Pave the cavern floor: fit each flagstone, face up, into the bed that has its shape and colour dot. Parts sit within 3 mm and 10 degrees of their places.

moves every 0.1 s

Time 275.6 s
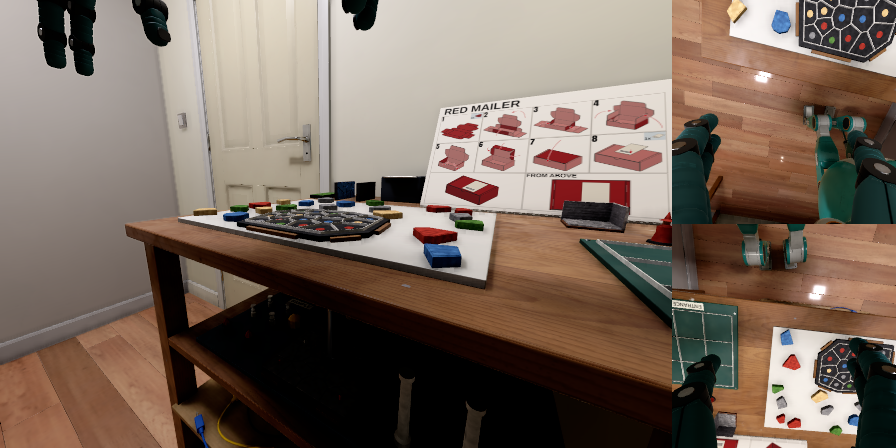C511 R521470295500600501408500539126t500425646i512574647m488574647e589426268 L445471318501600500592499461126t500575645i512426647m488426647e383447295 E524512

hold
R500497500e500504504 L500497500
R500491499e499507509 L500491499e500491499
R500483499e498505510 L500483499501500500500e499483497
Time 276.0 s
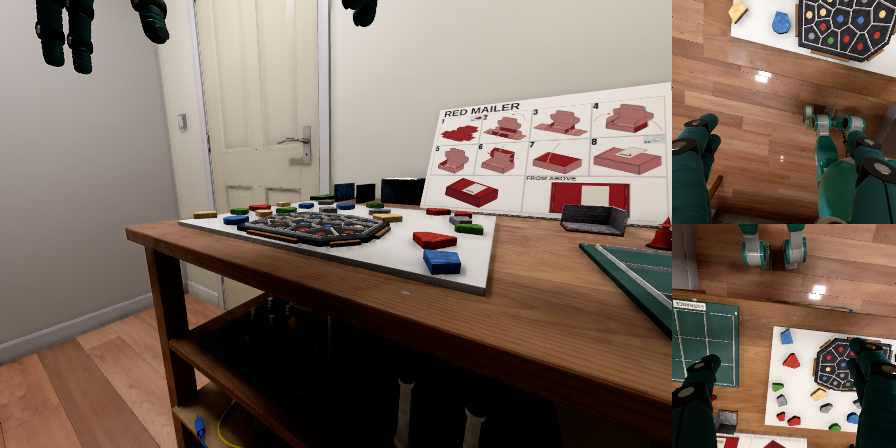C512 R522468293500600501408500539126t500425646i512574647m488574647e590428268 L446469317501600500592499461126t500575645i512426647m488426647e384446293 E524512

R500476499501500500500e496499509 L500476499e500476496
R499473499501500499500e494494507 L499473500e500472494
R499477500e494491504 L500475500e499473494
R500480500e496489502 L500480500e499475494
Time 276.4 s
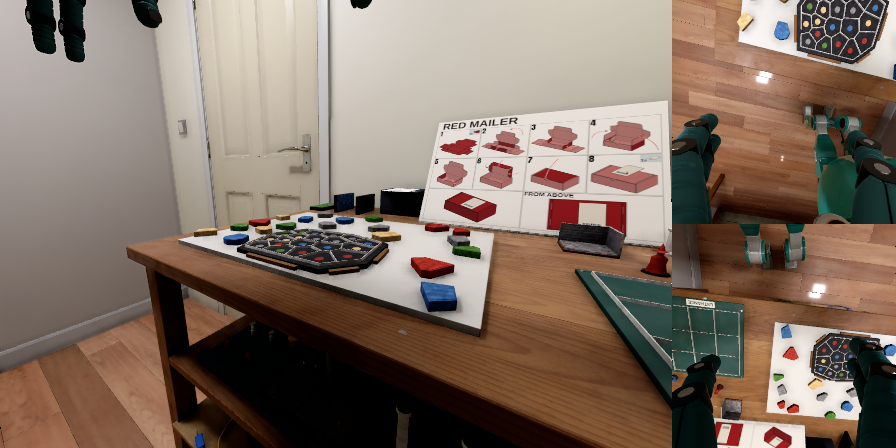C513 R519467295501600502408500540126t500425646i512574647m488574647e586437272 L444468319501600501592500460126t500575645i512426647m488426647e382445294 E524512

R500482500e498489501 L500482500e498476493
R500481500e497488500 L500481500e498473492
R500481500e497488500 L500480500e498469490
R500483500e497490500 L500482500e498467488
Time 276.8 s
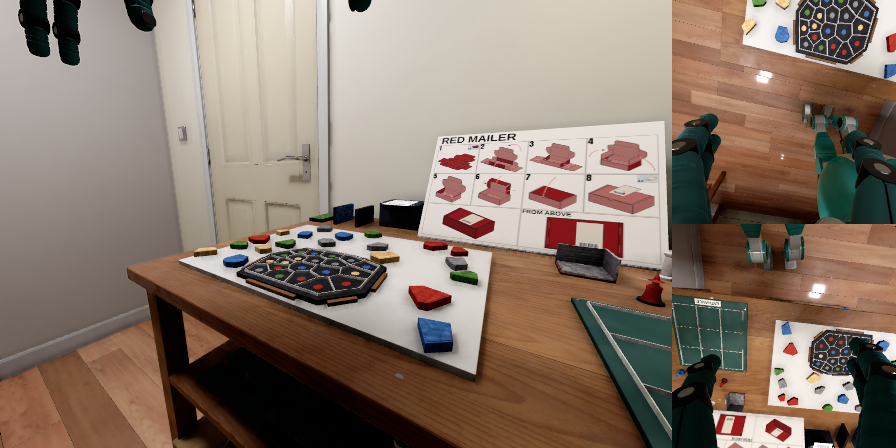C512 R521464292501600502408500539126t500425646i512574647m488574647e586437269 L445465315501600501592500461126t500575645i512426647m488426647e382439286 E524512

R500489501499500500500e498494500 L501488501e498468487
R501498502e499503502 L501498502499500500500e499481492
hold
hold
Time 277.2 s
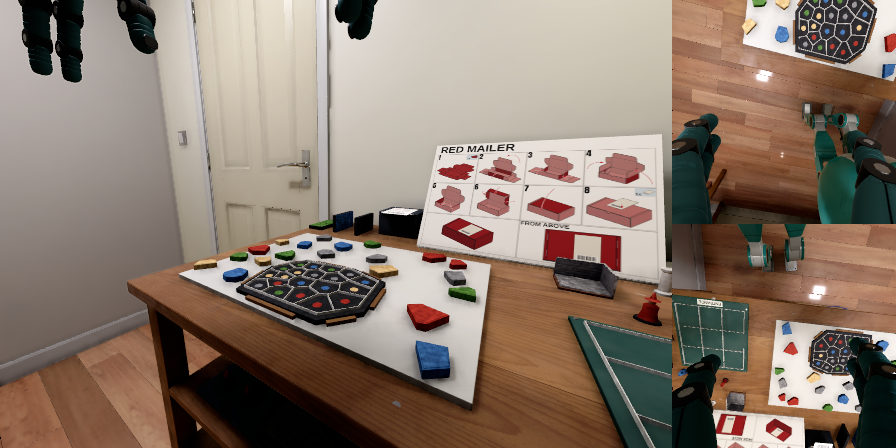C512 R520471293501600501408500540126t500425646i512574647m488574647e584445270 L444472317500600499592499460126t500575645i512426647m488426647e381438284 E524512

R499498500500500500500
hold
hold
B501503501
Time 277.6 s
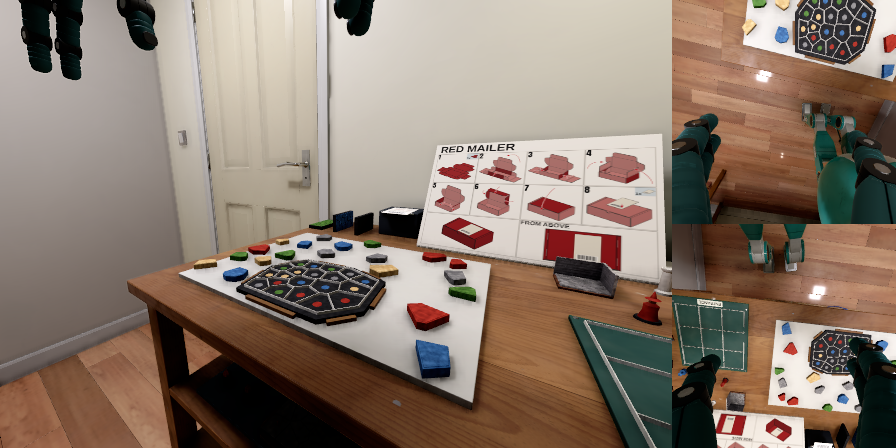C512 R520471293501600501408500540126t500425646i512574647m488574647e584444270 L444472317501600500592499460126t500575645i512426647m488426647e381438284 E524512

B504508503
B507515506
B510521508
B513526510
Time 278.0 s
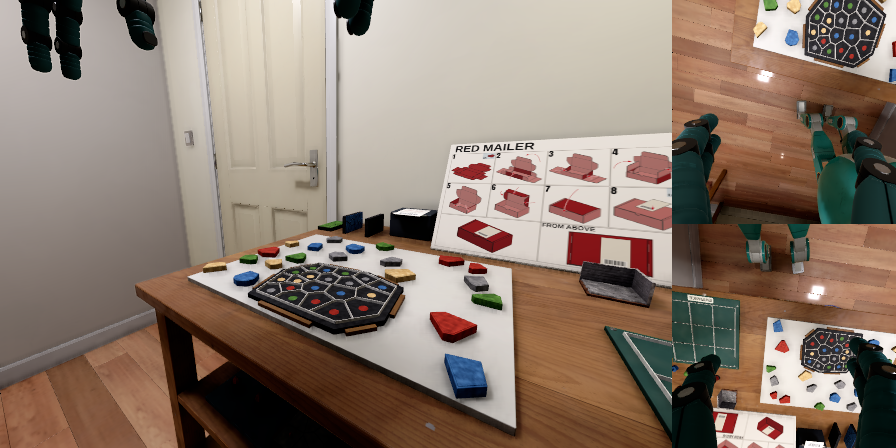C512 R518468291501600501408500540126t500425646i512574647m488574647e583442267 L443469315501600500592499460126t500575645i512426647m488426647e381435282 E524512

B514529511
B515532512
B516535513
B517536514
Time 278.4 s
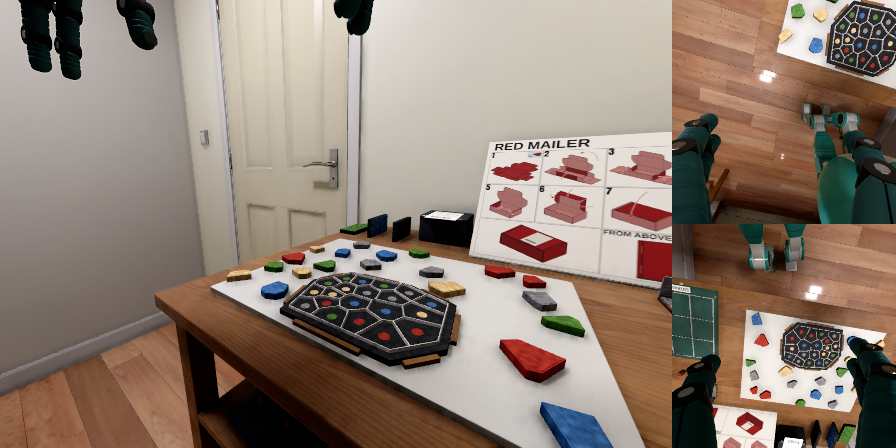C513 R518471294501600501408500539126t500425646i512574647m488574647e584444270 L442471317501600500592499461126t500575645i512426647m488426647e381438283 E524512

B517536514
B517535514
B516533513
B514529511
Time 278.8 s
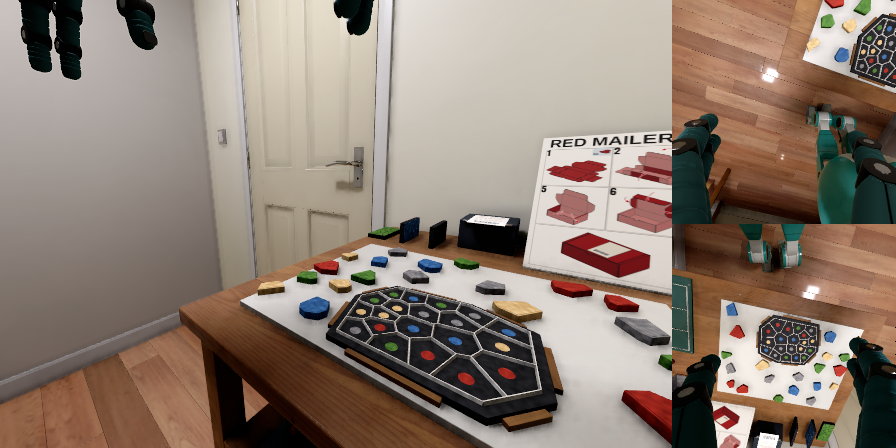C512 R519472293501600501408500540126t500425646i512574647m488574647e585445268 L444473317501600500592499460126t500575645i512426647m488426647e382439284 E524512

B512525509
B510521508
B507515506
B504509504
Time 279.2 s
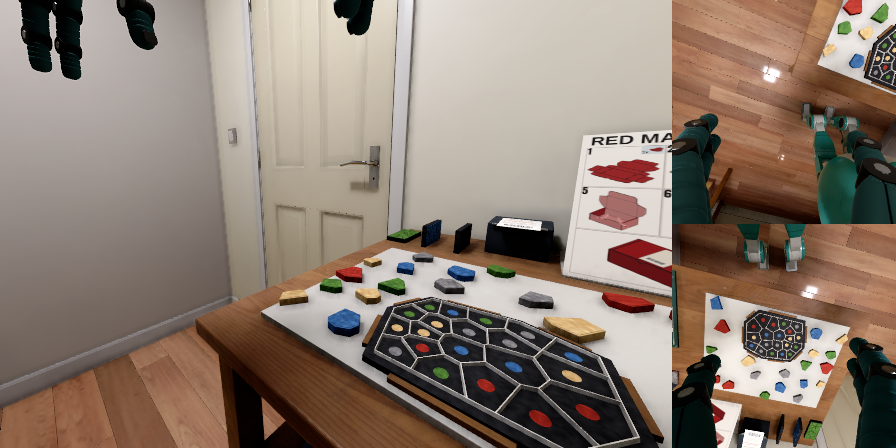C511 R519468292501600501408501539126t500425646i512574647m488574647e583441268 L443469315501600500592499461126t500575645i512426647m488426647e381435282 E524512

hold
R502499498 B501501500
hold
B501502501
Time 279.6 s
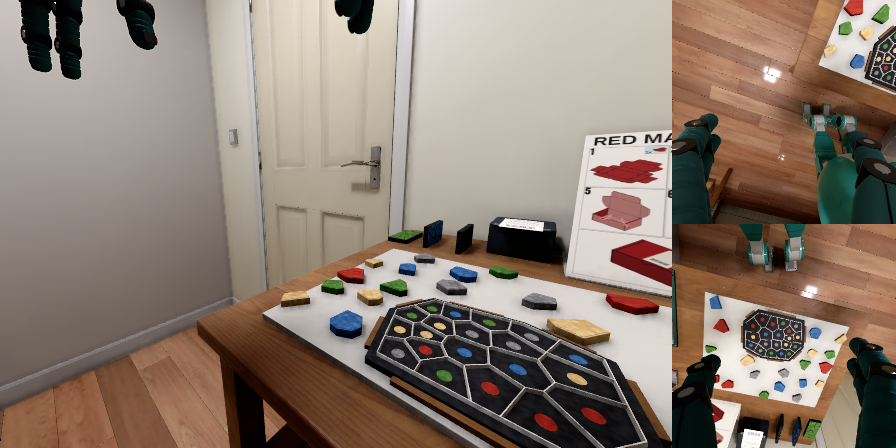C511 R519467291501600501408500539126t500425646i512574647m488574647e583441269 L443468315501600500592499461126t500575645i512426647m488426647e380435282 E524512

B502503502
B502504502
B502505502
B503506502
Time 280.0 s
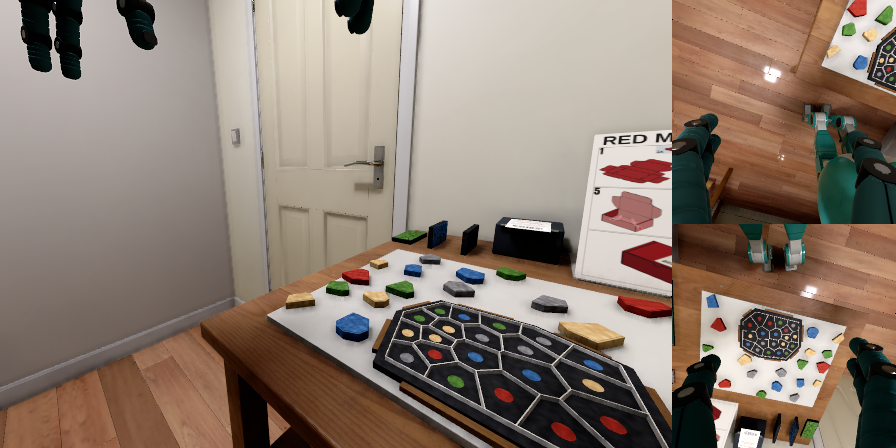C512 R520470292501600501408500540126t500425646i512574647m488574647e584444269 L444471316501600500592499460126t500575645i512426647m488426647e382437283 E524512

B503506502
B503507502
B503508503
B504508503
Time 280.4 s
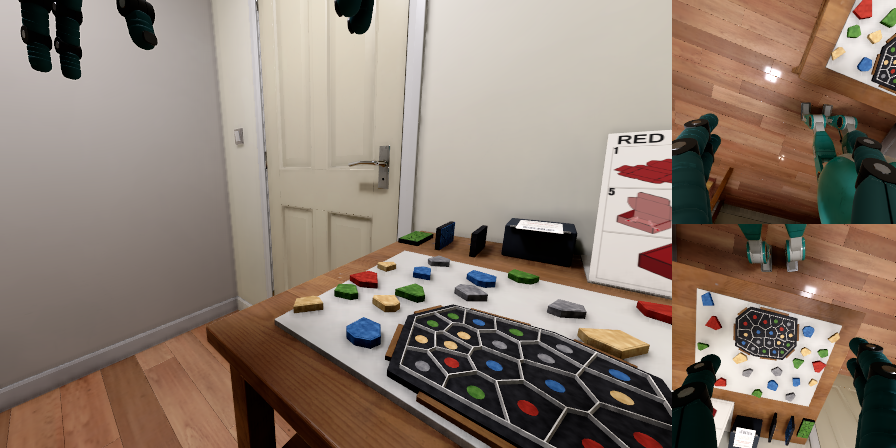C512 R520473291501600501408500539126t500425646i512574647m488574647e585447268 L444474314501600500592499461126t500575645i512426647m488426647e382441282 E524512

B504508503
B504508503
B505509504
B505510504
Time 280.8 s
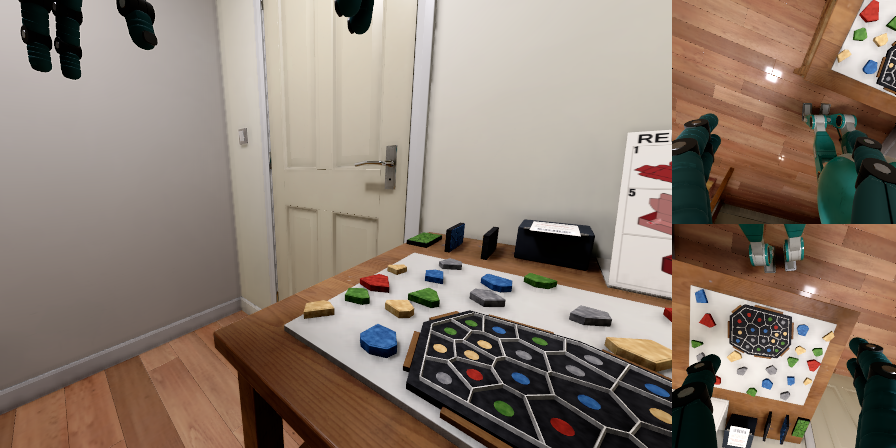C512 R520471293501600501408500539126t500425646i512574647m488574647e584445271 L444472317501600500592499461126t500575645i512426647m488426647e381439284 E524512

B505510504
B504510504
B504509504
B505509503
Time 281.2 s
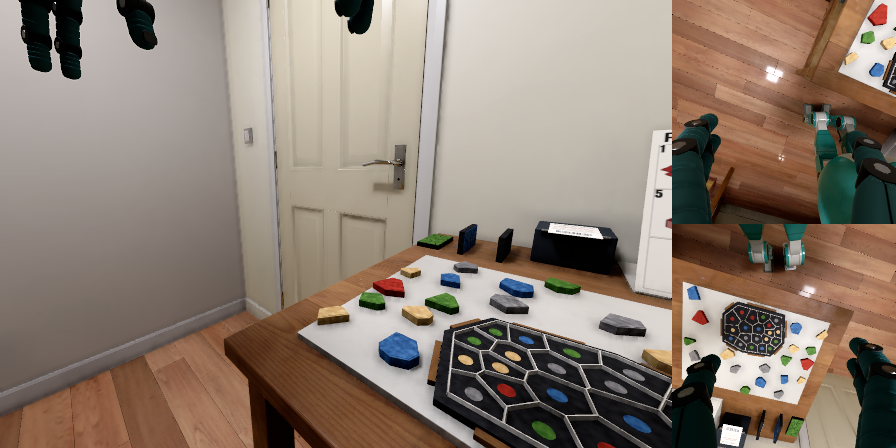C512 R517471288501600501409500540126t500425646i512574647m488574647e580444264 L441472312501600500592499460126t500575645i512426647m488426647e378438280 E524512

B505510503
B505510504
B505509504
B504509504
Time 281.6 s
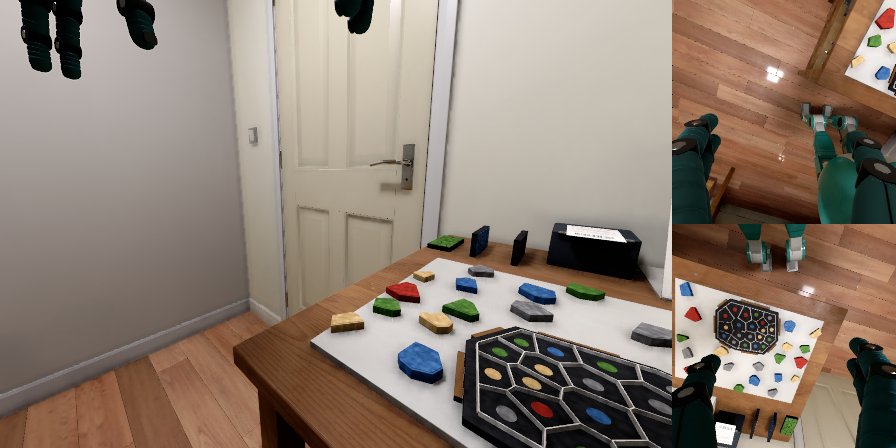C512 R521471292501600501408500540126t500425646i512574647m488574647e586445269 L446473316501600500592499460126t500575645i512426647m488426647e383439283 E524512

B504509503
B504508503
B504507503
B503507503
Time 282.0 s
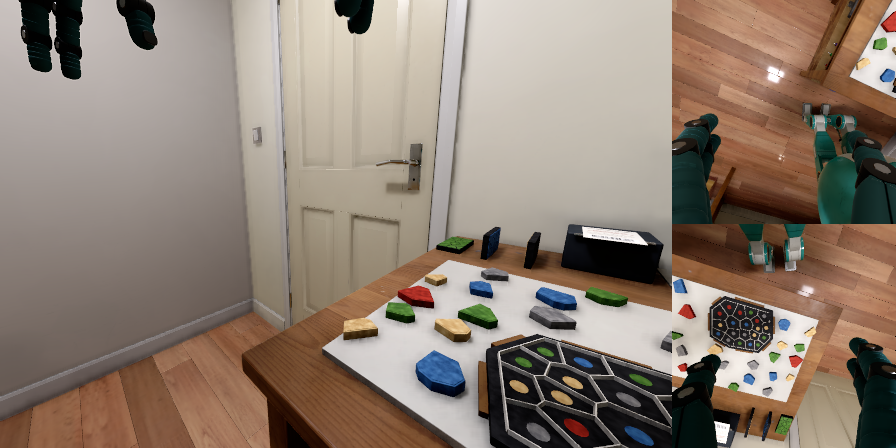C512 R519470292501600501408500540126t500425646i512574647m488574647e584444269 L443471316501600500592499460126t500575645i512426647m488426647e381437283 E524512

B503507502
B503506502
B503505502
B502504502
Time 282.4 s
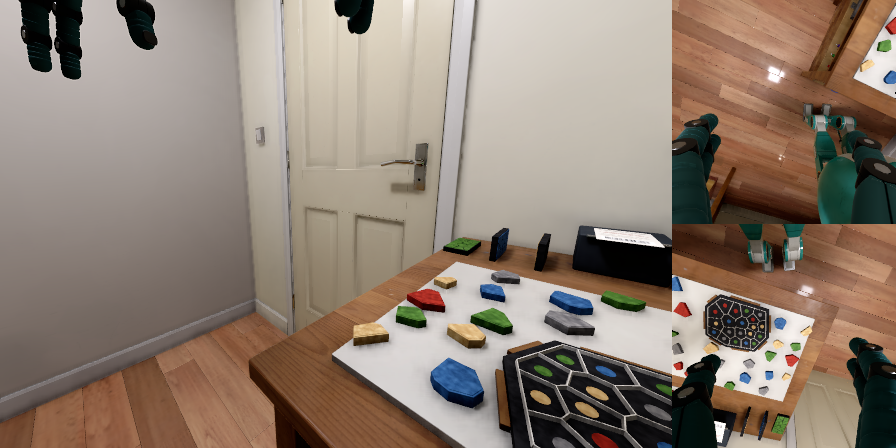C512 R520470292501600501408500540126t500425646i512574647m488574647e584444269 L444472316501600500592499460126t500575645i512426647m488426647e382438283 E524512

B501503501
B501503501
hold
hold
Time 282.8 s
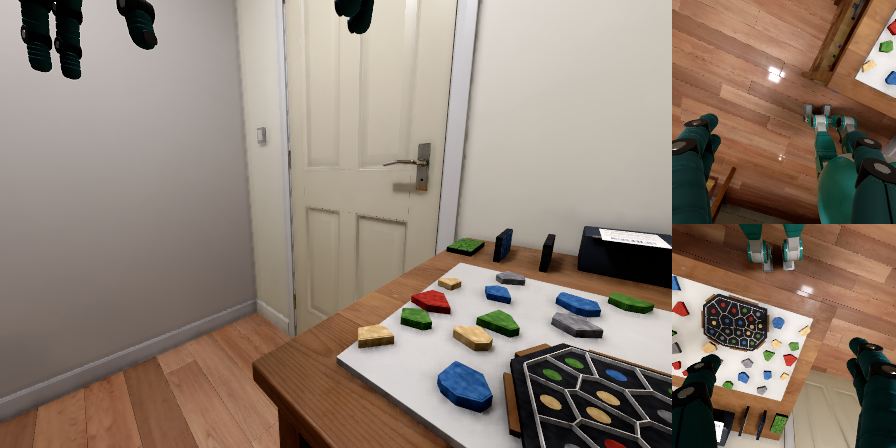C512 R520471292501600501408500540126t500425646i512574647m488574647e584444269 L444472316501600500592499460126t500575645i512426647m488426647e382438284 E524512

hold
hold
hold
hold
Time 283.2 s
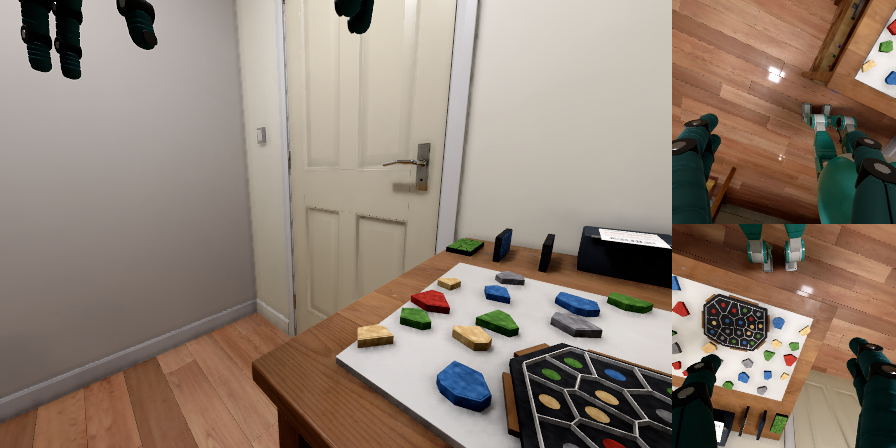C512 R520470292501600501408500540126t500425646i512574647m488574647e584444269 L444472316501600500592499460126t500575645i512426647m488426647e381438284 E524512

hold
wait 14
E498501
E482505
E452512
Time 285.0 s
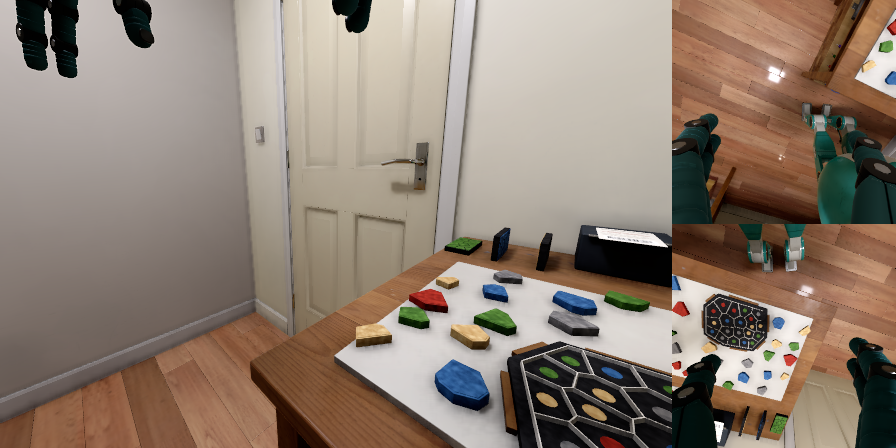C512 R520471289501600501408500539126t500425646i512574647m488574647e584445267 L444472312501600500592499461126t500575645i512426647m488426647e381439279 E523512

E418520
E390527
E377531
E382530
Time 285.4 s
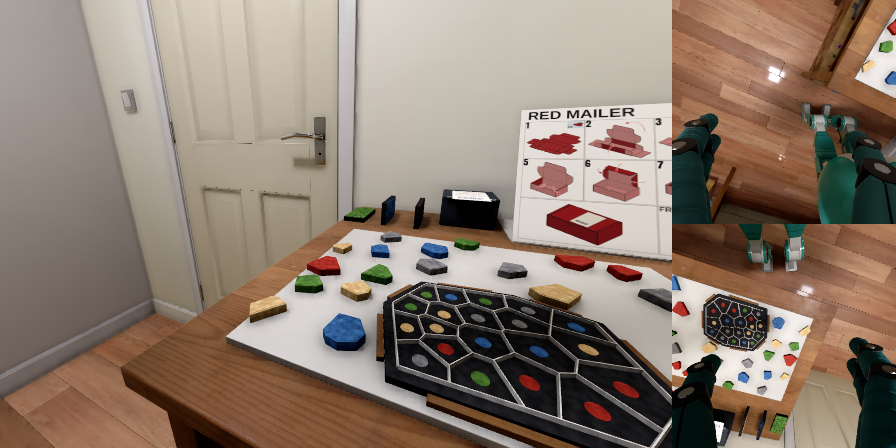C517 R495472293500600501400500504126t500425646i512574647m488574647e562446295 L415473288501600500600499496126t500575645i512426647m488426647e368440235 E499518

E406524
E441515
hold
hold
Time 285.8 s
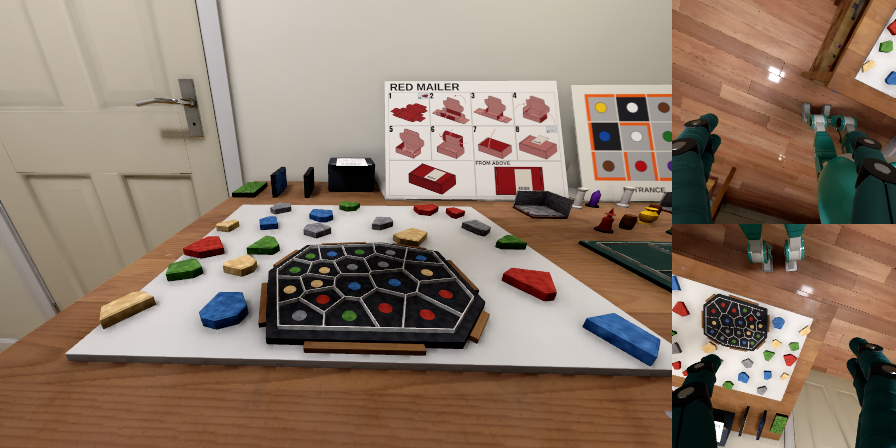C522 R467469286500600501405500468126t500425646i512574647m488574647e530443312 L395470253501600500595499532126t500575645i512426647m488426647e370436187 E481523

hold
hold
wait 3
L499500500500499500500
L498501501500498500500
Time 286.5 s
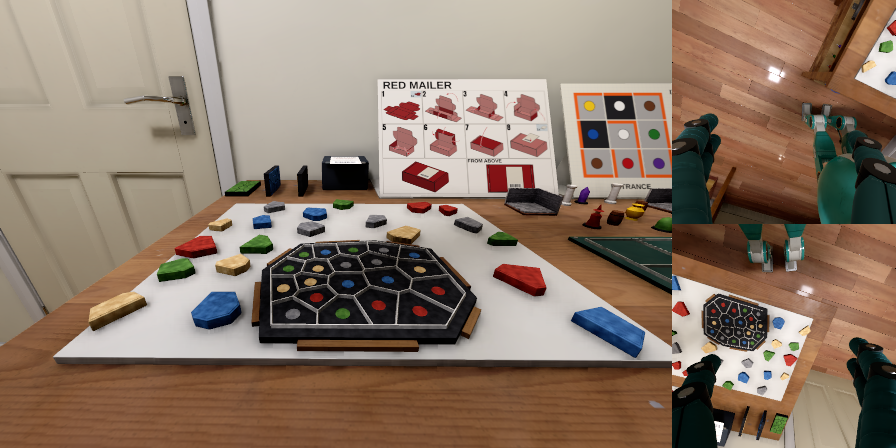C522 R466469286500600501406500466126t500425646i512574647m488574647e528443313 L394470251501600500594499534126t500575645i512426647m488426647e371436184 E480523

L497503501501495499500
L495504502501493499500
L493506503501491499500
L492507504501488499500e499503500
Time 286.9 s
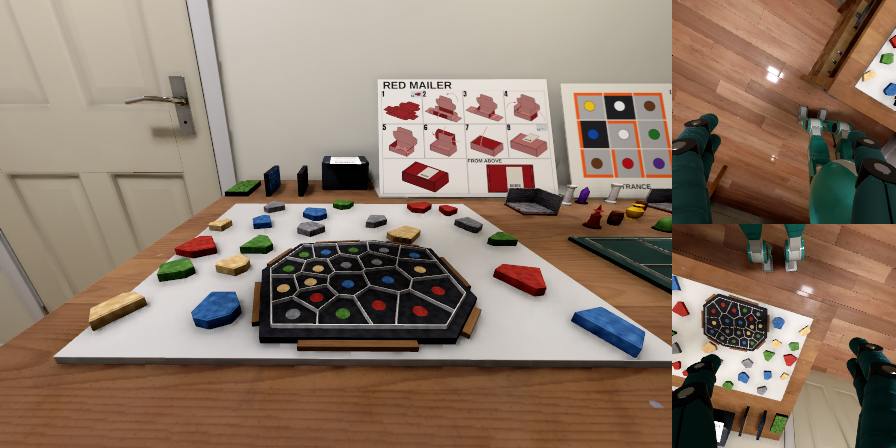C522 R466469286500600501406500466126t500425646i512574647m488574647e528443313 L393471252502600501591498541126t500575645i512426647m488426647e369439184 E480523

L492508505501486498500e498504499
L492509506501485498500
L491512507500484498500
L490513508500483498500e496509504
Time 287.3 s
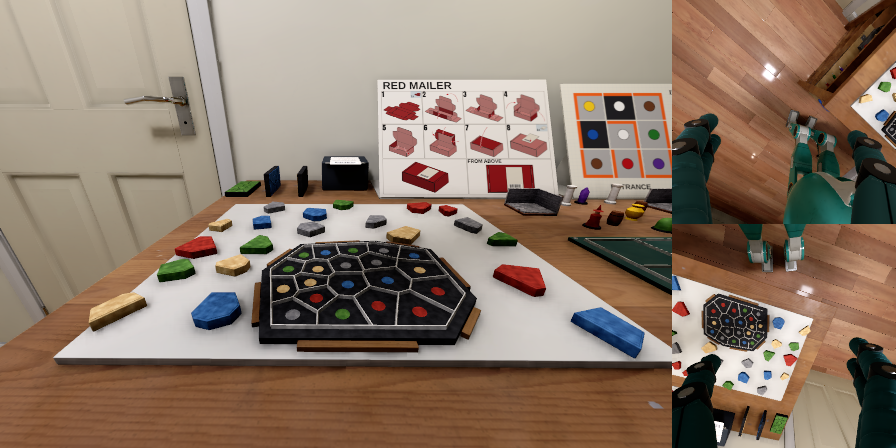C522 R466469286500600501406500466126t500425646i512574647m488574647e528443313 L389476255505600503578495562126t500575645i512426647m488426647e368442185 E480523

L492513509500482498500e495510506
L494514511500482498500e494512508
L495514513500482499500e495509510
L495515513499483499500e496507511
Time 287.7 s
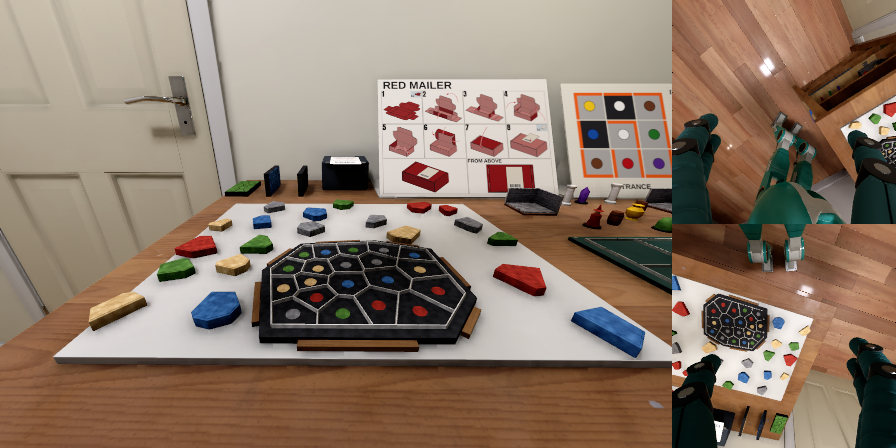C522 R466469286500600501406500466126t500425646i512574647m488574647e528443313 L386482259507600504559493581126t500575645i512426647m488426647e366446188 E480523

L497515513498483499500e496507512
L499514513498484500500e496507513
L499513514499484501500e497505512
L500512514499485501500e498503513
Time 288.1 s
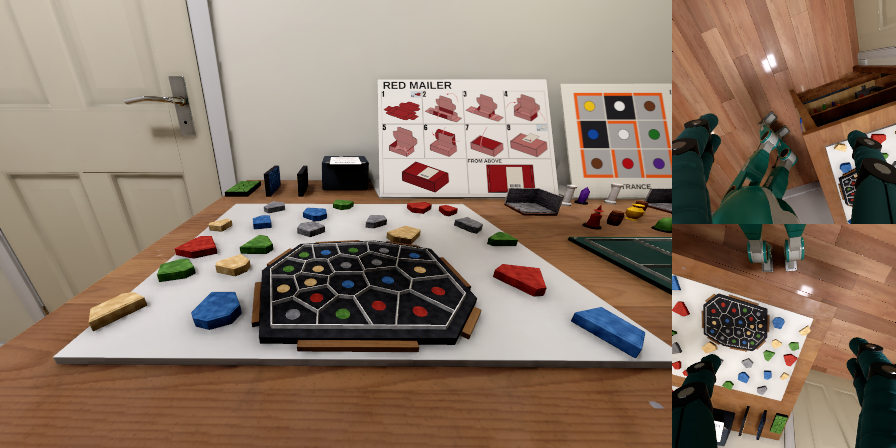C522 R466469286500600501406500466126t500425646i512574647m488574647e528443313 L385487264506600503540495591126t500575645i512426647m488426647e364449193 E480523

L501511513498487501500e499500514
L501509511498488502500e499500512
L501507510499489502500e500499511
L501507509499491502500e500499510
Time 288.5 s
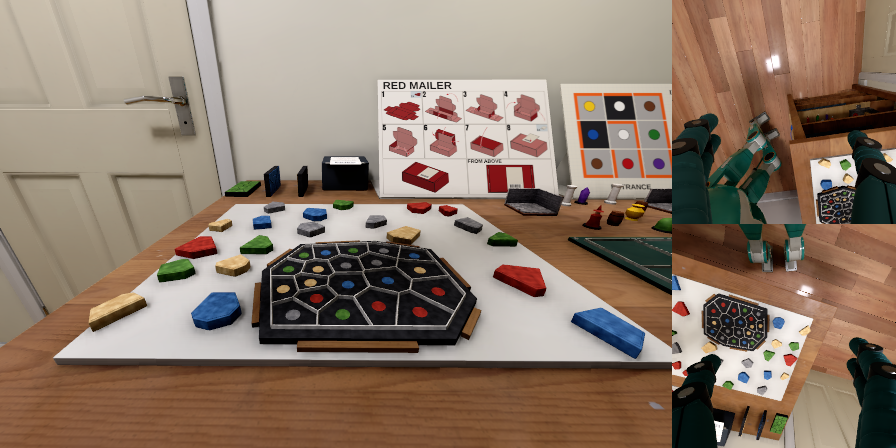C522 R466469286500600501406500466126t500425646i512574647m488574647e528443313 L385492270504600501520498598126t500575645i512426647m488426647e364449199 E480523

L501506507499492502500e501497510
L501504506499494502500e501496507
L500503504500495502500
L500501503500497501500
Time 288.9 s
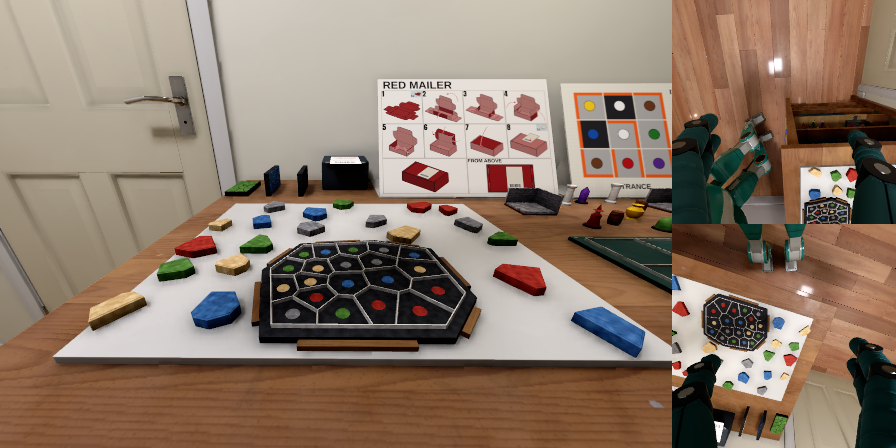C522 R466469286500600501406500466126t500425646i512574647m488574647e528443313 L386494273501600500510500600126t500575645i512426647m488426647e364448202 E480523

hold
hold
hold
R503501504499501500500 L500501500
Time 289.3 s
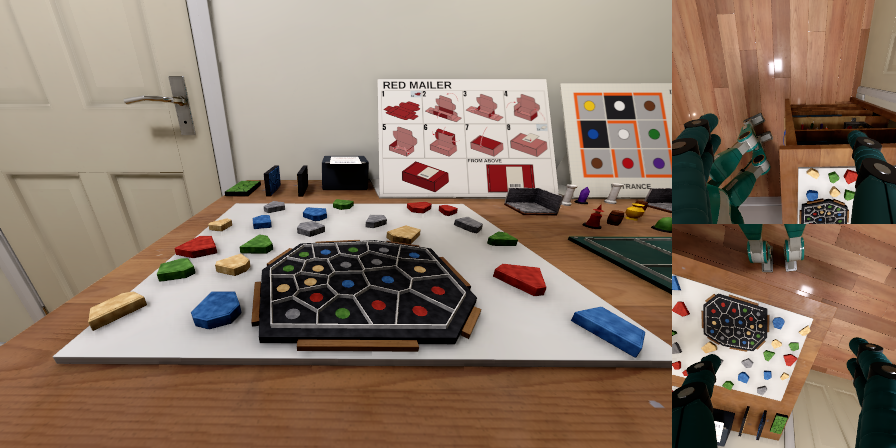C522 R466469286500600501406500466126t500425646i512574647m488574647e528443313 L386494273500600500509500600126t500575645i512426647m488426647e364448202 E480523

R507504509497502500500e515498504
R515509522493504500500e531495507
R523515534489507500500e546496509
R530521543486509500500e553499508
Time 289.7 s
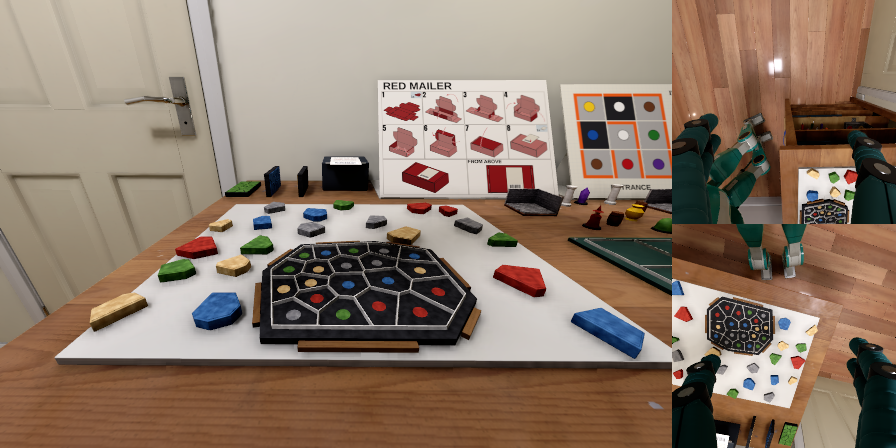C522 R472473294500600491404498472126t500425646i512574647m488574647e540442316 L386494273501600500509500600126t500575645i512426647m488426647e364448202 E480523

R533524547485509500500e549509507 L500499500500499501500
R533525548485509500500e539520507
R533527548485509499500e530525506 L500500500500500500500
R533527549485509498500e522522504
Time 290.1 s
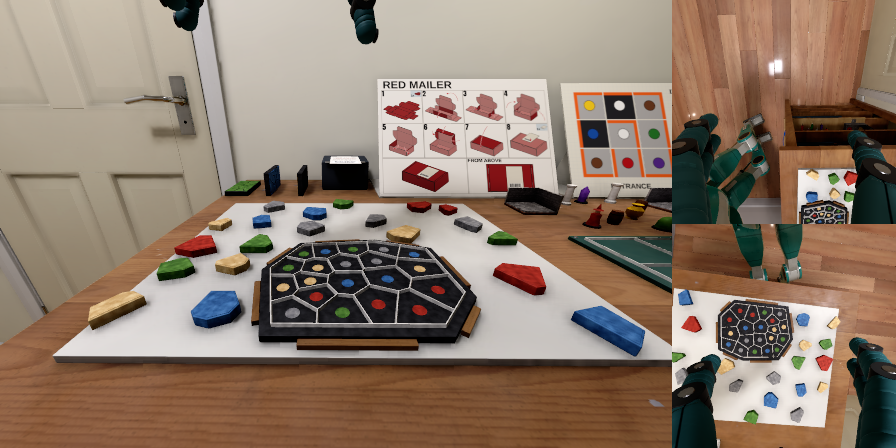C523 R488479315497596472401493486126t500425646i512574647m488574647e562445321 L389491278500600500510500600126t500575645i512426647m488426647e366445208 E480523

R533525547485509497500e514514502
R531523544486508496500e504511502
R527518538488506497500e497507502
R518512526492504498500e495502501
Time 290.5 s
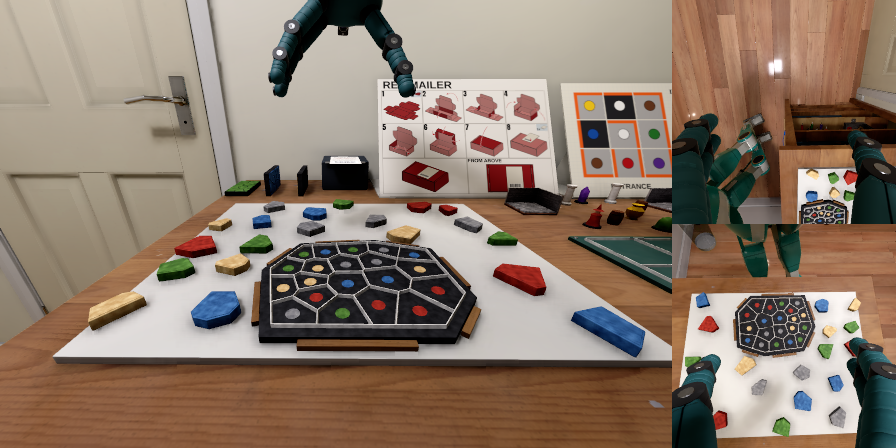C522 R499493333497586449400496499126t500425646i512574647m488574647e561454319 L386494273500600500508500600126t500575645i512426647m488426647e364448202 E480523

R509506514496503499500e496499500
R503502505499501499500
hold
hold
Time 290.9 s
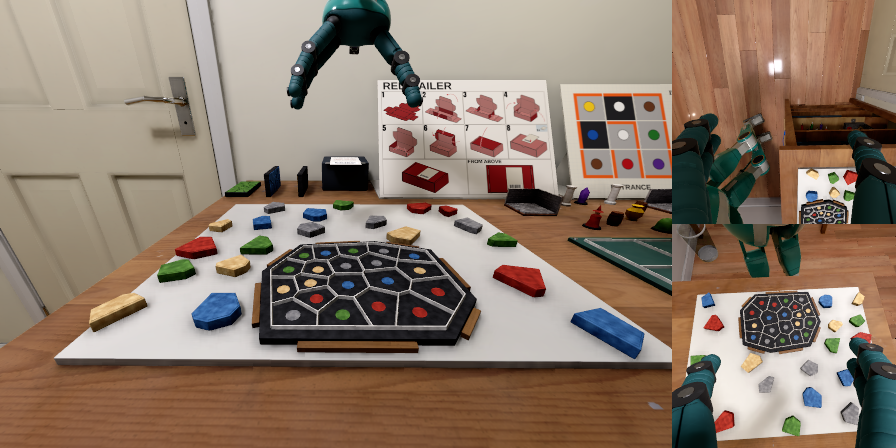C522 R501495336497584446400497502126t500425646i512574647m488574647e560454319 L386494273500600500508500600126t500575645i512426647m488426647e364448202 E480523

hold
R497501497502497502500t500504500i500496500m500496500
R493505491504491505500t500512500i500488500m500488500 L500500500
R484514478509479511500
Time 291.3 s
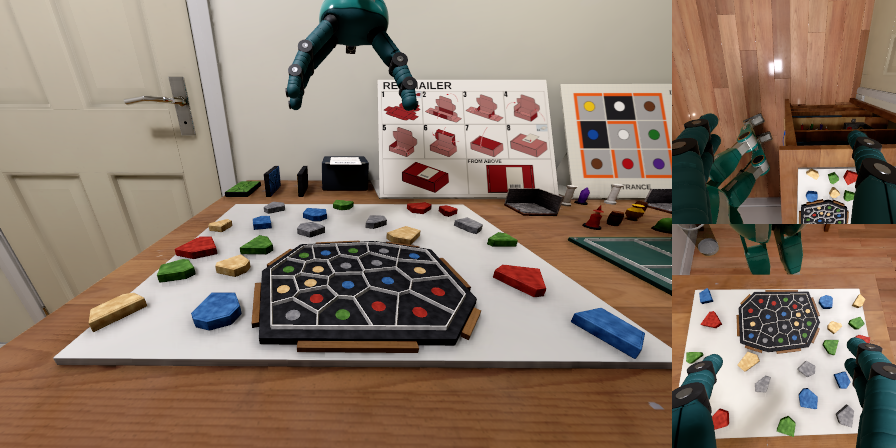C522 R500496334497585448400494496122t500430646i512569647m488569647e561454319 L386494273500600500508500600126t500575645i512426647m488426647e364448202 E480523

R475522466513467516500t500510499i500489499m500489499
R469530457516458518500t500507499i500490499m500490499e502509501
R466537453518453518500t500506500i500489500m500489500e494511502
R464540451518449516500t500506500i500488500m500488500e483514503
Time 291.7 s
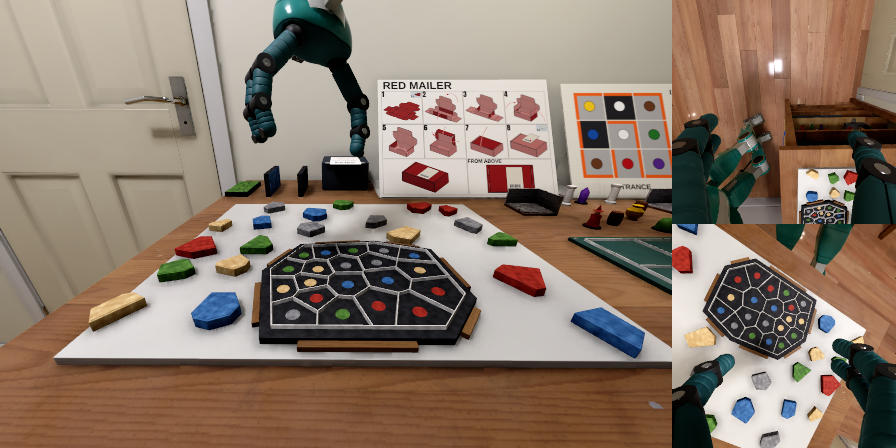C522 R490506321499594465418480447099t500440645i512556646m488556646e561458320 L386494273500600500508500600126t500575645i512426647m488426647e364448202 E480523

R464540451517448513500t500506500i500487500m500487500e472516503
R466540453517450508500t500507500i500488500m500488500e462516502
R469539456516453505500t500508500i500488500m500488500e457515499
R476534467512464503500t500509500i500495500m500495500e464513497
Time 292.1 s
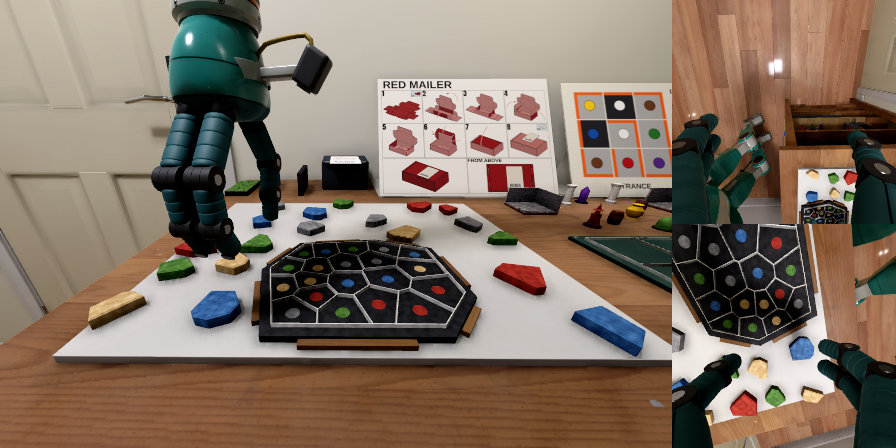C523 R477522302501600494488494401075t500448645i512541647m488541647e549461323 L389490278500600500510500599126t500575645i512426647m488426647e366445208 E480523

R485527480507478501500t500509500i500495500m500495500
R494518491503490500500t500509500i500496500m500496500
R499509497t500509500
R500503500t500503500i500497500m500497500
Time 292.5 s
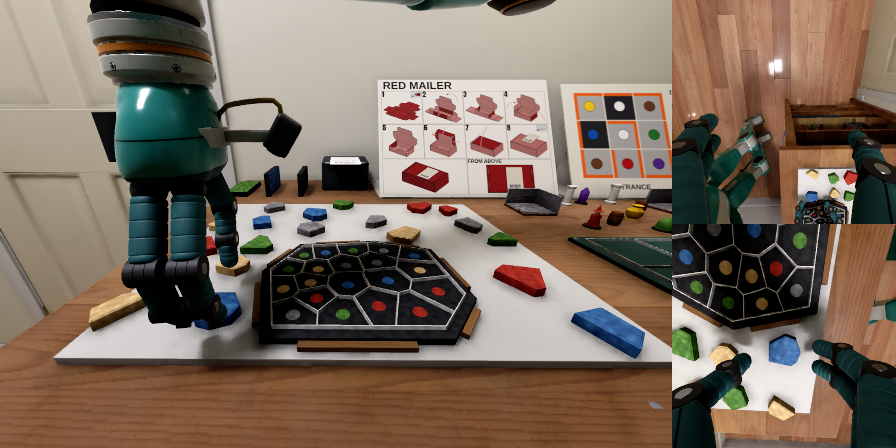C522 R469534293501600501511501401059t500459646i512536647m488536647e539469319 L386494273500600500508500600126t500575645i512426647m488426647e364448202 E480523

R500501500t500513498i500488498m500488498
R500500500500500500500t500502500i500498500m500498500
Rt500513498i500492499m500492499
Rt500498501i500505501m500505501
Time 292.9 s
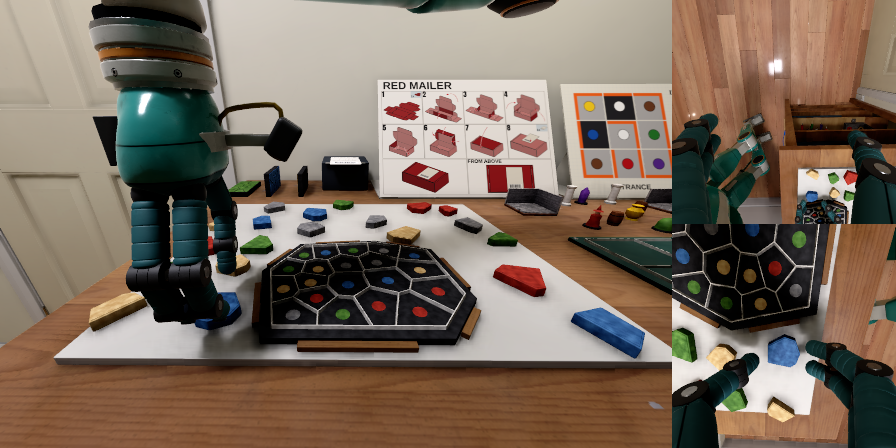C522 R469534293501600501511501401046t500467645i512530646m488530646e539469319 L386494273500600500508500600126t500575645i512426647m488426647e364448202 E480523

R499501501500502501500
R498503501500504501500
R498504501500505501500
R498504500500504500500
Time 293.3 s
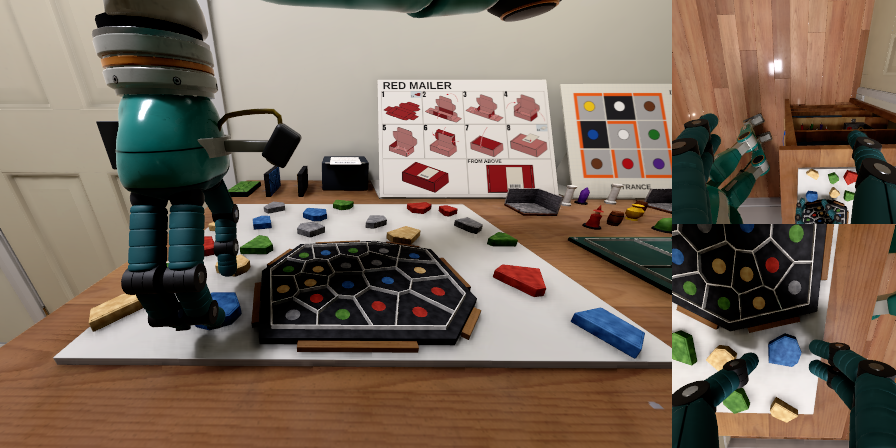C522 R468535293499600501506501400051t500465646i512534647m488534647e539470319 L386494273500600500508500600126t500575645i512426647m488426647e364448202 E480523

R499504500500502500500i500501500m500501500
R499504500500501500500
R500504500
R500505500
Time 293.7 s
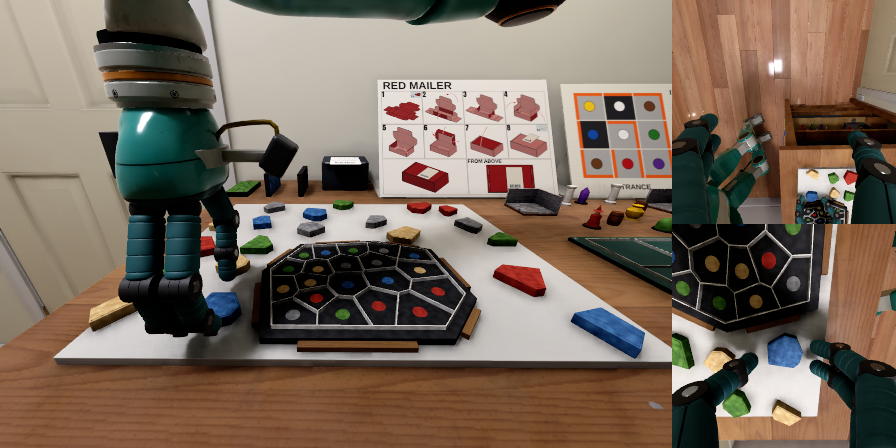C522 R468537293499600501504501400052t500465646i512534647m488534647e538471319 L386494273500600500508500600126t500575645i512426647m488426647e364448202 E480523

R500505500
R500504500
R500503500
R500504500
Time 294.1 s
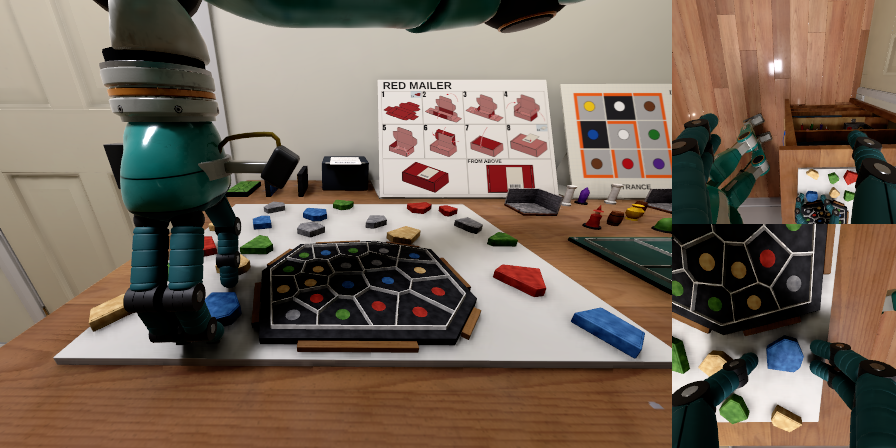C522 R468539293499600501504501400052t500465646i512534647m488534647e538472319 L386494273500600500508500600126t500575645i512426647m488426647e364448202 E480523

R500504500
R500504500
R500500500
hold
hold
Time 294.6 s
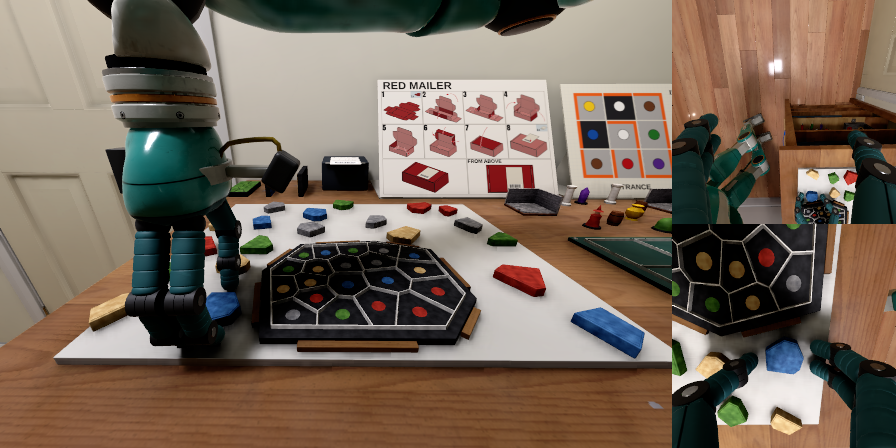C522 R468540293499600501504501400052t500465646i512534647m488534646e538472319 L386494273500600500508500600126t500575645i512426647m488426647e364448202 E480523

hold
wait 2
Rt500505500i500495500m500495500
R500499501
Rt500505500i500495500
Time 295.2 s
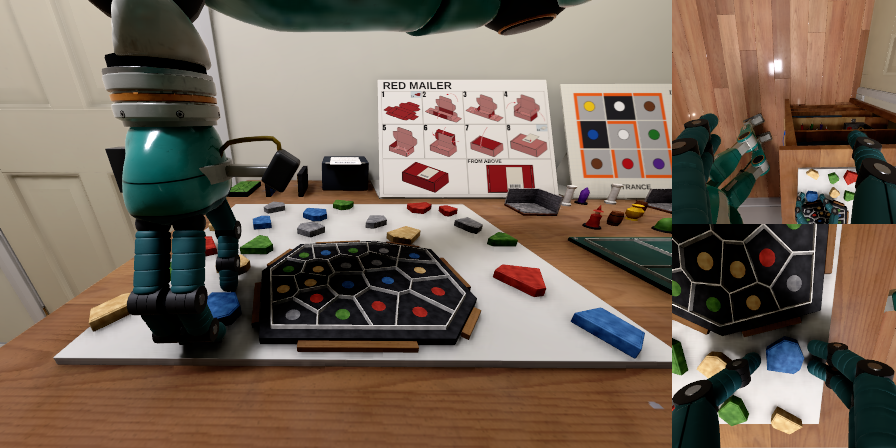C522 R468539293499600501504501400047t500468646i512532647m488532647e538472319 L386494273500600500508500600126t500575645i512426647m488426647e364448202 E480523

Rt500505500i500495500m500495500
Rt500506500i500495500m500495500
Ri500495500m500495500
Rt500506500i500495500m500495500
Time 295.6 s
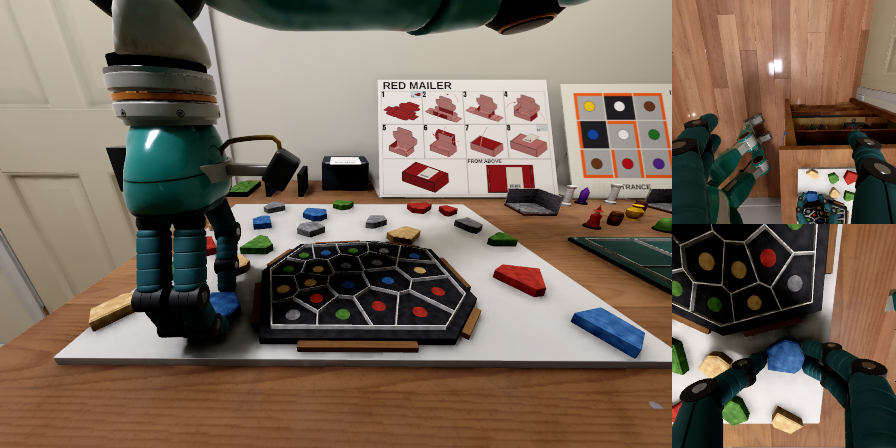C522 R468539294499600501504501400034t500474646i512526647m488526647e538472319 L386494273500600500508500600126t500575645i512426647m488426647e364448202 E480523

Rt500506500i500495500m500495500
Rt500501500i500495500m500499500
Rt500503498i500498499m500498499
Rt500507497i500496498m500495498
R500499500t500511497i500494498m500493498
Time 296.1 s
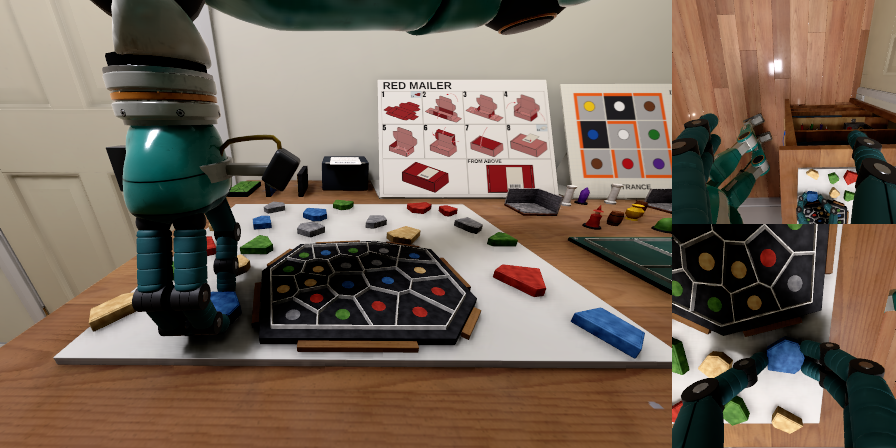C522 R468539294499600501504501400031t500476645i512524646m488525646e538472319 L386494273500600500508500600126t500575645i512426647m488426647e364448202 E480523

R500492500t500510497
R500485500500501500500
R503485501500504500500
R509488502500510500500
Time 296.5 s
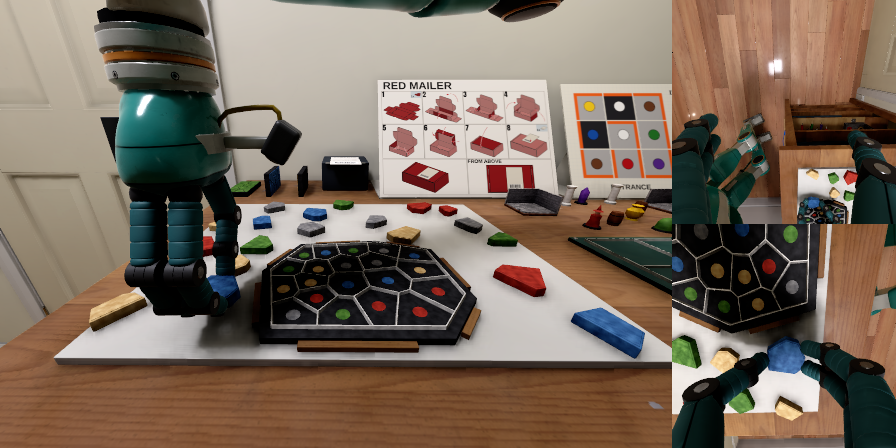C522 R469535294499600501501501400031t500477645i512524646m488525646e539470319 L386494273500600500508500600126t500575645i512426647m488426647e364448202 E480523

R520490506500525500500
R531493510500540500500
R539497512500549500500
R543500512500554500500e545495500
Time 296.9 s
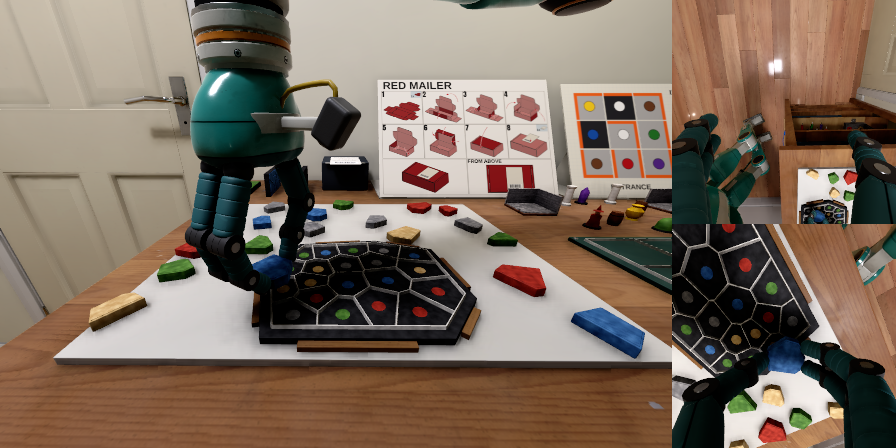C522 R481531297499600501451501413031t500477645i512524646m488525646e552468321 L386494273500600500508500600126t500575645i512426647m488426647e364448202 E480523

R543501513500555500500
R539503512500551500500
R529504509500538500500
R519504505500524500500
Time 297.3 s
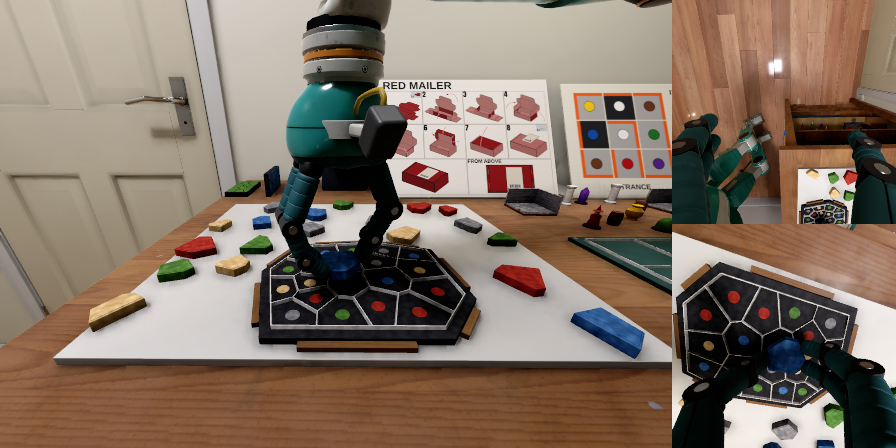C522 R498533303499600502405500470031t500477645i512524646m488525646e570467319 L386494273500600500508500600126t500575645i512426647m488426647e364448202 E480523

R509503503500512499500
hold
hold
R500500500500500500500
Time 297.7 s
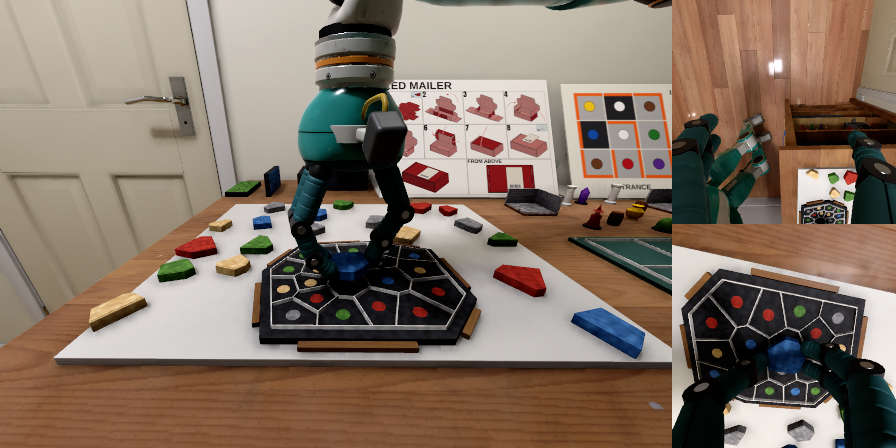C522 R499533303500600501403500476031t500477645i512524646m488525646e572467318 L386494273500600500508500600126t500575645i512426647m488426647e364448202 E480523

hold
hold
R500503499
R500506498
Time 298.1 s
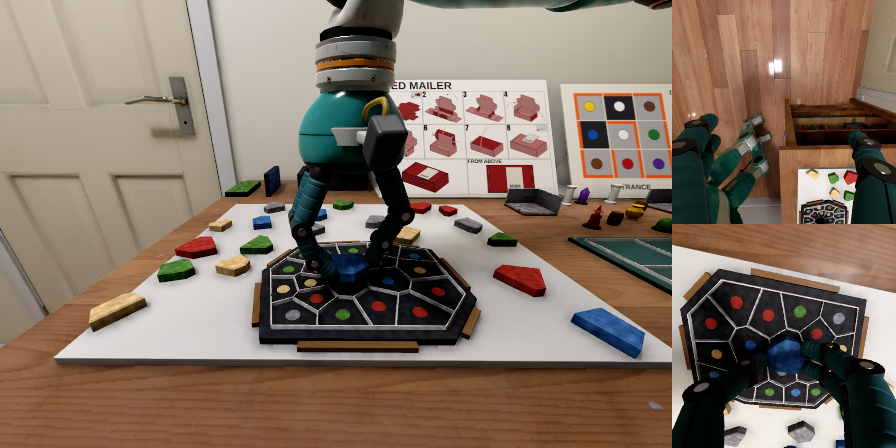C522 R499534303500600501403500477031t500477645i512524646m488525646e572467318 L386494273500600500508500600126t500575645i512426647m488426647e364448202 E480523

R500507498
R500506498
R500505499
R500503500
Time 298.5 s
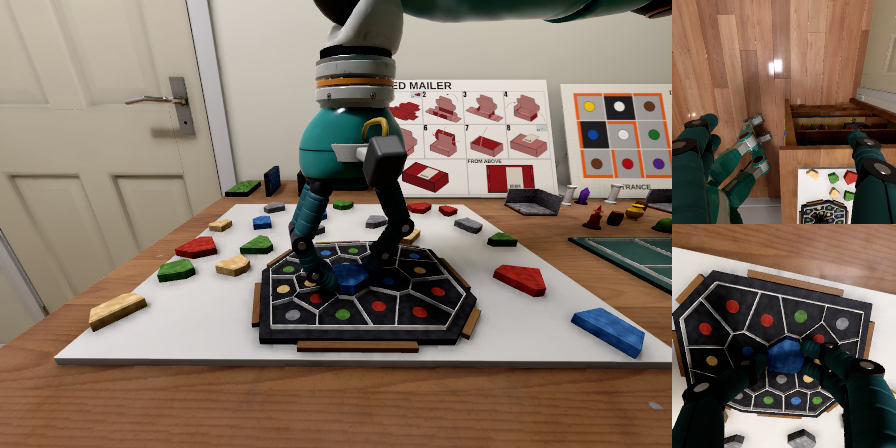C522 R499537302500600502403500477031t500477645i512524646m488525646e572469318 L386494273500600500508500600126t500575645i512426647m488426647e364448202 E480523

hold
hold
Rt500506499i500495499m500495499
Rt500502500i500498500m500498500
Rt500499500i500501500m500501500
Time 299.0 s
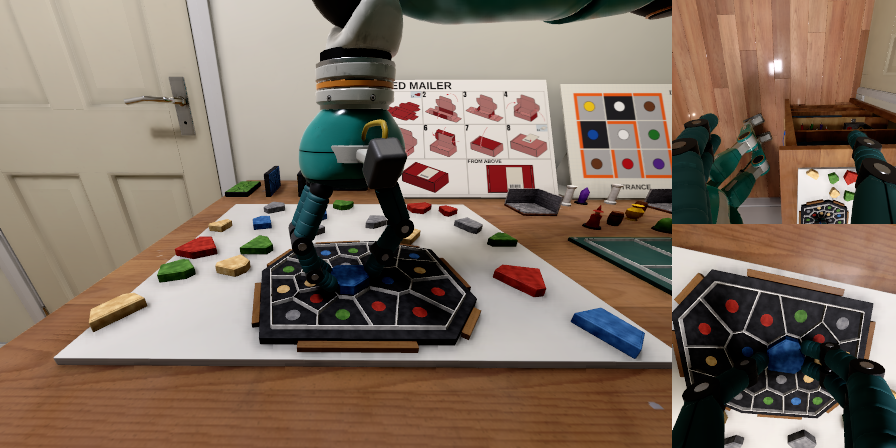C522 R499537302500600501403500477032t500475646i512525647m488525647e572469318 L386494273500600500508500600126t500575645i512426647m488426647e364448202 E480523

Rt500498500i500502500m500502500
Rt500497500i500504500m500504500
Rt500496500i500505500m500505500
Rt500488500i500511500m500511500
Rm500509500
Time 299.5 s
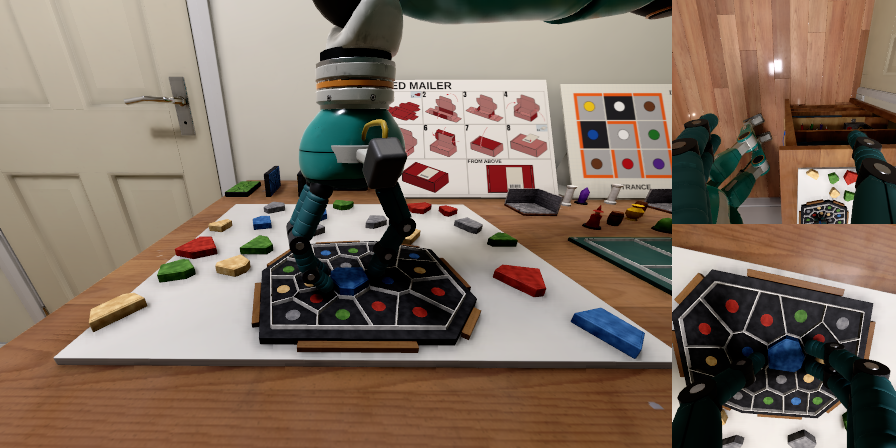C522 R499537302500600501403500477040t500472646i512529647m488529647e572469318 L386494273500600500508500600126t500575645i512426647m488426647e364448202 E480523

hold
hold
R500501500
hold
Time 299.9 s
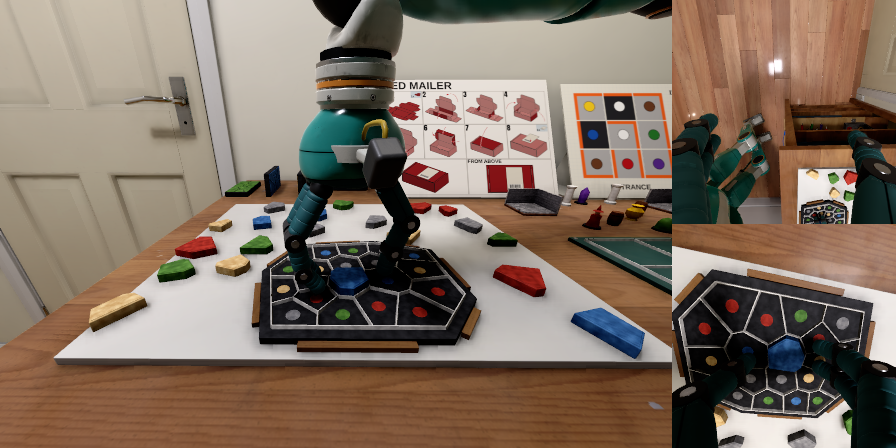C522 R499537302500600501403500477057t500462646i512537647m488537647e572469318 L386494273500600500508500600126t500575645i512426647m488426647e364448202 E480523

R499499500
R499494500
R500490500500501501500
R499490501500504501500
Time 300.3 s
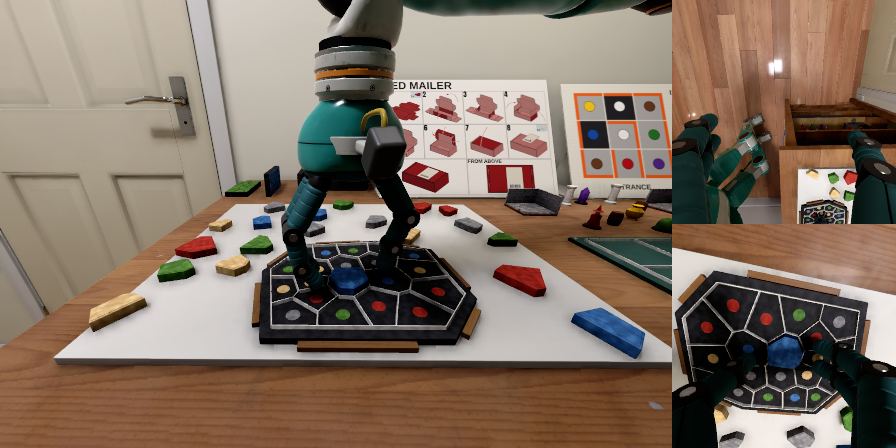C522 R499535302499600501403500477057t500462646i512537647m488537647e572468318 L386494273500600500508500600126t500575645i512426647m488426647e364448202 E480523

R496491503500510500500
R489494508499523500500e490495502
R483496512499537500500
R479498515500547500500
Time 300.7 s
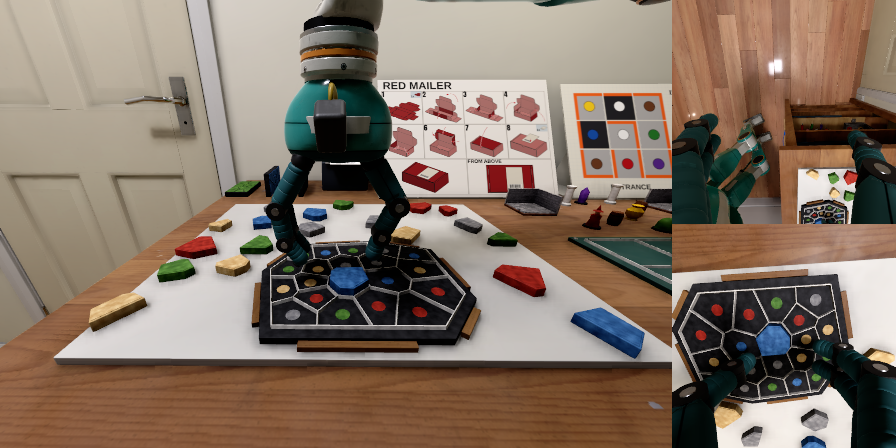C522 R495532305499600501401499510057t500462646i512537647m488537647e569467319 L386494273500600500508500600126t500575645i512426647m488426647e364448202 E480523

R477499516500551500500
R476500517500553500500
R476500517500554500500e478501502
R476500517501553500500e478500502
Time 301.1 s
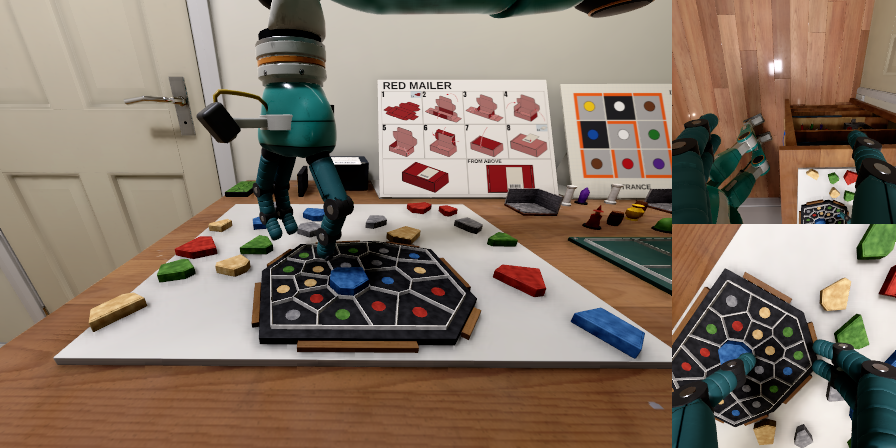C522 R486532312500600500429500570057t500462646i512537647m488537647e559468320 L386494273500600500508500600126t500575645i512426647m488426647e364448202 E480523

R476500517501554500500e478501501
R476501517500554500500e478503500
R476499517501553501500e478502499
R477503516501552500500e478504499
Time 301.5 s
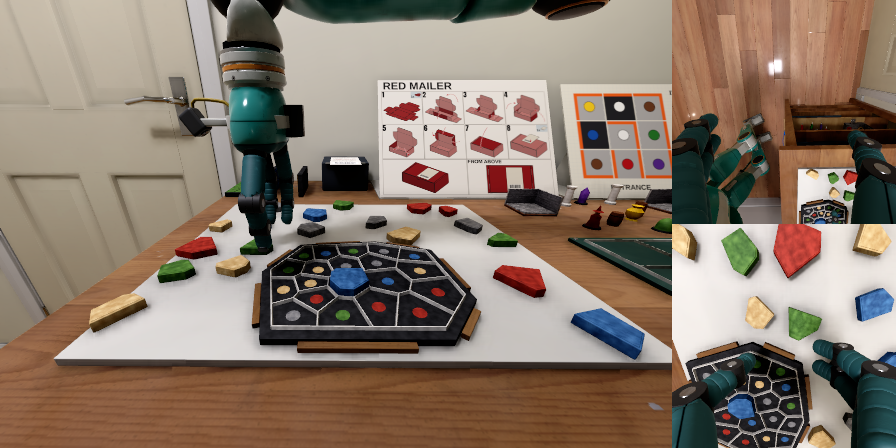C522 R475532319500600500501500600057t500462646i512537647m488537647e550469320 L386494273500600500508500600126t500575645i512426647m488426647e364448202 E480523

R479504515500548500500e479504499
R484505511500536500500e485504498
R490505508501523501500e491503498
R496504504501511501500
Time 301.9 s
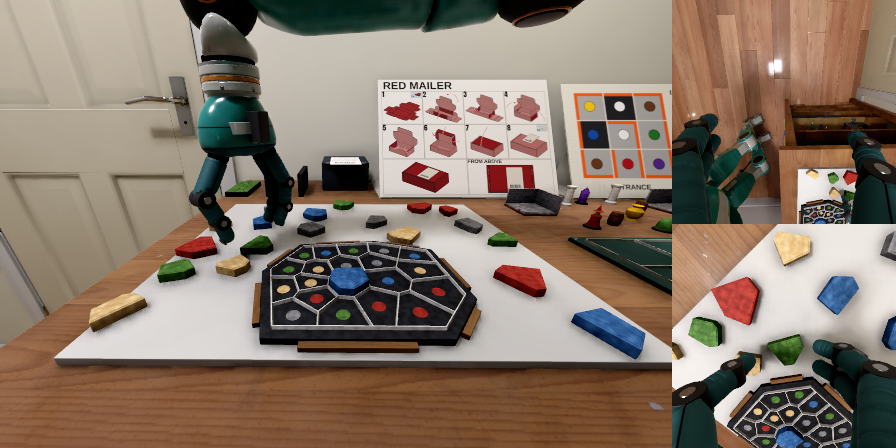C522 R467533325499600500561500579057t500462646i512537647m488537647e542471320 L386494273500600500508500600126t500575645i512426647m488426647e364448202 E480523

R499504501
R500502499500500500500
hold
hold
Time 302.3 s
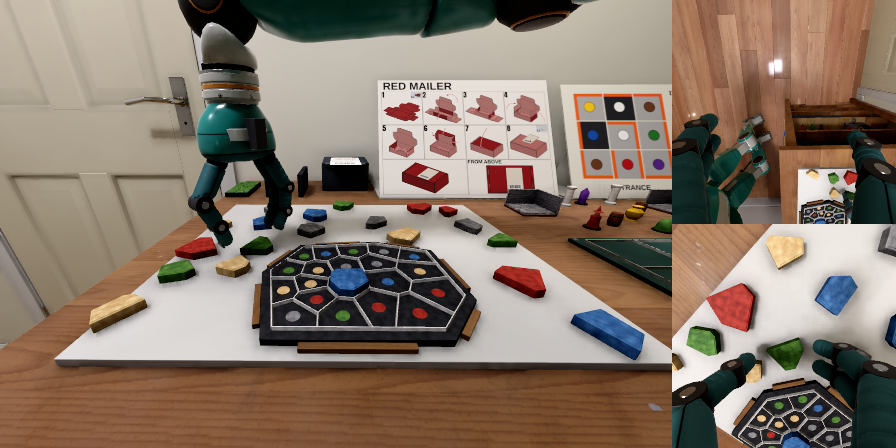C522 R467535325499600501563500578057t500462646i512537647m488537647e542471320 L386494273500600500508500600126t500575645i512426647m488426647e364448202 E480523

hold
R499506500500501500500t500505500i500495500m500495500
R499512500
R499512500t500505500i500495500m500495500
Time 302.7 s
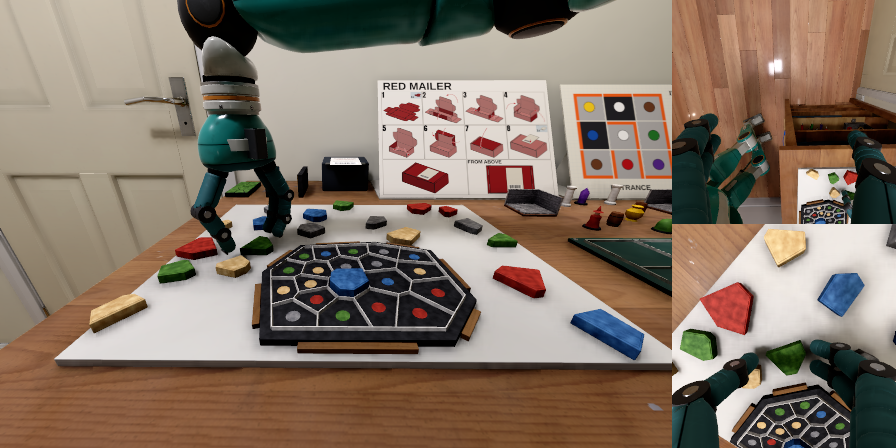C522 R467537325499600500564500577052t500465646i512534647m488534647e542473320 L386494273500600500508500600126t500575645i512426647m488426647e364448202 E480523

R500508500t500505500i500495500m500495500
R500504500t500505500i500495500m500495500
Rt500505500i500495500m500495500
Rt500506500i500495500m500495500
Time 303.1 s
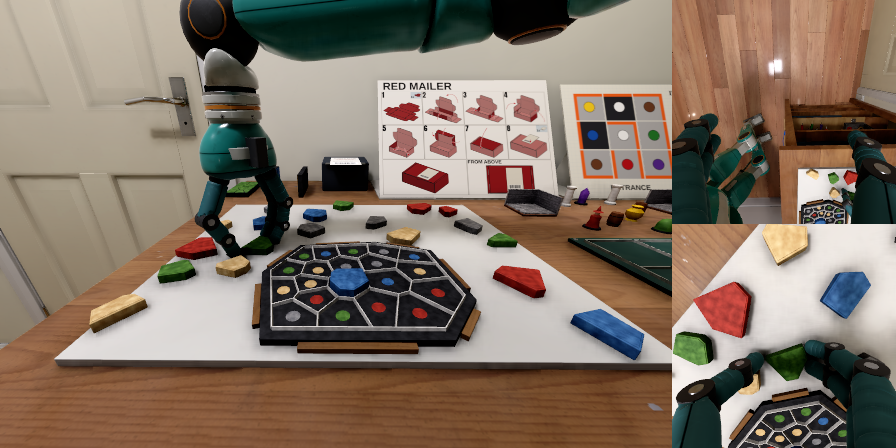C522 R467539325499600501564500577039t500472646i512528647m488528647e542474319 L386494273500600500508500600126t500575645i512426647m488426647e364448202 E480523

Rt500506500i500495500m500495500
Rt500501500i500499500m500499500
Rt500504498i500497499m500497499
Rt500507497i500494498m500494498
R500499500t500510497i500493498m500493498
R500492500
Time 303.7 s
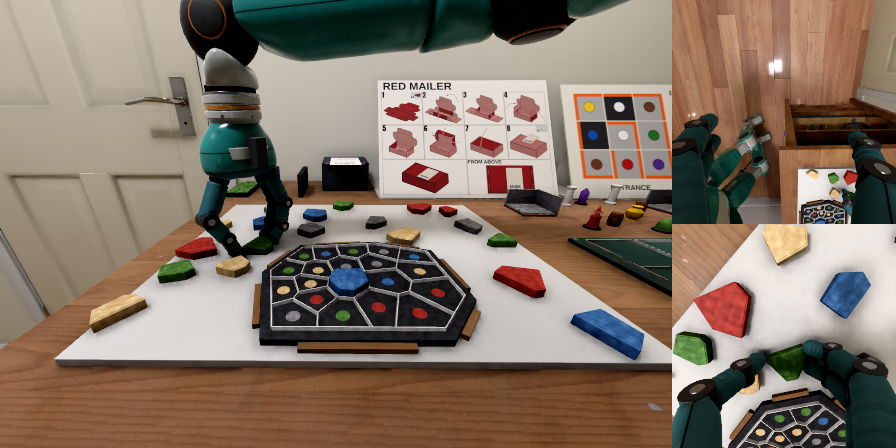C522 R467539325499600500564500577037t500473645i512527647m488527647e542474319 L386494273500600500508500600126t500575645i512426647m488426647e364448202 E480523

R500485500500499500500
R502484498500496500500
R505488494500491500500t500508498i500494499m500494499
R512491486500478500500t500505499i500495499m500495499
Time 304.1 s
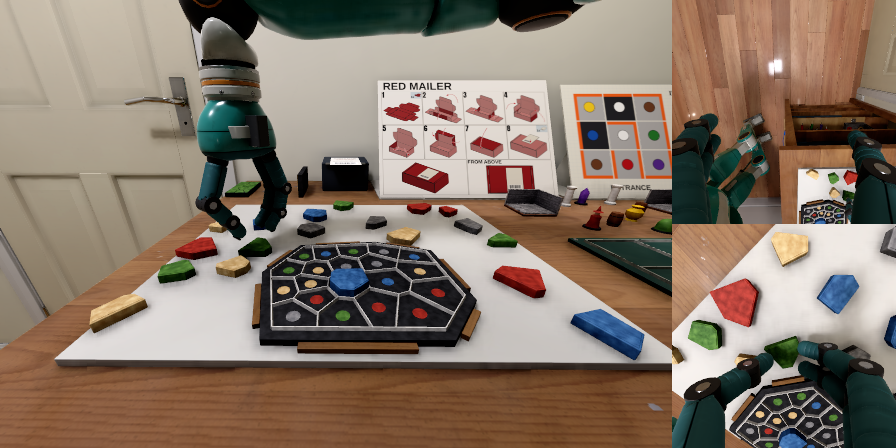C522 R468533324499600501559500581023t500481643i512521645m488521645e543471320 L386494273500600500508500600126t500575645i512426647m488426647e364448202 E480523

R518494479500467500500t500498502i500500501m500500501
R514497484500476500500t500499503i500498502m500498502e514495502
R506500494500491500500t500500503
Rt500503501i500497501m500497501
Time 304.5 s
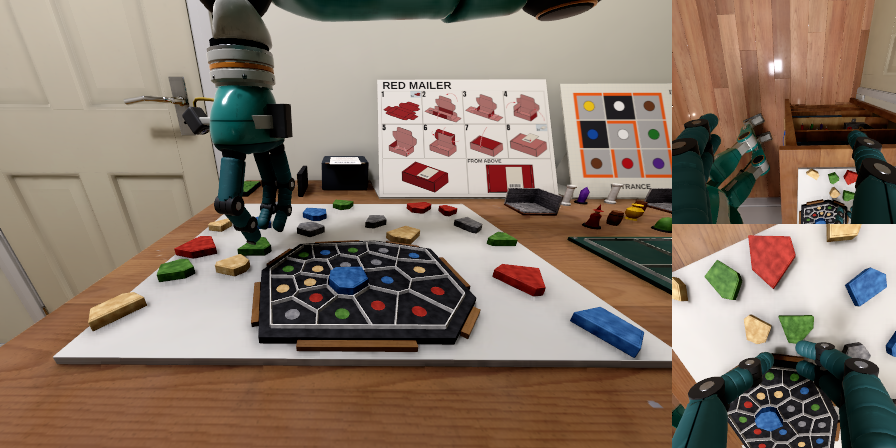C522 R473531318499600501530499595021t500481646i512519647m488519647e548469321 L386494273500600500508500600126t500575645i512426647m488426647e364448203 E480523

Rt500505500i500495500m500495500
R500500500500500500500t500506500i500494500m500494500
Rt500501500i500500499m500500499
R499500501500502500500t500488500i500510500m500510500
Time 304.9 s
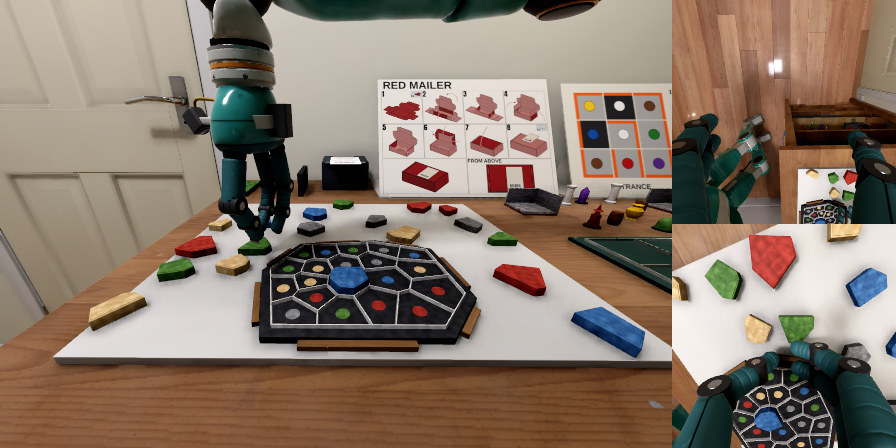C522 R473531318499600501530499595010t500487646i512514647m488514647e549469321 L386494273500600500508500600126t500575645i512426647m488426647e364448202 E480523

R497500503500506500500t500478500i500520500m500520500
R492501507500513500500t500477499i500521500m500520500
R486503512500521500500
R486505513499522500500t500493500
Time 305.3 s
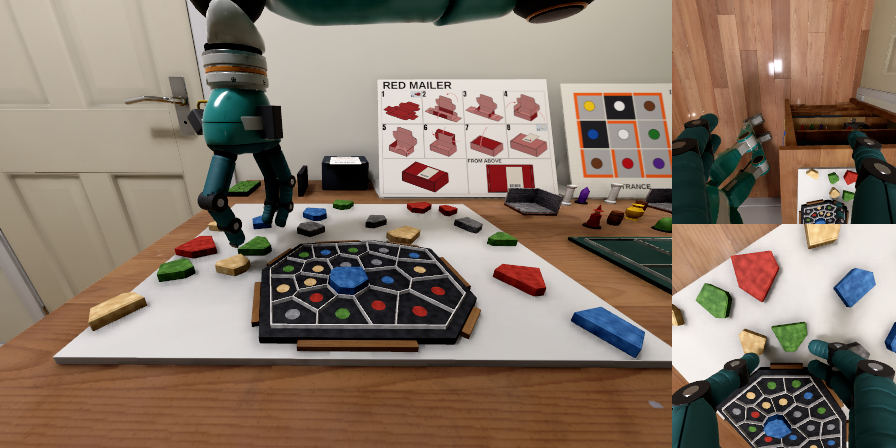C522 R470532321499600501547500588053t500464645i512535647m488534647e545470320 L386494273500600500508500600126t500575645i512426647m488426647e364448202 E480523

R489506510499518500500m500503500
R494505506500510500500
R498503502501504500500
hold
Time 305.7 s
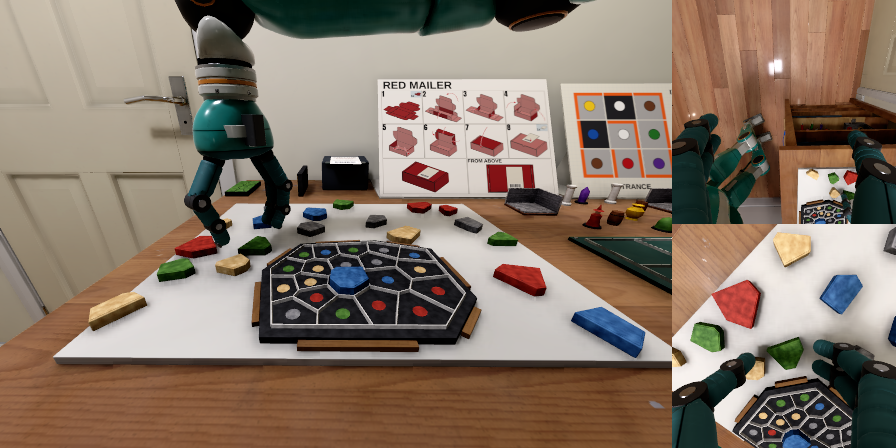C522 R467534324499600500562500579058t500462646i512537646m488537647e542471320 L386494273500600500508500600126t500575645i512426647m488426647e364448202 E480523

R500501500
hold
hold
R500506500t500502500i500498500m500498500
R500512499t500505500i500495500m500495500
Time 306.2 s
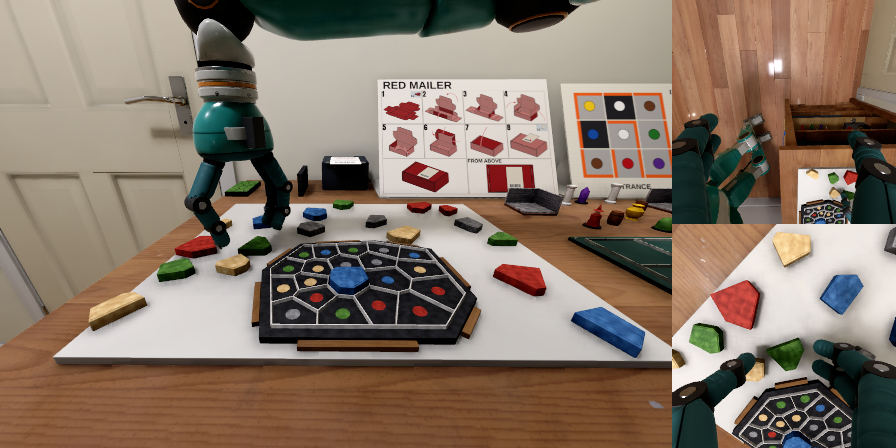C522 R466534324499600501562500579058t500462646i512538646m488537647e542472320 L386494273500600500508500600126t500575645i512426647m488426647e364448202 E480523

R500513499
R500509500t500505500i500495500m500495500
Rt500506500i500495500m500495500
Rt500506500i500495500m500495500
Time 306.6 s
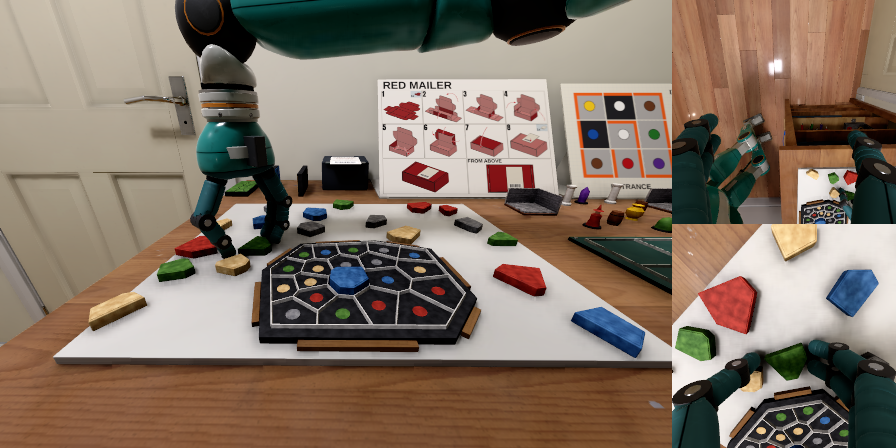C522 R466539324499600501562500579047t500468646i512532647m488531647e542474320 L386494273500600500508500600126t500575645i512426647m488426647e364448202 E480523

Rt500506500i500495500m500495500
Rt500506500i500495500m500495500
Rt500503500i500495500m500495500
Rt500503499i500499500m500498500
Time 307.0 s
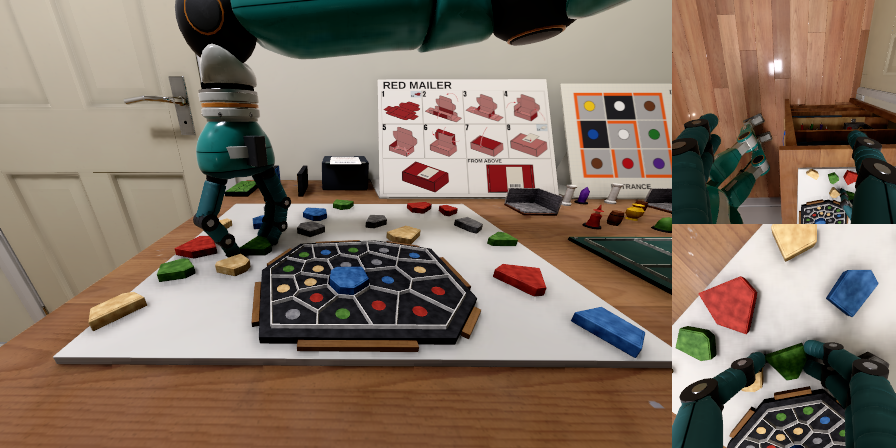C522 R466539324499600501562500579038t500472646i512528647m488527647e542474320 L386494273500600500508500600126t500575645i512426647m488426647e364448202 E480523

Rt500506498i500497499m500496499
R500499500t500510497i500495498m500494498
R500493500t500510497i500493498m500493498
R500486500500499500500t500510497m500492498
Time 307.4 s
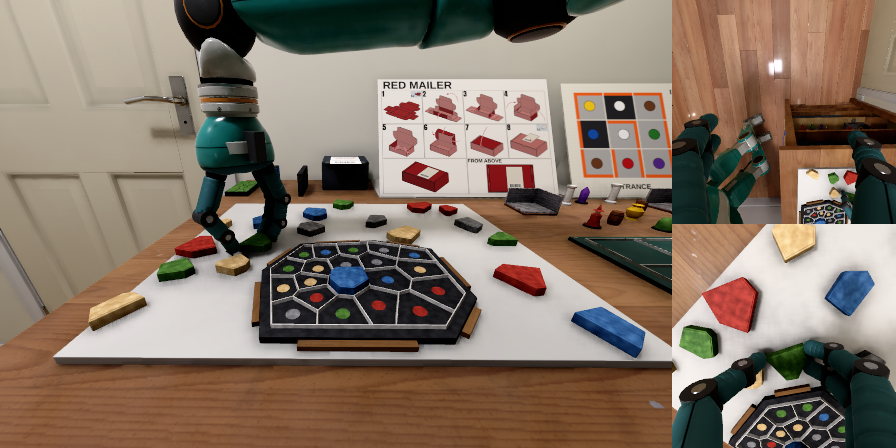C522 R466537324499600501562500579036t500474646i512528646m488527647e542474320 L386494273500600500508500600126t500575645i512426647m488426647e364448202 E480523

R502484498500496500500
R505487494500491500500i500493499e505489501
R512491486499478500500
R519493479499466499500
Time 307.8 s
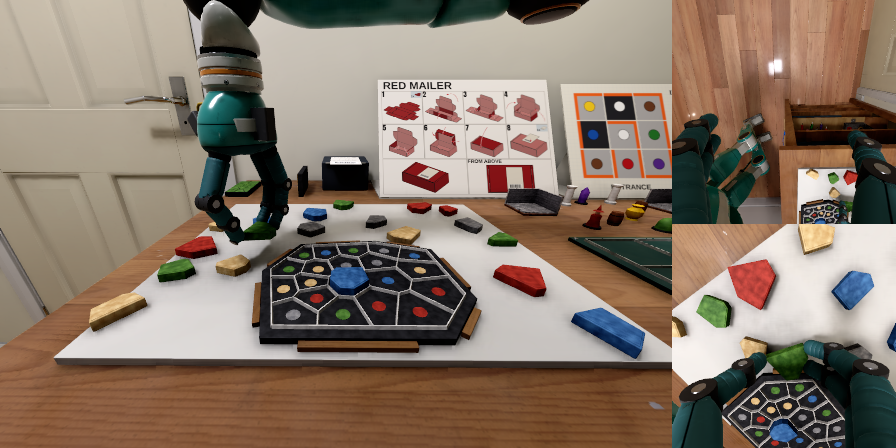C522 R470532319499600500542500591036t500474645i512528647m488527647e545470320 L386494273500600500508500600126t500575645i512426647m488426647e364448202 E480523

R525497473500457499500
R527499471500453500500
R528500470500452500500e524496501
R527499470499451500500e522494500
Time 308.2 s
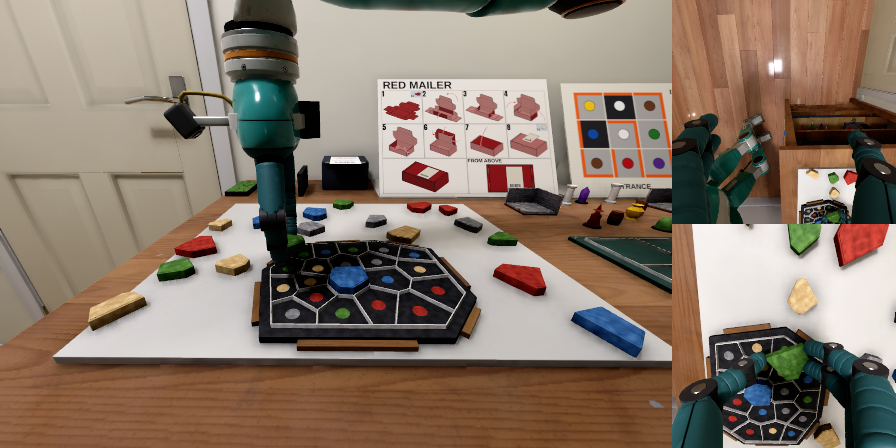C522 R482531307499600501474499596036t500474645i512528647m488527647e555469321 L386494273500600500508500600126t500575645i512426647m488426647e364448202 E480523

R527499469499451499500
R527500470499452499500
R527502471500452500500
R525502473500455500500
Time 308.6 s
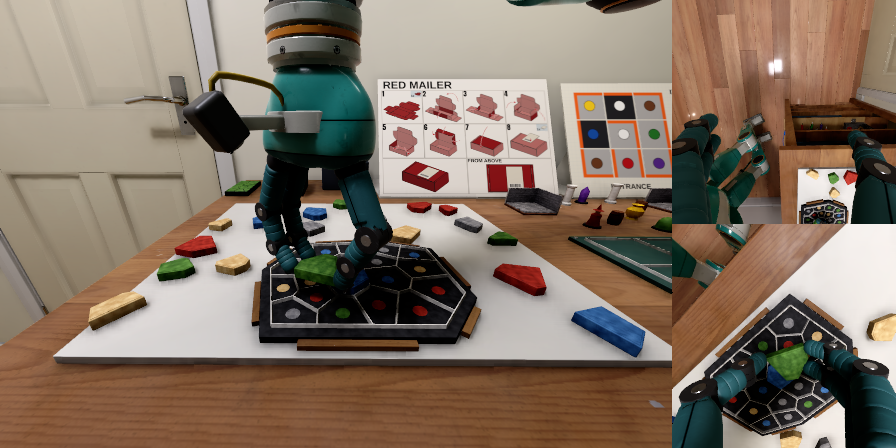C522 R493531294499600501417498555036t500474645i512528647m488527647e563468320 L386494273500600500508500600126t500575645i512426647m488426647e364448202 E480523

R519504479499467499500
R511504487499480499500
R505503494500490500500
R502502498
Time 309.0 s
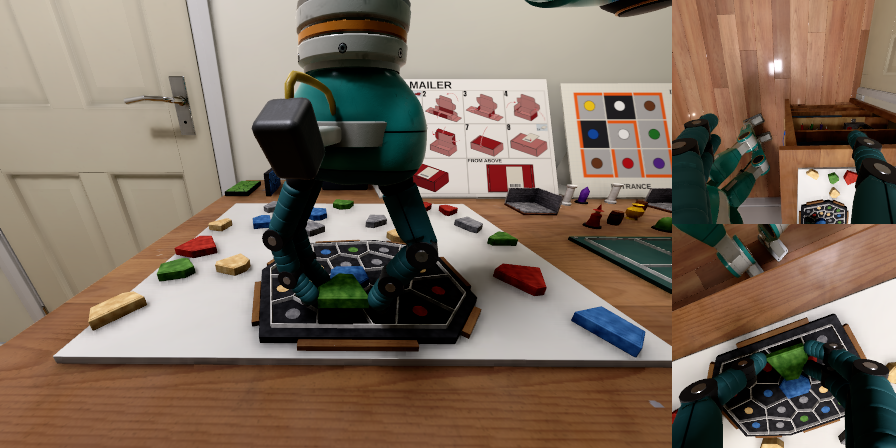C522 R498533289499600501405499531036t500474645i512528647m488527647e566468320 L386494273500600500508500600126t500575645i512426647m488426647e364448202 E480523

hold
R500501501499500499500
hold
R500500500500500500500
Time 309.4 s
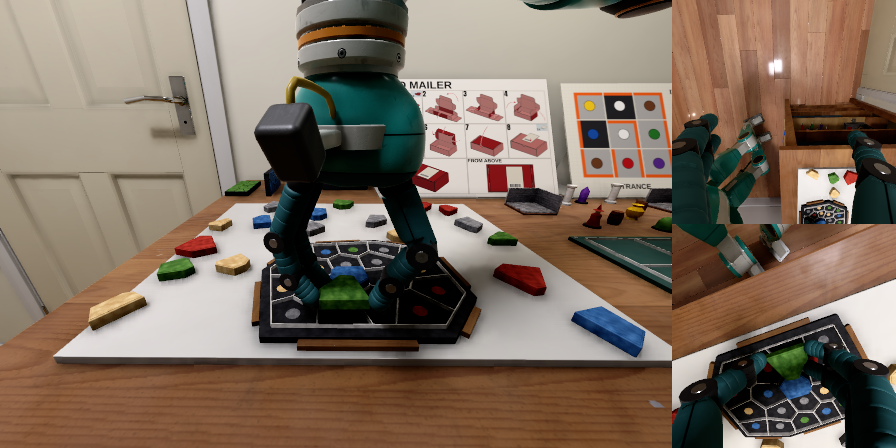C522 R498533289500600500405500531036t500474645i512528647m488527647e566469320 L386494273500600500508500600126t500575645i512426647m488426647e364448202 E480523

hold
hold
R500503500
R500506500e499500500
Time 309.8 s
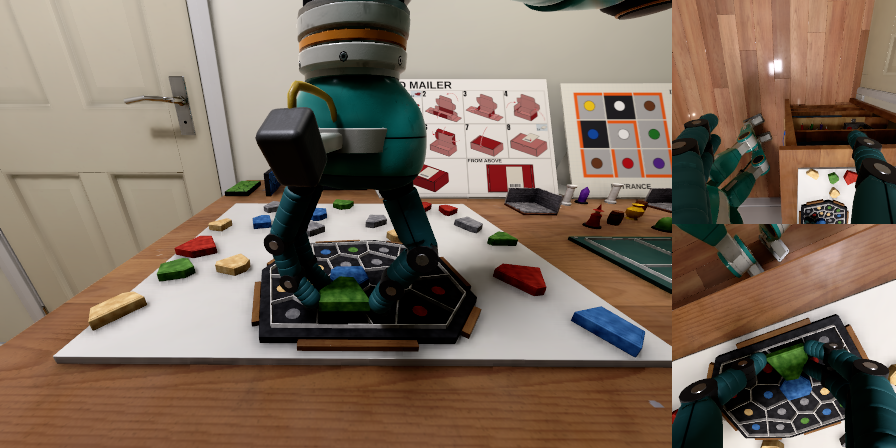C522 R498534289500600501405499531036t500474645i512528647m488527647e566469320 L386494273500600500508500600126t500575645i512426647m488426647e364448202 E480523

R500507500
R499505501
R500505500
hold
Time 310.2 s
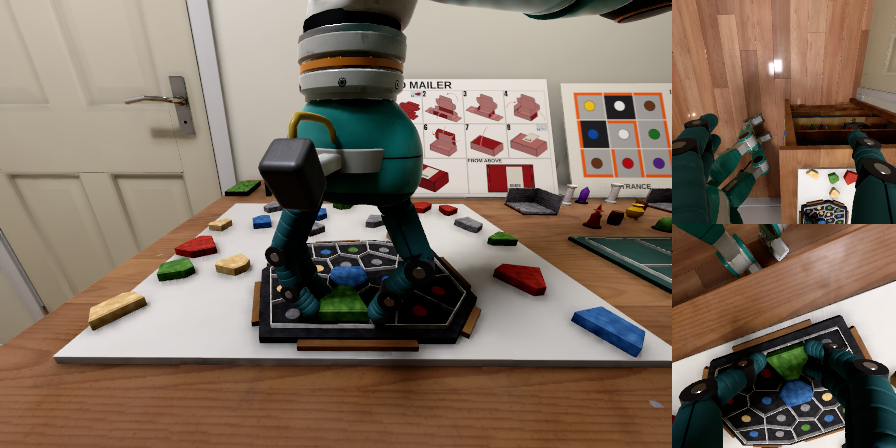C522 R498536289500600501405500531036t500474645i512528647m488527647e566470320 L386494273500600500508500600126t500575645i512426647m488426647e364448202 E480523

hold
R500500500
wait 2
Rt500504499i500496499m500496499
Rt500501500i500499500m500499500
Rt500498500i500502500m500502500
Rt500498500i500503500m500503500
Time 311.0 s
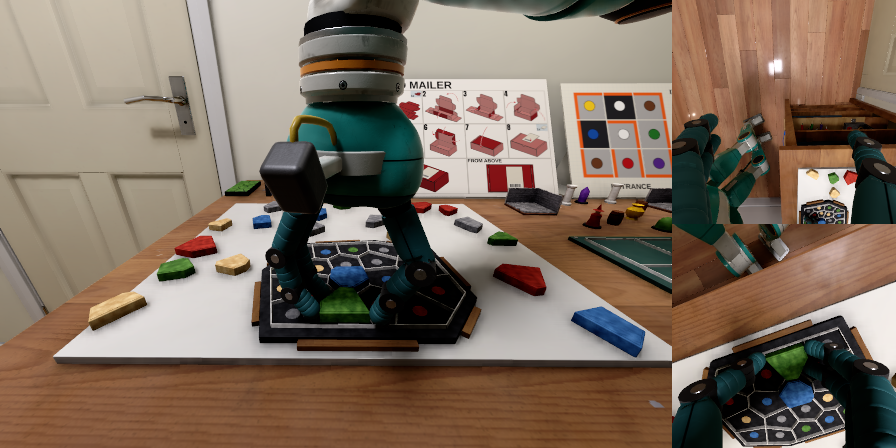C522 R498536289500600501405499531039t500472646i512528647m488528647e566470320 L386494273500600500508500600126t500575645i512426647m488426647e364448202 E480523

Rt500496500i500504500m500504500
Rt500492500i500508500m500508500
Rt500490500i500508500m500508500
Ri500506500
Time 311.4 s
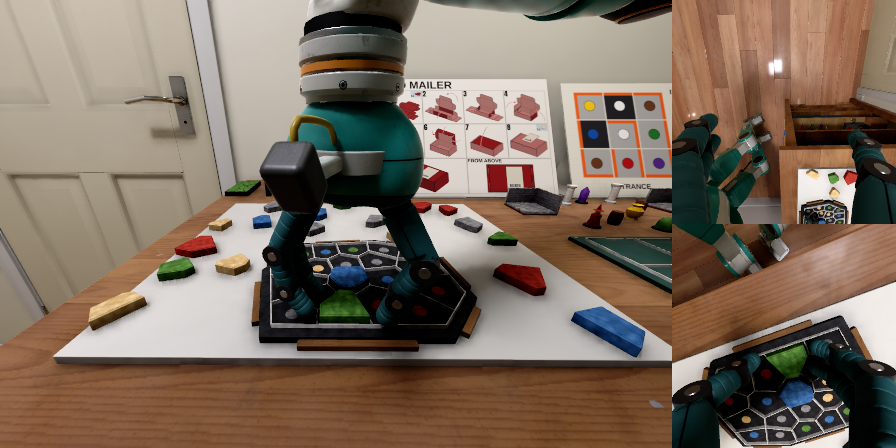C522 R498536289500600501405499531049t500467646i512534647m488533647e566470320 L386494273500600500508500600126t500575645i512426647m488426647e364448202 E480523

hold
hold
R500498500
R500492500
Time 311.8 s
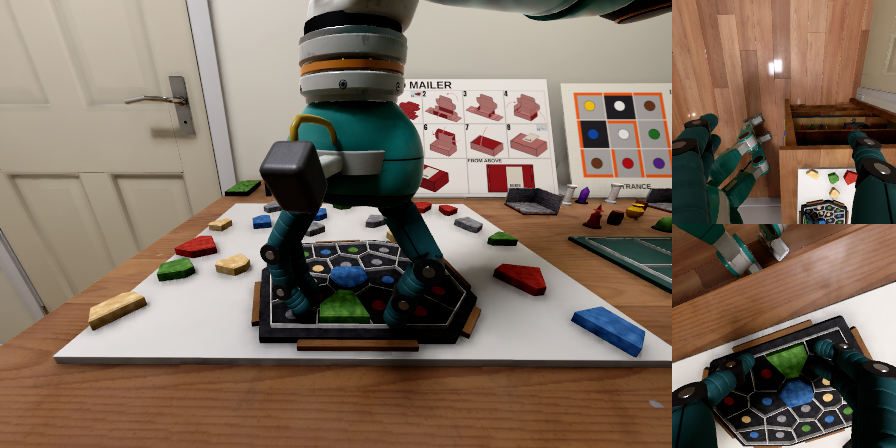C522 R498536289500600501405499531059t500461646i512538647m488537647e566470320 L386494273500600500508500600126t500575645i512426647m488426647e364448202 E480523

R502489501500501500500
R506490502500503500500
R516492507500510500500
R529495513500520500500
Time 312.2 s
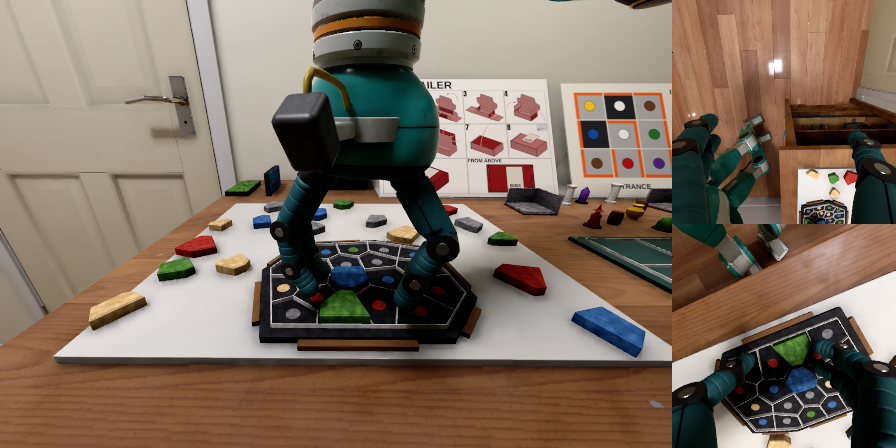C522 R501532291500600501407499537059t500461646i512538647m488537647e571467319 L386494273500600500508500600126t500575645i512426647m488426647e364448202 E480523

R542497517500527500500
R549499518500531500500
R552499517500533500500
R553500516500534500500
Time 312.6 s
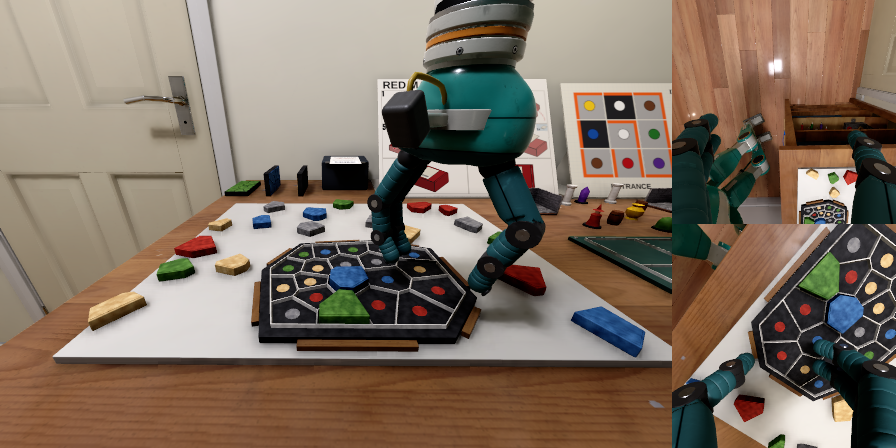C522 R521531298499600501432499573059t500461646i512538647m488537647e595462309 L386494273500600500508500600126t500575645i512426647m488426647e364448202 E480523

R552501515500533500500
R550503513500532500500
R542505511500527500500
R529507507500518499500
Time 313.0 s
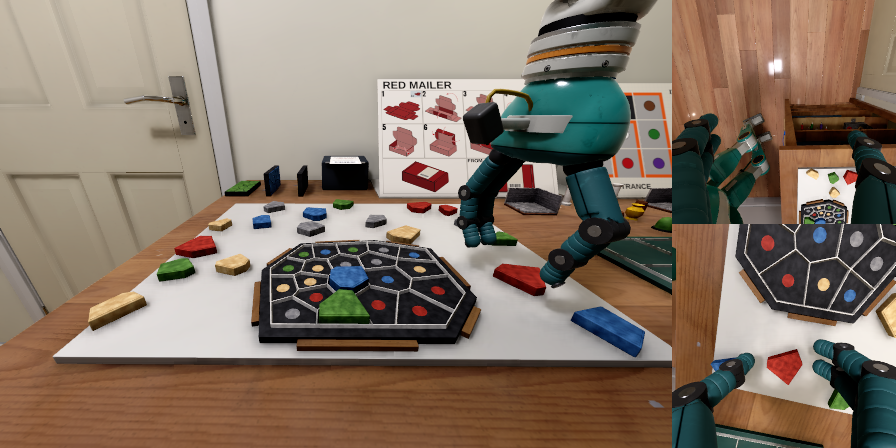C522 R542532304499600501472499596059t500461646i512538647m488537647e614455292 L386494273500600500508500600126t500575645i512426647m488426647e364448202 E480523

R516507504500510499500
R506504502
R501502500500501500500
hold
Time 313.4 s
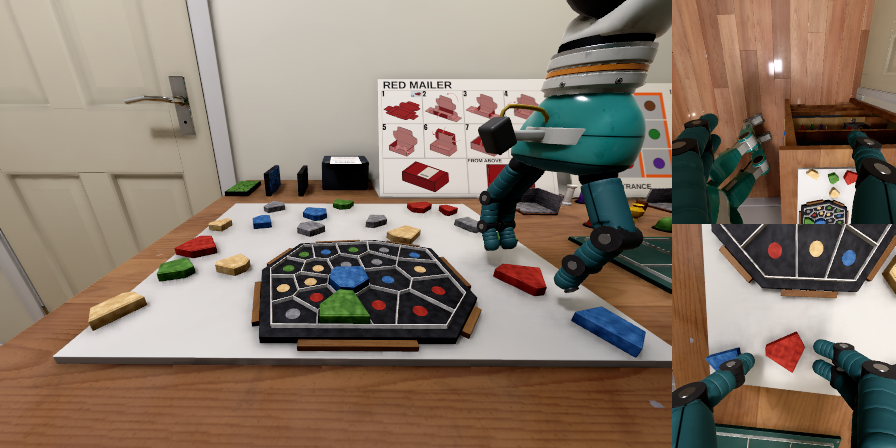C522 R546534305499600501481499598059t500461646i512538647m488537647e616454289 L386494273500600500508500600126t500575645i512426647m488426647e364448202 E480523

hold
R500500500
hold
R500503500t500505500i500495500m500495500
R499509500
R499512500t500505500i500495500m500495500
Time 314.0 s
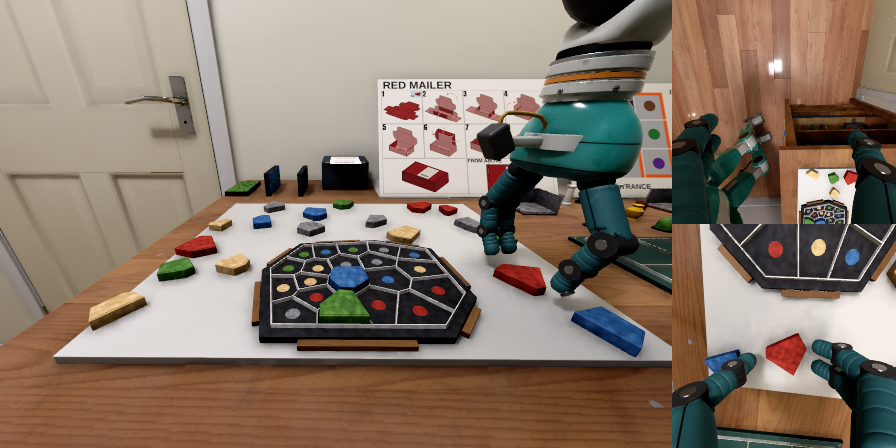C522 R546535305499600501481499598056t500463646i512536647m488536647e616455289 L386494273500600500508500600126t500575645i512426647m488426647e364448202 E480523

R499511500t500505500i500495500m500495500
R500507500t500505500i500495500m500494500
Rt500505500i500495500m500494500
Rt500505500i500495500m500494500
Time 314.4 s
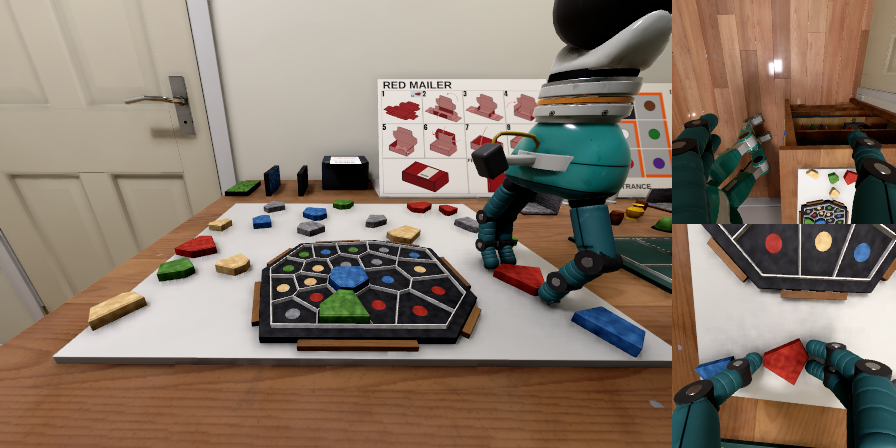C522 R546539305499600501481499598042t500469646i512530647m488529647e615456290 L386494273500600500508500600126t500575645i512426647m488426647e364448202 E480523

R500500500t500506500i500495500m500494500
Rt500501500i500495500m500499500
Rt500504499i500498499m500497499
Rt500507498i500496499m500494498
Rt500511497i500494498m500492498
R500496500t500510497
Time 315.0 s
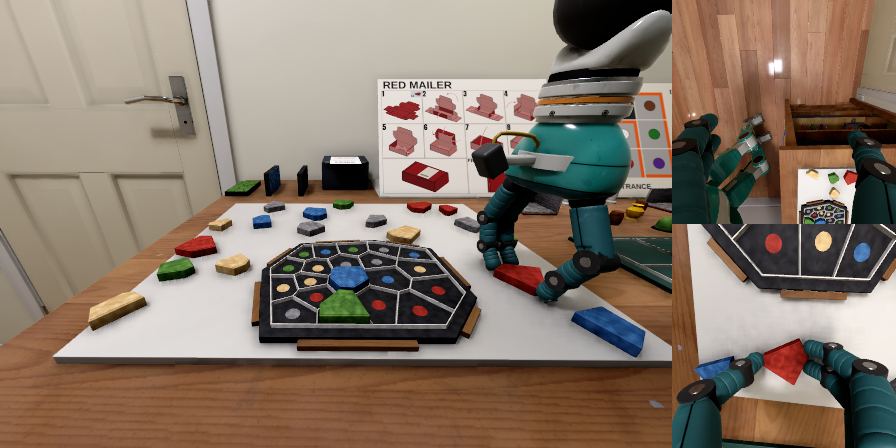C522 R546539305499600501481499598039t500471646i512527647m488526647e615456290 L386494273500600500508500600126t500575645i512426647m488426647e364448202 E480523

R500488500t500510497i500493498m500492498
R499483500500498500500
R498484500500494500500
R494488499500483500500
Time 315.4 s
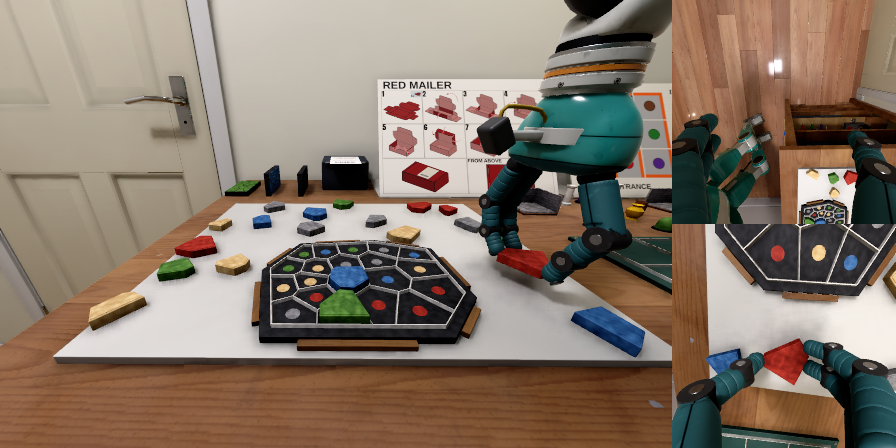C522 R545534305499600501479499598038t500472645i512527647m488526647e616454289 L386494273500600500508500600126t500575645i512426647m488426647e364448202 E480523

R489492498500468500500e493498508
R485495498500456500500
R483498497500450500500
R483500496500446500500
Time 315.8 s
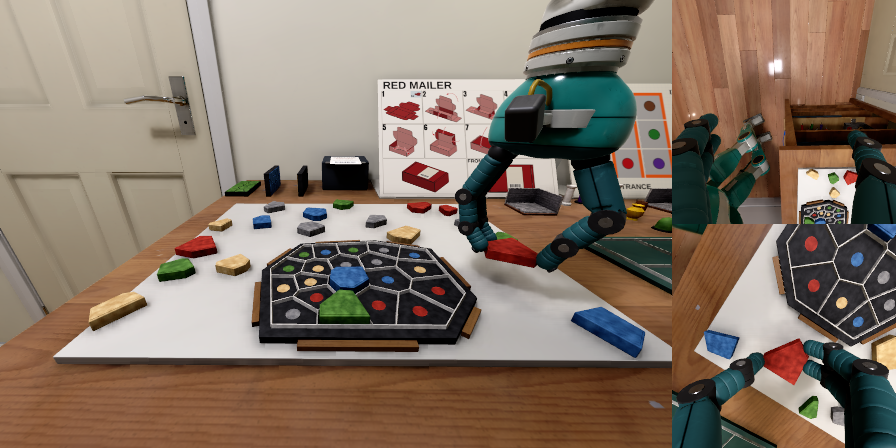C522 R539531304499600501427499568038t500472645i512527646m488526647e612455294 L386494273500600500508500600126t500575645i512426647m488426647e364448202 E480523

R483500495500445500500
R482500495500445500500
R482500495500445500500e483504516
R483500495500445500500
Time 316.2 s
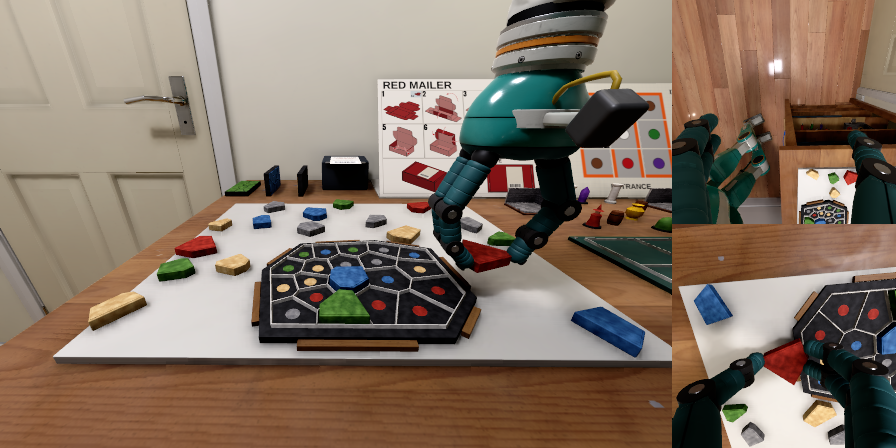C522 R532531302500600501400500493038t500472645i512527646m488526647e606458301 L386494273500600500508500600126t500575645i512426647m488426647e364448203 E480523

R483500494500445500500
R483500493500445501500
R483500492500445501500
R484500492500445500500e483504512
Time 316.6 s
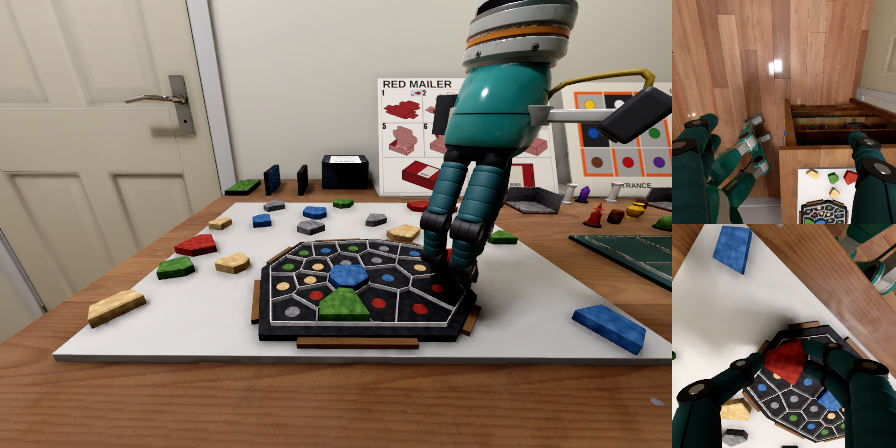C523 R529527302499600501428500431038t500472645i512527646m488526647e603457308 L389490278500600500510500599126t500575645i512426647m488426647e366445208 E480523

R484500492500445500500e481502512
R484501492500446500500e481503511
R485503491500448500500e482506511
R488503493501457501500
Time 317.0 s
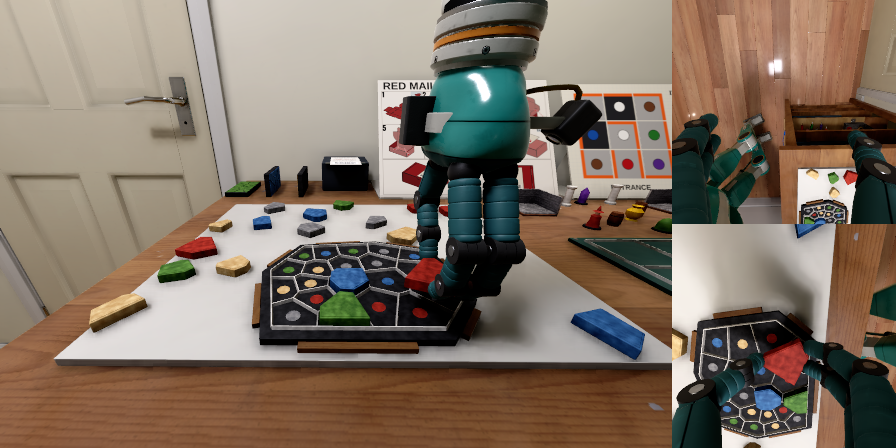C522 R518532295499600501511501401038t500472645i512527646m488526647e591463311 L386494273500600500508500600126t500575645i512426647m488426647e364448202 E480523

R492506494500470500500
R495503497500482500500
hold
hold
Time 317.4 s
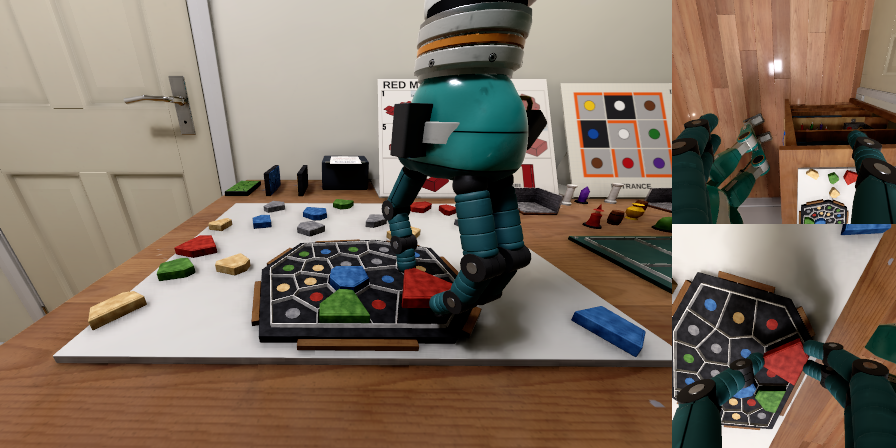C523 R519530296499600501539501408038t500472645i512527646m488526647e591461315 L389490278500600500510500599126t500575645i512426647m488426647e366445208 E480523

hold
R500504500500500500500
R500507500
R499508500
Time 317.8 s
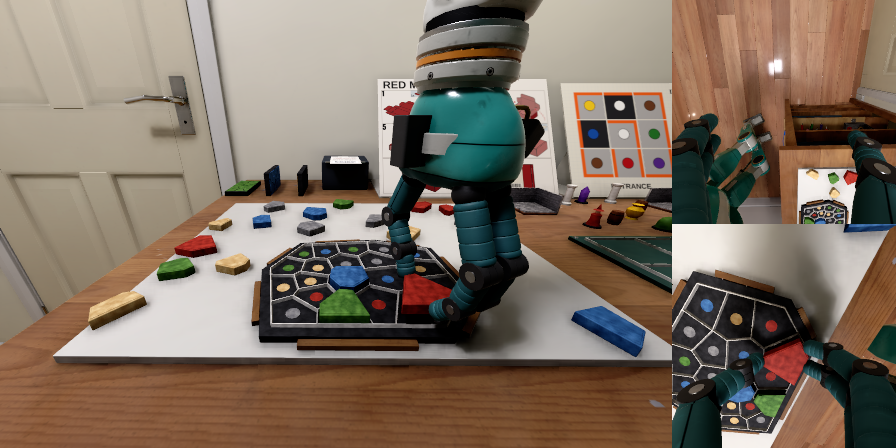C523 R519532297499600501539501408038t500472645i512527646m488526647e591462315 L389490278500600500510500599126t500575645i512426647m488426647e366445208 E480523

R499506500
R500504500
R500503500
hold
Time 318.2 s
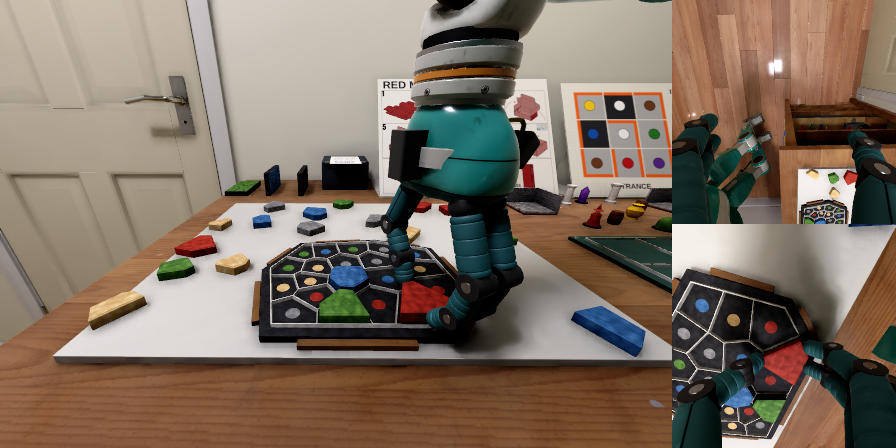C523 R519533297499600501539501408038t500472645i512527646m488526647e591463315 L389490278500600500510500599126t500575645i512426647m488426647e366445208 E480523

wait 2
Rt500505499i500496499m500496499
Rt500501500i500499500m500499500
Rt500498500i500502500m500502500
Rt500497500i500503500m500503500
Rt500496500i500504500m500504500
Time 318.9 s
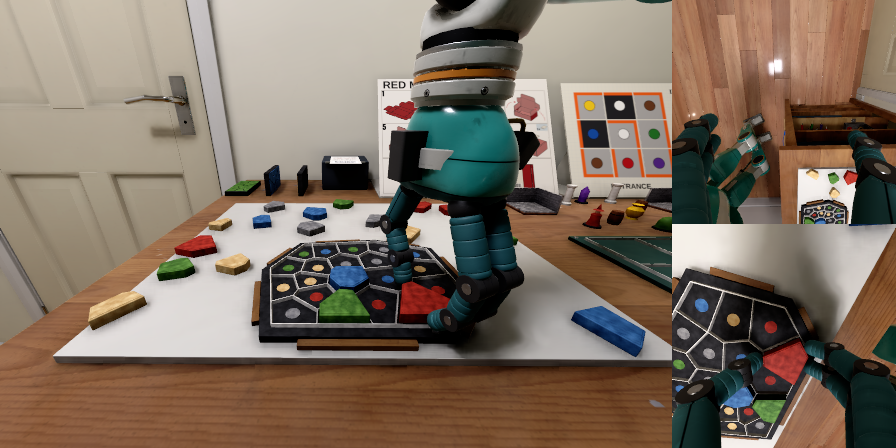C523 R519533296499600501539501408042t500470646i512529647m488528647e591463315 L389490278500600500510500599126t500575645i512426647m488426647e366445208 E480523

Ri500504500
Ri500502500m500504500
Rm500502500
R500497500
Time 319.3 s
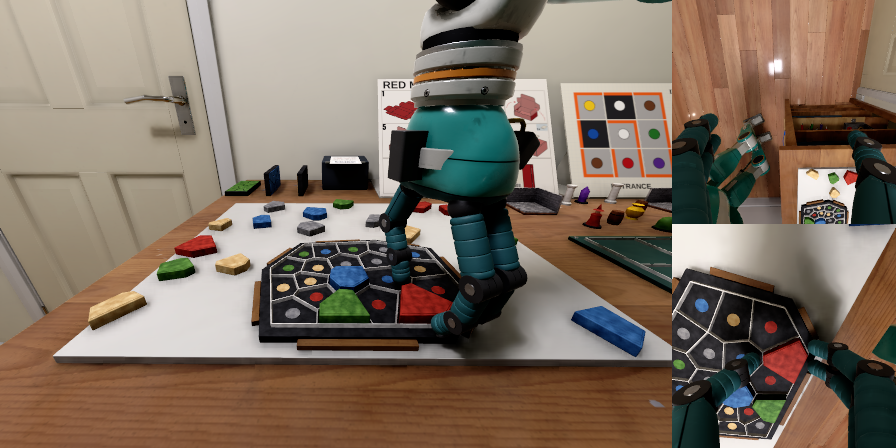C523 R519533296499600501539501408048t500467646i512532647m488532647e591463315 L389490278500600500510500599126t500575645i512426647m488426647e366445208 E480523

R500492500
R499488502
R498489506500501500500
R496492518500504500500
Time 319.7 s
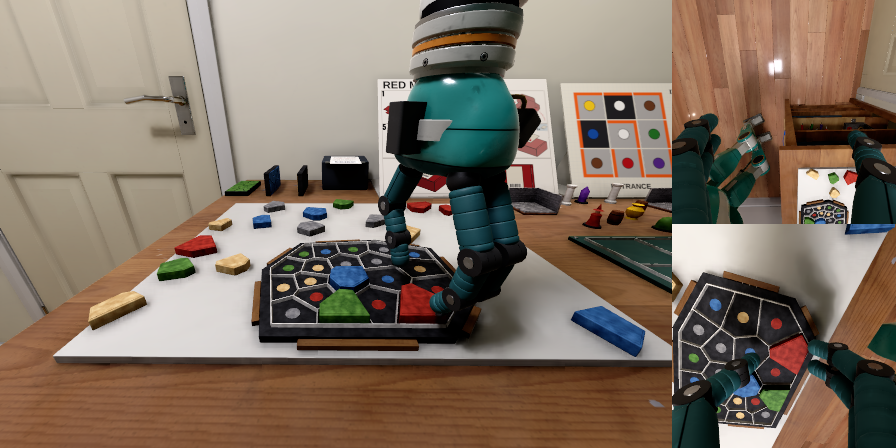C523 R518529298499600501539501408048t500467646i512532647m488532647e591461315 L389490278500600500510500599126t500575645i512426647m488426647e366445208 E480523

R494495533500509500500
R491497546501513500500
R489499553500514500500e492498503
R488500556500515500500
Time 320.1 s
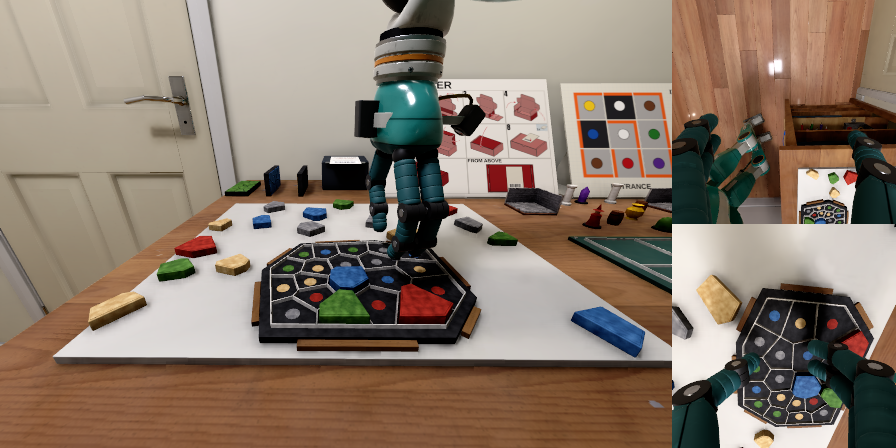C522 R511531312499600501524501403048t500467646i512532647m488532647e586463314 L386494273500600500508500600126t500575645i512426647m488426647e364448202 E480523

R487500556501515500500
R488501555501515500500
R488500556501515500500
R488500557501515500500
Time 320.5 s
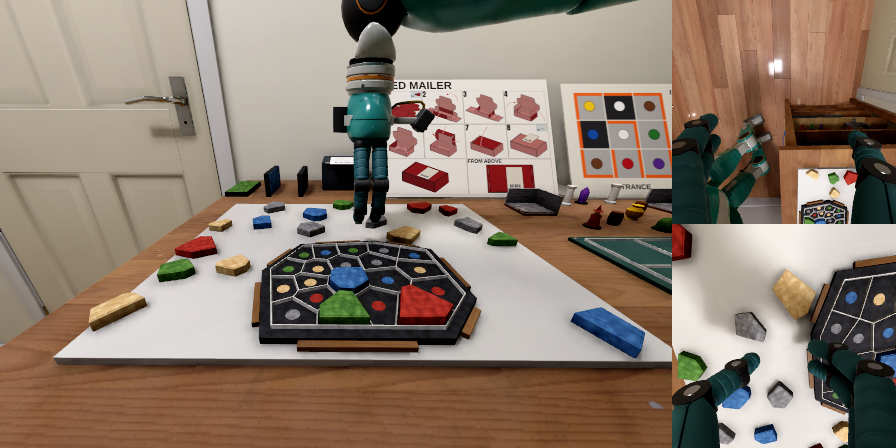C522 R505531340499600500499500400048t500467646i512532647m488532647e578466317 L386494273500600500508500600126t500575645i512426647m488426647e364448202 E480523

R488500556501515500500e472503508
R488501555501515500500e468502507
R488503553501515500500e464505506
R490504545501512500500
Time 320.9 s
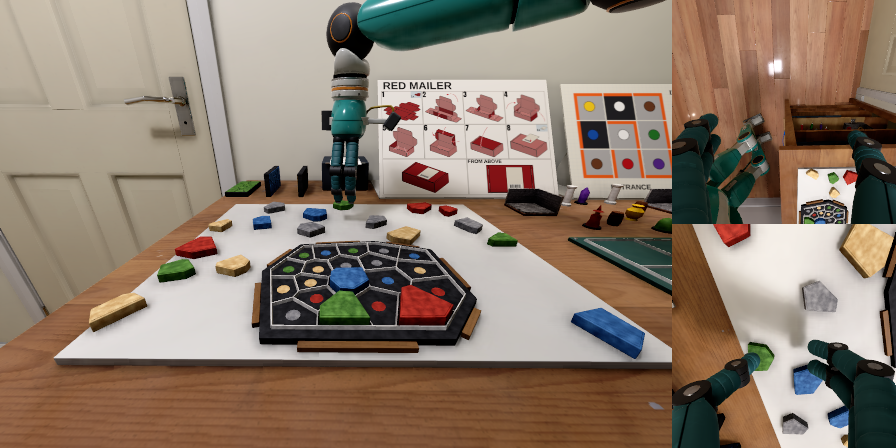C522 R500532362499600500477500403048t500467646i512532647m488532647e564468320 L386494273500600500508500600126t500575645i512426647m488426647e364448202 E480523

R493507531501509500500
R496505518502505500500
R499503507
hold
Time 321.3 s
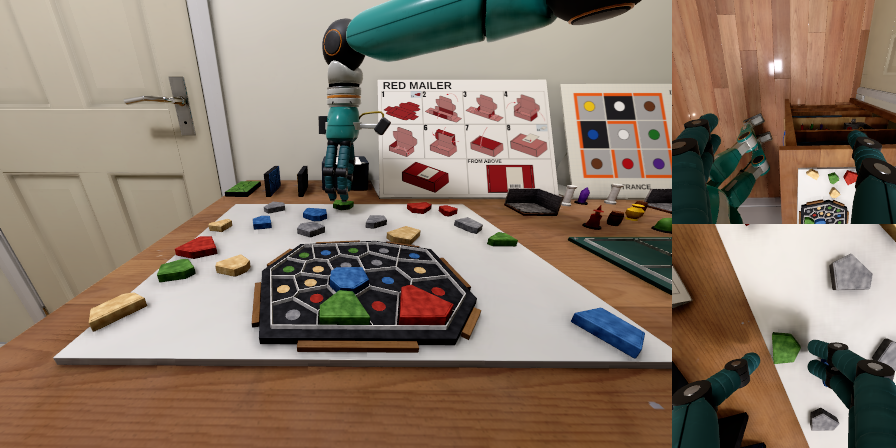C522 R499534369500600501472501404048t500467646i512532647m488532647e556470321 L386494273500600500508500600126t500575645i512426647m488426647e364448202 E480523

R500501500
R500501500
hold
hold
R500506500500501500500t500505500i500495500m500494500
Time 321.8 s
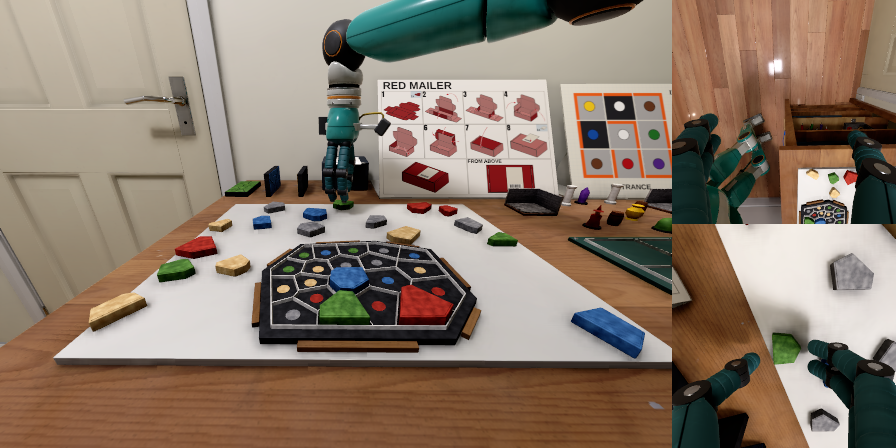C522 R499534369500600501472501404048t500467646i512532647m488532647e557470321 L386494273500600500508500600126t500575645i512426647m488426647e364448202 E480523

R500512499
R500513499499501500500t500505500i500495500
R500509500t500505500i500495500m500494500
Rt500505500i500495500m500494500
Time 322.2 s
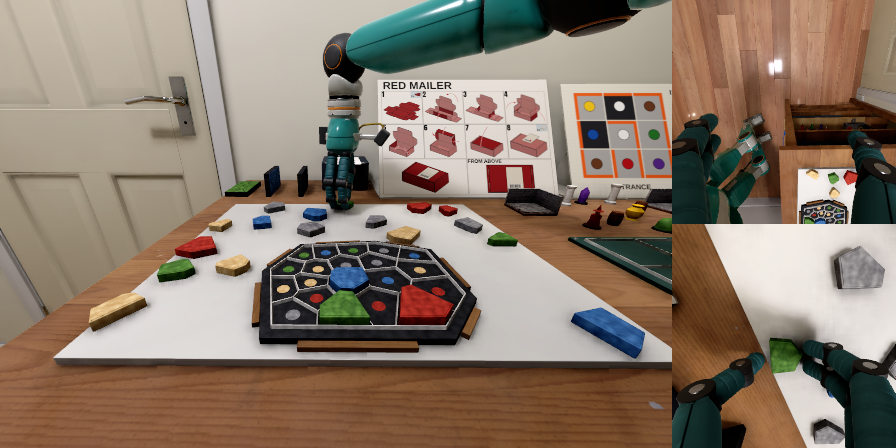C522 R499539369499600500470500405037t500472646i512527647m488526647e556472320 L386494273500600500508500600126t500575645i512426647m488426647e364448202 E480523

Rt500505500i500495500m500494500
Rt500505500i500495500m500494500
Rt500505500i500495500m500494500
Rt500503500i500495500m500497500
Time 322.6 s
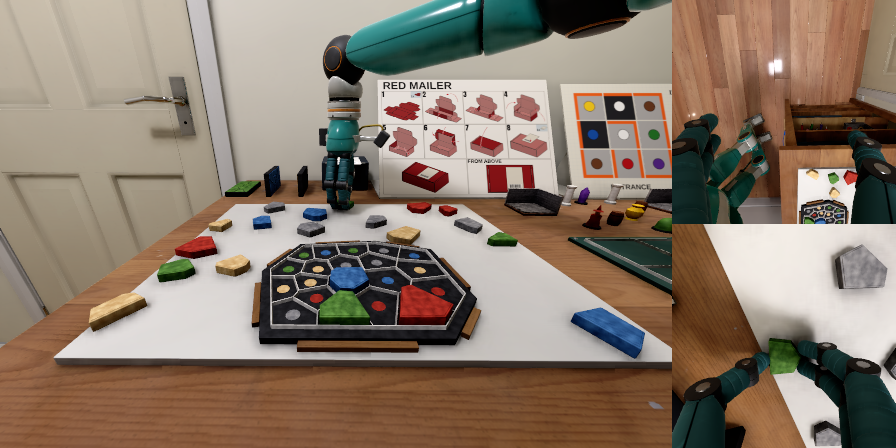C522 R499539369499600501470500405026t500477646i512521647m488520647e556473320 L386494273500600500508500600126t500575645i512426647m488426647e364448202 E480523

Rt500500499i500495500m500499499
Rt500503499i500499500m500496499
R500499500t500507498i500498499m500494498
R500493500t500509497i500497498m500493498
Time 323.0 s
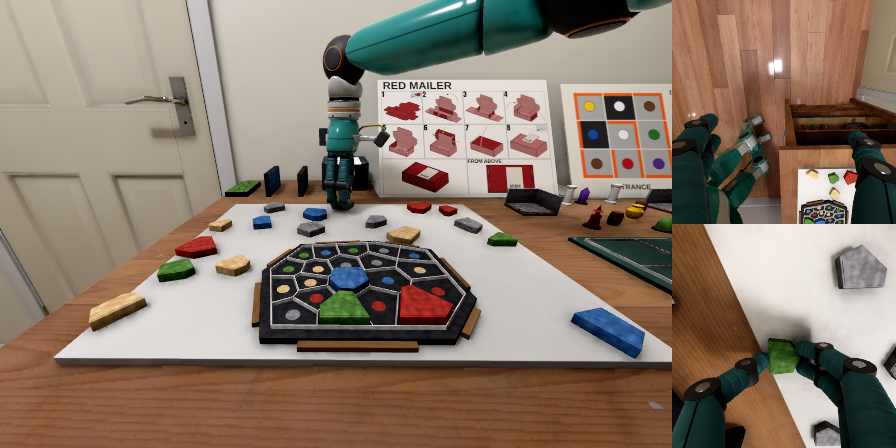C522 R499539369500600501470500405025t500477646i512519647m488519647e556473320 L386494273500600500508500600126t500575645i512426647m488426647e364448202 E480523

R500486499t500508498i500496498
R500484495500499500500
R501487487500497500500m500493498
R501491470500493500500i500496499e523490498
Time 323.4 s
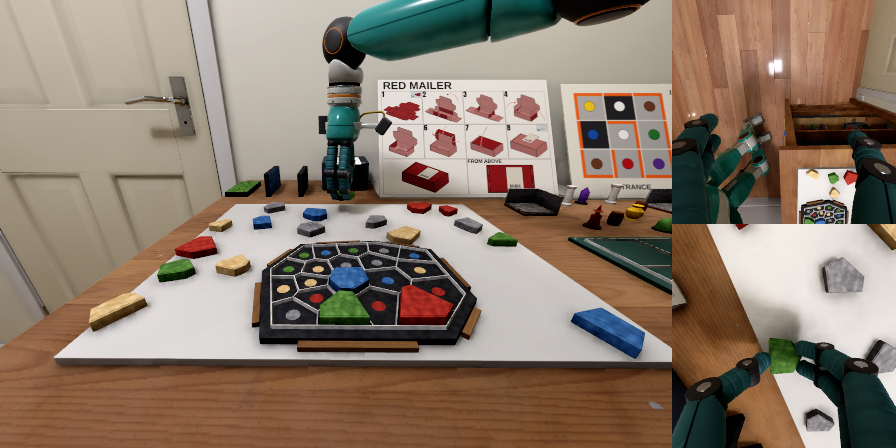C522 R499533366499600501472501404024t500478646i512519646m488519647e559470320 L386494273500600500508500600126t500575645i512426647m488426647e364448202 E480523

R502494452500488500500e530490497
R503497439500485500500t500508498e533492495
R504499432499484500500t500509497i500495498m500492497e529495494
R503501432499484500500t500510497i500494498m500491497e522497495
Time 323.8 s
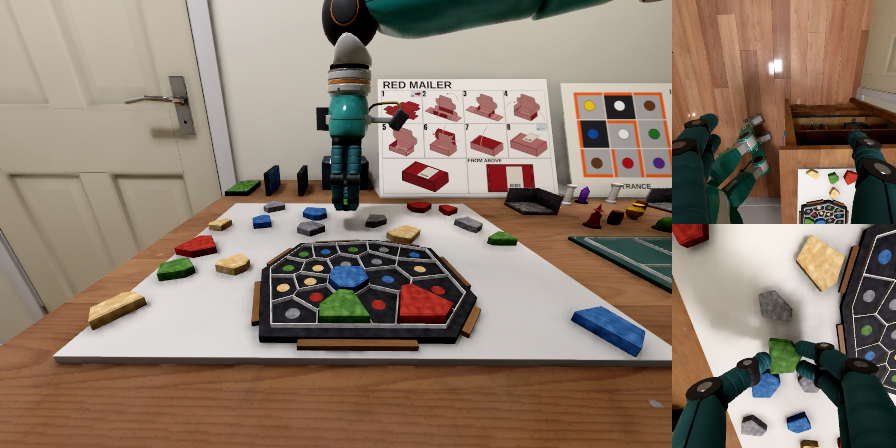C523 R504528345499600502490502400024t500478646i512519646m488519647e576463321 L389490278500600500510500599126t500575645i512426647m488426647e366445208 E480523

R502502437499485500500e515498496
R503505452499488500500e507501498
R501504470499492500500
R501504486
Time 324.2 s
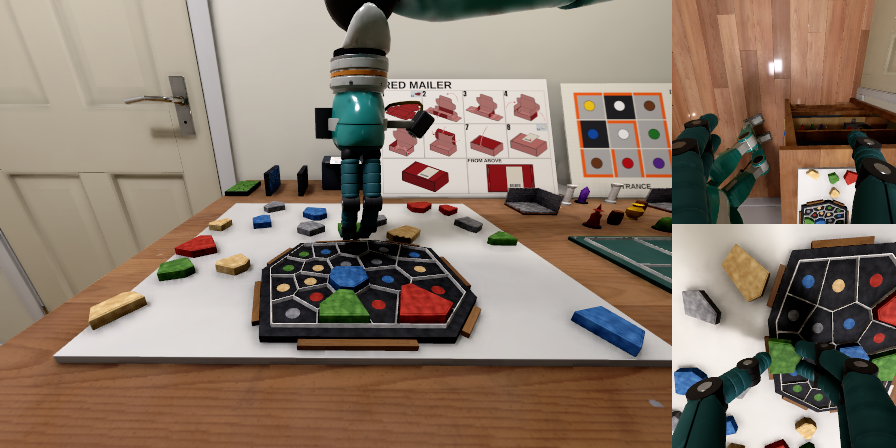C523 R505529326499600502507502400023t500478646i512519646m488519647e580462319 L389490278500600500510500599126t500575645i512426647m488426647e366445208 E480523

R500501496
R500501500
hold
hold
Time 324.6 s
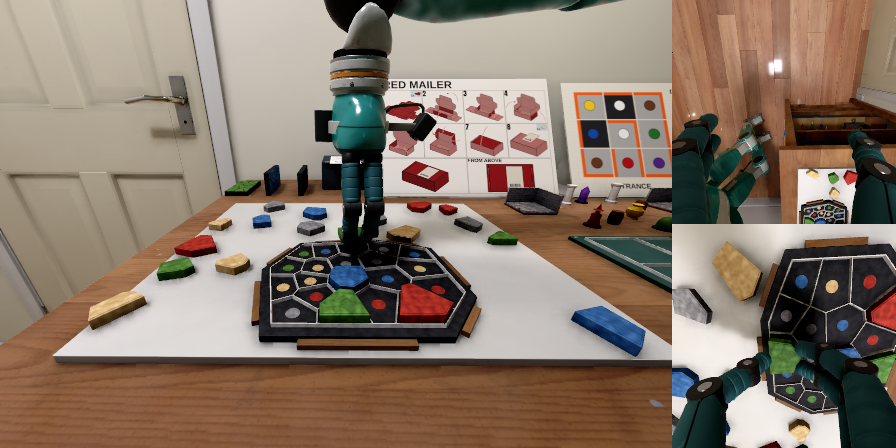C523 R505530324499600501509501400023t500478646i512519646m488519647e580462319 L389490278500600500510500599126t500575645i512426647m488426647e366445208 E480523

hold
R500503500500499500500
R500506499500497500500
R500507499
R500506500500498500500
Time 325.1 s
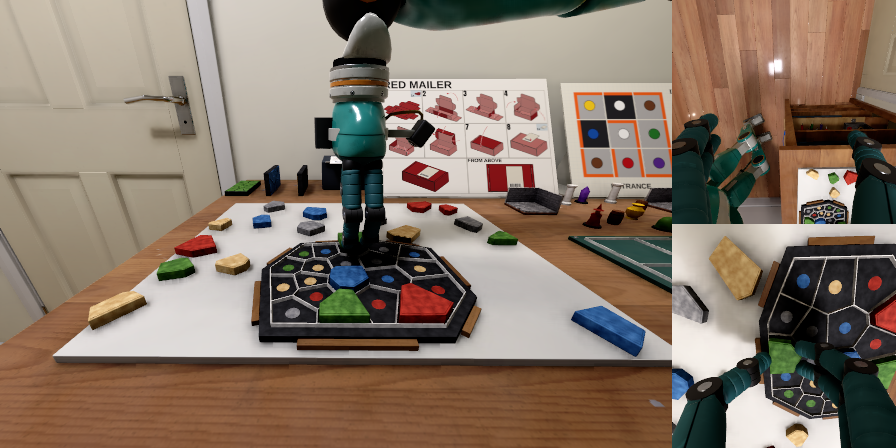C523 R505532323499600501511501401023t500478646i512519646m488519647e580464319 L389490278500600500510500599126t500575645i512426647m488426647e366445208 E480523

R500505500
R500503500
hold
R500501500
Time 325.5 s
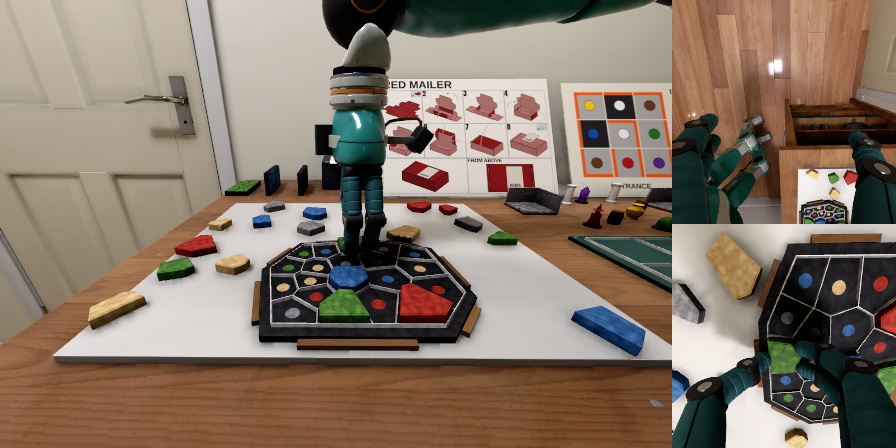C523 R505533323499600501512501401023t500478646i512519646m488519647e580464320 L389490278500600500510500599126t500575645i512426647m488426647e366445208 E480523

hold
R500500500
Rt500507497i500496499m500494498
Rt500503500i500499500m500498500
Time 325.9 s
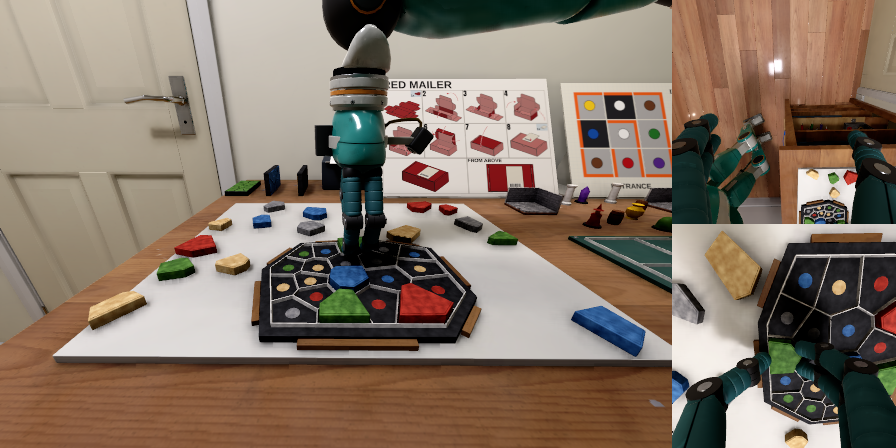C523 R505533323499600501512501401024t500478646i512519646m488519647e580464320 L389490278500600500510500599126t500575645i512426647m488426647e366445208 E480523

Rt500499500i500501500m500501500
Rt500498500i500502500m500502500
Rt500497500i500503500m500503500
Rt500496500i500505500m500504500
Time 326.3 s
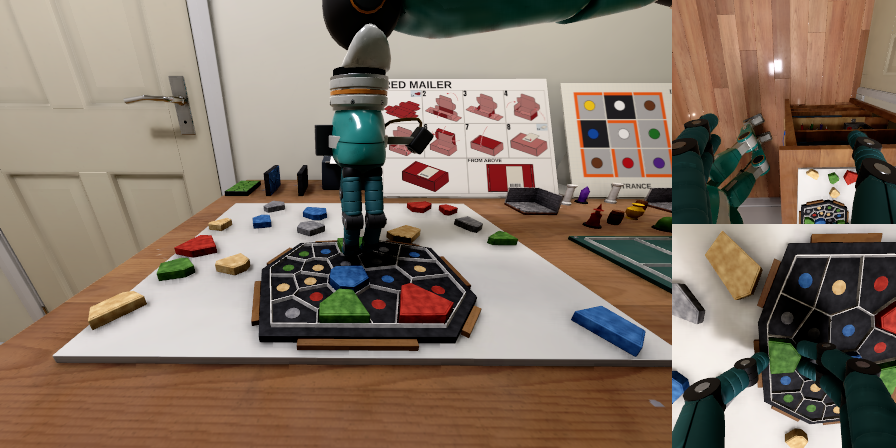C523 R505533323499600501512501401028t500476646i512521646m488521647e580464319 L389490278500600500510500599126t500575645i512426647m488426647e366445208 E480523

Rt500489499i500512500m500513499
Rm500511499
hold
Rt500497500i500504500
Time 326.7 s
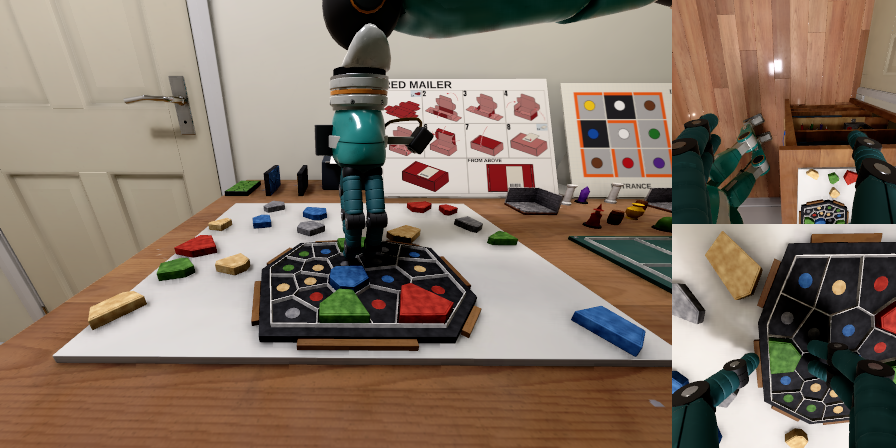C523 R505533323499600501512501401049t500466645i512532646m488533646e580464319 L389490278500600500510500599126t500575645i512426647m488426647e366445208 E480523

R500499500m500501500
R500495500
R500490500
R497489503500503500500
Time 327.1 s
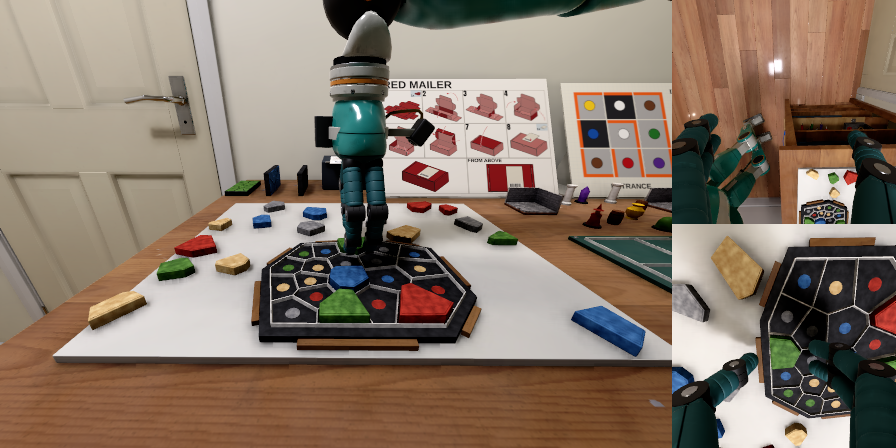C523 R505530324499600501512501401051t500465645i512533646m488533646e580463319 L389490278500600500510500599126t500575645i512426647m488426647e366445208 E480523

R494491507500508500500
R485494518500520500500
R476497527500530500500
R471500533500536500500e468502506
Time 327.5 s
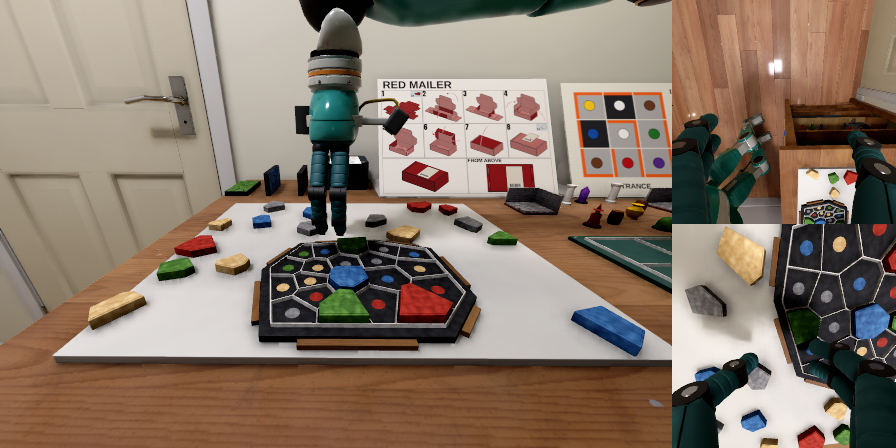C523 R497528332499600501479500402051t500465645i512533646m488533646e574463321 L389490278500600500510500599126t500575645i512426647m488426647e366445208 E480523

R471503533500537500500e467502505
R478505526501530500500
R487507516501519500500
R493503508501509501500
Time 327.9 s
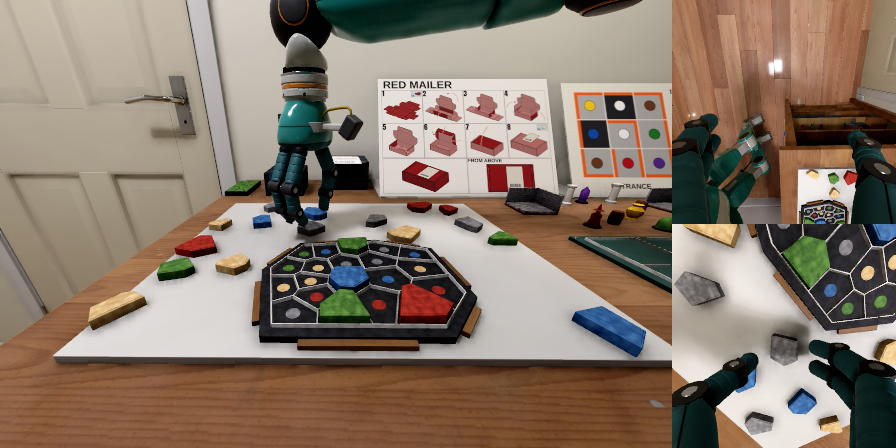C523 R489530342500600501443500418051t500465645i512533646m488533646e563465323 L389490278500600500510500599126t500575645i512426647m488426647e366445208 E480523

R498502502
R500501500
hold
hold
R500507500t500505500i500495500m500495500
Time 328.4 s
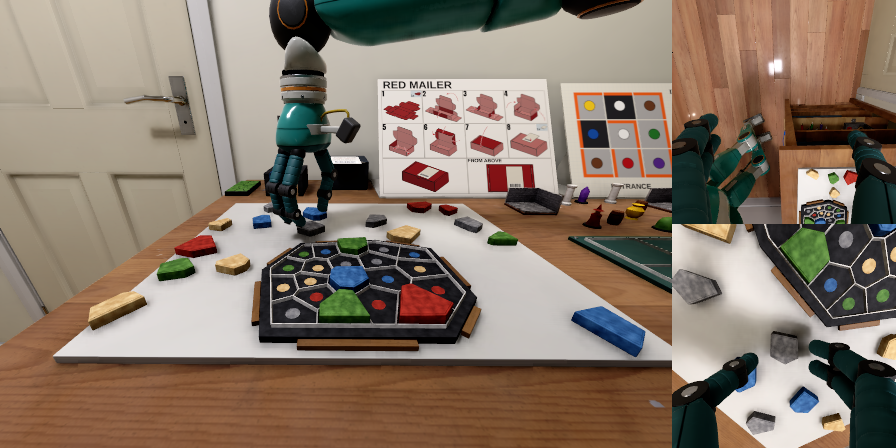C523 R489531342499600501443500418051t500465645i512533646m488533646e562465323 L389490278500600500510500599126t500575645i512426647m488426647e366445208 E480523

R500513500
R500513499t500505500
R500508500t500505500i500495500m500496500
R500504500t500505500i500495500m500496500
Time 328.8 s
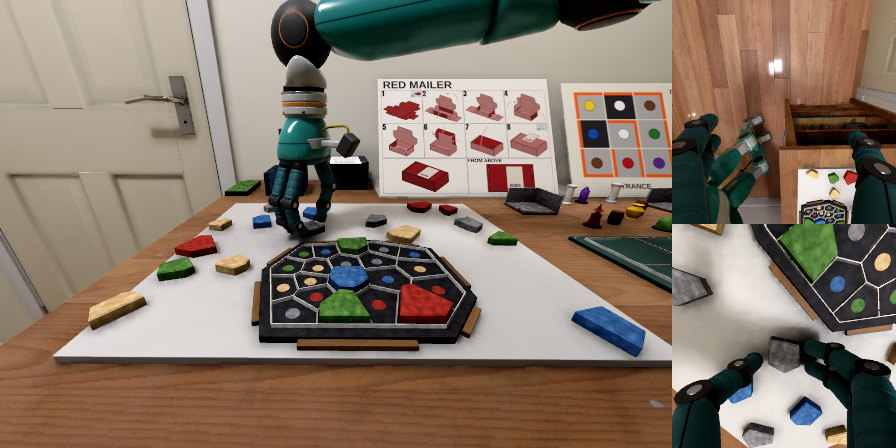C523 R489535342499600501443500418041t500470645i512528646m488528646e562468323 L389490278500600500510500599126t500575645i512426647m488426647e366445208 E480523

Rt500505500m500496500
R500501500500500499500t500505500i500496500m500496500
R500500500t500505500i500496500m500496500
Rt500505500i500496500m500496500
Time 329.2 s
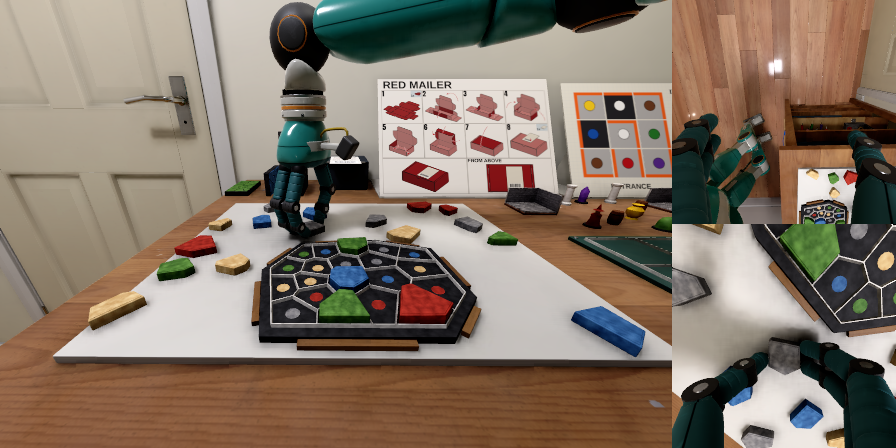C523 R489536342500600501443501418031t500476646i512524646m488524646e561468323 L389490278500600500510500599126t500575645i512426647m488426647e366445208 E480523

Rt500501500i500499500m500499500
Rt500504498i500497499m500498499
R500499500t500507497i500495498m500495498
R500492500t500509497i500494498m500494498
R500485499
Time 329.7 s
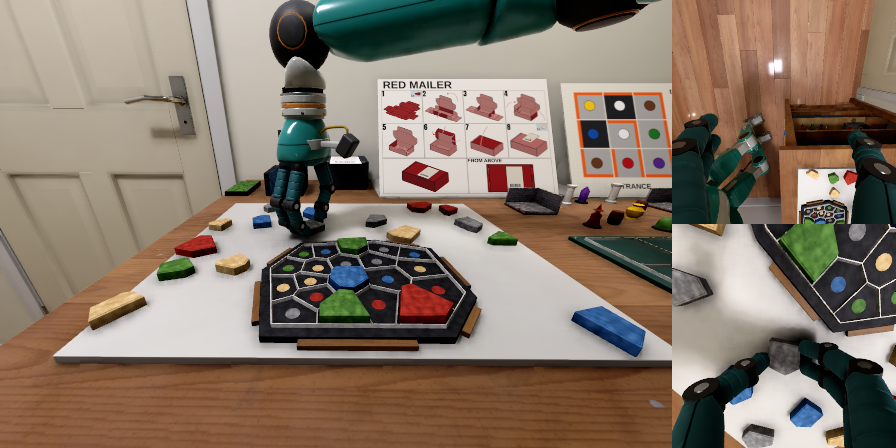C523 R489534342500600501443501418029t500477645i512523646m488523646e561467323 L389490278500600500510500599126t500575645i512426647m488426647e366445208 E480523

R502484496500503500500i500494499m500494499
R505488489500508500500
R512491475500518500500
R519494461500528500500e525492497
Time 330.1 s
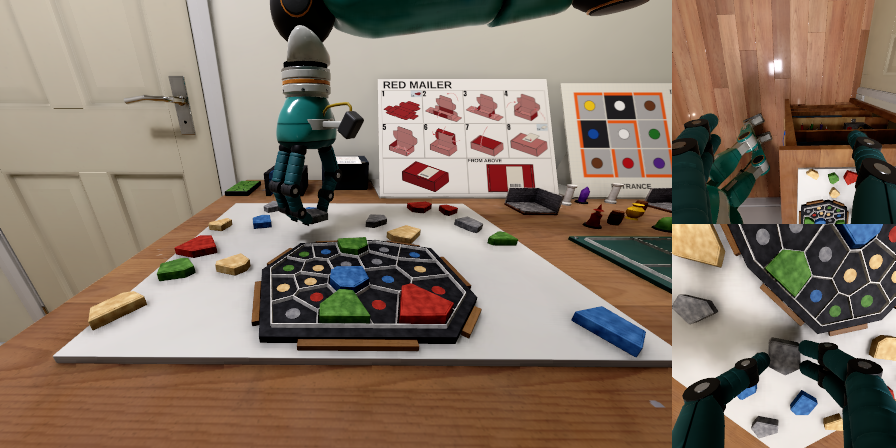C523 R491529339500600501436501423029t500477645i512523647m488523646e565465323 L389490278500600500510500599126t500575645i512426647m488426647e366445208 E480523

R524498452500535500500e528493496
R524501452499536500500e525496495
R519504462499528500500e518500496
R511504476499518500500e511500498
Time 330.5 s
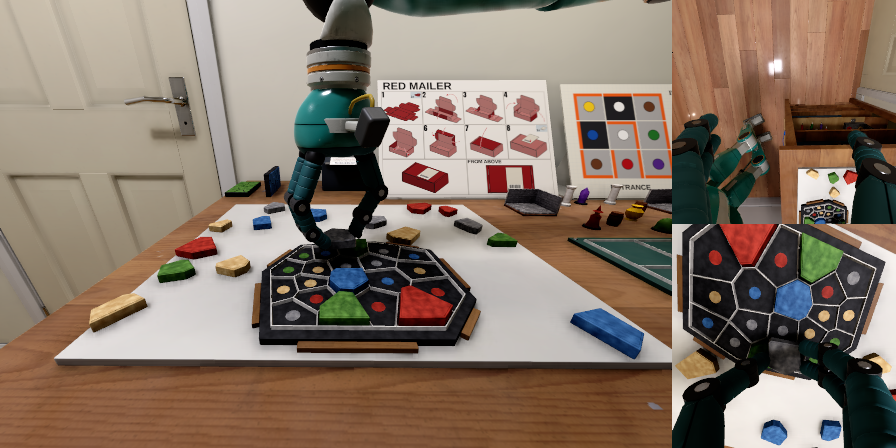C522 R497532315499600502407500464029t500477645i512523647m488523646e572466318 L386494273500600500508500600126t500575645i512426647m488426647e364448202 E480523

R506505488499509500500
hold
hold
hold
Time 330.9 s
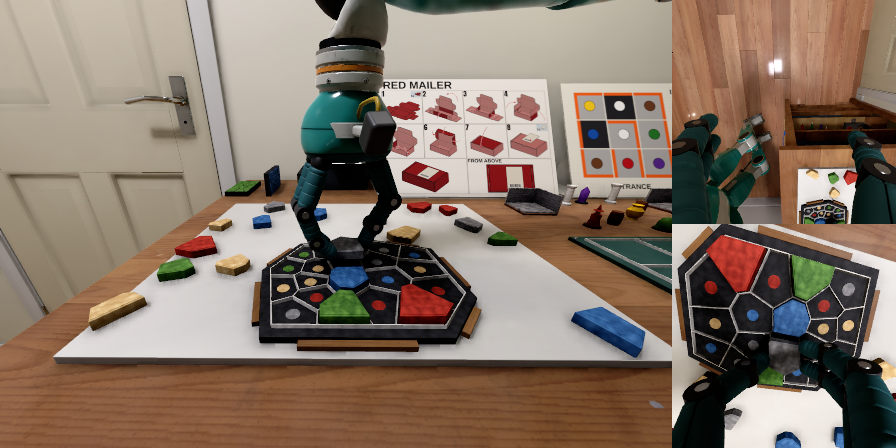C522 R498533312499600501404500471029t500477645i512523647m488523646e573466318 L386494273500600500508500600126t500575645i512426647m488426647e364448202 E480523

hold
R500503501495501502500
R501506502491501504500
R502507502492500504500
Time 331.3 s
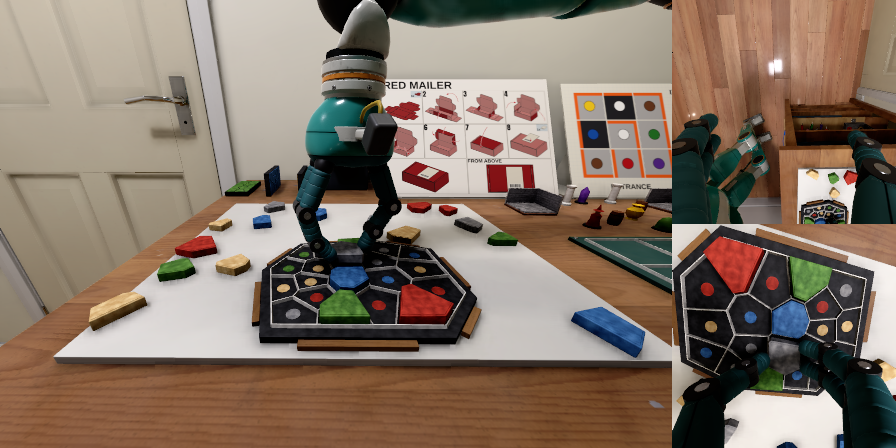C522 R499535312496600493404494472029t500477645i512523647m488523646e575468318 L386494273500600500508500600126t500575645i512426647m488426647e364448202 E480523

R501506501494500503500
R500504500
R499502500
hold
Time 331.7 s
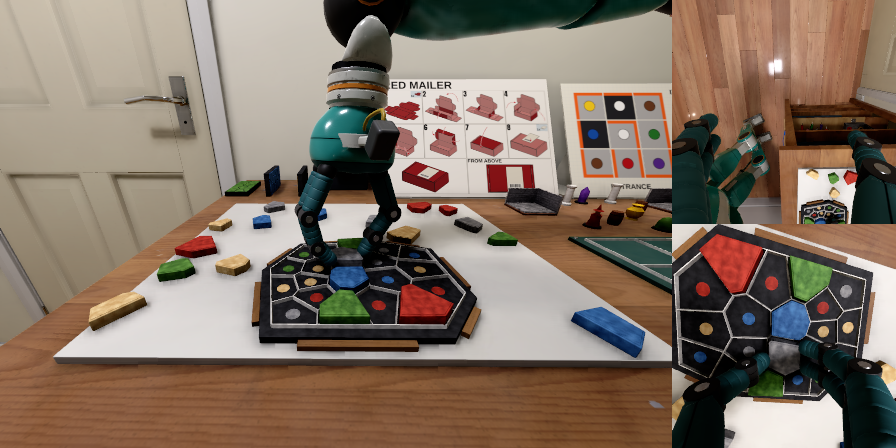C522 R498536312494599489404491472029t500477645i512523647m488523646e577469317 L386494273500600500508500600126t500575645i512426647m488426647e364448202 E480523

R500501500
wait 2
Rt500506499i500495499m500495499
Rt500502500i500498500m500498500
Rt500499500i500501500m500501500
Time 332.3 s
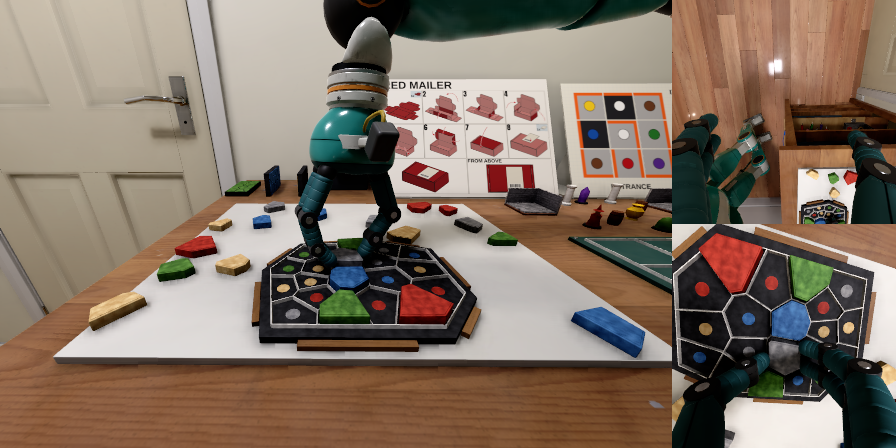C522 R498536312494599489404491472029t500477645i512523647m488524647e576469317 L386494273500600500508500600126t500575645i512426647m488426647e364448202 E480523

Rt500498500i500502500m500502500
Rt500497500i500504500m500504500
Rt500496500i500505500m500505500
Rt500495500m500503500
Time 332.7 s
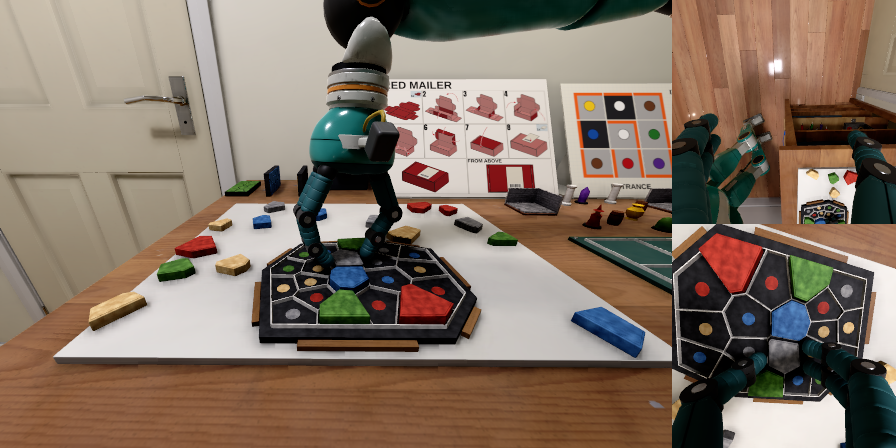C522 R498536312494599489404491472036t500474646i512526647m488527647e576469317 L386494273500600500508500600126t500575645i512426647m488426647e364448202 E480523

Rm500502500
hold
hold
R500499500
R500495500
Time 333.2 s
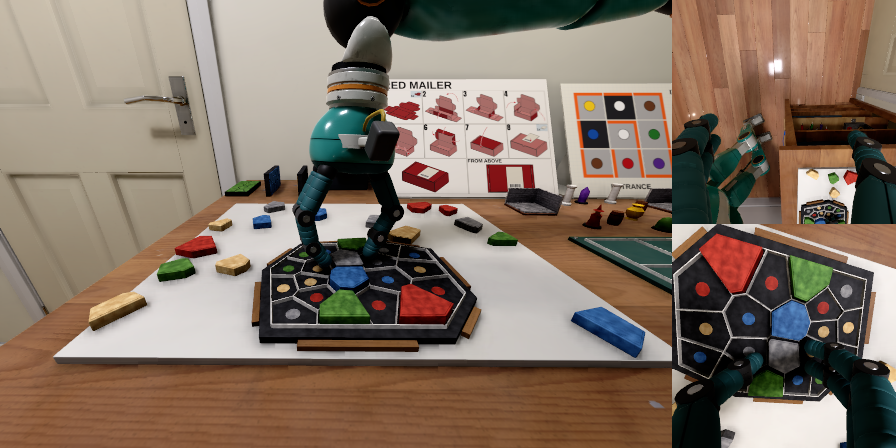C522 R498536312494599489404491472042t500470646i512529647m488529647e576469317 L386494273500600500508500600126t500575645i512426647m488426647e364448202 E480523

R500490501
R502490504500504499500
R504492509500510498500
R509494522501523497500
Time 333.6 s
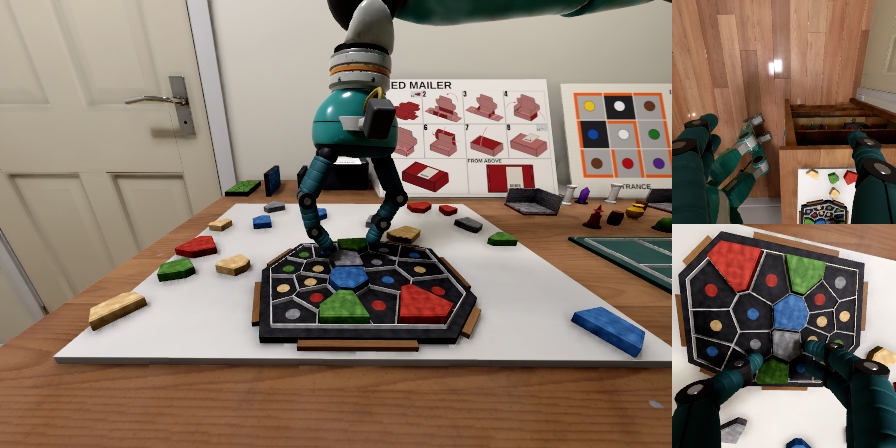C522 R500532315495599490402493483042t500470646i512529647m488529647e577467317 L386494273500600500508500600126t500575645i512426647m488426647e364448202 E480523

R515496535502536495500
R519498544502545494500
R520500548503549495500e508493497
R520502548504550495500e505494498
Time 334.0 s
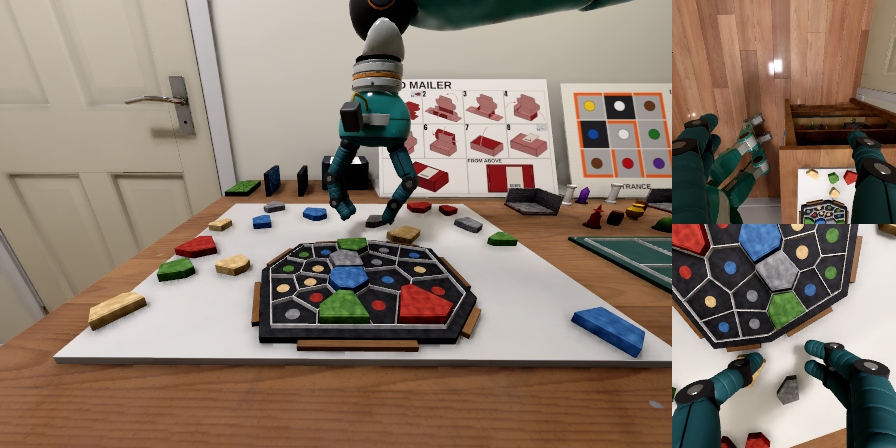C522 R508531334497600496412500548042t500470646i512529647m488529647e581465316 L386494273500600500508500600126t500575645i512426647m488426647e364448202 E480523

R518504545504547496500e500498500
R514506534503535497500
R509506521503522499500
R504504509502511499500
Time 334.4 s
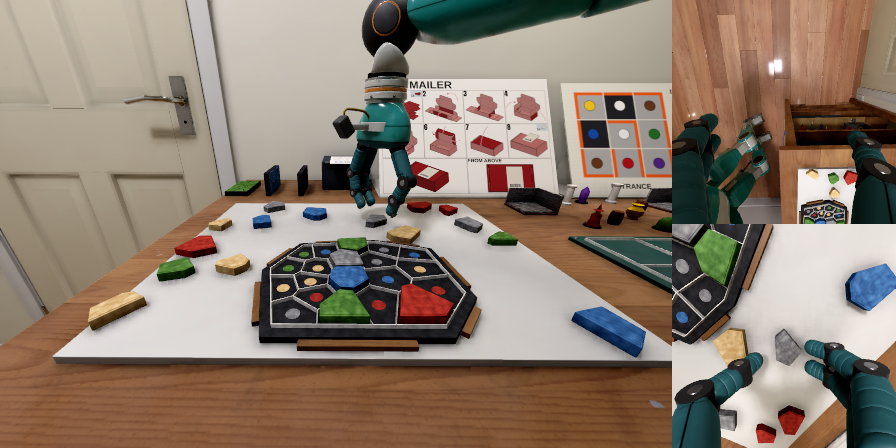C522 R513534347500600500443500582042t500470646i512529647m488529647e581465316 L386494273500600500508500600126t500575645i512426647m488426647e364448202 E480523

R501503503
hold
hold
hold
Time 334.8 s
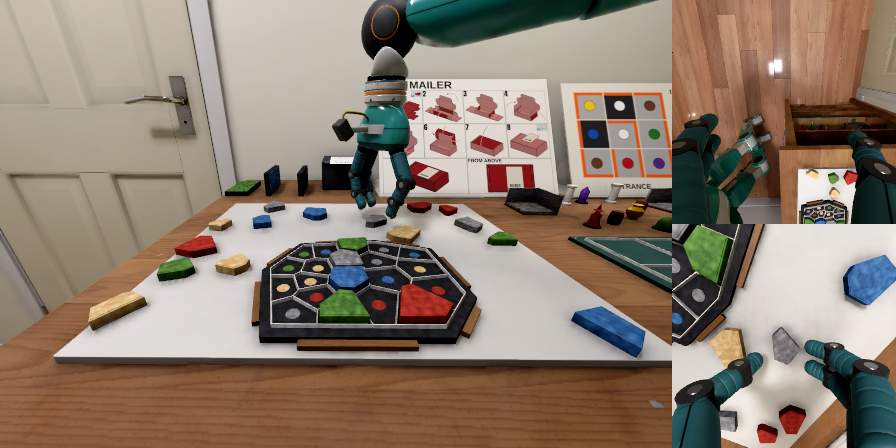C522 R513534347500600501444500583042t500470646i512529647m488529647e581465316 L386494273500600500508500600126t500575645i512426647m488426647e364448202 E480523

R500506499t500505500i500494500m500495500
R500512499
R500512500500500501500t500505500m500495500
R500508500t500505500i500494500m500495500
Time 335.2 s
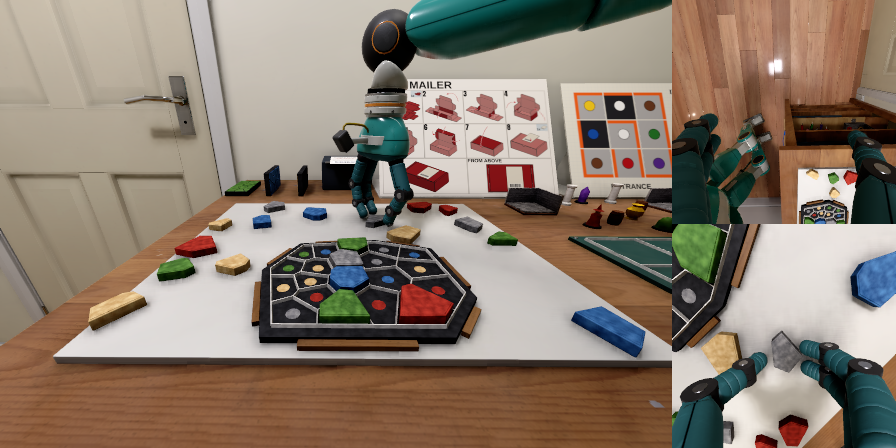C522 R513538347499600501444499583032t500475646i512523647m488524647e581467316 L386494273500600500508500600126t500575645i512426647m488426647e364448202 E480523

R500504500t500505500i500494500m500495500
Rt500505500i500494500m500495500
Rt500505500i500494500m500495500
Rt500505500i500494500m500495500
Rt500500499i500499500m500498500
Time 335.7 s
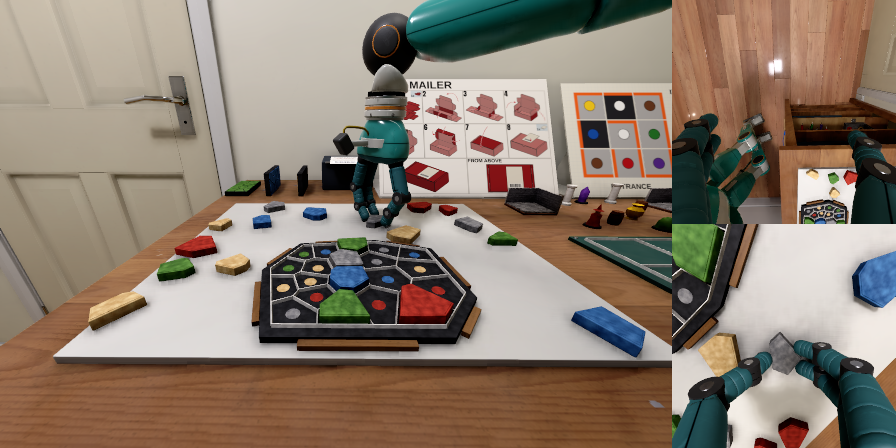C522 R513539347499600501444499583022t500479646i512518648m488519647e581468316 L386494273500600500508500600126t500575645i512426647m488426647e364448202 E480523

Rt500504498i500496498m500497499
Rt500508497i500494497m500495498
R500499500t500511497i500492497m500494498
R500493500m500494498
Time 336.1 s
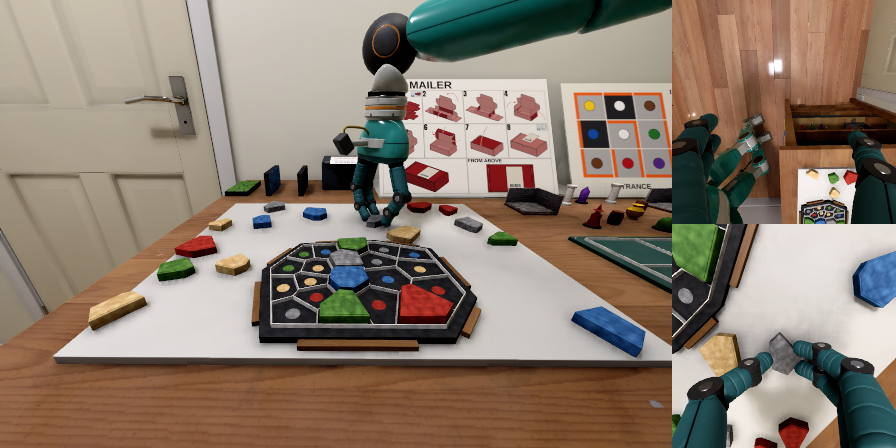C522 R513539347499600501444499583020t500480645i512517647m488518647e581468316 L386494273500600500508500600126t500575645i512426647m488426647e364448202 E480523

R500485500500499500500
R498484497500496500500t500509497
R495486491500491500500
R489490478500479500500
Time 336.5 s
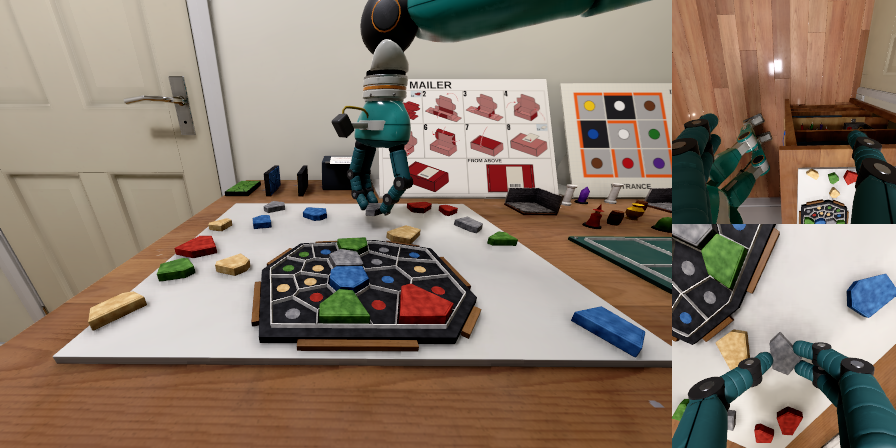C522 R511532344499600501436499577020t500480646i512517647m488518647e581465316 L386494273500600500508500600126t500575645i512426647m488426647e364448202 E480523

R483494466500466500500e496495501
R479497457500458500500e490496503
R476499453500454500500e487499504
R476500451500452499500e482502506
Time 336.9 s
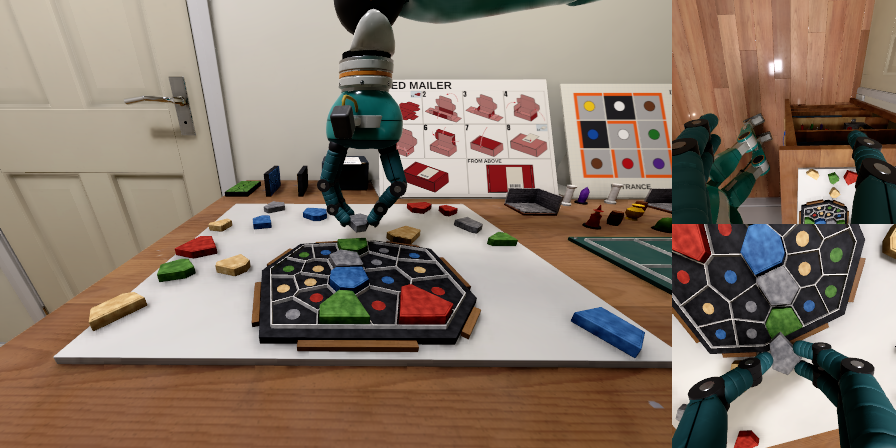C522 R502531325499600501403499523020t500480646i512517647m488518647e578464317 L386494273500600500508500600126t500575645i512426647m488426647e364448202 E480523

R476499452500452500500e479502506
R476500451499452500500e475503506
R475499452499452500500e470503506
R476502453500454500500e465504505
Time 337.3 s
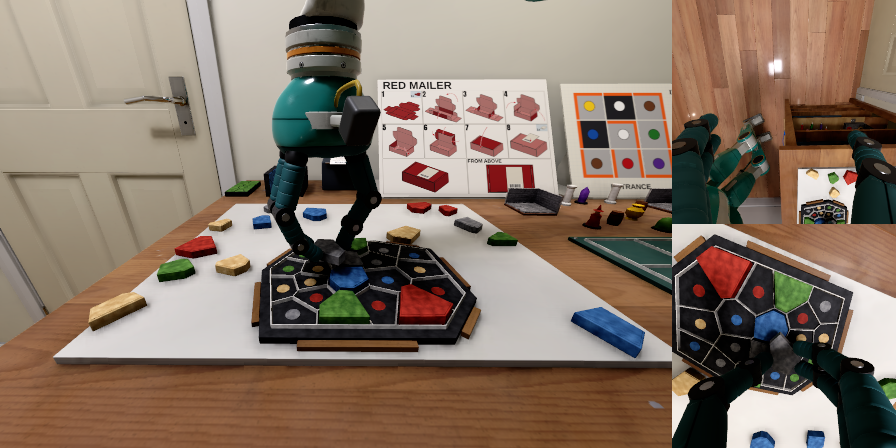C522 R492531304499600501411500454020t500480646i512517647m488518647e567465320 L386494273500600500508500600126t500575645i512426647m488426647e364448202 E480523

R478503457500457500500
R484503467500467500500
R490505479499480500500
R495503490499491500500
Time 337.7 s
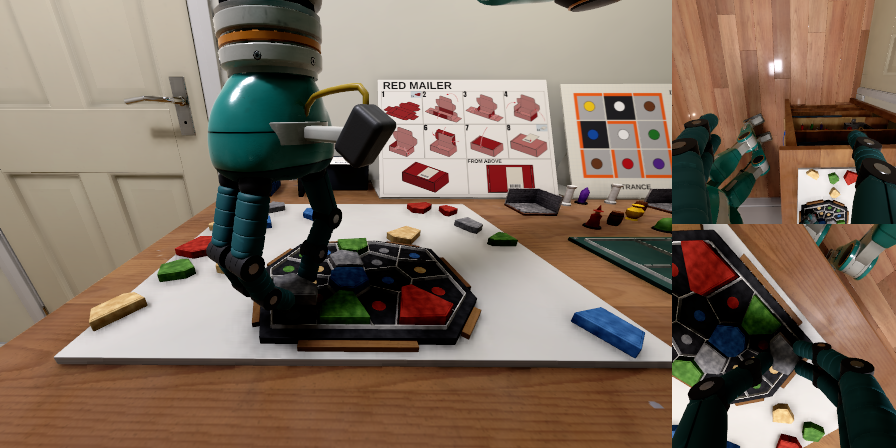C522 R486533292499600501438500421020t500480646i512517647m488518647e555467321 L386494273500600500508500600126t500575645i512426647m488426647e364448202 E480523

R499502497
hold
R500500501500500500500
R500500500
R500500500
R500501500
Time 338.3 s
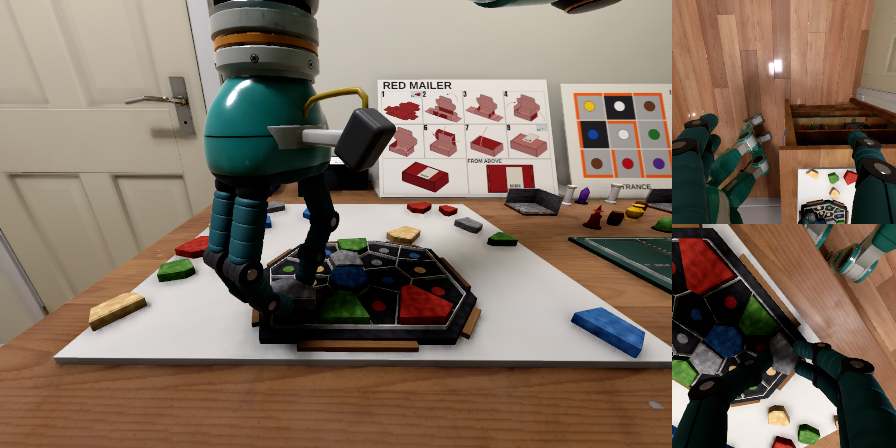C522 R486533292499600501439500421020t500480646i512517647m488518647e555468321 L386494273500600500508500600126t500575645i512426647m488426647e364448202 E480523

R500503500500502500500
R499506499500504500500
R499507499500504500500
R500506500500503500500
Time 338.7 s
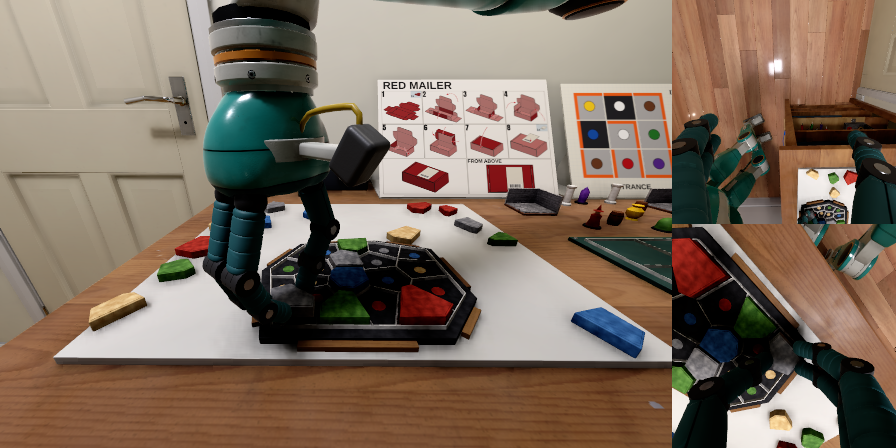C522 R485535291499600501436500423020t500480646i512517647m488518647e554469321 L386494273500600500508500600126t500575645i512426647m488426647e364448202 E480523

R500504500
R500503500
hold
hold
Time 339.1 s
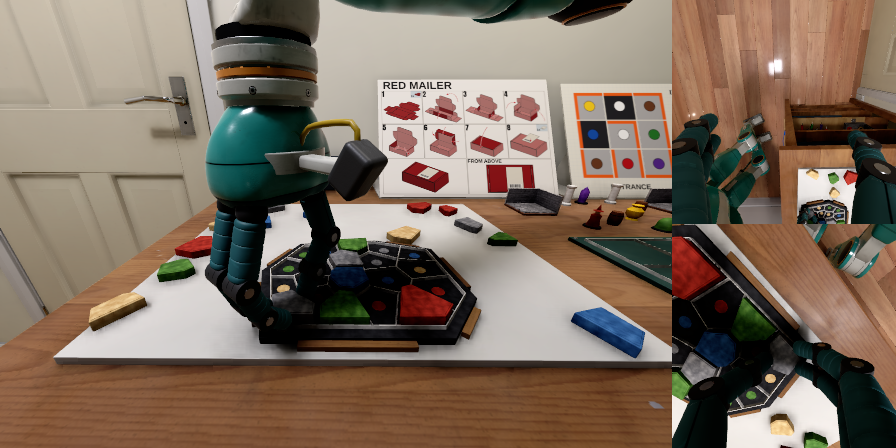C522 R485537291499600501435500424020t500480646i512517647m488518647e554470321 L386494273500600500508500600126t500575645i512426647m488426647e364448202 E480523

R500500500
hold
Rt500507497i500495498m500495498
Rt500502499i500498499m500498499
Rt500499500i500501500m500501500
Rt500498500i500502500m500502500
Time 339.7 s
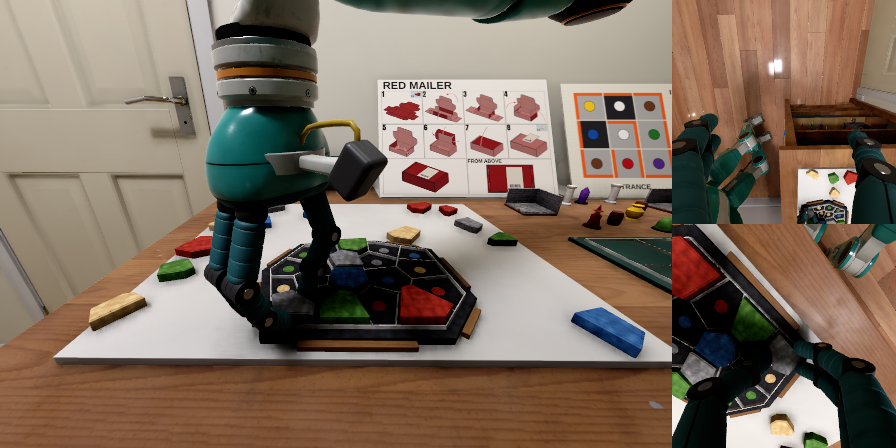C522 R485537291499600501435500424022t500479646i512518647m488519647e554470321 L386494273500600500508500600126t500575645i512426647m488426647e364448202 E480523

Rt500497500i500503500m500504500
Rt500496500i500504500m500505500
Rt500492500i500510500m500509500
Rt500494500m500507500
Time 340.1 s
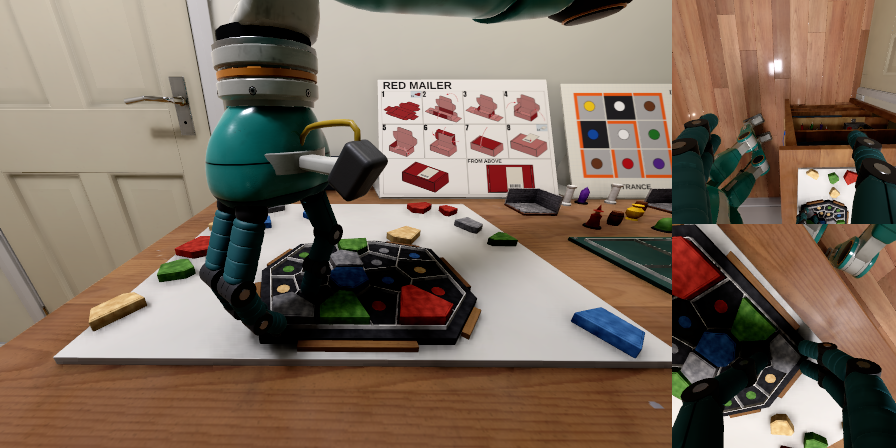C522 R485537291499600501435500424034t500473646i512524647m488525647e554470321 L386494273500600500508500600126t500575645i512426647m488426647e364448202 E480523

Ri500506500
hold
R500499500
R500495500
R499490500
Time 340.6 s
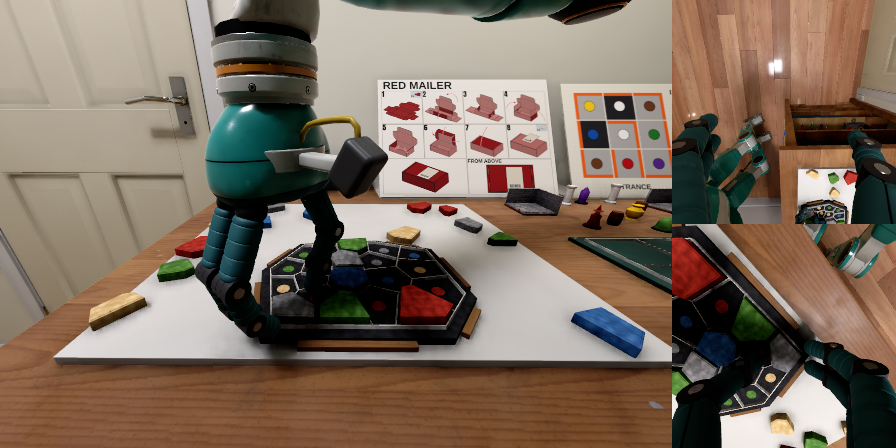C522 R485536291499600501435500424040t500471646i512528647m488528647e554469321 L386494273500600500508500600126t500575645i512426647m488426647e364448202 E480523

R496489500500496500500
R492491500500490500500
R480494501500477500500
R469496503500464500500
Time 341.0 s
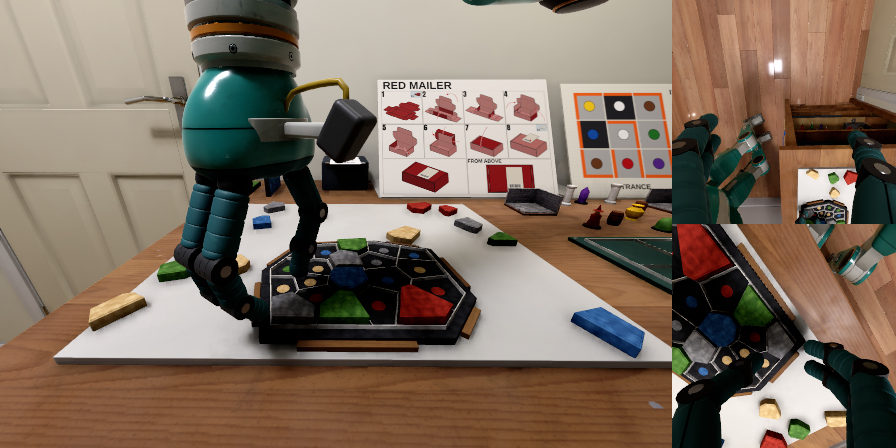C522 R481532292499600501449500414040t500471646i512528647m488529647e550468321 L386494273500600500508500600126t500575645i512426647m488426647e364448202 E480523

R461498502500454500500e464497497
R457499502500449500500e461497495
R456500503501447501500e460500492
R456500503501448501500e462502490
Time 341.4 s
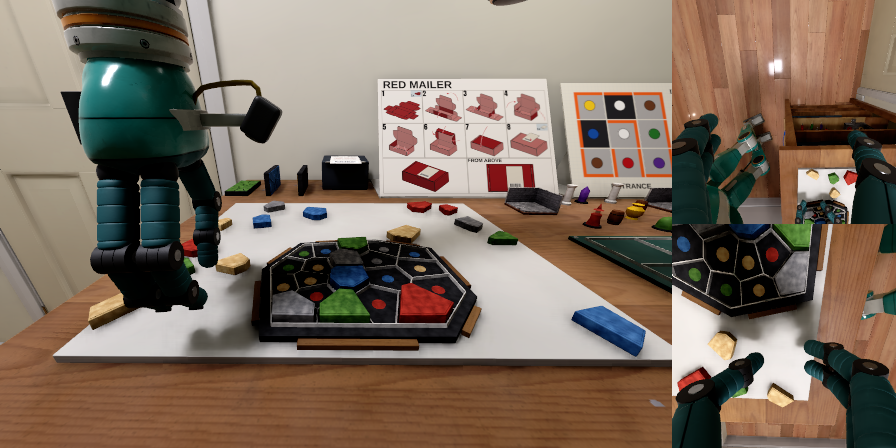C523 R469528296500600500508500400040t500471646i512528647m488529647e538463321 L389490278500600500510500599126t500575645i512426647m488426647e366445208 E480523

R458502502500449500500e463502488
R461504502500453500500
R471505502501464501500
R482506501501477501500
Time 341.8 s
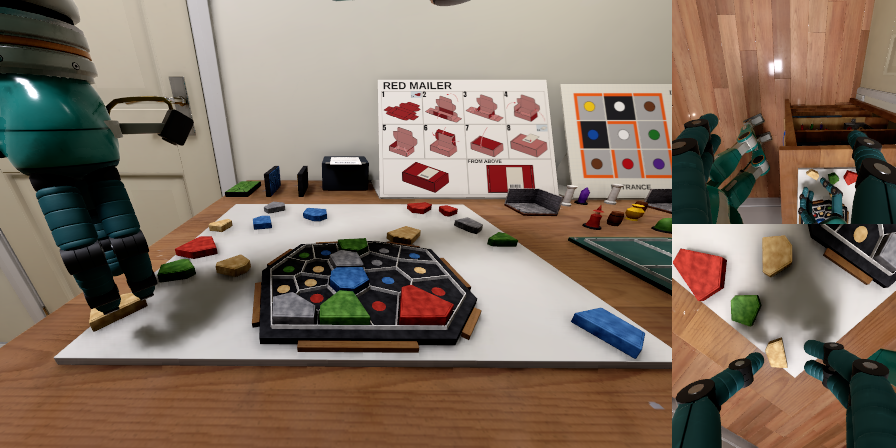C522 R447533293500600501575501434040t500471646i512528647m488529647e520469313 L386494273500600500508500600126t500575645i512426647m488426647e364448202 E480523

R491505500500488501500
R497503500
hold
hold
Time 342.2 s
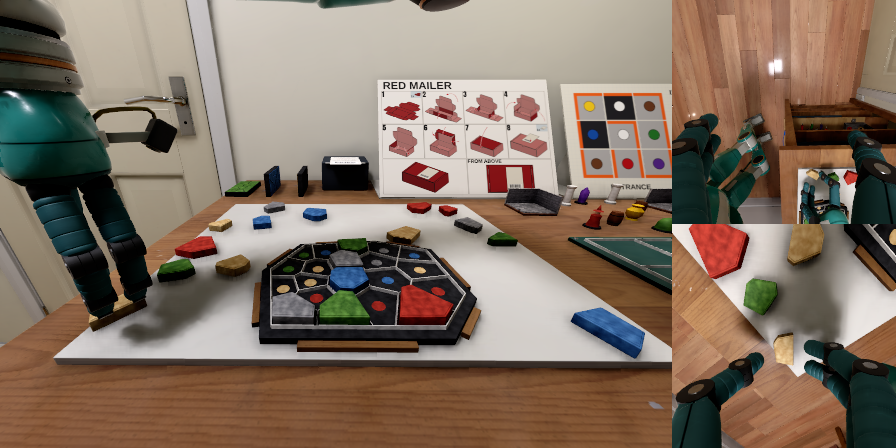C522 R445534293499600500582501443040t500471646i512528647m488529647e518470313 L386494273500600500508500600126t500575645i512426647m488426647e364448202 E480523

hold
R500506500t500505500i500494500m500495500
R500512500
R500513500500499499500t500505500m500495500
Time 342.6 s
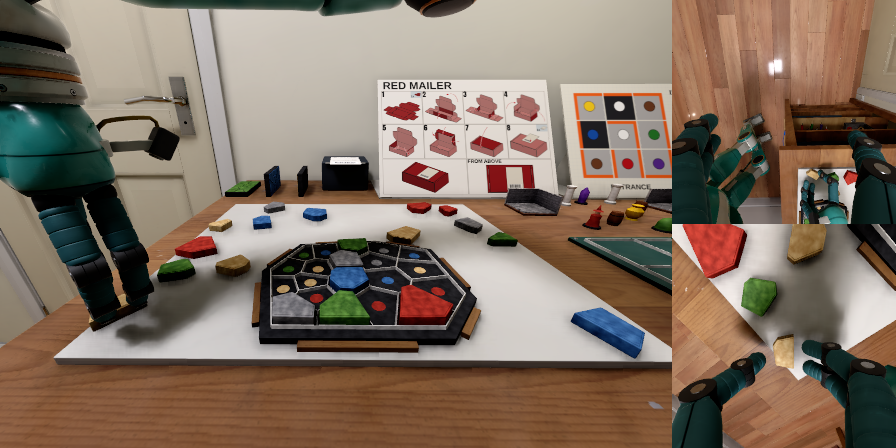C522 R445537293499600500582501442034t500474646i512525647m488526647e518471312 L386494273500600500508500600126t500575645i512426647m488426647e364448202 E480523

R500509500t500505500i500494500m500495500
Rt500505500i500494500m500495500
Rt500505500i500494500m500495500
Rt500505500i500494500m500495500
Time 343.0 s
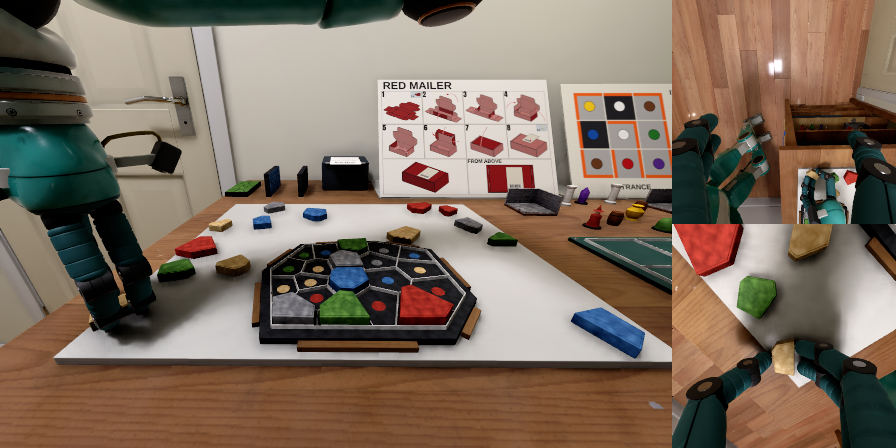C522 R445539293500600501582501443023t500480646i512518647m488520647e517473312 L386494273500600500508500600126t500575645i512426647m488426647e364448202 E480523

Rt500505500i500494500m500495500
Rt500500499i500499500m500495500
Rt500503499i500497499m500499500
Rt500506498i500494498m500497499
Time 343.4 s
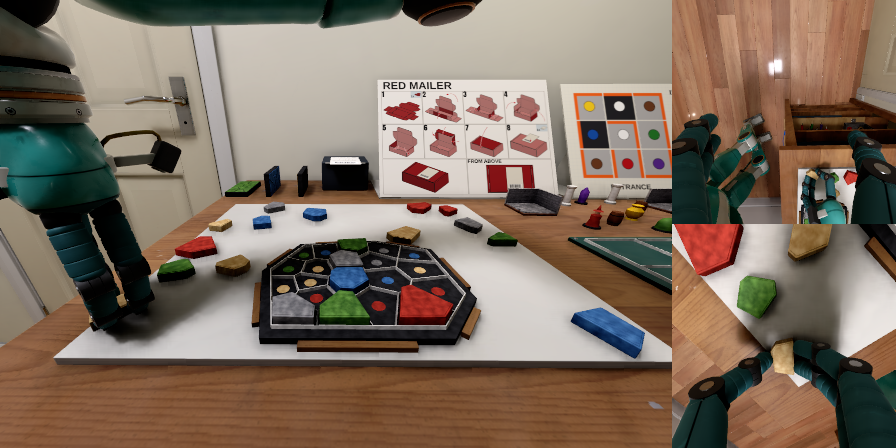C522 R445539293499600501582501443020t500480646i512517648m488517647e517472312 L386494273500600500508500600126t500575645i512426647m488426647e364448202 E480523

R500499500t500510497i500492497m500495498
R500493500t500511497i500492497
R501486500500501501500i500491497m500493498
R503484501500505500500
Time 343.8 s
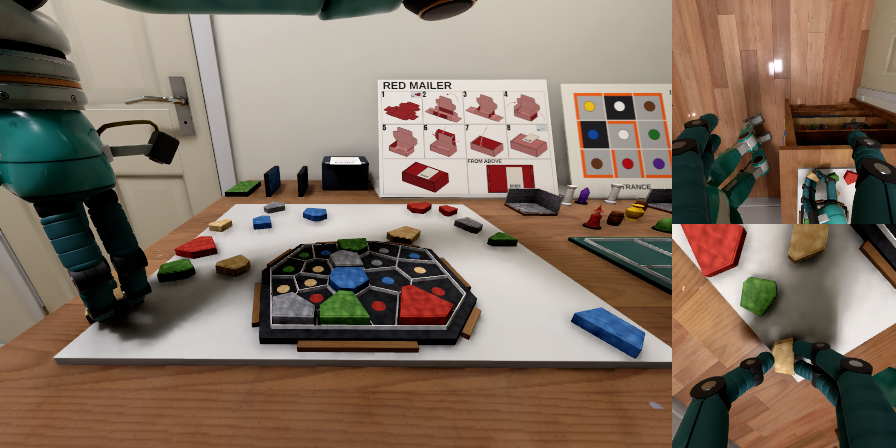C522 R445536293499600501582501443018t500482646i512516647m488517647e518471313 L386494273500600500508500600126t500575645i512426647m488426647e364448202 E480523

R506487502500511500500m500493497
R514491502500525500500t500510496e513491506
R523494504500540500500
R529497505500551500500
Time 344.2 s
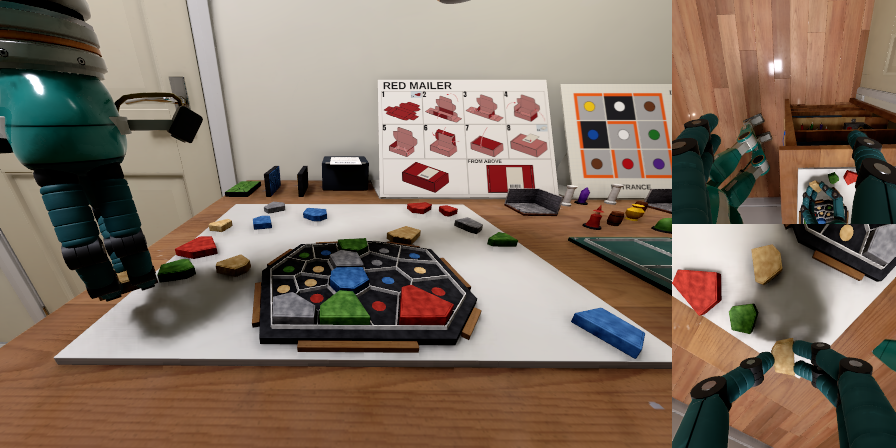C522 R451532295499600501557502418018t500482646i512516647m488517646e524468315 L386494273500600500508500600126t500575645i512426647m488426647e364448202 E480523

R533499505500556500500
R533500506500558500500e530497509
R533500506499559500500e532497508
R533500505499558500500e532498507
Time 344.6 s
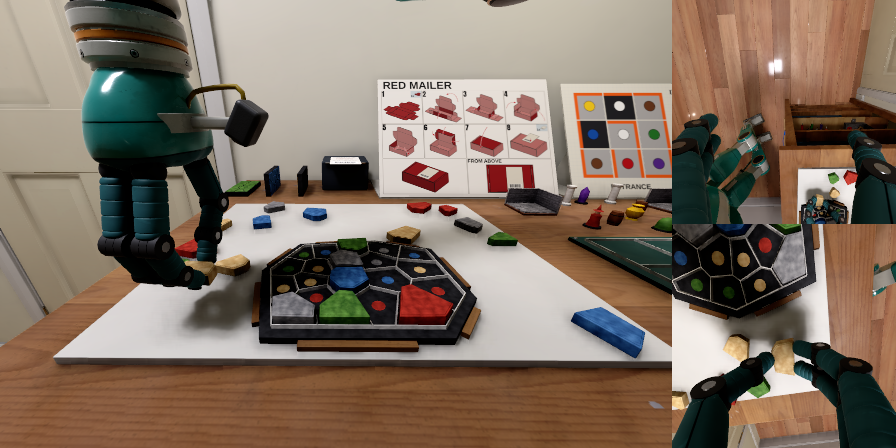C522 R465531297499600501476501403018t500482646i512516647m488517646e537467319 L386494273500600500508500600126t500575645i512426647m488426647e364448202 E480523

R533500506499558500500e532499505
R532502506500557500500
R529502505500553500500
R522504503499540499500
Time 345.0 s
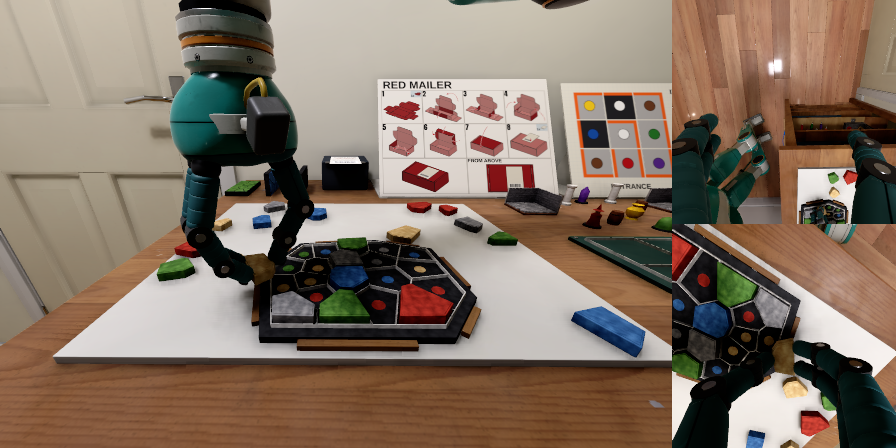C522 R479532299499600501412499452018t500482646i512516647m488517646e551467321 L386494273500600500508500600126t500575645i512426647m488426647e364448202 E480523

R514504502499525499500
R507503501500512499500
R502502500
R500501500500501500500
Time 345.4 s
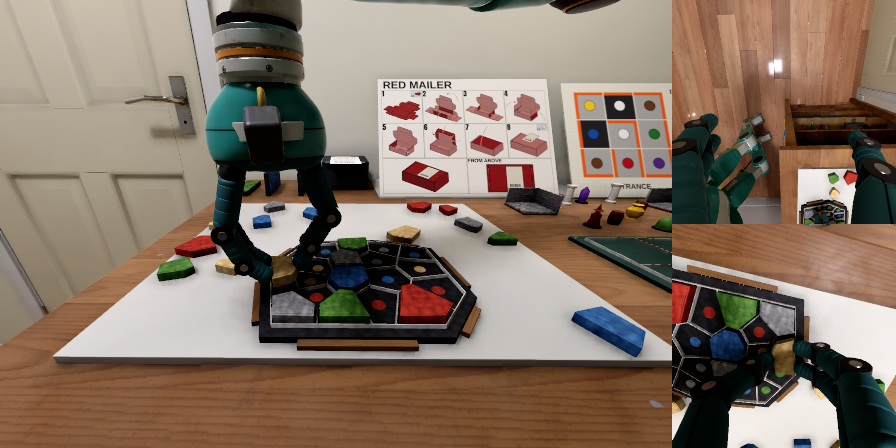C523 R486530304500600501403500475018t500482646i512516647m488517646e558464323 L389490278500600500510500599126t500575645i512426647m488426647e366445208 E480523

hold
hold
R500503500500501500500
R499506500500502500500
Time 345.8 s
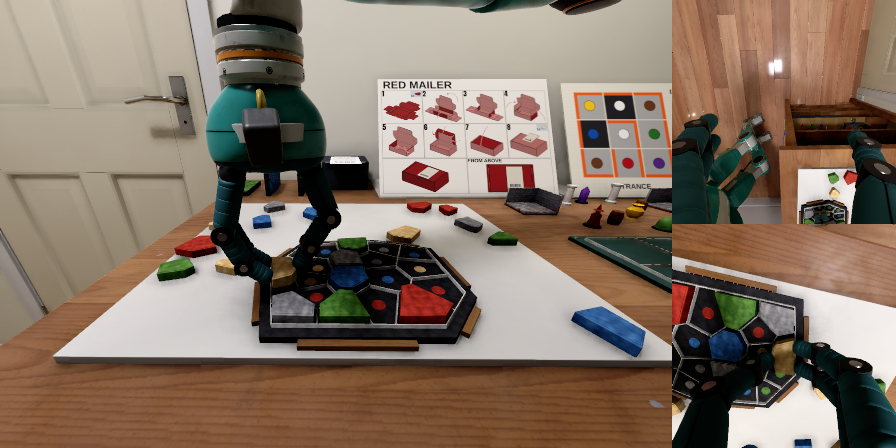C522 R482533300499600501403500475018t500482646i512516647m488517646e554468321 L386494273500600500508500600126t500575645i512426647m488426647e364448202 E480523

R499508500500502500500
R500507500
R500504500500501500500
R500502500
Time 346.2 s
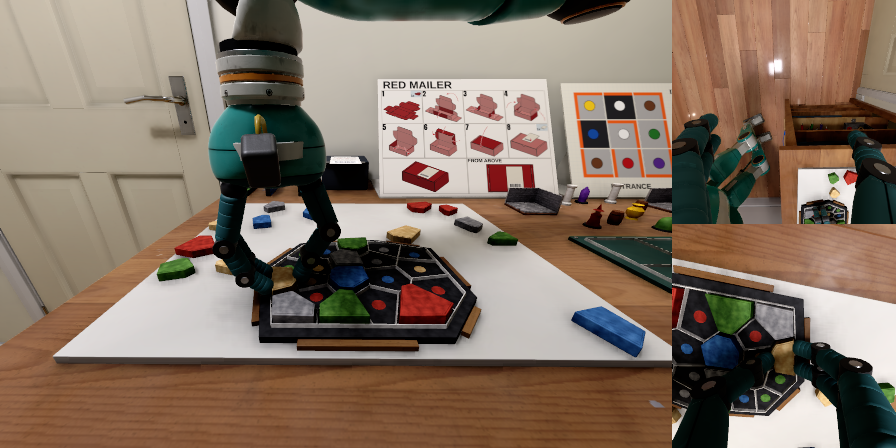C523 R486533304500600501402500479018t500482646i512516647m488517646e558466323 L389490278500600500510500599126t500575645i512426647m488426647e366445208 E480523

R500502500
R500501500
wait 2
Rt500505498i500495498m500497499
Rt500501500i500499500m500499500
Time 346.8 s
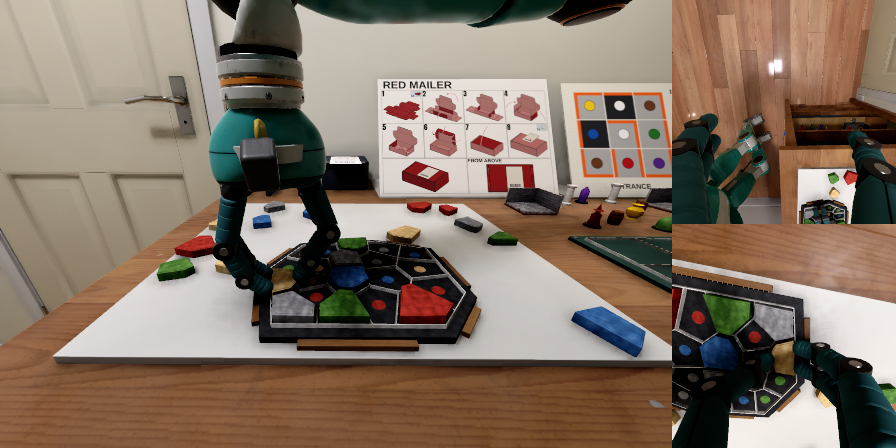C522 R482537300499600501403500477018t500481646i512516647m488517646e554470321 L386494273500600500508500600126t500575645i512426647m488426647e364448202 E480523

Rt500499500i500502500m500502500
Rt500497500i500503500m500503500
Rt500496500i500504500m500504500
Rt500492500i500509500m500508500
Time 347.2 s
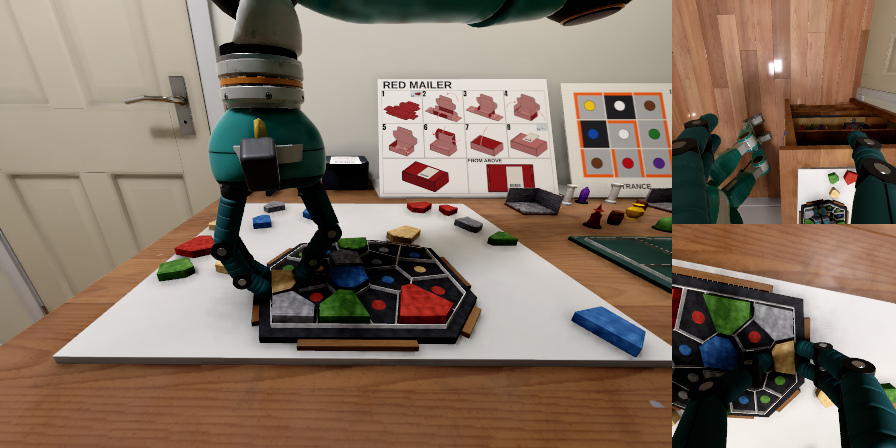C523 R486533304499600501402500479024t500478646i512519647m488520647e558467323 L389490278500600500510500599126t500575645i512426647m488426647e366445208 E480523

Rt500486499i500516499m500515500
hold
Ri500509499
Rt500497500
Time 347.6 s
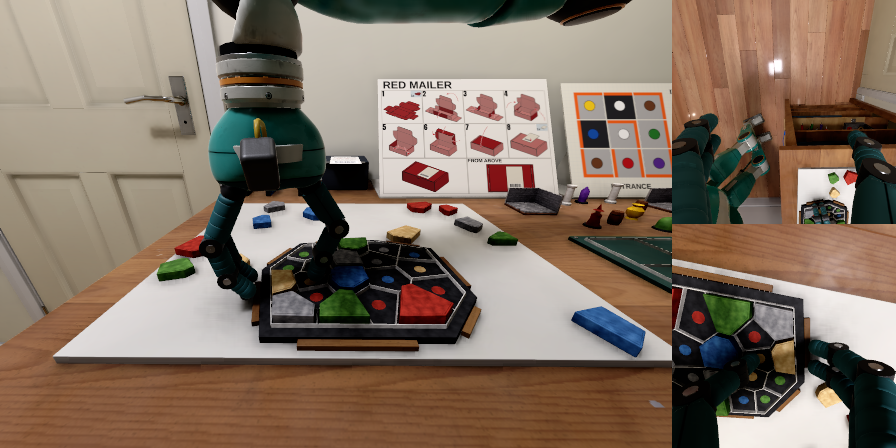C523 R486533304499600501402500479051t500466645i512534647m488533647e558467323 L389490278500600500510500599126t500575645i512426647m488426647e366445208 E480523

hold
hold
R500497500
R500492500
R500489502500502500500
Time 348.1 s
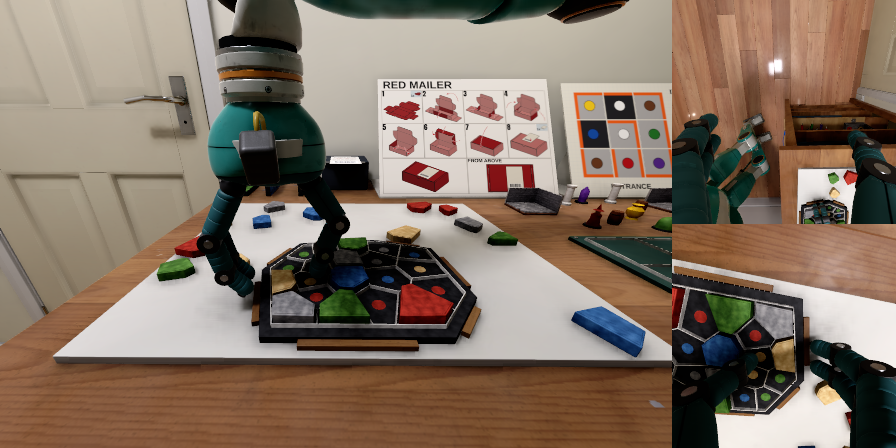C523 R486532304499600501402500479053t500465645i512534646m488535647e558466323 L389490278500600500510500599126t500575645i512426647m488426647e366445208 E480523

R500490504500506500500
R501492512500517500500e505492500
R502495524500532500500e508493500
R502497534500545500500
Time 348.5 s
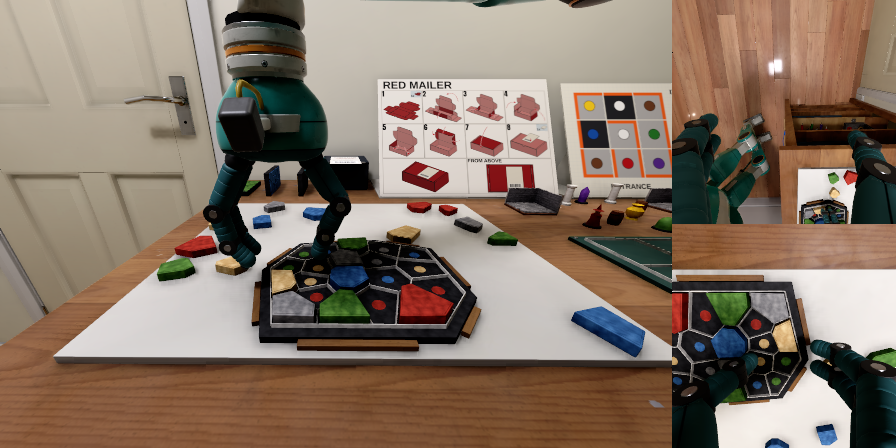C522 R483531306499600501400499503053t500465645i512534646m488535647e556466321 L386494273500600500508500600126t500575645i512426647m488426647e364448202 E480523

R503499538500552500500
R503499540500555501500
R503500541500556501500
R503500541500555500500e500498500
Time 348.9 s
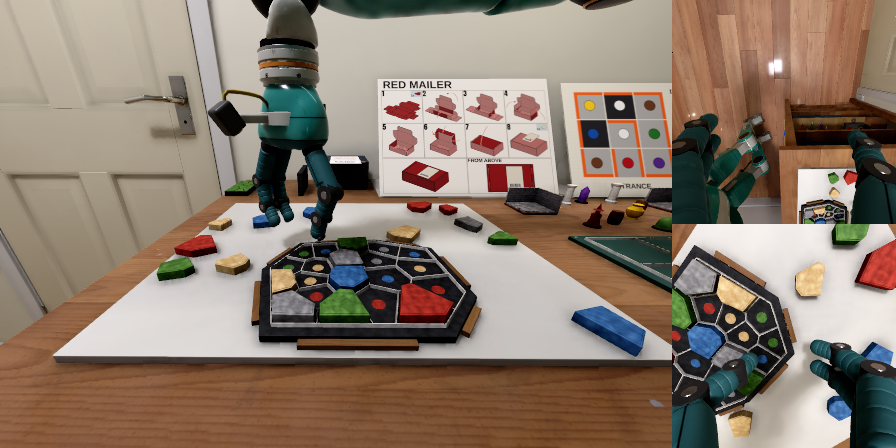C523 R488528326499600500434499575053t500465645i512534646m488535647e563464323 L389490278500600500510500599126t500575645i512426647m488426647e366445208 E480523

R503501541500556500500e498497500
R502500540501556500500
R503501540501555500500
R503501539500554500500
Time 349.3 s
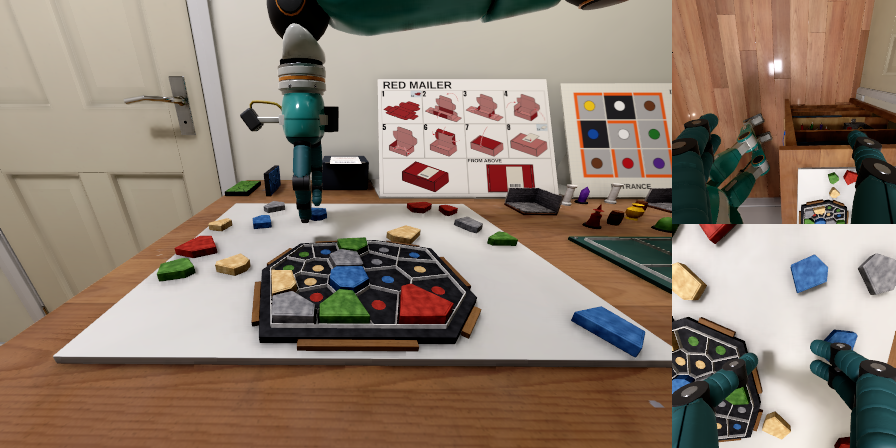C522 R485531340499600500510500600053t500465645i512534646m488535647e558467321 L386494273500600500508500600126t500575645i512426647m488426647e364448202 E480523

R503503538500553500500
R502504532501545500500e489501500
R502506523501531500500e492500500
R501504512501517500500
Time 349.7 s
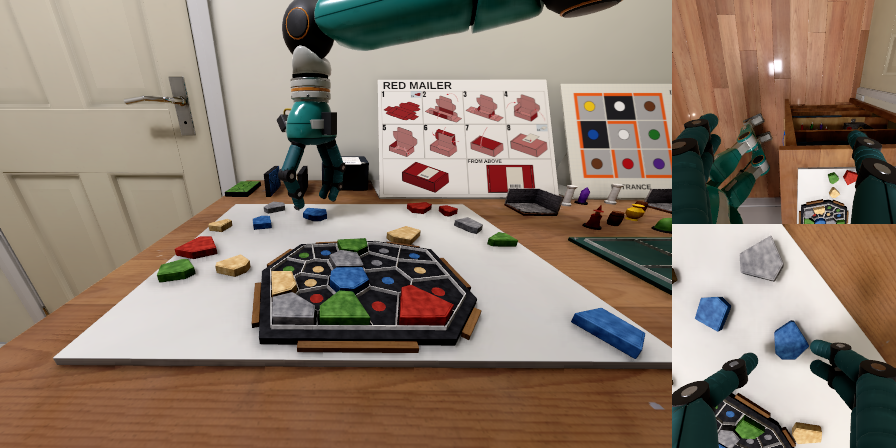C522 R486533354499600500568500574053t500465645i512534646m488535647e554468321 L386494273500600500508500600126t500575645i512426647m488426647e364448202 E480523

R501505504
hold
R500501500500500500500
hold
R500500500
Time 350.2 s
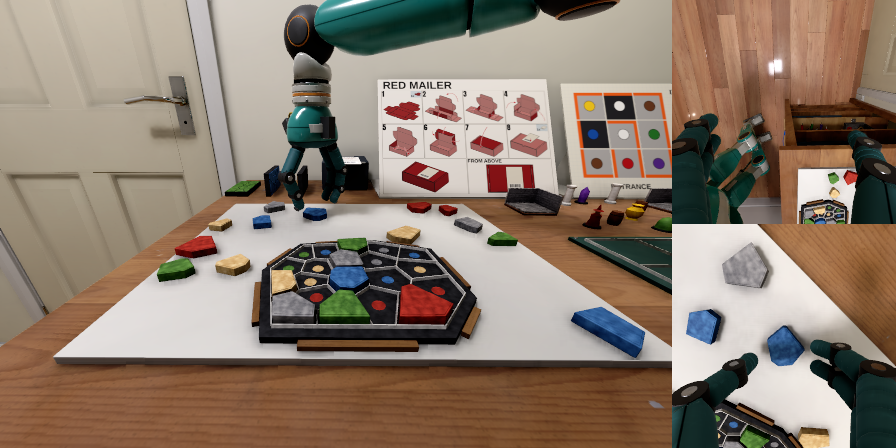C522 R486534355499600501572500569053t500465645i512534646m488535647e553469321 L386494273500600500508500600126t500575645i512426647m488426647e364448202 E480523

hold
R500503500t500505500i500495500m500495500
R500509500
R500513500t500505500m500495500
R500511500t500505500i500495500m500495500
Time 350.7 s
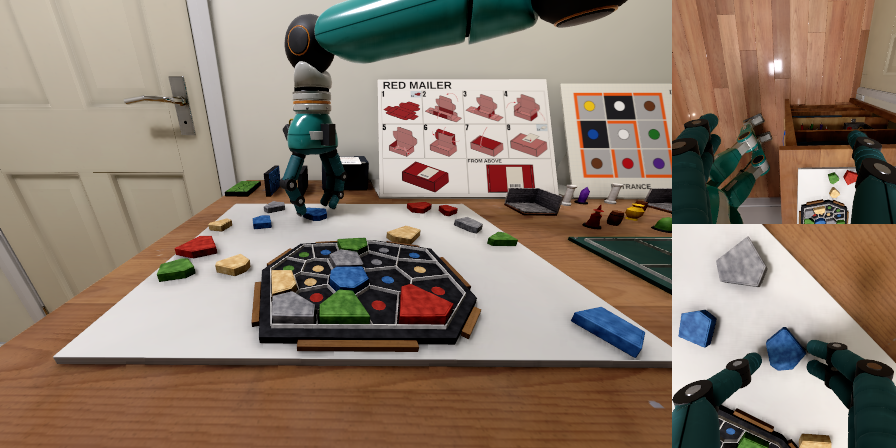C522 R486537355499600500572500569044t500469645i512530646m488531647e553471321 L386494273500600500508500600126t500575645i512426647m488426647e364448202 E480523

R500506500t500505500i500495500m500495500
Rt500505500i500495500m500495500
Rt500505500i500495500m500495500
Rt500505500i500495500m500495500
Rt500501500i500495500m500495500
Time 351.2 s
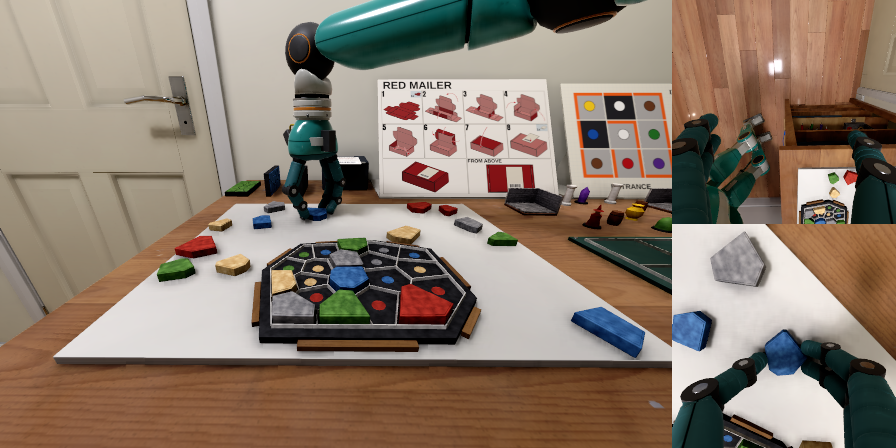C522 R486539355499600501572500569032t500474646i512524647m488524647e553472321 L386494273500600500508500600126t500575645i512426647m488426647e364448202 E480523

Rt500503499i500498499m500498499
Rt500506498i500496499m500496499
Rt500510497i500495498m500494498
R500496500
R500489500t500510497i500493498m500493498
R501484498500499500500
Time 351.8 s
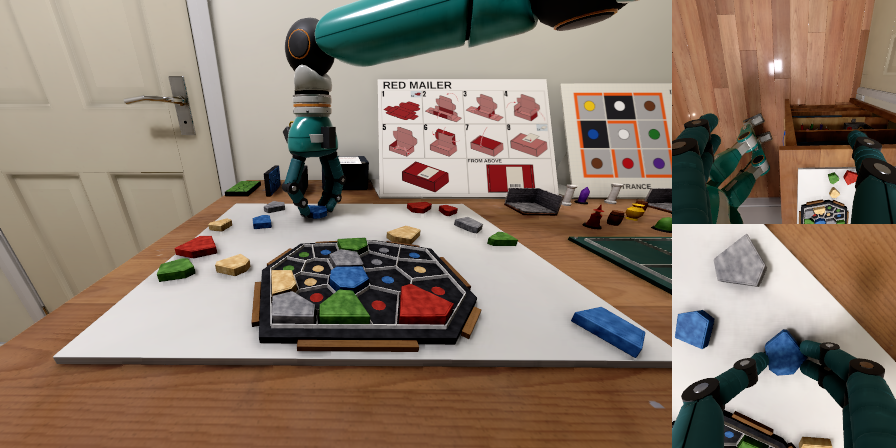C522 R486537355499600501572500569031t500476645i512524646m488524647e553471321 L386494273500600500508500600126t500575645i512426647m488426647e364448202 E480523

R503485494500498500500
R508489483500497500500
R515492467500494500500
R521496454500491500500e535491497
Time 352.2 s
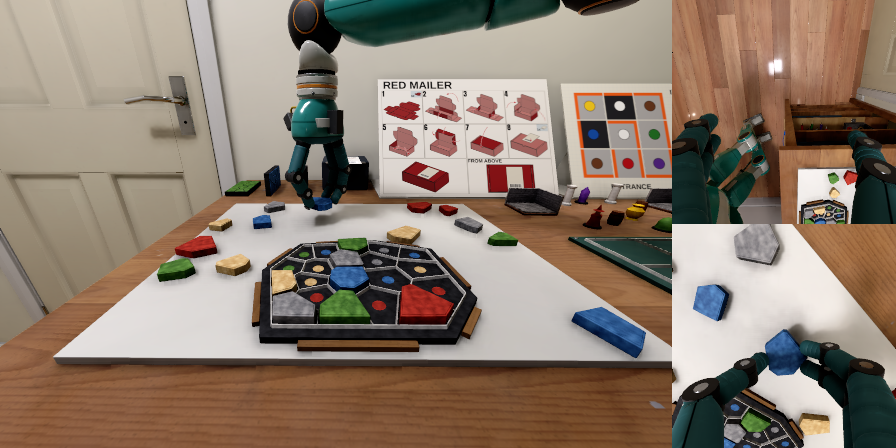C522 R490532347499600501568500573031t500476645i512524646m488524647e560468320 L386494273500600500508500600126t500575645i512426647m488426647e364448202 E480523

R524498448500489500500e536491495
R525499445499489500500e534493493
R525500444499489500500e531495492
R525501444499489500500e528496492
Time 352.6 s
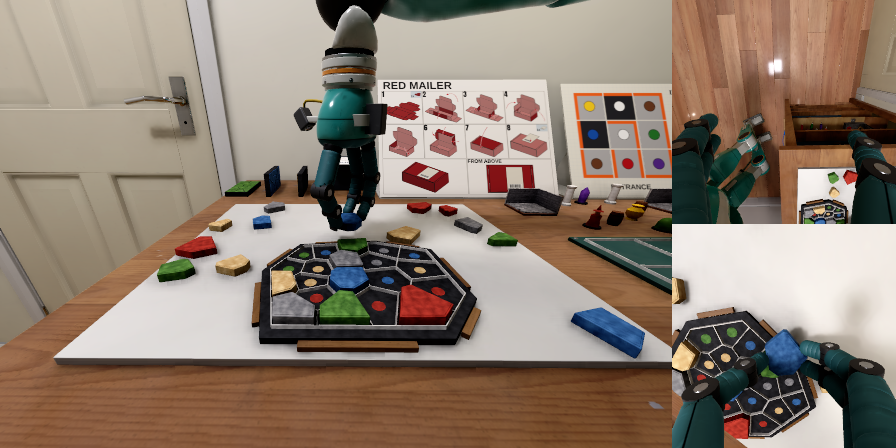C522 R500531324499600502555499583031t500476645i512524646m488524647e575464318 L386494273500600500508500600126t500575645i512426647m488426647e364448202 E480523

R525503445499489499500e524497493
R521503455499491499500
R514504469499494500500
R507504483499497500500
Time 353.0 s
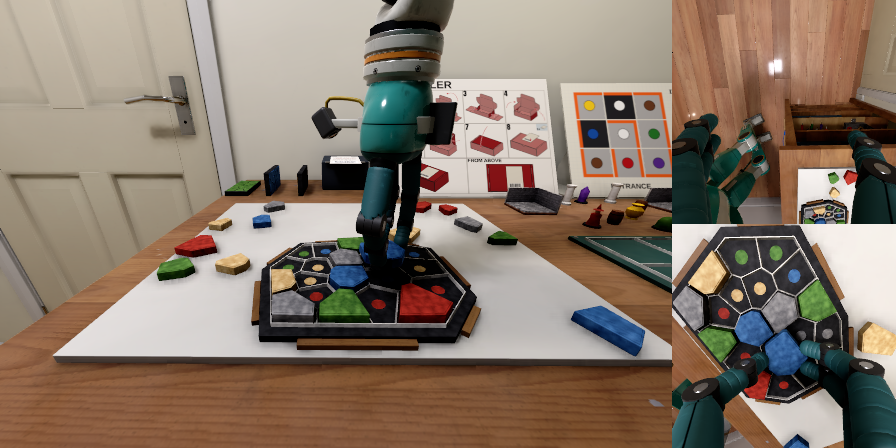C523 R513529308499600502546499589031t500476645i512524646m488524647e587460317 L389490278500600500510500599126t500575645i512426647m488426647e366445208 E480523

R503503493
hold
hold
hold
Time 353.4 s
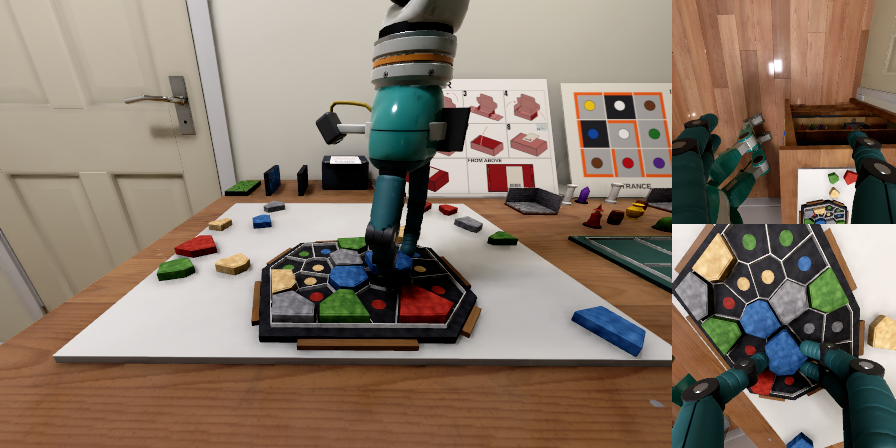C523 R513530307499600501545499589031t500476645i512524646m488524647e587460317 L389490278500600500510500599126t500575645i512426647m488426647e366445208 E480523

R500503500
R500506500
R500507500
R500507500500501500500
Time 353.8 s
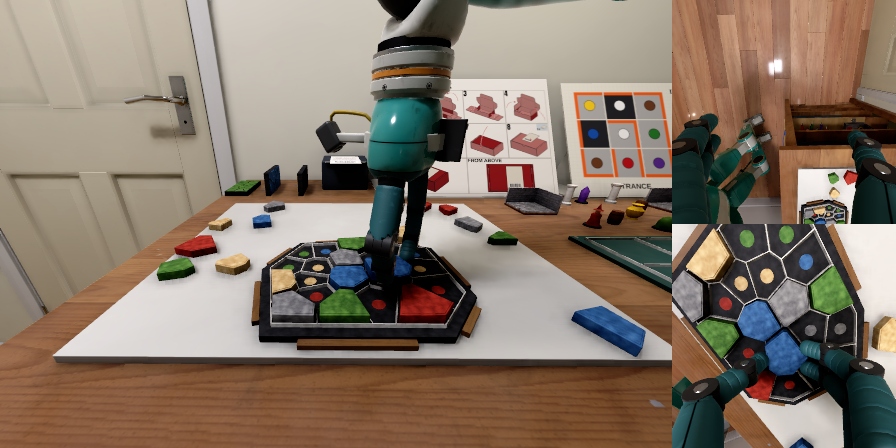C523 R513532307499600501545499589031t500476645i512524646m488524647e587462317 L389490278500600500510500599126t500575645i512426647m488426647e366445208 E480523

R500505500
R500503500
hold
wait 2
Rt500504499i500497499m500496499
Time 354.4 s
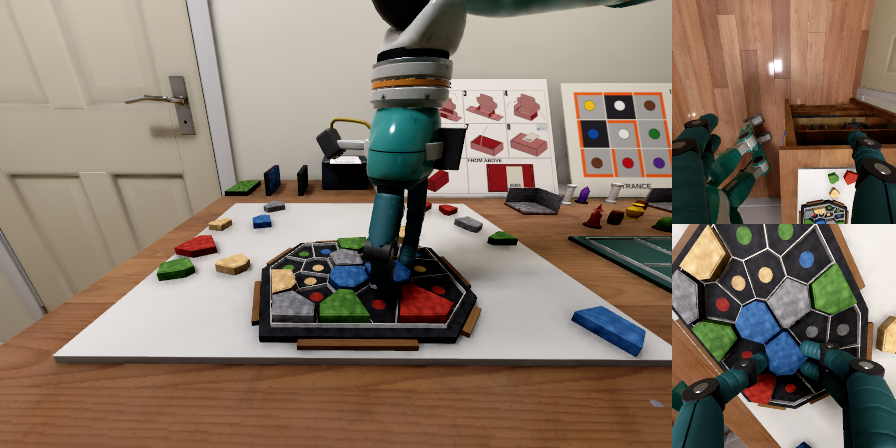C523 R513533307499600501546499589031t500476645i512524646m488524647e587463317 L389490278500600500510500599126t500575645i512426647m488426647e366445208 E480523

Rt500501500i500499500m500499500
Rt500498500i500502500m500502500
Rt500497500i500503500m500503500
Rt500496500i500504500m500504500
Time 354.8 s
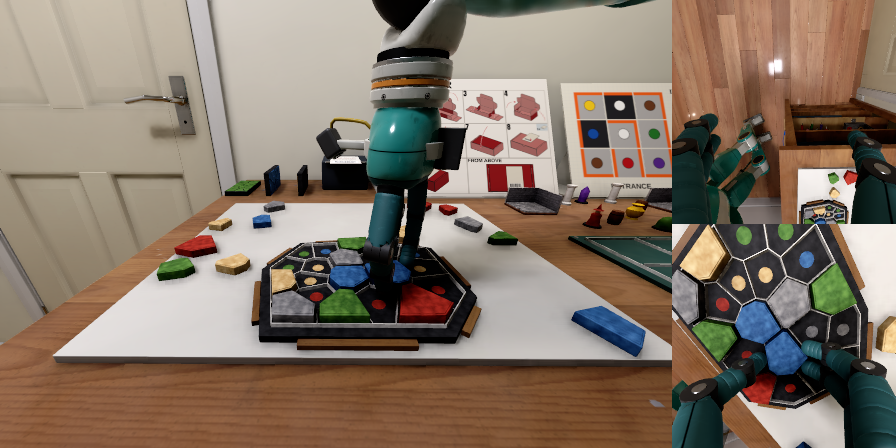C523 R513533307499600501546499589035t500473646i512526646m488526647e587463317 L389490278500600500510500599126t500575645i512426647m488426647e366445208 E480523

Rt500492500i500508500m500508500
hold
hold
hold
hold
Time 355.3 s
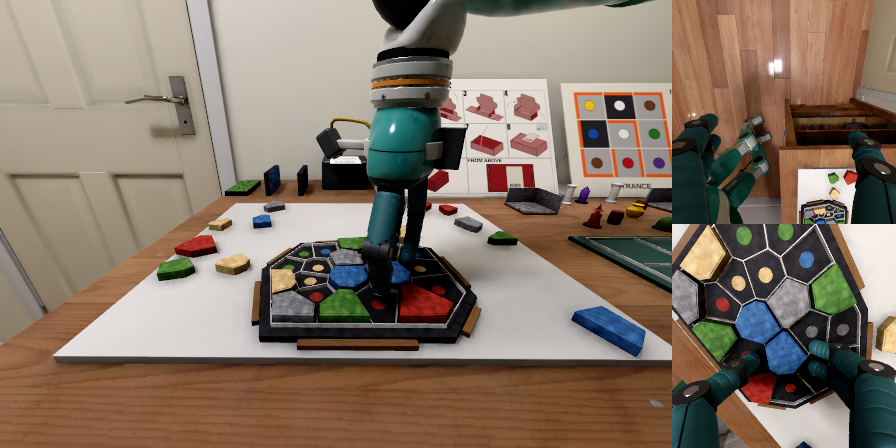C523 R513533307499600501546499589050t500466645i512533646m488533647e587463317 L389490278500600500510500599126t500575645i512426647m488426647e366445208 E480523

R500497500
R500492500
R501489502500498500500
R502490505500495500500
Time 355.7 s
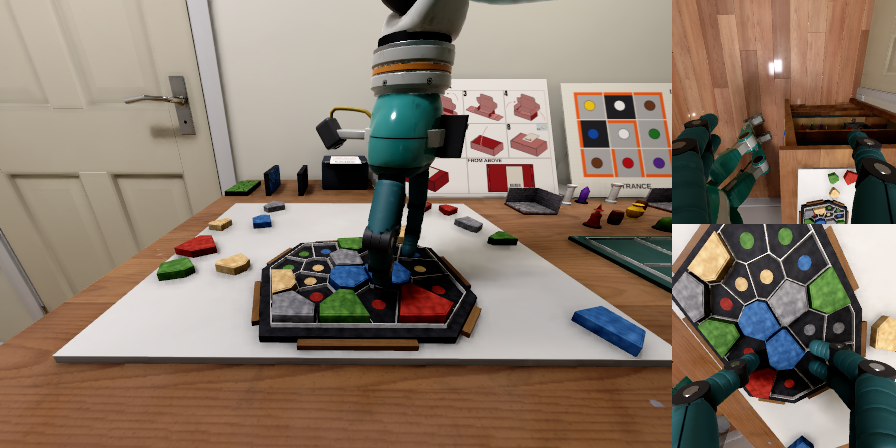C523 R514530307499600501545499590050t500466645i512533646m488533647e587461317 L389490278500600500510500599126t500575645i512426647m488426647e366445208 E480523

R505492513500486500500
R509494525500474500500
R514497534500465500500
R516500540500459500500e513496493
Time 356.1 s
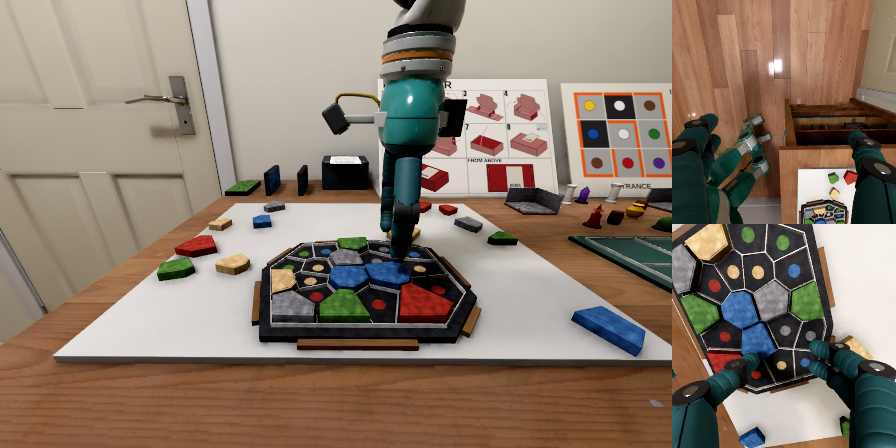C523 R517528316499600501512499599050t500466645i512533646m488533647e592459314 L389490278500600500510500599126t500575645i512426647m488426647e366445208 E480523

R517502541500456500500e510497494
R516503540500457500500e509497495
R514505533500464500500e506502497
R510506523501475500500e502503499
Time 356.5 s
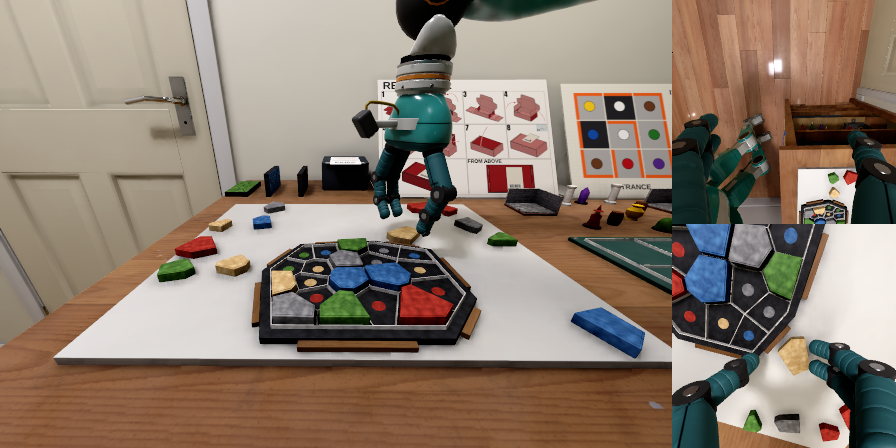C522 R520532328499600500457499590050t500466645i512533646m488533647e592462310 L386494273500600500508500600126t500575645i512426647m488426647e364448202 E480523

R505506513501485500500
R502503505
R500502501
R500501500
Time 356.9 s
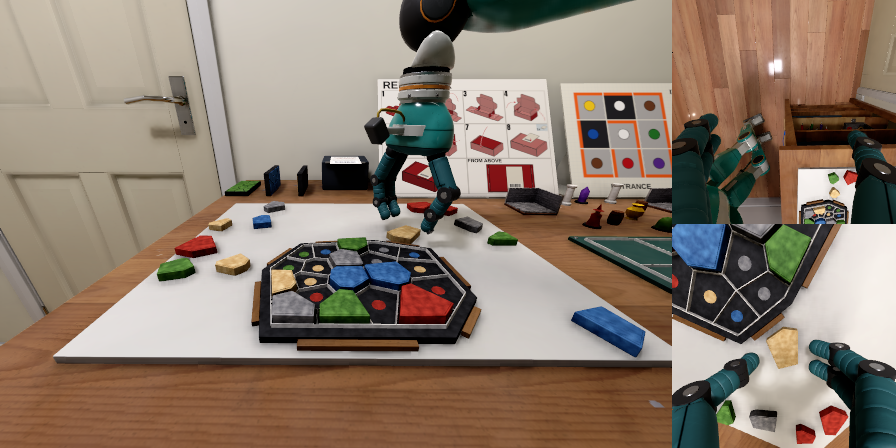C522 R521534333499600501441499581050t500466645i512533646m488533647e593463310 L386494273500600500508500600126t500575645i512426647m488426647e364448202 E480523

hold
hold
hold
R500506500500500499500t500505500i500495500m500495500
R500512500
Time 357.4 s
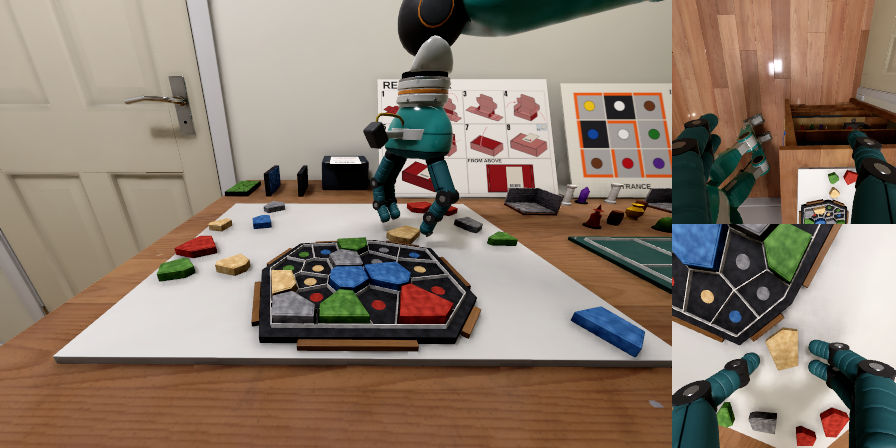C522 R521536333500600501441499581047t500468646i512532647m488532647e592463311 L386494273500600500508500600126t500575645i512426647m488426647e364448202 E480523

R500512500t500505500m500495500
R500508499t500505500i500495500m500495500
R500505499t500505500i500495500m500495500
Rt500505500i500495500m500495500
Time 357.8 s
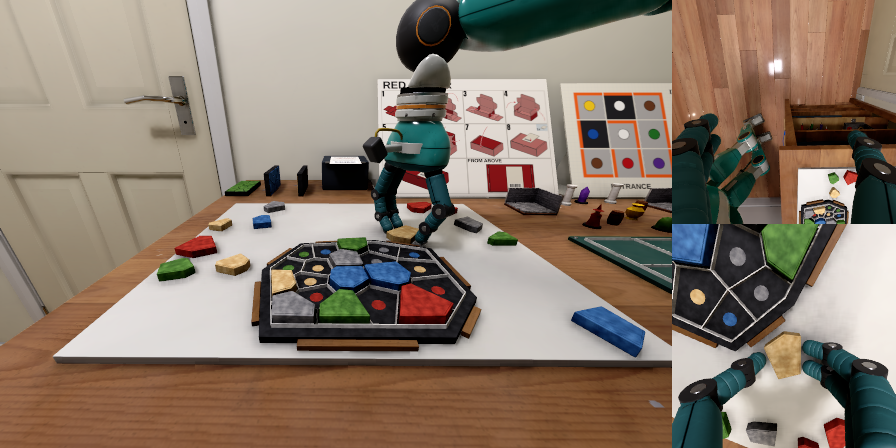C522 R522539333500600501441499581035t500474646i512526646m488526647e592465311 L386494273500600500508500600126t500575645i512426647m488426647e364448202 E480523

Rt500505500i500495500m500495500
Rt500505500i500495500m500495500
Rt500501500i500499500m500495500
Rt500503499i500498499m500498499
Rt500507497i500496498m500496498
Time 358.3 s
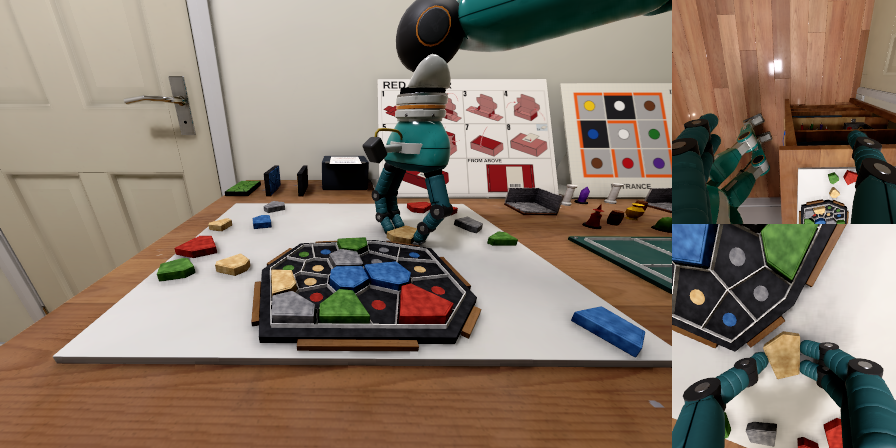C522 R522539333500600501441499581030t500476646i512524647m488523647e592465311 L386494273500600500508500600126t500575645i512426647m488426647e364448202 E480523

R500499500t500510497i500493498m500494498
R500492500
R500484500m500493498
R500483496500503500500
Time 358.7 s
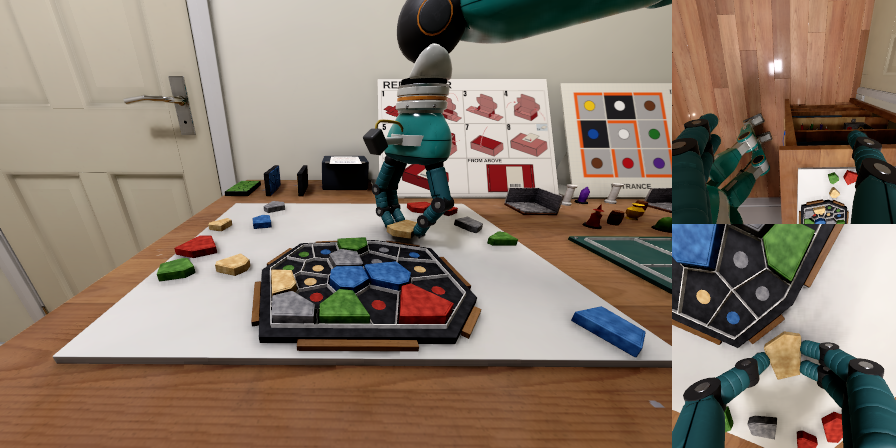C522 R522536333500600501441499581028t500477645i512523646m488523647e592464311 L386494273500600500508500600126t500575645i512426647m488426647e364448202 E480523

R499487490500508500500
R498491478500520500500
R497494465500531500500
R497498457500538500500e505494497
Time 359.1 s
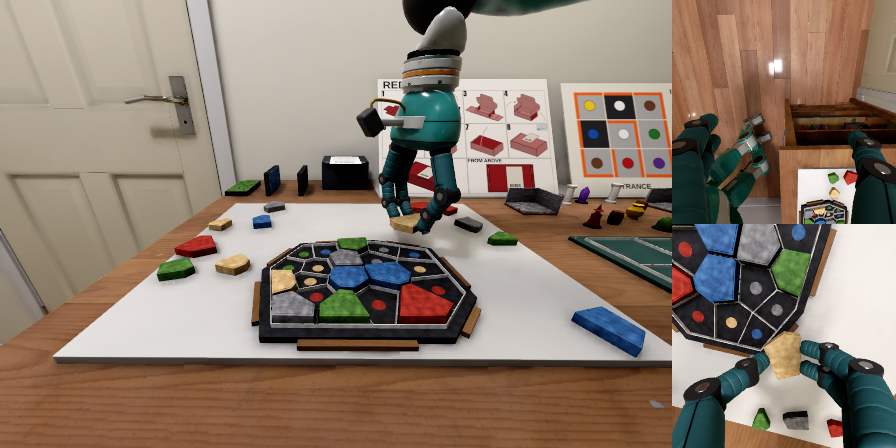C522 R521531324500600501466499594028t500477645i512523646m488523646e594461310 L386494273500600500508500600126t500575645i512426647m488426647e364448202 E480523

R497501457499539500500
R498503466499531500500
R498505478499520500500
R499504490500510500500
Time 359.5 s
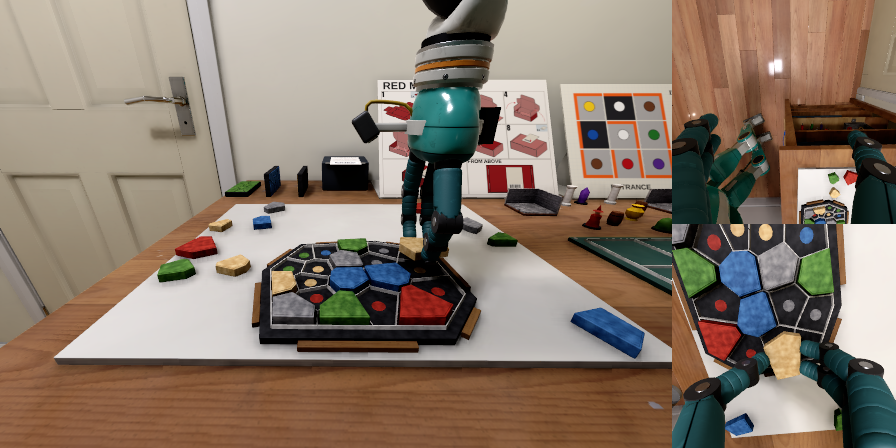C522 R520533309500600501510499600028t500477645i512523646m488523646e594461309 L386494273500600500508500600126t500575645i512426647m488426647e364448202 E480523

hold
hold
hold
R500504500
R500507500499499501500
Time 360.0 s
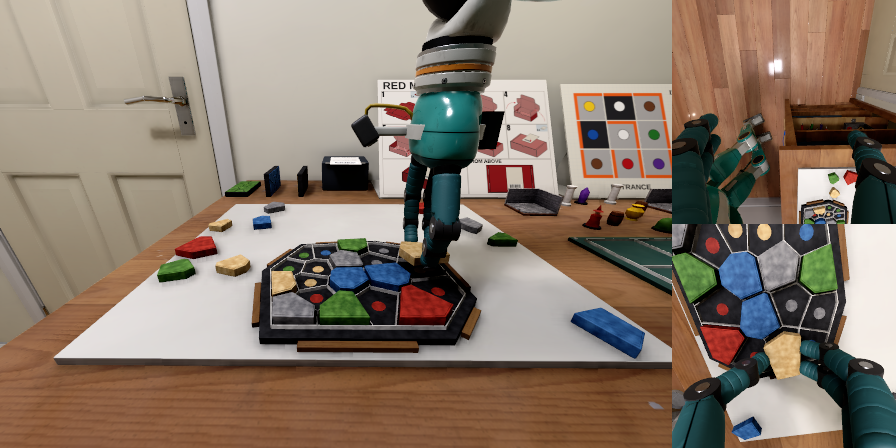C522 R520534309500600501513499599028t500477645i512523646m488523646e594462310 L386494273500600500508500600126t500575645i512426647m488426647e364448202 E480523

R500507500500498501500
R500505500
R500504499
R500503500
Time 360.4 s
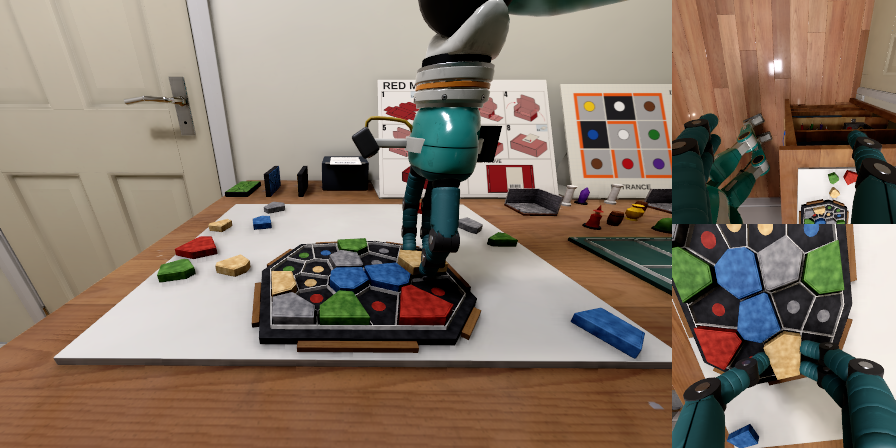C522 R520536309499600501511499599028t500477645i512523646m488523646e594463310 L386494273500600500508500600126t500575645i512426647m488426647e364448202 E480523

R500502500
hold
hold
hold
Rt500504499i500497499m500497499
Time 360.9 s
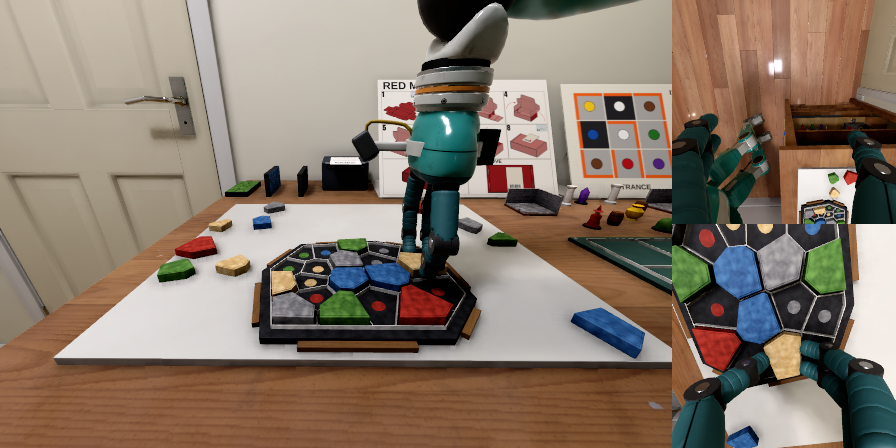C522 R520537309499600501511499599028t500477645i512523646m488523646e594464310 L386494273500600500508500600126t500575645i512426647m488426647e364448202 E480523

Rt500501500i500499500m500499500
Rt500498500i500502500m500502500
Rt500497500i500503500m500503500
Rt500496500i500504500m500504500
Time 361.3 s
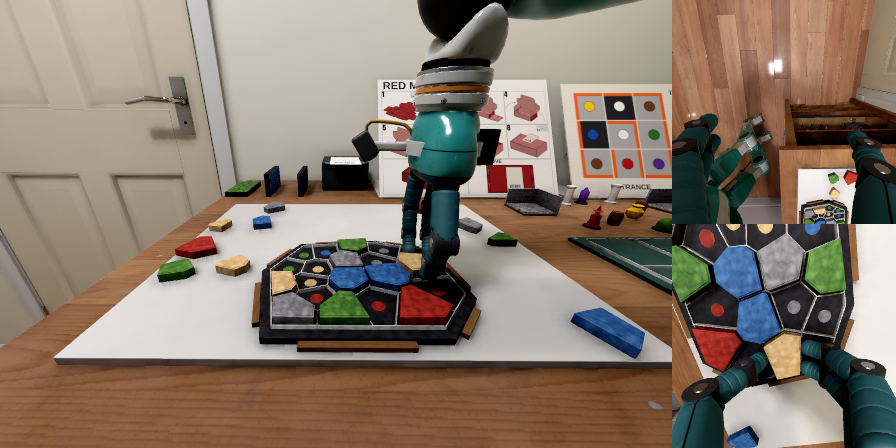C522 R520537309499600501511499599033t500475646i512526646m488525647e594464310 L386494273500600500508500600126t500575645i512426647m488426647e364448202 E480523

Rt500492500i500508500m500508500
Rt500486500i500513500m500513500
Ri500511500
Rm500508500
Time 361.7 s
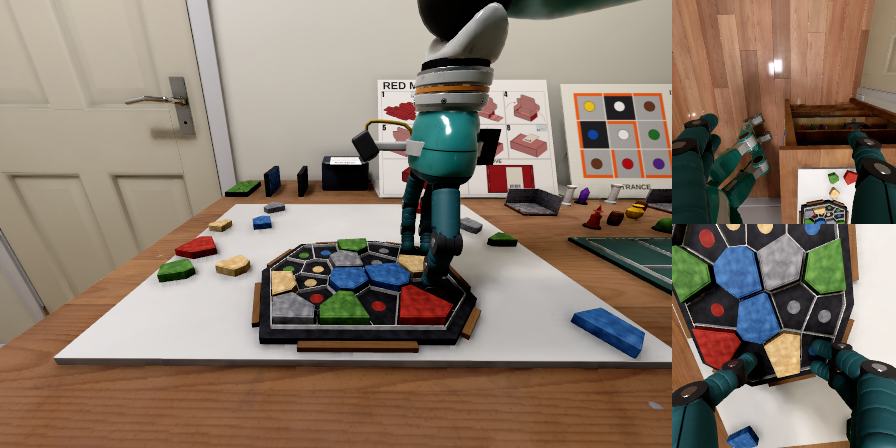C522 R520537309499600501511499599057t500462646i512537647m488536647e594464310 L386494273500600500508500600126t500575645i512426647m488426647e364448202 E480523

hold
hold
hold
R500497500
R500492500
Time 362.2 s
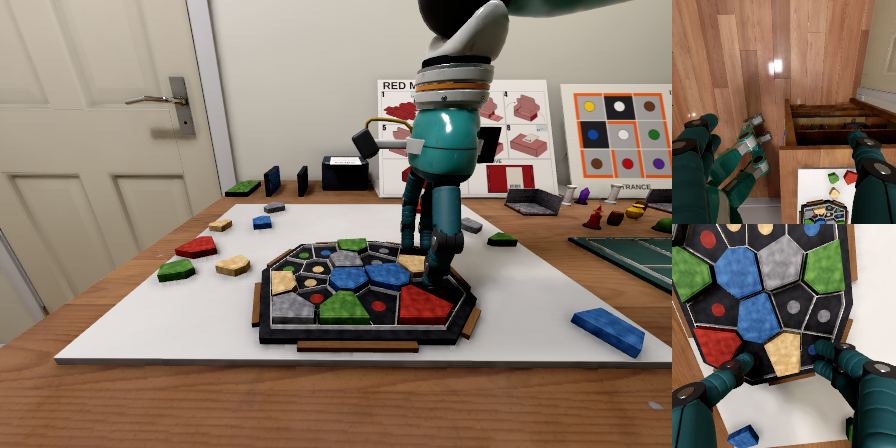C522 R520537309499600501511499599061t500460646i512538646m488538647e594463310 L386494273500600500508500600126t500575645i512426647m488426647e364448202 E480523

R501489502500498500500
R502489506500493500500
R504492516500482500500
R508495529500467500500
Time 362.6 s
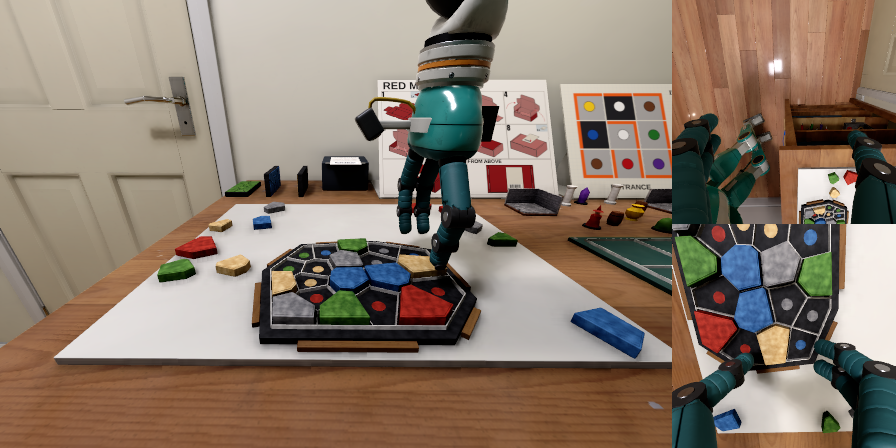C522 R521532313499600501491499600061t500460646i512538646m488538647e595461309 L386494273500600500508500600126t500575645i512426647m488426647e364448202 E480523

R512497539500457500500
R514499542500452500500e506496496
R514500542500451500500
R513500541501451500500
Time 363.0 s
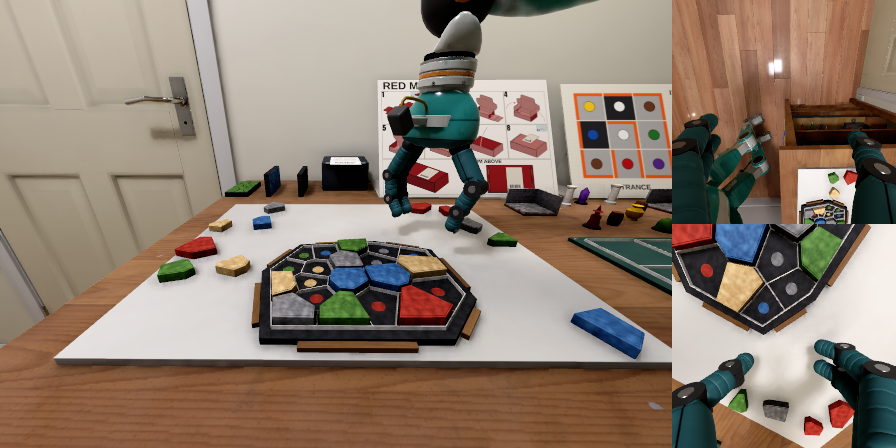C522 R527532331499600500430499571061t500460646i512538646m488538647e597460307 L386494273500600500508500600126t500575645i512426647m488426647e364448202 E480523

R512500541501451500500
R513500542501451500500
R513501542501451500500
R513501541501451499500e491503506
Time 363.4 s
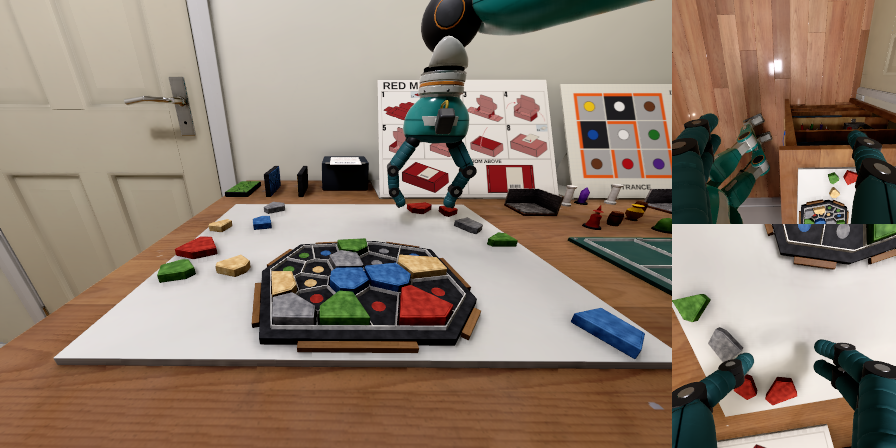C522 R532532349499600500400499507061t500460646i512538646m488538647e596463308 L386494273500600500508500600126t500575645i512426647m488426647e364448202 E480523

R513503541501451499500e489504507
R512504540501454500500e487505508
R509505530501464500500
R506506519501476500500
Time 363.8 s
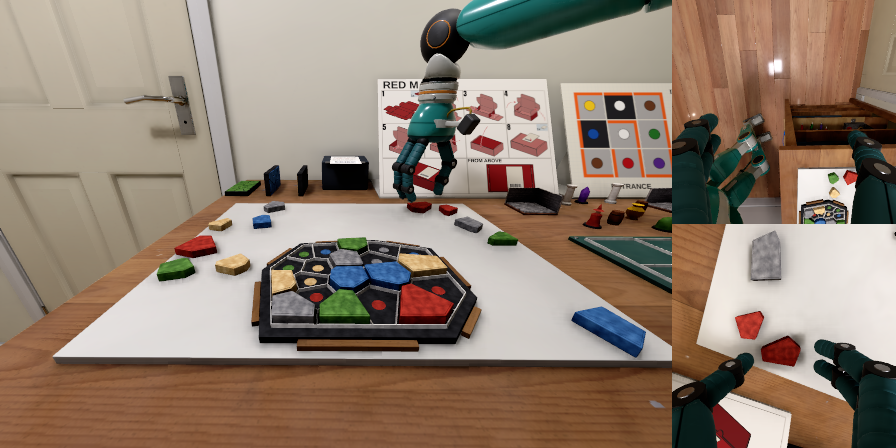C522 R537533364499600501413500451061t500460646i512538646m488538647e591464311 L386494273500600500508500600126t500575645i512426647m488426647e364448202 E480523

R503505509500488499500
R501503503
R500501500
R500500499501500500500
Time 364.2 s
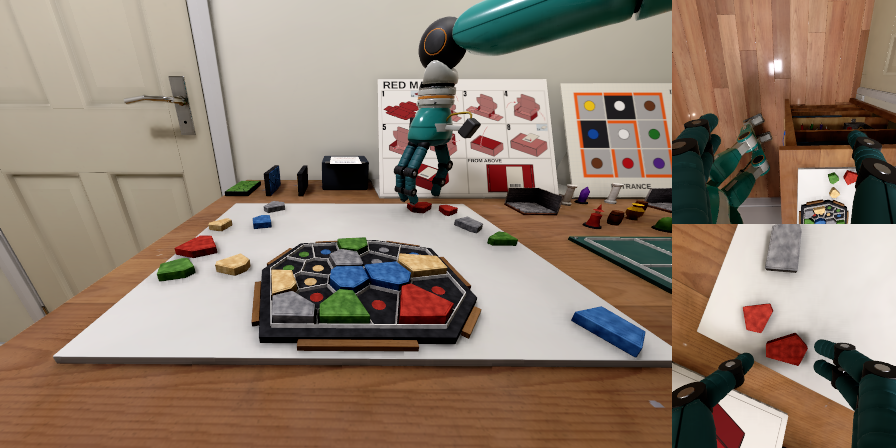C522 R537534365500600500416500445061t500460646i512538646m488538647e589465312 L386494273500600500508500600126t500575645i512426647m488426647e364448202 E480523

R500500500
hold
R500502500t500505500i500495500m500495500
R500507500
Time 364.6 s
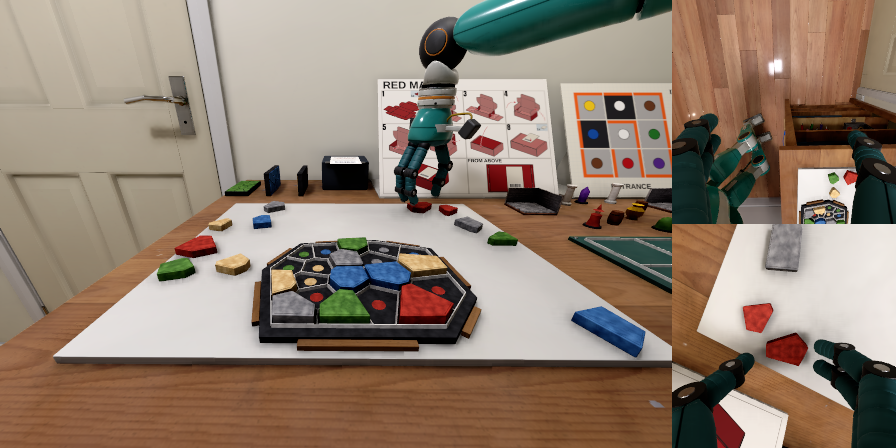C522 R537535365500600501417500445057t500462646i512537647m488537647e590465312 L386494273500600500508500600126t500575645i512426647m488426647e364448202 E480523

R500512499t500505500i500495500m500495500
R500511499t500505500i500495500m500495500
R500508500t500505500i500495500m500495500
Rt500505500i500495500m500495500
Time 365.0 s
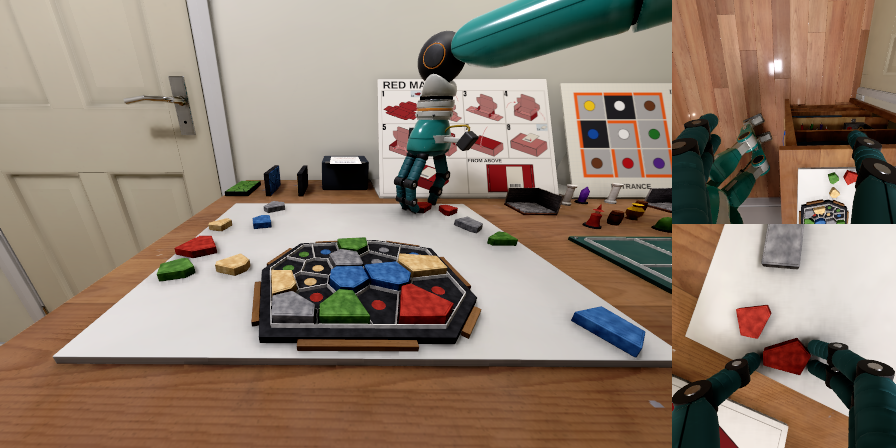C522 R537539365500600501417500445046t500468646i512531647m488531647e590467312 L386494273500600500508500600126t500575645i512426647m488426647e364448202 E480523

Rt500505500i500495500m500495500
Rt500506500i500495500m500495500
R500500500t500501500i500495500m500495500
Rt500503499i500498499m500498499
Rt500507498i500496499m500496499
Rt500511497i500495498m500494498
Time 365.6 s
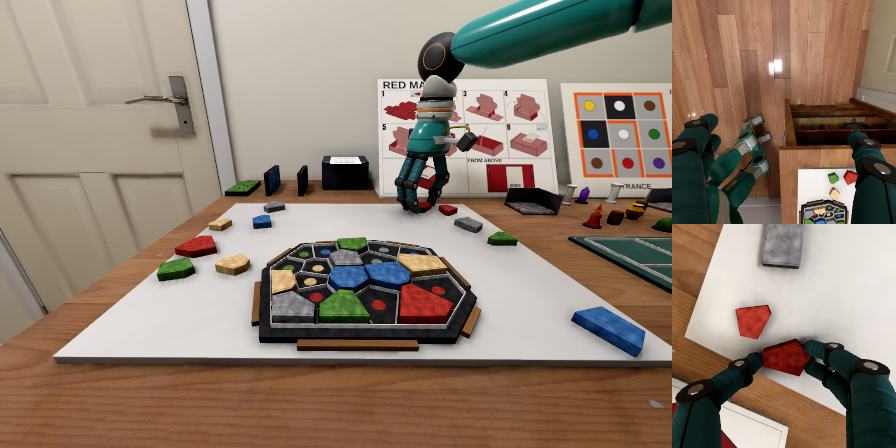C522 R537539365500600501417500445040t500471646i512528647m488528647e589468312 L386494273500600500508500600126t500575645i512426647m488426647e364448202 E480523

R500498500i500494499
R500491500i500493499m500493499
R499485499500501501500
R498484496500504501500
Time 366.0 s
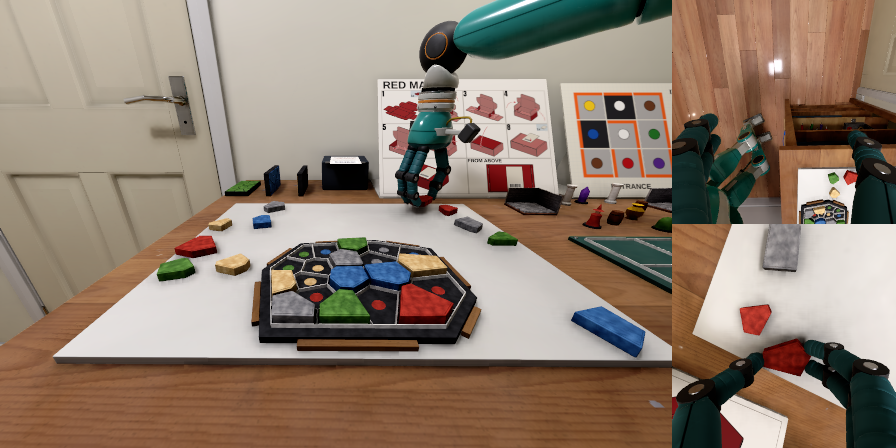C522 R537535365499600501416500446039t500472645i512528647m488528647e590466312 L386494273500600500508500600126t500575645i512426647m488426647e364448202 E480523

R495487489500509500500
R488490475500520500500
R483494462499531500500
R479497453499539500500e506491496
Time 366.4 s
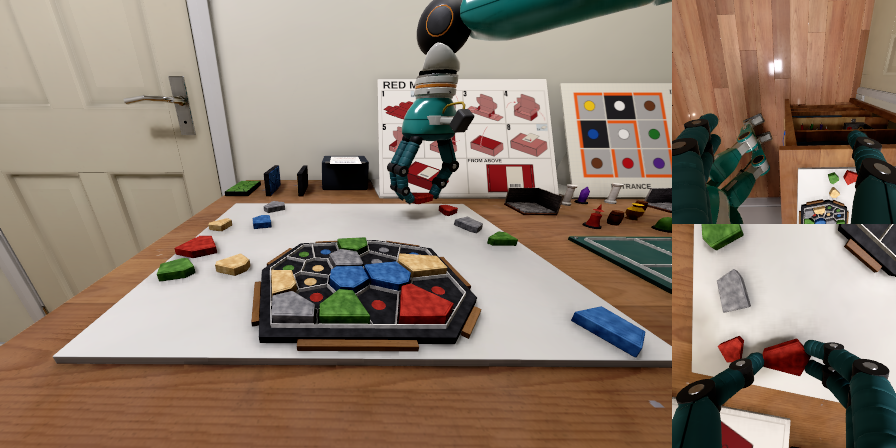C522 R533531355499600501404500471039t500472645i512528647m488528647e593464310 L386494273500600500508500600126t500575645i512426647m488426647e364448202 E480523

R478499450499542500500
R477500449500543500500
R477500449499543500500
R477500450499543500500
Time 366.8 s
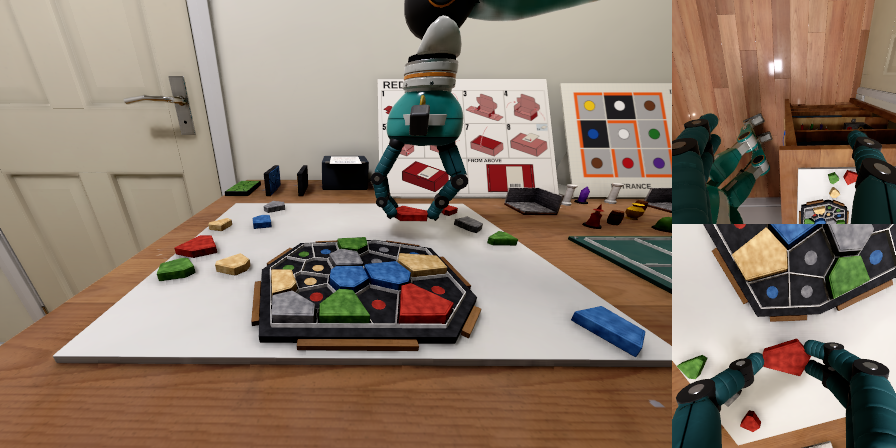C523 R526528333500600501409499541039t500472645i512528647m488528647e598458311 L389490278500600500510500599126t500575645i512426647m488426647e366445208 E480523

R477500450499543500500
R477500450500543501500e486500507
R478500451500542501500e483500508
R478501451499542500500e477503511
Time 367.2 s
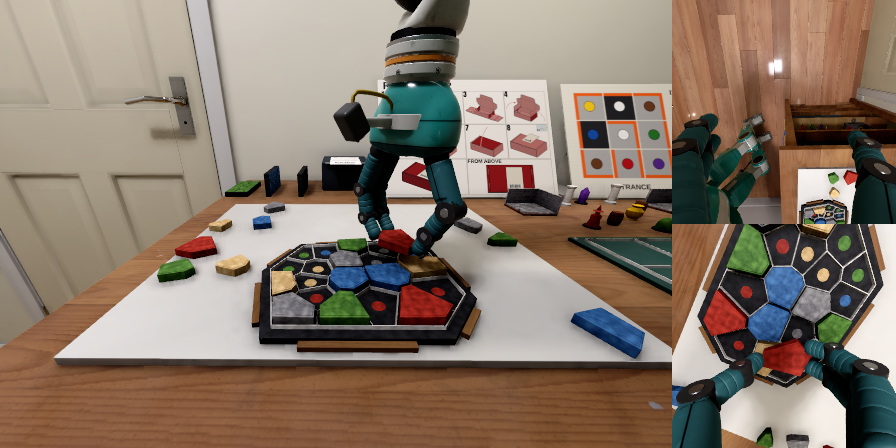C522 R512531309499600501448498585039t500472645i512528647m488528647e588462313 L386494273500600500508500600126t500575645i512426647m488426647e364448202 E480523

R478502452499541500500
R482503460499534500500
R488503472500525500500
R494504485500514500500
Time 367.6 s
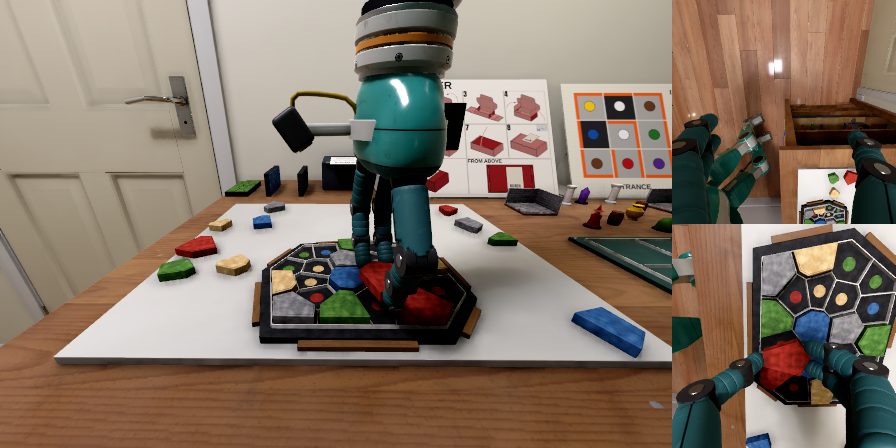C522 R506533294500600501489499599039t500472645i512528647m488528647e577465317 L386494273500600500508500600126t500575645i512426647m488426647e364448202 E480523

R497503494
R499502499499501500500
hold
hold
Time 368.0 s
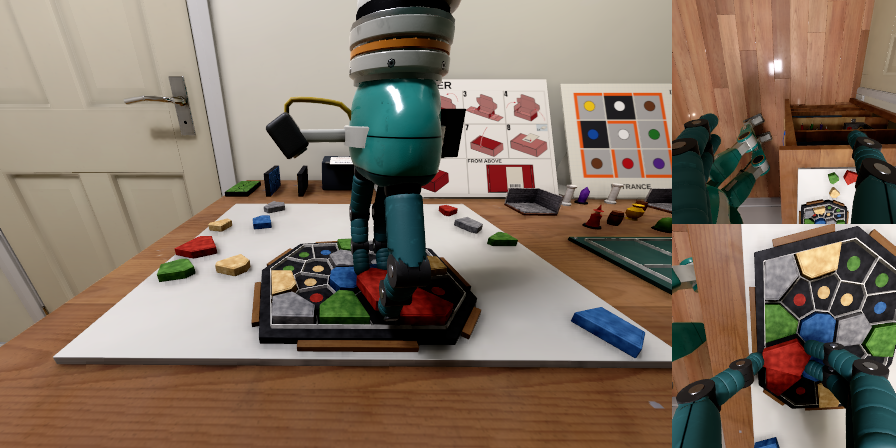C522 R505534293500600501492499600039t500472645i512528647m488528647e576466318 L386494273500600500508500600126t500575645i512426647m488426647e364448202 E480523

R500500500501500500500
R501502499506501501500
R500504498510501501500
R500505498510501501500
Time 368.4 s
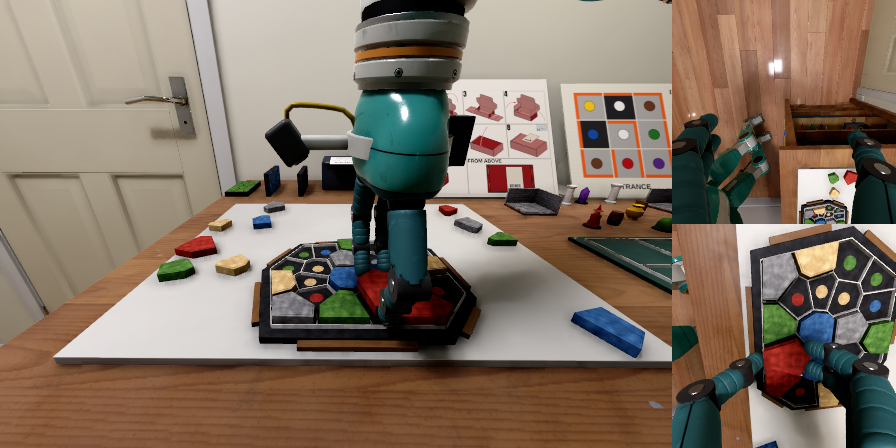C522 R505534293499600508493492599039t500472645i512528647m488528647e574467318 L386494273500600500508500600126t500575645i512426647m488426647e364448202 E480523

R500504499508500501500
R500503500
R500503500502500500500i500493498m500492498
hold
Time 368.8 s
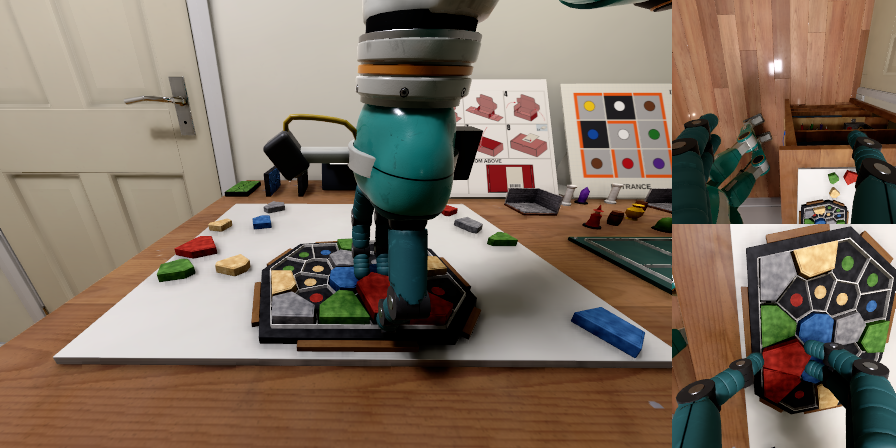C522 R505536293498599516493484598039t500472645i512528647m488528647e572468318 L386494273500600500508500600126t500575645i512426647m488426647e364448202 E480523

hold
hold
Rt500504499i500497499m500496499
Rt500501500i500500501m500500501
Rt500498500i500502500m500502500
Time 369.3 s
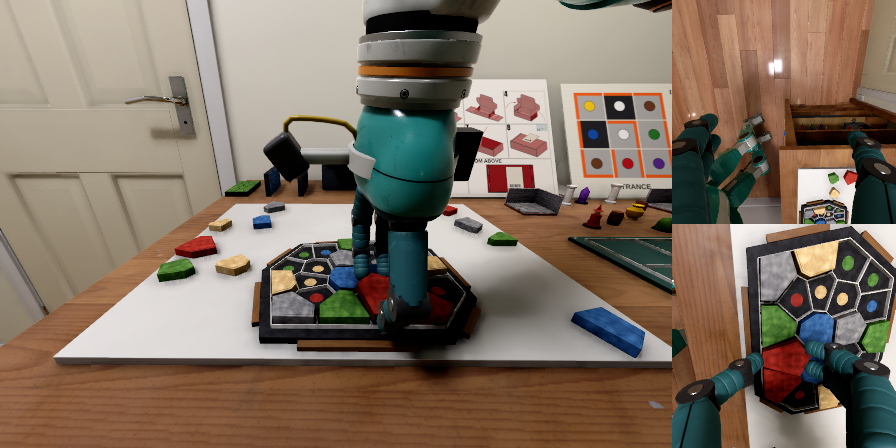C522 R505536293498599516493484598040t500471645i512528647m488528647e572468319 L386494273500600500508500600126t500575645i512426647m488426647e364448202 E480523

Rt500497500i500503500m500503500
Rt500496500i500504500m500504500
Rt500493500i500508500m500508500
Rt500493500
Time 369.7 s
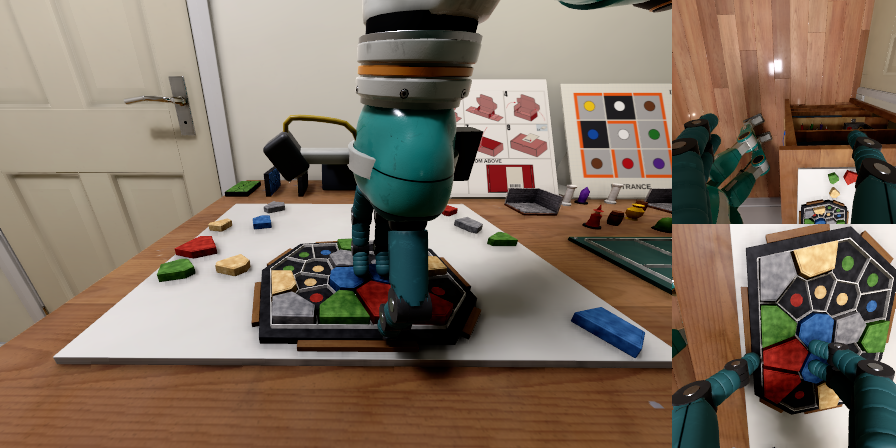C522 R505536293498599516493484598052t500465646i512534647m488534647e572468319 L386494273500600500508500600126t500575645i512426647m488426647e364448202 E480523

hold
hold
hold
R500497500
R500493500
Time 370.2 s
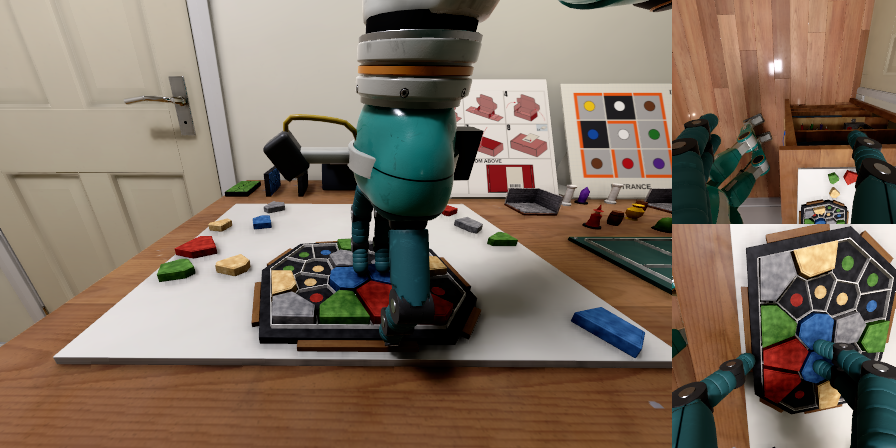C522 R505536293498599516493484598059t500462645i512537647m488538647e572468319 L386494273500600500508500600126t500575645i512426647m488426647e364448202 E480523

R498491501
R495491502499499499500
R485493508498497499500
R471495516498494499500e479495504
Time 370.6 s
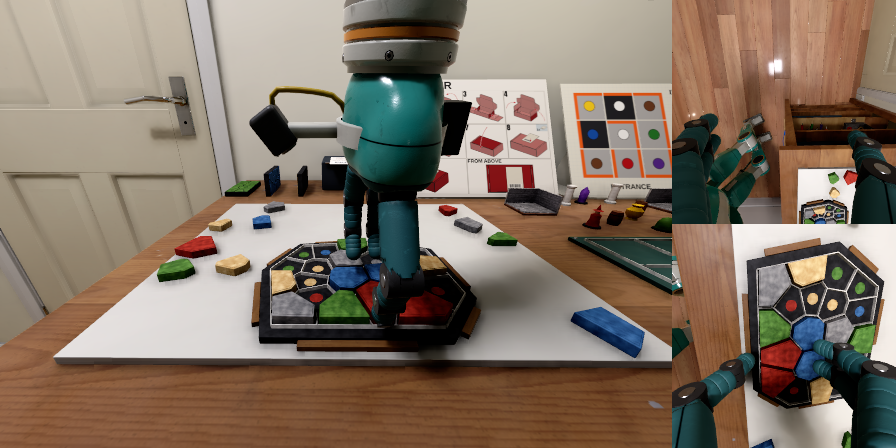C522 R502532294498599515491485598059t500462645i512537647m488538647e570466319 L386494273500600500508500600126t500575645i512426647m488426647e364448202 E480523

R460498523497491499500
R454499526497489499500
R452500527496489499500
R451500528496489499500
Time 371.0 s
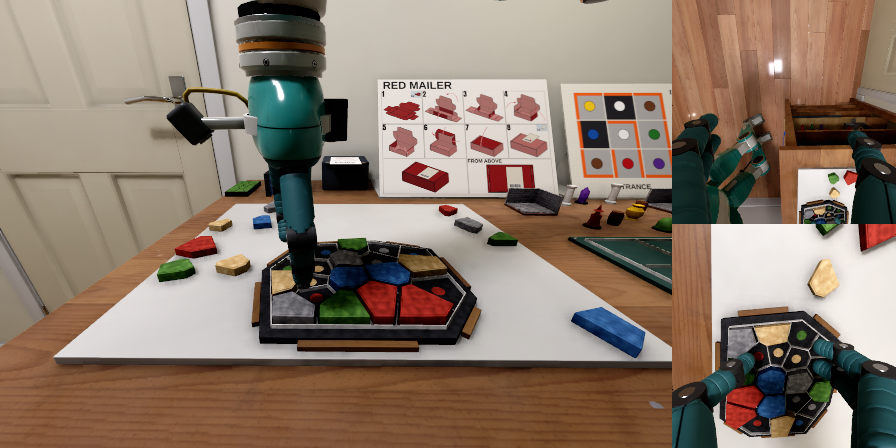C522 R483531305499600509476491597059t500462645i512537647m488538647e556466321 L386494273500600500508500600126t500575645i512426647m488426647e364448202 E480523

R451500528497489499500
R451500528497489500500
R452501528497490500500
R454503527498490500500e456503491
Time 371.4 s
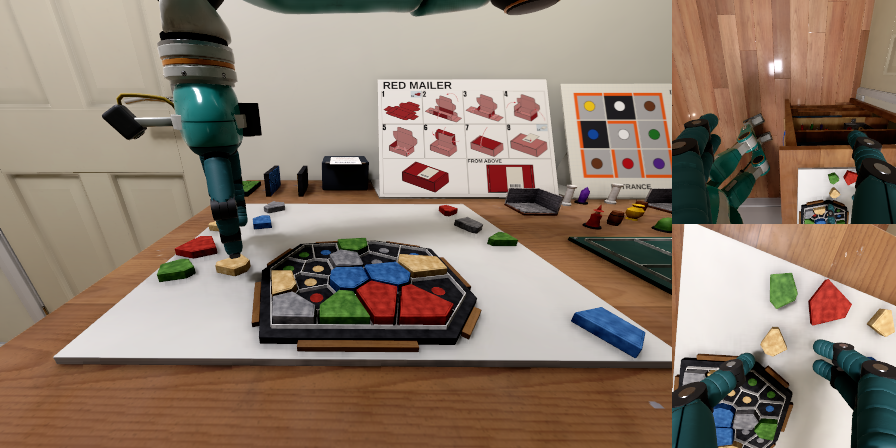C522 R462531316500600503461497592059t500462645i512537647m488538647e537469319 L386494273500600500508500600126t500575645i512426647m488426647e364448202 E480523

R462505522498491500500e462502490
R474506516499494500500
R485505509500497501500
R494504504500499501500
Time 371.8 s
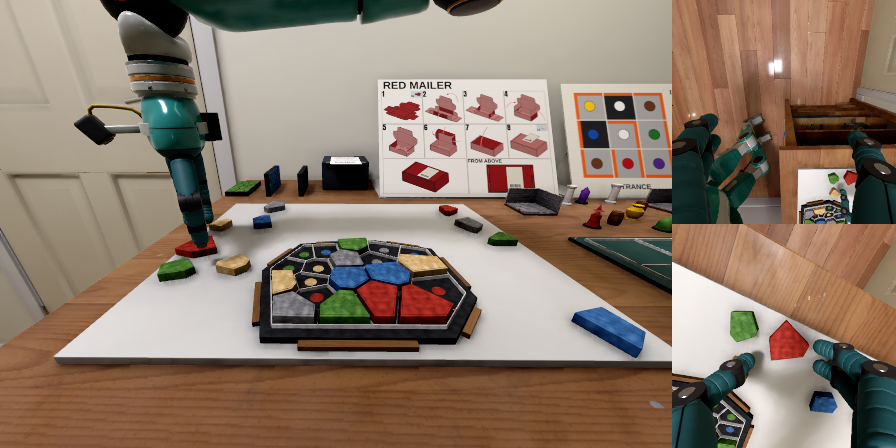C522 R450533323500600500452500588059t500462645i512537647m488538647e525470316 L386494273500600500508500600126t500575645i512426647m488426647e364448202 E480523

hold
hold
hold
R501507500t500505500i500495500m500495500
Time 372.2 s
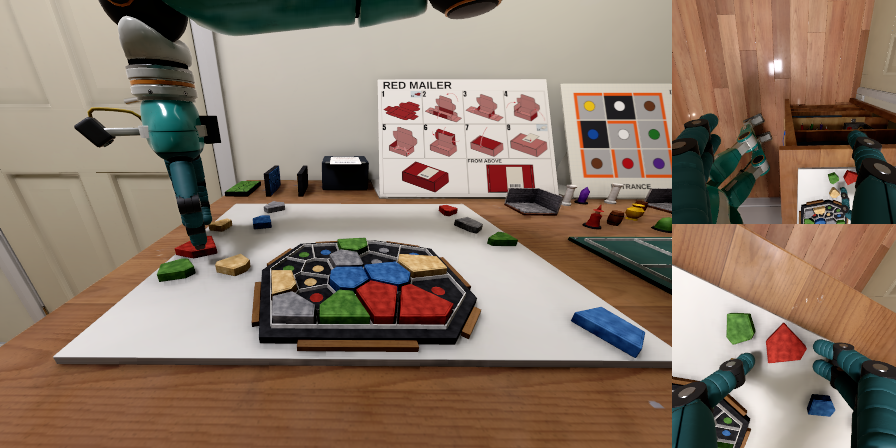C522 R450534324499600500452499588059t500462645i512537647m488538647e524470315 L386494273500600500508500600126t500575645i512426647m488426647e364448202 E480523

R501513500
R500513500t500505500i500495500m500495500
R500508500t500505500i500495500m500494500
R500504500t500505500i500495500m500494500
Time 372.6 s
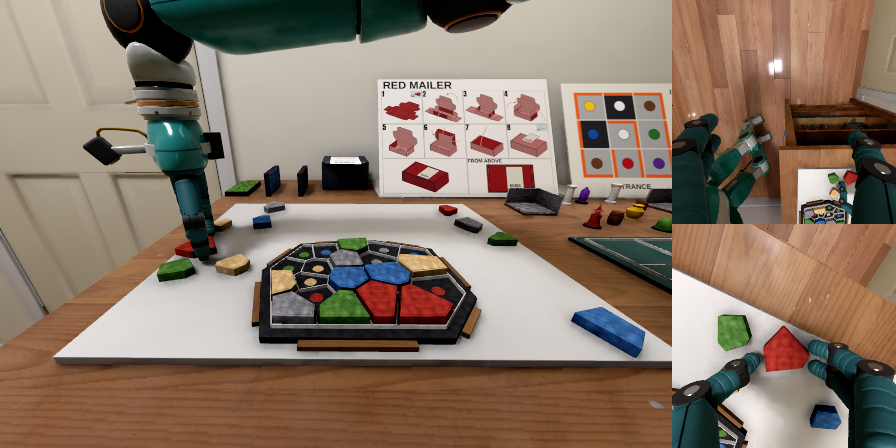C522 R450539323499600500452499588047t500468646i512532647m488531647e524473315 L386494273500600500508500600126t500575645i512426647m488426647e364448202 E480523

Rt500505500i500495500m500494500
Rt500505500i500495500m500494500
Rt500505500i500495500m500494500
Rt500501500i500494500m500499500
Rt500503499i500498499m500497499
Rt500507498i500496499m500494498
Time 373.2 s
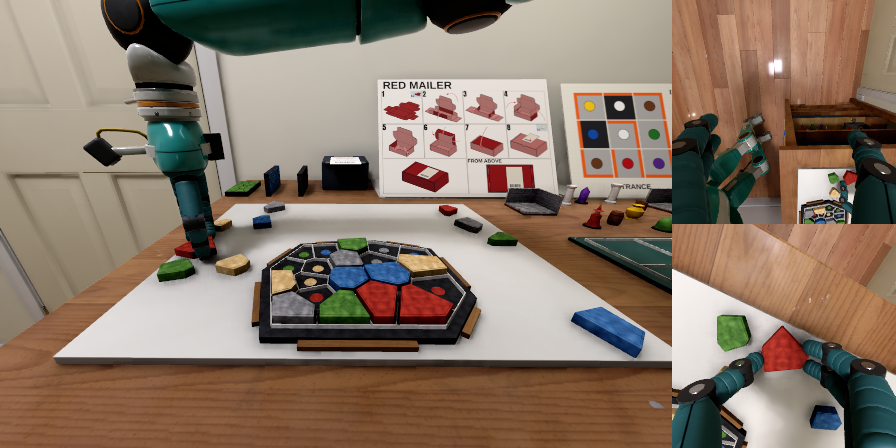C522 R450539324499600500452499588039t500471646i512527647m488527647e524473315 L386494273500600500508500600126t500575645i512426647m488426647e364448202 E480523

R500499500t500511497i500494498m500492498
R500493500m500493498
R501486500i500493498m500492498
R505484498500498500500
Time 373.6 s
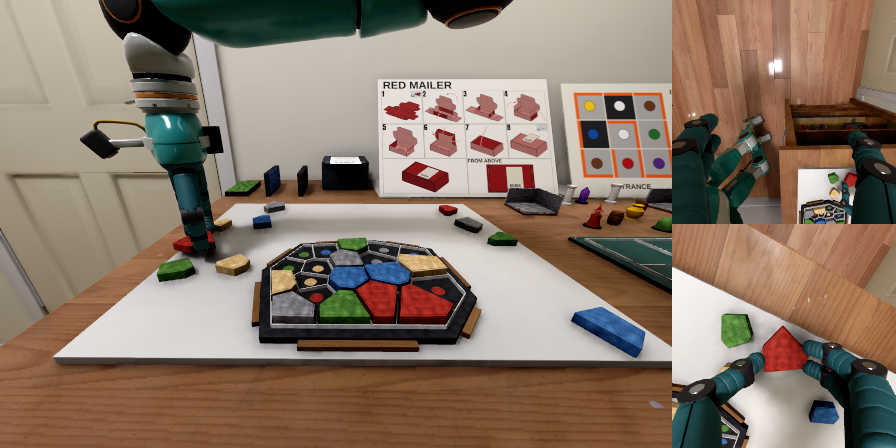C522 R450536323499600500452499588037t500472645i512527647m488526647e525472315 L386494273500600500508500600126t500575645i512426647m488426647e364448202 E480523

R512487496500494500500
R528490491500487500500
R544494486500479500500e544492512
R556497482500474500500
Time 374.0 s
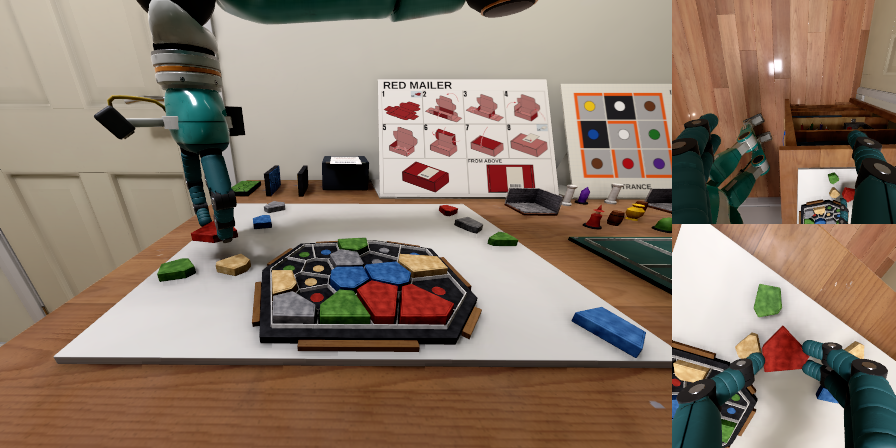C522 R461531320499600501437498577037t500472645i512526646m488526647e537468319 L386494273500600500508500600126t500575645i512426647m488426647e364448202 E480523

R562499479499471499500
R563500479499470499500
R563500479499470499500
R563500479500470499500e560491492
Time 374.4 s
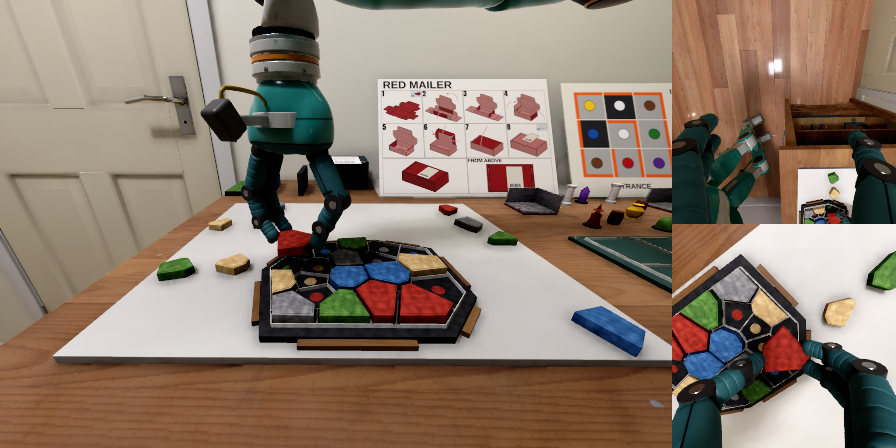C523 R492528315499600501411499545037t500472645i512526646m488526647e566463322 L389490278500600500510500599126t500575645i512426647m488426647e366445208 E480523

R563500479500469500500
R561501480499470499500
R557503481499473499500
R543504486499480499500
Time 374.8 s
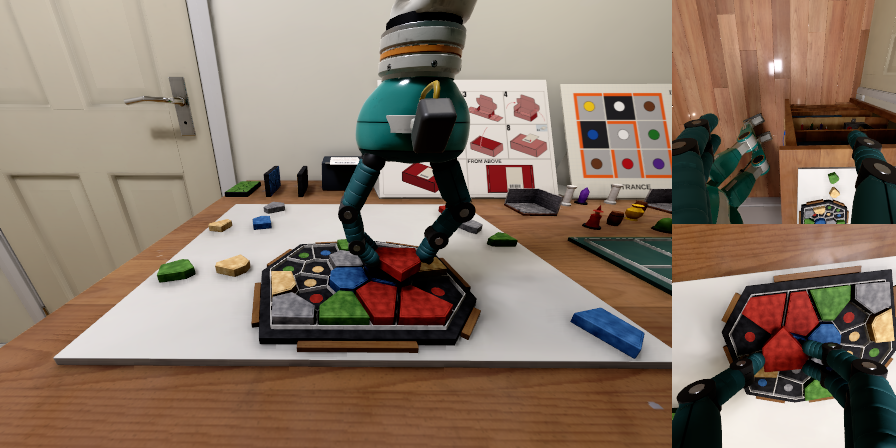C522 R514532303499600502400499502037t500472645i512526646m488526647e588463313 L386494273500600500508500600126t500575645i512426647m488426647e364448202 E480523

R527505491499487499500
R512504496
R504502499500498500500
hold
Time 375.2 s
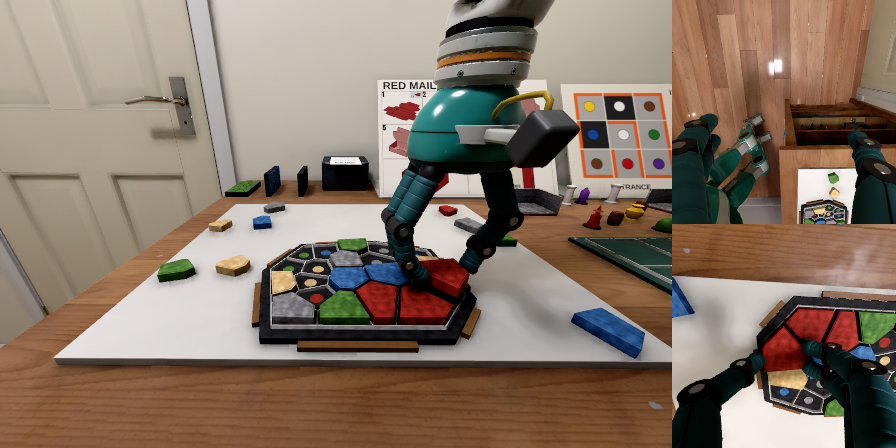C522 R521534300499600501401499489037t500472645i512526646m488526647e595462309 L386494273500600500508500600126t500575645i512426647m488426647e364448202 E480523

hold
hold
R500503501499500505500
R501505501499500510500
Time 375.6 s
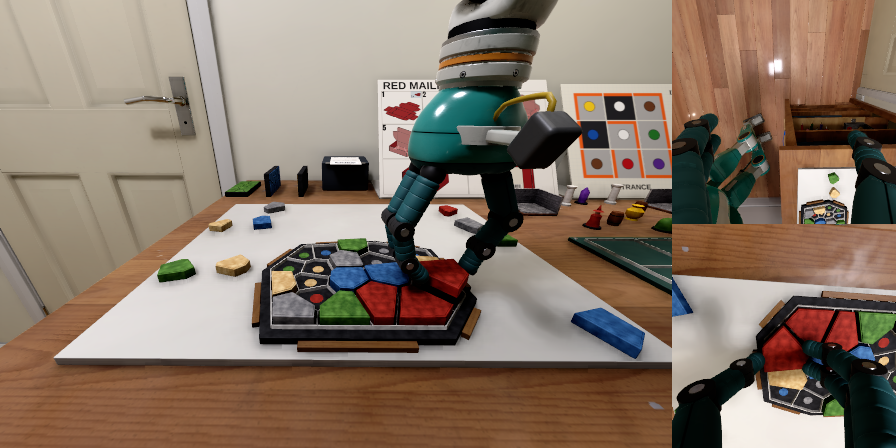C522 R521534300496600501401497489037t500472645i512526646m488526647e597462308 L386494273500600500508500600126t500575645i512426647m488426647e364448202 E480523

R502505500499500510500
R501504500499500508500
R500503501
R500502501500499502500
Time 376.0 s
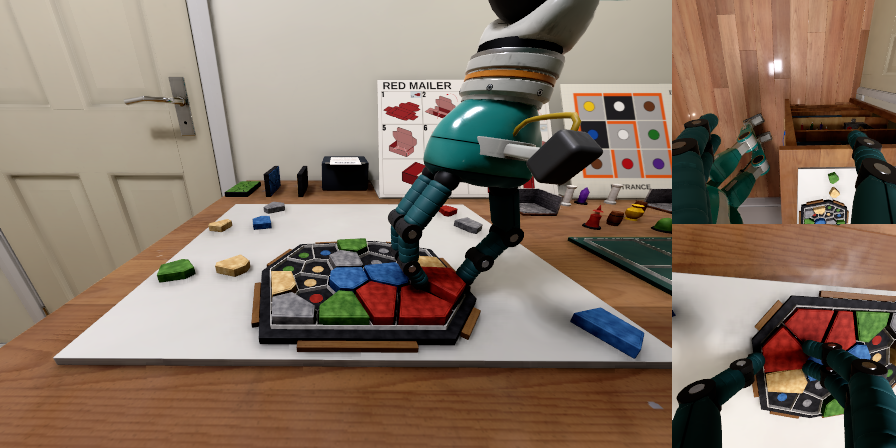C522 R521536300485599499402485489037t500472645i512526646m488526647e603462303 L386494273500600500508500600126t500575645i512426647m488426647e364448202 E480523

R500501500
R500501500500500500500
hold
R500500500
Rt500507498i500495499m500494499
Rt500503500i500498500m500498500
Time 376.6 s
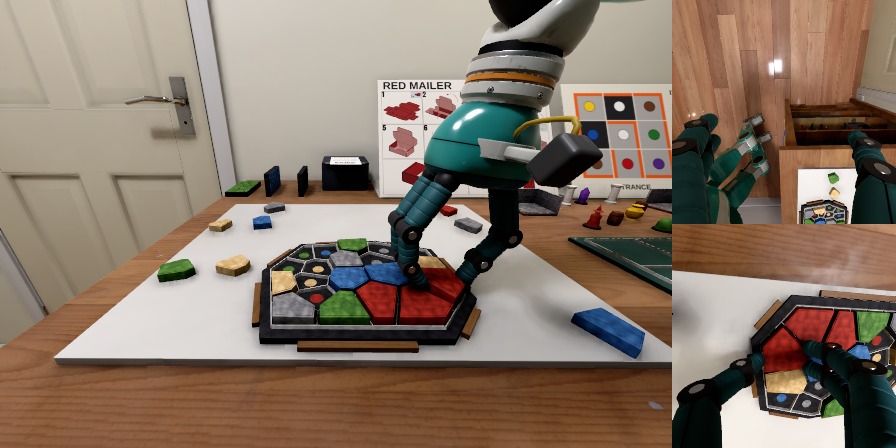C522 R521536301485599499402485489037t500472645i512526646m488526647e604462303 L386494273500600500508500600126t500575645i512426647m488426647e364448202 E480523

Rt500499500i500501500m500501500
Rt500498500i500502500m500502500
Rt500497500i500504500m500504500
Rt500496500i500504500m500504500
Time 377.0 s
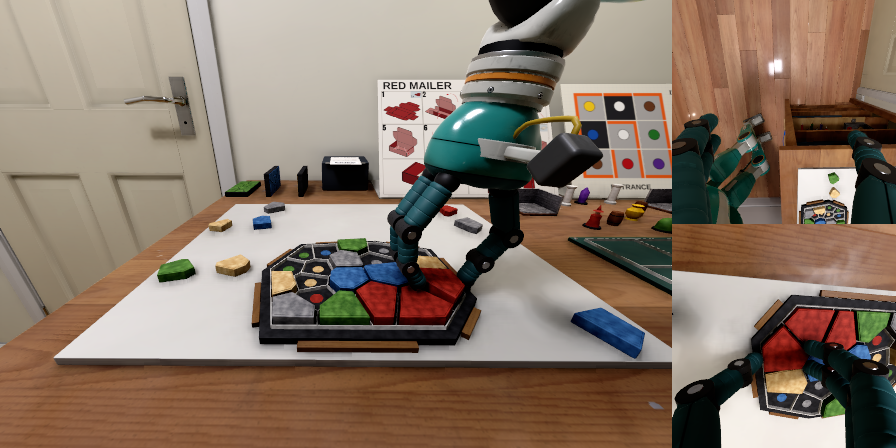C522 R521536301485599499402485489042t500469646i512528647m488528647e604462303 L386494273500600500508500600126t500575645i512426647m488426647e364448202 E480523

Rt500498500m500504500
hold
hold
R500495500i500501500
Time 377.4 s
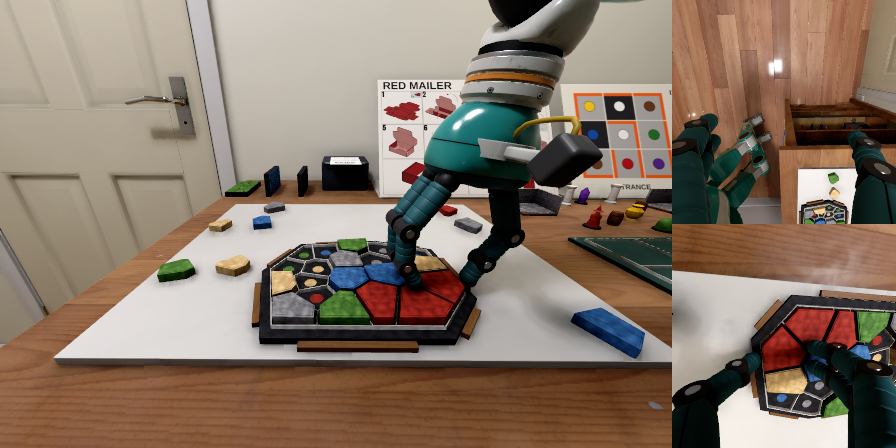C522 R521536301485599499402485489047t500467646i512531647m488532647e603462303 L386494273500600500508500600126t500575645i512426647m488426647e364448202 E480523

R500491500500501500500
R501490503499504500500
R503492507498510499500
R507495515497524498500
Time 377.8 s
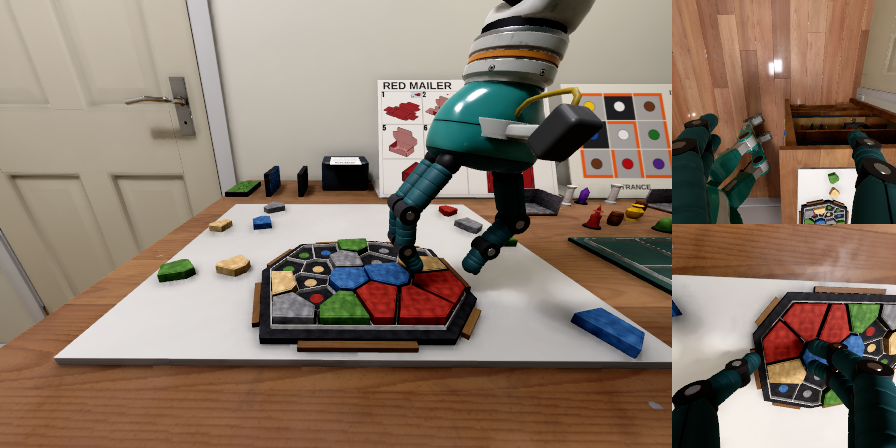C522 R522532302485599499401485496047t500467646i512532647m488532647e604460302 L386494273500600500508500600126t500575645i512426647m488426647e364448202 E480523

R511497524495538498500
R513498530494547498500e507493494
R515499533494552497500e503493496
R515500534494554497500
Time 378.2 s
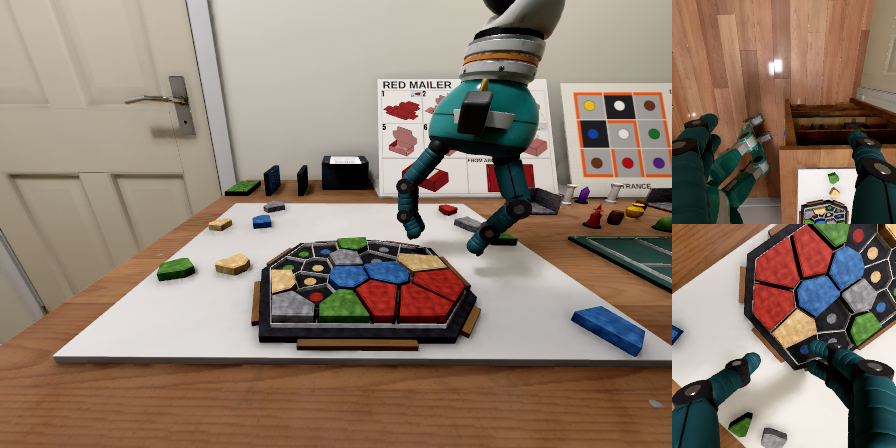C523 R531528317488599499420491560047t500467646i512532647m488532647e610454301 L389491278500600500510500599126t500575645i512426647m488426647e366445208 E480523

R515500533495555497500
R515501533495555497500
R515500533496554497500
R515500534496555497500
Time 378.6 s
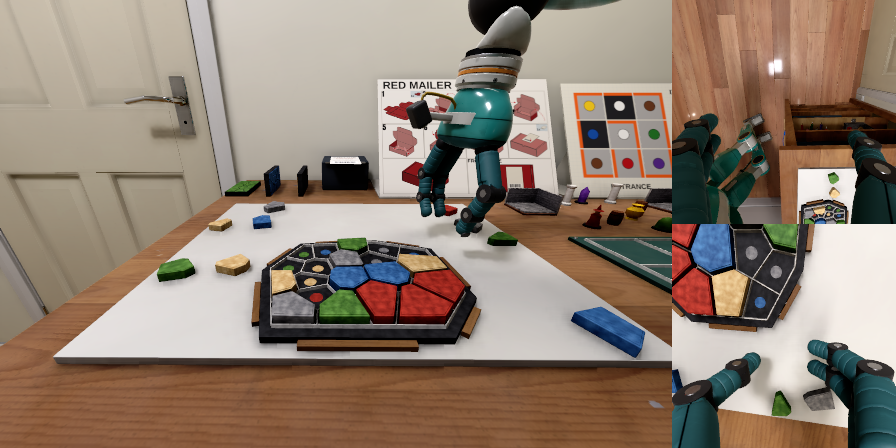C522 R534531328491600500487499599047t500467646i512532647m488532647e607458300 L386494273500600500508500600126t500575645i512426647m488426647e364448202 E480523

R515500534497555497500e494499505
R515500534497555497500
R515500534498555497500
R515500533498555497500
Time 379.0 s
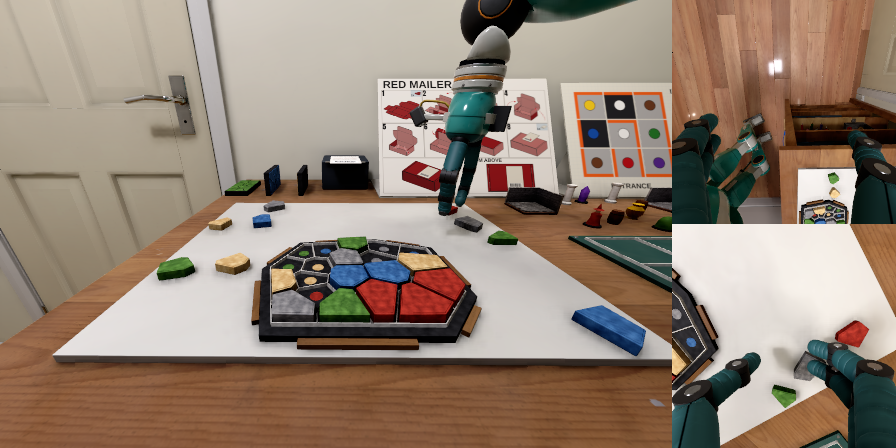C523 R545528346495600500565503576047t500467646i512532647m488532647e608455303 L389490278500600500510500599126t500575645i512426647m488426647e366445208 E480523

R515501533499554497500
R514502533500553497500
R513504530500549498500e490503508
R510506522500537499500e492502506
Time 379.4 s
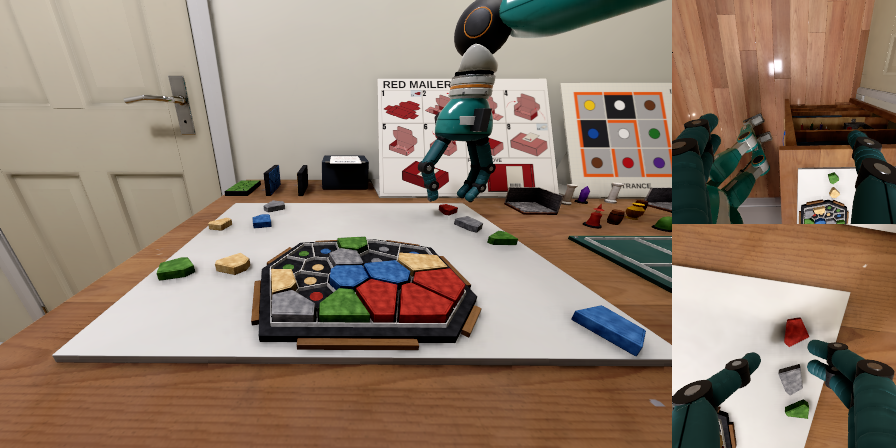C523 R551529359498600500600502508047t500467646i512532647m488532647e604457307 L389490278500600500510500599126t500575645i512426647m488426647e366445208 E480523

R507506514500524499500e494502504
R503504507501512499500
R501504502
hold
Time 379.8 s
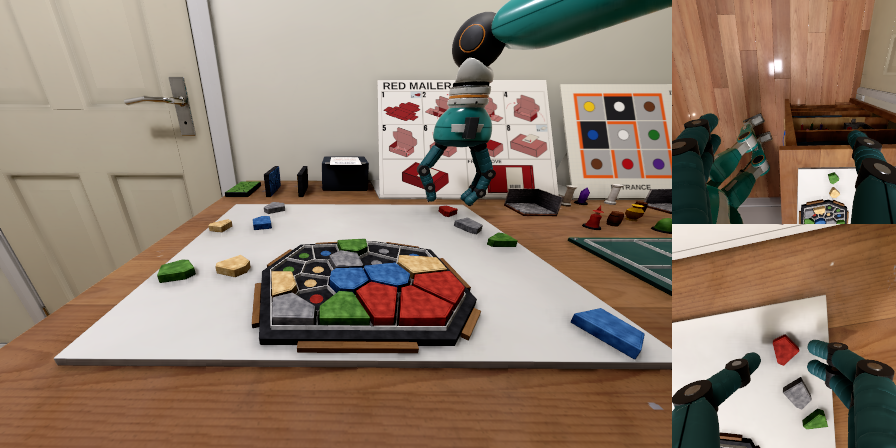C522 R548535361499600501599501487047t500467646i512532647m488532647e599462306 L386494273500600500508500600126t500575645i512426647m488426647e364448202 E480523

hold
hold
R499505500t500505500i500495500m500494500
R499511500500499500500
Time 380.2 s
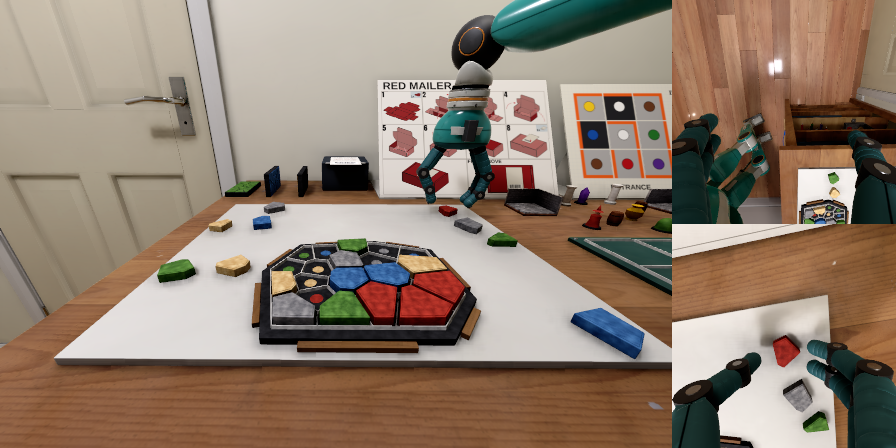C522 R548536361499600501599501488043t500469646i512530647m488530647e599462306 L386494273500600500508500600126t500575645i512426647m488426647e364448202 E480523

R500512499t500505500i500495500
R500509500t500506500i500495500m500494500
R500505500t500506500i500495500m500494500
Rt500506500i500495500m500494500
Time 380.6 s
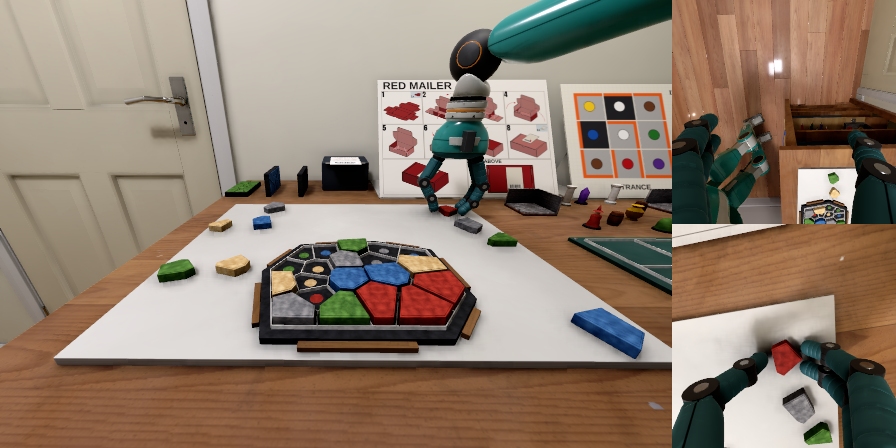C522 R548539361499600501599501488030t500476646i512524647m488523647e598464307 L386494273500600500508500600126t500575645i512426647m488426647e364448202 E480523

Rt500506500i500495500m500494500
Rt500506500i500495500m500494500
Rt500506500i500495500m500494500
Rt500506500i500495500m500494500
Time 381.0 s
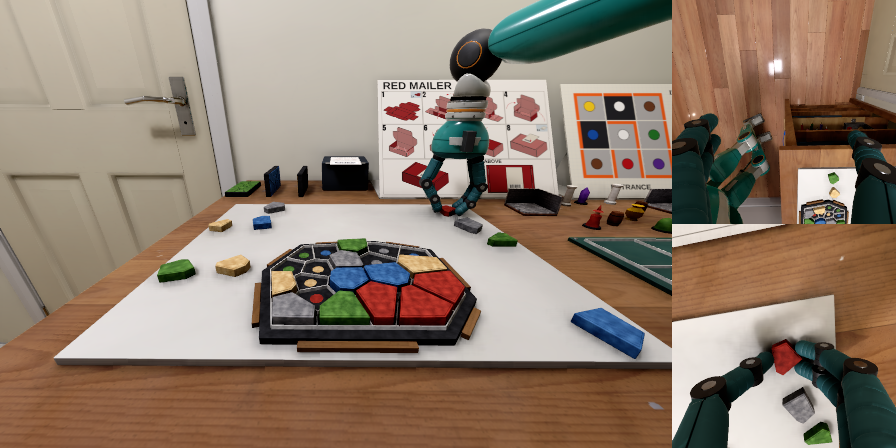C522 R548539361499600501599501488020t500481646i512519647m488518648e598464307 L386494273500600500508500600126t500575645i512426647m488426647e364448202 E480523

Rt500500499i500495500m500499499
Rt500503499i500499500m500497499
Rt500506498i500497499m500494498
R500499500t500510497i500496498m500492498
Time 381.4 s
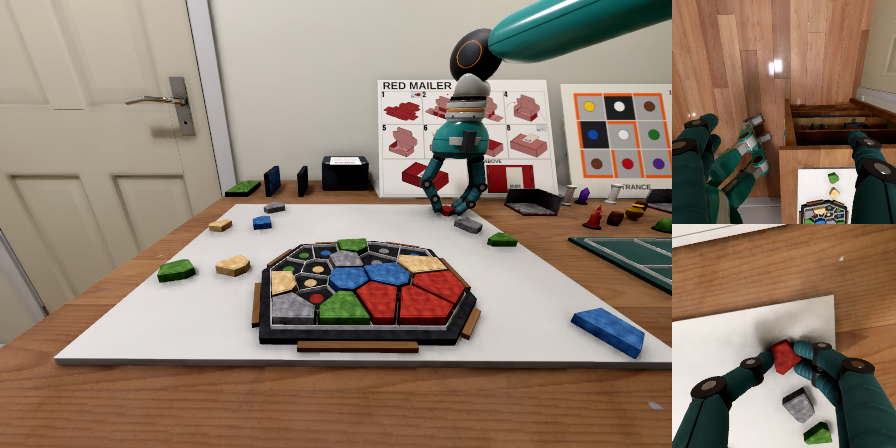C522 R548539361499600501599501488019t500482646i512518647m488517647e598464307 L386494273500600500508500600126t500575645i512426647m488426647e364448202 E480523

R500492500t500509497m500493498
R499485500
R498484498500496500500
R496487495500490500500
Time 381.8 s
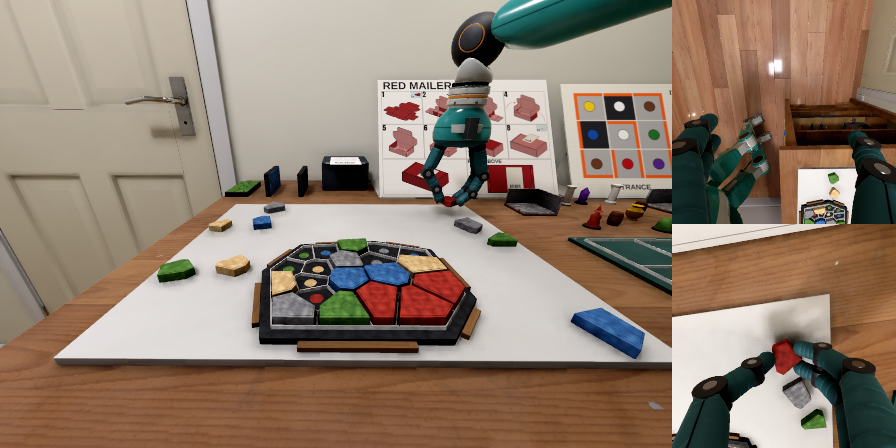C522 R548534360499600501600501493017t500483646i512518647m488517647e599462306 L386494273500600500508500600126t500575645i512426647m488426647e364448202 E480523

R490491490500476500500
R485494484500462500500
R481497479500452500500e498496501
R479499476500448500500
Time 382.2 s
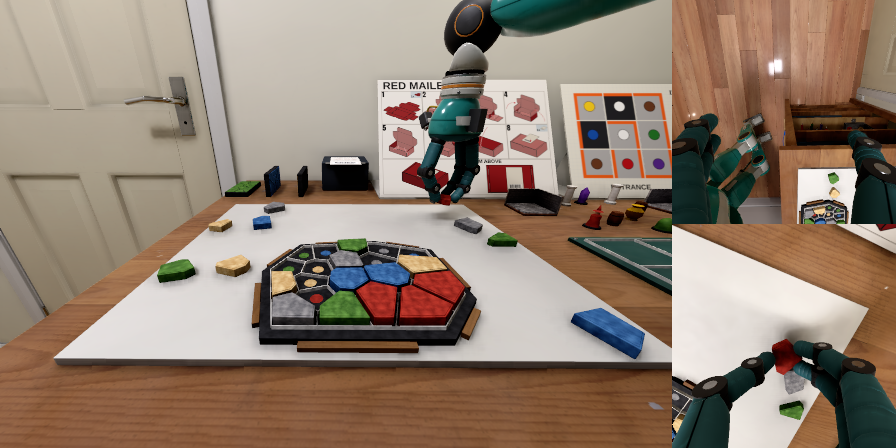C522 R541531353499600501587500549017t500483646i512518647m488517647e599460306 L386494273500600500508500600126t500575645i512426647m488426647e364448202 E480523

R478499475500446500500t500509497i500494498m500492497
R478500476499445500500m500491497
R478500476499445500500t500510497i500493498
R478500476500445500500t500510496e494499504
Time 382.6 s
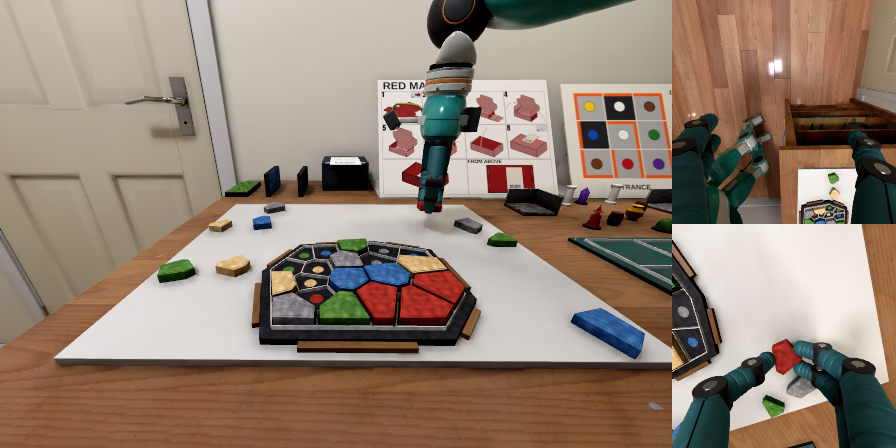C522 R532531342499600501525499597017t500483646i512517646m488517647e598461307 L386494273500600500508500600126t500575645i512426647m488426647e364448202 E480523

R478500476500445500500e492499505
R478500476500445500500e490500506
R478500476500446500500
R478500476499446500500
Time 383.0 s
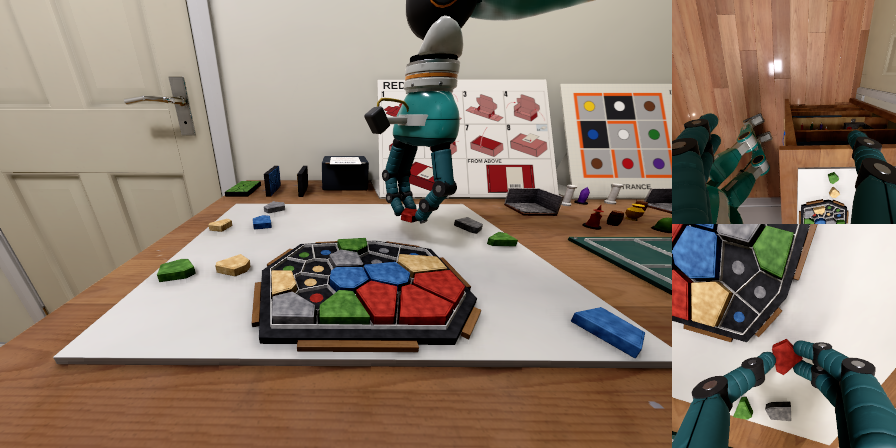C522 R522531332500600501447499585017t500483646i512517647m488517647e594461309 L386494273500600500508500600126t500575645i512426647m488426647e364448202 E480523

R478500477499445500500
R478500476500445500500
R479500476500445500500e484502508
R479500476500445500500e483500508
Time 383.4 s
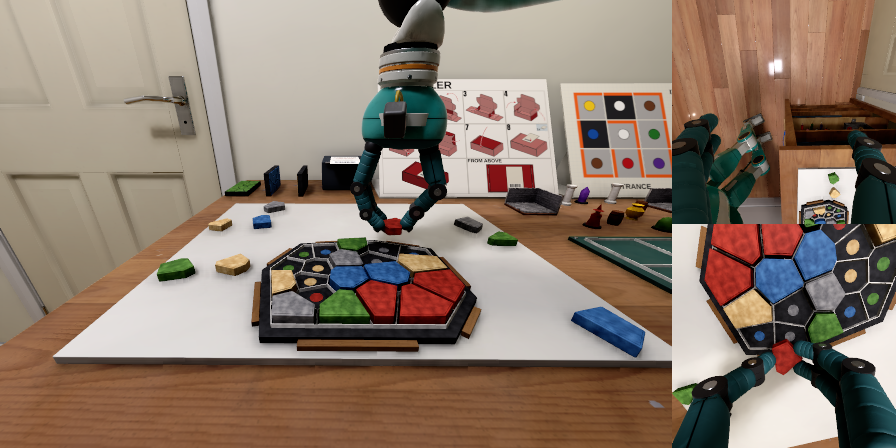C522 R513531321500600501402500518017t500483646i512517647m488517647e588462313 L386494273500600500508500600126t500575645i512426647m488426647e364448202 E480523

R478500476499446500500e483501508
R478499477499446501500e479503508
R478500476500445501500e479503508
R479501476500445500500e477504508
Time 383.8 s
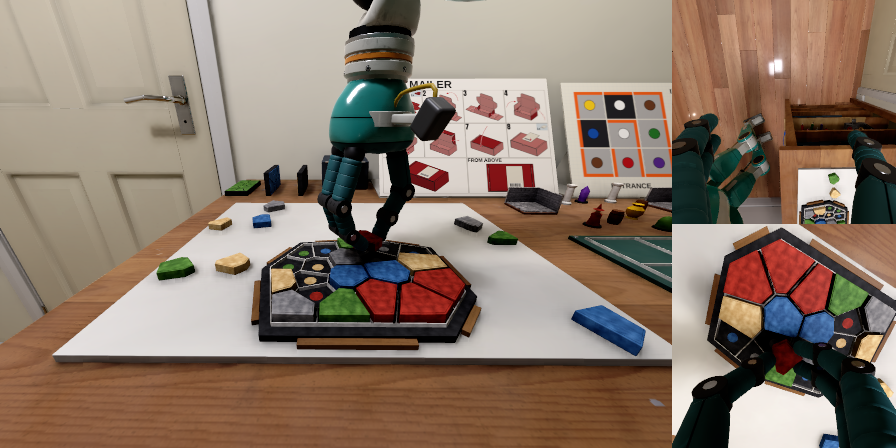C523 R507528314499600501418500443017t500483646i512517647m488517647e583460318 L389490278500600500510500599126t500575645i512426647m488426647e366445208 E480523

R478499476500446500500e475503507
R478500476500446500500e474503507
R479502477500447500500e473503506
R481503479500451500500
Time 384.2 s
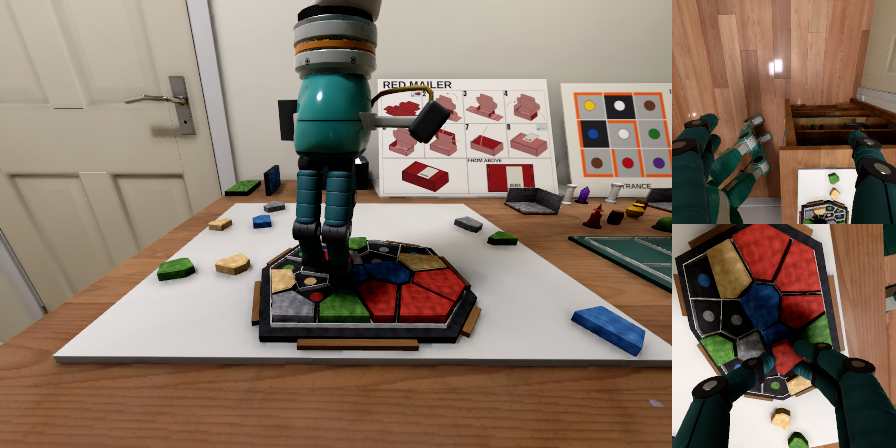C523 R499528305500600501474500403017t500483646i512517647m488517647e572461321 L389491278500600500510500599126t500575645i512426647m488426647e366445208 E480523

R485503484500463501500
R491505489500476500500
R496504495500488500500t500508497i500494498m500492497
Rt500507498i500495498m500493498
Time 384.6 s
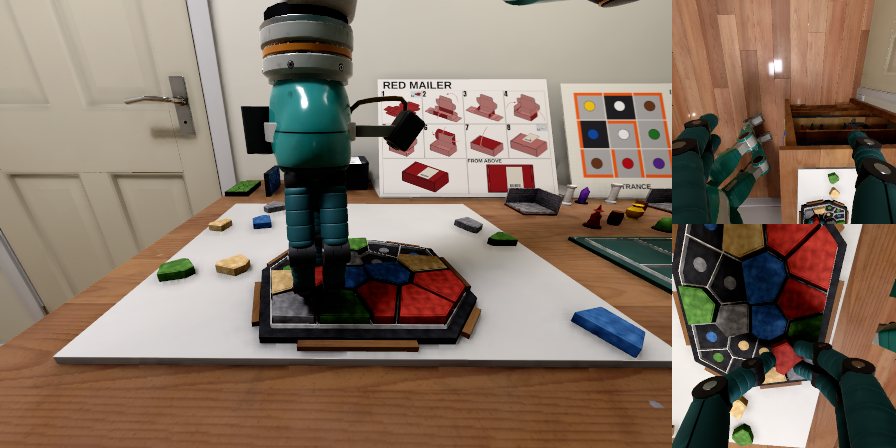C522 R491533297499600501516501401017t500483646i512517647m488517647e562466320 L386494273500600500508500600126t500575645i512426647m488426647e364448202 E480523

hold
hold
R500502502493499499500
R499505503486497497500
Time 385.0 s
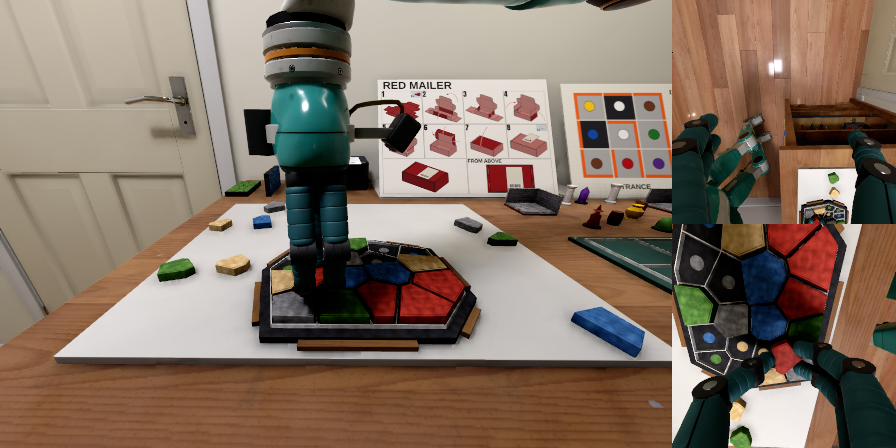C522 R491534297500600494517494402017t500482646i512517646m488517647e563467320 L386494273500600500508500600126t500575645i512426647m488426647e364448202 E480523

R499506503486497497500
R499505502490498499500
R500503501495499500500
hold
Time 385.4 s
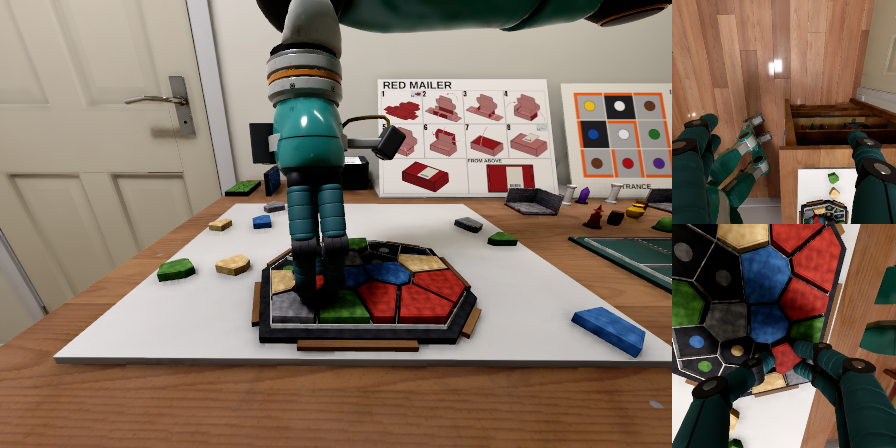C522 R491535298503598482520481404017t500482646i512517646m488517647e563470320 L386494273500600500508500600126t500575645i512426647m488426647e364448202 E480523

R500501500
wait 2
Rt500506498i500497499m500495498
Rt500502500i500499500m500498500
Rt500499500i500501500m500501500
Rt500498500i500502500m500502500
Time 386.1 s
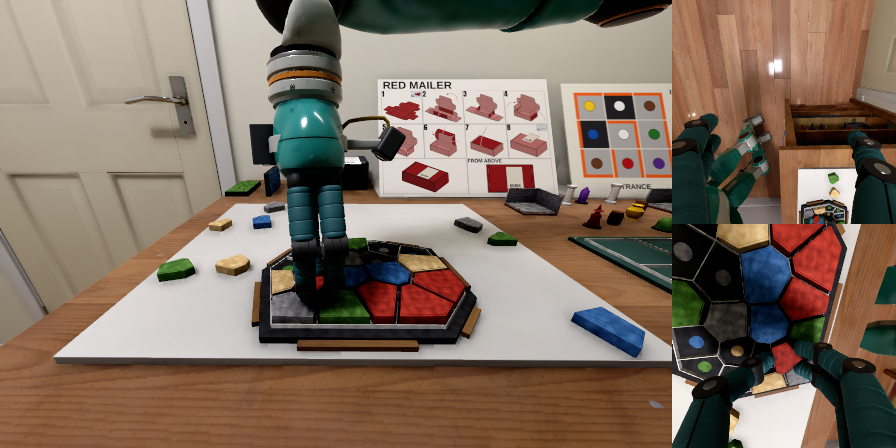C522 R491536298503598482520482404019t500481647i512518646m488517647e563470320 L386494273500600500508500600126t500575645i512426647m488426647e364448202 E480523

Rt500497500i500504500m500504500
Rt500496500i500505500m500505500
Rt500496499i500505500m500505499
Ri500501500m500503499
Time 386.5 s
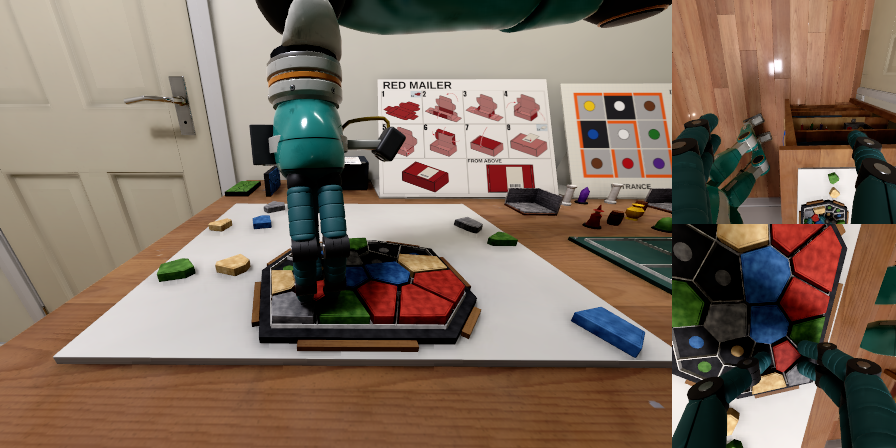C522 R491536298503598482519482404027t500478646i512522646m488522647e563471320 L386494273500600500508500600126t500575645i512426647m488426647e364448202 E480523

hold
Ri500499500m500499500
R500499500m500499500
R500492500
R500486500
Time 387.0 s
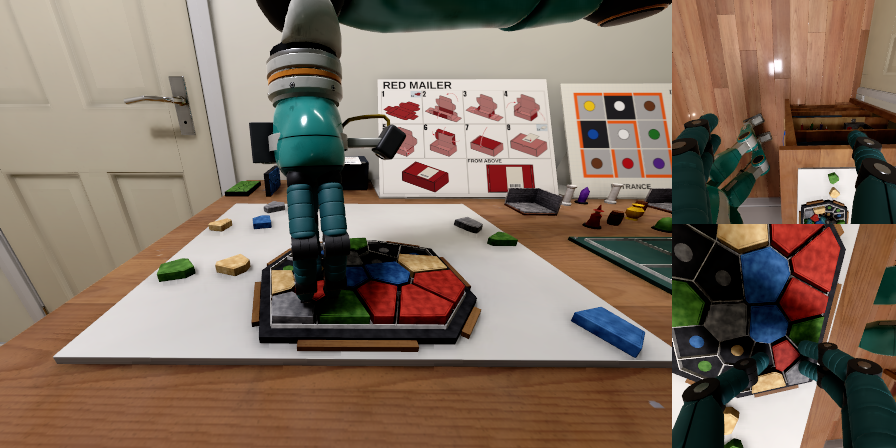C522 R491535298503598482520482404029t500476645i512522646m488522646e563470320 L386494273500600500508500600126t500575645i512426647m488426647e364448202 E480523

R500489500
hold
hold
hold
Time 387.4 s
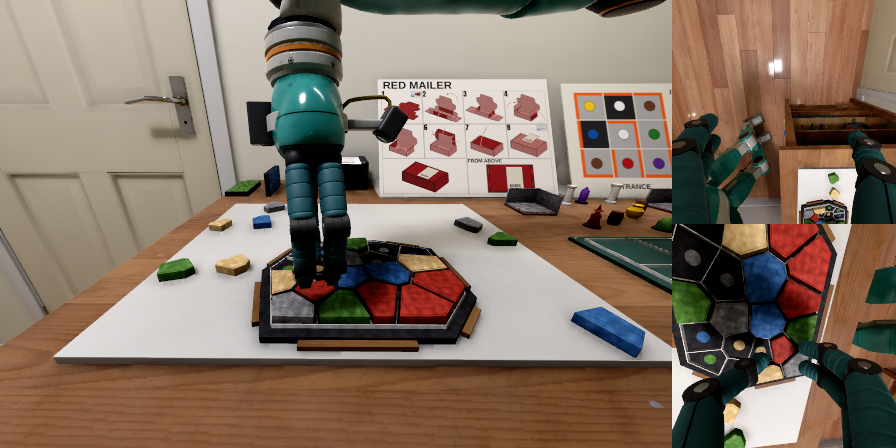C522 R491532298503598482520482404029t500476645i512522646m488522646e563468320 L386494273500600500508500600126t500575645i512426647m488426647e364448202 E480523

R502499501500504499500t500492500i500509500m500509500
R505499502500510498500t500489500i500511500m500511500
R512499506502523496500e512492498
R518500509503536494500e519490497
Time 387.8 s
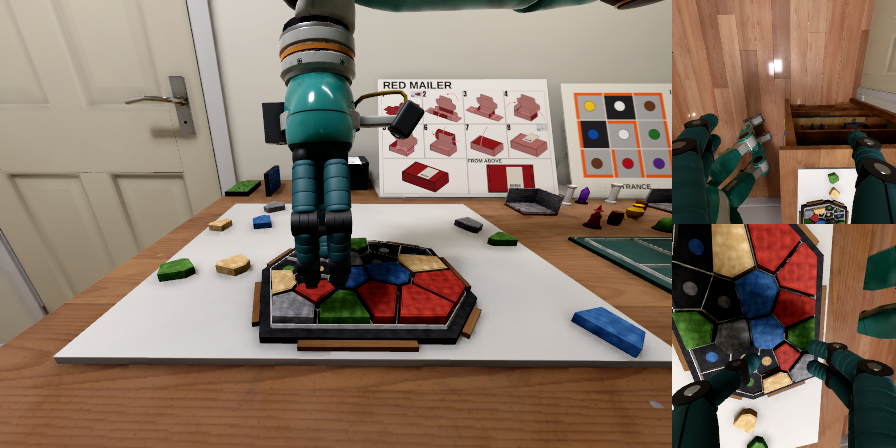C522 R494531300503599483494483402048t500466645i512532647m488532647e566467320 L386494273500600500508500600126t500575645i512426647m488426647e364448202 E480523

R523499511503545492500e524490495
R526500512503550492500e526492493
R527499513504552492500e527491492
R527501513503552492500e525493492
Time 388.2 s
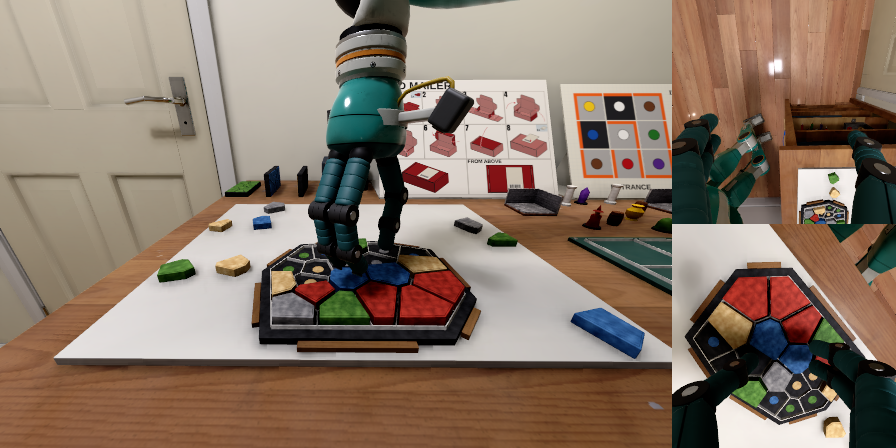C522 R505532305502599486428492431051t500465645i512533646m488533647e577463317 L386494273500600500508500600126t500575645i512426647m488426647e364448202 E480523

R526500513503552493500e526492490
R526499513504553493500e526491489
R526499513504553493500e523493489
R526501512503552494500e524493488
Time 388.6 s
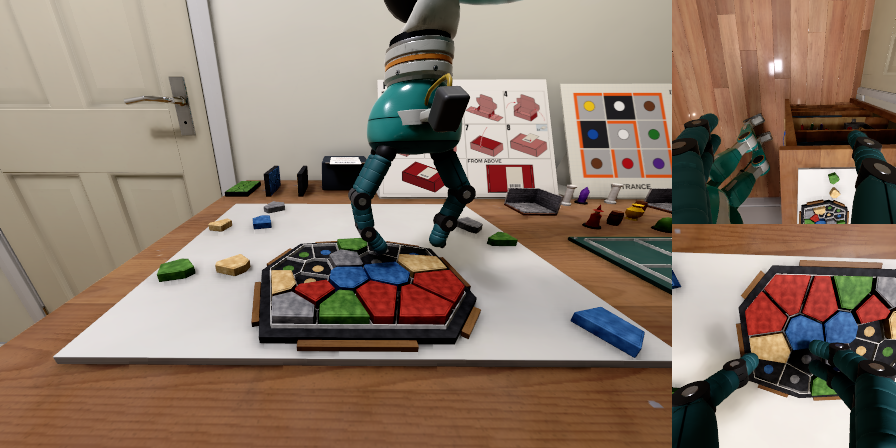C522 R516531311502599489400502502051t500465645i512533646m488533647e588460313 L386494273500600500508500600126t500575645i512426647m488426647e364448202 E480523

R526500513503552495500
R526500513503552495500
R526500513503553495500
R526500513503553496500
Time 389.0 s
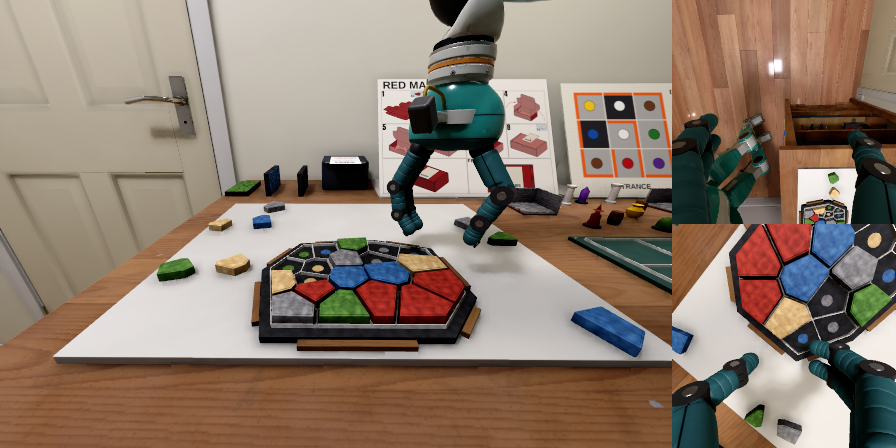C522 R527531316501600493430506572051t500465645i512533646m488533647e598457307 L386494273500600500508500600126t500575645i512426647m488426647e364448202 E480523

R526500513503553496500
R526500513503553497500e518493485
R526500513503552497500e517491484
R527500512503552497500
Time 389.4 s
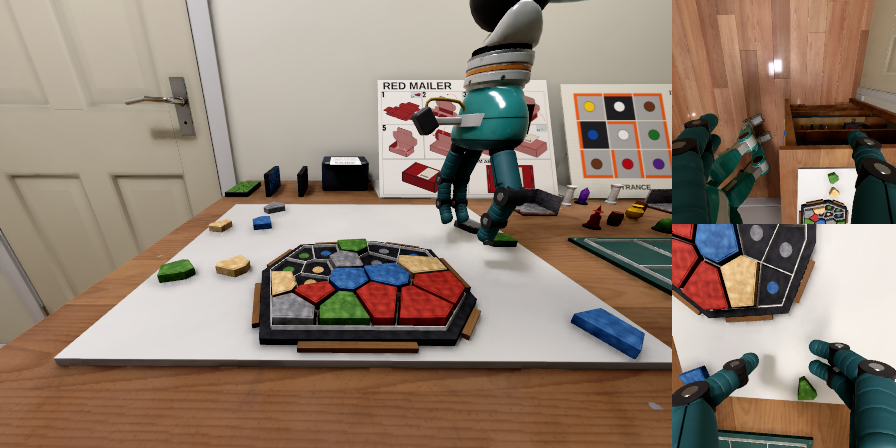C522 R539532322500600496502504600051t500465645i512533646m488533647e606455300 L386494273500600500508500600126t500575645i512426647m488426647e364448202 E480523

R526500513502553498500
R526500513502552499500
R526502512503551499500
R523504511503547499500
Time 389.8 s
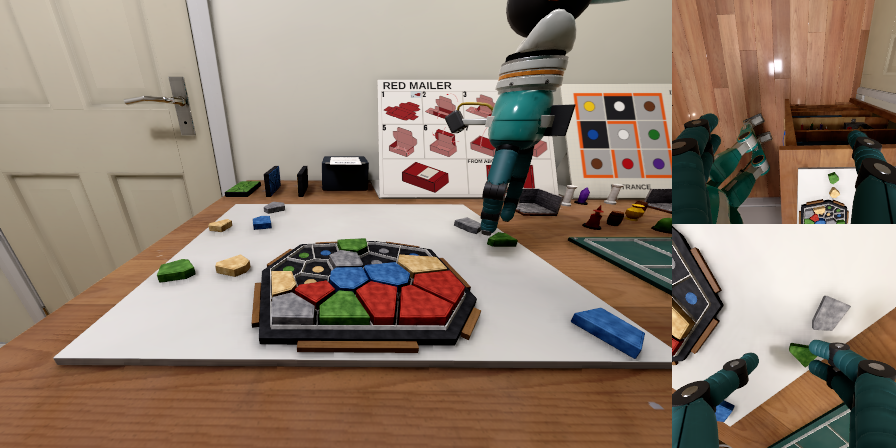C522 R550532327500600500570501571051t500465645i512533646m488533647e612453293 L386494273500600500508500600126t500575645i512426647m488426647e364448202 E480523

R517506509502536500500
R511507506501523500500
R505505502500511500500
R502503501
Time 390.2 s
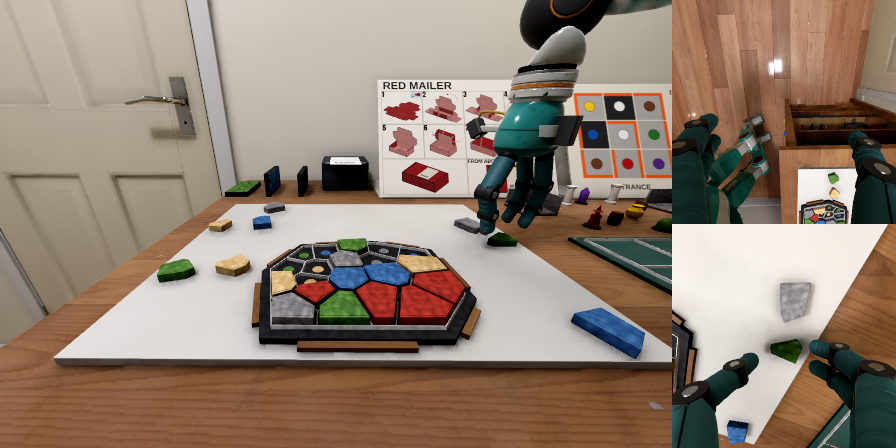C522 R554534329499600500588500548051t500465645i512533646m488533647e614453290 L386494273500600500508500600126t500575645i512426647m488426647e364448202 E480523

hold
hold
hold
R499506499t500505500i500495500m500495500
R499512499501501500500
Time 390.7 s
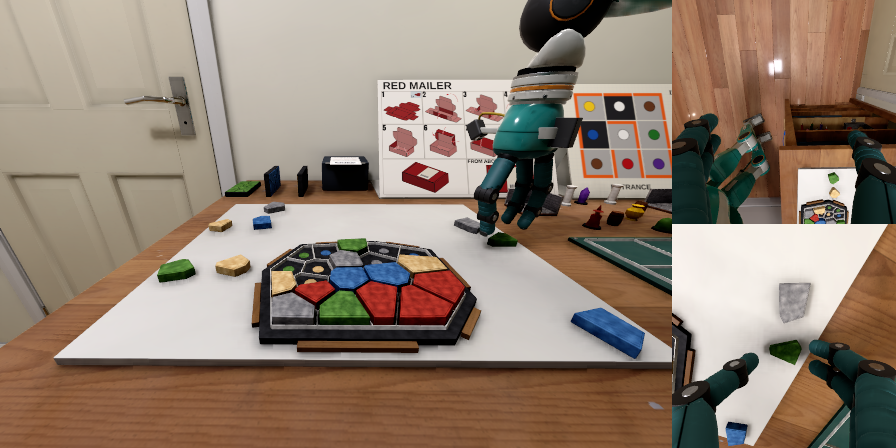C522 R554535330499600501588500547050t500466645i512533647m488533647e614453291 L386494273500600500508500600126t500575645i512426647m488426647e364448202 E480523

R500513499t500505500i500495500m500495500
R500509500t500505500i500495500m500495500
R500504500t500505500i500495500m500495500
Rt500505500i500495500m500495500
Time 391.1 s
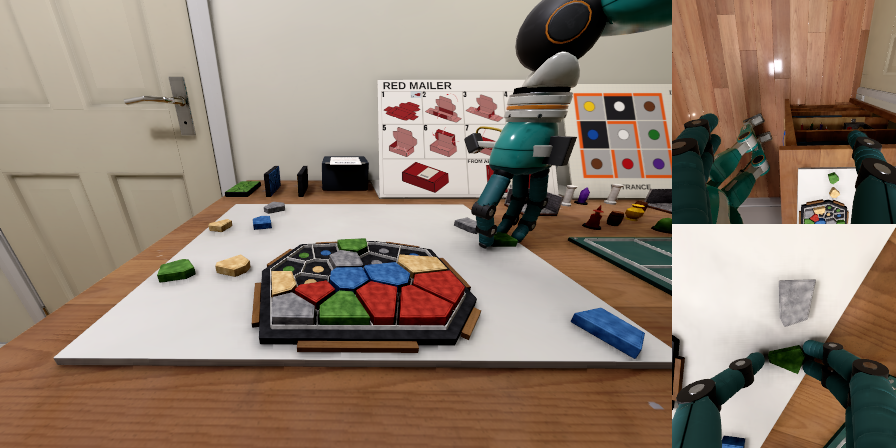C522 R554540329499600501589500547037t500472645i512526647m488526647e614455292 L386494273500600500508500600126t500575645i512426647m488426647e364448202 E480523

R500500500t500505500i500495500m500495500
Rt500505500i500495500m500495500
Rt500501500i500499500m500495500
Rt500503499i500498499m500498499
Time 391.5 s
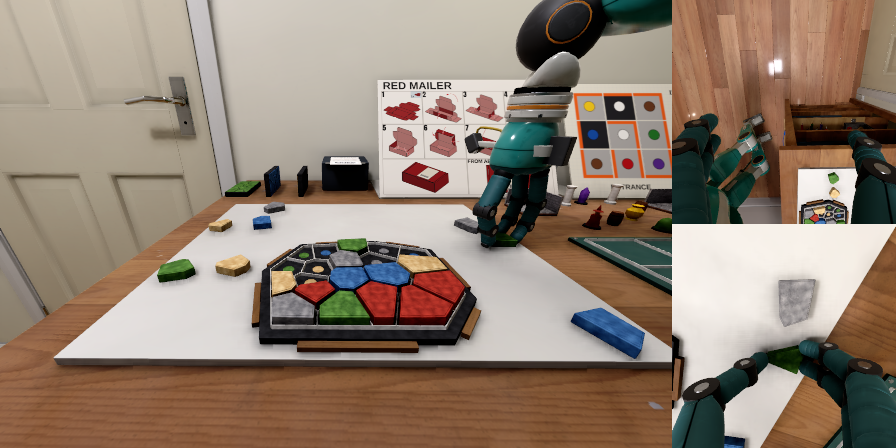C522 R554539329499600501588500547031t500475646i512523647m488523647e614455292 L386494273500600500508500600126t500575645i512426647m488426647e364448202 E480523

Rt500506498i500496499m500496499
R500499500t500510497i500493498m500494498
R500492500i500494498
R500485500500499500500i500493498m500493498
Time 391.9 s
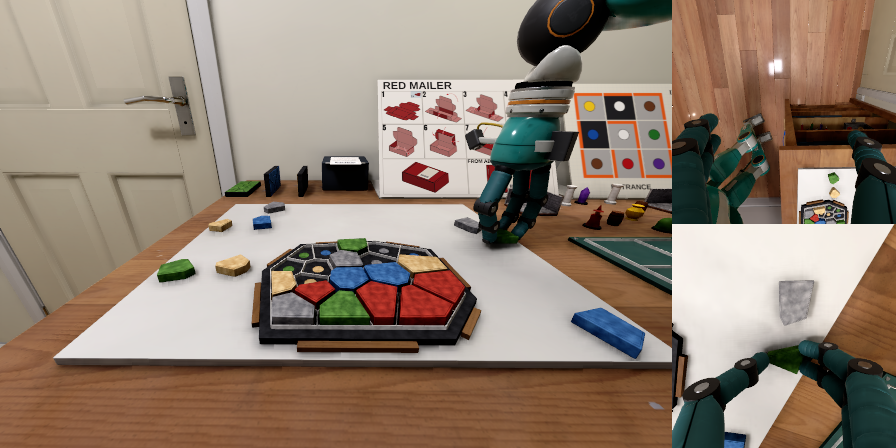C522 R554537329499600501588500547029t500477645i512523646m488523647e614454291 L386494273500600500508500600126t500575645i512426647m488426647e364448202 E480523

R498483500500496500500
R494486499500490500500
R485490498500475500500e493498507
R478494497499461499500e487499514
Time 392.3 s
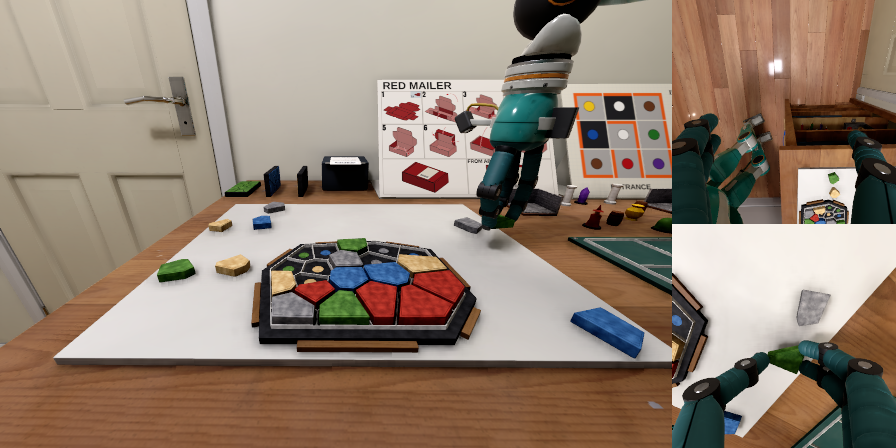C522 R550532329499600501573500568029t500476645i512523646m488523647e613453292 L386494273500600500508500600126t500575645i512426647m488426647e364448202 E480523

R473497496500452500500
R470499495500447500500
R469500495500445500500
R469500495500445500500
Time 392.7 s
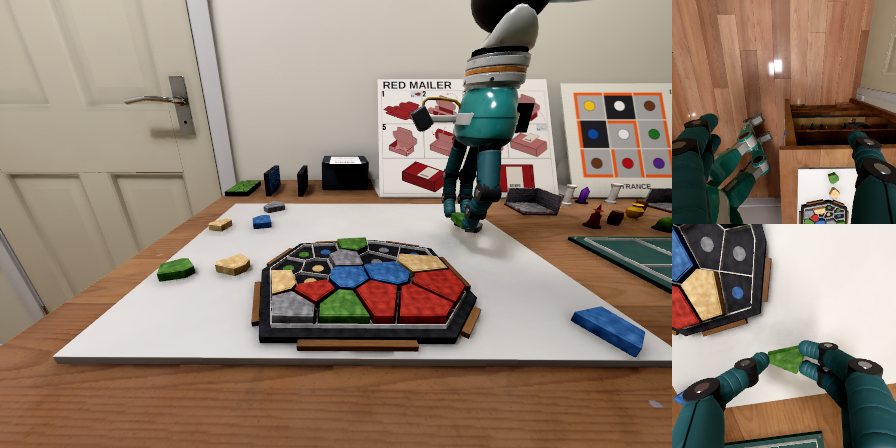C522 R537531327499600501503499600029t500476645i512523646m488523647e606454299 L386494273500600500508500600126t500575645i512426647m488426647e364448202 E480523

R470501495500445500500e479504518
R469500495500445500500e476502518
R469500496500445500500
R469500495500444500500
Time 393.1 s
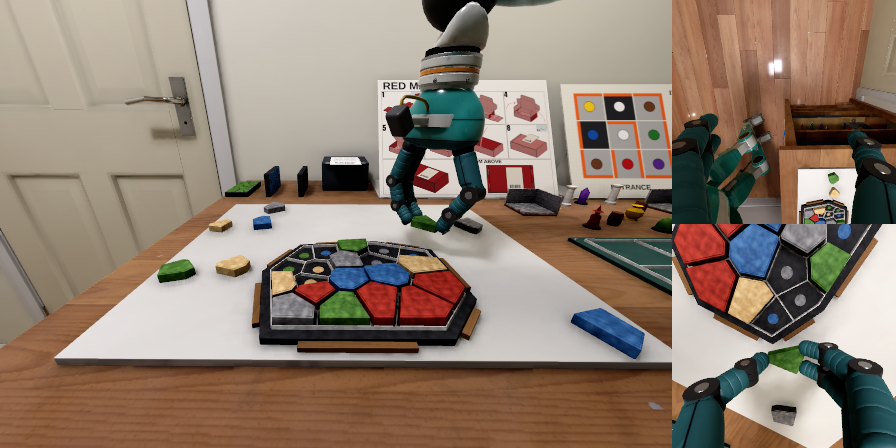C522 R525531325500600501437499578029t500476645i512523646m488523647e597457307 L386494273500600500508500600126t500575645i512426647m488426647e364448202 E480523

R469501495500444500500
R469500496500445500500
R469500495500445500500e474502513
R470500495500445500500
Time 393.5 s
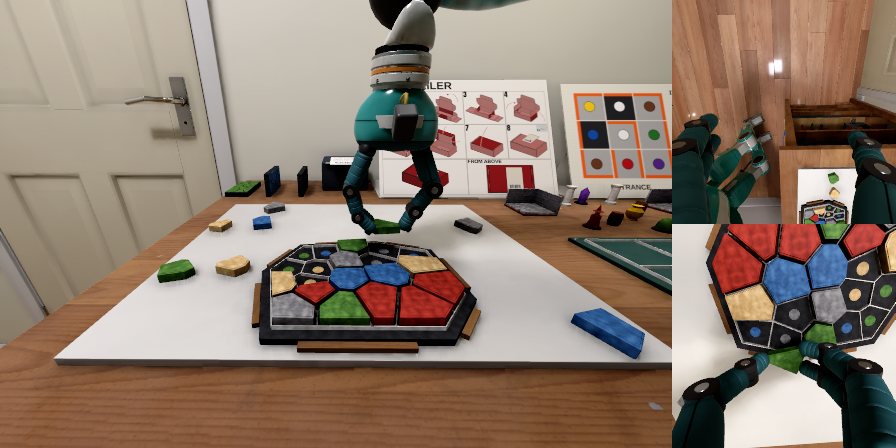C522 R512532322500600501400500506029t500476645i512523646m488523647e585459313 L386494273500600500508500600126t500575645i512426647m488426647e364448202 E480523

R470500495500445500500
R469500495500444500500
R469500495500444501500e471503509
R469500495500444500500e471502508
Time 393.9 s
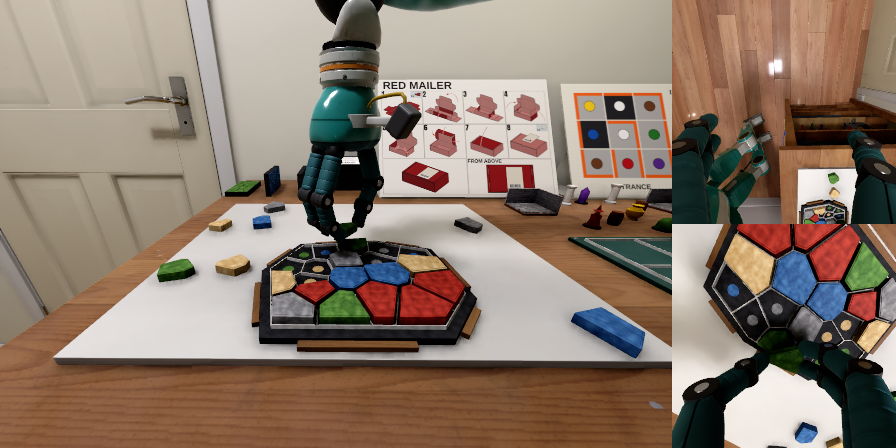C522 R499531320499600501428500431029t500476645i512523646m488523647e573461318 L386494273500600500508500600126t500575645i512426647m488426647e364448202 E480523

R471501495500446500500e471504506
R472501496500450500500e473504505
R480504496500463500500e480504503
R487505497500476500500
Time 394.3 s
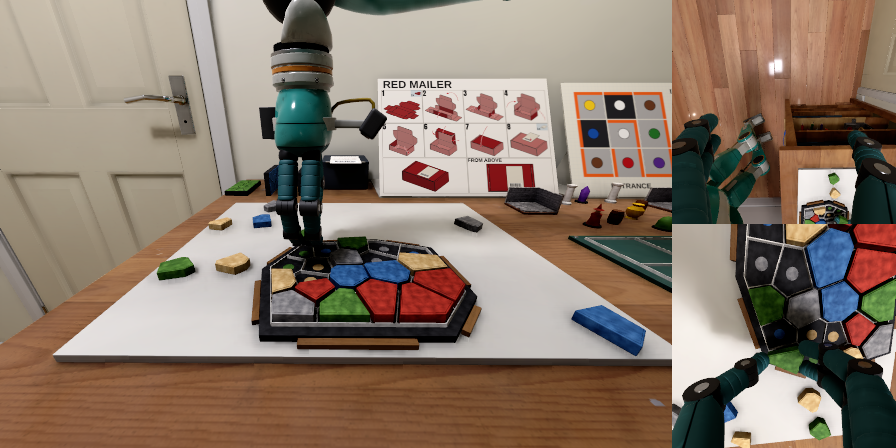C523 R491529322500600501492501400029t500476645i512523646m488523647e566459322 L389490278500600500510500599126t500575645i512426647m488426647e366445208 E480523

R494502500501488501500
hold
R500501500
hold
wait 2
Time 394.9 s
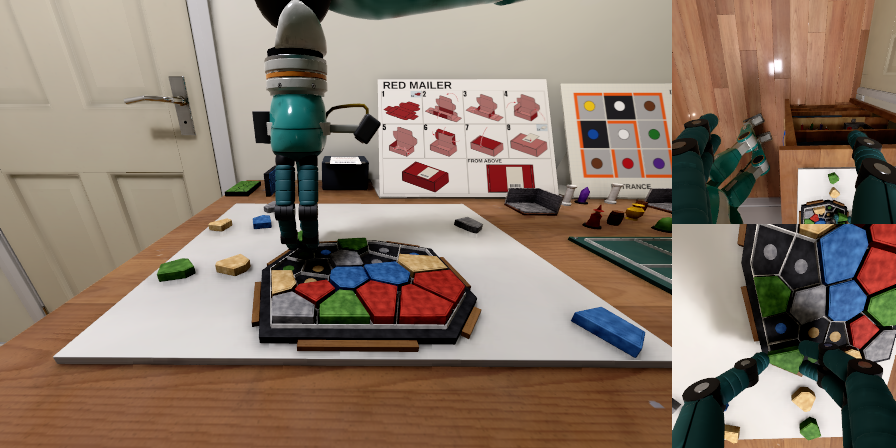C522 R486533318499600501500501400029t500476645i512523646m488523647e560464320 L386494273500600500508500600126t500575645i512426647m488426647e364448202 E480523

R501503500
R501506499
R500507499499499500500
R500506499
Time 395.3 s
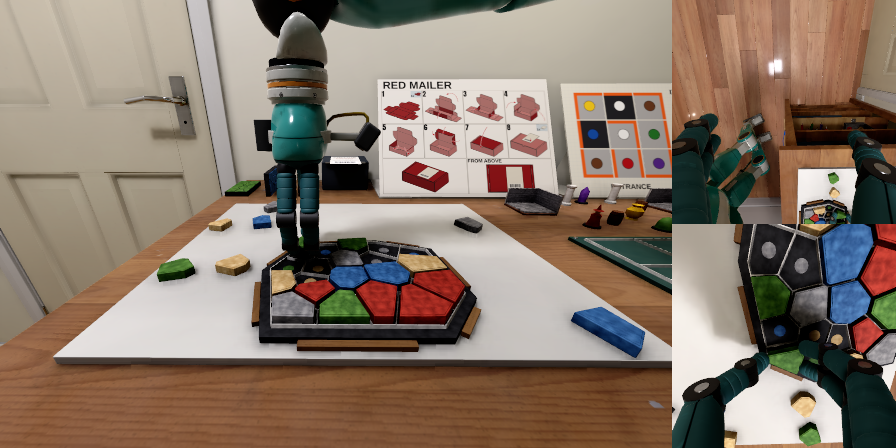C522 R486535318499600500501500400029t500476645i512523646m488523647e560465320 L386494273500600500508500600126t500575645i512426647m488426647e364448202 E480523

R500505500
R500503500
hold
hold
R500500501501500499500
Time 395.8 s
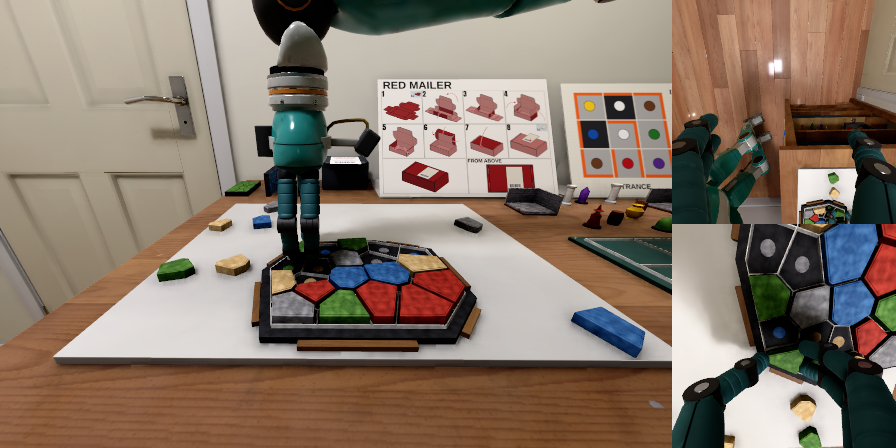C522 R486537318499600500501500400029t500476645i512523646m488523647e560466320 L386494273500600500508500600126t500575645i512426647m488426647e364448202 E480523

hold
R499500501
hold
hold
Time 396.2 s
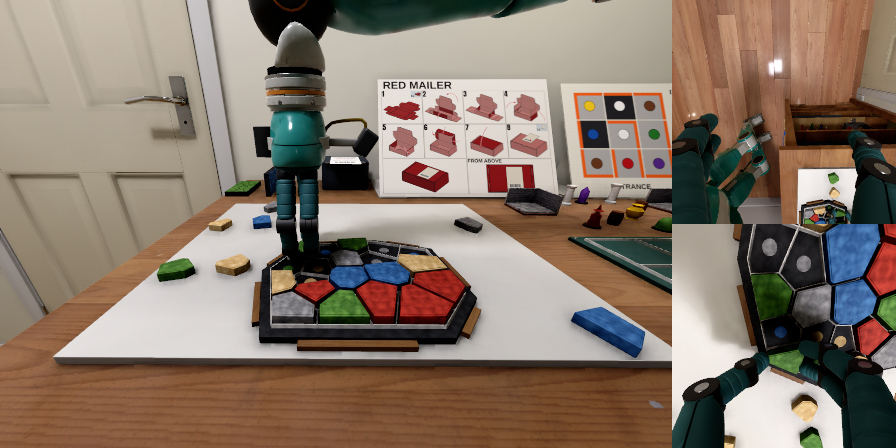C522 R486537318500600501501501400029t500476645i512523646m488523647e560466320 L386494273500600500508500600126t500575645i512426647m488426647e364448202 E480523

hold
Rt500504499i500497499m500496499
Rt500499500i500499500m500499500
Rt500498500i500502500m500502500
Rt500498500i500503500m500503500
Rt500497500i500505500m500505500
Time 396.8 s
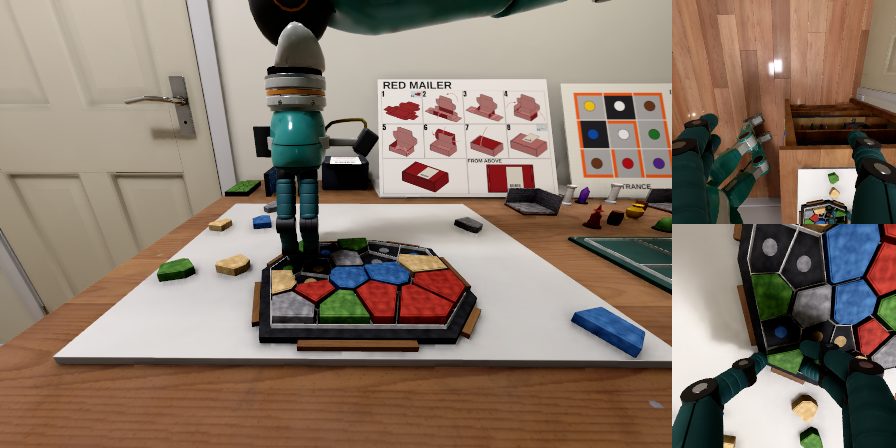C522 R486537318500600501501501400033t500474646i512524646m488524647e560466320 L386494273500600500508500600126t500575645i512426647m488426647e364448202 E480523

Rt500494500i500507500m500507500
hold
hold
Rt500498500
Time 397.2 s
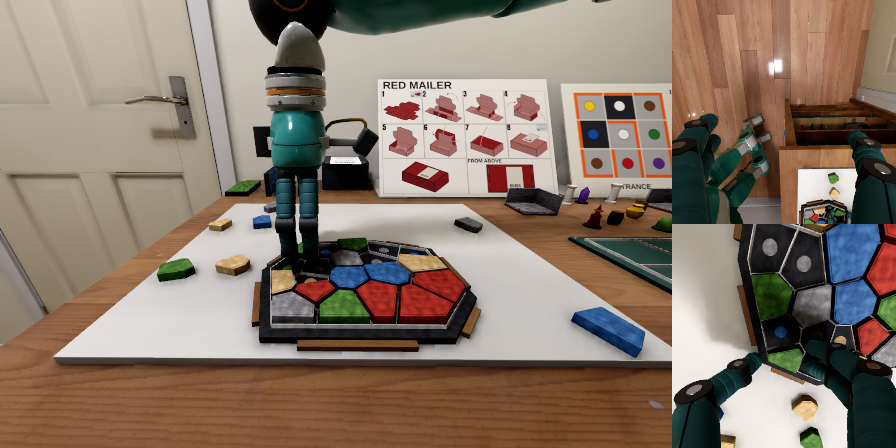C522 R486537318500600501501501400045t500468646i512531647m488531647e560466320 L386494273500600500508500600126t500575645i512426647m488426647e364448202 E480523

hold
R500497500
R500492500
R498489499500499500500
R494490498500497500500
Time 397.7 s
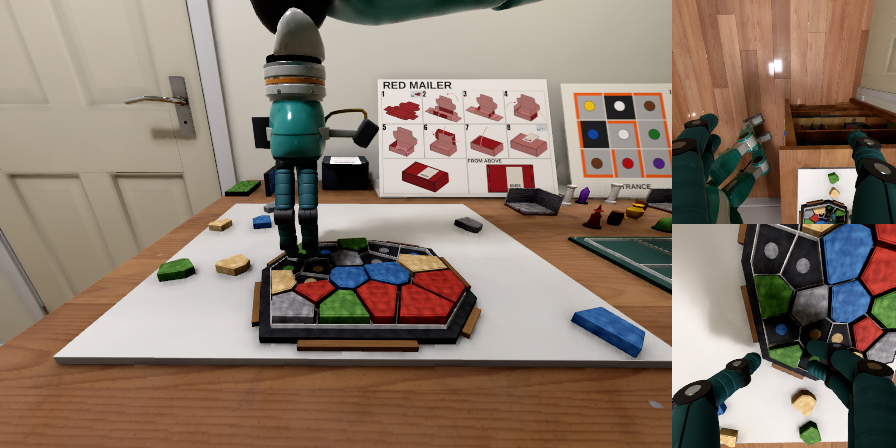C522 R485534318500600501501501400046t500468646i512531647m488531647e560464320 L386494273500600500508500600126t500575645i512426647m488426647e364448202 E480523

R484493497500493500500
R470495494500488500500
R458497491500483500500
R452499489500480500500e454501497
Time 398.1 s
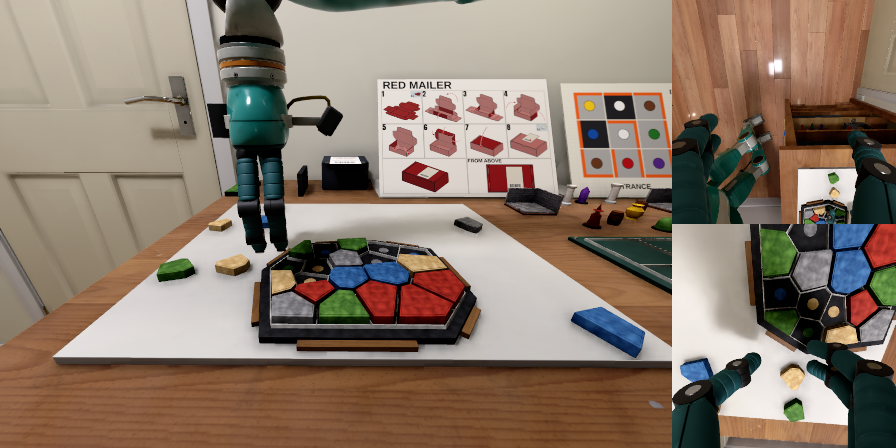C522 R474531316500600501518501402046t500468646i512531647m488531647e548464321 L386494273500600500508500600126t500575645i512426647m488426647e364448202 E480523

R451501489500479501500e453501494
R452503489500480501500e454504491
R460504491500483500500e459505489
R472506494500488500500
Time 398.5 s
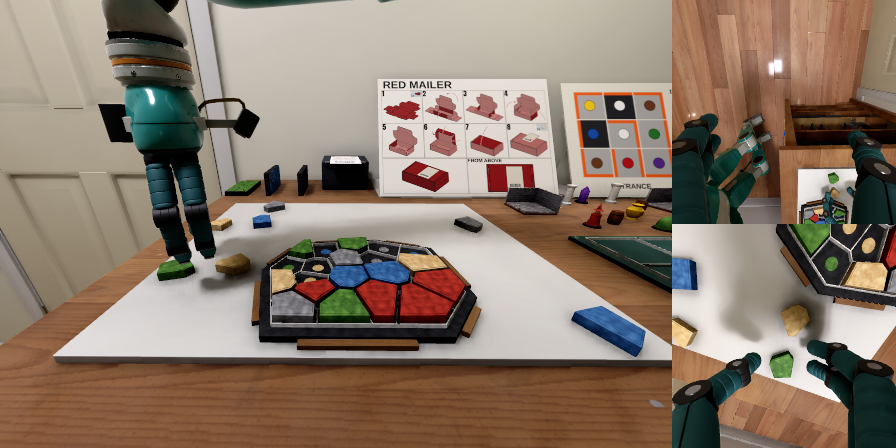C523 R458529315500600500544500410046t500468646i512531647m488531647e532462320 L389490278500600500510500599126t500575645i512426647m488426647e366445208 E480523

R484506497500494501500
R494505499500498501500
hold
hold
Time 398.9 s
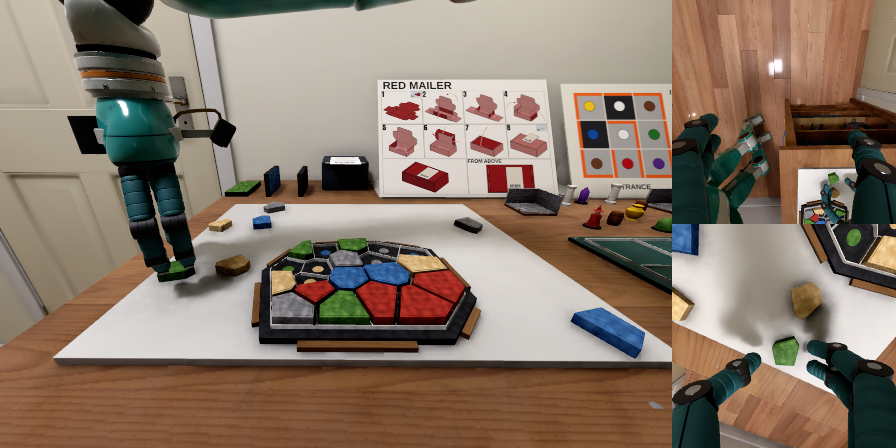C522 R450534310499600500551501414046t500468646i512531647m488531647e525467315 L386494273500600500508500600126t500575645i512426647m488426647e364448202 E480523

hold
R501507500t500505500i500495500m500495500
R501513500500499500500
R500513500t500505500i500495500m500495500
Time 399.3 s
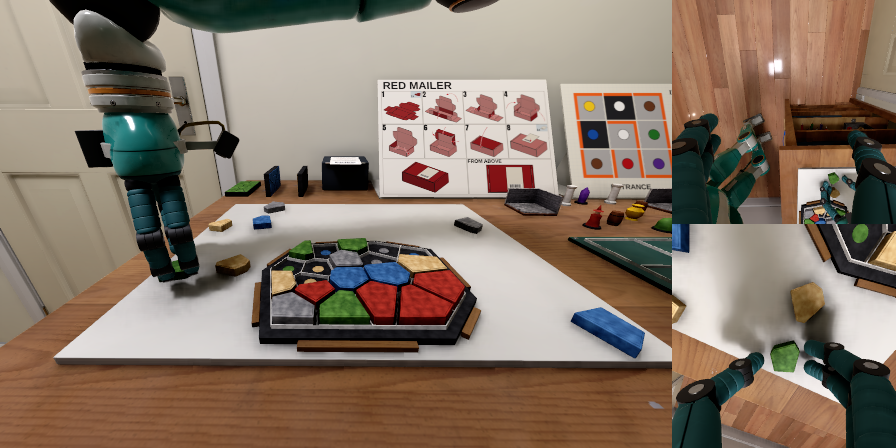C522 R450538310499600500551501414038t500472646i512527646m488527647e525469316 L386494273500600500508500600126t500575645i512426647m488426647e364448202 E480523

R500508500t500505500i500495500m500495500
Rt500505500i500495500m500495500
R500501500t500505500i500495500m500495500
Rt500505500i500495500m500495500
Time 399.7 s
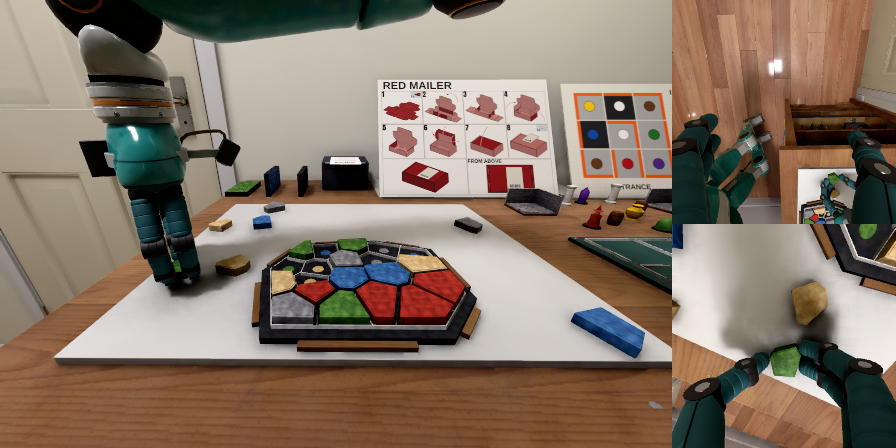C522 R450539310499600501551501414029t500477646i512523646m488523647e525470315 L386494273500600500508500600126t500575645i512426647m488426647e364448202 E480523

Rt500505500i500495500m500495500
Rt500501500i500499500m500498500
Rt500504499i500498499m500497499
Rt500507497i500496498m500495498
R500499500t500510497i500493498m500493498
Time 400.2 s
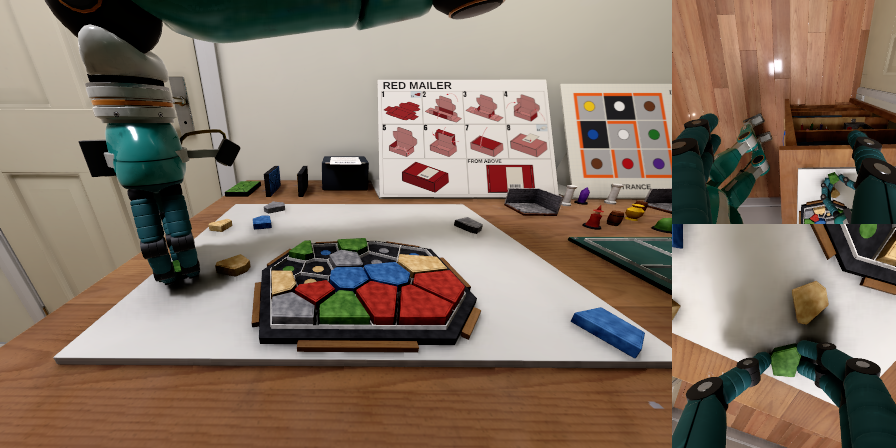C522 R450539310499600500551501414025t500479646i512521646m488520647e525470315 L386494273500600500508500600126t500575645i512426647m488426647e364448202 E480523

R500493500t500509497
R500485500500501500500t500509497m500493498
R502484500500504500500i500493498
R505487500500509500500
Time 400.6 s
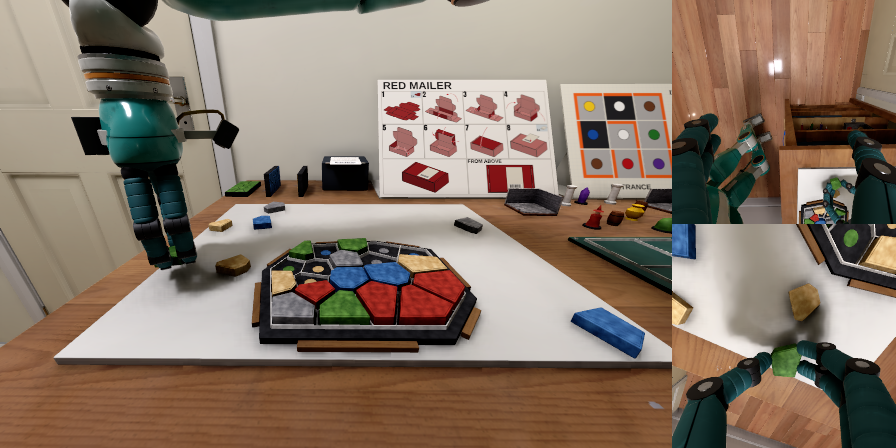C522 R451534310499600501548501412024t500479645i512521646m488520647e525468316 L386494273500600500508500600126t500575645i512426647m488426647e364448202 E480523

R510491499500522500500
R516494498500535500500e515492505
R521497498500544500500e519492506
R523498499500548500500e521495506
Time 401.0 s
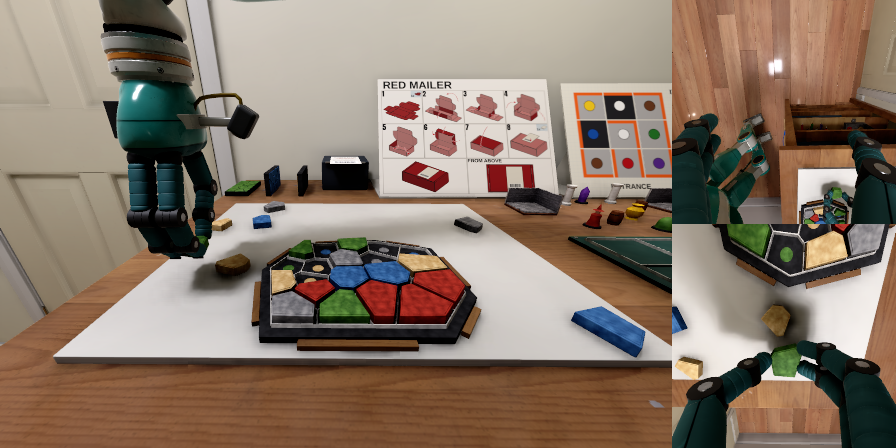C522 R458531310499600501496501400024t500479645i512521646m488520647e531465318 L386494273500600500508500600126t500575645i512426647m488426647e364448202 E480523

R524499499499550500500e522497505
R524500498499551500500e522497504
R524500498500551499500e523497504
R524501498500551499500e521498503
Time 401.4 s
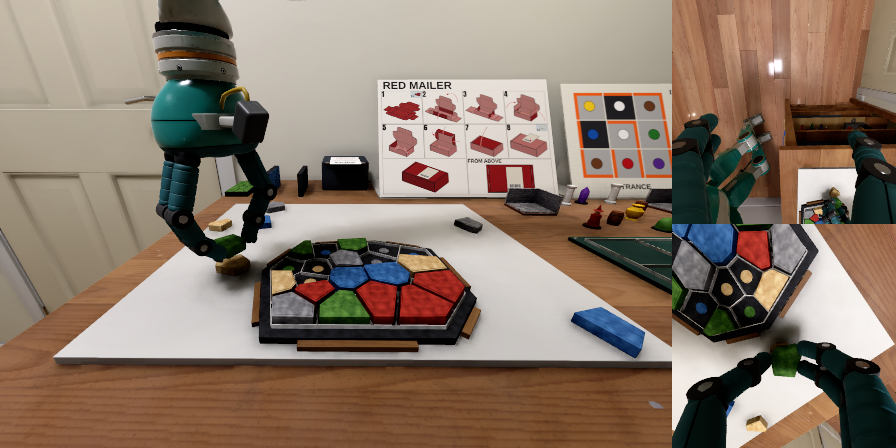C522 R468531309499600501429500430024t500479645i512521646m488520647e541463320 L386494273500600500508500600126t500575645i512426647m488426647e364448202 E480523

R523500499499551500500e523497503
R523500499500550500500e522496502
R523502498500549500500e521499501
R521501498500545500500e520498500
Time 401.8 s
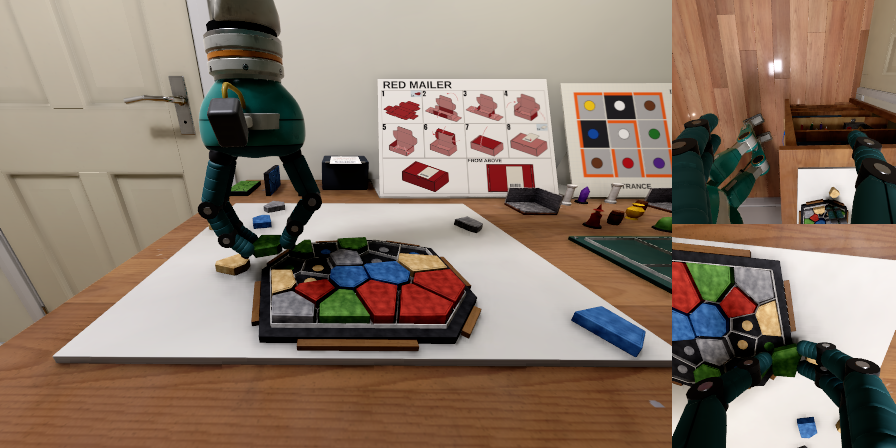C523 R482528312499600501400499497024t500479645i512521646m488520647e555459323 L389490278500600500510500599126t500575645i512426647m488426647e366445208 E480523

R516504498499534500500
R510505499499522499500
R504503500500511499500
R501502500
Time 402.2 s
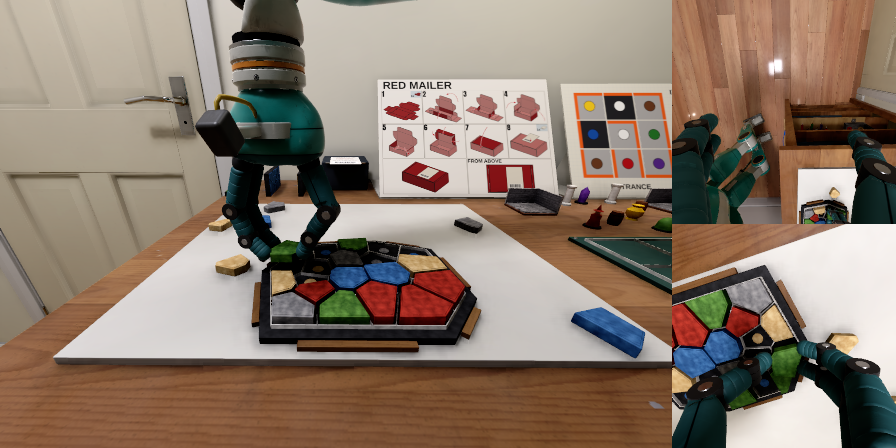C522 R482533308500600501403500523024t500479645i512521646m488520647e555463320 L386494273500600500508500600126t500575645i512426647m488426647e364448202 E480523

hold
hold
hold
R500503501500499501500
R500506502500498501500
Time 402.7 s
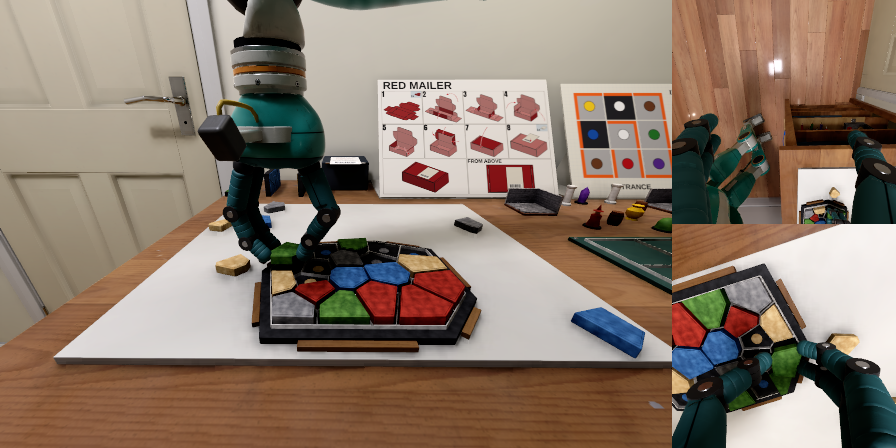C522 R482534308499600501403499522024t500479645i512521646m488520647e555463321 L386494273500600500508500600126t500575645i512426647m488426647e364448202 E480523

R501506502500498500500
R500505502500498500500
R500504501
R500503500
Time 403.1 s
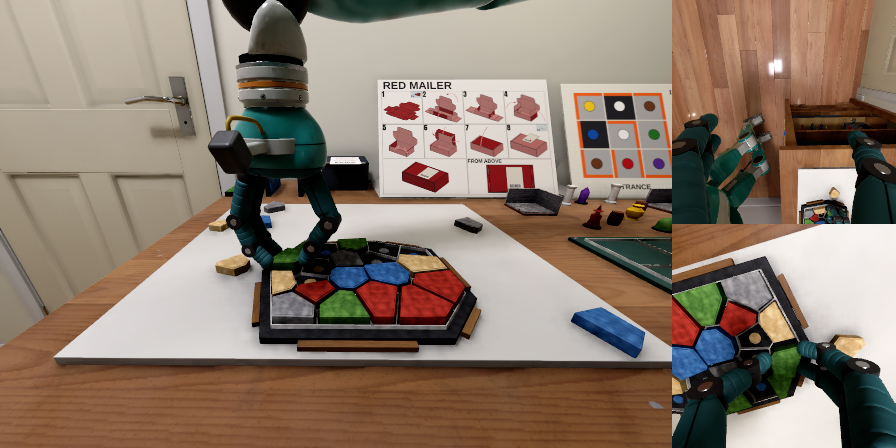C522 R482536309499600501402499520024t500479645i512521646m488520647e555465321 L386494273500600500508500600126t500575645i512426647m488426647e364448202 E480523

R500502500
hold
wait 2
Rt500504499i500497499m500496499
Rt500501500i500499500m500499500
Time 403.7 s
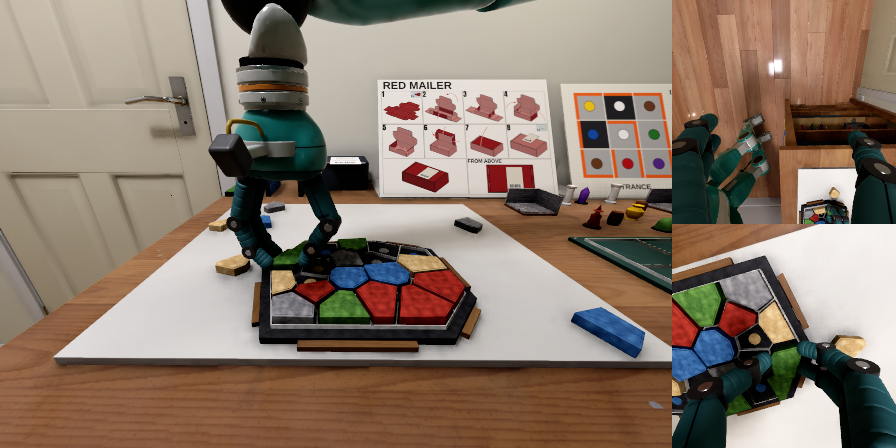C522 R482537309499600501402499520024t500479645i512521646m488520647e555465321 L386494273500600500508500600126t500575645i512426647m488426647e364448202 E480523

Rt500498500i500502500m500502500
Rt500497500i500503500m500503500
Rt500496500i500504500m500504500
Rt500493500i500507500m500507500
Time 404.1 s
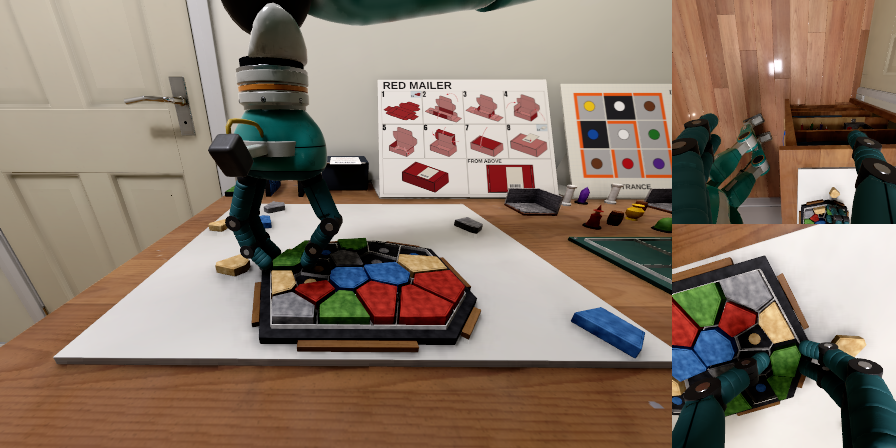C522 R482537309499600501402499520030t500476646i512524647m488523647e555465321 L386494273500600500508500600126t500575645i512426647m488426647e364448202 E480523

hold
Ri500504500
hold
hold
R500498500
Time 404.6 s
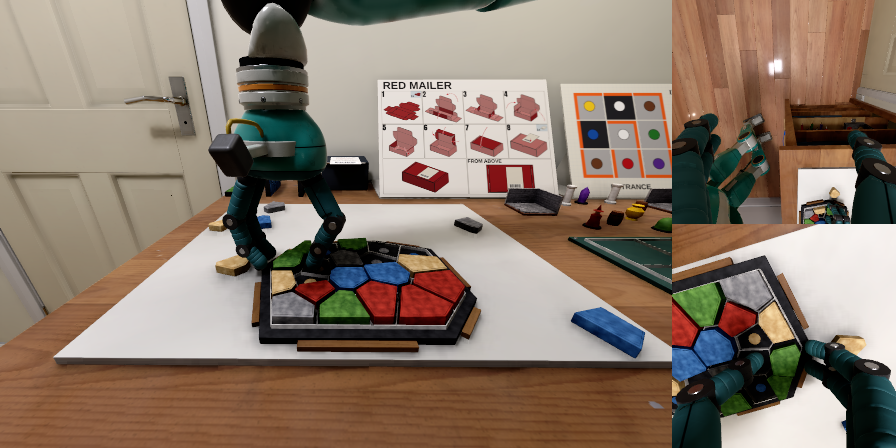C522 R482537309499600501402499520041t500470646i512529647m488529647e555465321 L386494273500600500508500600126t500575645i512426647m488426647e364448202 E480523

R500494500
R502487501500498500500
R506479502500494500500
R519472506500483500500
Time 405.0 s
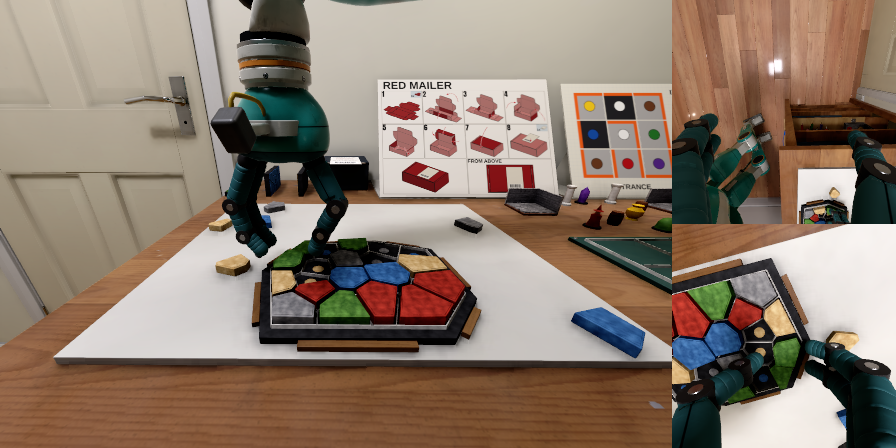C522 R483531309499600501401499516041t500470646i512529647m488529647e557462320 L386494273500600500508500600126t500575645i512426647m488426647e364448202 E480523

R536470512500468500500
R548470516500457500500e551481489
R553472518499452500500e554481484
R552474518499451500500
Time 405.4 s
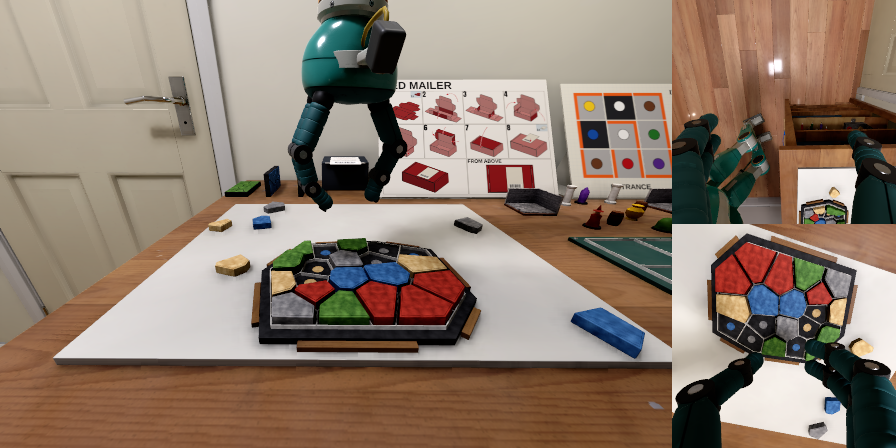C522 R499520315499600501405499469041t500470646i512529647m488529647e577454316 L386494273500600500508500600126t500575645i512426647m488426647e364448202 E480523

R551475517500452499500
R551475517500452499500
R551475518500452499500
R551475518500452500500
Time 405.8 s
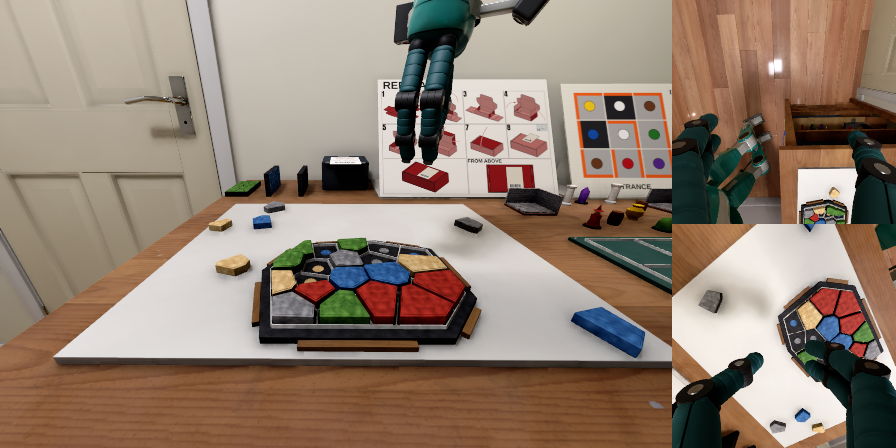C522 R524508323499600500456500410041t500470646i512529647m488529647e597450305 L386494273500600500508500600126t500575645i512426647m488426647e364448202 E480523

R551475517500453500500
R550474517500454500500
R546476516500456499500
R535483512500466499500
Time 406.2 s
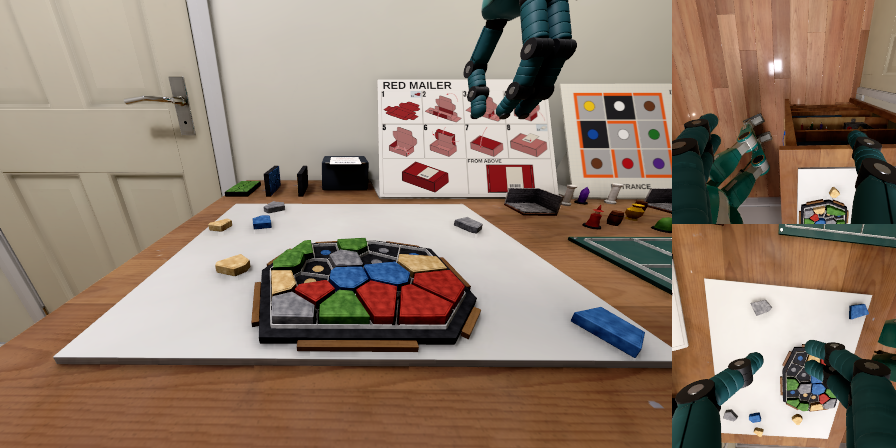C522 R545497331499600500521500402041t500470646i512529647m488529647e610447293 L386494273500600500508500600126t500575645i512426647m488426647e364448202 E480523

R523490508500477500500
R510495504500489500500
R503498502
R500500500500499499500
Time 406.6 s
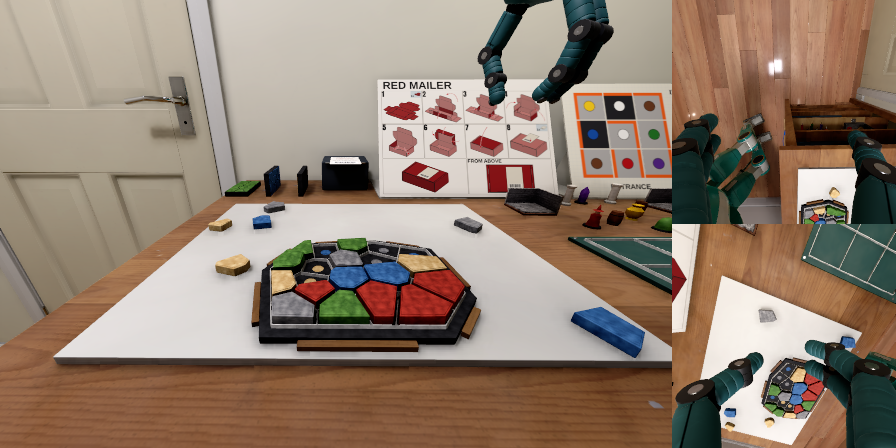C522 R551494333499600500541500409041t500470646i512529647m488529647e613447291 L386494273500600500508500600126t500575645i512426647m488426647e364448202 E480523

hold
hold
hold
B500500496
B499500487
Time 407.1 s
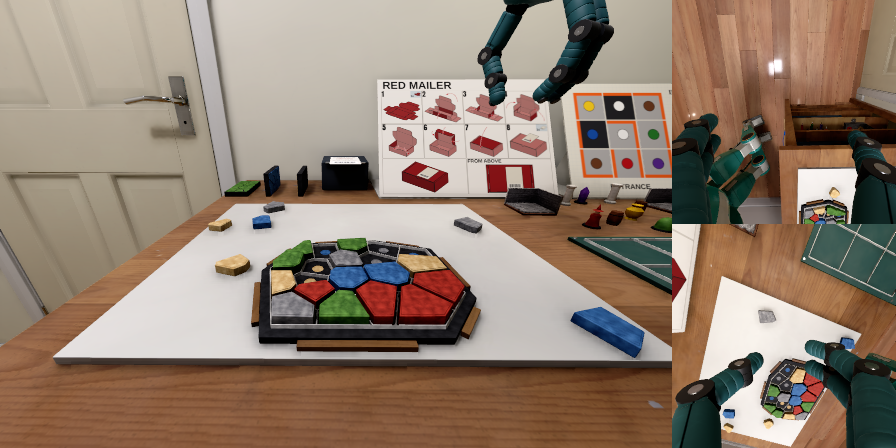C522 R552494332500600500541500409041t500470646i512529647m488529647e613447290 L386494273500600500509500600126t500575645i512426647m488426647e364448203 E480523

B499500475
R500500500 B498499462
B498499450
B498499441
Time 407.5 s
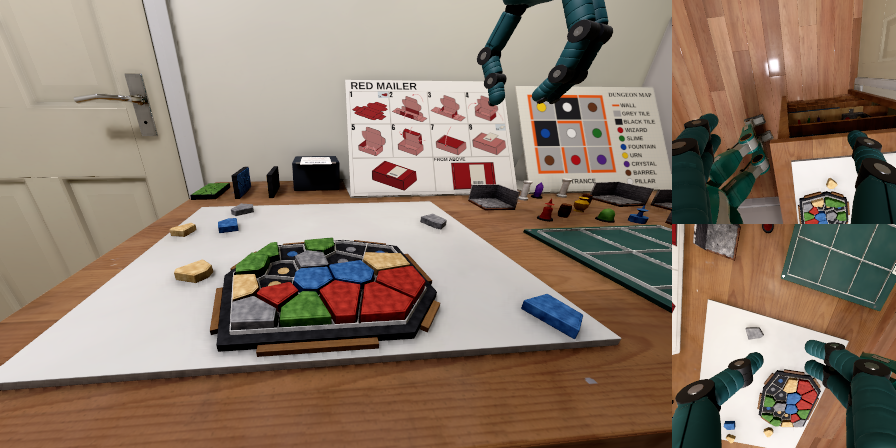C523 R556492335500600500539500408041t500470646i512529647m488529647e617445291 L390492279500600500511500599126t500575645i512426647m488426647e366446209 E480523

B497499433
R500500500 B496499428
B496499425
B497499423
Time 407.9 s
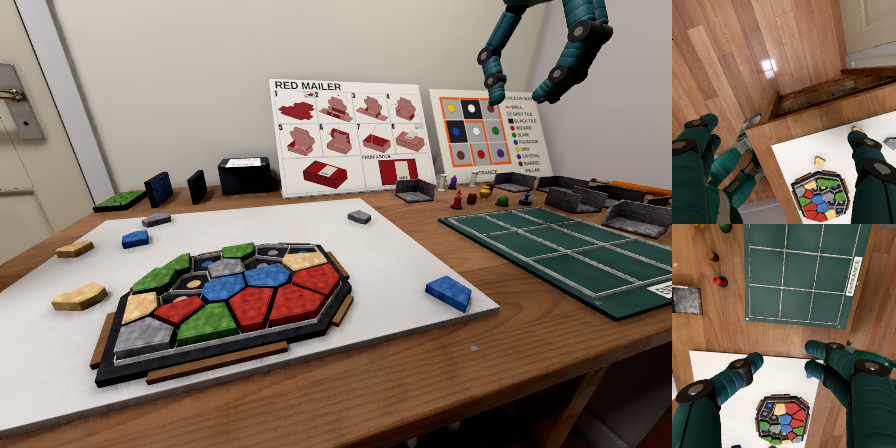C523 R560492332500600500539500408041t500470646i512529647m488529647e620445288 L393492277500600500511500599126t500575645i512426647m488426647e369447208 E480523

B497499424
B497499427
B497499433
B497499441
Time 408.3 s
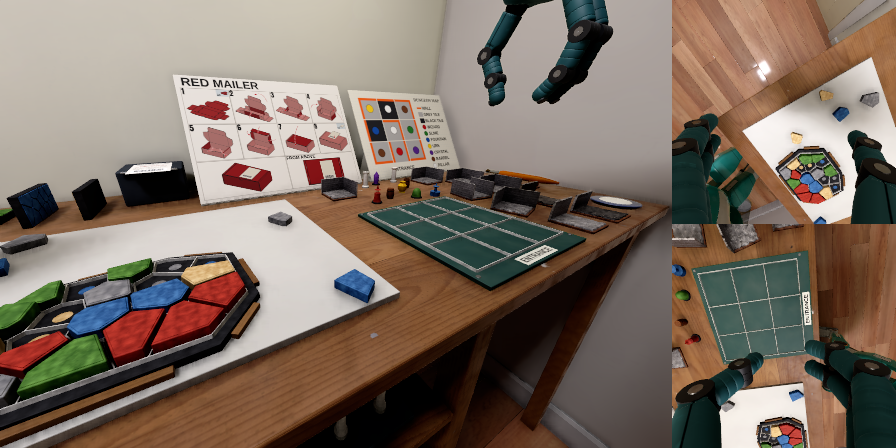C523 R557493333500600500540500408041t500470646i512529647m488529647e618446290 L391493277500600500510500599126t500575645i512426647m488426647e368448207 E480523

B498499451
B499500462
B499500474
B499500487
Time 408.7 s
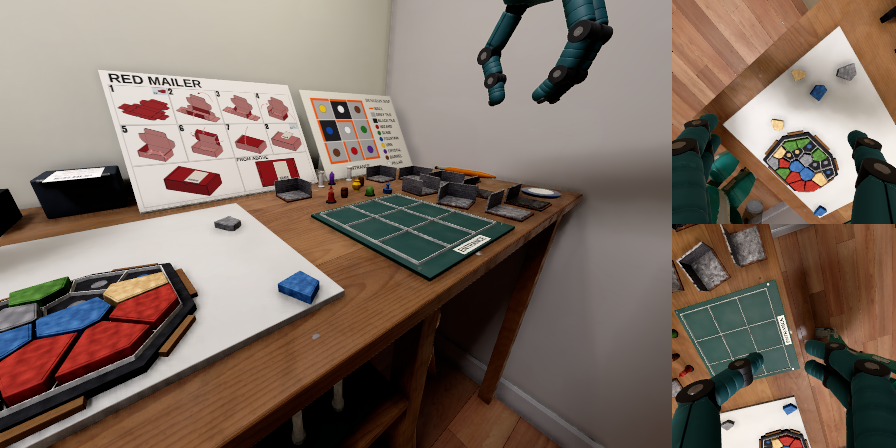C523 R553491338500600500541500409041t500470646i512529647m488529647e614444295 L387491279500600500509500600126t500575645i512426647m488426647e364445210 E480523

hold
hold
hold
hold
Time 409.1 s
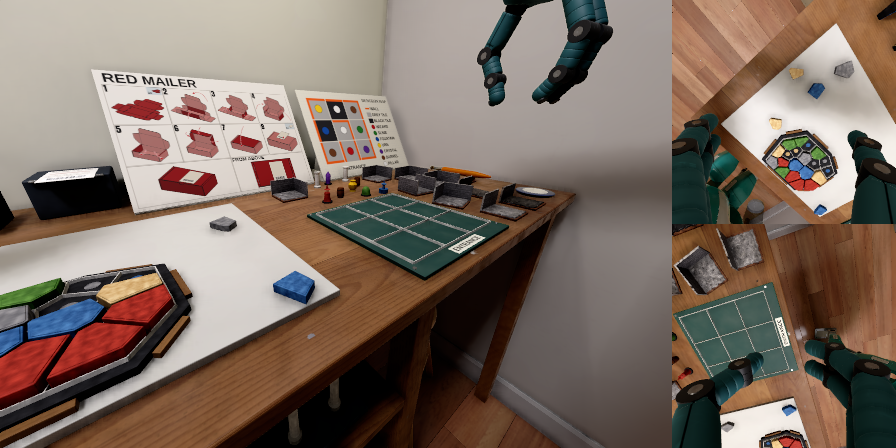C523 R552491338500600500541500409041t500470646i512529647m488529647e613444296 L386491279500600500509500600126t500575645i512426647m488426647e364445209 E480523

hold
hold
E510500
E534500
E568500
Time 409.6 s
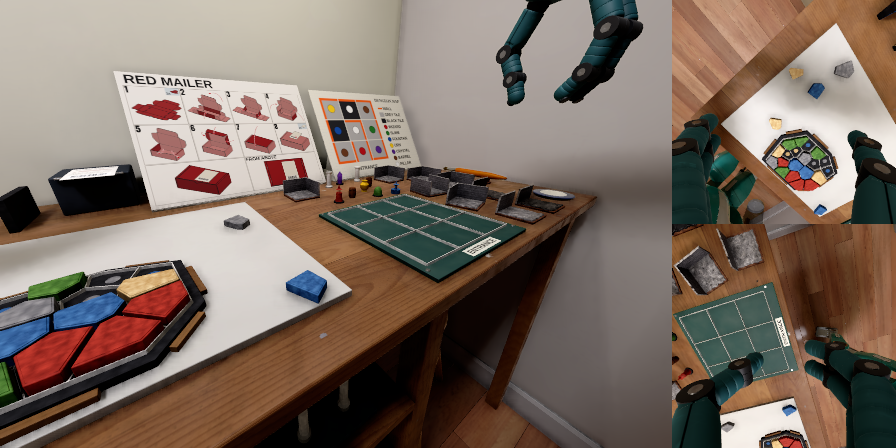C523 R557491335500600500537500407041t500470646i512529647m488529647e616444291 L389491284500600500513500599126t500575645i512426647m488426647e364445214 E483523

E599500
E617500
E618500
E600500
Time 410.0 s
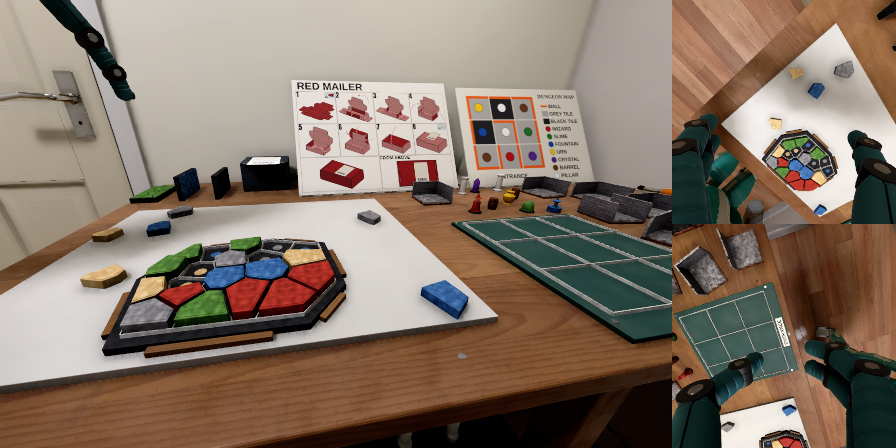C523 R599490295500600500493500400041t500470646i512529647m488529647e633443229 L425490321500600500555500584126t500575645i512426647m488426647e373445269 E512523

E568500
hold
hold
hold
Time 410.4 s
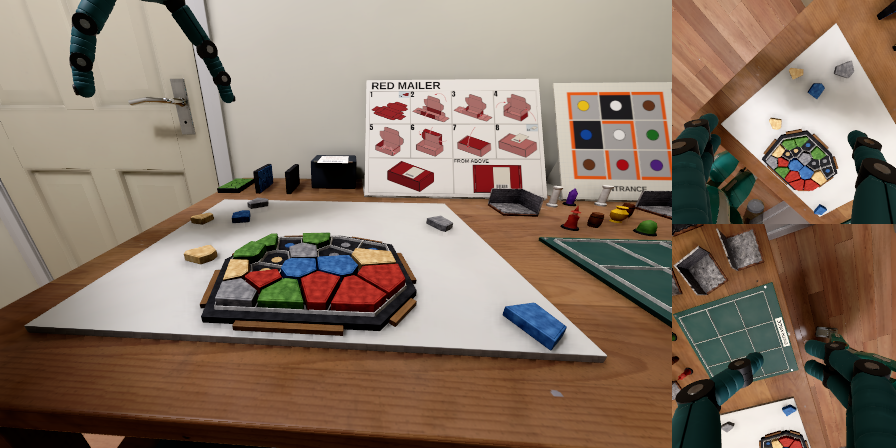C523 R616492273500600500473500404041t500470646i512529647m488529647e636444202 L451492334500600500571500571126t500575645i512426647m488426647e389446294 E522523

hold
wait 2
L499502501500497500500t500498500i500502500m500502500
L498506503500492500500t500490500i500510500m500510500
L496514508500481500500t500488500i500512500m500512500
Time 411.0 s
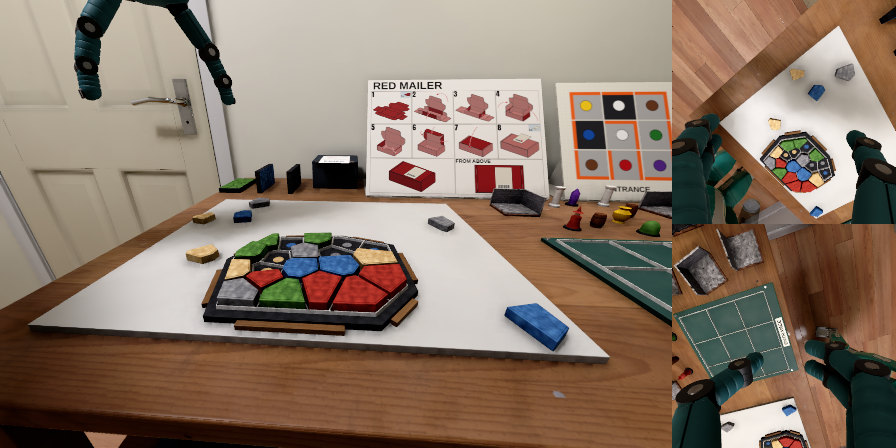C523 R617492273500600500473500404041t500470646i512529647m488529647e636444201 L452493335500600500567500574126t500572646i512429647m488429647e390446295 E522523

L495523513500471500500t500489500i500511500m500511500
L494532515501464500500t500492500i500511500m500511500
L492538517501460500500t500493500i500511500m500511500
L492540517501459500500t500494500i500511500m500511500
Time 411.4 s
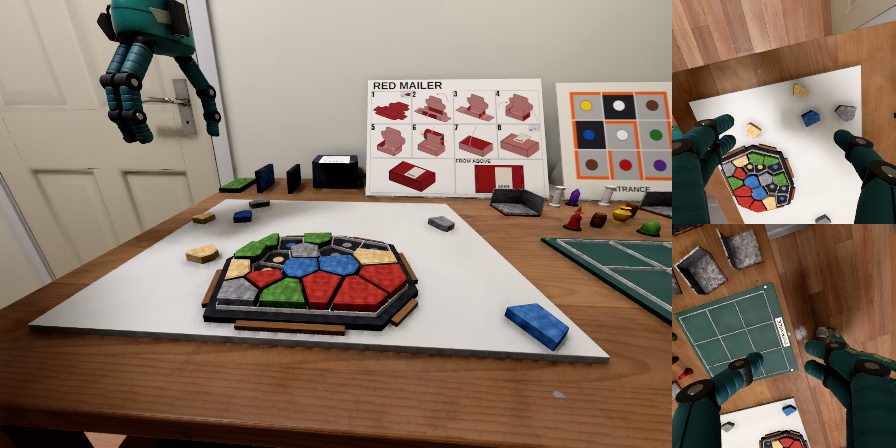C523 R617492273500600500473500404041t500470646i512529647m488529647e636444201 L449505341500600500523500597099t500559646i512444647m488444647e389449296 E522523

L492540517501459500500t500494500i500511500m500511500
L492540516501459500500t500494500i500511500m500511500
L493539515501462500500t500493500i500511500m500511500
L495534511501472500500t500492500i500511500m500511500e504509507
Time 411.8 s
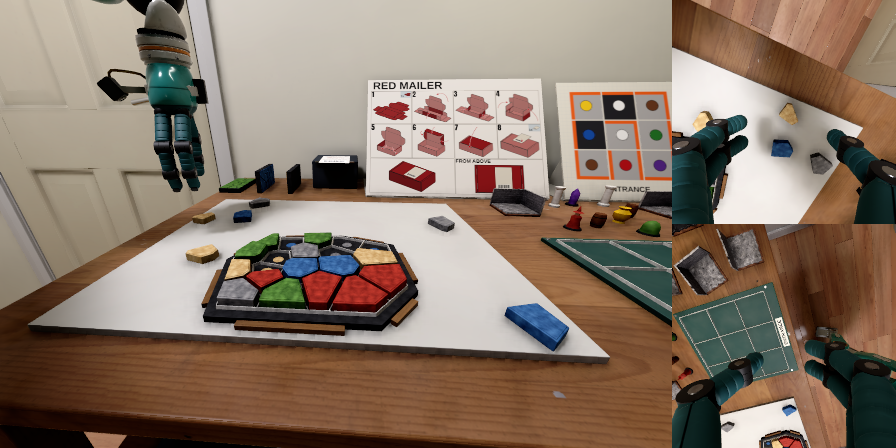C523 R617492273500600500473500404041t500470646i512529647m488529647e636444201 L446523348500600500464500593079t500552646i512457647m488457647e390455298 E522523

L497527507500483500500t500491500i500512500m500512500e503505505
L498517504500492500500t500491500i500512500m500512500e502504502
L499509501500497500500t500491500i500511500m500511500
L500502500t500491500i500506500m500506500
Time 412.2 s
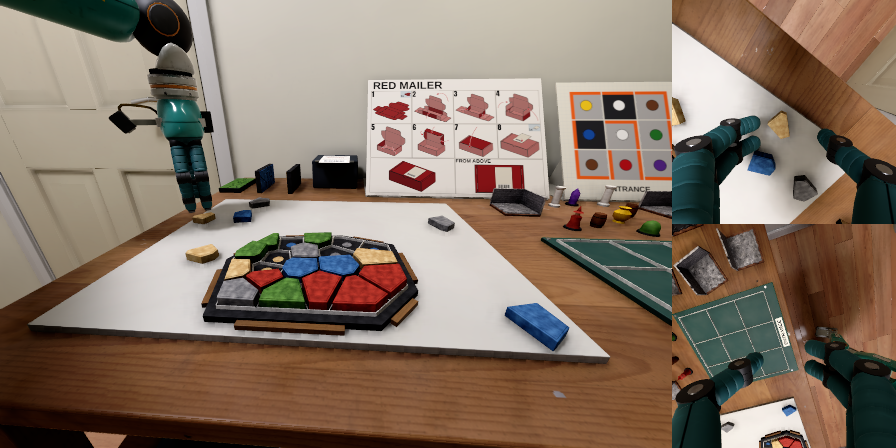C523 R610487271500600500470500405041t500470646i512529647m488529647e628440199 L440526353500600500451500587055t500542646i512470647m488470647e386452303 E522523

Lt500489500i500504500m500504500
Lt500488500
Lt500496499i500505499m500505499
Lt500487496i500512497m500512497
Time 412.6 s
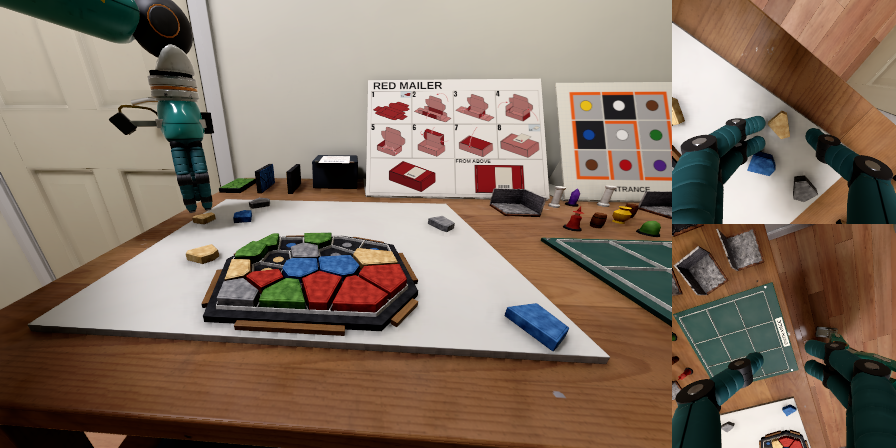C523 R617492273500600500473500404041t500470646i512529647m488529647e636444201 L445531350500600500449500586040t500530646i512474647m488474647e391457300 E522523

L500501500t500495499i500503499m500503499
L500503499t500488497i500506498m500506498
L501504499t500502501i500494501m500494501
L501505499t500504501
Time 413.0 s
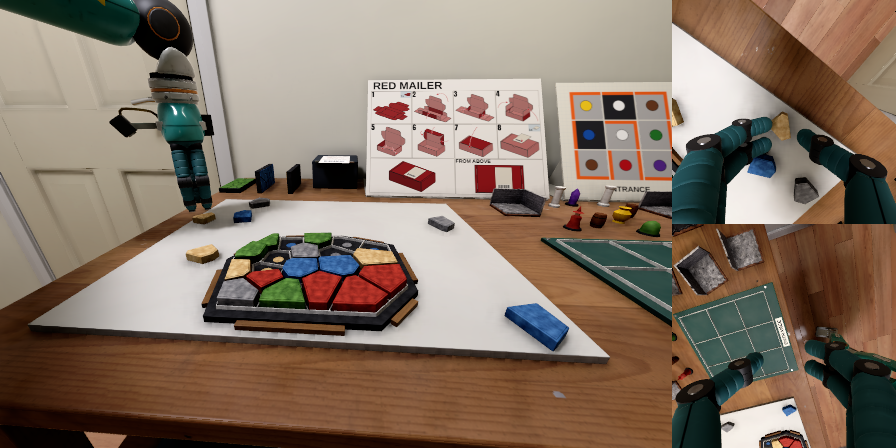C523 R617492273500600500473500404041t500470646i512529647m488529647e636445201 L445532350500600500449500586025t500522644i512480645m488480645e392457300 E522523

L501505499t500506502
L500505499i500497501m500497501
L500505499
L500505500
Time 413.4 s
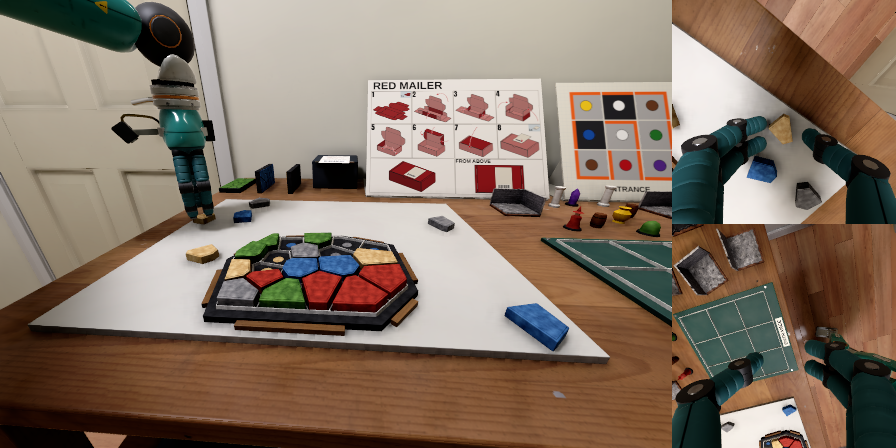C523 R617492273500600500473500404041t500470646i512529647m488529647e636445201 L445534350500600500449500586036t500527645i512474646m488474646e392458300 E522523

L500504500
L500504500
L500504500
L500505500
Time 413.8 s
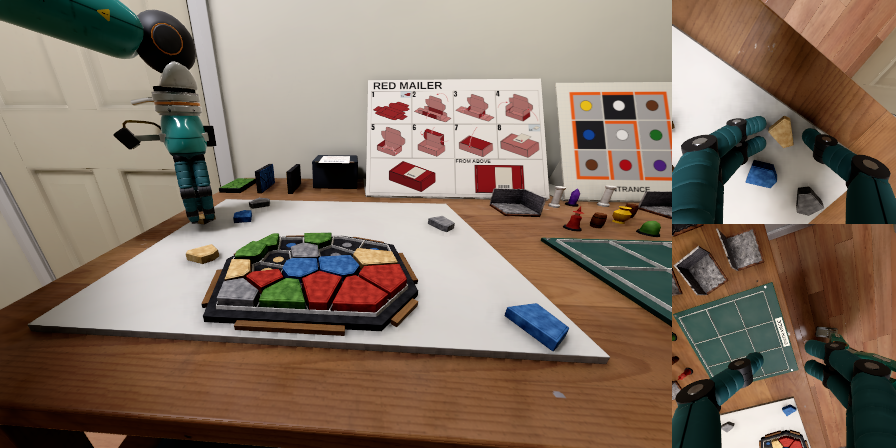C523 R617492273500600500473500404041t500470646i512529647m488529647e636445201 L445536350500600500449500586036t500527645i512474647m488474647e392459300 E522523

L500505500
L500505500
L500504500
L500504500
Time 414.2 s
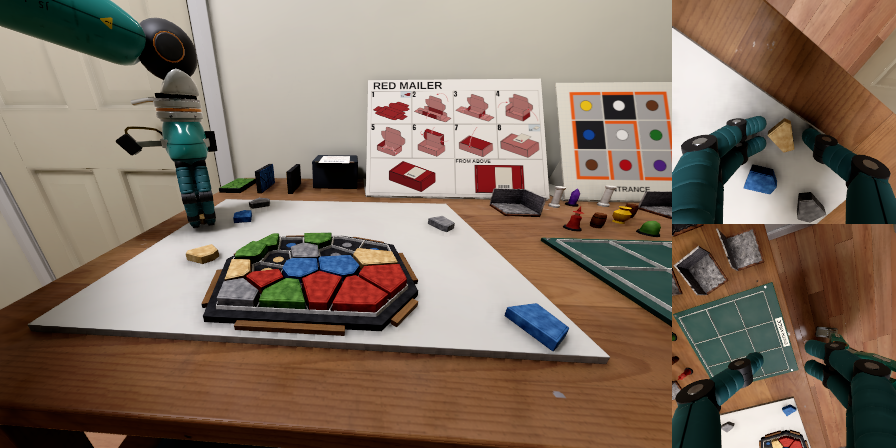C523 R617492273500600500473500404041t500470646i512529647m488529647e636444201 L445538350500600500449500586036t500527645i512474647m488474646e392460301 E522523

L500500500
hold
hold
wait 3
L500500501500500499500t500495500i500505500m500505500
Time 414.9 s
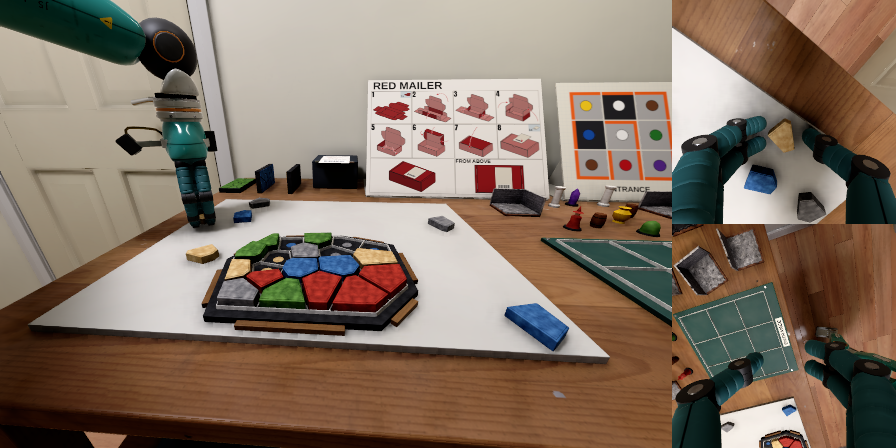C523 R617492273500600500473500404041t500470646i512529647m488529647e636444201 L445538349500600500449500586036t500527645i512474647m488474647e392460301 E522523

L500499502499500499500
Lt500495500i500505500m500505500
Lt500495500i500505500m500505500
Lt500495500i500505500m500505500
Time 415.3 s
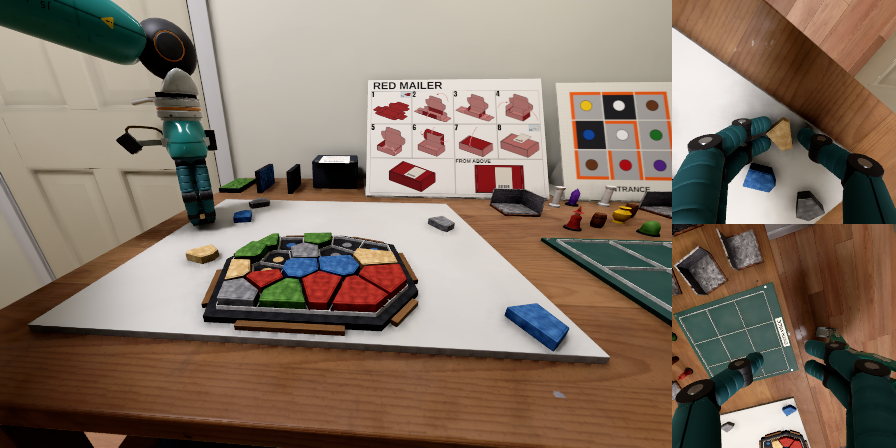C523 R617492273500600500473500404041t500470646i512529647m488529647e636444201 L445538350501600499449501586025t500522645i512480647m488480647e392460301 E522523

Lt500495500i500505500m500505500
Lt500495500i500505500m500505500
Lt500495500i500505500m500505500
Lt500501500i500505500m500502500
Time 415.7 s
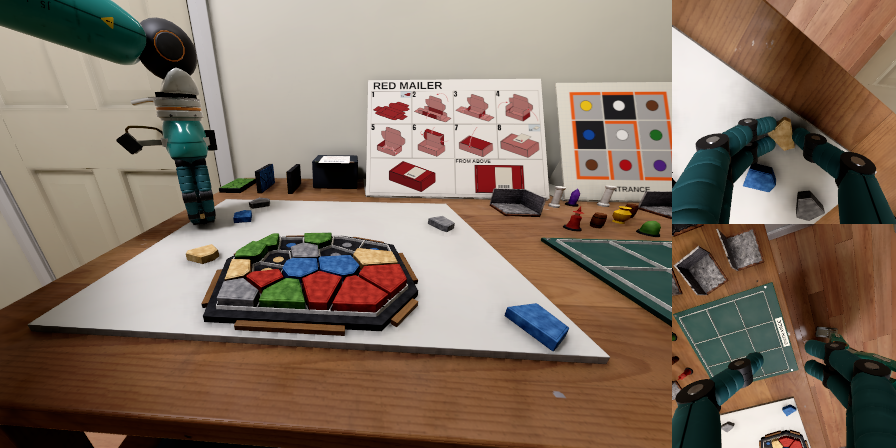C523 R617492273500600500473500404041t500470646i512529647m488529647e636444201 L445538350501600499449501586016t500517646i512485647m488484647e392460301 E522523

Lt500497499i500502499m500502499
Lt500494497i500504498m500504498
L500499500t500489496i500505497m500506497
L500491500t500492497i500504498m500505498
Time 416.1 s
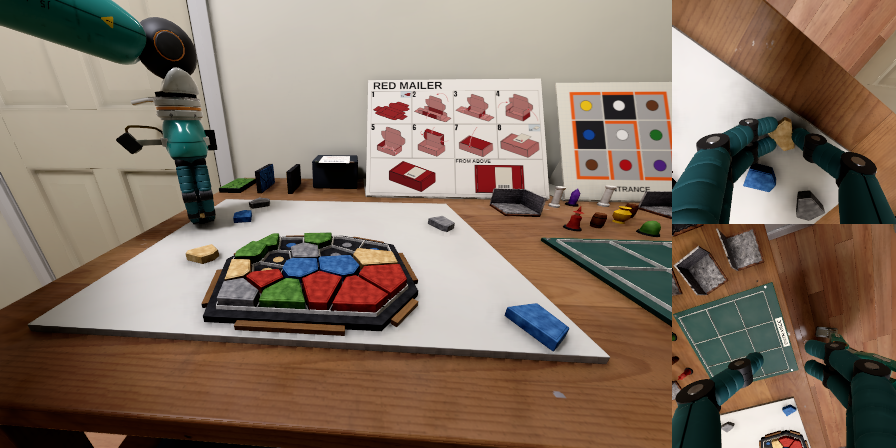C523 R617492273500600500473500404041t500470646i512529647m488529647e636444201 L445537350501600499449501586014t500516645i512485646m488485646e392460301 E522523

L501483499i500505498
L503482497500502500500m500506498
L508486492500506500500t500493497
L519490480500514500500
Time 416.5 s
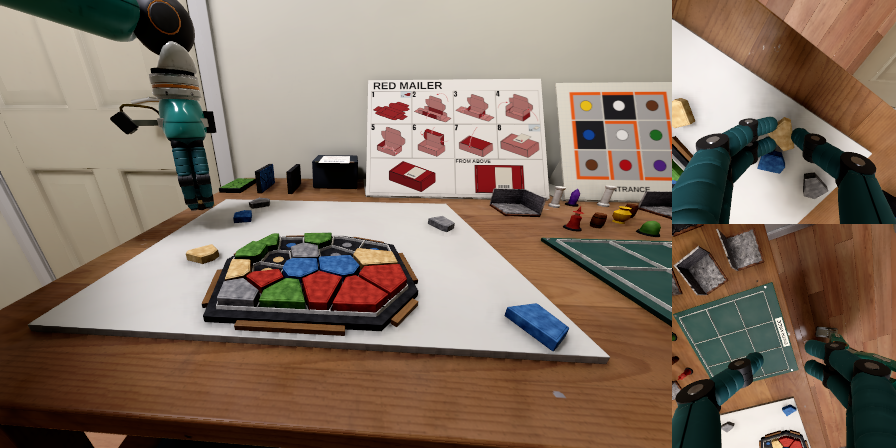C523 R617492273500600500473500404041t500470646i512529647m488529647e636444201 L448530347501600500455501589014t500516645i512485646m488485646e392457300 E522523

L530493469500522500500t500492497i500506498
L537496461500528500500
L541499458500530500500
L543500456500531500500
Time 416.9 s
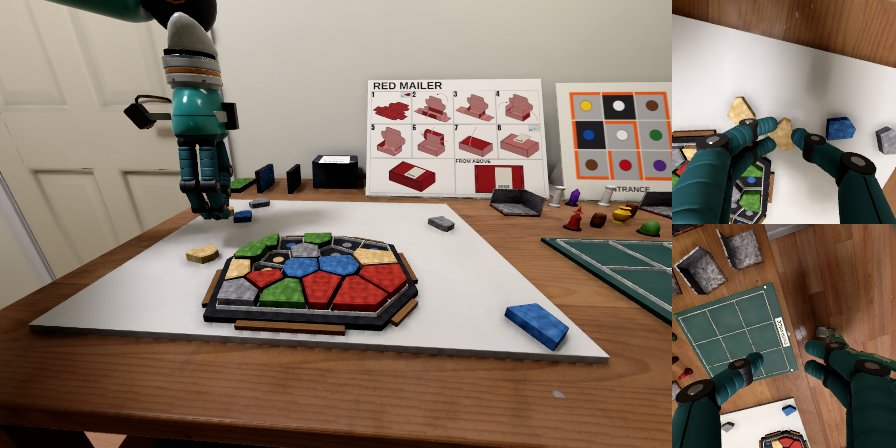C523 R617492273500600500473500404041t500470646i512529647m488529647e636445201 L464529331500600500495500600014t500516645i512485646m488485646e394458302 E522523

L543501456500531500500e522507518
L541502457499530500500e527508520
L538503460499528500500
L529505469499521499500
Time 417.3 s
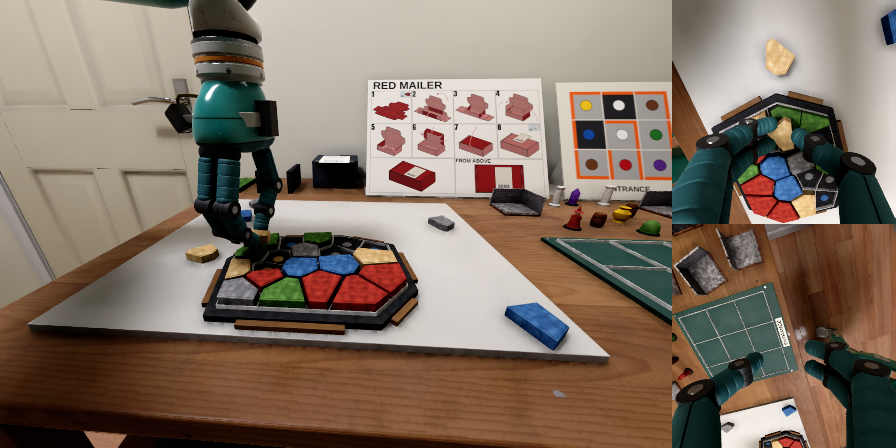C523 R617492273500600500473500404041t500470646i512529647m488529647e636445201 L479530314500600500533500594014t500516645i512485646m488485646e405462311 E522523

L518506481500513499500
L508505491500506500500
L502503497500502500500
hold
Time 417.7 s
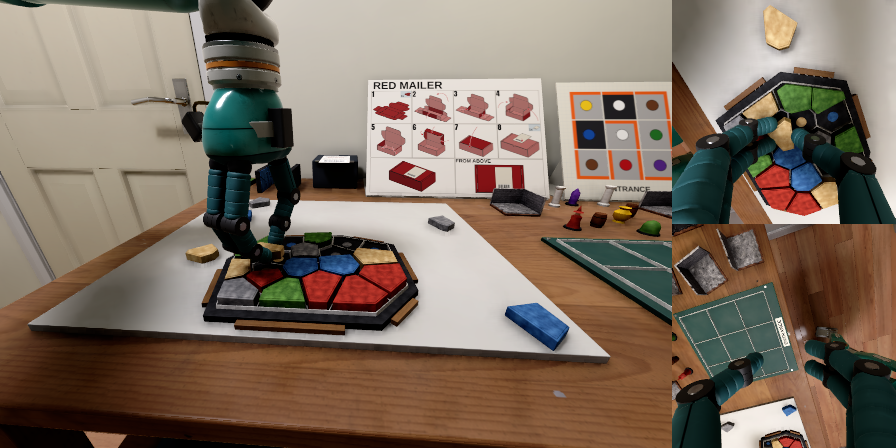C523 R617491273500600500473500404041t500470646i512529647m488529647e636444201 L484531309500600500545500589014t500516645i512485646m488485646e410465314 E522523

hold
hold
L500501501496500502500
L500504501490500505500
L499505501487500506500
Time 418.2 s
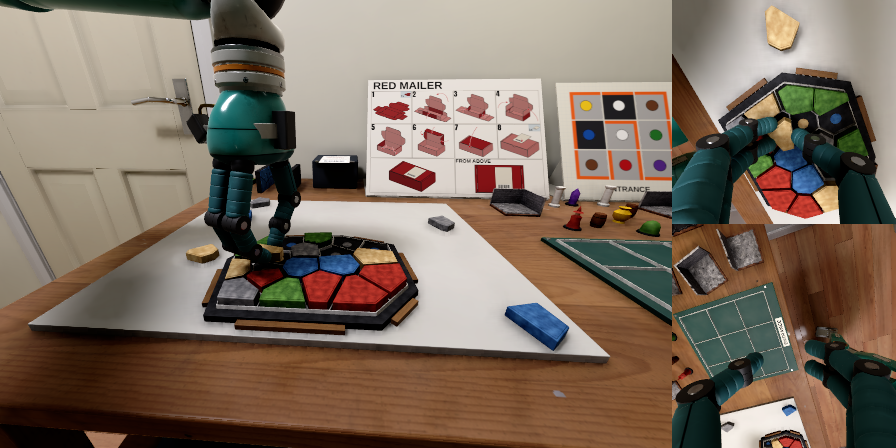C523 R617491273500600500473500404041t500470646i512529647m488529647e636444201 L484532309497600493545507589014t500516645i512485646m488485646e411466315 E522523

L499505501488501505500
L499504500493501504500
L500502499497500502500
L500501500
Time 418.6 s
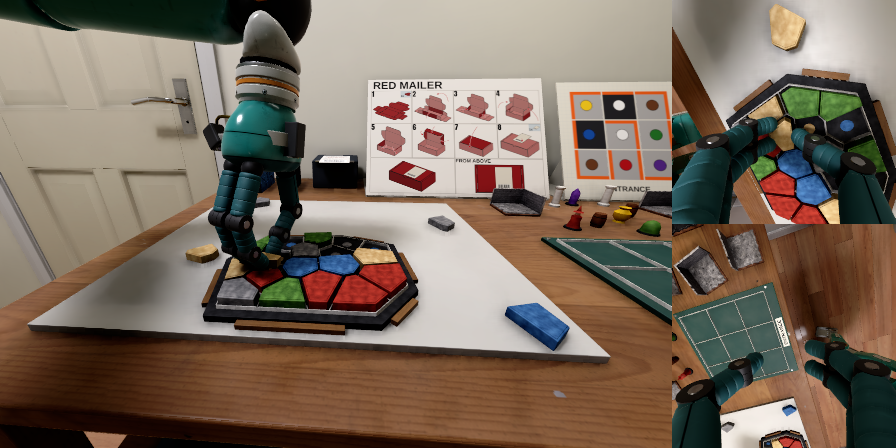C523 R617492273500600500473500404041t500470646i512529647m488529647e636444201 L484534309491598481545520587014t500516645i512485646m488485646e414468316 E522523

hold
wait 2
L501500500
L501500500501500500500
L501500500
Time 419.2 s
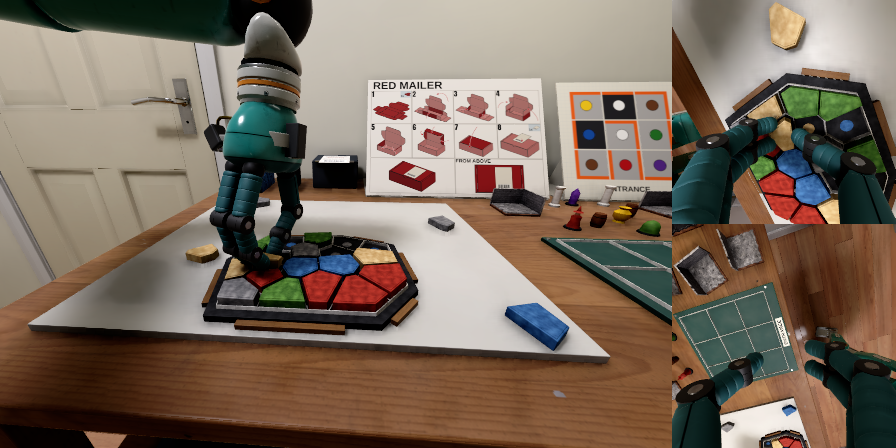C523 R617492273500600500473500404041t500470646i512529647m488529647e636444201 L484534309492598482544520587014t500516645i512485646m488485646e414468316 E522523

hold
hold
Lt500494498i500505499m500505499
Lt500498500i500502500m500502500
Lt500501500i500499500m500499500
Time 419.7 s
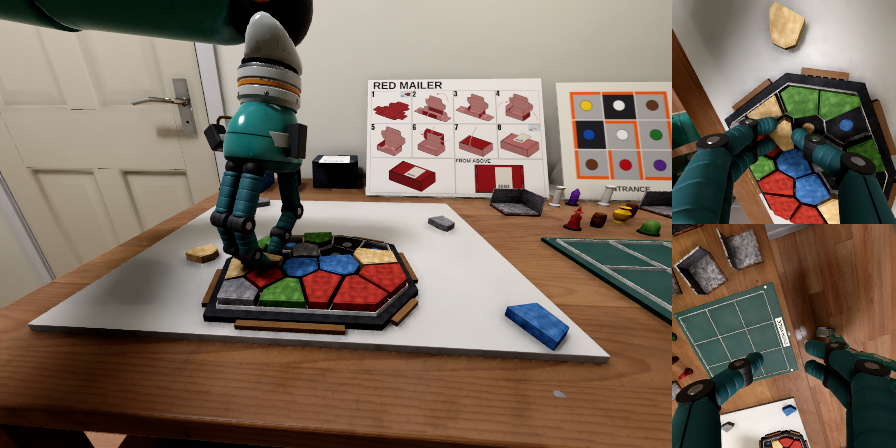C523 R617492273500600500473500404041t500470646i512529647m488529647e636444201 L484534309491598482544520587015t500516645i512485647m488485647e414468316 E522523

Lt500502500i500498500m500498500
Lt500503499i500496499m500496499
hold
Lt500502500i500497500
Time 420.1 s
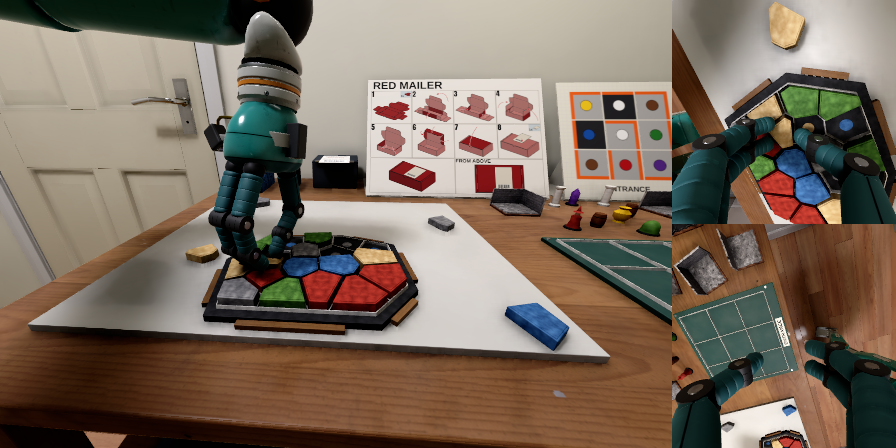C523 R617492273500600500473500404041t500470646i512529647m488529647e636444201 L484534309492598482544520587020t500519645i512482646m488482646e414468316 E522523

Lm500498500
L500499500t500501501
L500493500m500499501
L500486500t500501500i500499500
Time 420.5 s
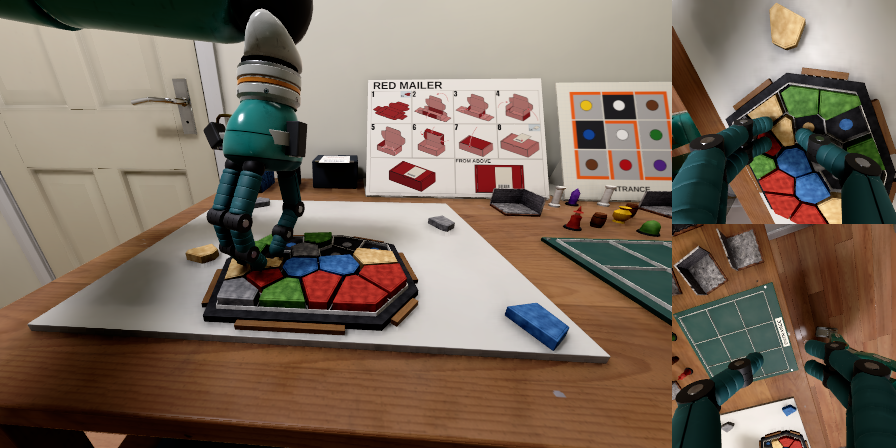C523 R617492273500600500473500404041t500470646i512529647m488529647e636444201 L484533309491598482544520587023t500521645i512481646m488480646e414467316 E522523

L500489500t500501500
hold
hold
L499499505500504499500t500504500i500495500m500496500
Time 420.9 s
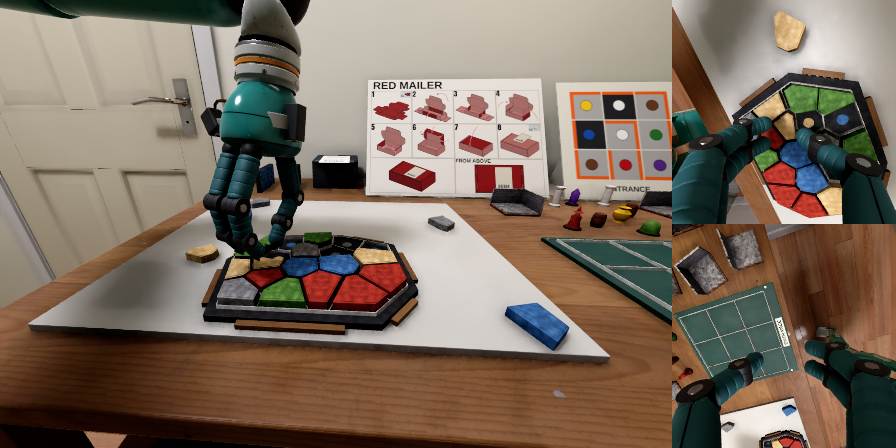C523 R617492273500600500473500404041t500470646i512529647m488529647e636444201 L484530309492598482544520587025t500521645i512480646m488479647e414466316 E522523

L497498511500511498500t500511500i500489500m500489500
L492498525500525495500i500489500
L488498538500538493500e489495495
L485499544500545492500e490495495
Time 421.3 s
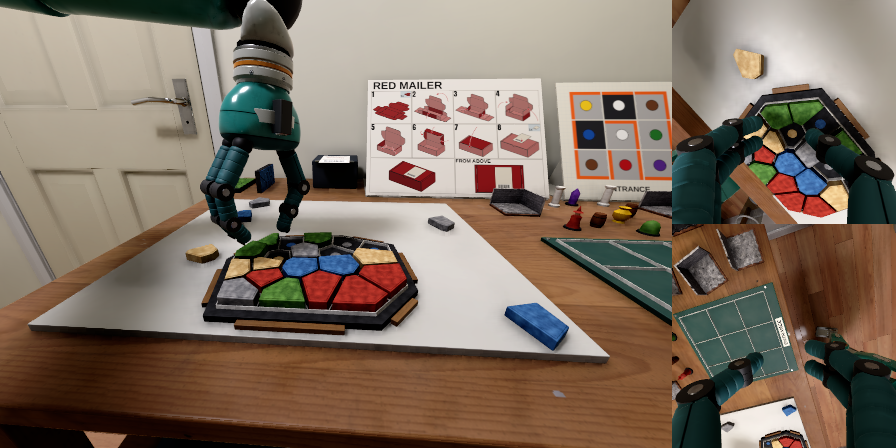C523 R617492273500600500473500404041t500470646i512529647m488529647e636444201 L482529317492599485567516573043t500531646i512471647m488470647e411465315 E522523

L485499546500547492500e492497496
L485500546500548493500
L486499546501547493500
L486500545502547494500
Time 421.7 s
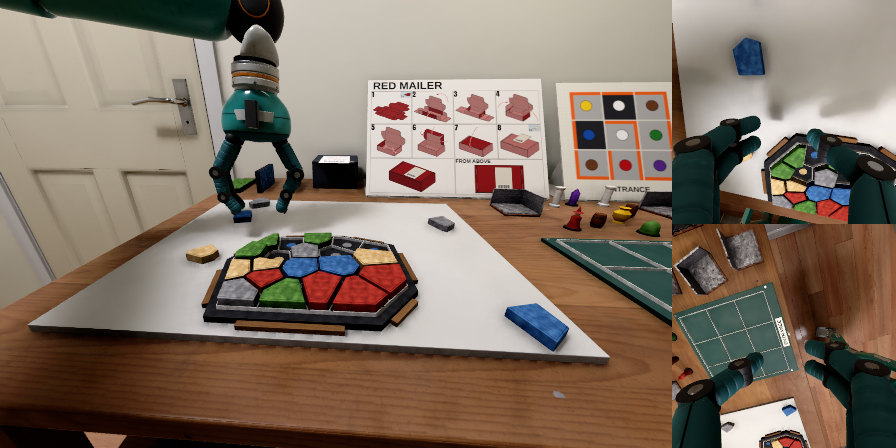C523 R617492273500600500473500404041t500470646i512529647m488529647e636445201 L474529339496599490600505505047t500532645i512468646m488469647e409465313 E522523

L485501545503548495500
L486501545503548495500
L486502546502548496500
L486504546503548497500
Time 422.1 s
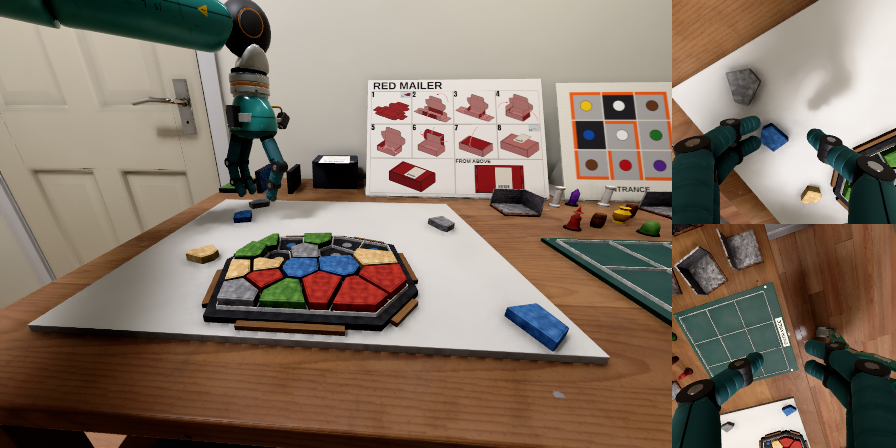C523 R617492273500600500473500404041t500470646i512529647m488529647e636444201 L468529360498600496579499439047t500532645i512468646m488468647e411467314 E522523

L488506538503541497500
L491508527502529498500
L495507514502517499500
L498504506
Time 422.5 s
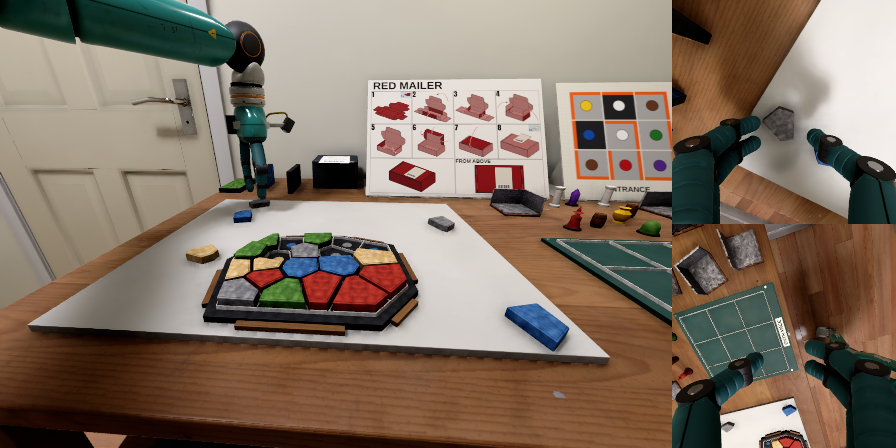C523 R617492273500600500473500404041t500470646i512529647m488529647e636444201 L464532372501600500545500411047t500532645i512468646m488468647e414469316 E522523

L500502501
hold
hold
hold
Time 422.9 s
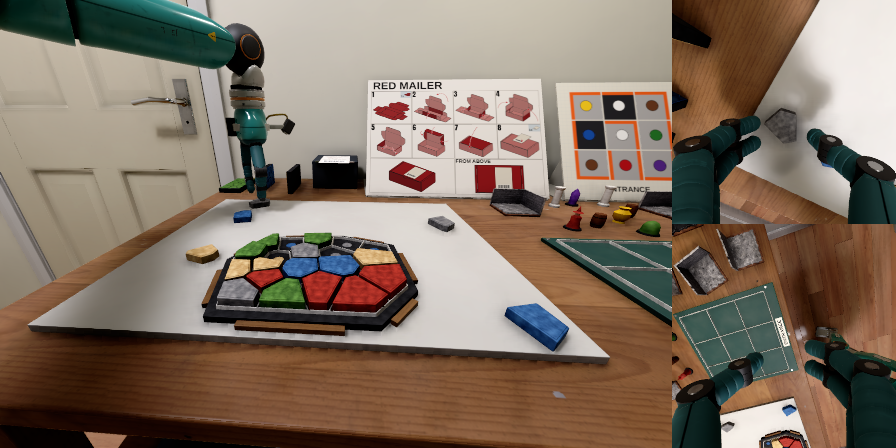C523 R617492273500600500473500404041t500470646i512529647m488529647e636444201 L464533372501600500544500410047t500532645i512468646m488468647e414469316 E522523

L501506501t500495500i500505500m500505500
L501512501
L501513501t500495500m500505500
L500508500t500495500i500505500m500506500
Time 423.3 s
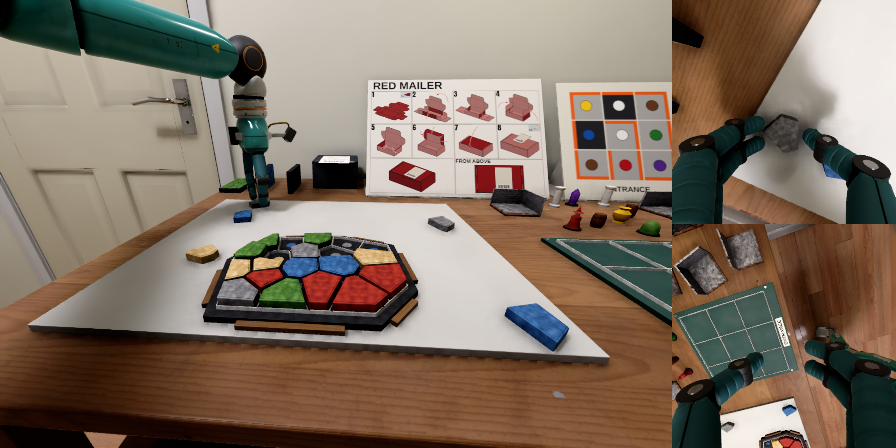C523 R610487271500600500470500405041t500470646i512529647m488529647e628440199 L460532375501600500542500409037t500527645i512473646m488473647e409466319 E522523

L500504500t500495500i500505500m500506500
Lt500495500i500505500m500506500
L500500500t500495500i500505500m500506500
Lt500495500i500505500m500506500
Lt500501500i500505500m500501500
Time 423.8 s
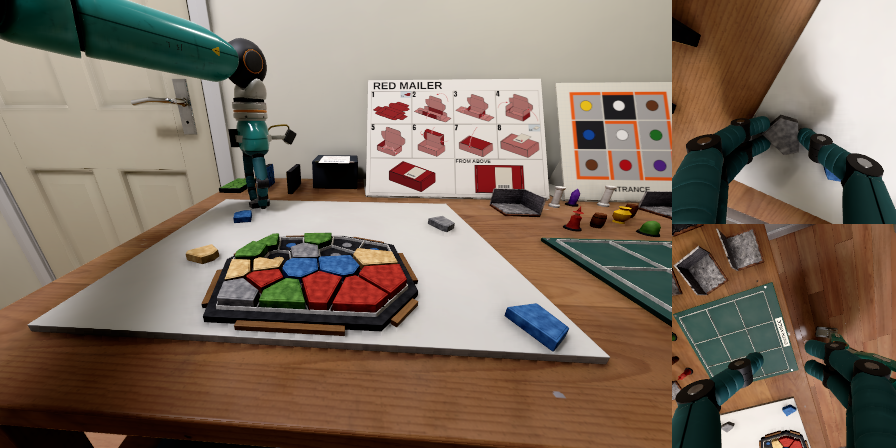C523 R617492273500600500473500404041t500470646i512529647m488529647e636444201 L464538373501600501544500410027t500523646i512479647m488479648e415471316 E522523

Lt500497499i500502500m500503499
Lt500493498i500503499m500505498
L500499500t500490497i500503498m500506498
L500491500t500493497m500505498
L501483500t500492497i500505498m500506498
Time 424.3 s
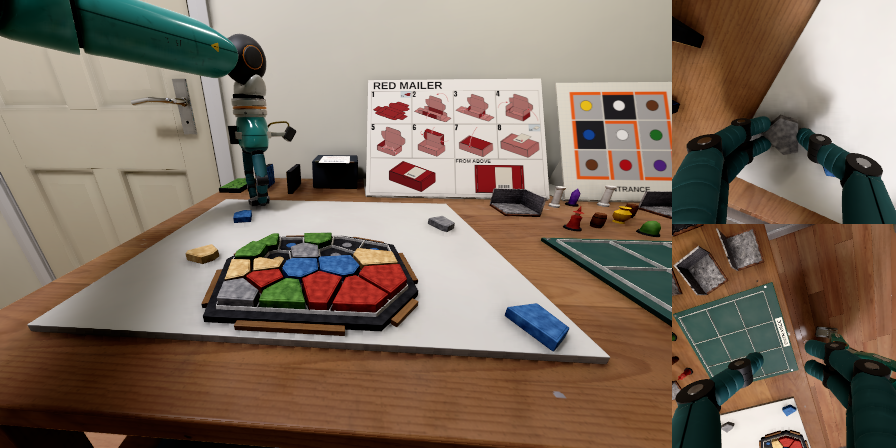C523 R610487271500600500470500405041t500470646i512529647m488529647e628440199 L460530375501600501542500409026t500521645i512479646m488479647e409466319 E522523

L503482496500497501500t500493498m500507498
L506486491500490501500
L515490479500477500500e495491498
L523493467500464500500
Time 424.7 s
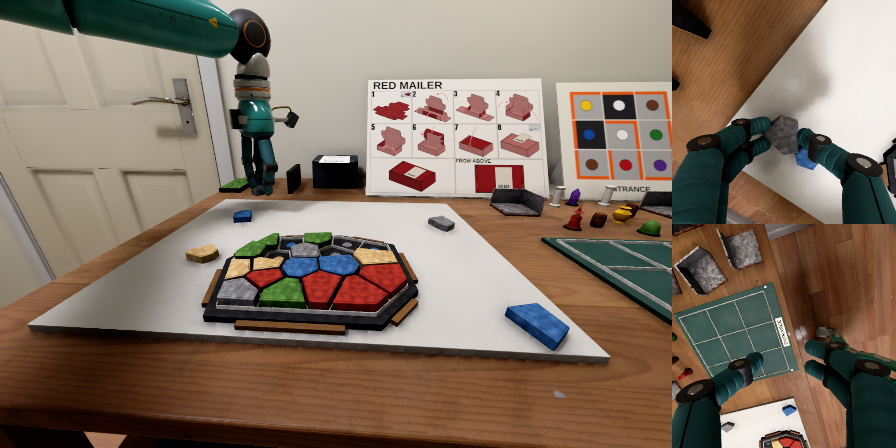C523 R610487271500600500470500404041t500470646i512529647m488529647e628440199 L465525368500600501562500422026t500522645i512479646m488480647e408462319 E522523

L528496460500457500500t500492498i500506499
L529498458500454499500t500491497i500507498m500508497
L529500458500453499500
L529500458500453500500m500508498
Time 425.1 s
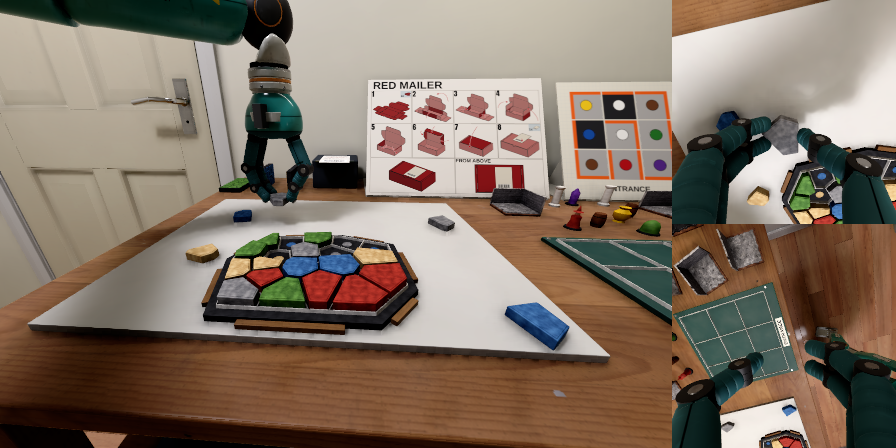C522 R613491271500600500471500404041t500470646i512529647m488529647e631445199 L478529348500600501598500478025t500521645i512479646m488480646e410467317 E522523

L530500458500454500500
L530500458500454499500e514501505
L530501458500453499500e517502506
L529502458499453500500e521505507
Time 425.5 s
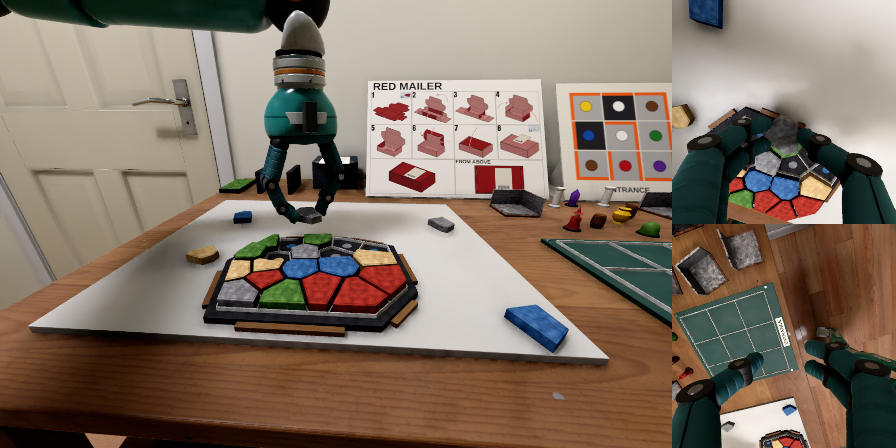C523 R610487271500600500470500405041t500470646i512529647m488529647e628440199 L489525331500600500590500544025t500521645i512479646m488480647e414463321 E522523

L528504460499455500500e524508508
L522504469500465500500e519506506
L514506479500477500500
L507504491500488499500
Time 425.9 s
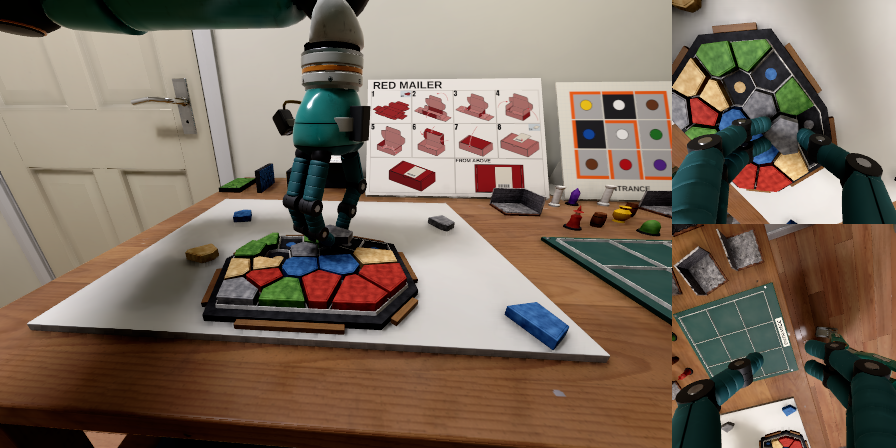C522 R613491271500600500471500404041t500470646i512529647m488529647e631445199 L499531318500600500562500579025t500521645i512479646m488480647e424470322 E522523

L502503497
hold
hold
L501503502494500504500
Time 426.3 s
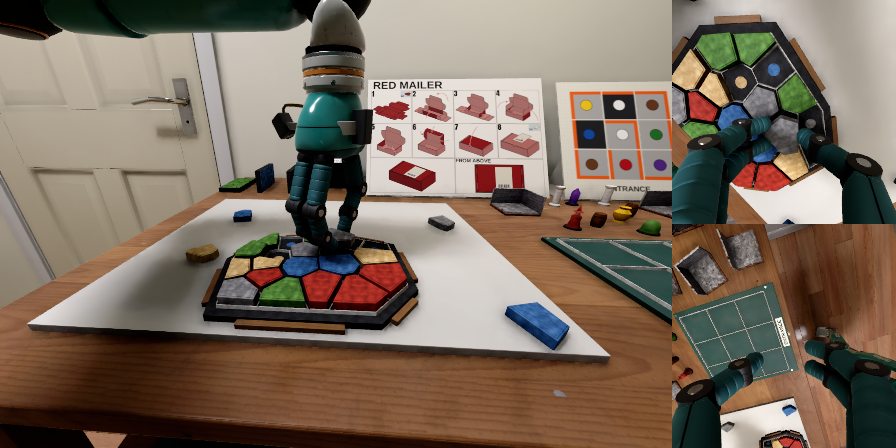C522 R613491271500600500471500404041t500470646i512529647m488529647e631445199 L499531318500600499560501580025t500521645i512479646m488480647e424471322 E522523

L501505503489500508500
L501505503489500508500
L501504501492500506500
L501503500
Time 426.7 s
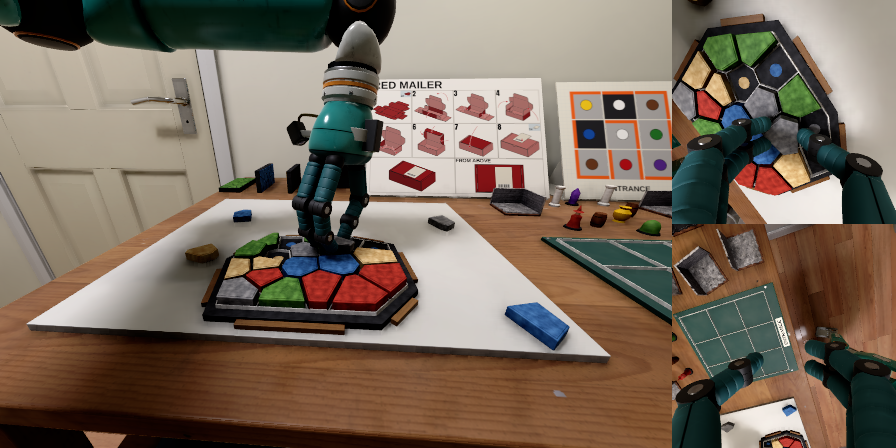C523 R610496266500600500469500405041t500470646i512529647m488529647e626449194 L498538316490598486561517578025t500521645i512479646m488480647e428477321 E522523

L500502500499500501500
hold
L500501500
hold
hold
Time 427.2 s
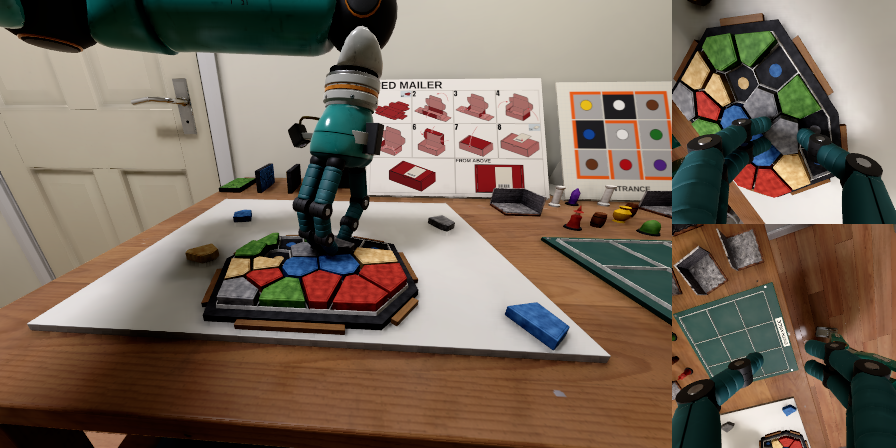C522 R613491271500600500471500404041t500470646i512529647m488529647e631445199 L500534319489598485559519579025t500521645i512479646m488480647e431473323 E522523

Lt500493498i500505499m500506498
Lt500498500i500502500m500502500
Lt500501500i500499500m500499500
Lt500502500i500498500m500498500
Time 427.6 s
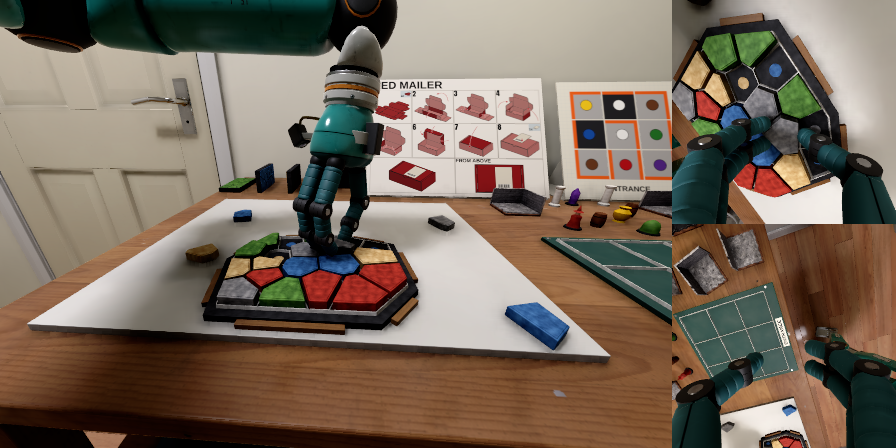C522 R613491271500600500471500404041t500470646i512529647m488529647e631445199 L500534319489598485559519579027t500522646i512479647m488479647e431473323 E522523

Lt500503500i500496500m500496500
Lt500504500i500495500m500496500
Lt500508500i500490500m500490500
Li500494500m500492500
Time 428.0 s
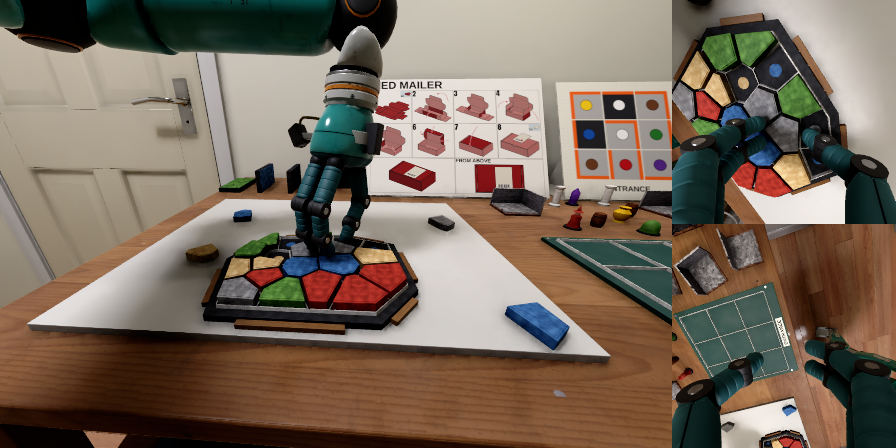C522 R613491271500600500471500404041t500470646i512529647m488529647e631445199 L500534319489598485559519579040t500529646i512471647m488472647e431473323 E522523

Li500496500
Lm500498500
L500499500
L500495500
L501490499
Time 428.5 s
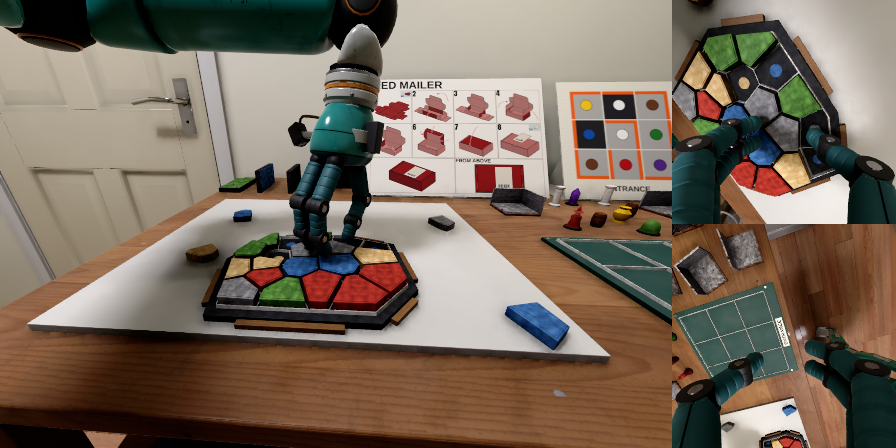C522 R613492271500600500471500404041t500470646i512529647m488529647e631445199 L500533319489598485559519579046t500532646i512469647m488469647e431473323 E522523

L504489497500502499500
L509492494500504499500
L521494486501508498500
L534496478502512496500
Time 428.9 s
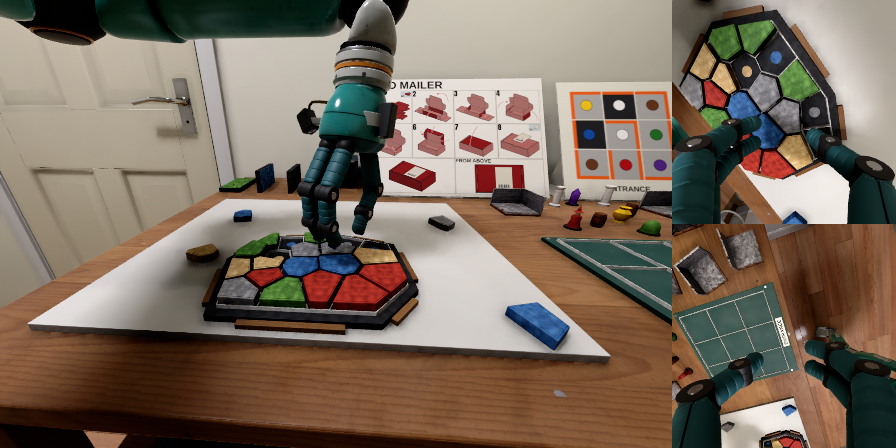C522 R613491271500600500471500404041t500470646i512529647m488529647e631445199 L503530317490598485563518576046t500532646i512469647m488469647e435472324 E522523

L543498471503516495500
L546499468503517495500
L548500467504518495500
L547501468504518495500
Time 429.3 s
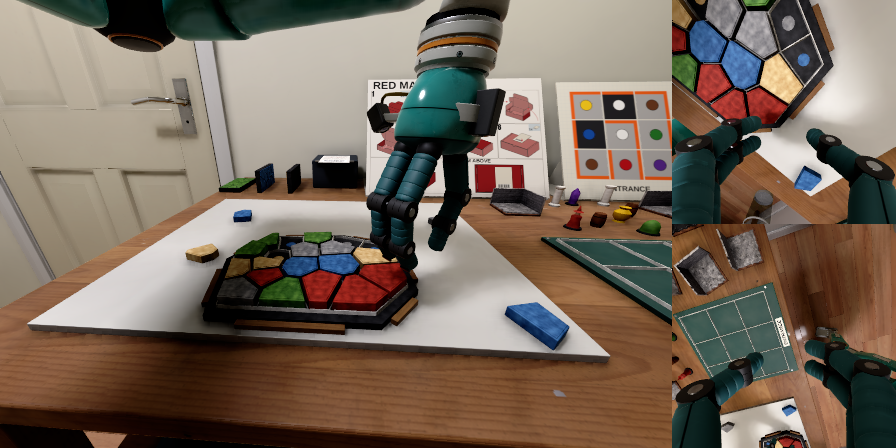C522 R613491271500600500471500404041t500470646i512529647m488529647e631445199 L523529303494600493582509557046t500532646i512469647m488469647e454473323 E522523

L547502468504517495500
L543504471504516496500
L532507478503512497500
L520508486502508498500
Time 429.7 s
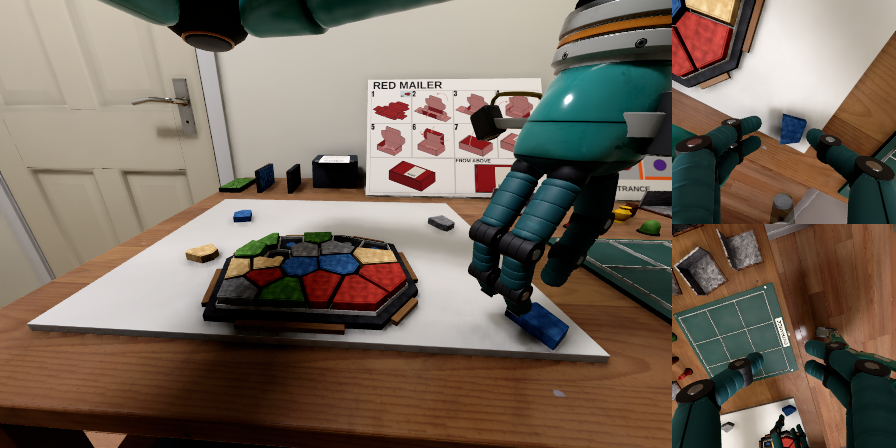C522 R613492271500600500471500404041t500470646i512529647m488529647e631445199 L540530291498600499592502538046t500532646i512469647m488469647e472474319 E522523

L509506494
L502503499500501499500
L500501500
L500501500
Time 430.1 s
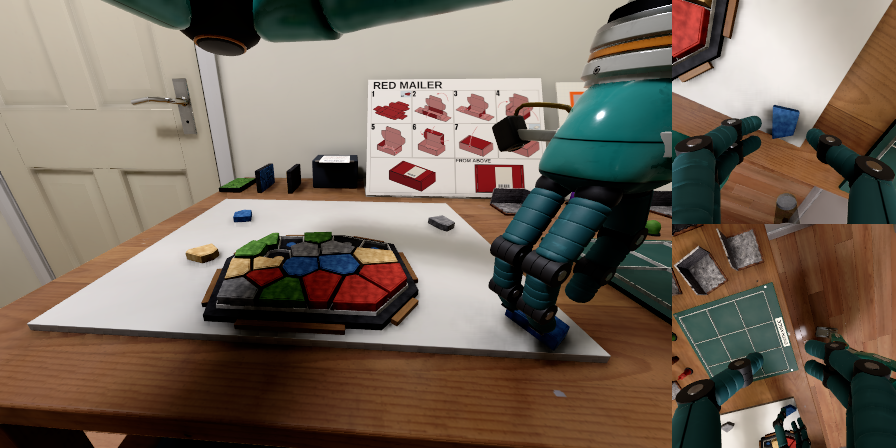C522 R613491271500600500471500404041t500470646i512529647m488529647e631445199 L544532289500600500594500534046t500532646i512469647m488469647e474475318 E522523

hold
hold
L499507501t500495500i500504500m500505500
L499513502i500505500m500506500
L499513501t500494500i500505500m500506500
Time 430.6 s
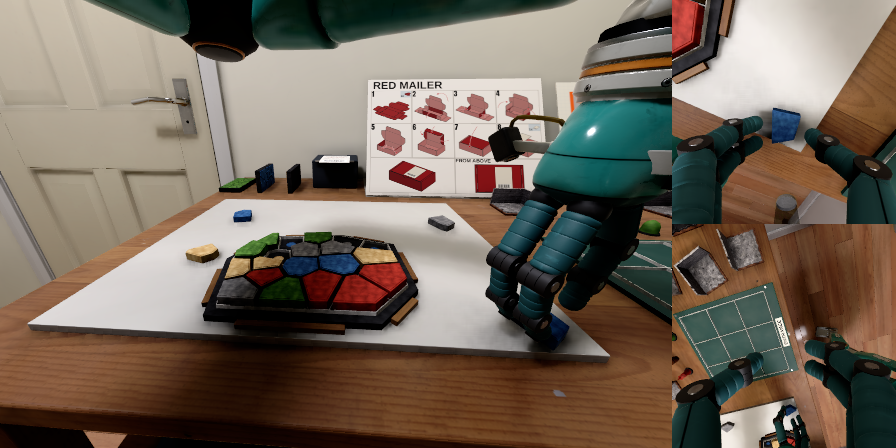C522 R613492271500600500471500404041t500470646i512529647m488529647e631445199 L543535289500600500594500534040t500529646i512472647m488472647e474477318 E522523

L500508500t500494500i500505500m500506500
L500504500t500494500i500505500m500506500
L500502500t500494500i500505500m500506500
Lt500494500i500505500m500507499
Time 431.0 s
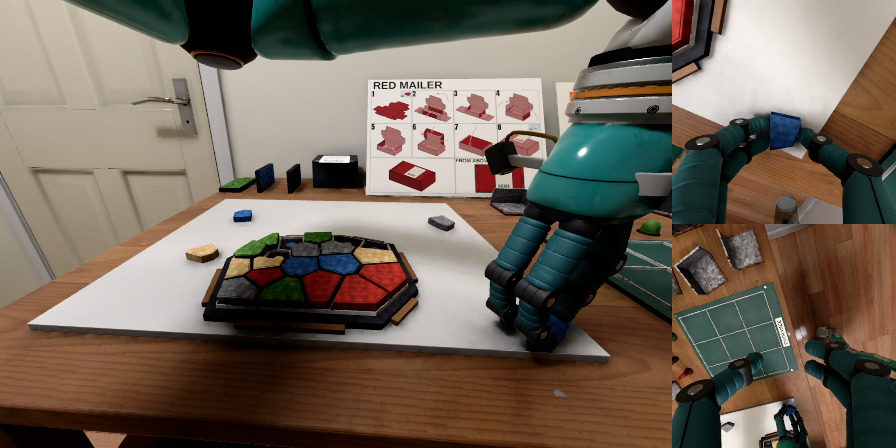C522 R613491271500600500471500404041t500470646i512529647m488529647e631445199 L544538290500600500594500534027t500522646i512477647m488478647e474478317 E522523

Lt500499500i500505500m500507499
Lt500497499i500501500m500503499
Lt500494498i500503499m500504499
Lt500490496i500505498m500506498
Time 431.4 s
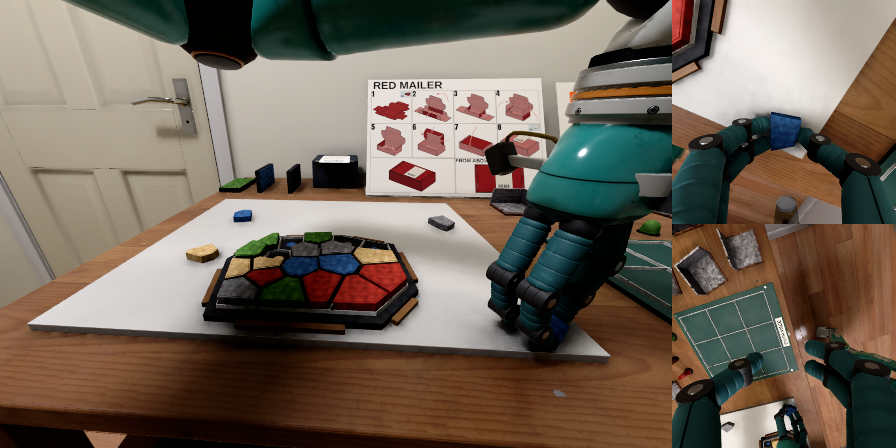C522 R613492271500600500471500404041t500470646i512529647m488529647e631445199 L544538289500600500594500534025t500521646i512479647m488480647e474478317 E522523

L500499500t500489497i500506498
L500491500t500490497i500507498m500508498
L500483501500499500500
L497482504500497500500
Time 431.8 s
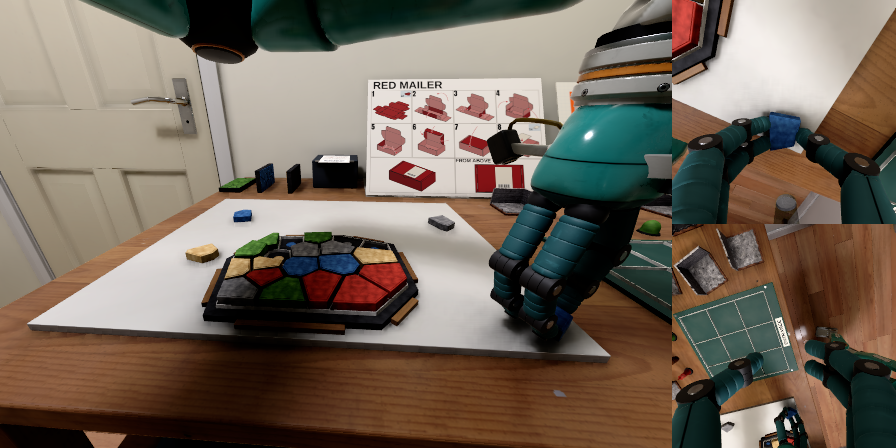C522 R613491271500600500471500404041t500470646i512529647m488529647e631445199 L543534290500600500594500534024t500520646i512479647m488480647e474476318 E522523

L492485508500492500500m500508497
L480489520500481500500
L469493532500471500500
L461497540500463500500
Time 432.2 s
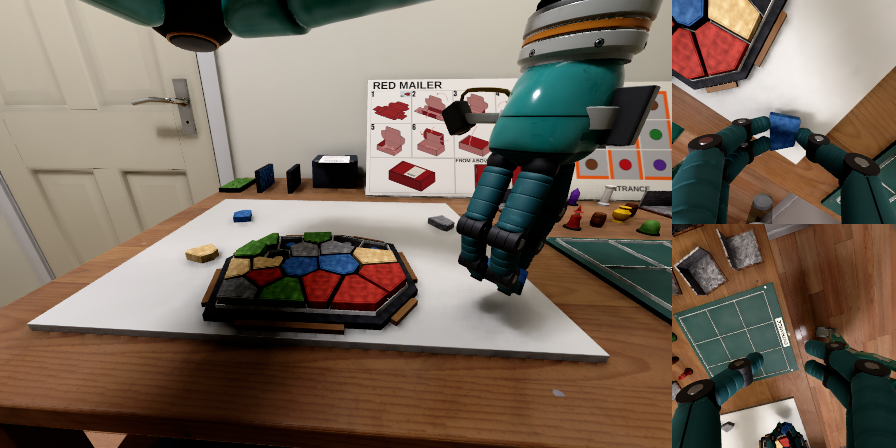C522 R613492271500600500471500404041t500470646i512529647m488529647e631445199 L535529298500600500582500558024t500520646i512479647m488480647e464474321 E522523

L458500543500460500500e451496509
L459502543500460500500e451496506
L461503541500462500500
L470506530500472501500
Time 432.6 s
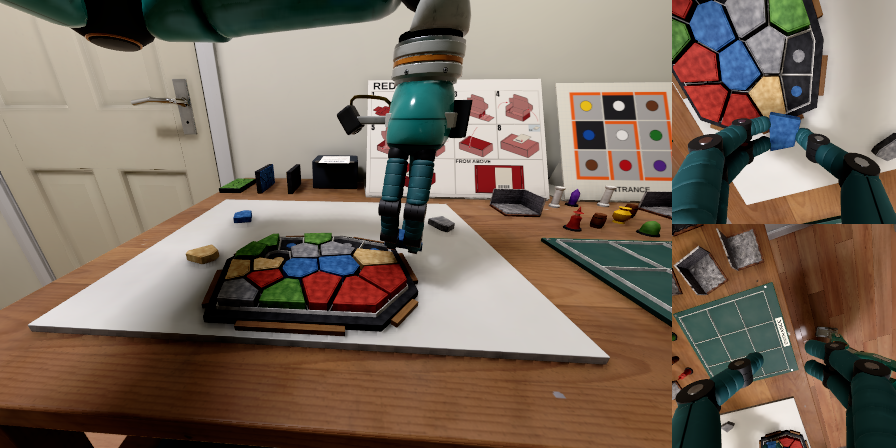C523 R617492273500600500473500404041t500470646i512529647m488529647e636445201 L522530316501600500535500594024t500520646i512479647m488480647e447473323 E522523

L481506519500482501500
L492504509500491500500
L498502503
hold
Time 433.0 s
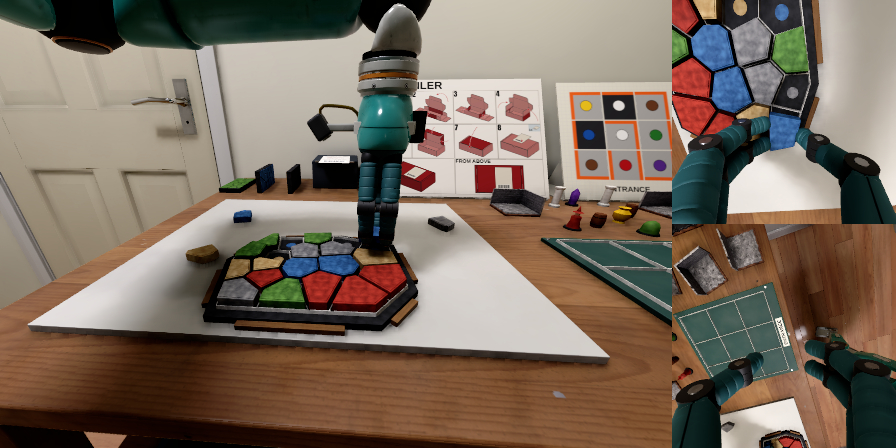C523 R617492273500600500473500404041t500470646i512529647m488529647e636444201 L516532321501600500518500598024t500520646i512479647m488480647e441473323 E522523

hold
L501503501493502502500
L501505503487504503500
L501506503487504503500
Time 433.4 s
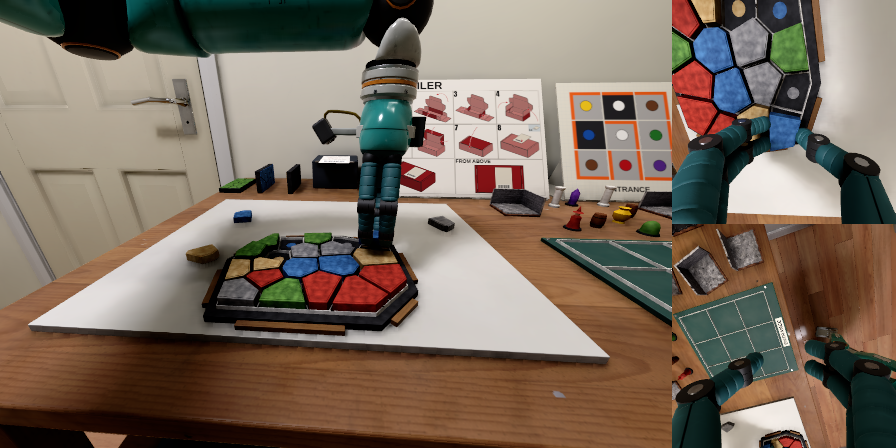C523 R617492273500600500473500404041t500470646i512529647m488529647e636444201 L517533322498599488521512597024t500520646i512479647m488480647e443475323 E522523

L500505502491503502500
L500503500495501501500
L500502500
hold
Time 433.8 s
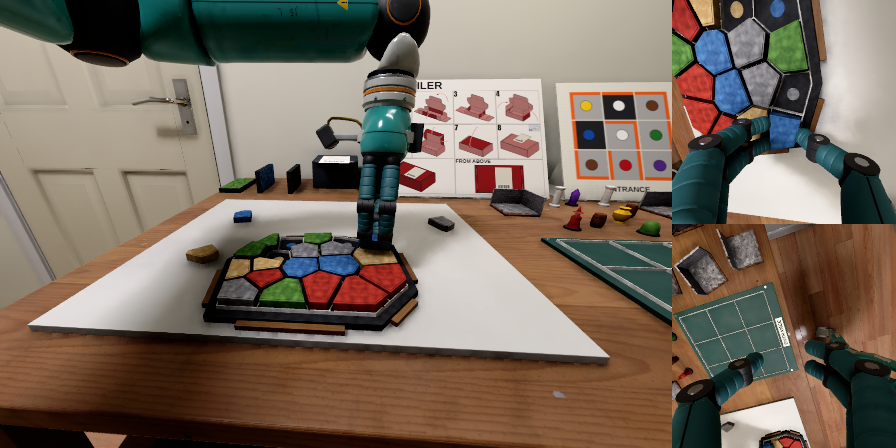C523 R617492273500600500473500404041t500470646i512529647m488529647e636444201 L517534322496598482522519596024t500520646i512479647m488480647e445476322 E522523

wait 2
Lt500495499i500504499m500504499
Lt500499500i500501500m500500501
Lt500501500i500498500m500498500
Lt500503500i500497500m500497500
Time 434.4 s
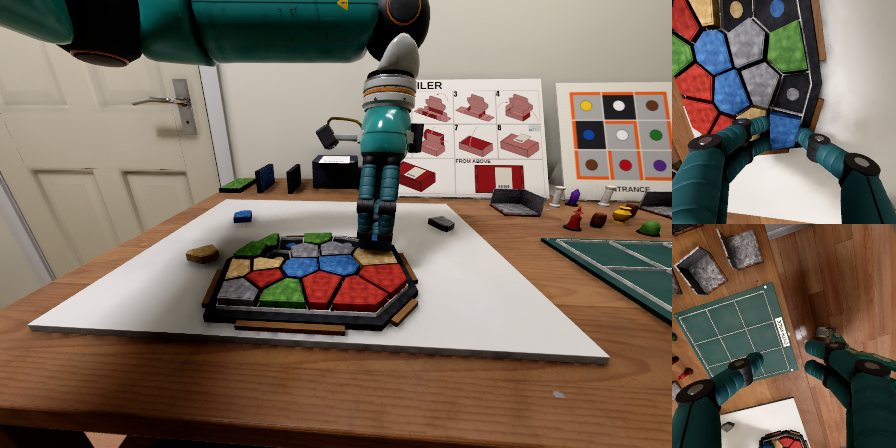C523 R617492273500600500473500404041t500470646i512529647m488529647e636444201 L517534322496598482522519596026t500521646i512478647m488479647e445476322 E522523

Lt500504500i500496500m500496500
Lt500509500i500492500m500493500
Lt500509500m500491500
Lt500507499
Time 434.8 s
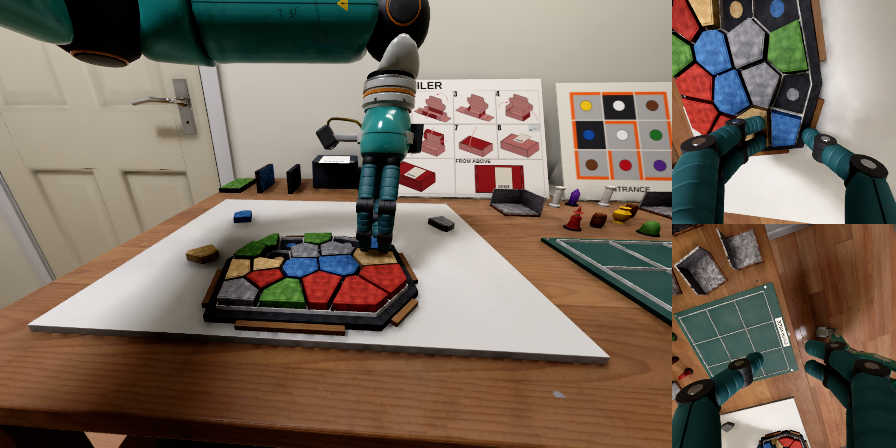C523 R617492273500600500473500404041t500470646i512529647m488529647e636444201 L517534322496598482522519596040t500529646i512472647m488473647e445476322 E522523

Lm500496499
hold
hold
hold
L500498500
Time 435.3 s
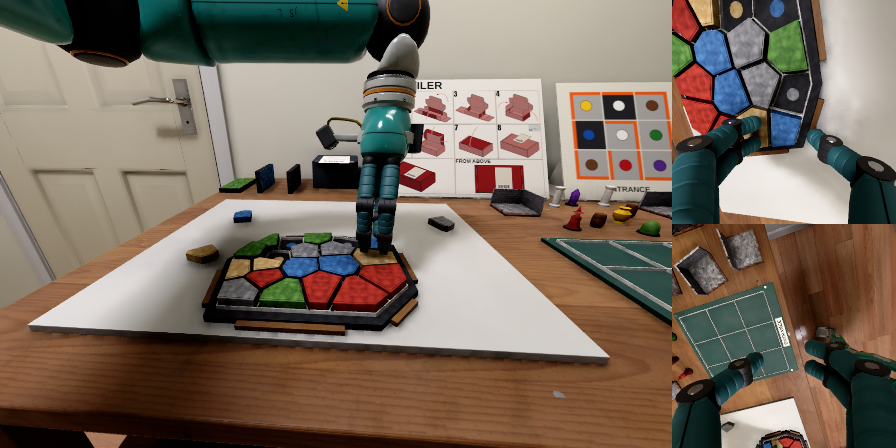C523 R617492273500600500473500404041t500470646i512529647m488529647e636444201 L517534322496598482522519596046t500532645i512469647m488469646e445476322 E522523

L500492500
L502489501500502500500
L505490504500505499500
L514493510502512497500
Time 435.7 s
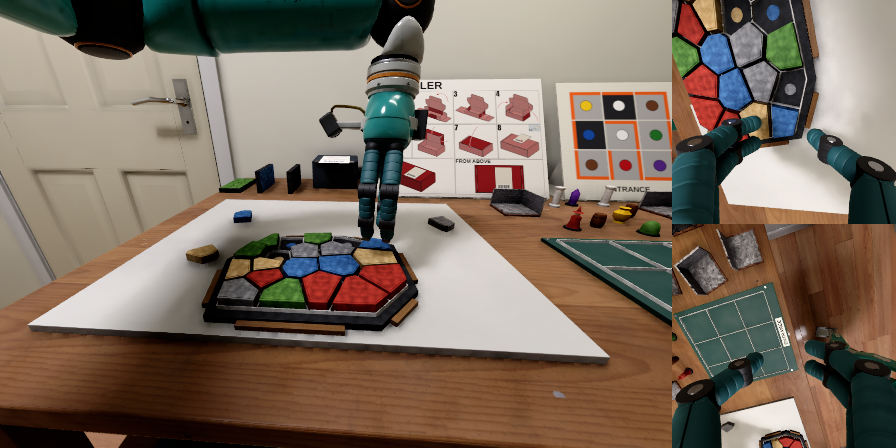C523 R617492273500600500473500404041t500470646i512529647m488529647e636444201 L518531323496598482526519595046t500532645i512469647m488469646e446474323 E522523

L525495519504522495500
L535497526505530495500
L541499531506535495500
L543502532506537495500
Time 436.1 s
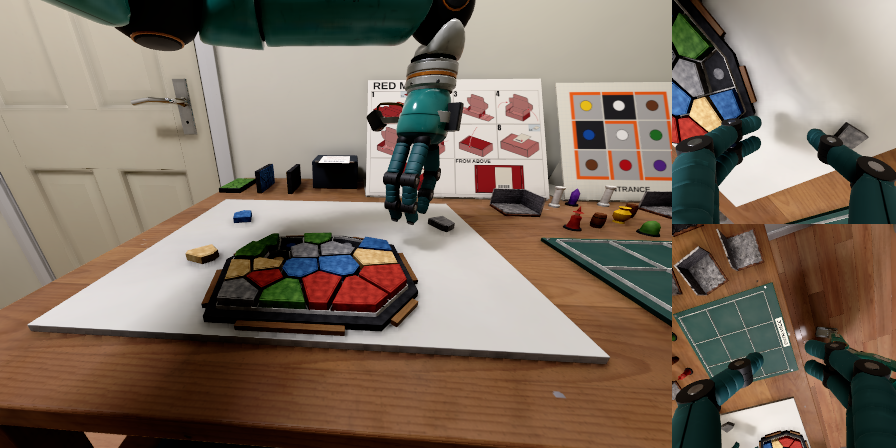C523 R617492273500600500473500404041t500470646i512529647m488529647e636444201 L534529335497600491568508573046t500532645i512469647m488469646e460473322 E522523

L542504531506538495500
L534506526506532497500
L524508518505522498500
L514508510503512498500
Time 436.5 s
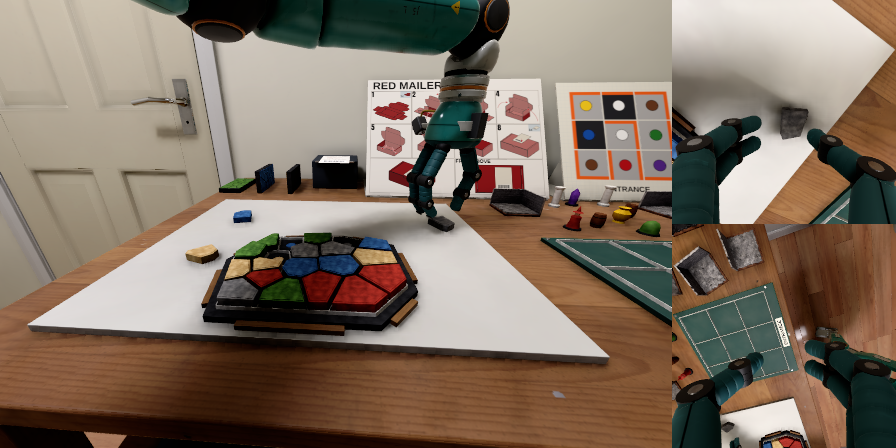C523 R617492273500600500473500404041t500470646i512529647m488529647e636444201 L547532345499600499591501540046t500532645i512469647m488469646e477472317 E522523

L505505505502505499500
hold
L500501500
hold
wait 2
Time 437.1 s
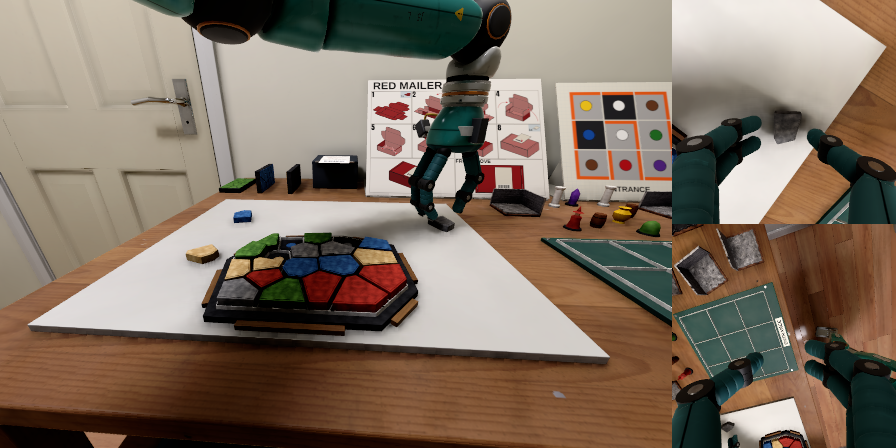C523 R617492273500600500473500404041t500470646i512529647m488529647e636444201 L547533346500600500592500538046t500532645i512469647m488469646e478473317 E522523

L501506501t500495500i500506499m500504500
L502512501
L501512500i500505500m500504500
L500508500t500495500i500504500m500504500
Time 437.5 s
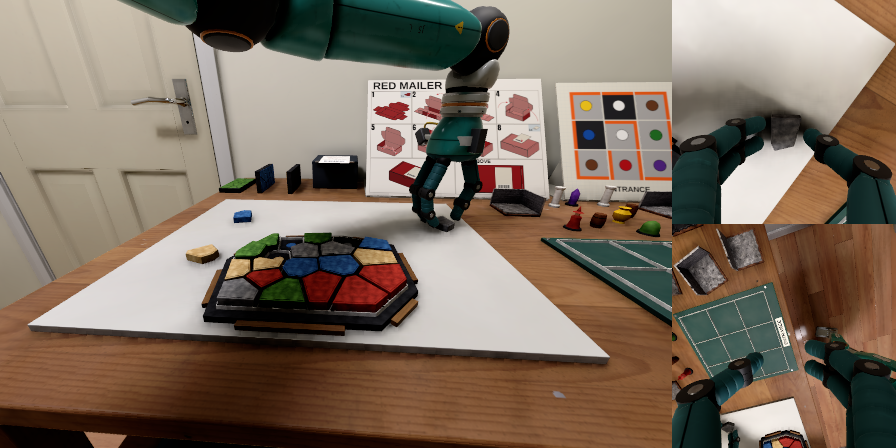C523 R617492273500600500473500404041t500470646i512529647m488529647e636445201 L548536346500600500592500538038t500528645i512474646m488472646e479474316 E522523

L500505500t500495500i500504500m500504500
L500502500i500505500m500504500
Lt500496500i500505500m500504500
Lt500495500i500504500m500504500
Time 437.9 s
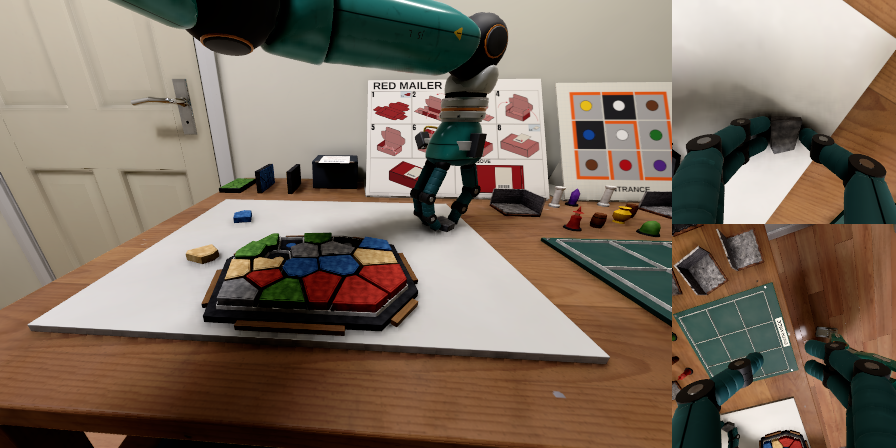C523 R617492273500600500473500404041t500470646i512529647m488529647e636444201 L548537346500600500592500538029t500524645i512479646m488476646e479475316 E522523

Li500505500m500504500
Lt500501500i500499500m500504500
Lt500501500m500504501
L500499500t500497499i500502499m500501500
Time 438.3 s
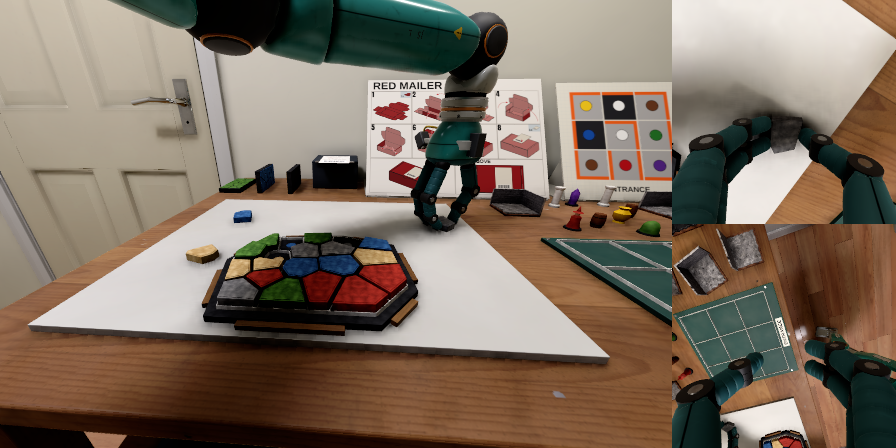C523 R617492273500600500473500404041t500470646i512529647m488529647e636444201 L548537346500600500592500538027t500523646i512479647m488480647e479475316 E522523

L500492500t500493498i500506499m500502499
L500485500t500489497i500508498m500504498
L498482499500504500500m500506498
L495485497500510499500i500508498
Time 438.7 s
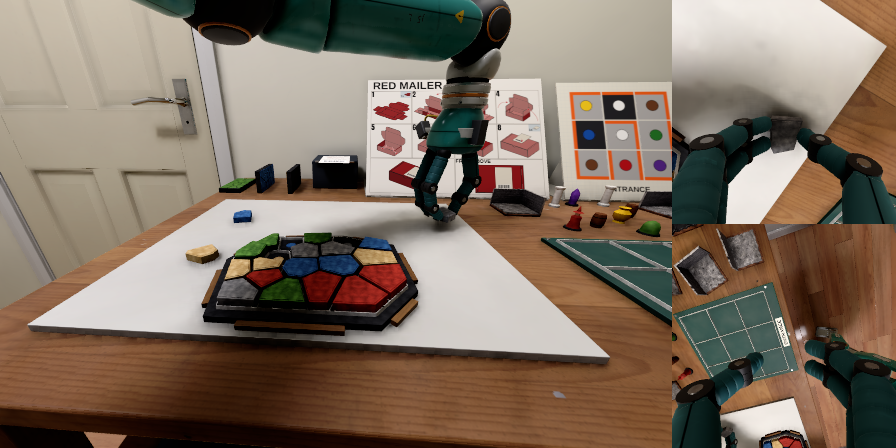C523 R617492273500600500473500404041t500470646i512529647m488529647e636444201 L547532346500600500593500536025t500521645i512480647m488479646e478472317 E522523

L487489494500522499500
L479493490500535500500
L474497487500544500500
L472499485499548500500
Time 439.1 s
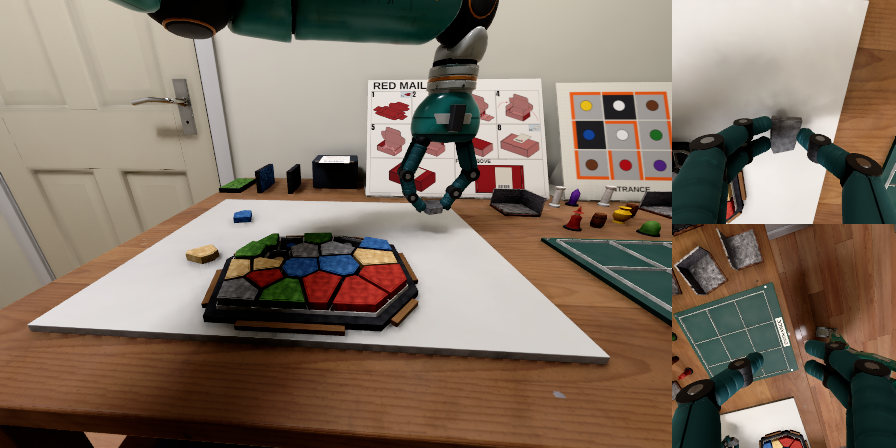C523 R610487271500600500470500405041t500470646i512529647m488529647e628440199 L535524342501600501599499488025t500521645i512480647m488480646e462466323 E522523

L470500485499550500500
L470499485500551500500
L470499485500551500500
L471500485500550501500
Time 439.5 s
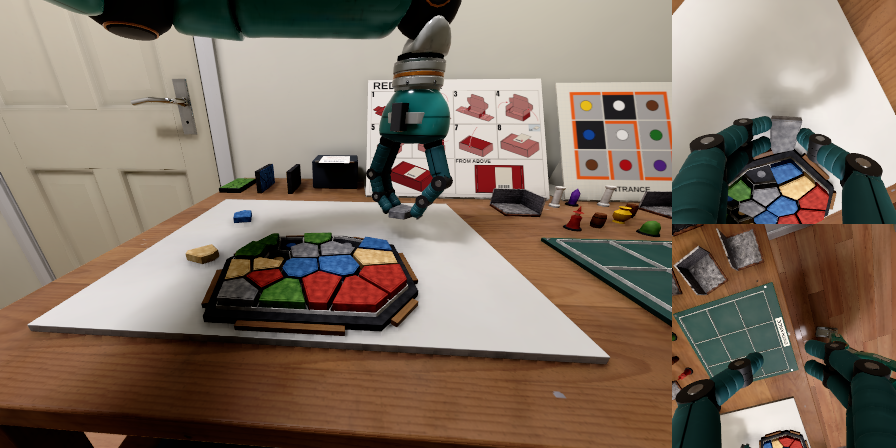C523 R617492273500600500473500404041t500470646i512529647m488529647e636444201 L528529336501600501573500431025t500521645i512480647m488480646e452470323 E522523

L471500485500551501500
L471501485499550501500
L471502485499549501500
L473503486500545500500
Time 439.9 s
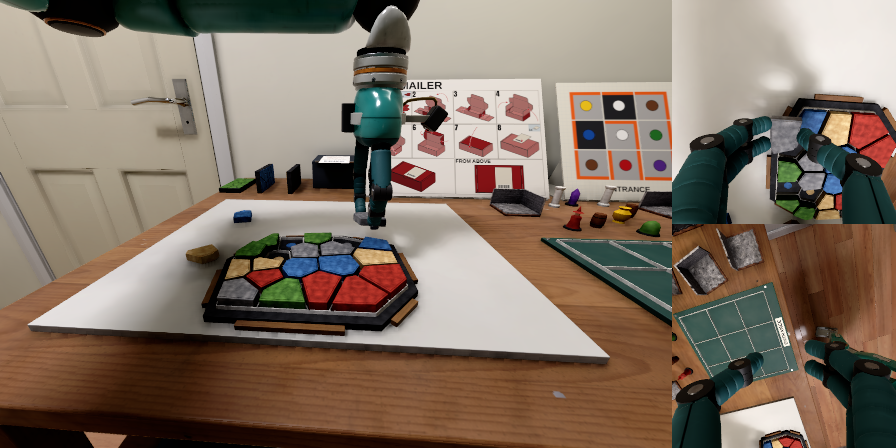C523 R617492273500600500473500404041t500470646i512529647m488529647e636444201 L514529328500600501498501400025t500521645i512480647m488480646e439469323 E522523

L480505490500534500500
L488505494499522500500
L494505497499511501500
hold
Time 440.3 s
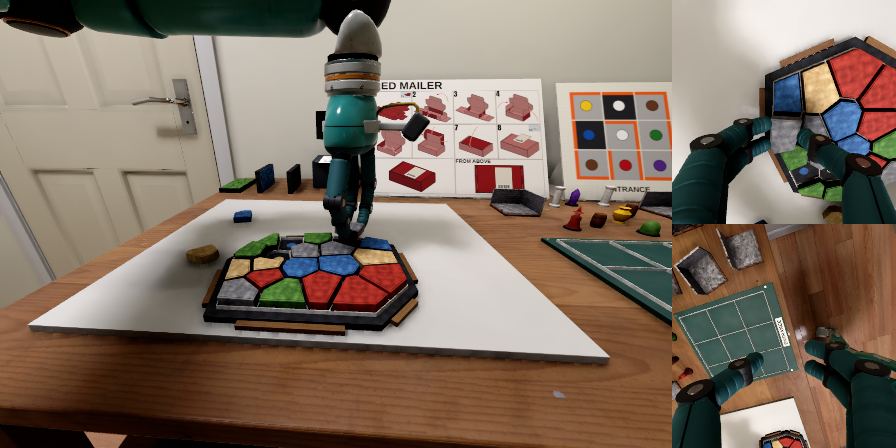C523 R617492273500600500473500404041t500470646i512529647m488529647e636444201 L508531325501600500462500407024t500521645i512480647m488480646e432470322 E522523

L500501500
hold
hold
L500501501497500501500
L500504501490499503500
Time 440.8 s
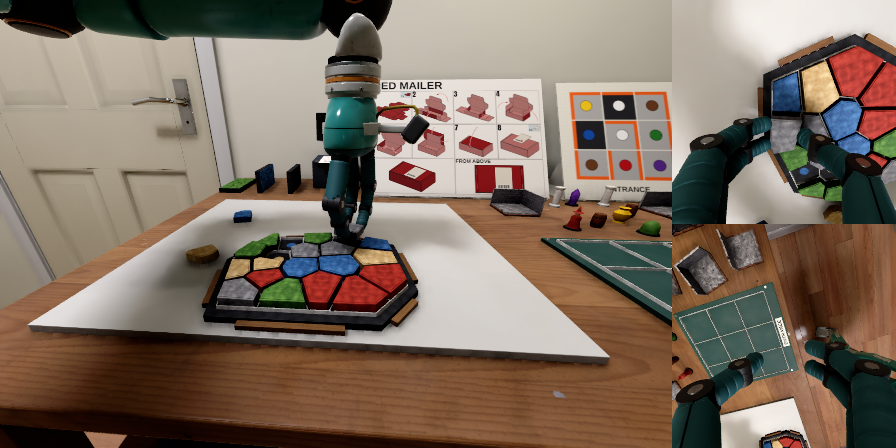C523 R617492273500600500473500404041t500470646i512529647m488529647e636444201 L508532325500600500462500408024t500521645i512480647m488480646e433470322 E522523

L500505501487498504500
L501505501489499504500
L500504501493500503500
L500503500
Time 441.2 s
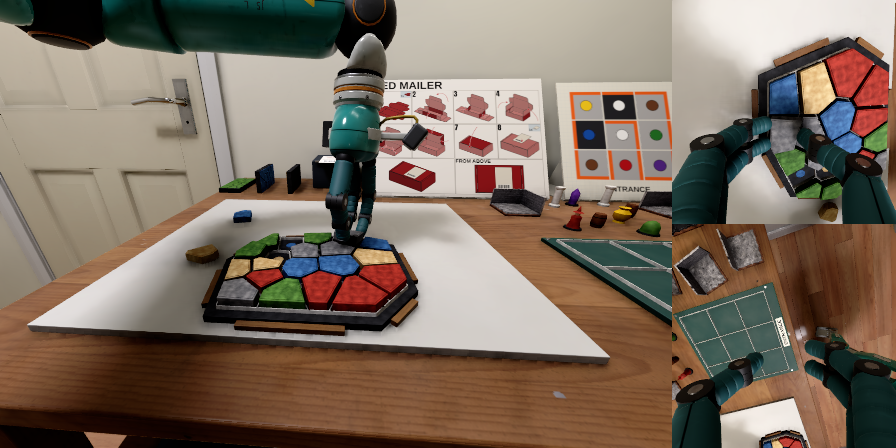C523 R610487271500600500470500405041t500470646i512529647m488529647e628440199 L503529326495599484462483409024t500521645i512480647m488480646e432468325 E522523

hold
L500501500
hold
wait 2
Lt500496499i500504499m500503499
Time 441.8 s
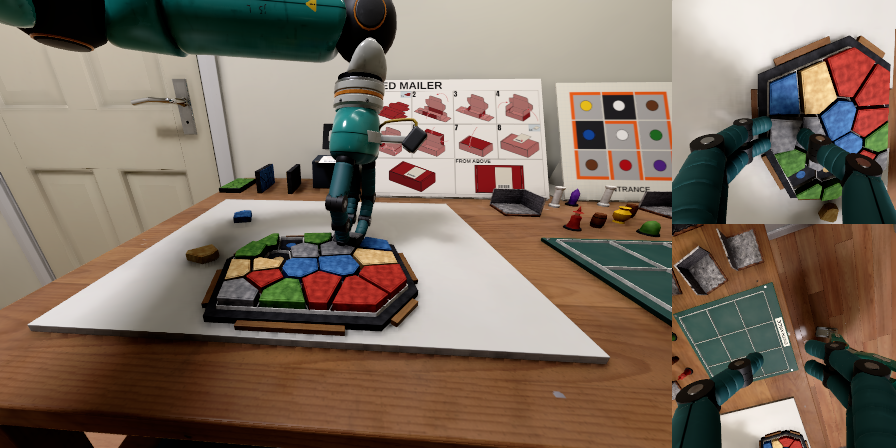C523 R617492273500600500473500404041t500470646i512529647m488529647e636444201 L508534325494598482464482409024t500521645i512480647m488480646e437473322 E522523

Lt500499500i500501500m500501500
Lt500502500i500498500m500498500
Lt500503500i500497500m500497500
Lt500504500i500496500m500496500
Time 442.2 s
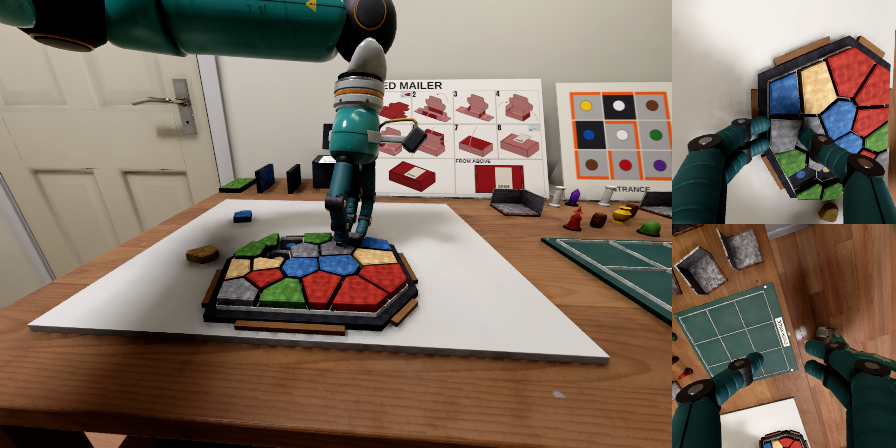C523 R617492273500600500473500404041t500470646i512529647m488529647e636444201 L508534325494598483464482409029t500524646i512478647m488478647e437473322 E522523

Lt500507500i500492500m500492500
Lt500508500i500491500m500492500
hold
hold
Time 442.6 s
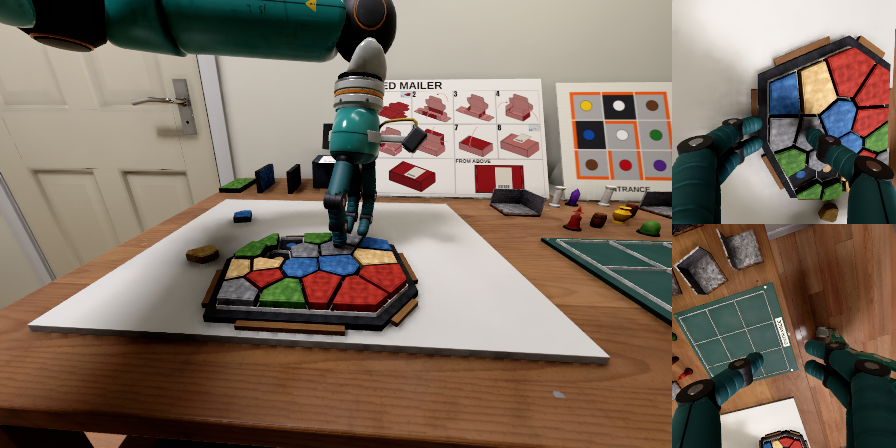C523 R617492273500600500473500404041t500470646i512529647m488529647e636444201 L508534325494598483464482409045t500532646i512469647m488470647e437473322 E522523

hold
L500497500m500499500
L500492500
L497489500501498500500
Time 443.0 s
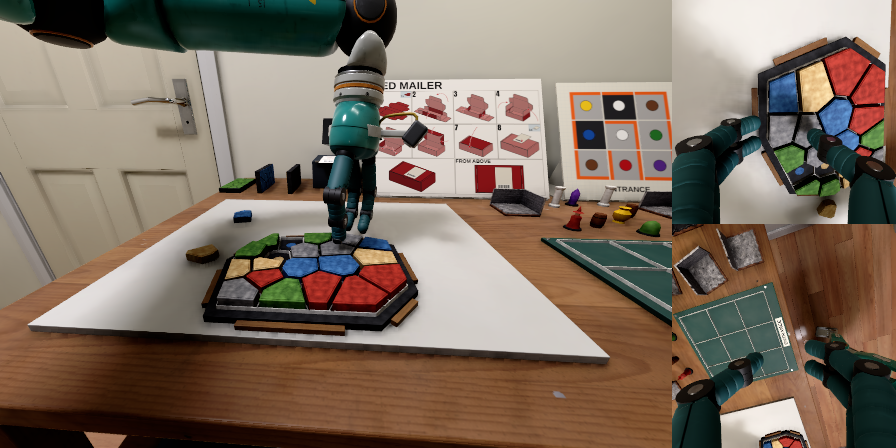C523 R617492273500600500473500404041t500470646i512529647m488529647e636444201 L508533325494598483464482409047t500532646i512468647m488469647e437472322 E522523

L493490499501495500500
L480492497503487501500
L461495495505476502500e458487492
L446497494507467502500
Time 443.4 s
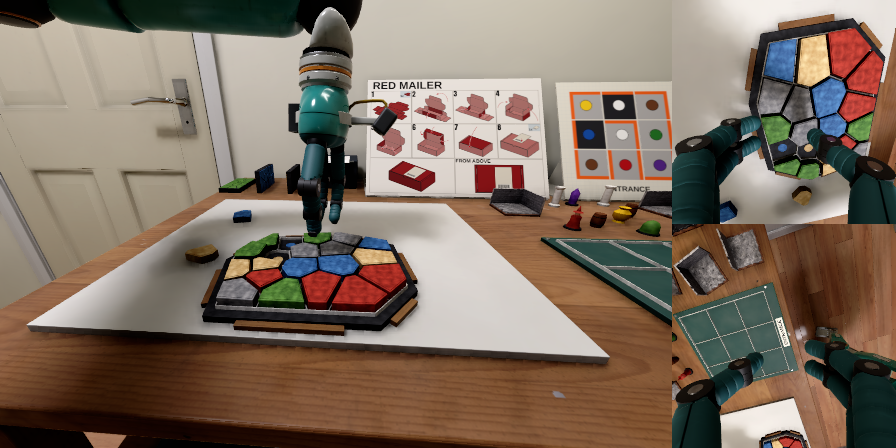C523 R610487271500600500470500405041t500470646i512529647m488529647e628440199 L490524325496599487487487402047t500532646i512468647m488469647e421463323 E522523

L437498492508461502500
L435501492508460501500
L437504492508461500500
L447506493506467500500
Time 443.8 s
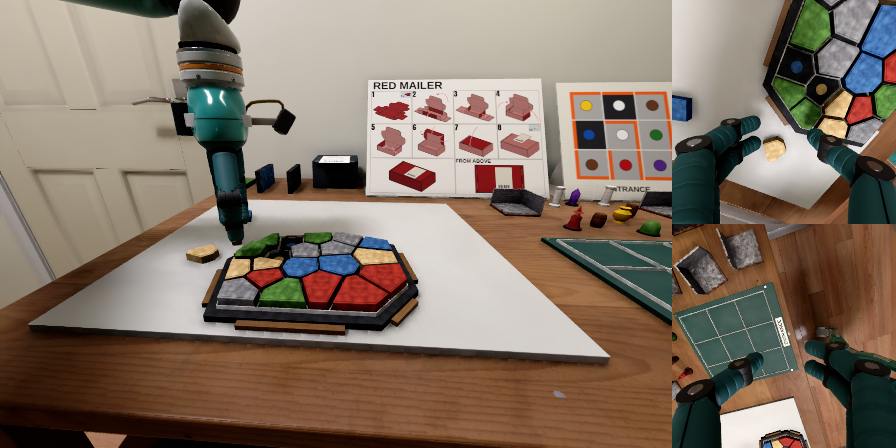C523 R617492273500600500473500404041t500470646i512529647m488529647e636444201 L469530320500600498545498411047t500532646i512468647m488469647e399461307 E522523

L463507495504476500500
L480507498502486500500
L492505500
L498503500
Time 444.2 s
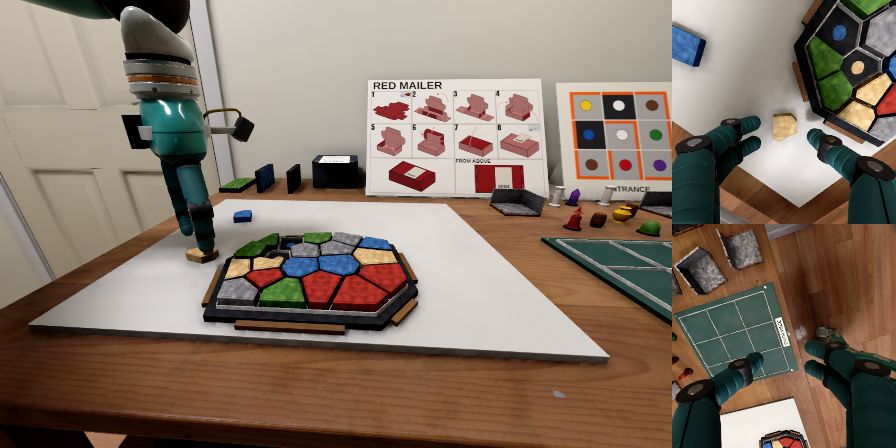C523 R617492273500600500473500404041t500470646i512529647m488529647e636444201 L461533319501600500560500420047t500532646i512468647m488469647e391457299 E522523

hold
hold
hold
L501506500t500495500i500506500m500505500
L501512500
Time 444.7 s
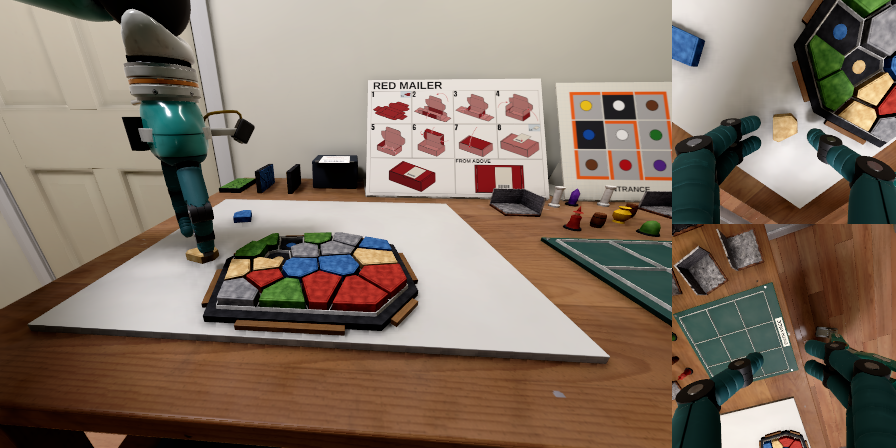C523 R617492273500600500473500404041t500470646i512529647m488529647e636444201 L461534319500600500560500420046t500532646i512469647m488469647e391458299 E522523

L501512499t500495500i500506500m500505500
L500509500t500494500i500506500m500505500
L500505500t500494500i500506500m500505500
Lt500494500i500506500m500505500
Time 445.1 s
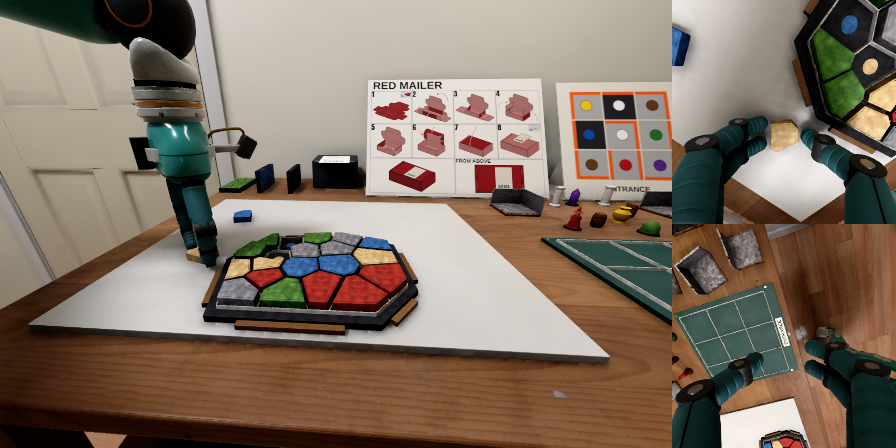C523 R617492273500600500473500404041t500470646i512529647m488529647e636444201 L462538318500600500560500420032t500525646i512477647m488476647e391460300 E522523

Lt500494500i500506500m500505500
Lt500497500i500503500m500505500
Lt500500499i500501499m500502500
Lt500495498i500505498m500502499
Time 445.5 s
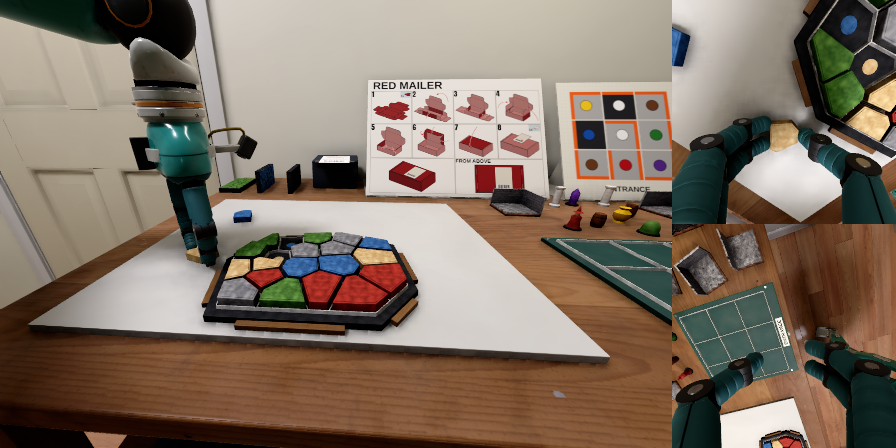C523 R617492273500600500473500404041t500470646i512529647m488529647e636444201 L462538318500600500560500420027t500523646i512479647m488479647e391460300 E522523

Lt500491497i500507497m500504498
L500498500t500489497i500508498m500506498
L500491500i500508498
L500484500500499500500
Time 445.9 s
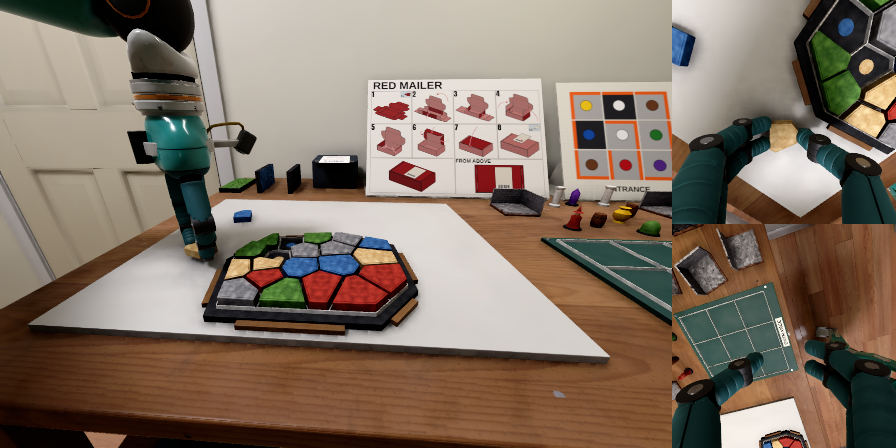C523 R617492273500600500473500404041t500470646i512529647m488529647e636444201 L462535318500600500560500420025t500521645i512480647m488479646e391459300 E522523

L502482499500496500500
L505485499500489500500e502491502
L510490499499475500500t500494498i500506498m500504499
L515493498500461499500
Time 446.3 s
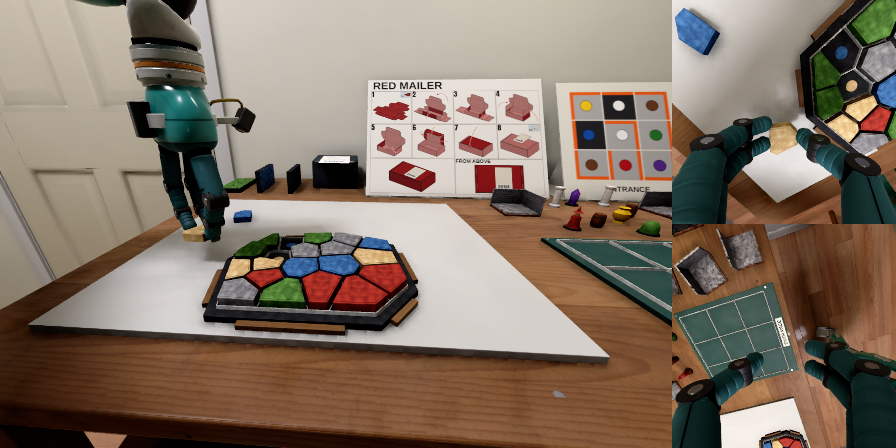C523 R617492273500600500473500404041t500470646i512529647m488529647e636444201 L465530318500600500579499439024t500521645i512480647m488479646e392456300 E522523

L519497497500451499500m500505499
L520499497500446500500t500493497i500507498
L521500498500443500500t500492497i500508498m500506498
L521500497500443500500t500491497e519507514
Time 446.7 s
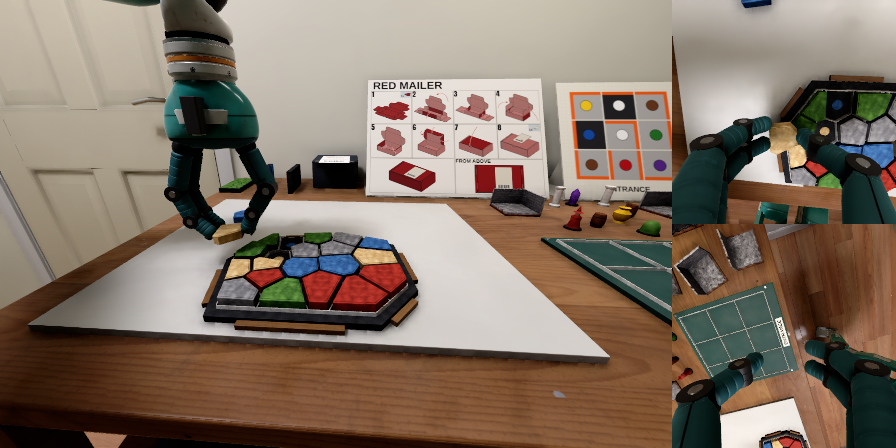C523 R617492273500600500473500404041t500470646i512529647m488529647e636444201 L472529317500600500600500504024t500521645i512480647m488479647e398460306 E522523

L521500497500443499500e517504512
L521500497500443499500m500506498e520505512
L521502497500445500500e518507512
L519504497500449500500e519508511
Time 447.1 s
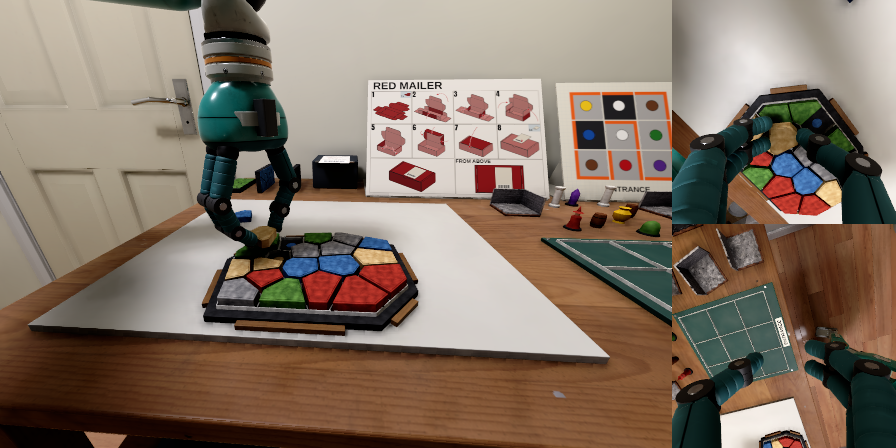C523 R617492273500600500473500404041t500470646i512529647m488529647e636445201 L482530316500600500558500582024t500521645i512480647m488480646e406463312 E522523

L514505498500461500500
L509506498500475500500
L504504499500488500500t500493498i500507498m500505499
L501503500500496500500t500494498i500506498m500504499
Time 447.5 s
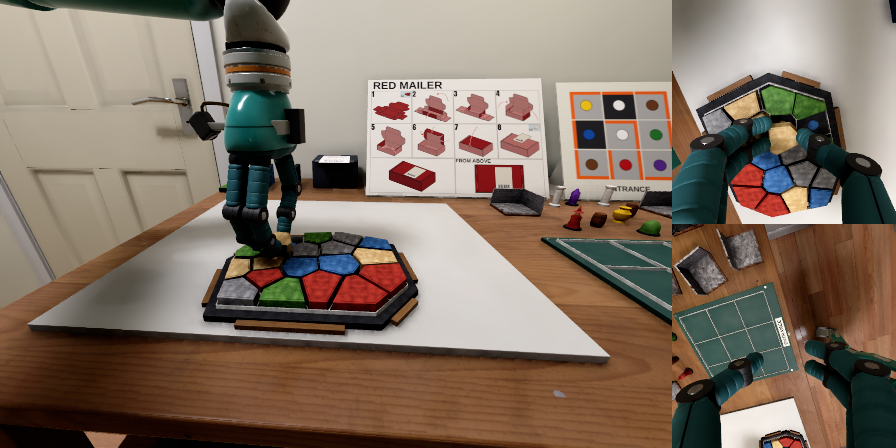C523 R617491273500600500473500404041t500470646i512529647m488529647e636444201 L485531315500600500528500596024t500521645i512480647m488479646e411465314 E522523

hold
hold
hold
L499501500498501500500
L498503501494502501500
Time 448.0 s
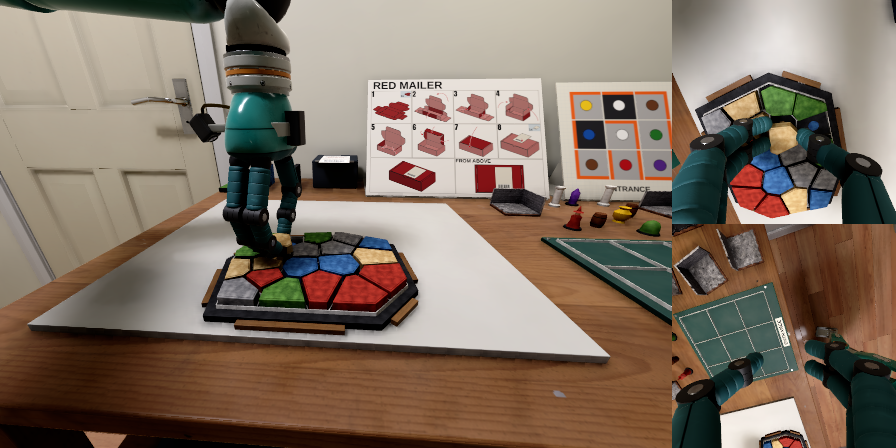C523 R617491273500600500473500404041t500470646i512529647m488529647e636444201 L485532315500600499529501596024t500521645i512480647m488479646e411465314 E522523

L498504502493503502500
L499504502494503502500
L500503501496501501500
L500502500
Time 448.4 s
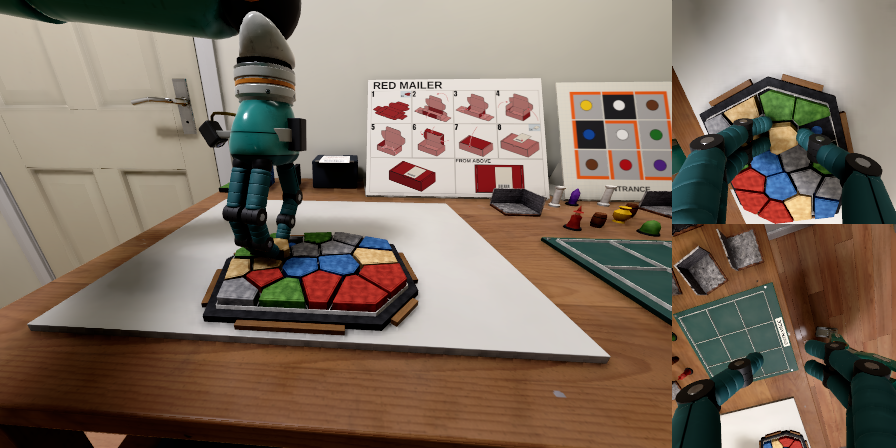C523 R617492273500600500473500404041t500470646i512529647m488529647e636444201 L485533316498600490532510594024t500521645i512480647m488479646e412467315 E522523

hold
L500501500
hold
hold
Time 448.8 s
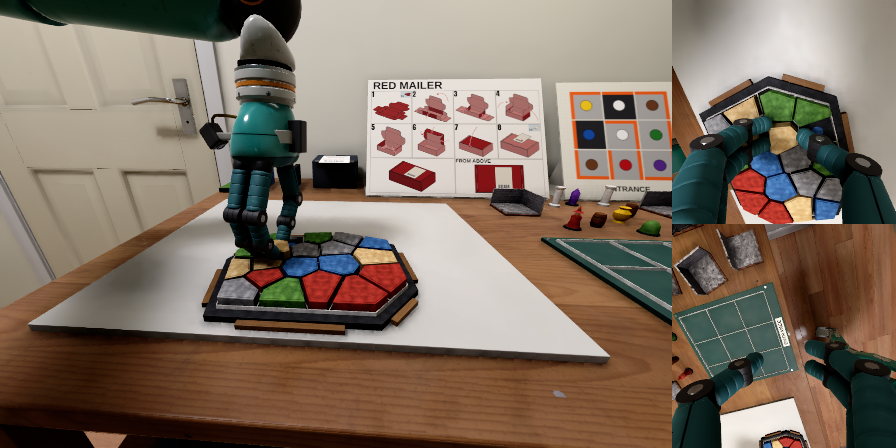C523 R617491273500600500473500404041t500470646i512529647m488529647e636444201 L485534316498599490532511594024t500521645i512480647m488479646e412467315 E522523

Lt500495499i500504499m500503499
Lt500498500i500501500m500501500
Lt500501500i500499500m500499500
Lt500502500i500498500m500498500
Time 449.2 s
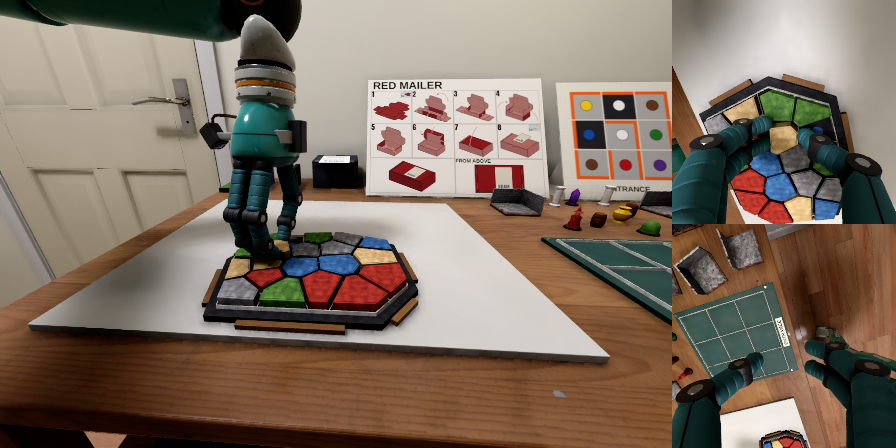C523 R617492273500600500473500404041t500470646i512529647m488529647e636444201 L485534316498599490532511594026t500522646i512480647m488479647e412467315 E522523

Lt500503500i500496500m500496500
Lt500504500i500495500m500495500
Lt500511500i500487500m500489500
Lm500491500
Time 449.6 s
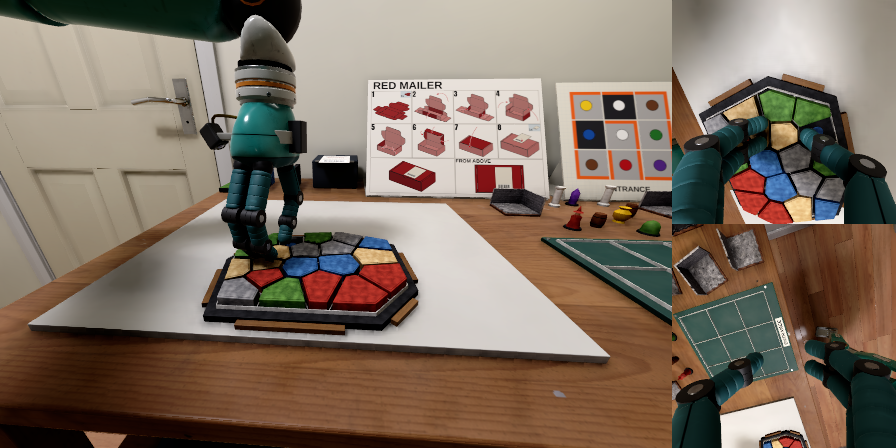C523 R617492273500600500473500404041t500470646i512529647m488529647e636444201 L485534316498599490532511594036t500527646i512474647m488474647e412467315 E522523

Li500492500
Li500498500
L499499500
L499495500
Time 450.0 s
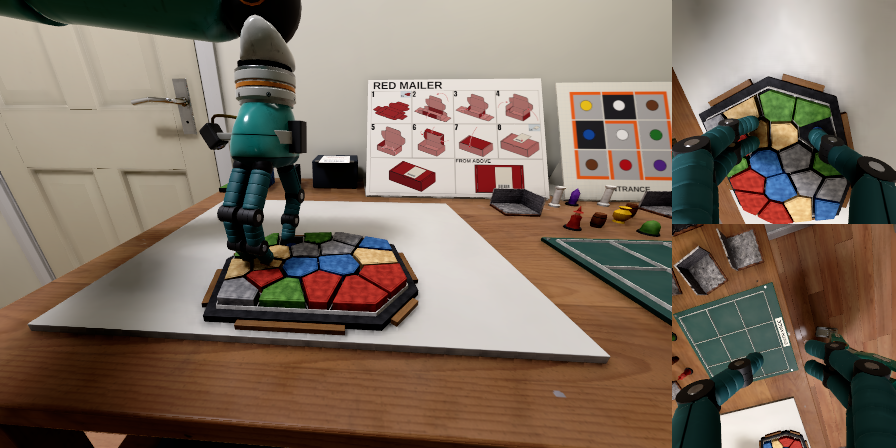C523 R617492273500600500473500404041t500470646i512529647m488529647e636444201 L485534316498599490532510594050t500534646i512467647m488467647e412467315 E522523

L500491500500501500500
L500490502500505500500
L497492505500510499500
L492494512500523498500
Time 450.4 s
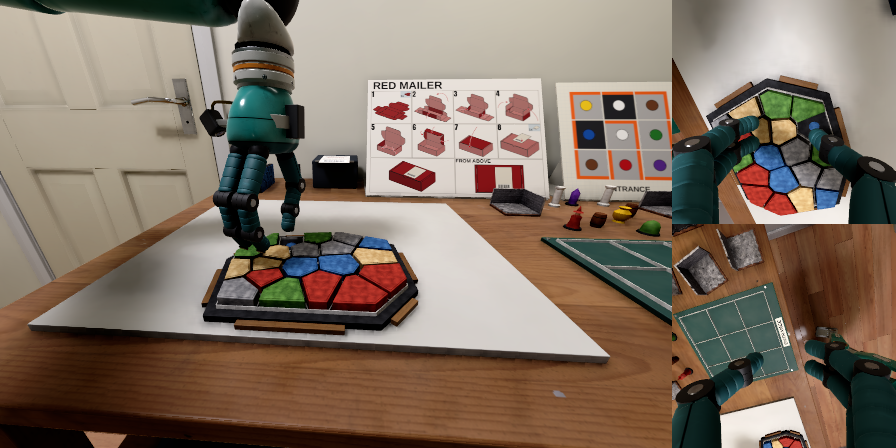C523 R617492273500600500473500404041t500470646i512529647m488529647e636444201 L484530317498599490539510592050t500534646i512467647m488467647e411465314 E522523

L488496519500537496500
L486498524500547496500
L484500526501552496500e489495494
L483500527501554496500
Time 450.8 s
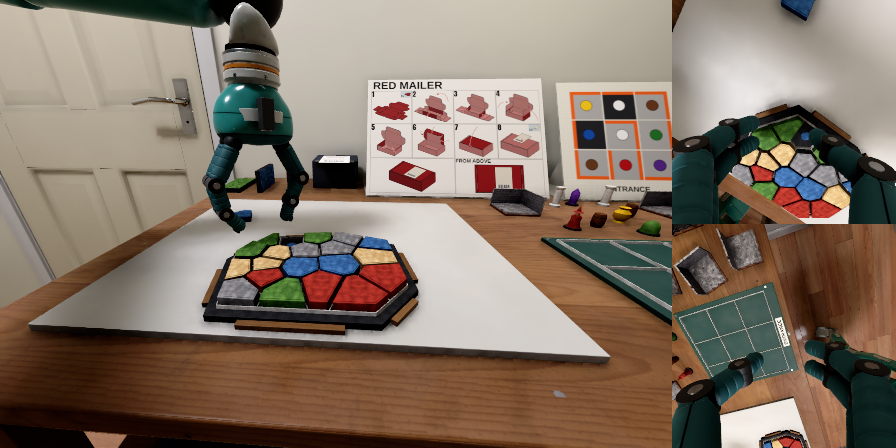C523 R617491273500600500473500404041t500470646i512529647m488529647e636444201 L478529326498600492586506550050t500534646i512467647m488467647e407464312 E522523

L484500527501554496500
L484501527501554496500
L483500527502554496500
L484500527502554497500
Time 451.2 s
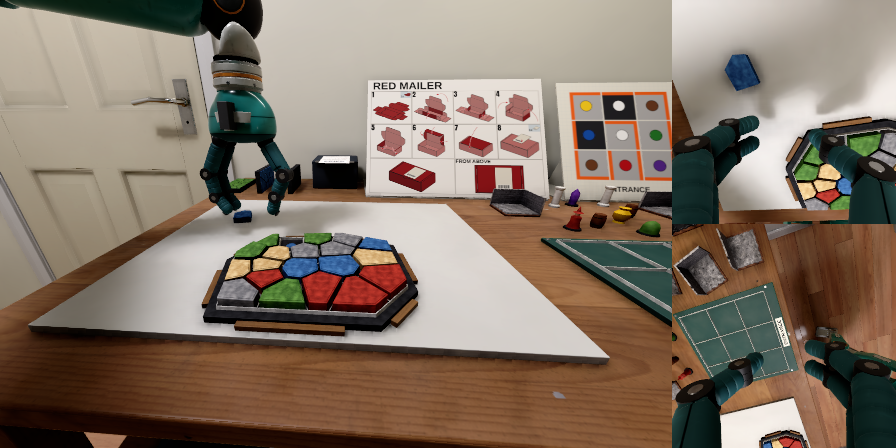C523 R610487271500600500470500405041t500470646i512529647m488529647e628440199 L466524340500600496596499471050t500534646i512467647m488467647e398459313 E522523

L484500527502554498500
L484502526502553499500e497498498
L485505524502549499500e497498498
L489507518502537499500
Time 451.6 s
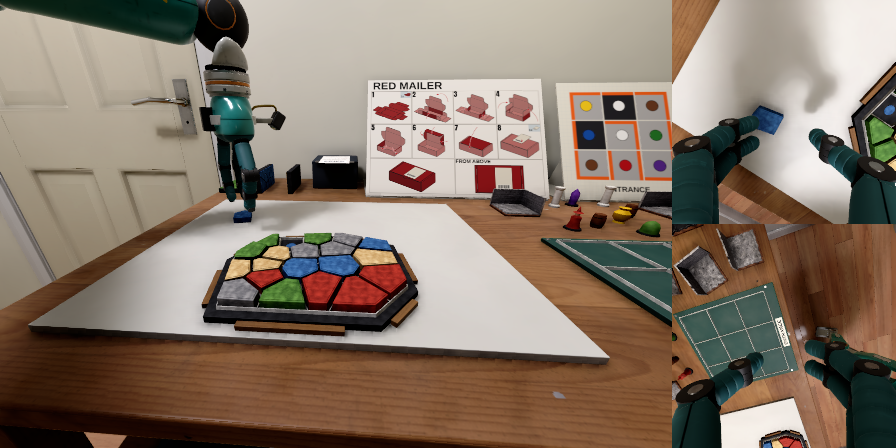C523 R610487271500600500470500405041t500470646i512529647m488529647e628440199 L460525350500600499556499417050t500534646i512467647m488467647e396458312 E522523

L493508511501524499500
L497506505501512500500
L500504502
hold
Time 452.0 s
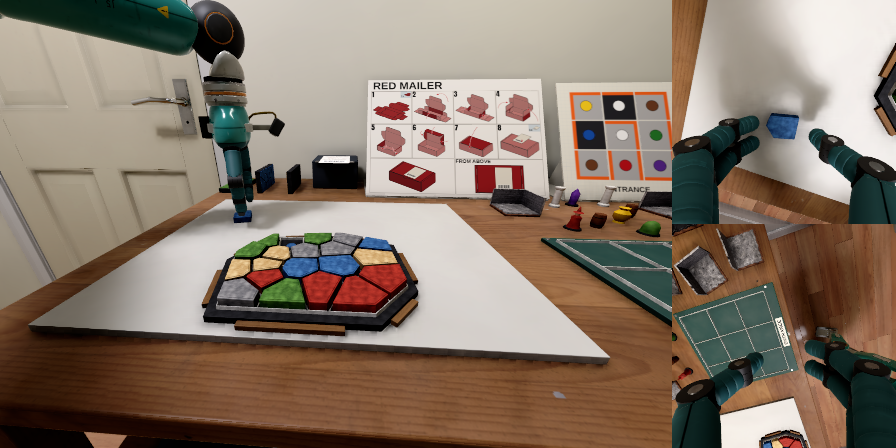C523 R617492273500600500473500404041t500470646i512529647m488529647e636444201 L462533352501600500531500405050t500534646i512467647m488467647e402464309 E522523

L500500500500500500500
hold
hold
L500507500500501500500t500495500i500505500m500505500
L500512500
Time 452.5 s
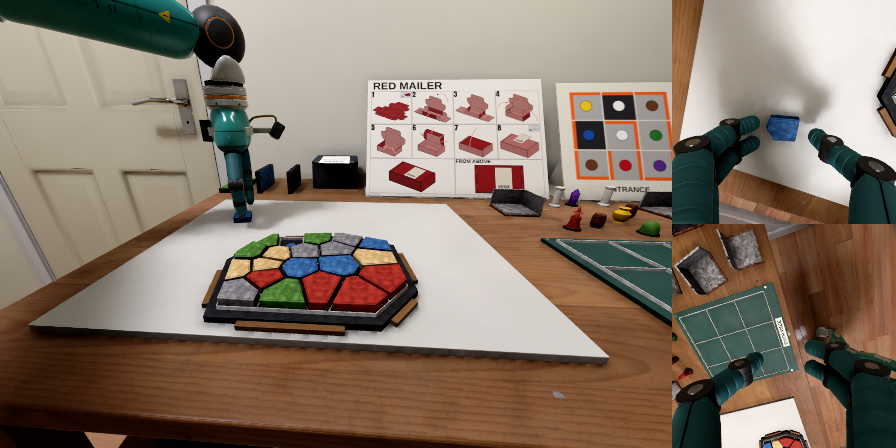C523 R617492273500600500473500404041t500470646i512529647m488529647e636445201 L462534352501600500530500405049t500534646i512468647m488468647e402465309 E522523

L500513500t500494500i500506500m500505500
L500509500t500494500i500506500m500505500
Lt500494500i500506500m500505500
Lt500494500i500506500m500505500
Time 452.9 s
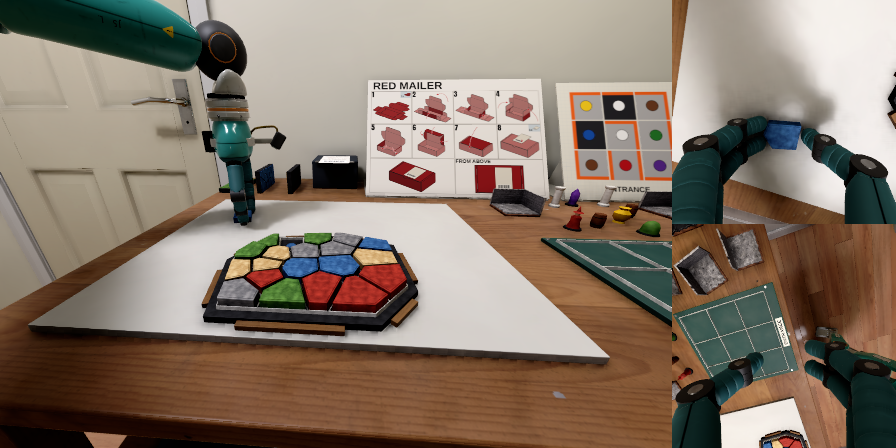C523 R617492273500600500473500404041t500470646i512529647m488529647e636444201 L463538352501600500530500405033t500525646i512476647m488475647e402467309 E522523

L500500500t500494500i500506500m500505500
Lt500499500i500501500m500505500
Lm500505500
Lt500495498i500504498m500502499
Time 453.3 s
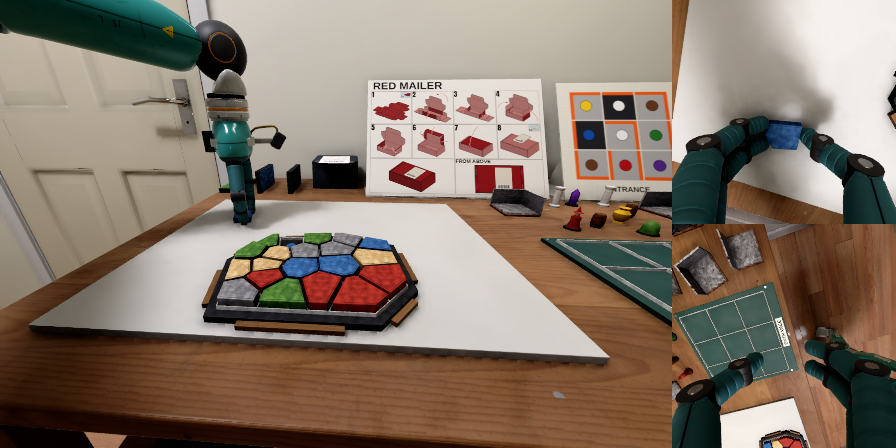C523 R617492273500600500473500404041t500470646i512529647m488529647e636445201 L463538352501600500530500405031t500525646i512477647m488478647e402467309 E522523

Lt500491497i500507498m500503499
L500499500
L500491500m500504499
L500483500
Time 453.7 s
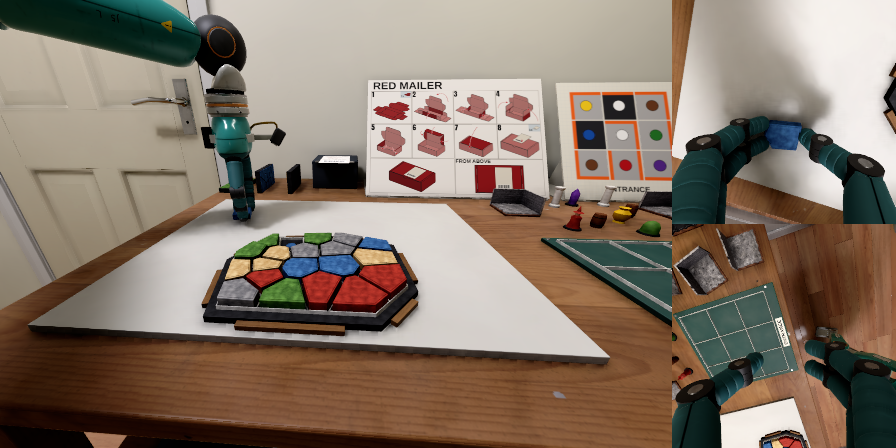C523 R610487271500600500470500405041t500470646i512529647m488529647e628440199 L458530354501600500528500404029t500523645i512477647m488478647e396461312 E522523

L501482499500496500500t500492498
L503486496500490500500
L508490492500476500500i500507498m500505498
L512493488500461500500
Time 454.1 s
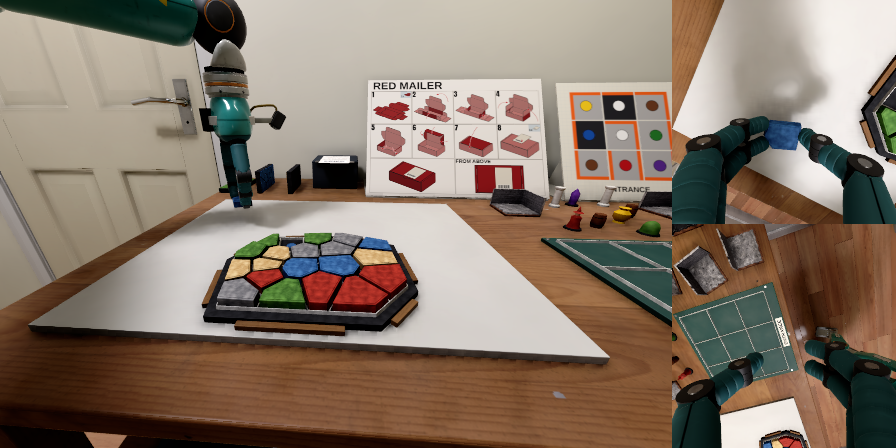C523 R617492273500600500473500404041t500470646i512529647m488529647e636445201 L464530351501600501547500412029t500523646i512477647m488478647e402464309 E522523

L514497484500452500500t500491497i500508498
L515499483500447500500m500506498e503498502
L516500482500444500500t500490497e505498503
L516500482500444499500i500509498e505499503
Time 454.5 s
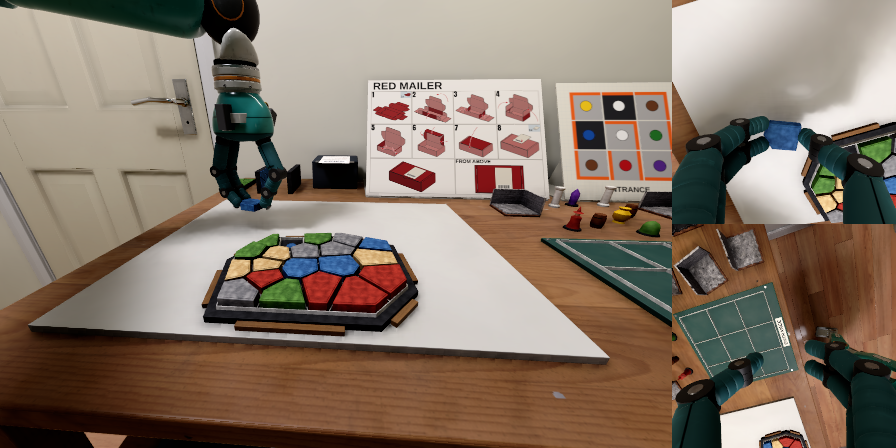C523 R617492273500600500473500404041t500470646i512529647m488529647e636444201 L471529343500600500595500468028t500523645i512477647m488478646e404463310 E522523

L516500482500444499500
L516500482499444500500
L516499483500444500500
L516500482500443500500
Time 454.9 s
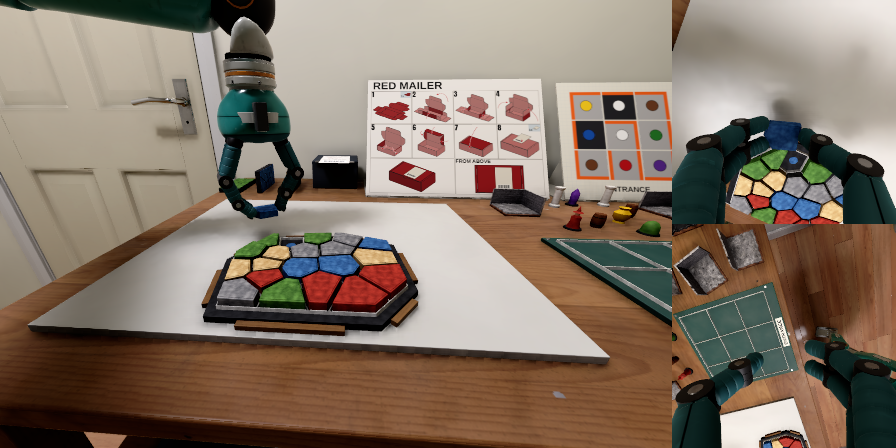C523 R617492273500600500473500404041t500470646i512529647m488529647e636444201 L478529335500600500582500557028t500523645i512477647m488478646e406464312 E522523

L516500482500443500500e509501505
L516501482500444500500e509500505
L516502483500446500500e509502505
L514504484500450499500e510505505
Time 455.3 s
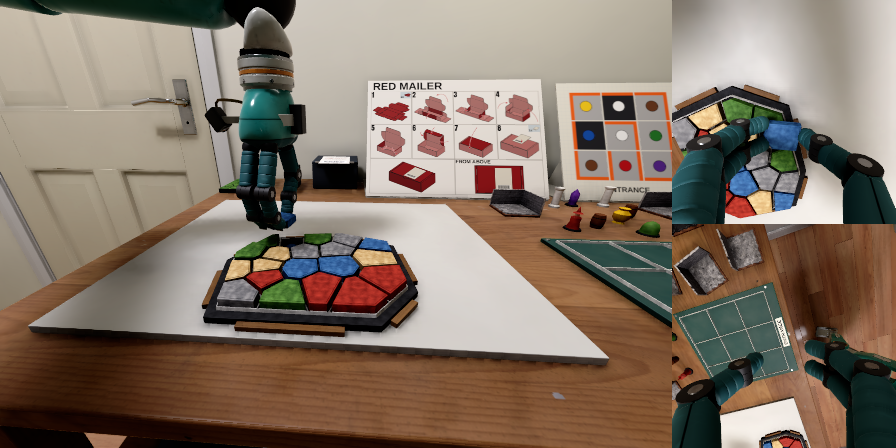C523 R617492273500600500473500404041t500470646i512529647m488529647e636445201 L485530327500600500516500599028t500523645i512477647m488478646e411465314 E522523

L510505488500462500500e507505504
L507506492499475500500e506504503
L504504497500487500500
hold
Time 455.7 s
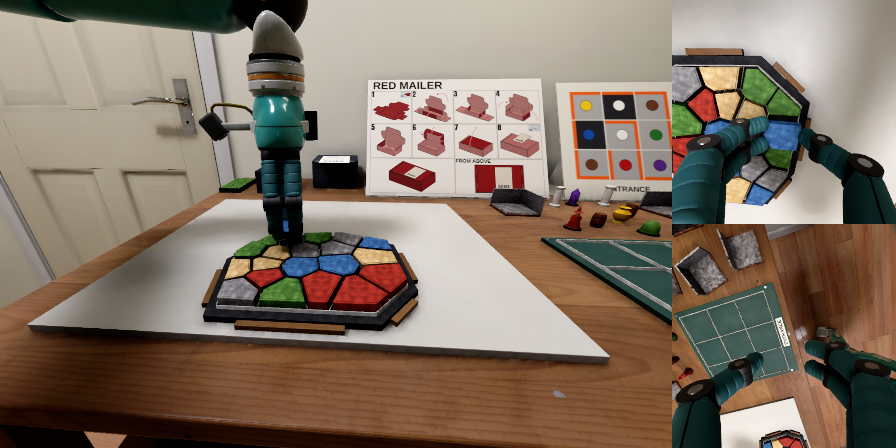C523 R617491273500600500473500404041t500470646i512529647m488529647e636444201 L488531325500600500485500599028t500523645i512477647m488478646e413466315 E522523

hold
hold
L499503501493499498500
L499505502487498497500
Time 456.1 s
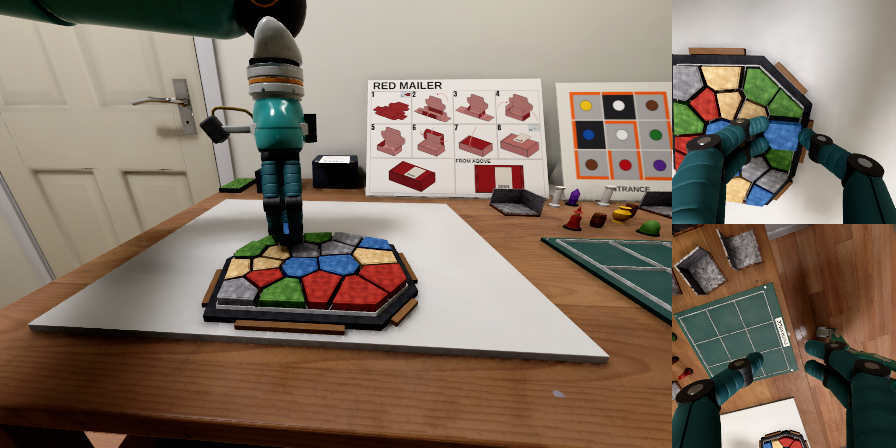C523 R617492273500600500473500404041t500470646i512529647m488529647e636444201 L487532325502600493483507598028t500523645i512477647m488478646e413467315 E522523

L499505502487498497500
L499505501490499498500
L499504500
L500503500
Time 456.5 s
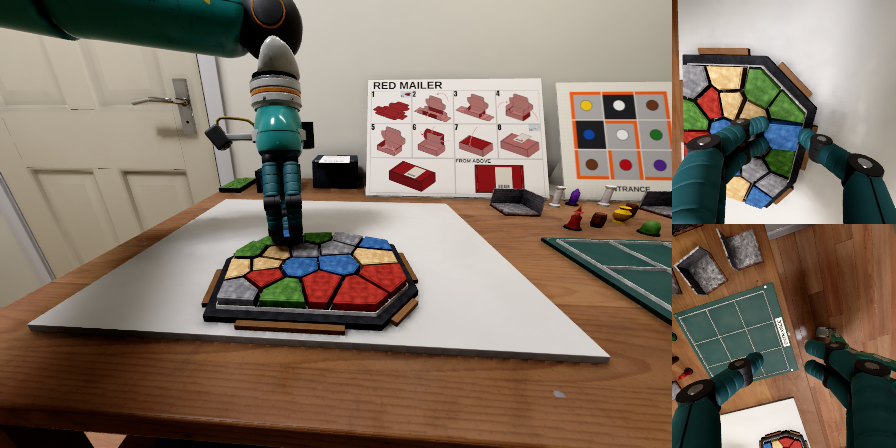C523 R617492273500600500473500404041t500470646i512529647m488529647e636444201 L487534325505598482482519597028t500523645i512477647m488478646e413469315 E522523

hold
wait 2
Lt500495499i500504499m500503499
Lt500501500i500501500m500501500
Lt500502500i500498500m500498500
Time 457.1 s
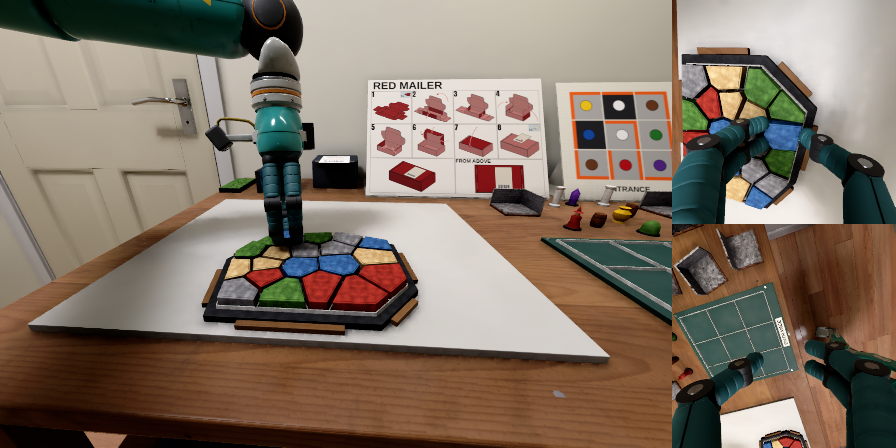C523 R617492273500600500473500404041t500470646i512529647m488529647e636444201 L487534325505598482482519597030t500524646i512477647m488477646e413469315 E522523

Lt500502500i500497500m500497500
Lt500503500i500495500m500495500
Lt500508500i500491500m500492500
Lt500515499i500483499m500486500
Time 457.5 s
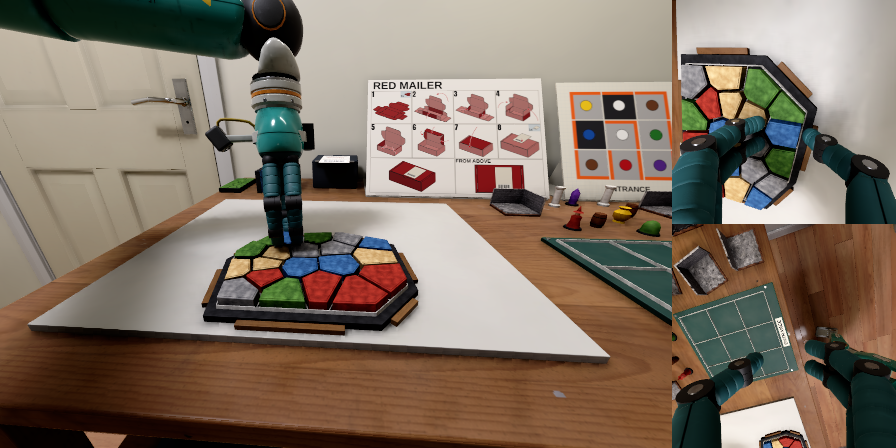C523 R617492273500600500473500404041t500470646i512529647m488529647e636444201 L487534325505598482482519597042t500530646i512471647m488471646e413469315 E522523

Li500486499
Lt500508500i500492500
Li500498500
hold
Li500501500
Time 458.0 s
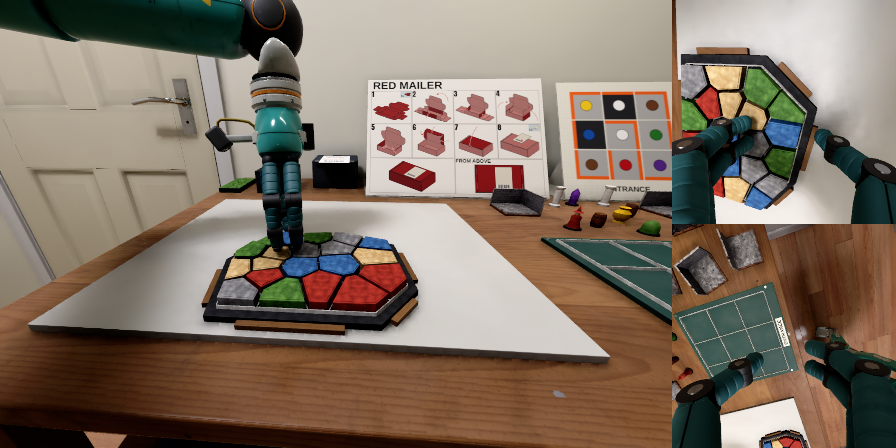C523 R617492273500600500473500404041t500470646i512529647m488529647e636444201 L487534325505598482482519597062t500540646i512460646m488462646e413469315 E522523

L500497500
L500493500
L500485500
L500474500501500500500
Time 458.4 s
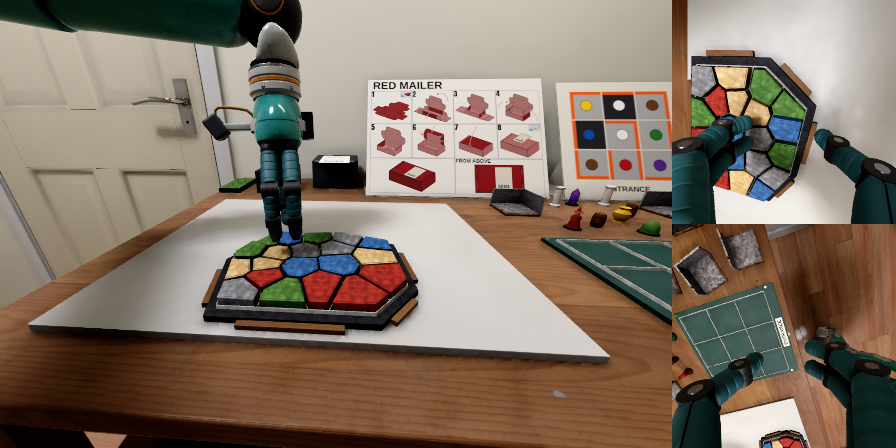C523 R617492273500600500473500404041t500470646i512529647m488529647e636444201 L487530325505598482482518597062t500540646i512461647m488461646e412468315 E522523

L501466500503500501500
L500463499506500502500
L500463499509500502500
L501464499510500502500
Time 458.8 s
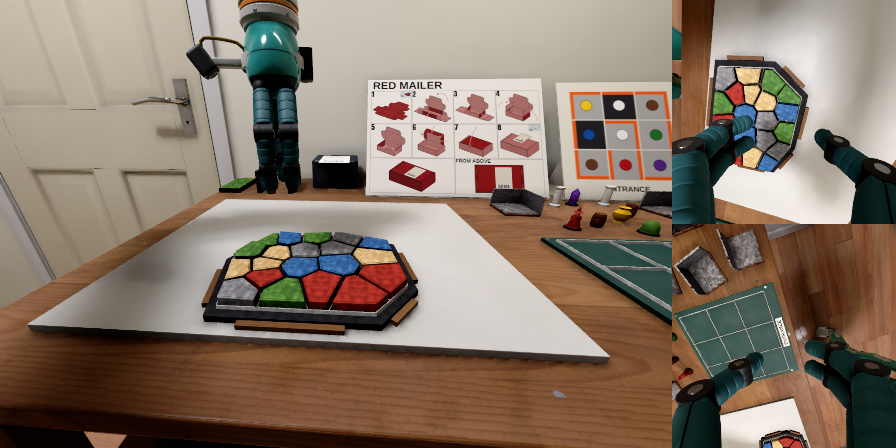C523 R617492273500600500473500404041t500470646i512529647m488529647e636444201 L487516325503600491482510598062t500540646i512461647m488461646e412461315 E522523

L501471499508500502500
L500480500505500502500
L500490500503500501500
hold
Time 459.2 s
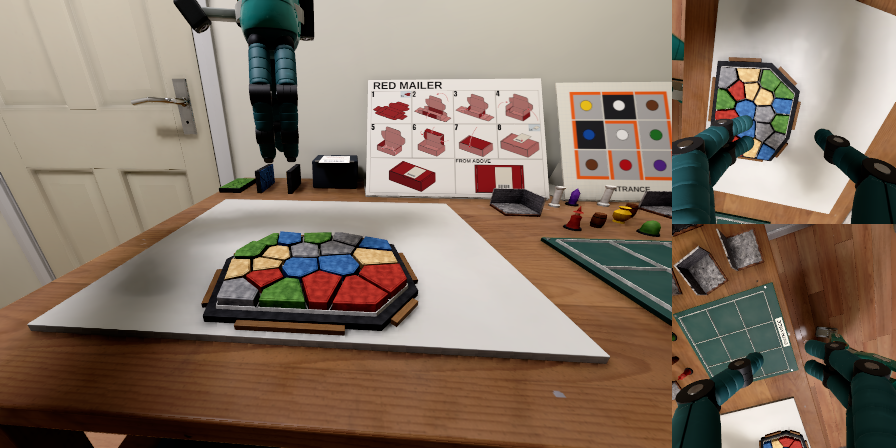C523 R617492273500600500473500404041t500470646i512529647m488529647e636444201 L487507325500600500482500598062t500540646i512461647m488461646e413456315 E522523

L500499500
hold
L500500500
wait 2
L498503498500502500500t500508500i500492500m500491500
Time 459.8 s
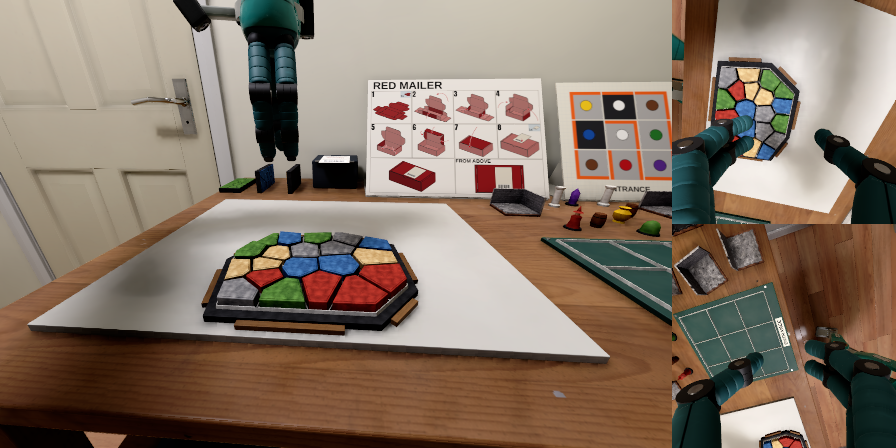C523 R617492273500600500473500404041t500470646i512529647m488529647e636444201 L487507325500600500482500598062t500540646i512461647m488461646e413456315 E522523

L495506494499507500500t500514500i500486500m500486500
L488514486498516501500
L482524478497524501500m500492500
L479534474496529500500e478506489
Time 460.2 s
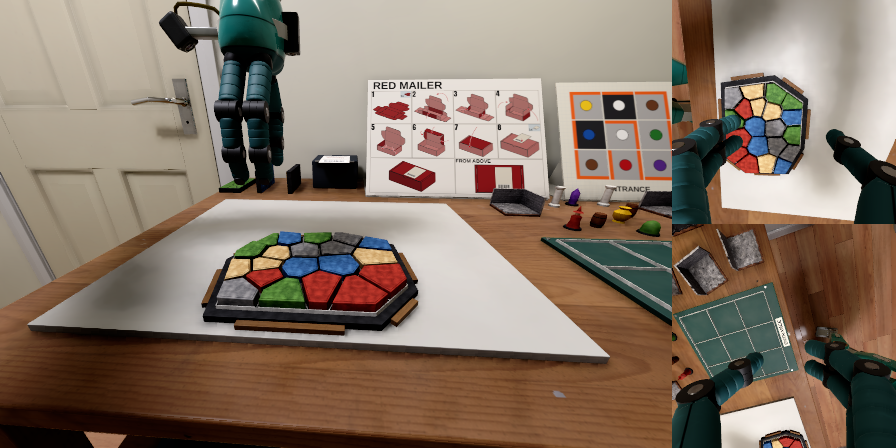C523 R617492273500600500473500404041t500470646i512529647m488529647e636444201 L483513319499600497503503600088t500553646i512448647m488449646e409458313 E522523

L478538473496530500500e479508489
L483535479497524500500
L489530486498515500500
L495518494499507500500
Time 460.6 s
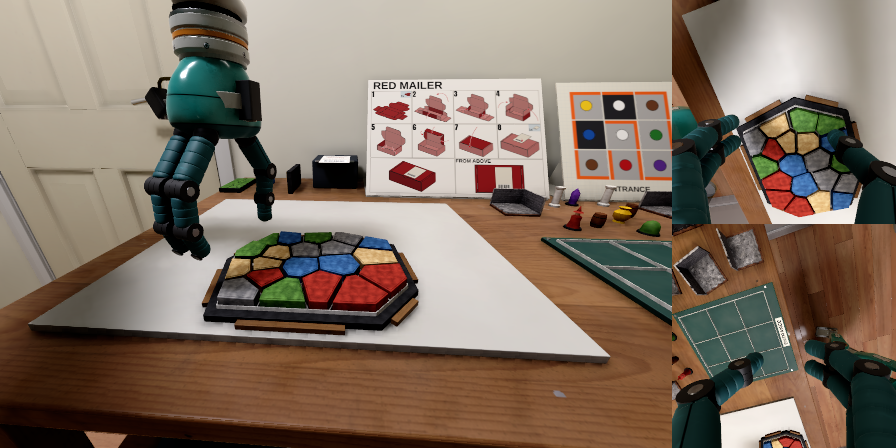C523 R617491273500600500473500404041t500470646i512529647m488529647e636444201 L476527310498600494537507593090t500554646i512447647m488447647e402462309 E522523

L498509498
L500503500
L500501501500500500500
hold
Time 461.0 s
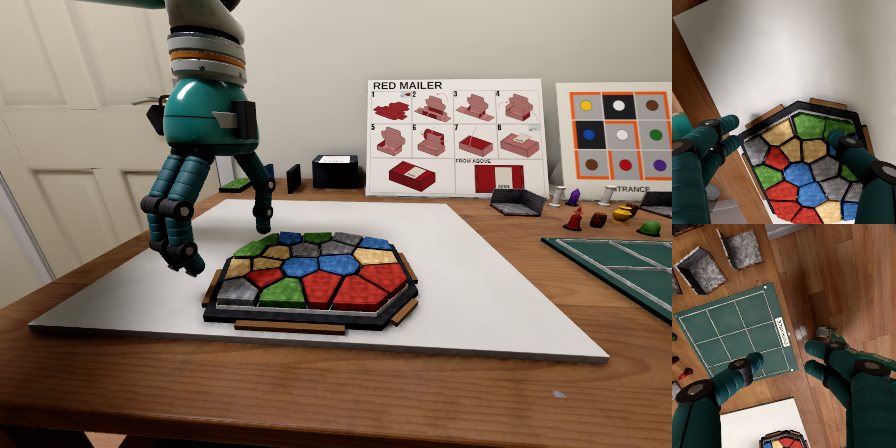C523 R617492273500600500473500404041t500470646i512529647m488529647e636444201 L475530309498600493539507592090t500554646i512447647m488447647e402463309 E522523

hold
hold
L501502499
L501504498
L500505498
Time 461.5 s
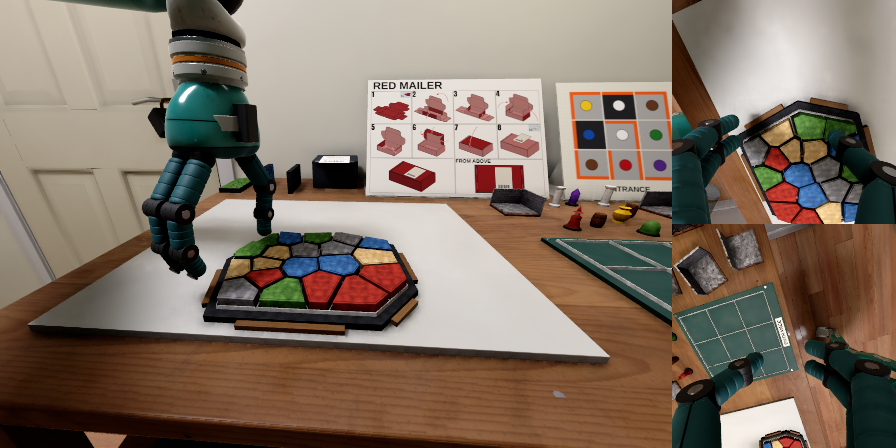C523 R617492273500600500473500404041t500470646i512529647m488529647e636444201 L475531309498600493539507592090t500554646i512447647m488447647e402464309 E522523

L500505499
L500504499
L500503499
L499502498
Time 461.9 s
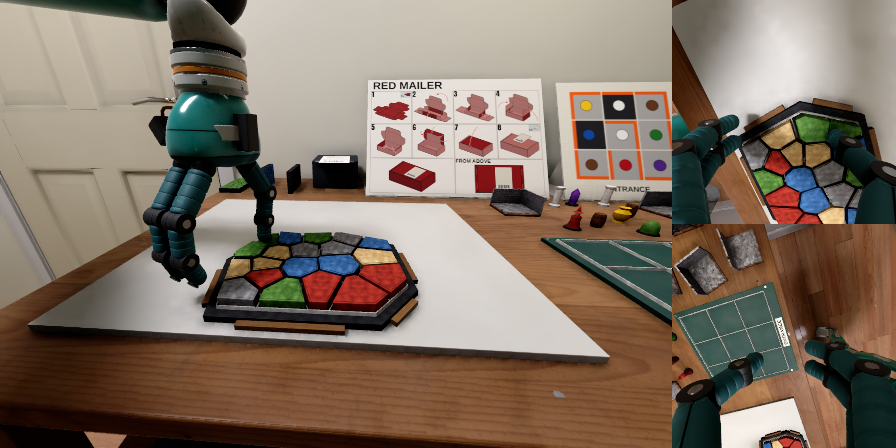C523 R617492273500600500473500404041t500470646i512529647m488529647e636444201 L475532308498600493539507592090t500554646i512447647m488447647e402465309 E522523

L498501496
L498500496
L499500497
hold
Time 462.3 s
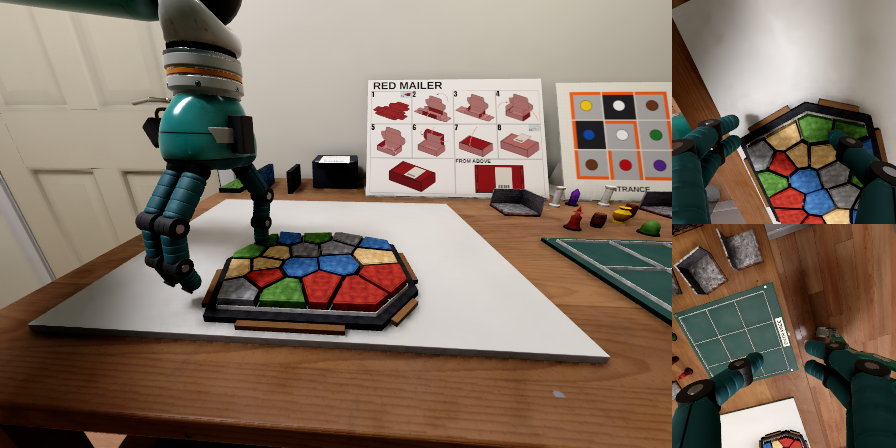C523 R617492273500600500473500404041t500470646i512529647m488529647e636444201 L475533307498600493539507592090t500554646i512447647m488447647e402465309 E522523

hold
hold
L500490499
L500480500
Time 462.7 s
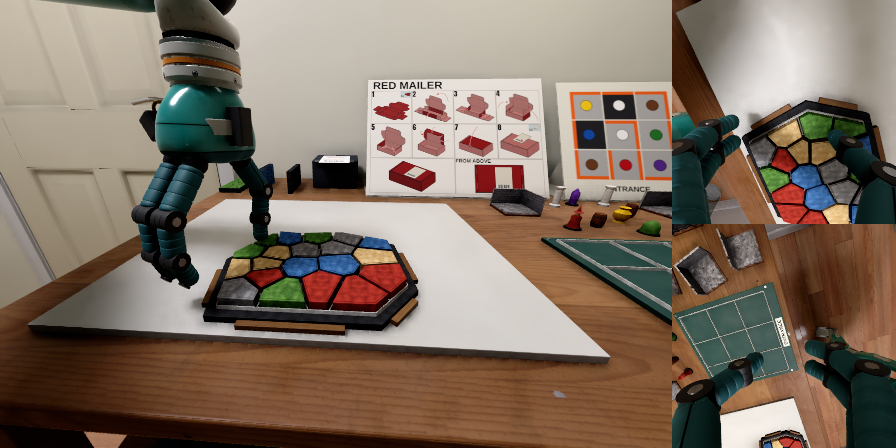C523 R617492273500600500473500404041t500470646i512529647m488529647e636444201 L475530307498600493539507592090t500554646i512447647m488447647e402464309 E522523

L501479502
L502483505501500499500
L505488512502501499500
L508492519503501499500
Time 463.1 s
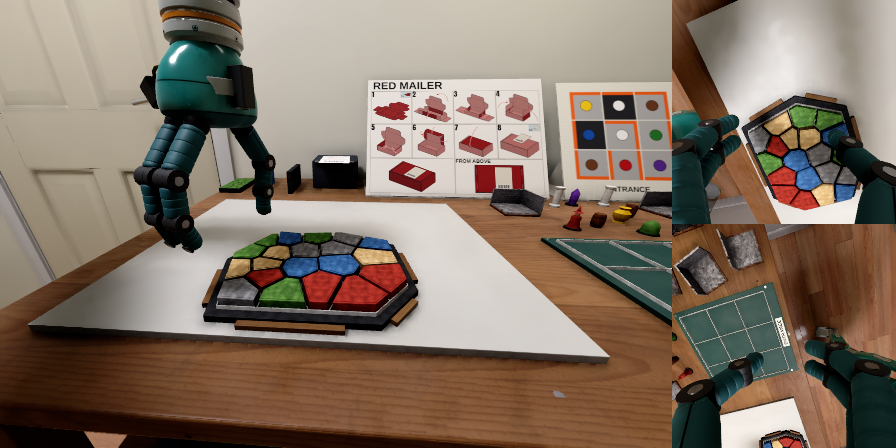C523 R617492273500600500473500404041t500470646i512529647m488529647e636444201 L476523310499600495540505591090t500554646i512447647m488447647e402461309 E522523

L509496522503501499500
L508499521503501499500
L506500515503501499500
L504500508
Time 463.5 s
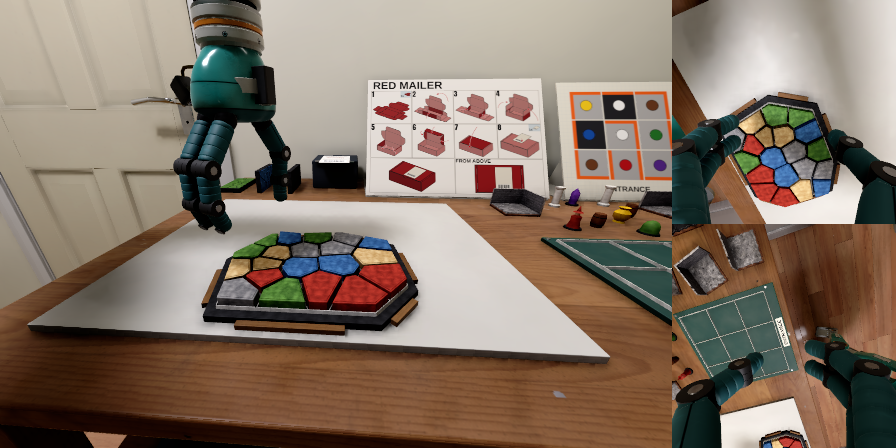C523 R610487271500600500470500405041t500470646i512529647m488529647e628440199 L473518319500600499543501590090t500554646i512447647m488447647e399457314 E522523

L502500503
hold
hold
L500500500500504499500
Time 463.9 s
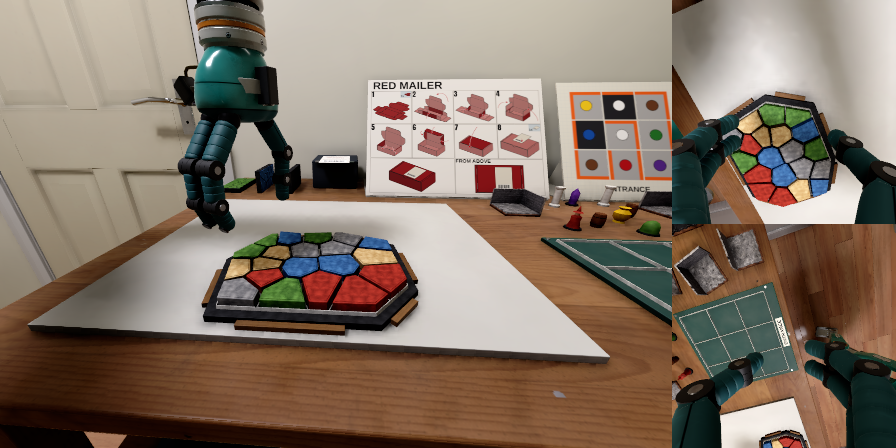C523 R617492273500600500473500404041t500470646i512529647m488529647e636444201 L479523319500600500542500591090t500554646i512447647m488447647e405462311 E522523

L501501502500511499500e501498500
L503502504501525500500
L505502506501539500500
L506502507501549500500
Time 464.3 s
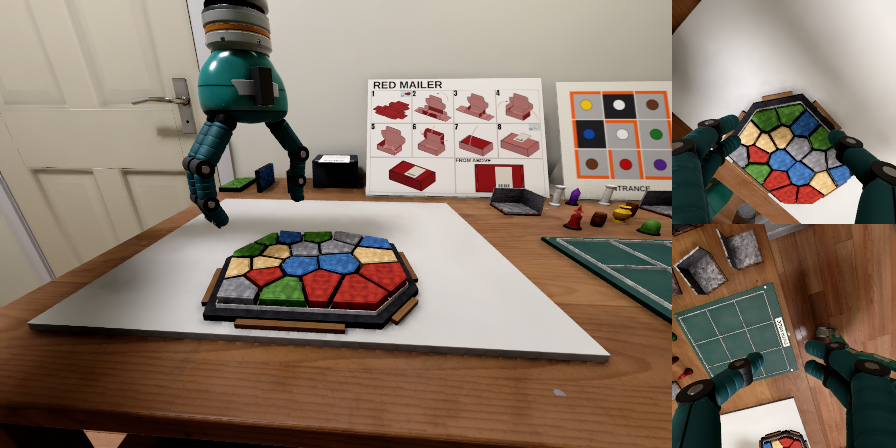C522 R613491271500600500471500404041t500470646i512529647m488529647e631445199 L478523321501600501577499563090t500554646i512447647m488447647e402462313 E522523

L506504508501554500500
L506504508501556500500e506501503
L507504509502556500500
L507504509502556500500
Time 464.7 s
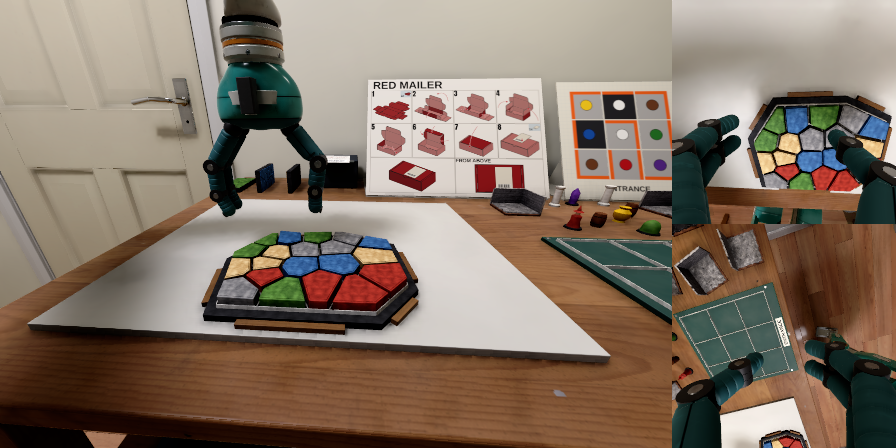C522 R613491271500600500471500404041t500470646i512529647m488529647e631445199 L481525325502600502599498486090t500554646i512447647m488447647e405463314 E522523

L507504508502556501500
L507503508502557501500
L507504508502556501500
L506504508502556501500e504500502
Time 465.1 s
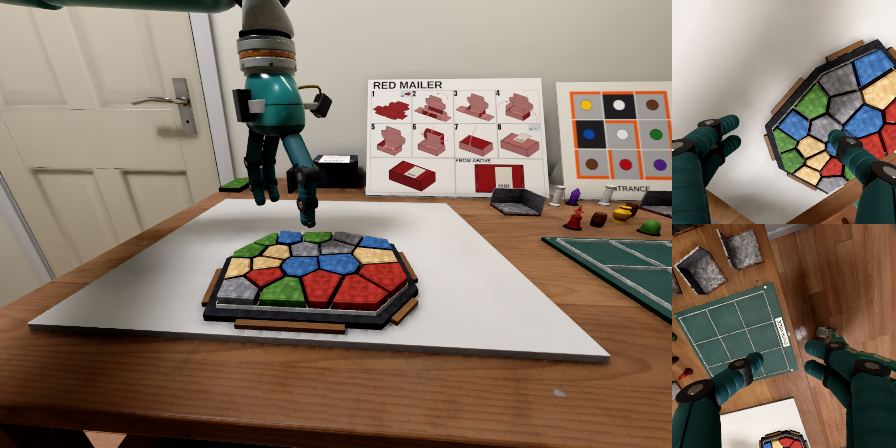C522 R613491271500600500471500404041t500470646i512529647m488529647e631445199 L484527328503600503556501417090t500554646i512447647m488447647e407466316 E522523

L506504508503556501500
L507504509503557501500
L507505508503556502500
L506504508503554502500
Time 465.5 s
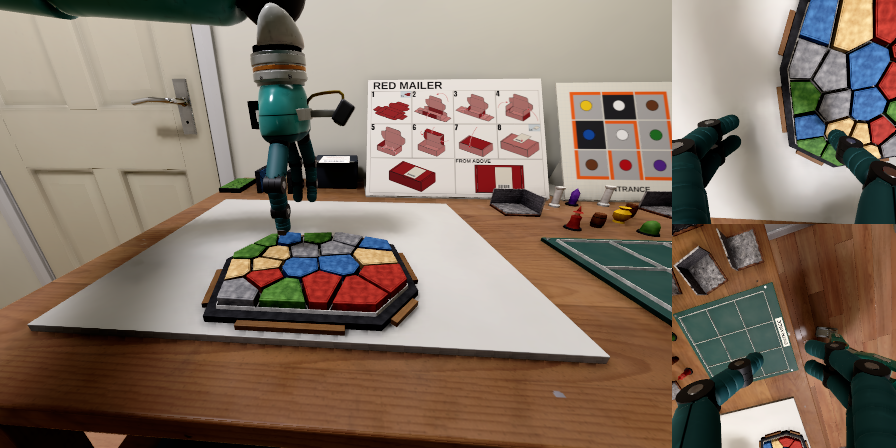C523 R617492273500600500473500404041t500470646i512529647m488529647e636444201 L489528331504600505488505401090t500554646i512447647m488447647e413467315 E522523

L506503507503551502500
L504503506502538501500
L502502504501524501500
L501502502501512501500
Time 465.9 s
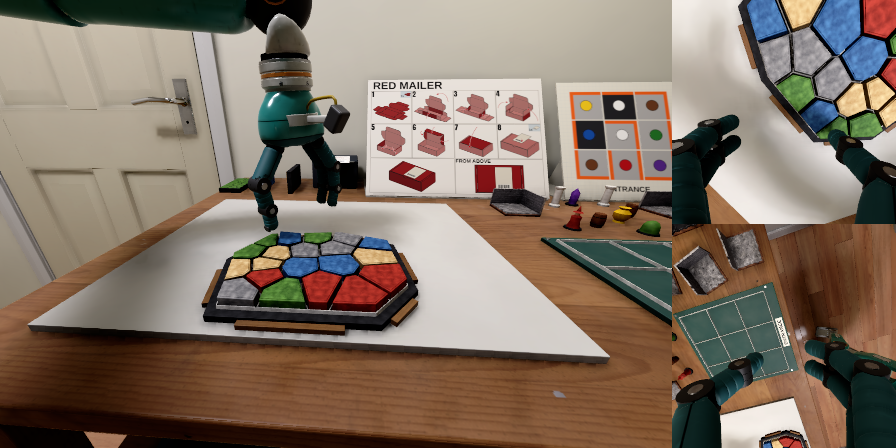C523 R617492273500600500473500404041t500470646i512529647m488529647e636444201 L491530334505600505435507425090t500554646i512447647m488447647e414468316 E522523

hold
hold
hold
L500501500
L501504500
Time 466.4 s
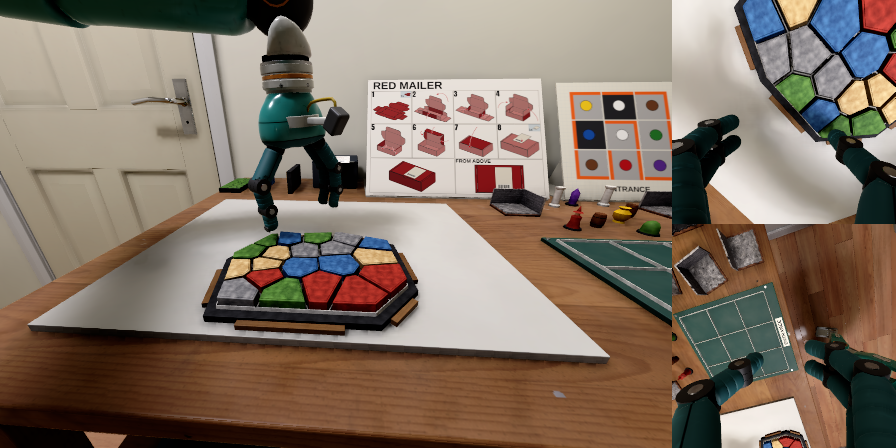C523 R617492273500600500473500404041t500470646i512529647m488529647e636444201 L491530334505600506434508426090t500554646i512447647m488447647e415468316 E522523

L501505500
L501505500
L500504500
L500503500
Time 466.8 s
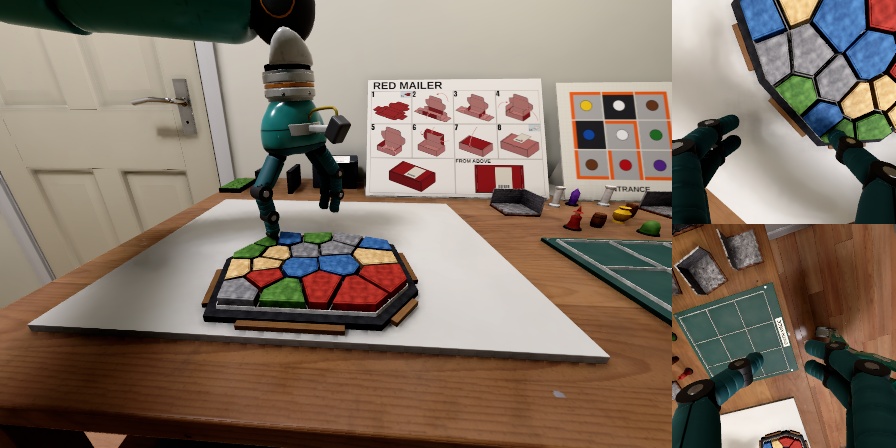C523 R617492273500600500473500404041t500470646i512529647m488529647e636444201 L492532334505600505434507425090t500554646i512447647m488447647e415469316 E522523

L501502500
L503501500
L504500500
L504500501e502497501
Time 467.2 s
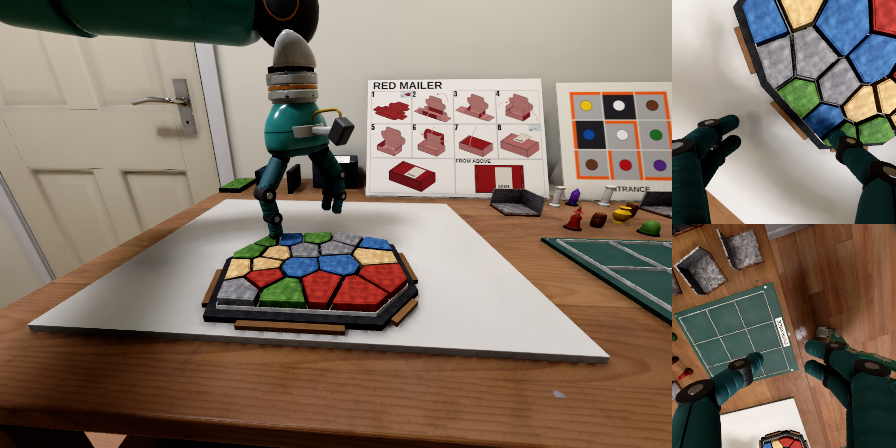C523 R617492273500600500473500404041t500470646i512529647m488529647e636444201 L493532334505600505434507425090t500554646i512447647m488447647e416470317 E522523

hold
hold
hold
hold
L500490500
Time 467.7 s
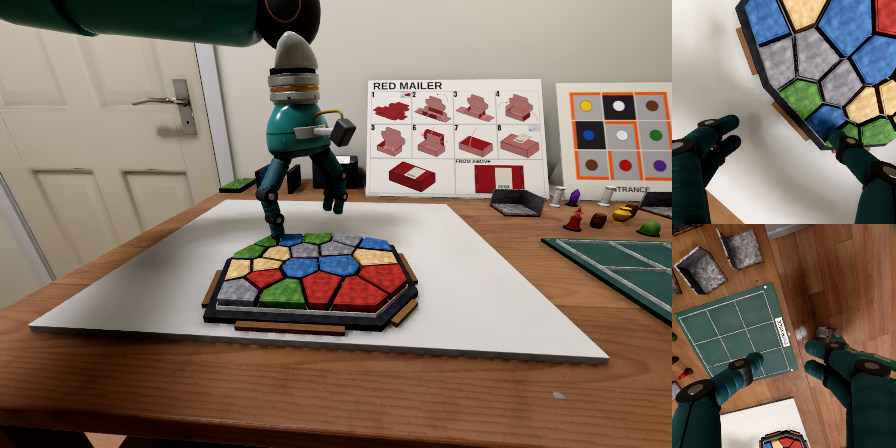C523 R617492273500600500473500404041t500470646i512529647m488529647e636445201 L493533334505600506434508425090t500554646i512447647m488447647e417469317 E522523

L500480499
L499479498
L496484496499501500500
L492488490498501501500
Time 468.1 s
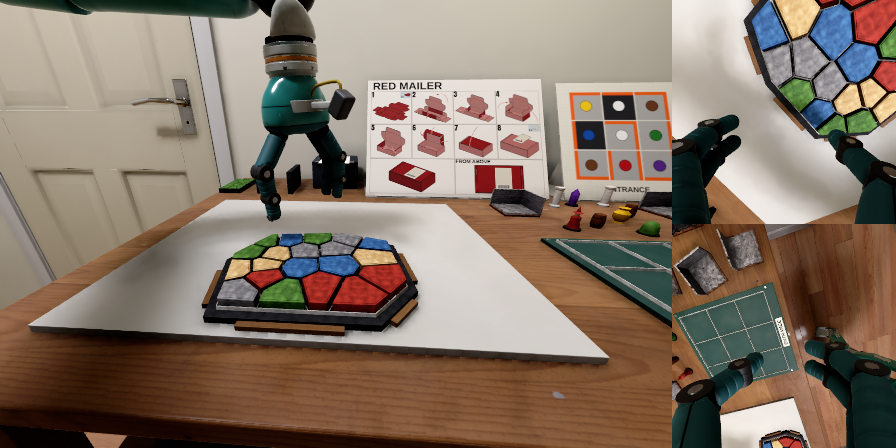C523 R617492273500600500473500404041t500470646i512529647m488529647e636445201 L492525333505600505433507426090t500554646i512447647m488447647e416465316 E522523

L487492484497501502500
L484496480497501503500
L485499481497501503500
L489499487
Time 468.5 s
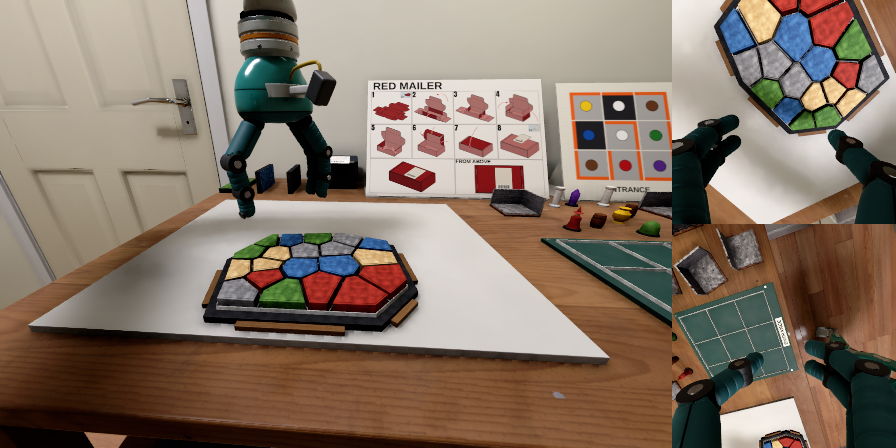C523 R617492273500600500473500404041t500470646i512529647m488529647e636445201 L486523325502600501432502427090t500554646i512447647m488447647e411463314 E522523

L494500493
L498500497499500500500
hold
hold
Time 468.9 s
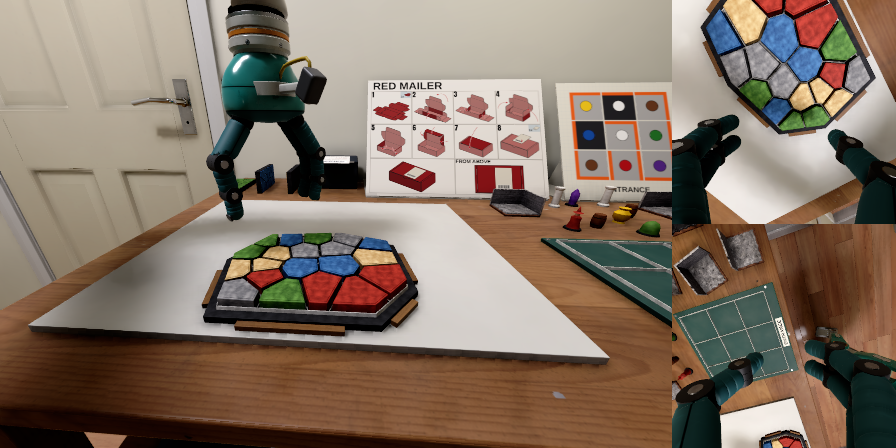C523 R617492273500600500473500404041t500470646i512529647m488529647e636445201 L485523323501600500432501427090t500554646i512447647m488447647e410463313 E522523

L500483500t500503500i500497500m500497500
L500467500500500501500t500511500i500489500m500488500
L500463500t500519500i500482500m500482500
L501469500t500514501i500487501m500486501
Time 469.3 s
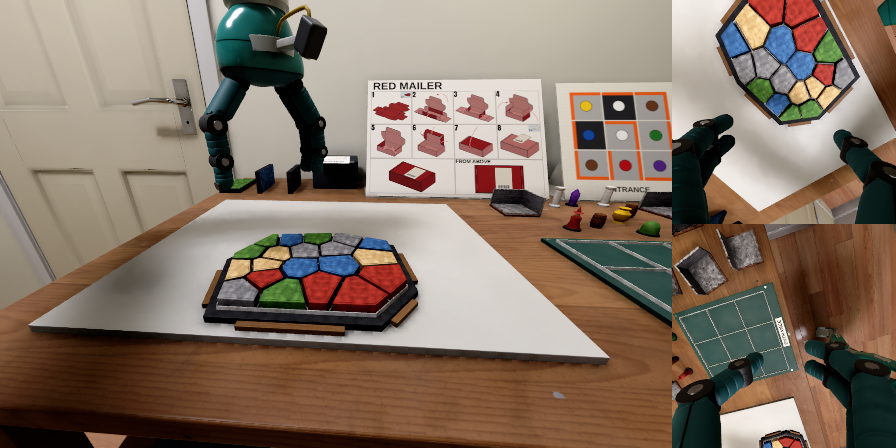C523 R617492273500600500473500404041t500470646i512529647m488529647e636445201 L485512323501600500432500427109t500564646i512438647m488438647e410459313 E522523

L500476501i500488500m500488500e501487499
L500483500t500505499
L500491500
Lt500503499
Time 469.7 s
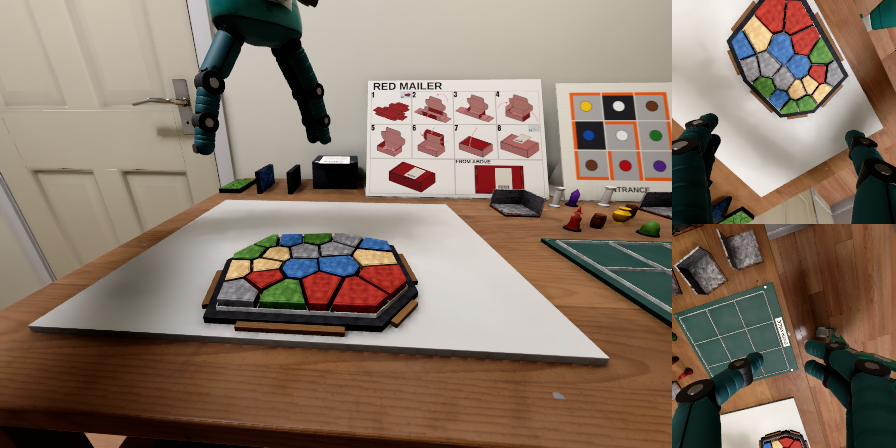C523 R617492273500600500473500404041t500470646i512529647m488529647e636445201 L485504323500600500432500427126t500574646i512426647m488425647e411455313 E522523

hold
hold
hold
hold
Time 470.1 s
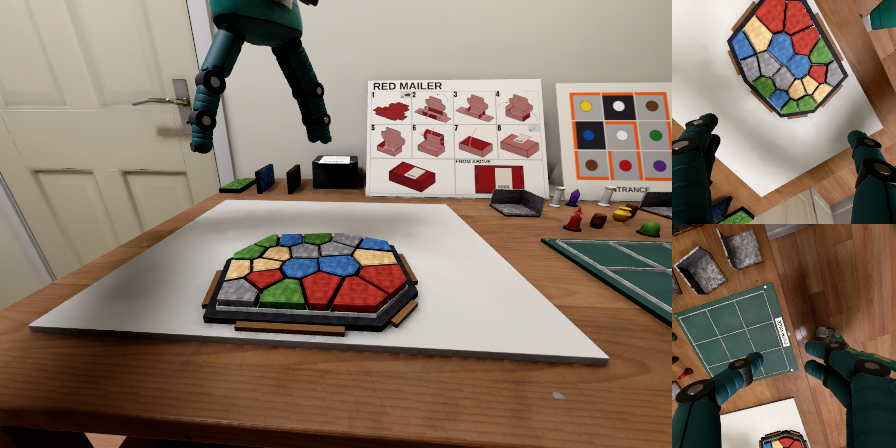C523 R610487271500600500470500405041t500470646i512529647m488529647e628440199 L480499325500600500430500428126t500575645i512426647m488425647e405450317 E522523

hold
hold
hold
hold
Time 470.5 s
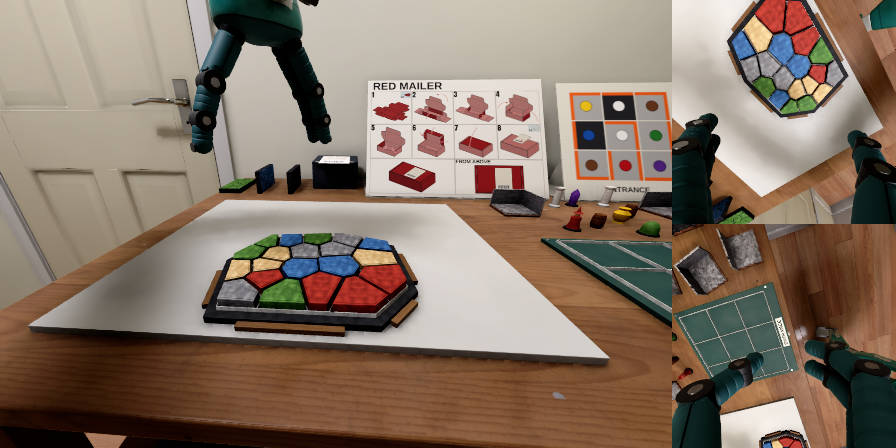C523 R610487271500600500470500405041t500470646i512529647m488529647e628440199 L480500325500600500430500428126t500575645i512426647m488425647e405450317 E522523

done
